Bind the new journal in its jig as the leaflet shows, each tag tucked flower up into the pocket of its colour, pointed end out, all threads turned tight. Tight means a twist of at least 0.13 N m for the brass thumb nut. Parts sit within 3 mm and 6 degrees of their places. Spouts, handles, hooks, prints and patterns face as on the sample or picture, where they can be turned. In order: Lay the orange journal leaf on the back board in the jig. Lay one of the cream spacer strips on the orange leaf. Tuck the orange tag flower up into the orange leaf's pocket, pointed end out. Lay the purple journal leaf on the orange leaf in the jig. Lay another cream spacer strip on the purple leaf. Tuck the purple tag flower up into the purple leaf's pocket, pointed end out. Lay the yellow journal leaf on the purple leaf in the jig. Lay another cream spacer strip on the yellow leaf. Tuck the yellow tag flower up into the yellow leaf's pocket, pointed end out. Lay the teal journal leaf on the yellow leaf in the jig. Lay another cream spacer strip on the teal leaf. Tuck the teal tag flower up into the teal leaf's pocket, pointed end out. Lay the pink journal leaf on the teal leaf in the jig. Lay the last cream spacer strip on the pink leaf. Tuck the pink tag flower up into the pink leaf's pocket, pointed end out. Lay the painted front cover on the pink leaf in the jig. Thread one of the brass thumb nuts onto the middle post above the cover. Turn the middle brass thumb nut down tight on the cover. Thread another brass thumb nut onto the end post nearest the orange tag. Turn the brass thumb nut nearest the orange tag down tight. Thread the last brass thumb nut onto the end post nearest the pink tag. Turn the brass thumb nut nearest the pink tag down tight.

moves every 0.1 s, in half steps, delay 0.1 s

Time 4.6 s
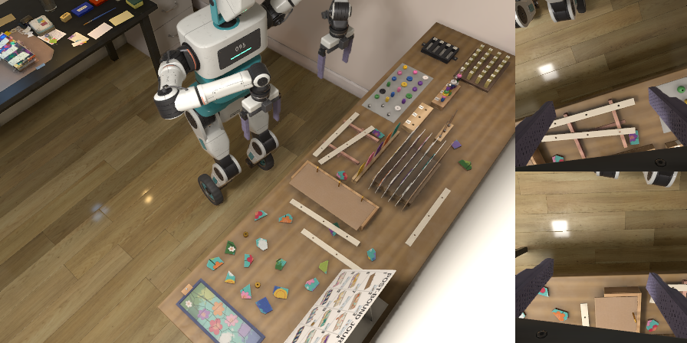C557 R496807493500600500578500563128e424749475 L568803566500600500578500563128e571734641

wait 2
L502500503500498500500
L506498505498496501500
L510496510497494500500
L514494515497490500500e494502522
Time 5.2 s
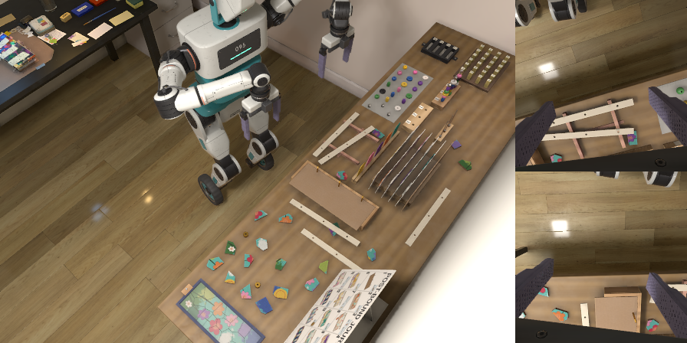C557 R496807493500600500578500563128e424749475 L569802568500600499575501566128e571735643

L516494518496488501500e492502526
L520494520496486501500e495508529
L521494524494484502500e494512535
L522496529494482505500e493516540
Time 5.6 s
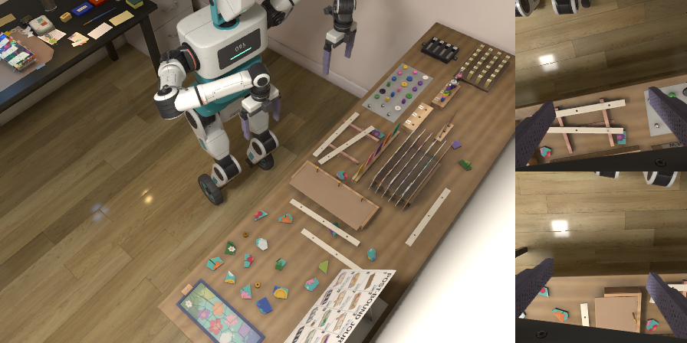C557 R496807493500600500578500563128e424749474 L573801572499600494567505574128e569737650

L522496529494482505500e493520540
L520498530494480505500e493526540
L517500529492480506500e493532543
L515504526489480508500e493536543
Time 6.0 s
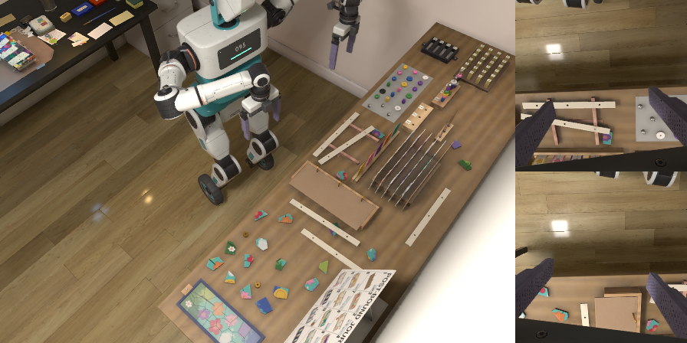C557 R496807493500600500578500563128e424749475 L578801579495599487555513583128e568743659

L511508524488480511500e496544541
L505512519490482513500e498548537
L500516513488484514500e499552531
L495518506489486516500e501554524
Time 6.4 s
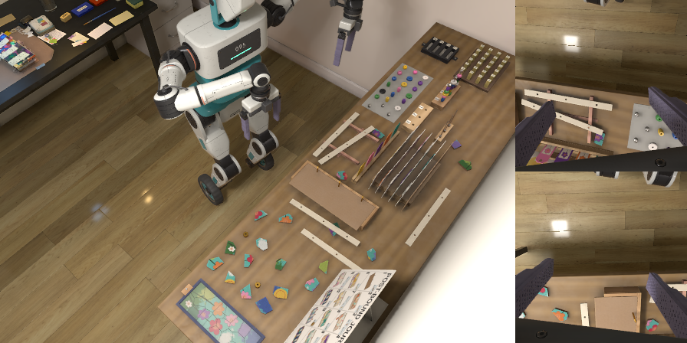C557 R496807493500600500578500563128e424749474 L578803582488597478543525587128e567754668

L489518498488490517500e505562516
L483518488489492518500e509562508
L477518480489496518500e513562498
L471518472489500518500e516564488
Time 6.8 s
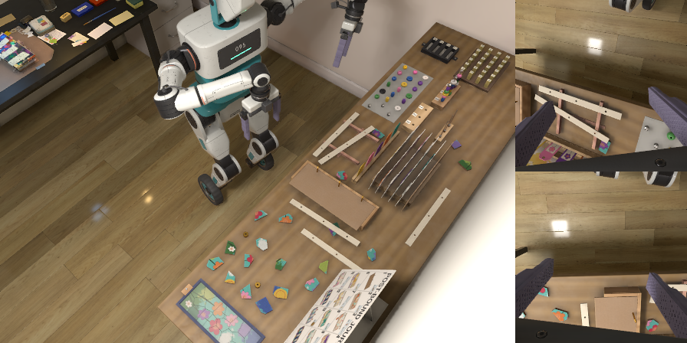C557 R496807493500600500578500563128e424749474 L574807579475591467533540586128e569768670

Re501500502 L463516465491504517500e519562478
L459512459492506516500e523558467
L451506449491510514500e526552455
L447504447494514512500e527544447
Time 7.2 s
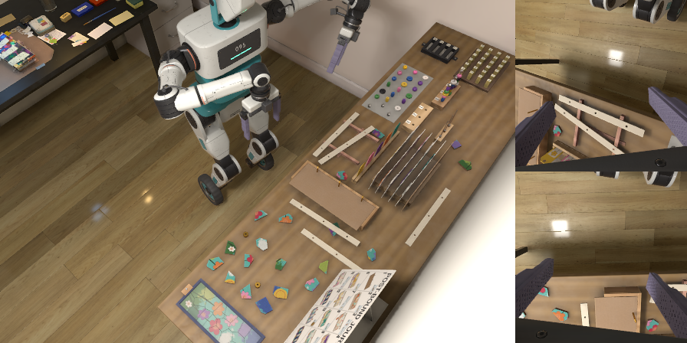C557 R496807493500600500578500563128e424749475 L565810569463585463532549581128e574781663

L446498448496518508500e528532438
L444494450498520507500e528522434
L442492451500520503500e527512429
L442490454502520499500e524500426
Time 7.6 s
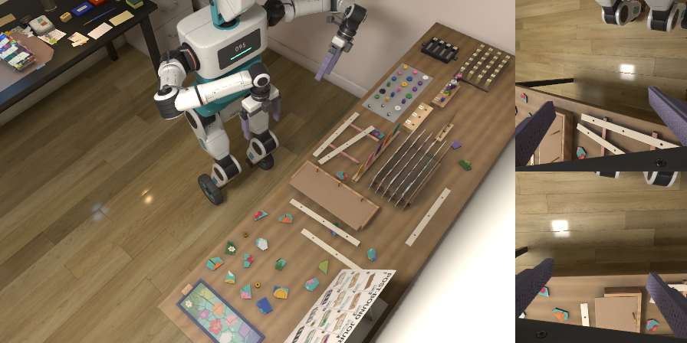C557 R496807493500600500578500563128e424749475 L552809558455584469543550575128e580786648

L443490461504522495500e521488426
L445490467504522492500e517478427
L450490470504520489500e514472432
L453490475506518485500e510462434
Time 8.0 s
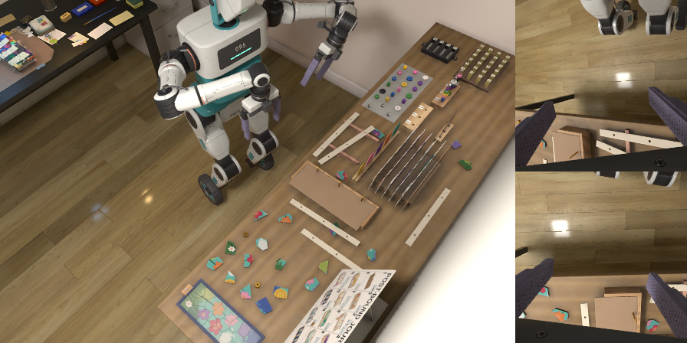C557 R496807493500600500578500563128e424749475 L542807552456587479556545570128e584782632

L458492481507516482500e506458435
Re500500500 L465494484508516481500e502456440
L472496489507514480500e497450447
L478496491507512480500e494448452
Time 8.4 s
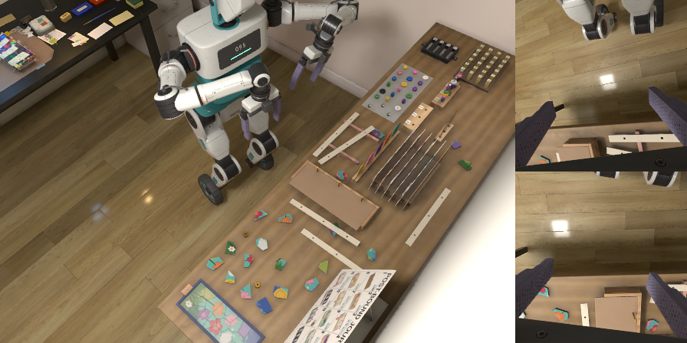C557 R496807493500600500578500563128e424749475 L533805548470595490571529564128e585772618

L484498495507510480500e491450459
L489498496507508480500e488450461
L493498498507506480500e489456468
L496498498505504481500e487454477
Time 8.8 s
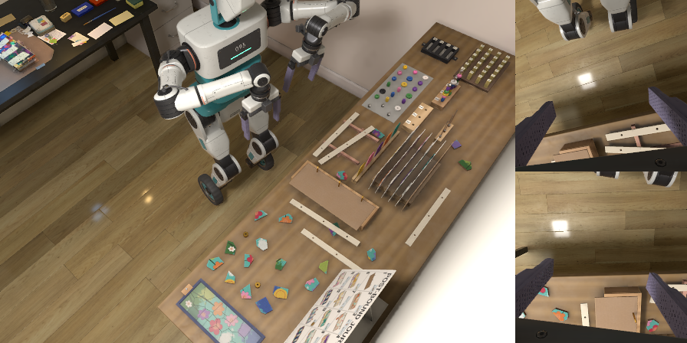C557 R496807493500600500578500563128e424749475 L531805547483598497577516561128e582761609

L500498500504504482500
L501498502503504485500e488468484
L503498500503502488500
L503498500502500489500e490476490
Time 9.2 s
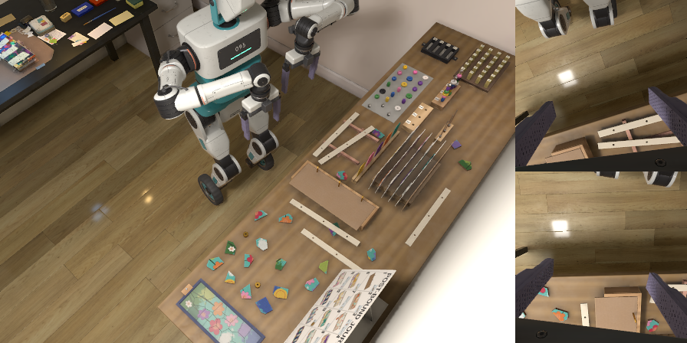C557 R496807493500600500578500563128e424749475 L532805547495600500580504560128e580754606

L503498500501500492500
L502498499501500494500
hold
L500500500
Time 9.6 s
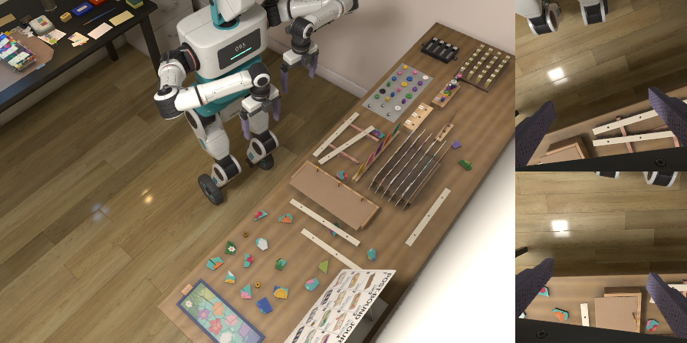C557 R496807493500600500578500563128e424749475 L532804547500600501580500560128e579751604

hold
hold
hold
R491498502499508498500
R482496503495518496500
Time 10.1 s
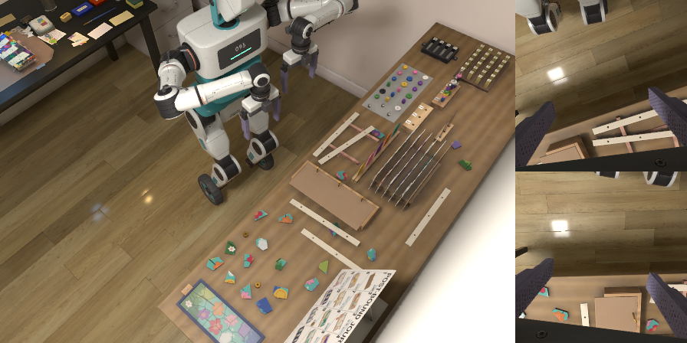C557 R495807494500600500579500561128e423749474 L532804547500600501580500560128e579751604

R475494507492524493500
R470492507492528493500
R471492505492530493500
R474494505492526496500
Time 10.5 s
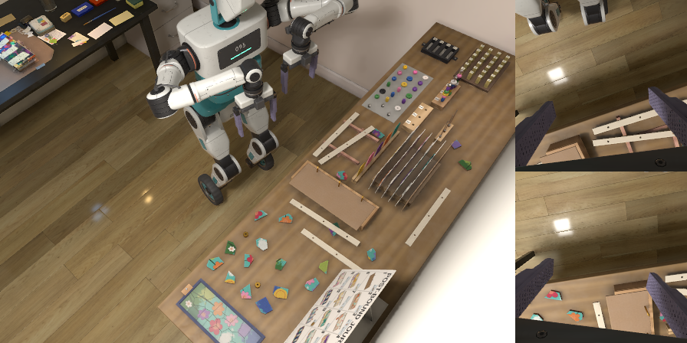C557 R489805495505600493590499543128e415747475 L532804547500600501580500560128e579751604

R479496506495520496500
R487496502496514498500
hold
hold
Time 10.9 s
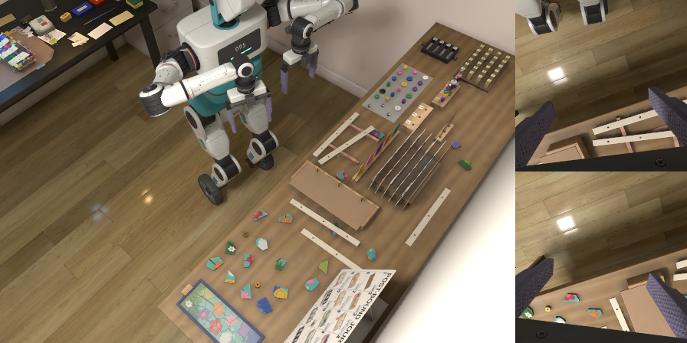C557 R486804495506599489594498533128e413746475 L532804547500600501580500560128e579751604

R500500500
hold
B501500500
B508500501
B521500502
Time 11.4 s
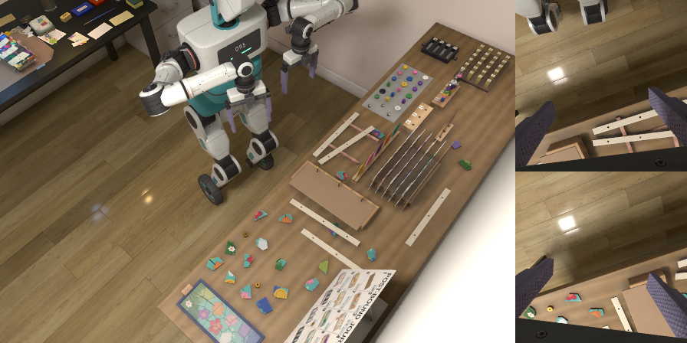C557 R486804495506599489594498534128e414746474 L532804547500600500580500560128e579751603

B536500503
B549500504
B556500505
B558500505
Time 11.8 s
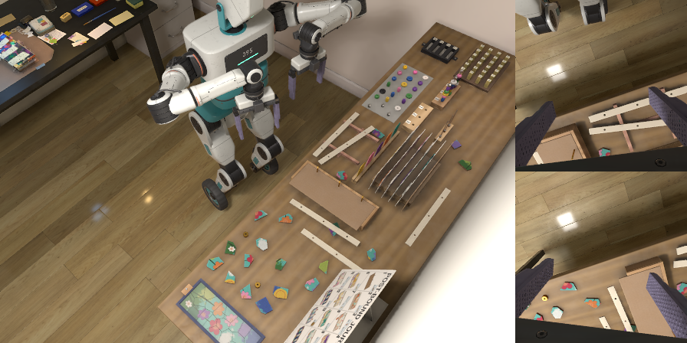C557 R500804480506599489594498535128e427746459 L545804532500600500579500561128e591751590

B556501505
B549501505
B538500504
B525500502
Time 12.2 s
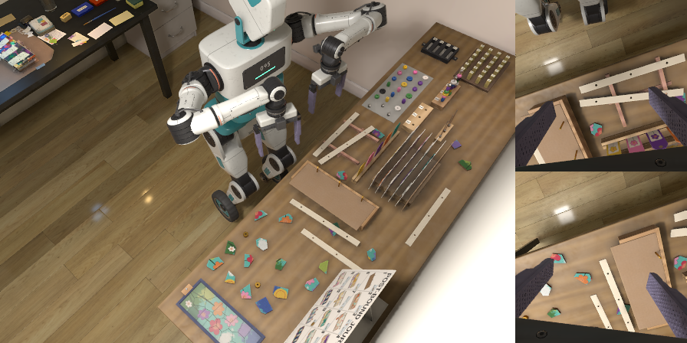C557 R516805464505599490593499536128e443746442 L561805517499600501578500562128e605751575

B511500502
B507500510
B514500525
B527501542
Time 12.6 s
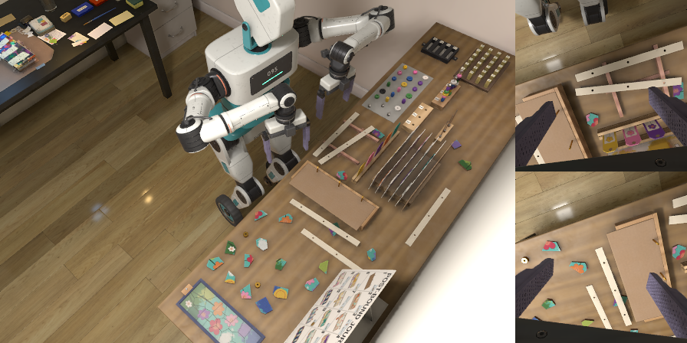C557 R522804461506599490592498539128e451746436 L565804516500600500576500565128e608751575

B538502555
R504502499 L504502499 B543502563
B544502564
L500500503 B540502560
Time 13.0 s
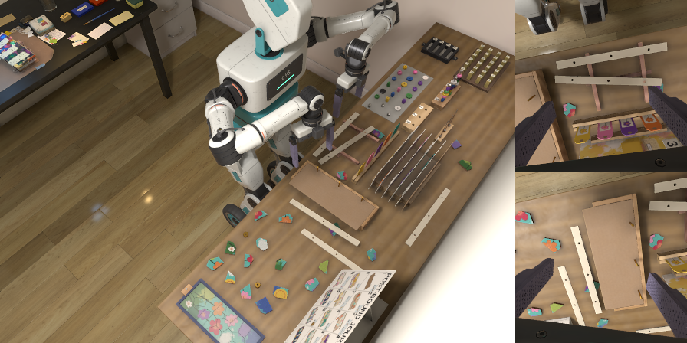C557 R552804458508599491583499555128e487746421 L585804519499600500563500577128e616751586

B533502550
B523501535
B511500517
L496498498
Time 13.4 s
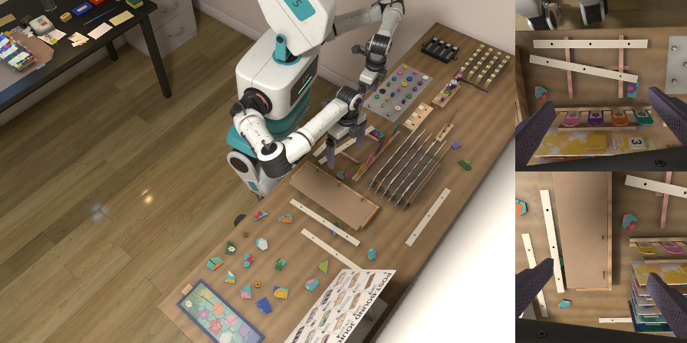C557 R572804459508599492577499564128e510746414 L597805524499600500554500584128e620751593

hold
hold
R502500499
hold
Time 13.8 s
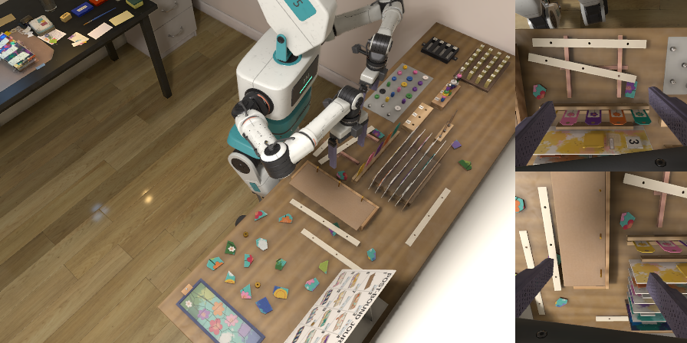C557 R570804459509599492577499564128e509746414 L596804523499600500554500584128e620751593

hold
hold
R514506505503508500460 L512504516500492500460
R524512509504516502460 L525510533500484500460
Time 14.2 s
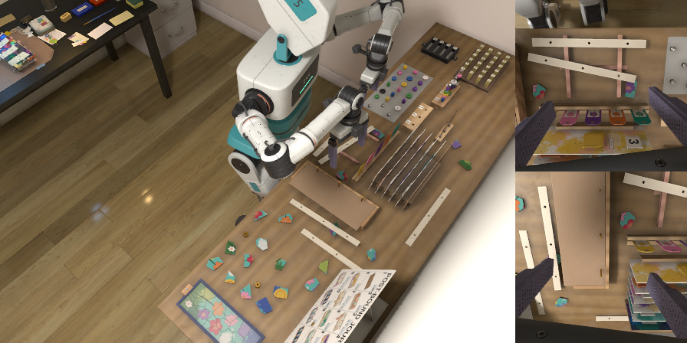C557 R572805459508599493579498561128e510746415 L597805526500600500551500586128e620752595

R538516514505524504460 L539514548500476500460
R546518518507530502500 L546516558500472500500
R552522518508534501460 L550518565500468500460
R553522520508536501460 L552520568500466500460
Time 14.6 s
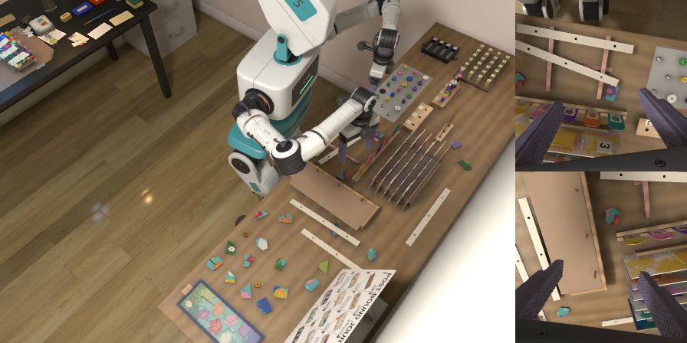C557 R582809463504600497591498541088e519747418 L607809539499600500531501595074e618757609

R555522519507536502460 L555520569502466499460e476518574
R555522519507534502460 L555520569502466499469
R553524520508534501460 L554518567500466500500
R554522522508534501470 L555520569500466500500
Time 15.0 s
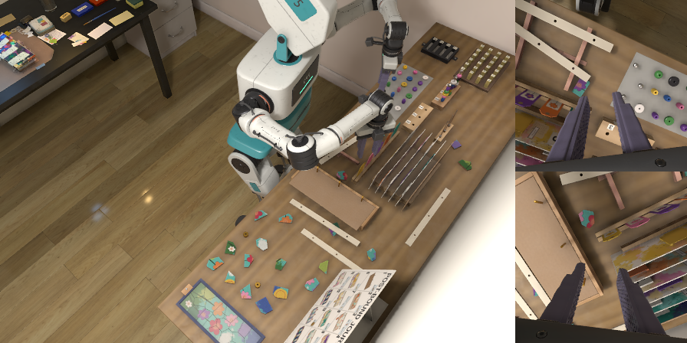C557 R593814467502600501598498518023e529749424 L618812552499600499508501600032e612762625

R556522520508536501500 L555520569502466499500
R555522519508536501500 L553520570502466499500
R555522519508536501500 L552518568502466499500
R555522519507534502500 L552518566502466499500
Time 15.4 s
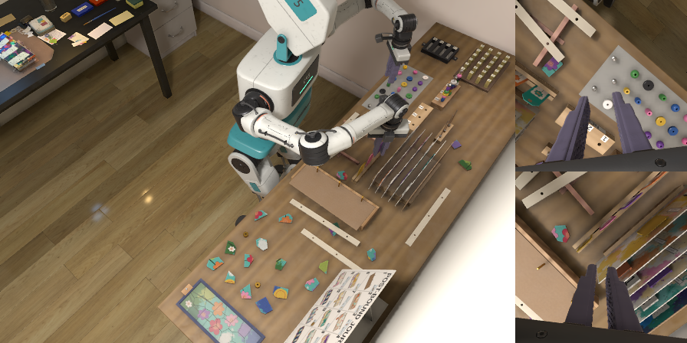C557 R606819472500600508599501487014e538753431 L631817569499600500479500598032e605768636

R555522519507534502500 L546516558502470499500
R556522520508536501500 L539514548500476500500
R556522520508536501500 L528508537499482498500
R556522520508534501500 L518506524502488499500
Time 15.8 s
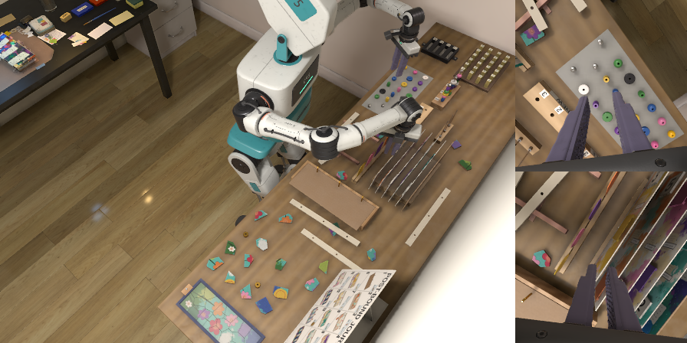C557 R618824476501599513592505462014e547757439 L638820579500600499463501593032e601770641

R555522519507534502500 L508504511
R553522517507534502500 L504502502
R548520516506532501500
R541516514506526501500
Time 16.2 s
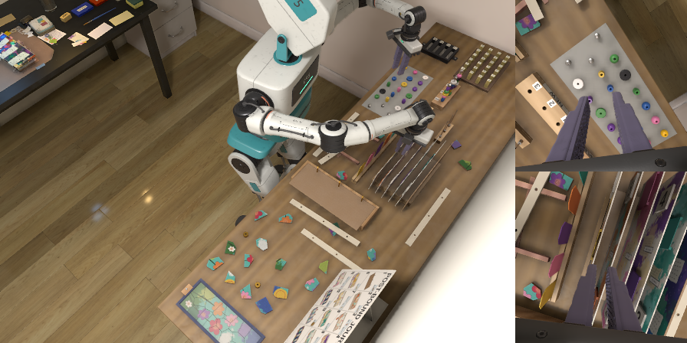C557 R628828480502598518581509443014e554762449 L639820579500600500462500592032e600770641

R533512510504518499500
R520508507502512499500
R510504503502506499500
hold
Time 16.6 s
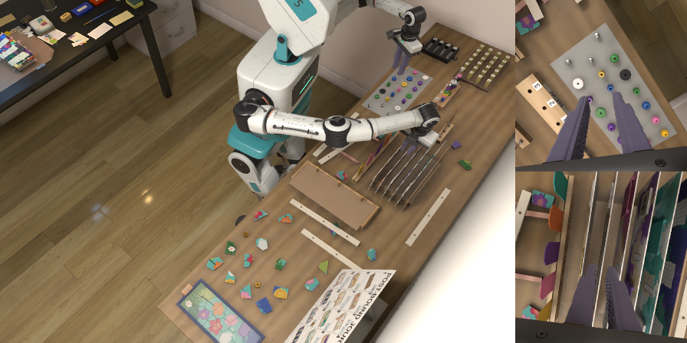C557 R633830481504598520575510435014e557765454 L639820579500600500462500592032e601770641

hold
hold
R501514502
R500532503
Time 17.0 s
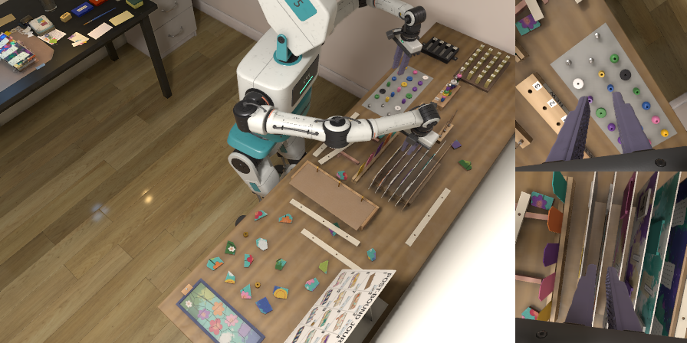C557 R633832482504598520575510435014e557765454 L639820579500600500462500593032e601770641

R497542502
R498540501497502500496
R498532501
R498524504500500500500
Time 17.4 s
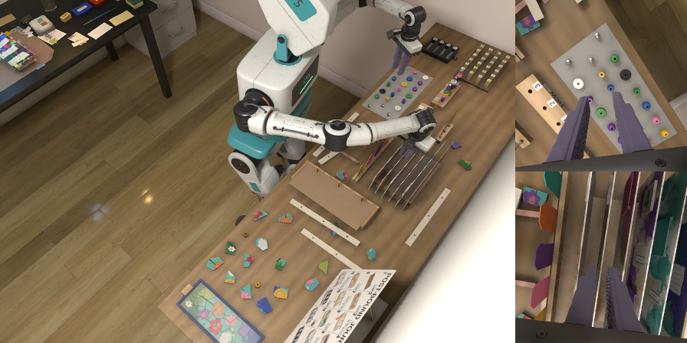C557 R633840482504598519575509434014e557769453 L639820579500600500462500593032e601770641

R498514501
hold
hold
R500500500500500500497
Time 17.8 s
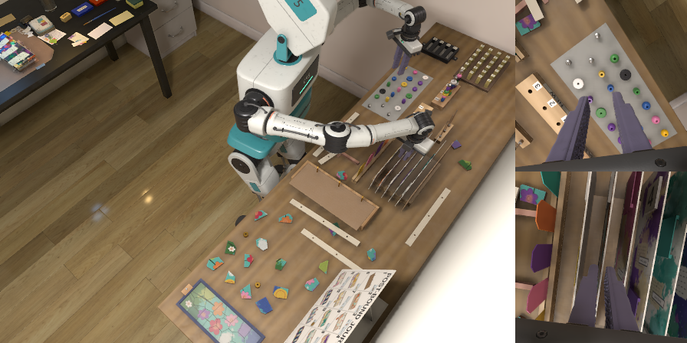C557 R632841482504598519575510434010e557770453 L639820579500600500462500593032e601770641

hold
R502500499500500500497
hold
hold
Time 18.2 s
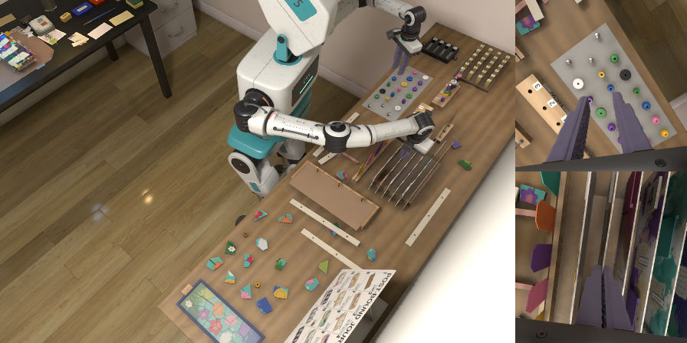C557 R633841482504598519575510434001e557770453 L639820579500600500462500593032e601770641

hold
R502474499
R502446496500500500506
R496424485
R489414476
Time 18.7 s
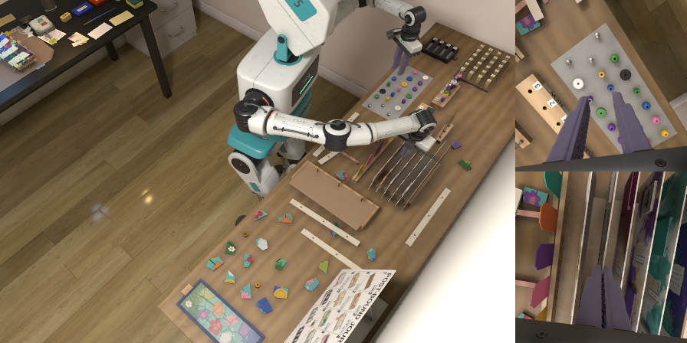C557 R633831481504598519575510434001e556765453 L639820579500600500462500593032e601770641

R482406463e480444480
R477404460
R473410458503504500500
R469422459508508501500 L498500497500500500490
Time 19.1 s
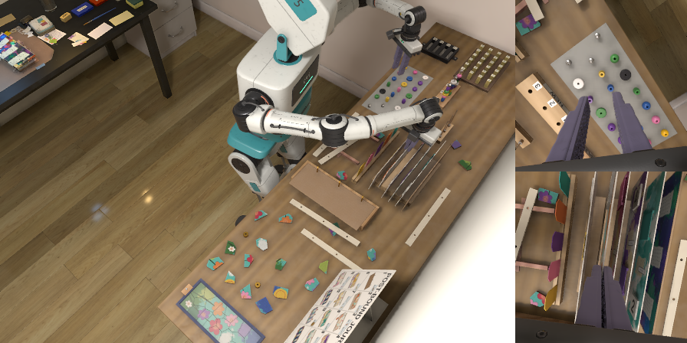C557 R628811472505598520574510434001e551754448 L639820579500600500462500593032e601770641

R467448460518516501500 L484502479500504500500
R465472461524524502500 L470504460500508500500
R464486462527526502500 L455506441500514500500
R463490465527526502500 L445508428500516500500e525486471
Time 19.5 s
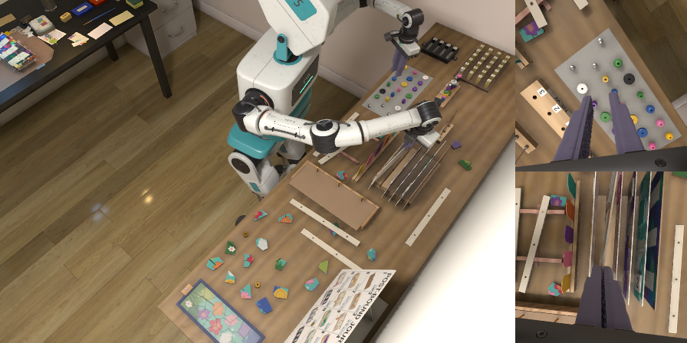C557 R620803464508594534563522425002e541753434 L633821571500600500468500595022e603770638

R462494466527526502500 L439510420500518500500e533480457
R462496466527526502500 L436510416498520501500
R463498468528526501500 L435510414498520501500
R464502469527526502500 L436510416498518501500
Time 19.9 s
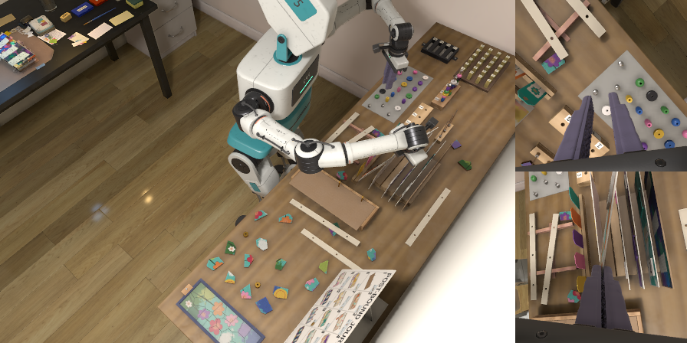C557 R613801457515586548549536421002e528758420 L621823556500600501480500598022e611766627

R461506469527526502500 L436510416498518501500
R460510470527526502500 L436510416498518501500e534480416
R458514471527526502500 L436510416498520501500
R458516474528526501500 L436510416498520501500
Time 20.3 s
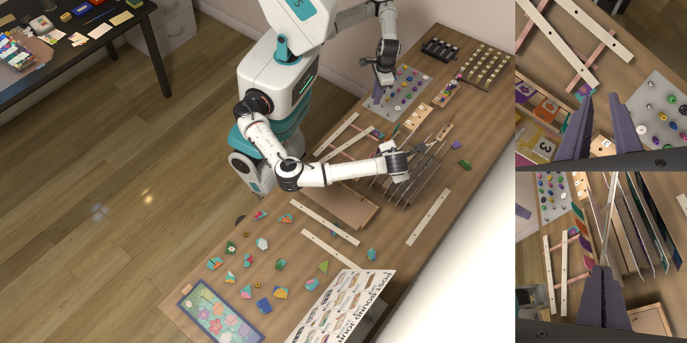C557 R604804450526574562530555422002e512765410 L606825535500600500496500600022e619762608

R455518477528524501500 L436510416498518501500
R453522478527524502500e414526480 L437510414500518500500
R451526479527526502500 L436510416500520500500
R450530480527526502500 L436510416498520501500e496492395
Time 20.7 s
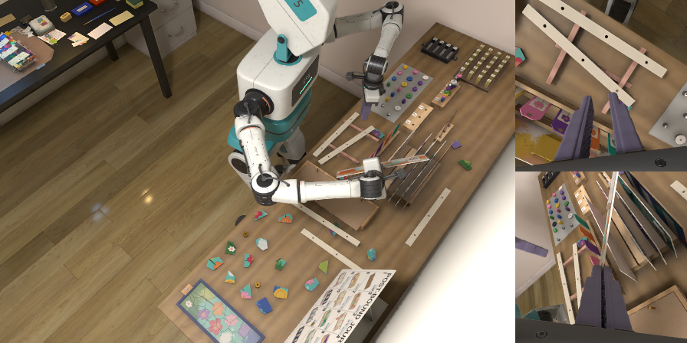C557 R594808445539560570515571431002e493772405 L592828516500600501510499599022e623761584

R445534481527526502500 L436510416497518500500
R442536484527526502500 L437510414497518500500
R439540486527524502500 L436510416498518501500
R439542489527524502500 L438508419498518501500
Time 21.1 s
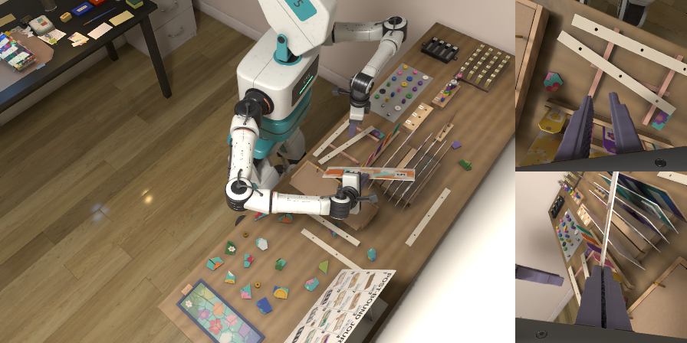C557 R581816441552546572501584445002e472778405 L578830497500600501524499597022e618760560

R434546492527526502500 L444508427498518501500
R430550493527526502500 L453508438498516501500
R425554494526524501500 L465506454497510500500
R425556497526524501500 L479504469497506500500
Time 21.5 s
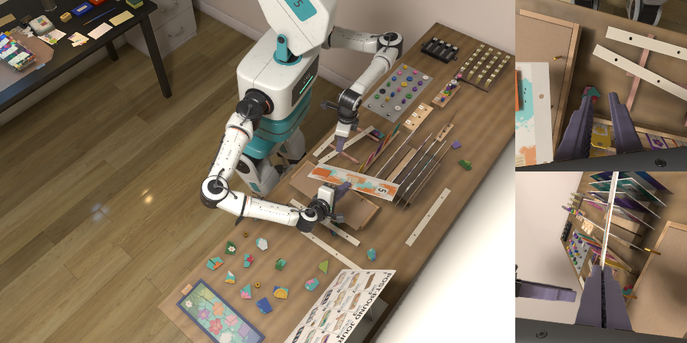C557 R566827439566532568491593464002e453778411 L567832484500600500534500594022e611762545

R432550499524522502500 L491502484
R440544500520518503500
R456534501514512502500 L500500500500500500500
R471522502510508500500
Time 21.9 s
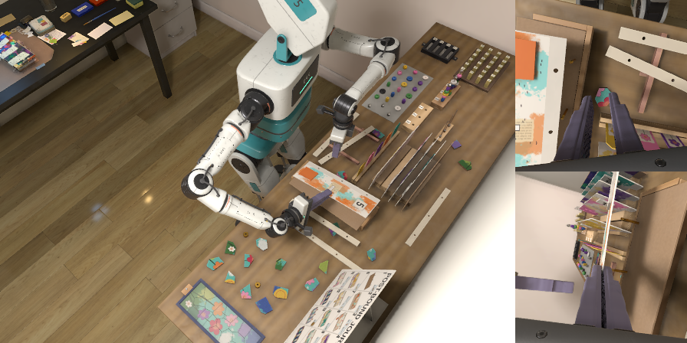C557 R553837439575524562486597481002e445776416 L566832482500600500536500593022e610762543

R486510501
hold
hold
R500500500
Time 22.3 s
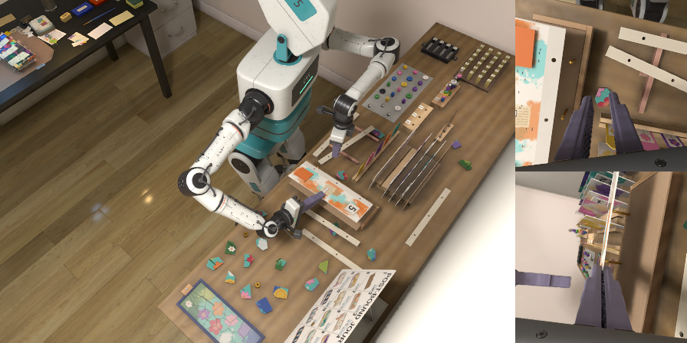C557 R551838439576522561485597483002e444776416 L566832482500600500536500593022e610762543

R501500502
R512502513
R524502525
R521504521
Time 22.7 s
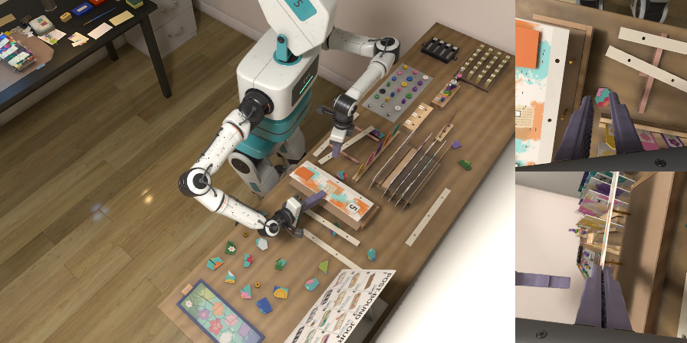C557 R553839442576522561485597483002e445776415 L566832482500600500536500593022e610762543

R511510512
R504510505
R501508502
R500508500501500502500
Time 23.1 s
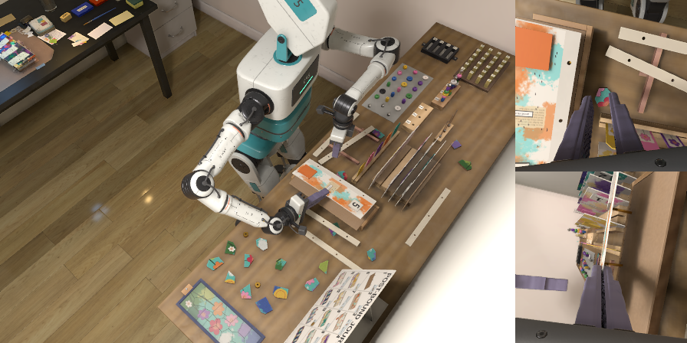C557 R555841443576522561485597483002e447778414 L566832482500600500536500593022e610762543

R500508500
R499506498
R497506500
R497504500
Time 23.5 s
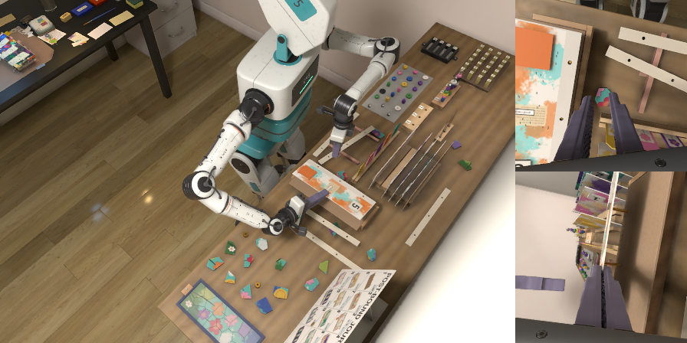C557 R555842443576522561485597483002e448778414 L566832482500600500536500593022e610762543

R500504500
hold
R501504502
R500504500
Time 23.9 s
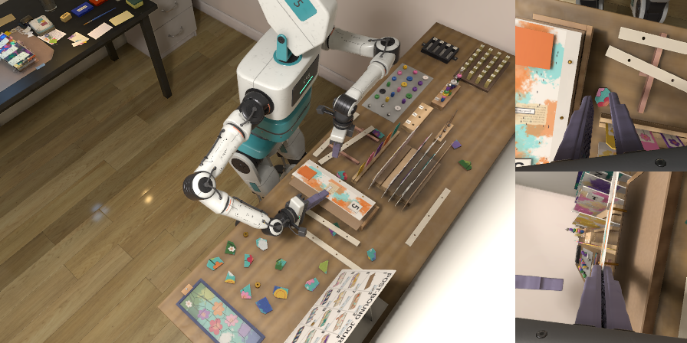C557 R555843443576522561485597483002e448778414 L566832482500600500536500593022e610762543

R500504500
R500504500
R500506500
R500512500
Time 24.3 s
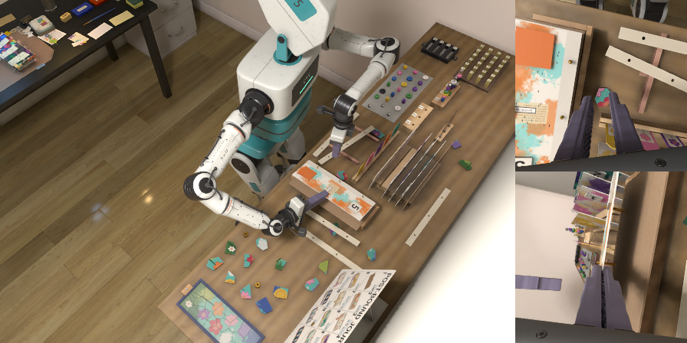C557 R555844443576522561485597483002e449779413 L566832482500600500536500593022e610762543

R500518500
R500522500
R500522500
R500520500
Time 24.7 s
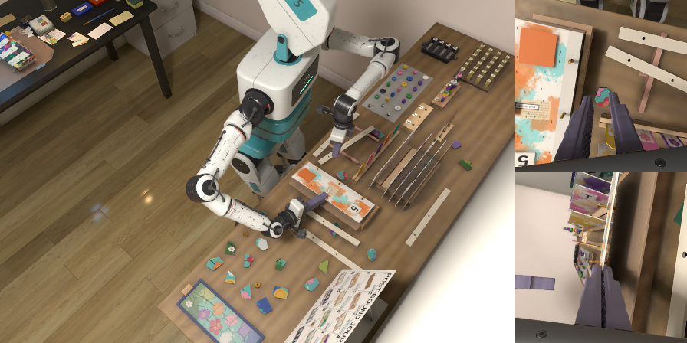C557 R555848443576522561485597483002e451781412 L566832482500600500536500593022e610762543

R499516498
R500510500
hold
R500500500
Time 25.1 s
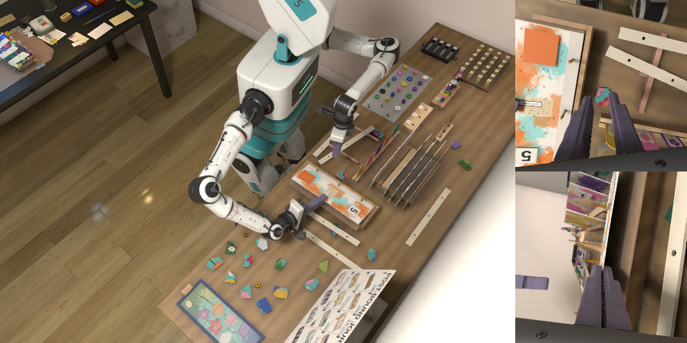C557 R555851443576522561485597483002e452782412 L566832482500600500536500593022e610762543

hold
hold
hold
R500500500500500500511
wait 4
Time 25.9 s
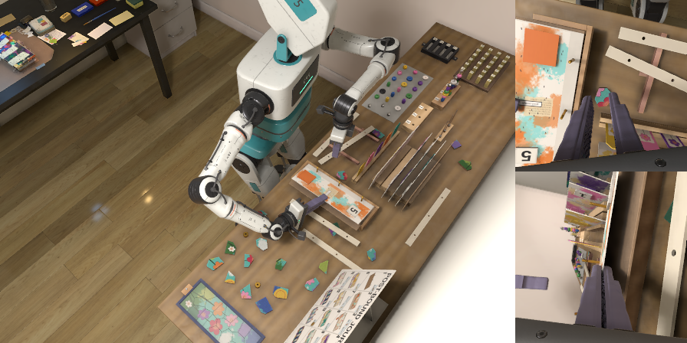C557 R555851443576523561485597483013e452781412 L566832482500600500536500593022e610762543

hold
R495500494 L508498511500498500510
R486500485 L522496529500494500500
R481500479 L538494549500490500500
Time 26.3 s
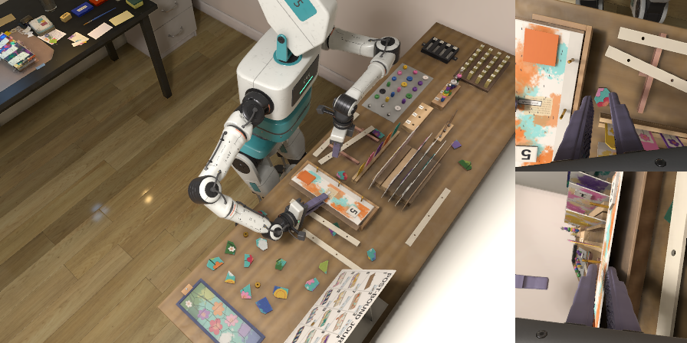C557 R554851442576522561485597483013e451781412 L567832483500600500535500594022e612762546

R480500477 L551492567500486500500e537488575
R479498476 L559490578500482500500
R479500476 L563490583500480500500
R480494477 L563490583503482500500
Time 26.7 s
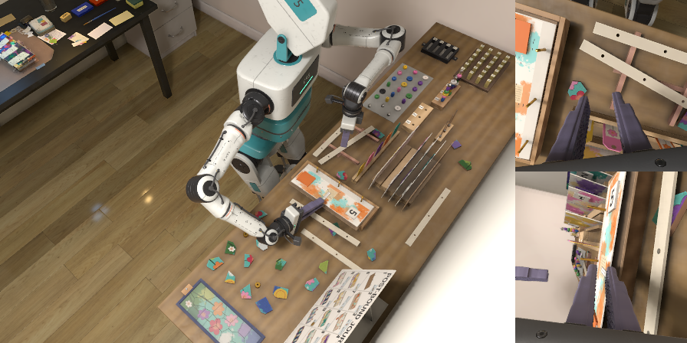C557 R549850437576523561485597483013e450780413 L579830498500600499524501597032e620760566

R480482477 L564490584503482500500
R484464482499500498500 L563490586502480499500
R491450492498498497500 L563490586502480499500
R504454505494490495515 L564490584502482499500e496502611
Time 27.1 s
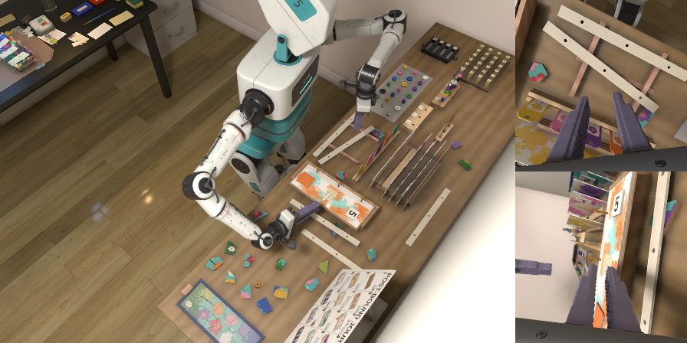C557 R545845433576522561485597482013e445776415 L592828517500600499509501600032e623761589

R517474519486480491500 L567490585501482502500e486502607
R524490532480476487500 L566490583501482502500
R525496533479474486500 L564490584502480499500
R521496531479472483500 L564490584502480499500
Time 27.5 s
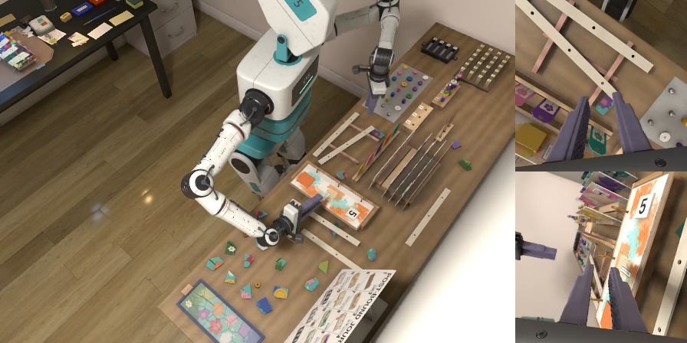C557 R549840438568524569496595470028e449778413 L607825536499600499495501600032e618763613

R517498529479472483500 L564490584502482499500
R516498528481474485500 L564490584502482499500
R512498526479474486500 L564490584502480499500
R509498526478474484500 L564490584502480499500
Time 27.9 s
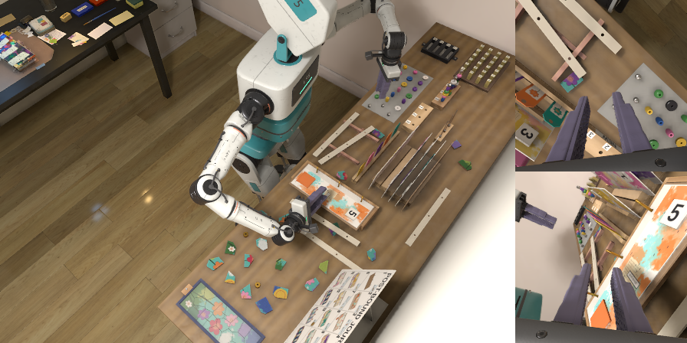C557 R553839445555529579518588456028e455781411 L622823557500600499479501598032e609767630

R505500524479472483500e530502487 L564490584502482499500
R504502522481472485500 L559490578502484499500
R503502520481474485500 L554492567502484499500
R499502518481474485500 L541494554503488500500
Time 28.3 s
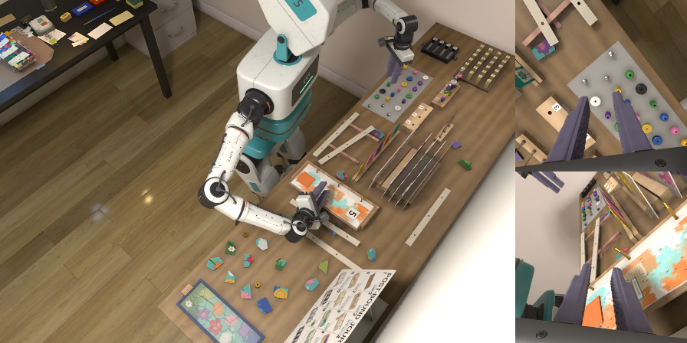C557 R554839449543535583535578449028e461782409 L634821572500600499468501595032e602770640

R498502517481472485500 L529494538502492499500
R498504514482472483500 L519498521502494499500
R497504512481472482500 L509500508
R493504510479472483500
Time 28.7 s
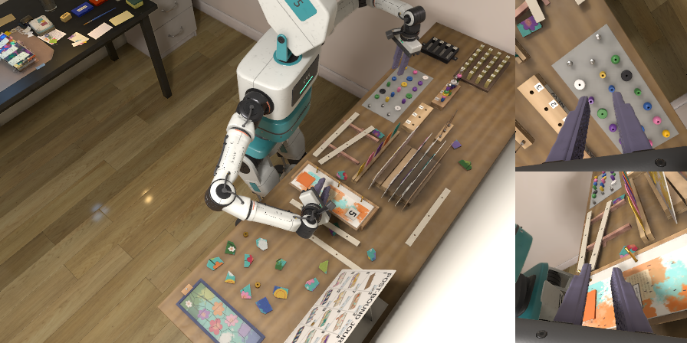C557 R554840453530542586556565448028e466782407 L639820579500600500462500592032e600771641

R490504510481472485500
R495504506486480488500
R498502504
R498500501499498498500
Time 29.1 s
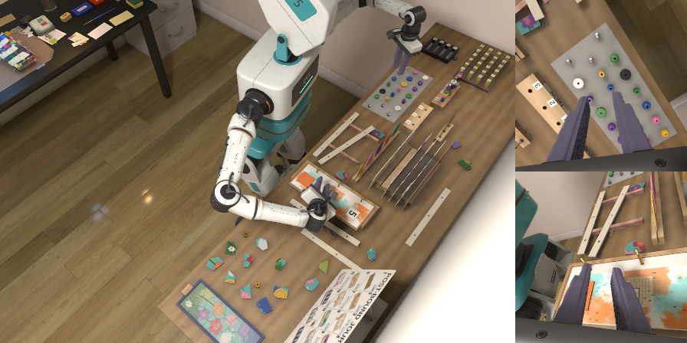C557 R552841455520550584570552452028e468782407 L639820579500600500462500592032e601770641

hold
hold
R496504501492488493500
R492506503485476487500
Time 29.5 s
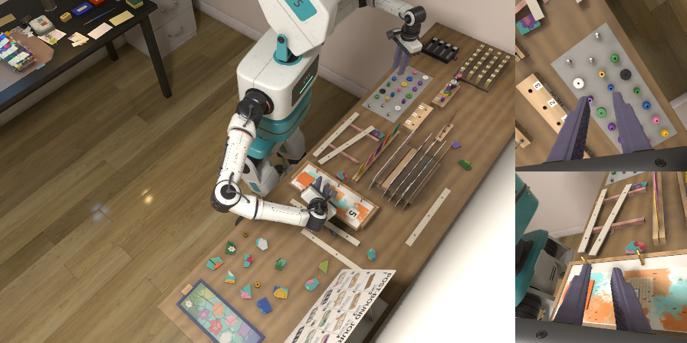C557 R552841455520550584571551453028e469782406 L639820579500600500462500592032e601770641

R491506504482472483500
R488506501482472483500
R489508498481472485500
R488508497481472485500
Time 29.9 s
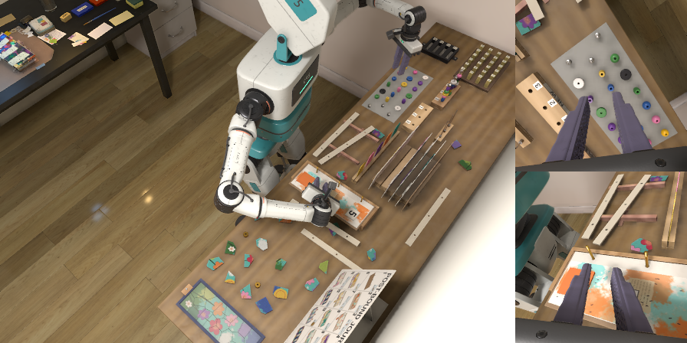C557 R550842455509559580586536463028e472782406 L639820579500600500462500592032e601770641

R489506496482472483500
R488506494482472483500
R488508491481472485500
R490508490482470486500
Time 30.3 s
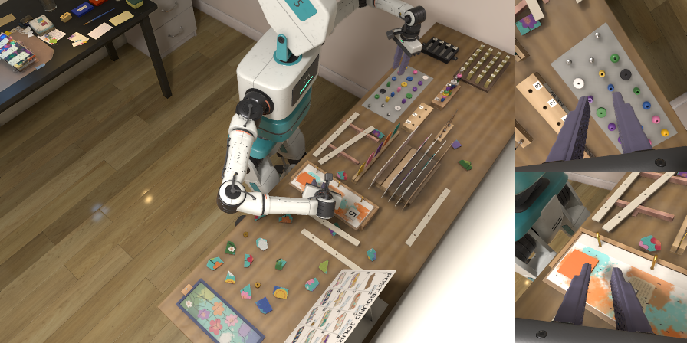C557 R547844454501570572596520479028e473781406 L639820579500600500462500593032e601770641

R490506487482470486500
R490506487481472485500e509488498
R489506486481472485500
R491506484482472486500
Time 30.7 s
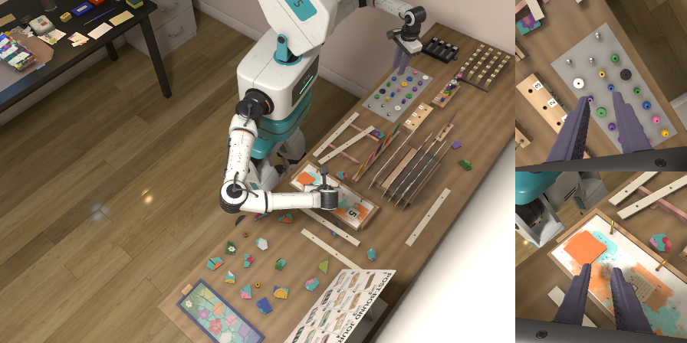C557 R545845451494580559600506502028e475779405 L639820579500600500462500592032e601771641

R492506483480472487500
R491506482480470487500
R493504480480470487500
R495502481480472487500
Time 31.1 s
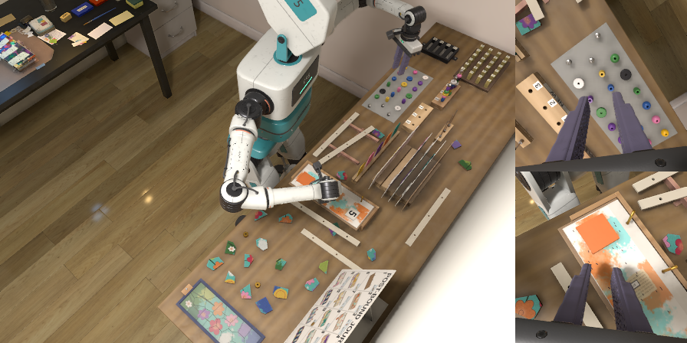C557 R543847447491588547598498521028e475779405 L639820579500600500462500592032e601771641

R496502478480472487500
R496502478480472487500
R496500478480472487500
R497498477479472489500
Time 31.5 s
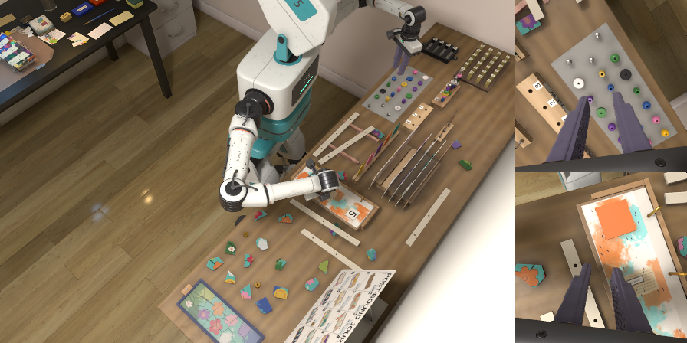C557 R542847442493595530589493545028e474778405 L639820579500600500462500592032e601771641

R499498476479472489500
R500496477479472489500
R500494477479472489500
R502494476477472490500
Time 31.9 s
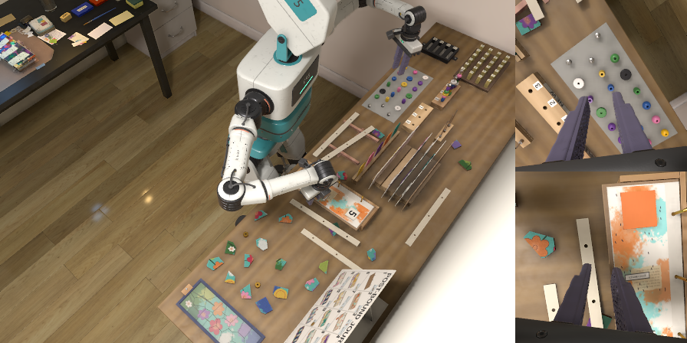C557 R542846438496599515579494562028e473777405 L639820579500600500462500592032e601771641

R503494480480476490500
R502494483484480492500
R502496486488484494500
R501496492490490497500
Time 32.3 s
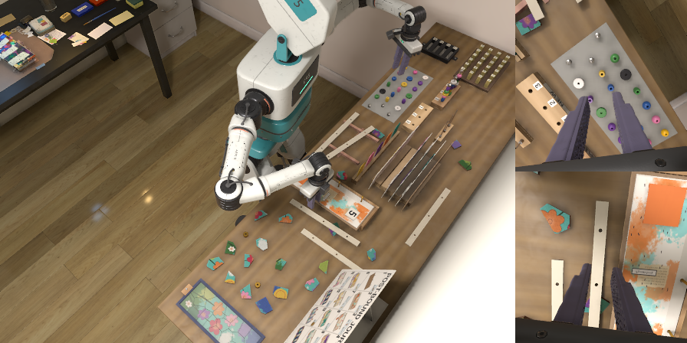C557 R543845434502600501566498575028e471776406 L639820579500600500462500592032e601771641

R502498496
hold
hold
hold
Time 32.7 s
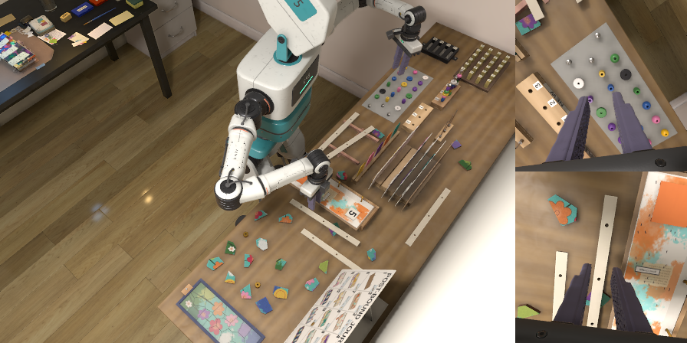C557 R543845433503600498564500577028e472776406 L639820579500600500462500592032e601771641

hold
R498522504499498498497
R498546507500498497497
R498556504e500506500
R500558500
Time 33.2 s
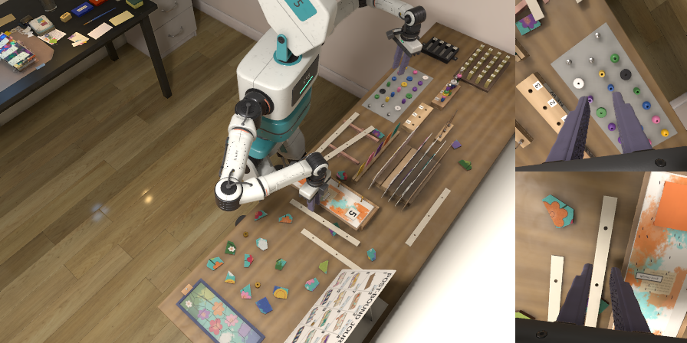C557 R542853434503600498563499577025e472778406 L639820579500600500462500592032e601771641

R502558499
R500558500
R500546500
R500530500
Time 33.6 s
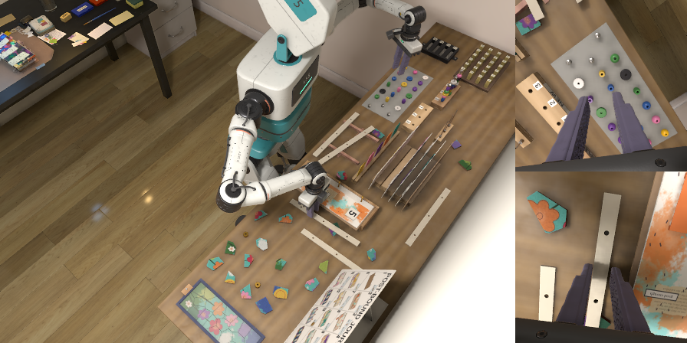C557 R543865433504600498563499577025e473781405 L639820579500600500462500592032e601771641

R500514500
hold
R500500500
R500500500500500500496
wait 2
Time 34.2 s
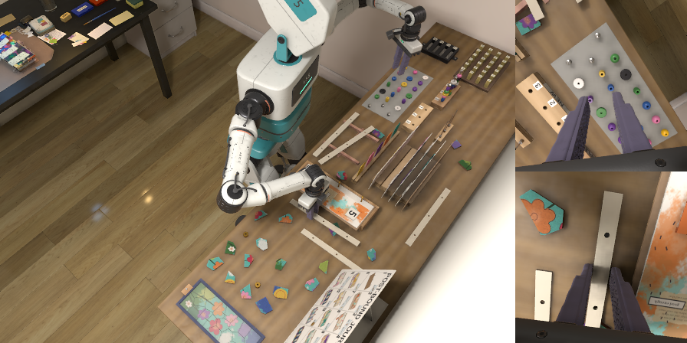C557 R543866433504600498563499577021e473781405 L639820579500600500462500592032e601771641

hold
R500500500500500500496
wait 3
R500478500
R500454500
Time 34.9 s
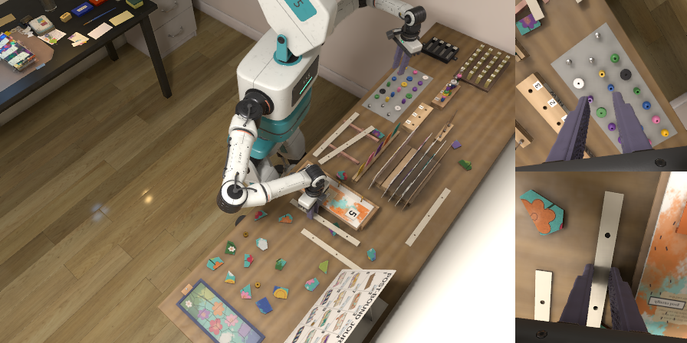C557 R543865433504600498563499577021e473781406 L639820579500600500462500592032e601771641

R500434500
R500420500
R500410500
R508412501500502500500
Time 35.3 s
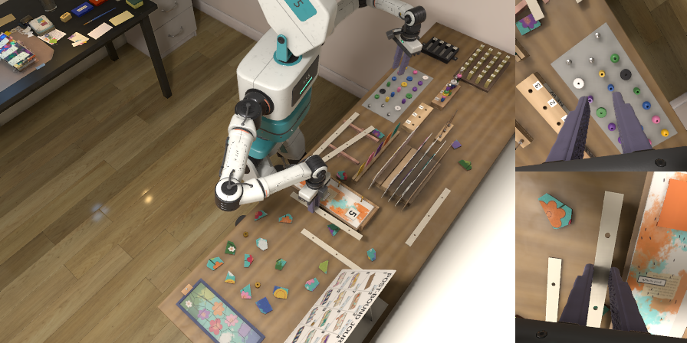C557 R543848433504600498563499577021e471777406 L639820579500600500462500592032e601771641

R540442510501510502500
R571476521502520503500e594488491 L500500500
R573496540502528503500e602492495
R552500558501532502500e587494502
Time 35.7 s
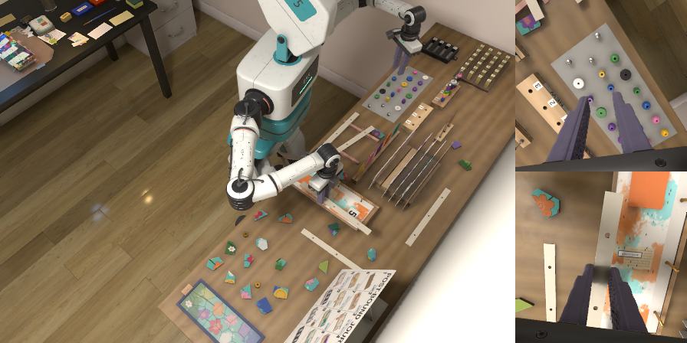C557 R556840440501600498575500566021e487774404 L639820579500600500462500592032e601770641

R507502572503530500500e551496504
R473504576504524499500
R458504567503518500500
R457502553503514500500
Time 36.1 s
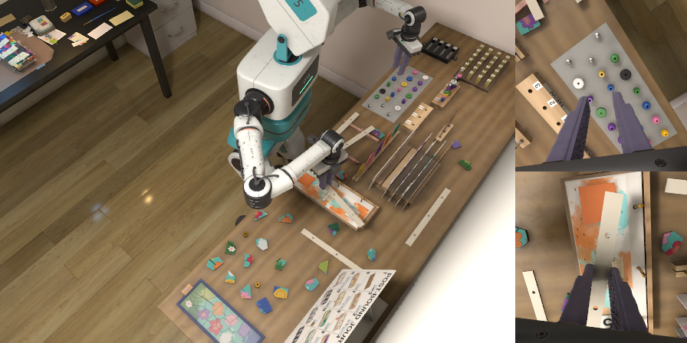C557 R551840454501600499585500553021e494773405 L639820579500600500462500593032e601770641

R465502537503508500500
R475502524501504502500
R487502510501502502500
R497500502
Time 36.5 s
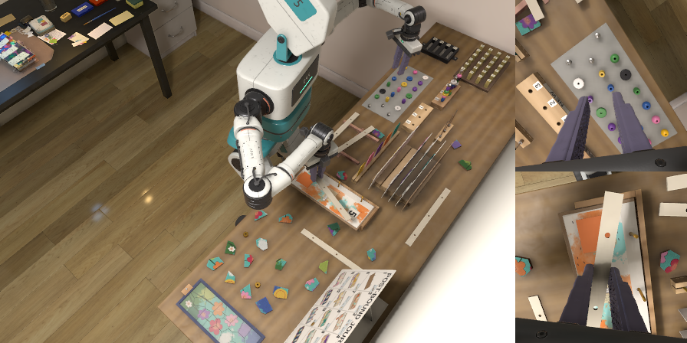C557 R546841459500600500587499549021e494774405 L639820579500600500462500592032e601770641

R500500500
hold
R503500500
R512502506500492500500
R524504515500482500500
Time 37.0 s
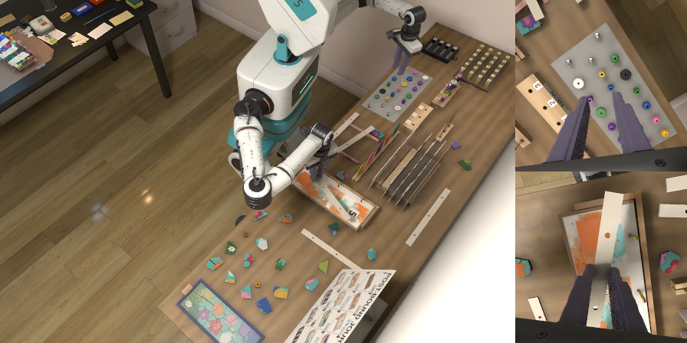C557 R548841460500600501585499553021e495774405 L639820579500600500462500592032e601770641

R535506523498474501500
R542508526498468501500
R543508523500468500500
R539506521502474499500
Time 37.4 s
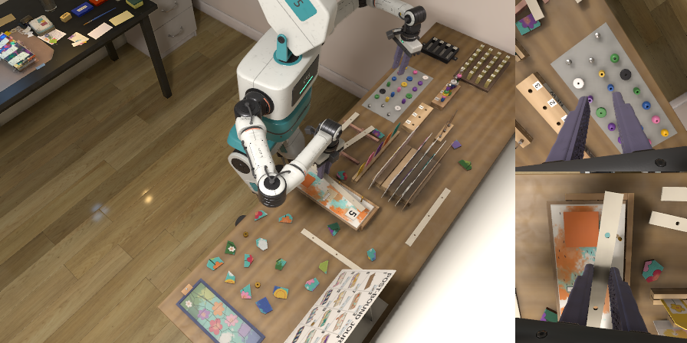C557 R556843465499600500571500571021e507775408 L639820579500600500462500592032e601770641

R527508515502482499500
R516512511499488498500
R506514505499494498500
R501514502
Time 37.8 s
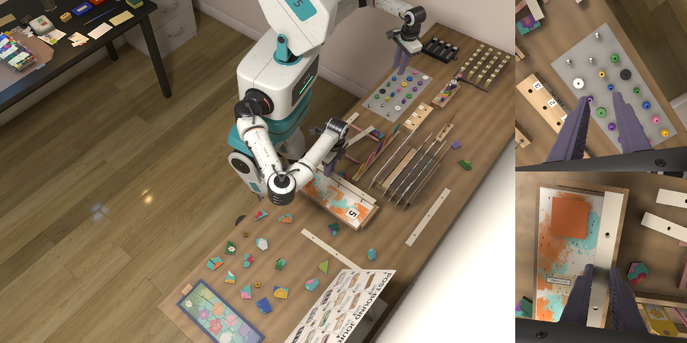C557 R559845467500600500565500576021e512776409 L639820579500600500462500593032e601770641

R499512498
R500510500
R500510500
R500508500
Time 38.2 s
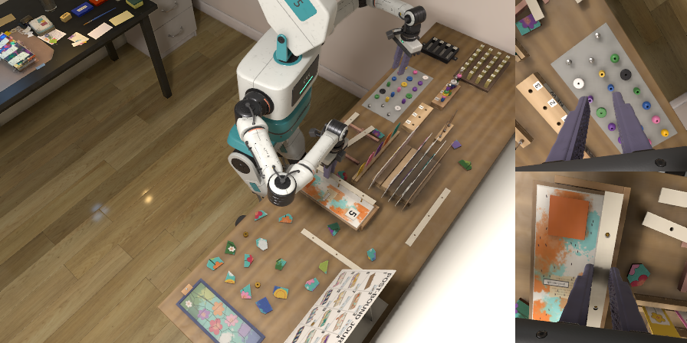C557 R559847467500600500565500576021e512778409 L639820579500600500462500593032e601770641

hold
hold
R500500500
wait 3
R500500500501500502500
R500502500
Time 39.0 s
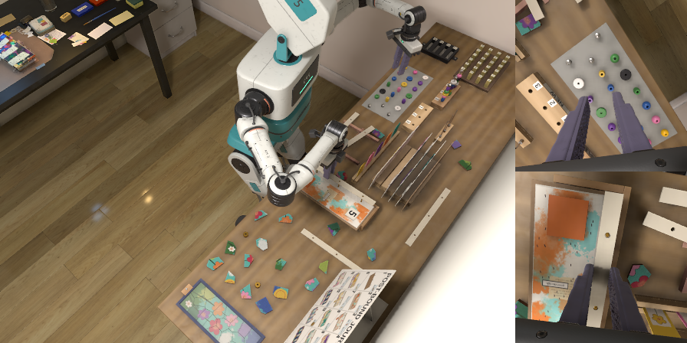C557 R559848467500600500565500576021e512778409 L639820579500600500462500592032e601770641

R500504500
R500504500e499494498
R500506500
R500506500
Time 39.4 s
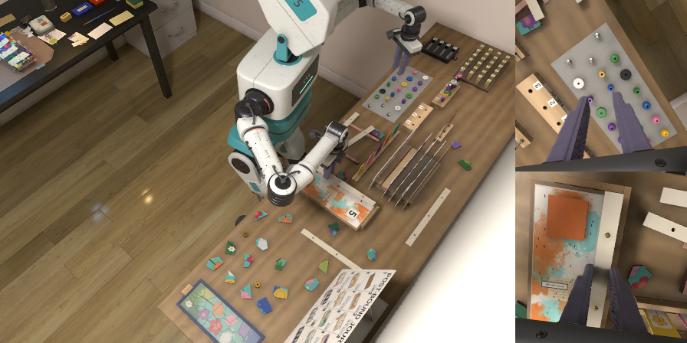C557 R559849467499600500565500576021e512777409 L639820579500600500462500592032e601770641

R500508500
R500508500
R500510500
R500510500
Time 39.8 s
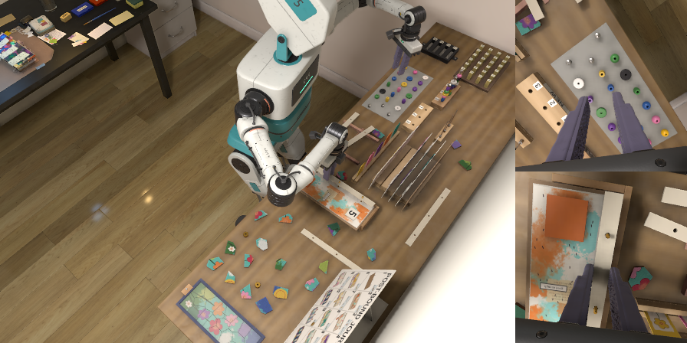C557 R559851467499600500565500576021e512778409 L639820579500600500462500592032e601770641

R500510500
R500510500
R500512500
R500512500
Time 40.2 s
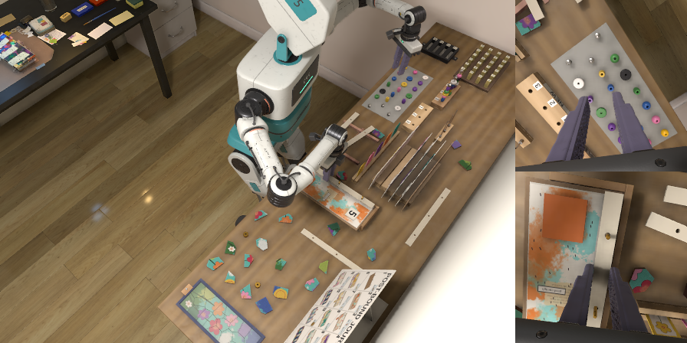C557 R559853467499600500565500576021e512780409 L639820579500600500462500592032e601770641

R500510500
R500510500
R500510500
R502506503
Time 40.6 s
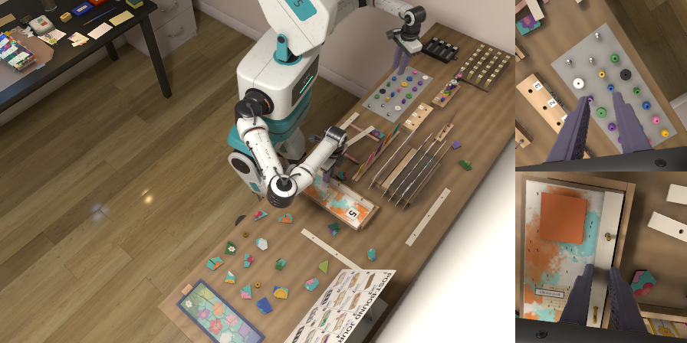C557 R559856467499600500565500576021e512781409 L639820579500600500462500592032e600770641

R505504506
hold
hold
hold
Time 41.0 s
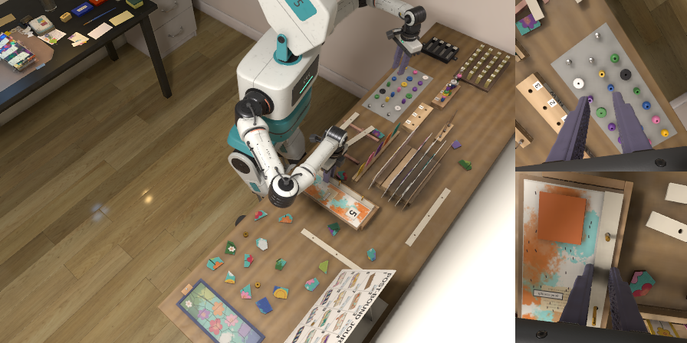C557 R560856468499600500566500576021e513781410 L639820579500600500462500592032e601770641

R500500500500500500511
hold
hold
hold
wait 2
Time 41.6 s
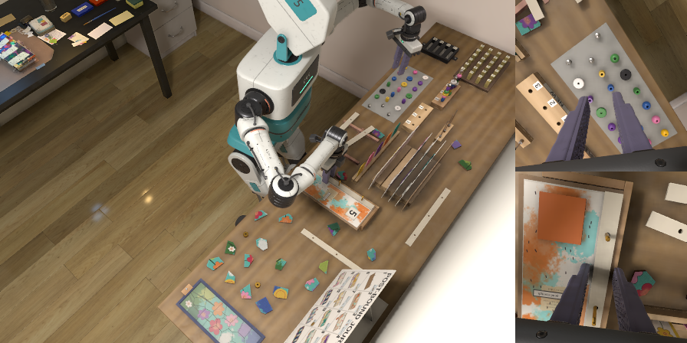C557 R560856468499600500566500576032e513781410 L639820579500600500462500592032e601770641

R500486500
R500464500
R504444502500502500496
R512430506500508500500
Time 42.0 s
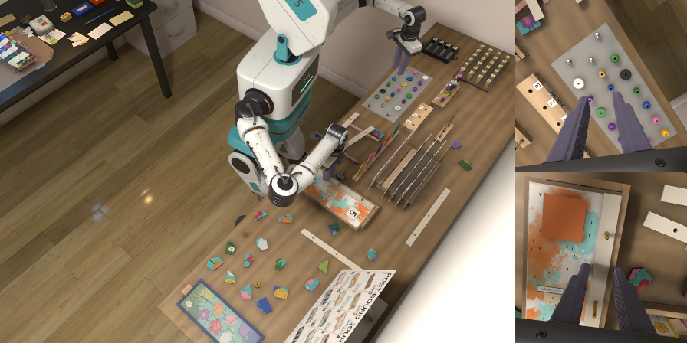C557 R560849468500600500566500575032e513778410 L639820579500600500462500592032e601770641

R525432516501518502500
R539448525501528502496
R547464529503534500500
R550470532503536500496e548478526
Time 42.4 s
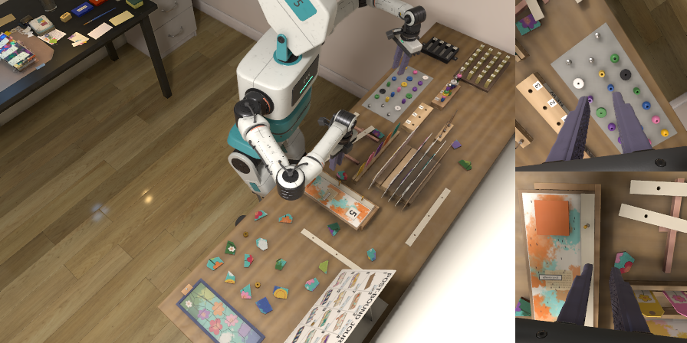C557 R568837473499600501579500561024e521772414 L639820579500600500462500592032e601770641

R550474532504536502500
R551476534503536500500
R551482534503536500500
R551486534503536500500
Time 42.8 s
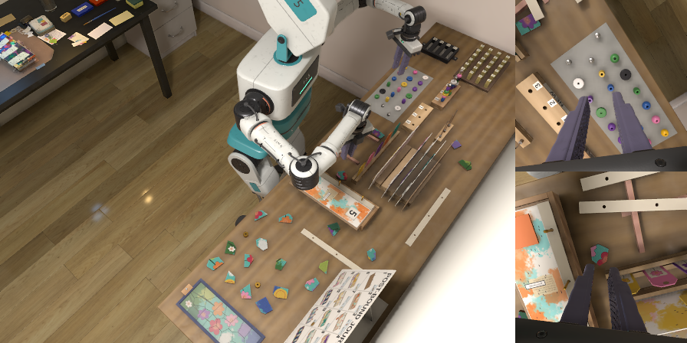C557 R579832480498600504593500537020e532769420 L639820579500600500462500592032e601771641

R553488533503536500500
R554490534503536500497
R552494536503536500500
R552498536503536500500
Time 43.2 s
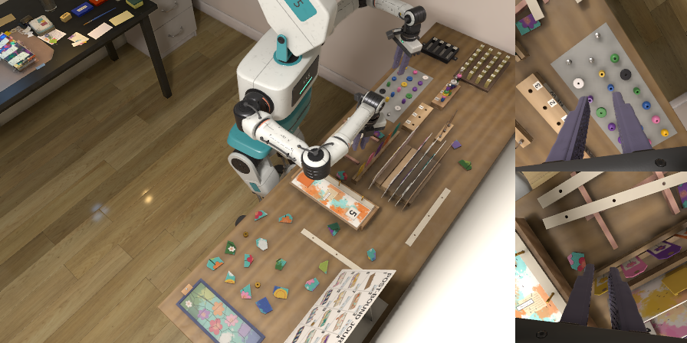C557 R592830489498600506600501507017e541768429 L639820579500600500462500592032e601771641

R554500534503536500500
R554502534502536499500
R552506536502536499500
R553506537503536500500
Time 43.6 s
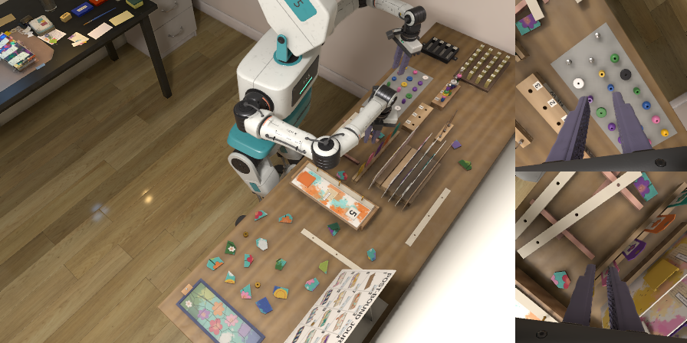C557 R602830496499600507598502483017e549767438 L639820579500600500462500592032e601771641

R555508536503536500500
R555510536503536500500
R554510534503536500500
R554510534500536500500
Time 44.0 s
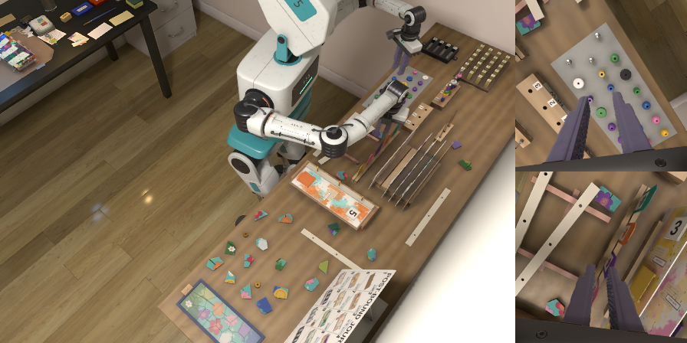C557 R614832504500600510590504456017e555769450 L639820579500600500462500592032e601771641

R551512534500532500500
R546510530502528499500
R535508523502524499500
R524506515502516499500
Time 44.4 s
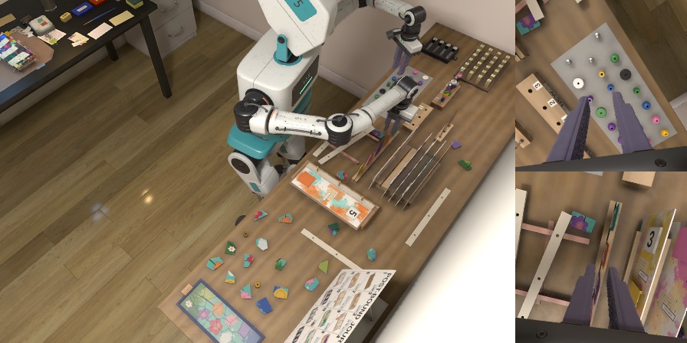C557 R624835511501599510577505437017e560770462 L639820579500600500462500593032e601771641

R514504509502508499500
hold
hold
hold
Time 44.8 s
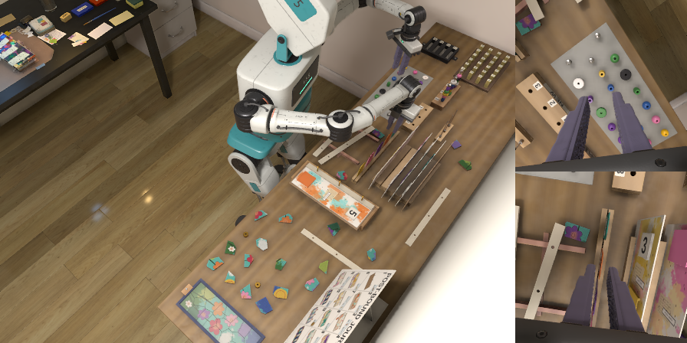C557 R625835512502599510576505435017e560770464 L639820579500600500462500593032e601771641

R500514500
R500530500500502500500
R500536500
R500534500500500500496
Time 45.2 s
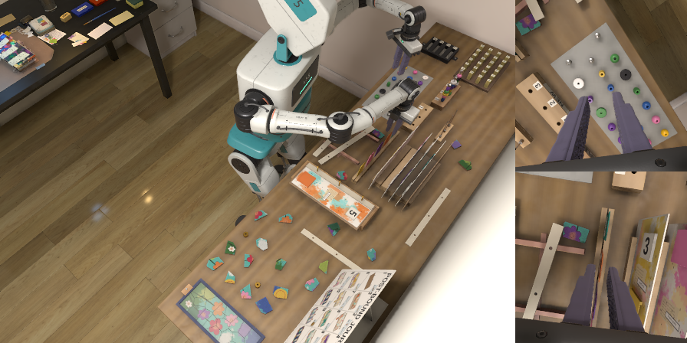C557 R625841512502599510575505434017e560773464 L639820579500600500462500592032e601771641

R498528501499500498500
R498520501
R500510500498500501497
R500504500
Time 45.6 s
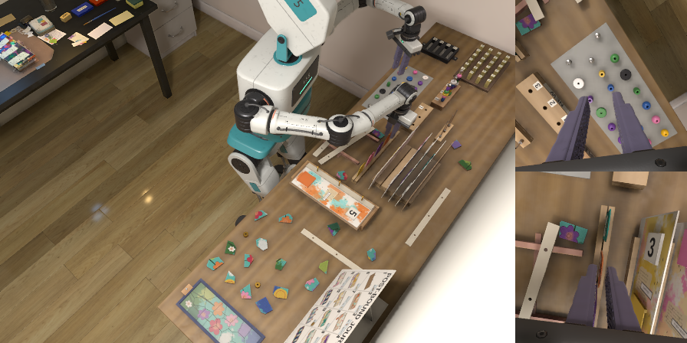C557 R625844512502600510575505434010e560775464 L639820579500600500462500592032e601771641

R500502500500500500500
R500500500500500500497
hold
R500500500500500500497
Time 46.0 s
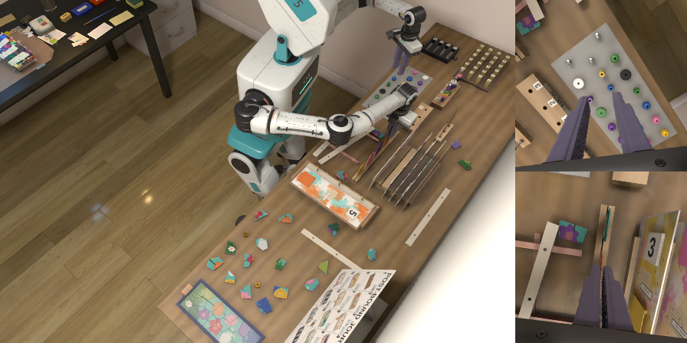C557 R625845512502600509575505434004e560775465 L639820579500600500462500592032e601771641

R500500500
hold
hold
R500476500 L487508482500498500503e502490496
R502448499500500500506 L475516464e508490491
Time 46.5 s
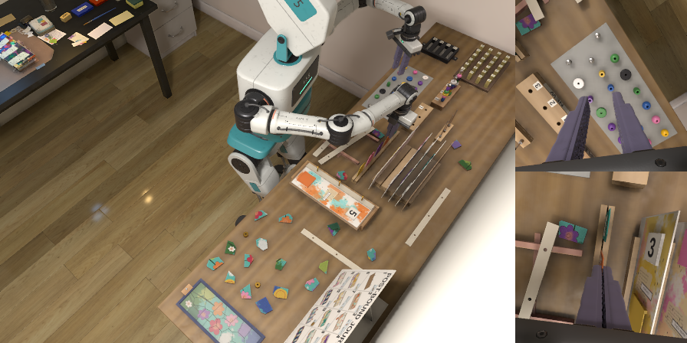C557 R625844512502600509575505434001e560774465 L639820579500600500462500592032e601770641

R502424496 L464522447500496500500
R502412496 L456528436500494500500
R502402493503502500500 L448532429500494500500
R498402484504504499500 L443532425498494501500
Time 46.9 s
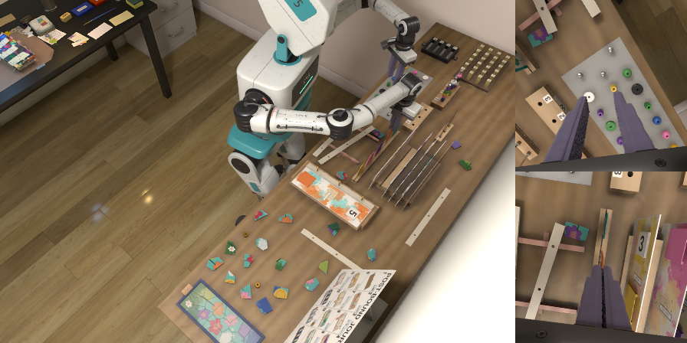C557 R626824511502599510575505434001e560765465 L629827564500600501458499591035e606769635

R484424457511510502500 L442534424498492501500
R471448429518516501500 L440534425498492501500
R465462411524520502500 L440534425498494501500e535496441
R464468409525520503500 L440532428498494501500e534492432
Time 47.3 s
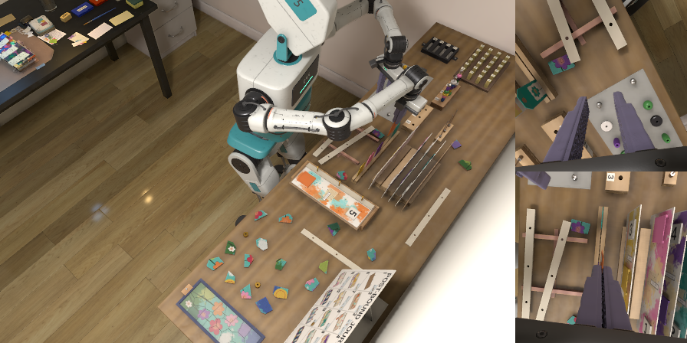C557 R622812500504598520569512428001e553761448 L618833550500600500454500589035e614768623

R465476411525522503500 L438532429500494500500
R465482411525522503500 L437534430500492500500
R465486408527524502500 L435534431498492501500
R465492408527524502500 L435534434497494500500
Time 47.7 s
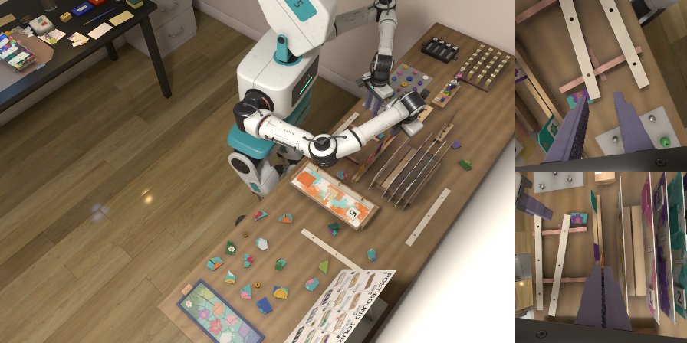C557 R614806480507592537556528422001e539766428 L604841534500600501449499586035e621769605

R466500413527524502500 L432534436498494501500
R466506415527524502500 L430534435498492501500
R464512419527524502500e427528450 L432534436498492501500
R462516423527524502500 L432532441498494501500
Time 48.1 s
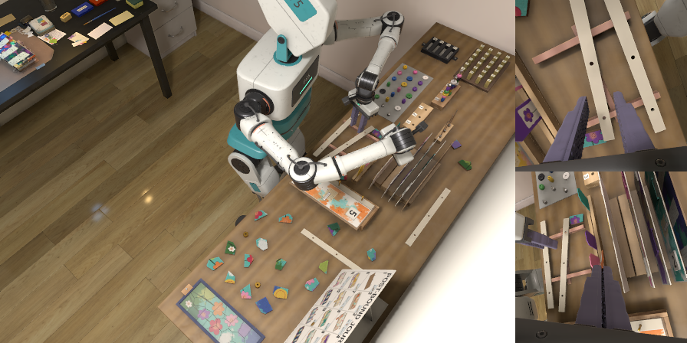C557 R607807461515583554540545420001e523773415 L589848520500600501445500583035e624772583

R460522427527524502500 L438528449498494501500
R456526433527522502500 L449524459
R454530440527522502500 L463518471500498500500
R449534446527524502500 L474512479499498498500
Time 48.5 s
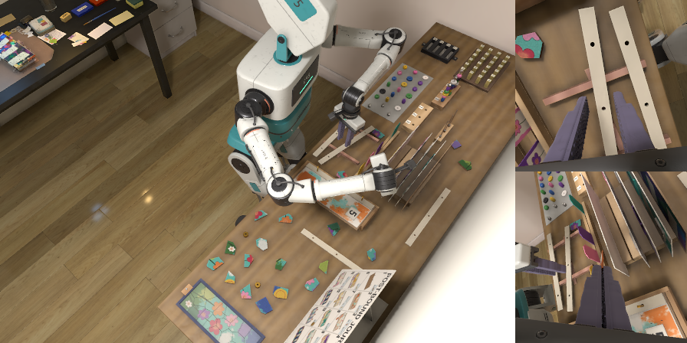C557 R596813444526569567524563426001e506781408 L576854509500600501442499581035e622776568

R442538454528524501500 L487506490
R437542460528524501500
R432544466527524502500
R425546474527524502500
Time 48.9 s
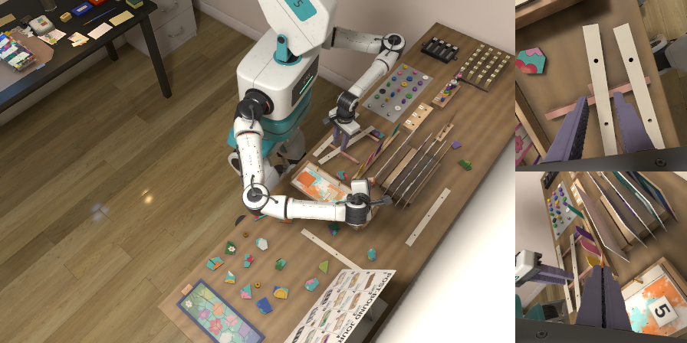C557 R583822434539554574510578438001e485788406 L575855508500600500441500581035e621777565

R419546483527522502500
R416548491527522502500
R414546500524520502500
R412544507524520502500
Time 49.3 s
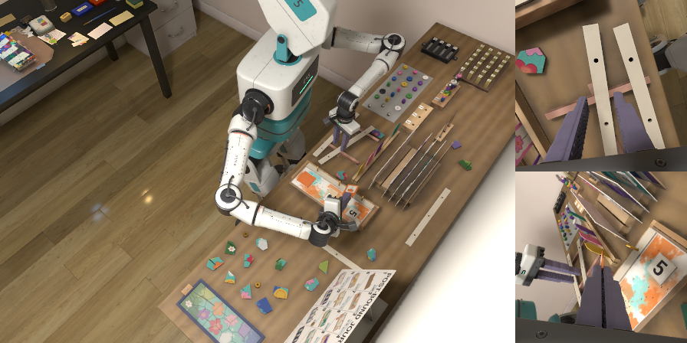C557 R564832432551540576499589454001e462787409 L575855508500600500441500581035e621777566

R410542513521518501500
R411540518521516501500
R410536523521516501500
R409536526518516501500
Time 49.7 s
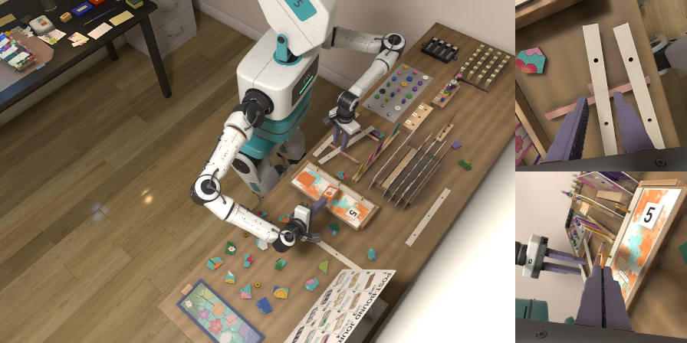C557 R545841435561528574493595469001e449778413 L575855508500600500441500581035e621777566

R409534529516514501500
R412530529516512501500
R422526529516510501500
R434522525513508500500
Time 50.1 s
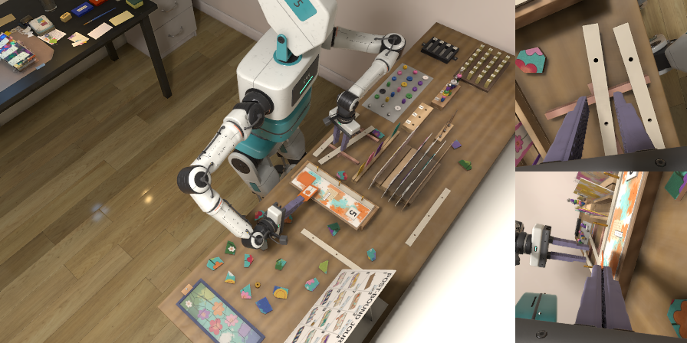C557 R525847441569520569489598482001e444771416 L575855508500600500441500581035e621777566

R452516519508506501500
R467510513506504501500
R483506508
hold
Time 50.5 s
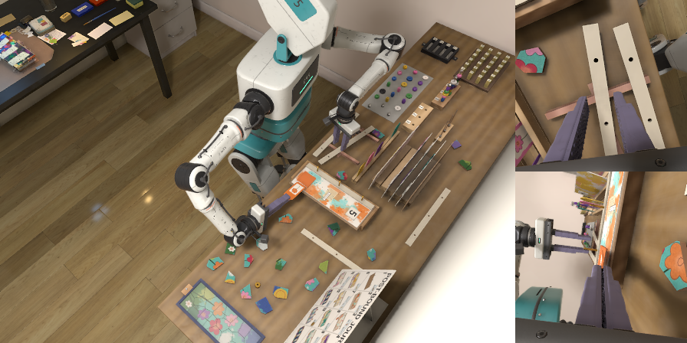C557 R518850444572517568489598487001e443770417 L575855508500600500441500581035e621777566

hold
hold
R502510499 L500512500
R504518499 L500526500501498502500
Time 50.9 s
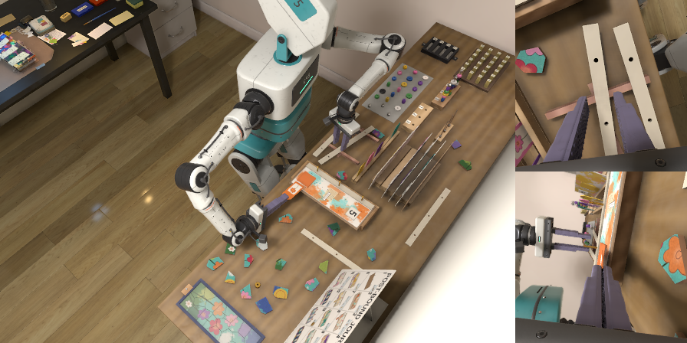C557 R518850444571517568489598487001e444771416 L575855508501600500441500581035e621777565

R507518502498498501500 L500532500
R508512507 L500532503
R509508508 L500526503e500508500
R510506510 L500518500
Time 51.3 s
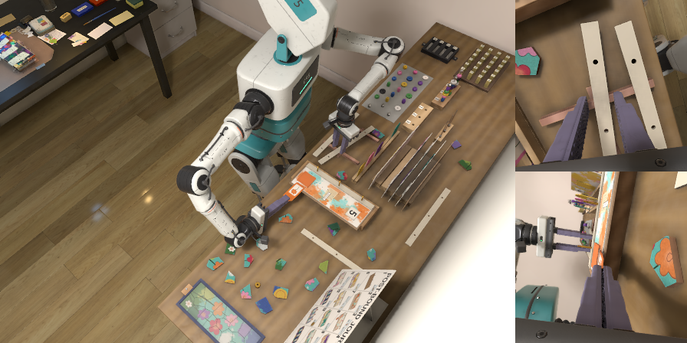C557 R519853445571518568488598486001e445773416 L575862508500600501440499580035e621781565

R510504510
R510502513 L500502500
R511502514
R512504513
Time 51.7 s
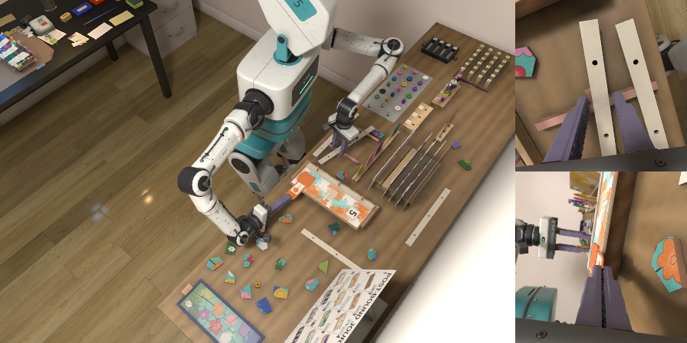C557 R522854448571518568488598486001e445774415 L575864508500600500440500580035e621781565

R514502515
R515502516
R516502518
R516502518
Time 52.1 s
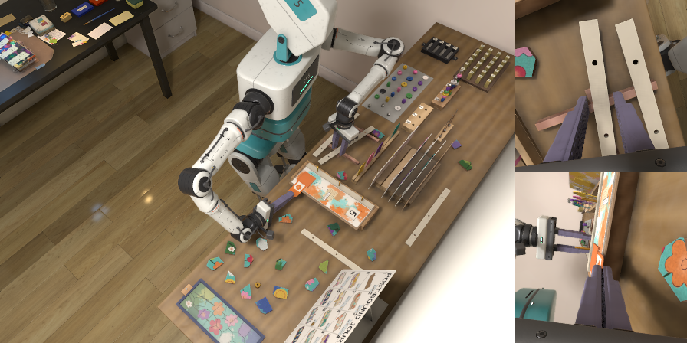C557 R525855452571518568488598486001e445775415 L575864508500600500440500580035e621781565

R515500516
R511500514
R506500508
hold
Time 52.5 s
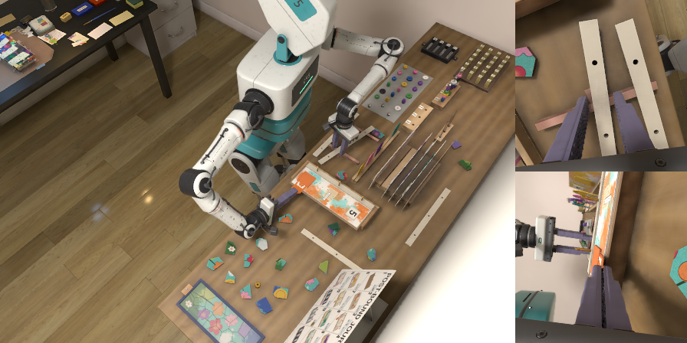C557 R527855455571518568488598486001e446776415 L575864508500600500440500580035e621781565

hold
R500500500
R501500502500500500517 L500500500500500500496
hold
hold
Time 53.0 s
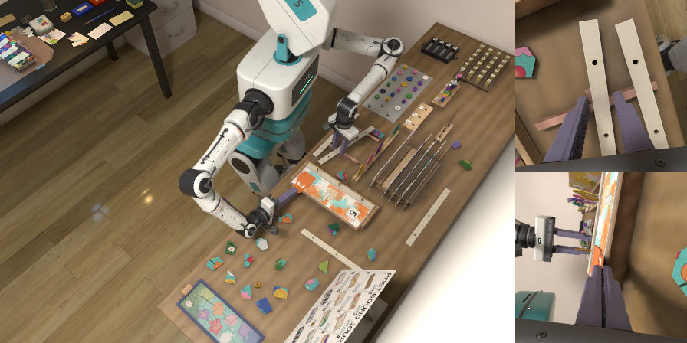C557 R527855455571518568488598486009e446776415 L575864508500600500440500580035e621781565

hold
hold
L500500500500500500496
hold
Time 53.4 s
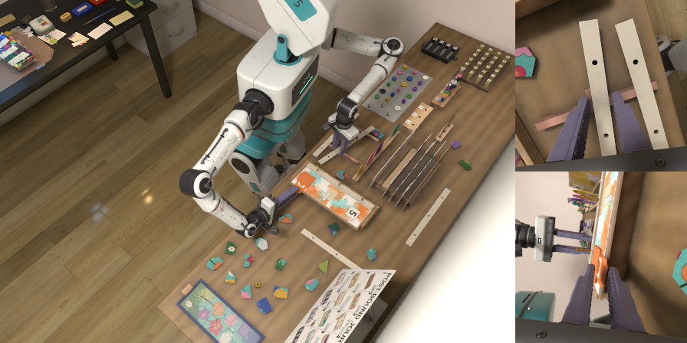C557 R527855455571518568488598486018e446776415 L575864508500600500440500580027e621781565

L500500500500500500496
hold
L500500500500500500496
hold
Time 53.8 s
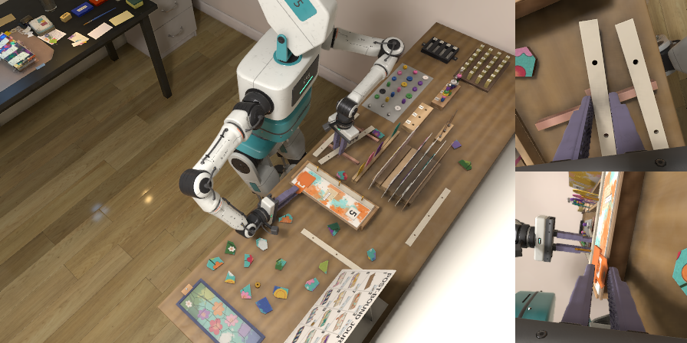C557 R527855455571518568488598486018e446776415 L575864508500600500440500580021e621781565

hold
L500500500500500500496
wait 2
R488498487 L500478500
R475492474 L503454500
R474482472 L512436506500504500500
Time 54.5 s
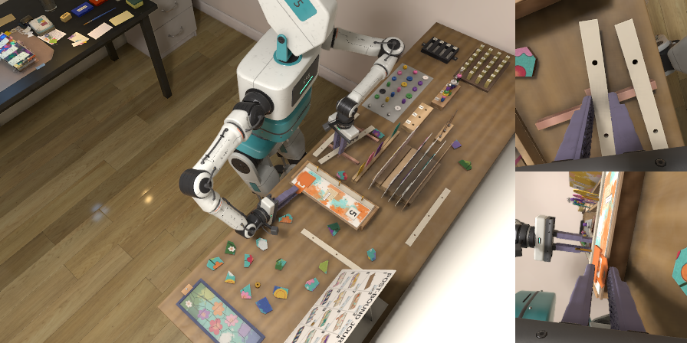C557 R526855453571518568488598486018e445774415 L575860508500600500440500580021e621778566

R483470478500500500496 L527430512500508500500
R505458486497498500500 L547432525500516500500
R532452493496496498500e487482510 L562436536500522500500
R566462498492492496500 L564440544500524500500
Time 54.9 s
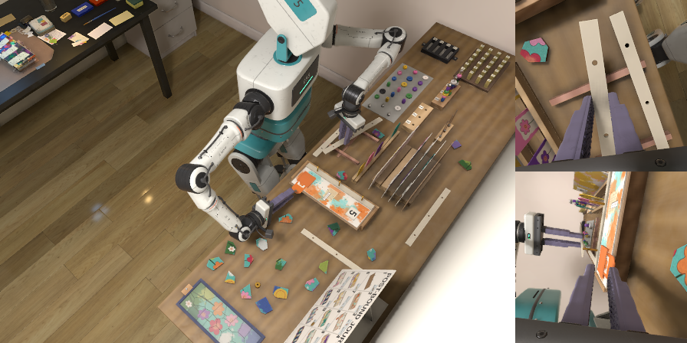C557 R526846448570519569489598484014e443769417 L584844513500600499450500586021e623770577

R592478498485488494500 L558442554503526500500
R603484500482486493500 L550444562502526499500
R606482500482488493500 L539448568502524499500
R604480501481488495500 L526458568502520499500
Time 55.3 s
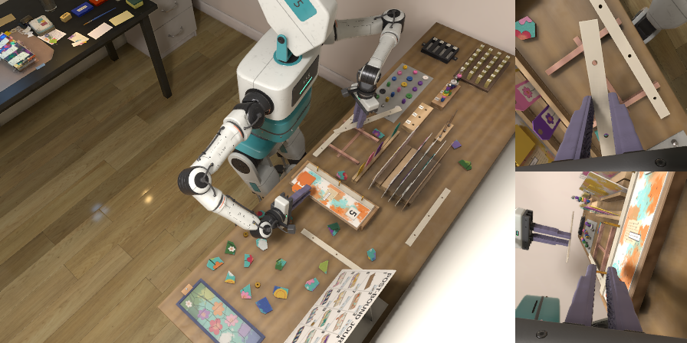C557 R547841449564524573496596472014e448777414 L595832526500600499467500594021e623766597

R602480502480486493500 L518468559503516500500e486486568
R601476504478484491500 L510478546503512500500
R599474508477484493500 L503486530
R597472512474482492500 L501492514500502500500
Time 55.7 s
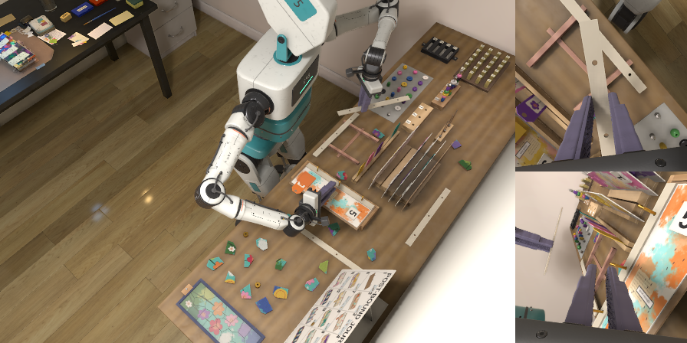C557 R567837450557532576504591459014e462789409 L597827536500600500476500597021e620764608

R597470515473480491500e594520481 L501498504500502500500
R591468517472480489500e602510485
R583468520470480490500
R575470523471480492500
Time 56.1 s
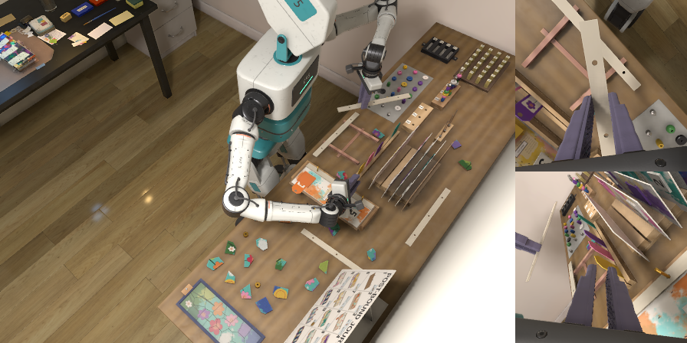C557 R587830453547544576518580443014e483793406 L597826537500600500477500597021e620764609

R569472525473480491500
R564476524472478489500
R561478524472478489500
R559482525470480490500
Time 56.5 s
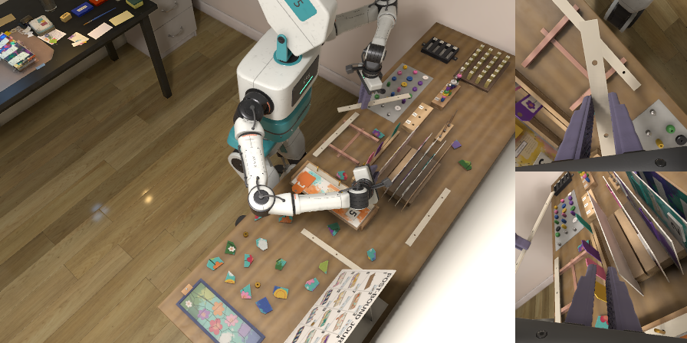C557 R604824459538558572537562431014e504789408 L597826537500600500476500597021e620764609

R558486526470480490500
R558490526472478489500
R559496525472478489500
R564504524473478491500
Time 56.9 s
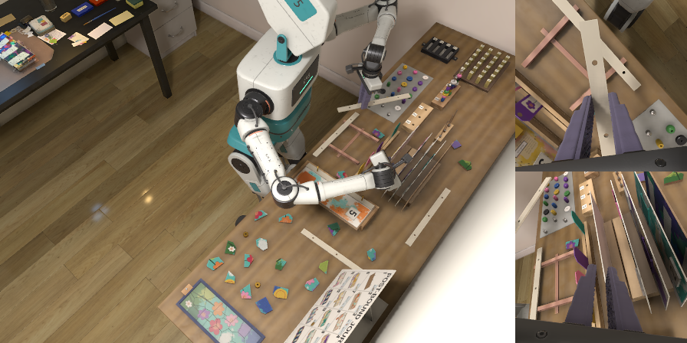C557 R615822465532569565551545427014e522784414 L597826537500600500476500597021e620764609

R568510524473478491500
R575518523472480489500
R580524519472480489500
R577526515473482491500
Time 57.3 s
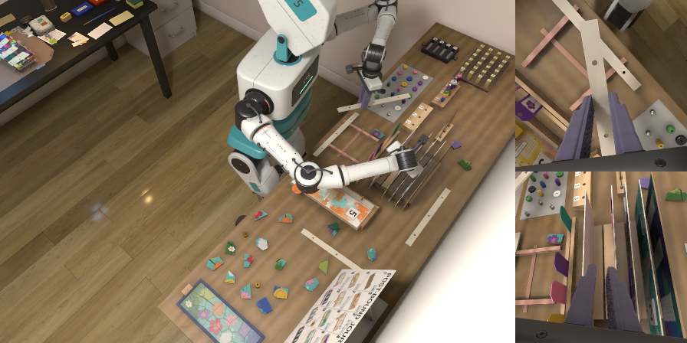C557 R630824470527580554566526429014e540779428 L597826537500600500476499597021e620764609

R571528511477484493500
R554524509485490494500
R536516505489494496500
R519508498
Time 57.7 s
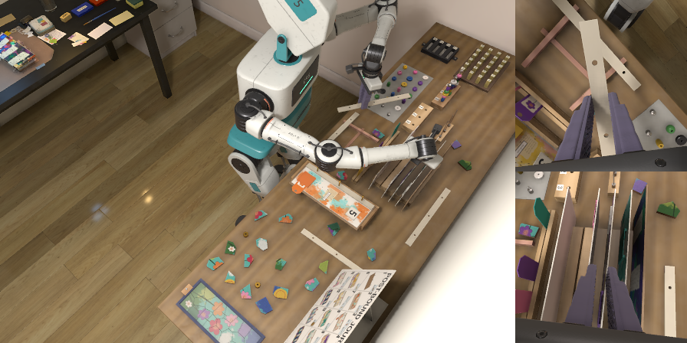C557 R644830472525586544575512435014e552777444 L598826537500600500476500597021e620764609

hold
hold
hold
R500516503499500498500
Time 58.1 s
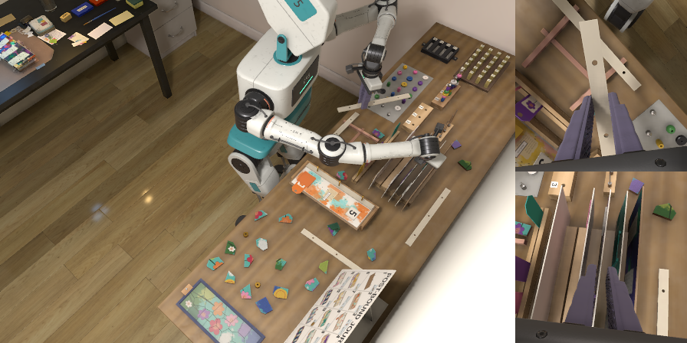C557 R645830472526586544575511434014e553777445 L597826537500600500476500597021e620764609

R498532504
R498540504
R500538503502500499496
R498532504
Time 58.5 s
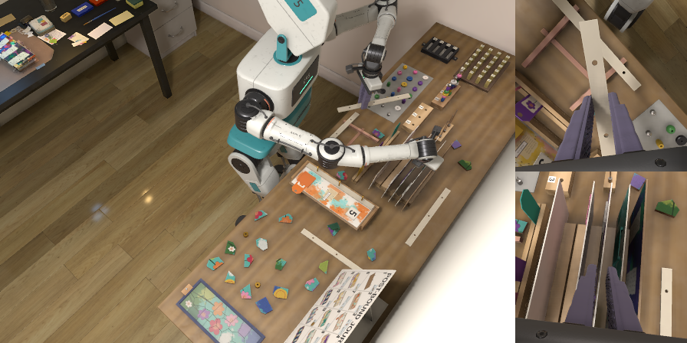C557 R645837473526586543575510434014e552781443 L597826537500600500476500597021e620764609

R498524501499500498500
R498514501
hold
hold
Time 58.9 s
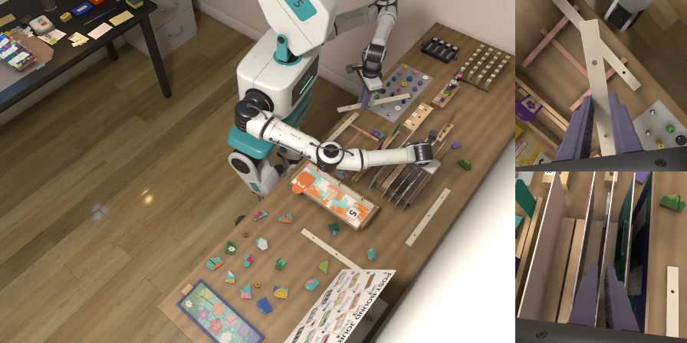C557 R645841473527586543575509435010e551783443 L597826537500600500476500597021e620764609

R500500500500500500497
hold
R500500500500500500497
hold
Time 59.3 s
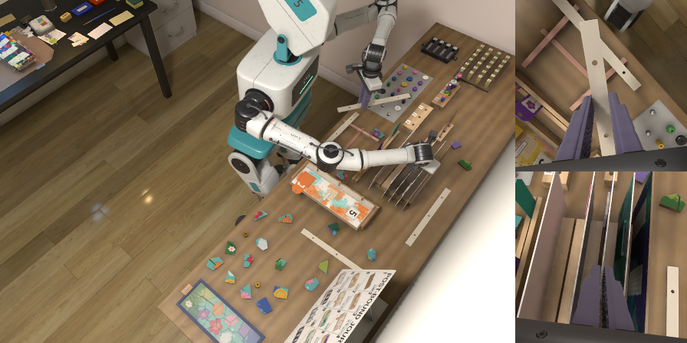C557 R645841473527586543575509435001e551783443 L597826537500600500476500597021e620764609

hold
hold
R502476499 L490498477500506500500
R504450495500500500506 L478496454500514500500
R496426485 L466494433500520500500
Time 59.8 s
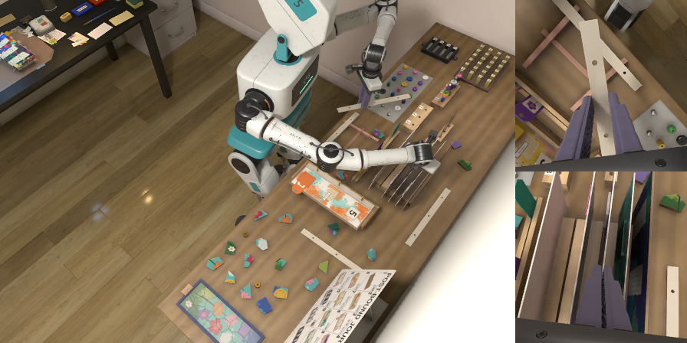C557 R645838473527586543575509435001e552780443 L596826534500600500480500598021e621763602

R489416476 L458494419499524498500
R483408468 L449498410499528498500e504484389
R478408461 L447502407498530501500e494490386
R472410456503502500500 L447504407498530501500e488498391
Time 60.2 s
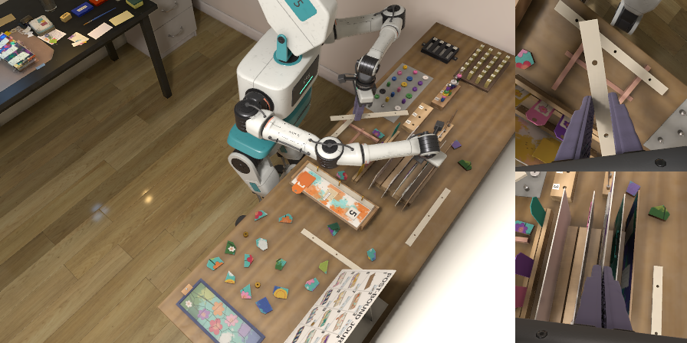C557 R642819467527586543575509434001e549770439 L587825516500600501499499600021e622760578

R469418453507504500500 L447510410497528500500e478498396
R466442445516512501500 L445514411497528500500
R461470439524518502500 L446518413498528501500
R459488436528522501500 L453522422498526501500
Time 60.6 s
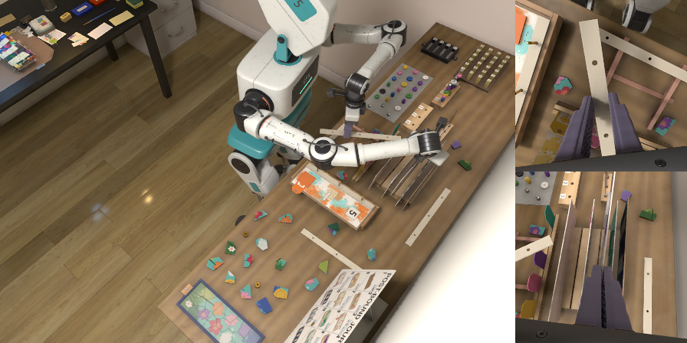C557 R634804454531581550569517430002e541767429 L573828494500600501523499597021e616761555

R460494437530522500500 L460522435499522498500
R464496442528522501500 L469516453497516500500
R464502447528524501500 L480512470497510500500
R464508449527524502500 L492506486
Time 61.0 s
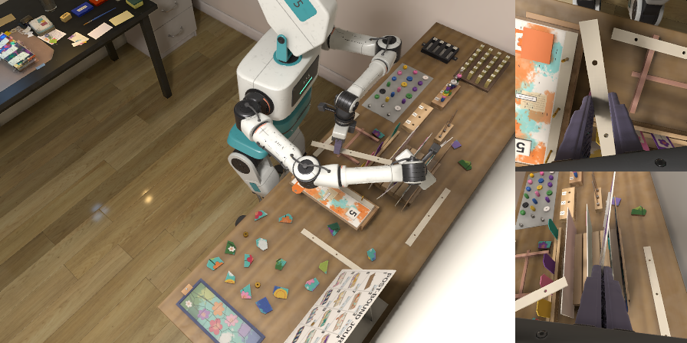C557 R627803443539571559558531424002e528775417 L567832483500600500535500594021e610763544

R462512451527524502500e437528463
R463514455527524502500
R463516458527524502500
R462518463528522501500
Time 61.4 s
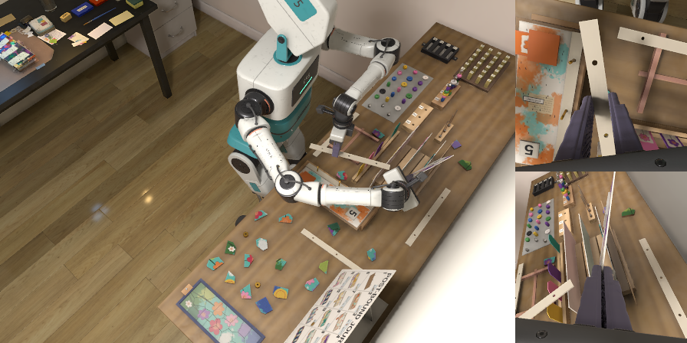C557 R619805432550559564543548423002e513781410 L566832482500600500536500593021e610763543

R459522469527524502500
R457524473527524502500 L500500500
R455524477527524502500
R452528484527524502500
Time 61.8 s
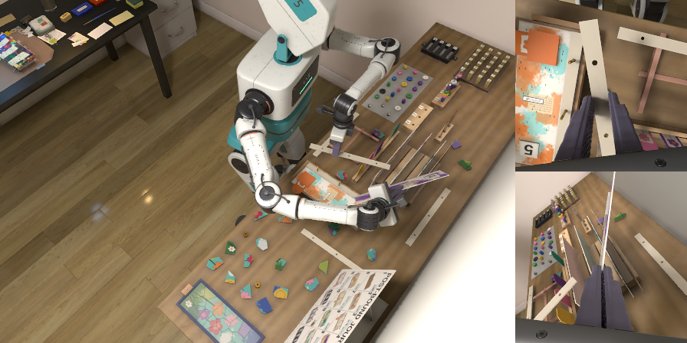C557 R610810425561546565528564428002e496789406 L566832482500600500536500593021e610763543

R449528489525524503500
R444530492525524503500
R442532496525524503500
R438536504525524503500
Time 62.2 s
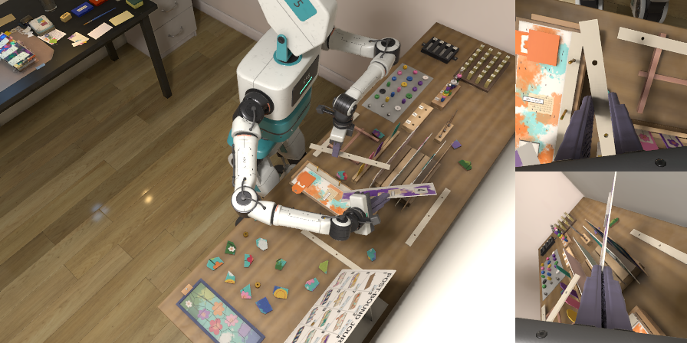C557 R597818423573534559511579440002e476791407 L566832482500600500536500593021e610763543

R434536510525524503500
R429536516527526502500
R425538520527524502500
R421540528525524503500
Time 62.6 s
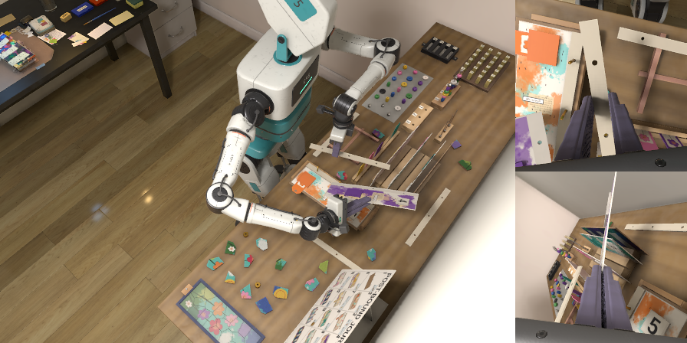C557 R583825425583526550500588453002e456785411 L566832482500600500536500593021e610763543

R418540535526522505500
R416538539524522505500
R418536537522520503500
R428530535520518503500
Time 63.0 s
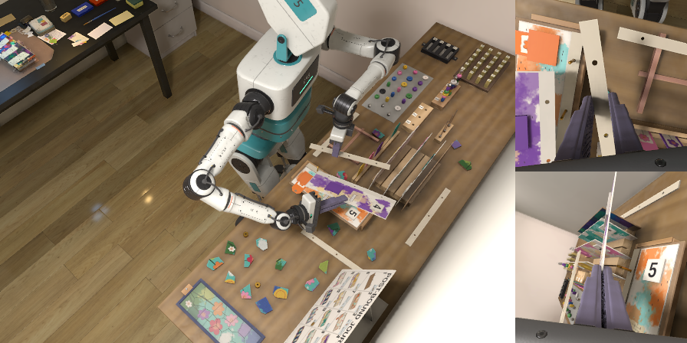C557 R565834433590522539490595471002e446771415 L566832482500600500536500593021e610763543

R441524528514516502500
R456518521511510502500
R471514515507506500500
R486508508503502500500
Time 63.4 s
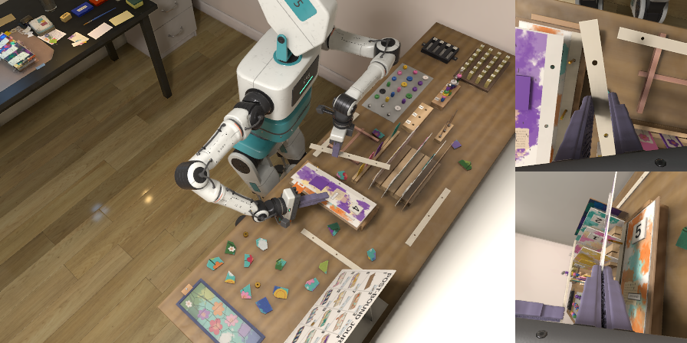C557 R552839438593519531486597483002e444767417 L566832482500600500536500593021e610763543

hold
hold
hold
R512498513500502500500
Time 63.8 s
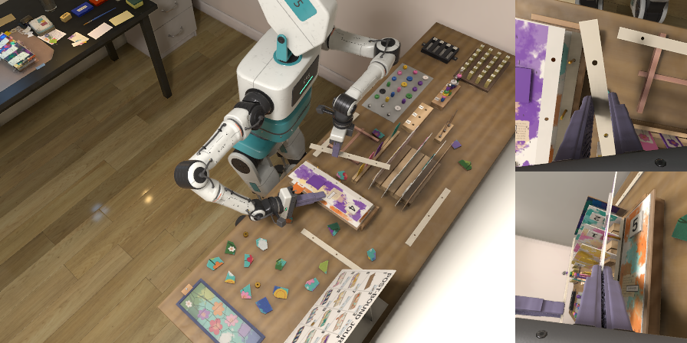C557 R552839439593519531486597483002e444766417 L566832482500600500536500593021e610763543

R524498525
R520504523
R511508512
R505508504
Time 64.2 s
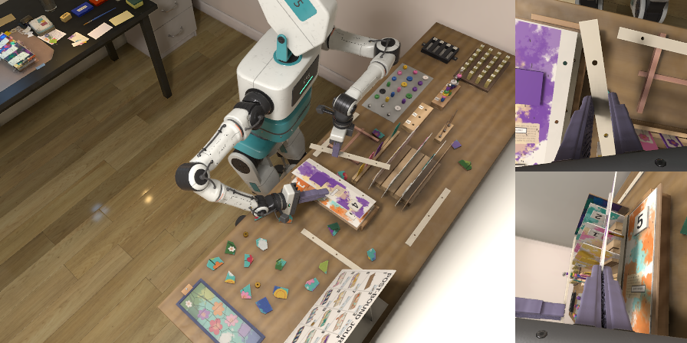C557 R556840443593519530485597483002e444770416 L566832482500600500536500593021e610763543

R502508499
R500508500
R498508501
R498508497
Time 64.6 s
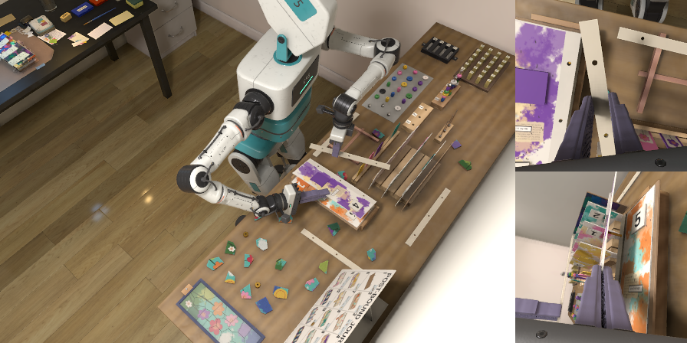C557 R556841443593519530485597483002e445771416 L566832482500600500536500593021e610763543

R496506495
R498504497
hold
R501502502
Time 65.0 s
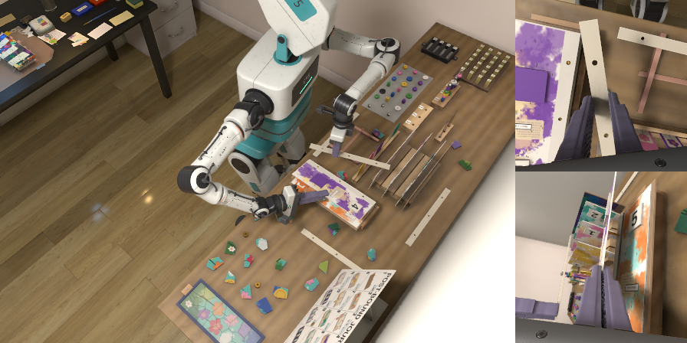C557 R555843442593519530485597483002e445772415 L566832482500600500536500593021e610763543

R501504502
R501504502
R500504500
R500506500
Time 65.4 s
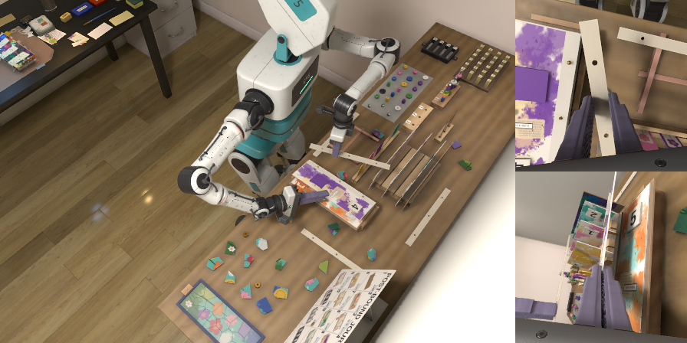C557 R556843443593519530485597483002e445773415 L566832482500600500536500593021e610763543

R500508500
R500514500
R499520498
R499522498
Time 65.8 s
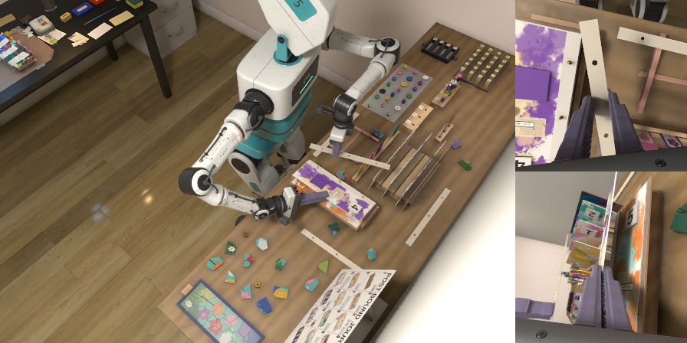C557 R556846442593519530486597483002e446775415 L566832482500600500536500593021e610763543

R499520498
R499514498
hold
hold
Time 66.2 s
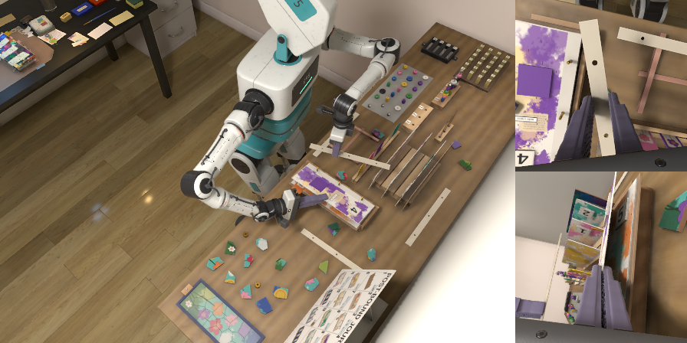C557 R555849442593519530485597483002e447777414 L566832482500600500536500593021e610763543

hold
R500498500500502500511
hold
R500500500500500500500
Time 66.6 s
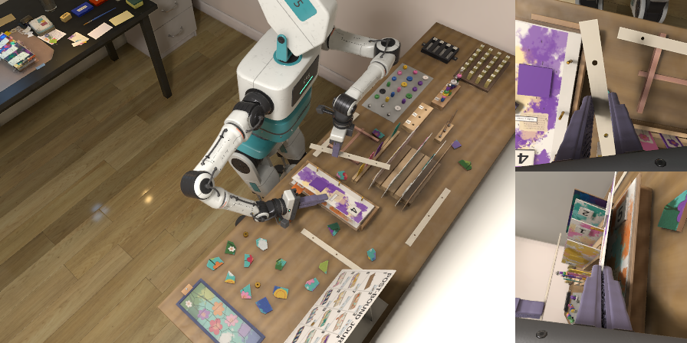C557 R555849442594519529485597483002e447777414 L566832482500600500536500593021e610763543

hold
hold
hold
R496500495 L497506492500506500500
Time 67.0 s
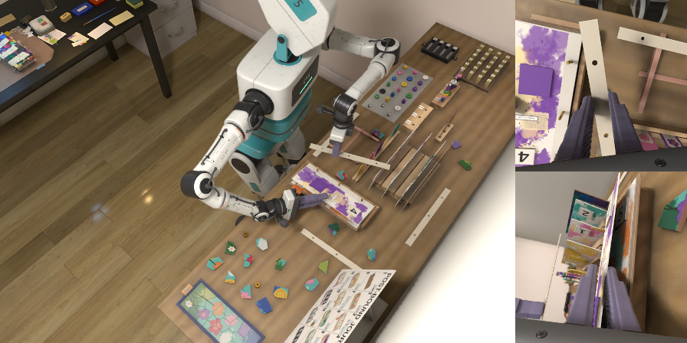C557 R555849442594519530485597483013e447777414 L566832482500600500536500593021e610763543

R488500487 L491514482501514502500
R479500479 L486524468501522502500
R479500476 L480532455500528500500
R479500476 L478534451499532498500
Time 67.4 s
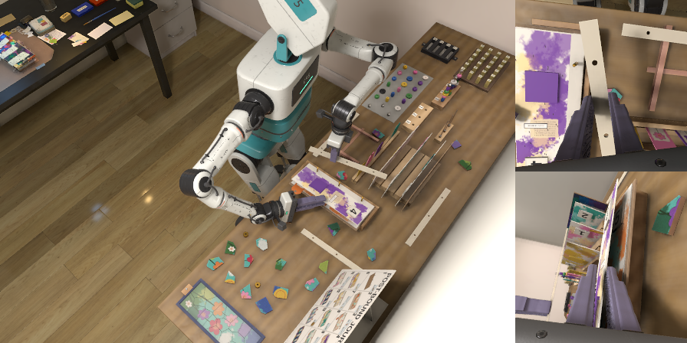C557 R551849438594519530485597483013e446775415 L563838474500600501552499585021e606767537

R480500477 L479532456498532501500
R480496477 L483528465498524501500
R480488477 L489524476500516500500
R481476479 L495520486499508498500
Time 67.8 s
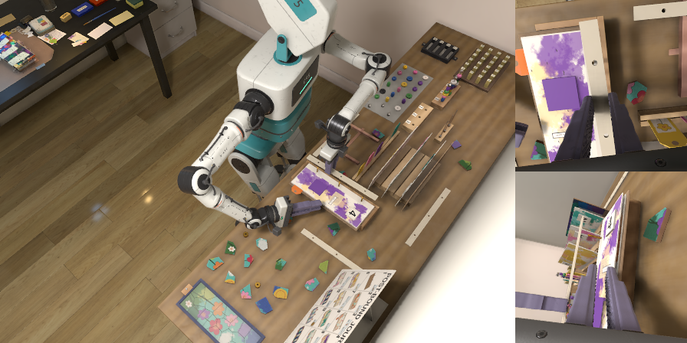C557 R547847433594519530485597483013e445771416 L560844467500600501566499575021e601771530

R485460484e485466514 L498516497
R509458486498498501505 L500514500
R548470481495494504500 L500510500
R579488478492490503500 L500508500
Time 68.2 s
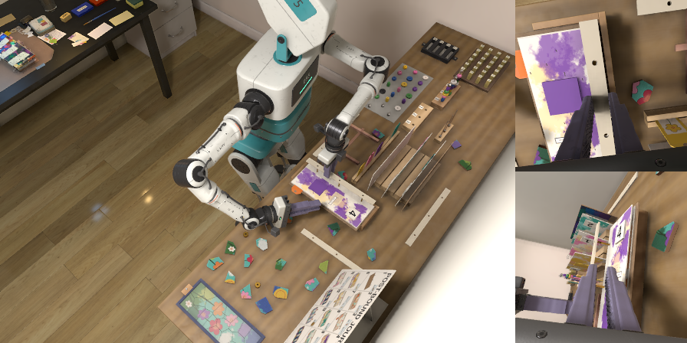C557 R550840429593521531484597481013e443767417 L560846467500600500566500575021e600772530

R593500474491488504500 L500510500
R598504473488488507500 L500508500
R598504470486488508500
R599502468483486508500
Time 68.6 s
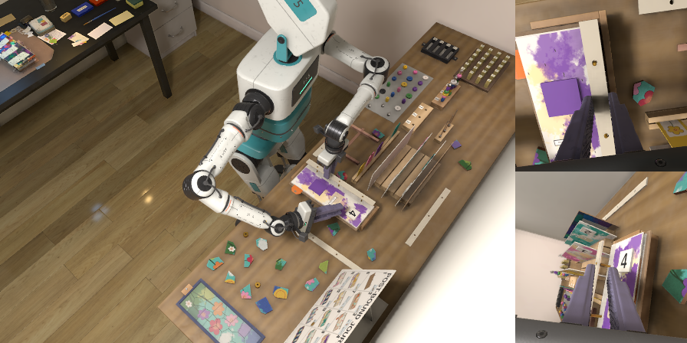C557 R571841424588528538483594471018e450781413 L560848467500600500566500575021e600773530

R597500469482484509500e577562476
R585498473478480511500e583538477
R566496478475478514500e583522480
R539494483475478514500
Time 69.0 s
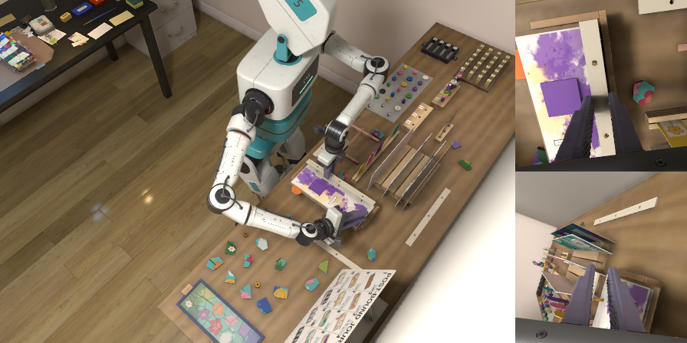C557 R590840418579540546482587454018e468792408 L560848467500600500566500575021e600773530

R513488490475476514500
R486482498475476514500
R462480503475476514500
R439478509475476514500
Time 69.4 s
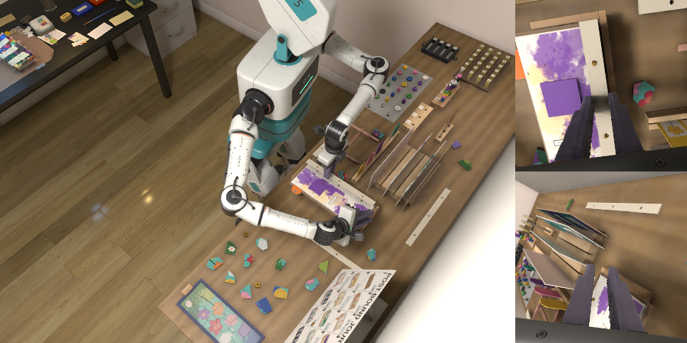C557 R588836417565557550484575436018e474788406 L560848467500600500566500575021e600773530

R418476515477476513500
R405474520478476511500
R399476522478476511500
R403478521481478512500
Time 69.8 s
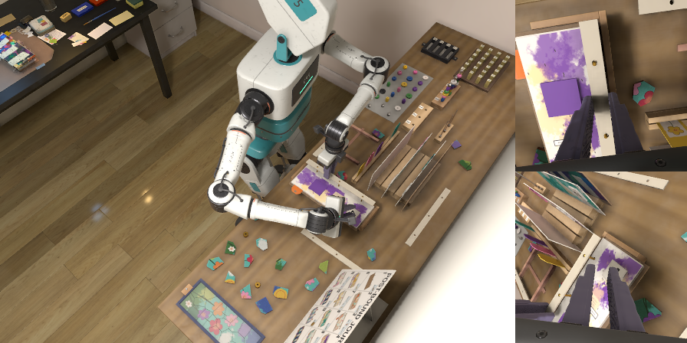C557 R566830421549572549491560420018e462781408 L560848467500600500566500575021e600773530

R416480519486482508500
R434484515489486506500
R451490512494490505500
R472494506
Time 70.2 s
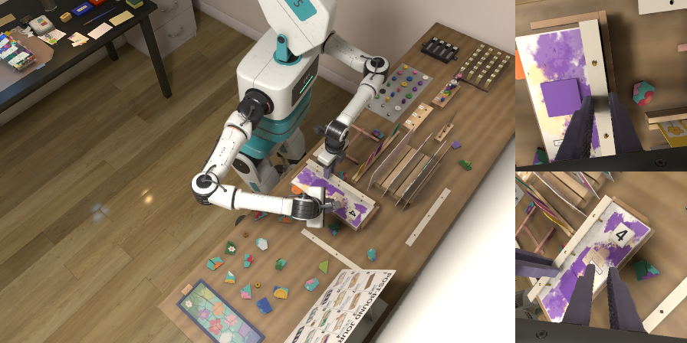C557 R554828424542578547496553415018e452776411 L560848467500600500566500575021e600773530

R490498503500498503500
R498500501
hold
hold
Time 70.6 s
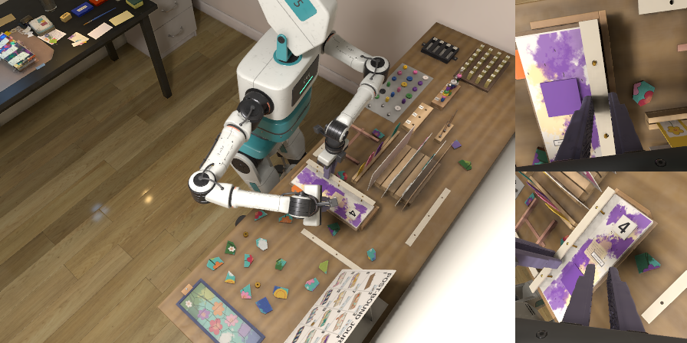C557 R552827424541578547496553415018e452776412 L560848467500600500566500575021e600773530

hold
L502500499
hold
L500502500
L500504500
L500506500
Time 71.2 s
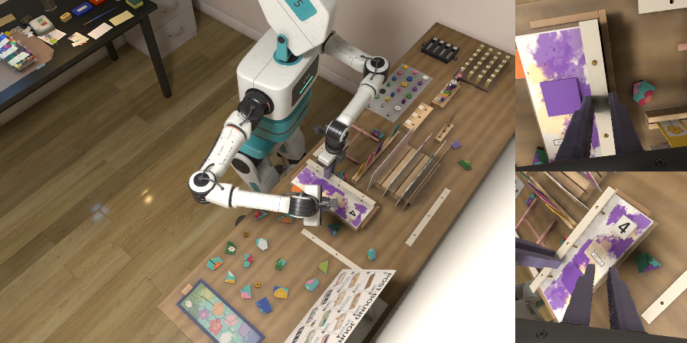C557 R552827424541578547496553415018e452776412 L560848467500600500566500575021e600773530

L500506500
L499506498
L499506498
L500510500
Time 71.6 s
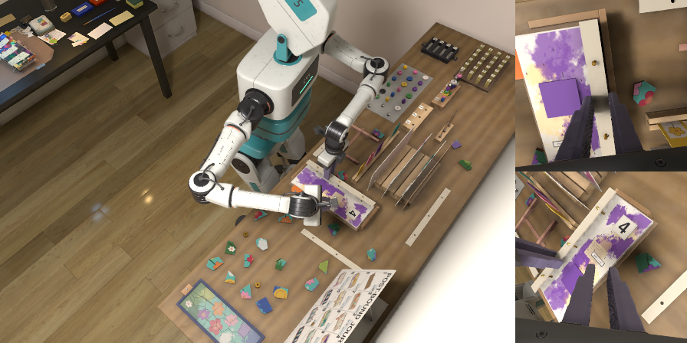C557 R552827424541578547496553415018e452776412 L560849467501600500566500575021e600773530

L500514500
L500500500
hold
hold
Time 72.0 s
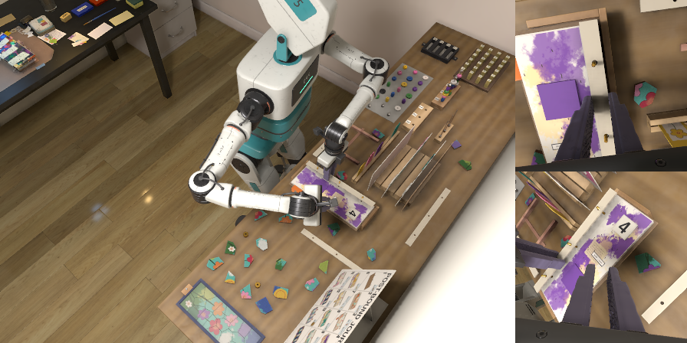C557 R552827424541578547496553415018e452776412 L560849467500600500566500575021e600774530

hold
hold
hold
L498496501
L498494501
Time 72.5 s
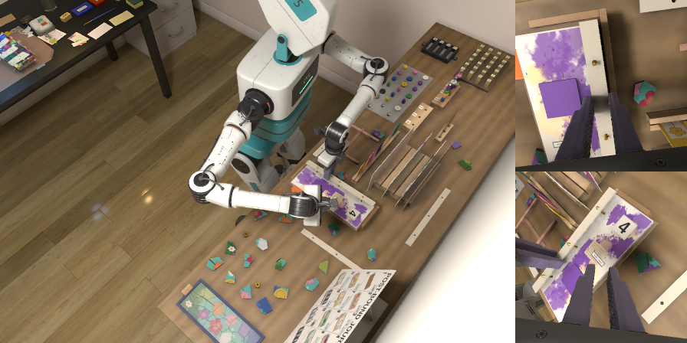C557 R552827424541578547496553415018e452776412 L560849467500600500566500575021e600773530

L500492500
L501494502
L501496502
hold
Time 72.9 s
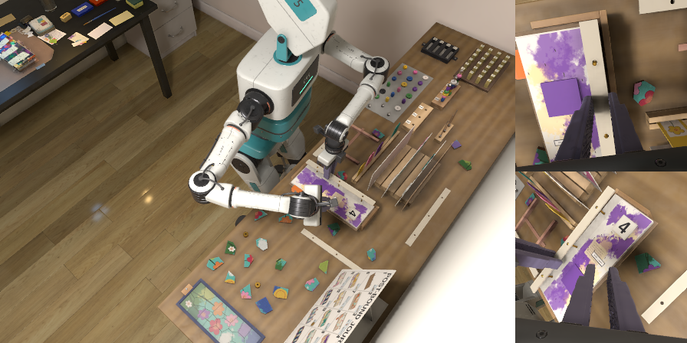C557 R552827424541578547496553415018e452776412 L560848467500600500566500575021e600773530

hold
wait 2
L499502498498500501500
hold
L502502499
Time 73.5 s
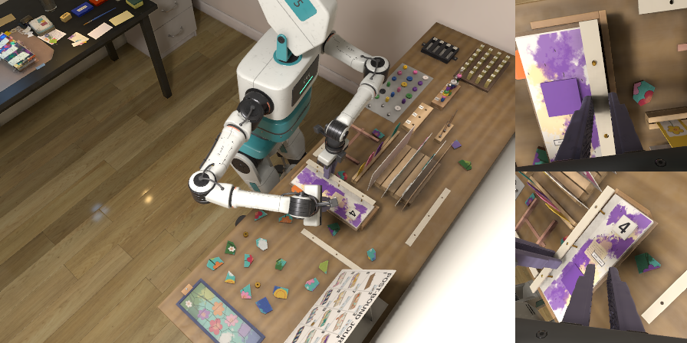C557 R552827424541578547496553415018e452776412 L559848467500600500566501575021e601773530

L500504500
L500506500
L500506500
L499506498
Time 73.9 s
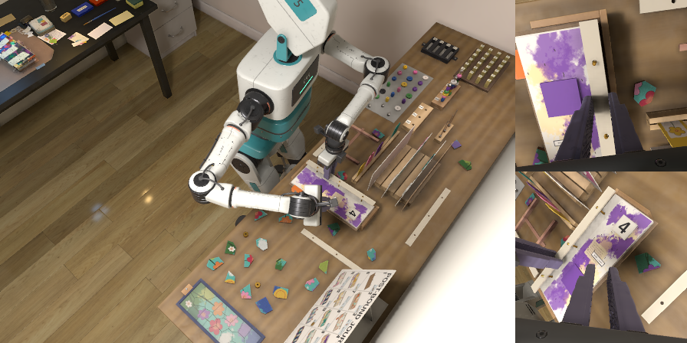C557 R552827424541578547496553415018e452776412 L560849467500600500566501575021e601774530

L499508498
L500508500
L500510500
L500510500
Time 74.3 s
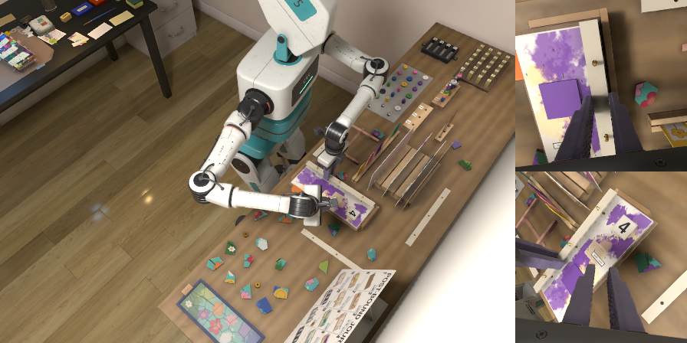C557 R552827424541578547496553415018e452776412 L559851467500600500566501575021e600775530

L500510500
L500510500
L500510500
L500510500
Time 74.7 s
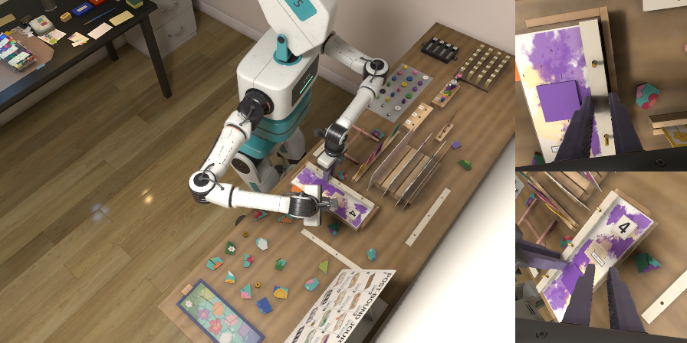C557 R552827424541578547496553415018e452776412 L559853467500600500566501575021e600776530

L501508502
L504506505
hold
L504502502
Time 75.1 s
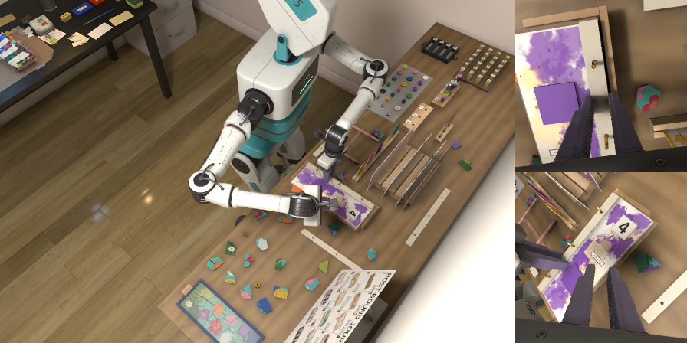C557 R552827424541578547496553415018e452776412 L560854468499600500566501576021e601776530

hold
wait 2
L502502499499500498511
hold
hold
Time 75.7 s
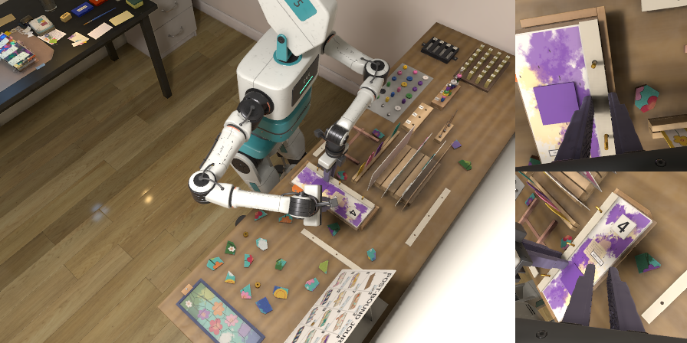C557 R552827424541578547496553415018e452776412 L560854468499600500566501576023e601776531

hold
L498486501
L498464501
L506444508500498500500
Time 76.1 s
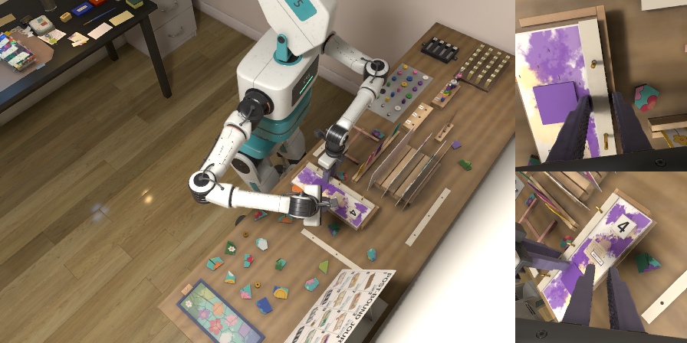C557 R552827424541578547496553415018e452776412 L560851468499600499566501575032e601774531

L516434521500494500500
R507500510497496500500 L529436541500488500500
R521502524494492502500 L543444560502484499500
R536506543491486502500 L553452573503480500500
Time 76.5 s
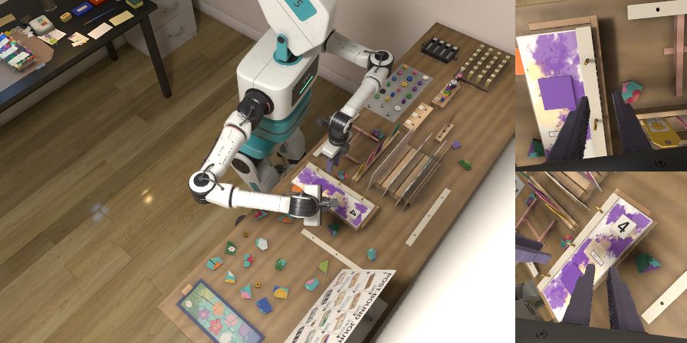C557 R554827426539579547498551414018e454777411 L566837476500600499559501580032e608767539

R546508558488480501500 L557458578501478502500
R554506564484476502500 L557462578500478500500
R559506571482474503500 L556466580502476499500
R561508574484474502500 L558468579503476500500
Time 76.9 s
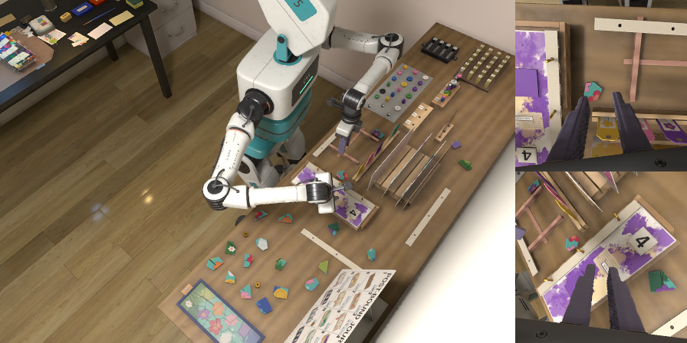C557 R564829438531584544511543410018e471782406 L577829491500600499547501588032e618762558

R561508574484472502500 L559472581503476500500
R560508572483472501500e616508500 L559476581502476499500
R560508572483474501500e617500509 L557478582500478500500
R562508571484474502500e616500517 L557480582501478502500
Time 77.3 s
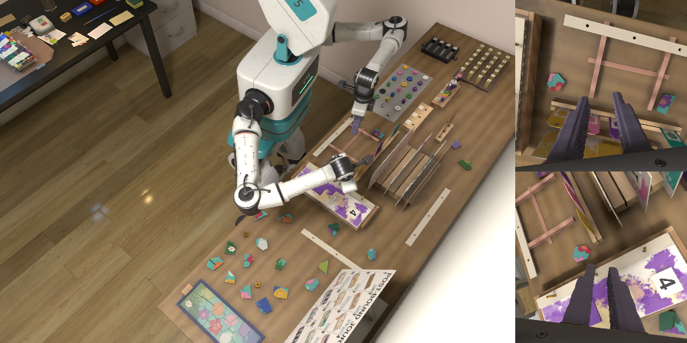C557 R577831455521590539529532410018e496784406 L589823509500600499530501595032e622761580

R563508573484474502500e619496528 L560484582503476500500
R563508573483474501500 L560486582502476499500
R560506572483474501500 L560490582502476499500
R560506572484474502500 L561492584502476499500e480506596
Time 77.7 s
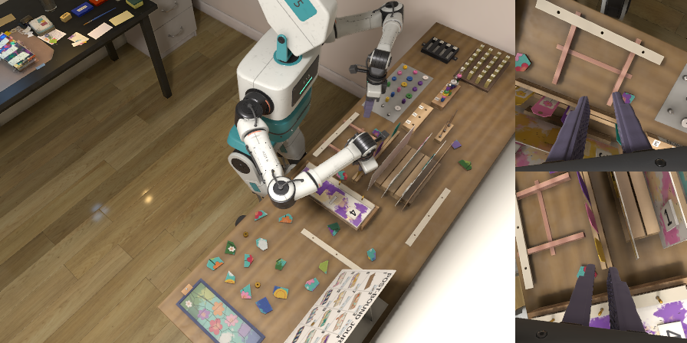C557 R592833473511595529549520415018e522783414 L604820529500600499510501599032e621762602

R562508571484472502500 L561494584503476500500e474506595
R562508571483472501500 L560496582501476502500
R562506571483474501500 L560498582500476500500
R557506565486476501500 L561500584502476499500
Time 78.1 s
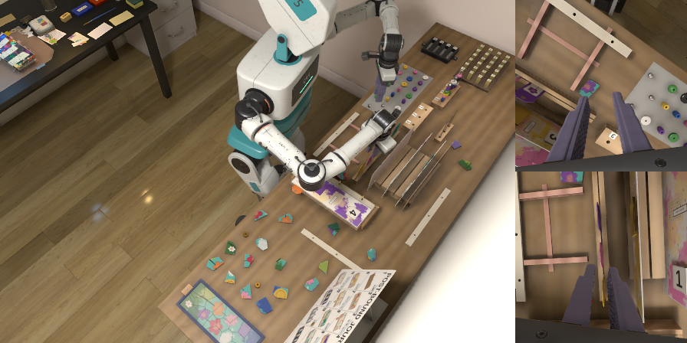C557 R604834486505598520563512424018e543779431 L615819545500600499494501600032e614765622

R550504555487480500500 L561500584502476499500
R538504544490484500500 L560502582502478499500
R526502531493488500500 L560504582502478499500
R516502518496494498500 L555504576502478499500
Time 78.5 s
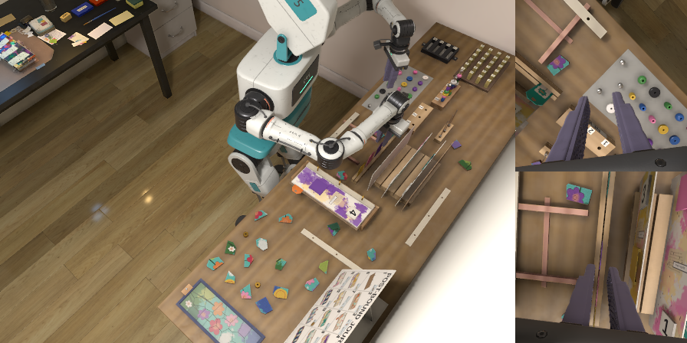C557 R613835497501599511574507433018e553776446 L628819564500600499477501597032e606769636

R508500507499498498500 L548502566502480499500
L537502552502484499500
R500500500 L528502537502490499500
L516502521502494499500
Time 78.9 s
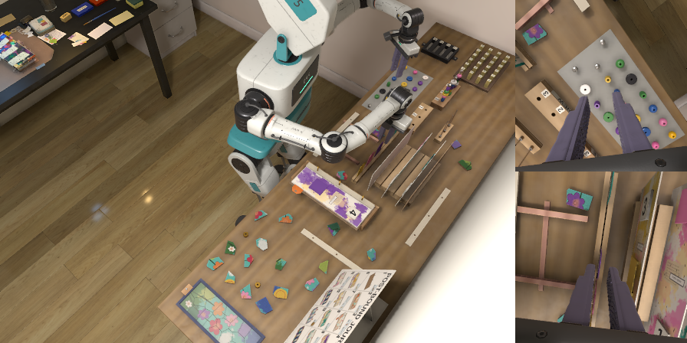C557 R615835499502599510575505434018e554776447 L638820578500600500463500593032e601771641

L506500508
hold
hold
R498514501
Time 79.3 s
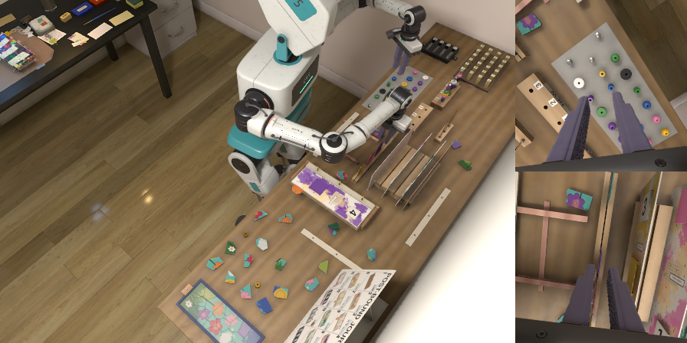C557 R615835499502599510575506434018e554776447 L639820579501600500462500593032e601771641

R498530501
R498536501
R498534501499498498496
R497526502
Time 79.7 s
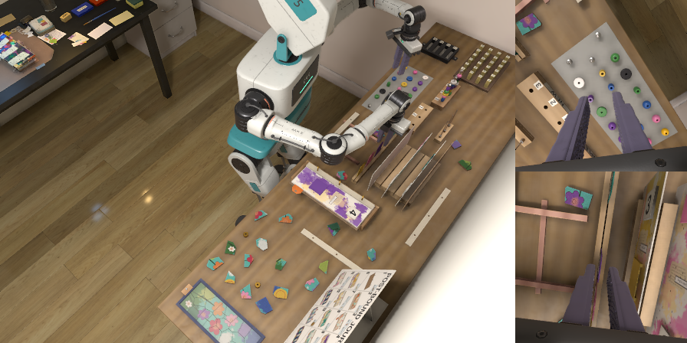C557 R615841499502599510575505434018e554780447 L639820579501600500462500593032e601771641

R497520502
R500510500500500500497
hold
hold
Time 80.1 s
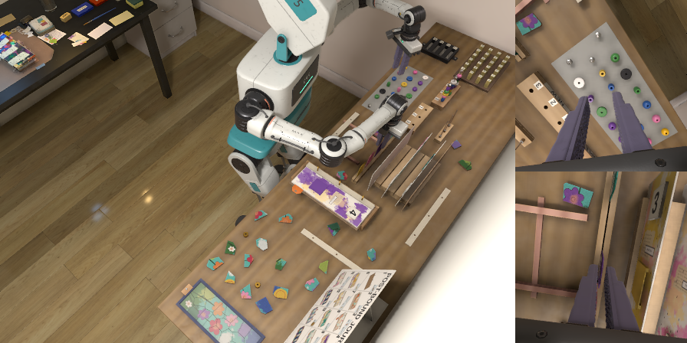C557 R614845499502600510576505435010e554781447 L639820579501600500462500593032e601771641

R500500500500500500497
hold
R500500500500500500497
hold
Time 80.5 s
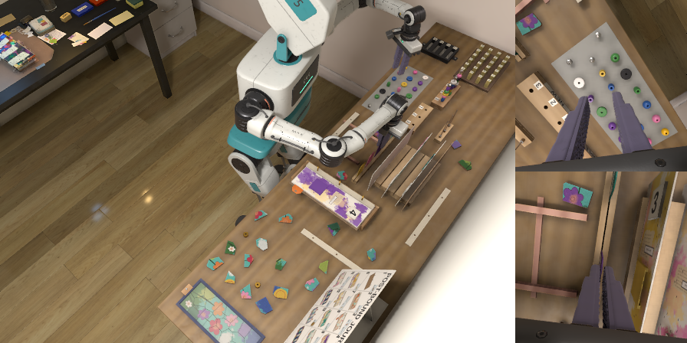C557 R614845499502600510576505435001e554781447 L639820579501600500462500593032e601771641

hold
hold
R502476499 L491508479500498500503
R502448499 L482518456500494500500
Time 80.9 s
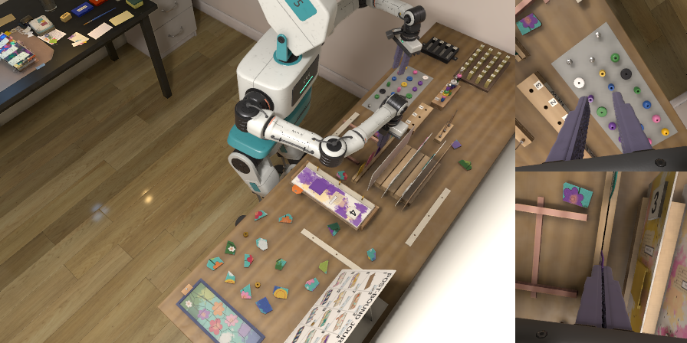C557 R614843499502600510576505435001e554780447 L639820577501600500462500592032e601771640

R503424498 L472524436500492500500e522490476
R502410496 L466530425500490500500
R500402493503502500500 L461532416497490500500
R492406483506506501500 L455536414498490501500
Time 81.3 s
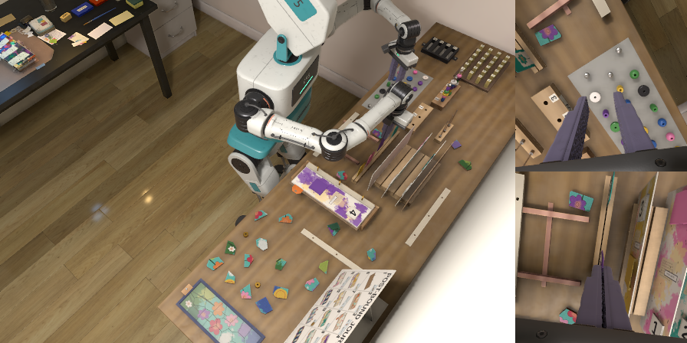C557 R615821498502599511575506434001e554770447 L630828559501600500454501589035e608769632

R473436455511512502500 L451536416498488501500
R455470428521518501500 L449536416500488500500
R446490416527522502500 L444536420500488500500
R445494414527524502500 L439536423497488500500
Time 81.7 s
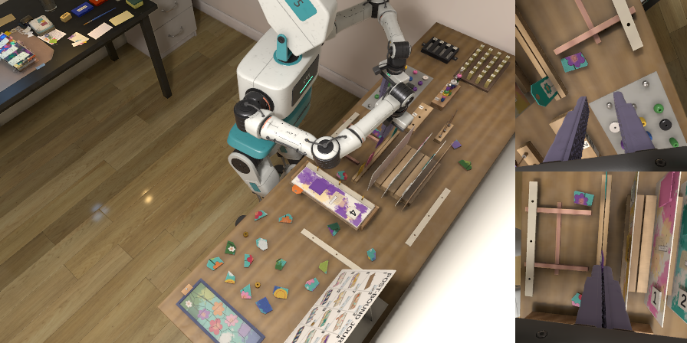C557 R605815483504596526565517426001e543771431 L619836541501600501447500585035e617770618

R447498417527524502500 L434536430497486500500e526500432
R450500418528524504500 L430536435498486501500
R453506418528524504500 L424536440498488501500
R455508421528524504500 L417538447498486501500
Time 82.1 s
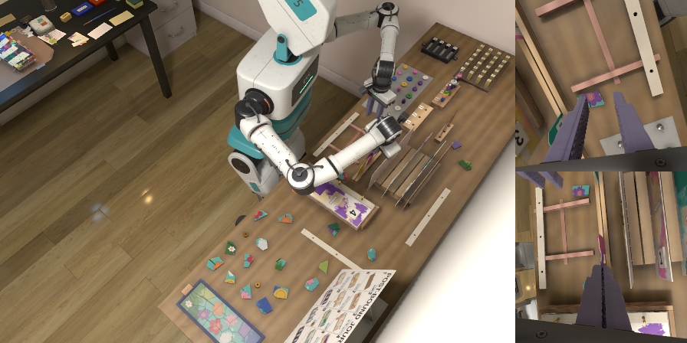C557 R594815465509589545550535420001e523779415 L603844527501600500439500579035e622772602

R456512426527524502500 L413536458498486501500
R458514429527524502500 L409532466500486500500
R459518433527524502500 L405532477500488500500
R459520436528524504500 L406530486498488501500
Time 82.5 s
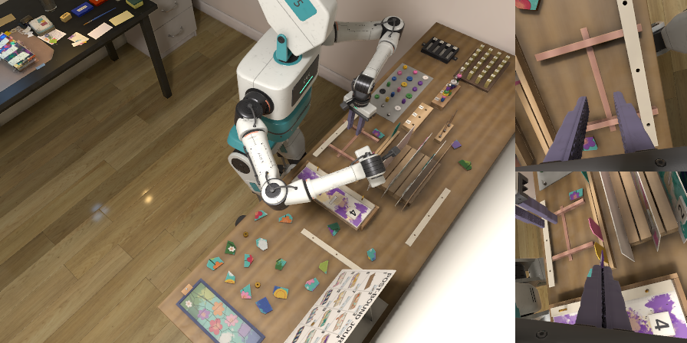C557 R585818449518578560534552422001e503785407 L583851521501600500431501572035e624776584

R457522440528524504500 L415524494498488501500
R458524444527524502500 L427520500498490501500
R458526449526524501500 L447514503
R455530454527524502500 L464508502500496500500e495504471
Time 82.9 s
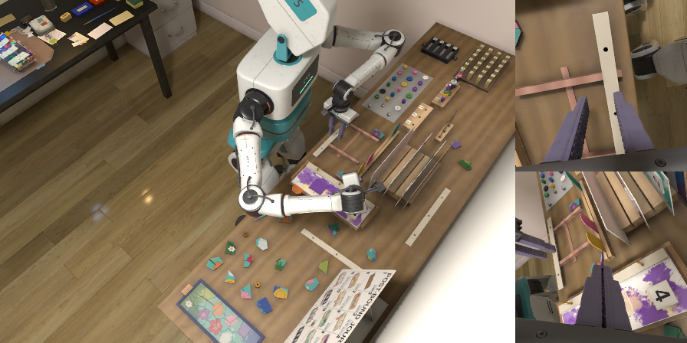C557 R577823438528567569521566428001e486790406 L569855520501600500427501568035e623780573

R454530460528524501500 L483504501e498500484
R452532464528524501500 Le500498497
R448534472527524502500
R446534478527524502500
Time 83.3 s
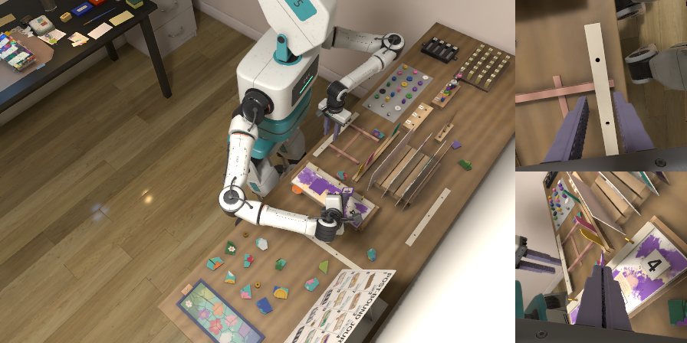C557 R567830430541551575508580441001e470790407 L567855520501600500426501568035e622780570

R441536485527522502500
R437536490527522502500
R433536498528524501500
R429538506528524501500
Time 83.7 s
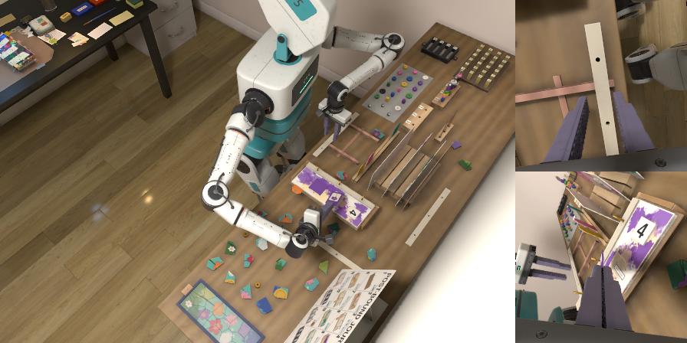C557 R551839428556534576496592461001e456786411 L567855520501600500426501568035e622780570

R422538514527524502500
R422536519527522502500
R427530523524520502500
R437524523521516501500
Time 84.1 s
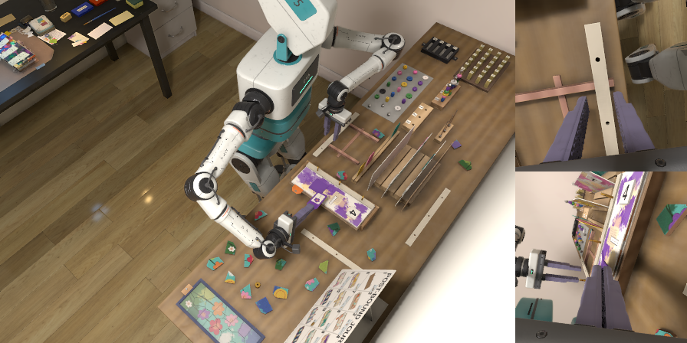C557 R534846432568521570490597480001e448777414 L567855520501600500426501568035e622780570

R453518518514512502500
R468512511508508501500
R484506505
R495502504502500499500
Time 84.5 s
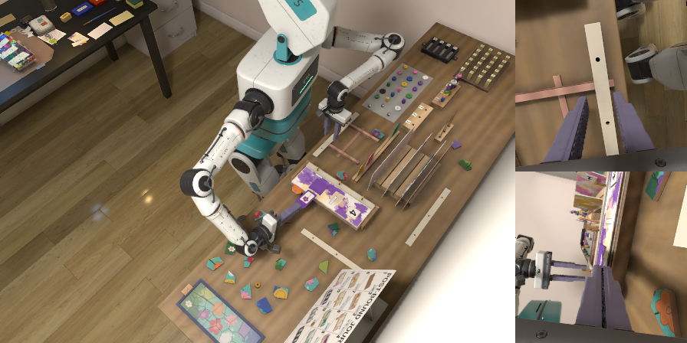C557 R529848434571518568489598486001e447775415 L567855521501600500426501568035e622780570

hold
hold
R503512500501498502500 L498514501501500502500
R504522502 L497526502
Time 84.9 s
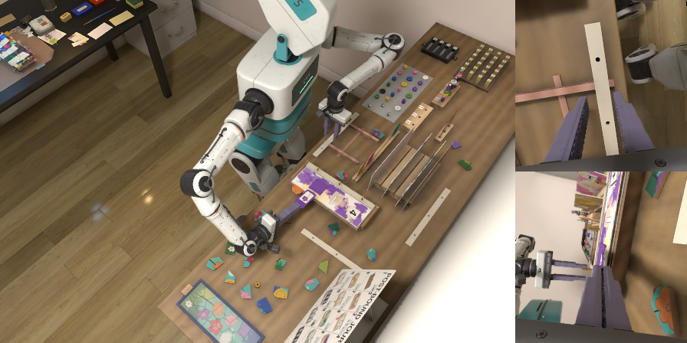C557 R529850434571517568489598487001e447776414 L567856521501600500426501568035e622781570

R506518505 L497532502
R509510508 L498530501498500501500
R511506512 L498524501
R511504512 L498516501
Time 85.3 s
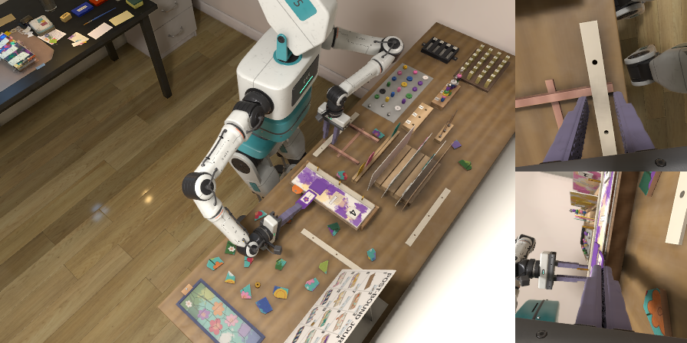C557 R530852436571517569488598487001e448779414 L567863521500600500426500568035e622785571

R511504514 L500510500501500502500
R512504516 L500504500
R515502516
R516502518
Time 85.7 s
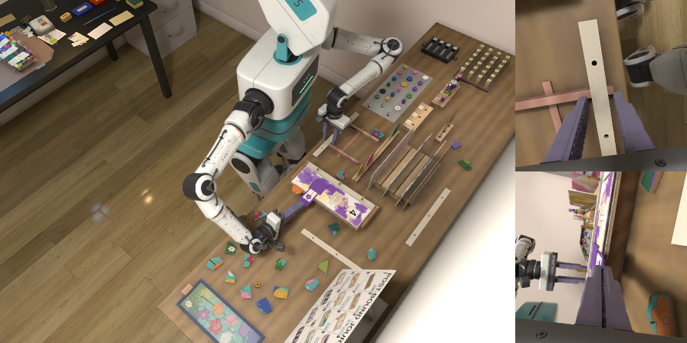C557 R533853439571517569488598487001e448780414 L566864521499600500426499568035e622786571

R517502519502500499500
R517502519503500498500
R516502518
R515502516502500499500
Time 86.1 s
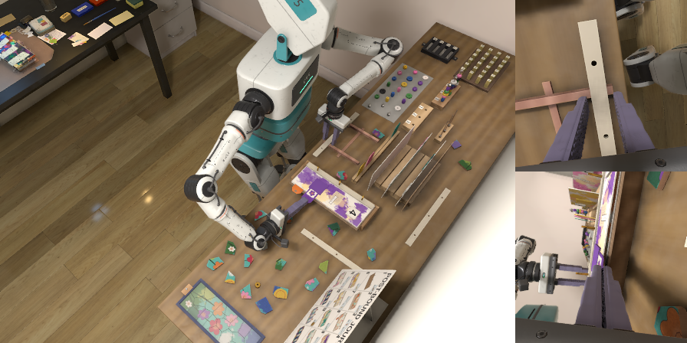C557 R537854444571515569490599489001e449782414 L566864521499600500426499568035e622786571

hold
R502500503
hold
hold
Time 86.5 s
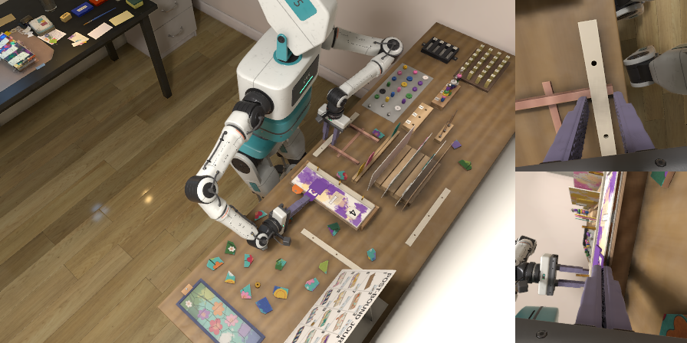C557 R538854445571515569490599489001e449783414 L566864521499600500426499568035e622786571

hold
R500500500500500500517 L500500500500500500496
R501500502
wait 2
L500500500500500500496
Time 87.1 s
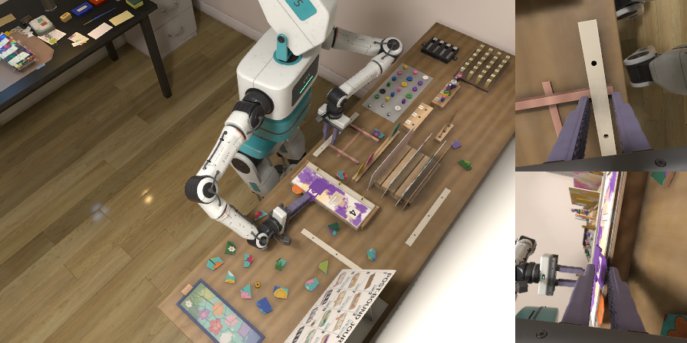C557 R538854445571515569490599489018e449783414 L566864521499600500426499568031e622786571

hold
L500500500500500500496
hold
L500500500500500500496
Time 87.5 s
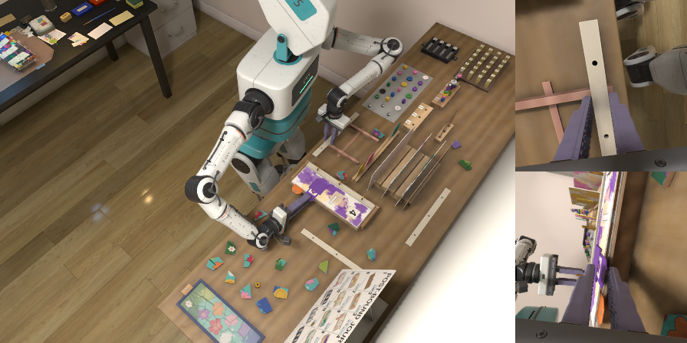C557 R538854445571515569490599489018e449783414 L566864521499600500426499568021e622786571

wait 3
R486496485 L500474500500500500496
R477492473 L503450498
R474482469 L520438487500504500500
R482470476500500500496 L542438476500510500500
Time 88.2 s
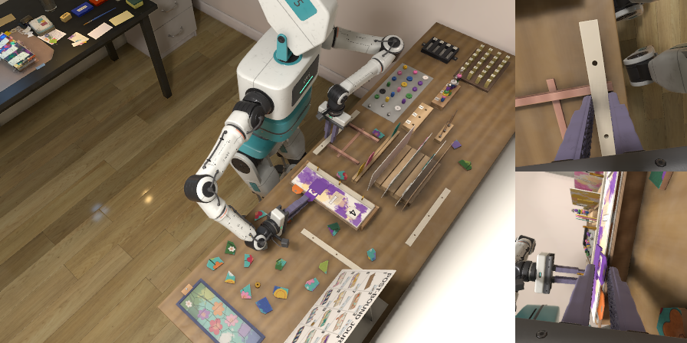C557 R534852441571515569490599489018e448780414 L568855520499600500427500568021e623780572

R502456486497496500500 L565442470500518500500
R528450497492492499500 L581448474500526500500
R561460501483484498500 L585446496500530500500
R585472503475478497500 L579440525499532498500
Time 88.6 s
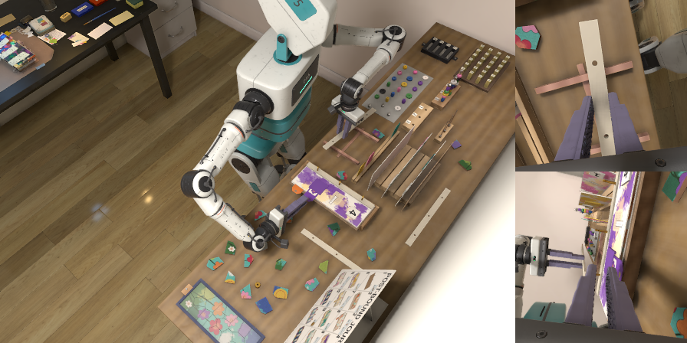C557 R540842439566519572492598482014e448776414 L584843516499600500440499580021e624773580

R595478506472476496500 L564440552500532497500
R592478508472476496500 L549444568502528499500
R586478510472478496500e557548482 L535452572502524499500
R581478514472478496500 L522462566502520499500
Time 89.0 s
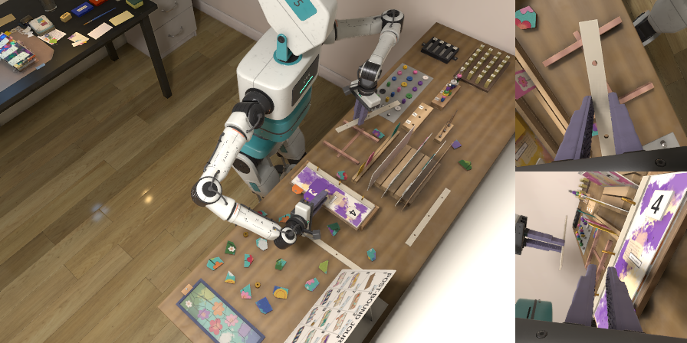C557 R558838441555531578499593463014e458788411 L595831527499600499457500590021e622768600

R578478516470476497500 L513474550502514499500
R573478517470476497500 L508484534501508502500e488490534
R569478518472476496500 L503492518501504502500
R564480522472476496500
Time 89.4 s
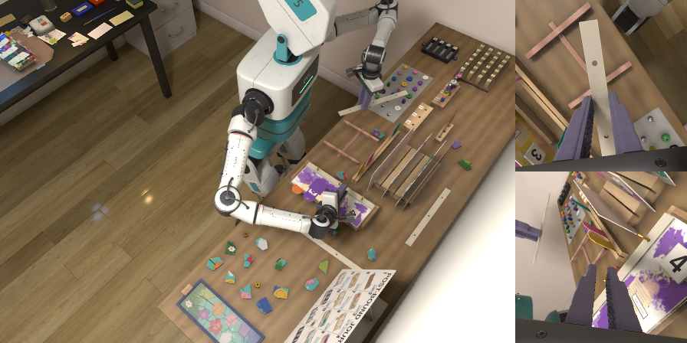C557 R576832445539549578511581443014e476795407 L598826537499600500466500594021e620766609

R561480524472476496500
R559482525472478496500
R556484528472478496500
R553484530472476496500
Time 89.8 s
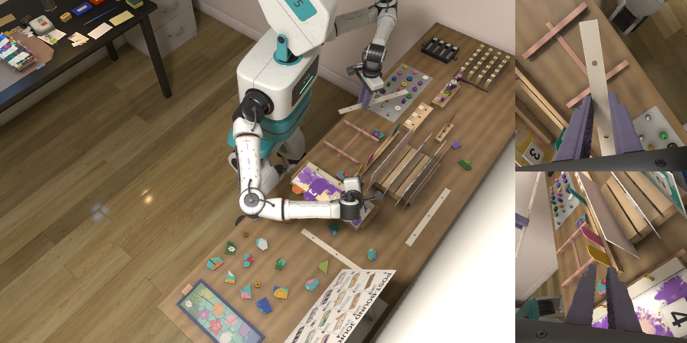C557 R589828451527564572525567431014e497794408 L598826537499600500466500594021e620766609

R551486531472476496500
R549486531472476496500
R545490533472476496500
R544492534472476496500
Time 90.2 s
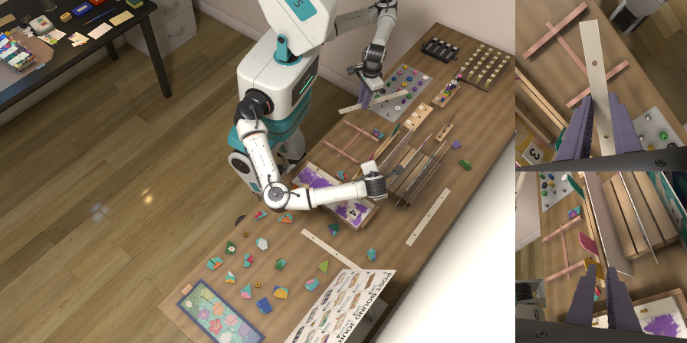C557 R600825458516578561541551424014e516788412 L598826537499600500466500594021e620766609

R542496536472476496500
R543500537472476496500
R542504539472476496500
R539506538472476496500
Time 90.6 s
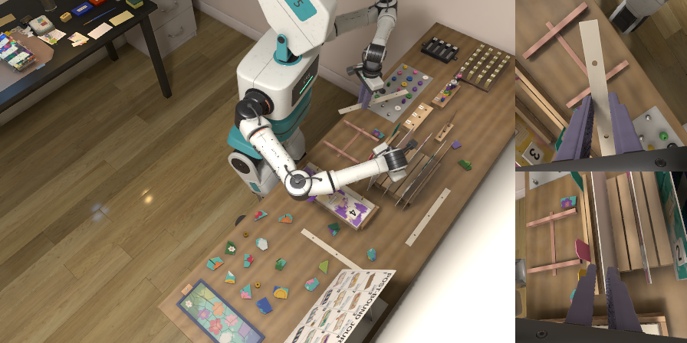C557 R609825466508589545556534424014e532782421 L598826537499600500466500594021e620766608

R537510539471476495500
R537512539474476495500
R533514537476480495500
R529516531479482496500
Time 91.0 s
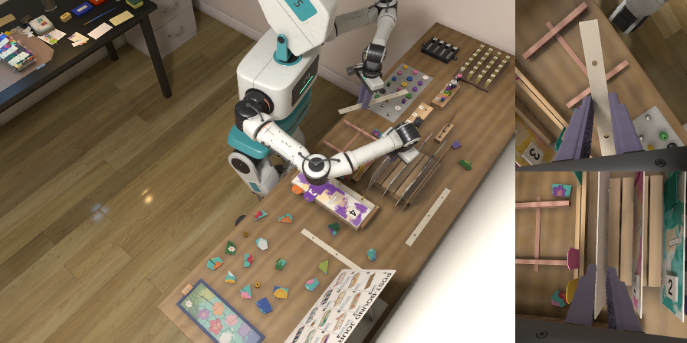C557 R616827473504595530569519430014e544777432 L598826537499600500466500594021e620766608

R521512524485486497500
R515508516489492498500
R508504507494496499500
hold
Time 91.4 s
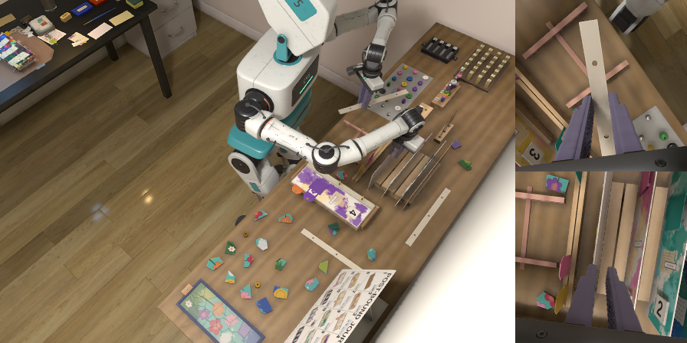C557 R620830478504598519575510435014e549775438 L598826537499600500466500594021e620766609

hold
R492512506495502494500
R487524512490502487500
R485534514490500487500
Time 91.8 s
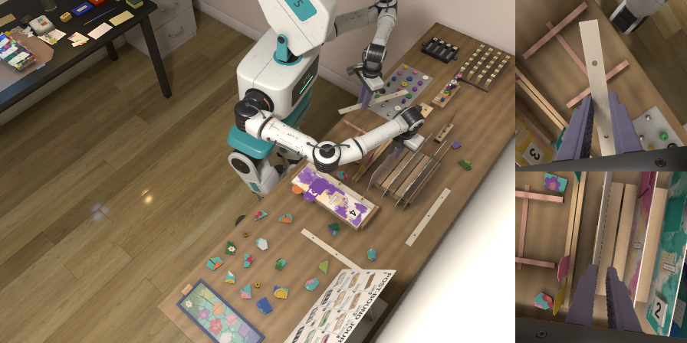C557 R619832479507598517575506434014e547777435 L598826537499600500466500594021e620766609

R490540510494500492496
R496538505
R498532501499500498500
R500518500
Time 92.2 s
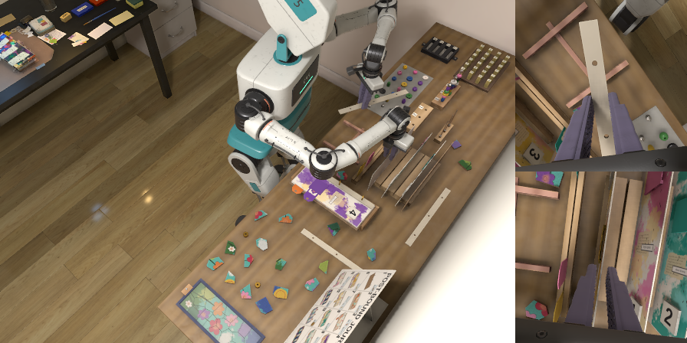C557 R618840481512598513575499434010e545780433 L598826537499600500465500594021e620766609

R500506500
hold
R500500500500500500497
hold
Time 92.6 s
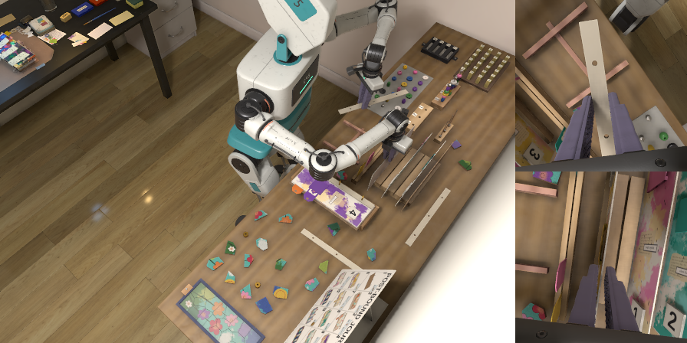C557 R618841481513598513575499434004e545781433 L598826537499600500466500594021e620766609

R500500500500500500497
hold
hold
hold
R500476500
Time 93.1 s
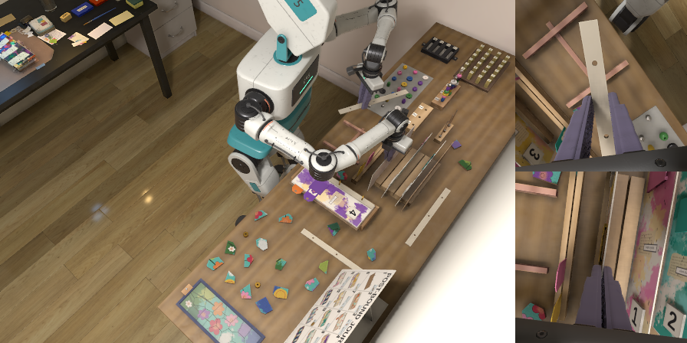C557 R618841481513598513575499434001e545781433 L598826537499600500466500594021e620766609

R498448497500500500506
R491424492
R481412482
R474406472
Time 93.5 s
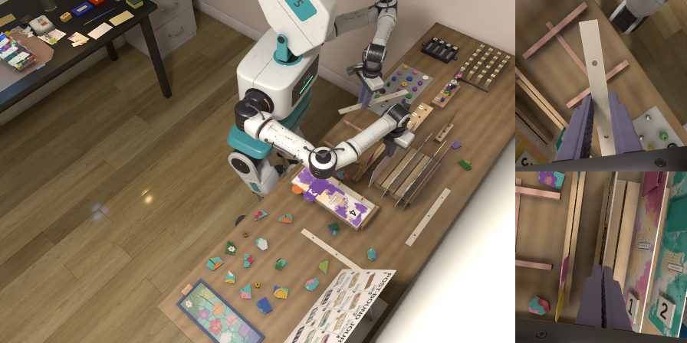C557 R616829479513598513575498434002e544773432 L598826537499600500466500594021e620766609

R469406466
R469412463504504502500
R473422461508508501500
R483450458517514502500
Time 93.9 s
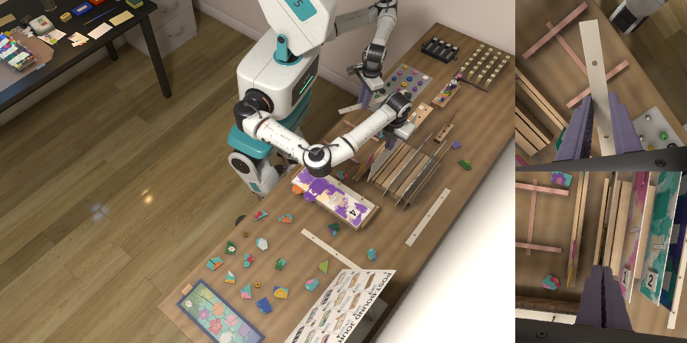C557 R609807471513598515573501432002e538765426 L598826537499600500466500594021e620766609

R493476455524520502500
R496490455527524502500
R496494458528526501500
R495496461530526503500
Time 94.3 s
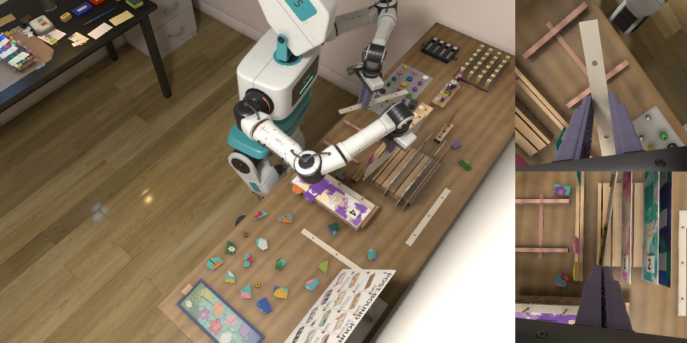C557 R608803462515594530563514423002e531769420 L598826537499600500466500594021e620766609

R493498460528524504500
R491502462527524502500
R489502466526524501500
R485504467528524501500
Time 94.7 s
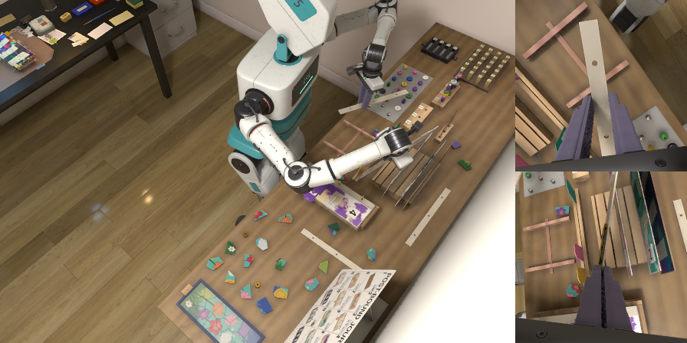C557 R606803454521586546547532418002e522774414 L598826537499600500466500594021e620766609

R483508468528524501500
R480512470527524502500
R476514475527524502500e441528479
R473516478530524503500e433528481
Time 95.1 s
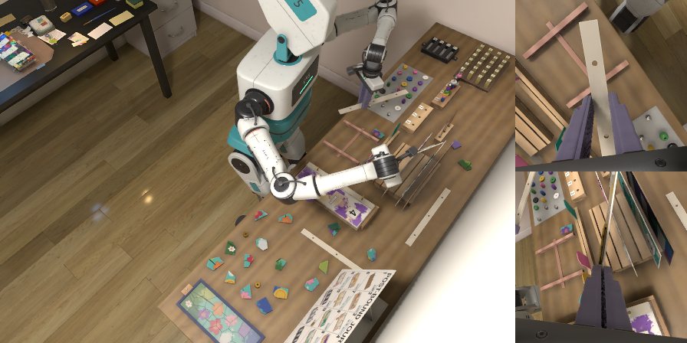C557 R602805447531574559529552420002e510781409 L598826537499600500466500594021e620766609

R469518479530524503500 L498500497502502499500
R463522481528524501500 L489498478502508499500
R459526483527524502500 L479496456500516500500
R455528487528524504500 L466496433500524500500
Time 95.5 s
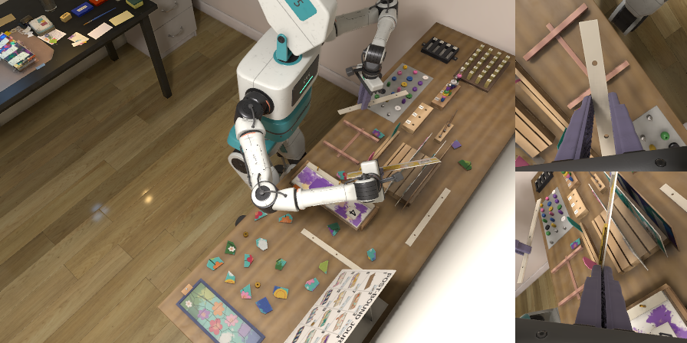C557 R595809443541562567516567428002e493787406 L596826534500600501469499595021e622765602

R448532492530524503500 L455496418499528498500
R441534495528524501500 L449498410499532498500
R435536497528524501500 L448500409498534501500e494490389
R430540500528522501500 L447506407498536501500
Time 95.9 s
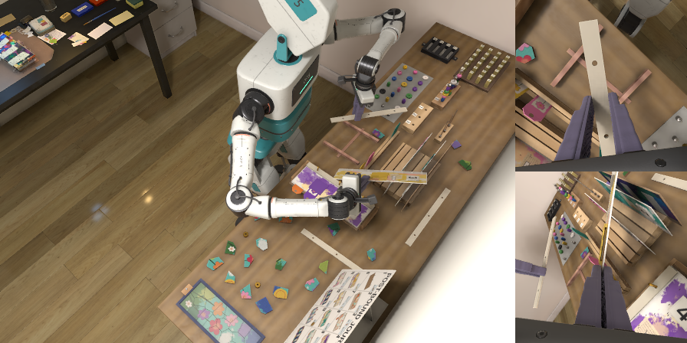C557 R581817441555546570500583444002e471789407 L585825513500600501495499600021e623764577

R424544505527522502500 L445510408497536500500
R419546509527522502500 L444516410497534500500
R414546515527522502500 L446520413497534500500
R412548517527520502500 L452522424497530500500
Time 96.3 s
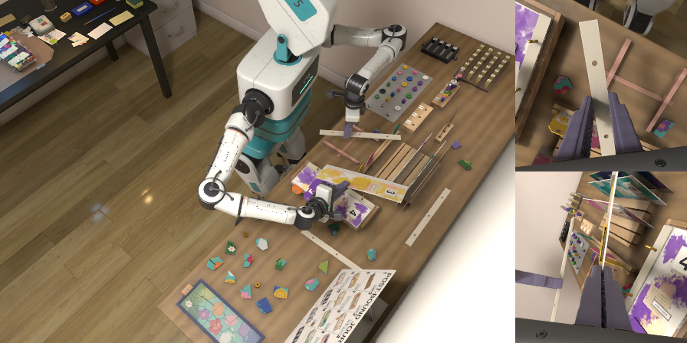C557 R564828442566533567491593463002e450779413 L573829494500600501521499598021e616765554

R415546517524518502500 L459522436500524500500
R424540515520516500500 L471518452500518500500
R435532514516514501500 L481512469497512500500
R452524514511510502500 L492506486497506500500
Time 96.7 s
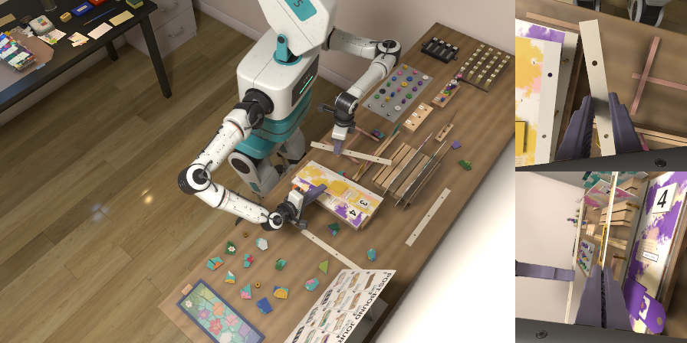C557 R548836445574524562486597478002e444768416 L566832483500600501535499594021e610767543

R467516510507504500500 L498502497
R484510505504502499500
hold
hold
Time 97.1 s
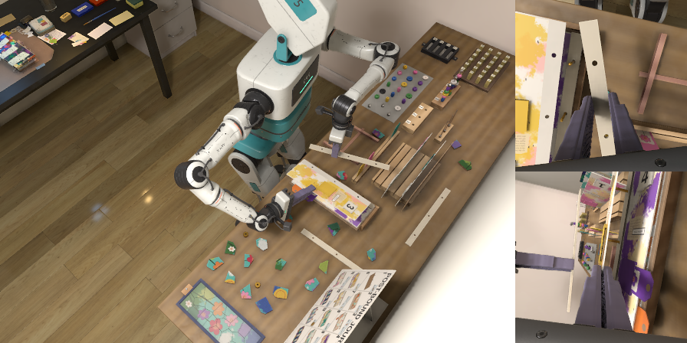C557 R542839447577521560485598484002e443767417 L566833482501600500536500593021e610767542

hold
hold
R518498507
R535498513498500501500
R530502513
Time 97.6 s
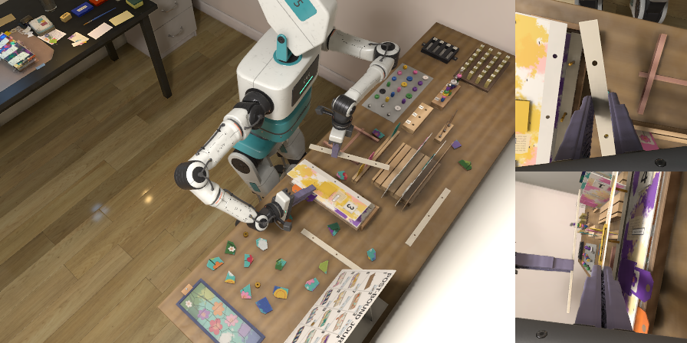C557 R545839448577522561485598484002e444769416 L566833482501600500536500593021e610767542

R516508508
R507510502
R503510500
R500508500
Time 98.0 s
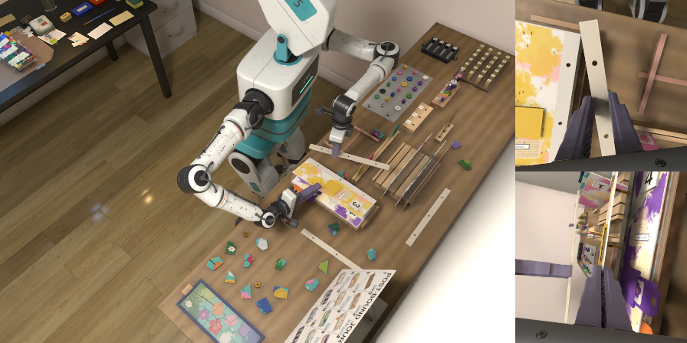C557 R548840449576522560485597483002e445771415 L566833482501600500536500593021e610767542

R498508501
R497506500
R496506498
hold
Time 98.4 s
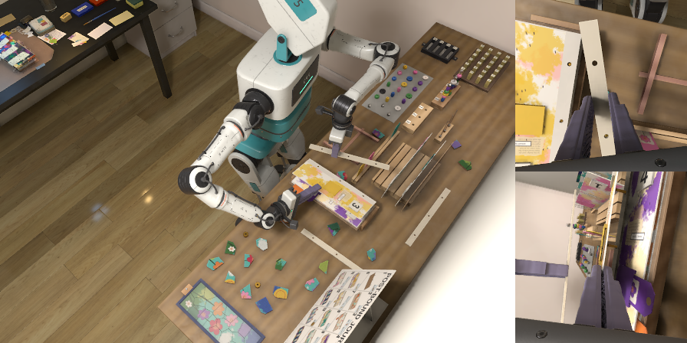C557 R548842449577522560485597483002e445772415 L566833482501600500536500593021e610767542

R500504500
hold
R500504500
R500504500
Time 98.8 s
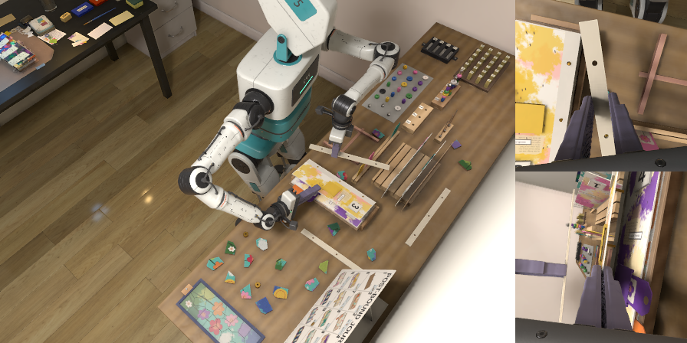C557 R548843449576522560485597483002e446773415 L566833482501600500536500593021e610767542

R500504500
R500504500
R500506500
R500510500
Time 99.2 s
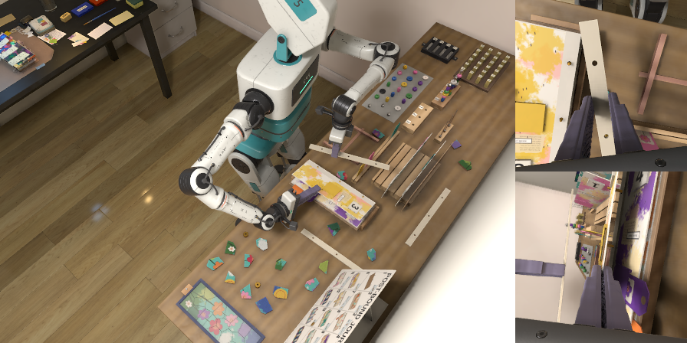C557 R548844449576522560485597483002e446774415 L566833482501600500536500593021e610767542

R500514500
R497516500
R497516500
hold
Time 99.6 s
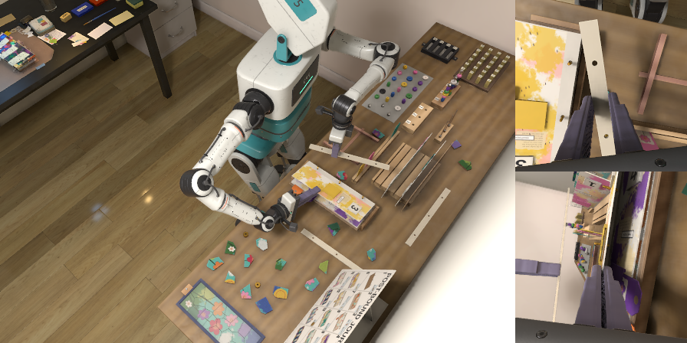C557 R548847449576522560485597483002e447776414 L566833482501600500536500593021e610767542

hold
R500500500
hold
R500500500500500500511
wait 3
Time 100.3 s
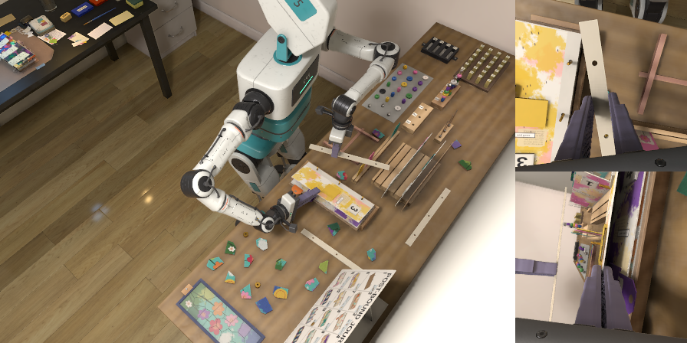C557 R548848449576522560485597483010e447776414 L566833482501600500536500593021e610767542

hold
hold
R499500498 L499500498500502500500
R493500490 L495508486500510500500
R484500482 L489518473500518500500
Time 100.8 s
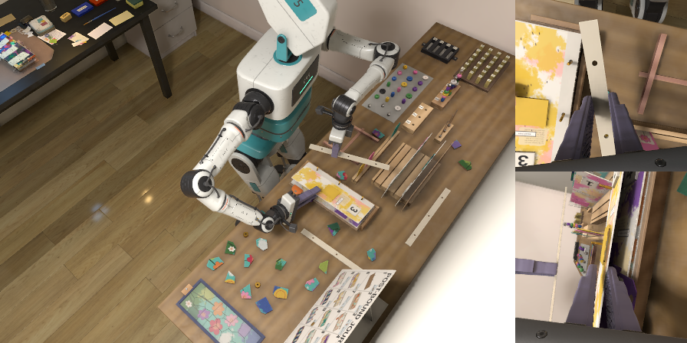C557 R547847448576522560485597483013e447776414 L565833481501600500539500592021e609767541

R479500476 L484528462500526500500
R479500476 L480532455498532501500
R480500477 L480532455498530501500
R480498477 L483530461498526501500
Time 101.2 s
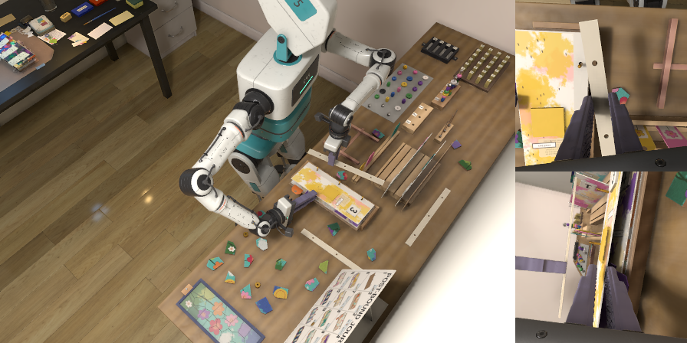C557 R543848444577522560485597483013e446774415 L562839473500600501556500583021e604771534

R480490477 L487524470497520500500
R481478479 L493520480499512498500
R489460483 L497518492500506500500
R502452483498500501505 L499516498
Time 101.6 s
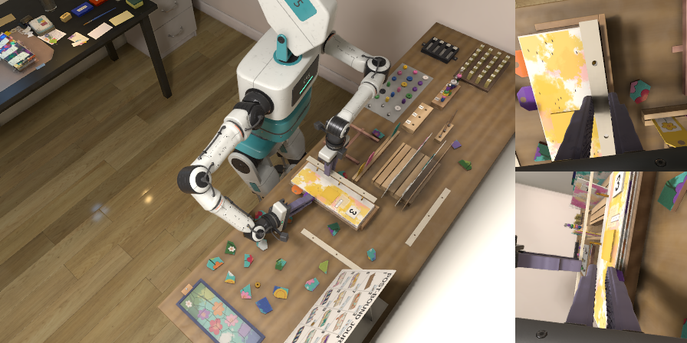C557 R539844439577523560485597483013e444769416 L560844467500600500566500575021e600774530

R534476472494496502500 L501512502
R563506454490494503500 L501510502
R580522444487492502500 L502510499
R581524441484490502500 L502510499
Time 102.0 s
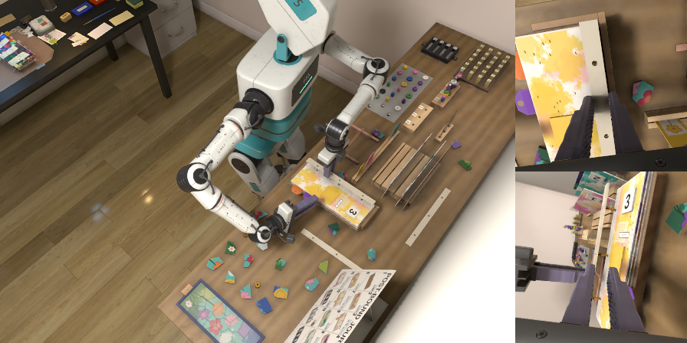C557 R550842430573528562484596475018e448776414 L560847467500600500566500575021e601775530

R581522441480490503500
R578518441476488505500e565562480
R569510445473486508500e573542480
R556500455470484507500
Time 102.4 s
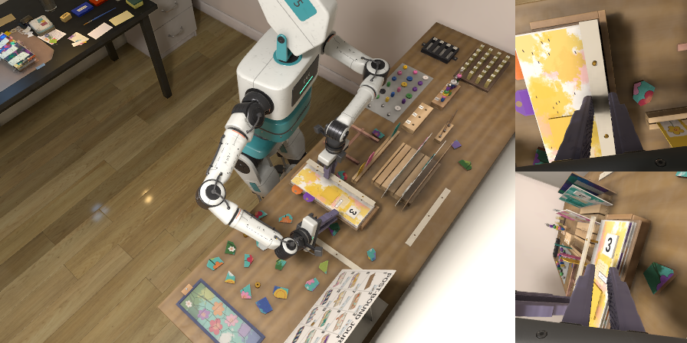C557 R565845419567539564484591461018e462791409 L560848467500600500566500575021e601776530

R531490471468484507500
R508478484468484507500
R484468499468484507500
R467462513469482506500
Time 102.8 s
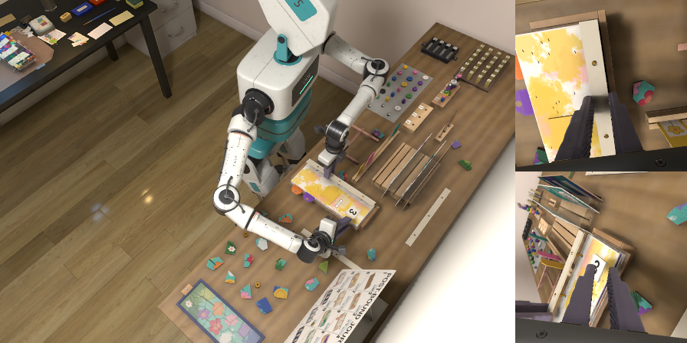C557 R571842413556557560486578439018e467789408 L560848467500600500566500575021e601776530

R453456524469482506500
R444454532470482507500
R442458536475484507500
R448466534481486505500
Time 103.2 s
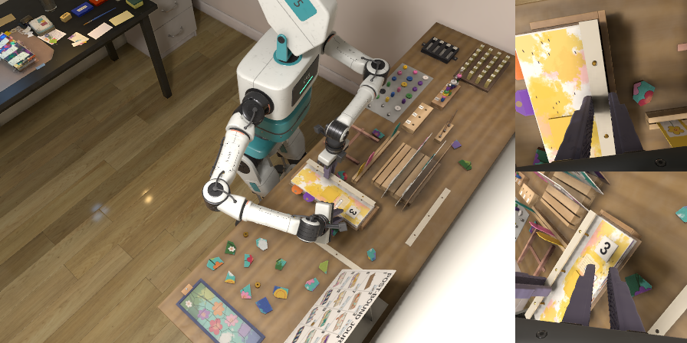C557 R559831420545574551493560420018e457780410 L560848467500600500566500575021e601776530

R459474526485490504500
R473482518491492502500
R487492510496496501500
hold
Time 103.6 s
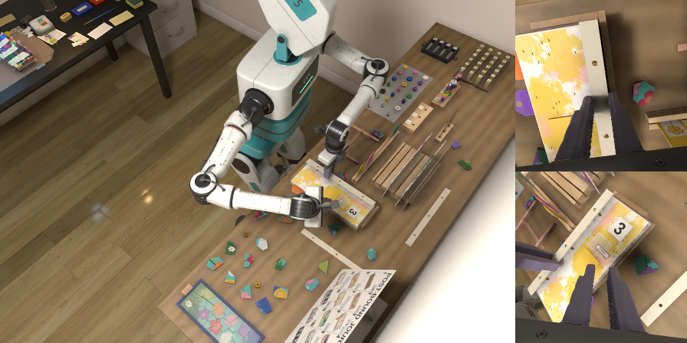C557 R553827424541578547497553415018e452776412 L560848467500600500566500575021e601776530

R500500500
hold
hold
L500502500
hold
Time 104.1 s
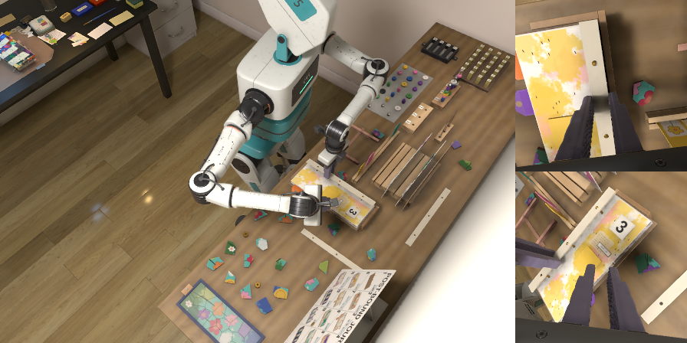C557 R552827424541578547497553415018e452777412 L560848467500600500566500575021e601776530

L500504500500498500500
hold
L500504500
L500506500
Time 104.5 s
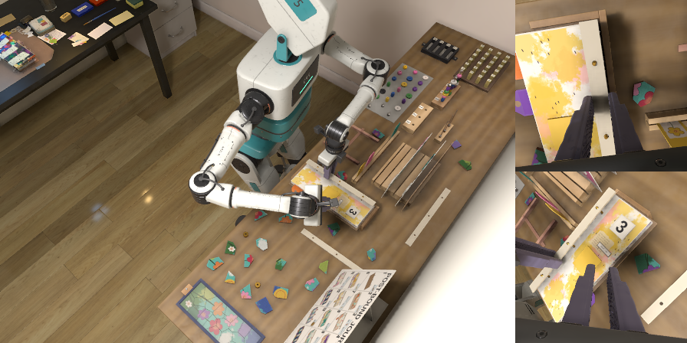C557 R552827424541578547497553415018e452777412 L560849467500600500565500576021e601776530

L500508500
L500508500
L499508498
L499510498
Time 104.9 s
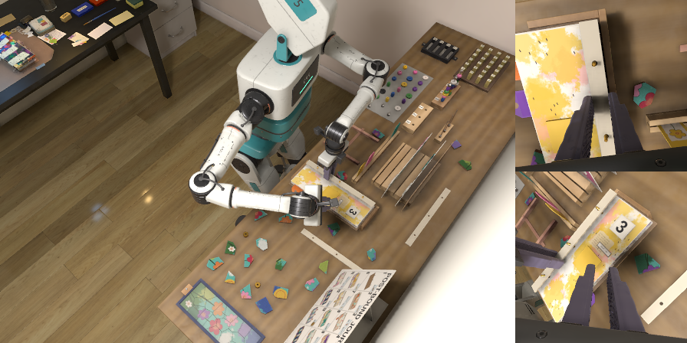C557 R552827424541578547497553415018e452777412 L560850467500600500565500576021e601777530

L500512500
L501510502
L502508503
L502506503
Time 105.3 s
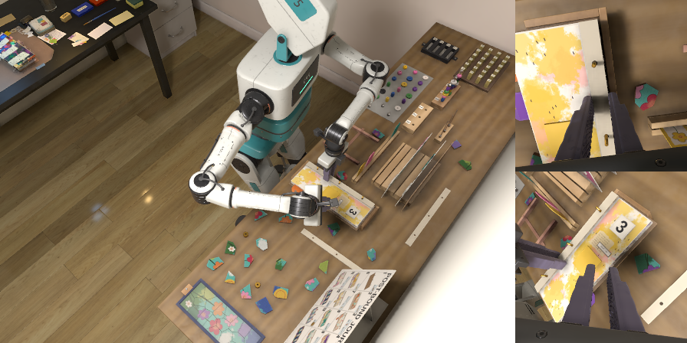C557 R552827424541578547497553415018e452777412 L560853468500600500565500576021e601778530

L502504503
hold
hold
hold
L500500500499500498511
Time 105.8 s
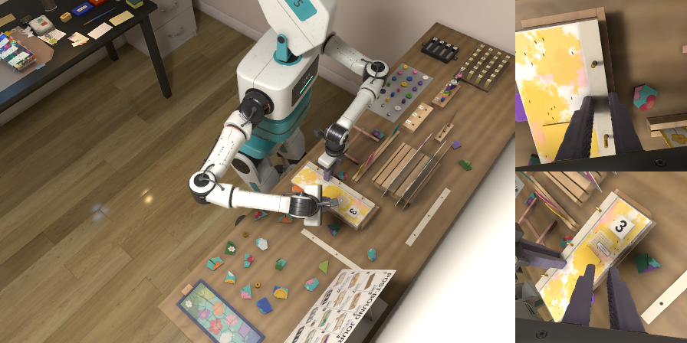C557 R552827424541578547497553415018e452777412 L560853468500600500565500576021e601778531

hold
hold
hold
hold
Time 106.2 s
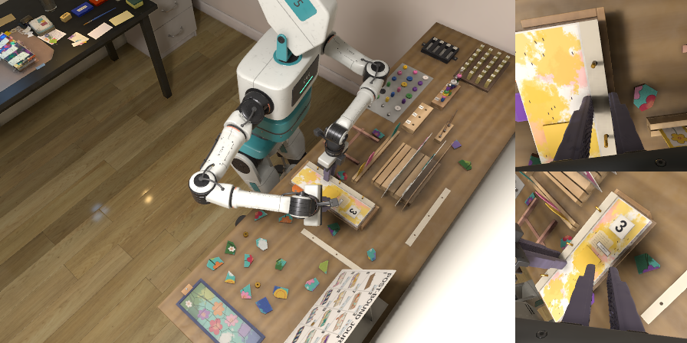C557 R552827424541578547497553415018e452777412 L560853468500600500565500576032e601778531

hold
L500488500
L500466500
R505500506498496501500 L507446510500498500500
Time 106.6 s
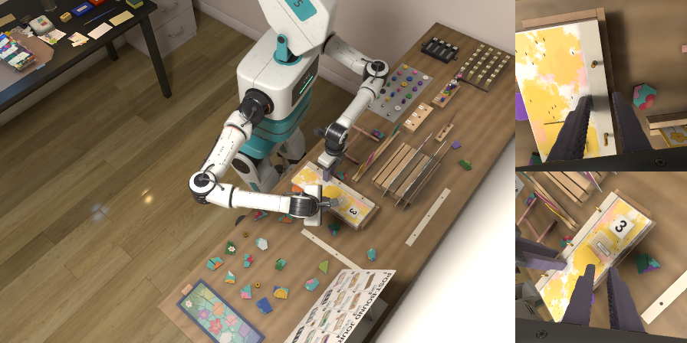C557 R552827424541578547497553415018e452777412 L560848468500600500565500576032e601776531

R515502519494490502500 L519436525500492500500
R525506533488482501500 L532438546501486502500
R534508545486476501500 L544444562501482502500
R542508551484474502500 L552452571500480500500
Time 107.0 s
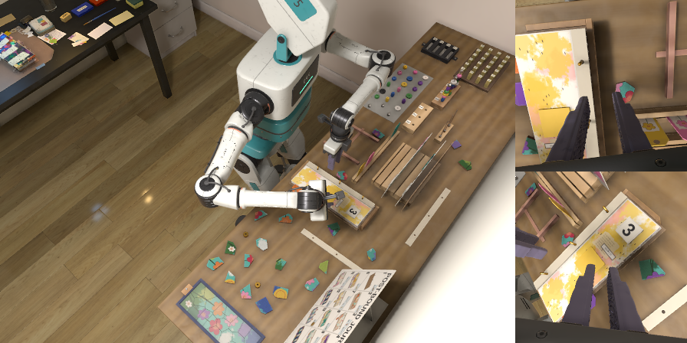C557 R558828432533583545509545411018e460780409 L568835479500600499557501582032e609769540

R544508554482472503500 L555456576502480499500
R542510556481470502500 L557460578503478500500
R544510554481470502500e587516489 L555462579501478502500
R545508556481470502500e594510494 L556466580502478499500
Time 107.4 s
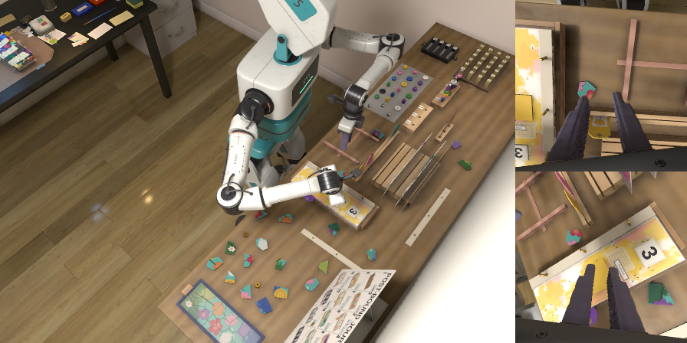C557 R567830443523589540526534410018e478786405 L578827494500600499544501590032e618765558

R545508556481470502500e598510500 L558470579502478499500
R544510554481470502500e598506506 L558474579503476500500
R546508553481472502500 L559478581501476502500
R546508553480472503500 L559480584500476500500
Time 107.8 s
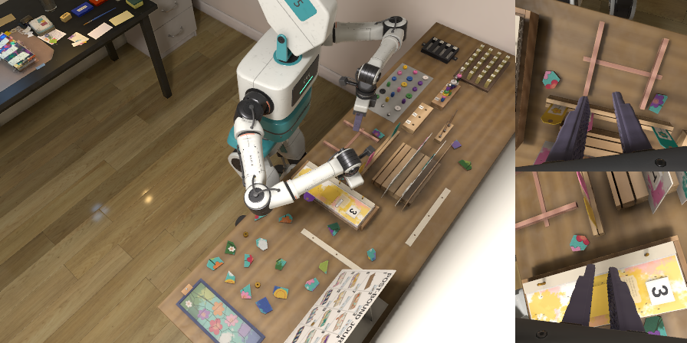C557 R578832456512595530548520415018e500787407 L593821514500600499525501597032e623763580

R544508554481470505500 L559484584502476499500e500496598
R546508553482470503500 L559488581503478500500e493498596
R546508550483470501500 L560490582503478500500e487504598
R542506549483472501500 L560492582502476499500
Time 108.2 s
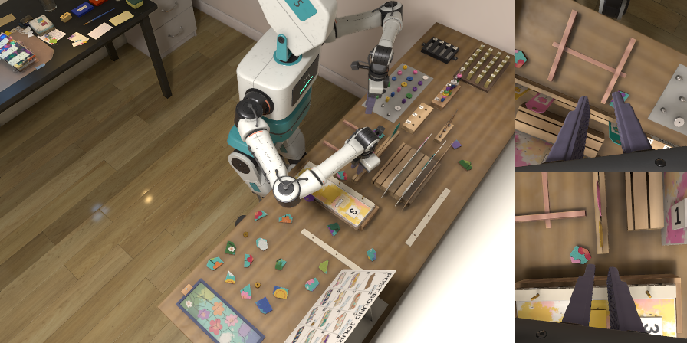C557 R587834468504598518566511426018e521786414 L606818532500600499508501600032e621764602

R536506543486476501500 L560494582502476499500
R528504534488482501500 L560498582500476500500
R520504523493488500500 L560500582500476500500
R512502513494494499500 L560502582502476499500
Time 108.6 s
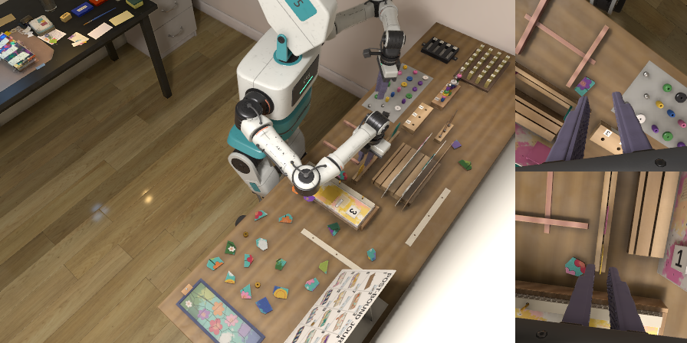C557 R593835474501599510575506434018e533784422 L619818551500600499490501599032e614767622

L560504582502476499500
L560504582502476499500
R500500500 L560506582502476499500
L555506576502478499500
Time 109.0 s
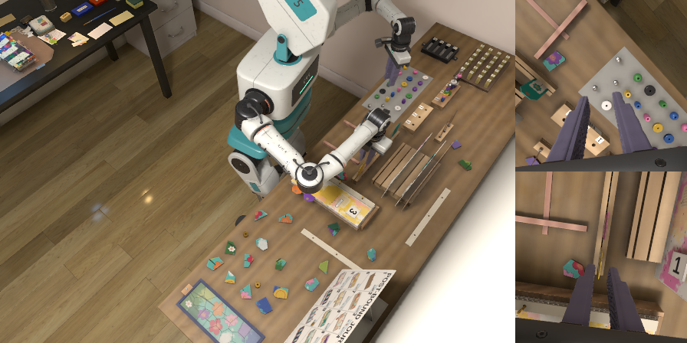C557 R593835475502600510575505434018e534783423 L631819569500600499472501596032e606771636

L548506566502482499500
L536504551500486500500
L527502535502490499500
L516502521502494499500
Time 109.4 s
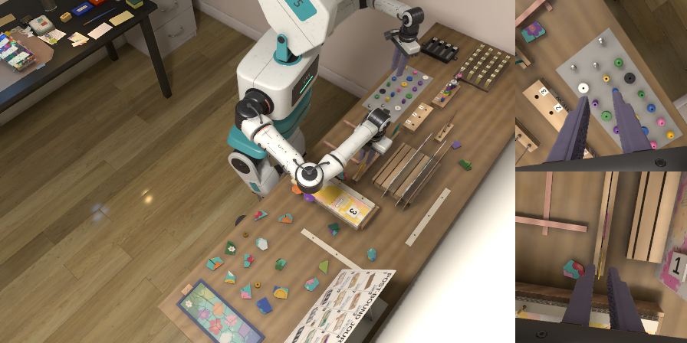C557 R593835475502600510575505434018e534783423 L639820579500600500463500593032e601772641

L506502508
R500500500500498500500 L501500502
hold
hold
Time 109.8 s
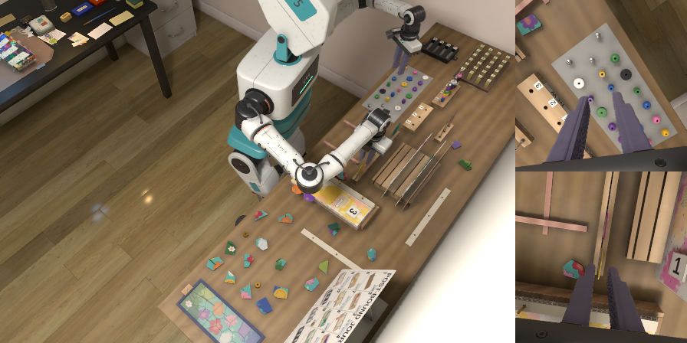C557 R593835475502600510576505435018e534783423 L639820579501600500462500593032e601772641

R500514500
R498530501
R498536501
R498534501500502500496
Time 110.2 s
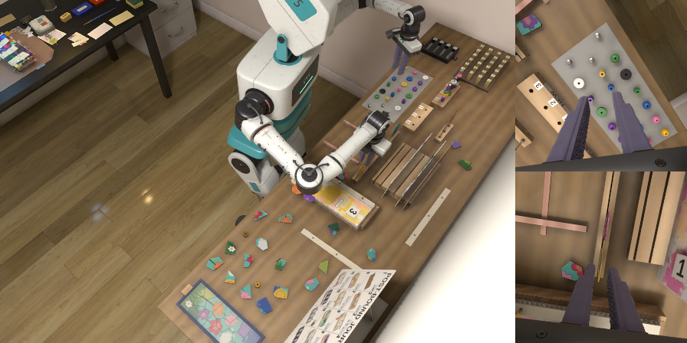C557 R593840475502600510576505435018e534786423 L639820579501600500462500593032e601772641

R500528500
R500520500
hold
R500504500
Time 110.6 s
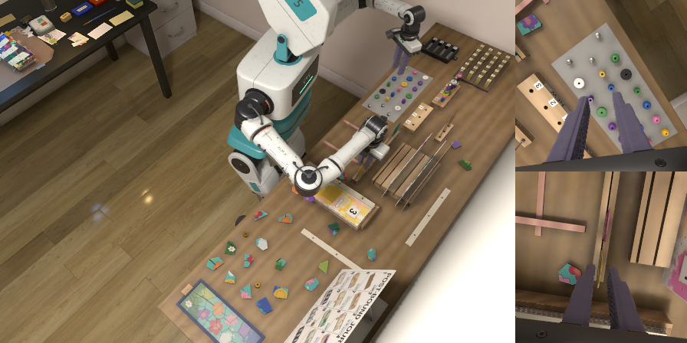C557 R593845475502600510575505434014e533788423 L639820579501600500462500593032e601772641

R500500500500500500496
hold
R500500500500500500497
R500500500
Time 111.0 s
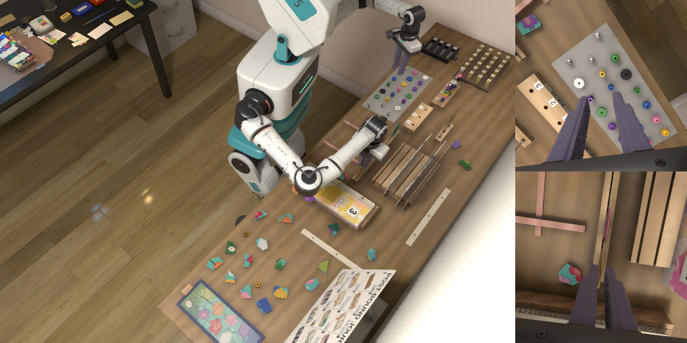C557 R593845475502600510575505434003e533788423 L639820579501600500462500593032e601772641

R500500500500500500497
hold
hold
R502476499
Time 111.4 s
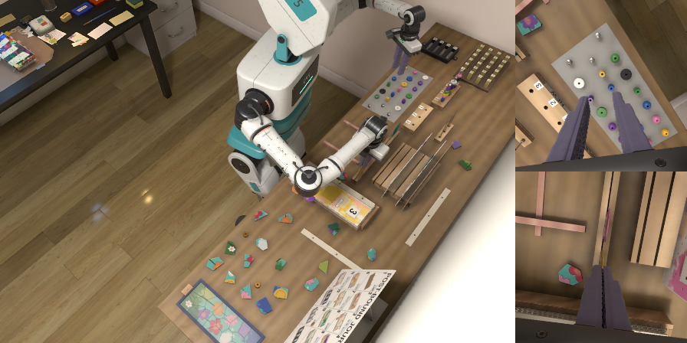C557 R593844475502600510575505434001e533788423 L639820579501600500462500593032e601772641

R502450499
R503426498500500500506
R502410496
R501402492503500500500e503440498
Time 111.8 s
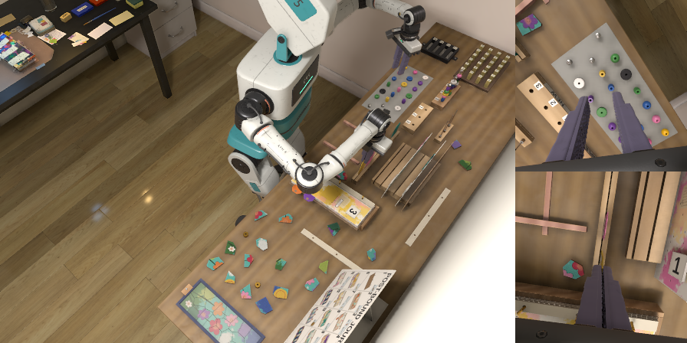C557 R593827474502599510575505434001e535781423 L639820579501600500462500593032e601772641

R498406487506504501500e494434492 Le500502500
R488438471514512502500e470466477 Le497494500
R480476457522520503500
R474496449527524502500
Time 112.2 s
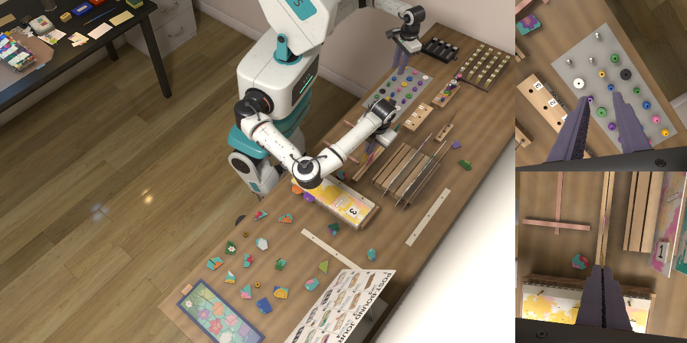C557 R591816467503597522567515428001e529773418 L639820579501600500462500593032e600771641

R472500451528524501500
R475502454528524501500
R475506454527524502500
R476508455527524502500
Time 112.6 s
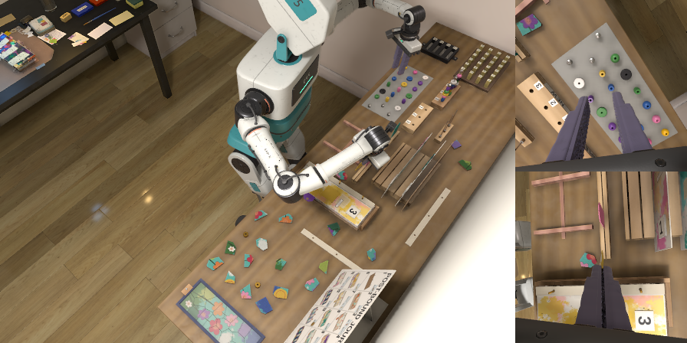C557 R585817457508591541553531421001e514779410 L639820579501600500462500593032e600771641

R474510457527524502500
R473510458527524502500
R473512458527524502500
R473516461527524502500
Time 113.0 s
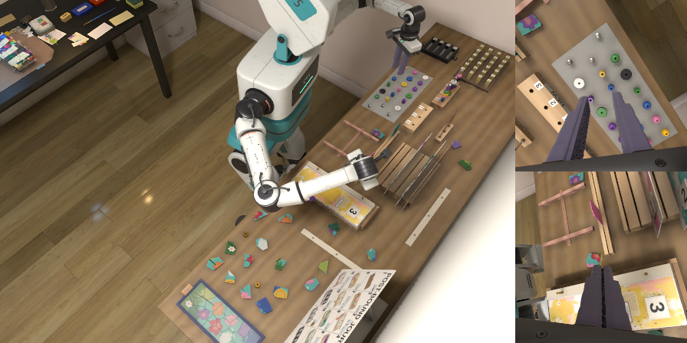C557 R580819449514582555540546421001e499785406 L639820579501600500462500593032e600771641

R474516462527524502500
R472518463527524502500
R471520465527524502500
R469522466527524502500
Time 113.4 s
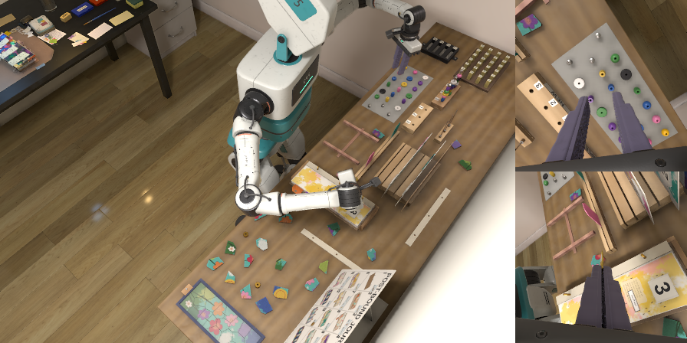C557 R574823440525570567524563426001e484788406 L639820579501600500462500593032e600771641

R469524469527522502500
R467524470527524502500
R467526473527524502500
R463528475527524502500
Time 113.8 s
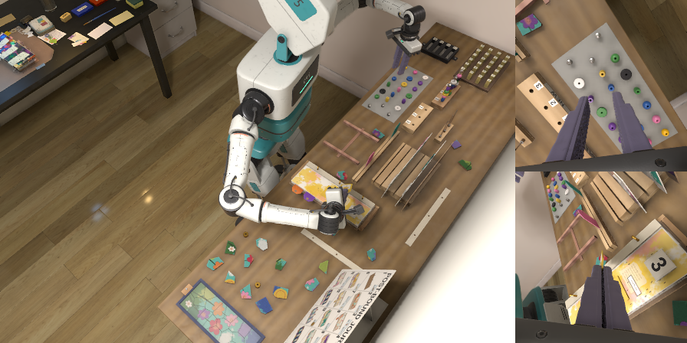C557 R566829433538553575509579439001e471789407 L639820579501600500462500593032e600771641

R462530476527524502500
R460530477527524502500
R457532480528522501500
R454534482528522501500
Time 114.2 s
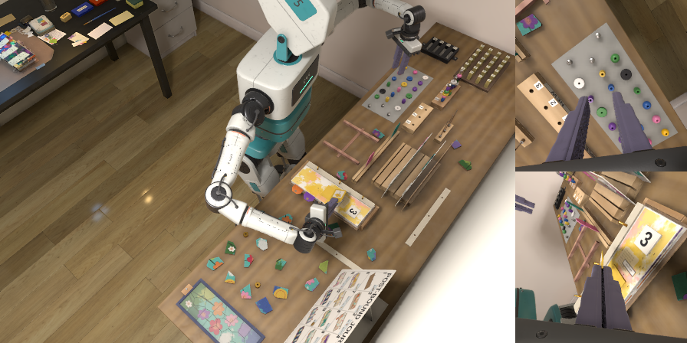C557 R558835429550540577500589454001e460788410 L639820579501600500462500593032e600771641

R452534484527524502500
R450534488527524502500
R450534490527522502500
R454532492524520502500
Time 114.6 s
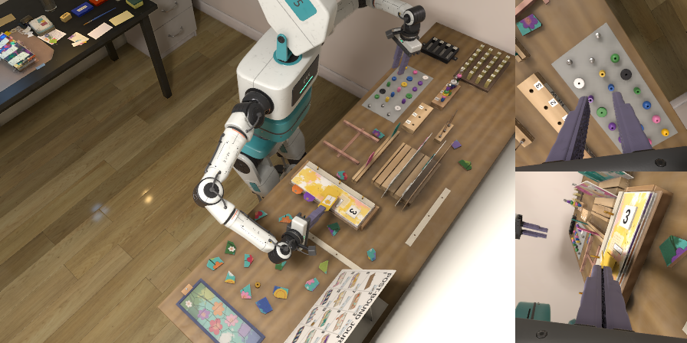C557 R546843425565524573491597477001e453784412 L639820579501600500462500593032e600771641

R461526495518518501500
R469520499514512502500
R479514499508508501500
R492508499506504501500
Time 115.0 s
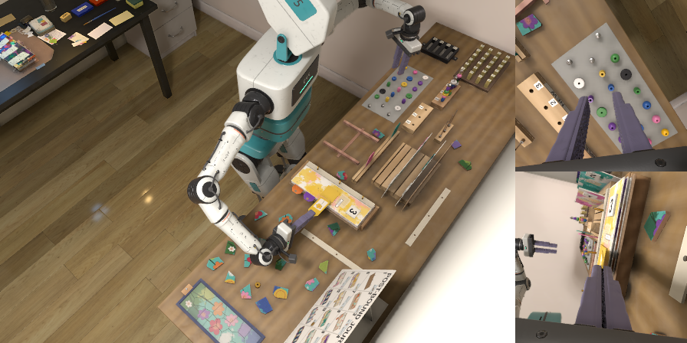C557 R540847424571518569489598486001e450783413 L639820579501600500462500593032e600771641

R497502500
hold
hold
R502510503
R505520506
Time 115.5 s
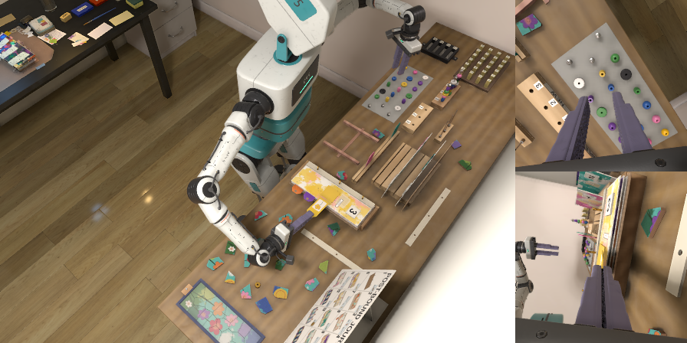C557 R540848425571517568488598487001e451784413 L639820579501600500462500593032e600771641

R506520508
R507510510499500498500
R510506513
R510504513
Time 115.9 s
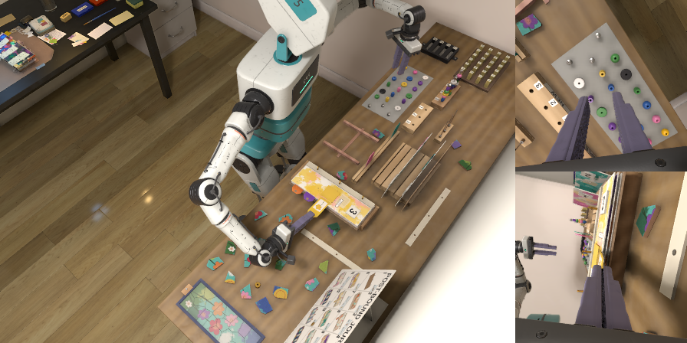C557 R542851427571517568489599487001e452786413 L639820579501600500462500593032e600771641

R511504514
R512504513
R515504516
R517502519502500499500
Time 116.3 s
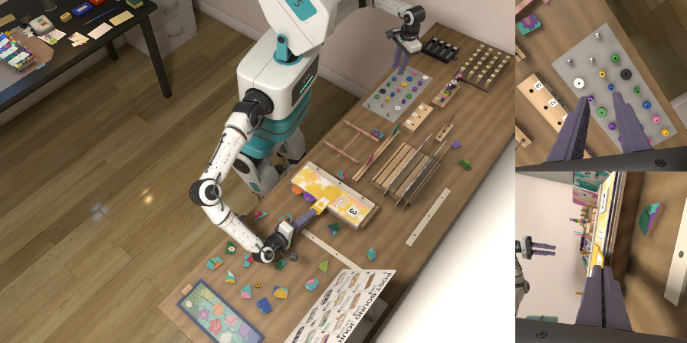C557 R544852430571517569489599487001e452787413 L639820579501600500462500593032e600771641

R517502519503500498500
R517502519503500498500
R516502518503500498500
R512502516503500498500
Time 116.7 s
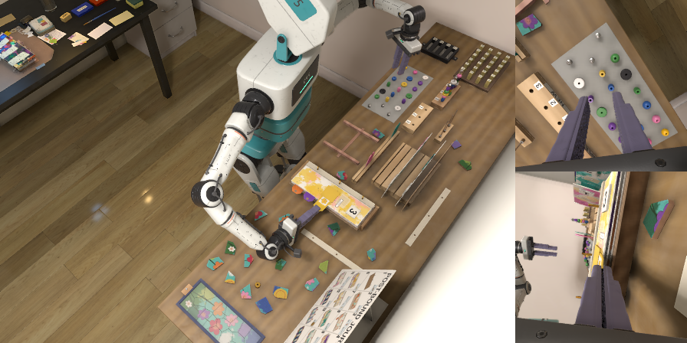C557 R548852434571514569491599489001e453790413 L639820579501600500462500593032e600771641

R507502510
hold
hold
hold
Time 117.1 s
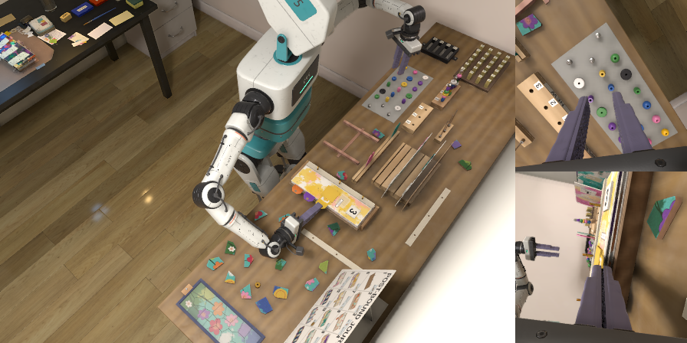C557 R549852435571513569491599490001e453791413 L639820579501600500462500593032e600771641

R502500499
R503500500500500500517
hold
hold
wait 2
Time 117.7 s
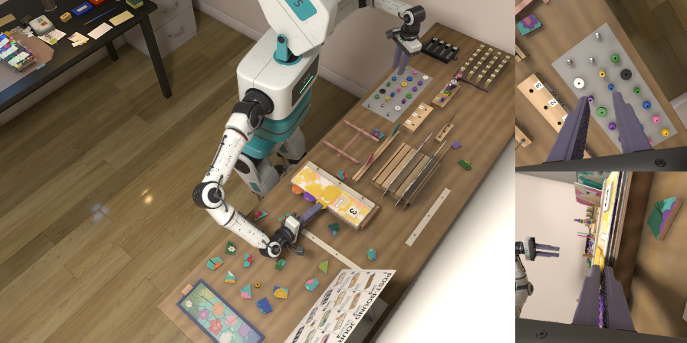C557 R549852436571513569491599490018e454791413 L639820579501600500462500593032e600771641

hold
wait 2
R486496485
R477492473
R474480469
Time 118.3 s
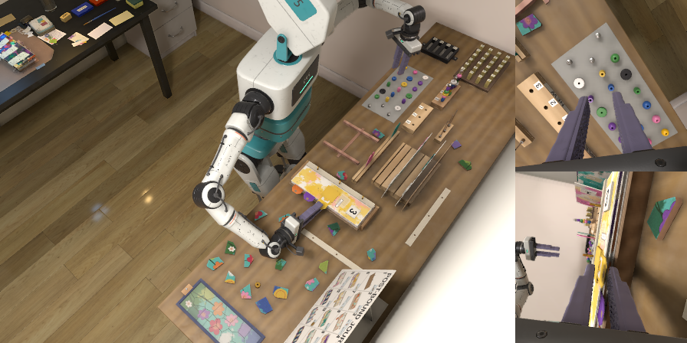C557 R547851432571513569491599490018e453789413 L639820579501600500462500593032e600771641

R480468477500498500496
R500454490496496498500
R525444506489494496500
R553450517481488492500
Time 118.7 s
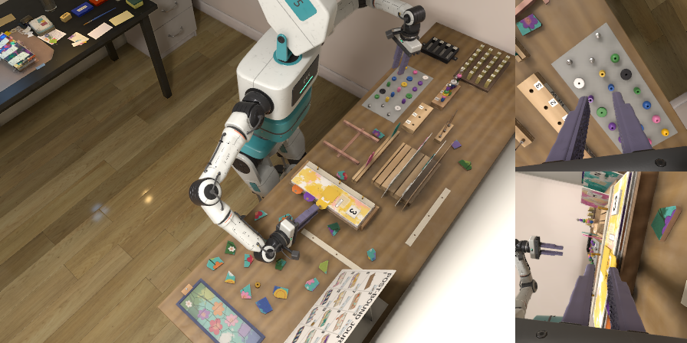C557 R547842430570515570493599486014e451784413 L639820579501600500462500593032e600771641

R575460526473482488496
R586466530472480486500
R587468529470482487500
R586470530469482486500
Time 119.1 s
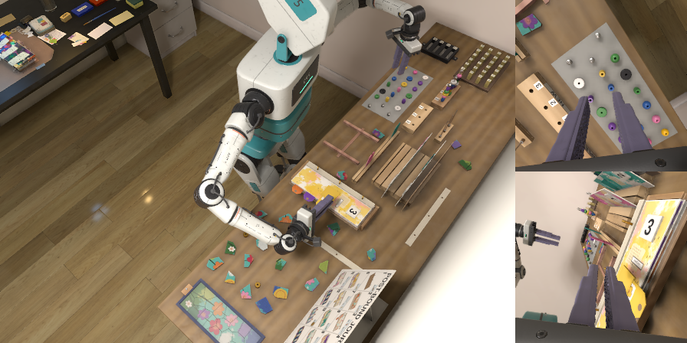C557 R562835436562522575504595469010e458790411 L639820579501600500462500593032e600771641

R585472529469482486500
R583474527470482487500
R585476529470480487500e586516487
R583480530470480487500
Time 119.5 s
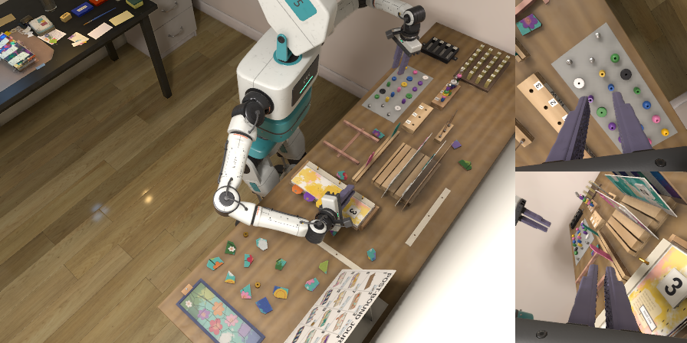C557 R581829442553534577519584450010e475796408 L639820579501600500462500593032e600771641

R585482529470482487500
R582486528470482487500
R583486527471482485500
R583490527471482485500
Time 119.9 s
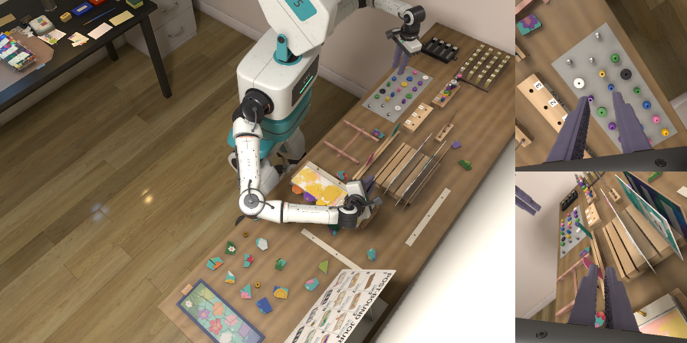C557 R599825449546546576536568437010e497796408 L639820579501600500462500593032e600771641

R583494527470482487500
R582498528470482487500
R583502530469482486500
R583504527469482486500
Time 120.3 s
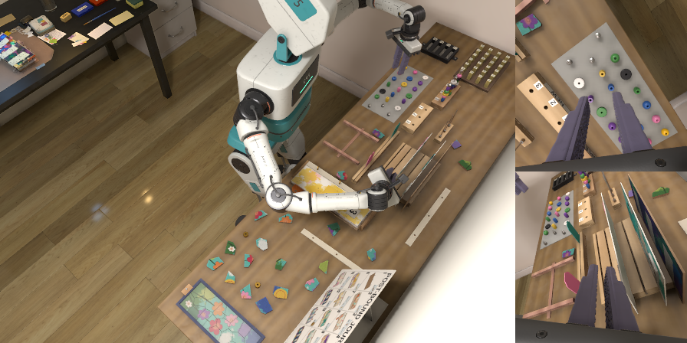C557 R617824455540558571552549430010e518793414 L639820579501600500462500593032e601771641

R583508527469482486500
R583514527470482487500
R582518525470482487500
R575518523473484488500
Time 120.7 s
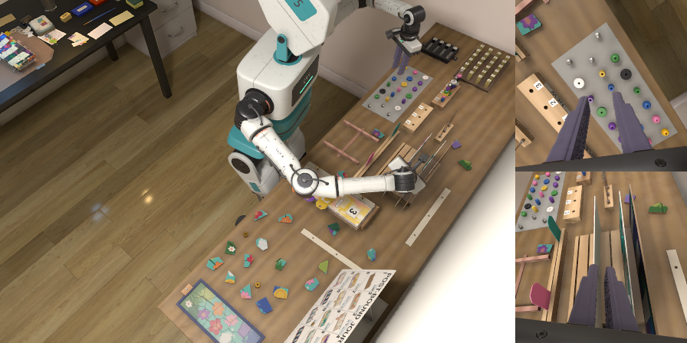C557 R638827462536571561568524431010e539786427 L639820579501600500462500593032e601771641

R563518520477488490500
R547516515483492491500
R532512509488494494500
R517506502
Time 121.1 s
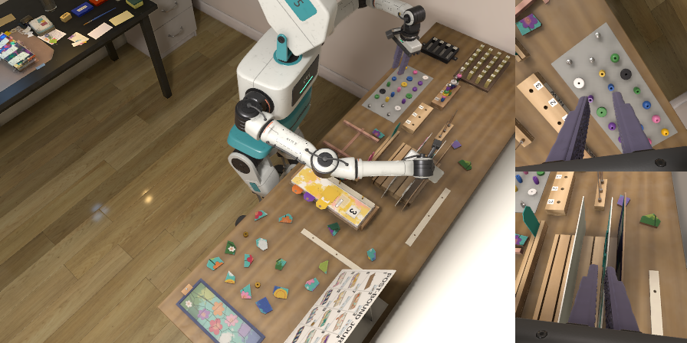C557 R648830465536576554575511435010e550782440 L639820579501600500462500593032e601771641

R506502501499500498500
hold
hold
R500516500
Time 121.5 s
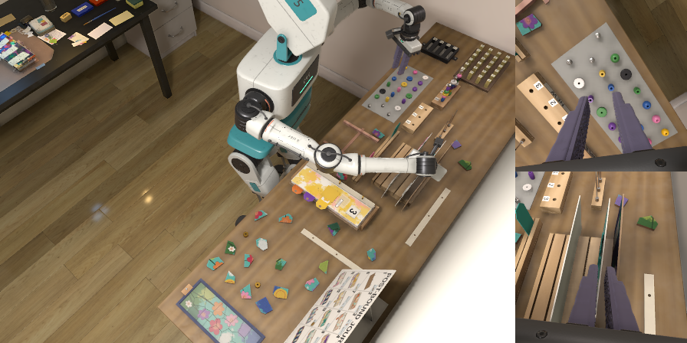C557 R649830465536576553575510435010e550782441 L639820579501600500462500593032e600771641

R498532501
R497540502
R497538502500500500503
R497532502
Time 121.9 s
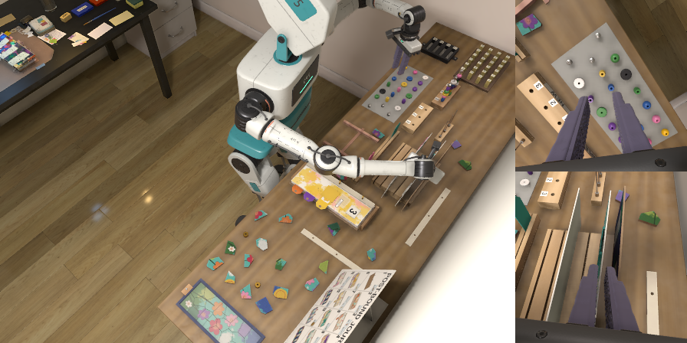C557 R648837466536576553575510435010e549786440 L639820579501600500462500593032e600771641

R498526501
hold
R500506500500500500497
hold
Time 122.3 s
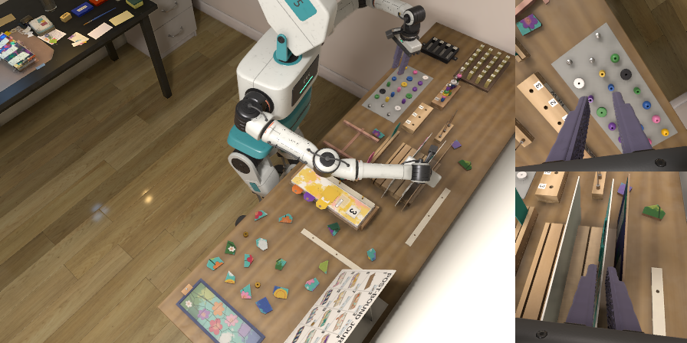C557 R648841466536576553575510435013e549788440 L639820579501600500462500593032e600771641

hold
R500500500500500500497
hold
R500500500500500500497
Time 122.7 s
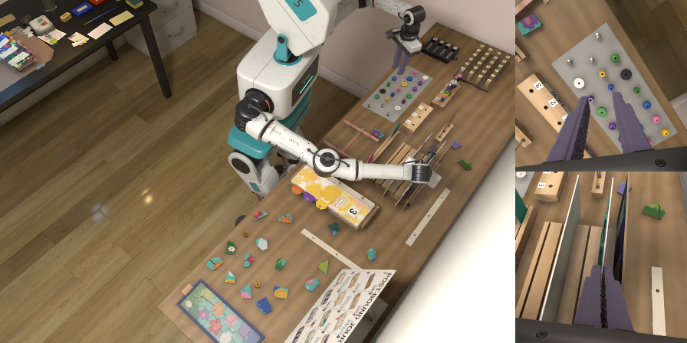C557 R648841466536576553575510435003e549788440 L639820579501600500462500593032e600771641

hold
R500500500
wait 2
R502474499500500500506 L485502481500504500496
R501448494 L470506460500508500500
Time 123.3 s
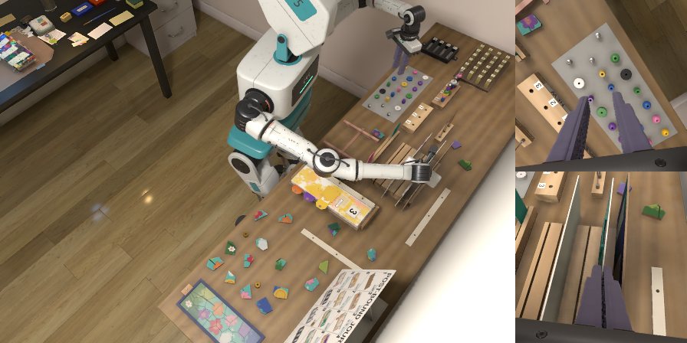C557 R648839466536576553575510435001e549787440 L638820578501600500463500593032e601771641

R496424485 L454508440500514500500
R487410477 L444508427500516500496
R479402469 L439508420500518500500
R471404462 L437510417500518500497e538488448
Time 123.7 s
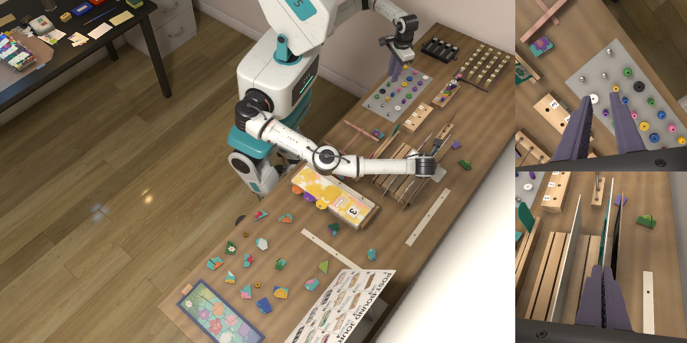C557 R646823462537576553575510434001e547778436 L628822565501600500472500596025e607771634

R467410457504502499500 L436512416498518501500e540488440
R464422452510506500500 L436510416498520501500e541492431
R459448443520512500500 L436510416498520501500e539490423
R454474437529518498500 L436510416498518501500
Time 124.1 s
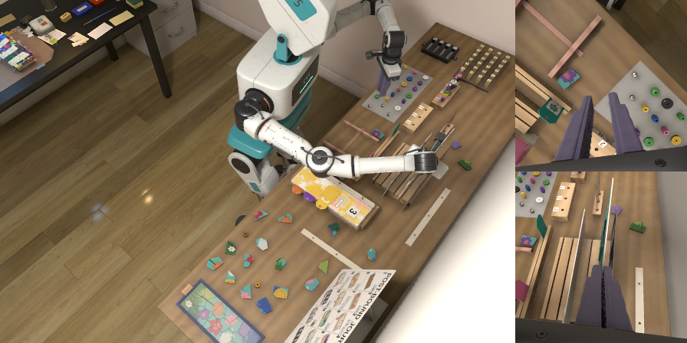C557 R638804451540572557571515432001e540773427 L613824544501600500489500599022e617768618

R456490433532522499500 L436510413498518501500
R460496435533522500500 L435510414500520500500
R465502441531522501500 L437510417500520500500
R469506443530522500500 L437512417498518501500e510492394
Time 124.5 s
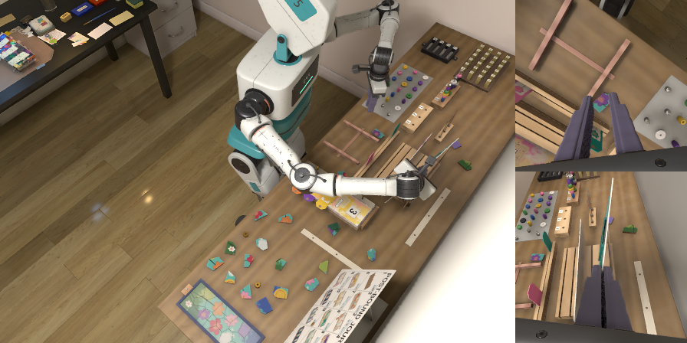C557 R629803436550557565559532426002e526781417 L599826526501600501503499600022e623767596

R469510446528522501500 L436510416498518501500
R468512449530524503500 L436510416498520501500
R469516453530524503500 L436510416498520501500
R467520457528524501500 L436510416498518501500
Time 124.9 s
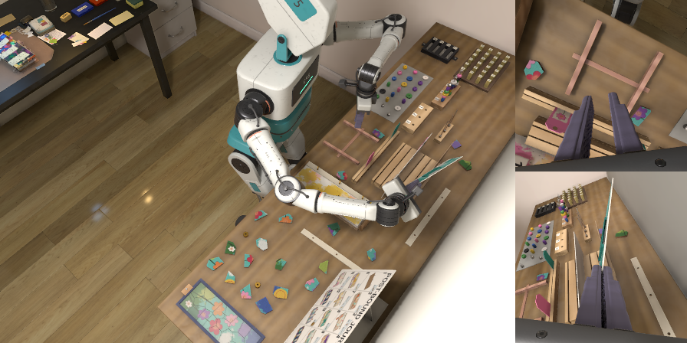C557 R623805426560545566547547425002e514789411 L587828509501600500516500599022e622766572

R467522463528524501500 L436510416500518500500
R463522468527526502500e423528485 L438510419500518500500
R459526473527526502500e416524489 L444510427497516500500
R454528480528526504500 L453508438497514500500
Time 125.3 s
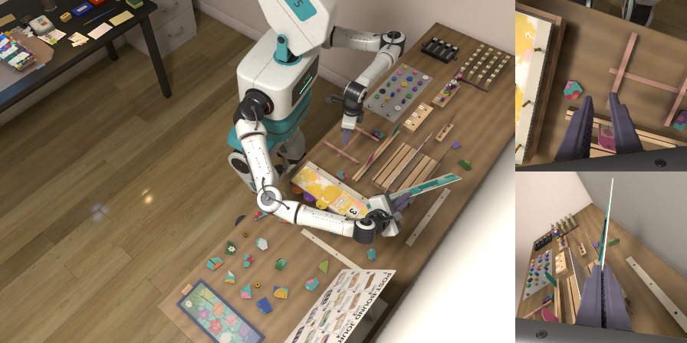C557 R616810418572533561532563429002e497796408 L573831491501600501529499596022e615767550

R450530488528526504500 L465506454498512501500
R447530493525526503500 L477504470498508501500
R440532500526524505500 L489502486
R433534508526524505500
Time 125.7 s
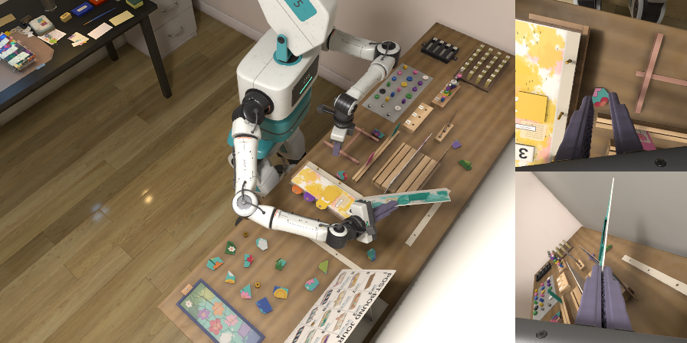C557 R604817416583523551516577439002e476799409 L566832482501600500536499593022e610767542

R428536517526526505500
R423536524525526503500
R426534529522520503500e424448515
R432530529518516504500
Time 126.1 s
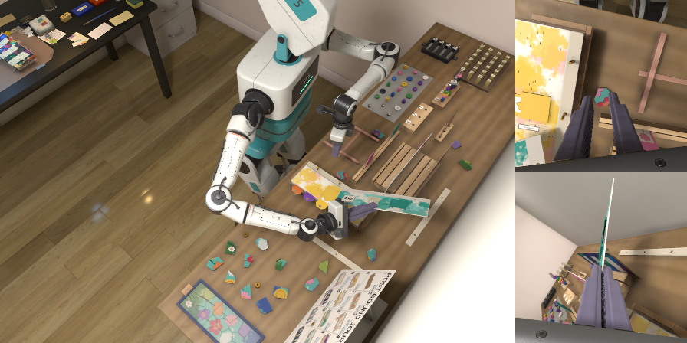C557 R586825420592517536501589454002e455791412 L566832482500600500536500593022e610767543

R436526528518516504500
R438526534518514504500
R441524535515514503500
R437524536515514503500
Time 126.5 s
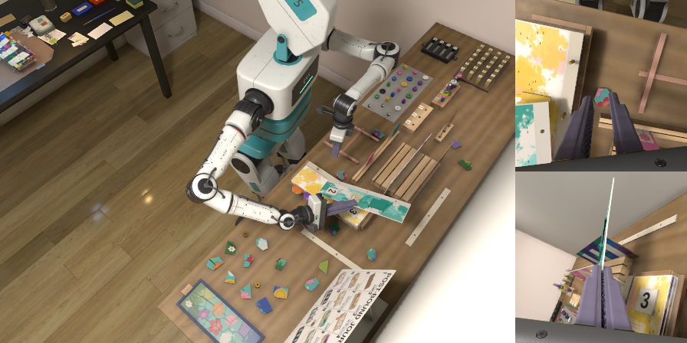C557 R574830426594517529494593465002e449775413 L566832482500600500536500593022e610767543

R424526543515516503500
R421526545515516503500
R427524543515514503500
R441520535512512503500
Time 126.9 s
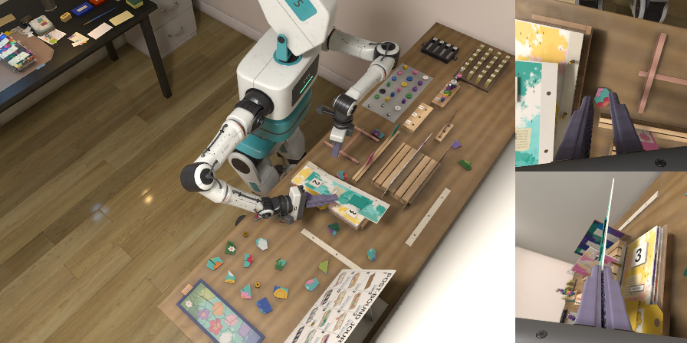C557 R558836435597517519487596477002e449763414 L566832482500600500536500593022e610767543

R458514524508508501500
R473508518506504501500
hold
hold
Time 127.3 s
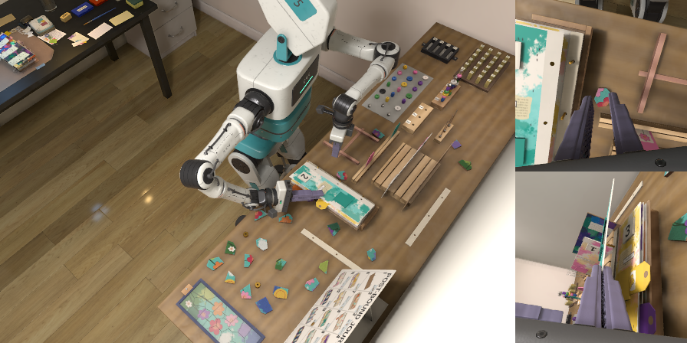C557 R549839440597517514485597483002e449762414 L566832482500600500536500593022e610767543

hold
R511502514
R523502527
R521506524
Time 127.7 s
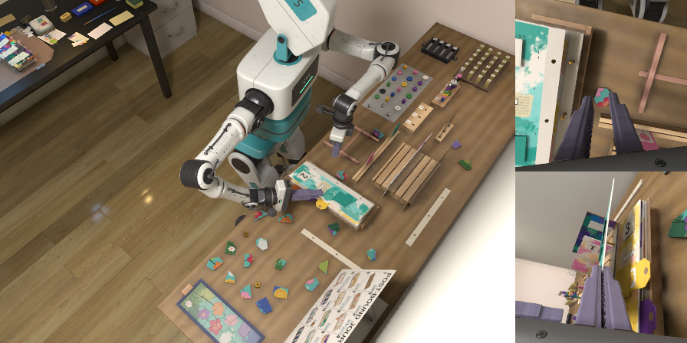C557 R551839442597517514485597483002e449765414 L566832482501600500536500593022e610767543

R512508513
R504510505
R500510500
R500508500
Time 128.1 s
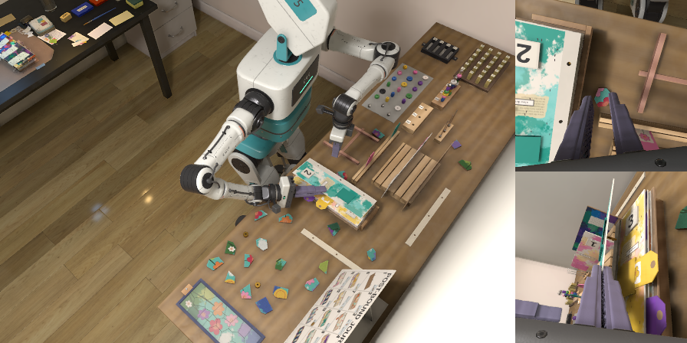C557 R553841445597517514485597483002e448769414 L566832482501600500536500593022e610767543

R500506500
R499506498
R496506498
R498504497
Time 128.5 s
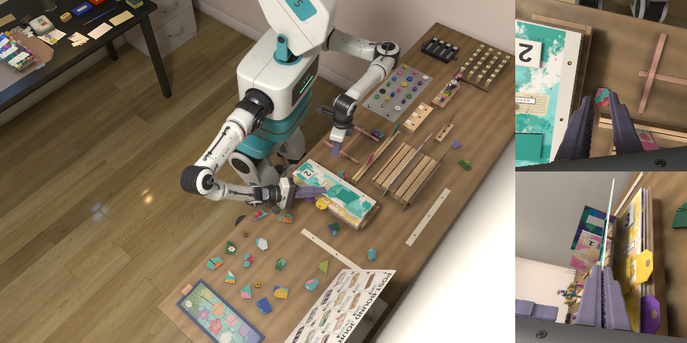C557 R553842445597517514485597483002e448770414 L566832482501600500536500593022e610767543

R499504498
R500504500
R501504502
R501504502
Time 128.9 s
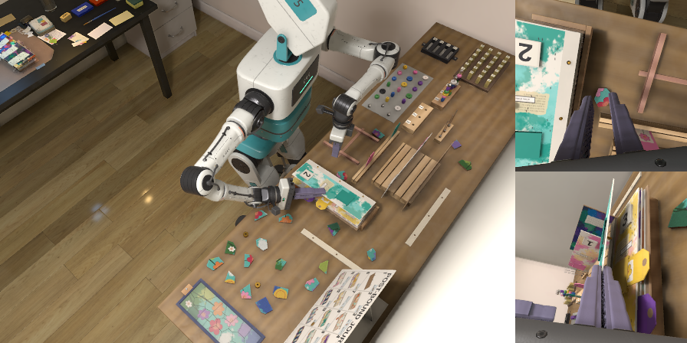C557 R553843445597517514485597483002e448771414 L566832482501600500536500593022e610767543

hold
R500504500
R500506500
R500512500
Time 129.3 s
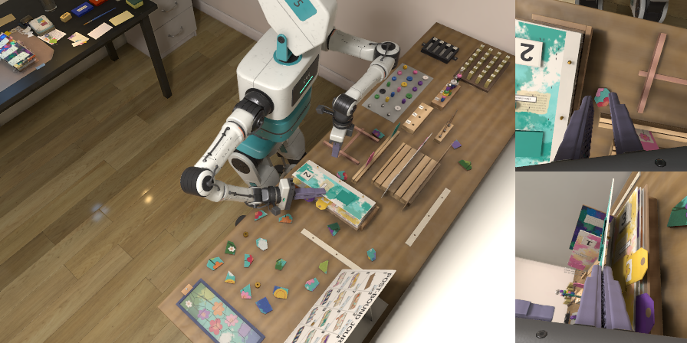C557 R553844445597517514485597483002e448772414 L566832482501600500536500593022e610767543

R499516498
hold
hold
hold
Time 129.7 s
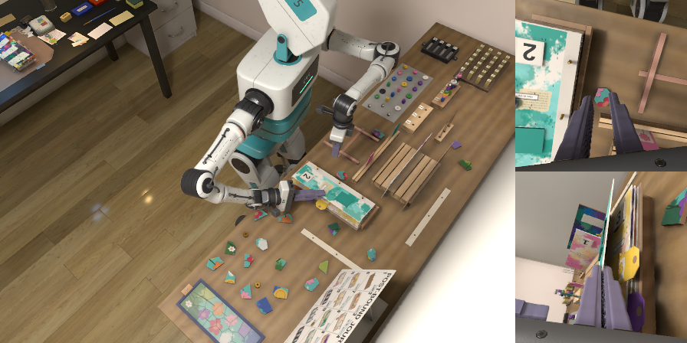C557 R553846445597517515485597483002e447774414 L566832482500600500536500593022e610767543

R500500500500500500511
hold
hold
hold
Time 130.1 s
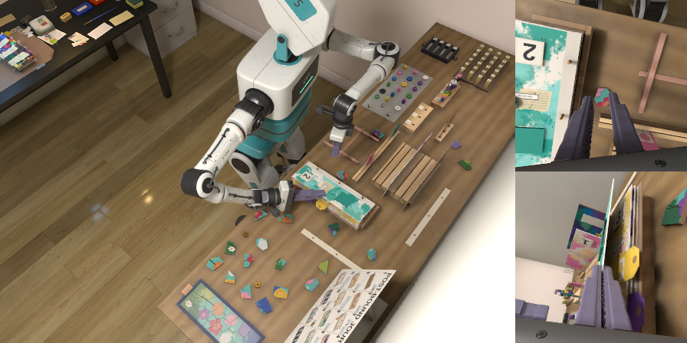C557 R553846444597517515485597483013e447774414 L566832482501600500536500593022e610767543

hold
hold
R494500495 L507498510500498500510
R486500485 L522496529500494500500
R481500479 L538494549500488500500
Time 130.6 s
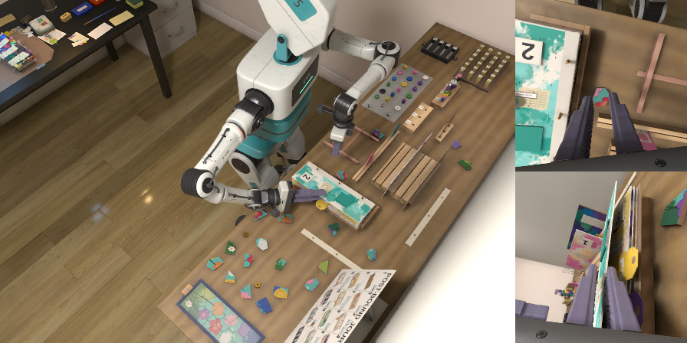C557 R551846442597517515485597483013e448773414 L569831486501600500533500594032e612767546

R480500477 L551492567500484500500
R480500477 L558490576500482500500
R480502477 L562490581500482500500
R480498477 L564490584502482499500
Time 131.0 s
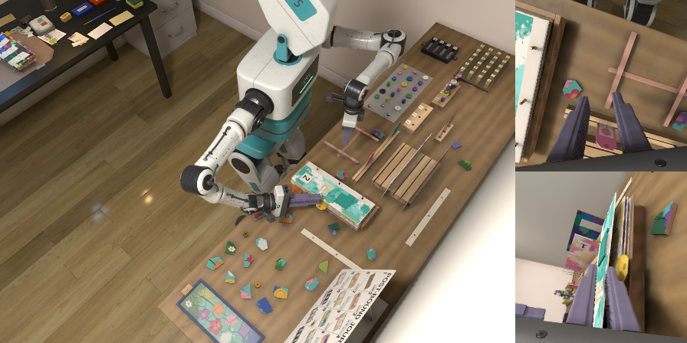C557 R547846437597517515485597483013e448769414 L582829503501600499520501598032e621767565

R479490476 L564490584503482500500e521490607
R481478479 L564488584501482502500e512496609
R485462484 L564488584502480499500e505502609
R502458486496496498518e502458509 L564490584502480499500e497504605
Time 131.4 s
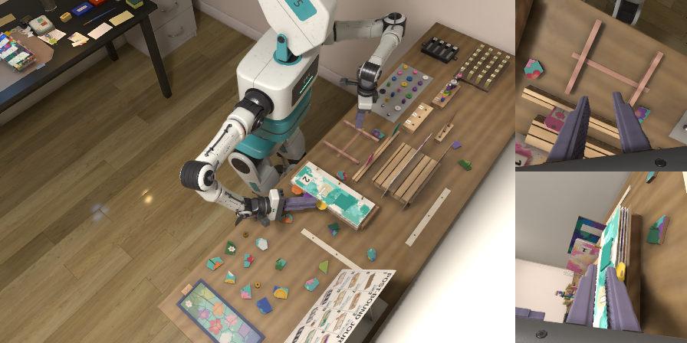C557 R543841433597518515485597483013e450760414 L594827519501600499507501600032e623766589

R530464487486490495500 L564490584503482500500e488502607
R553476487480484493500 L564490584503482500500
R563490487474480492500 L564490584502480499500
R563496484471478492500 L564490584500480500500
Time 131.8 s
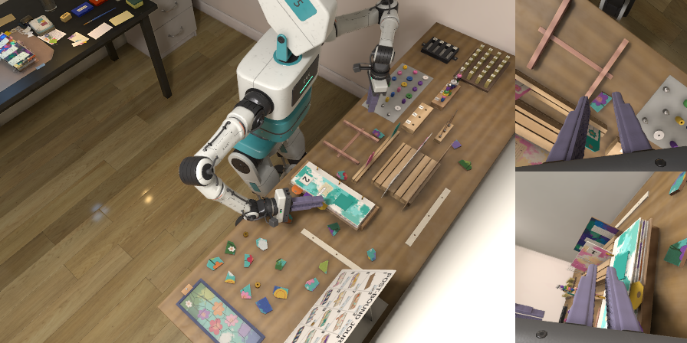C557 R555836430596516525494594465031e449761415 L610825540500600499491501600032e619768612

R562498486471478492500 L564490584502482499500
R558498486471480492500 L564490584502482499500
R552498488471480492500 L565490582502480499500
R547498489471478492500 L564490584503480500500
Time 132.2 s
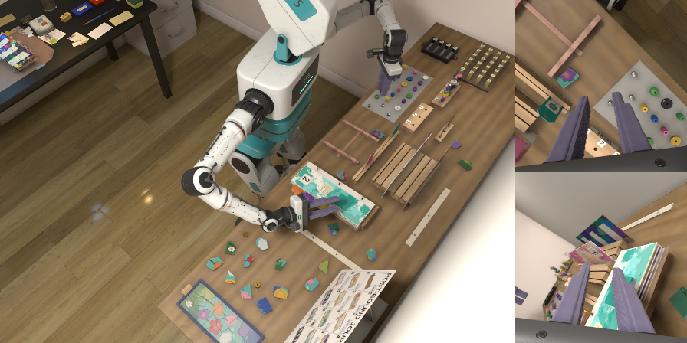C557 R566835428592516536505585448031e448775413 L622823557500600499478501598032e610770630

R544498489471478492500 L564490584503482500500
R541500491471478492500 L561490577500484500500
R535500493471478492500 L552492568500484500500
R531502494471478492500 L541494554502486499500
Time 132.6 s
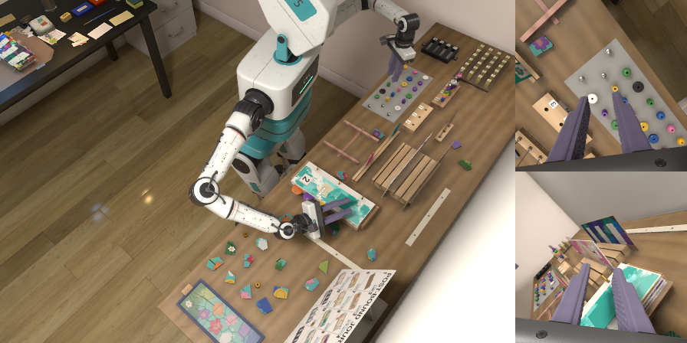C557 R576835426585519549523570432031e452790413 L636820575499600499465500594032e602772639

R526502495474476492500 L531494537502492499500
R525502496474476492500 L517496522502496499500
R520504497473478491500
R515502496473478491500 L501500502
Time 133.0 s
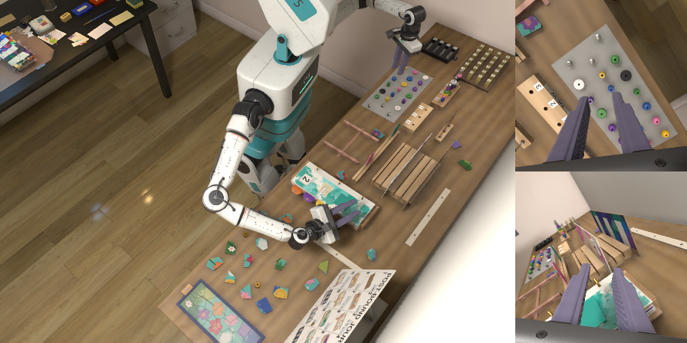C557 R581835425577524559540553425031e460799412 L639820579500600500462500592032e601772641

R512502496473476491500
R511502494473476491500
R506504495474476492500
R502504496476476491500
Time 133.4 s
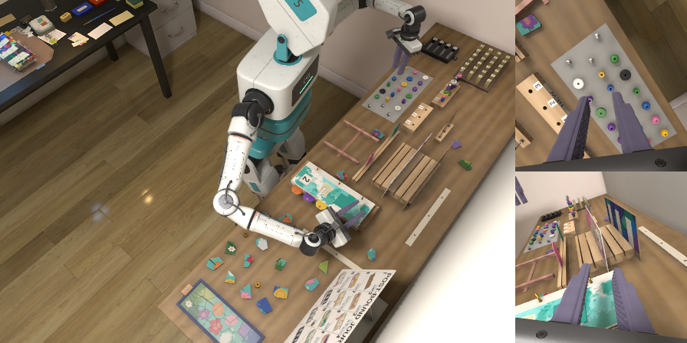C557 R583836424569531566555537425031e469803411 L639820579500600500462500593032e601772641

R501504494474476489500
R499504496480480493500
hold
hold
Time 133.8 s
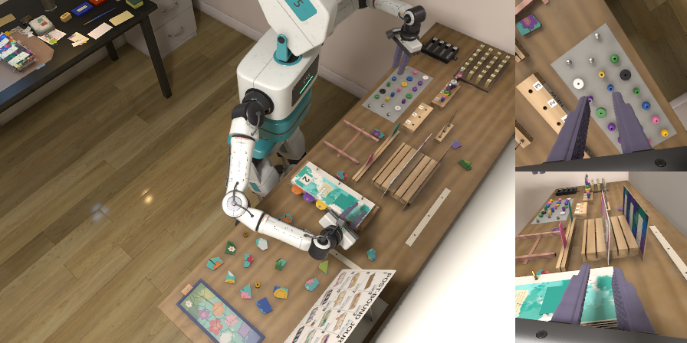C557 R583836423561536570567524430031e475804411 L639820579500600500462500593032e601772641

hold
R498502497489490496500
R495504494478478491500
R492506493476474491500
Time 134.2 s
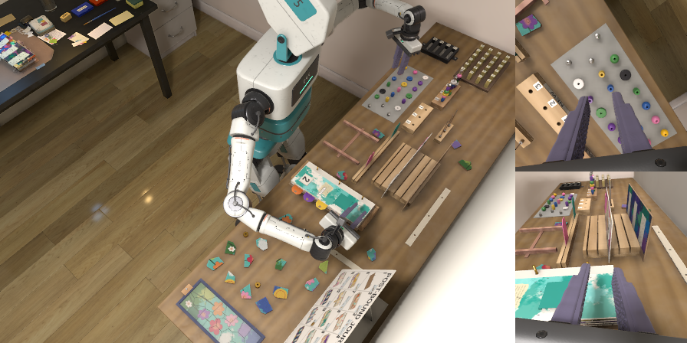C557 R582837422555541572575514435031e478804410 L639820579500600500462500593032e601772641

R490508493476474491500
R487510492474474492500
R486510491474474492500
R484508489476474491500
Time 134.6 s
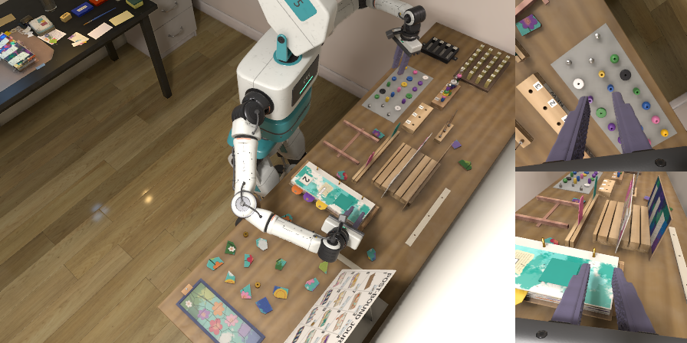C557 R579839420544552573587497450031e484802409 L639820579500600500462500593032e601772641

R482510489476474491500
R479512489474474492500
R480512487475474494500
R480510487477474493500
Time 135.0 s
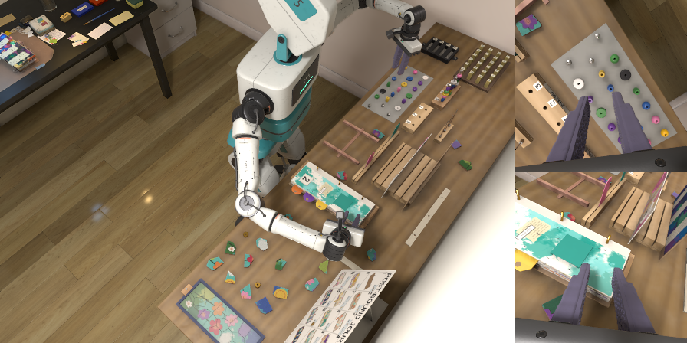C557 R575841418535562571593485467031e487800409 L639820579500600500462500593032e601772641

R478512487475474494500
R476514485475472494500
R475514484475472494500
R477514483475474494500
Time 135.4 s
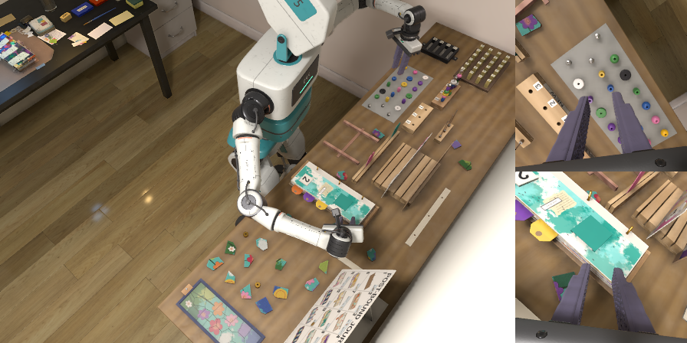C557 R569844414523574563597475494031e488798408 L639820579500600500462500593032e601772641

R475514481476474495500
R474514482476472495500
R477514483475472497500
R477516483475474497500
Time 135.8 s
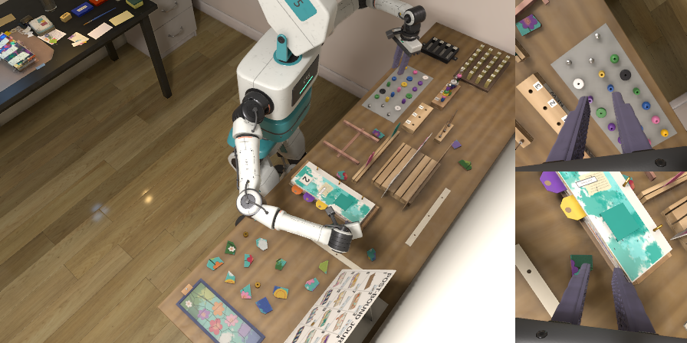C557 R564847410514584552594473519031e487796407 L639820579500600500462500593032e601772641

R475516481475474497500
R475516481475474497500
R478516481475474497500
R479516483475474497500
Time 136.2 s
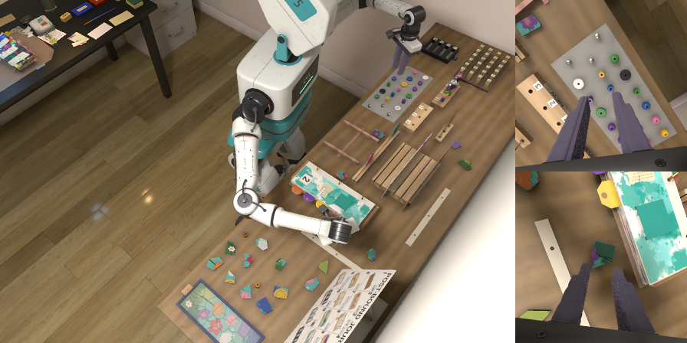C557 R559851406507592538588476542031e484795407 L639820579500600500462500593032e601772641

R479518483476474498500
R479518483474474499500
R483518485474474499500
R485518487473474501500
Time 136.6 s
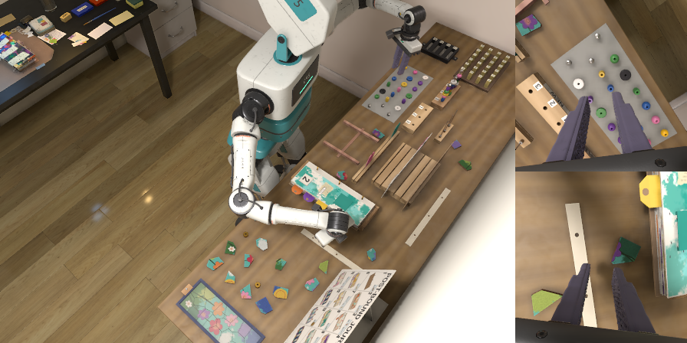C557 R555855403503598520577485562031e481794407 L639820579500600500462500593032e601772641

R486518488473476501500
R487516490477478500500
R490514493480482500500
R494512495486486501500
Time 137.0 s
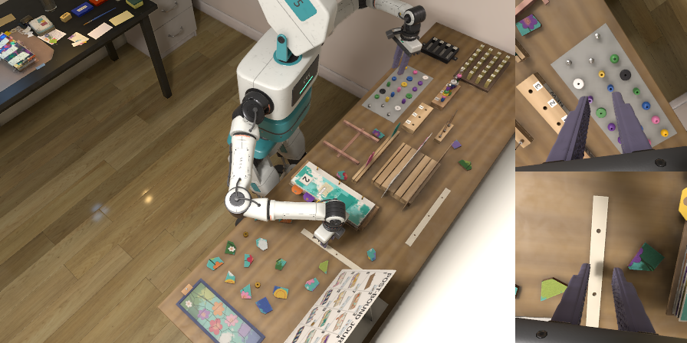C557 R553858401501600505567496574031e477793407 L639820579500600500462500593032e601772641

R496508495491492502500
R498504497496496501500
hold
hold
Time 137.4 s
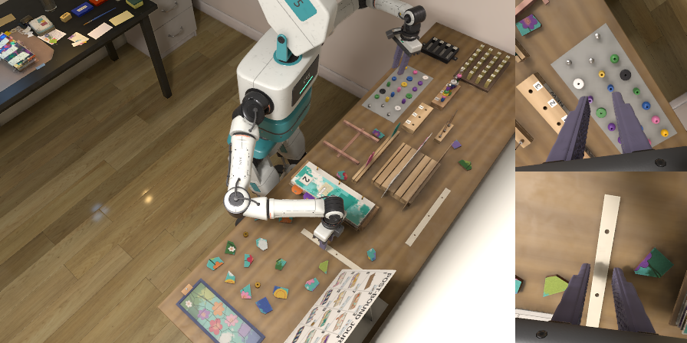C557 R552859400500600500564500577031e477793407 L639820579500600500462500593032e601772641

R500512500
R501526502
R501532502
R501530502
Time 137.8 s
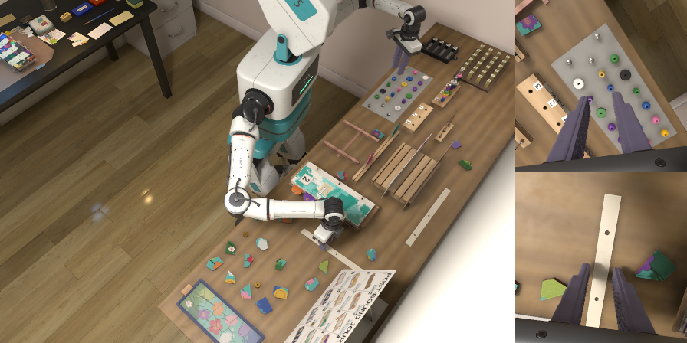C557 R552864400500600500564500577031e477795407 L639820579500600500462500593032e601772641

R500524500
R500518500
hold
R500502500
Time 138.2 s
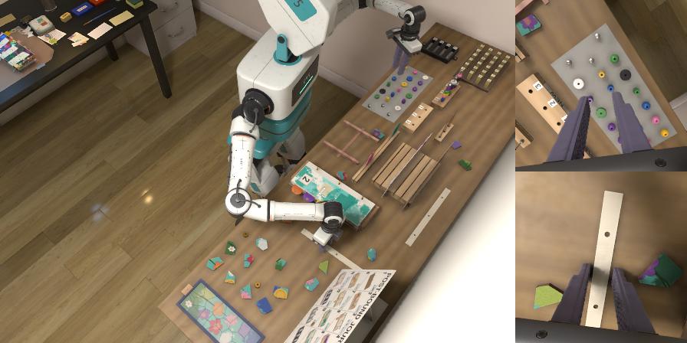C557 R552867401500600500564500577031e477796408 L639820579500600500462500593032e601772641

R500500500500500500496
hold
hold
hold
R500500500500500500496
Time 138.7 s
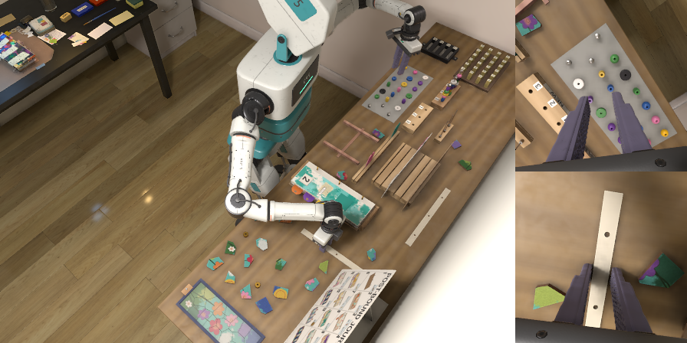C557 R552868401500600500564500577027e477796408 L639820579500600500462500593032e601772641

hold
R500500500500500500496
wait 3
R502484503500500500496
R507472510
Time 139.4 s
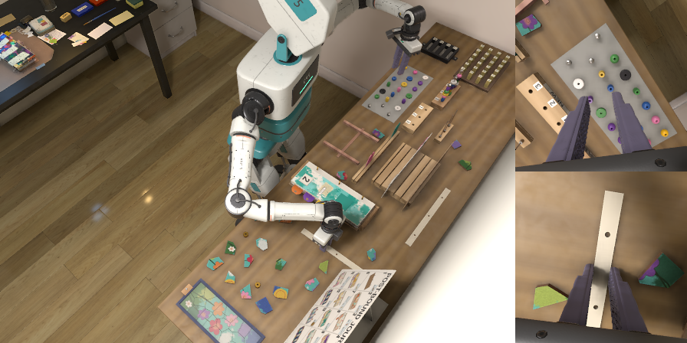C557 R552867401500600500564500577021e477796408 L639820579500600500462500593032e601772641

R516478518
R523490527
R522484526
R518470524
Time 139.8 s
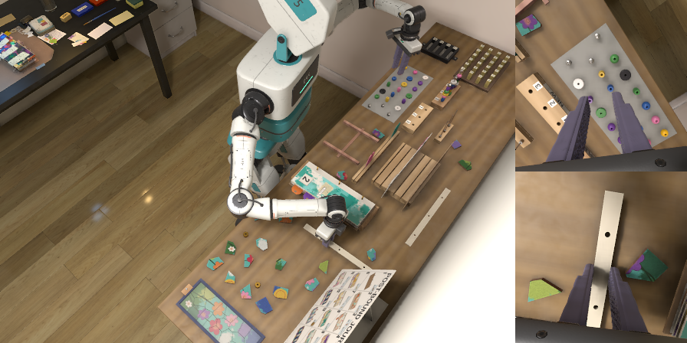C557 R556862406500600500564500577021e481796407 L639820579500600500462500593032e601772641

R508446524500504500500
R500430530500510500500
R495428549500516500500
R494436568501520502500
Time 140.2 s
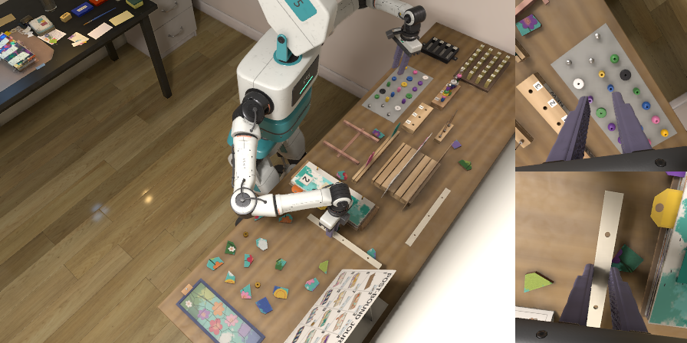C557 R557851411501600500568500574021e483793407 L639820579500600500462500593032e601772641

R492450582501522502500
R489464591503520500500
R487478595502518499500e516490498
R483488596502518499500e522484499
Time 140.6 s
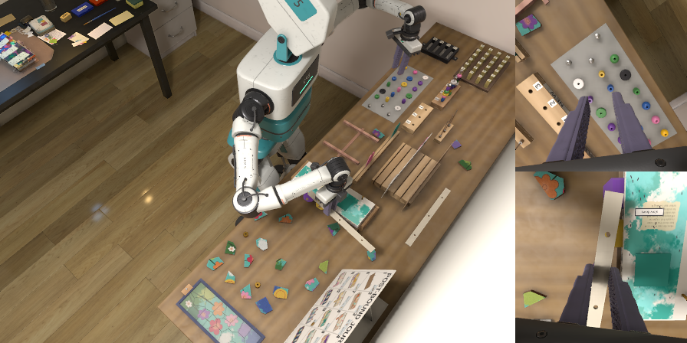C557 R555841430500600500578500562021e486792406 L639820579500600500462500593032e601772641

R478498597501516502500e523490497
R475502592503514500500e526492501
R475504582503512500500e526492501
R475504567503510500500
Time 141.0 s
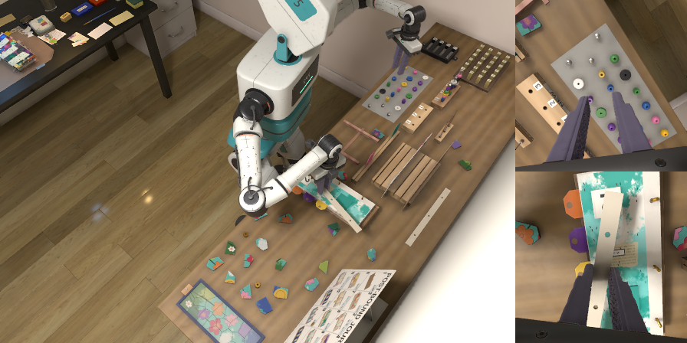C557 R550840450501600499585500553021e492789406 L639820579500600500462500593032e601772641

R482504549503506500500
R489504531501504502500
R495502516
hold
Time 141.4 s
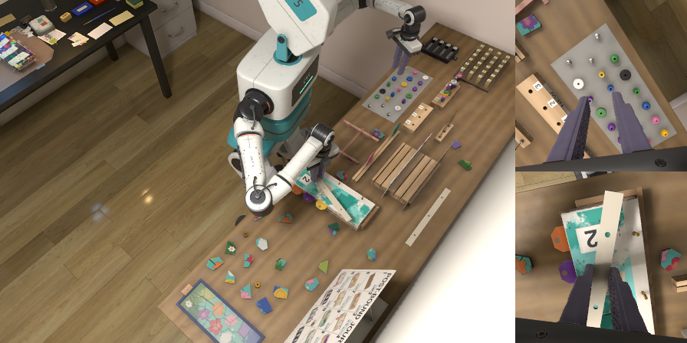C557 R546841459500600500587500549021e496791407 L639820579500600500462500593032e601772641

hold
hold
R512502506500492500500e512492499
R525504513500482500500e528486501
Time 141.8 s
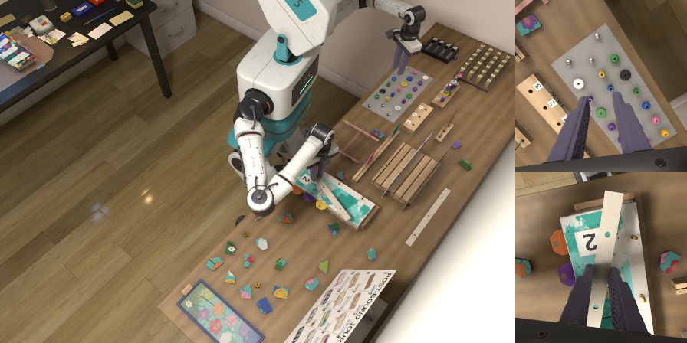C557 R548841460500600500585500553021e497790407 L639820579500600500462500593032e601772641

R536506521500474500500e542496506
R541506524499468498500e552504513
R543506523500468497500e549504515
R539506521502472499500
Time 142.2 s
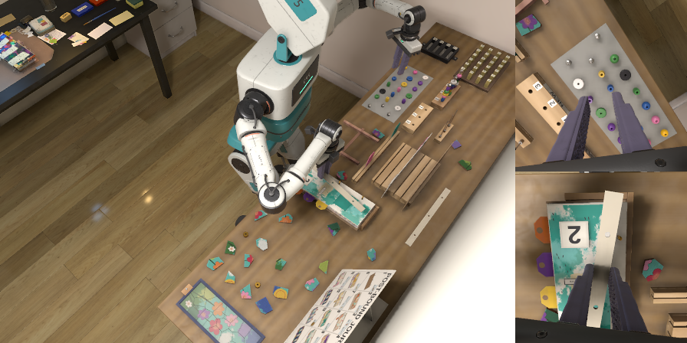C557 R557842465500600500571500570021e507790409 L639820579500600500462500593032e601772641

R527510515500480500500
R514512509499488498500
R506514505
R501514502
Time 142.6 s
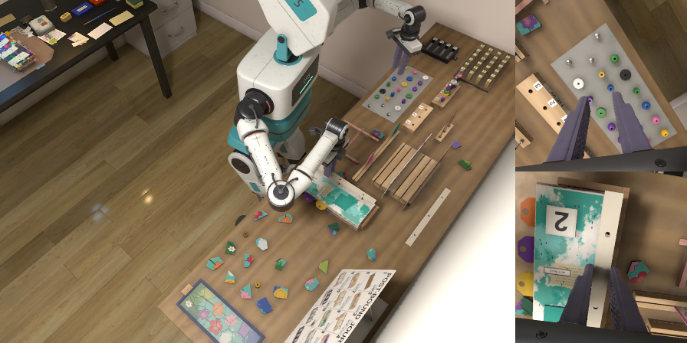C557 R559845467501600500565500576021e511791411 L639820579500600500462500593032e601772641

R500512500
R500510500
R500508500
R500508500
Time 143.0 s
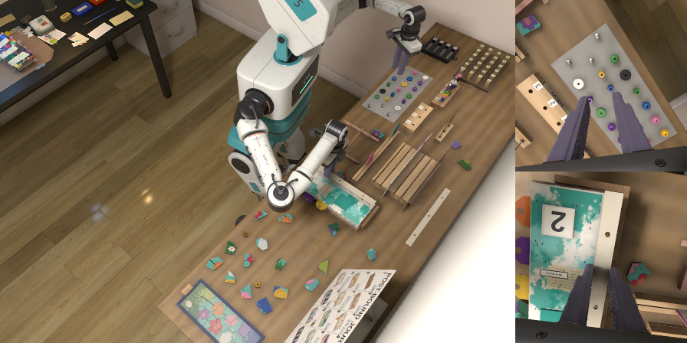C557 R560847467501600500566500576021e511792411 L639820579500600500462500593032e601772641

hold
hold
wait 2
R500500500501500502500
R500502500
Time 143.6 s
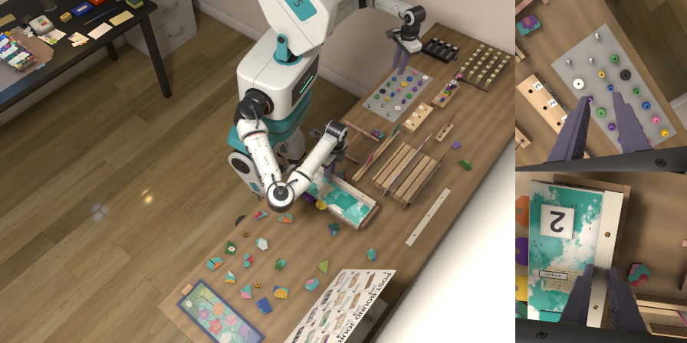C557 R559848467500600500566500576021e511792411 L639820579500600500462500593032e601772641

hold
R500504500
R500506500
R500506500
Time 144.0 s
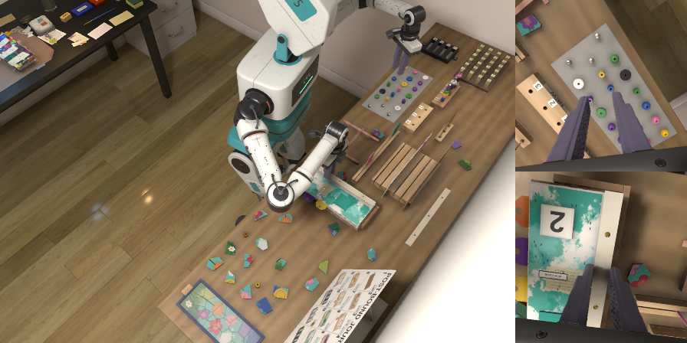C557 R559849467500600500565500576021e511793411 L639820579500600500462500593032e601772641

R500506500
R500508500
R500510500
R503508500
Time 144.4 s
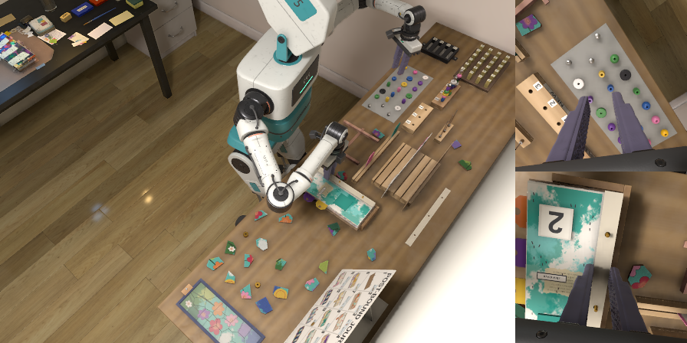C557 R559850467500600500566500576021e510794411 L639820579500600500462500593032e601772641

R504506502
R502504503
hold
hold
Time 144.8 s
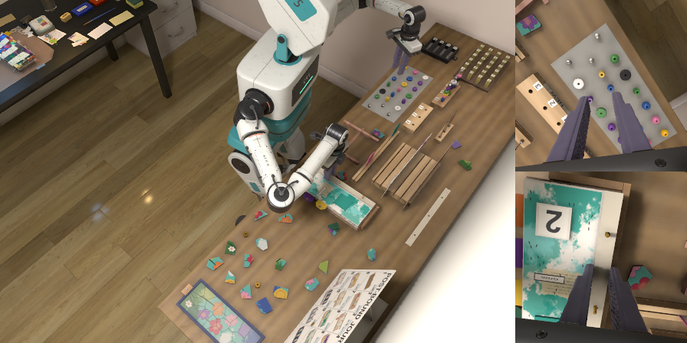C557 R560851468500600500566500576021e511794411 L639820579500600500462500593032e601772641

R501500502500500500511
hold
R500500500
hold
hold
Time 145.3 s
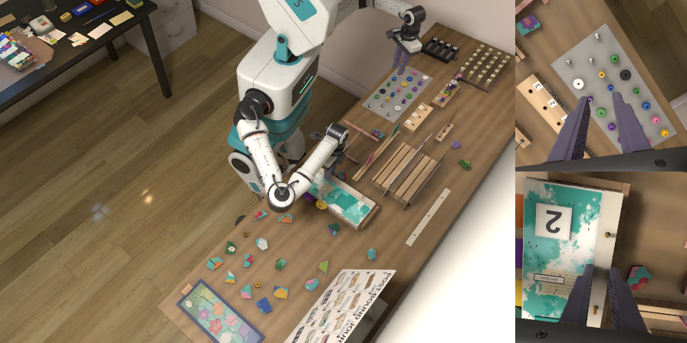C557 R560851468500600500566500576032e511794412 L639820579500600500462500593032e601772641

hold
R500496500
R500476500
R502454503500502500496
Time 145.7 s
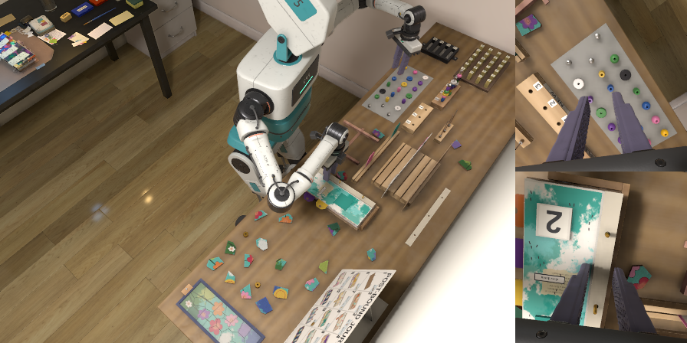C557 R560849468500600500566500575032e511793411 L639820579500600500462500593032e601772641

R518446514503510500500e530458503
R535448526507522502500e540454507 Le498494501
R547454535510530503500
R553462540511532502500
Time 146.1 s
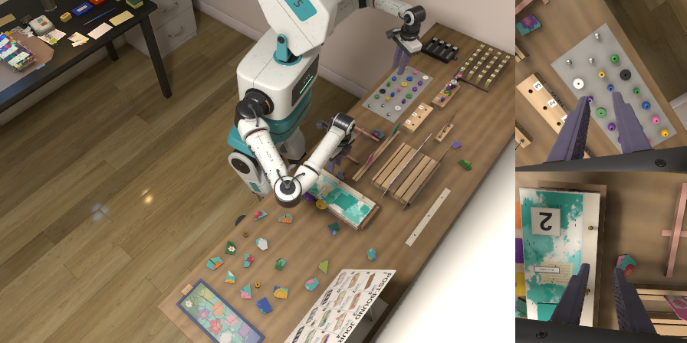C557 R567838473499600505576498565028e520785414 L639820579500600500462500593032e601771641

R556468540511534502496
R557472542511534502500
R557478542511534502496
R556482543512536499500
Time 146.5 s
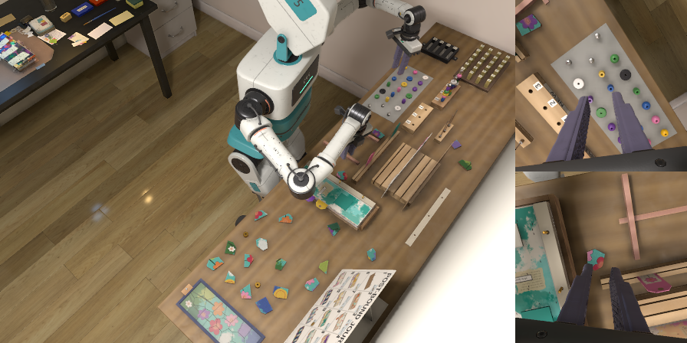C557 R580831483499599514591495540020e530784420 L639820579500600500462500593032e601771641

R558484544512536499500
R558488544511534502500
R558492544511534502500
R558496544510534500500
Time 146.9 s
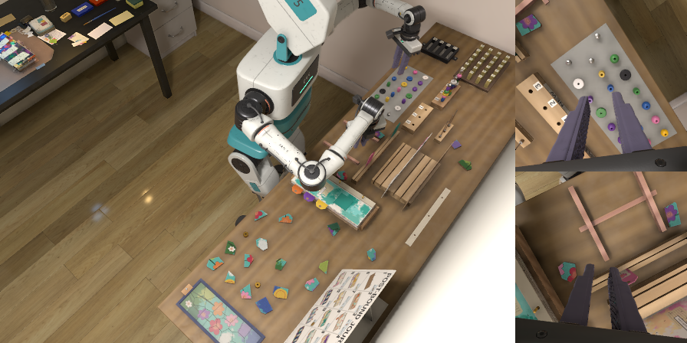C557 R591829492502598521598494517020e539783427 L639820579500600500462500593032e601771641

R560498542510534500497
R561500544510534500497
R561502544510534500500
R558506544511536502500
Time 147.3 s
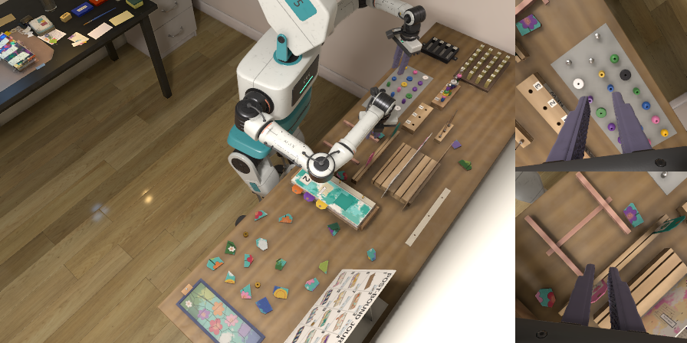C557 R605829501507596527599495491017e546784435 L639820579500600500462500593032e601771641

R561508544513536500500
R561508544512534499500
R561510544510534500500
R561512544510534500500
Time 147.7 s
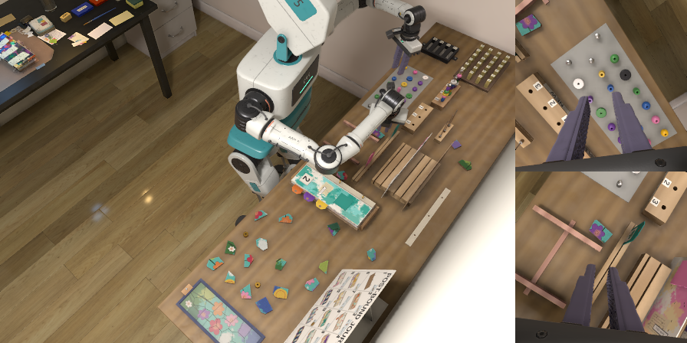C557 R618831511514594532593498465017e552785444 L639820579500600500462500593032e601771641

R561514544511534502500
R560514542511534502500
R555512539510530500500
R547510532507526500500
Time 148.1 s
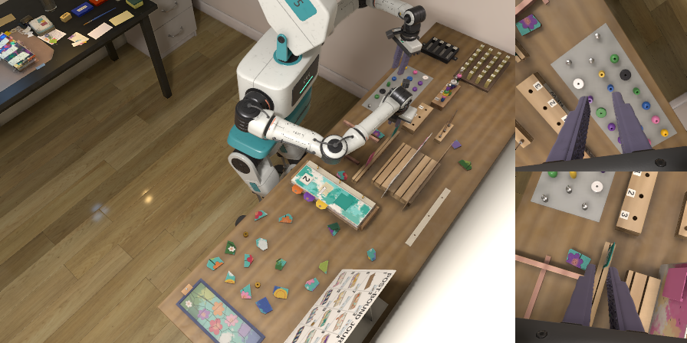C557 R631834520520592535582504443017e557786454 L639820579500600500462500593032e601771641

R533508523504520499500
R521506514504512499500
R512504506503506498500
hold
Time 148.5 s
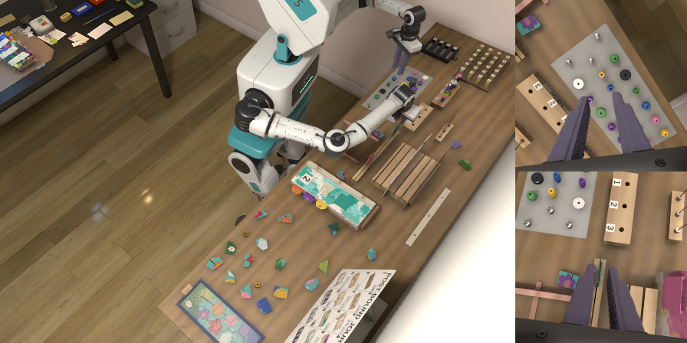C557 R636835524524590535575505435017e558786459 L639820579500600500462500593032e601771641

hold
R498514501
R498528501
R500534500498500501500
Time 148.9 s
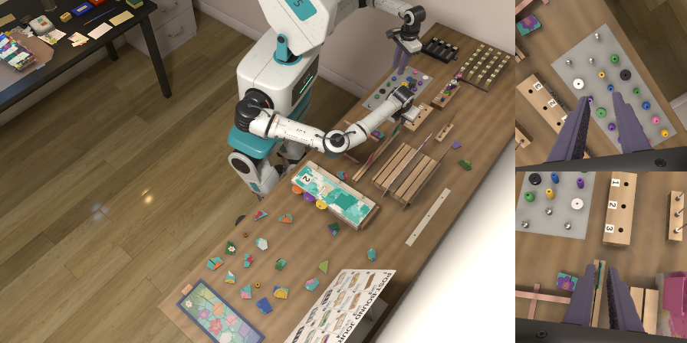C557 R636839524524590535575505435017e558788459 L639820579500600500462500593032e601771641

R500534500498500501496
R498528501
R498520501
hold
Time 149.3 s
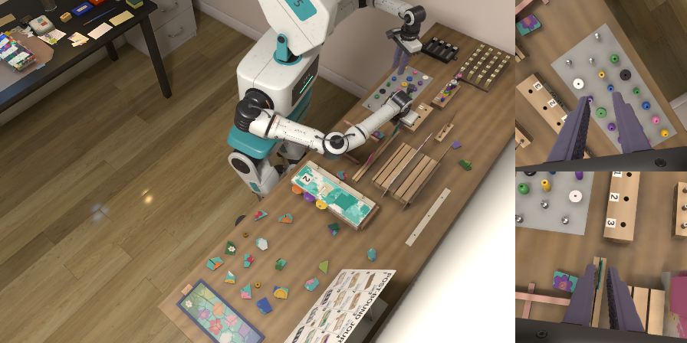C557 R636845524524591535575505434017e557791459 L639820579500600500462500593032e601771641

R500502500
hold
R500500500500500500497
hold
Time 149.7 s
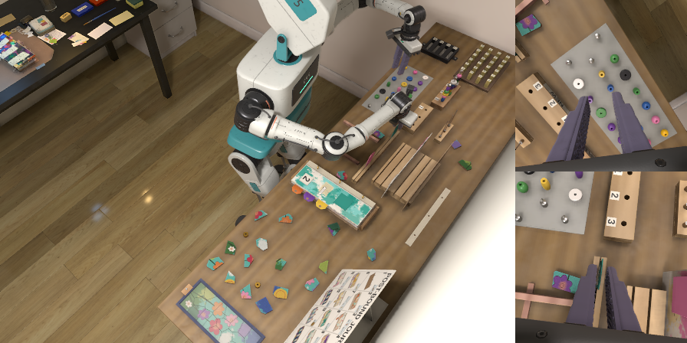C557 R636845524524591535575505434010e557791459 L639820579500600500462500593032e601771641

R500500500500500500497
hold
R500500500500500500497
hold
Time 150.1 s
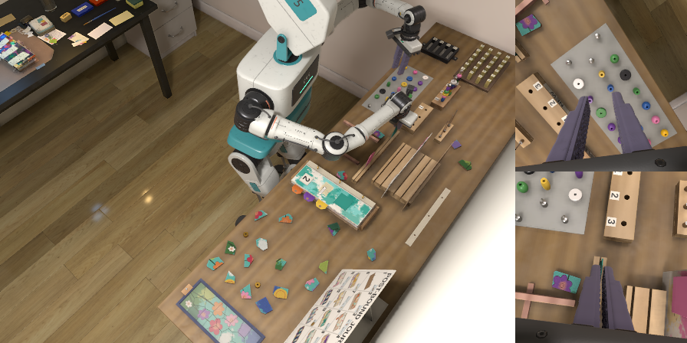C557 R636845524524591535575505434001e557791459 L639820579500600500462500593032e601771641

hold
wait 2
R502476499500500500506
R502448499
R502422499
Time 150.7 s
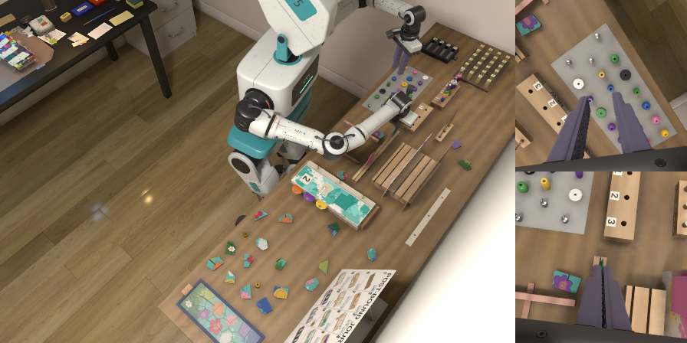C557 R636839524524591535575505434001e558788459 L639820579500600500462500593032e601771641

R502408496
R502402489503502500500
R497408477507504502500
R487438447516512505500
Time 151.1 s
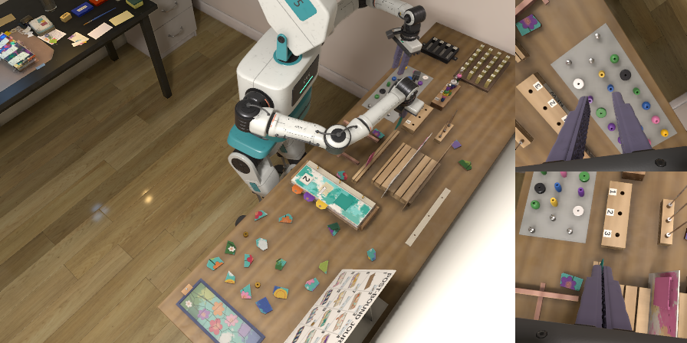C557 R636821522524590536575506434001e558778458 L639820579500600500462500593032e601771641

R477472420525518506500
R470492405529522508500
R467496407530522510500e444550417
R465498414530522507500
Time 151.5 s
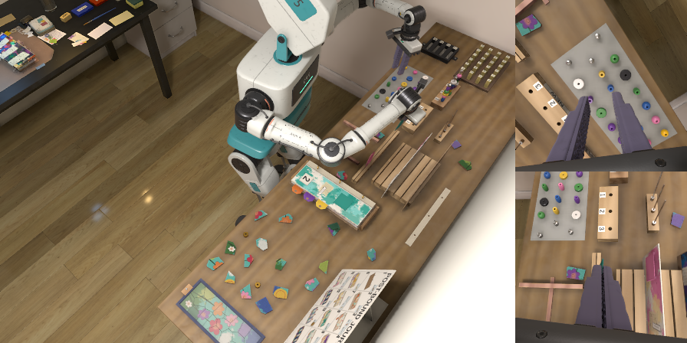C557 R631815505526584548564522427001e549785439 L639820579500600500462500593032e601771641

R464500417530522507500
R463500418529522508500
R459502420528522507500
R459504423529522505500
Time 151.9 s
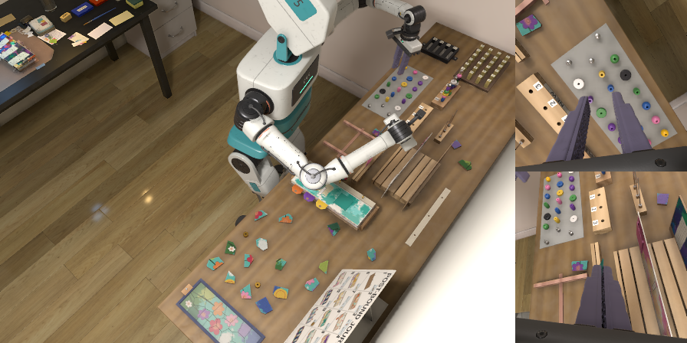C557 R622815485532571562548544424001e533795424 L639820579500600500462500593032e601771641

R457506424529522505500
R454508427528522504500
R454510430528522504500
R452512431528524504500
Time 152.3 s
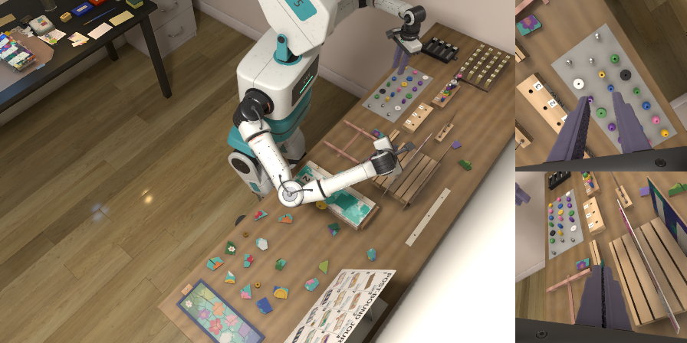C557 R612816468542558570533562429001e513803416 L639820579500600500462500593032e601771641

R450514430528524504500
R446518433526524505500
R445520434526524505500
R443522438527526502500
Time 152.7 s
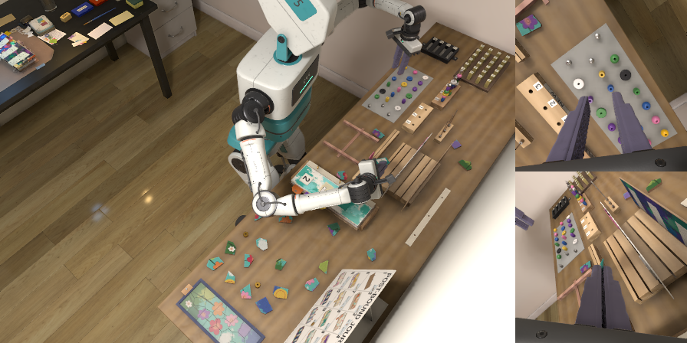C557 R601820453554545571518577438001e492808412 L639820579500600500462500593032e601771641

R440524438527526502500
R437526437525526503500
R434530440525526503500
R431534442524526502500
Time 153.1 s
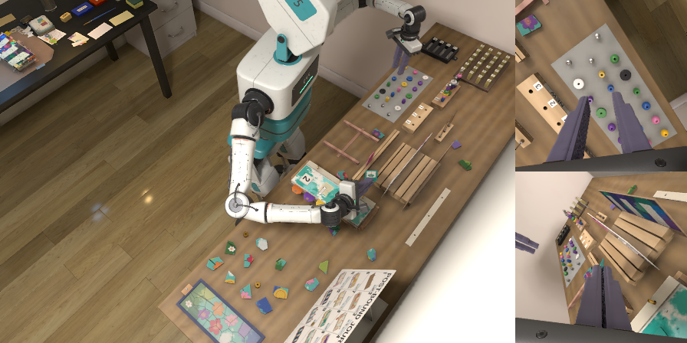C557 R589824441566534567506587450001e469807413 L639820579500600500462500593032e601771641

R428536442524528502500
R427536447524526502500
R429538453521524501500e431460518
R432540456518522501500
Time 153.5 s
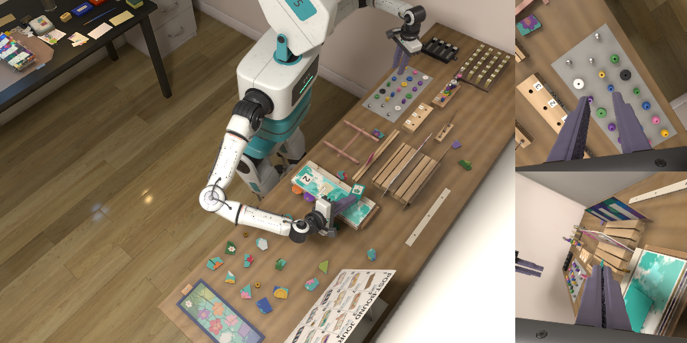C557 R573832428579523557497594466001e450799417 L639820579500600500462500593032e601771641

R434538460517522502500
R435538464517520502500e453500531
R436538468517518502500
R441534472514518502500
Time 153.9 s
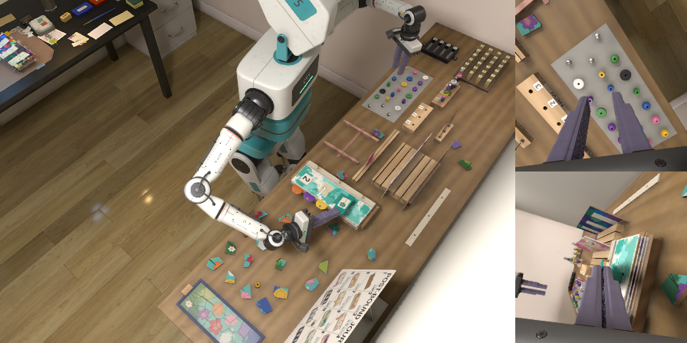C557 R557841419588517545490598481001e439798423 L639820579500600500462500593032e601771641

R456526478510514503500
R472518486507508500500
R488508494
hold
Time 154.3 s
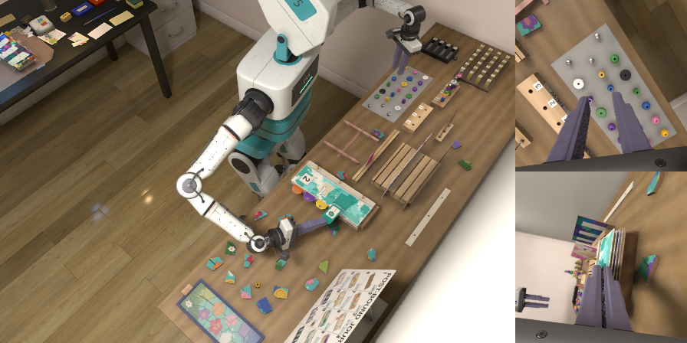C557 R550845415591515539489598487001e435800428 L639820579500600500462500593032e601771641

hold
hold
hold
R501510502501500502500
R502520503
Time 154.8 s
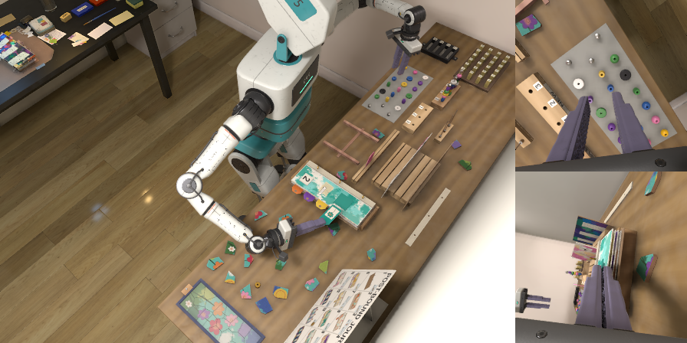C557 R551846415590516540489598487001e435800428 L639820579500600500462500593032e601771641

R504520505
R505514506
R507510510
R508506511
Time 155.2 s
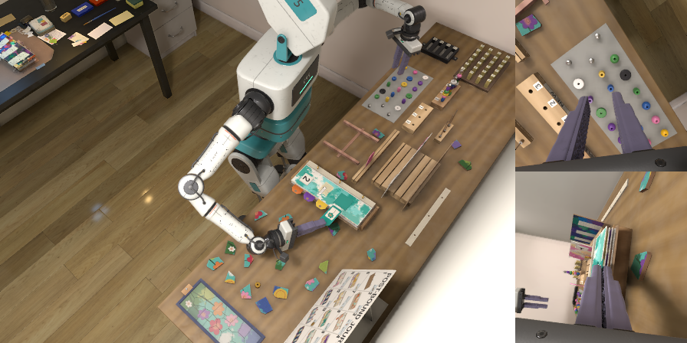C557 R551849416590516540488599487001e436803428 L639820579500600500462500593032e601771641

R510504510
R510504510
R510504513
R511504514
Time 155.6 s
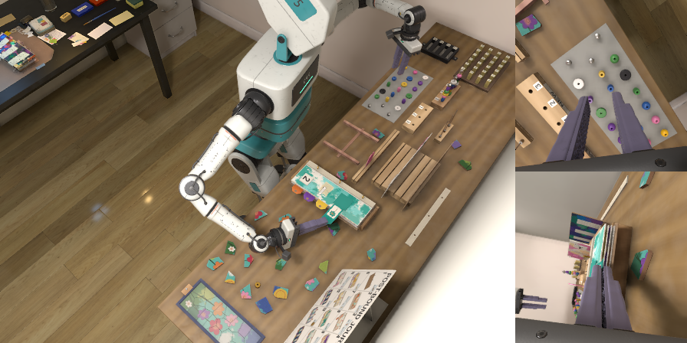C557 R554850419590516540488599487001e437804428 L639820579500600500462500593032e601771641

R515502516
R516500518502500499500
R516502518503500498500
R516502518503500498500
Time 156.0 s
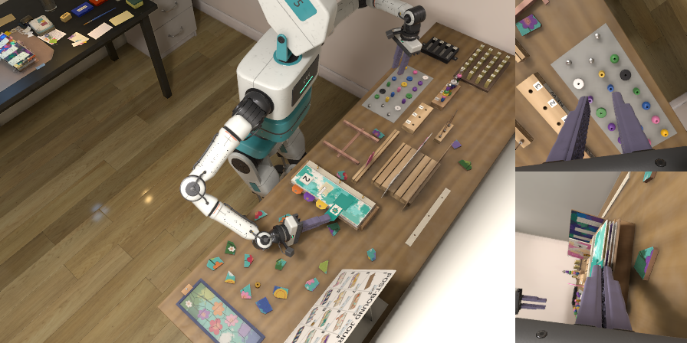C557 R557850423591515540489599488001e438806429 L639820579500600500462500593032e601771641

R515502516503500498500
R512502513503500498500
R506502508
hold
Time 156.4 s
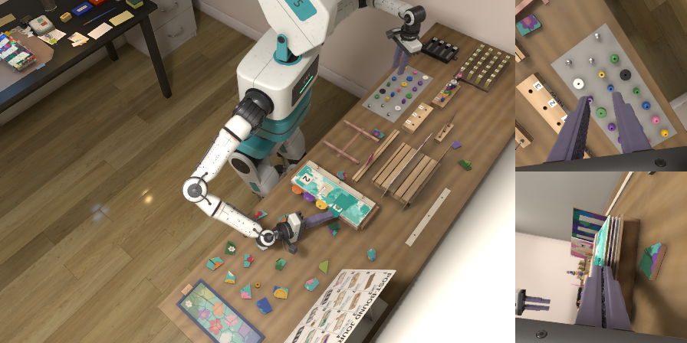C557 R560851426591512540491599491001e439808429 L639820579500600500462500593032e601771641

hold
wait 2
R501500502500500500517
hold
hold
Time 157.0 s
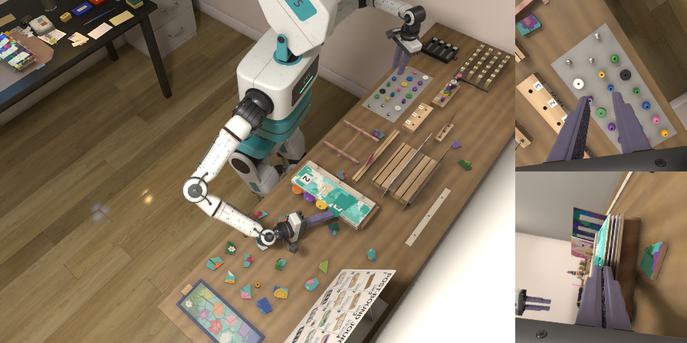C557 R560851426591512540491599490001e439808429 L639820579500600500462500593032e601771641

hold
hold
hold
hold
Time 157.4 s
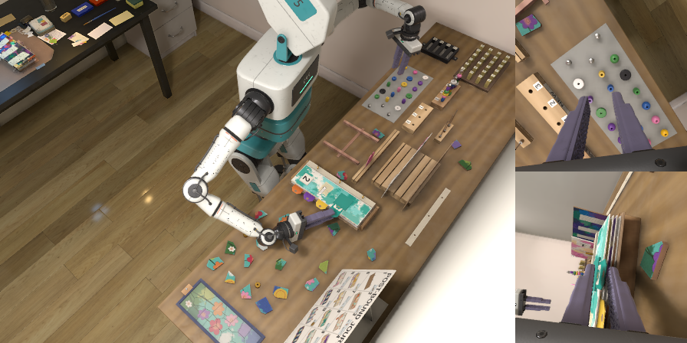C557 R560851426591512540491599490018e439808429 L639820579500600500462500593032e601771641

hold
R489498486 L515500493500492500500
R477494473 L533502487500484500500
R474486469 L547504482500478500500
R478476474 L557504479500472500500
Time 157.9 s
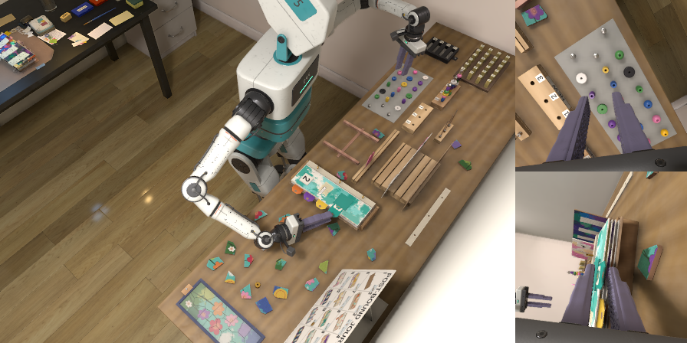C557 R555848421591512540491599490018e437806429 L647820577500600500450500587032e604771637

R487460482497498500500 L563502477499468498500
R497452490493494500500 L567504476499468498500
R510470493487486502500 L569504475500466497500
R521496491480478503500 L571504474502466499500
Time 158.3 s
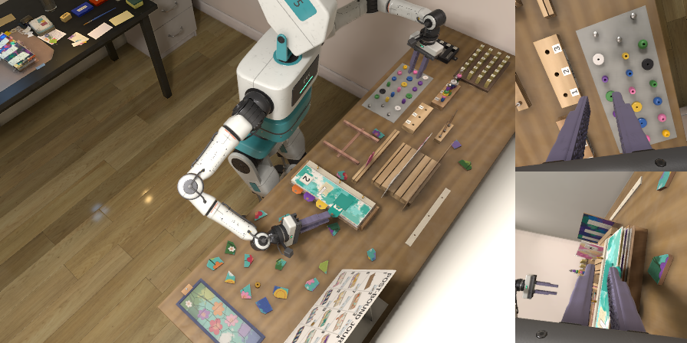C557 R555841419589516544490598484018e438799425 L659821572500600500432500574032e612770628

R522508489476474501500 L571504474500466500500
R519508488474474502500 L568504474499468498500e526488445
R516506491474474502500 L565502476500468497500
R516504491474476502500 L561500478500470497500
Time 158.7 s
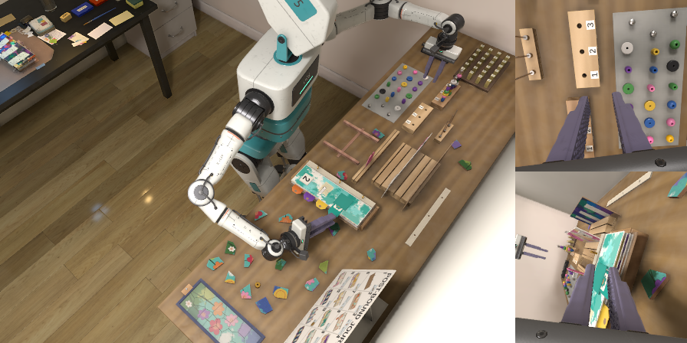C557 R559843417578526557495593464018e448799418 L674822567499600500416499555032e618768614

R515504493474476502500 L551502481500476497500
R512500496472474503500 L539502488500476497500
R510498497472474503500 L521502494499458498500
R509498498474474502500 L508500497499438498500
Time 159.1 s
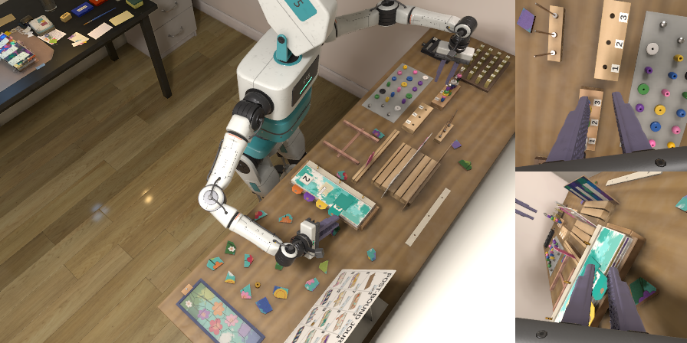C557 R562843415564541565503583444018e457802415 L683822564500600500404500527032e621768605

R506498501474474502500 L502500499500426500500
R504496499474474502500 L500500500500430500500
R503494500474476502500 L500500500500456500500
R501494502474476502500
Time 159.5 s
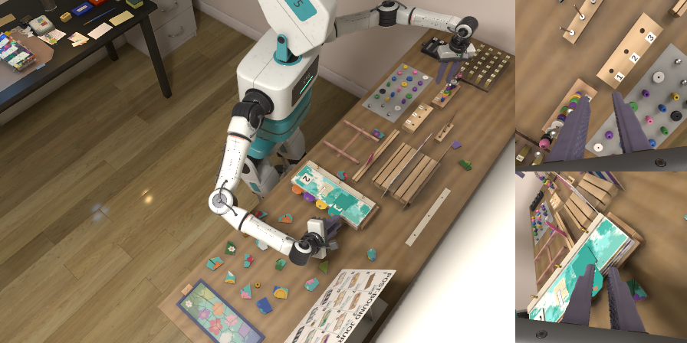C557 R563842415552554566512572432018e465803412 L683822564500600500401500487032e621768605

R500492503474474502500
R500492503475474504500
R498490504475474504500
R496488505474474502500
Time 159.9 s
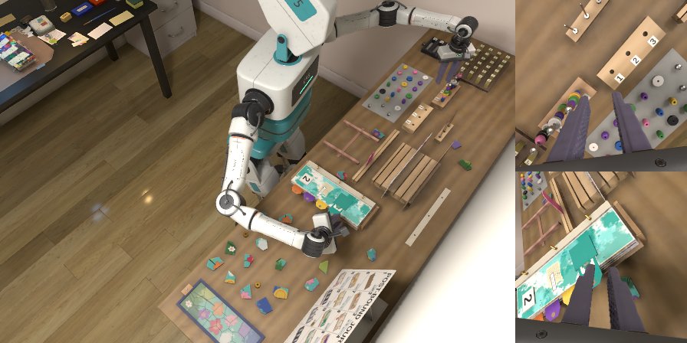C557 R563840416536569563527557422018e472802410 L683822563500600500401500486032e621768605

R494488505474474502500
R494486505474474502500
R493486508474474502500
R493484508474474502500
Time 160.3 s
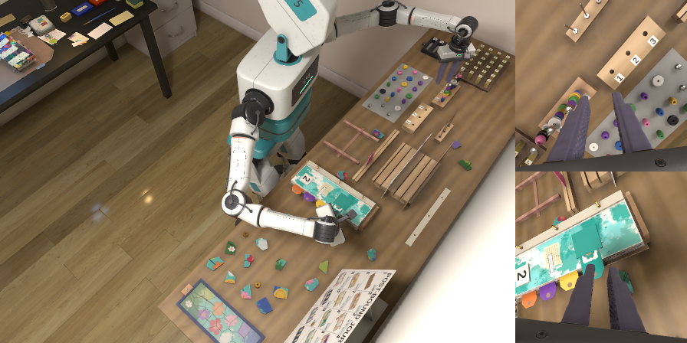C557 R561838417525580555541543419018e477799409 L683822563500600500401500486032e621768605

R490484507474474502500
R490482507475476504500
R489480508475476504500
R490480510474474502500e512478493
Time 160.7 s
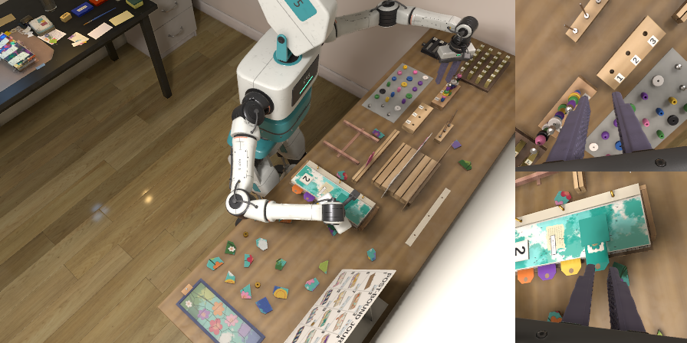C557 R559833419513591540557526422018e481797408 L683822563500600500401500486032e621768605

R488480511474474502500e511468492
R487478510474474502500e510470493
R487476510475474504500e510470493
R486476511475474504500e510466493
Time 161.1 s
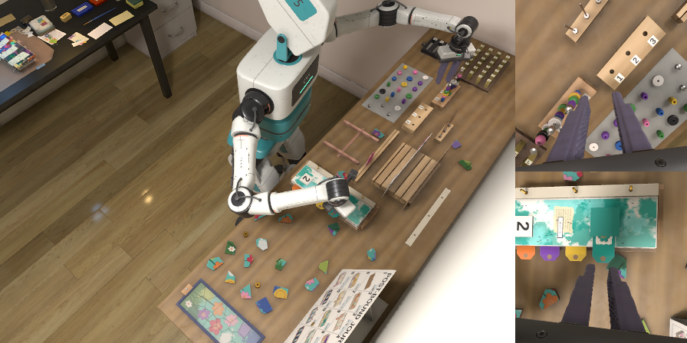C557 R556828421505597523572513431018e483790406 L683822564500600500401500486032e621768605

R487474512476474501500e506472495
R487474512477476503500e509472496
R487478510478478504500e509470496
R490480507481480502500e505472496
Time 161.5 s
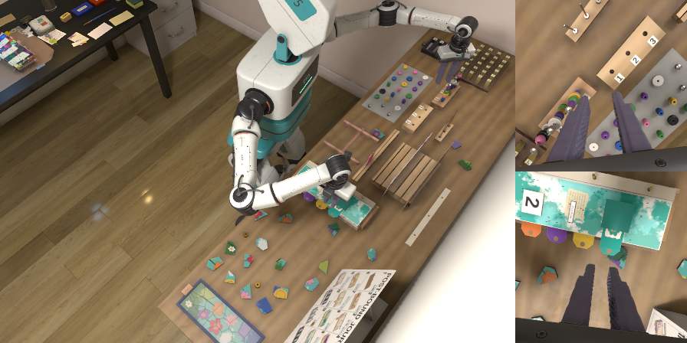C557 R553823424500600505583503444018e484783405 L683822564500600500401500486032e621768605

R493486508487486500500e504478499
R495490506491492502500e507486500
Re504492499
R500500500500498500500
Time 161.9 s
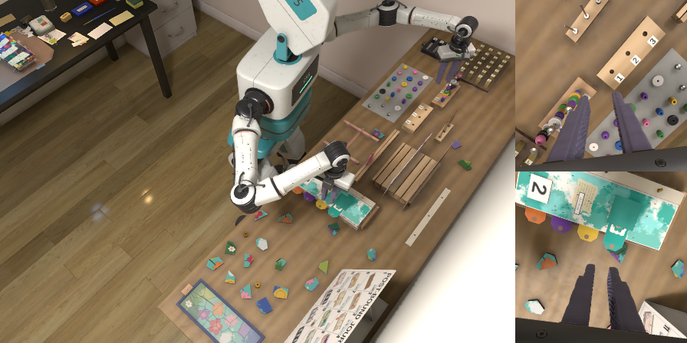C557 R553821425500600500586500449018e485780405 L683822564500600500401500486032e621767605

hold
hold
hold
B500500494
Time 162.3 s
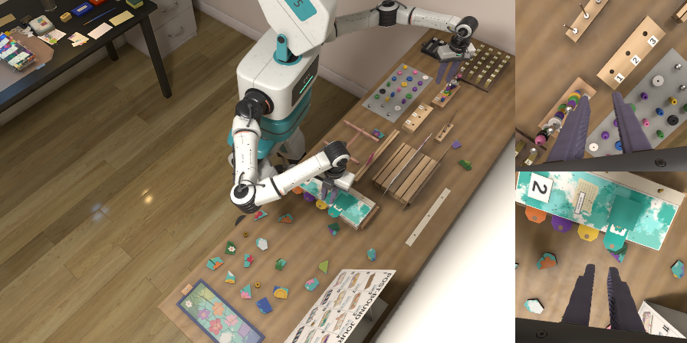C557 R552821425500600500586500449018e485780405 L683822563500600500401500487032e621768605

B499500485
B499500474
R497500500 L499500498 B499500463
B499500453
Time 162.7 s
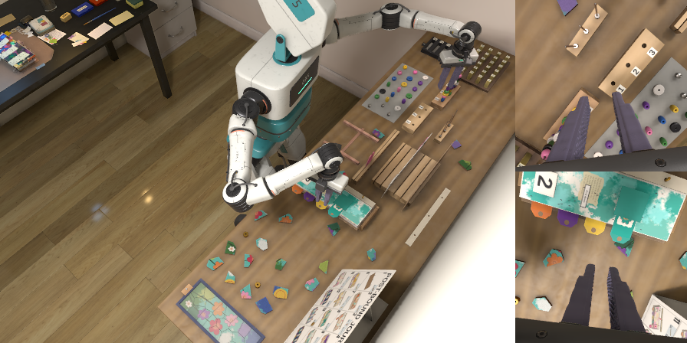C557 R541821421500600500581500441018e475780407 L684822547500600500400500496032e625768596

R499500498 L500500497 B498500445
B498500438
B497500431
L499500498 B497500426
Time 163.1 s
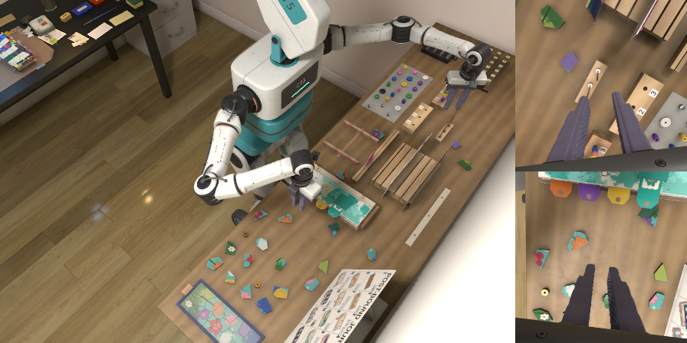C557 R520821417500600500570500429018e449780415 L682822517500600500401500512032e633768573

R498500501 B497500423
B498501422
B498501422
R500500500 B498500423
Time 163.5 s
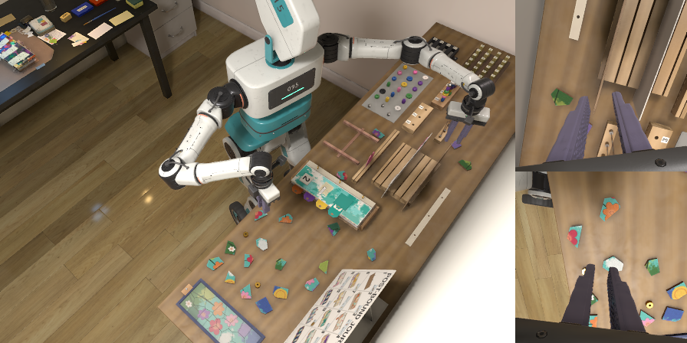C557 R486821418500600500549500413018e420780433 L668822472500600500408500538032e636768542

B497500426
B497500431
B498500437
B498500444
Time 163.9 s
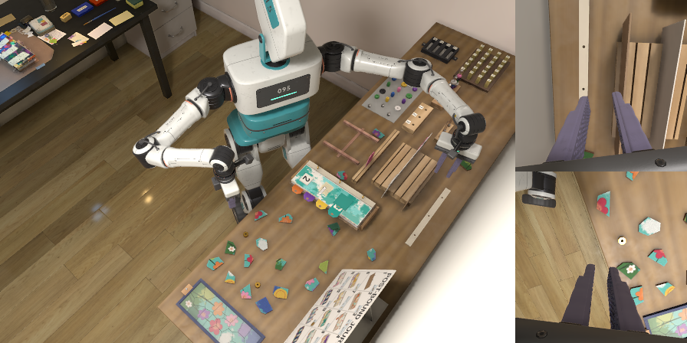C557 R463821424500600500532500405018e398780454 L652822444500600500416500554032e633768515

R502500499 B498500452
L501500502 B499500461
B499500471
R502500499 L503500500 B500500482
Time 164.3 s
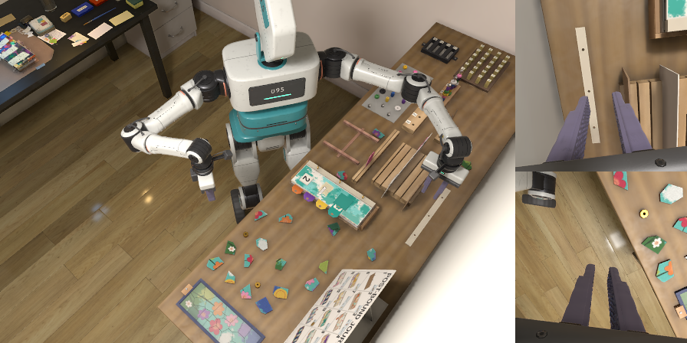C557 R448821431500600500519500402018e388780468 L638822426500600500424500565032e628768500

R504500499 L504500502
hold
hold
hold
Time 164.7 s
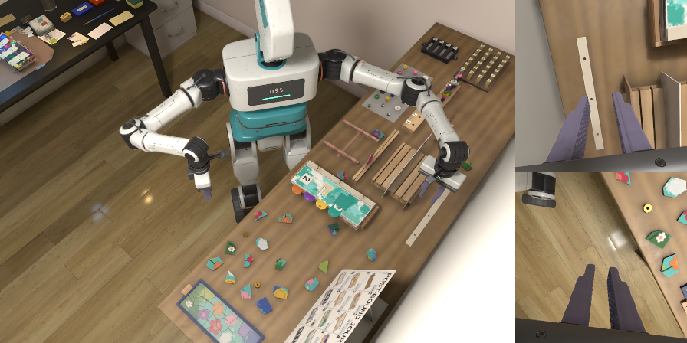C557 R448821431500600500519500402018e388780468 L638822425500600500424500565032e628768499

R497500500
hold
hold
hold
L508522501
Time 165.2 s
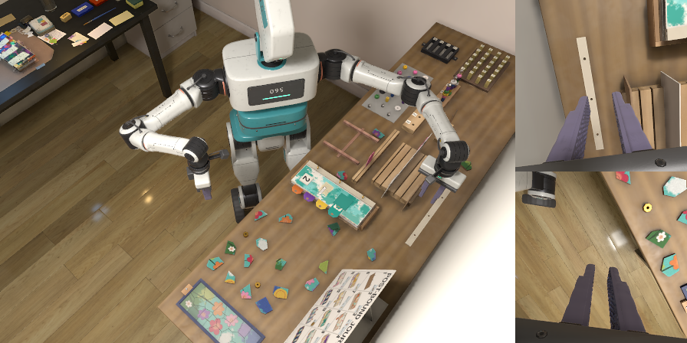C557 R447821431500600500519500402018e388780468 L638822425500600500424500565032e628768499

L515546503
L521568504
L520584503
L516594495
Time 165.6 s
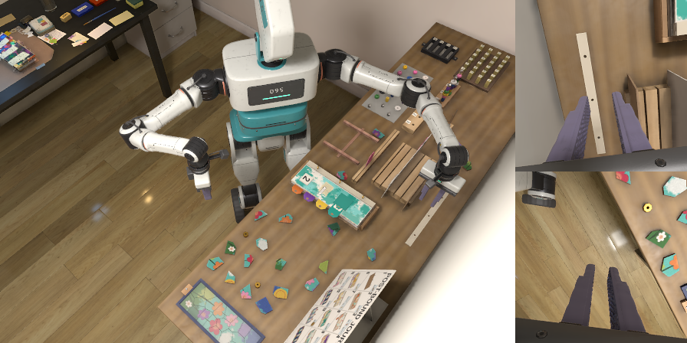C557 R447821431500600500519500402018e388780469 L642836426500600500424500565032e629773500

L513594488
L511584482499502498500
L510568477
L506548478
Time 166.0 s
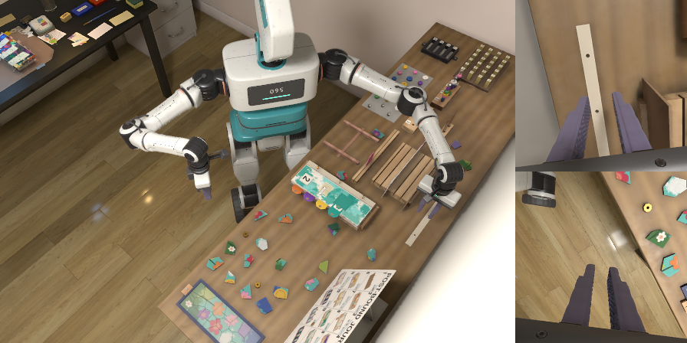C557 R447821431500600500519500402018e388780469 L644854423500600500425500566032e625781495

L504532482
L503516490
hold
hold
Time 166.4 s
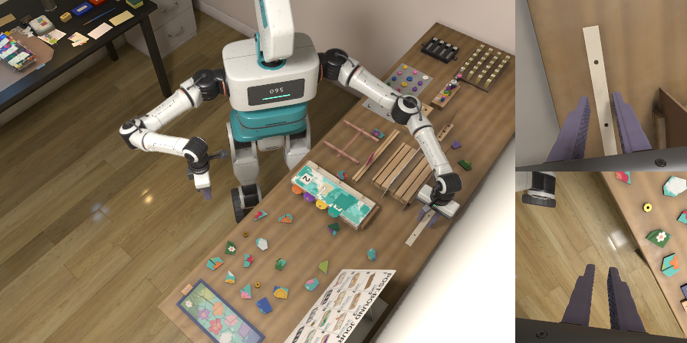C557 R447821431500600500519500402018e388780469 L645859420500600500425500566032e622783492

hold
hold
L502520503
L504540505501498502500
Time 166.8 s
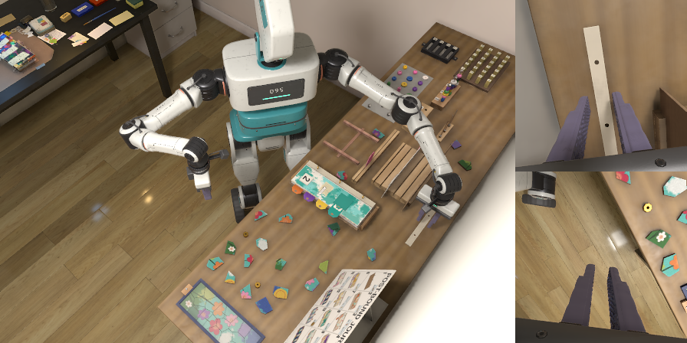C557 R447821431500600500519500402018e388780469 L645860420501600500425501566032e622784492

L502542506
L498532501
L500516500
L500506500
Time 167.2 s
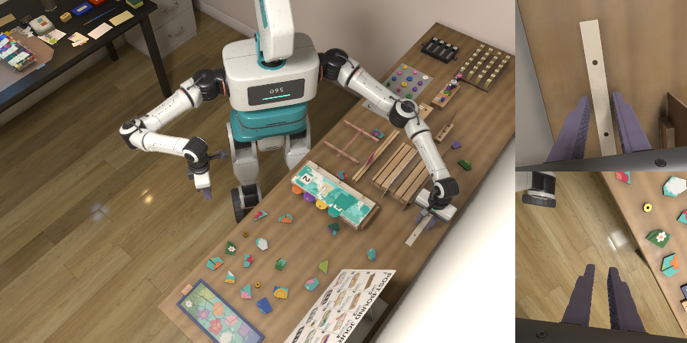C557 R447821431500600500519500402018e388780469 L645867421500600500424499565032e621787491

hold
L500500500500500500496
hold
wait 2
L500500500500500500496
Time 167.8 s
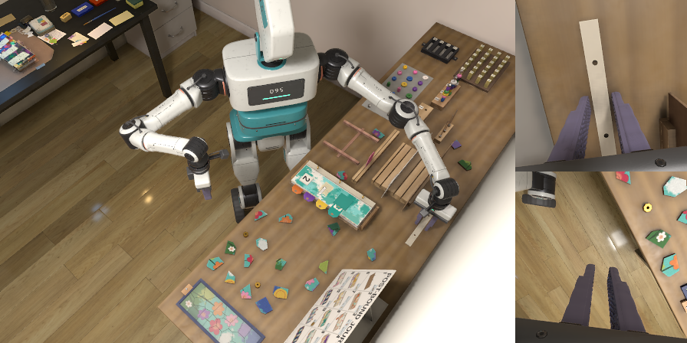C557 R447821431500600500519500402018e388780469 L645867421500600500424499565028e621787491

hold
L500500500500500500496
hold
L500500500500500500496
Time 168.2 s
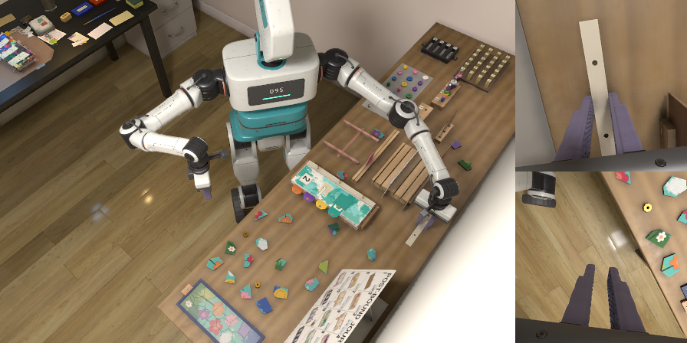C557 R447821431500600500519500402018e388780469 L645867421500600500424499565021e621787491

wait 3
L500476500
L499450498500502500500
L488428497500506500500
L474418492500512500500
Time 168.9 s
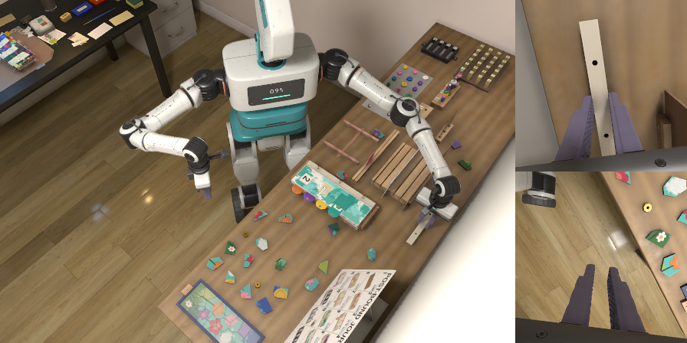C557 R447821431500600500519500402018e388780469 L644858421500600500426500567021e623783492

L455416487500522500500
L439420489500530500500
L430426493500534500500
L427432500501536502500
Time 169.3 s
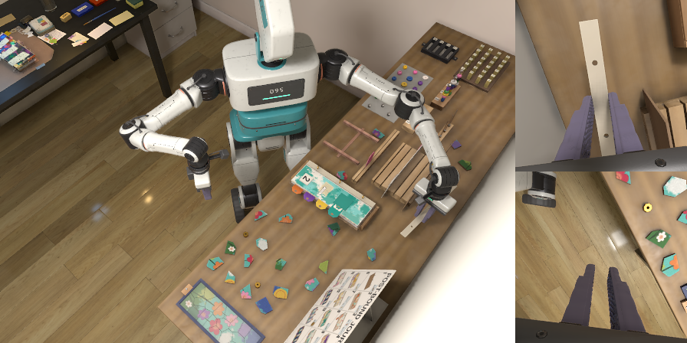C557 R447821431500600500519500402018e388780468 L632840418501600499441501581021e624775494

L424440510501536502500
L422450517501536502500
L422458527501536502500
L423466534501538502500
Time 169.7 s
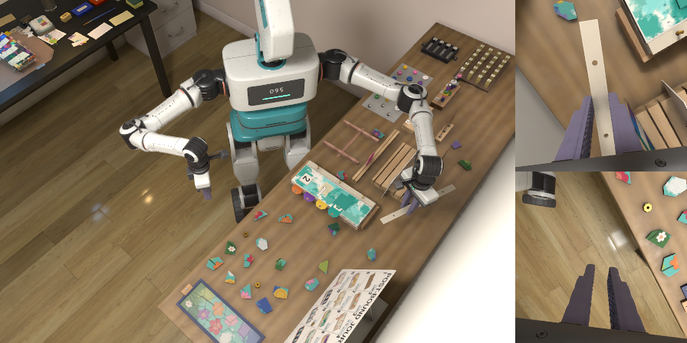C557 R447821431500600500519500402018e388780468 L615829422500600500465500594021e626771496

L423474544501538502500
L422482552501536502500e514488522
L419488559501536502500
L421492565501536502500
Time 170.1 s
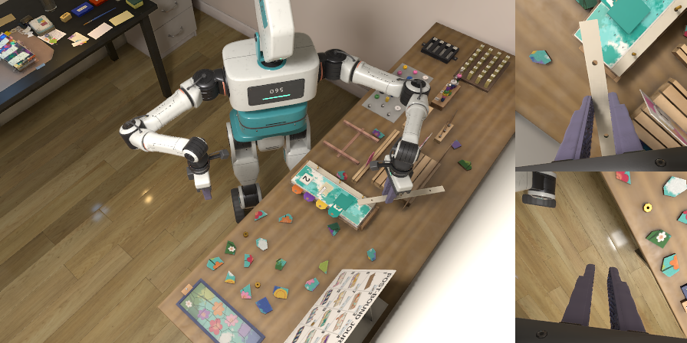C557 R447821431500600500519500402018e388780468 L598824432500600499493501600021e629769500

L422496569503534500500
L423500574503532500500
L427504576501532502500
L429506579501530502500
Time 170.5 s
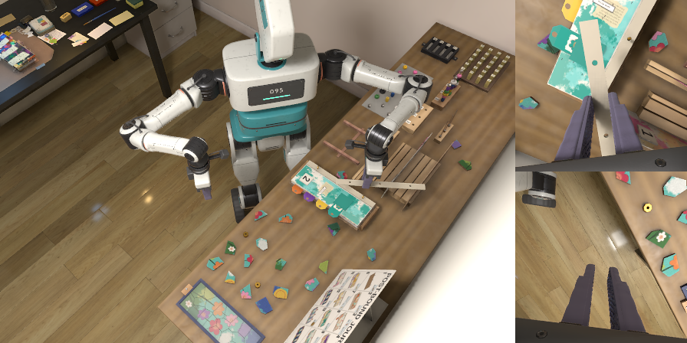C557 R447821431500600500519500402018e388780468 L581824448501600499519501598021e631769503

L431506580501530502500
L433506581502528503500
L442506572504524502500
L453506561503520500500e497494492
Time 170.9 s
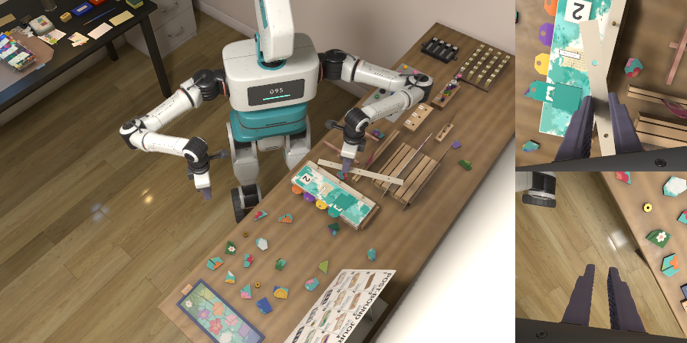C557 R447821431500600500519500402018e388780468 L569825463500600499537501593021e631770503

L464504545501514502500
L476502531501510502500
L488502514
hold
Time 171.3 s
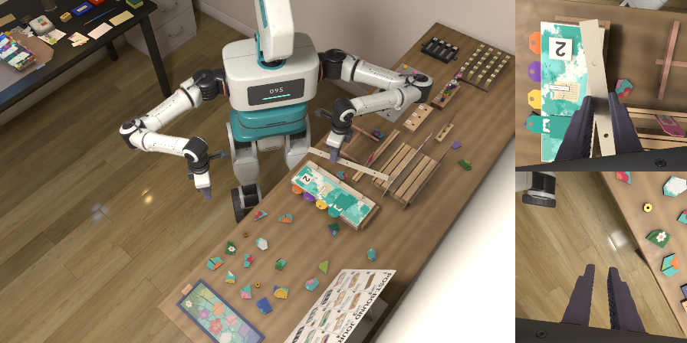C557 R447821431500600500519500402018e388780469 L562826472500600500546500589021e630769502

L500500500
hold
L500500500
B500500506
B501500515
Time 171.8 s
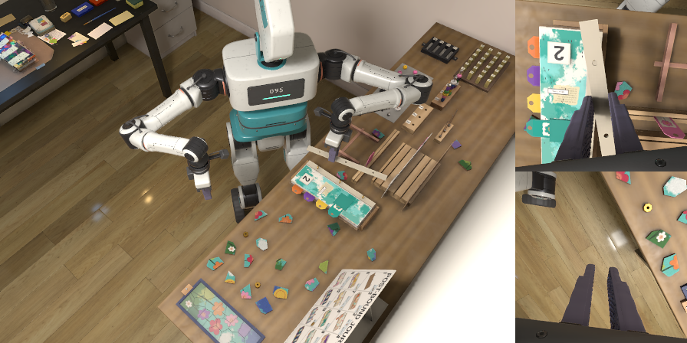C557 R448821431500600500519500402018e388780468 L562826472500600500546500589021e630769503

B501500526
R502500499 B501500537
R503500500 L501500502 B501500547
R503500500 B502500555
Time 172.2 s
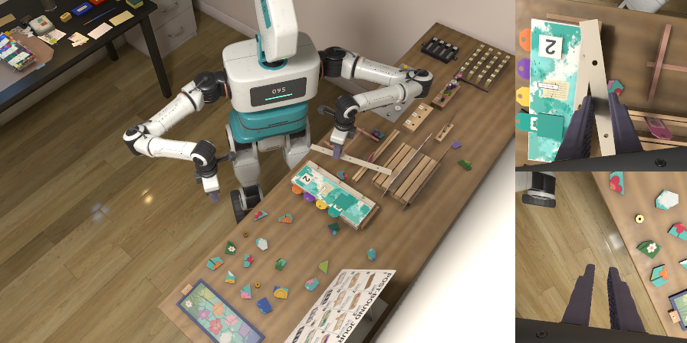C557 R458821426500600500528500404018e397780456 L568826477500600500538500593021e634769516

B502500562
B502500568
L501500502 B503500573
B503500577
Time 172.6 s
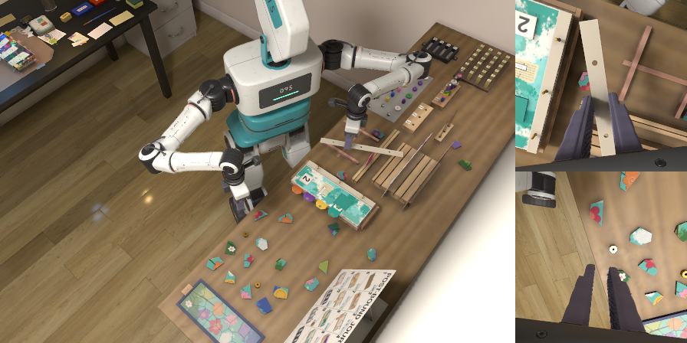C557 R486821418500600500548500412018e417780435 L582826493500600500516500599021e637769543

R502500499 B503500579
B502501579
B502501577
B503500574
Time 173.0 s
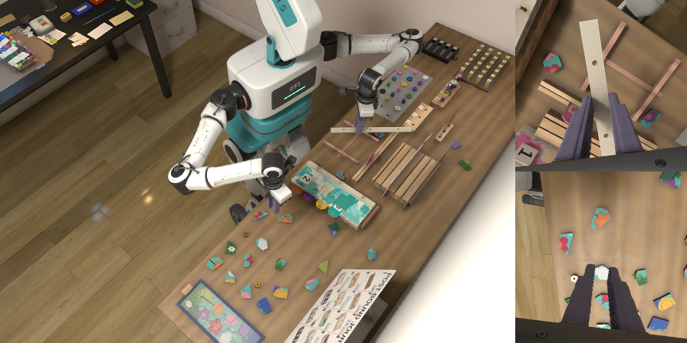C557 R517821417500600500568500426018e446780417 L592826512500600500492500600021e634769574

B503500570
B502500564
B501500557
B501500548
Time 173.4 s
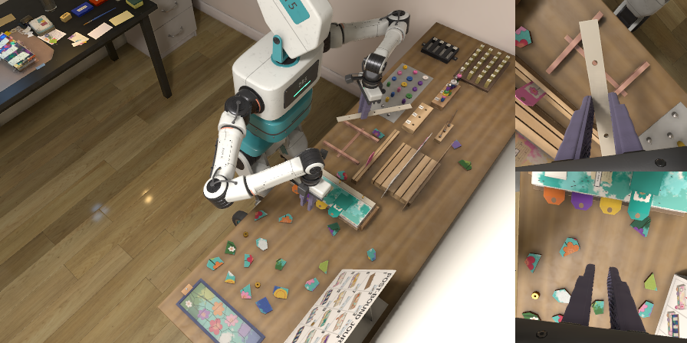C557 R539821420500600500580500440018e473780407 L596826528500600500475500597021e625769598

B502500539
R499500498 L500500497 B502500529
B501500519
R497500500
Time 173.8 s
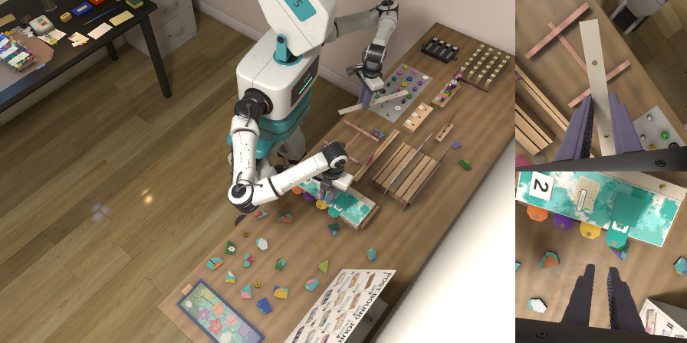C557 R553821424500600500586500449018e486780404 L598826537500600500464500593021e620769609

hold
hold
hold
R500500500
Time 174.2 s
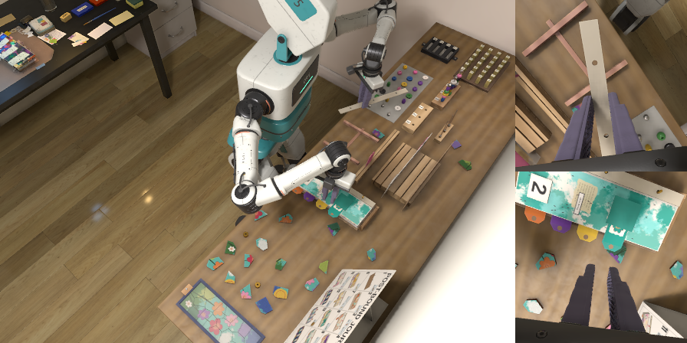C557 R553821425500600500586500449018e486780404 L598826538500600500464500593021e620769609

hold
hold
R520500513502502499496e514494499
R545502526506502498500e541486501
R566502538508504497500e554480502
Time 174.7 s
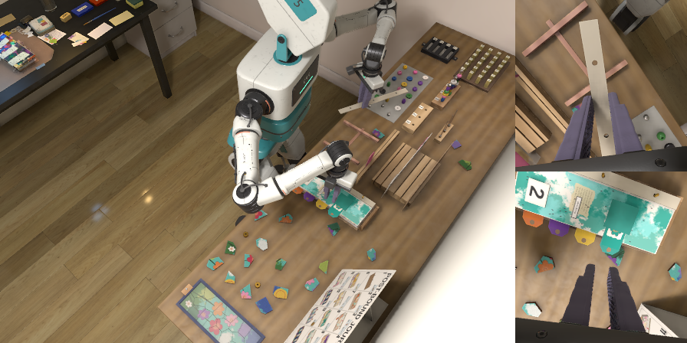C557 R558821427501600502586500449014e490779404 L598826538500600500464500593021e620769609

R578504546508506497500e568484506
R586504550509506496500
R591504554511506494500
R591506554512506496500
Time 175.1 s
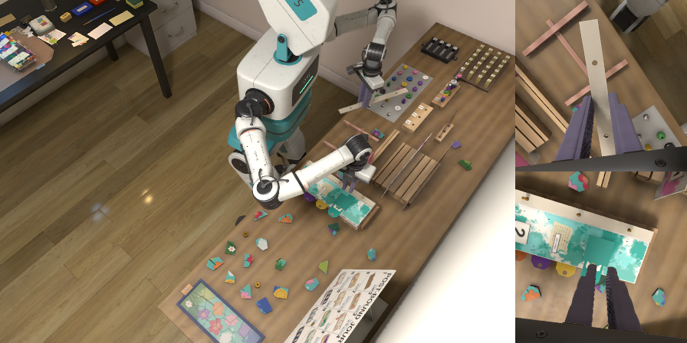C557 R576822438503600509583502445014e506777407 L598826538500600500464500593021e620769609

R591506554511506494500
R591508554511506494500
R593508553511506494500
R593508553511506494500
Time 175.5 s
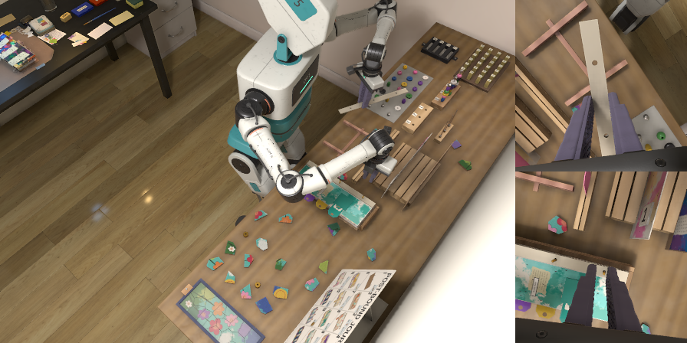C557 R596824450506598517581505441014e524778415 L598826538500600500464500593021e620769609

R591510554511506494500
R590512552511506494500
R592512551510506493500
R593514553510508493500
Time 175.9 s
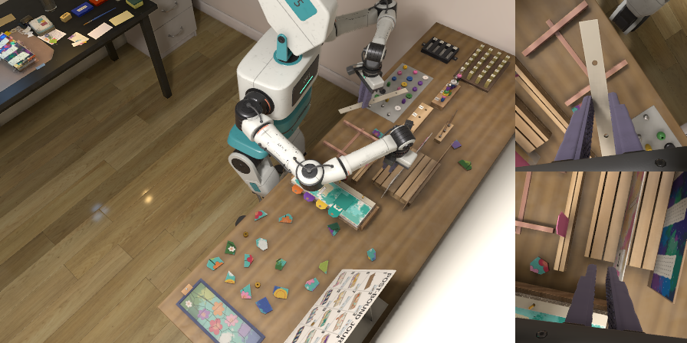C557 R616826462510596525578508438014e539779426 L598826538500600500464500593021e620769609

R590514552509508496500
R580514545509506496500
R566512538506504495500
R549508525504504495500
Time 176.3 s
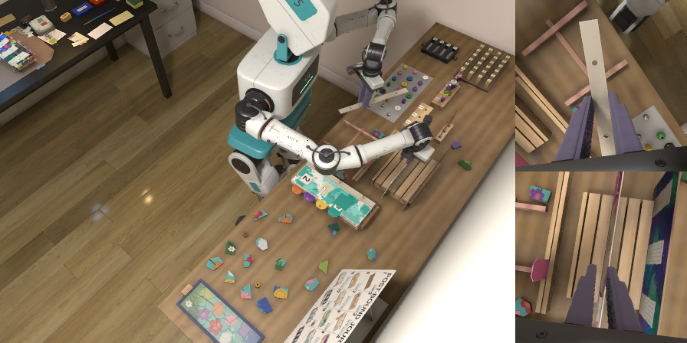C557 R634830473513594531575510435014e551779440 L598826538500600500464500593021e620769609

R532504516504502495500
R518502507
hold
hold
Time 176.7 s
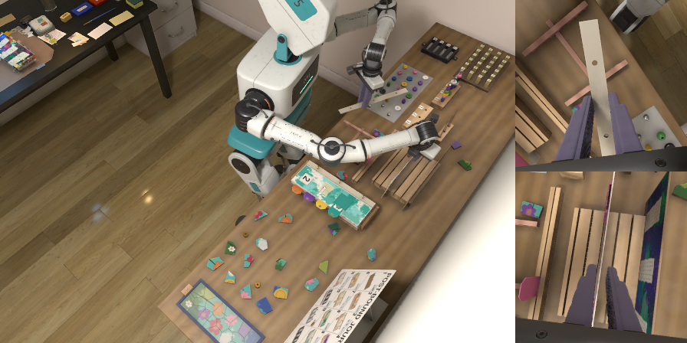C557 R637830475515594532575510435014e553779445 L598826538500600500464500593021e620769609

R500500500
R500504500
R498516501
R497530502
R497538502
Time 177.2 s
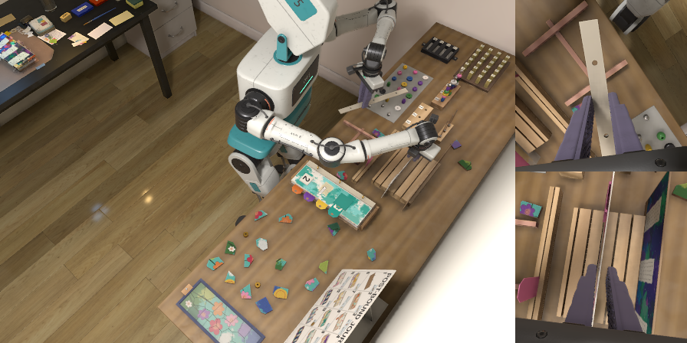C557 R637832475516594532575510435014e553781444 L598826538500600500464500593021e620769609

R497540502500502500496
R497534502
R498526501
R500512500
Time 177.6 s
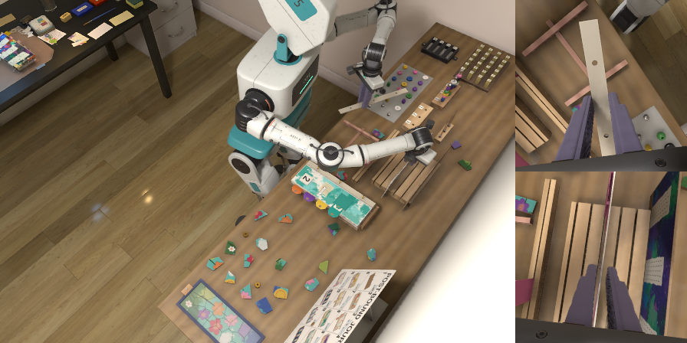C557 R636841475516594532575510434010e552785443 L598826538500600500464500593021e620769609

R500504500
R498500501500500500497
hold
R500500500501500502497
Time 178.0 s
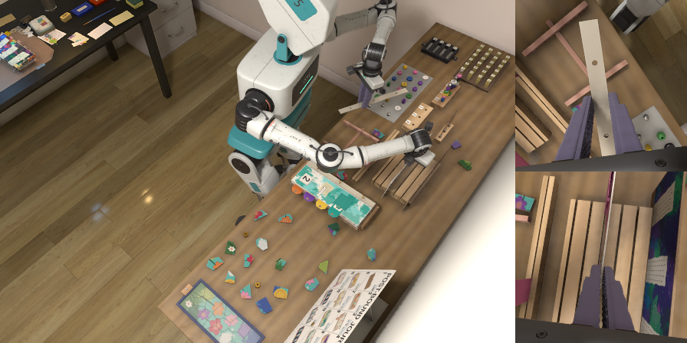C557 R636841475516594532575510434004e551785443 L598826538500600500464500593021e620769609

hold
R500500500500500500500
hold
hold
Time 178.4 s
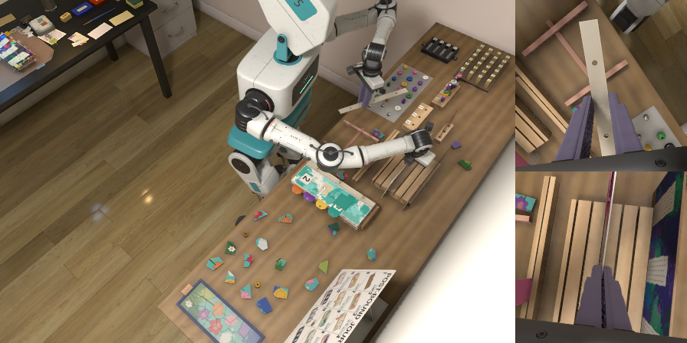C557 R636841475515593532575510434001e552785443 L598826538500600500464500593021e620769609

R503476498500500500506
R504448495
R498424487
R489414476
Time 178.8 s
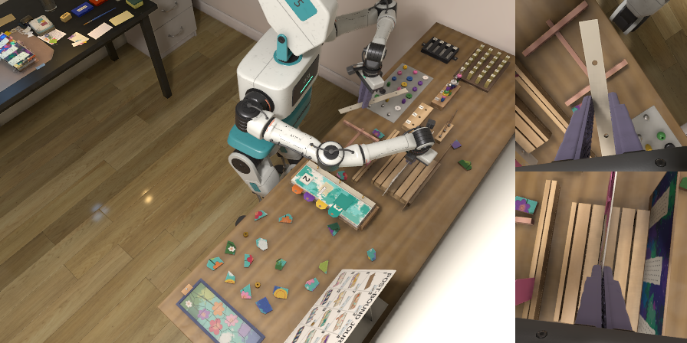C557 R636832474515593532575510434001e552780443 L598826538500600500464500593021e620769609

R483406465
R478406461
R476412458503502500500
R474420457508508501500
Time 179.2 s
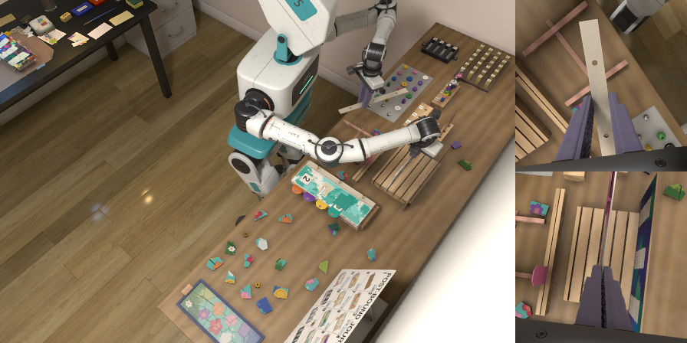C557 R633814467516593532575510434002e549770439 L598826538500600500464500593021e620769609

R477446457514516502500
R481472459521522501500
R481488459527526502500
R481490459528526501500
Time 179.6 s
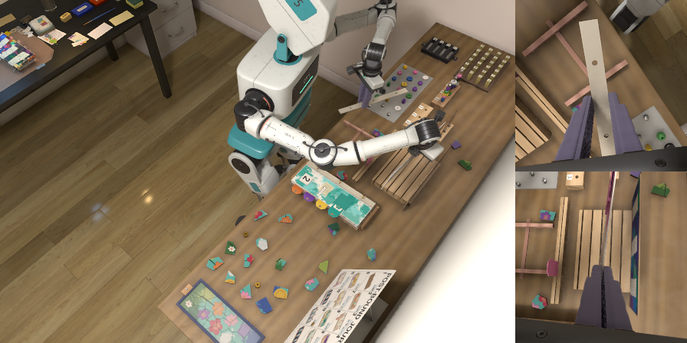C557 R628803458520589541565520427002e543769430 L598826538500600500464500593021e620769609

R481492462527526502500
R479496463527526502500
R478500464526526501500
R475502464526526501500
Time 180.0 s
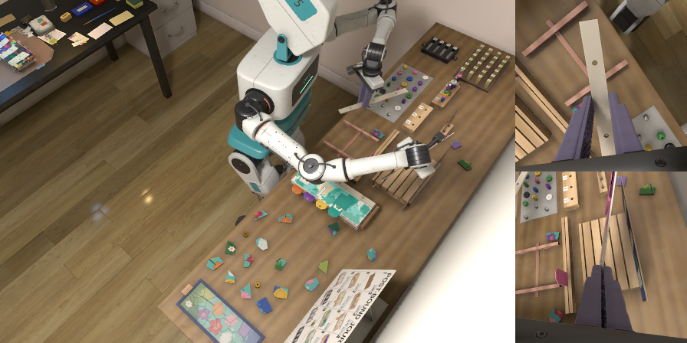C557 R623802448530578555547538420002e533776421 L598826538500600500464500593021e620769609

R473504468527524502500
R471506469527524502500
R468510471527526502500
R464514472527526502500
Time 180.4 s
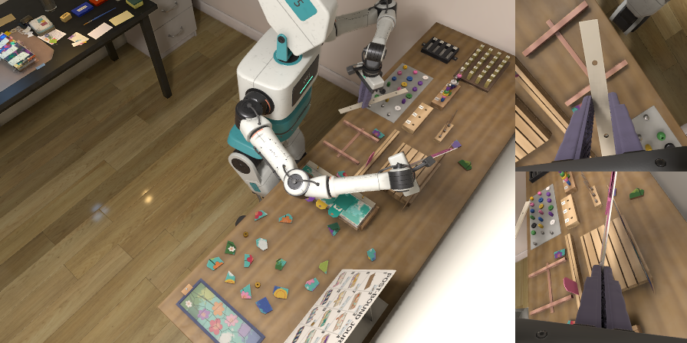C557 R618803442539568562533552422002e520784413 L598826538500600500464500593021e620769609

R460516477527526502500
R457518480526526501500 L498500497
R451522482526524501500 L490502477500508500500
R446528486527524502500 L480504455500516500500
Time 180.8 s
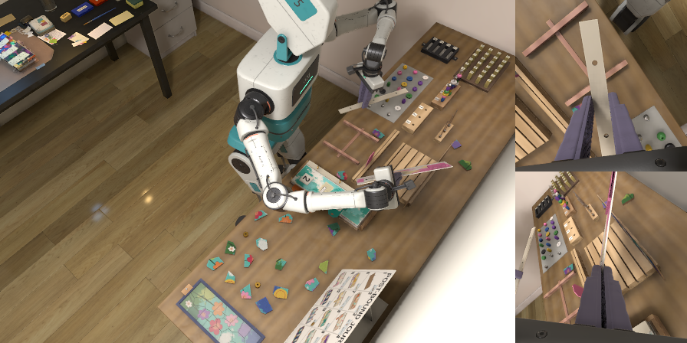C557 R607807436553554565515569430002e502793408 L597826536500600500466500594021e621769607

R443532488527526502500 L469506433500524500500
R437534493527526502500 L461506416500530500500
R429536496528524501500 L453506408499534498500
R424540500527524499500 L449508406499534498500
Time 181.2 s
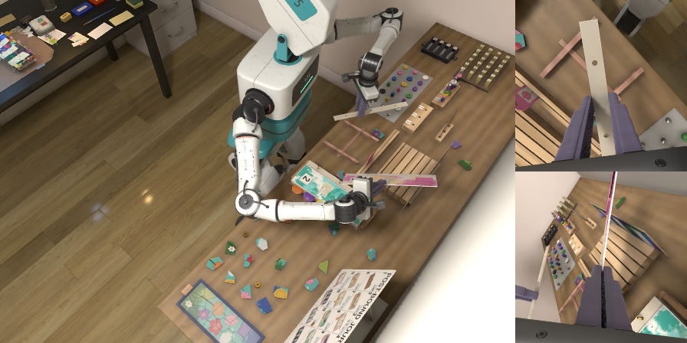C557 R594815434565542563501583444002e477797408 L589827519500600501487499599021e624769584

R418544505526524501500 L447510407497534500500e486496390
R414546510524522502500 L447512410498536501500
R417544513524520502500 L447510417498534501500
R421540515521518501500 L449510423497530500500
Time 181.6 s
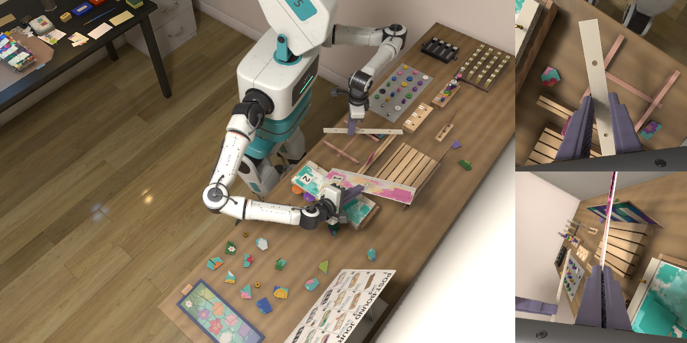C557 R576824436576531557492592461002e453785412 L577830499500600501513499599021e619769561

R421542518520516503500 L452510431497528500500
R417544520521516501500e483414511 L456510436497528500500
R421540518518516501500e487444512 L463508445498522501500
R430534513514516499500 L473504461500516500500
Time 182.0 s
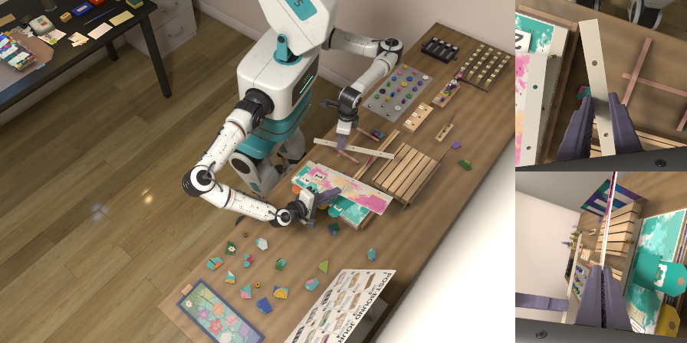C557 R558834440583525550486596476002e448766414 L568832485500600500532500595021e612770545

R445526514512512499500 L484502479
R463518511508508501500 L494500492497504500500
R479512506
hold
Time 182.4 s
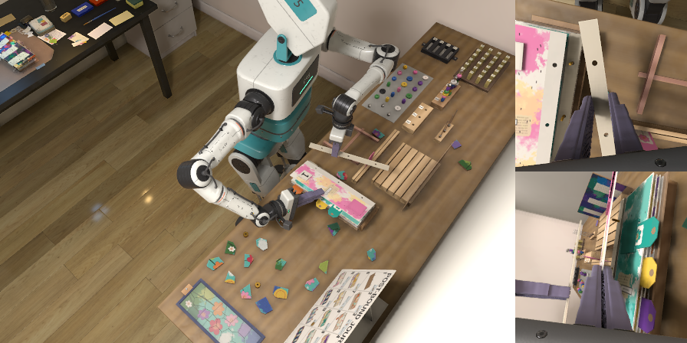C557 R549838442586522546484597483002e447763416 L566832482500600500536500593021e610770543

R498502501502500499500
R500500500
hold
R509500508
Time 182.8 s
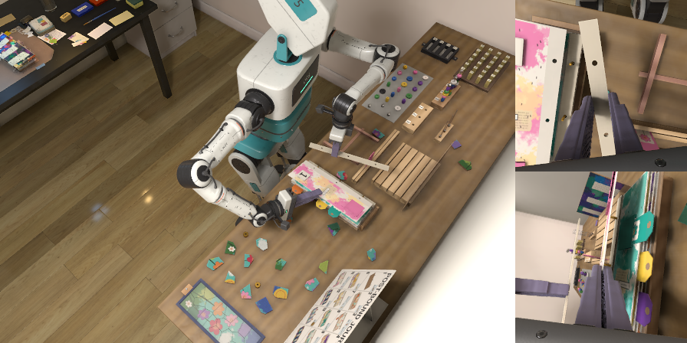C557 R549839442586521546485597483002e447763415 L566832482500600500536500593021e611770543

R522500519
R523502520
R515508513
R508510507
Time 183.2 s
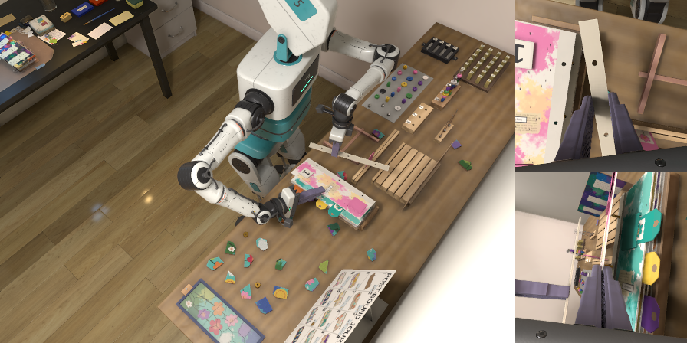C557 R552839445586521546485597483002e447767415 L566832482500600500536500593021e611770543

R501510502
R500508500
R500508500
R499508498
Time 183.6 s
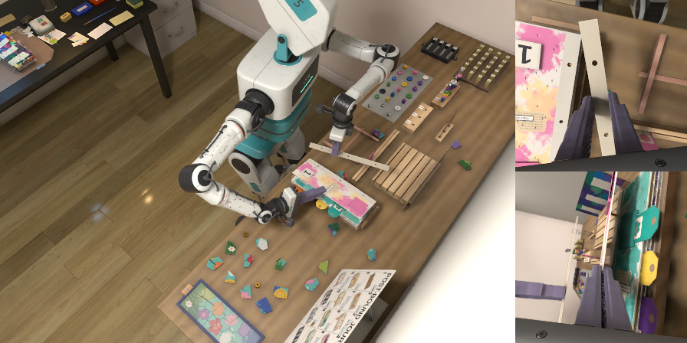C557 R553841446586521546485597483002e447769414 L566832482500600500536500593021e611770543

R498506497
R496504498
R497504500
R500504500
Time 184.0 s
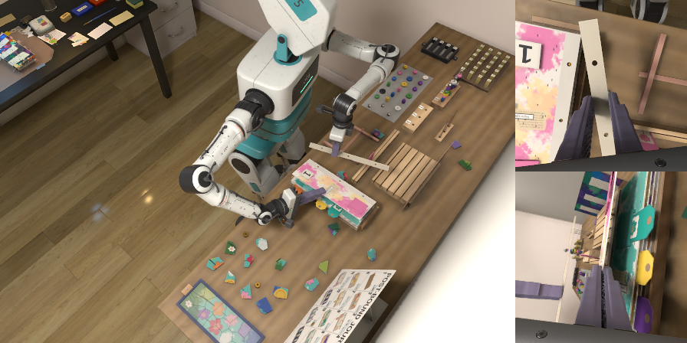C557 R552842445586521546485597483002e447769414 L566832482500600500536500593021e611770543

hold
R503502500
R501504502
R500506500
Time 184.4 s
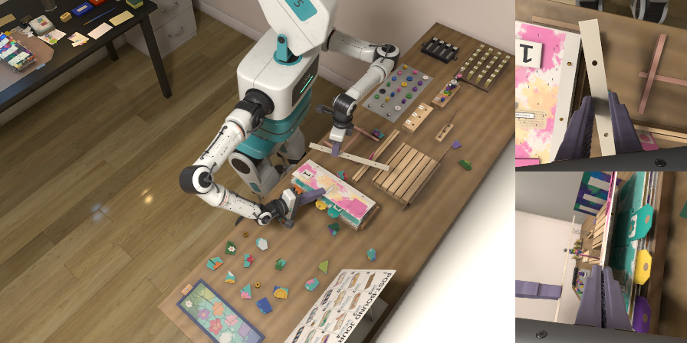C557 R553843445586521546485597483002e447770414 L566832482500600500536500593021e611770543

R500506500
R499506498
hold
R499502498
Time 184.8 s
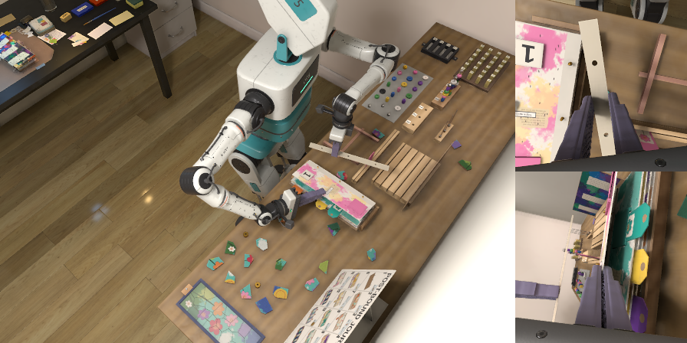C557 R552844445586521546485597483002e447771414 L566832482500600500536500593021e611770543

hold
hold
R500500500500500500511
hold
hold
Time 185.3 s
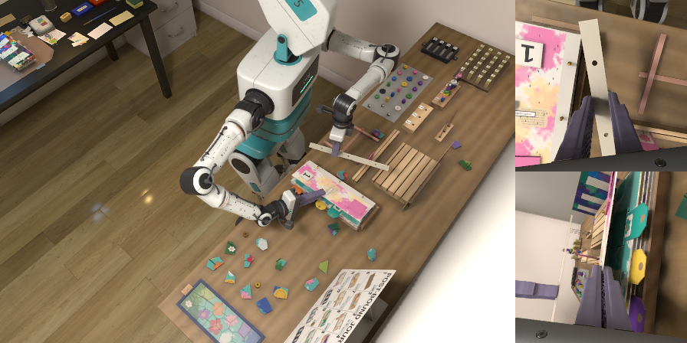C557 R552844445586521546485597483010e447771414 L566832482500600500536500593021e611770543

hold
hold
R494500495 L498506491500504500500
R485500484 L491516479500514500500
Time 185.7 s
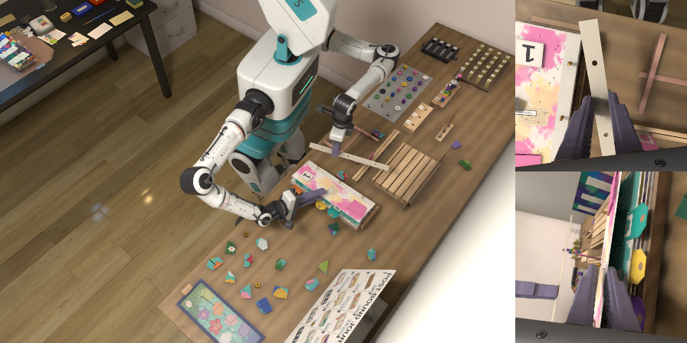C557 R552844445586521546485597483013e447771414 L566832482500600500537500593021e610770542

R480502477 L485526467500524500500
R479502476 L482532453500530500500
R479500476 L481532452500532500500
R479500476 L482530456500530500500
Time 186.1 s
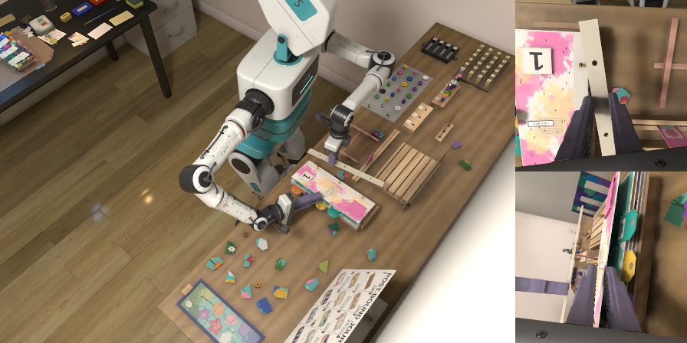C557 R547845439586521546485597483013e447768415 L561839472500600501558500581021e604773534

R479492479 L487528467499522498500
R480482477 L491524479499514498500
R485468481 L496518488
R493452485500500500505 L499516496498502501500
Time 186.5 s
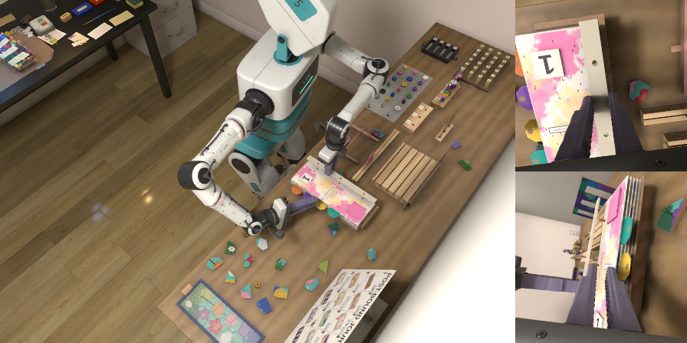C557 R543839434586521546485597483013e447763416 L560844467500600501565499576021e600776530

R521460474496496501500 L500514500
R556488458491492502500 L500510500
R578510443490490503500 L499510498
R584516439488490504500 L500508500
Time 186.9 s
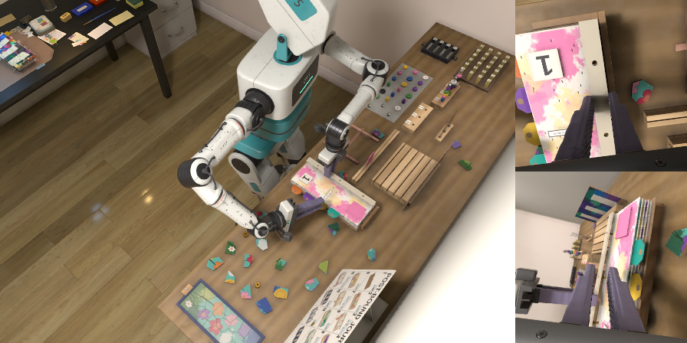C557 R553837426583525549485596477018e448767414 L560847467500600500566500576021e601777531

R586516437485490504500 L500506500
R584514436484490505500
R583516434479488509500
R581514438476484511500
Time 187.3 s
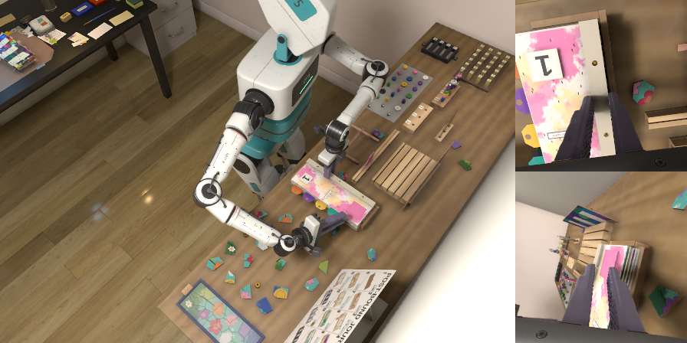C557 R572840413577534553484592464018e457794412 L560847467500600500566500576021e601778530

R564510452474482512500
R540502467471480512500
R512494486470480510500
R488486501470478510500
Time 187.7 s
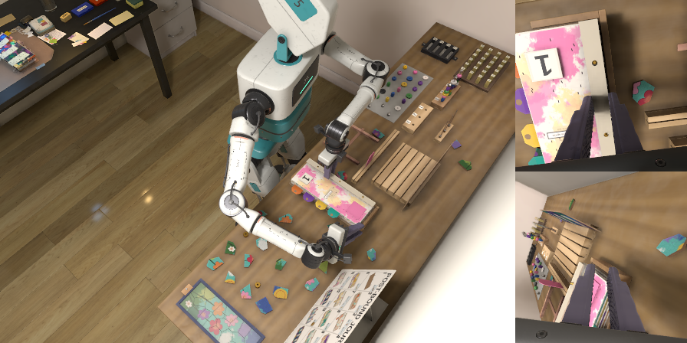C557 R581840406564553556485580442018e475799409 L560847467500600500566500576021e601778530

R463478521470478510500
R441472535470478510500
R425468547473478511500
R420466553476480511500
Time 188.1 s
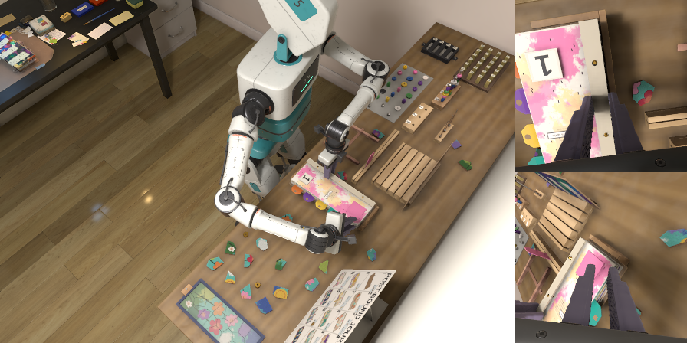C557 R570834412552568553490566425018e467790408 L560847467500600500565500576021e601778530

R423470554479482509500
R429474549485486507500
R445478537491488504500
R462484526494492502500
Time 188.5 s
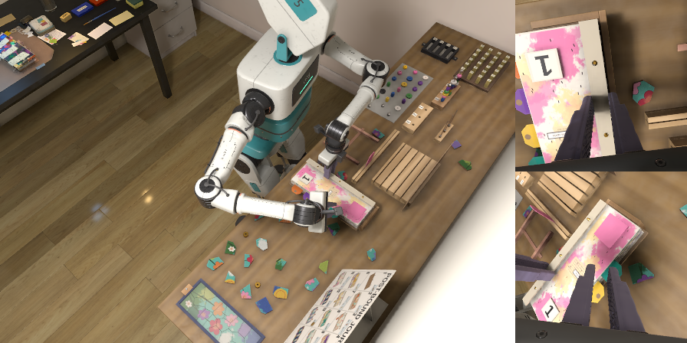C557 R554828423542577547496554416018e454779411 L560847467500600500565500576021e601778530

R479492516497494502500
R490496507
hold
hold
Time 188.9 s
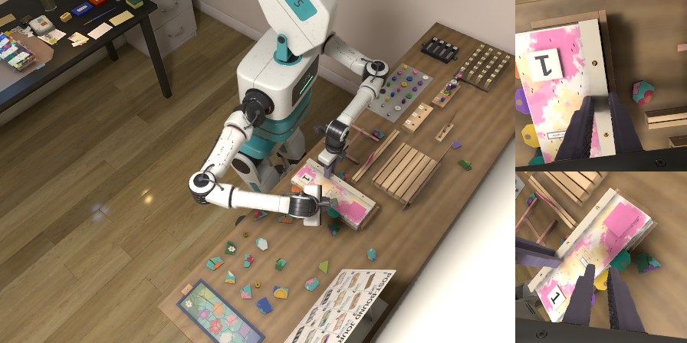C557 R552827424541578547497553415018e452777412 L560847467500600500565500576021e601778530

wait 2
L500498503
L500500503
hold
L500504500
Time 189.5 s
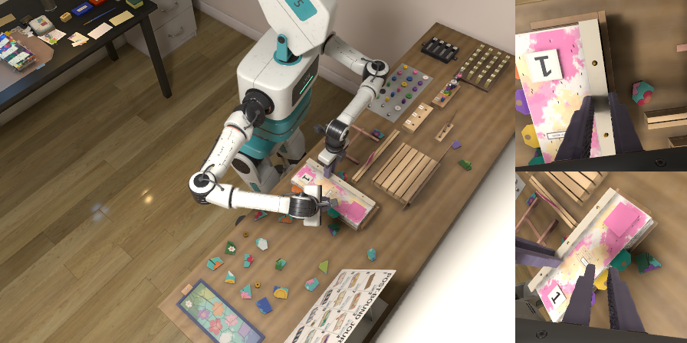C557 R552827424541578548497553415018e452777412 L560847468500600500566500576021e601778531

L500504500
L500506500
L500506500
L501506502
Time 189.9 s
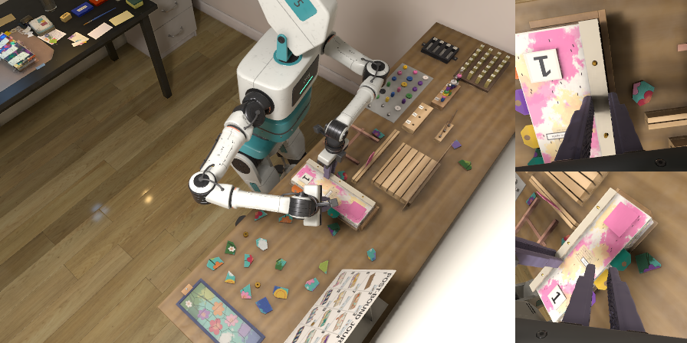C557 R552827424541578548497553415018e452777412 L560848467501600499565500576021e601778531

L502508503
L502506503504502502500
hold
hold
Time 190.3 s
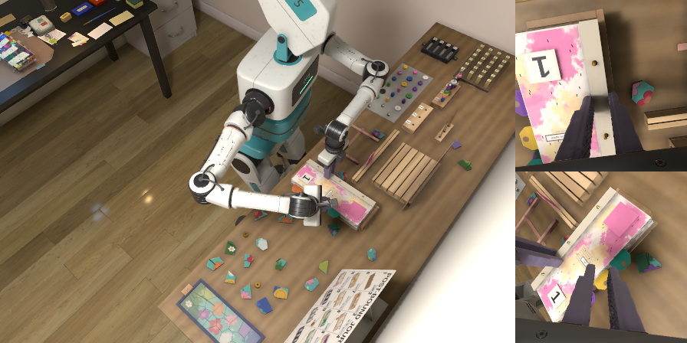C557 R552827424541578548497553415018e452777412 L560849468501600500566500575021e601778531

L501502502501500502511
hold
hold
hold
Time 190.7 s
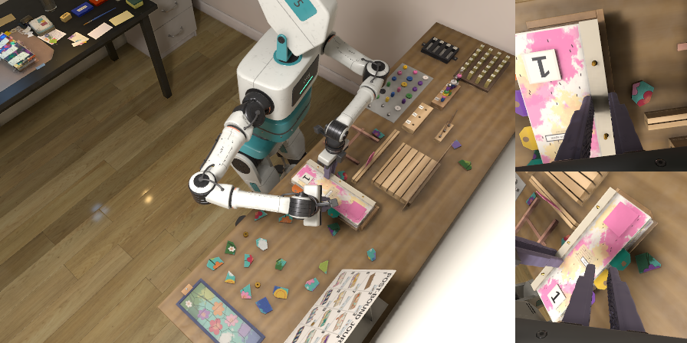C557 R552827424541578548497553415018e452777412 L560849468501600500566500575021e601778531

hold
hold
L497494500
L498474501
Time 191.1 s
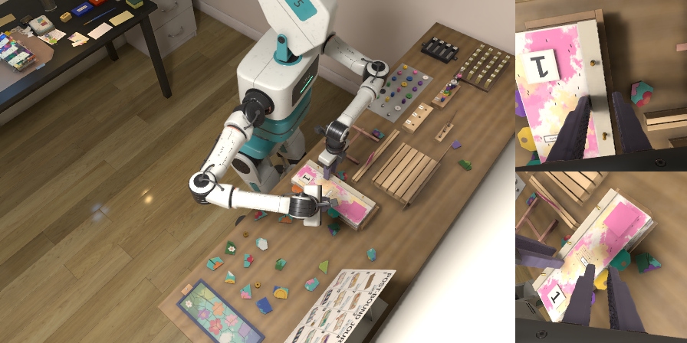C557 R552827424541578548497553415018e452777412 L560849468500600500566500575032e601778531

R504502505 L506454508500498500500
R515502516494494499500 L525450533500490500500
R527504532490486500500 L543454560500482500500
R540506550487478502500 L555460576500478500500
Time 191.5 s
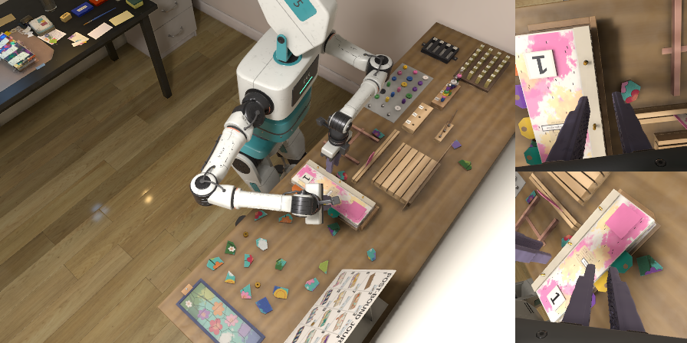C557 R556828429537580547503549413018e455780410 L567838477500600500559500581032e607773538

R549508561482474503500e579548478 L559464581500476500500
R552508566481472502500 L559468584501476502500
R554508567481470502500 L560470585503476500500
R555510569482470503500 L561472584503476500500
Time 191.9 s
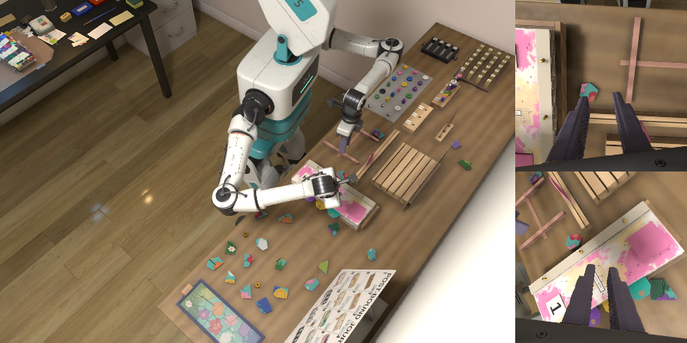C557 R566830442527586543519538410018e475791406 L578831493500600500545500589032e618770557

R558508569482472503500 L561474584503476500500
R558508569481472502500 L561478587503476500500
R556508568481470502500 L561480587502476499500
R556508568481470502500 L561482587501474502500
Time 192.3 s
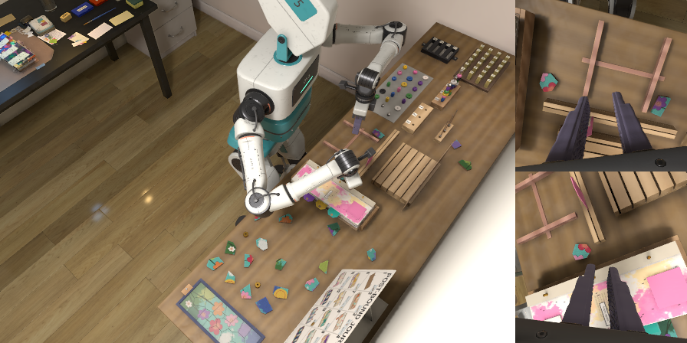C557 R580832459515593534541525412018e501795409 L593826514500600500526500597032e623768579

R558508566481470502500 L563484586501474502500
R558508566481470502500 L563486586503476500500
R556508568481470502500 L561488584502476499500e485494602
R555508566481470502500 L563488586502476499500
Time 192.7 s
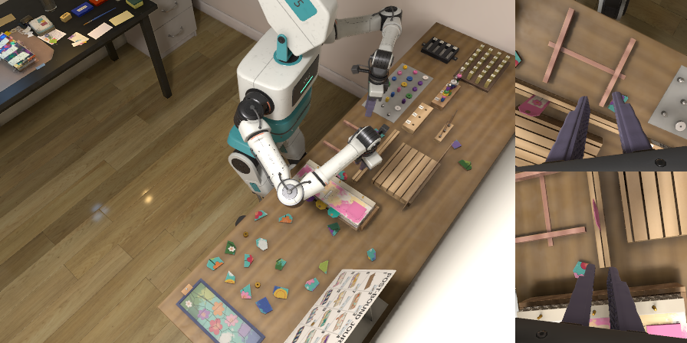C557 R591833472507597524558515420018e526793418 L605823530500600500509500600032e622768603

R554506564481472502500 L561490587502476499500
R550506555484476499500 L561494587502474499500
R541504547487480500500 L563494586502474499500
R530504533490484500500 L563496586501476502500
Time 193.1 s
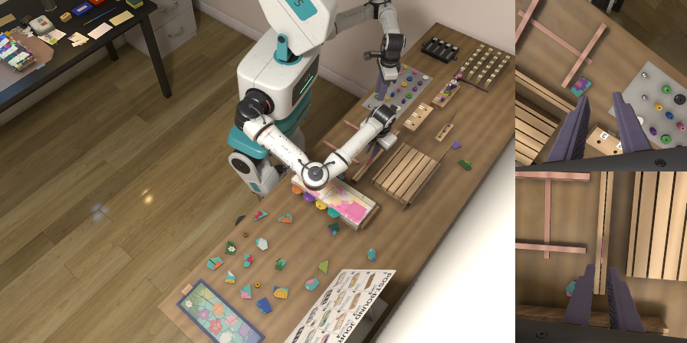C557 R601835484503599513572507431018e542789431 L618821550500600500490500600032e614770623

R520502523494490499500e527480525 L561496587501476502500
R510500510 L561498587502476499500
R501500502500500500500 L560496582502476499500
L554498574502478499500
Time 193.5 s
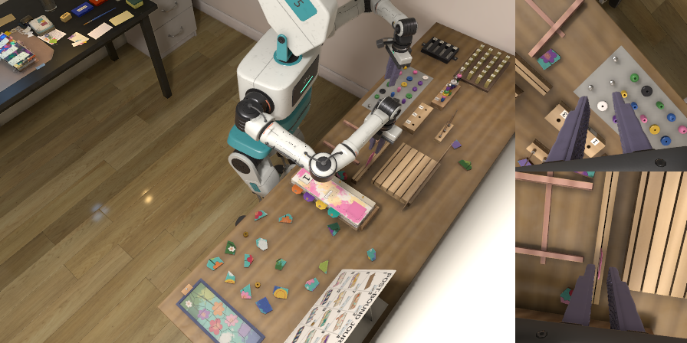C557 R604835487502599510575505434018e546786435 L631820569499600500472500596032e605772636

L546500563502482499500
R500500500 L532500546502486499500
L522500529502492499500
L511500514502496499500
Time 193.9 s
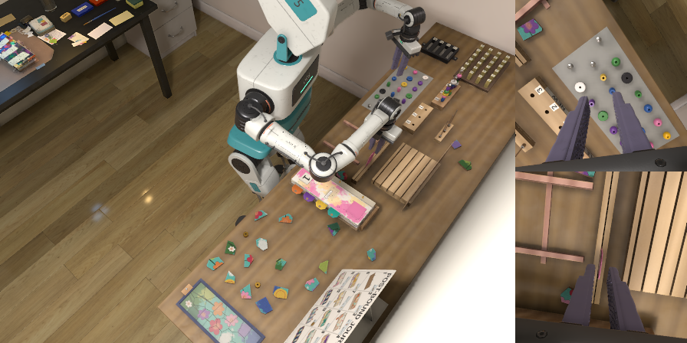C557 R604835487502599510575505434018e546786435 L639820580499600500462499592032e601773641

hold
hold
hold
hold
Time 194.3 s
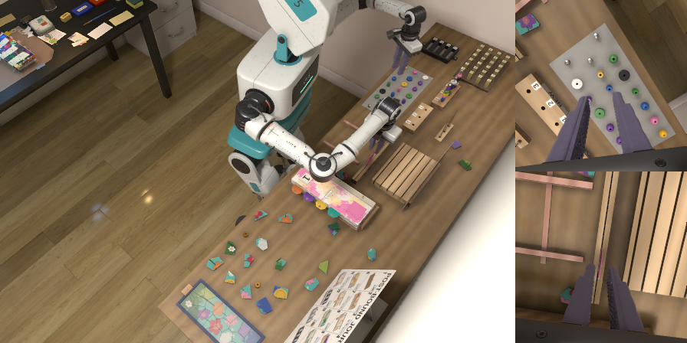C557 R604835487502599510575505434018e546786435 L639820580499600501461499592032e601773641

R500514500
R501530502
R500536503
R498534501500500500496
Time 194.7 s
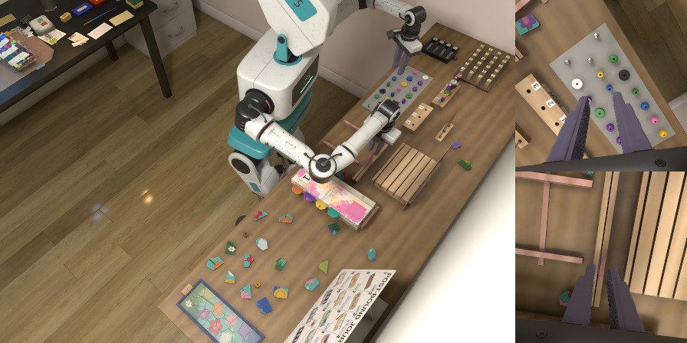C557 R604841487502599510575505434018e545789435 L639820580499600501461499592032e601773641

R500528500
R500520500
R500512500
R500504500502500499496
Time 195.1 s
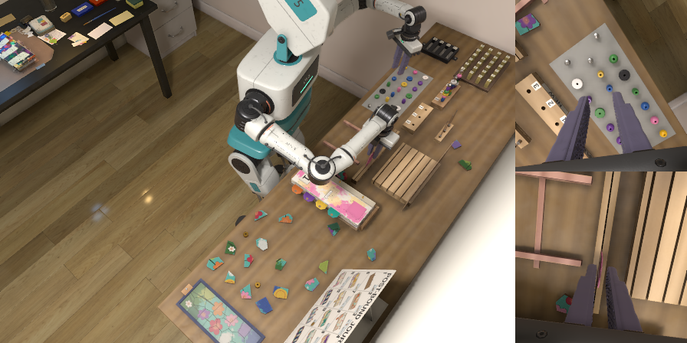C557 R604845487502599510575505434010e545791435 L639820580499600501461499592032e601773641

hold
R500498500500500500497
hold
R500500500500500500497
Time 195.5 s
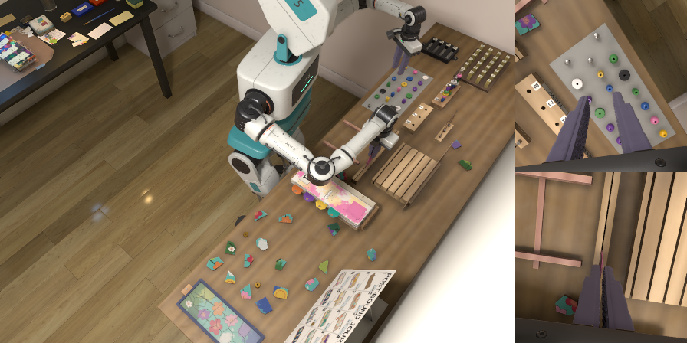C557 R604845487502599510575505434001e545791435 L639820580499600501461499592032e601773641

hold
hold
hold
R502476499
R502450499500500500506
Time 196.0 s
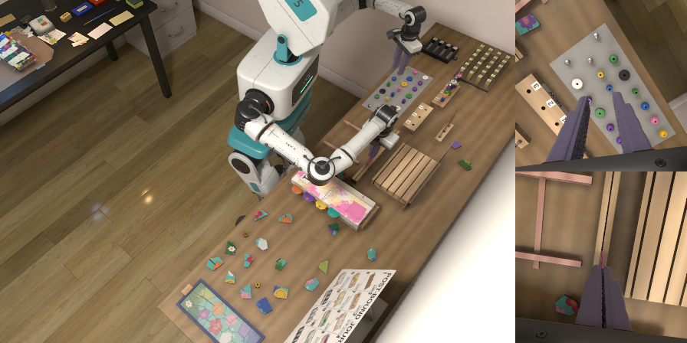C557 R604843487502599510575505434001e545790434 L639820580499600501461499592032e601773641

R503426498
R502412496e509434498
R501402494e504412492
R498406487503504500500e496418491
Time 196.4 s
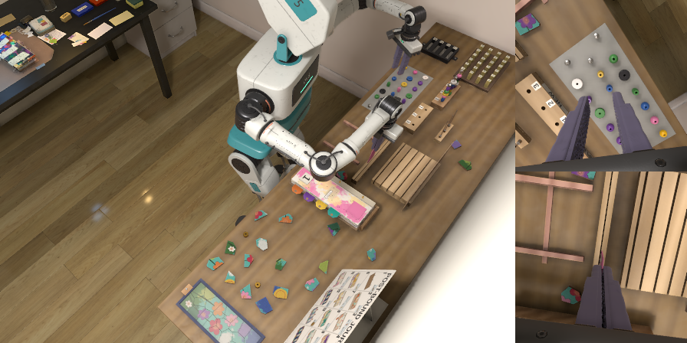C557 R604827487502599510575505434001e546777434 L639820580499600501461499592032e601773641

R489440473514512502500
R479476459524520502500
R472498451528524501500
R474500449528524501500
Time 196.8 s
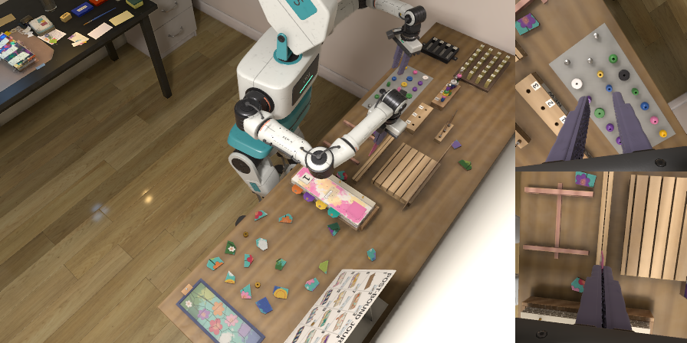C557 R600816478504597525566516427001e537775424 L639820580499600501461499592032e601772641

R472500451528524504500
R474502452528524504500
R475504451527524502500
R475506451527524502500
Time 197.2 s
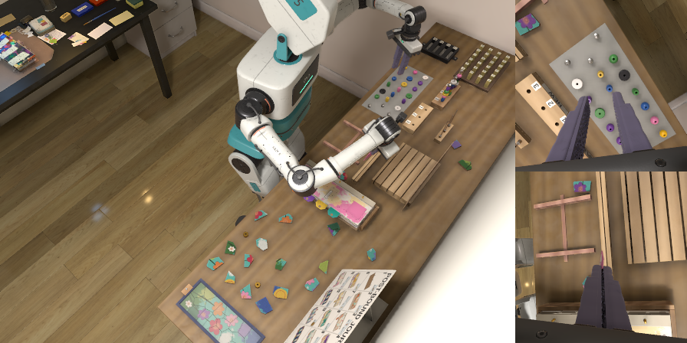C557 R596816469508591541553531421001e523782414 L639820580499600501461499592032e601772641

R472508451527524502500
R474508449527524502500
R474510449527524502500
R474512449527524502500
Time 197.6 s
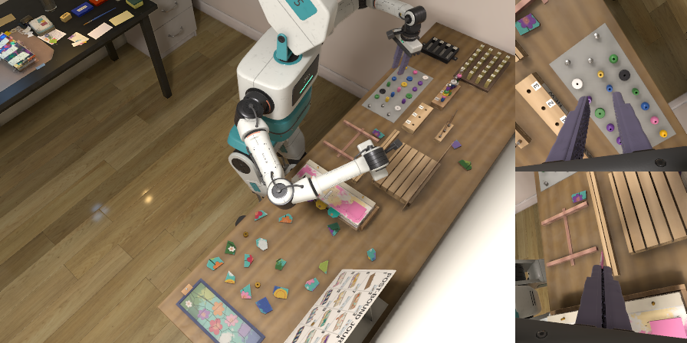C557 R589818457517579559536551422001e507788409 L639820580499600501461499592032e601772641

R474514449527524502500e432530489
R474516449527524502500
R474518449527522502500
R474516449527522502500
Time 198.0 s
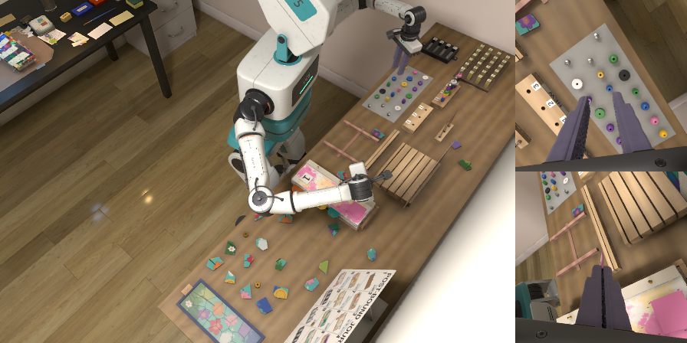C557 R584821445527566570521567429001e492794407 L639820580499600501461499592032e601773641

R471520449527524502500
R471522449527524502500
R472524446527524502500
R472526446527524502500
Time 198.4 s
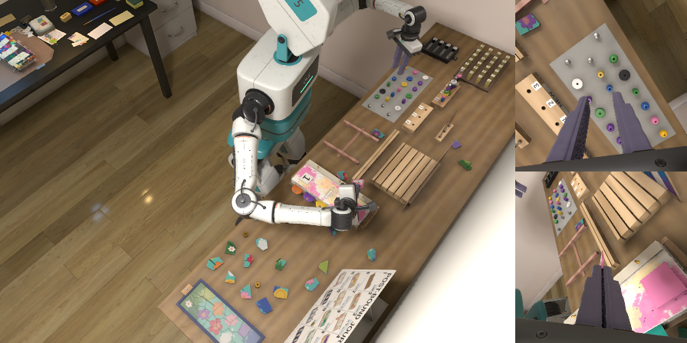C557 R577826434540551576508581441001e480796407 L639820580499600501461499592032e601773641

R472530446527524502500
R472530446528524501500
R470532447528524501500
R469534446527524502500
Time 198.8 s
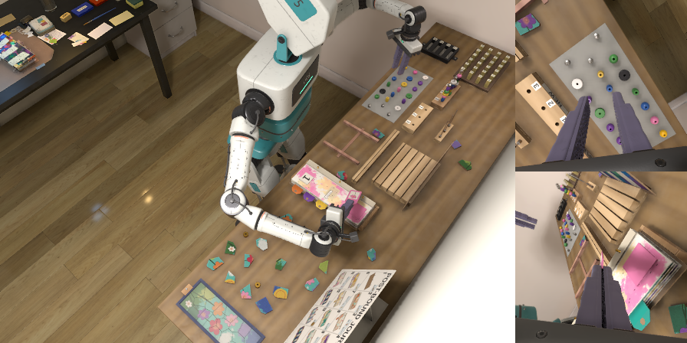C557 R571833422554536576498591459001e471798409 L639820580499600501461499592032e601773641

R469536446527524502500
R469536446526524501500
R472534453521520501500
R475530461520516503500
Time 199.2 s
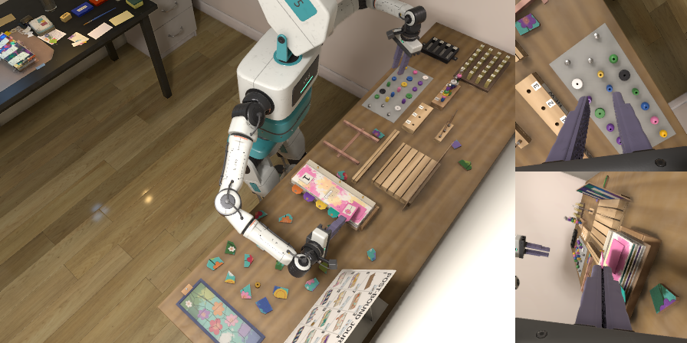C557 R564840410566522571491597478001e468802411 L639820580499600501461499592032e601773641

R483524471516512501500
R488516481510508500500
R496508491504504502500
R498502497501502502500
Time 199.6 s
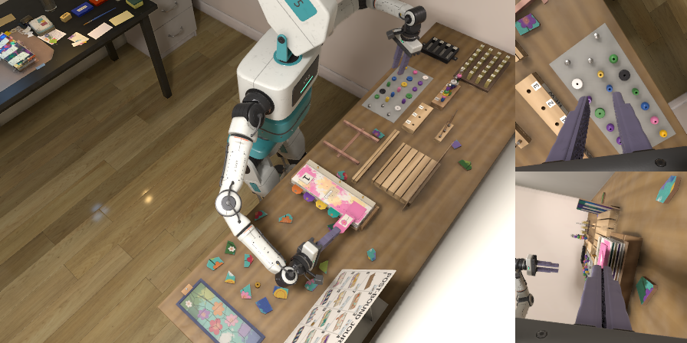C557 R561844405571517568489599487001e468804412 L639820580499600501461499592032e601773641

R500500500
hold
R501502502
R502510503
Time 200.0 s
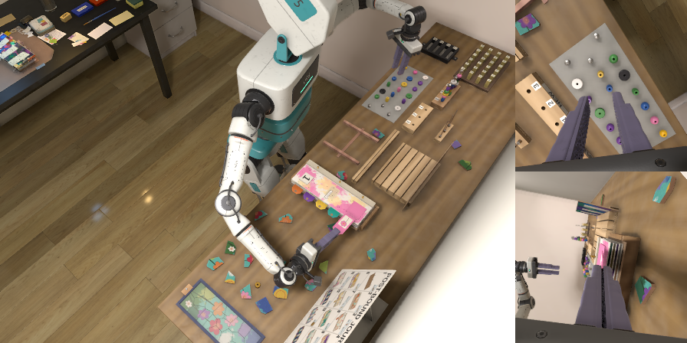C557 R562844405571517568489599487001e468804412 L639820580499600501461499592032e601773641

R504520505498500501500
R506518505
R509510508
R511504512
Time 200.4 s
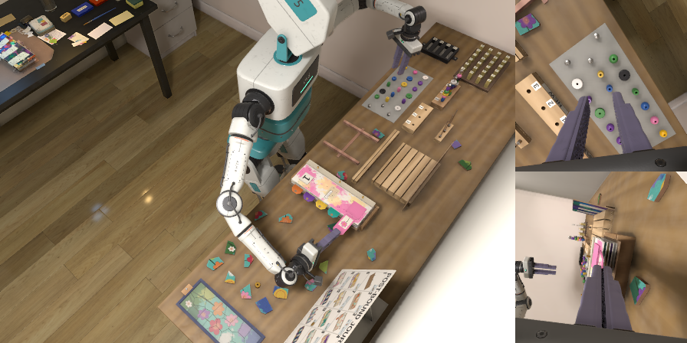C557 R563847407571518568488598487001e469806412 L639820580499600501461499592032e601773641

R511504514
R511504514
R512504513
R515504516502500499500
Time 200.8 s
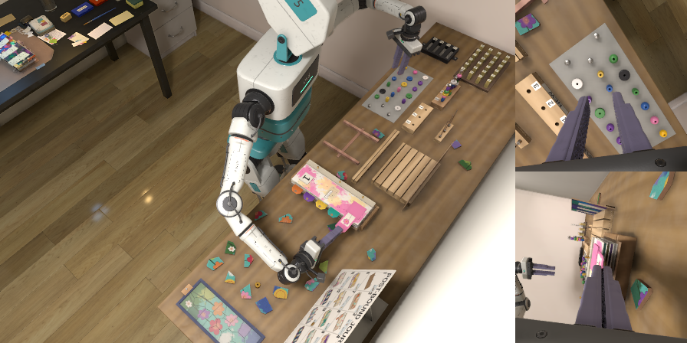C557 R566848410571518568488598487001e469806413 L639820580499600501461499592032e601773641

R516504518
R517502519503500498500
R517502519503500498500
R516502518503500498500
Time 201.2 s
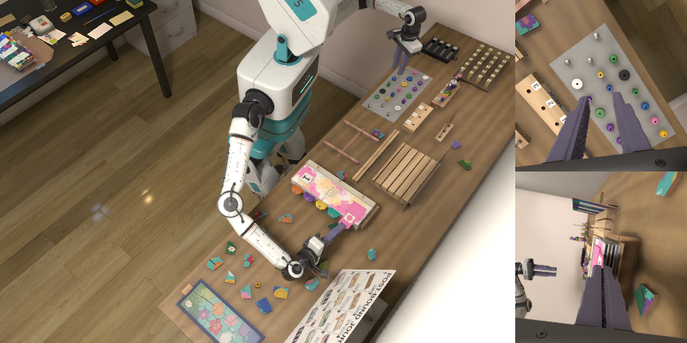C557 R569849414571515568490599489001e470808413 L639820580499600501461499592032e601773641

R514500515503500498500
R507500510
hold
hold
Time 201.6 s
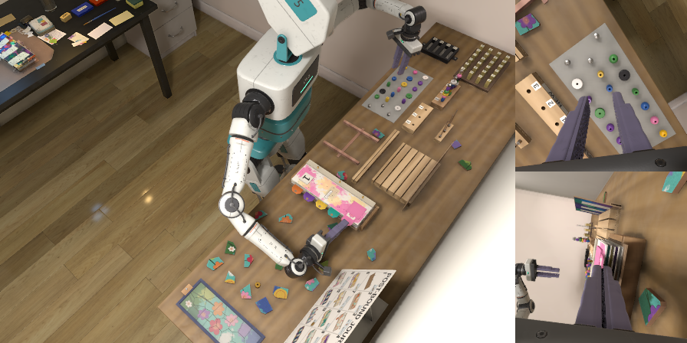C557 R571849416571513569491599490001e470809414 L639820580499600501461499592032e601773641

hold
R500502500
R500502500500500500517
hold
hold
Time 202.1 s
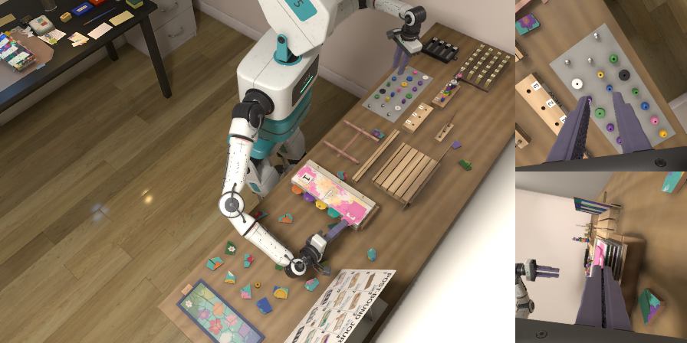C557 R571849416571513569491599490001e470809414 L639820580499600501461499592032e601773641

hold
hold
hold
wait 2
R490496487
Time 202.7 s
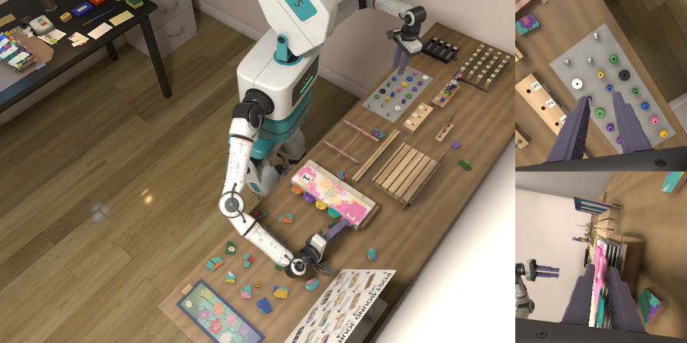C557 R571849416571513569491599490018e470809414 L639820580499600501461499592032e601773641

R478490474
R475480471
R480470477499500498496
R497456492496498498500
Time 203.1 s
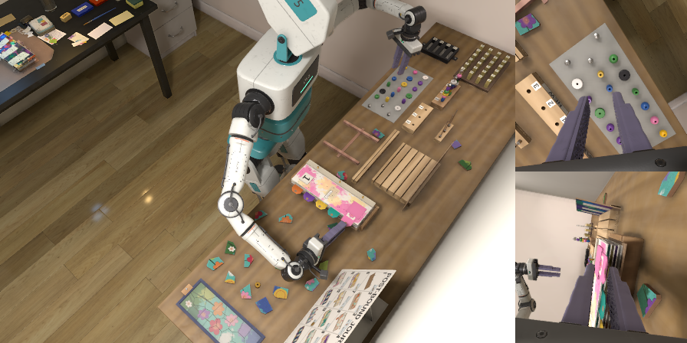C557 R567846411572514569491599490018e468807413 L639820580499600501461499592032e601773641

R513446508492494496500
R534454522481488492500
R549468531474484489500
R556476538473482488500
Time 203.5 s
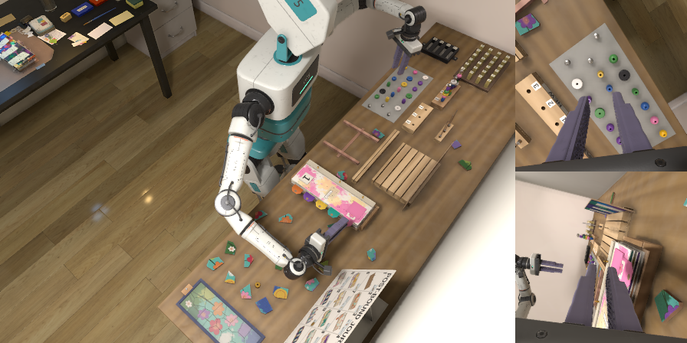C557 R573836415567519572498597477014e471803411 L639820580499600501461499592032e601773641

R557476539472482486500
R558476536472482486500
R557478535470482487500e552494493
R558482534472484489500e552488493
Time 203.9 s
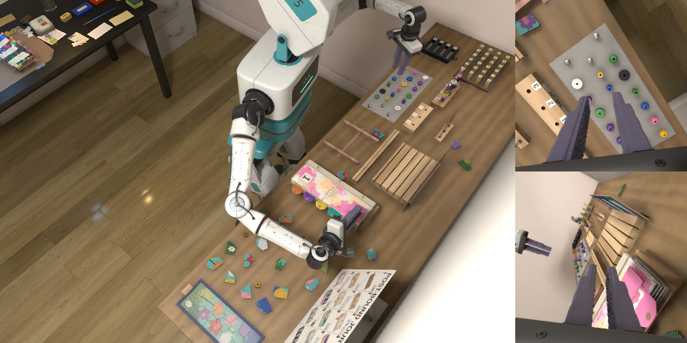C557 R585831423558528576512590457014e482803410 L639820580499600501461499592032e601773641

R559482535472484489500
R559482535472482486500
R558484534472482486500
R560488532472484489500
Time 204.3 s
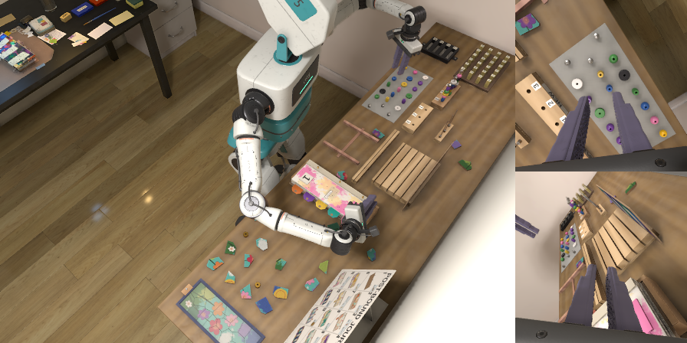C557 R597827430552538576525579444014e495801409 L639820580499600501461499592032e601773641

R560488532472484489500
R560490532472482486500
R561492531472482486500
R561494531470484487500
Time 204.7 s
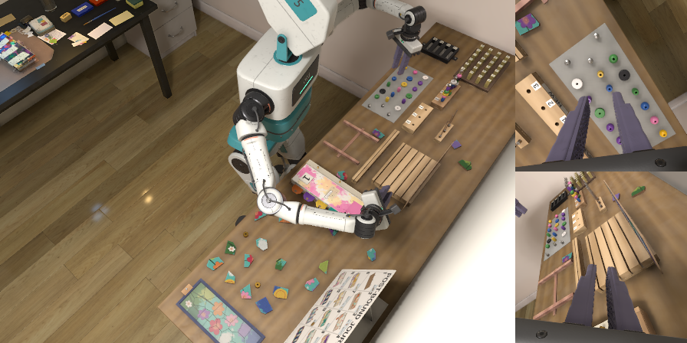C557 R612825438545551573543560432014e510798412 L639820580499600501461499592032e601773641

R561496531470484487500
R562498528470482487500
R562500528470482487500
R565502529472484486500
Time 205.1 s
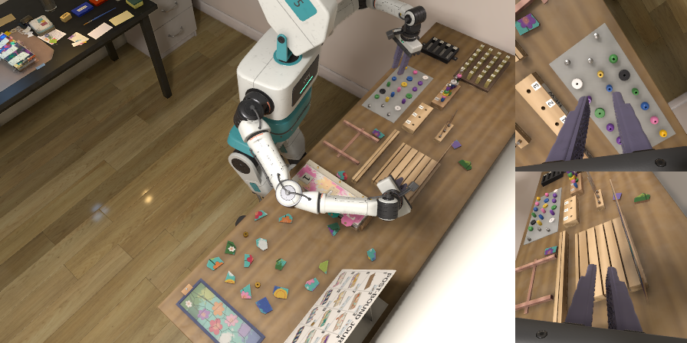C557 R625824445541562566557539428014e525793418 L639820580499600501461499592032e601773641

R565506529473484488500
R563508527472484489500
R562508526470484487500
R557510522474486489500
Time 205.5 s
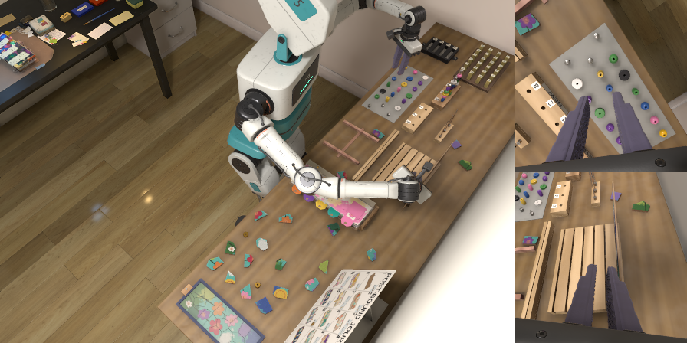C557 R639826451539572557569518430014e539786427 L639820580499600501461499592032e601773641

R549510518480488490500
R535508513484490492500
R523506507489494496500
R512502503495498496500
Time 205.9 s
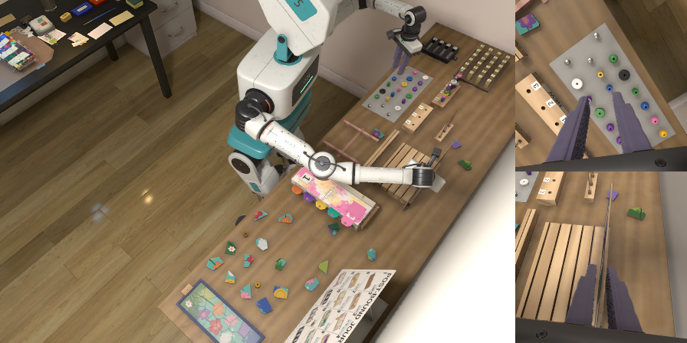C557 R646827454539576552575506434014e548782437 L639820580499600501461499592032e601773641

hold
hold
hold
R501518502
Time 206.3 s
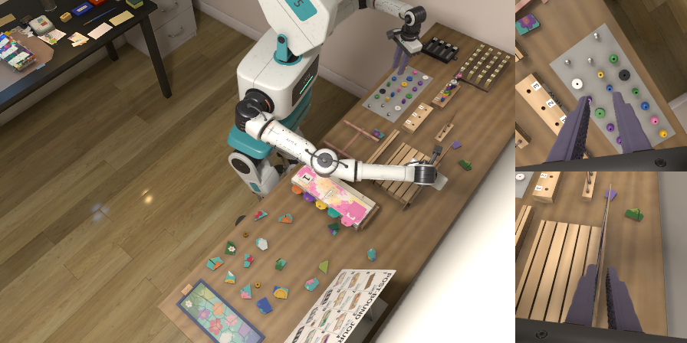C557 R647827454540576551575505434014e548782436 L639820580499600501462499592032e601773641

R500534503501500502500
R500542503
R498538501500500500496
R498534501
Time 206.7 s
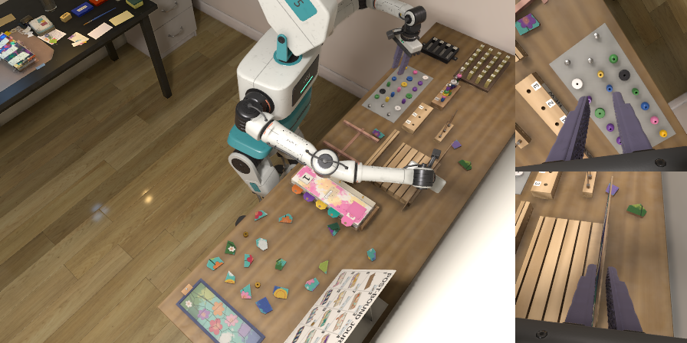C557 R647834455539576551575505435014e548786437 L639820580499600501461499592032e601773641

R499526498
R500516500
hold
hold
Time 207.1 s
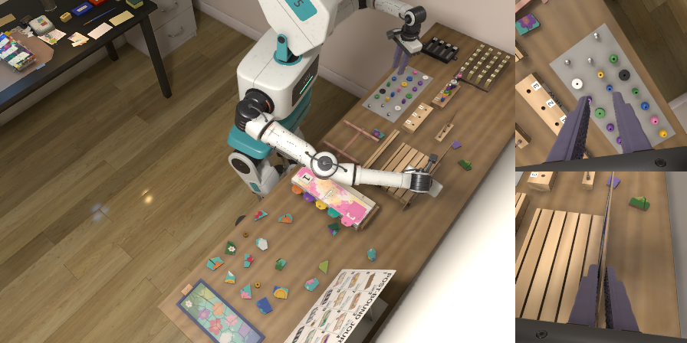C557 R647839455539576551575505435010e548788438 L639820580499600501461499592032e601773641

R500498500500500500497
hold
R500500500500500500497
R500500500
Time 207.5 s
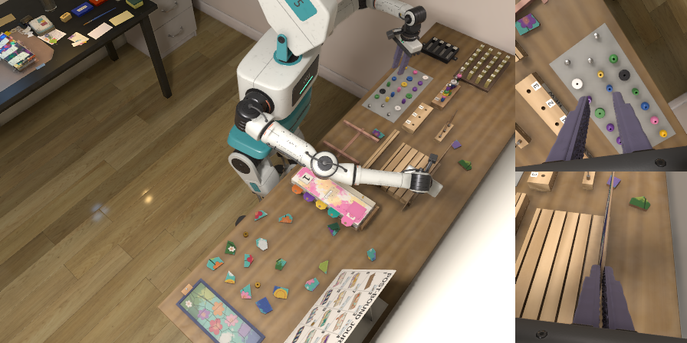C557 R647839455539576551575506435002e548788438 L639820580499600501461499592032e601773641

hold
hold
R502476499
R502450496500500500506
R496422488
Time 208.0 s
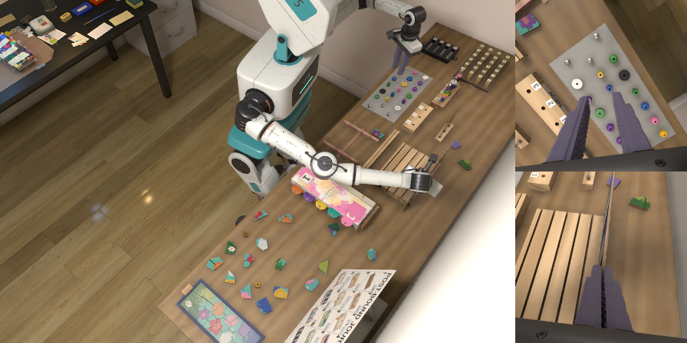C557 R647834454539577551575506434002e548785437 L639820580499600501461499592032e601773641

R489412478
R479406469
R475406467
R471408469504502499500
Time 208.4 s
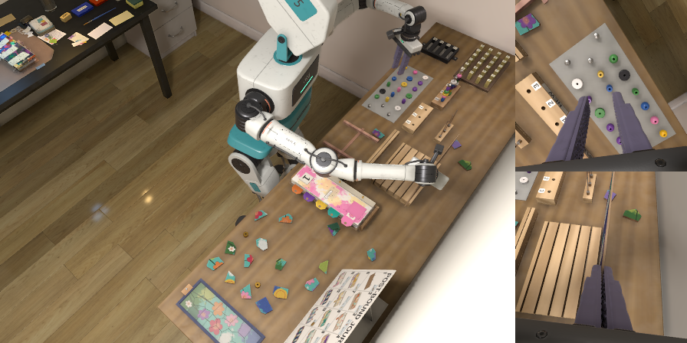C557 R643814448539577551575505434002e546776433 L639820580499600501462499592032e601773641

R471418479510502500500
R471444502522504499500
R474472522532508499500
R475492524534512499500
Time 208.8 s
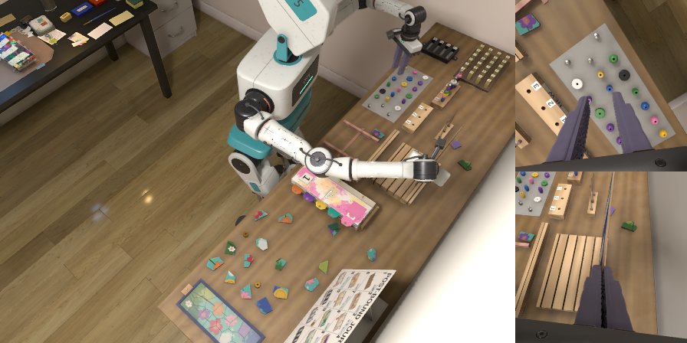C557 R638802447541570558573512433002e539776426 L639820580499600501461499592032e601773641

R476498521536514501500
R475504517534514502500
R476508511534516502500 L498500497500500500496
R475508507534518502500 L485502481500504500500
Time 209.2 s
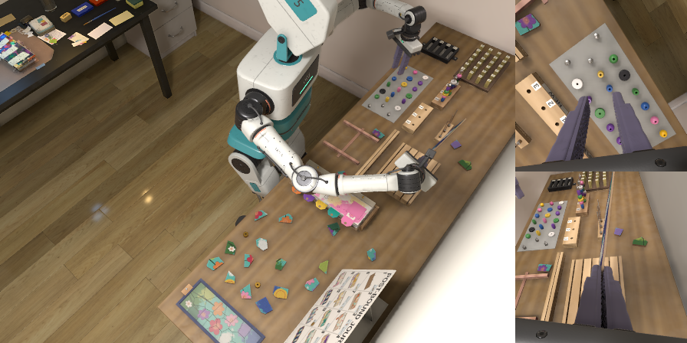C557 R632802451549552570564533431002e528788418 L639820580499600501461499592032e601773641

R472510503532518503500 L470504460500510500500
R470512500531518504500 L457508440500514500500e520494477
R467514500530520503500 L447510427500516500500e527490469
R464516499530520503500 L439508420500518500496
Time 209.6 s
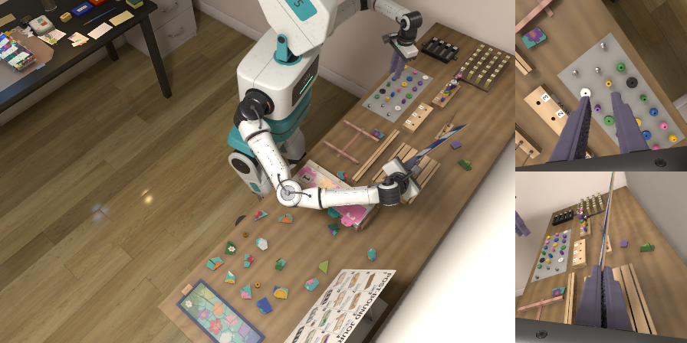C557 R627804452557539572554549431002e514799414 L632822570500600501469499595028e605771636

R460518497529520505500 L436508416498520501500
R459518496529522505500 L436510416498520501500
R454518495528524504500 L436512416498518501500
R448520494526522505500 L435510414498518501500
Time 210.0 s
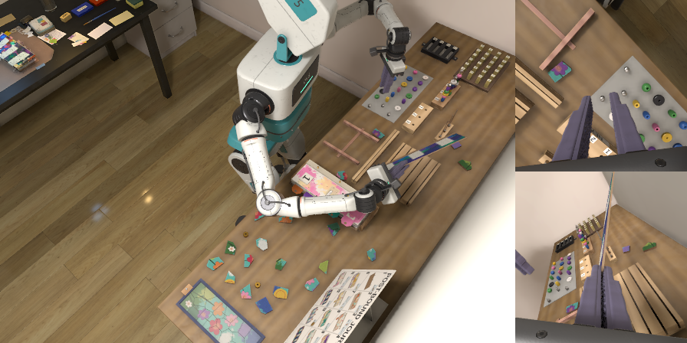C557 R617809451570524567538567436002e495806412 L617824549500600501484499599024e615771622

R445522494526522505500 L435510414498520501500e536490412
R440526493526524505500 L436510416498520501497
R434528492526524508500 L437510417498518501500
R430530493526524508500 L436510416498518501497
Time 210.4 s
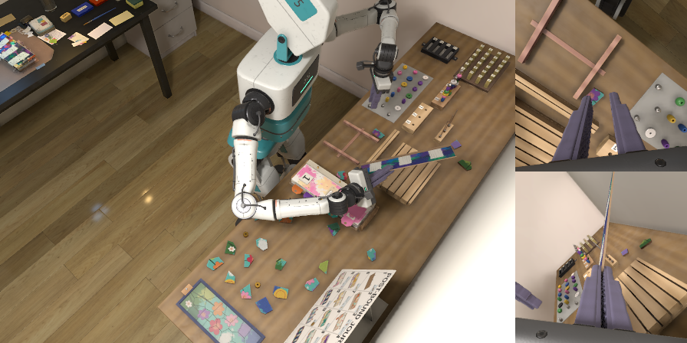C557 R603814449581515557523580445002e473807412 L602826530500600501499499600024e622769602

R427530493525522506500 L437510417498520501497
R432528494519520505500 L447508430500516500500
R444526495516516505500e433478518 L458506444500512500500
R448524497515514503500 L462506451498512501500
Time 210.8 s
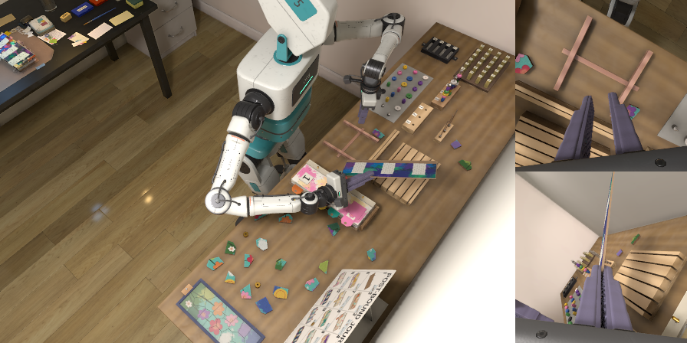C557 R590820448588512546512588454002e455802416 L592828516500600502510499599021e623769581

R448522497514514505500 L464508452498512501500
R446522498514512505500 L464506452498510501500
R448522497512512503500 L465506454497510500500e488496444
R445524497512512503500 L465506451499512498500e484494439
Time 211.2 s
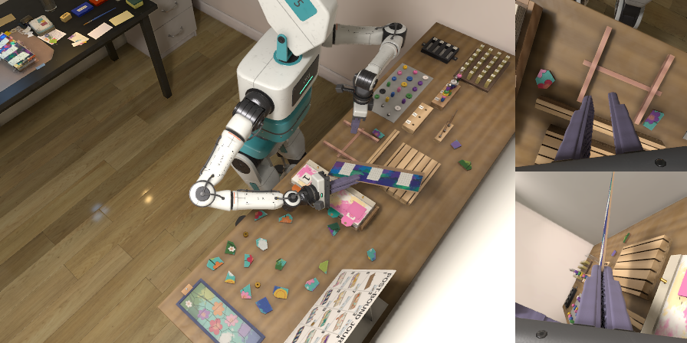C557 R577825447593510537504593464002e442801423 L583830504499600501519499598021e622769568

R432528496516516505500e427520576 L457506440500514500500e478496429
R416534496519518505500e417520599 L447508430498516501500
R408538495518520507500e417504609 L447508430498516501500
R405536497518518507500e426490611 L452508436498514501500
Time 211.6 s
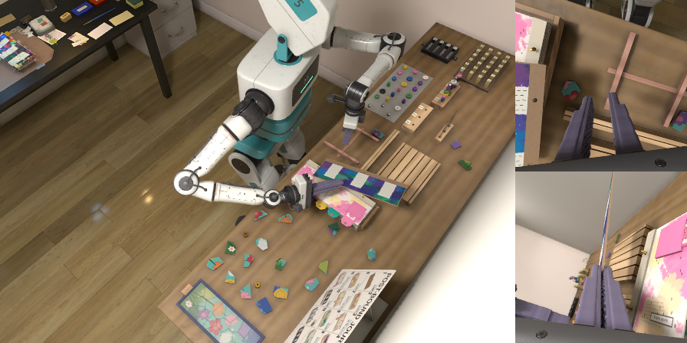C557 R560832446596511525495597476002e425803442 L573831490499600501531499595021e615769551

R412534499516516505500e442486605 L462506451497510500500
R424530500515514503500e458500607 L475504467499508498500
R444524500510510503500e475516599 L487502482
R463518501507506502500e488520577
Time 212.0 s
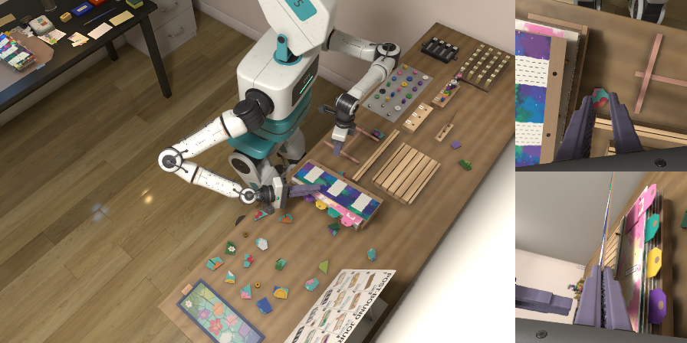C557 R543838445598512516490599486002e414802465 L566832482500600501536499593021e610769542

R481510502504504502500e497514545 L500500500498500501500
R493504500
hold
hold
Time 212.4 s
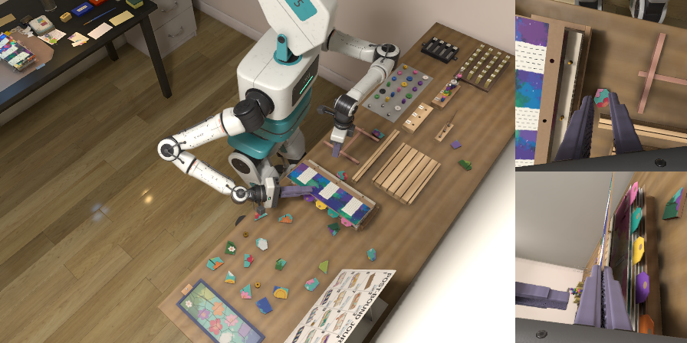C557 R541839445598513514489599488002e414804471 L566832482499600501536500593021e611769543

R514498515500500497500e504514509
R523500527e508526517
R519504525e508522514
R512506516502500499500
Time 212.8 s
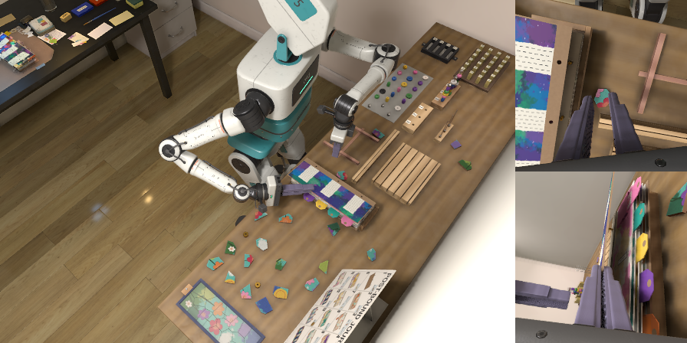C557 R544840449598512514490599488002e415807473 L566832482499600501536500593021e611769543

R506508508
R502508503
R500508500
R500508500
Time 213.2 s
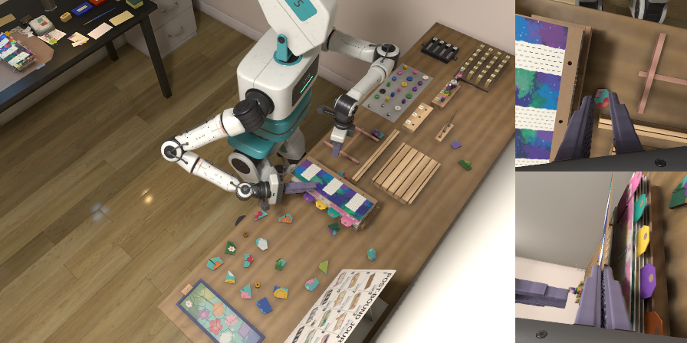C557 R545841450598511514490599489002e416809474 L566832482499600501536500593021e611769543

R500508500
R500508500
R498508501
R500508500
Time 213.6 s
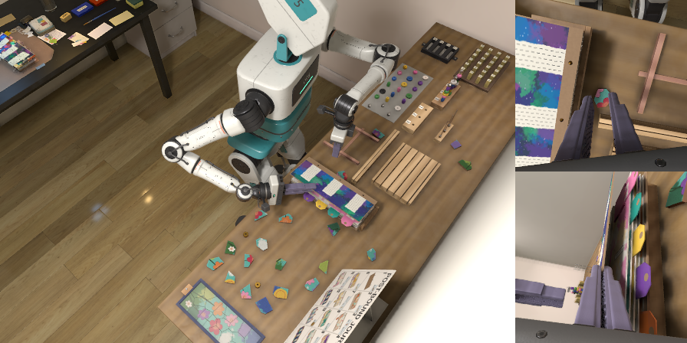C557 R545843450598511514491599490002e416810474 L566832482499600501536500593021e611769543

hold
hold
hold
R500498500
R500494500
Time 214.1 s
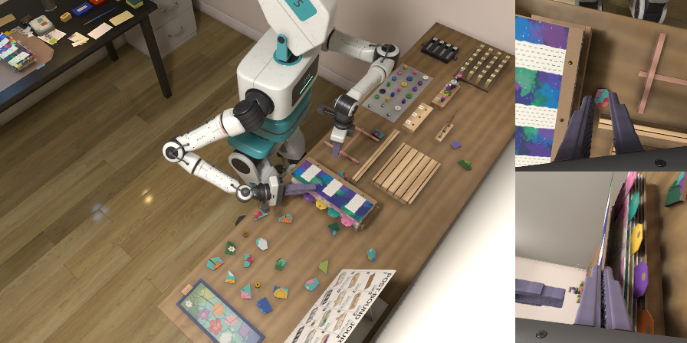C557 R545843450598511514491599490002e416810474 L566832482499600501536500593021e611769543

R500490500
R500486500
R500488497
R501492494
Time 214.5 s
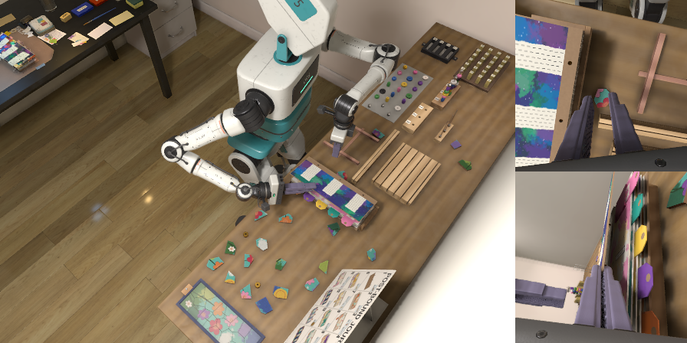C557 R545841450598512514490599489002e415808473 L566832482499600501536500593021e611769543

hold
hold
R500498500
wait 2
R500504500
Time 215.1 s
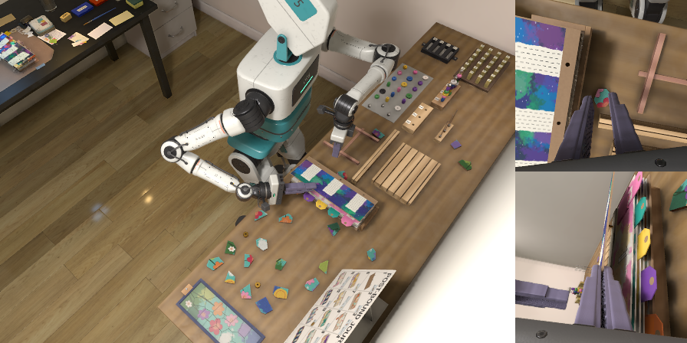C557 R545840450598512514490599489002e416808473 L566832482499600501536500593021e611769543

R500508500
R500508500
R500508500
R500508500
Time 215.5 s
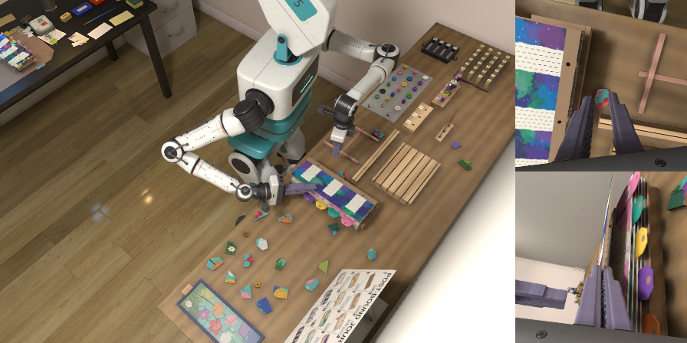C557 R545842450598511514490599489002e416809473 L566832482499600501536500593021e611769543

R500508500
R500508500498500501500
R500506500
R500504500
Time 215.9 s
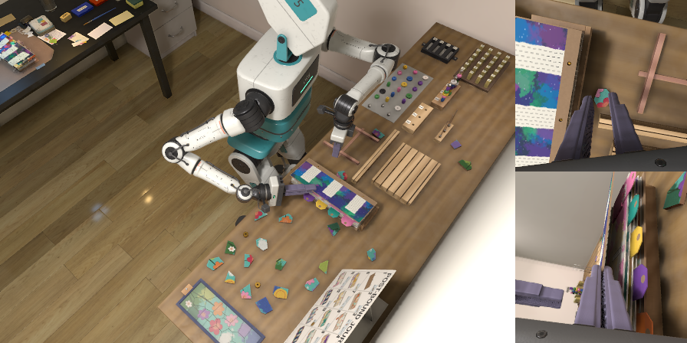C557 R545844450598512514489599488002e416810473 L566832482499600501536500593021e611769543

hold
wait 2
R500500500500500500510
R500500500500500500508
hold
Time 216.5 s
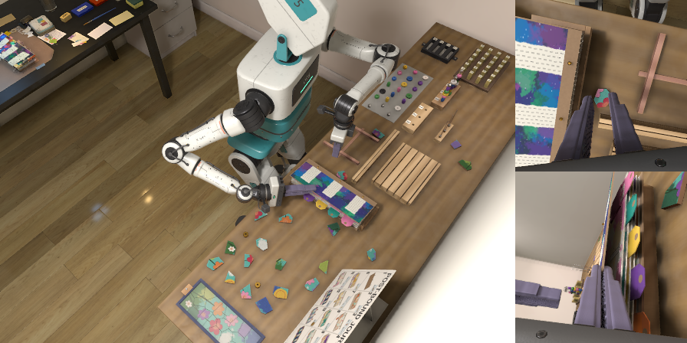C557 R545844450598513514489599488002e416810473 L566832482499600501536500593021e611769543

hold
hold
hold
R496500495 L509500508500496500509
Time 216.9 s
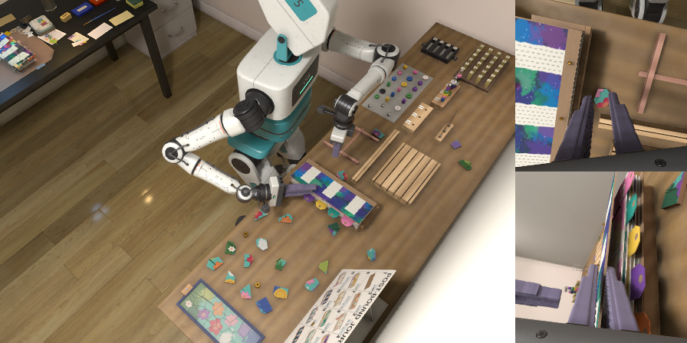C557 R545844450598512514489599488010e416810473 L567832482499600501536500593021e611769543

R486500485 L521498524500488500500
R481500479 L538496544500478500500
R480500477 L550494560500472500500
R480498477 L558494569500468500500
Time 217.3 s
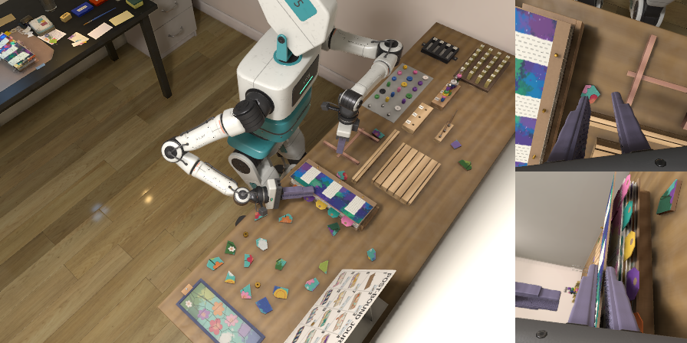C557 R541844445598512514489599488010e416809473 L575831493499600500519500598030e616769553

R479498476 L560494572500464500500
R479492479e502506516 L561494574503462500500
R480482480e503508523 L563494576503462500500
R488468481e503508518 L565494576502464499500
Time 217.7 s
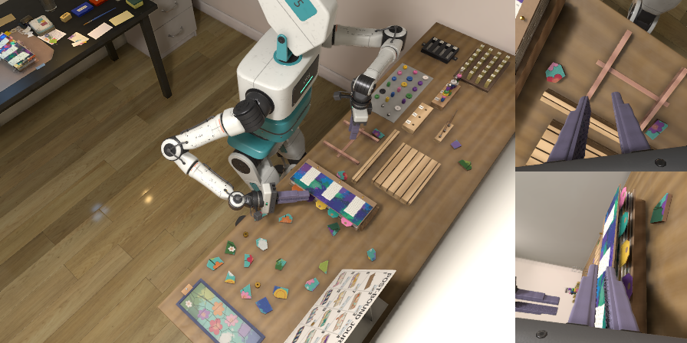C557 R537842441598512514489599488010e416809476 L587830507499600500494500600030e623769573

R500452487499498498500e504510512 L564494574502464499500
R528458491494494499500e517530489 L563494576502464499500
R567484489488488504500e534546439 L563494576500464500500
R594502489484484505500 L563494576500464500500
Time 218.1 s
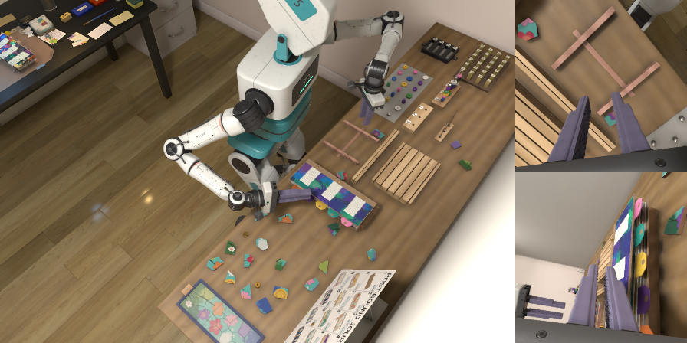C557 R544835438597514519489598483010e419815472 L601829524500600499467501595030e623770596

R602506488482480503500 L561494574503462500500
R602506488481480505500 L560494575503462500500
R603506487479480506500 L561494577502464499500
R599506488479478506500 L560496575502466499500
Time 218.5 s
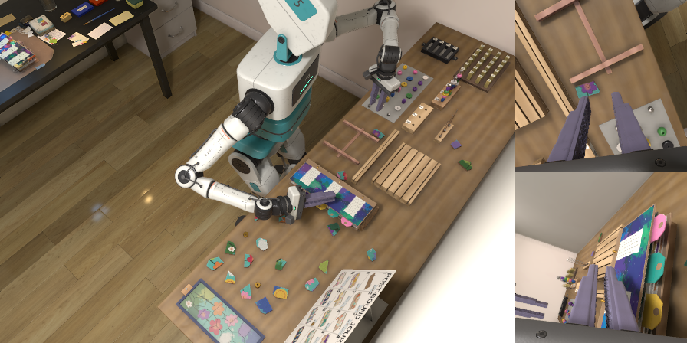C557 R566836436593520531490594468010e434818443 L614827541499600500442500582030e618771615

R589506488479478506500 L555496569502468499500
R580506487478480507500e591494421 L552496566500468500500
R576504487476478508500e598506440 L556494570500466500500
R576500487475476507500 L558494576502464499500
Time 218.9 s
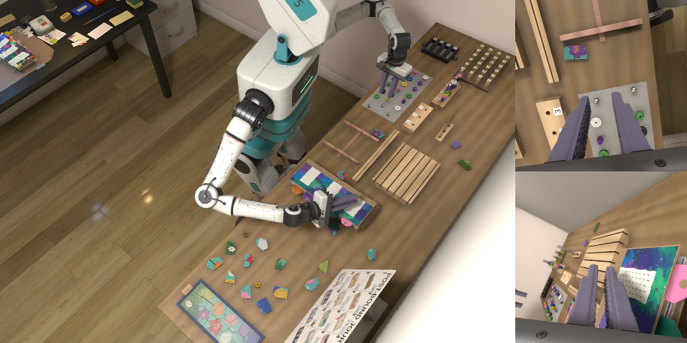C557 R584837433585530543493587452010e455818425 L626826556499600499424500564030e611772629

R569500488475474507500 L558496576502464499500
R560500490475474507500 L558496576502464499500
R550496490475474507500 L559494578502464499500
R541494491475474507500 L558494579500464500500
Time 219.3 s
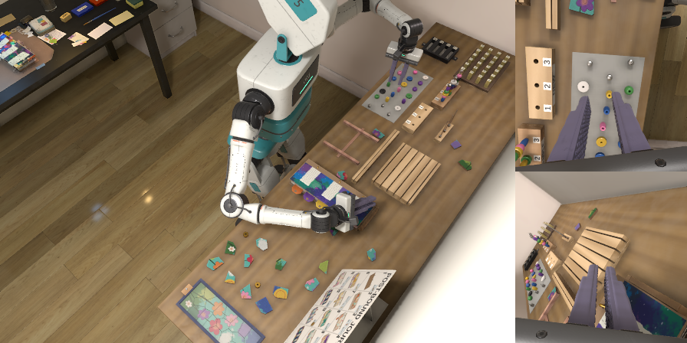C557 R598836431574543552501576435010e477818418 L639825573500600500409500541030e604773638

R534492492475474507500 L558496579500464500500
R527492492475474507500 L558496579502462499500
R517492492475476507500 L558496579502462499500
R510492493476478505500 L550496572502468499500
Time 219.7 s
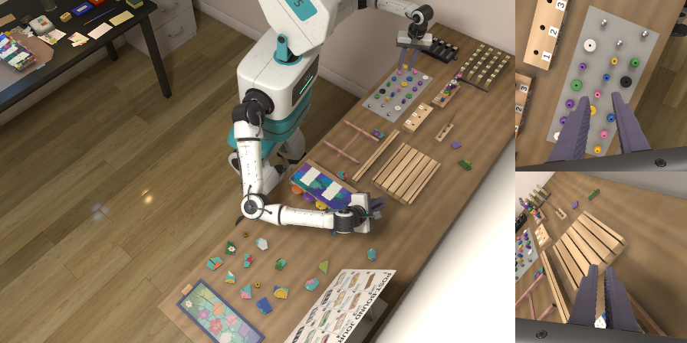C557 R604835429559558556513562422010e493813415 L653824593499600500401499511030e599773642

R504494495487486502500 L530498543502482499500
R502498499 L510498513
hold
hold
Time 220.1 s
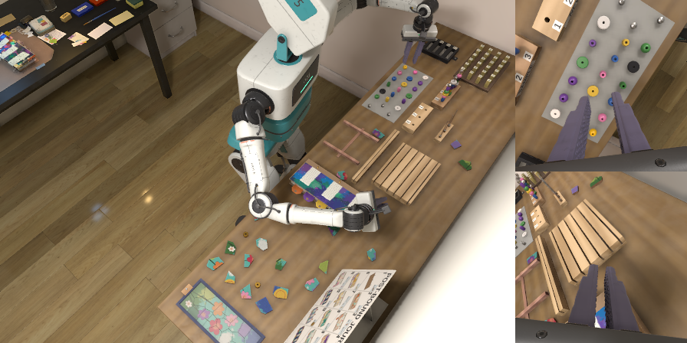C557 R604834429557560556516559421010e497811414 L655824596500600500400500506030e599773643

hold
R500498500498498501500 L504500505500496500500
R498496497490490503500 L523498533500484500500
R495492494481480505500 L544498564500470500500
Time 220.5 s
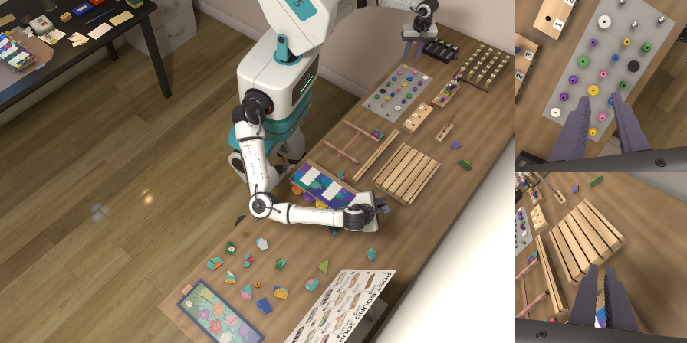C557 R604833428553564556520555419010e498810414 L658823601500600500400500497030e599773643

R489488496475474507500 L556498580500464500500e499494498
R484486495475472507500 L556496580499464498500e504492495
R477488493475472507500 L552496578500464497500e510494490
R472490493475474507500 L549496574502466499500e512496486
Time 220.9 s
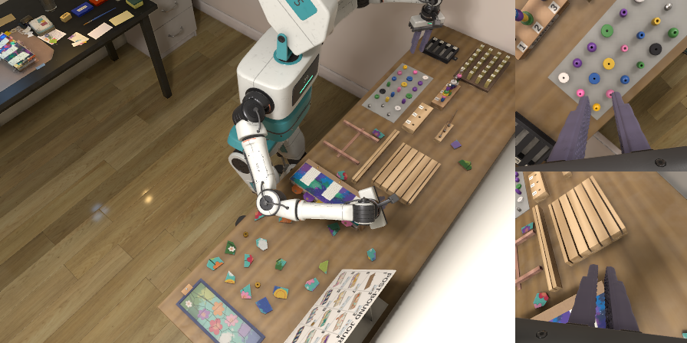C557 R601831427540575553533542416010e505803412 L669823617500600499404499473030e600772642

R466486495475474507500 L540496563502472499500
R462486496475474507500 L531498547502474499500
R456488496475474507500 L518498527502450499500
R452488496476474508500 L509498508502424499500
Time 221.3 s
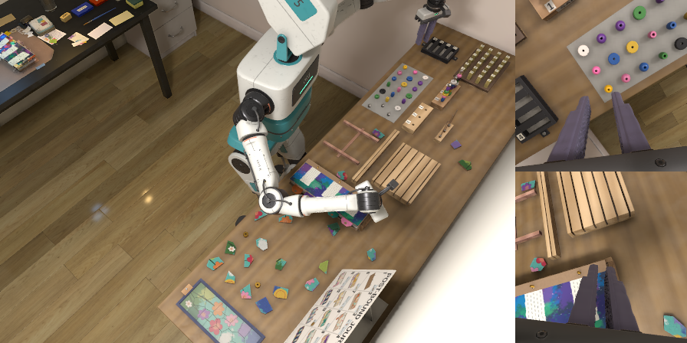C557 R591828426525587542550526417010e506798411 L675822627500600500419499441030e603771639

R449486496476474508500 L501500502502412499500
R446486496475474507500e478462484 L500500500502408499500
R443488498475472507500e468454481 L500500500500408500500
R439486499478472507500e465454484 L500500500499408498500
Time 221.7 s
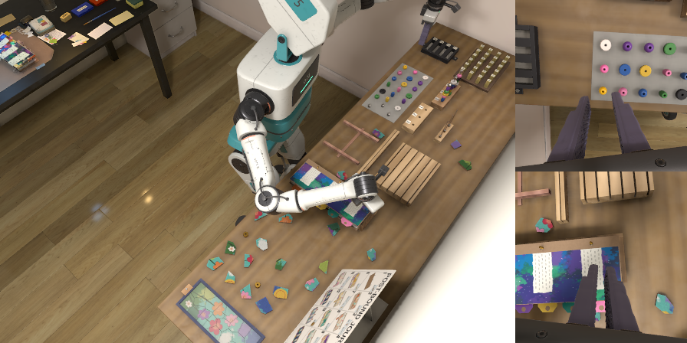C557 R579825425514595529565513425010e501790407 L675822627500600500475500403030e603772639

R436488498478474507500e465458487 L500500500500408500500
R433488498476474508500e462464489 L500498500500408500500
R432490499476474508500e461468492 L499500498500410500500
R434490500478474507500e460466493 L500500500500410500500
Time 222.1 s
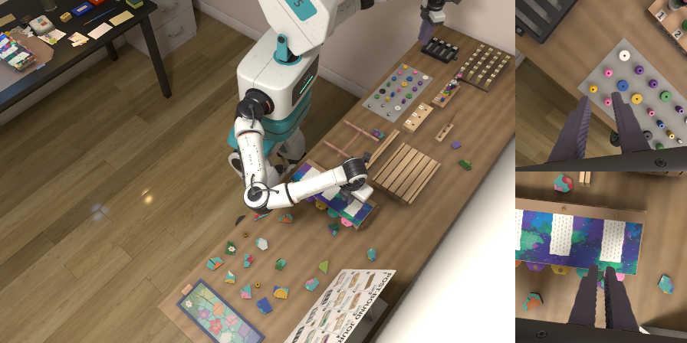C557 R564823425505599513578504438010e493782405 L675822627500600500542500409030e603771639

R439492499479476506500e458468494 L500500500500408500500
R447494500482480506500 L500500500500408500500e500500500
R460494500488486504500 L500498500500408500500
R474496499492492503500 L500500500499408498500
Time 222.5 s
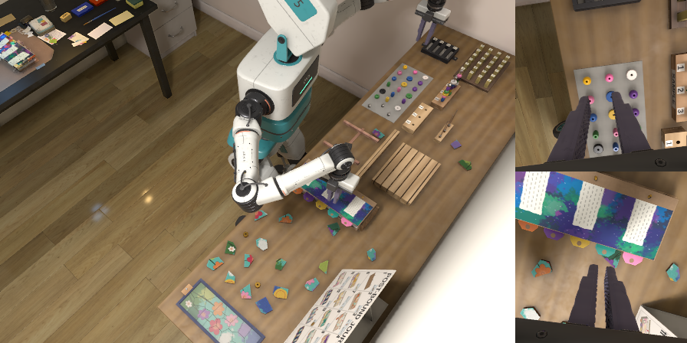C557 R554821425501600501586500448010e485777404 L675822627500600500590500457030e603772639

R487500500497496502500 L500502500500408500500
L500502500500408500500
L502500499500410500500
L500498500498410501500
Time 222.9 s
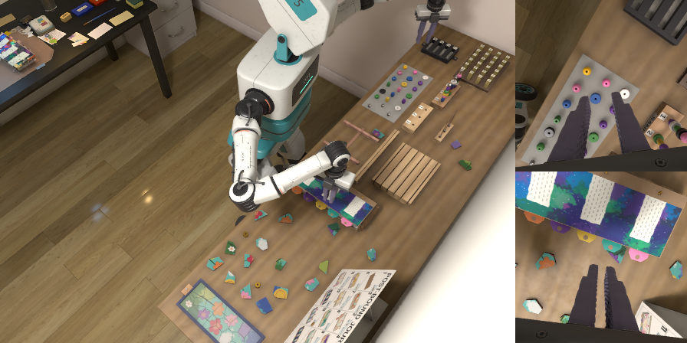C557 R553821425500600500586500450010e484777404 L675822627500600501599499516030e603772639

L500500500498408501500
L500502500500414500500
L500500500500446500500
hold
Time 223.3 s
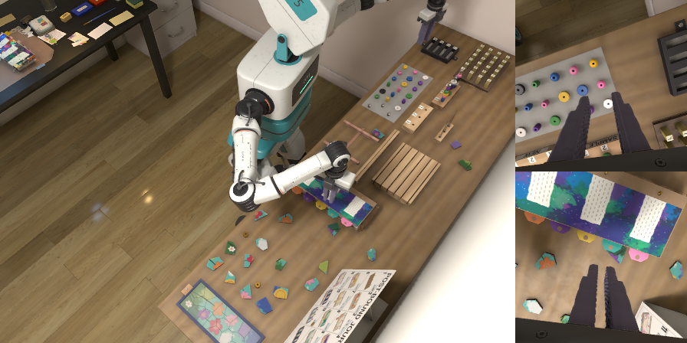C557 R553821425500600500586500449010e484777404 L675822627500600500573500568030e603772639

L500500500500498500500
hold
hold
B499500496
B497500488
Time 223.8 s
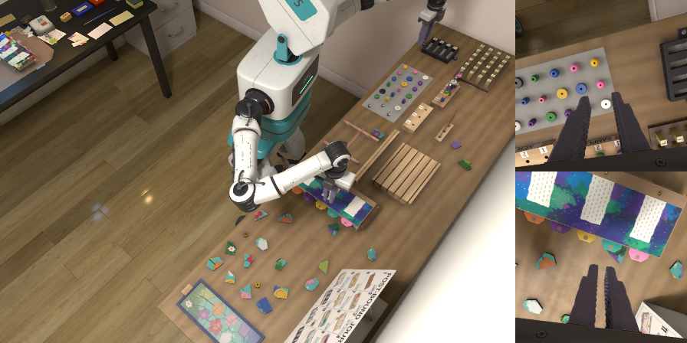C557 R553821425500600500586500449010e484777404 L676822627500600500574500568030e603772638

B494500479
L499498498 B491500470
R497500500 L500498497 B489500462
B487501455
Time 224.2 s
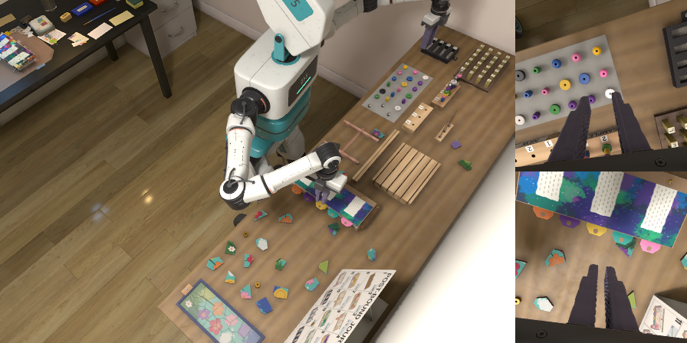C557 R539821423500600500581500442010e469777409 L680822613500600500579500561030e609772631

B485501449
L500500500 B484501442
L499500498 B482501436
R499500498 B480501431
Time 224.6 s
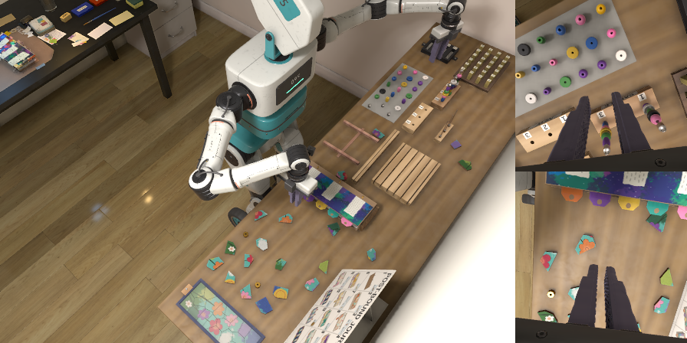C557 R517821422500600500572500431010e441777421 L684822590500600500587500549030e617772616

B479501426
B478502423
B478502421
L500500500 B477502419
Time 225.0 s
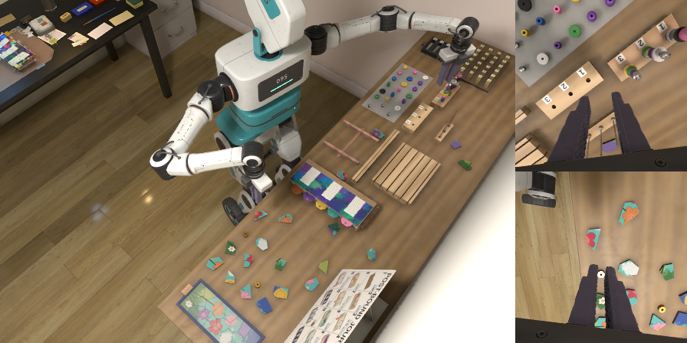C557 R482821428500600500554500416010e407777445 L683822553500600500596500528030e624772593

R498500501 B477502418
B477502418
B477501419
B478501422
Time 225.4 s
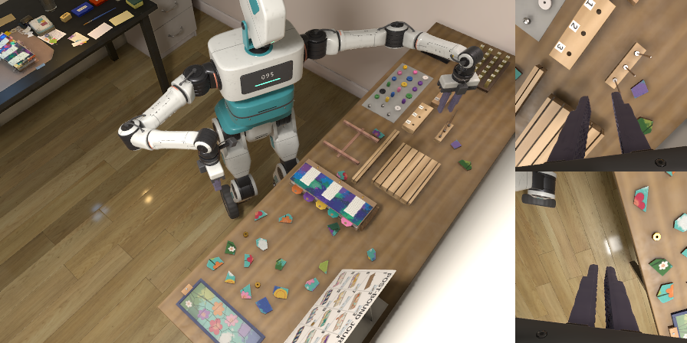C557 R447821444500600500532500405010e378777478 L672822515500600500600500503030e625772568

B479502425
B480502428
B481501433
B482501438
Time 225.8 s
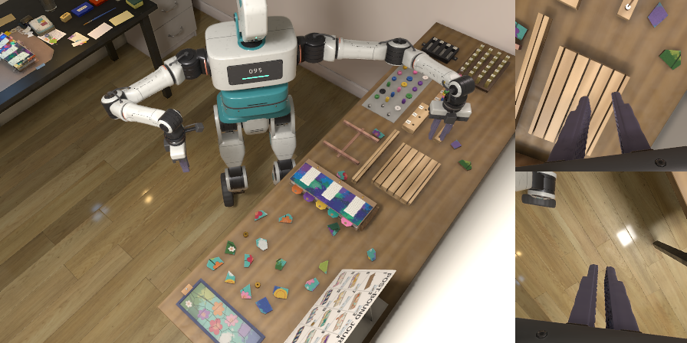C557 R419821465500600500510500400010e361777513 L655822483500600500598500480030e621772546

B484501444
R502498499 L503502500 B486501451
L503502500 B489500459
R502500499 B491500466
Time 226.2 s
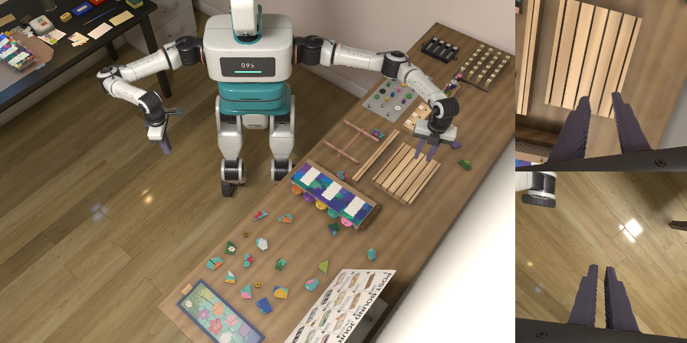C557 R402821485500600500492500400010e353777539 L637822462500600500593500463030e616772532

L501500502 B493500474
R502500499 B495500483
R503500498 L504500502 B497500492
B502500496
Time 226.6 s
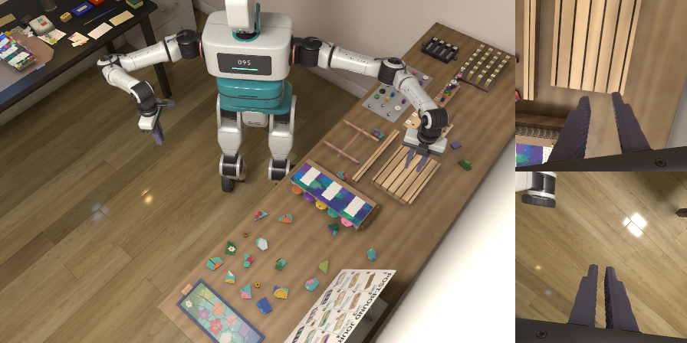C557 R397821492500600500486500401010e352777548 L630822456500600500591500458030e614772527

B509500493
B519500487
B528499480
R499502498 L498502497 B536499473
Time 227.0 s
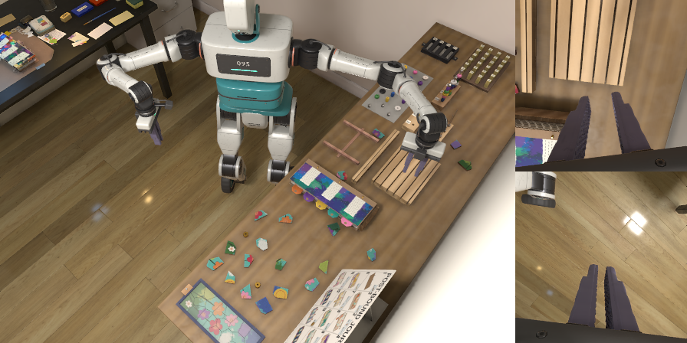C557 R393821489500600500483500402010e349777546 L625822444500600500589500455030e610772516

R497502500 B544499467
L498500497 B551499462
B557498458
B561497455
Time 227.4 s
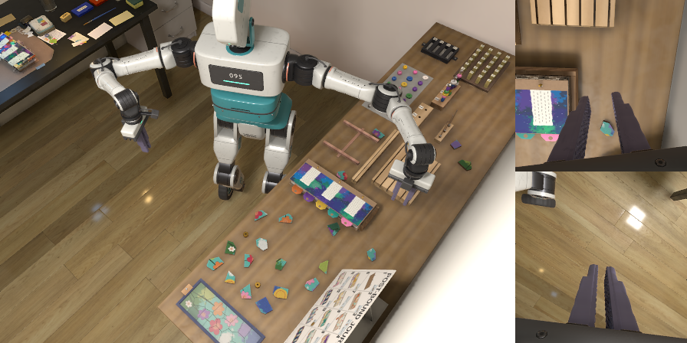C557 R381821480500600500473500404010e342777540 L608822413500600500584500446030e598772480

R498500501 B565497452
B567497450
B569497449
B569496449
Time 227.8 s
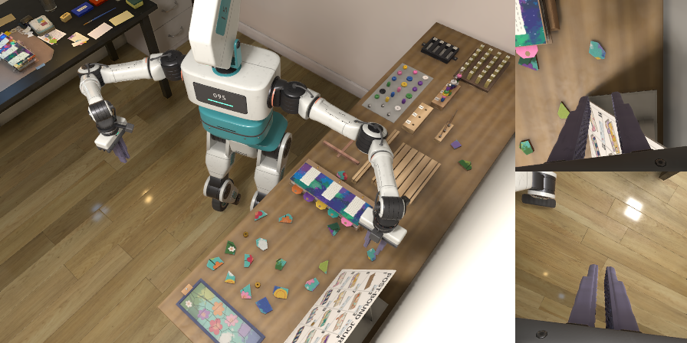C557 R358821467500600500457500409010e331777534 L570822363500600500574500433030e575772436

L498500501 B567496450
B564497452
B561498454
B556498458
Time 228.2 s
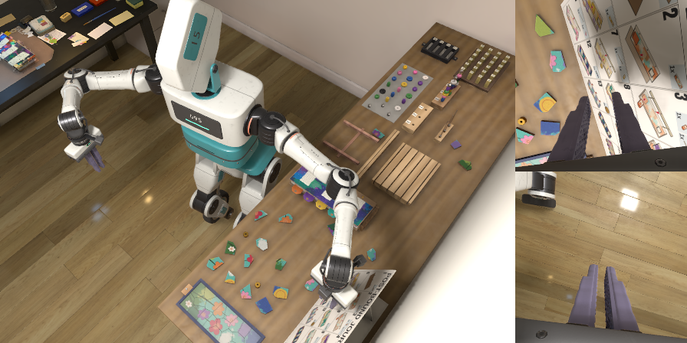C557 R336821459500600500445500417010e320777529 L531822325500600500563500423030e547772396

B550498463
B543498468
B536499473
L503498500 B527500480
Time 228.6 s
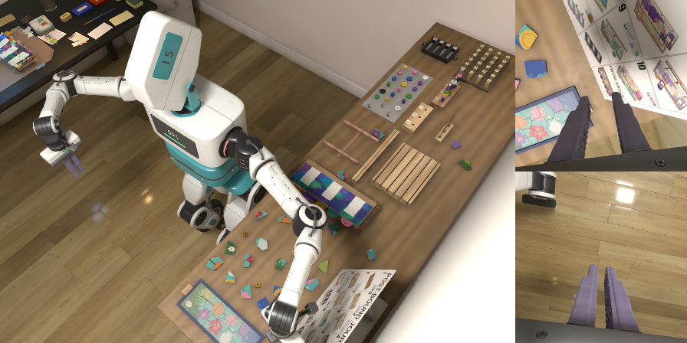C557 R322821456500600500437500422010e312777527 L503822304500600500556500417030e524772372

R502500499 B518500487
L505498504 B509500493
hold
hold
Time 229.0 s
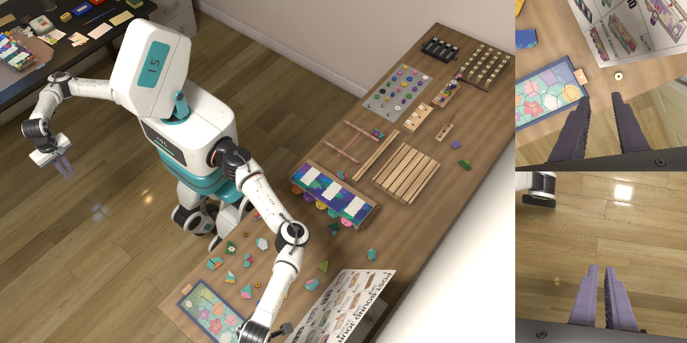C557 R317821455500600500434500425010e310777526 L493822297500600500553500415030e518772366

hold
L499502498
hold
hold
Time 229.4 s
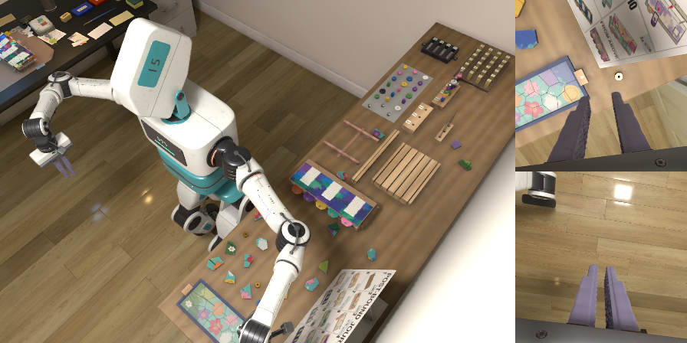C557 R317821455500600500434500425010e310777526 L493822297500600500553500415030e518772366

hold
L500524493
L500548487
L504570479
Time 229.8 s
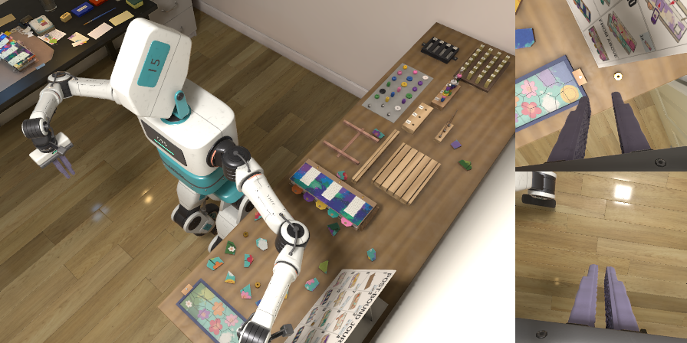C557 R317821455500600500434500425010e310777526 L493828296500600500553500415030e517774366

L512582473500502500500
L518578471
L523566475
L521548481
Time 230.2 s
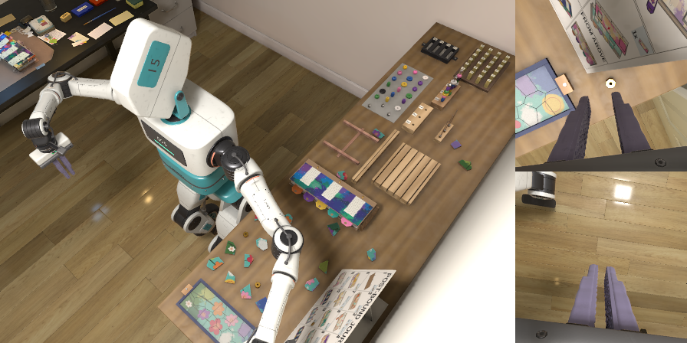C557 R317821455500600500434500425010e310777526 L498845290500600501552500415030e513777363

L518532487
L510514493
L503504498
hold
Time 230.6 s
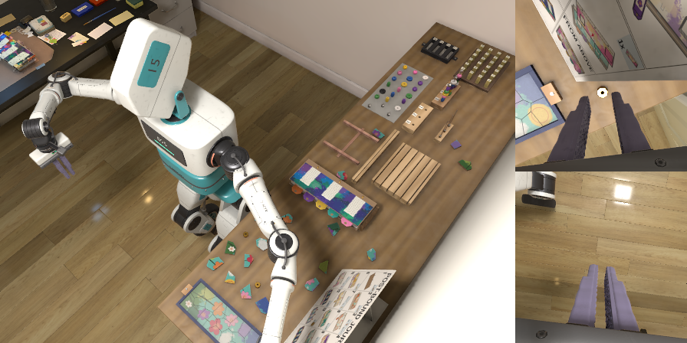C557 R317821455500600500434500425010e310777526 L499848289500600500552500415030e512779363

hold
L499502498500492500500
L496504498500482500500
L494506495500474500500
L494510495500470500500
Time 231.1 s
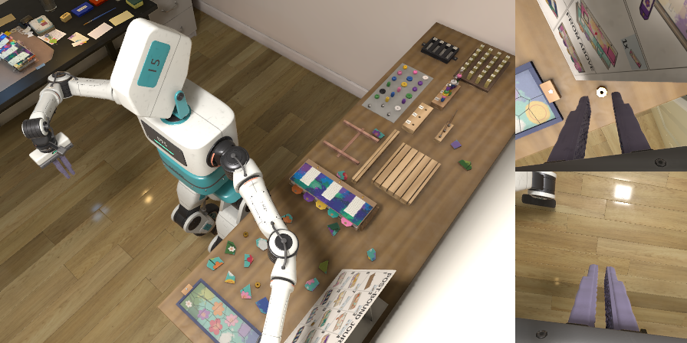C557 R317821455500600500434500425010e310777526 L499849288500600500560500420030e511779362

L495522496500476500500
L496534498500484500500
L499538498500490500500
L499532498
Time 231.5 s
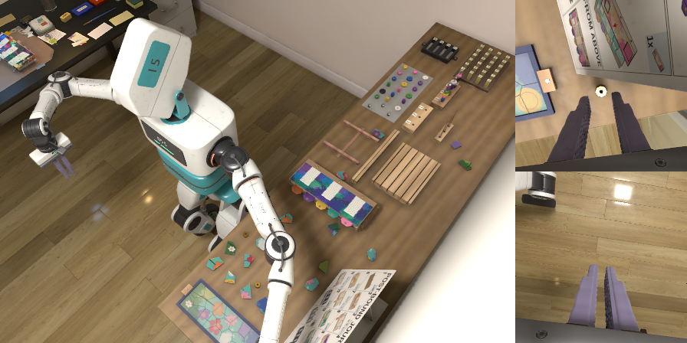C557 R317821455500600500434500425010e310777526 L498854287500600500572500431030e509781361

L499518498
hold
hold
hold
L500500500
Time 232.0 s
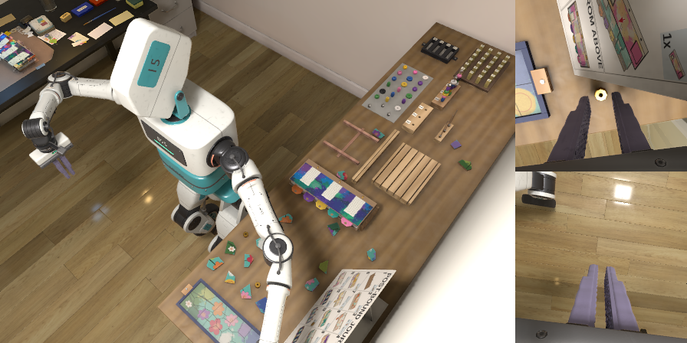C557 R317821455500600500434500425010e310777526 L498858287500600500573500431030e508782361

L500502500
L500514500
L498528501498502501500
L498532501
L501530502
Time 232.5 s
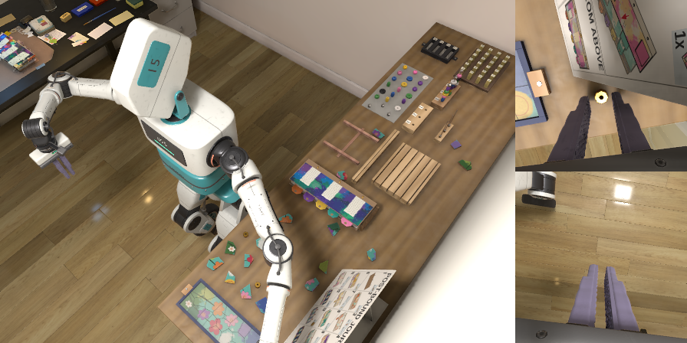C557 R317821455500600500434500425010e310777526 L498863287500600499572500431030e508784361

L500526500
L500520500
L499510498
L500504500
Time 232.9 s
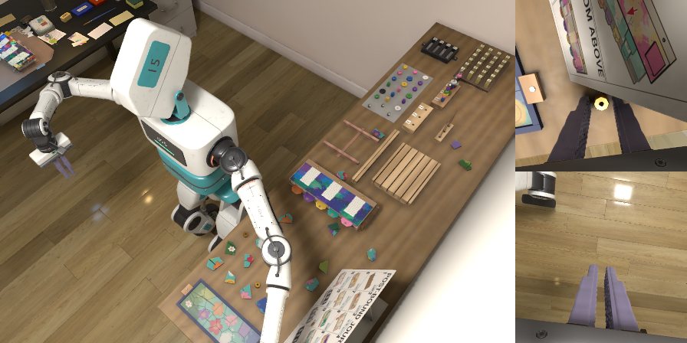C557 R317821455500600500434500425010e310777526 L498867287500600499572500431030e507786361

hold
L500500500500500500470
hold
hold
hold
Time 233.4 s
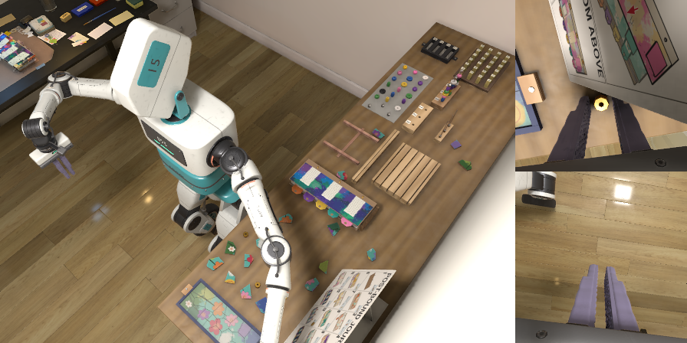C557 R317821455500600500434500425010e310777526 L498867287500600499572500431020e507786361

hold
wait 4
Le498488497
hold
Le498486497
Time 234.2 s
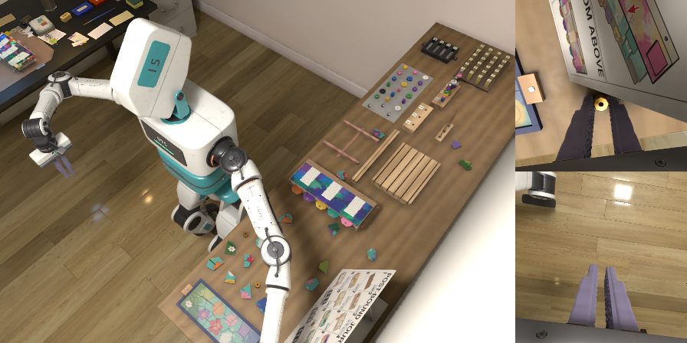C557 R317821455500600500434500425010e310777526 L498867287500600500572500431020e506784361

hold
Le496484495
hold
L500484500
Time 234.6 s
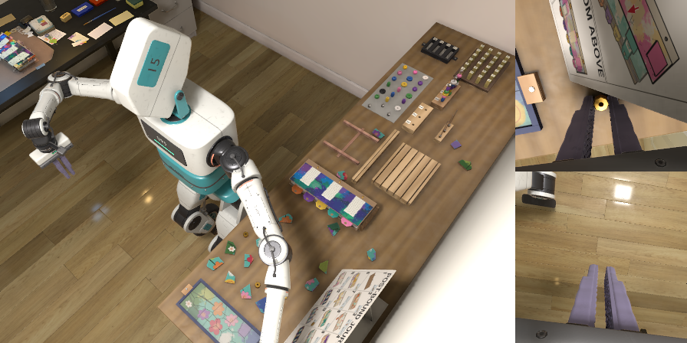C557 R317821455500600500434500425010e310777526 L498867287500600499572500431020e506781360

L500462500
L501436502e515468503
Re500500503 L501416502
L495408506503502500500
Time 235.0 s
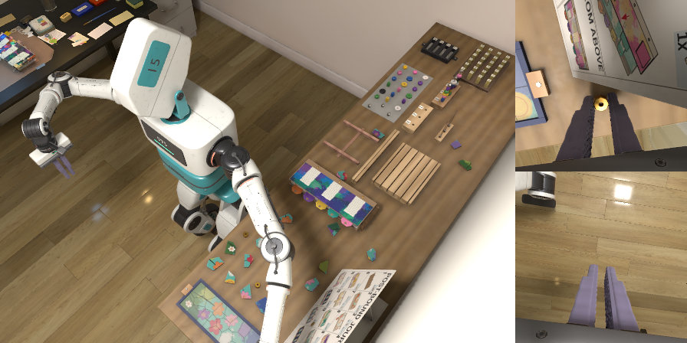C557 R317821455500600500434500425010e310776526 L497854287499600499572500431020e509776361

Re497504500 L487410515503504500500e520468510
L465432534500512500500e536468521
L445468557500522500500e545490523
L431490570502526499500e541506524
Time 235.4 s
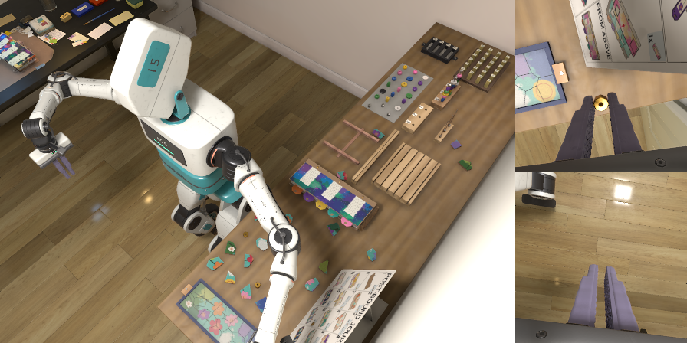C557 R317821455500600500434500425010e310777526 L492840293500600499567500426020e517771365

L426496574503528500500e530506520
L424496575501528502500e521502514
L424496575501528502500e513496510
L423496577501528502500e505498504
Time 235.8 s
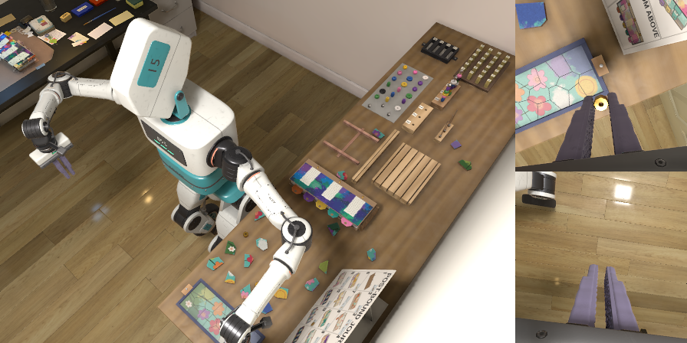C557 R317821455500600500434500425010e310777526 L474839310500600499548499412020e522771369

L424496575503528500500
L424494575503530500500
L423494574503530500500
L423496574501528502500
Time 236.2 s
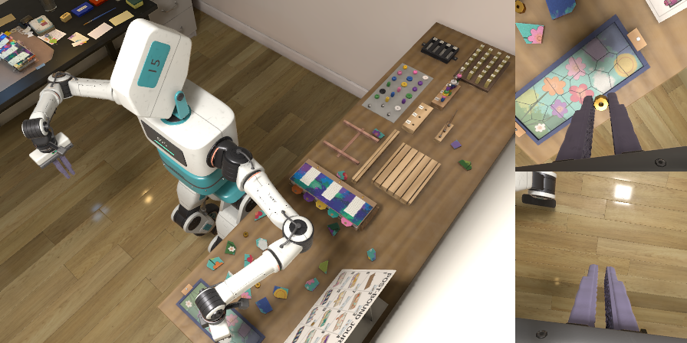C557 R317821455500600500434500425010e310777526 L460838325500600499530499405020e521771368

L424496575501528502500
L426494574501528502500
L426494574501528502500e459482479
L434496565503524500500e455460481
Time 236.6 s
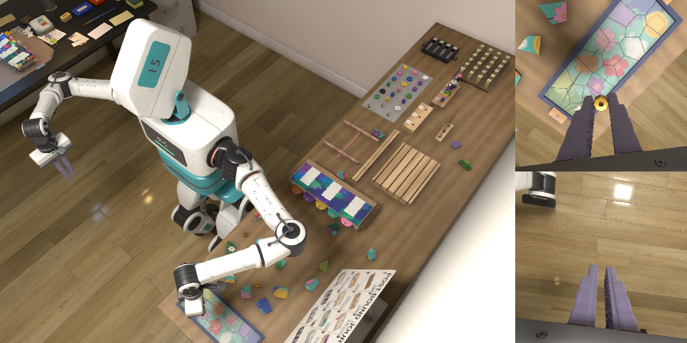C557 R317821455500600500434500425010e310777526 L441837343500600499507499400020e514769364

L449496549501518502500e460436490
L462496536501514502500e463428498
L467496533500514500500e463432501
L459496541500516500500e451434502
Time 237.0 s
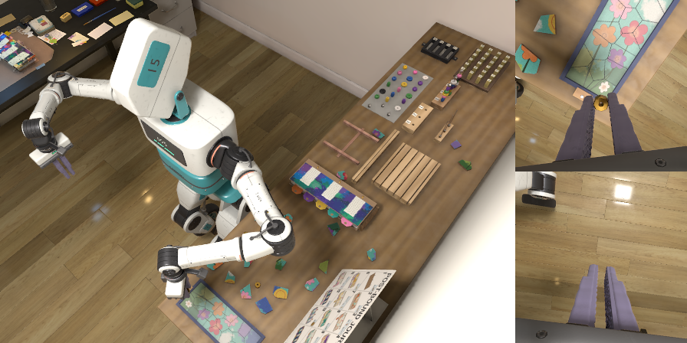C557 R317821455500600500434500425010e310777526 L431836352500600500494500400019e505754362

L441496558500522500500e431430502
L429494569500526500500e417436503
L426494574501528502500e414448505
L426494574501528502500e415462507
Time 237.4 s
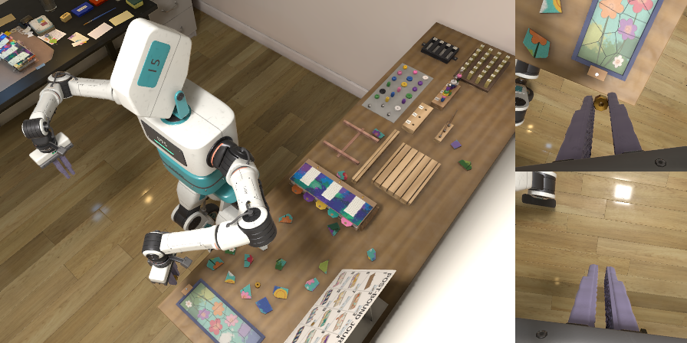C557 R317821455500600500434500425010e310777526 L419835364500600499479499402019e487740363

L426494574501528502500
L424494575501528502500
L424494575501528502500
L426494574501528502500
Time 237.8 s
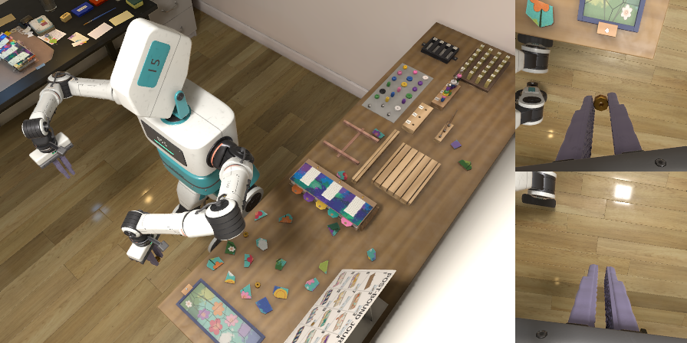C557 R317821455500600500434500425010e310777526 L403834380500600500458500409019e467736365

L425494573501528502500
L425494573501528502500
L426494574500528500500
L426494574498528501500
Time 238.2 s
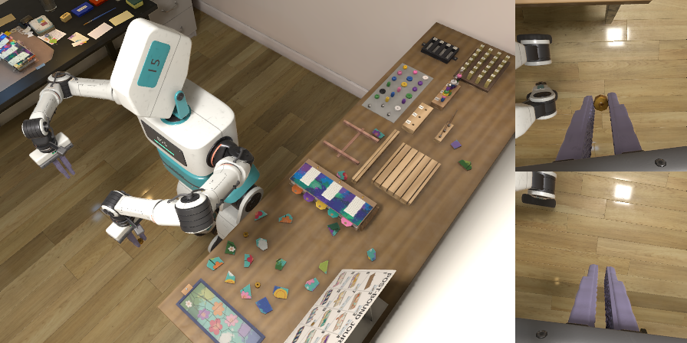C557 R317821455500600500434500425010e310777526 L384832398500600500438500422019e448736371

L426494574501528502500
L426494571501528502500
L426494571501528502500
L426494574500528503500
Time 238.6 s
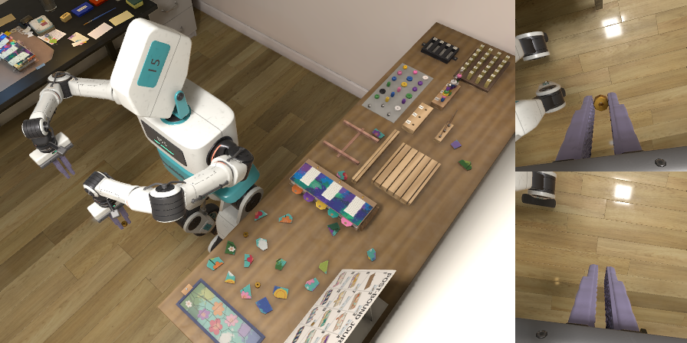C557 R317821455500600500434500425010e310777526 L370831412500600500424500435019e430739381

L426496574500526503500
L431496568501526502500
L438496560501522502500
L451496548500518503500
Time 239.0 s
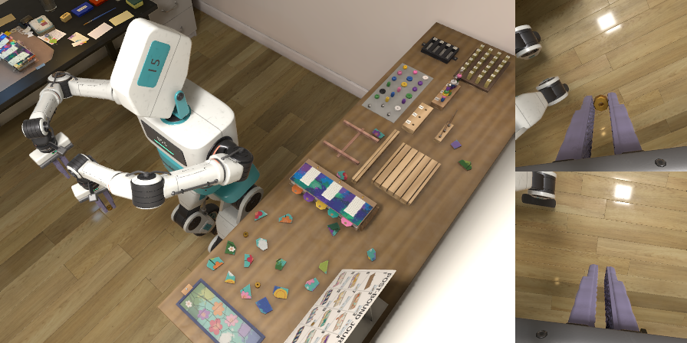C557 R317821455500600500434500425010e310777526 L352830429500600500412500453019e416744393

L465496534498514501500e472524529
L479498519500508500500e482524513
L490500507e492512506
Le500502500
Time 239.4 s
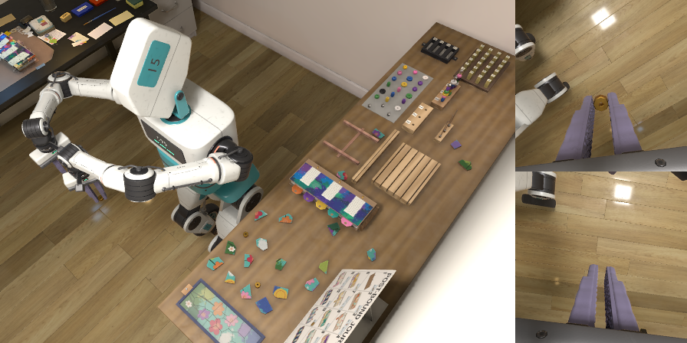C557 R317821455500600500434500425010e310777526 L347830434500600500409500459019e412749398

hold
hold
B498500501
B492500506
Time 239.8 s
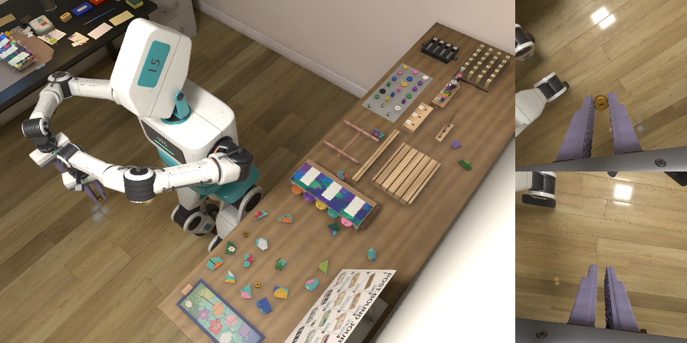C557 R317821455500600500434500424010e310777526 L347830434500600500409500459019e412748398

B483500513
B474499521
R503498500 B465499527
L503500500498500501500 B457499533
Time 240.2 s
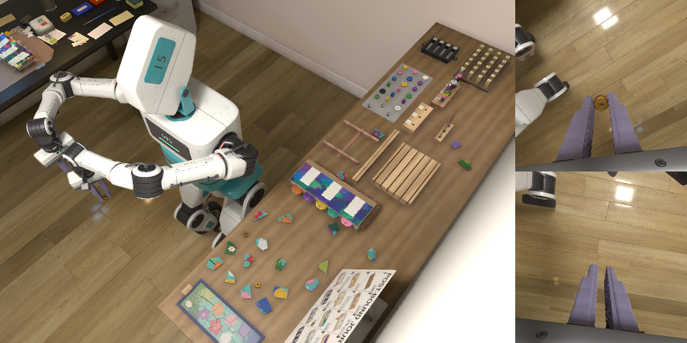C557 R326821456500600500439500421010e314777527 L357830437500600500411500454019e424749405

B450499539
B444498544
L500498500 B439497548
R500500500 B435497551
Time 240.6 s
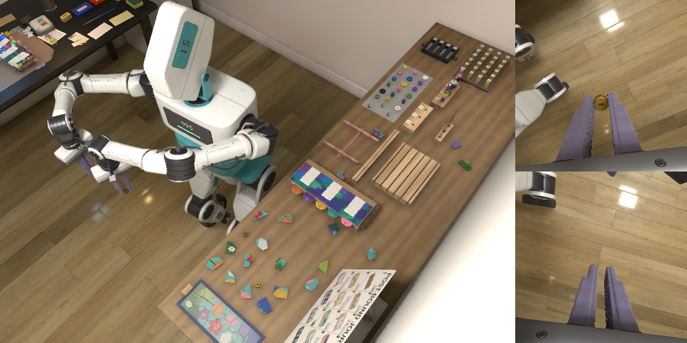C557 R345821460500600500450500414010e324777529 L378830445499600500418499442019e449748422

B433497553
B431496554
B431496554
B433497552
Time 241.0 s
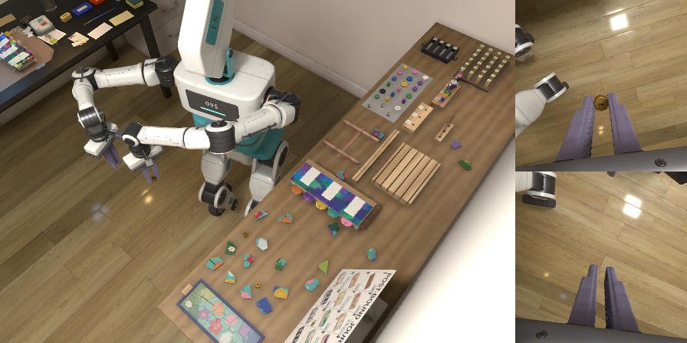C557 R367821469500600500465500406010e335777533 L403830460499600499429499430019e476748449

R500500500 B436497550
B439497548
B444497544
B450498539
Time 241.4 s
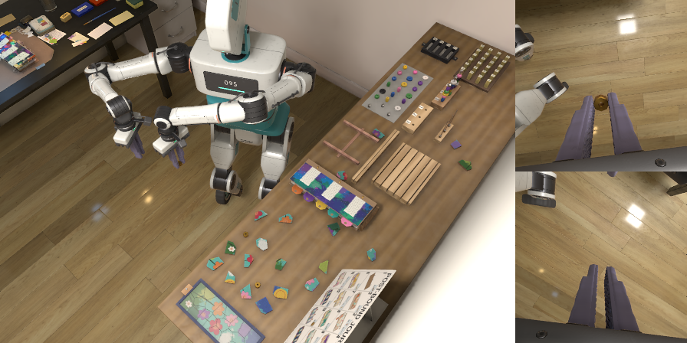C557 R384821479500600500477500403010e345777539 L421830475499600499439499421019e497748476

B457499534
B465499528
B474500521
R497502500 B482500514
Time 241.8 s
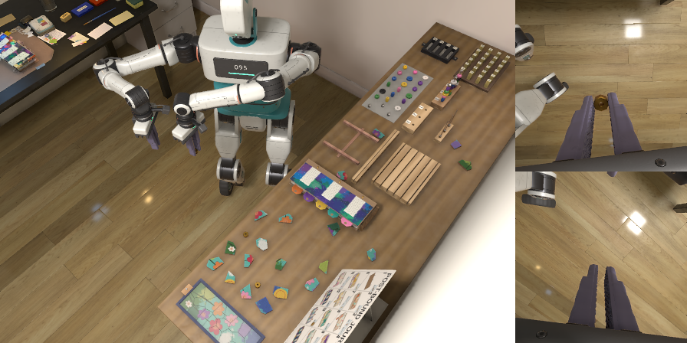C557 R396821488500600500487500401010e350777543 L433829488500600499447499415019e507748494

R497502500 L497502500 B491500507
B499500504
B504500509
B506500518
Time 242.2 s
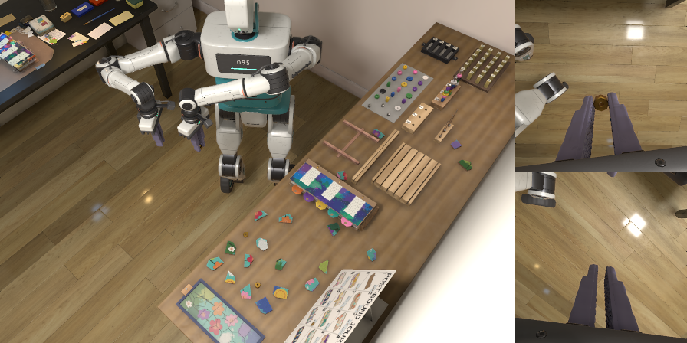C557 R398821488500600500490500401010e351777542 L435830488500600499449499414019e509748496

B507500527
L502498499 B509500535
R502500499 B512501543
B514501550
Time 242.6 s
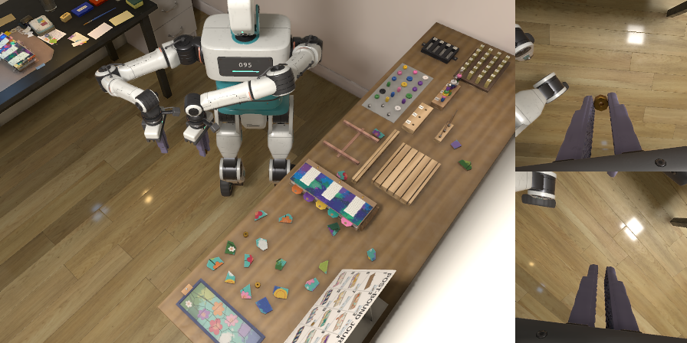C557 R408821476500600500500500400010e355777524 L444829480500600499458499409019e517748495

L503500498 B516501557
B517501563
R502500499 B519501568
B520501572
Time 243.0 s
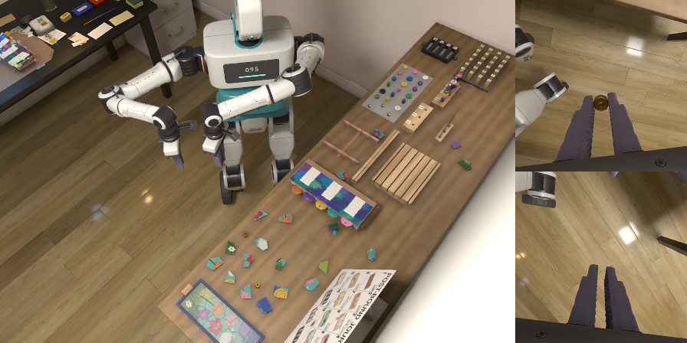C557 R429821456500600500519500402010e368777494 L464829466500600499476499403019e533748495

B521501576
B522502579
L501500502 B523502581
B523502581
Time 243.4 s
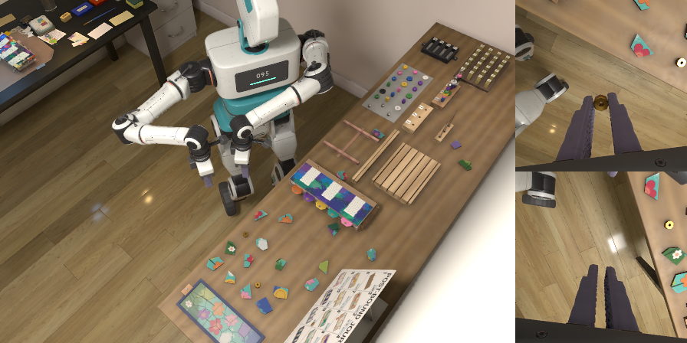C557 R460821436500600500541500409010e392777459 L492830455500600499500499400019e551748499

B523502581
B522502580
L500500500 B522501578
B521501575
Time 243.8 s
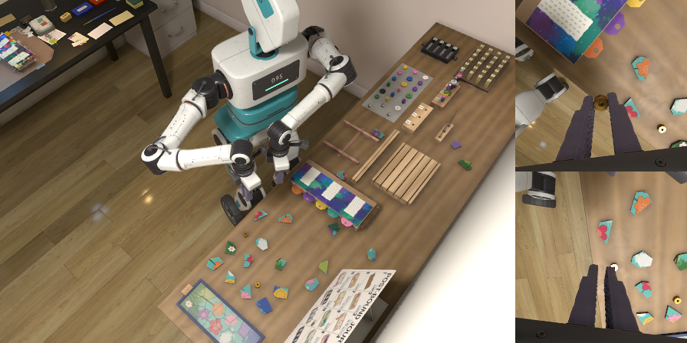C557 R491821426500600500560500420010e424777431 L518830451500600499521499402019e569748509

B520501572
B518502567
B517501562
B516501555
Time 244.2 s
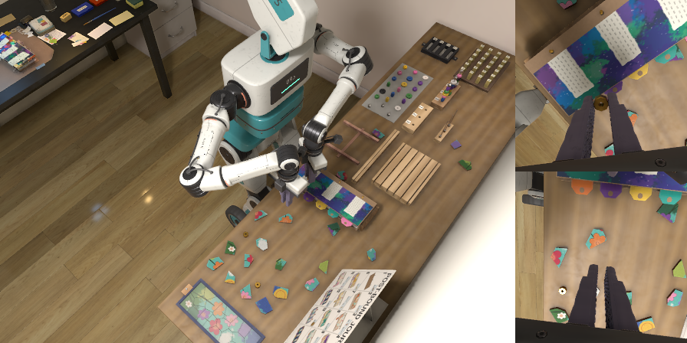C557 R527821423500600500577500436010e456777413 L548830454500600499543499410019e582748520

B514500548
B511500541
R497498500 B509500534
L497498500 B507501525
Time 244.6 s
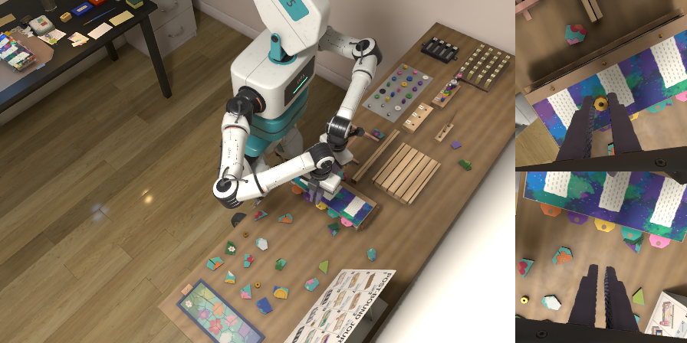C557 R545821424500600500584500446010e478777406 L562830457500600499554499416019e589748527

B505500516
R497500500 L497500500 B502500508
hold
hold
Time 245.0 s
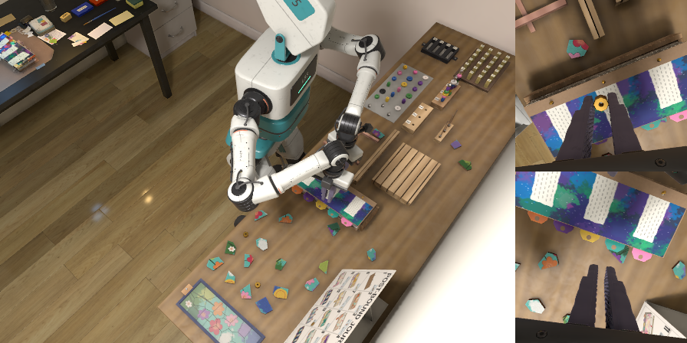C557 R551821425500600500586500450010e483777405 L566830459500600500557499418019e590748529

hold
L502500499
hold
hold
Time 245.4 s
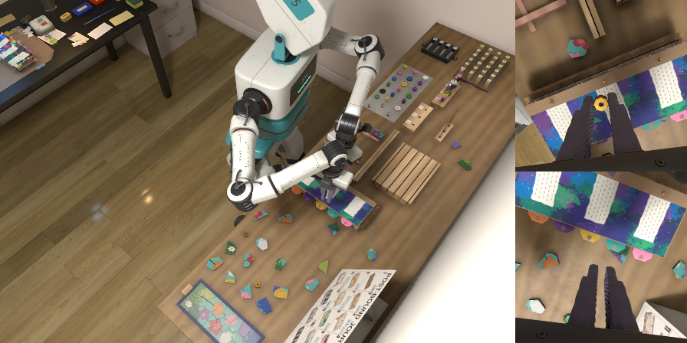C557 R551821425500600500586500450010e483777405 L566830459501600500557499418019e590748529

hold
Le507512500
Le514528499
Le519542498
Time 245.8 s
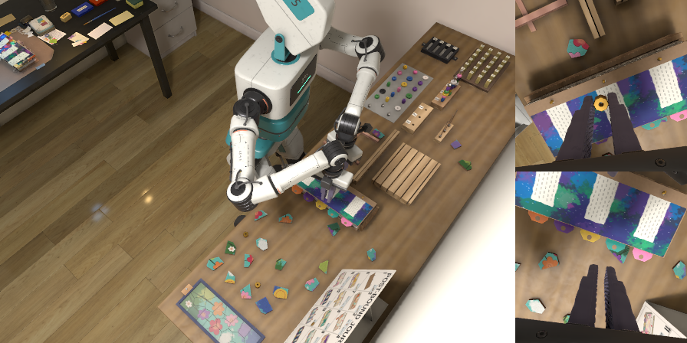C557 R551821425500600500586500450010e483777405 L566830459500600500557499418019e591751529

R500500500500500500506 Le519548498
R508504504504498499500 L508510507
R520510510510492497500 L516528518e524528512
R535516516518488494500 L513544510e518534507
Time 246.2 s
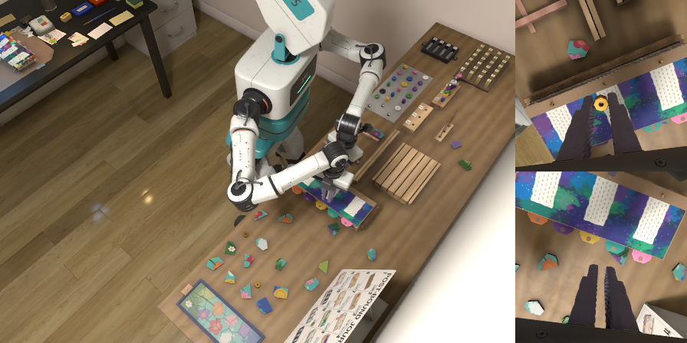C557 R554823427502600506588501453016e483778405 L568834461501600499557499418019e596759531

R547522522525484493500 L501556492501500502500e499544488
R551526524528482491500 L490550480
R554526524530482490500 L489536478
R555524526530480490500 L493518485
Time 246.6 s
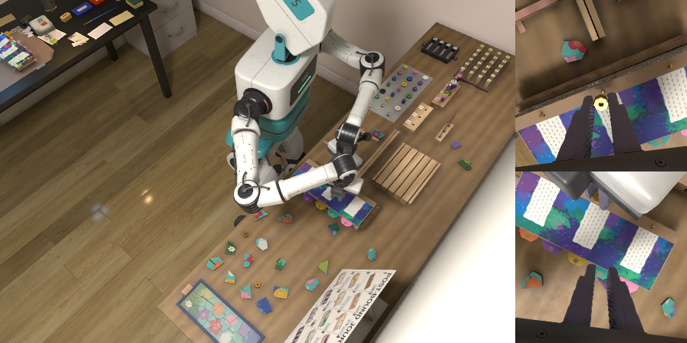C557 R565828432505596528594505466016e489782405 L567843457500600500557500418019e594767527

R555526526531480491500 L497506492
R553526527531480491500
R553524527530482490500
R552522526530482490500
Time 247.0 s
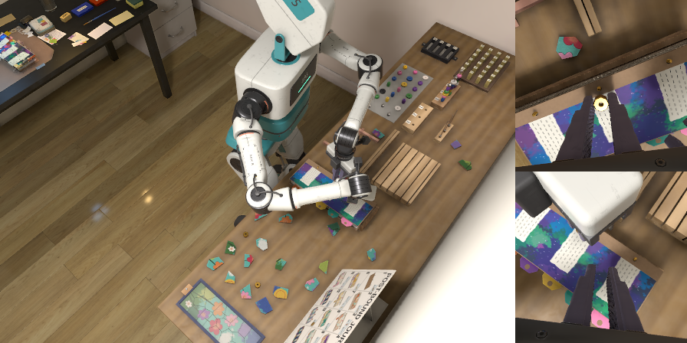C557 R576833437505588548598505480016e498788407 L567843457500600500557500418019e593767527

R554524524530482490500
R551522524528482491500
R546520520527482492500
R535524516520488493500
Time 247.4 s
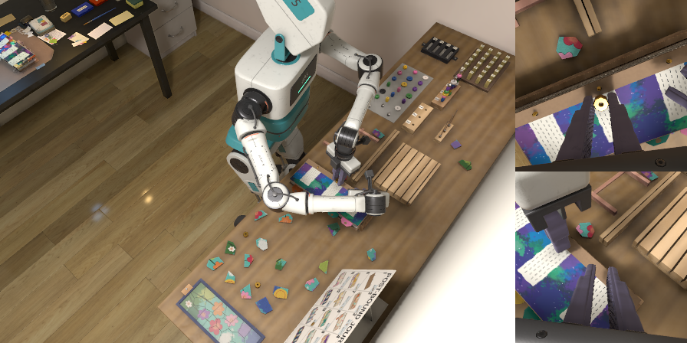C557 R587837442502575567600502495016e512794413 L567843457500600500557500418019e593767527

R520536510512494496500
R508536504
R503530500502498499500
R500520500
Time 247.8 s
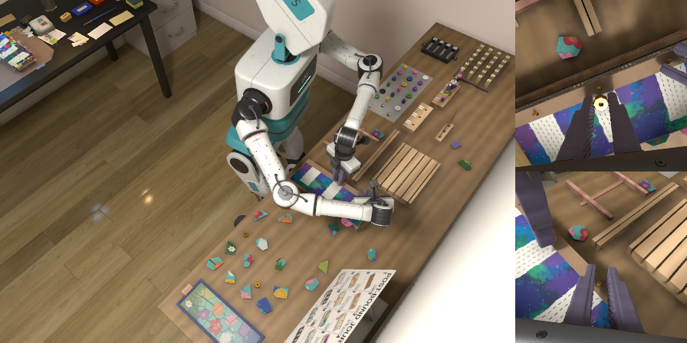C557 R590845444501570571600500498016e516797416 L567843457500600500557500418019e593767527

R499510498
hold
R500500500497502500497
R500500500498502501496
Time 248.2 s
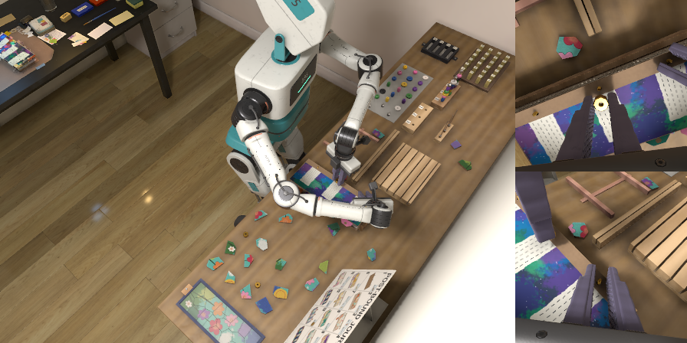C557 R589846444502571570600500498016e516798416 L567843457500600500557500418019e593767527

R500500500500500500500
hold
hold
R500500500500500500497
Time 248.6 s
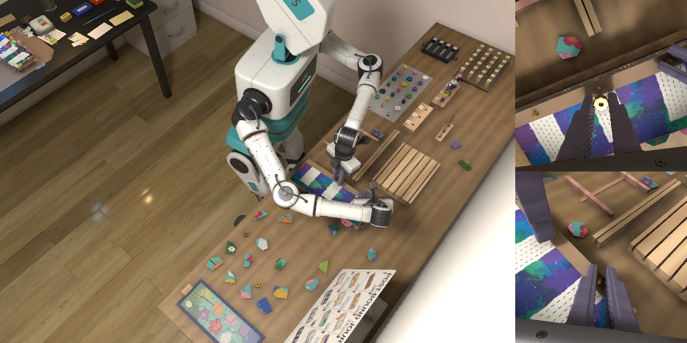C557 R589846444502571571600500498012e516798416 L567843457500600500557500418019e593767527

hold
R500500500500500500497
hold
hold
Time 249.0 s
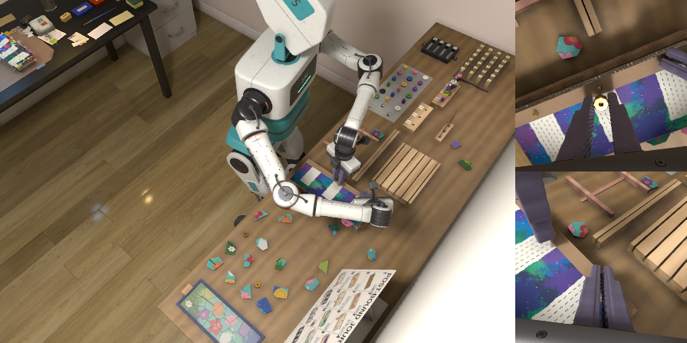C557 R589846444501571571600500498004e516798416 L567843457500600500557500418019e593767527

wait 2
R500500500500500500496 L512506509
L519514515
L516514511
R502500499500500500509 L505512504
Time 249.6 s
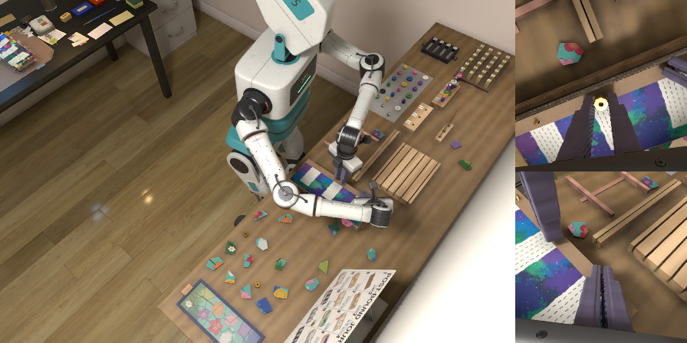C557 R589846444501571571600500498003e516798416 L570845459500600500557500418019e596768529

L500510500
L500508500
L500506500
L500506500
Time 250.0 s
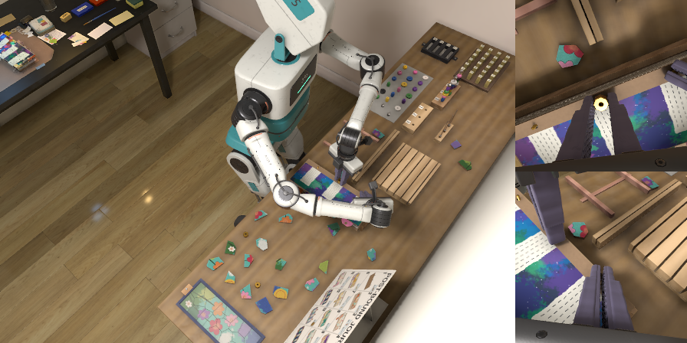C557 R589846444501571571600500498004e516798416 L570847459500600500557500418019e596769529

hold
L500504500
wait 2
L500504500500546500500
L500504500500594500500
L500504500500610500500
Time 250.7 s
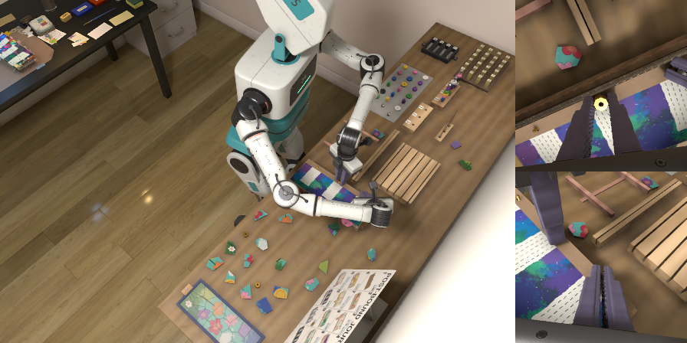C557 R589846444501571571600500498004e516798416 L570847459500600500537500407019e596769529

L500504500500612500500
L500504500500612500500
L500504500500612500500
L500504500500614500500
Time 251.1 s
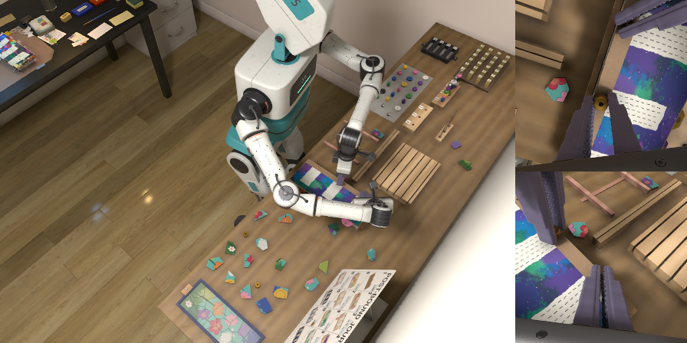C557 R589846444501571571600500498004e516798416 L570847459500600500456500410019e596771529

L500504500500608500500
L500504500500582500500
L500504500500554500500
L500504500500540500500
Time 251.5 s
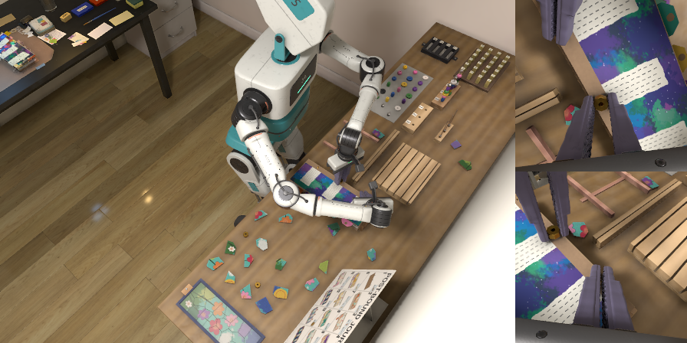C557 R589846444501571571600500498004e516798416 L570847459500600501408500461019e596772529

L500504500500538500500
L499504498500538500500
L499502498500544500500
L499502498498570501500
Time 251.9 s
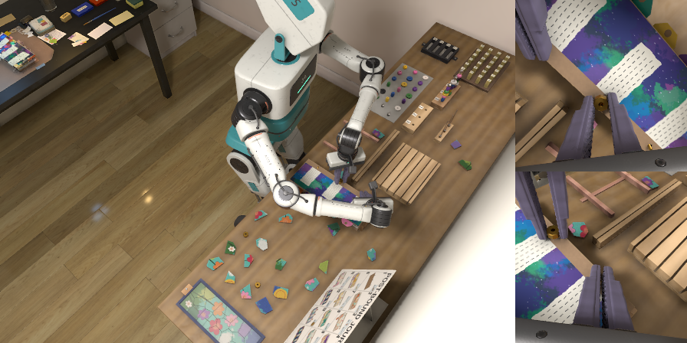C557 R589846444501571571600500498004e516798416 L570847459500600501401500490019e596772529

L500502500498596501500
L499502498498608501500
L499502498498610501500
L499502498498612501500
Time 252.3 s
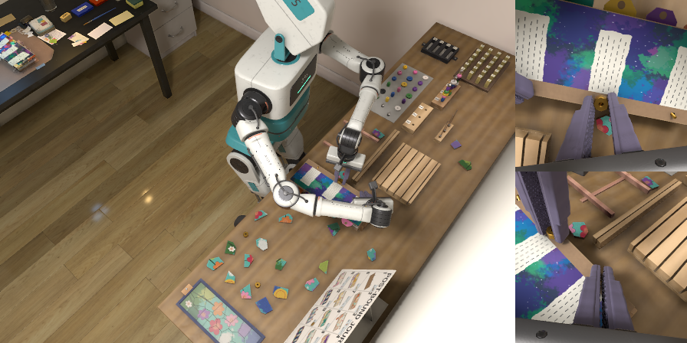C557 R589846444501571571600500498004e516798416 L570847459500600501421500562019e596773529

L499502498498612501500
L499502498498612501500
L499502498498606501500
L499502498498580501500
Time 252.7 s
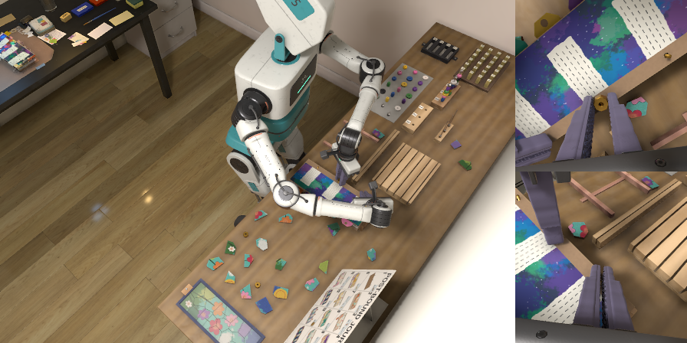C557 R589846444501571571600500498004e516798416 L570847459500600500483500599019e596773529

L500502500498552501500
L500502500498540501500
L500502500500538500500
L499502498500536500500
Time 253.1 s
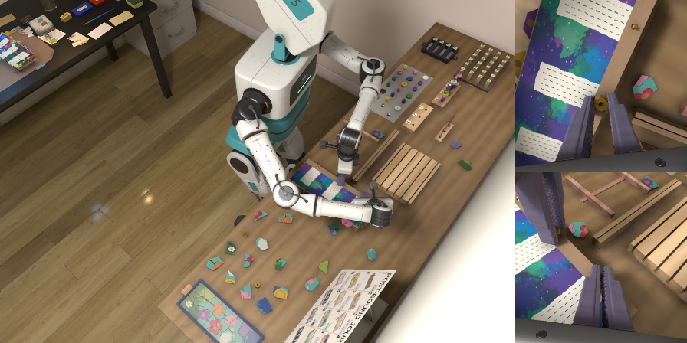C557 R589846444501571571600500498004e516798416 L570847459500600500524500597019e596774529

L500502500500540500500
L500502500498568501500
L500502500500596500500
L500502500500608500500
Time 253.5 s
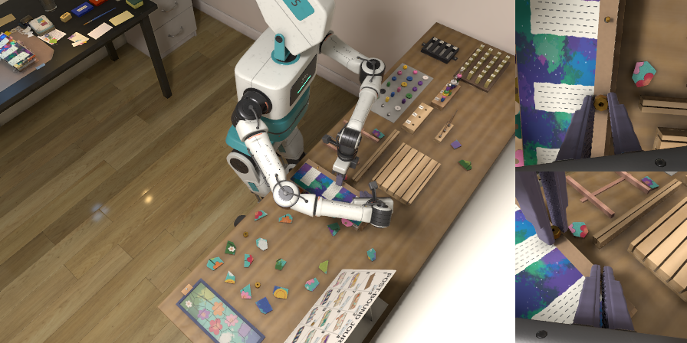C557 R589846444501571571600500498004e516798416 L570847459500600500570500571019e596774529

L500500500500610500500
L500500500500610500500
L500500500501604502510
L500500500501572502508
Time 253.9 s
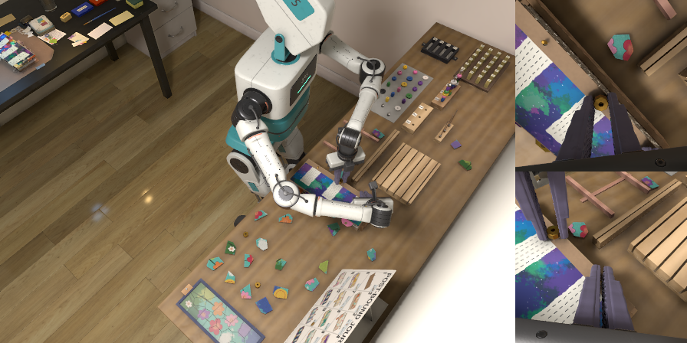C557 R589846444501571571600500498004e516798416 L570847459500600500600500498020e596774529

L500500500500534500500
L500500500500512500500
hold
hold
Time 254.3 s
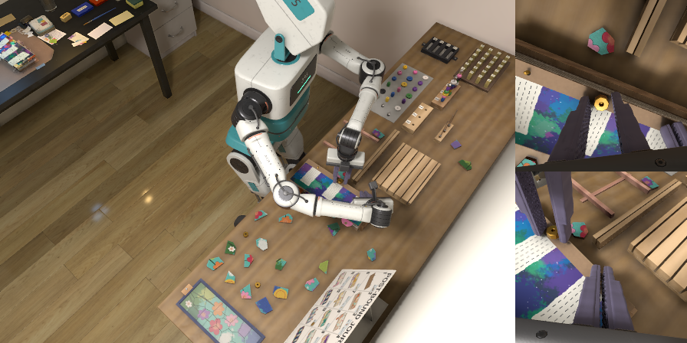C557 R589846444501571571600500498004e516798416 L570847459500600500598500482027e596774529

hold
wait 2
L500502500500456500500
L500502500500414500500
L500500500500398500500
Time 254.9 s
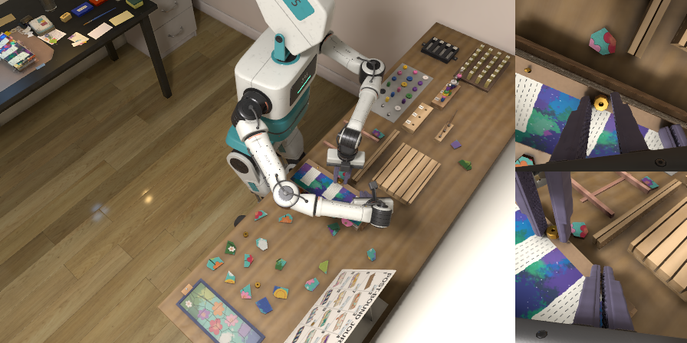C557 R589846444501571571600500498004e516798416 L570847459500600500600500505027e596774529

L500500500500396500500
L500500500500396500500
L500500500500398500500
L500500500500398500500
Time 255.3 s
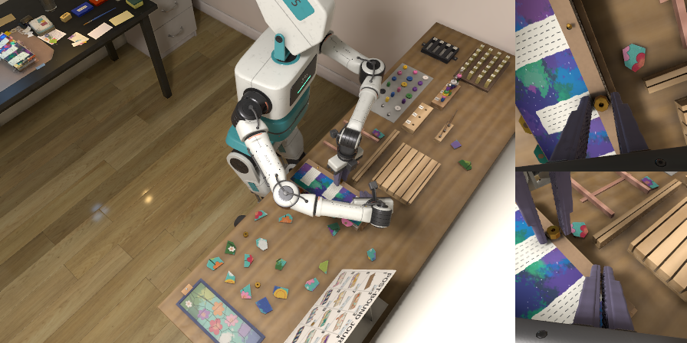C557 R589846444501571571600500498004e516798416 L569847459500600500568500573027e596774529

L500500500500396500500
L500500500500396500500
L502500499500396500500
L502500499500396500500
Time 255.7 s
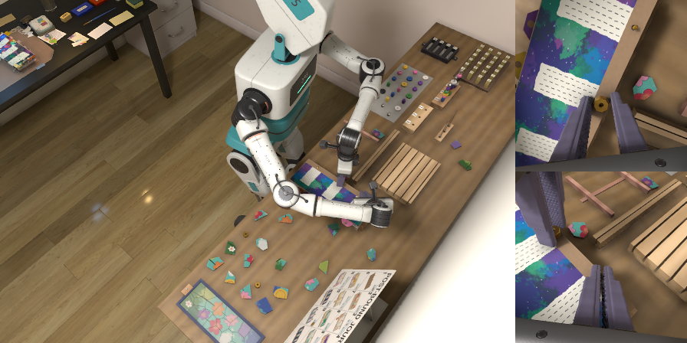C557 R589846444501571571600500498004e516798416 L570847459500600500487500599027e596773529

L500500500500398500500
L500500500500398500500
L500500500500396500500
L500500500500396500500
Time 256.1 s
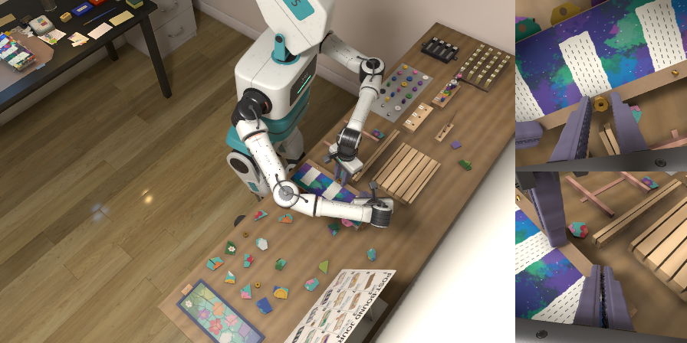C557 R589846444501571571600500498004e516798416 L570847459500600501421500562027e596773529

L500500500500398500500
L500500500500398500500
L500500500500396500500
L500500500500396500500
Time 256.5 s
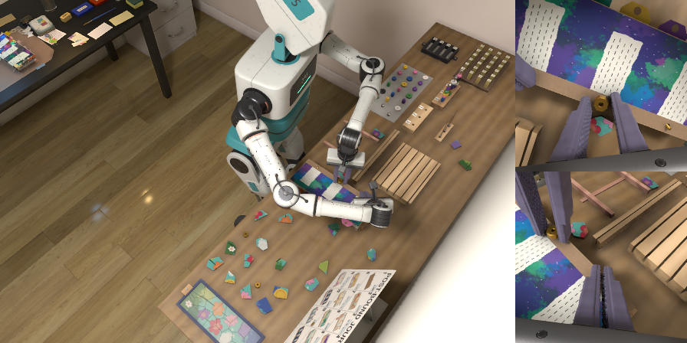C557 R589846444501571571600500498004e516798416 L570847459500600501400500499027e596772529

L500500500500396500500
L500500500500396500500
L500500500500398500500
L500500500500398500500
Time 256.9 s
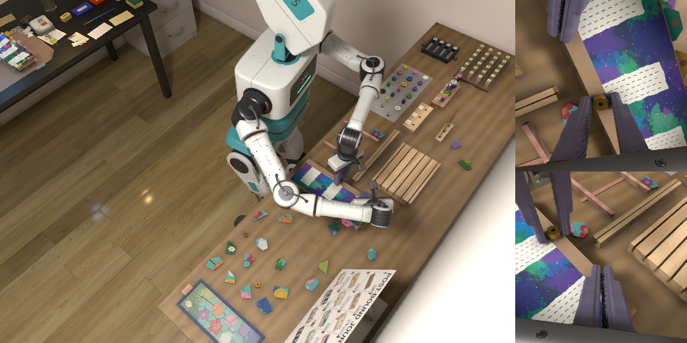C557 R589846444501571571600500498004e516798416 L569847459500600500430500429027e596771529

L500500500500396500500
L500500500500396500500
L500502500500402500497
L502502499500434500496
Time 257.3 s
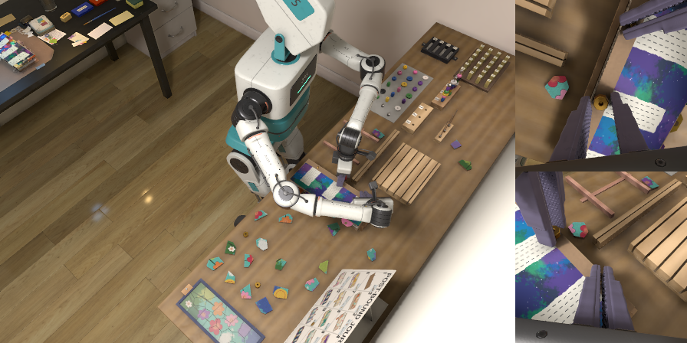C557 R589846444501571571600500498004e516798416 L569847459500600500509500400027e596770529

L502500499500468500500
hold
L500500500500498500497
hold
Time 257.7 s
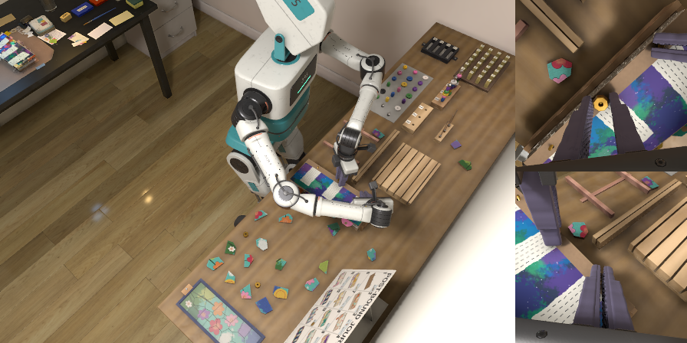C557 R589846444501571571600500498004e516798416 L570847459500600500523500403020e596769529

L500500500500500500497
hold
hold
L500500500500544500490
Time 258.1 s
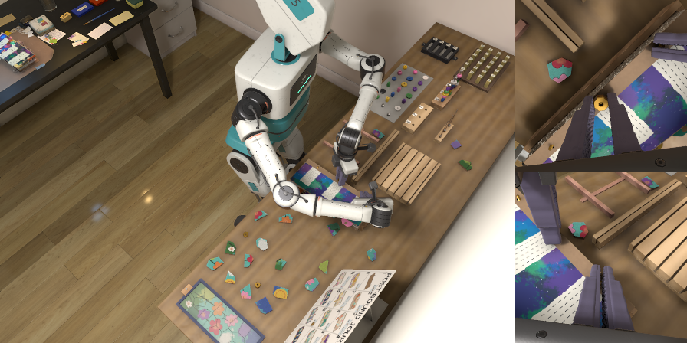C557 R589846444501571571600500498004e516798416 L569847459500600500519500402019e596769529

L500500500500586500490
L500500500500602500491
L500500500500604500500
L500500500500604500500
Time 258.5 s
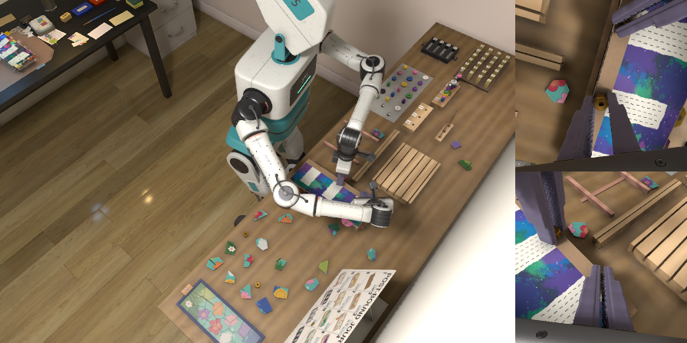C557 R589846444501571571600500498004e516798416 L569847459500600500446500416018e596771529

L500500500500602500500
L500500500500602500500
L499500498500604500500
L499500498500604500500
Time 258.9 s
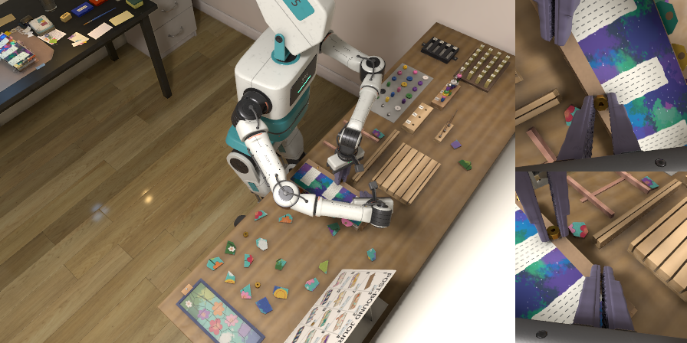C557 R589846444501571571600500498004e516798416 L570847459500600500402500478018e596772529

L499500498500604500500
L499500498498604501500
L499500498498604501500
L499500498499604498500
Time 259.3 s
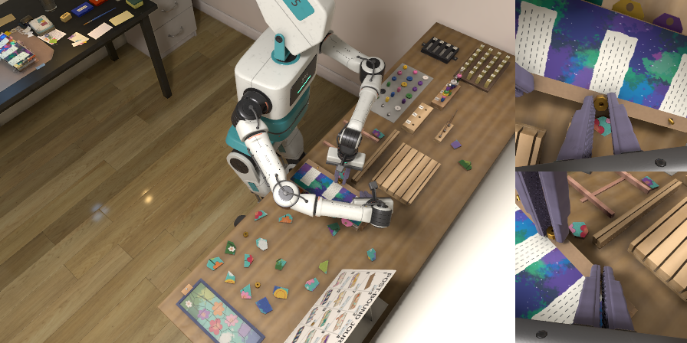C557 R589846444501571571600500498004e516798416 L570847459500600501410499545018e596773529

L499500498498604501500
L499500498498604501500
L500500500498602501500
L500500500498602501500
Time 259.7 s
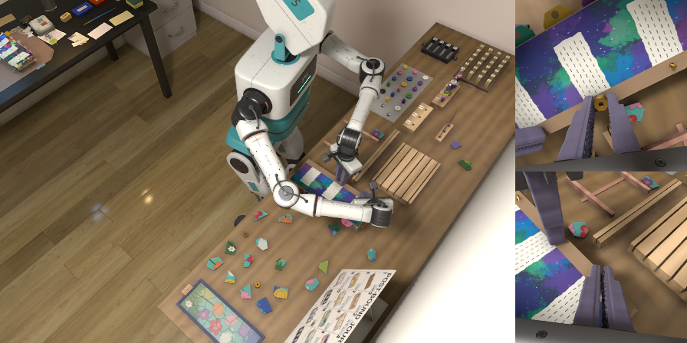C557 R589846444501571571600500498004e516798416 L570847459500600500477500597018e596773529

L500500500498604501500
L498500501500604500500
L498502501500604500500
L497502500498604501500
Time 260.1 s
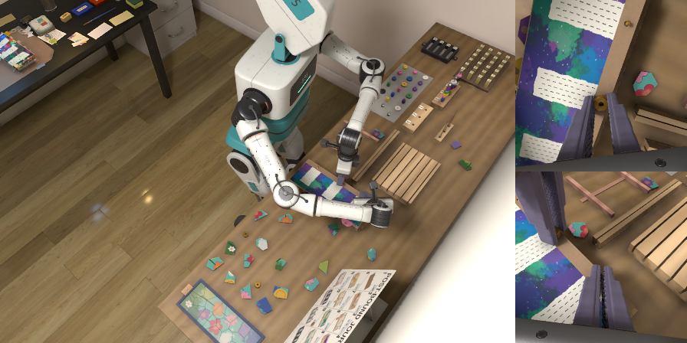C557 R589846444501571571600500498004e516798416 L570847459500600500552500585018e596774529

L498502501498604501500
L498502501500602500500
L498502501500602500500
L498502501500604500500
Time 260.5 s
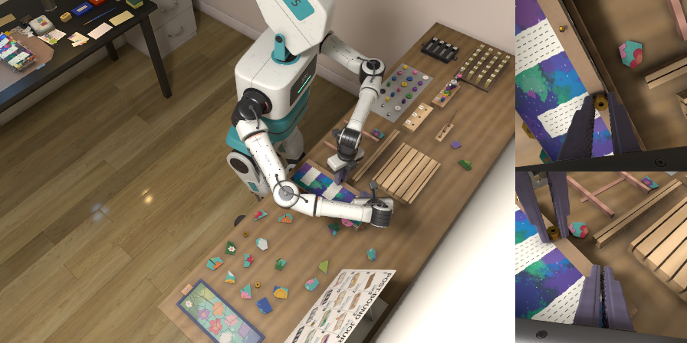C557 R589846444501571571600500498004e516798416 L570848459500600500597500525018e596774529

L498502501500598500510
L498502501500566500509
L498502501501532502500
L500502500501512502500
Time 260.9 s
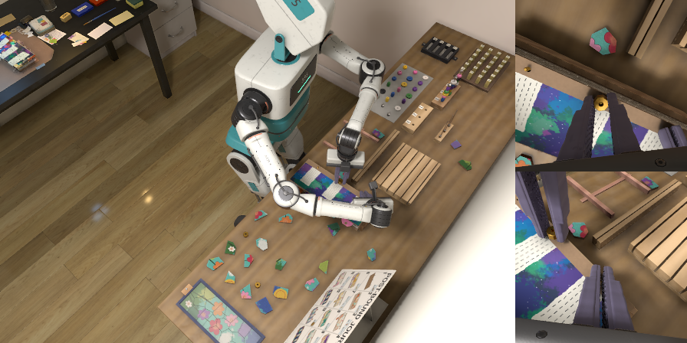C557 R589846444501571571600500498004e516798416 L569848459500600500599500483022e596775529

hold
hold
hold
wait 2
L500500500500454500500
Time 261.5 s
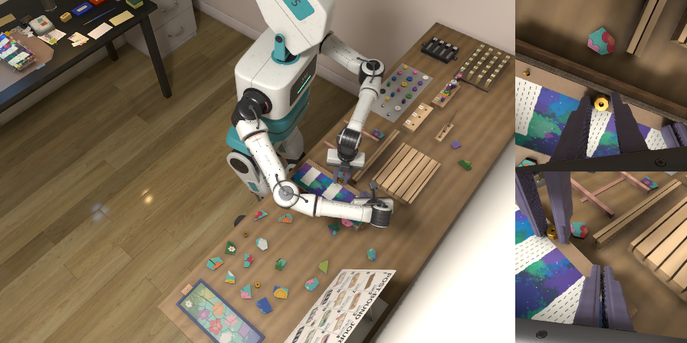C557 R589846444501571571600500498004e516798416 L569848459500600501598500482027e596775529

L500498500500406500500
L500498500500390500500
L500500500500390500500
L500500500500388500500
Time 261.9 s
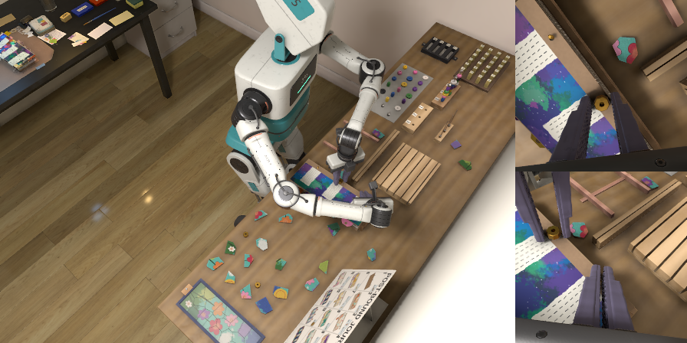C557 R589846444501571571600500498004e516798416 L569848459500600500584500555027e596774529

L500500500500388500500
L502500499500390500500
L502500499500390500500
L500500500500388500500
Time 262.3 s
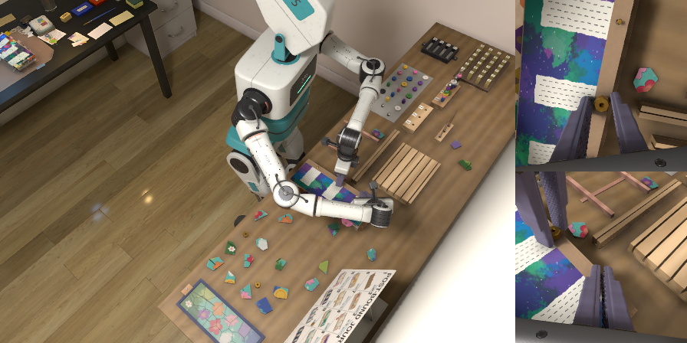C557 R589846444501571571600500498004e516798416 L570847459500600500515500599027e596774529

L500500500500388500500
L500500500500390500500
L500500500500390500500
L500498500501388502500
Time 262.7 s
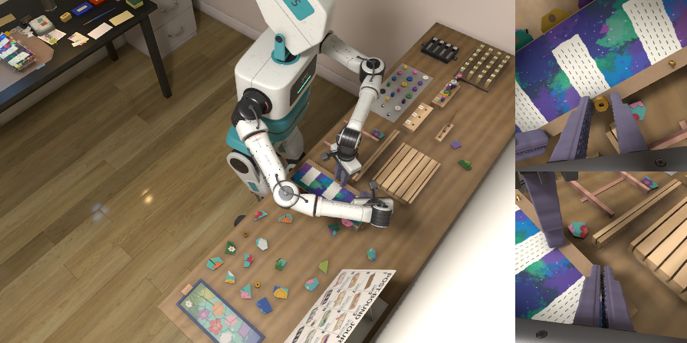C557 R589846444501571571600500498004e516798416 L569847459500600500429500571027e596773529

L500498500501388502500
L500500500500390500500
L500500500500390500500
L500500500500388500500
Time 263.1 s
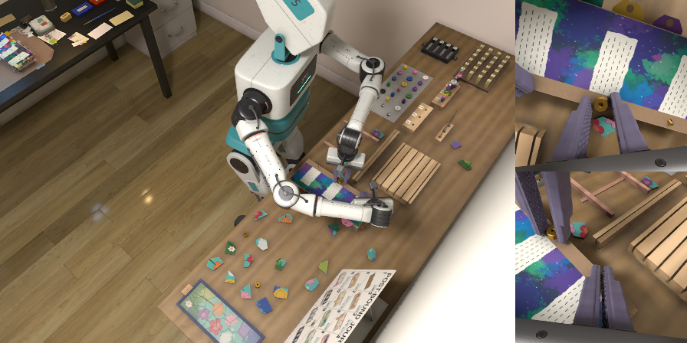C557 R589846444501571571600500498004e516798416 L569847459500600500400500505027e596772529

L500500500500388500500
L500500500500390500500
L500500500500390500500
L500500500500388500500
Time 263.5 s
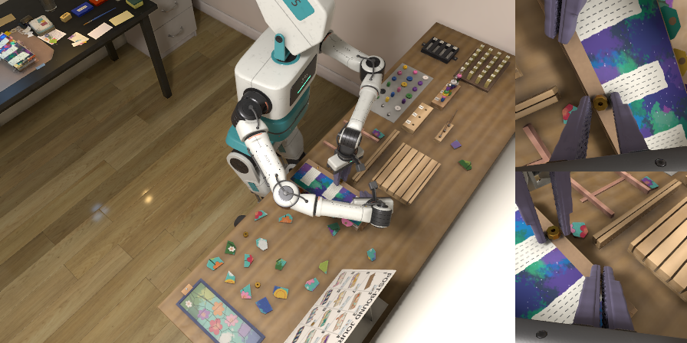C557 R589846444501571571600500498004e516798416 L569847459500600500429500429027e596771529

L500500500500388500500
L502500499500388500500
L502500499501390502500
L500500500501390502500
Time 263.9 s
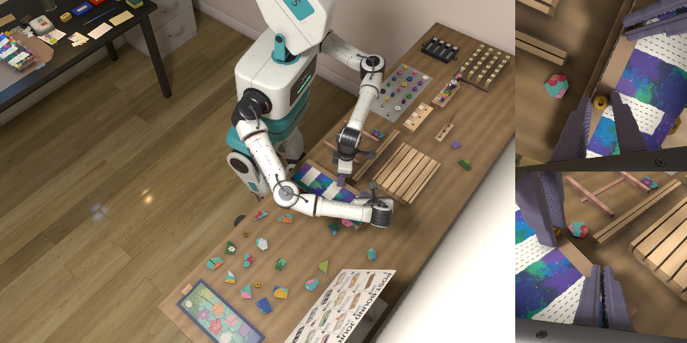C557 R589846444501571571600500498004e516798416 L570847459500600500505500400027e596770529

L500500500502396499497
L500498500502428499500
L500498500500466500496
L500500500500488500500
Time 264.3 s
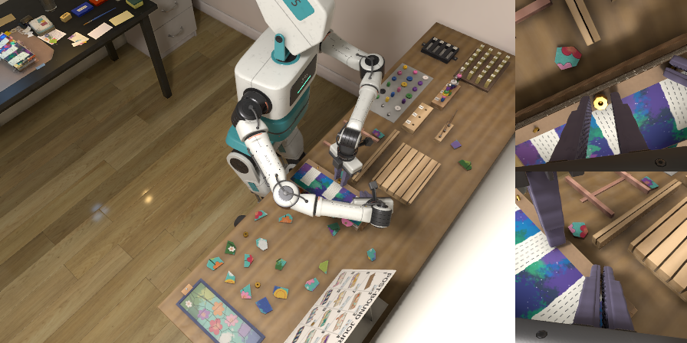C557 R589846444501571571600500498004e516798416 L570847459500600500556500417026e596768529

hold
L500500500500500500497
hold
L500500500500502500497
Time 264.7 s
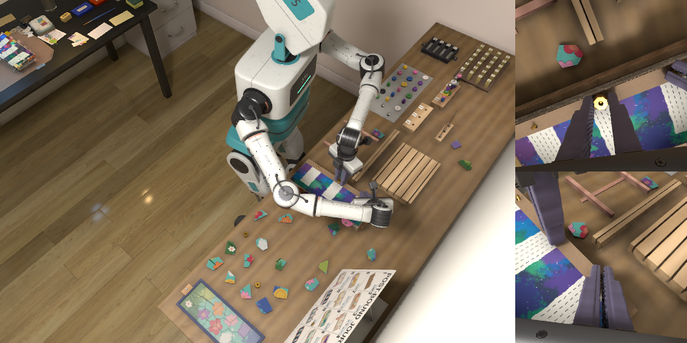C557 R589846444501571571600500498004e516798416 L569847459500600500557500418019e596768529

hold
hold
L500502500500546500490
L500502500500592500490
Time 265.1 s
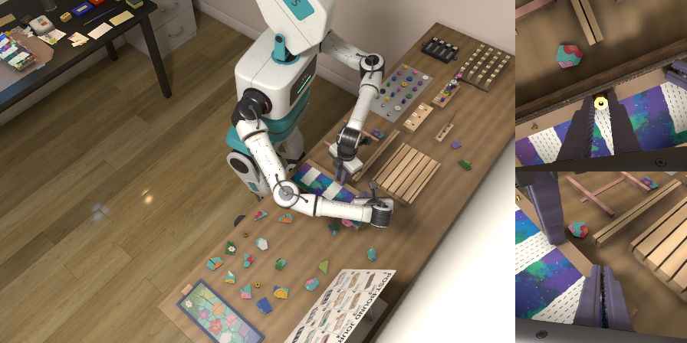C557 R589846444501571571600500498004e516798416 L569847459500600500546500411019e596769529

L500502500500610500491
L500502500500612500500
L500502500500610500500
L500502500500610500500
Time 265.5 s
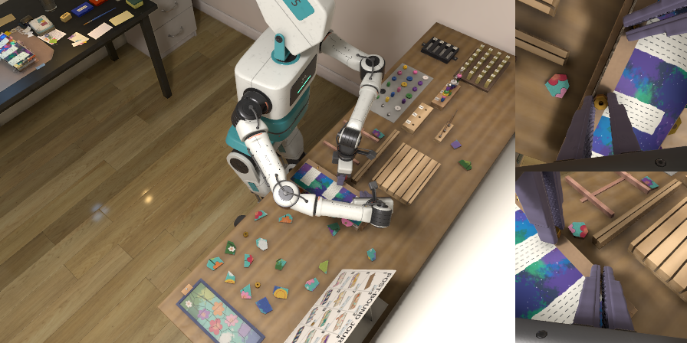C557 R589846444501571571600500498004e516798416 L569847459500600500456500410018e596770529

L500502500500612500500
L500502500500612500500
L499502498500612500500
L499502498500612500500
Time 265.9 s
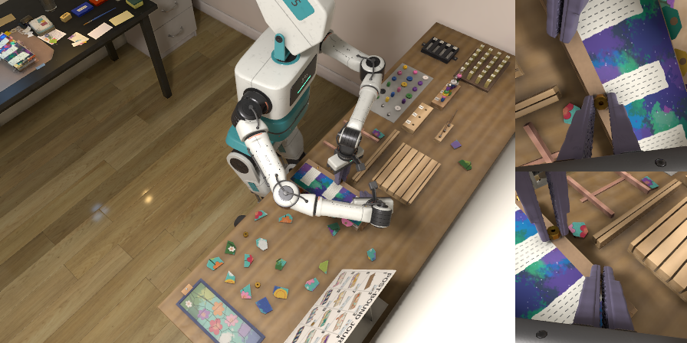C557 R589846444501571571600500498004e516798416 L570847459500600500404500473018e596771529

L499502498500610500500
L499502498500610500500
L499502498500612500500
L499502498500612500500
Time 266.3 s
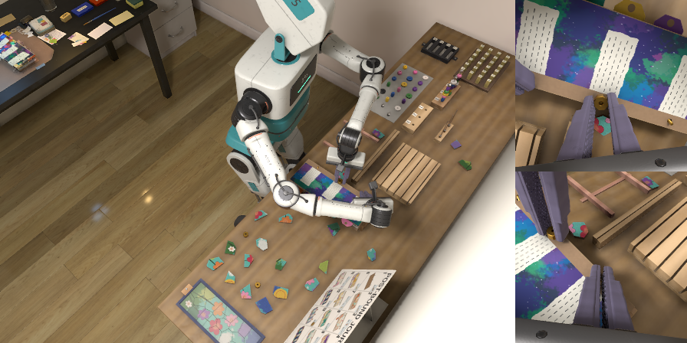C557 R589846444501571571600500498004e516798416 L570847459500600500410500544018e596772529

L499502498500612500500
L499502498500612500500
L499502498500610500500
L499502498500610500500
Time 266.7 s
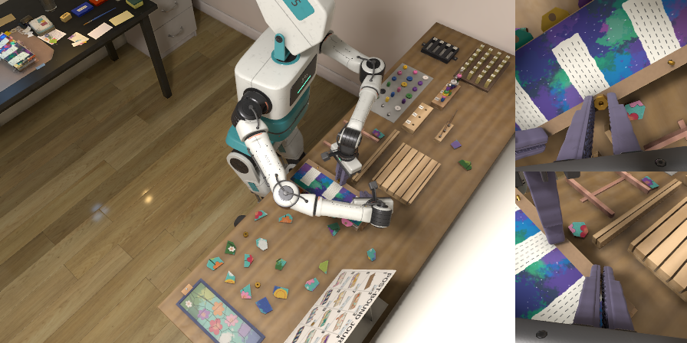C557 R589846444501571571600500498004e516798416 L570847459500600500483500599018e596773529

L497502500500612500500
L497502500500612500500
L498502501500612500500
L498502501500612500500
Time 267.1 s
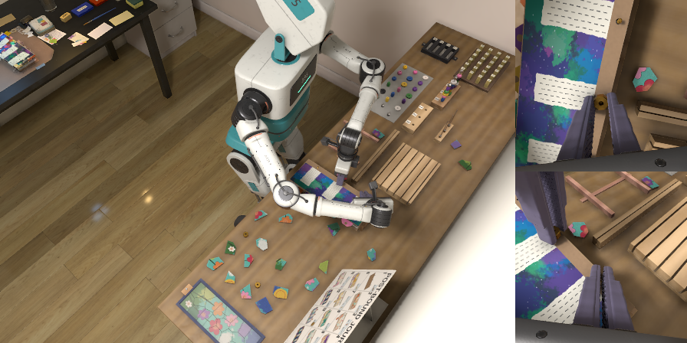C557 R589846444501571571600500498004e516798416 L570847459500600500562500578018e596774529

L498502501500612500500
L498502501500610500500
L498502501500610500500
L498502501500606500510
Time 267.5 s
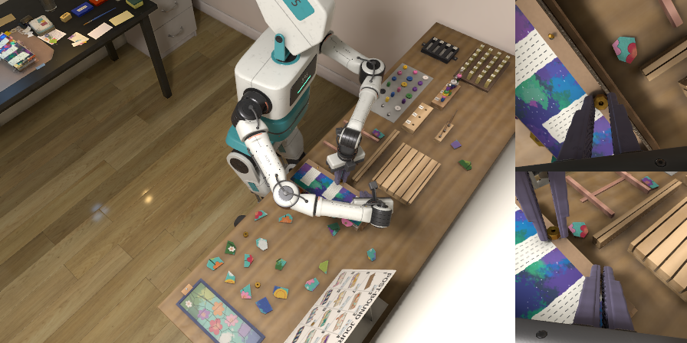C557 R589846444501571571600500498004e516798416 L570847459500600500598500517018e596774529

L498502501500572500509
L498502501500534500500
hold
L502500499500502500500
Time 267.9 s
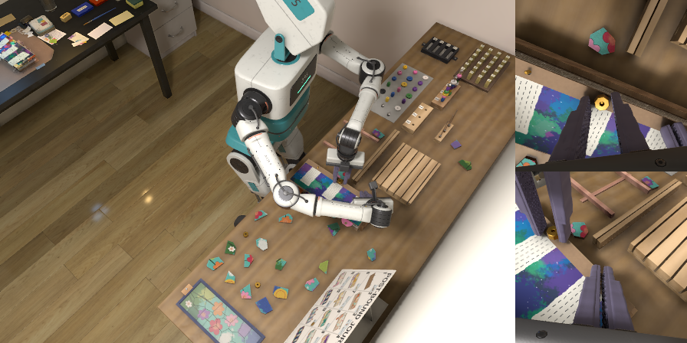C557 R589846444501571571600500498004e516798416 L569847459500600500598500483027e596774529

L503500500
hold
hold
hold
L500500500500454500500
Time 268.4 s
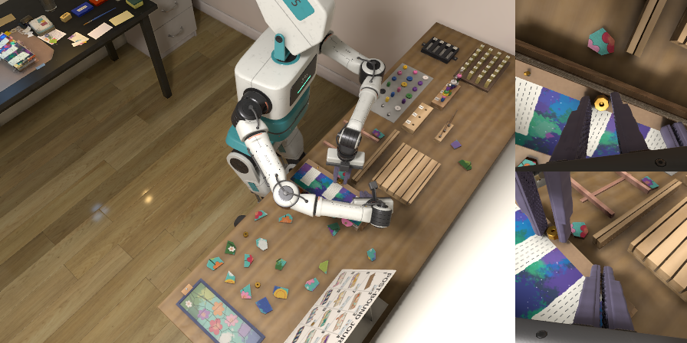C557 R589846444501571571600500498004e516798416 L569847459500600500598500483027e596774529

L500500500500408500500
L502500499500390500500
L502500499500388500500
L500500500500388500500
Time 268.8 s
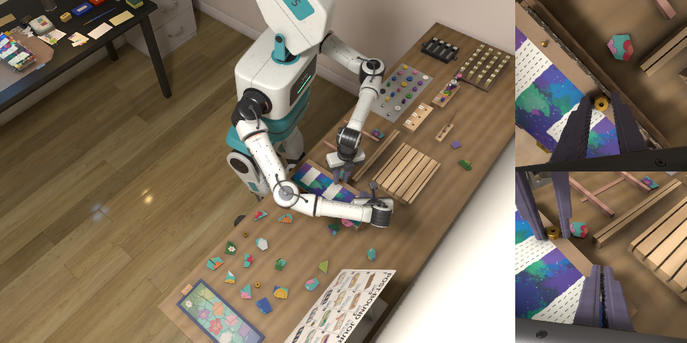C557 R589846444501571571600500498004e516798416 L570847459500600500589500546027e596774529

L499500498500390500500
L499500498500390500500
L500500500500388500500
L501500502498388501500
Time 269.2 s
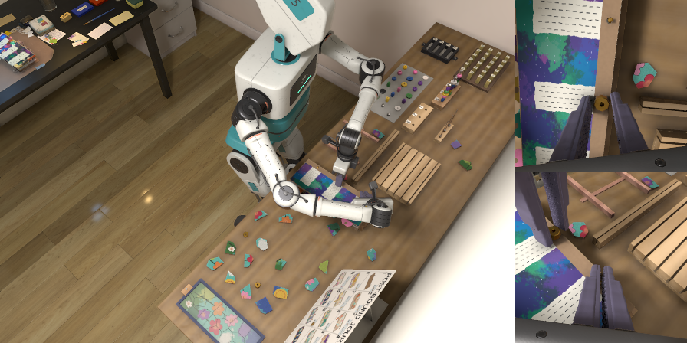C557 R589846444501571571600500498004e516798416 L569847459500600500526500597027e596773529

L500500500498390501500
L500500500500390500500
L500500500501388502500
L500502500501388502500
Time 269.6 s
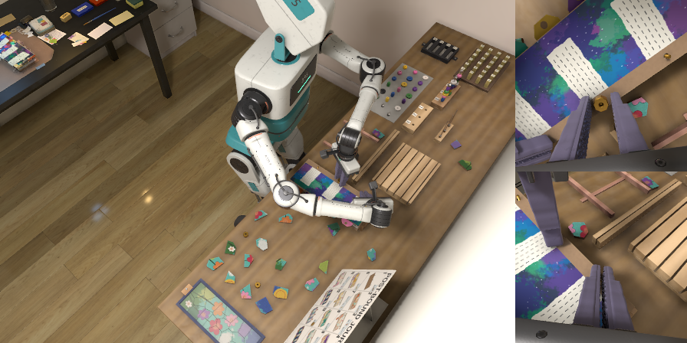C557 R589846444501571571600500498004e516798416 L569847459500600500437500578027e596773529

L502502499500388500500
L500500500500390500500
L500500500500390500500
L502500499500388500500
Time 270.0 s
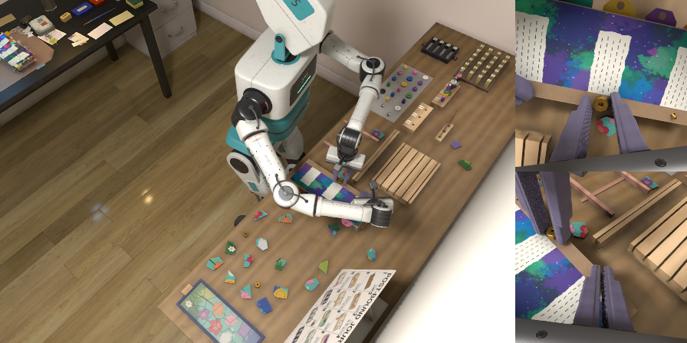C557 R589846444501571571600500498004e516798416 L569847459500600500400500505027e596772529

L500500500500388500500
L500500500500390500500
L500500500500390500500
L500500500501388502500
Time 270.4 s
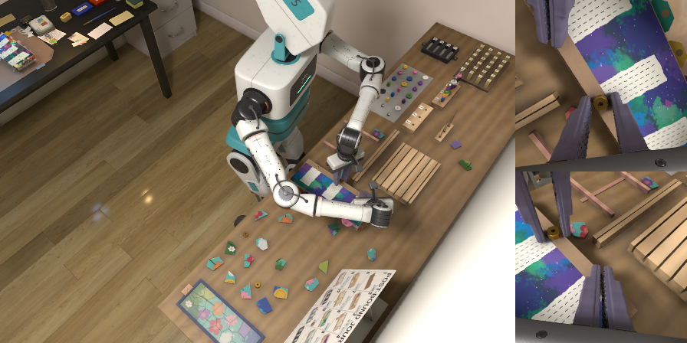C557 R589846444501571571600500498004e516798416 L569847459500600500429500429027e596771529

L500500500501388502500
L500500500500388500500
L500500500500390500500
L500500500500390500500
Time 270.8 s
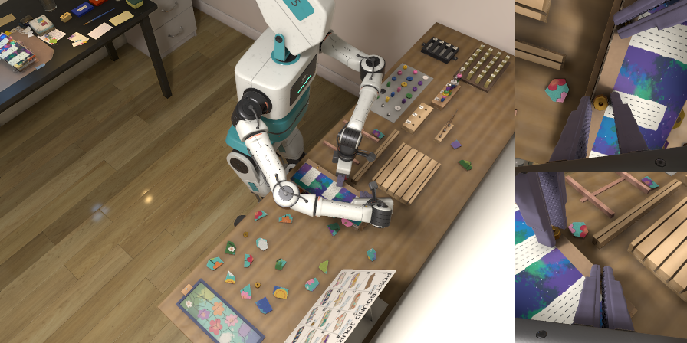C557 R589846444501571571600500498004e516798416 L569847459500600500495500400027e596770529

L502500499502396499497
L500500500503428500500
L500500500501466502496
L500500500500488500500
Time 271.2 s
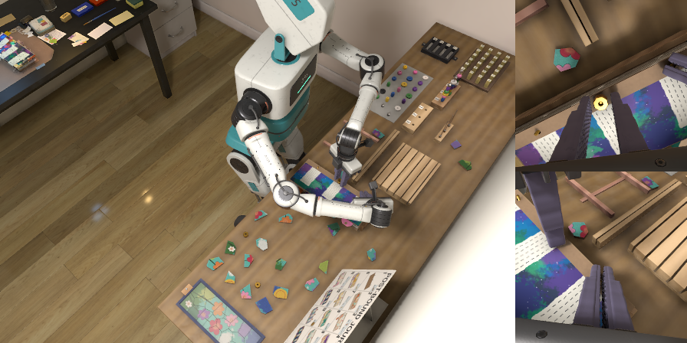C557 R589846444501571571600500498004e516798416 L569847459500600500556501417023e596769528

L500500500500498500497
hold
L500500500500500500497
hold
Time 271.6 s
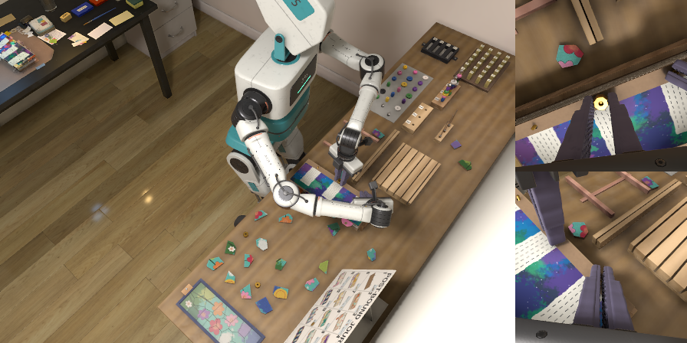C557 R589846444501571571600500498004e516798416 L569847459500600500557500418019e596769528

hold
L500500500500544500490
L500502500500588500490
L500502500498602501491
L500502500498604501500
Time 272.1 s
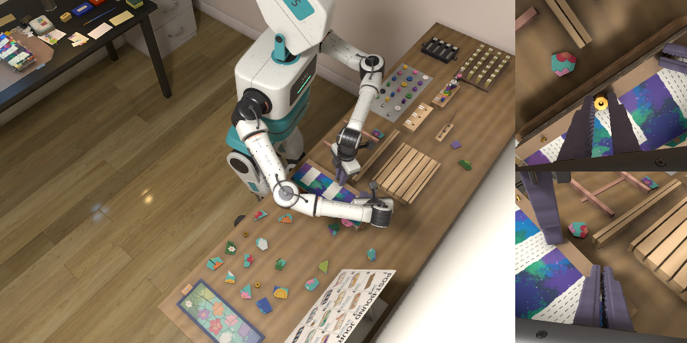C557 R589846444501571571600500498004e516798416 L569847459500600500519500402018e596770529

L502502499500604500500
L502502499500604500500
L502502499498604501500
L502502499498604501500
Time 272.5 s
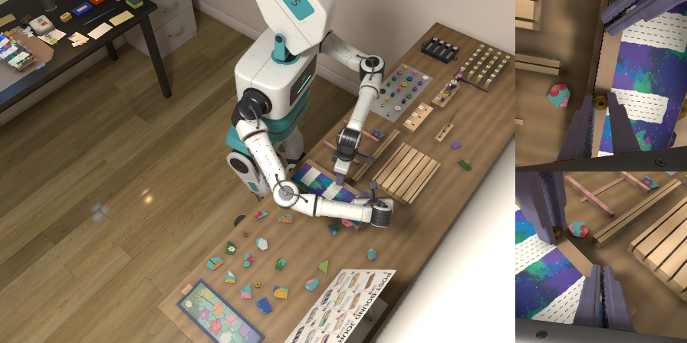C557 R589846444501571571600500498004e516798416 L569847459500600500437500423018e596771529

L502502499498604501500
L502502499498604501500
L500502497498602501500
L500502497498602501500
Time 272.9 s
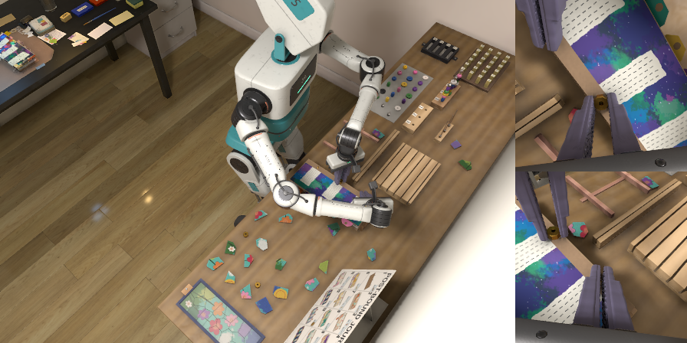C557 R589846444501571571600500498004e516798416 L570847459500600500401500489018e596772529

L500502497498604501500
L500502497498600501500
L500502497500580500500
L500502497500558500500
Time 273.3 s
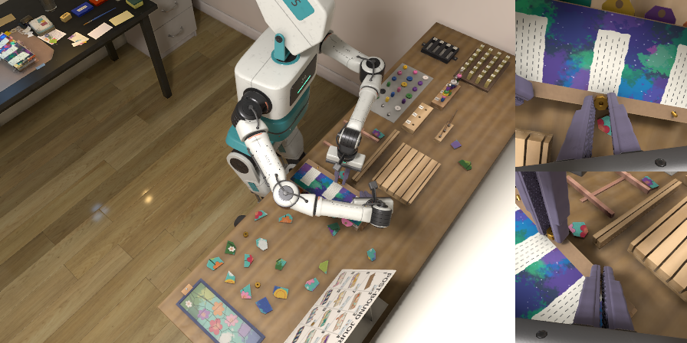C557 R589846444501571571600500498004e516798416 L570847459500600500417500557018e596773529

L500502497498546501500
L499502498500544500500
L499502498500544500500
L499502498501544502500
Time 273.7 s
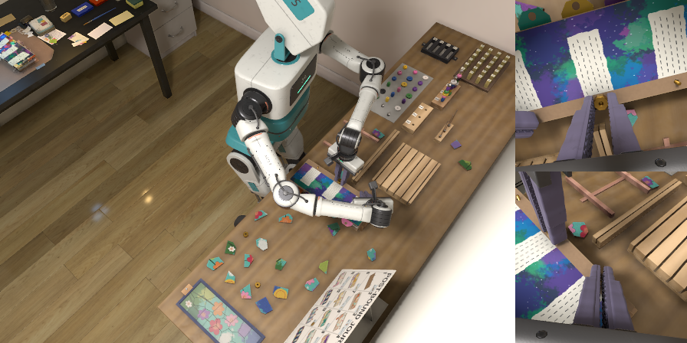C557 R589846444501571571600500498004e516798416 L570847459500600500442500581018e596773529

L499502498501544502500
L499502498500544500500
L500502500500544500500
L500502500501546502500
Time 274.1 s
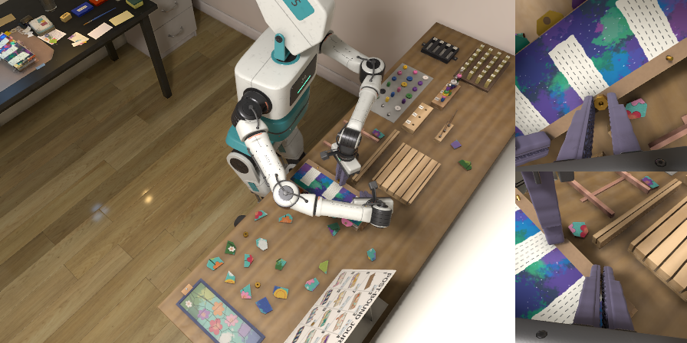C557 R589846444501571571600500498004e516798416 L570847459500600500468500595018e596773529

L500502500500546500500
L500502500500544500500
L500502500500544500500
L500502500500544500500
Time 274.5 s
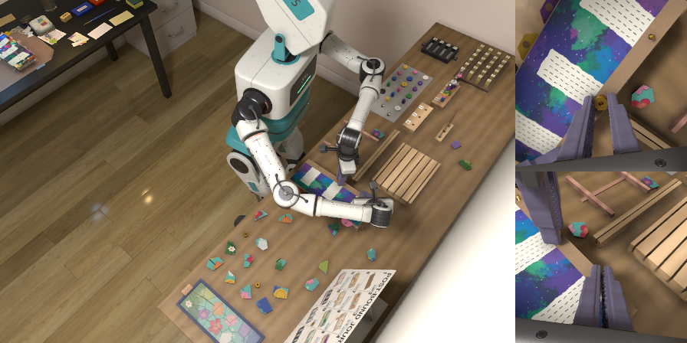C557 R589846444501571571600500498004e516798416 L570847459500600500501500600018e597773529

L500502500500544500500
L500502500500544500500
L500502500500544500500
L500502500500544500500
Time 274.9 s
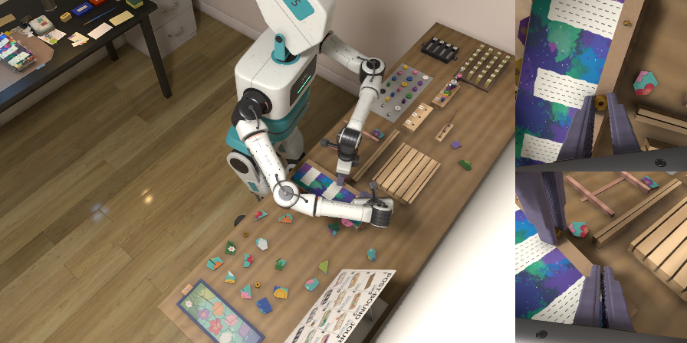C557 R589846444501571571600500498004e516798416 L570847459500600500538500592018e597774529

L500502500500544500500
L500502500500544500500
L500502500500546500500
L500502500500546500500
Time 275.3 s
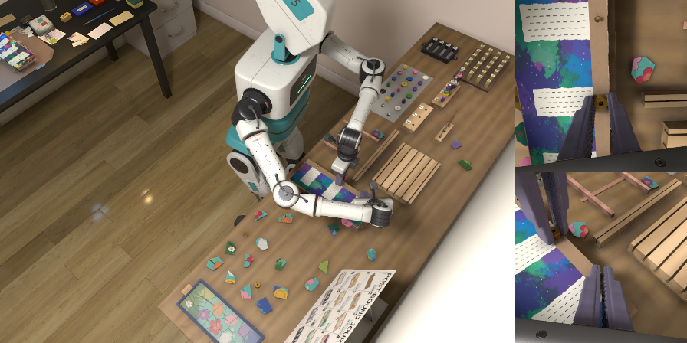C557 R589846444501571571600500498004e516798416 L570847459500600500563500577018e597774529

L500502500500544500500
L500502500500544500500
L500502500500544500500
L500502500500544500500
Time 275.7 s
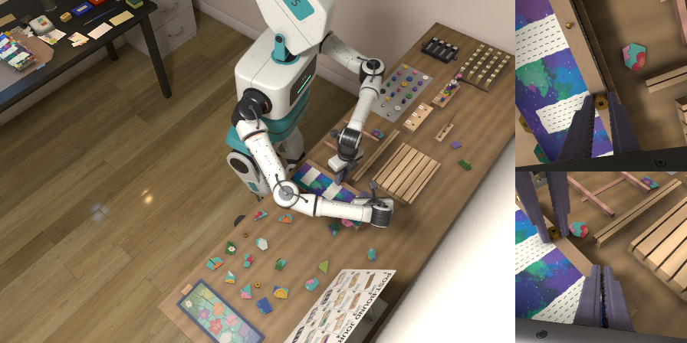C557 R589846444501571571600500498004e516798416 L570847459500600500588500548018e597774529

L500500500500544500500
L500500500500544500500
L500500500500544500500
L500500500500544500500
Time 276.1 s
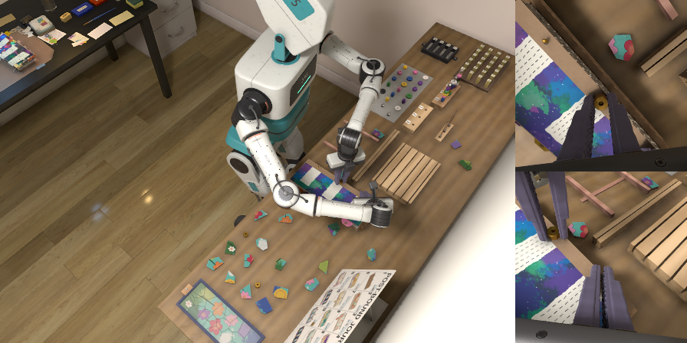C557 R589846444501571571600500498004e516798416 L570847459500600500599500517018e596774529

L500500500500544500500
L500500500500542500510
L500500500500532500509
L500500500500520500500
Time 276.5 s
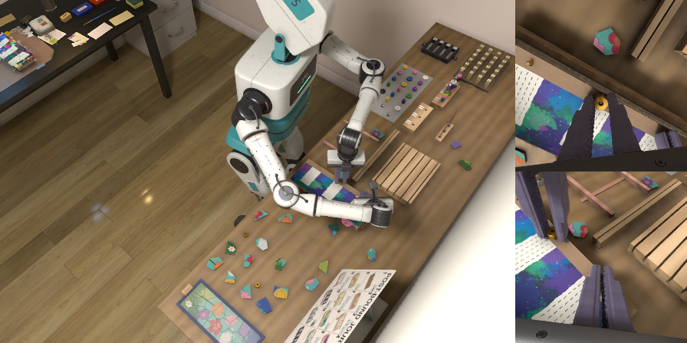C557 R589846444501571571600500498004e516798416 L570847459500600500599500487018e596774529

L500500500500510500500
hold
hold
hold
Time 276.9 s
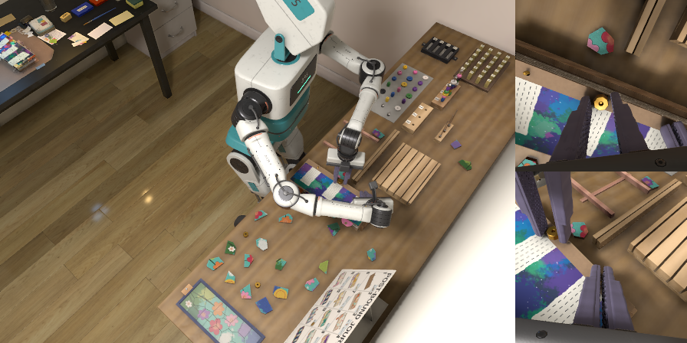C557 R589846444501571571600500498004e516798416 L570847459500600500598500482027e596775529

hold
L500502500500454500500
L500502500500406500500
L500500500500390500500
L502500499500390500500
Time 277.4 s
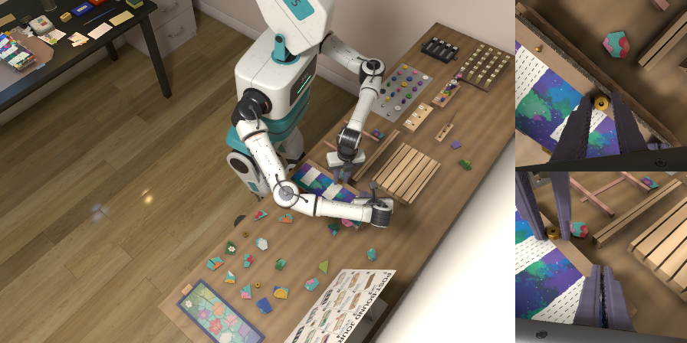C557 R589846444501571571600500498004e516798416 L570848459500600500589500546027e596774529

L502500499500388500500
L500500500500388500500
L500500500500390500500
L500500500500390500500
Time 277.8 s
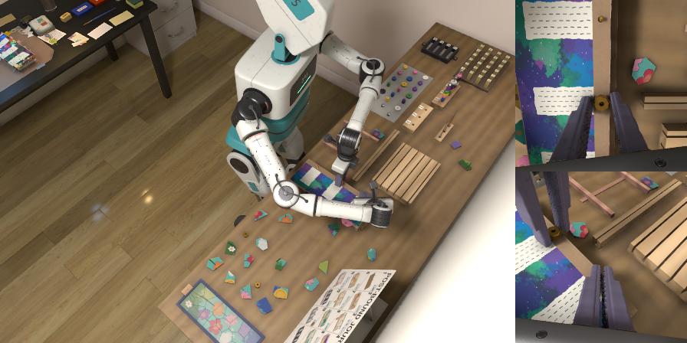C557 R589846444501571571600500498004e516798416 L570848459500600500526500597027e596774529

L500500500500388500500
L500500500500388500500
L500500500500388500500
L500502500498390501500
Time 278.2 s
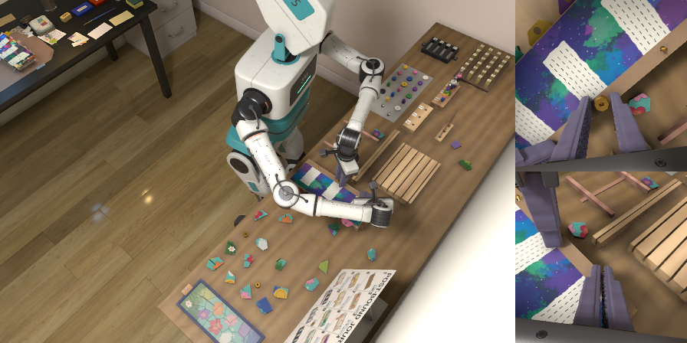C557 R589846444501571571600500498004e516798416 L570848459500600500445500584027e596773529

L500502500498390501500
L501500502501388502500
L500500500501388502500
L500500500500390500500
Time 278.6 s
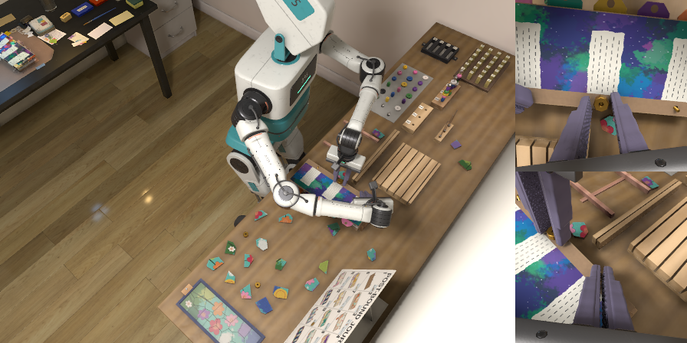C557 R589846444501571571600500498004e516798416 L570848459499600500401499515027e596773529

L500500500500390500500
L502500499500388500500
L502500499500388500500
L500500500500390500500
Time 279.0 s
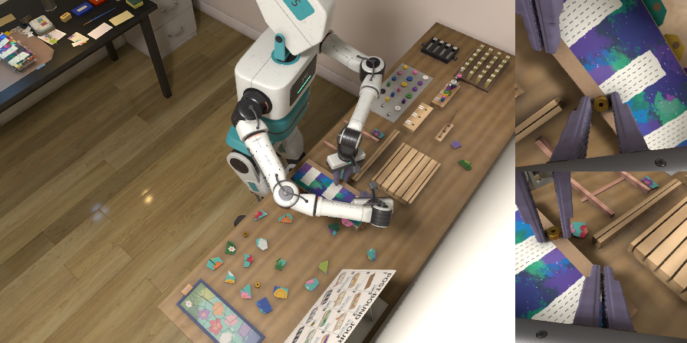C557 R589846444501571571600500498004e516798416 L570848459500600500422500437027e596772529

L500500500500390500500
L500500500500388500500
L500500500501388502500
L500502500501390502500
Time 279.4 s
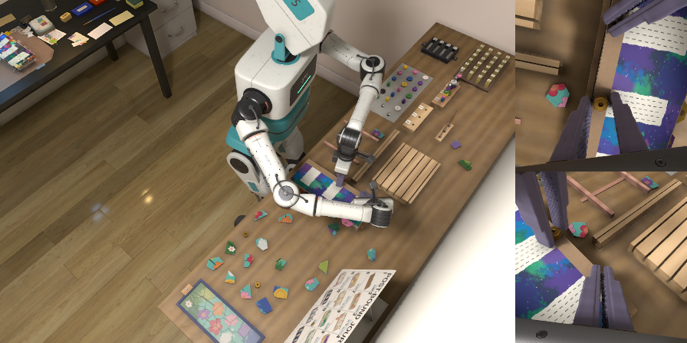C557 R589846444501571571600500498004e516798416 L570848459499600500495500400027e596770529

L500502500502390499500
L500500500502396499497
L500500500500428500500
L500500500500466500496
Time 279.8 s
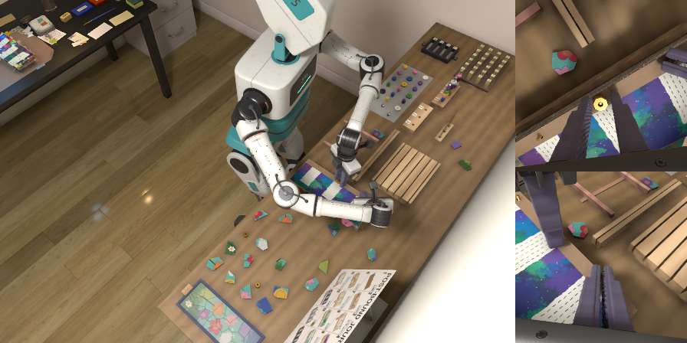C557 R589846444501571571600500498004e516798416 L570848459500600500555500416027e596769528

L500500500500488500500
hold
L500500500500500500497
hold
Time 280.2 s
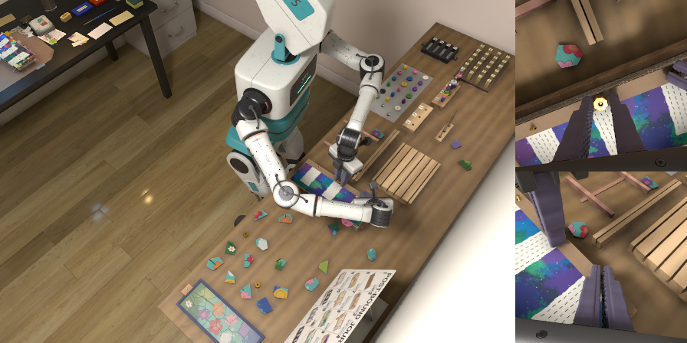C557 R589846444501571571600500498004e516798416 L570848459500600500557500418020e596769528

L500500500500500500497
hold
hold
L502500499500528500490
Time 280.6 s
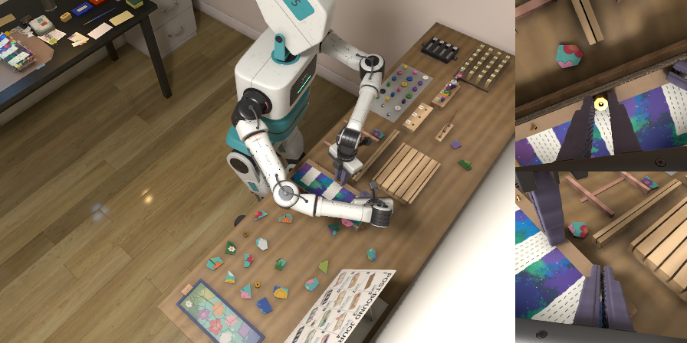C557 R589846444501571571600500498004e516798416 L569848459500600500555500417019e596769528

L502500499500554500490
L502500499500562500491
L502500499500562500500
L502500499500562500500
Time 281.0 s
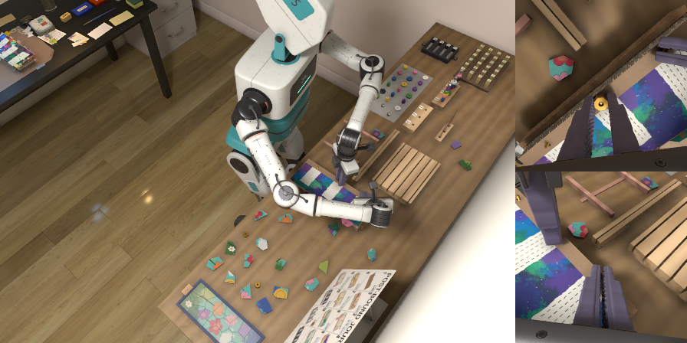C557 R589846444501571571600500498004e516798416 L569848459500600500518500402018e596770528

L502500499500562500500
L502500499500562500500
L502500499500562500500
L502500499500562500500
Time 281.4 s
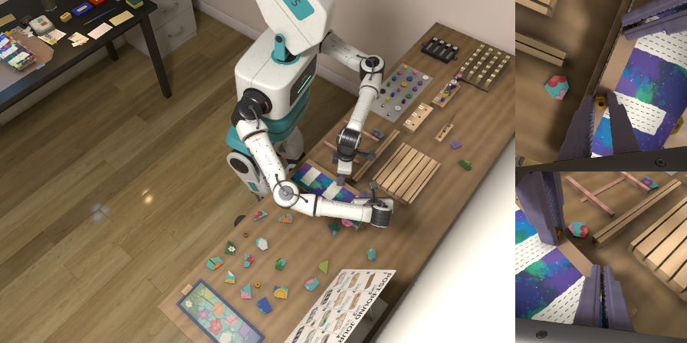C557 R589846444501571571600500498004e516798416 L569848459500600500471500404018e596771529

L502500499500564500500
L502500499500564500500
L502500499500562500500
L502500499500562500500
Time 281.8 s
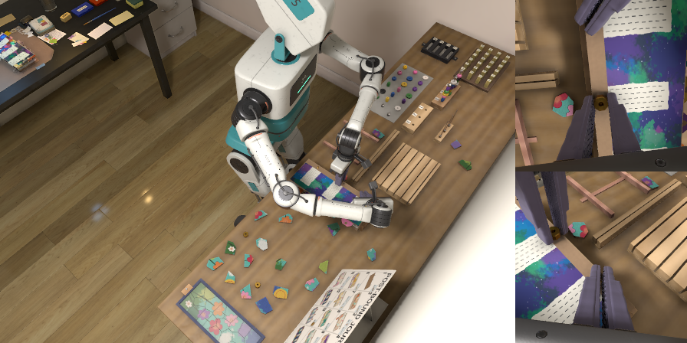C557 R589846444501571571600500498004e516798416 L570848459500600500427500432018e596771529

L500502497500562500500
L500502497500562500500
L500502497500564500500
L500502497500564500500
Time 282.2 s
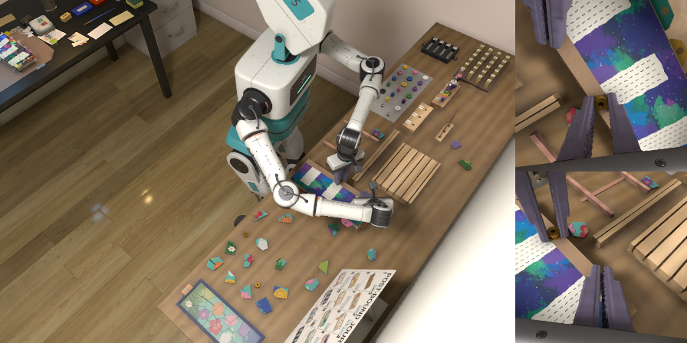C557 R589846444501571571600500498004e516798416 L570848459500600500404500473018e596772529

L500502497500562500500
L500502497500562500500
L500502497500564500500
L500502497498564501500
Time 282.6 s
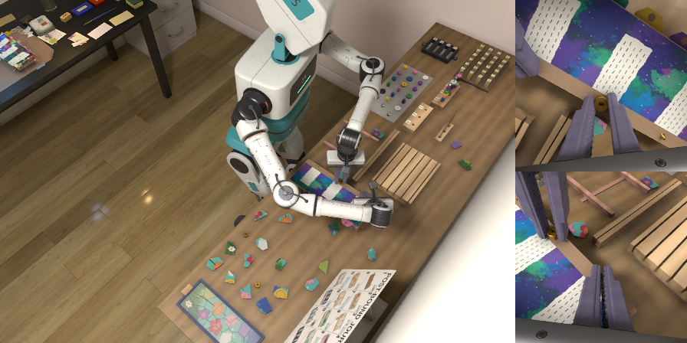C557 R589846444501571571600500498004e516798416 L570848459500600500401500514018e596772529

L500502497498562501500
L500502497500562500500
L500502497500564500500
L500502497498564501500
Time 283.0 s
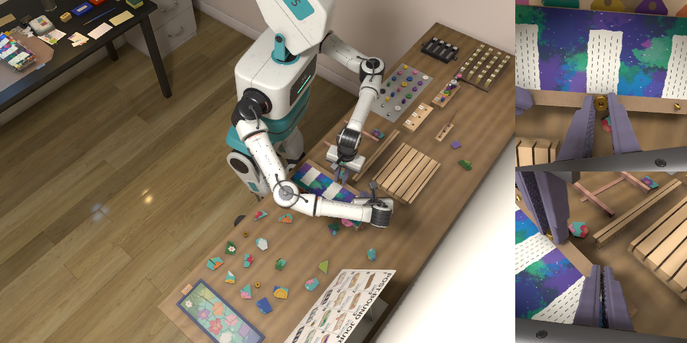C557 R589846444501571571600500498004e516798416 L570848459500600500422500563018e596773529

L500502497498562501500
L499502498500562500500
L499502498500564500500
L499502498500564500500
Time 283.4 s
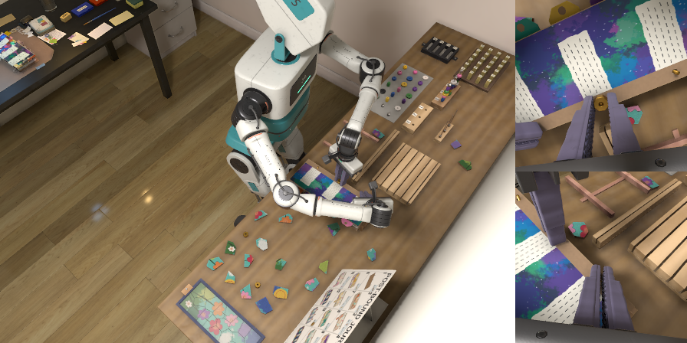C557 R589846444501571571600500498004e516798416 L570848459500600500459500591018e596773529

L499502498500562500500
L499502498500562500500
L500502500500564500500
L500502500500564500500
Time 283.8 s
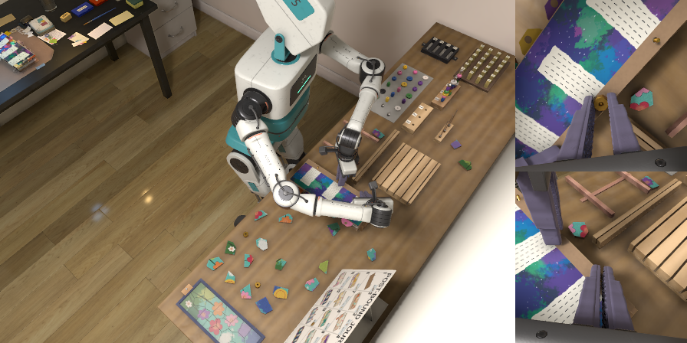C557 R589846444501571571600500498004e516798416 L570848459500600500499500600018e596774529

L500502500500564500500
L500502500500564500500
L500502500500560500500
L500502500500546500500
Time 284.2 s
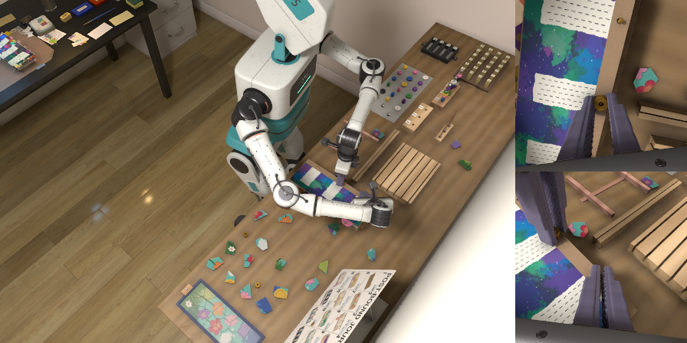C557 R589846444501571571600500498004e516798416 L570848459500600500544500590018e596774529

L500502500500530500500
L500502500500522500500
L500502500500522500500
L500502500500522500500
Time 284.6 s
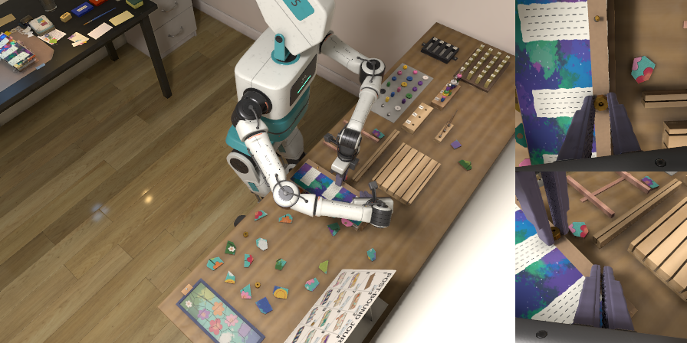C557 R589846444501571571600500498004e516798416 L570848459500600500562500578018e597774529

L500502500500524500500
L500502500500538500500
L500502500500554500500
L500502500500562500500
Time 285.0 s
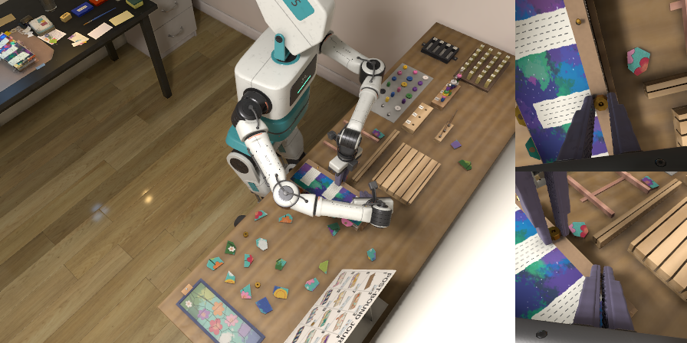C557 R589846444501571571600500498004e516798416 L570848459500600500584500555018e597774529

L500502500500564500500
L500504500500564500500
L500504500500564500500
L500504500500564500500
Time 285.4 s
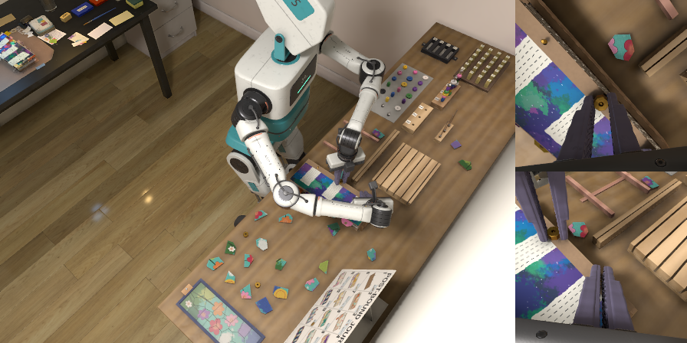C557 R589846444501571571600500498004e516798416 L570848459500600500599500516018e597775529

L500504500500560500510
L500504500500544500509
L500504500500526500500
hold
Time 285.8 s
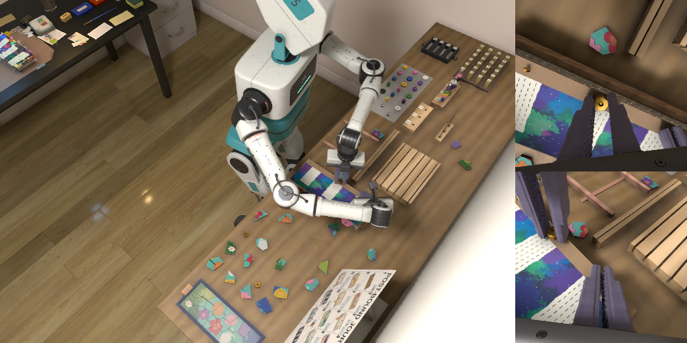C557 R589846444501571571600500498004e516798416 L570848459500600500599500484018e597775529

hold
hold
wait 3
L500500500500454500500
L500500500500408500500
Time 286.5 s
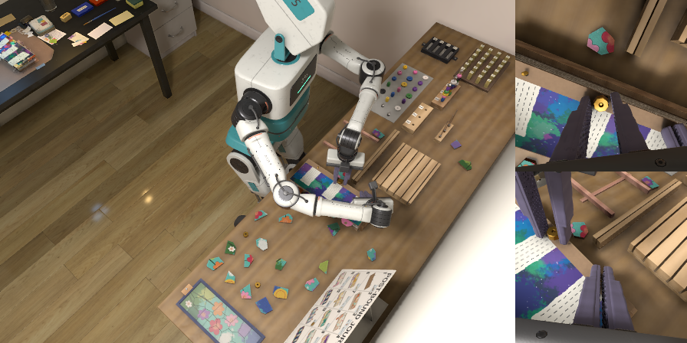C557 R589846444501571571600500498004e516798416 L570848459500600500599500487027e597775529

L502500499500390500500
L502498499501390502500
L500498500501388502500
L500500500500388500500
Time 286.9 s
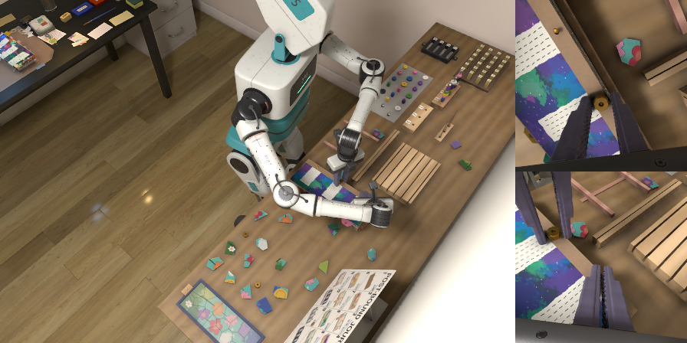C557 R589846444501571571600500498004e516798416 L570848459500600500578500563027e596774529

L500500500500390500500
L500500500500390500500
L500500500500388500500
L500500500500388500500
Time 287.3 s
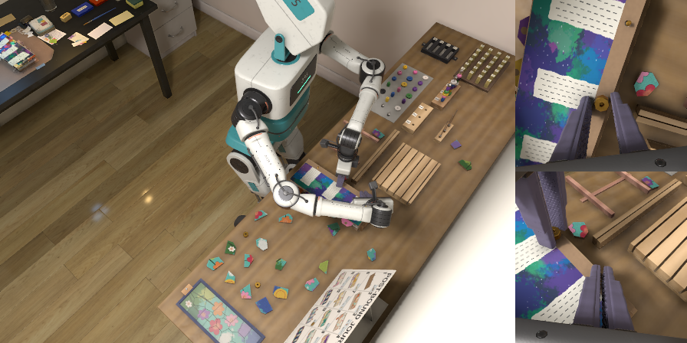C557 R589846444501571571600500498004e516798416 L570848459500600500495500600027e596774529

L500500500500390500500
L500500500500390500500
L500500500500388500500
L500498500500388500500
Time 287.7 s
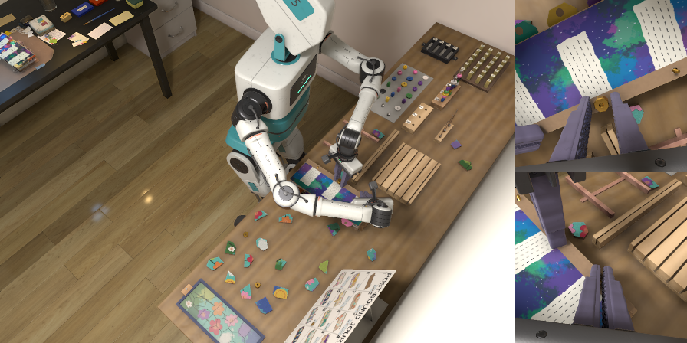C557 R589846444501571571600500498004e516798416 L570848459500600500429500571027e596773529

L500498500500390500500
L500500500498390501500
L500502500498388501500
L502500499501388502500
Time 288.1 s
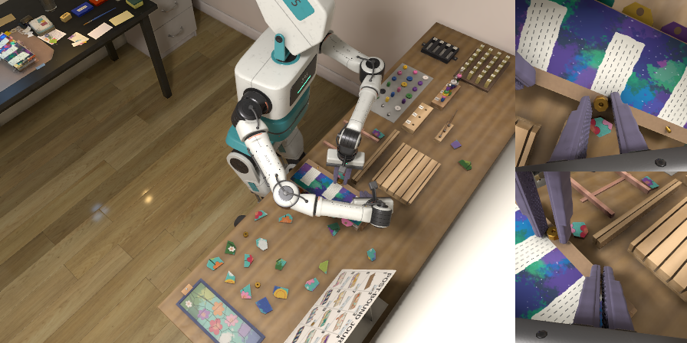C557 R589846444501571571600500498004e516798416 L569848459500600500400500495027e596772529

L502500499501388502500
L500500500500390500500
L501500502502390499500
L500498500502388499500
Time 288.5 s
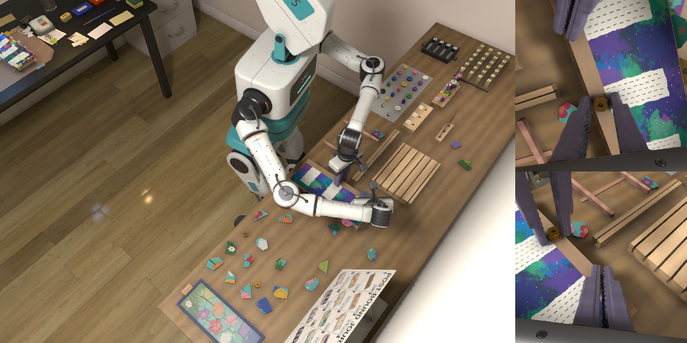C557 R589846444501571571600500498004e516798416 L570848459500600500445500416027e596771529

L500498500500388500500
L500500500500390500500
L500500500500390500500
L500500500500396500497e501502502
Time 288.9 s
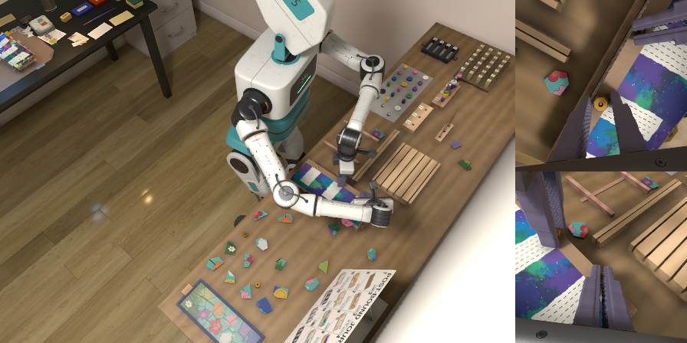C557 R589846444501571571600500498004e516798416 L570848459500600500526500403027e596770529

L500500500500428500500
L500500500501466502496
L500500500500488500500
L500502500500498500497
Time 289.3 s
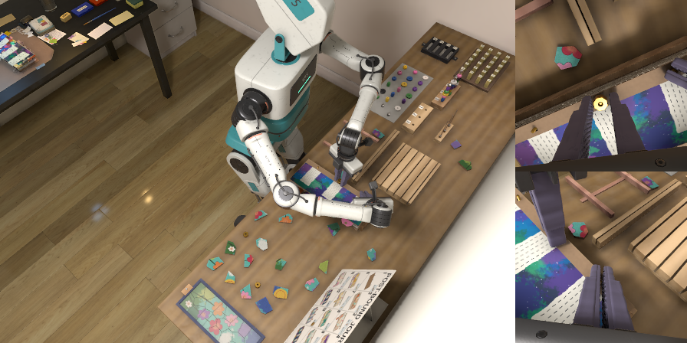C557 R589846444501571571600500498004e516798416 L570848459500600500557500418023e596770529

hold
L500500500500500500497
hold
hold
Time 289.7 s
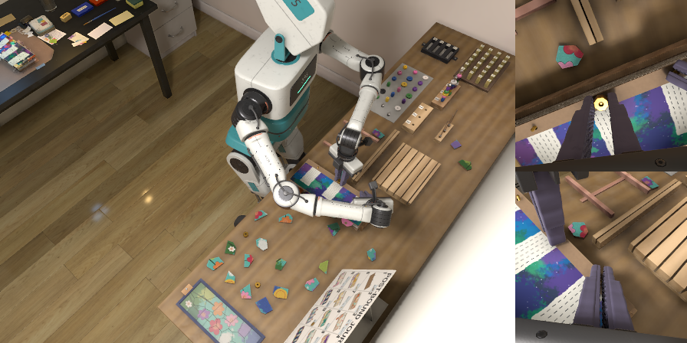C557 R589846444501571571600500498004e516798416 L570848459500600500557500418019e596770529

L502500499500526500490
L502500499500552500490
L500500497500564500491
L500500497500562500500
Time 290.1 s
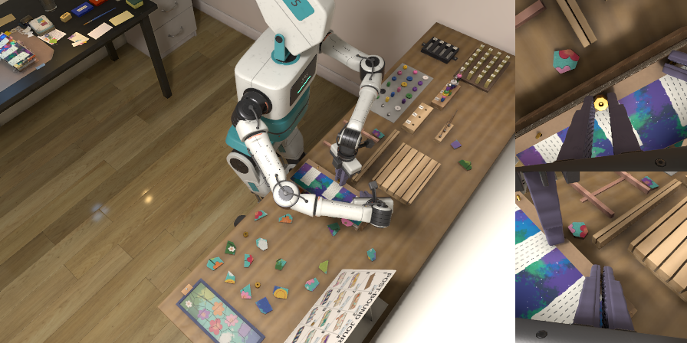C557 R589846444501571571600500498004e516798416 L570848459500600500530500405018e596771529

L502500499500548500500
L502500499500532500500
L502500499500524500500
L500500497500524500500
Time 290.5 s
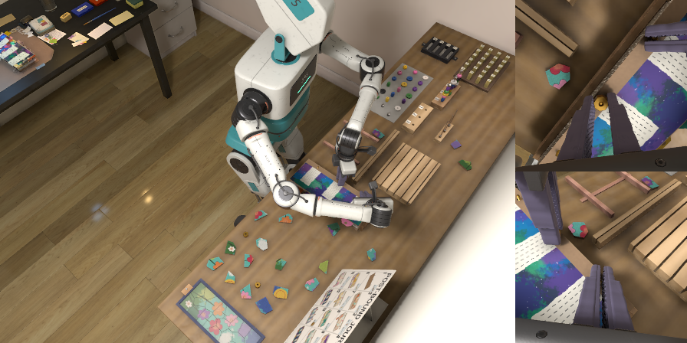C557 R589846444501571571600500498004e516798416 L570848459500600500506500400018e596771529

L500500497500524500500
L502500499500524500500
L502500499500522500500
L502500499500522500500
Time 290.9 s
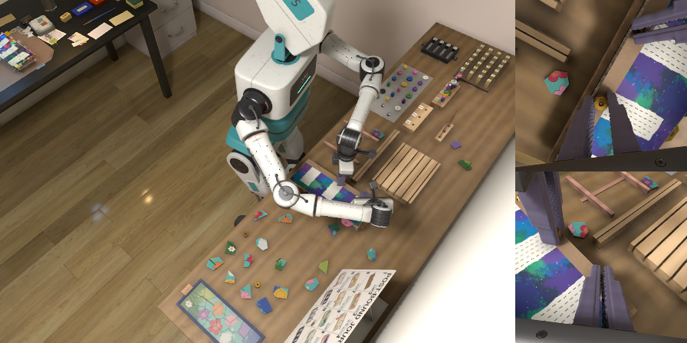C557 R589846444501571571600500498004e516798416 L570848459500600500488500401018e596771529

L500500497500524500500
L500500497500524500500
L502500499500524500500
L502500499500524500500
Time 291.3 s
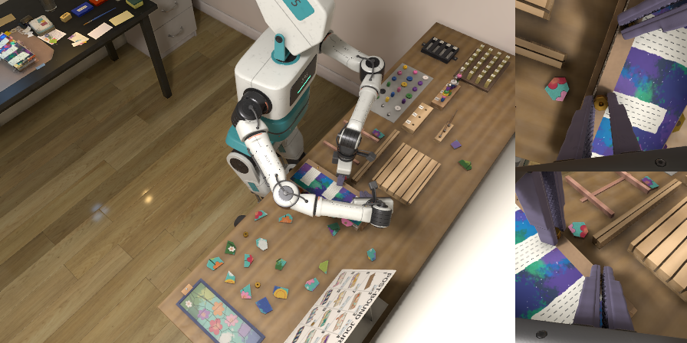C557 R589846444501571571600500498004e516798416 L570848459500600500473500404018e596771529

L502500499500522500500
L500500497500522500500
R500500500 L500500500500496500500
hold
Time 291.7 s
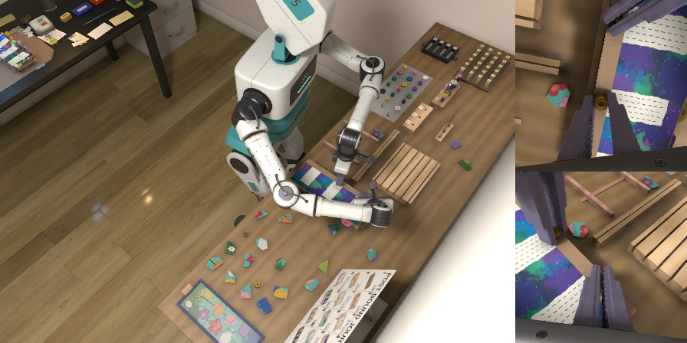C557 R589846444501571571600500498004e516798416 L570848459500600500462500408018e596772529

hold
hold
hold
L502500499500514500500
L502500499500528500500
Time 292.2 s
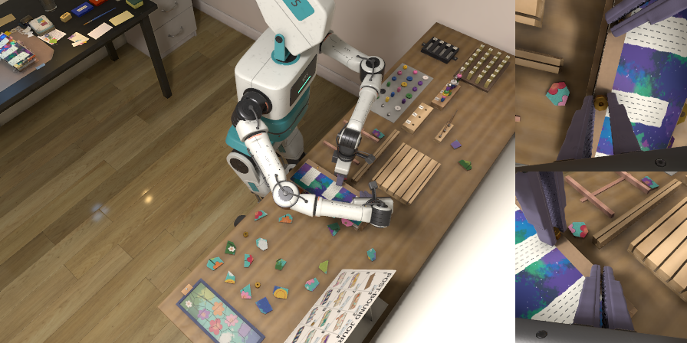C557 R589846444501571571600500498004e516798416 L570848459500600500463500407018e596771529

L502500499500522500500
L502500499500510500500
hold
hold
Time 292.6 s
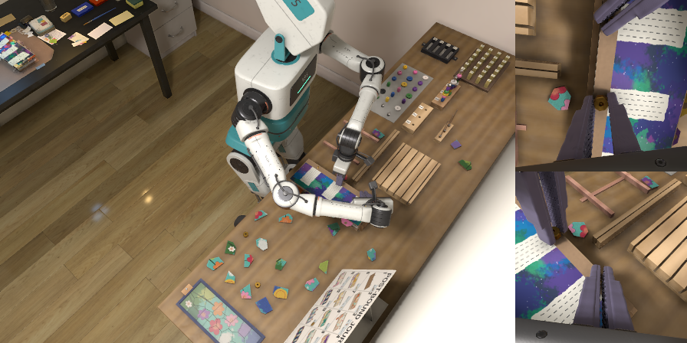C557 R589846444501571571600500498004e516798416 L570848459500600500455500411018e596772529

L502500499500518500500
L502500499500530500500
L502500499500524500500
hold
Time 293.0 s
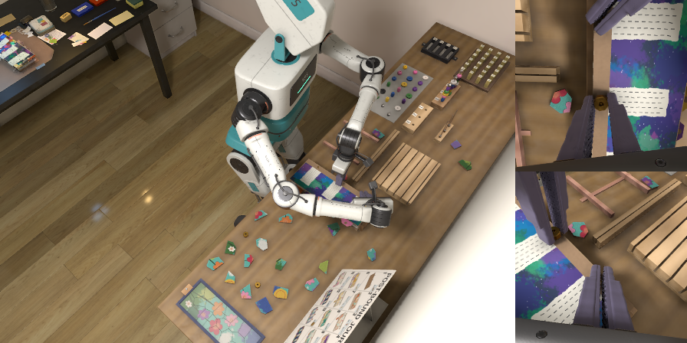C557 R589846444501571571600500498004e516798416 L570848459500600500444500417018e596772529

hold
L502500499500522500500
L502500499500542500500
L502500499500550500500
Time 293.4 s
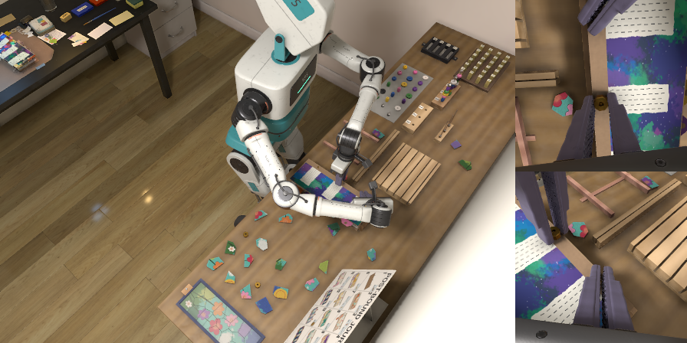C557 R589846444501571571600500498004e516798416 L570848459500600500432500427018e596772529

L502500499500552500500
L502500499500552500500
L502500499500552500500
L502500499500552500500
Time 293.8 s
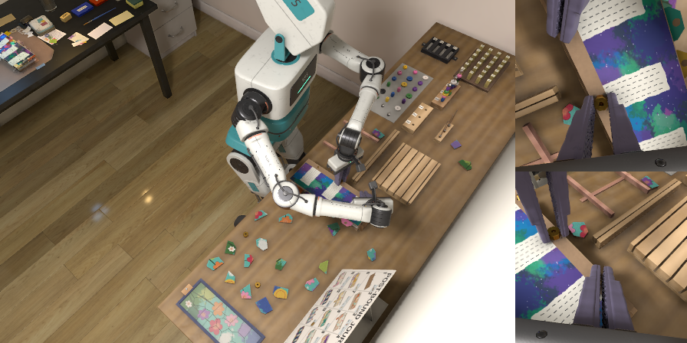C557 R589846444501571571600500498004e516798416 L570848459500600500410500456018e596772529

L502500499500552500500
L502500499500552500500
L500500500500490500500
hold
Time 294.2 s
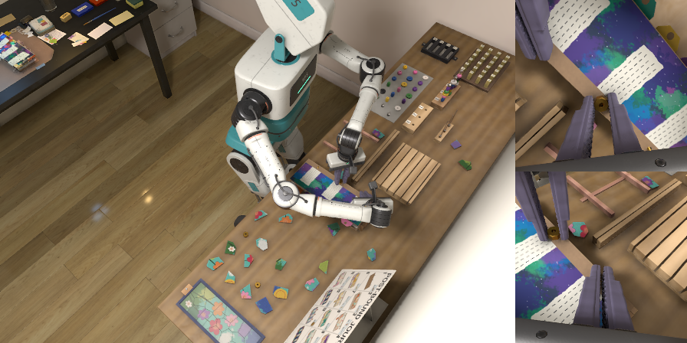C557 R589846444501571571600500498004e516798416 L570848459500600500402500480019e596773529

hold
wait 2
L501500502500500500511
hold
hold
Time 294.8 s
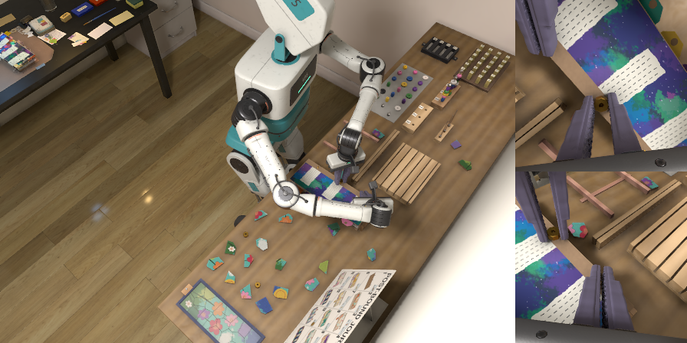C557 R589846444501571571600500498004e516798416 L570848459500600500405500468023e597773529

hold
hold
hold
R500500500500500500526
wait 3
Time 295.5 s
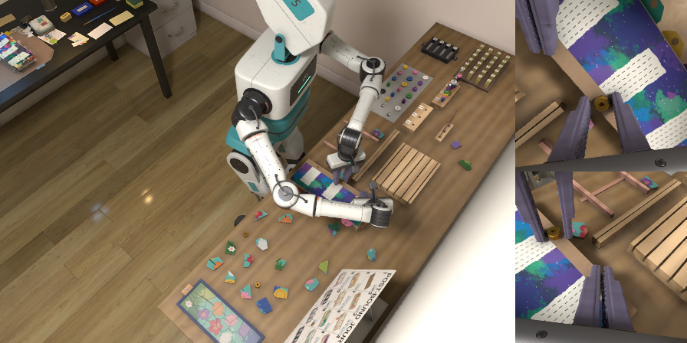C557 R589846444501571571600500498012e516798416 L570848459500600500405500468030e597773529

hold
hold
R500494500 L498494501
R499474498 L500474503
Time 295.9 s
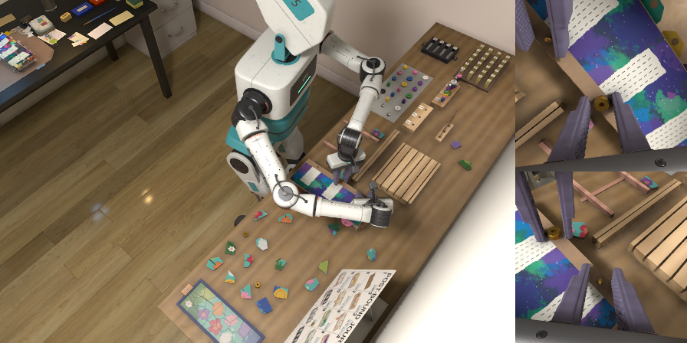C557 R589845444501571571600500498030e516798416 L570847459500600500405500468030e597772529

R490456493496498498500 L506456511500504500500
R463462475486490495500 L523458540500514500500
R439480459478482494500 L538470569500524500500
R427494450472478493500 L550478585500530500500
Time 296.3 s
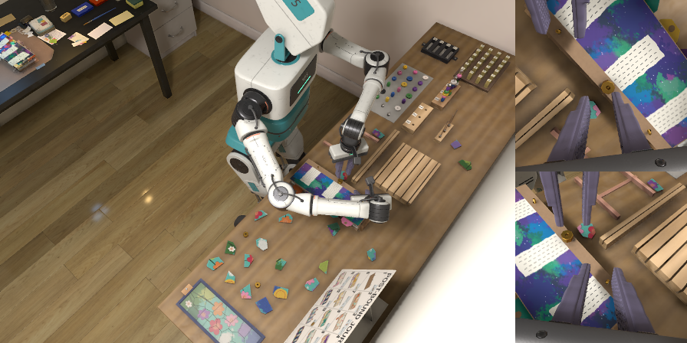C557 R582838439499577564600497505030e510793412 L574839467500600499403500478030e604767537

R423502448472478493500 L552482591503532500500
R422506447472478493500 L551484594503534500500
R423510445471478492500 L551484594502534499500
R426514449471478492500 L553484593502534499500
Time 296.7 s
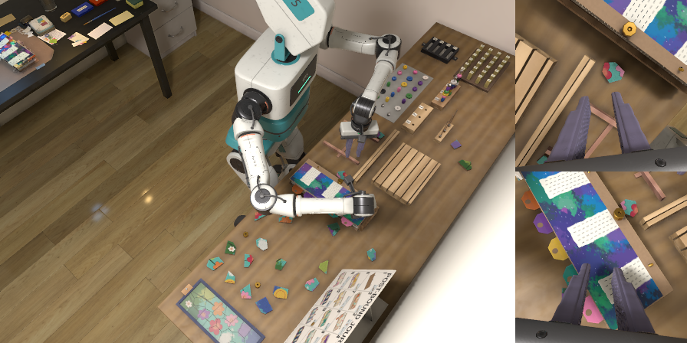C557 R565840427496589545597494522030e495790407 L585835487500600499400500502030e615765557

R427516450472478493500 L553484593503534500500
R430520451472476493500 L551486594503532500500
R432524451471476492500 L551486594501532502500
R432530454471478492500 L551484594501534502500
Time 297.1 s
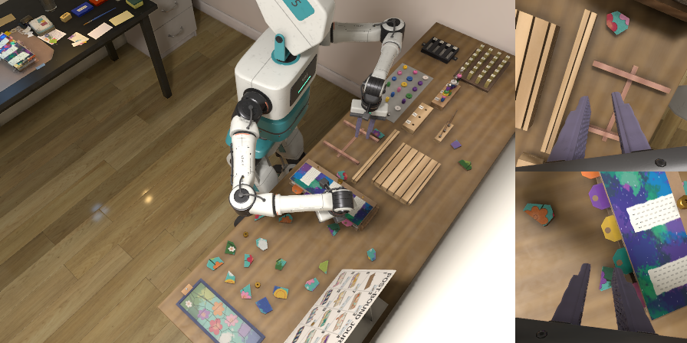C557 R548845415496598521590494542030e478787406 L598832510500600499405500530030e621765580

R436532456472480493500 L551484594503534500500
R445530461475482494500 L552486591502532499500
R455528467479484496500 L552486591502532499500e486498604
R467522477485488497500 L553484593502532499500
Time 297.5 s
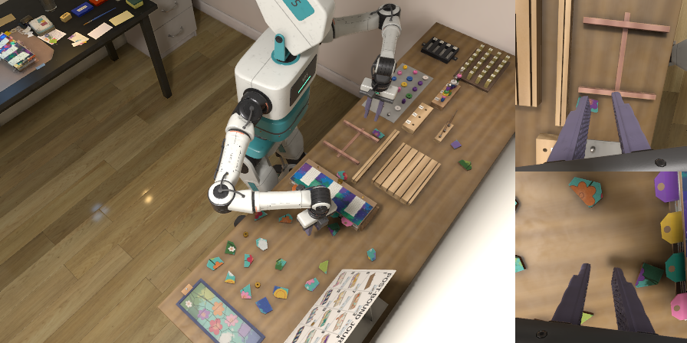C557 R537851407499600503584499554030e463783408 L609828531500600499415501553030e620766603

R479516486490492497500 L553484593503532500500
R490508493494496499500 L553486593503534500500
L552486591502534499500
L550484592502534499500
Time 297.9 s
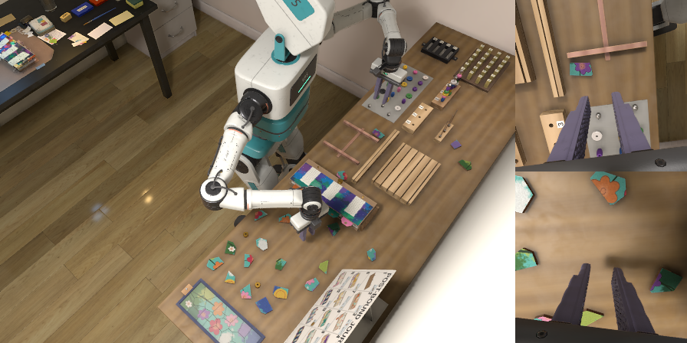C557 R535853405500600500582500557030e460782409 L619825549500600499429500570030e612768623

L552484591502534499500
L552484591502532499500
L551486590503532500500
L546486580502530499500
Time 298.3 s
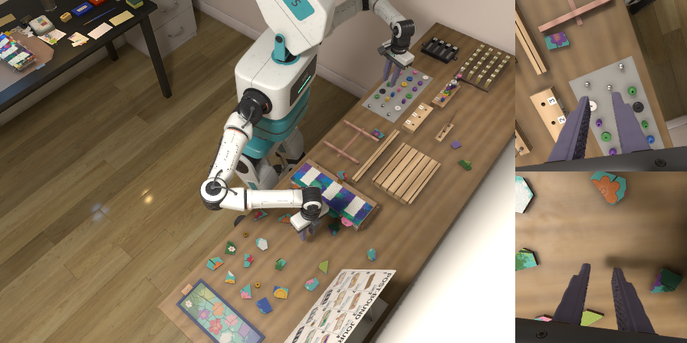C557 R535853405500600500582500557030e460782409 L631821571500600500450500587030e603770637

L538490567502524499500
L528492549502518499500
L519494531502512499500
L508498514
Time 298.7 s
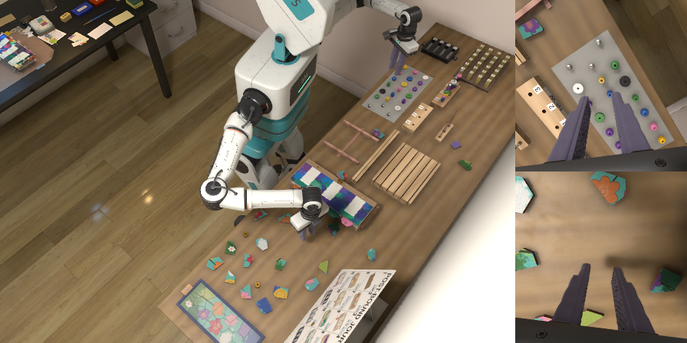C557 R535853405500600500582500557030e460782409 L636820580500600500461500592030e598771642

hold
L500500500
hold
B499500498
B496500489
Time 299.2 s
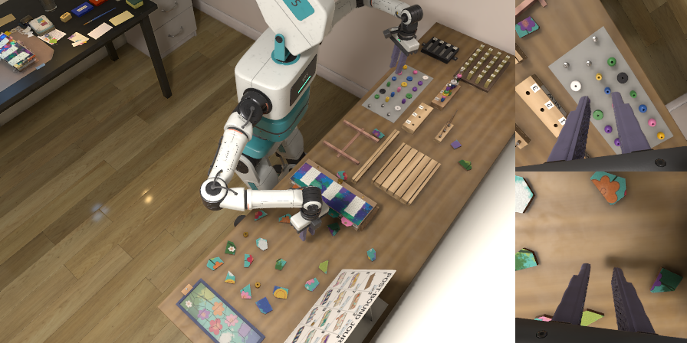C557 R534853405500600500583500556030e459782409 L637820580500600500461500592030e598771642

B490500473
R497500500 B483501455
R494498499 L499498498 B478501443
L499498498500502500500 B475501437
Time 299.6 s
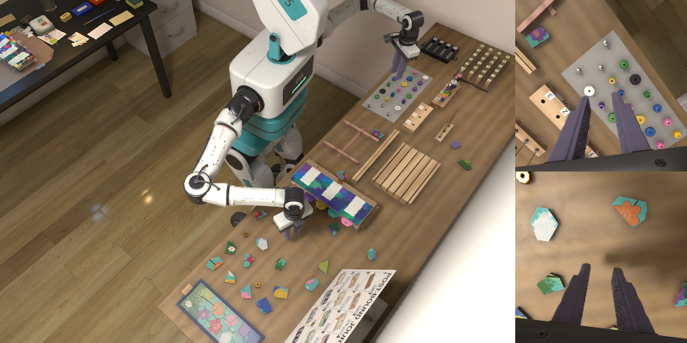C557 R508853407500600500590500544030e438782419 L635820565500600500475500597030e604771633

L499500498 B476501438
R500500500500502500500 B478501444
B483501457
L501502502 B490501473
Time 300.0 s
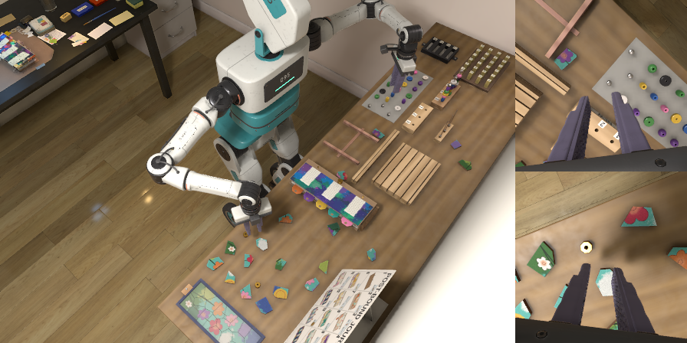C557 R481852412500600500595500530030e410782437 L629820550500600500490500599030e611771620

R503502500
R504502499501498502500 L504502502500498500500
L501500502
R500498500500500500500
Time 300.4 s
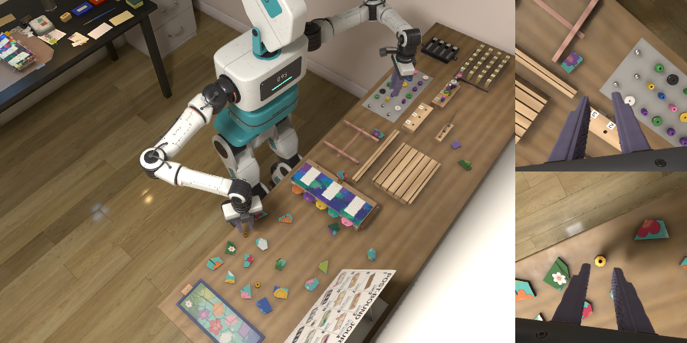C557 R479853413500600500596500529030e409782439 L629820549500600500491500600030e611771619

hold
hold
R498512501
R497522500
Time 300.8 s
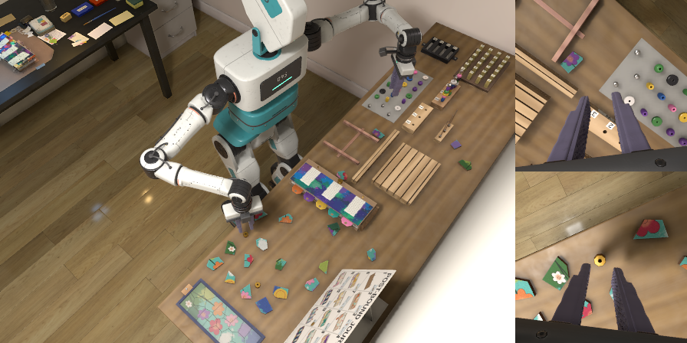C557 R479853413500600500596500529030e409782439 L629820549500600500491500600030e611771619

R497518500
hold
hold
hold
R500508500500492500500
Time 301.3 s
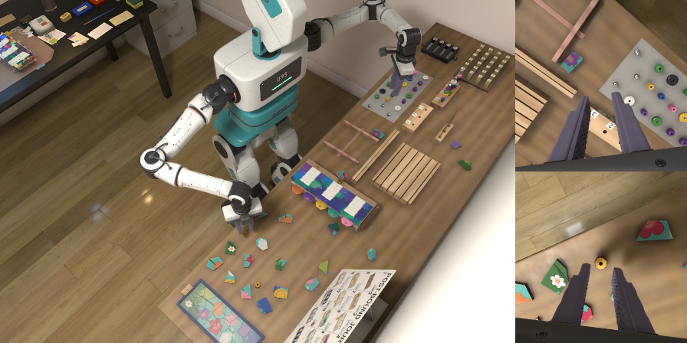C557 R479856413500600500596500529030e408782439 L629820549500600500491500600030e611771619

R500514503500484500500
R500522503500476500500
R498526501500472500500
R498530501500474500500
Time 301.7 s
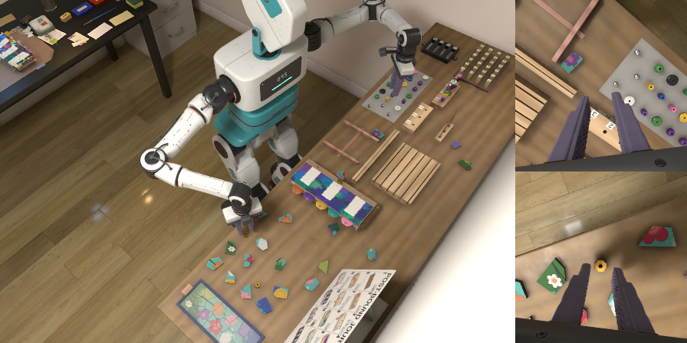C557 R478860413500600500590500544030e409783439 L629820549500600500491500600030e611771619

R501530502500478500500
R501530502500486500500
R500526500
R500516500
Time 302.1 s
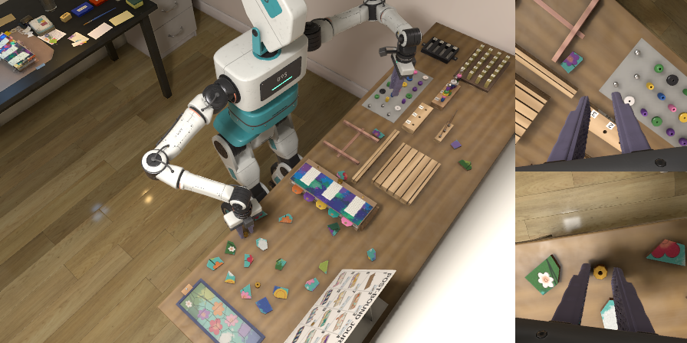C557 R478866413500600500584500554030e409785439 L629820549500600500491500600030e611771619

R500504500
hold
R500498500500500500470
hold
hold
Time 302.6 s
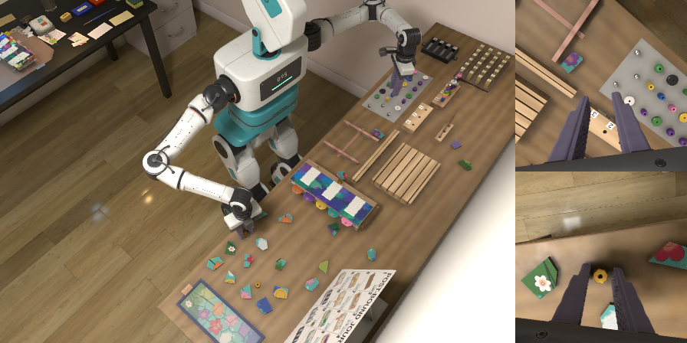C557 R478867414500600500584500554020e409785439 L629820549500600500491500600030e611771619

hold
hold
hold
R500476500
R503454500
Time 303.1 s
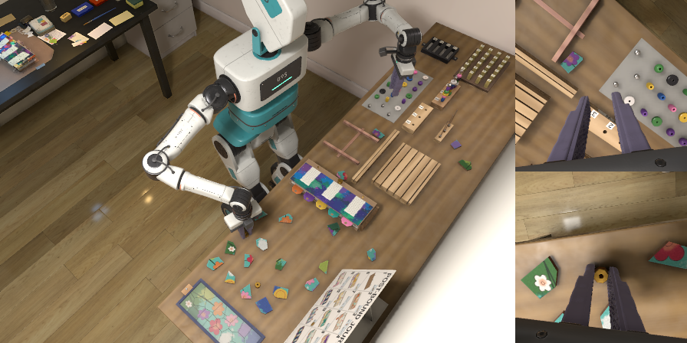C557 R478867414500600500584500554018e409784439 L629820549500600500491500600030e611771619

R516442511500492500500
R534444522500482500500
R551456534500472500500
R563470543500466500500
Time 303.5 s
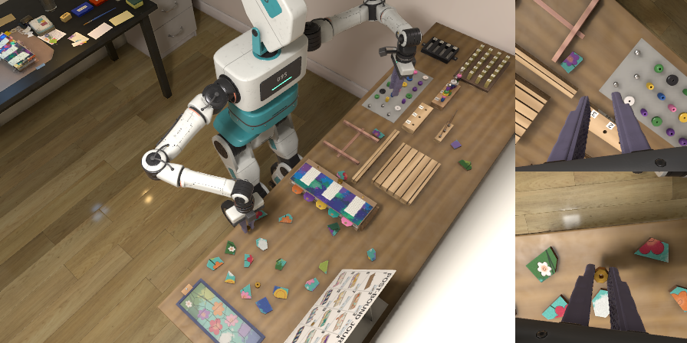C557 R484854417500600500579500561018e412784437 L629820549500600500491500600030e611771619

R564480547501464502500
R562482548500464500500
R560480550500464500500
R559480551502464499500
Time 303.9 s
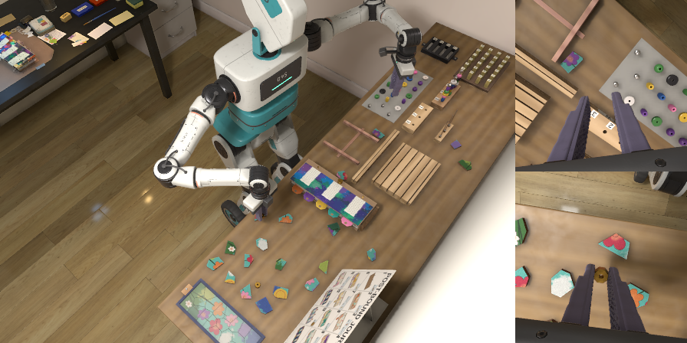C557 R497850427500600500560500580018e424789431 L629820549500600500491500600030e611771619

R556482553502464499500e555506480
R550482555500464500500e557502482
R546482558500464500500
R543484560502464499500
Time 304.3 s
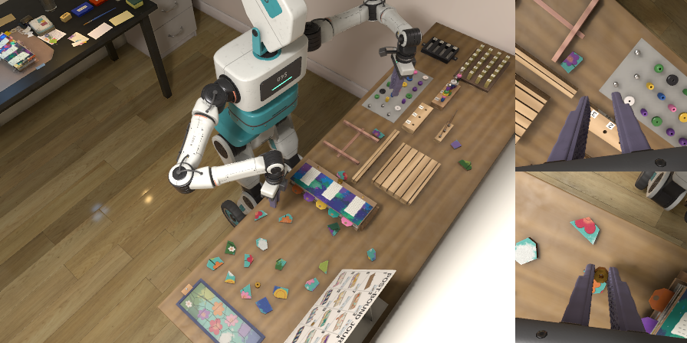C557 R510845441500600500532500595018e437790427 L629820549500600500491500600030e611772619

R537484562502464499500
R531484564500464500500e557494492
R526484568500464500500e557478492
R523484570500464500500e555480493
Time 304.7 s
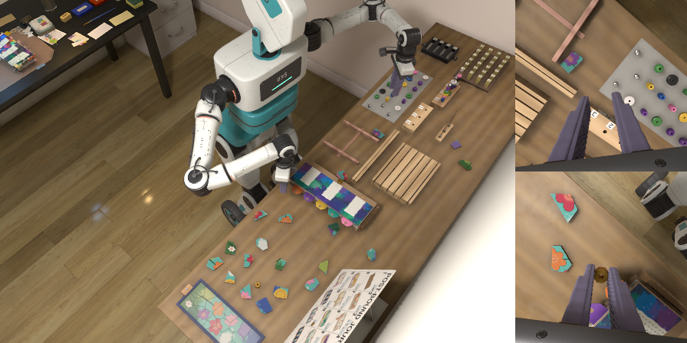C557 R516842453500600500508500600018e450788425 L629820549500600500491500600030e611771619

R517486575502466499500e556478498
R511488574503466500500e552480498
R505488569503468500500e550486502
R500490560500474500500e545492503
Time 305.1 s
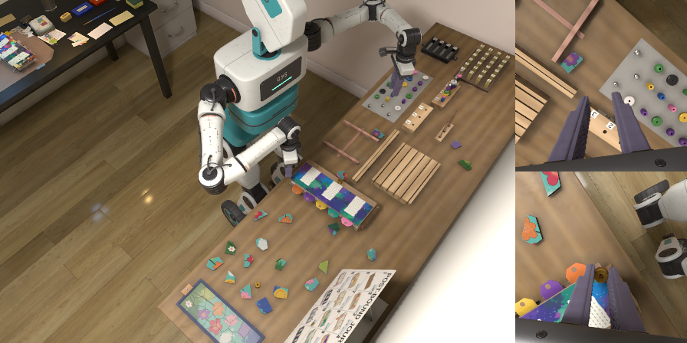C557 R520838471500600500479500598018e461785425 L629820549500600500491500600030e611771619

R500494546500482500500e535492503
R499496531502488499500e520490503
Re508490501
R498500504500498500500
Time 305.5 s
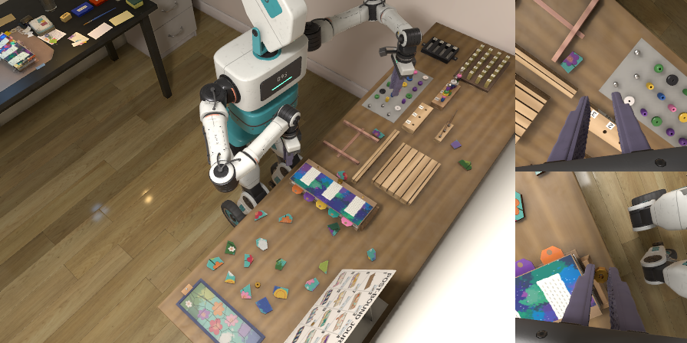C557 R519838478500600500470500595018e466783426 L629820549500600500491500600030e611771619

R500500500
hold
hold
hold
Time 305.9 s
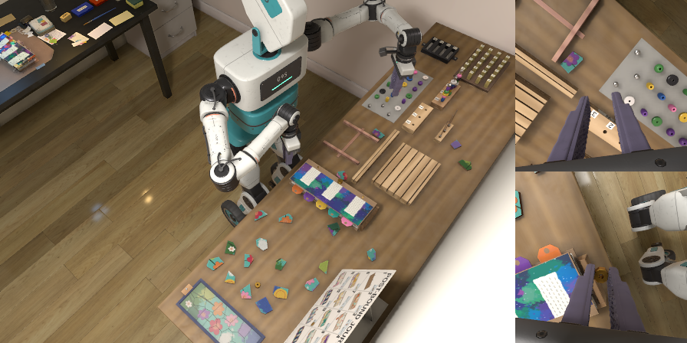C557 R519838478500600500469500595018e467783426 L629820549500600500491500600030e611771619

B502500505
B508500518
B516500535
R503500500 L503502500 B522501550
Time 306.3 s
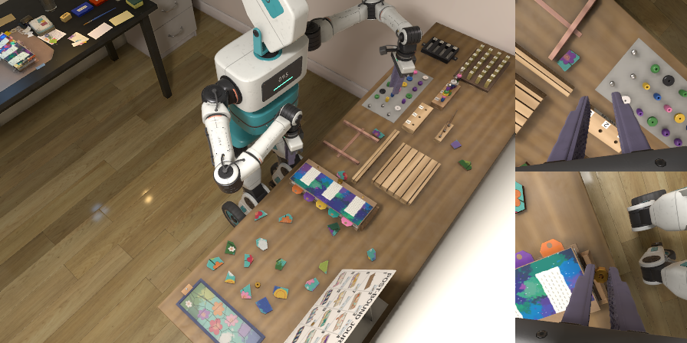C557 R528838477501600500463500593018e475783422 L632820556501600500483500599030e610771623

L501502502 B526502559
B527502562
B525501557
L500500500 B520501545
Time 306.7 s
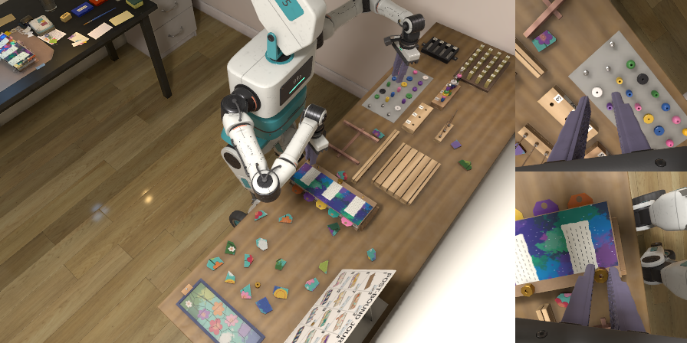C557 R547838477500600500448500586018e508783414 L637820572500600500468500595030e603771636

B513500529
B505500512
L499498498
hold
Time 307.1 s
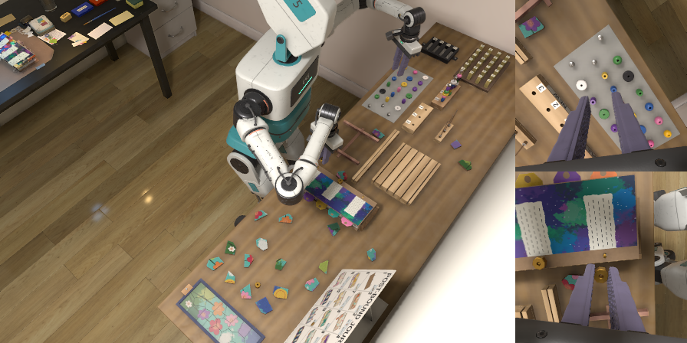C557 R553837478500600500444500583018e517783413 L638820577500600500463500593030e601771640

hold
hold
hold
R520498500 L490504477498498501497
R540496500 L481508452498496501496
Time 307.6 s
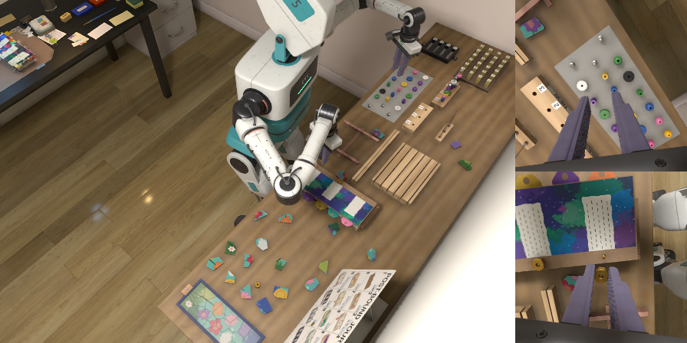C557 R553837478500600500444500583018e518783413 L638820576500600500463500593030e602771639

R543504500 L475510428498492504500
R528514501500498500500 L470512415496492505500
R494522502 L464514407496492505500
R464524502 L460514402496490505497
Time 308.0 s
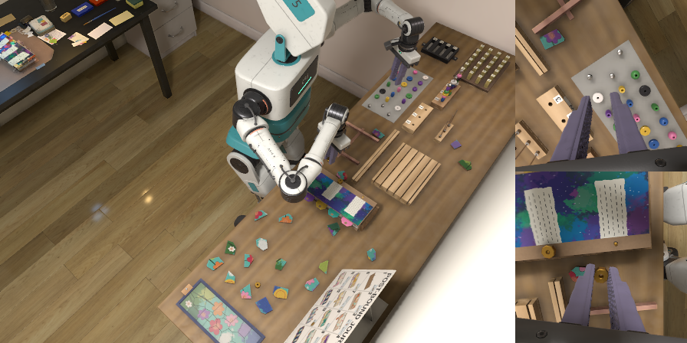C557 R559840478500600500443500582018e521784415 L631823558497600499457500590026e610771628

R458520501 L461514399494490505500e538490434
R470514500 L464516399494490505497e533492435
R484506502 L465514401495490506500
R494502499 L462514401496490505497
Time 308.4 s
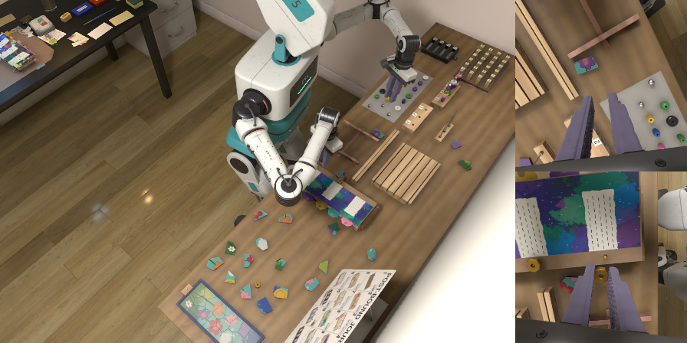C557 R552843478500600500443500582018e517786413 L623826536493600495450501587020e618770613

L462514401495490504500
L462516401494490505500
L464514399494490505500
L464514399495490504500
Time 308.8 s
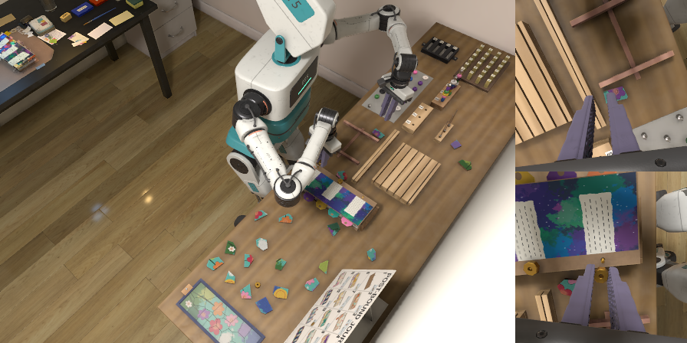C557 R552843478500600500443500582018e517786413 L615829514490599492444501583017e623771594

L464514399496490505500
L463516402495490506500
L463514402494490505500e493500418
L464514399495490504500e487500417
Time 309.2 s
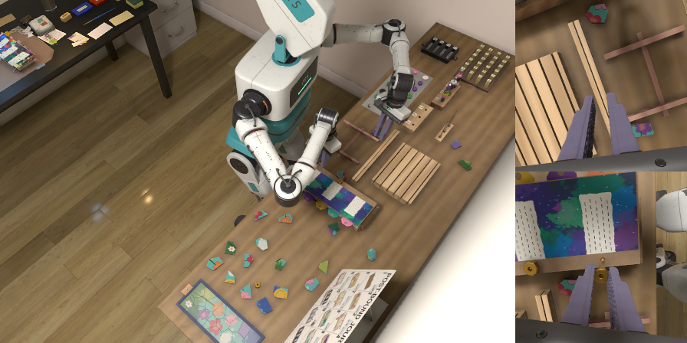C557 R552843478500600500443500582018e517786413 L607833492487599489437501578017e623772574

L464514399495490504500
L462516401494490505500
L465514401494490505500
L464514399495490504500
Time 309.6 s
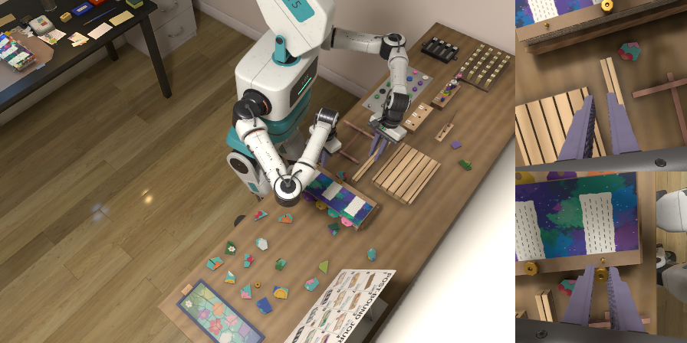C557 R552843478500600500443500582018e517786413 L600835473485598485432500574017e618774555

L464514399495490504500
L465514401495490504500
L468514409494492505500
L471514419495492504500
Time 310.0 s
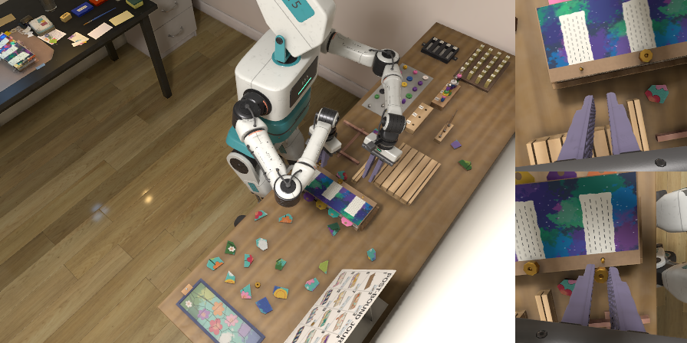C557 R552843478500600500443500582018e517786413 L591839449482597481427499568017e607776536

L483524445496494501500
L492534473
L501534492
L502524496
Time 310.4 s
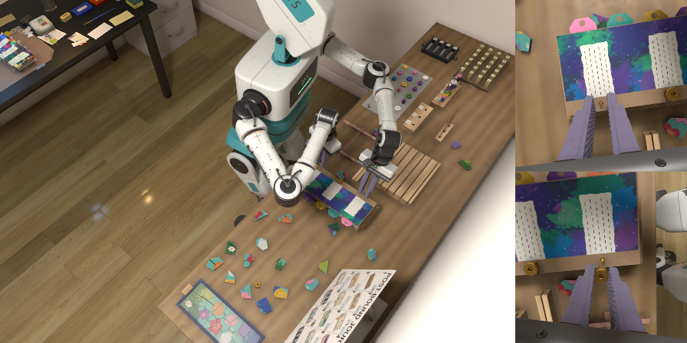C557 R552843478500600500443500582018e517786413 L588845441482596479425500566017e601780530

L500514500
hold
hold
L501500502500500500497
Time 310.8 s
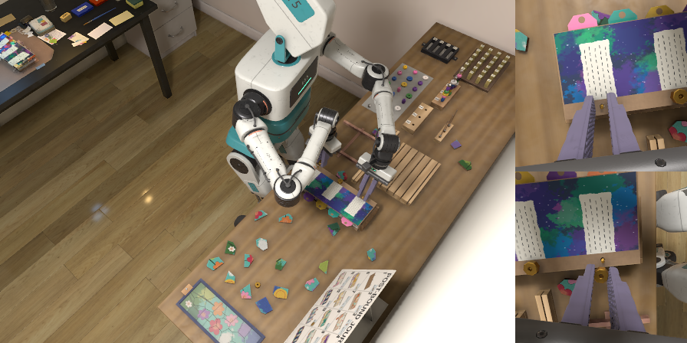C557 R552843478500600500443500582018e517786413 L588847441482596479425500566017e601781530

L500500500500500500496
hold
hold
L500500500500500500497
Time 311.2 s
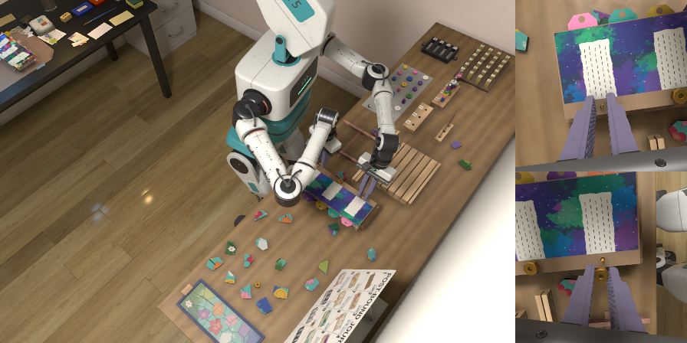C557 R552843478500600500443500582018e517786413 L588847441482596479425500566013e601781530

hold
L500500500500500500497
hold
L500500500500500500497
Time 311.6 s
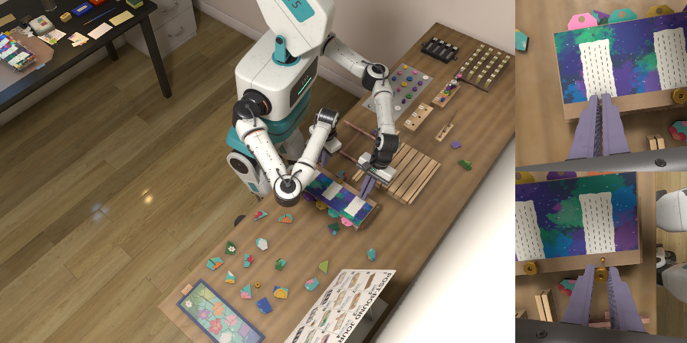C557 R552843478500600500443500582018e517786413 L588847441482596479425500566005e601781530

hold
hold
hold
hold
L500500500500500500509
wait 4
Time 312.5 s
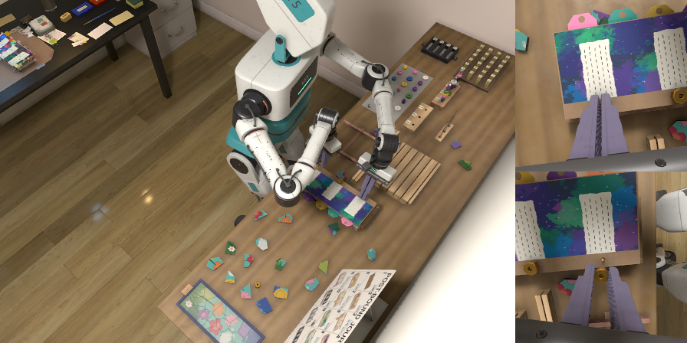C557 R552843478500600500443500582018e517786413 L588847441482596479425500566003e601781530

hold
hold
R488508494
R479514489500498500500
R483514491
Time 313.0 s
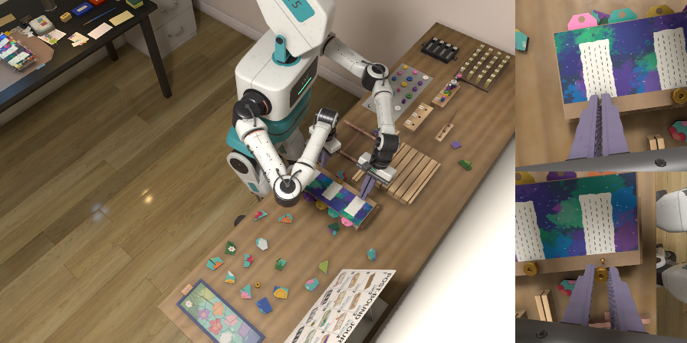C557 R551844477500600500443500582018e514787412 L588847441482596479425500566004e601781530

R495510496
R500508500
R500508500
R500508500
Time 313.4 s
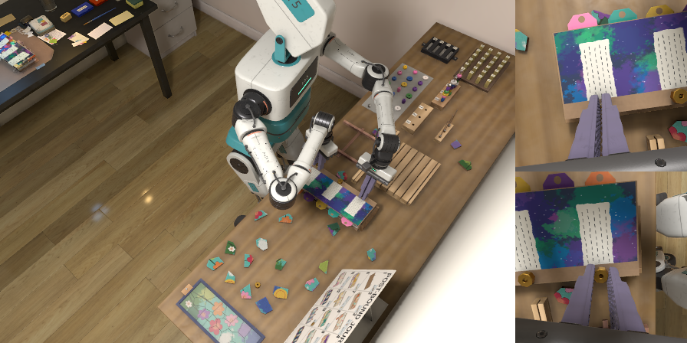C557 R549846476500600500442500582018e513788411 L588847441482596479425500566004e601781530

R500506500
R500504500
hold
hold
R500504500500546500500
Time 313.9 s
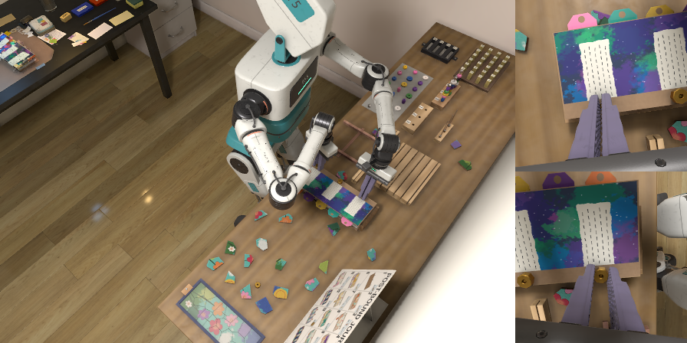C557 R549847476500600500446500584018e513788411 L588847441482596479425500566004e601781530

R500504500502594499500
R500504500502612499500
R500504500500612500500
R502504499502612499500
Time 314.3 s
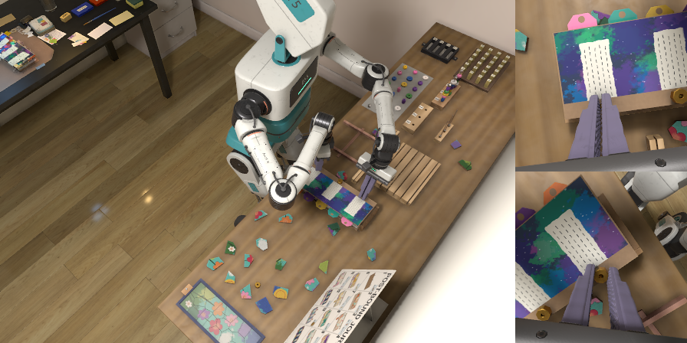C557 R549847476500600500514500599018e513790412 L588847441482596479425500566004e601781530

R502504499502612499500
R500504500502612499500
R500504500502614499500
R500504500502614499500e496506501
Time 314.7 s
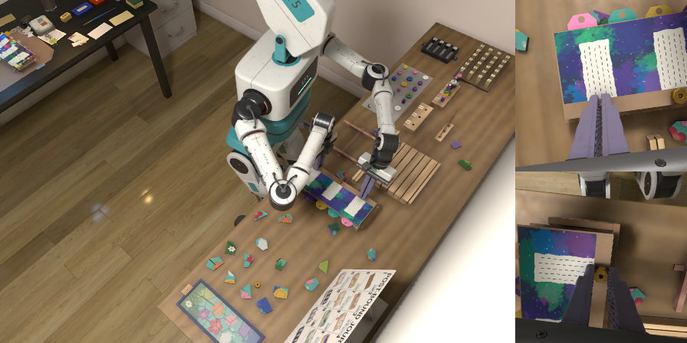C557 R549847476500600500588500547018e513793412 L588847441482596479425500566004e601781530

R500504500502612499500
R500502500502612499500e496494498
R500502500502612499500e496484495
R500502500502612499500
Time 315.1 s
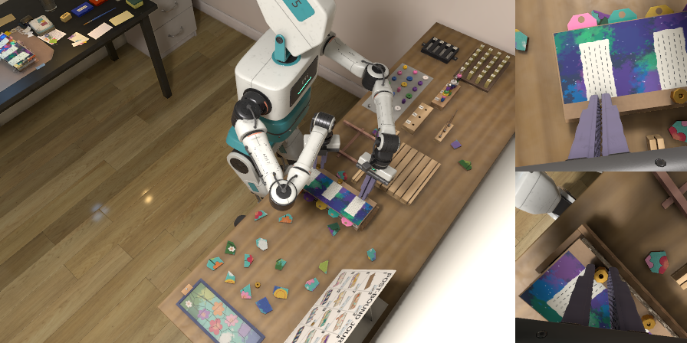C557 R550847476499600500594500466018e513791412 L588847441482596479425500566004e601780530

R500502500502612499500
R500502500502612499500
R501502502500612497500
R501502502500612497500
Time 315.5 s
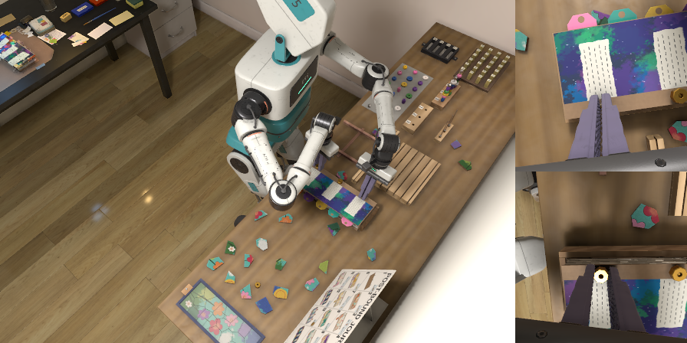C557 R550847476500600500537500407018e513793413 L588847441482596479425500566004e601780530

R501502502502612499500e500484497
R501502502502612499500
R500502500500610497500 L502500499
R498502501502610499500e497508502
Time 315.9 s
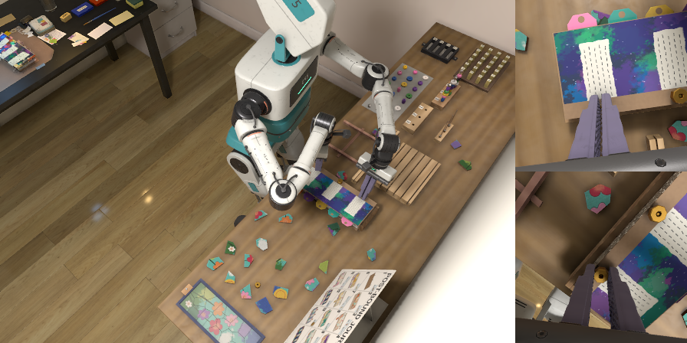C557 R550847476500600500465500406018e512792412 L588847441482596479425500566004e601780530

R500502503502612499500
R500502503500612500500
R500500503502610499500
R500500503502610499500
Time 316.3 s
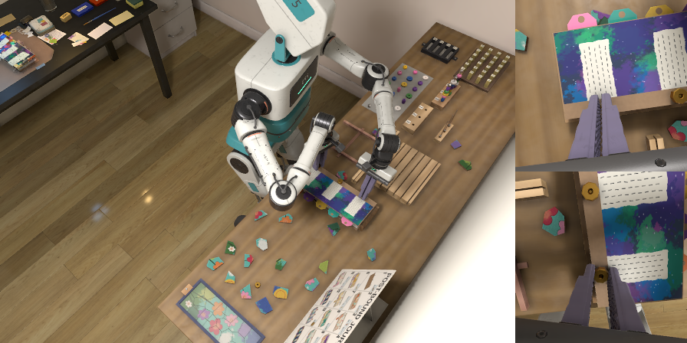C557 R550847476500600500404500473018e512794413 L588847441482596480425500566004e601780530

R500500503502604499510e500508503
R500500503502570499509
R501500502502534499500
R501500502
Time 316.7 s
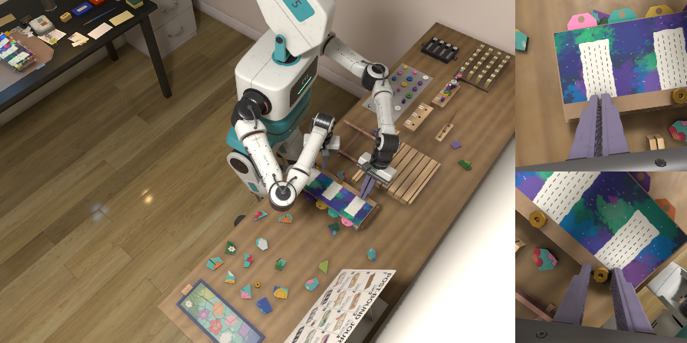C557 R550847477500600500401500516027e512795413 L588847441482596479425500566004e601780530

R500500500500502500500
hold
hold
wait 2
R500500500500454500500
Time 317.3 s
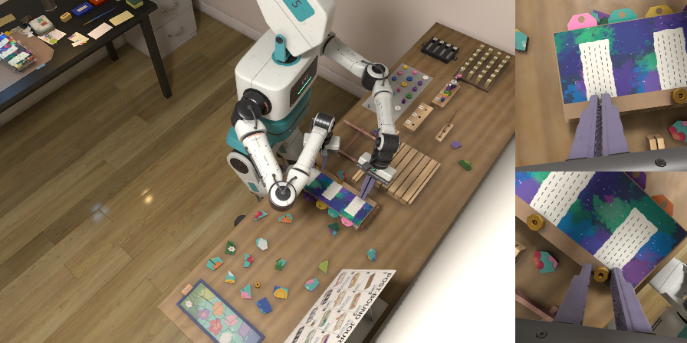C557 R550847477500600500401500513027e512795413 L588847441482596479425500566004e601780530

R500500500500408500500
R500500500500390500500
R500500500499390498500
R500500500499390498500
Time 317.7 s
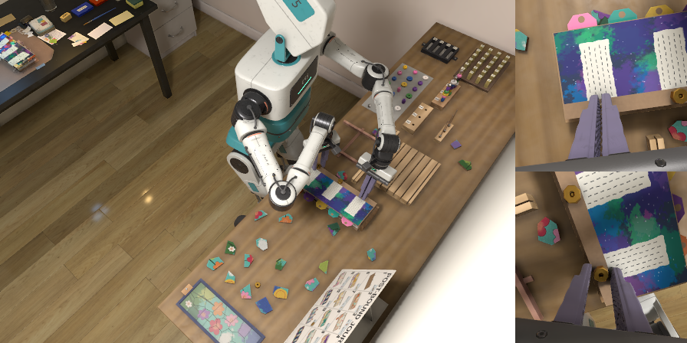C557 R550847477500600500422500437027e512794413 L588847441482596479425500566004e601780530

R500500500500388500500e499484496
R502500499500388500500
R502500499500388500500
R500500500500388500500
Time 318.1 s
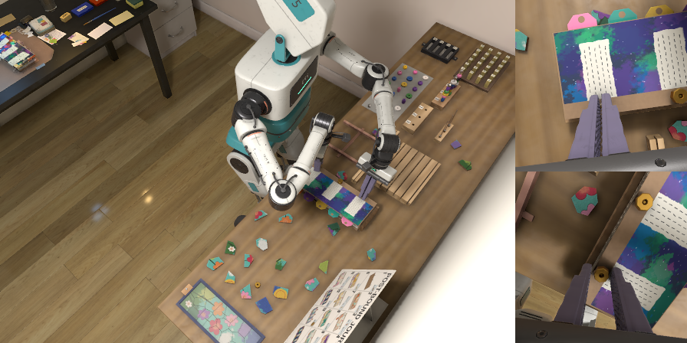C557 R550847477500600500496500400027e512791412 L588847441482596479425500566004e601780530

R500500500499390498500
R500500500499390498500
R500500500498388501500
R500500500498388501500
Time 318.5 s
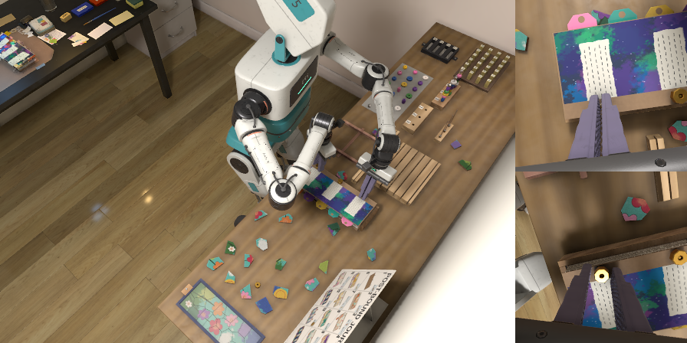C557 R550847476500600500564500423027e513789412 L588847441482596479425500566004e601780530

R501500502500390500500
R500500500500390500500e502484499
R500500500500388500500
R500498500500388500500
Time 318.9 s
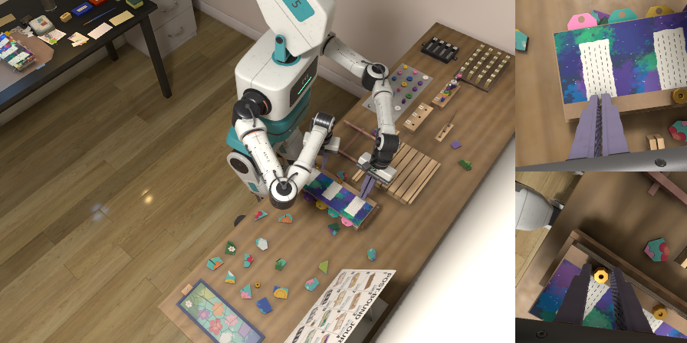C557 R550847477500600500600500495027e513787411 L588847441482596479425500566004e601780530

R500500500500390500500
R500500500498390501500
R500500500498388501500
R500500500500388500500
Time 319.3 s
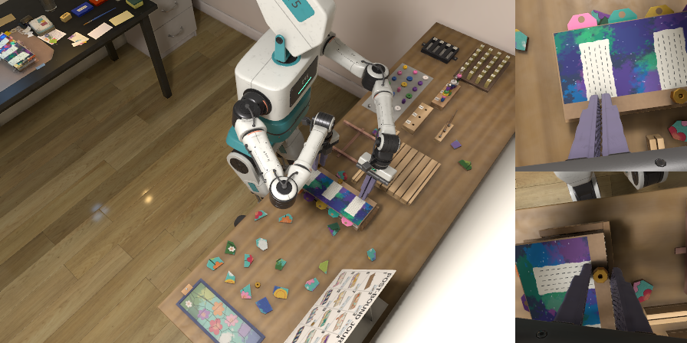C557 R550847477500600500570500571027e513786411 L588847441482596479425500566004e601780530

R502500499500390500500
R500500500499390498500
R500500500499388498500e498488497
R499500498500388500500
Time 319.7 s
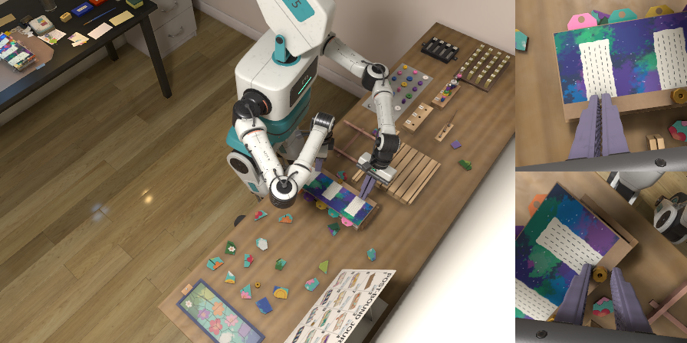C557 R550847477501600500484500599027e513784411 L588847441482596479425500566004e601780530

R500500500498396501497
R500500500498430501496
R500500500500466500500
R500500500500488500500
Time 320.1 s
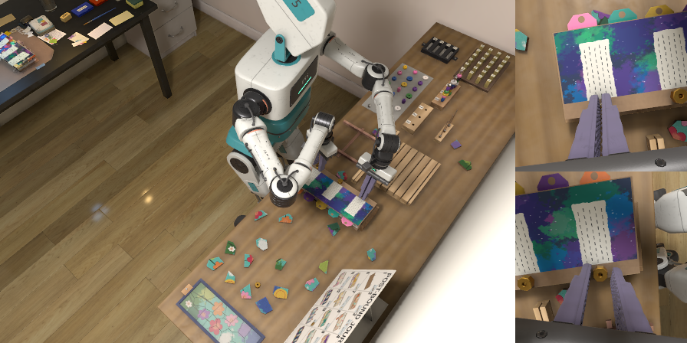C557 R550847477500600500444500583027e513783411 L588847441482596479425500566004e601780530

hold
R502500499500500500497
hold
R500500500500500500497
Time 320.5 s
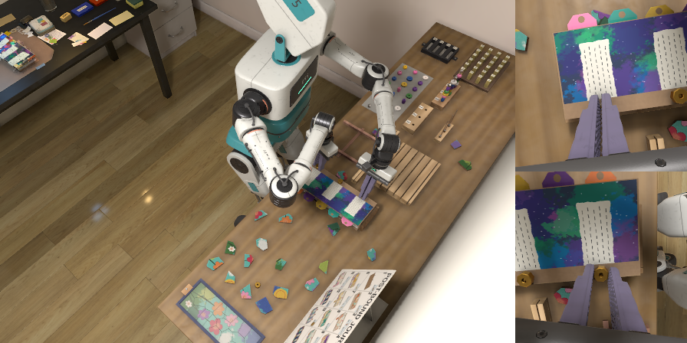C557 R550847477500600500442500582020e513783411 L588847441482596479425500566004e601780530

hold
hold
R498500501500546500490
R498500501500594500490
R498500501502610499491
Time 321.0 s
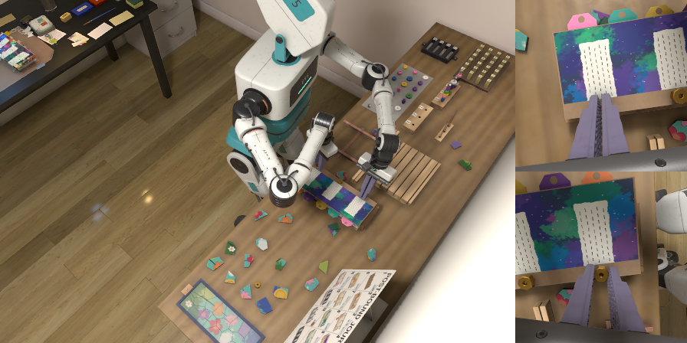C557 R550847476500600500473500596018e513784411 L588847441482596479425500566004e601780530

R498500501502612499500e497504500
R498500501501612502500
R500500503503612500500
R500500503502612499500
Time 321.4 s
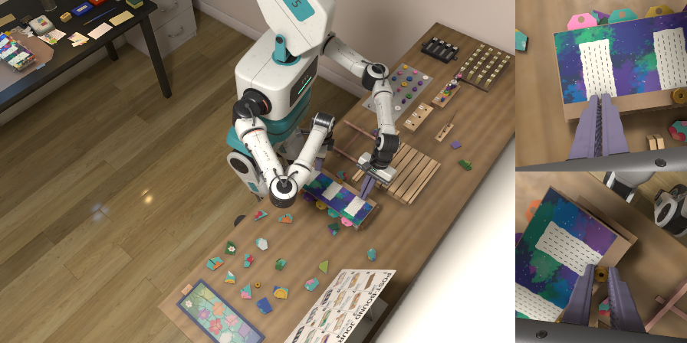C557 R550847476500600500544500590018e513785411 L588847441482596479425500566004e601780530

R500500503503610500500
R500500503503610500500e496506498
R500500503502612499500
R500500503502612499500
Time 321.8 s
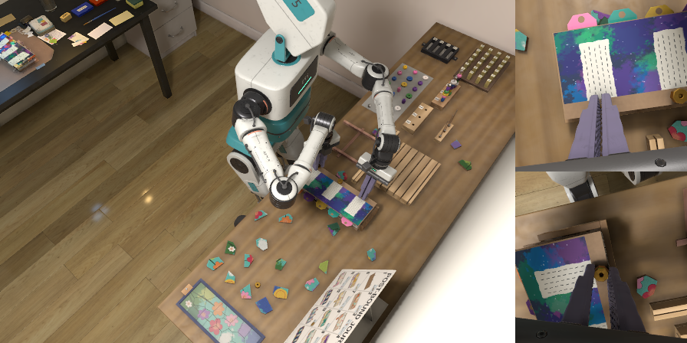C557 R550847476499600499599501517018e513787411 L588847441482596480425500566004e601780530

R501500504502612499500
R501500504502612499500
R502500503500610497500e499502498
R502500503500610497500
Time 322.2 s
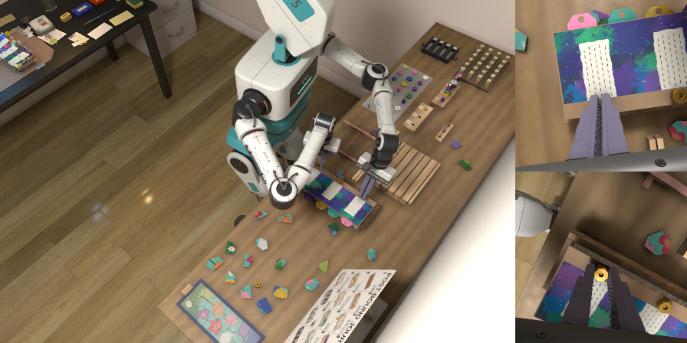C557 R549847476499600500579501438018e513788412 L588847441482596480425500566004e601780530

R502500503500612497500
R502500503500612497500
R502500503500610497500
R502500503502610499500
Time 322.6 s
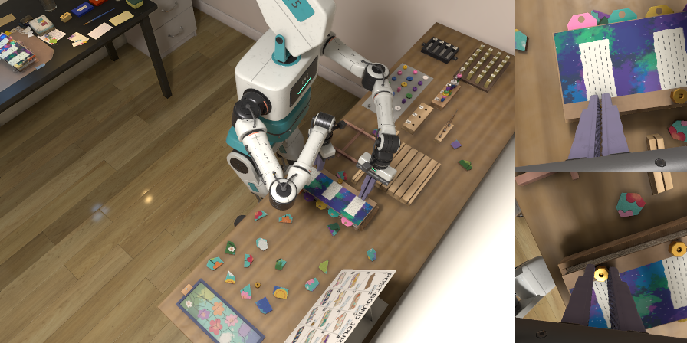C557 R549847476500600500507500400018e513790412 L588847441482596480425500566004e601780530

R501500502502612499500
R501500502502612499500
R501500502502612499500e498506501
R501500502502612499500
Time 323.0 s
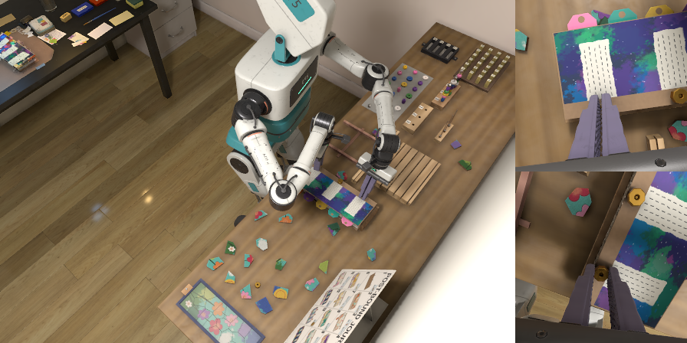C557 R550847477500600500430500428018e513792412 L588847441482596479425500566004e601780530

R501500502502610499500
R501502502502610499500
R500502500502604499510
R500500500502572499508
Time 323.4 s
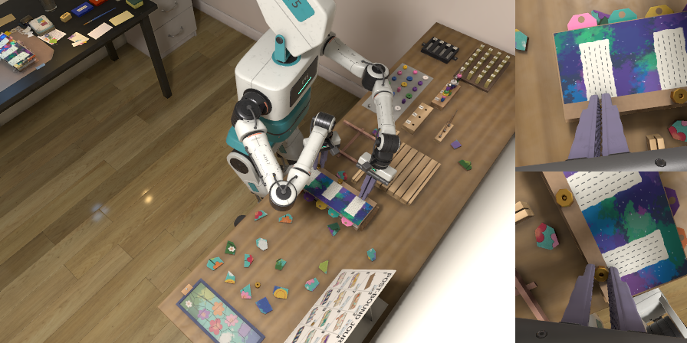C557 R550847477500600500400500492018e513795413 L588847441482596479425500566004e601780530

R500500500500534500500
R500500500499512498500
hold
hold
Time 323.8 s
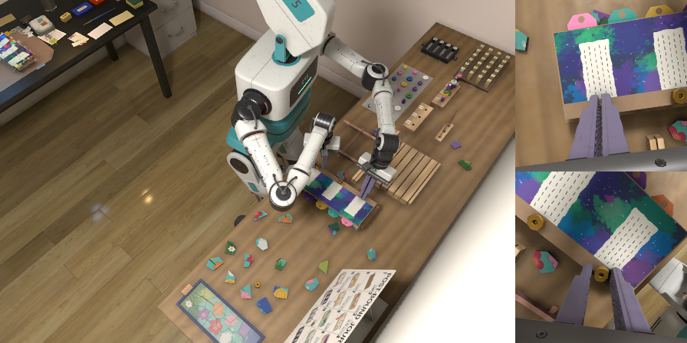C557 R550847477500600500402500518026e513795413 L588847441482596479425500566004e601780530

hold
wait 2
R500500500500454500500
R500500500500406500500
R500500500500390500500e499484496
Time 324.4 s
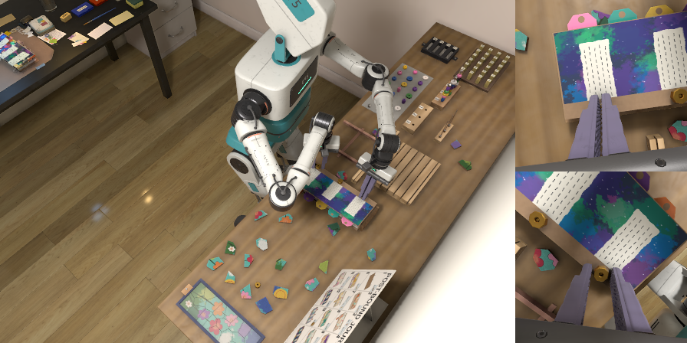C557 R550847477500600500401500483026e512795413 L588847441482596479425500566004e601780530

R500500500498390501500
R500500500500388500500
R500500500500388500500
R502500499500390500500
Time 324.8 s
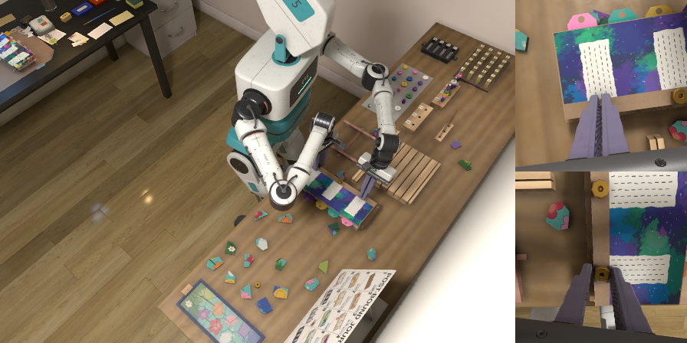C557 R550847477500600500438500422026e512792412 L588847441482596479425500566004e601780530

R501500502500390500500
R500500500499388498500
R500500500499388498500e502484499
R500500500500388500500
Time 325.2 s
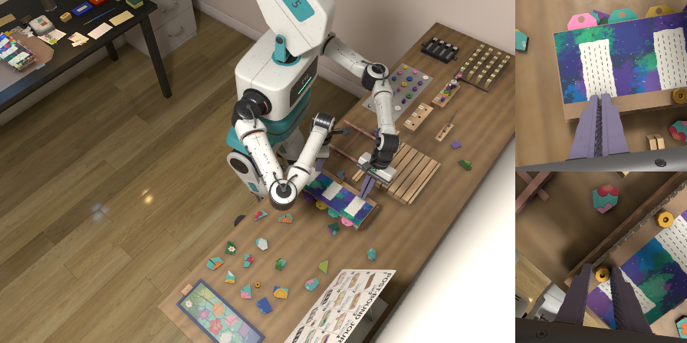C557 R550847477500600500516500401026e513790412 L588847441482596479425500566004e601780530

R500500500500390500500
R500502500500390500500
R500500500498388501500
R502500499498388501500
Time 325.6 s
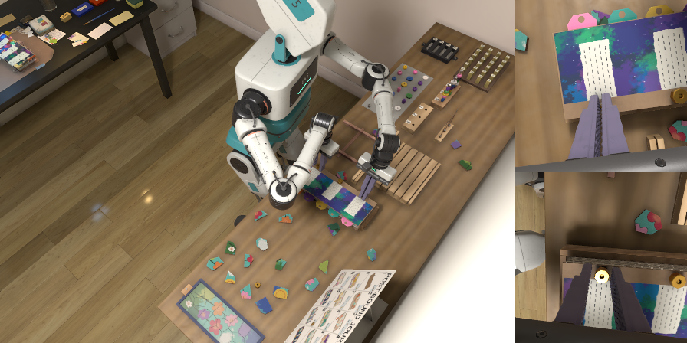C557 R550847477500600500584500446026e513788412 L588847441482596479425500566004e601780530

R500500500500390500500
R499500498500390500500
R500500500500388500500
R500500500500388500500
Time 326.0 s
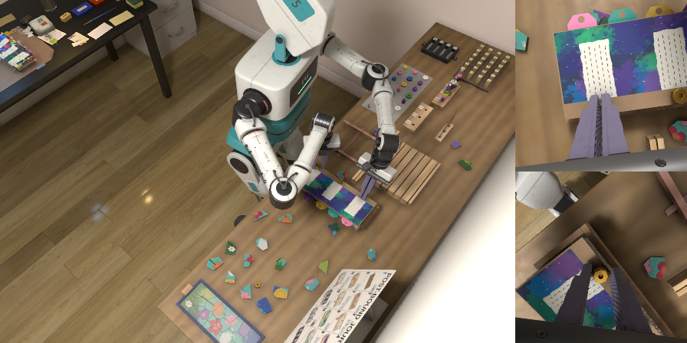C557 R550847477500600500596500526026e513787411 L588847441482596479425500566004e601780530

R500500500500390500500e503484500
R500500500500390500500
R502500499499388498500
R500500500499388498500
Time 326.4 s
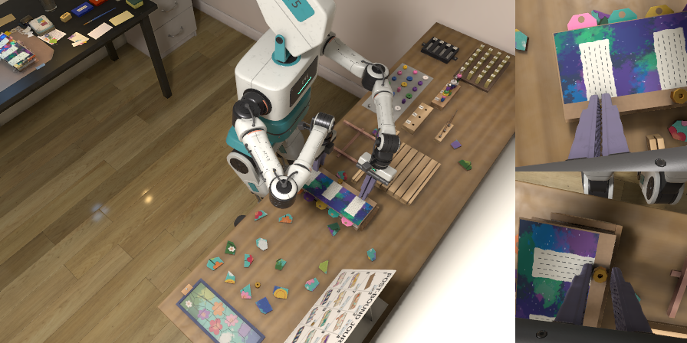C557 R550847477500600501545499589026e513784411 L588847441482596479425500566004e601780530

R500500500498390501500
R500500500498390501500
R500500500500396500497
R499500498500428500500
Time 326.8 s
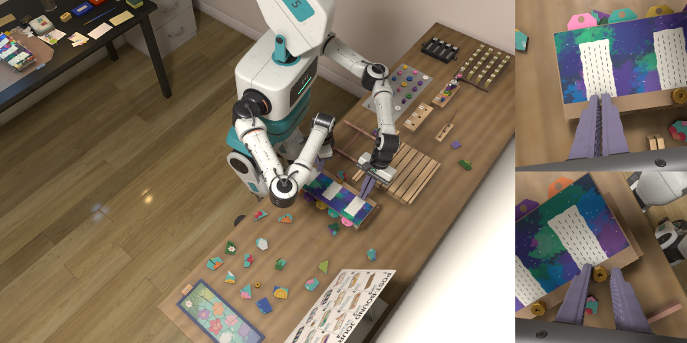C557 R550847477500600500465500594026e513784411 L588847441482596479425500566004e601780530

R499500498500466500496
R500500500500488500500
R500500500500498500497
hold
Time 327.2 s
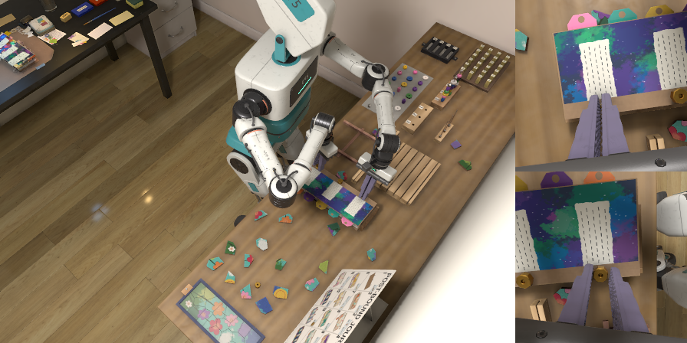C557 R550847476500600500443500582020e513783411 L588847441482596479425500566004e601780530

R501500502500500500497
hold
hold
R500500503500546500490
R498500501500594500490
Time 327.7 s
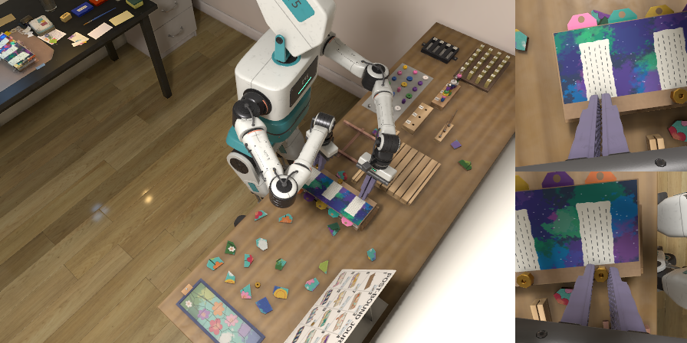C557 R550847476500600500454500589018e513784411 L588847441482596480425500566004e601780530

R500500503500610500491e502498499
R500500503500612500500
R500500503502614499500
R500500503502614499500
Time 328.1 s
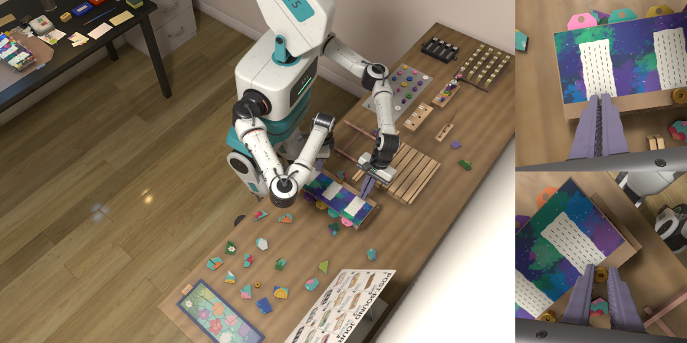C557 R550847476500600500524500597018e513784411 L588847441482596480425500566004e601781530

R500500503502612499500
R500500503502612499500
R500500503502612499500
R500500503502612499500
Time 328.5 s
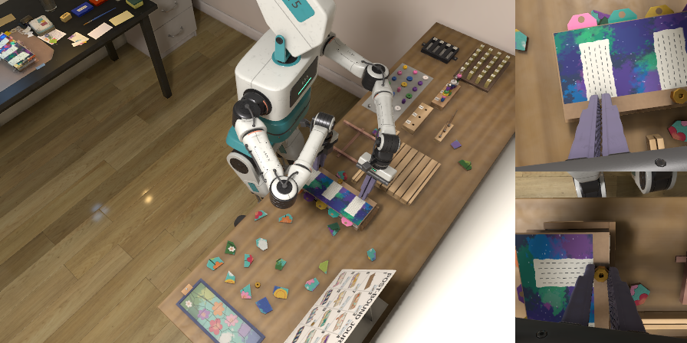C557 R550847476500600499593500538018e513786411 L588847441482596480425500566004e601781530

R500500503502612499500
R500500503502614499500
R501500502502614499500
R501500502502612499500e494506499
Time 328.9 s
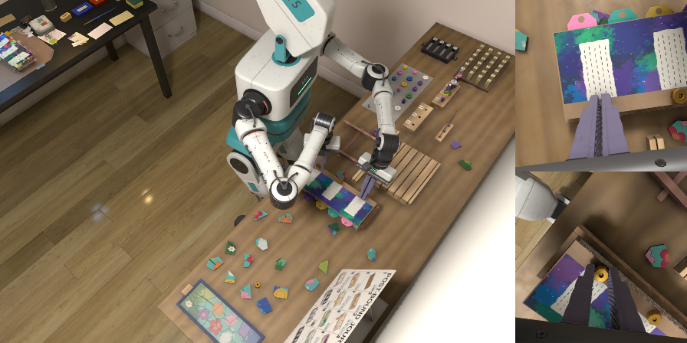C557 R550847476499600500594501466018e513788412 L588847441482596480425500566004e601781530

R501502502500612497500
R501502502500612497500
R501500502502612499500
R501502502502610499500e498508501
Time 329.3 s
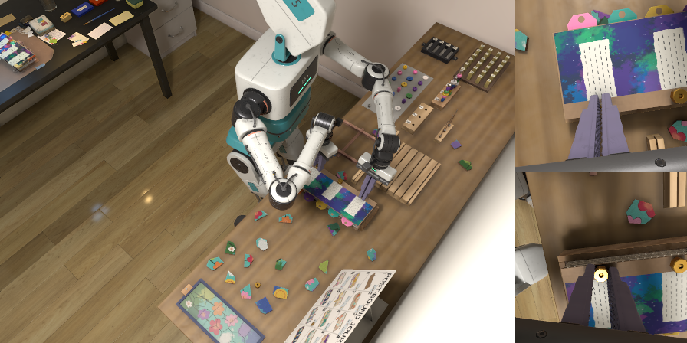C557 R550847476500600500527500404018e512790412 L588847441482596479425500566004e601780530

R501502502502610499500
R501502502502612499500
R501502502502612499500
R501502502502612499500
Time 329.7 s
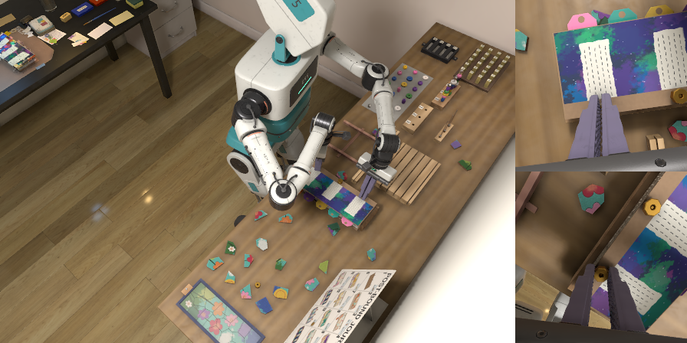C557 R550847476500600500447500415018e513792412 L588847441482596479425500566004e601780530

R501502502502610499500e498506501
R501502502502610499500
R501502502502612499500
R501502502502606499510
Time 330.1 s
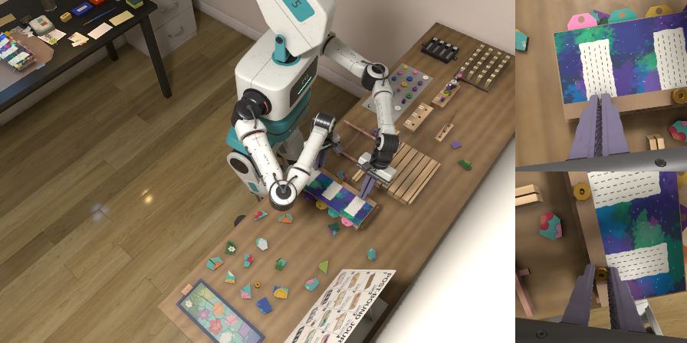C557 R550847476499600500401499483018e513794413 L588847441482596479425500566004e601780530

R501502502500572497508
R501502502500534497500
hold
R500502500502502499500
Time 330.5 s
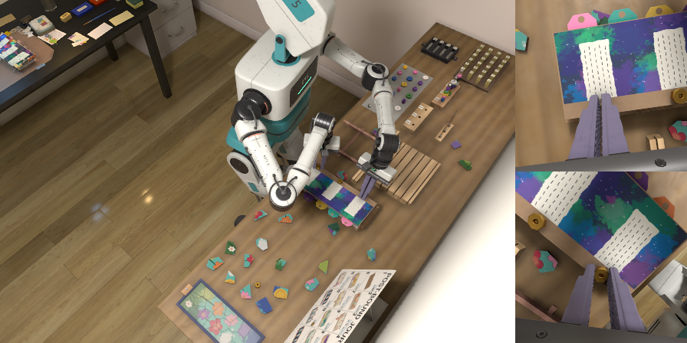C557 R550847477500600500401500517026e513795413 L588847441482596479425500566004e601780530

R499500498500500500500
hold
hold
hold
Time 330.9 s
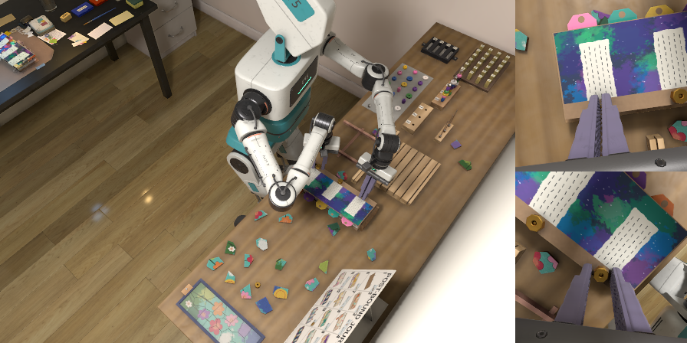C557 R550848477500600500402500517026e512795413 L588847441482596479425500566004e601780530

R500500500500454500500
R500500500500406500500
R500500500500390500500
R500500500500390500500
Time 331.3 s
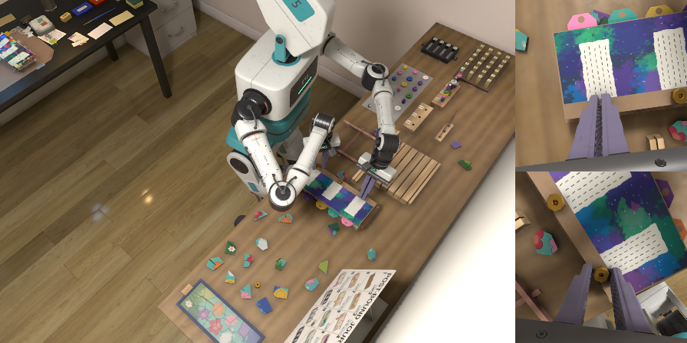C557 R550848477500600500407500463026e512794413 L588847441482596479425500566004e601780530

R500500500499390498500e499484496
R500500500499388498500
R500500500500388500500
R501500502500388500500
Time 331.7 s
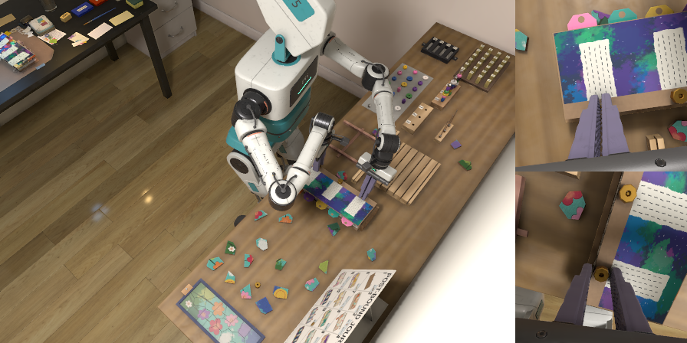C557 R550848477500600500465500406026e512791412 L588847441482596479425500566004e601780530

R502500499500390500500
R500500500498390501500
R500500500499388498500
R500500500500388500500
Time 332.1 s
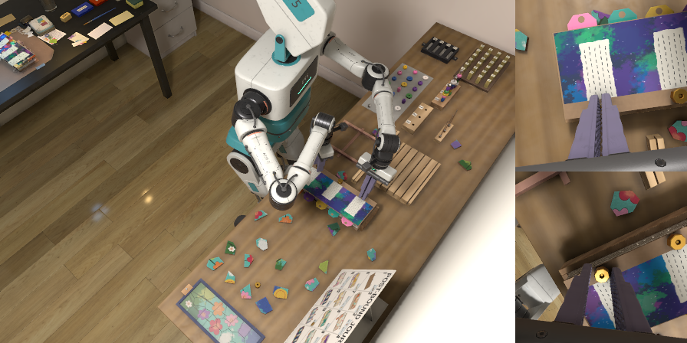C557 R550848477500600500555500417026e513790412 L588847441482596479425500566004e601780530

R500500500500390500500e502484499
R500500500500390500500
R500500500500388500500
R500500500500388500500
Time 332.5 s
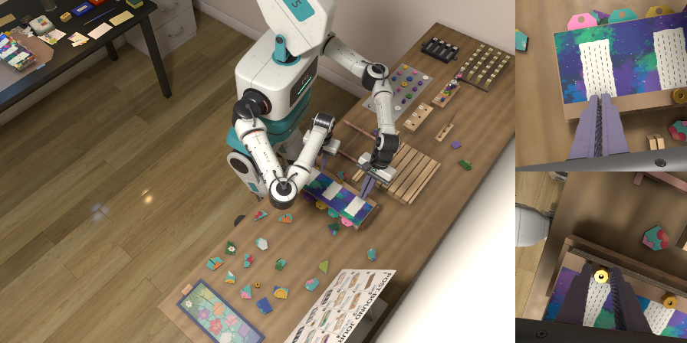C557 R550848477500600500597500475026e513787411 L588847441482596479425500566004e601780530

R500500500500390500500
R500500500500390500500
R502500499499388498500
R502500499497388500500
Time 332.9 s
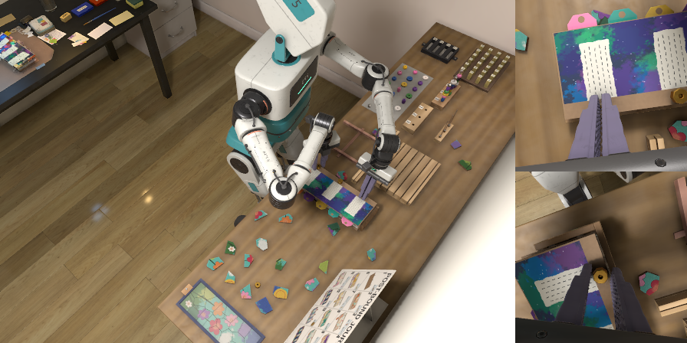C557 R550848477501600500577499563026e513786411 L588847441482596479425500566004e601780530

R500500500498388501500
R500500500500390500500e498488497
R499500498500390500500
R500500500500388500500
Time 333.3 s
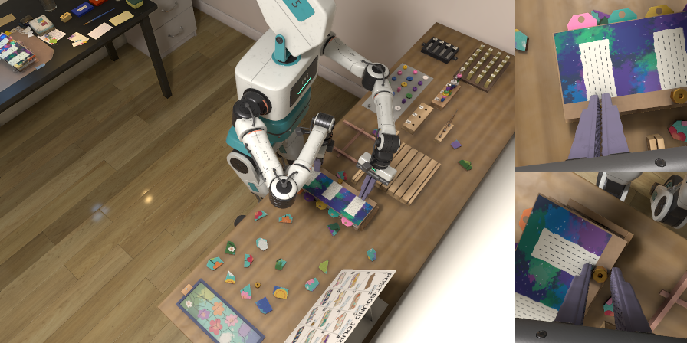C557 R550847477500600500515500599026e513784411 L588847441482596479425500566004e601780530

R500500500498388501500
R500500500497396500497
R500500500499430498496
R500500500500466500500
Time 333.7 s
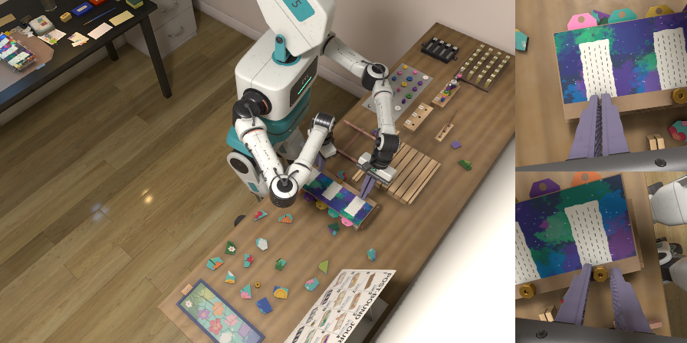C557 R550847477500600500445500584022e513783411 L588847441482596479425500566004e601780530

R500500500500488500500
R500500500500498500497
hold
R500500500500500500497
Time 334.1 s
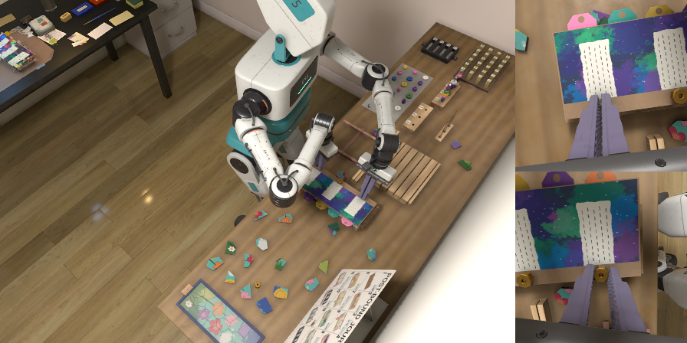C557 R550847476500600500442500582019e513783411 L588847441482596479425500566004e601780530

hold
hold
R498500501501546502490
R498502501503594500490
R498502501502610499491e497504500
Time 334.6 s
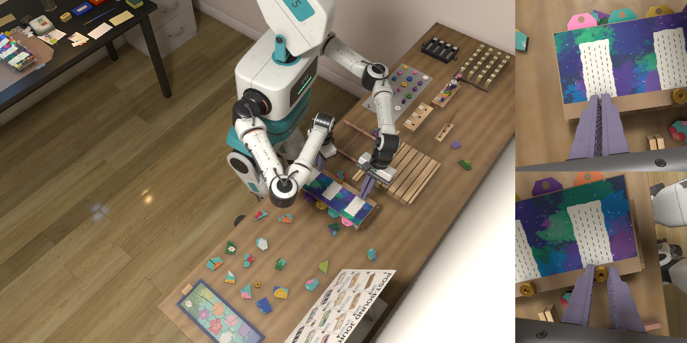C557 R550847476501600500484500599018e513784411 L588847441482596479425500566004e601780530

R498502501503610500500
R500502503503612500500
R500502503503612500500
R500502503503610500500
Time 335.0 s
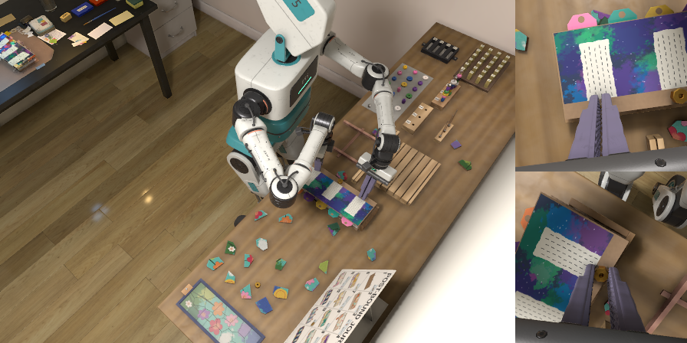C557 R550848476500600499554501584018e513785411 L588847441482596480425500566004e601780530

R500502503503610500500e496504498
R500502503503612498500
R500502503503612498500
R500502503503612498500
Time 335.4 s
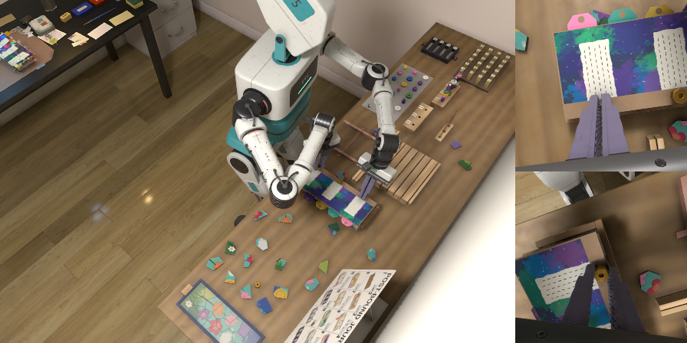C557 R550848476500600499600500506018e513787411 L588847441482596480425500566004e601780530

R501502504502612499500
R501502504502610499500
R501502504502610499500e496508498
R502502503502612499500
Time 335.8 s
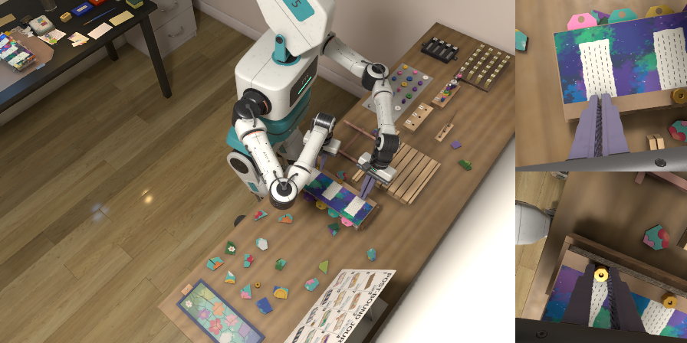C557 R549848476499600500572500430018e513789412 L588847441482596480425500566004e601780530

R502502503500612497500
R502502503500610497500
R502502503500610497500
R501502502500612497500e497506500
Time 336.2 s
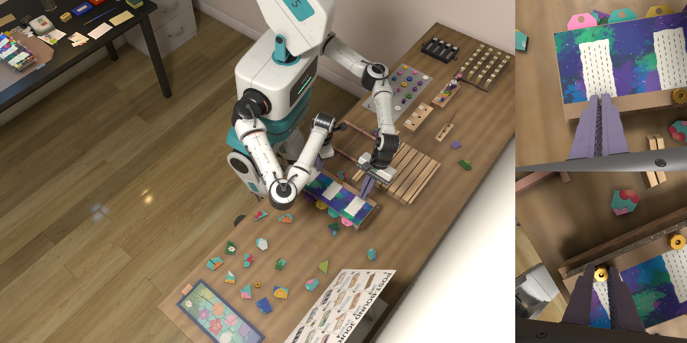C557 R549848476499600500507500400018e513791412 L588847441482596480425500566004e601780530

R501502502502612499500
R501502502502610499500
R501502502502610499500
R501502502502612499500
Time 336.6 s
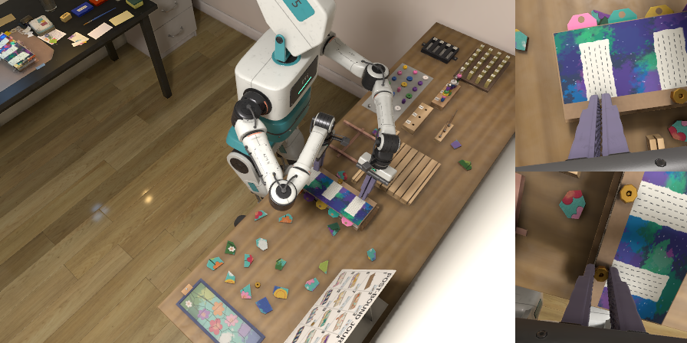C557 R550848476500600500431500428018e513793413 L588847441482596479425500566004e601780530

R501502502502612499500
R501502502502612499500
R501502502502604499510e497504500
R500502500500570497509
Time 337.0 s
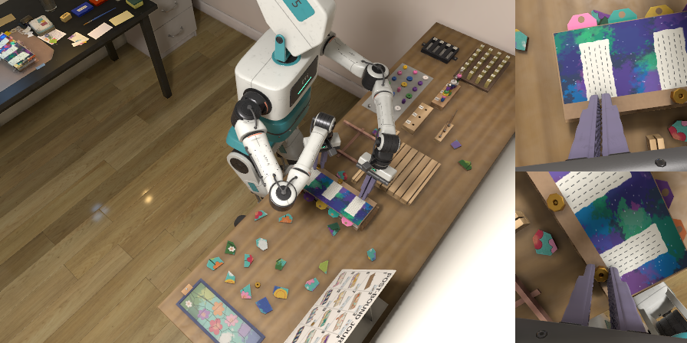C557 R550848477499600500400499508022e513795413 L588847441482596479425500566004e601780530

R500502500500534497500
R502500499502512499500
hold
R500500500500500500500
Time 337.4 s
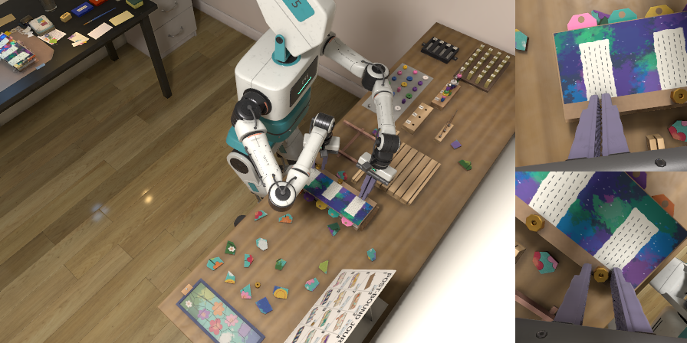C557 R550848476500600501402500517027e512795413 L588847441482596479425500566004e601780530

hold
hold
hold
R500500500500456500500
R500500500500410500500
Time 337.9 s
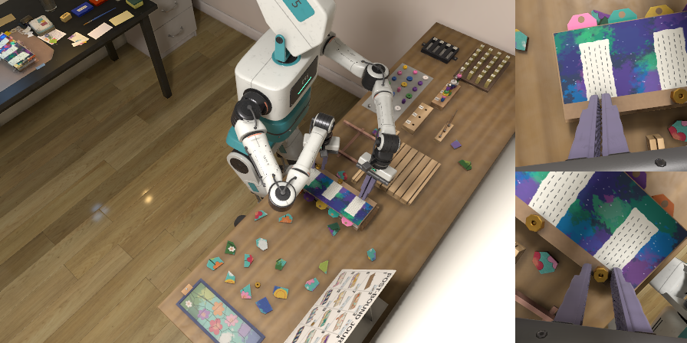C557 R550848477500600500401500513027e512795413 L588847441482596479425500566004e601780530

R500500500500394500500
R502500499499394498500
R500500500499394498500
R500500500498394501500
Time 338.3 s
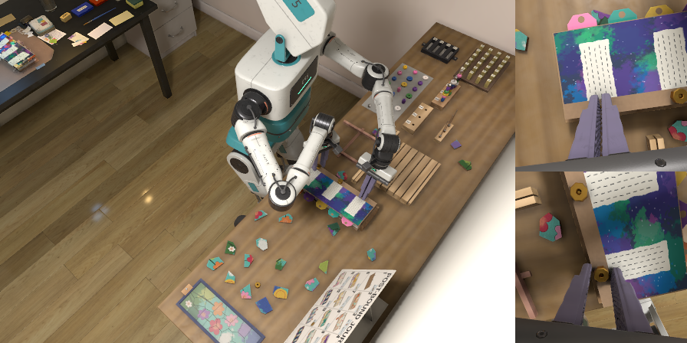C557 R550848477501600500427501432027e512793412 L588847441482596479425500566004e601780530

R500500500498394501500
R501500502500394500500
R500500500500392500500
R500500500500392500500
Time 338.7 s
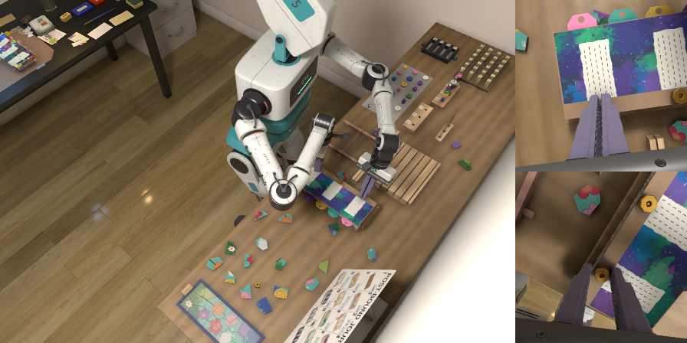C557 R550848477500600500488500401027e513791412 L588847441482596479425500566004e601780530

R500500500500394500500e499484496
R500500500500394500500
R500500500500394500500
R500500500500394500500
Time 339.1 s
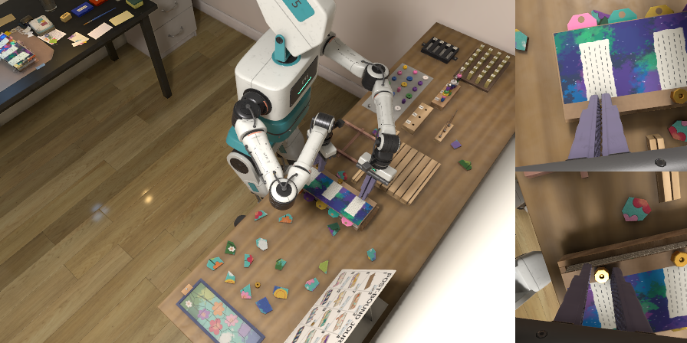C557 R550848477500600500571500429027e513789412 L588847441482596479425500566004e601780530

R500500500500394500500
R500500500500394500500
R500500500500394500500
R500500500500394500500
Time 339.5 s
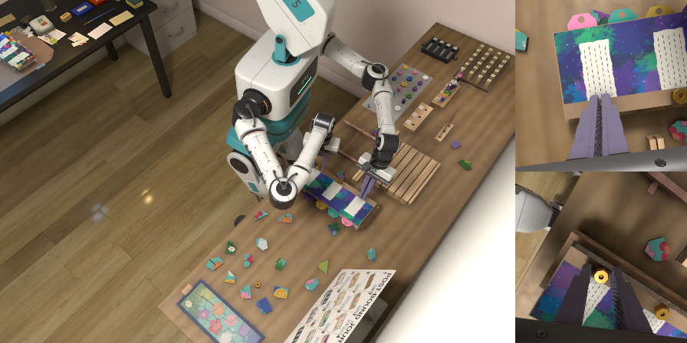C557 R550848477500600500600500502027e513787411 L588847441482596479425500566004e601780530

R500500500500392500500
R502500499499392498500
R500498497497394500500e500488497
R499498498498394501500
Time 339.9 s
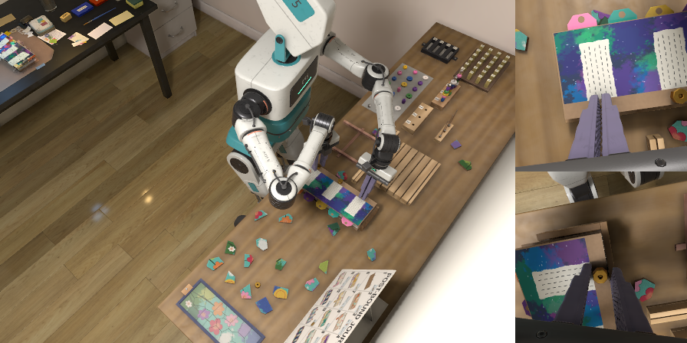C557 R550848476501600500568500573027e513786411 L588847441482596479425500566004e601780530

R500500500500394500500
R501502502500394500500
R500500500500394500500
R500500500498394501500
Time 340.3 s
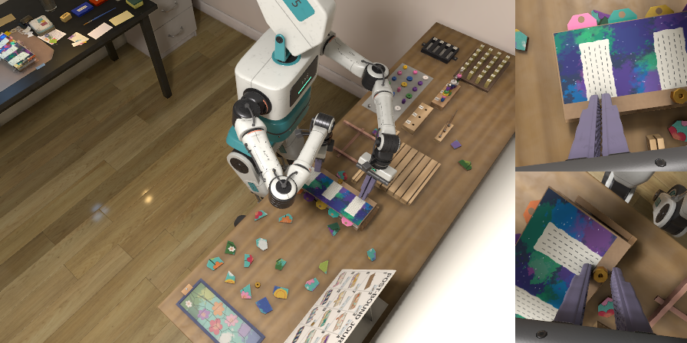C557 R550848477500600501495499600027e513784411 L588847441482596479425500566004e601780530

R500500500499394498500e503486500
R500500500499398498497
R500498500500430500496
R500500500500468500500
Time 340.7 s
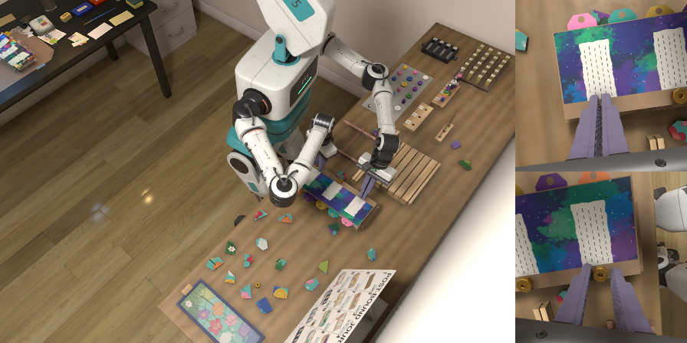C557 R550848477500600500432500574027e513782411 L588847441482596479425500566004e601780530

R500500500500490500500
R500500500500498500497
R502500499500500500500
R500500500500500500497
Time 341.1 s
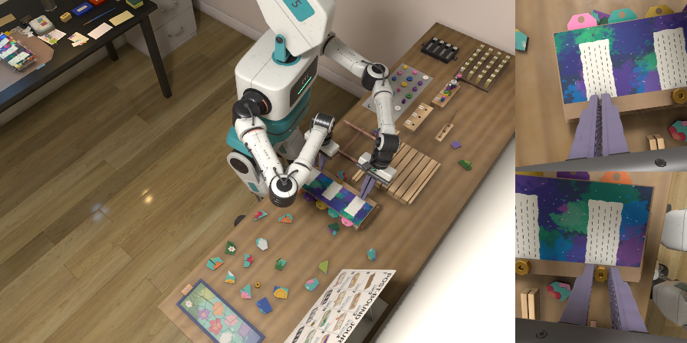C557 R550848477500600500429500570020e513782411 L588847441482596479425500566004e601780530

hold
hold
R498500501500530500490
R500500500500558500490
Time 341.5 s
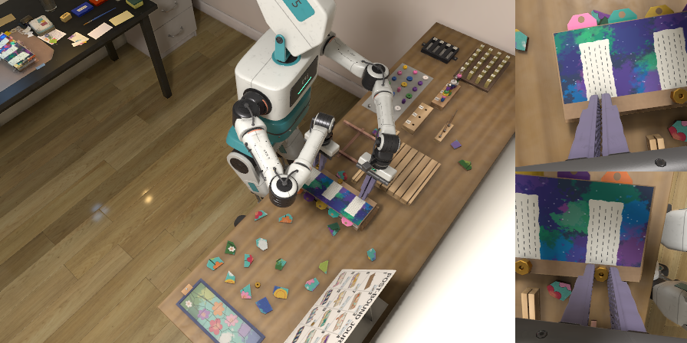C557 R550848476500600500435500576018e513782411 L588847441482596479425500566004e601780530

R500502500500568500491
R500502500500570500500
R498502501500568500500
R498502501501564502500
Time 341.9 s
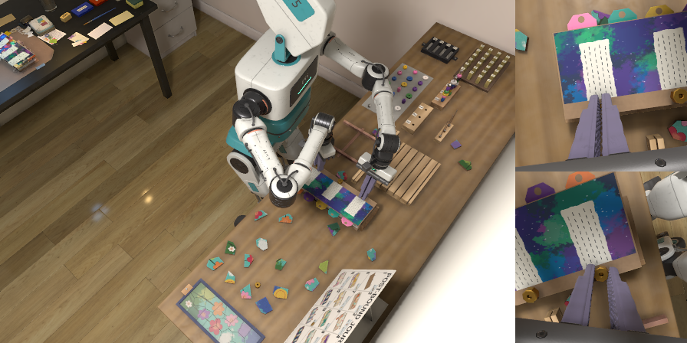C557 R550848476500600500481500598018e513784411 L588847441482596479425500566004e601780530

R498502501503564500500
R498502501502564499500
R498502501501564502500
R500502503503564500500e501498502
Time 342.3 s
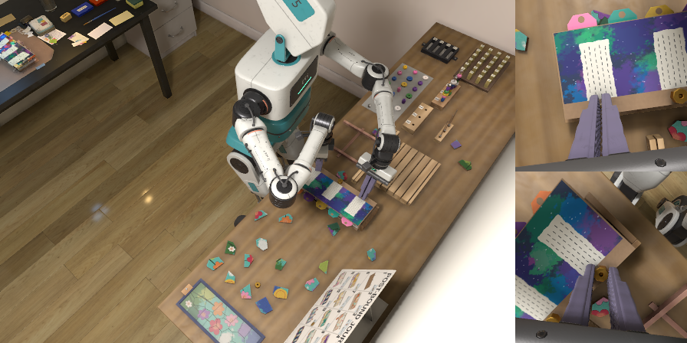C557 R550848476500600500523500597018e513785411 L588847441482596479425500566004e601780530

R500502503503564500500
R500502503503564500500
R500502503503564500500
R500502503502564499500
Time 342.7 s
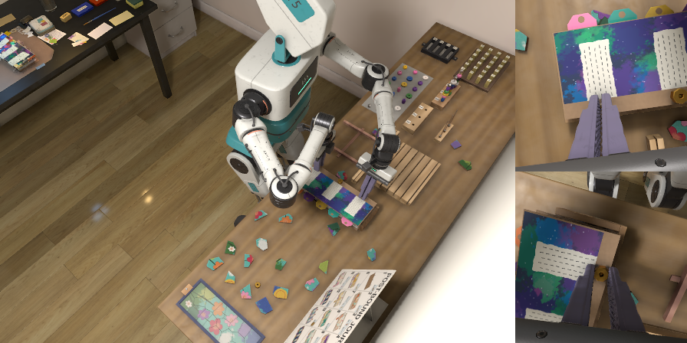C557 R550848476500600499566501575018e513785411 L588847441482596479425500566004e601781530

R500502503502564499500
R500500503503564500500
R500500503502564499500
R501500504502564499500
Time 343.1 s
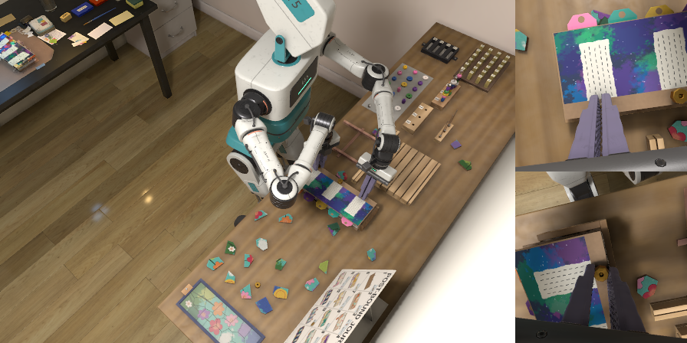C557 R550848476500600499594501535018e513786411 L588847441482596480425500566004e601781530

R501500504503564498500
R501500504503564498500
R501500504503564498500
R501500504503564498500
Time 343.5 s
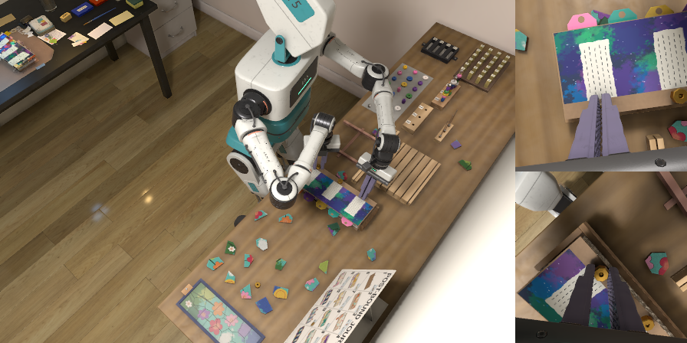C557 R550848476499600499599501488018e513788412 L588847441482596480425500566004e601781530

R502500503503564498500
R502500503502564499500
R502500503502564499500
R502500503500564497500
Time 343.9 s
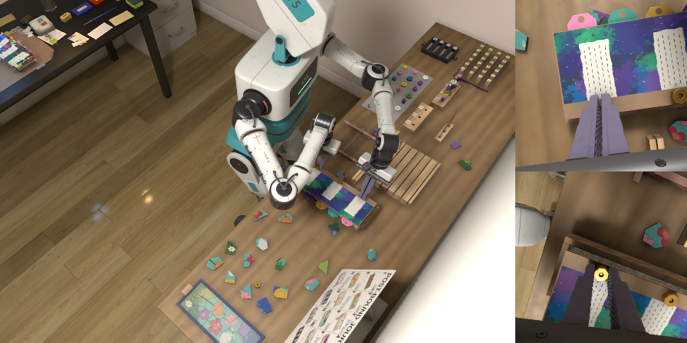C557 R549848476499600500578500438018e513789412 L588847441482596480425500566004e601781530

R502500503500564497500e496502498
R502500503500564497500
R502500503500564497500
R502500503500564497500
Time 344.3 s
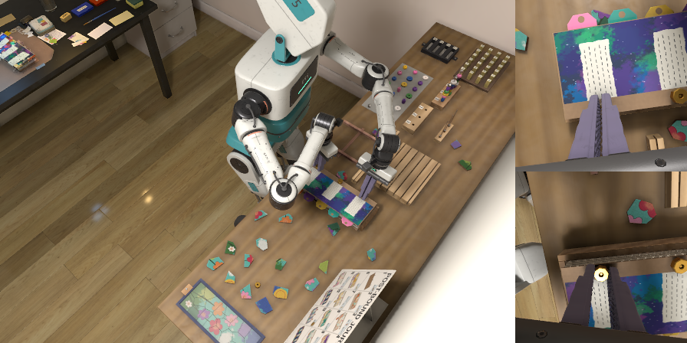C557 R549848476499600500546500411018e513790412 L588847441482596480425500566004e601780530

R504500502500564497500
R504500502500564497500
R504500502500564497500e499500498
R504500502500564497500
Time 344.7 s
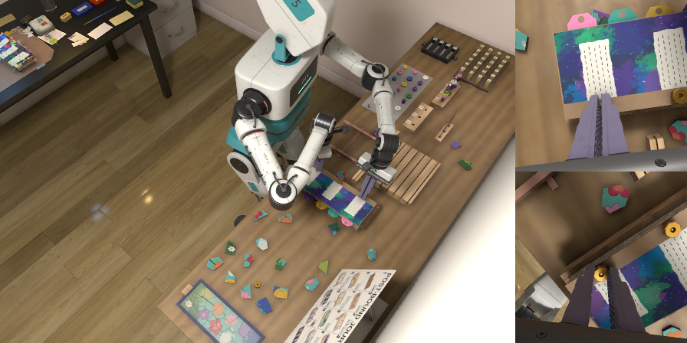C557 R549848476499600500499500400018e513791412 L588847441482596480425500566004e601780530

R504500502500564497500
R503500500500564497500
R503500500500564497500
R503500500500564497500
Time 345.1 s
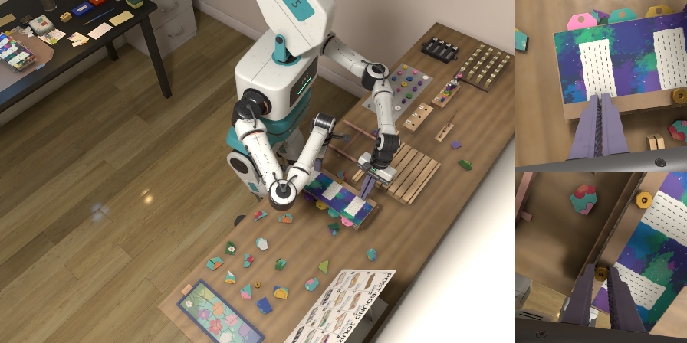C557 R549848476499600500453500412018e512792412 L588847441482596480425500566004e601780530

R503500500499564498500
R503500500499564498500
R503500500499564498500
R503500500500564500500
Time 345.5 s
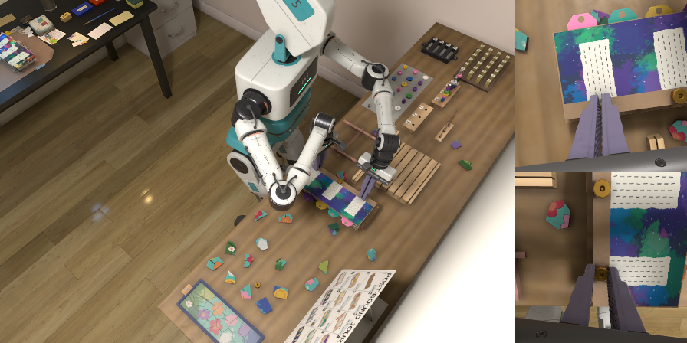C557 R550848477500600500414500449018e512794413 L588847441482596480425500566004e601780530

R502500499500564500500
R502500499500564500500e499500498
R502500499500564500500
R502500499500562500510
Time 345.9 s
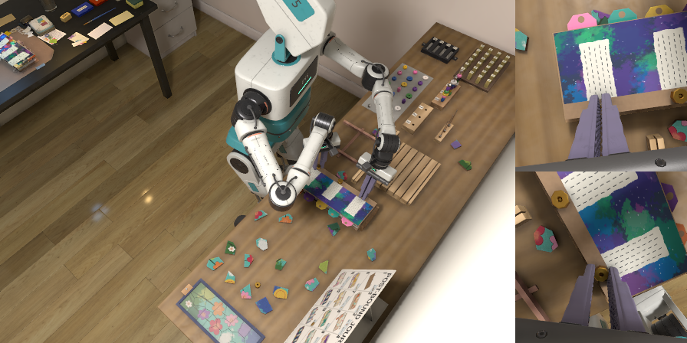C557 R550848477500600500400500495018e512794413 L588847441482596479425500566004e601780530

R502500499500544500509
R502500499500524500500
hold
R498500501500502500500
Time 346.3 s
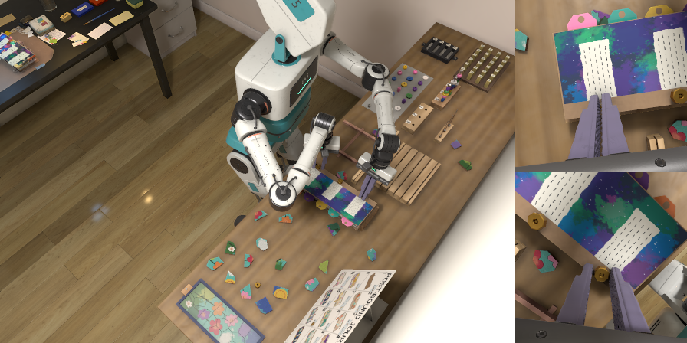C557 R550848476500600500402500517028e512795413 L588847441482596479425500566004e601780530

hold
hold
hold
hold
R500502500500454500500
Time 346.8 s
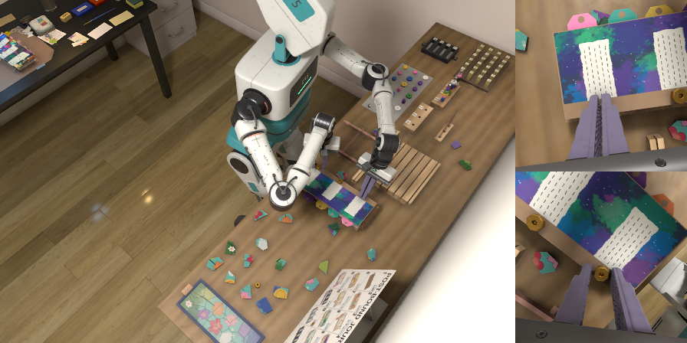C557 R550848477500600500402500518027e513795413 L588847441482596479425500566004e601780530

R500502500500406500500
R500500497500390500500
R502498499500390500500
R500500500499388498500
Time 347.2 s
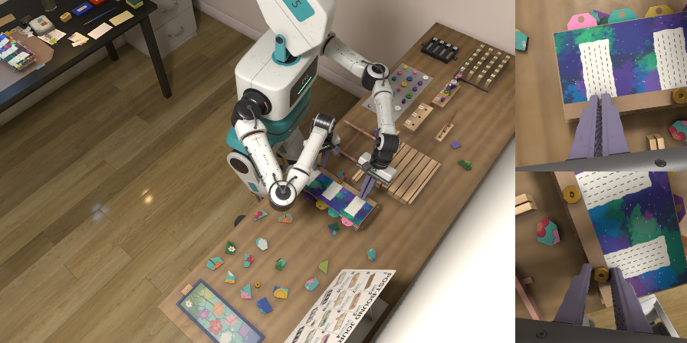C557 R550848477500600500422500437027e512793413 L588847441482596479425500566004e601780530

R498500501499388498500
R500500500500390500500e499484496
R500500500500390500500
R500500500500388500500
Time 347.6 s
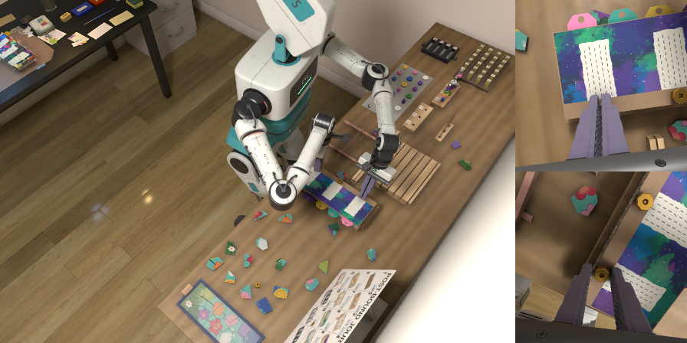C557 R550848477500600500495500400027e512791412 L588847441482596479425500566004e601780530

R500500500500388500500
R502500499500390500500
R500500500500390500500
R500502500500388500500
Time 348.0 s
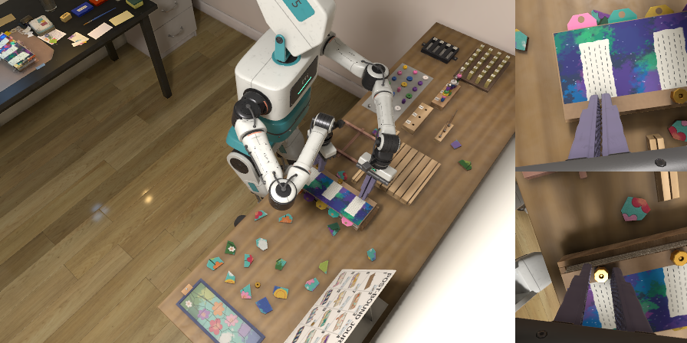C557 R550848477500600500571500429027e512789412 L588847441482596479425500566004e601780530

R500502500499388498500
R500500500499390498500
R500498500498390501500e502486496
R500500500498388501500
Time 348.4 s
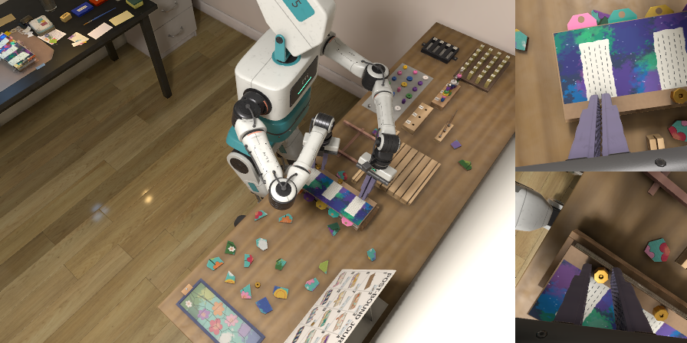C557 R550848477500600500600500505027e513787411 L588847441482596479425500566004e601780530

R500502500500388500500
R500500500500388500500
R500500500500390500500
R500500500500390500500
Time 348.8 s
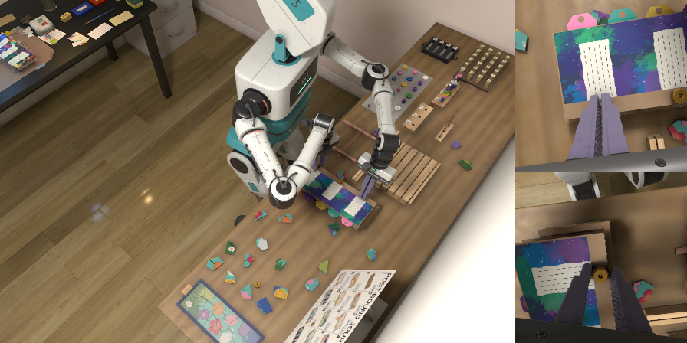C557 R550848477500600500571499571027e513786411 L588847441482596479425500566004e601780530

R500500500498388501500
R500500500497388500500e504486499
R502500499499390498500
R500500500500390500500
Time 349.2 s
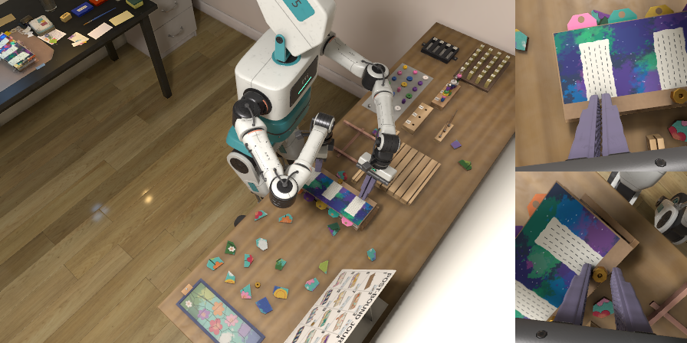C557 R550848477501600500495500600027e513784411 L588847441482596479425500566004e601780530

R500500500498396501497
R500500500500428500500
R500500500500466500496
R500500500500488500500
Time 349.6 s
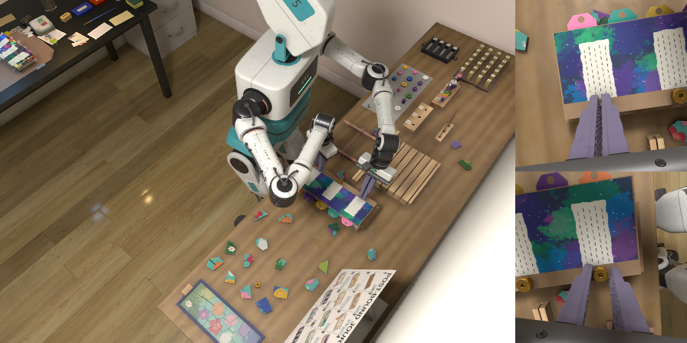C557 R550848477500600500444500583023e513783411 L588847441482596479425500566004e601780530

R502500499500498500497
hold
R500500500500500500497
hold
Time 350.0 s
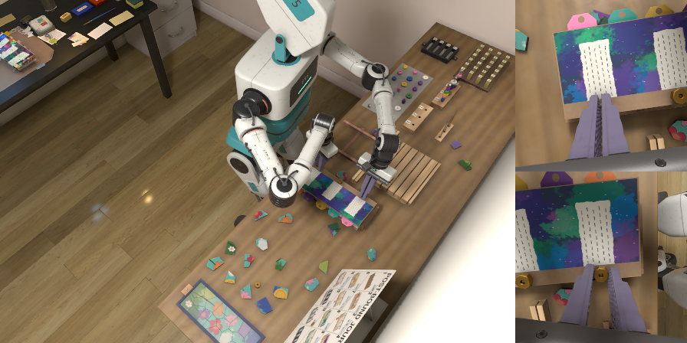C557 R550848476500600500443500582019e513783411 L588847441482596479425500566004e601780530

hold
hold
R500500500500526500490
R500500500500554500490
R500500500500562500491
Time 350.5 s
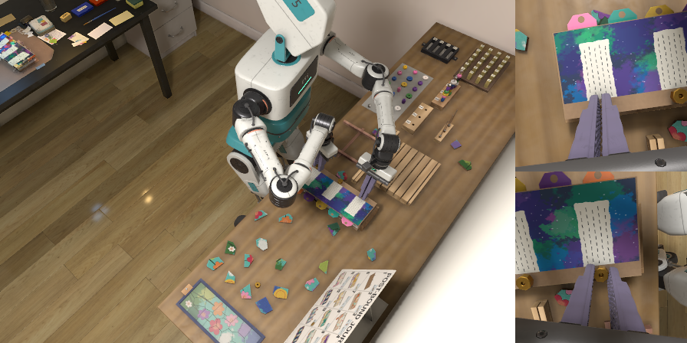C557 R550848476500600500460500592018e513783411 L588847441482596479425500566004e601780530

R498500501500562500500
R498500501500562500500
R498500501500562500500
R498500501500562500500e499500498
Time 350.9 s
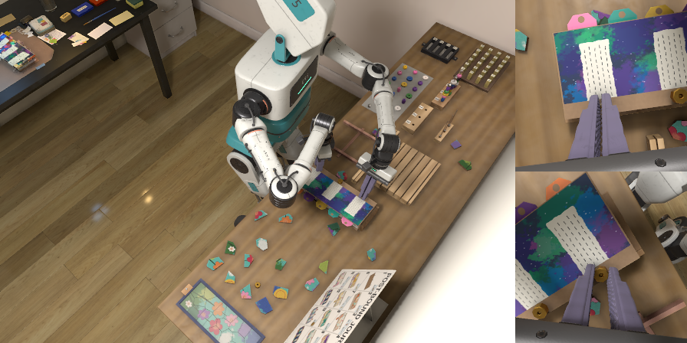C557 R550848476500600500506500600018e513785411 L588847441482596479425500566004e601780530

R498500501500564500500
R500500503502564499500
R500500503502562499500
R500500503502562499500
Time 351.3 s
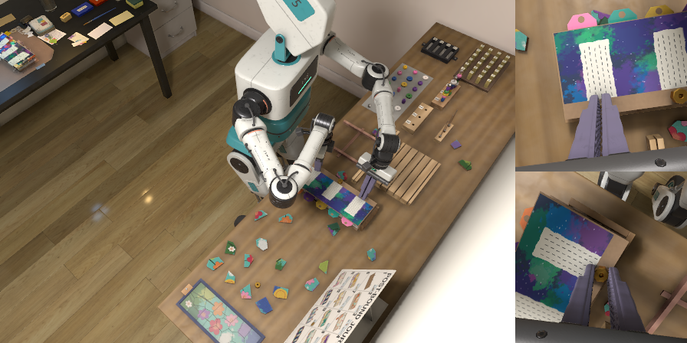C557 R550848476500600500551500586018e513785411 L588847441482596480425500566004e601780530

R500500503502562499500
R500500503502562499500
R500500503502562499500e499498498
R500500503502562499500
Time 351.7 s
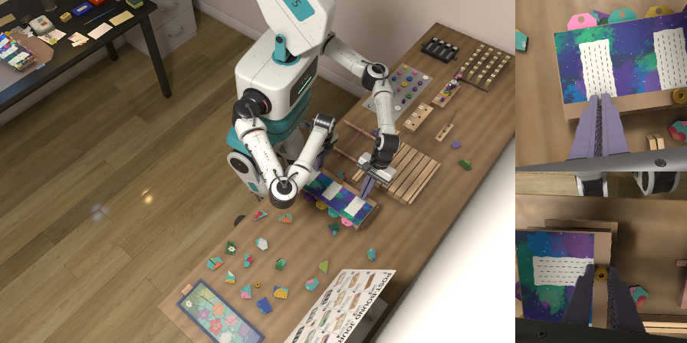C557 R550848476500600500584500554018e513786411 L588847441482596480425500566004e601780530

R500500503502562499500
R500500503502564499500
R500500503502564499500
R501500504502562499500
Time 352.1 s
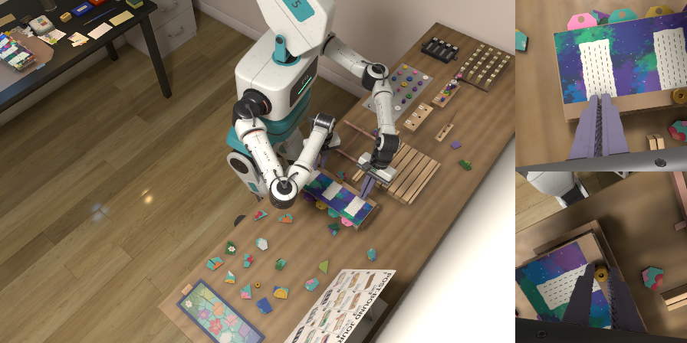C557 R550848476499600500600501509018e513787411 L588847441482596480425500566004e601780530

R501500504502562499500
R502500503502562499500
R502500503502564499500
R502500503502564499500
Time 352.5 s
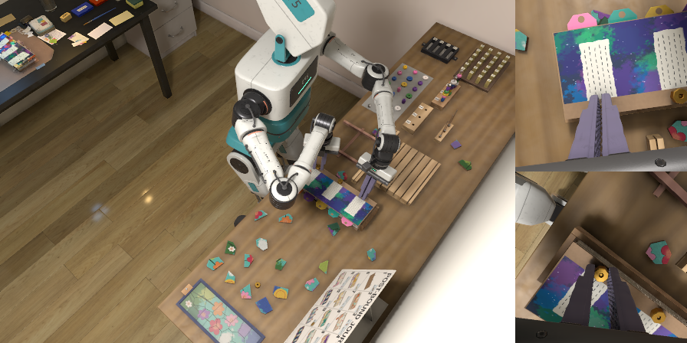C557 R550848476499600500593501463018e513788412 L588847441482596480425500566004e601780530

R502500503500562497500
R502500503500562497500
R502500503500564497500
R502500503500564497500e499498498
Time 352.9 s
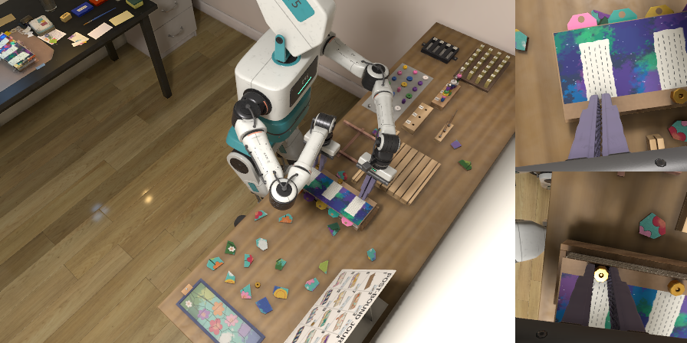C557 R549848476499600500566500425018e513790412 L588847441482596480425500566004e601780530

R502500503500562497500
R502500503500562497500
R502500503500564497500
R502500503500564497500
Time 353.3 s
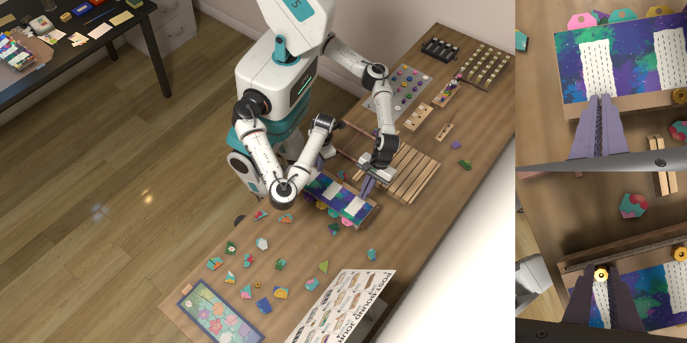C557 R549848476499600500524500403018e513790412 L588847441482596480425500566004e601780530

R504500502500564497500
R504500502500562497500
R503500500500562497500
R503500500500564497500
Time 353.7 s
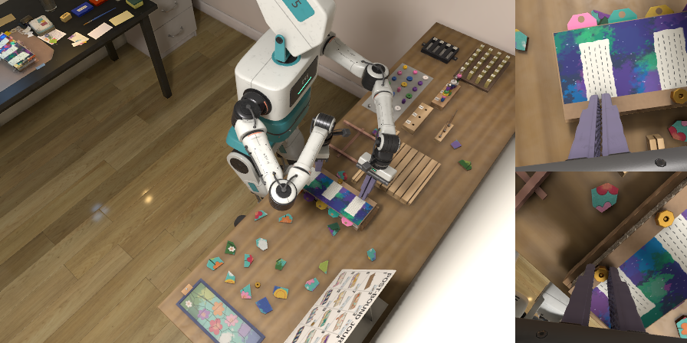C557 R549848476499600500478500402018e513791412 L588847441482596479425500566004e601780530

R503500500500564497500
R503500500500564497500
R503500500500564497500
R503500500500564497500
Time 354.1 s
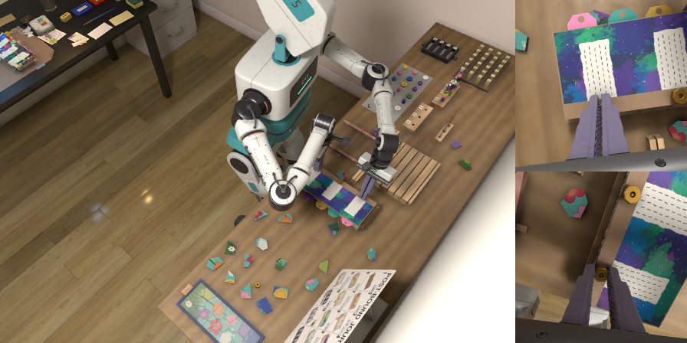C557 R549848476499600500440500420018e512793413 L588847441482596479425500566004e601780530

R503500500500564497500
R503500500500564497500e498502501
R503500500499564498500
R503500500499564498500
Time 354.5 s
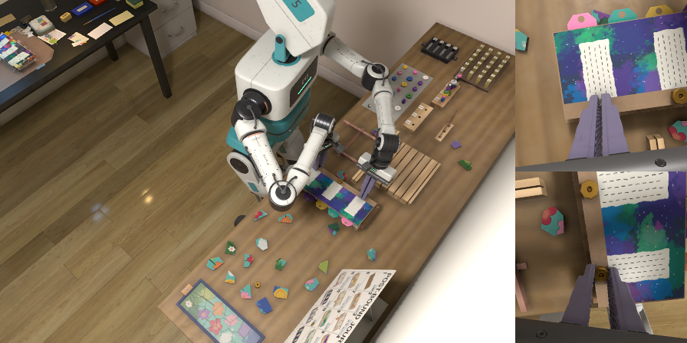C557 R550848477499600500408499461018e512794413 L588847441482596479425500566004e601780530

R502500499500564497500
R502500499502562499500
R502500499500560500510
R500500500500544500509
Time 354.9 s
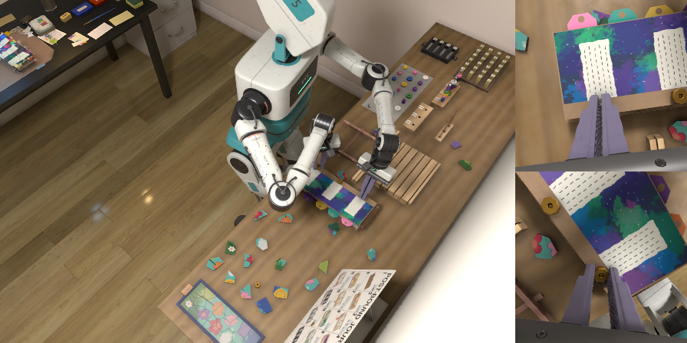C557 R550848477500600500400500506018e512796413 L588847441482596479425500566004e601780530

R500500500500526500500
hold
hold
R500500500
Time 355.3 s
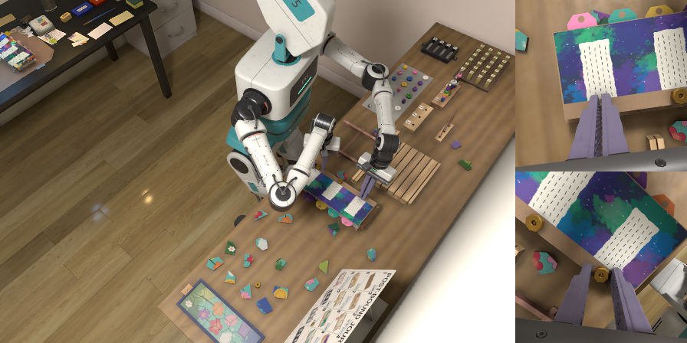C557 R550848477500600500402500518027e512796413 L588847441482596479425500566004e601780530

hold
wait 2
R500500500499454498500
R500500500499408498500e501482494
R500500500500390500500
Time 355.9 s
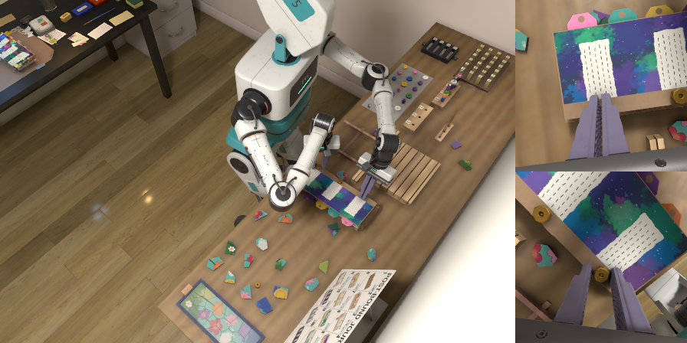C557 R550848477500600500401500484027e512795413 L588847441482596479425500566004e601780530

R500500500500388500500
R500500500500388500500
R500500500500390500500
R500498500500390500500
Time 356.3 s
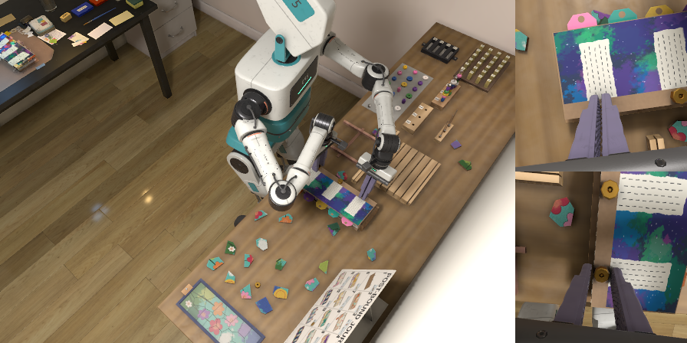C557 R550848477500600500446500416027e512792412 L588847441482596479425500566004e601780530

R500498500500388500500
R500500500498388501500
R500500500497390500500
R500500500499390498500
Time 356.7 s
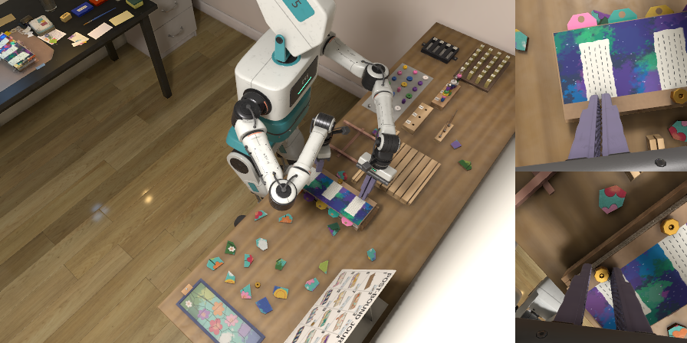C557 R550848477500600500536500407027e513790412 L588847441482596479425500566004e601780530

R500500500500388500500e496488495
R500500500500388500500
R502500499500390500500
R502500499500390500500
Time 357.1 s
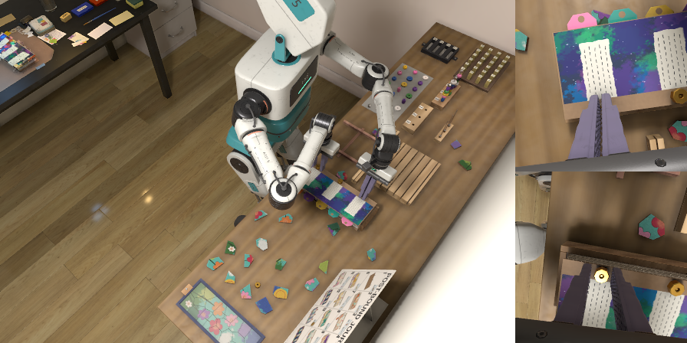C557 R550848476500600500593500464027e512788412 L588847441482596479425500566004e601780530

R500500500498388501500
R500500500498388501500
R500500500500390500500
R500500500500390500500
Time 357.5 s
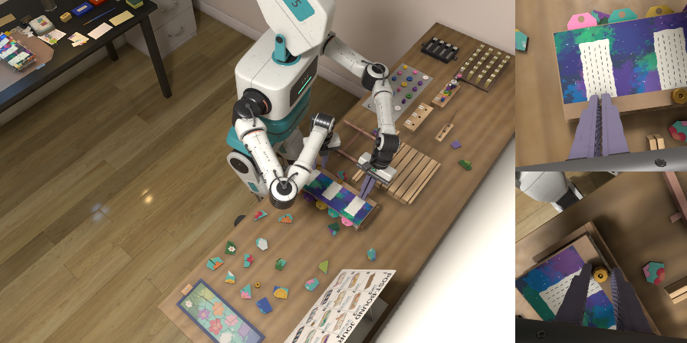C557 R550848477500600500589500545027e513787411 L588847441482596479425500566004e601780530

R500500500500388500500e502486499
R500500500500388500500
R500500500498390501500
R500498500497390500500
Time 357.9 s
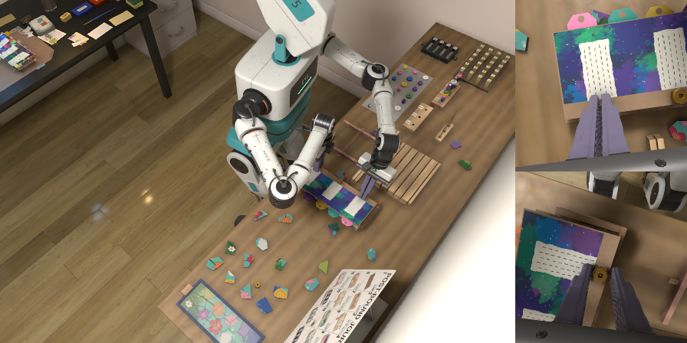C557 R550848477500600500536500593027e513785411 L588847441482596479425500566004e601780530

R500500500500388500500
R500500500500388500500
R500500500500396500497
R500500500500430500496
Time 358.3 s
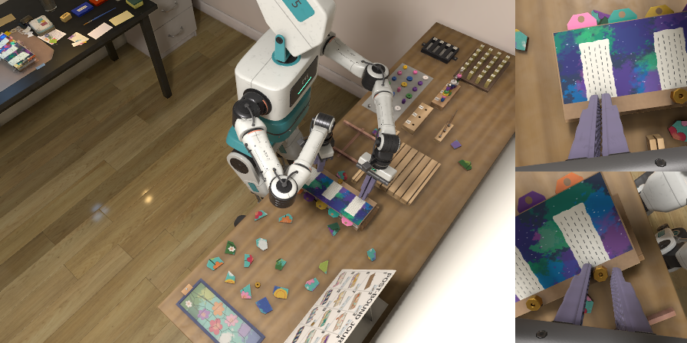C557 R550848477500600500456500590027e513784411 L588847441482596479425500566004e601780530

R500500500500466500500
R500500500
R500500500500496500497
hold
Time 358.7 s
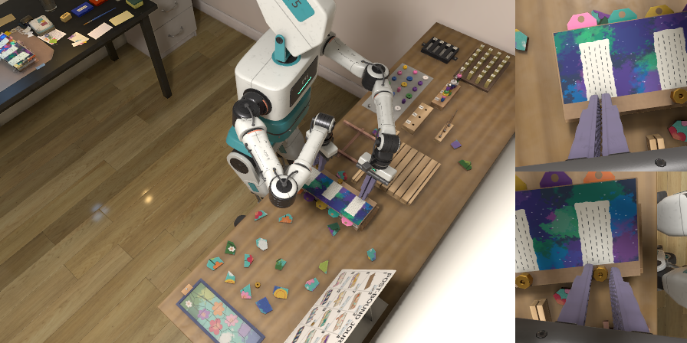C557 R550848477500600501443500582020e513783411 L588847441482596479425500566004e601780530

R500500500500500500497
hold
hold
R500500500500528500490e501496502
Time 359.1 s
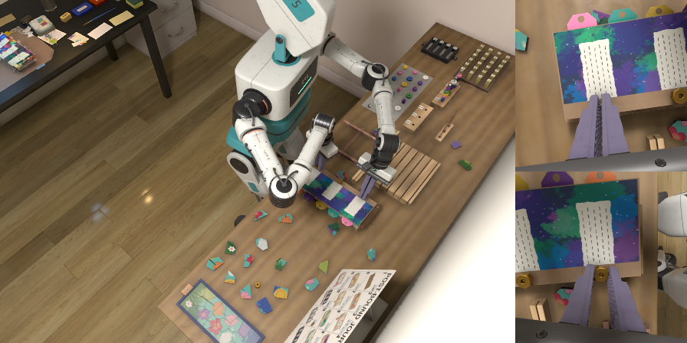C557 R550848476500600500443500582019e513783411 L588847441482596479425500566004e601780530

R500500500500554500490
R500500500500562500491
R500500500500564500500
R498500501500566500500
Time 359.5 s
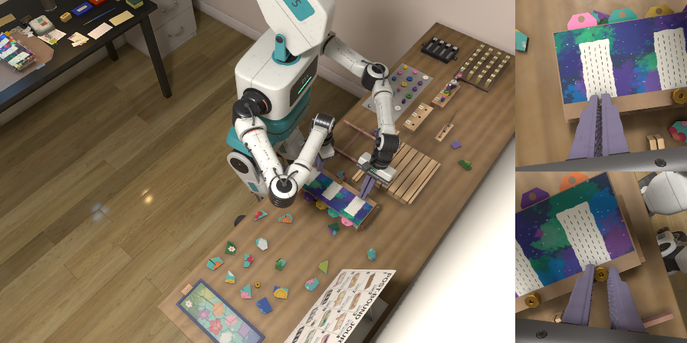C557 R550848476500600500486500599020e513784411 L588847440482596479425500566004e601780530

R500500500500482500500 L501500502500500500500
hold
hold
L499500498
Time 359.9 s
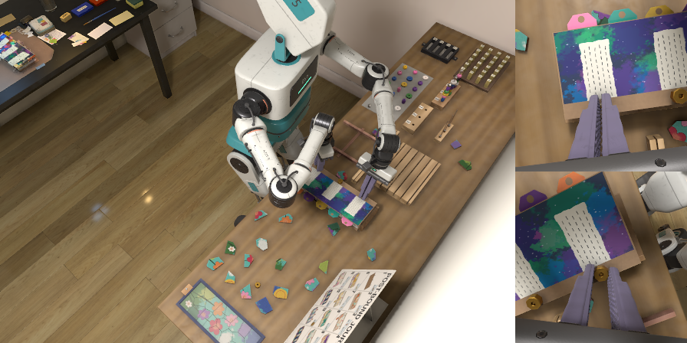C557 R550848476501600500473500596019e513784411 L588847441482596479425500566004e601780530

hold
R500500500500500500510
hold
hold
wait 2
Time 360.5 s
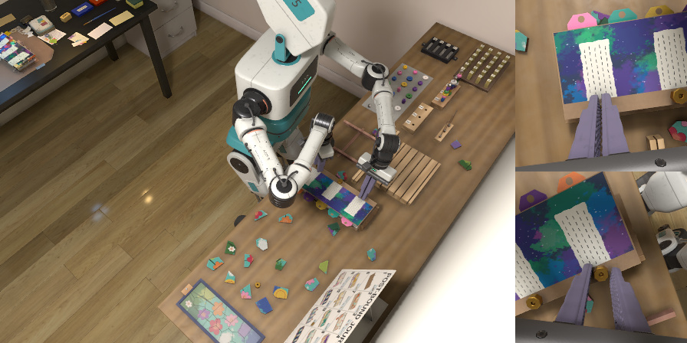C557 R550848476501600500473500596029e513784411 L588847441482596479425500566004e601780530

hold
L500500500500500500526
hold
hold
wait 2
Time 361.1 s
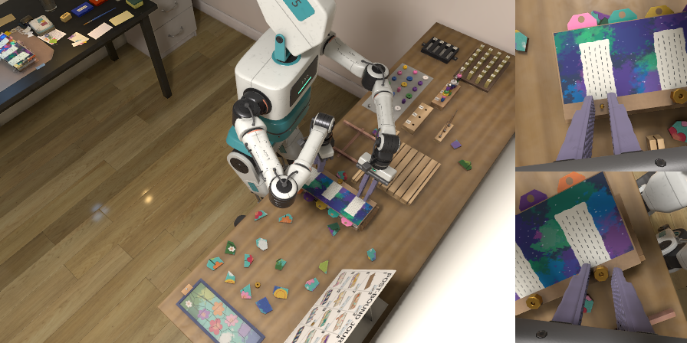C557 R550848476501600500473500596029e513784411 L588847441482596479425500566030e601780530

hold
R500492500 L500492500
R500470497 L501470502
R504458482500504500500 L507456515
R510466450500516500500 L518462547502504499500
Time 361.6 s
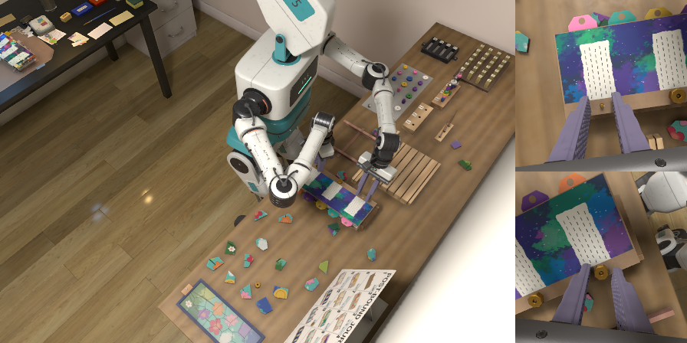C557 R550844476501600500473500596029e512781410 L588843441482596479425500566030e602777531

R514482419500526500500 L527472575502508496500
R513492402500530500500 L533480590504510495500
R510498397500532500500 L535486596505510496500
R506502395498534501500 L535488596505510496500
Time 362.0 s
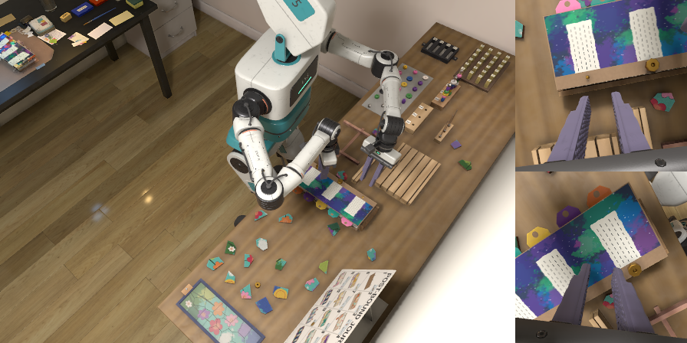C557 R553840458501600501492499600029e496779406 L594837457484597482429502570030e614774547

R498504396498534501500 L537486598505510496500
R491504396498534501500 L537486598505510496500
R486506395498536501500 L537488598505510496500
R480508397499536498500e441492502 L537488598506510495500
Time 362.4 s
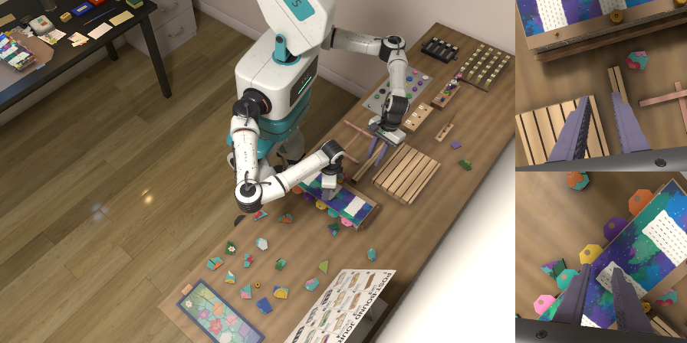C557 R552841432500600501522500598029e482779404 L603834481486598485435502576030e621773566

R474510399499536498500e442490504 L537488598506510495500
R469510400497536500500 L537486598505510496500
R465512404498536501500 L537486598505510496500
R460512405498536501500 L538486597506510495500
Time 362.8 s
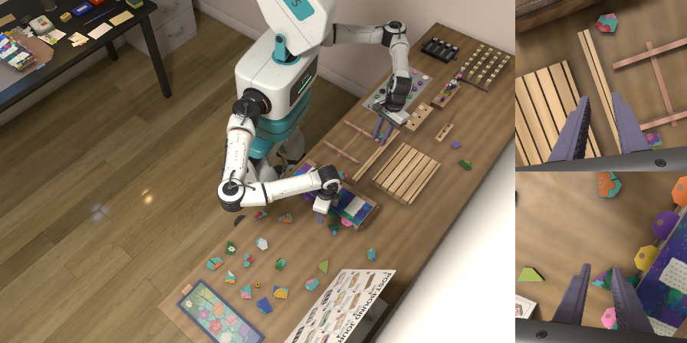C557 R546843413500600500544500590029e470778405 L610831500488599488440503580030e624771585

R456514406500536500500 L537488595506510495500
R453516408500536500500 L535488596505510496500
R449516410497536500500 L537486598505510496500
R446516413497534500500 L537486598505510496500
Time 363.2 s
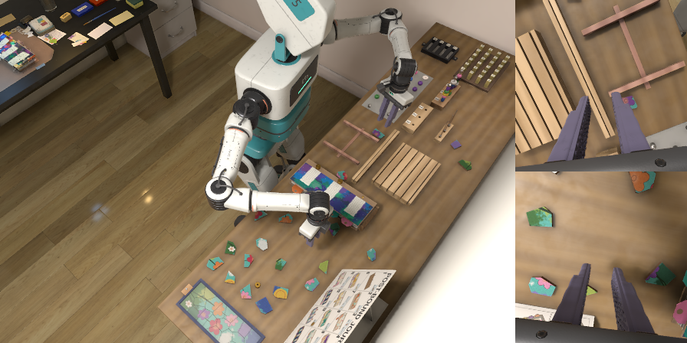C557 R537846392500600501567499574029e462778407 L618828521491599492446502584030e621771603

R445518414498534501500 L537486595505510496500e475490577
R443518415498534501500 L537486595505510494500
R445516421498532501500 L537488595505510494500
R451514432500528500500 L537488598505510496500
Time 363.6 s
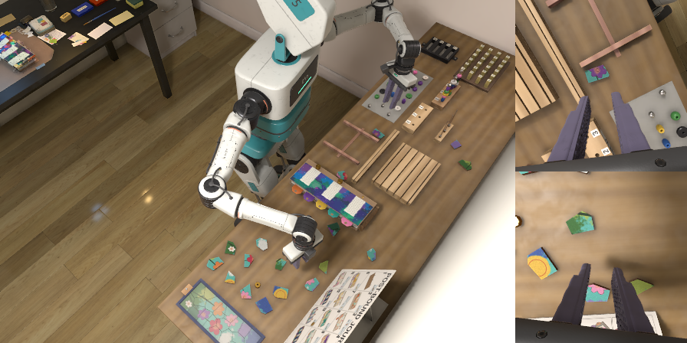C557 R524850374500600501584500554029e458778408 L626825542495600495453502588030e615770620

R459512446499524498500 L537486595505510496500
R470508460497518500500 L537486595504508495500
R481506475498510501500 L533488590504508495500
R493502488 L531490580505508496500
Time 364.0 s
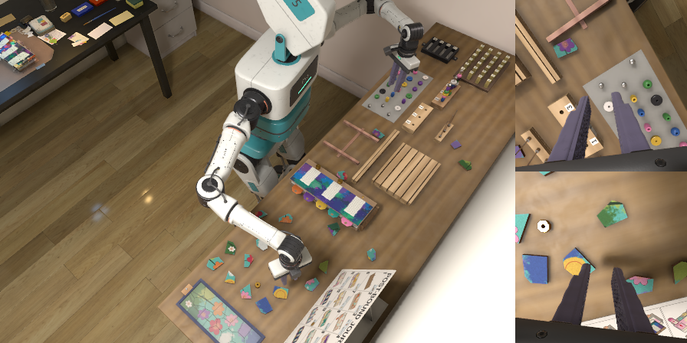C557 R516852362500600501592500539029e457778409 L634822565498600497460502592030e606771634

L526490563505506496500
L518494544503504498500
L511496527
L505498514502502499500
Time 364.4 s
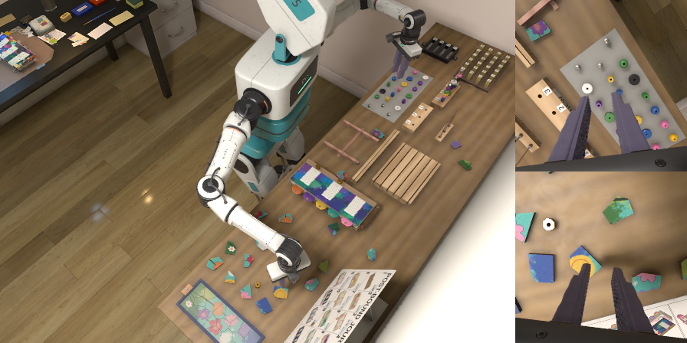C557 R516852362500600500592500539029e458778409 L638820576499600499463501593030e601771639

hold
hold
hold
B497500492
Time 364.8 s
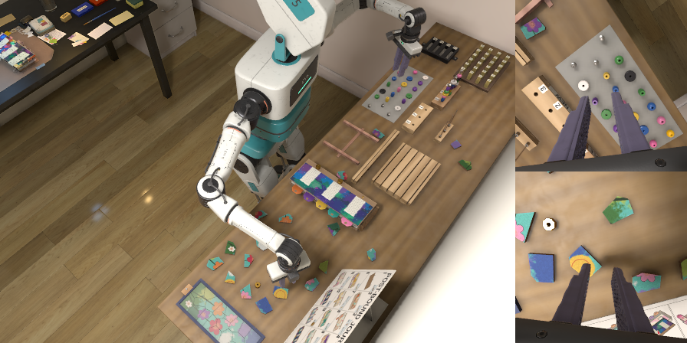C557 R516852362500600500592500539029e458778409 L639820576500600500464500593030e601771639

B491500476
R496500501 L498500497 B486500463
B485501462
B490501474
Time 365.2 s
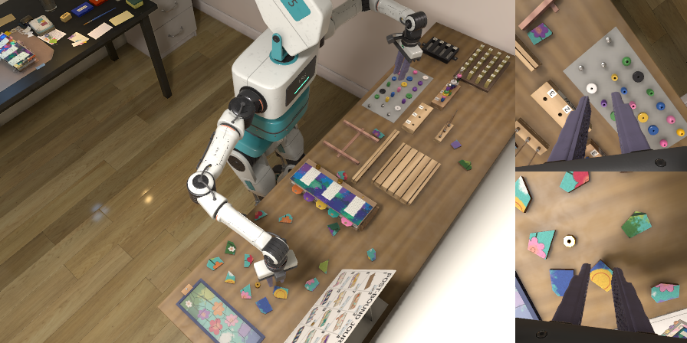C557 R495852364500600500595500531029e441778416 L637820566500600500472500596030e606771632

hold
R507500500 L504502502
R504502499
hold
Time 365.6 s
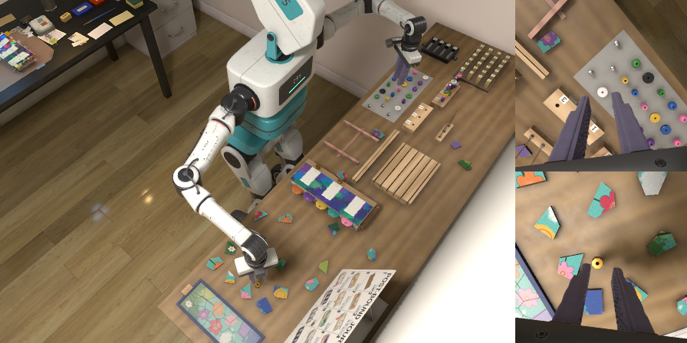C557 R492853365500600500596500529029e439778418 L637820565500600500474500597030e607771631

hold
hold
R496512501
R493522500500502500500
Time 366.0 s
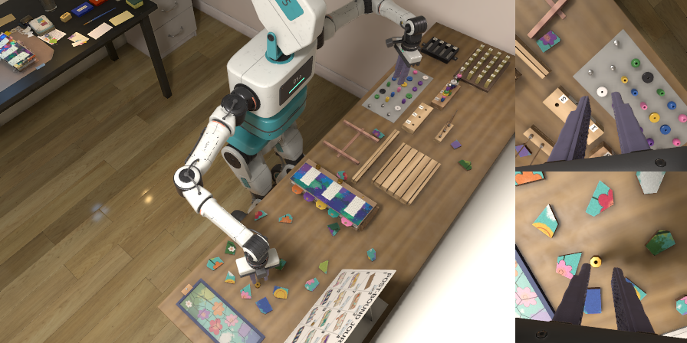C557 R492853365500600500596500529029e439778418 L637820565500600500474500597030e607771631

R494518499
hold
hold
hold
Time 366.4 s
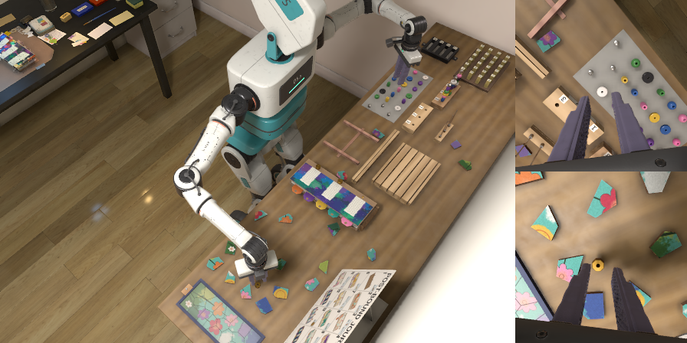C557 R491856365500600500596500528029e439778418 L637820565500600500474500597030e607771631

R500502500499508498500
R500502500499518498500
R498504501500526500500
R500504500500532500500
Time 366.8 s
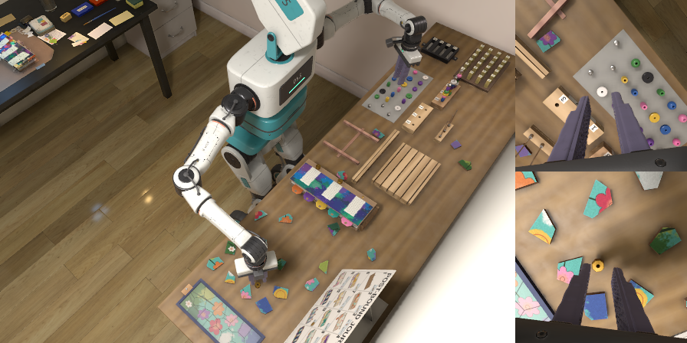C557 R491856365500600500599500517029e438778418 L637820565500600500474500597030e607771631

R500506500500536500500
R499506498500536500500
R499506498500536500500
R500506500500536500500
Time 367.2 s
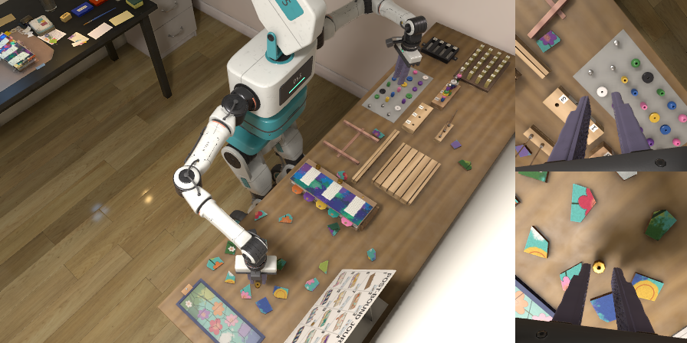C557 R491858365500600500599500486029e438779418 L637820565500600500474500597030e607771631

R500506500500538500500
R499506498500538500500
R499506498500536500500
R500506500500536500500
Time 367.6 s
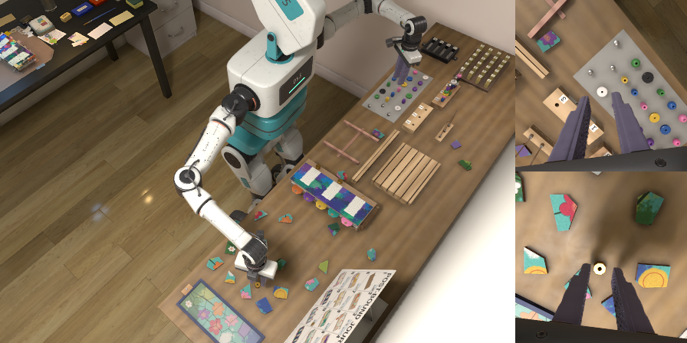C557 R490859365500600500591500459029e439779418 L637820565500600500474500597030e607771631

R500506500500536500500
R499506498500536500500
R497506500500538500500
R497506500499538498500
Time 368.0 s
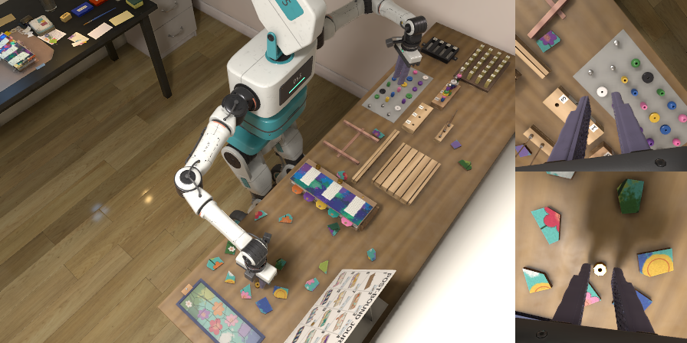C557 R490860365500600500576500435029e439780418 L637820565500600500474500597030e607771631

R499506498499536498500
R500506500502536499500
R500506500502536499500
R499508498500536500500
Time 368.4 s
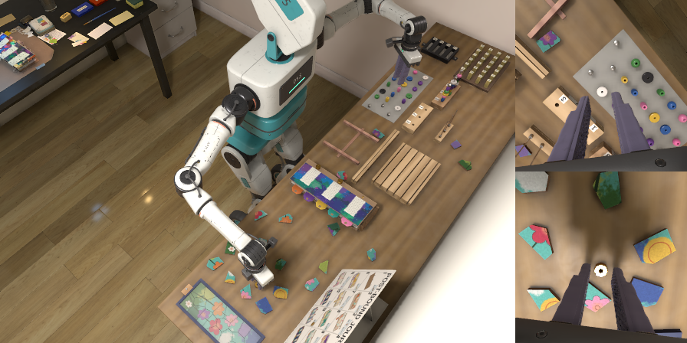C557 R490862364501600500558500418029e439780418 L637820565500600500474500597030e607771631

R499512498500530500500
R500516500500524500500
R500520500500514500500
R500524500
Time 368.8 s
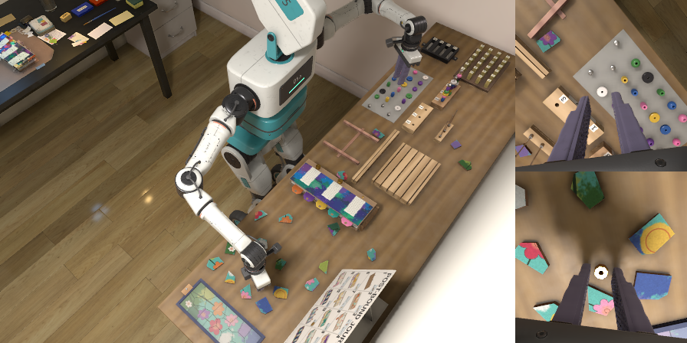C557 R490865364501600500542500409029e439781418 L637820565500600500474500597030e607771631

R498516501
R500506500
hold
R500500500500500500471
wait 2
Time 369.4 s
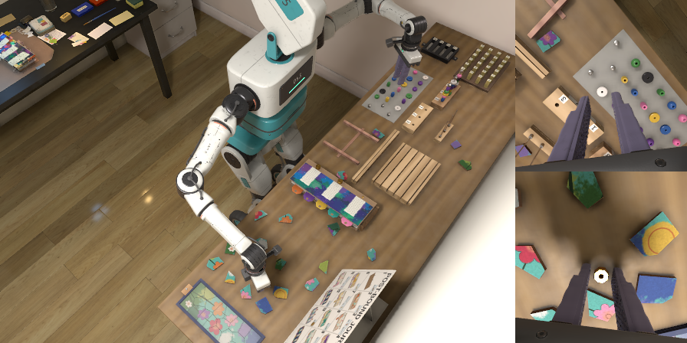C557 R490867364501600500542500409029e440781418 L637820565500600500474500597030e607771631

hold
hold
hold
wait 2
R500474500
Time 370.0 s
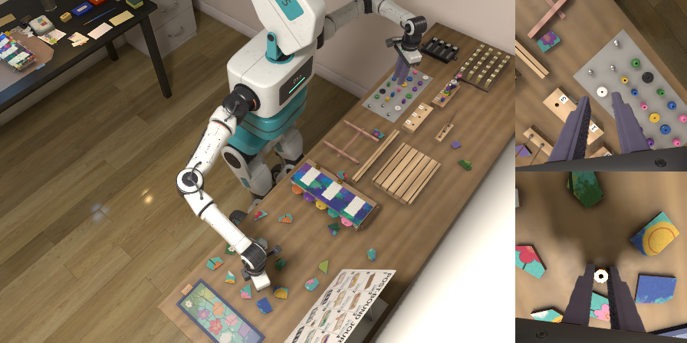C557 R490867364501600500542500409018e440781418 L637820565500600500474500597030e607771631

R504450502500498500500
R519442515500490500500
R539448531500480500500
R555462546500472500500
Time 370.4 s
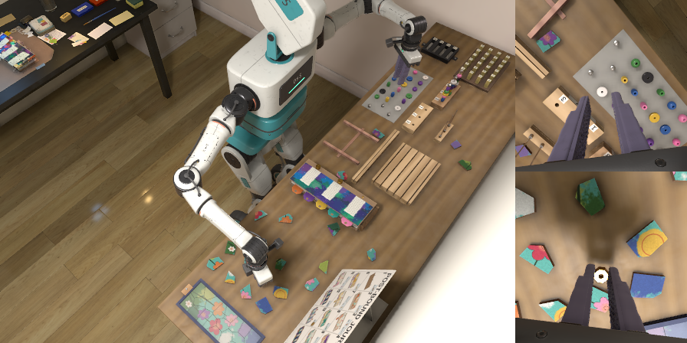C557 R496855369501600499551499414018e438779418 L637820565500600500474500597030e607771631

R567476555500466500500
R572484558501462502500e526500488
R572486558501462502500e532500486
R574486557500462500500e535502486
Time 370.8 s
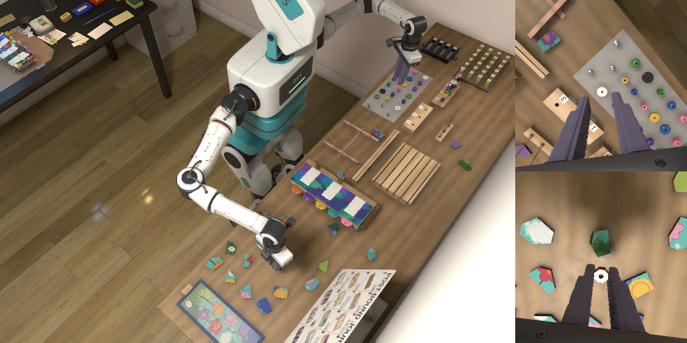C557 R511851382500600499573500432018e443779416 L637820565500600500474500597030e607771631

R572486558500464500500e533502487
R572484558502464499500
R572486558502462499500
R572484558500462500500
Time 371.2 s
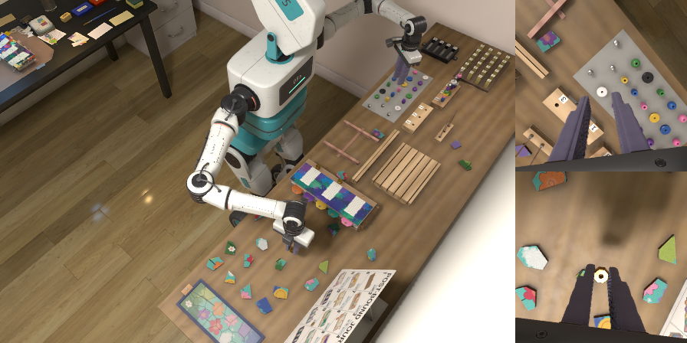C557 R527848395500600500589499455018e452780413 L637820565500600500474500597030e607772631

R571484557500464500500
R571484557500464500500
R572486558500462500500
R572486558502462499500
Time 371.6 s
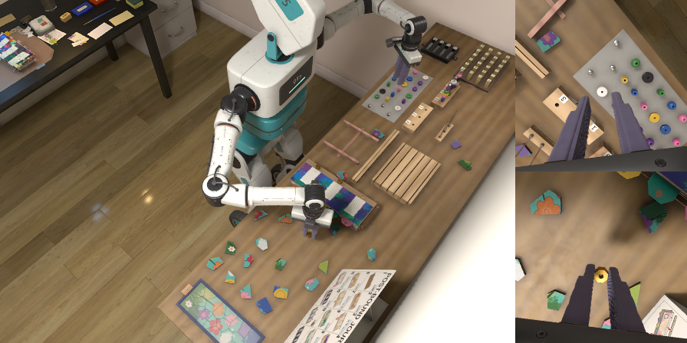C557 R542845407500600499598500482018e465781411 L637820565500600500474500597030e607772631

R572486558502464499500
R572484558500464500500
R572484558500462500500
R571486557500462500500
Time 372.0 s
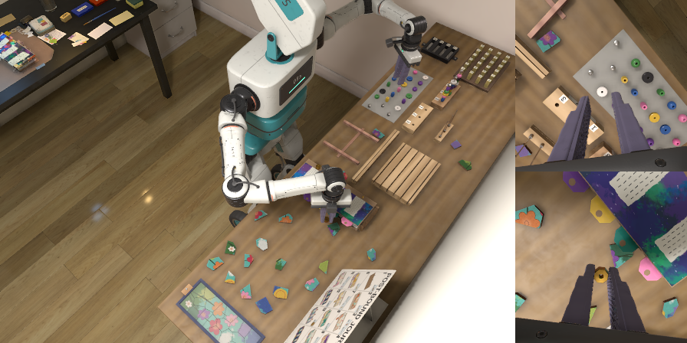C557 R556842419500600500600500507018e482781411 L637820565500600500474500597030e607772631

R571486557499464498500
R570484555499464498500
R566486553500466500500e567486519
R554488544502472499500
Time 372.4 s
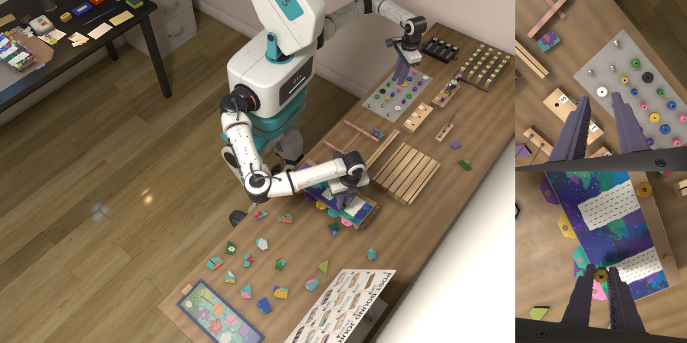C557 R571838431500600500594500533018e498779415 L637820565500600500474500597030e607772631

R540492533502474499500
R523496517500454500500
R509498506499430498500
R500500500499420498500
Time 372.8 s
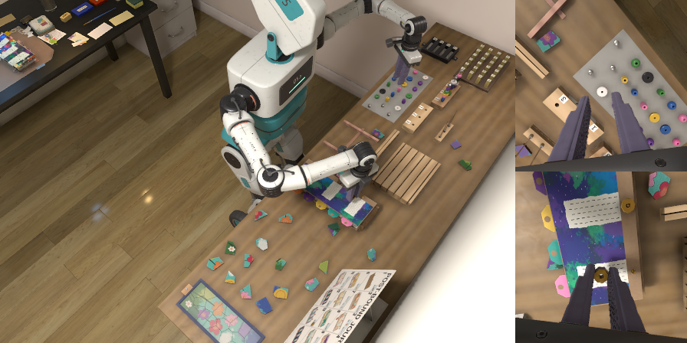C557 R577837436501600500571499570018e504778417 L637820565500600500474500597030e607772631

R497500500500418500500
R500500500498418501500
R500500500498424501500
R500500500498452501500
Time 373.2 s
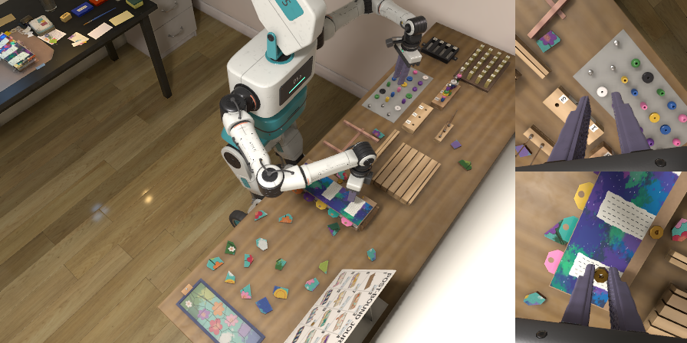C557 R577837436501600500527500596018e504778417 L637820565500600500474500597030e607772631

hold
R500500500500498500500
hold
B501500501
B504500511
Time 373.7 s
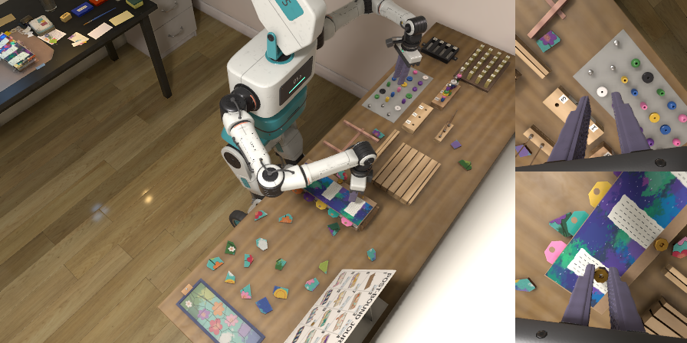C557 R577837436501600499519500598018e504778417 L637820565500600500474500597030e607772631

B509500527
L501502502 B513500539
B513501538
B508501524
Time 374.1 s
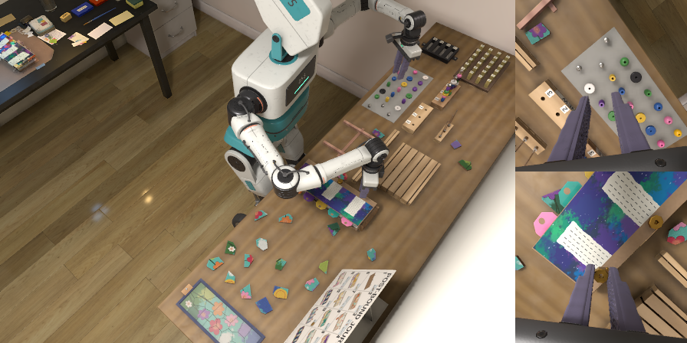C557 R591837441500600500510500600018e520778416 L638820576500600500465500594030e601772639

hold
hold
L499498498
hold
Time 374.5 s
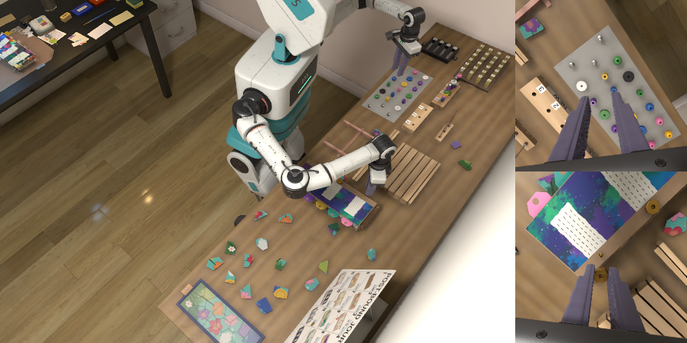C557 R593837442501600500508500600018e522778416 L638820577500600500464500593030e601772640

hold
hold
hold
R502512499 L484504482496500505500
R500522497 L464510462494498512500
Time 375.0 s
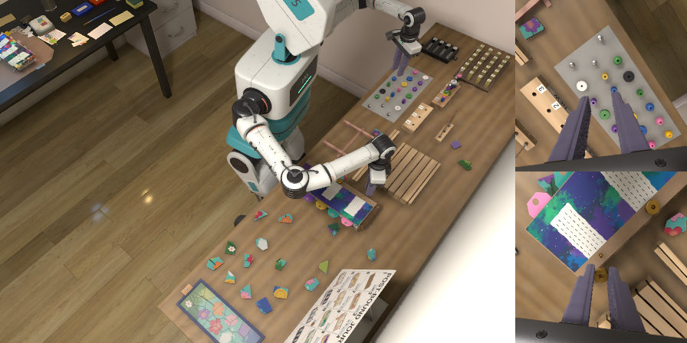C557 R593837442501600500508500600018e522778416 L638820577499600499463500593030e601772640

R500528497 L448514442493498518500
R500526497 L437514430492498519500
R499516498 L429516423490498523500
L427516420488498524500
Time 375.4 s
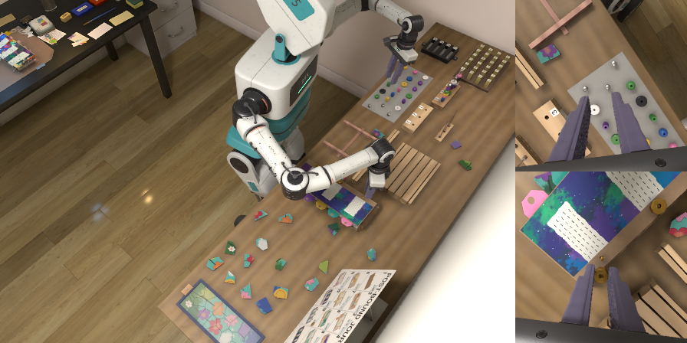C557 R593843441500600500508500600018e522781416 L626823564487599494462501592030e606772634

R500500500 L425516419488498524500
R501500502501498502500 L425516419488498524500e522504466
L425516419488496524500e525506463
R500500500500500500500 L428514419488496524500e523510465
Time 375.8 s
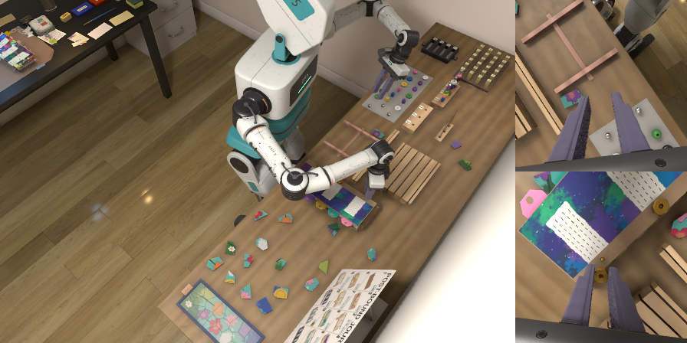C557 R593843442500600500507500600018e522780416 L608827543468593484460501591030e611774626

L427516420487498525500
L427514417487498525500
L428514419488496524500
L428514419488496524500
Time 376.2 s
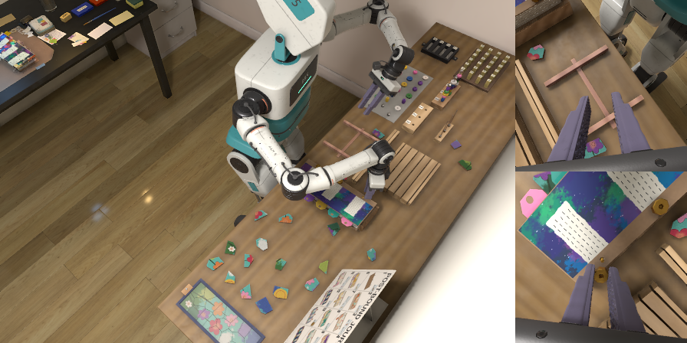C557 R593843441500600500508500600018e522780416 L592831525451584476458501591030e617778616

L428514419488498524500e518524451
L428512419487498522500
L430512418487496522500
L428512419488496524500
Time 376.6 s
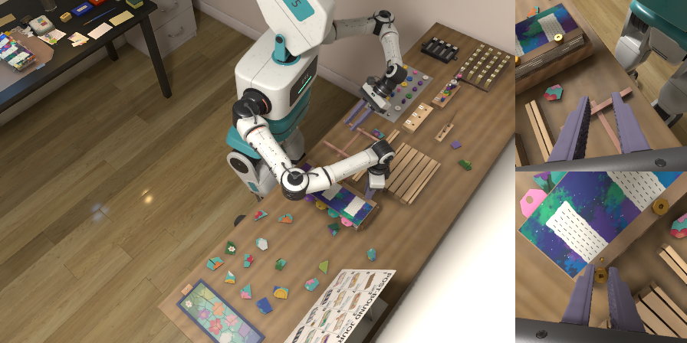C557 R593843441500600500508500600018e522781416 L576833508438572468456501590030e620785604

L429514421488496524500
L431514419488496524500
L431512419487496522500
L431512419487496522500e488548438
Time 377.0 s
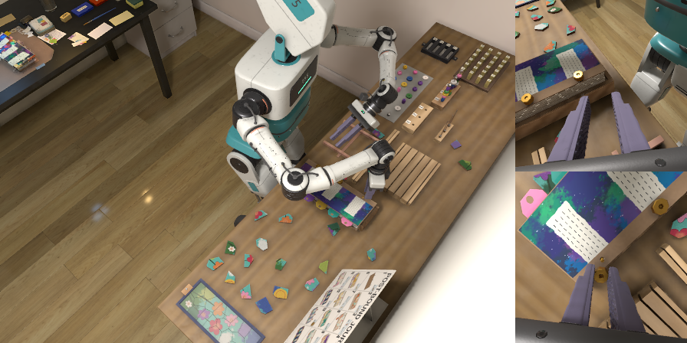C557 R593843441500600500508500600018e522781416 L560836490427556462454500589030e620796590

L437512424489496521500
L446514436491498517500
L466524458493498510500
L484532479496498505500
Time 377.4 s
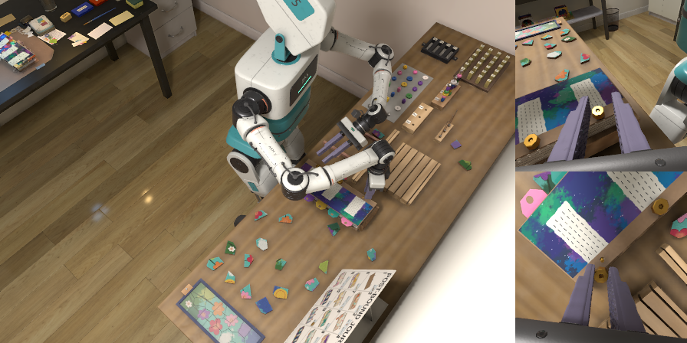C557 R593843441500600500508500600018e522780416 L549839477421544458453500588030e616805579

L497534492
L499528498
L501516502
hold
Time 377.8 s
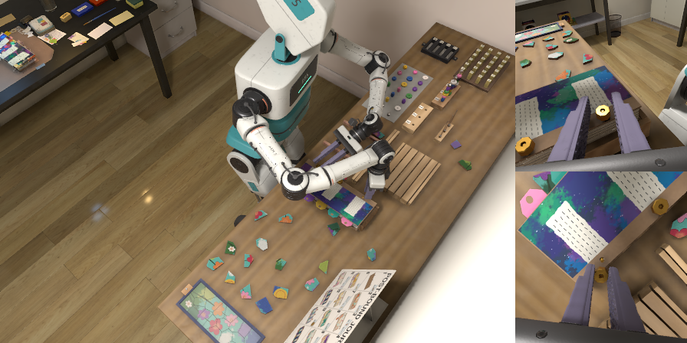C557 R593843441500600500508500600018e522780416 L548845475421543457452500588030e615809578

hold
L500500500500500500497
L500500500500500500496
hold
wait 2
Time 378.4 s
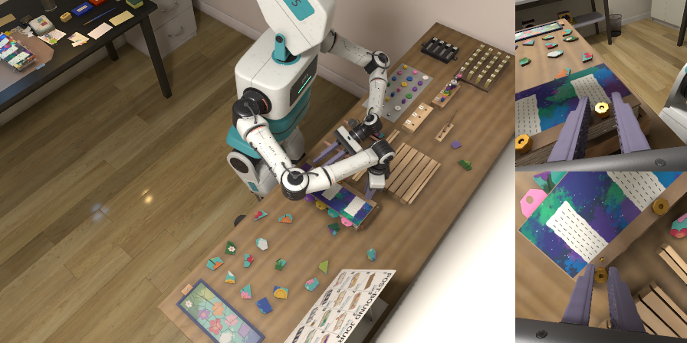C557 R593843441500600500508500600018e522780416 L548845476421543457452500588026e615809579

L500500500500500500497
hold
L500500500500500500497
hold
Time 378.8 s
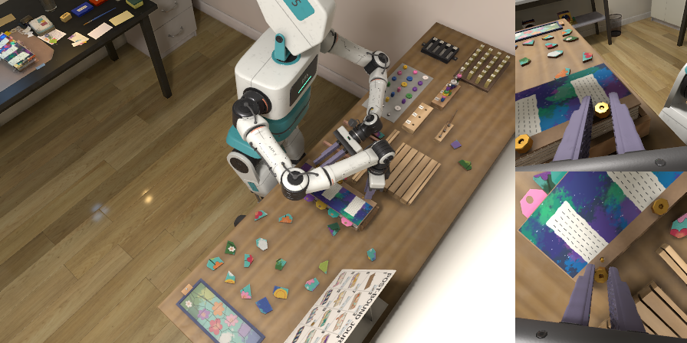C557 R593843441500600500508500600018e522780416 L548845476421543457452500588020e615809579

L500500500500500500497
hold
hold
L500500500500500500496
L500500500500500500509
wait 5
R486506501
R474512502
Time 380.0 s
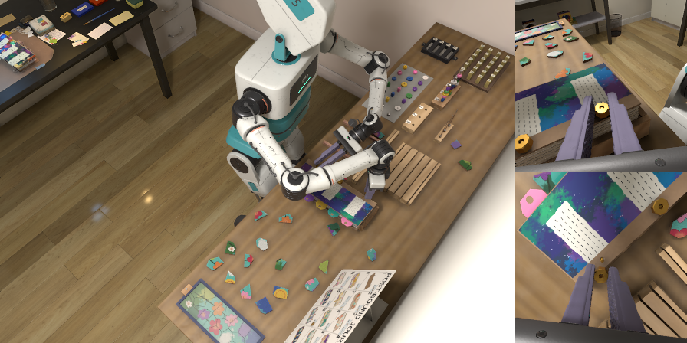C557 R592844442500600500508500600018e521781415 L548845476421543456452500588019e615809579

R481514502
R493512500501500502500
R498510501
R500508500
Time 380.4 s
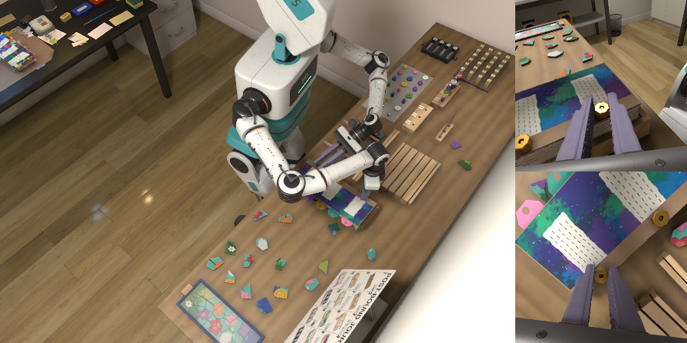C557 R589846442500600500508500600018e519782414 L548845476421543456452500588019e615809579

R500506500
R500506500
R500504500
hold
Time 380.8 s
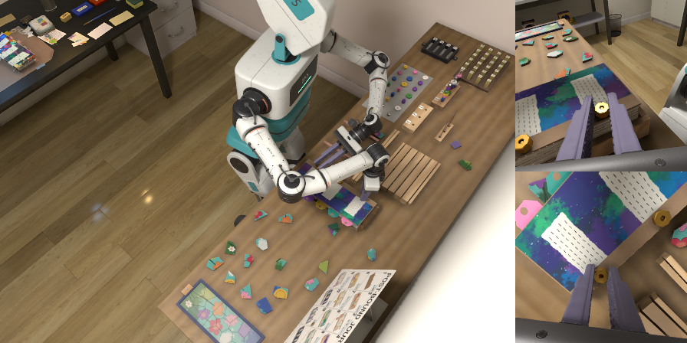C557 R589847442500600500508500600018e519782414 L548845476421543457452500588019e615809579

hold
R500504500500548500500
R500504500500594500500
R500504500500610500500
R500504500500612500500
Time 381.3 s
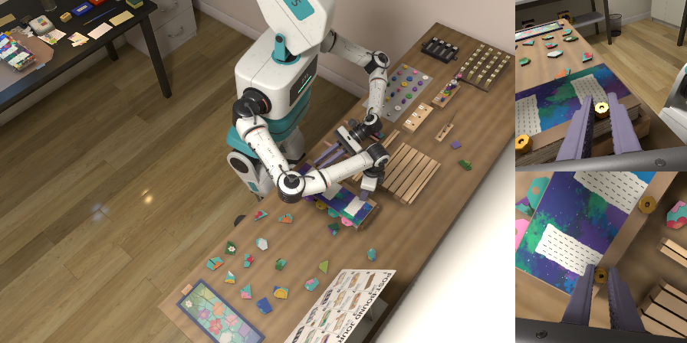C557 R589847442500600500550500587018e519783414 L548845476421543457452500588019e615809579

R500504500500612500500
R500504500500612500500
R500502500500612500500
R500502500500612500500
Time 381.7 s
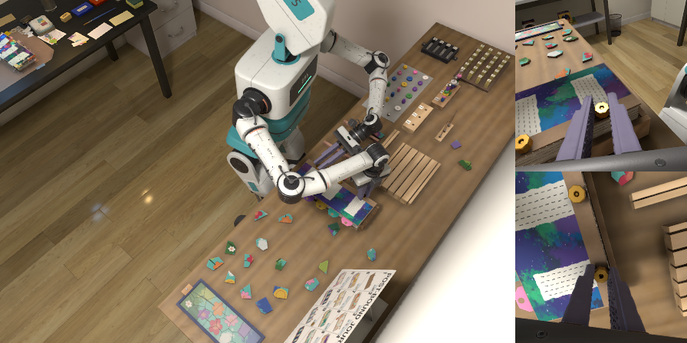C557 R589847442500600500598500522018e519785415 L548845476421543457452500588019e615809579

R500502500500614500500
R500502500500612500500
R499502498500612500500
R499502498500612500500
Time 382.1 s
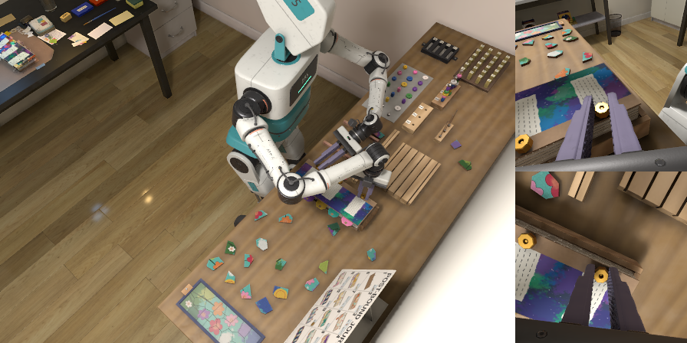C557 R589847442500600500574500433018e519786415 L548845476421543457452500588019e615809579

R500502500500610500500
R500502500500610500500
R500502500502612499500
R500502500502612499500
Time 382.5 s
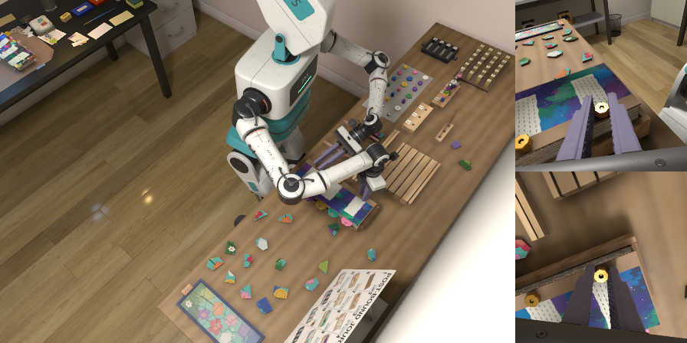C557 R589847442500600500500500400018e519788415 L548845476421543457452500588019e615809579

R500502500500612500500
R498502501500612500500
R500502503502610499500
R501500502502610499500e501506502
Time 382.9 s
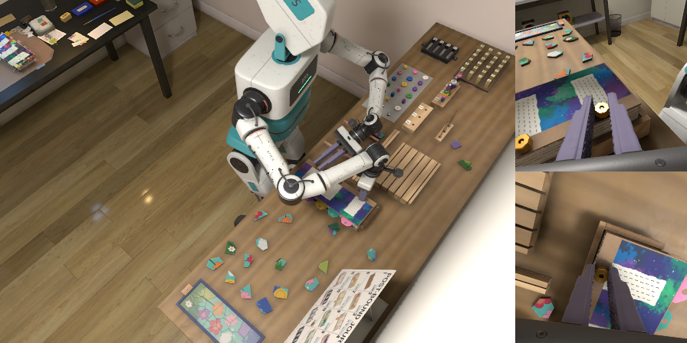C557 R589847442500600500426500433018e519790416 L548845476421543457452500588019e615809579

R501500502502610499500
R501500502502612499500
R501500502502612499500
R501500502502610499500
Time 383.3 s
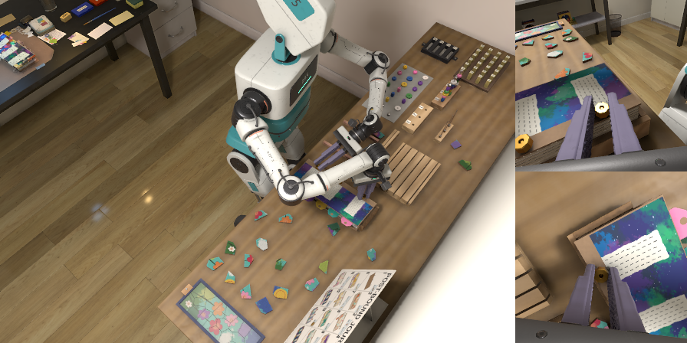C557 R589847442500600500400500500018e520792416 L548845476421543457452500588019e615809579

R501500502502610499500
R500500500502606499510
R500500500500572500509
R500500500500534500500
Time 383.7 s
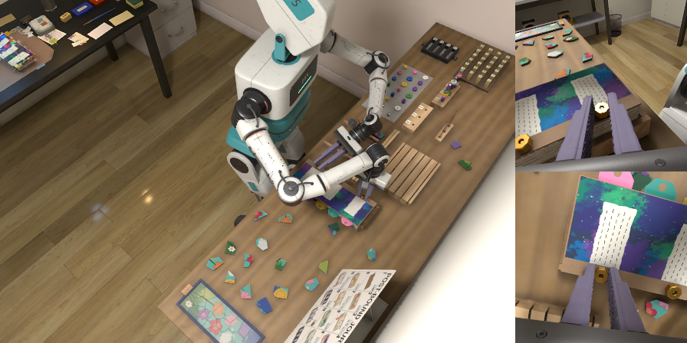C557 R589847442500600500429499570019e520794417 L548845476421543457452500588019e615809579

R500500500
hold
hold
hold
hold
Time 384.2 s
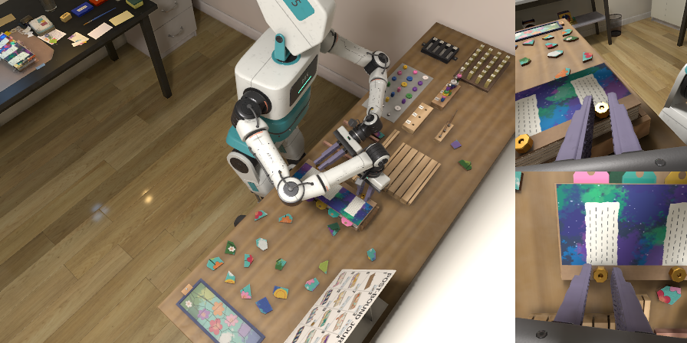C557 R589847442500600500435499576027e520794417 L548845476421543456452500588019e615809579

R500500500500454500500
R500500500500408500500
R500500500499390498500
R500500500500390500500
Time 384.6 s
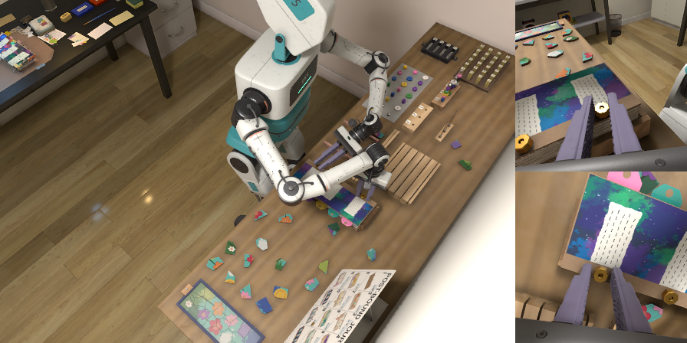C557 R589847442500600500405500531027e520793416 L548845476421543456452500588019e615809579

R500500500500390500500
R500500500500388500500
R500500500500388500500
R500500500500388500500
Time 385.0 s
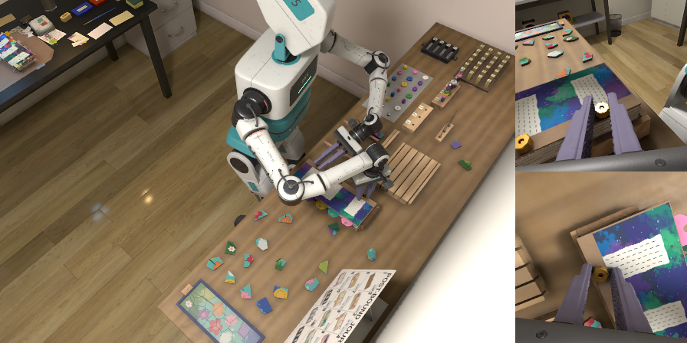C557 R589847442500600500419500441027e520790416 L548845476421543456452500588019e615809579

R500500500502390499500
R500500500502390499500
R500500500500388500500
R500500500499388498500
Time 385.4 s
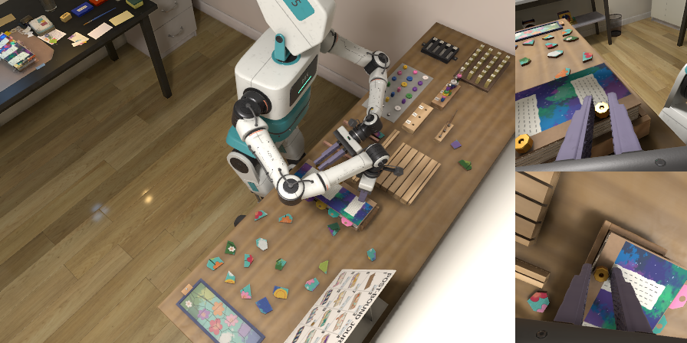C557 R589847442500600500479500402027e519788415 L548845476421543456452500588019e615809579

R500500500500390500500
R500500500500390500500
R503500500500388500500
R500500500500388500500
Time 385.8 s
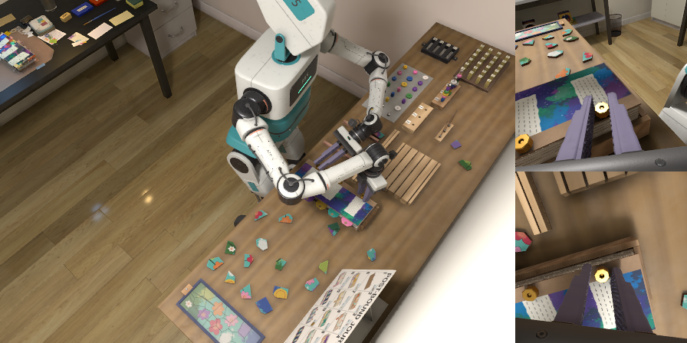C557 R589847442500600500558500419027e519787415 L548845475421543456452500588019e615809579

R500500500500390500500
R500500500500390500500
R500500500500388500500
R499500498500388500500
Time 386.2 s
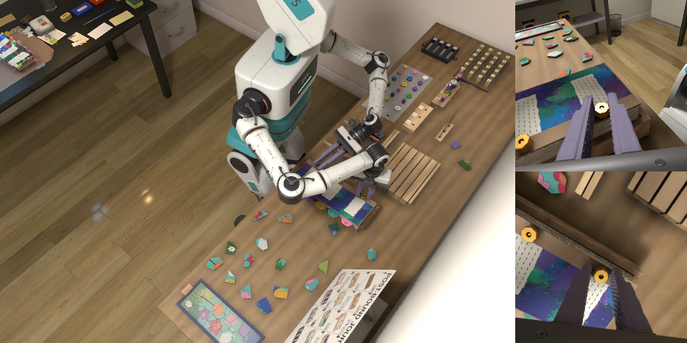C557 R589847442500600500599500489027e519785415 L548845475421543456452500588019e615809579

R499500498500390500500
R500500500500390500500
R501500502500388500500
R501500502500388500500
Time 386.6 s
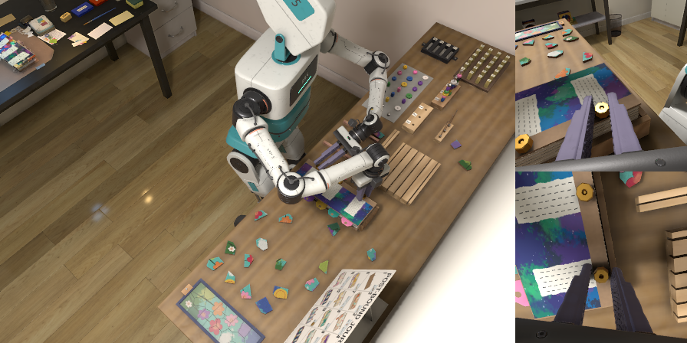C557 R589847442500600500567500574027e519784414 L548845475421543456452500588019e615809579

R500500500500388500500
R500500500500396500497
R500500500500430500500
R500500500500466500496
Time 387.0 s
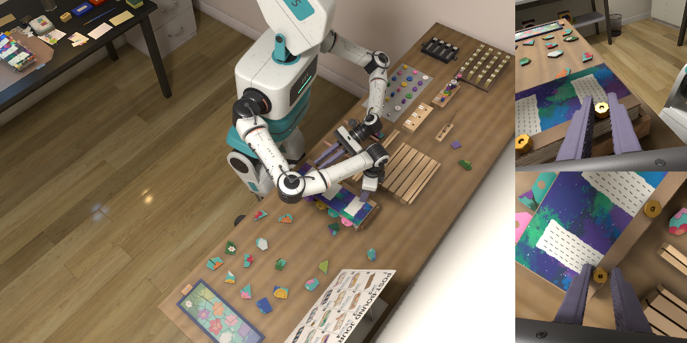C557 R589847442500600501511499599027e519783414 L548845475421543456452500588019e615809579

hold
hold
R500500500499500498497
hold
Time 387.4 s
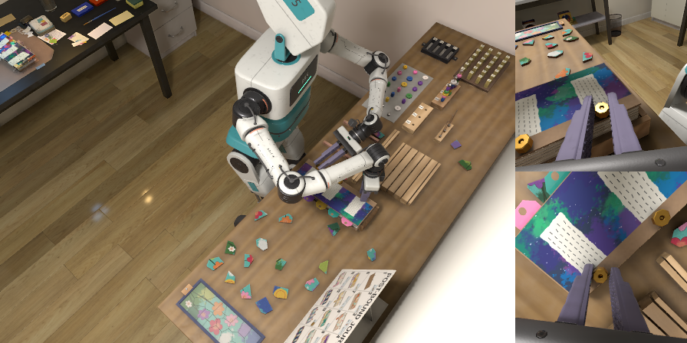C557 R589847442500600500508500600020e519783414 L548845476421543456452500588019e615809579

R500500500500500500497
hold
hold
R500500500500546500490
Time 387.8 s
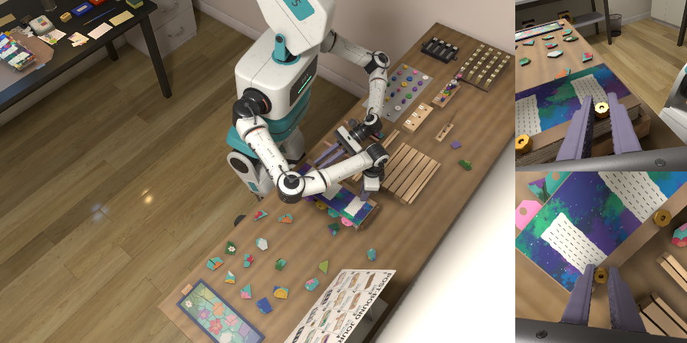C557 R589847442500600500508500600019e519783414 L548845476421543457452500588019e615809579

R500500500500592500490
R500500500500610500491
R500500500501612502500
R500500500502612499500
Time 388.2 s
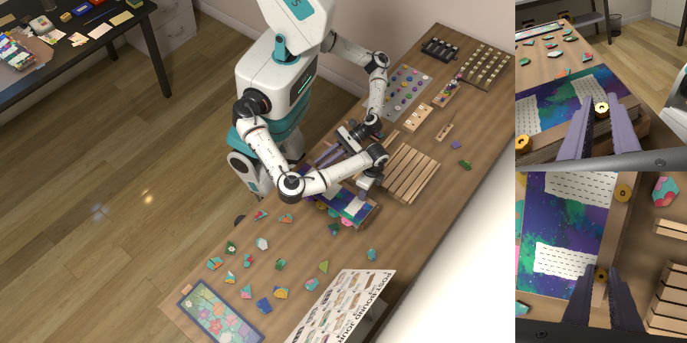C557 R589847442500600500574500567018e519784415 L548845476421543457452500588019e615809579

R500500500500612500500
R500500500500610500500e500498500
R500500500502610499500
R500500500502612499500
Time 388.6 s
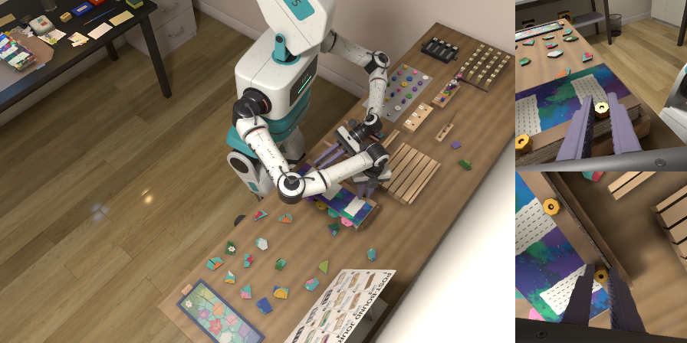C557 R589847442500600500598500479018e519785415 L548845476421543457452500588019e615809579

R500500500500612500500
R500500500500612500500
R500500500500612500500
R498500501500610500500
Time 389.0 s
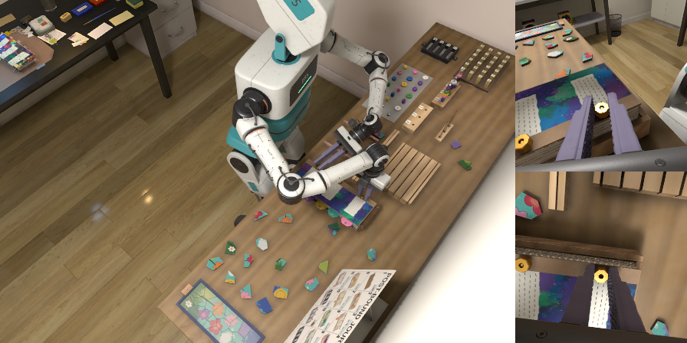C557 R589848442500600500559500419018e519786415 L548845476421543457452500588019e615809579

R498500501500610500500
R500500500500612500500
R500500500500612500500
R500500500502610499500
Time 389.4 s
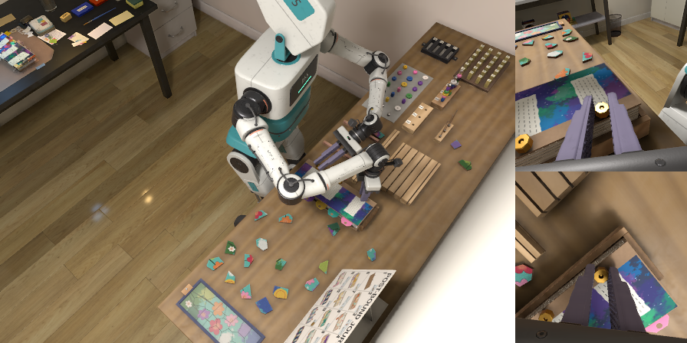C557 R589848442500600500479500402018e519788415 L548845476421543457452500588019e615809579

R498500501502610499500
R498500501500612500500
R501500502502612499500
R501500502502610499500
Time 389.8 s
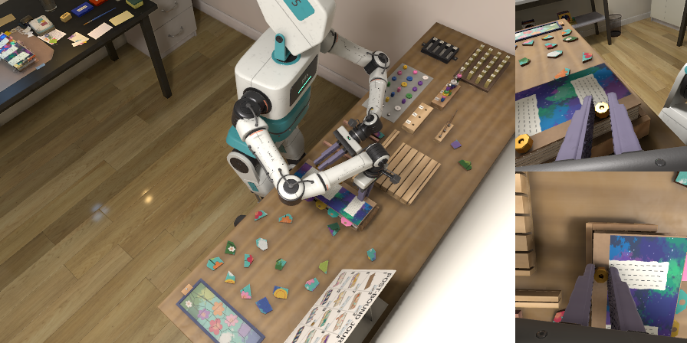C557 R589848442500600500413500450018e519790416 L548845476421543457452500588019e615809579

R501500502502610499500
R501500502502612499500
R501500502500612500500
R500500500500612500500
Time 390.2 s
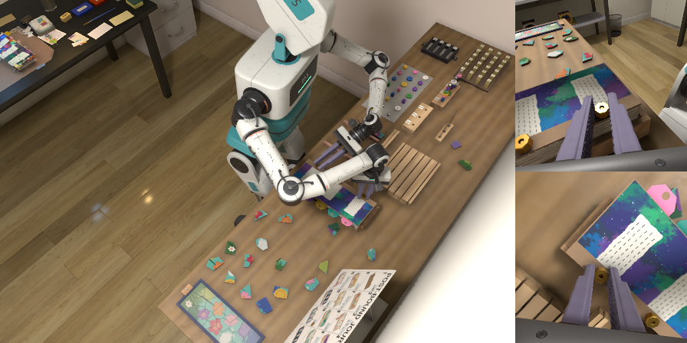C557 R589848442500600500409500540018e520793417 L548845476421543456452500588019e615809579

R500500500500604500510
R500500500500570500508
R500500500500534500500
R500500500500512500500
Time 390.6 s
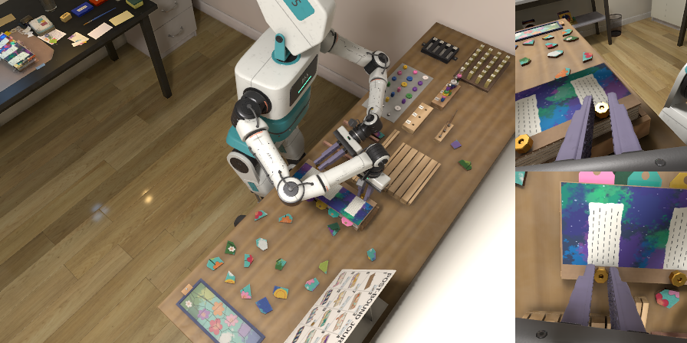C557 R589848442500600500435500576028e520794417 L548845476421543456452500588019e615809579

hold
hold
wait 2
R500500500500454500500
R500500500500408500500
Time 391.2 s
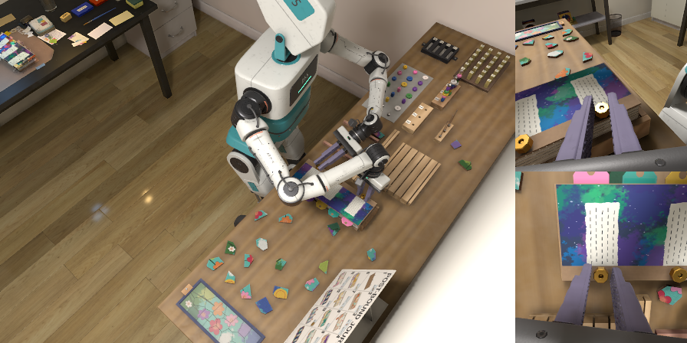C557 R589848442500600500432500573026e520794417 L548845476421543456452500588019e615809579

R500500500500390500500
R500500500500388500500
R500500500500388500500
R499500498500390500500
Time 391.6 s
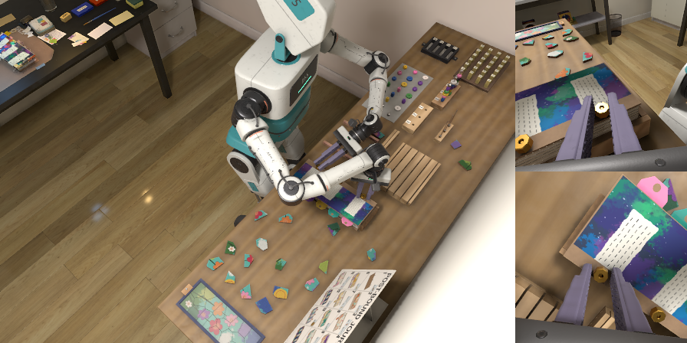C557 R589848442499600500401499490026e520791416 L548845476421543456452500588019e615809579

R500500500502390499500
R500500500502388499500
R500500500499388498500
R500500500499388498500
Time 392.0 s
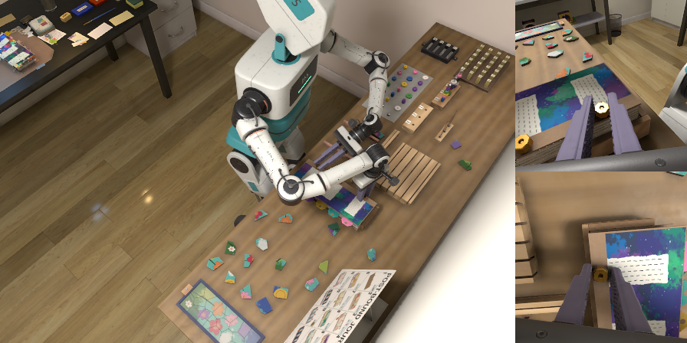C557 R589848442500600501433500426026e519789415 L548845476421543456452500588019e615809579

R500500500500390500500
R500498500500390500500
R500498500500388500500
R500500500500388500500
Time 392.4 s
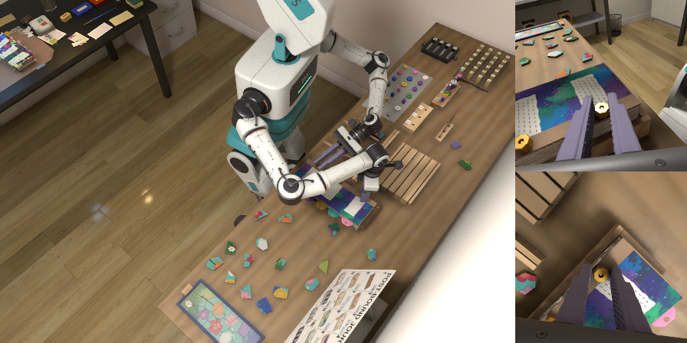C557 R589847442500600500521500402026e519787415 L548845476421543456452500588019e615809579

R500500500500390500500
R500500500500390500500
R500500500500388500500
R500500500500388500500
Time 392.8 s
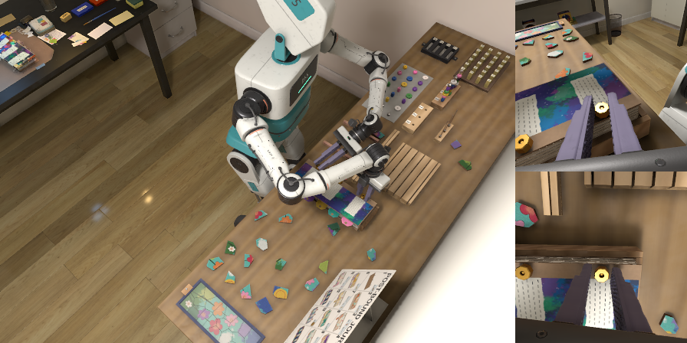C557 R589847442500600500581500441026e519786415 L548845476421543456452500588019e615809579

R500500500500390500500
R500500500500390500500
R500500500500388500500
R500500500500388500500
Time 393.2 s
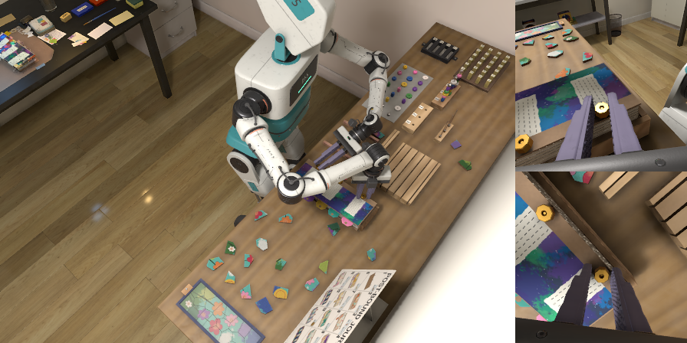C557 R589847442500600500598500520026e519785415 L548845476421543456452500588019e615809579

R500500500500390500500
R500500500500390500500
R500500500500388500500
R500500500500396500497
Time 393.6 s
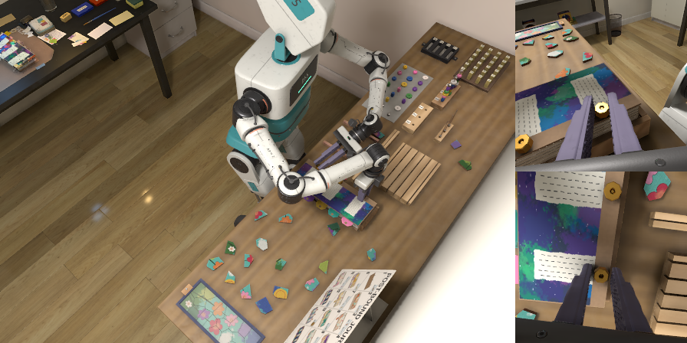C557 R589847442500600500551500586026e519783414 L548845476421543456452500588019e615809579

R500500500500430500500
R500498500500466500496
R500498500499488498500
R500500500
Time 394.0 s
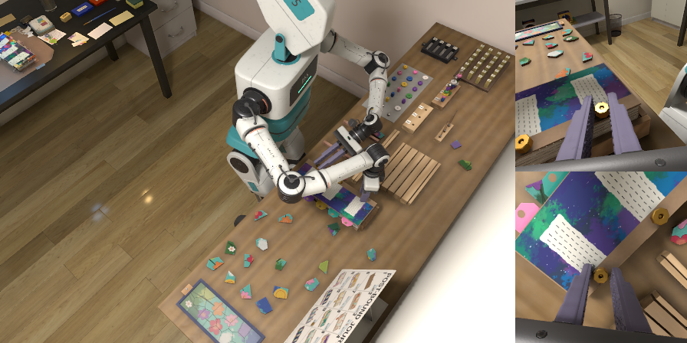C557 R589847442500600500508500600022e519783414 L548845476421543456452500588019e615809579

R500500500500500500497
hold
R500500500500500500497
hold
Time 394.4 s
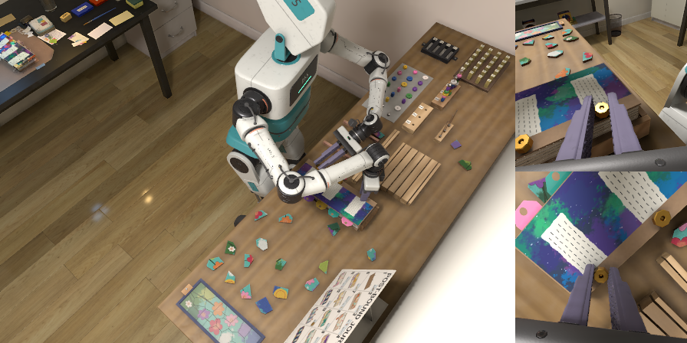C557 R589847442500600500508500600019e519783414 L548845476421543456452500588019e615809579

hold
R500500500500546500490
R500500500500594500490
R500500500500610500491
R500500500501610502500
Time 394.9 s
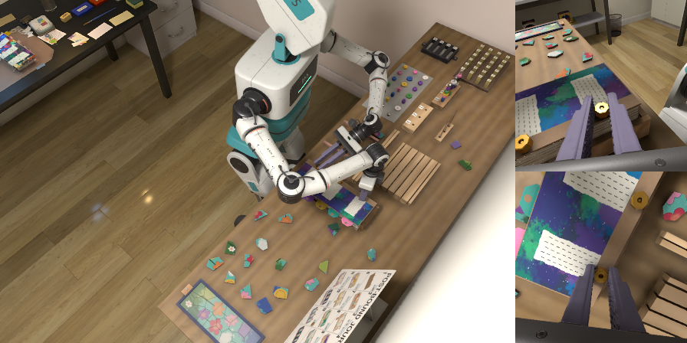C557 R589847442500600500567500574019e519784414 L548845476421543456452500588019e615809579

R500500500501612502500
R500502500500612500500
R499502498500612500500e500502500
R499502498500612500500
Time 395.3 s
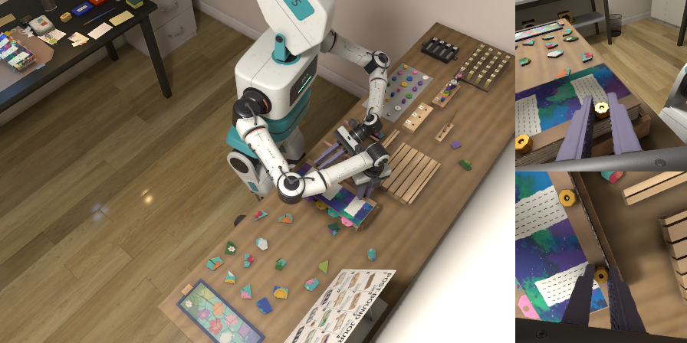C557 R589847442500600500599500510019e519785415 L548845476421543457452500588019e615809579

R499502498500610500500
R500502500500610500500
R500502500500612500500
R500502500500612500500
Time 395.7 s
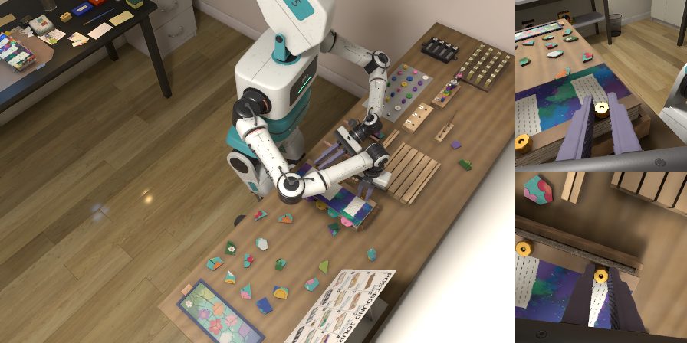C557 R589847442500600500567500426019e519786415 L548845476421543457452500588019e615809579

R500502500500610500500
R498502501500610500500
R498502501502612499500
R498502501502612499500
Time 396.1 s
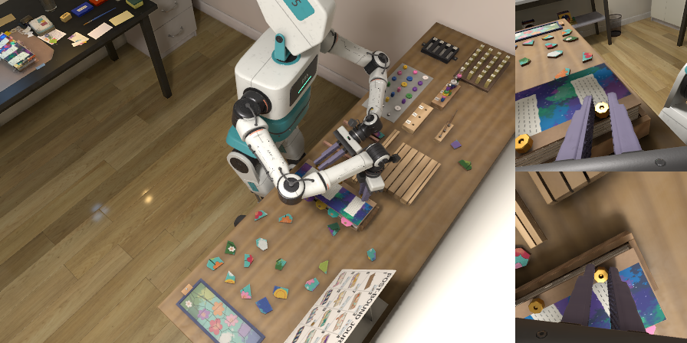C557 R589847442500600500490500401019e519788415 L548845476421543457452500588019e615809579

R498502501501612502500
R500502503503610500500
R500502503502610499500e500502500
R500502503500612500500
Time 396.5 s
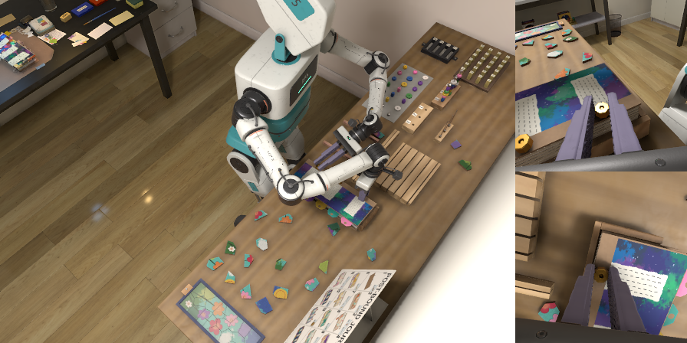C557 R589847442500600500426500433019e519789415 L548845476421543457452500588019e615809579

R501502502502612499500
R501502502502610499500
R501502502502610499500
R501502502502612499500
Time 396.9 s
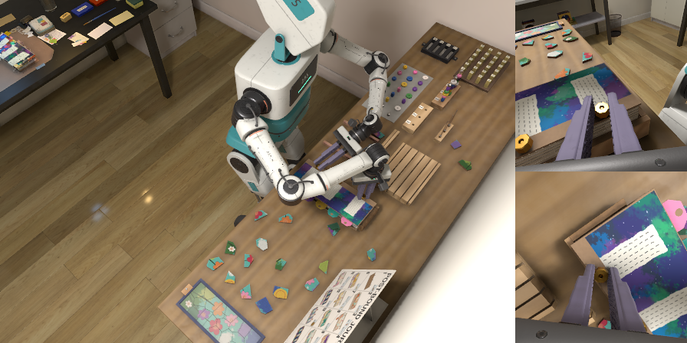C557 R589847442500600500402500520019e519791416 L548845476421543457452500588019e615809579

R501502502502612499500
R501502502500604500510
R501502502500570500508
R501502502502534499500
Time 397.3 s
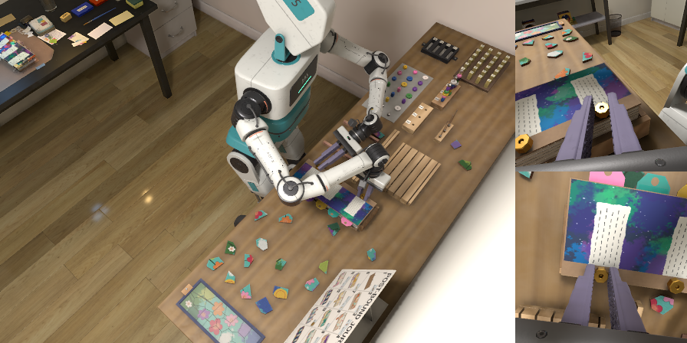C557 R589847442500600500431500573019e520793417 L548845476421543456452500588019e615809579

R501502502502512499500
hold
hold
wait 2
R500500500500456500500
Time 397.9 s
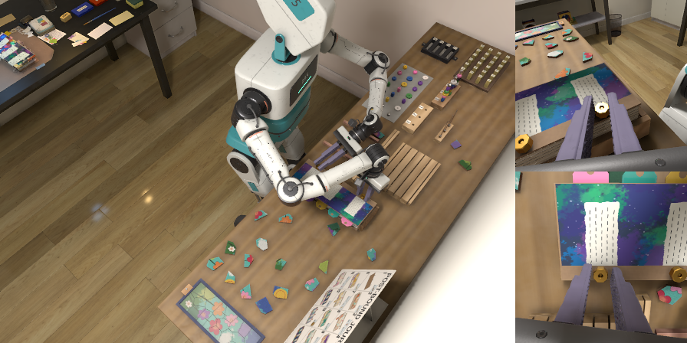C557 R589848442500600501435500576027e519793417 L548845475421543456452500588019e615809579

R500500500500410500500
R500498500500394500500
R500498500499394498500
R500500500499394498500
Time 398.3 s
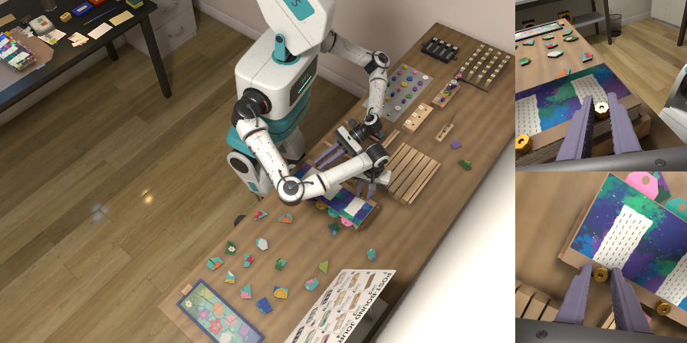C557 R589848442500600501401500514027e519791416 L548845476421543456452500588019e615809579

R500500500500394500500
R500500500500394500500
R502500499500394500500
R500500500499394498500
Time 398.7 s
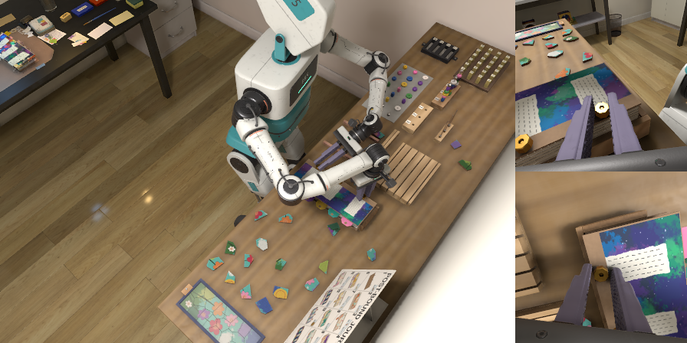C557 R589848442500600500421500439027e519789416 L548845475421543456452500588019e615809579

R500500500499394498500
R500498500500394500500
R500500500500394500500
R500500500500394500500
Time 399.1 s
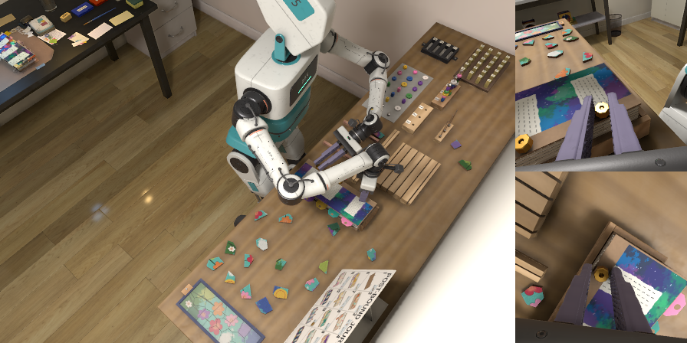C557 R589848442500600500489500401027e519788415 L548845476421543456452500588019e615809579

R500500500500394500500
R500500500500394500500
R500500500500394500500
R500500500500394500500
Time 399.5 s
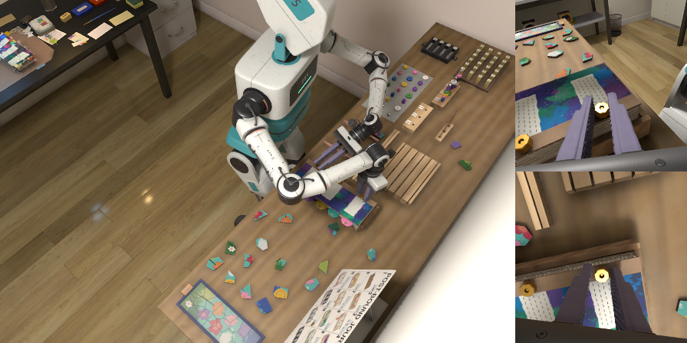C557 R589847442500600500571500429027e519786415 L548845476421543456452500588019e615809579

R500500500500394500500
R500500500500394500500
R500500500500394500500
R500500500500394500500
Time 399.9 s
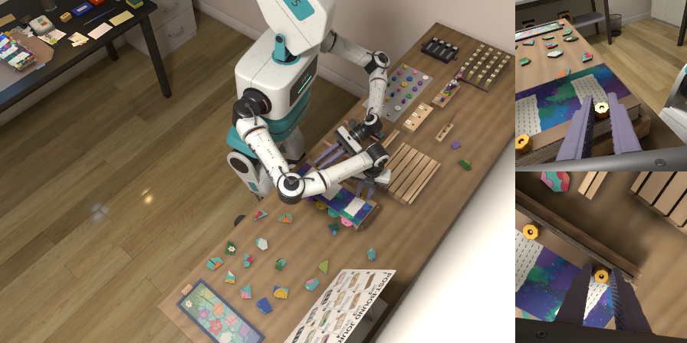C557 R589848442500600500600500492027e519785415 L548845476421543456452500588019e615809579

R500498500500394500500
R500498500500394500500
R500500500500394500500
R500502500500394500500
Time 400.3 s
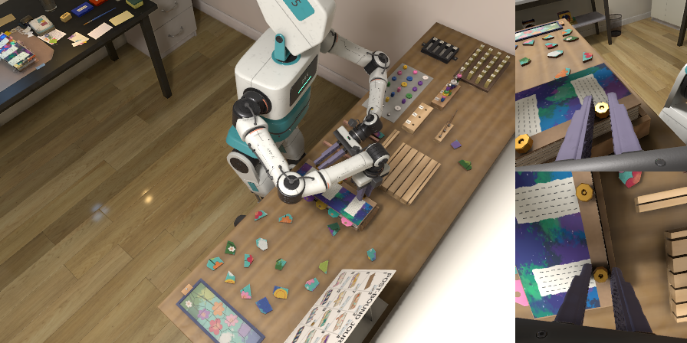C557 R589847442500600500575500566027e519784414 L548845476421543456452500588019e615809579

R500500500500394500500
R500500500500394500500
R500500500499400498497
R500500500499432498496
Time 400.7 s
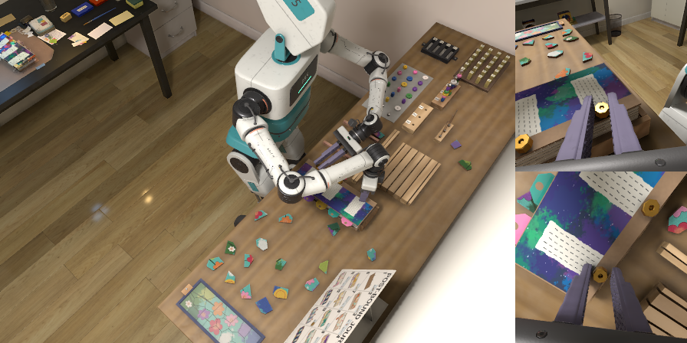C557 R589847442500600500501500600027e519783414 L548845476421543456452500588019e615809579

R502498499500466500500
hold
R500500500500498500497
hold
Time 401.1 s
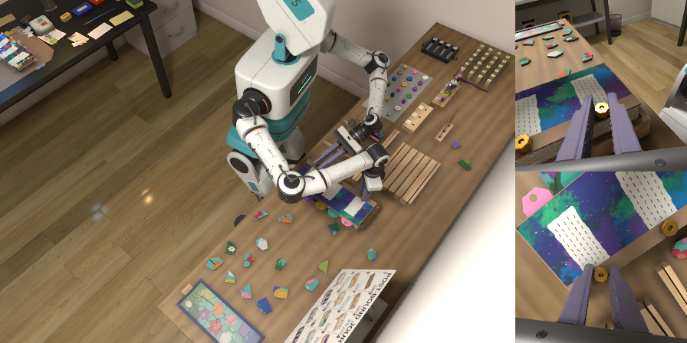C557 R589847442500600500492500600020e519783414 L548845476421543456452500588019e615809579

R498502501500500500497
hold
hold
R500502500500544500490
R500502500500590500490
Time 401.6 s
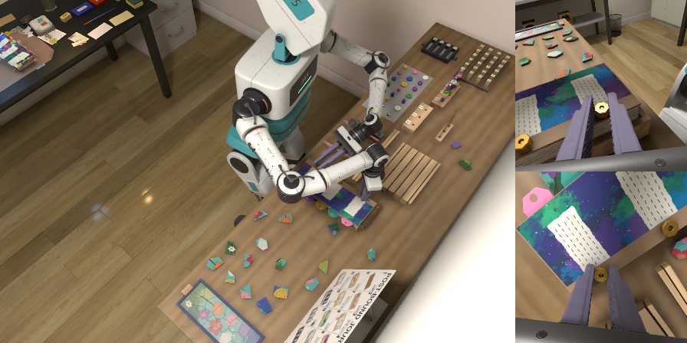C557 R589847442500600500505500600018e519783414 L548845476421543456452500588019e615809579

R500502500501606502491
R498502501501606502500
R498502501501606502500
R498502501501608502500
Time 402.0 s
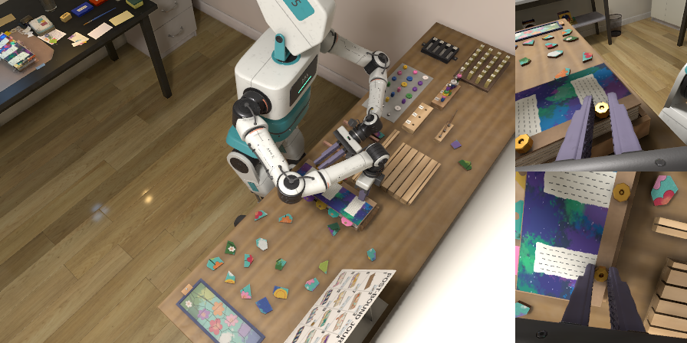C557 R589847442500600500575500567018e519784414 L548845476421543456452500588019e615809579

R500502500500606500500
R500502500500606500500
R500502500502606499500e496500498
R500502500502606499500
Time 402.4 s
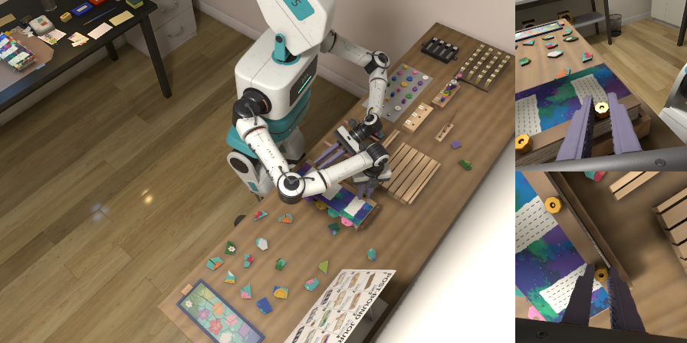C557 R589847442500600500599500483018e519785415 L548845476421543457452500588019e615809579

R500502500502606499500
R500502500502608499500
R500502500502608499500
R500502500502606499500
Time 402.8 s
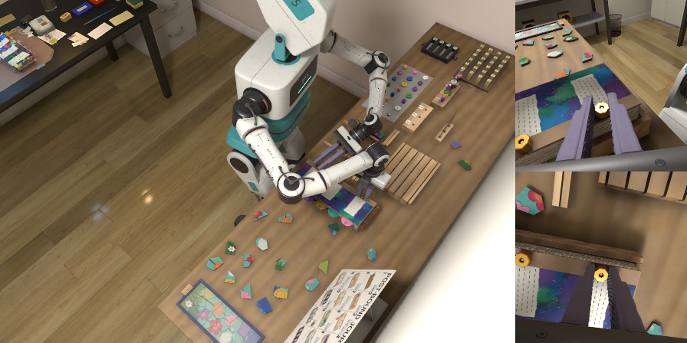C557 R589847442500600500556500417018e519786415 L548845476421543457452500588019e615809579

R500502500502606499500
R500502500500606500500
R500502500500606500500
R500502500500606500500
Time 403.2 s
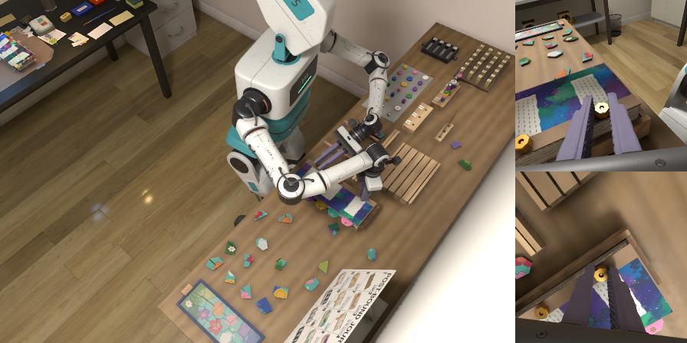C557 R589847442500600500480500402018e519787415 L548845476421543457452500588019e615809579

R500502500500606500500
R500502500500606500500
R500502500500606500500
R500502500500606500500
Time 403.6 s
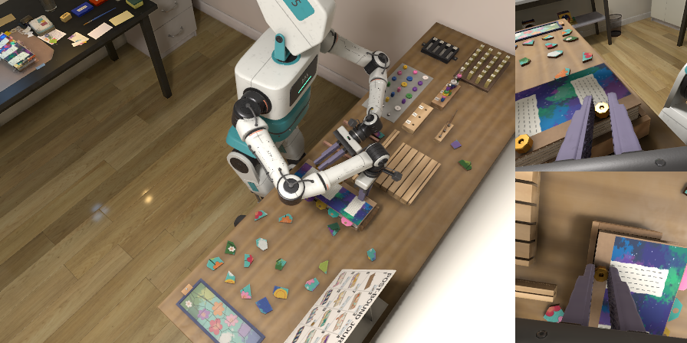C557 R589847442500600500416500446018e519789416 L548845476421543457452500588019e615809579

R500502500500606500500
R500502500502608499500
R500502500502608499500
R500502500500606500500
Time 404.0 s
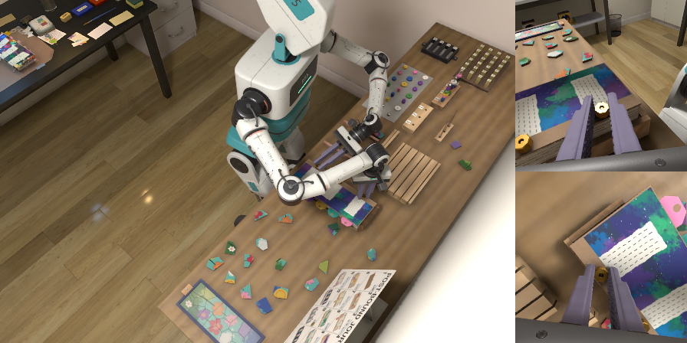C557 R589847442500600500401500514018e520791416 L548845476421543457452500588019e615809579

R500502500500606500500
R500502500502600499510
R500502500502568499509
R500502500500532500500
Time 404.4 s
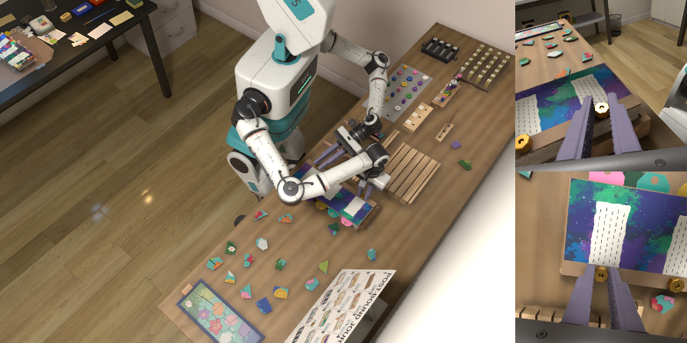C557 R589847442500600500433500574018e520794417 L548845476421543457452500588019e615809579

R500502500500512500500
hold
hold
hold
hold
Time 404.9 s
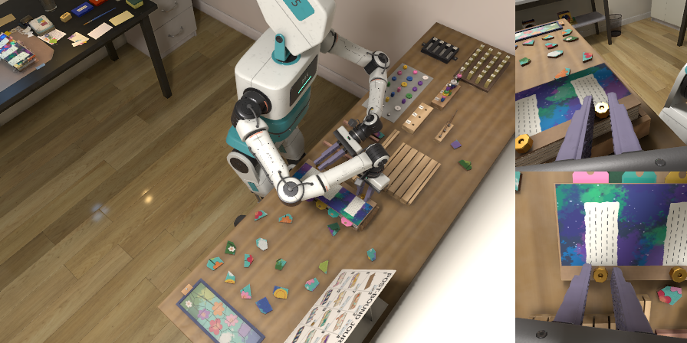C557 R589848442500600500435500576027e519794417 L548845475421543457452500588019e615809579

hold
R500500500500454500500
R500500500500406500500
R500500500500390500500
R500500500500390500500
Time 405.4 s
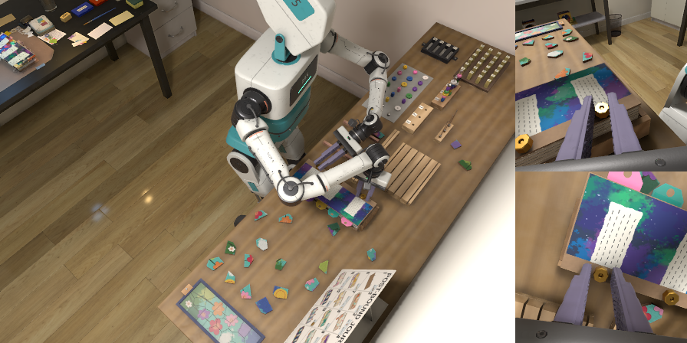C557 R589848442500600501405500531027e519792416 L548845475421543457452500588019e615809579

R500500500499388498500
R500500500499388498500
R500500500500388500500
R500500500500390500500
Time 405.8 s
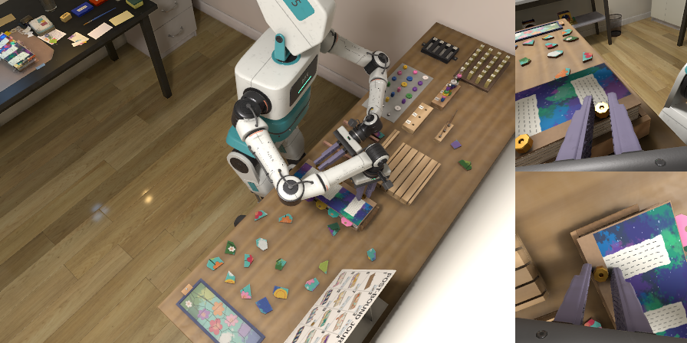C557 R589848442500600500419500441027e519790416 L548845475421543456452500588019e615809579

R500500500500390500500
R500500500500388500500
R502500499500388500500
R500500500500390500500
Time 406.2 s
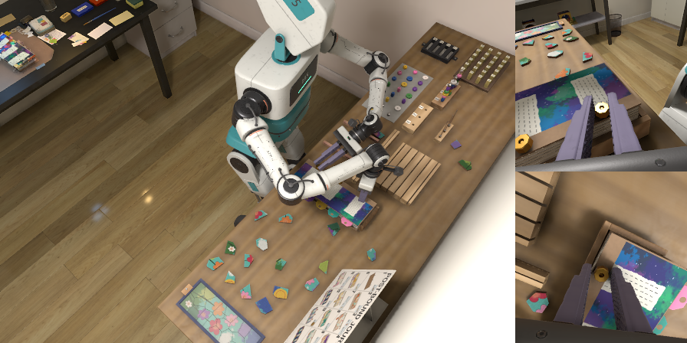C557 R589848442500600500489500401027e519788415 L548845475421543456452500588019e615809579

R500500500500390500500
R500500500500388500500
R500500500500388500500
R500500500500390500500
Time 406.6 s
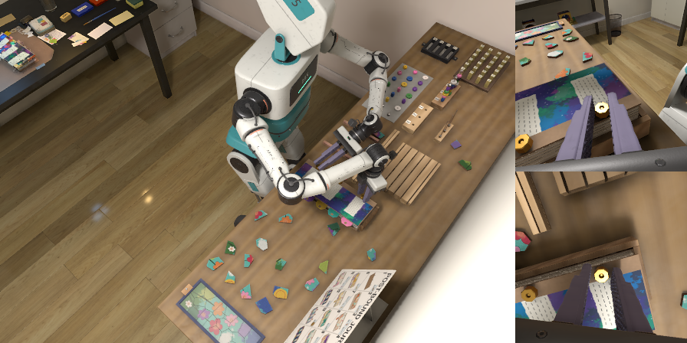C557 R589848442500600500567500425027e519787415 L548845475421543456452500588019e615809579

R500500500500390500500
R500500500500388500500
R500500500500388500500
R500500500500390500500
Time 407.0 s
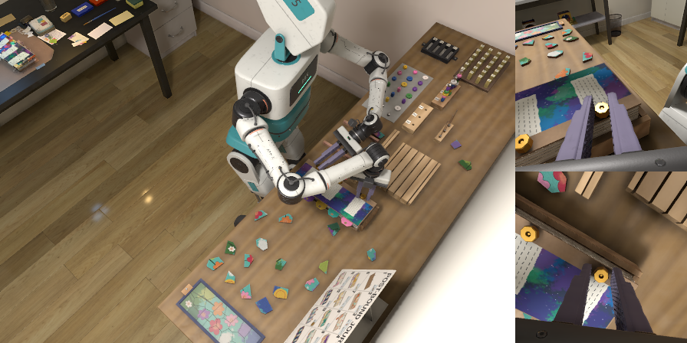C557 R589848442500600500600500499027e519785415 L548845475421543456452500588019e615809579

R500500500500390500500
R500500500500388500500
R500500500500388500500
R500500500500388500500
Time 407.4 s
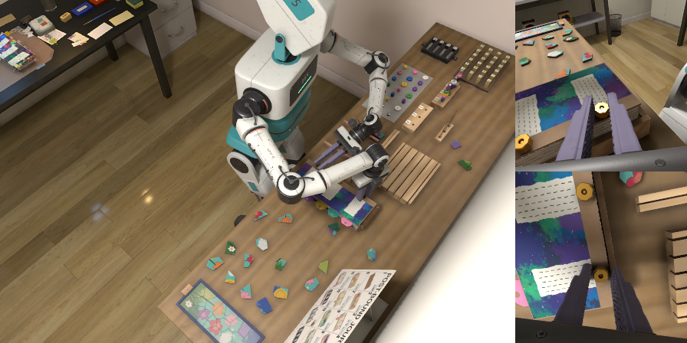C557 R589848442500600500567500574027e519784414 L548845475421543456452500588019e615809579

R500500500500390500500
R500500500500396500497
R500500500500428500496
R500500500500466500500
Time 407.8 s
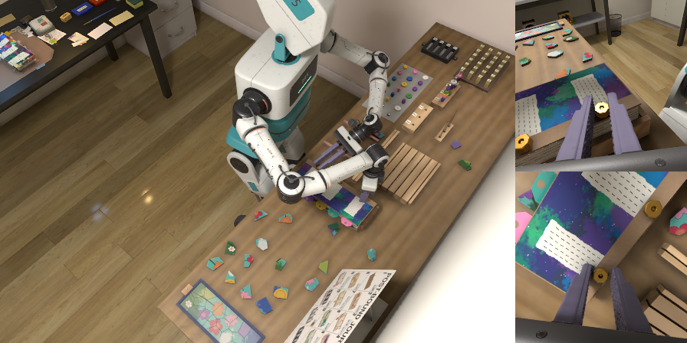C557 R589848442500600501513499599027e519783414 L548845475421543456452500588019e615809579

hold
R500500500500498500497
hold
R501500502500500500497
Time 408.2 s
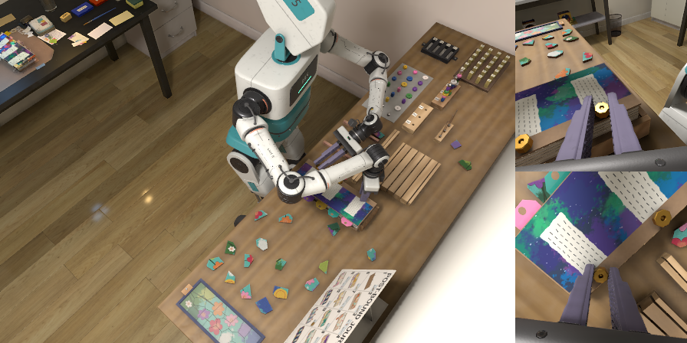C557 R589848442500600501508499600020e519783414 L548845475421543456452500588019e615809579

hold
hold
R500500500
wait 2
R500500500500520500490
R500500500500540500490
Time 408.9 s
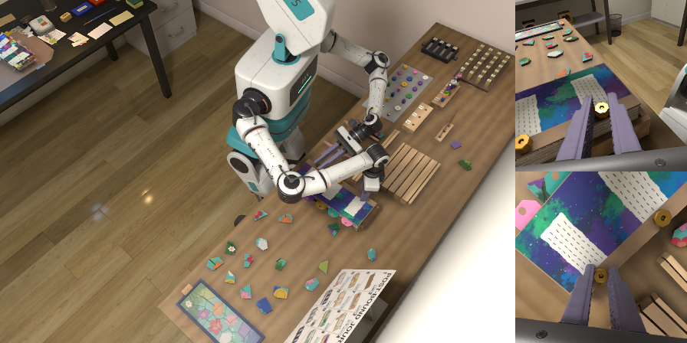C557 R589848442500600501514499599019e519783414 L548845476421543456452500588019e615809579

R500500500500548500490
R502500499500550500500
R502500499500554500500
R500500500500560500500
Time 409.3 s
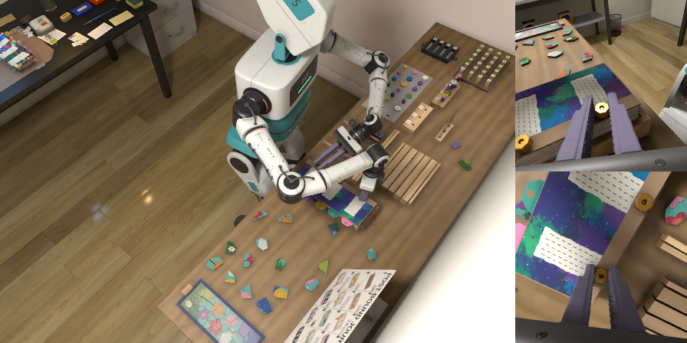C557 R589848442500600501545499589018e519784414 L548845476421543456452500588019e615809579

R500500500500564500500
R500500500500564500500
R502500499500564500500
R502500499500564500500
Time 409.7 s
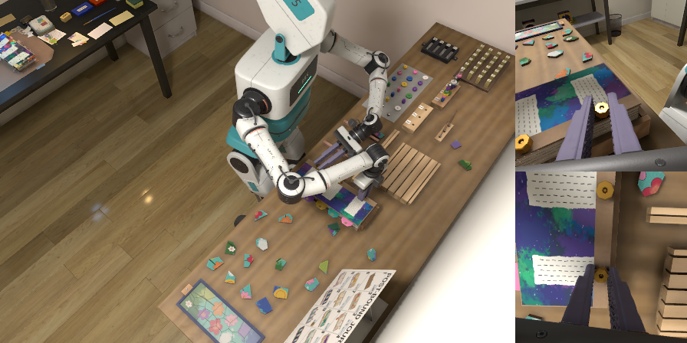C557 R589848442500600500584500554018e519785414 L548845476421543456452500588019e615809579

R500500500500564500500e503494500
R500500500500564500500
R500500500500564500500
R500500500500564500500
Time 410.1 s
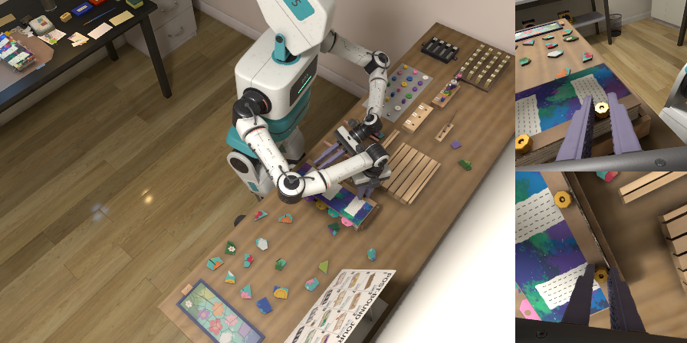C557 R589848442500600500599500514018e519784414 L548845476421543456452500588019e615809579

R500500500500564500500
R500500500500564500500
R500500500500564500500
R500500500501564502500
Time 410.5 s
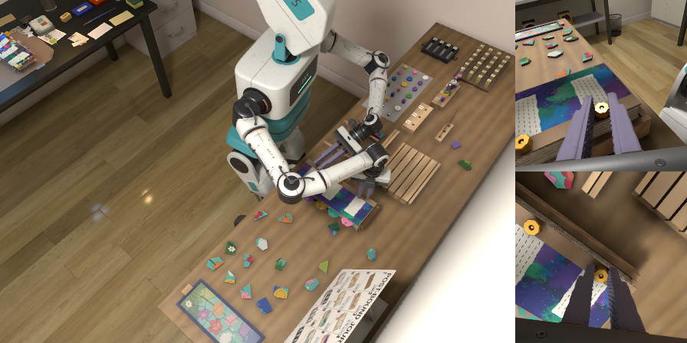C557 R589848442500600500594500466018e519785415 L548845476421543456452500588019e615809579

R500500500501564502500
R500500500500564500500
R500500500500564500500
R500500500502564499500
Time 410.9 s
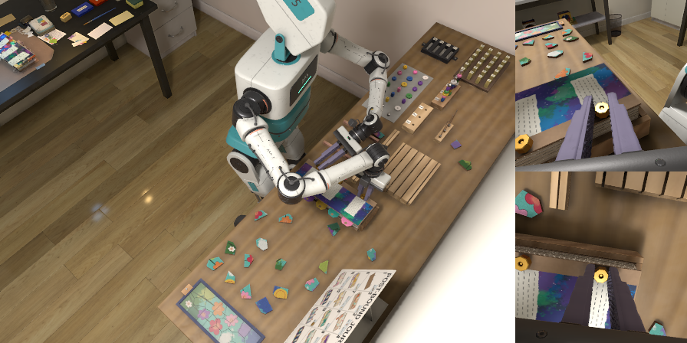C557 R589848442500600500563500422018e519786415 L548845476421543456452500588019e615809579

R500500500502564499500
R500500500500564500500
R500500500500564500500
R500500500502564499500
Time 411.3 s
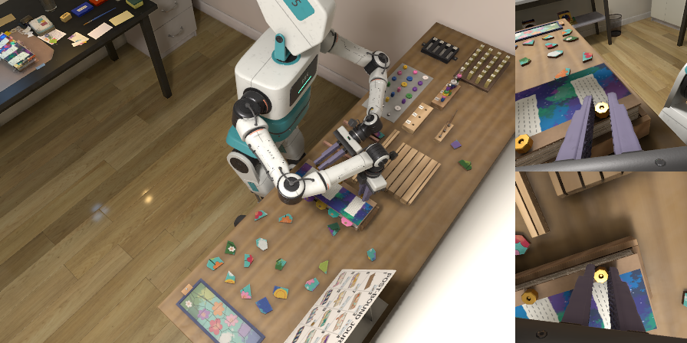C557 R589848442500600500526500403018e519787415 L548845476421543456452500588019e615809579

R500500500502564499500
R500500500500564500500
R501500502500564500500
R501500502502564499500
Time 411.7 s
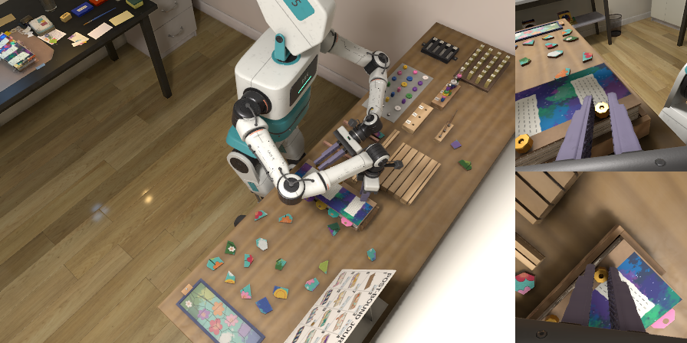C557 R589848442500600500478500402018e520788415 L548845476421543456452500588019e615809579

R500500500502564499500
R500500500502564499500
R500500500502564499500
R501500502502564499500
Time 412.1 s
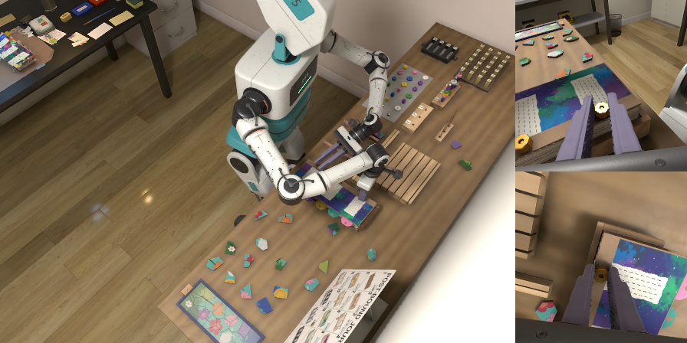C557 R589848442500600500435500424018e520789416 L548845475421543456452500588019e615809579

R501500502502564499500
R501500502502564499500
R501500502502564499500
R501500502502564499500
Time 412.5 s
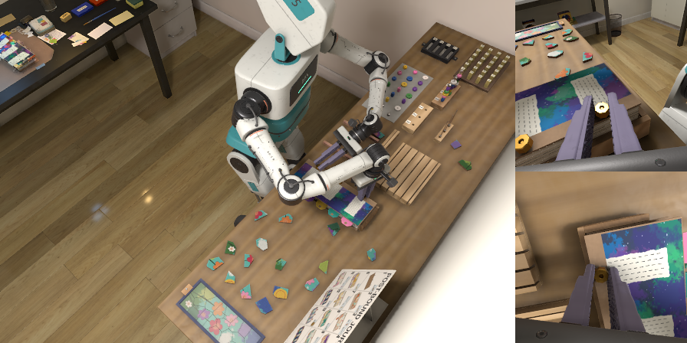C557 R589848442500600500407500462018e520790416 L548845476421543456452500588019e615809579

R501500502502564499500
R500500500502566499500
R500500500502566499500
R500500500502564499500
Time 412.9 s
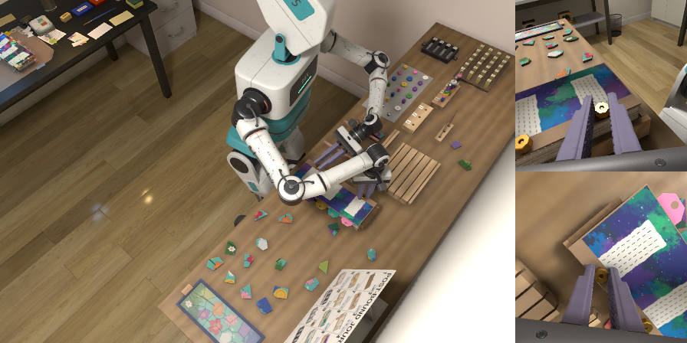C557 R589848442499600500401499516018e520792416 L548845476421543456452500588019e615809579

R501500502502564499500
R501500502502564499500
R501500502502564499500
R500500500502562499510
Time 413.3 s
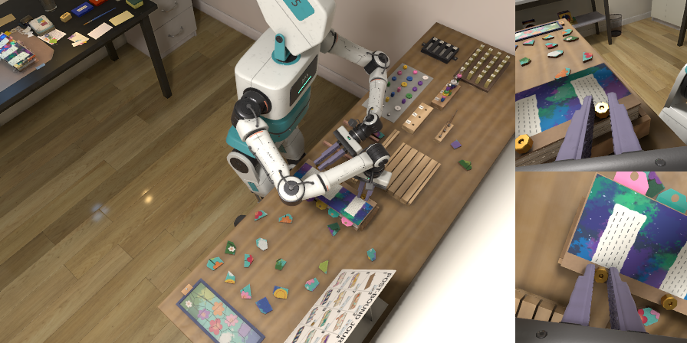C557 R589848442499600500420499560018e520793417 L548845476421543456452500588019e615809579

R500500500502544499509
R500500500500524500500
R500500500500510500500
R500500500
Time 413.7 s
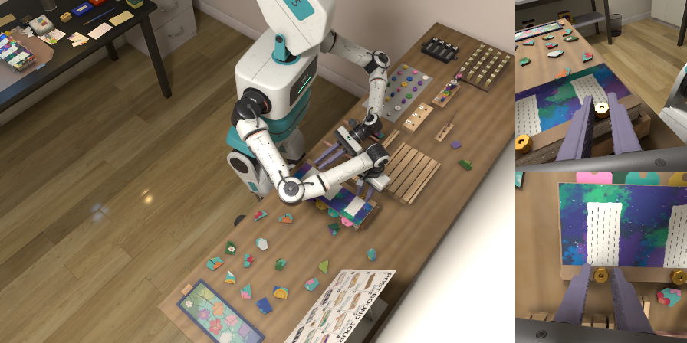C557 R589848442499600500435500576028e520794417 L548845476421543456452500588019e615809579

hold
hold
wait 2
R500500500500454500500
R500500500499408498500
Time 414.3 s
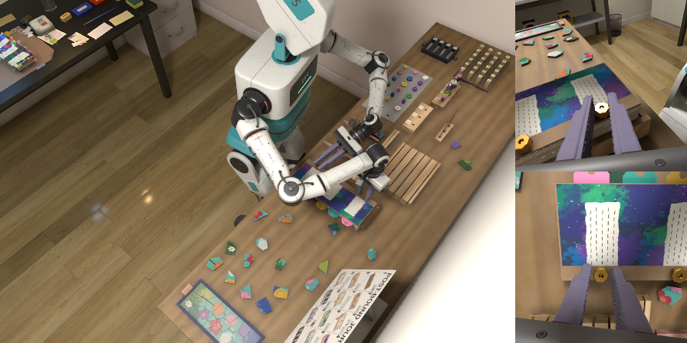C557 R589848442500600500425499567027e520793417 L548845476421543456452500588019e615809579

R500500500499390498500
R500500500500390500500
R500500500500390500500
R500500500500388500500
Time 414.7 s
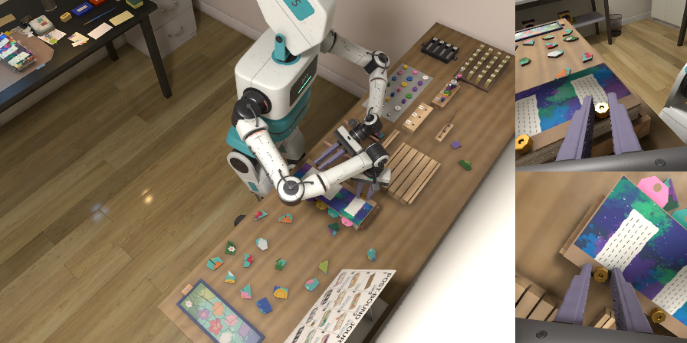C557 R589848442500600500400500501027e519791416 L548845476421543456452500588019e615809579

R500500500500388500500
R500498500500390500500
R500498500500390500500
R500500500500388500500
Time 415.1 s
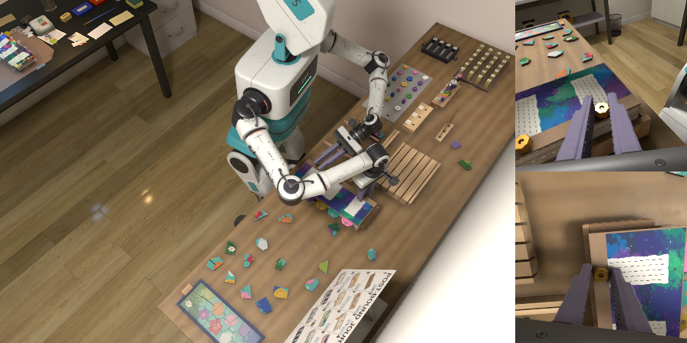C557 R589848442500600500441500420027e520789416 L548845476421543456452500588019e615809579

R502500499500388500500
R500500500500388500500
R500500500500390500500
R500500500500390500500
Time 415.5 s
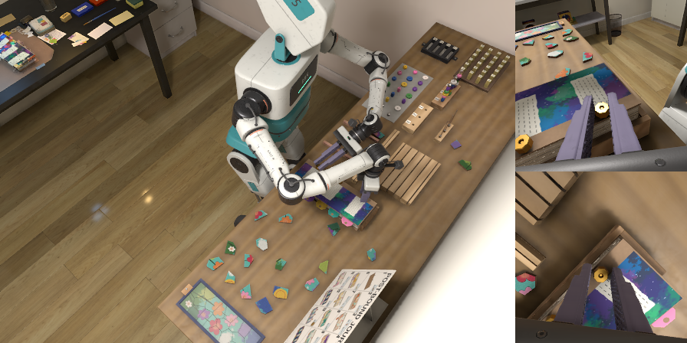C557 R589848442500600500520500402027e520787415 L548845476421543456452500588019e615809579

R500500500500388500500
R500500500500388500500
R500500500500390500500
R500500500500390500500
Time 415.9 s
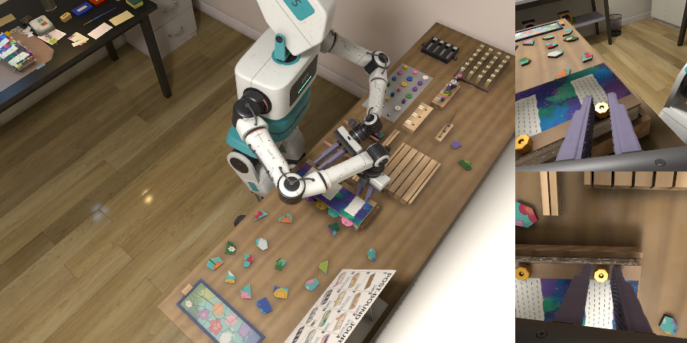C557 R589848442500600500586500449027e520786415 L548845476421543456452500588019e615809579

R500500500500388500500
R500500500500388500500
R500500500500390500500
R500500500500390500500
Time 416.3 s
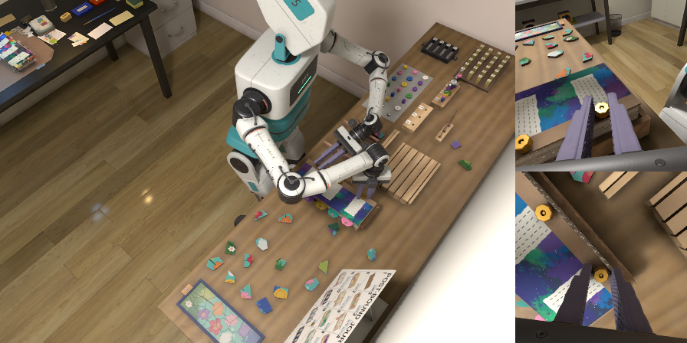C557 R589848442500600500595500530027e519784415 L548845476421543456452500588019e615809579

R500500500500388500500
R499500498500388500500
R500500500500390500500
R500500500500396500497
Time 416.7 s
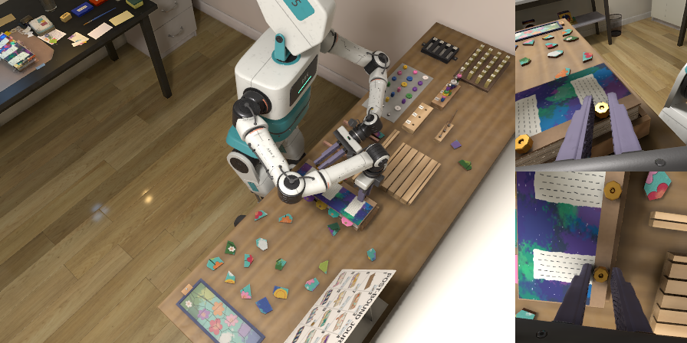C557 R589848442500600501542499591027e519783414 L548845476421543456452500588019e615809579

R500500500500428500496
R500500500500466500500
hold
R500500500500498500497
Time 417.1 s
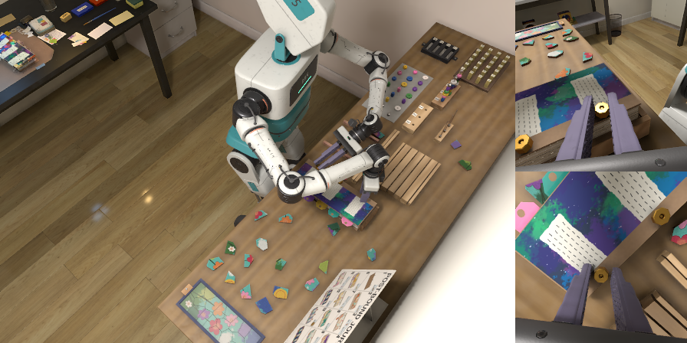C557 R589848442500600501509499600023e519783414 L548845476421543456452500588019e615809579

hold
R500500500500500500497
hold
hold
R500500500500526500490
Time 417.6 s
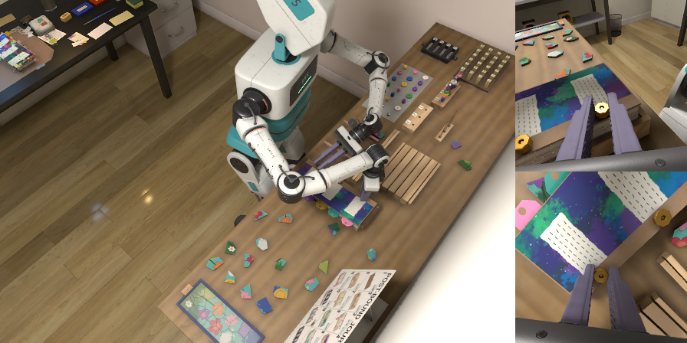C557 R589848442500600501508499600019e519783414 L548845476421543456452500588019e615809579

R500500500500552500490
R500500500500562500491
R500500500500560500500
R500500500500546500500
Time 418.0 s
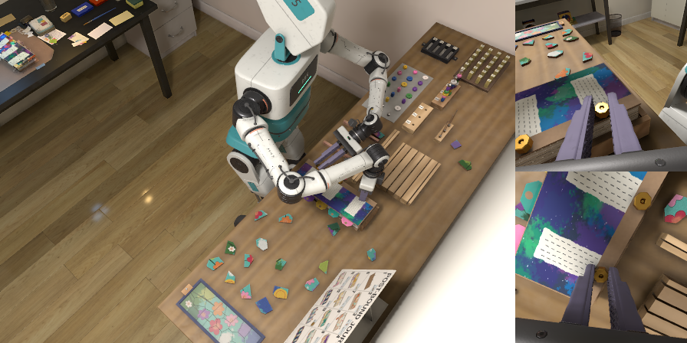C557 R589848442500600501551499586018e519784414 L548845476421543456452500588019e615809579

R500500500500490500500
hold
hold
hold
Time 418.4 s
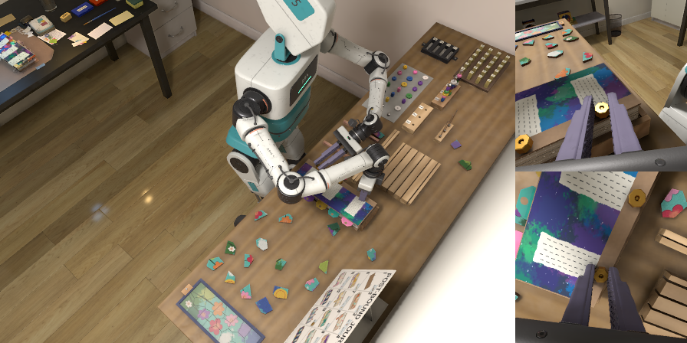C557 R589848442500600501544499590018e519784414 L548845476421543456452500588019e615809579

hold
R500500500500514500500
R500500500498528501500
R500500500498522501500
hold
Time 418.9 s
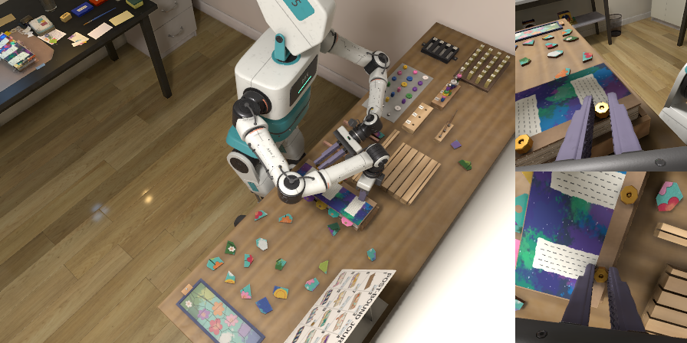C557 R589848442500600500555500583018e519784414 L548845476421543456452500588019e615809579

hold
R500500500500526500500
R500500500500550500500
R500500500500556500500
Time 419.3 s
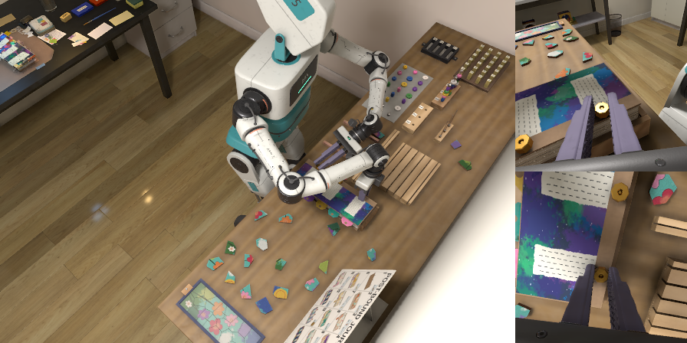C557 R589848442500600500570500572018e519784414 L548845476421543457452500588019e615809579

R500500500500556500500
R500500500500558500500
R500500500500558500500
R500500500500558500500
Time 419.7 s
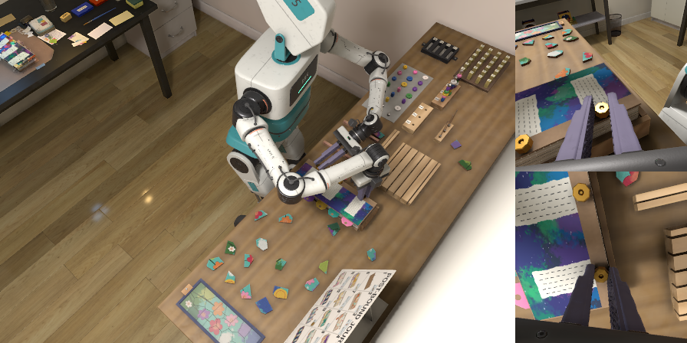C557 R589848442500600500595500532018e519785414 L548845476421543457452500588019e615809579

R500500500500554500500
R500500500500540500500
R500500500500528500500
R500500500500522500500
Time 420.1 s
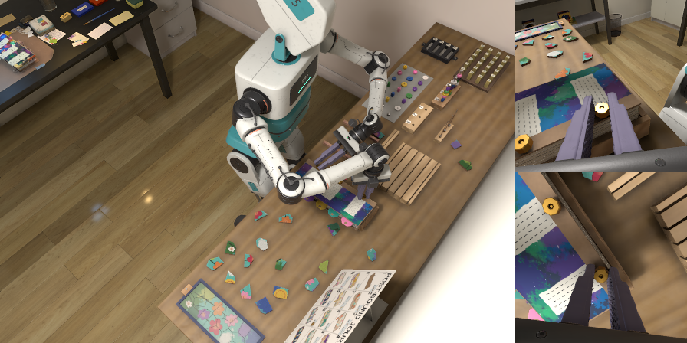C557 R589848442500600500600500507018e519785415 L548845476421543457452500588019e615809579

R500500500500520500500
R500500500500520500500
R500500500500520500500
R500500500500518500500
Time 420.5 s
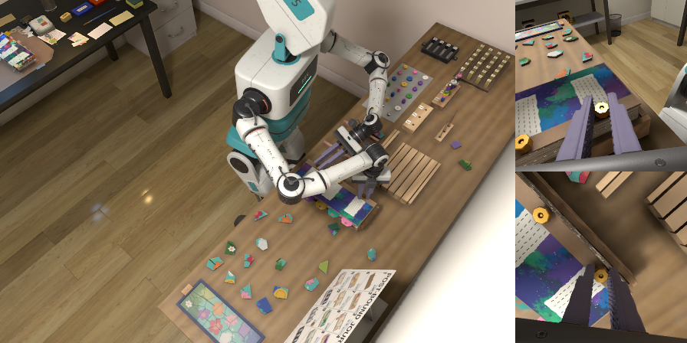C557 R589848442500600500600500490018e519786415 L548845476421543457452500588019e615809579

R500500500500518500500
R500500500500520500500
R500500500500520500500
R500500500500520500500
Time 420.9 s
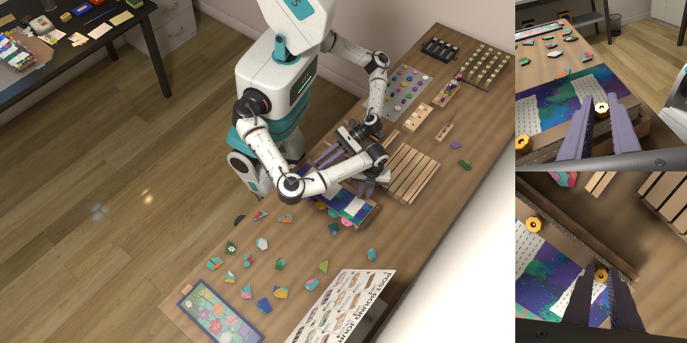C557 R589848442500600500597500477018e519786415 L548845476421543457452500588019e615809579

R500500500500522500500
R500500500500536500500
R500500500500550500500
R500500500500556500500
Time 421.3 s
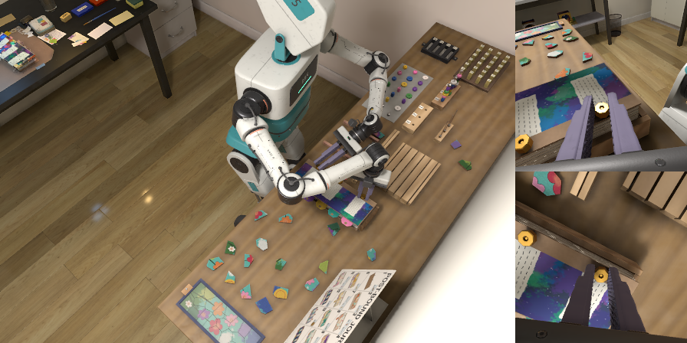C557 R589848442500600500589500454018e519786415 L548845476421543457452500588019e615809579

R500500500500554500500
R500500500500494500500
hold
hold
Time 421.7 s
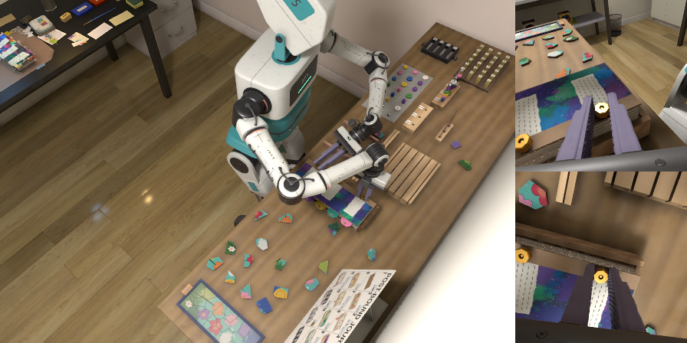C557 R589848442500600499585500448019e519786415 L548845475421543456452500588019e615809579

R500500500
hold
R500500500500498500511
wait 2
R500500500500500500500
L500500500500500500511
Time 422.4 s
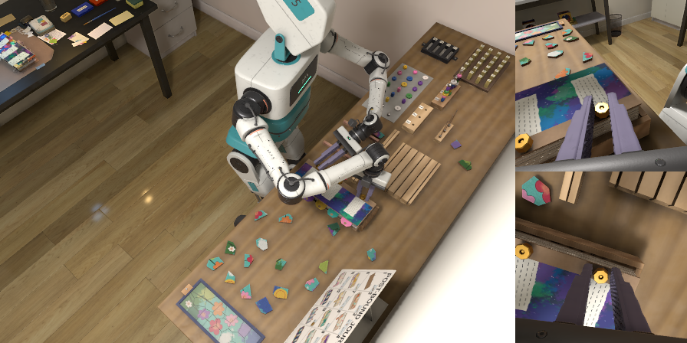C557 R589848442500600499586500448030e519786415 L548845475421543456452500588019e615809579

hold
hold
hold
R500498500 L500498500
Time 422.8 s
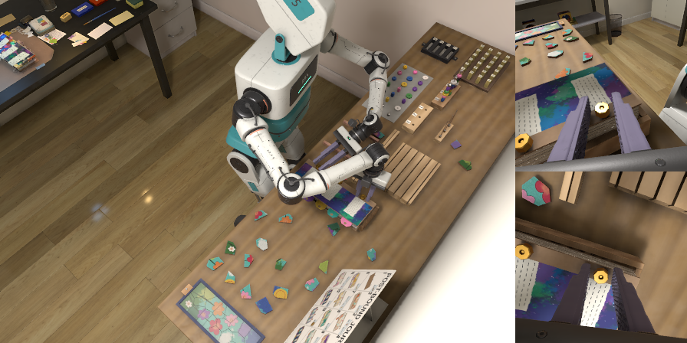C557 R589848442500600499586500448030e519786415 L548845475421543456452500588030e615809579

R500480500 L501478502
R496460501500498500540 L506454505
R473450508500492500540 L531446517
R445452514500486500540 L555448529
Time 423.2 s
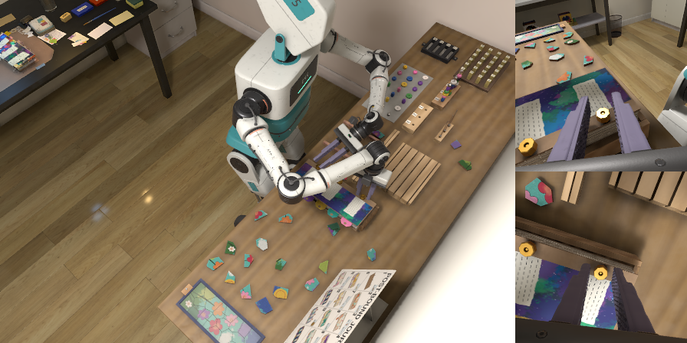C557 R587841442500600499587500450030e518783414 L551838477421543456452500588030e617805581

R426456521500480500540 L565454536
R417460523501478502540 L563462533
R413462524501476502540 L549474525
R411462525501476502540e443466481 L532484516
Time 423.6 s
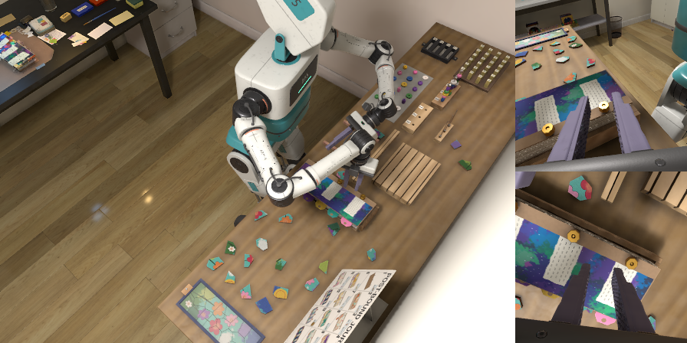C557 R570832447501600499594499465030e507780409 L564829484421543456452500587030e619801589

R411464525501476502540e442460484 L516492508
R411464525501476502540
R411464525501476502540
R414462523500476503540
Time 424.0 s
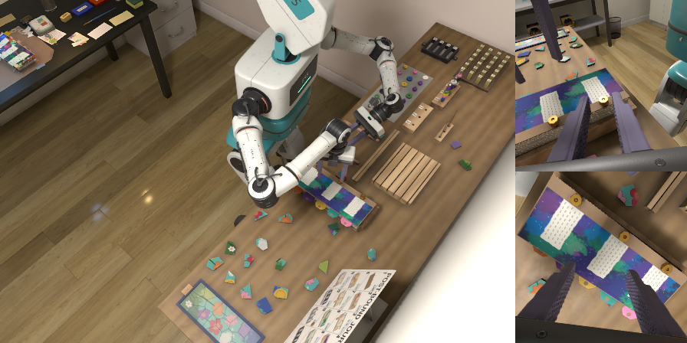C557 R550823452502600500598498482074e493774405 L566828485421543456452500588030e619800590

R424468523501478504540
R436474518502482503532 L500500500
R452480514501488502500
R467486510501492502500
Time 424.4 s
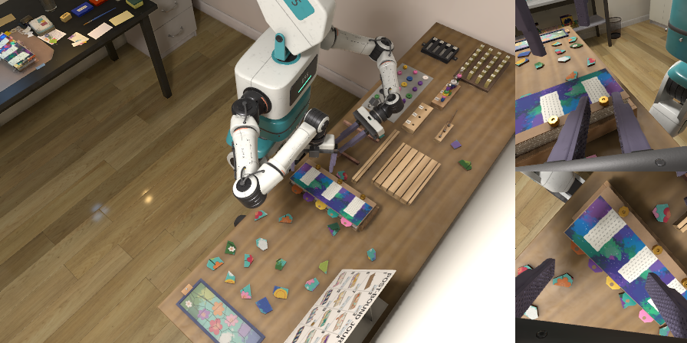C557 R536817456501600500600499496128e485771405 L566828485421543456452500588030e619800590

R484492505
hold
hold
hold
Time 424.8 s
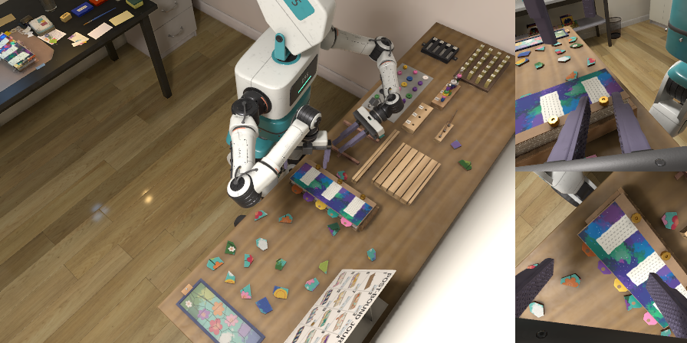C557 R534816456500600500600500497128e484771405 L566828485421543456452500588030e619800590

hold
hold
hold
hold
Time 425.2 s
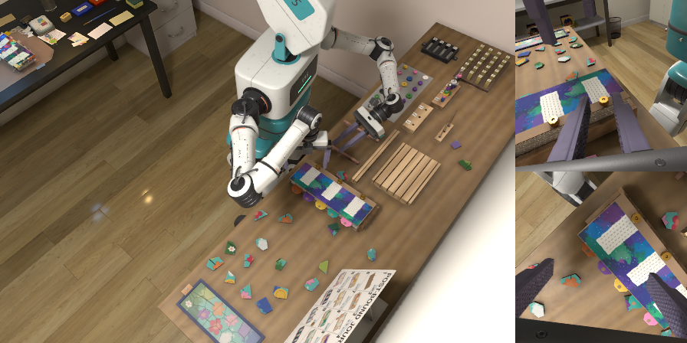C557 R534816456500600500600500497128e484771405 L566828485421543456452500588030e619800590

hold
hold
hold
hold
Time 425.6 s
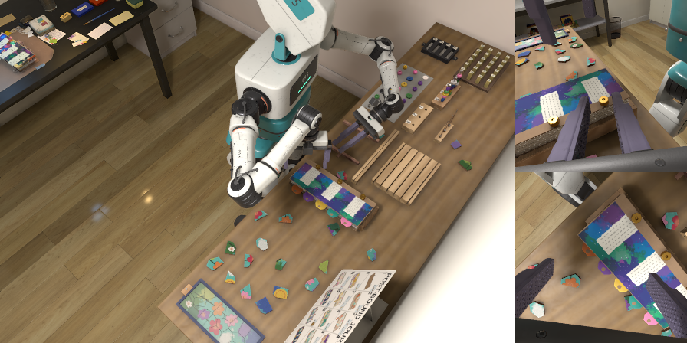C557 R534816456500600500600500497128e484771405 L566828485421543456452500588030e619800590

done
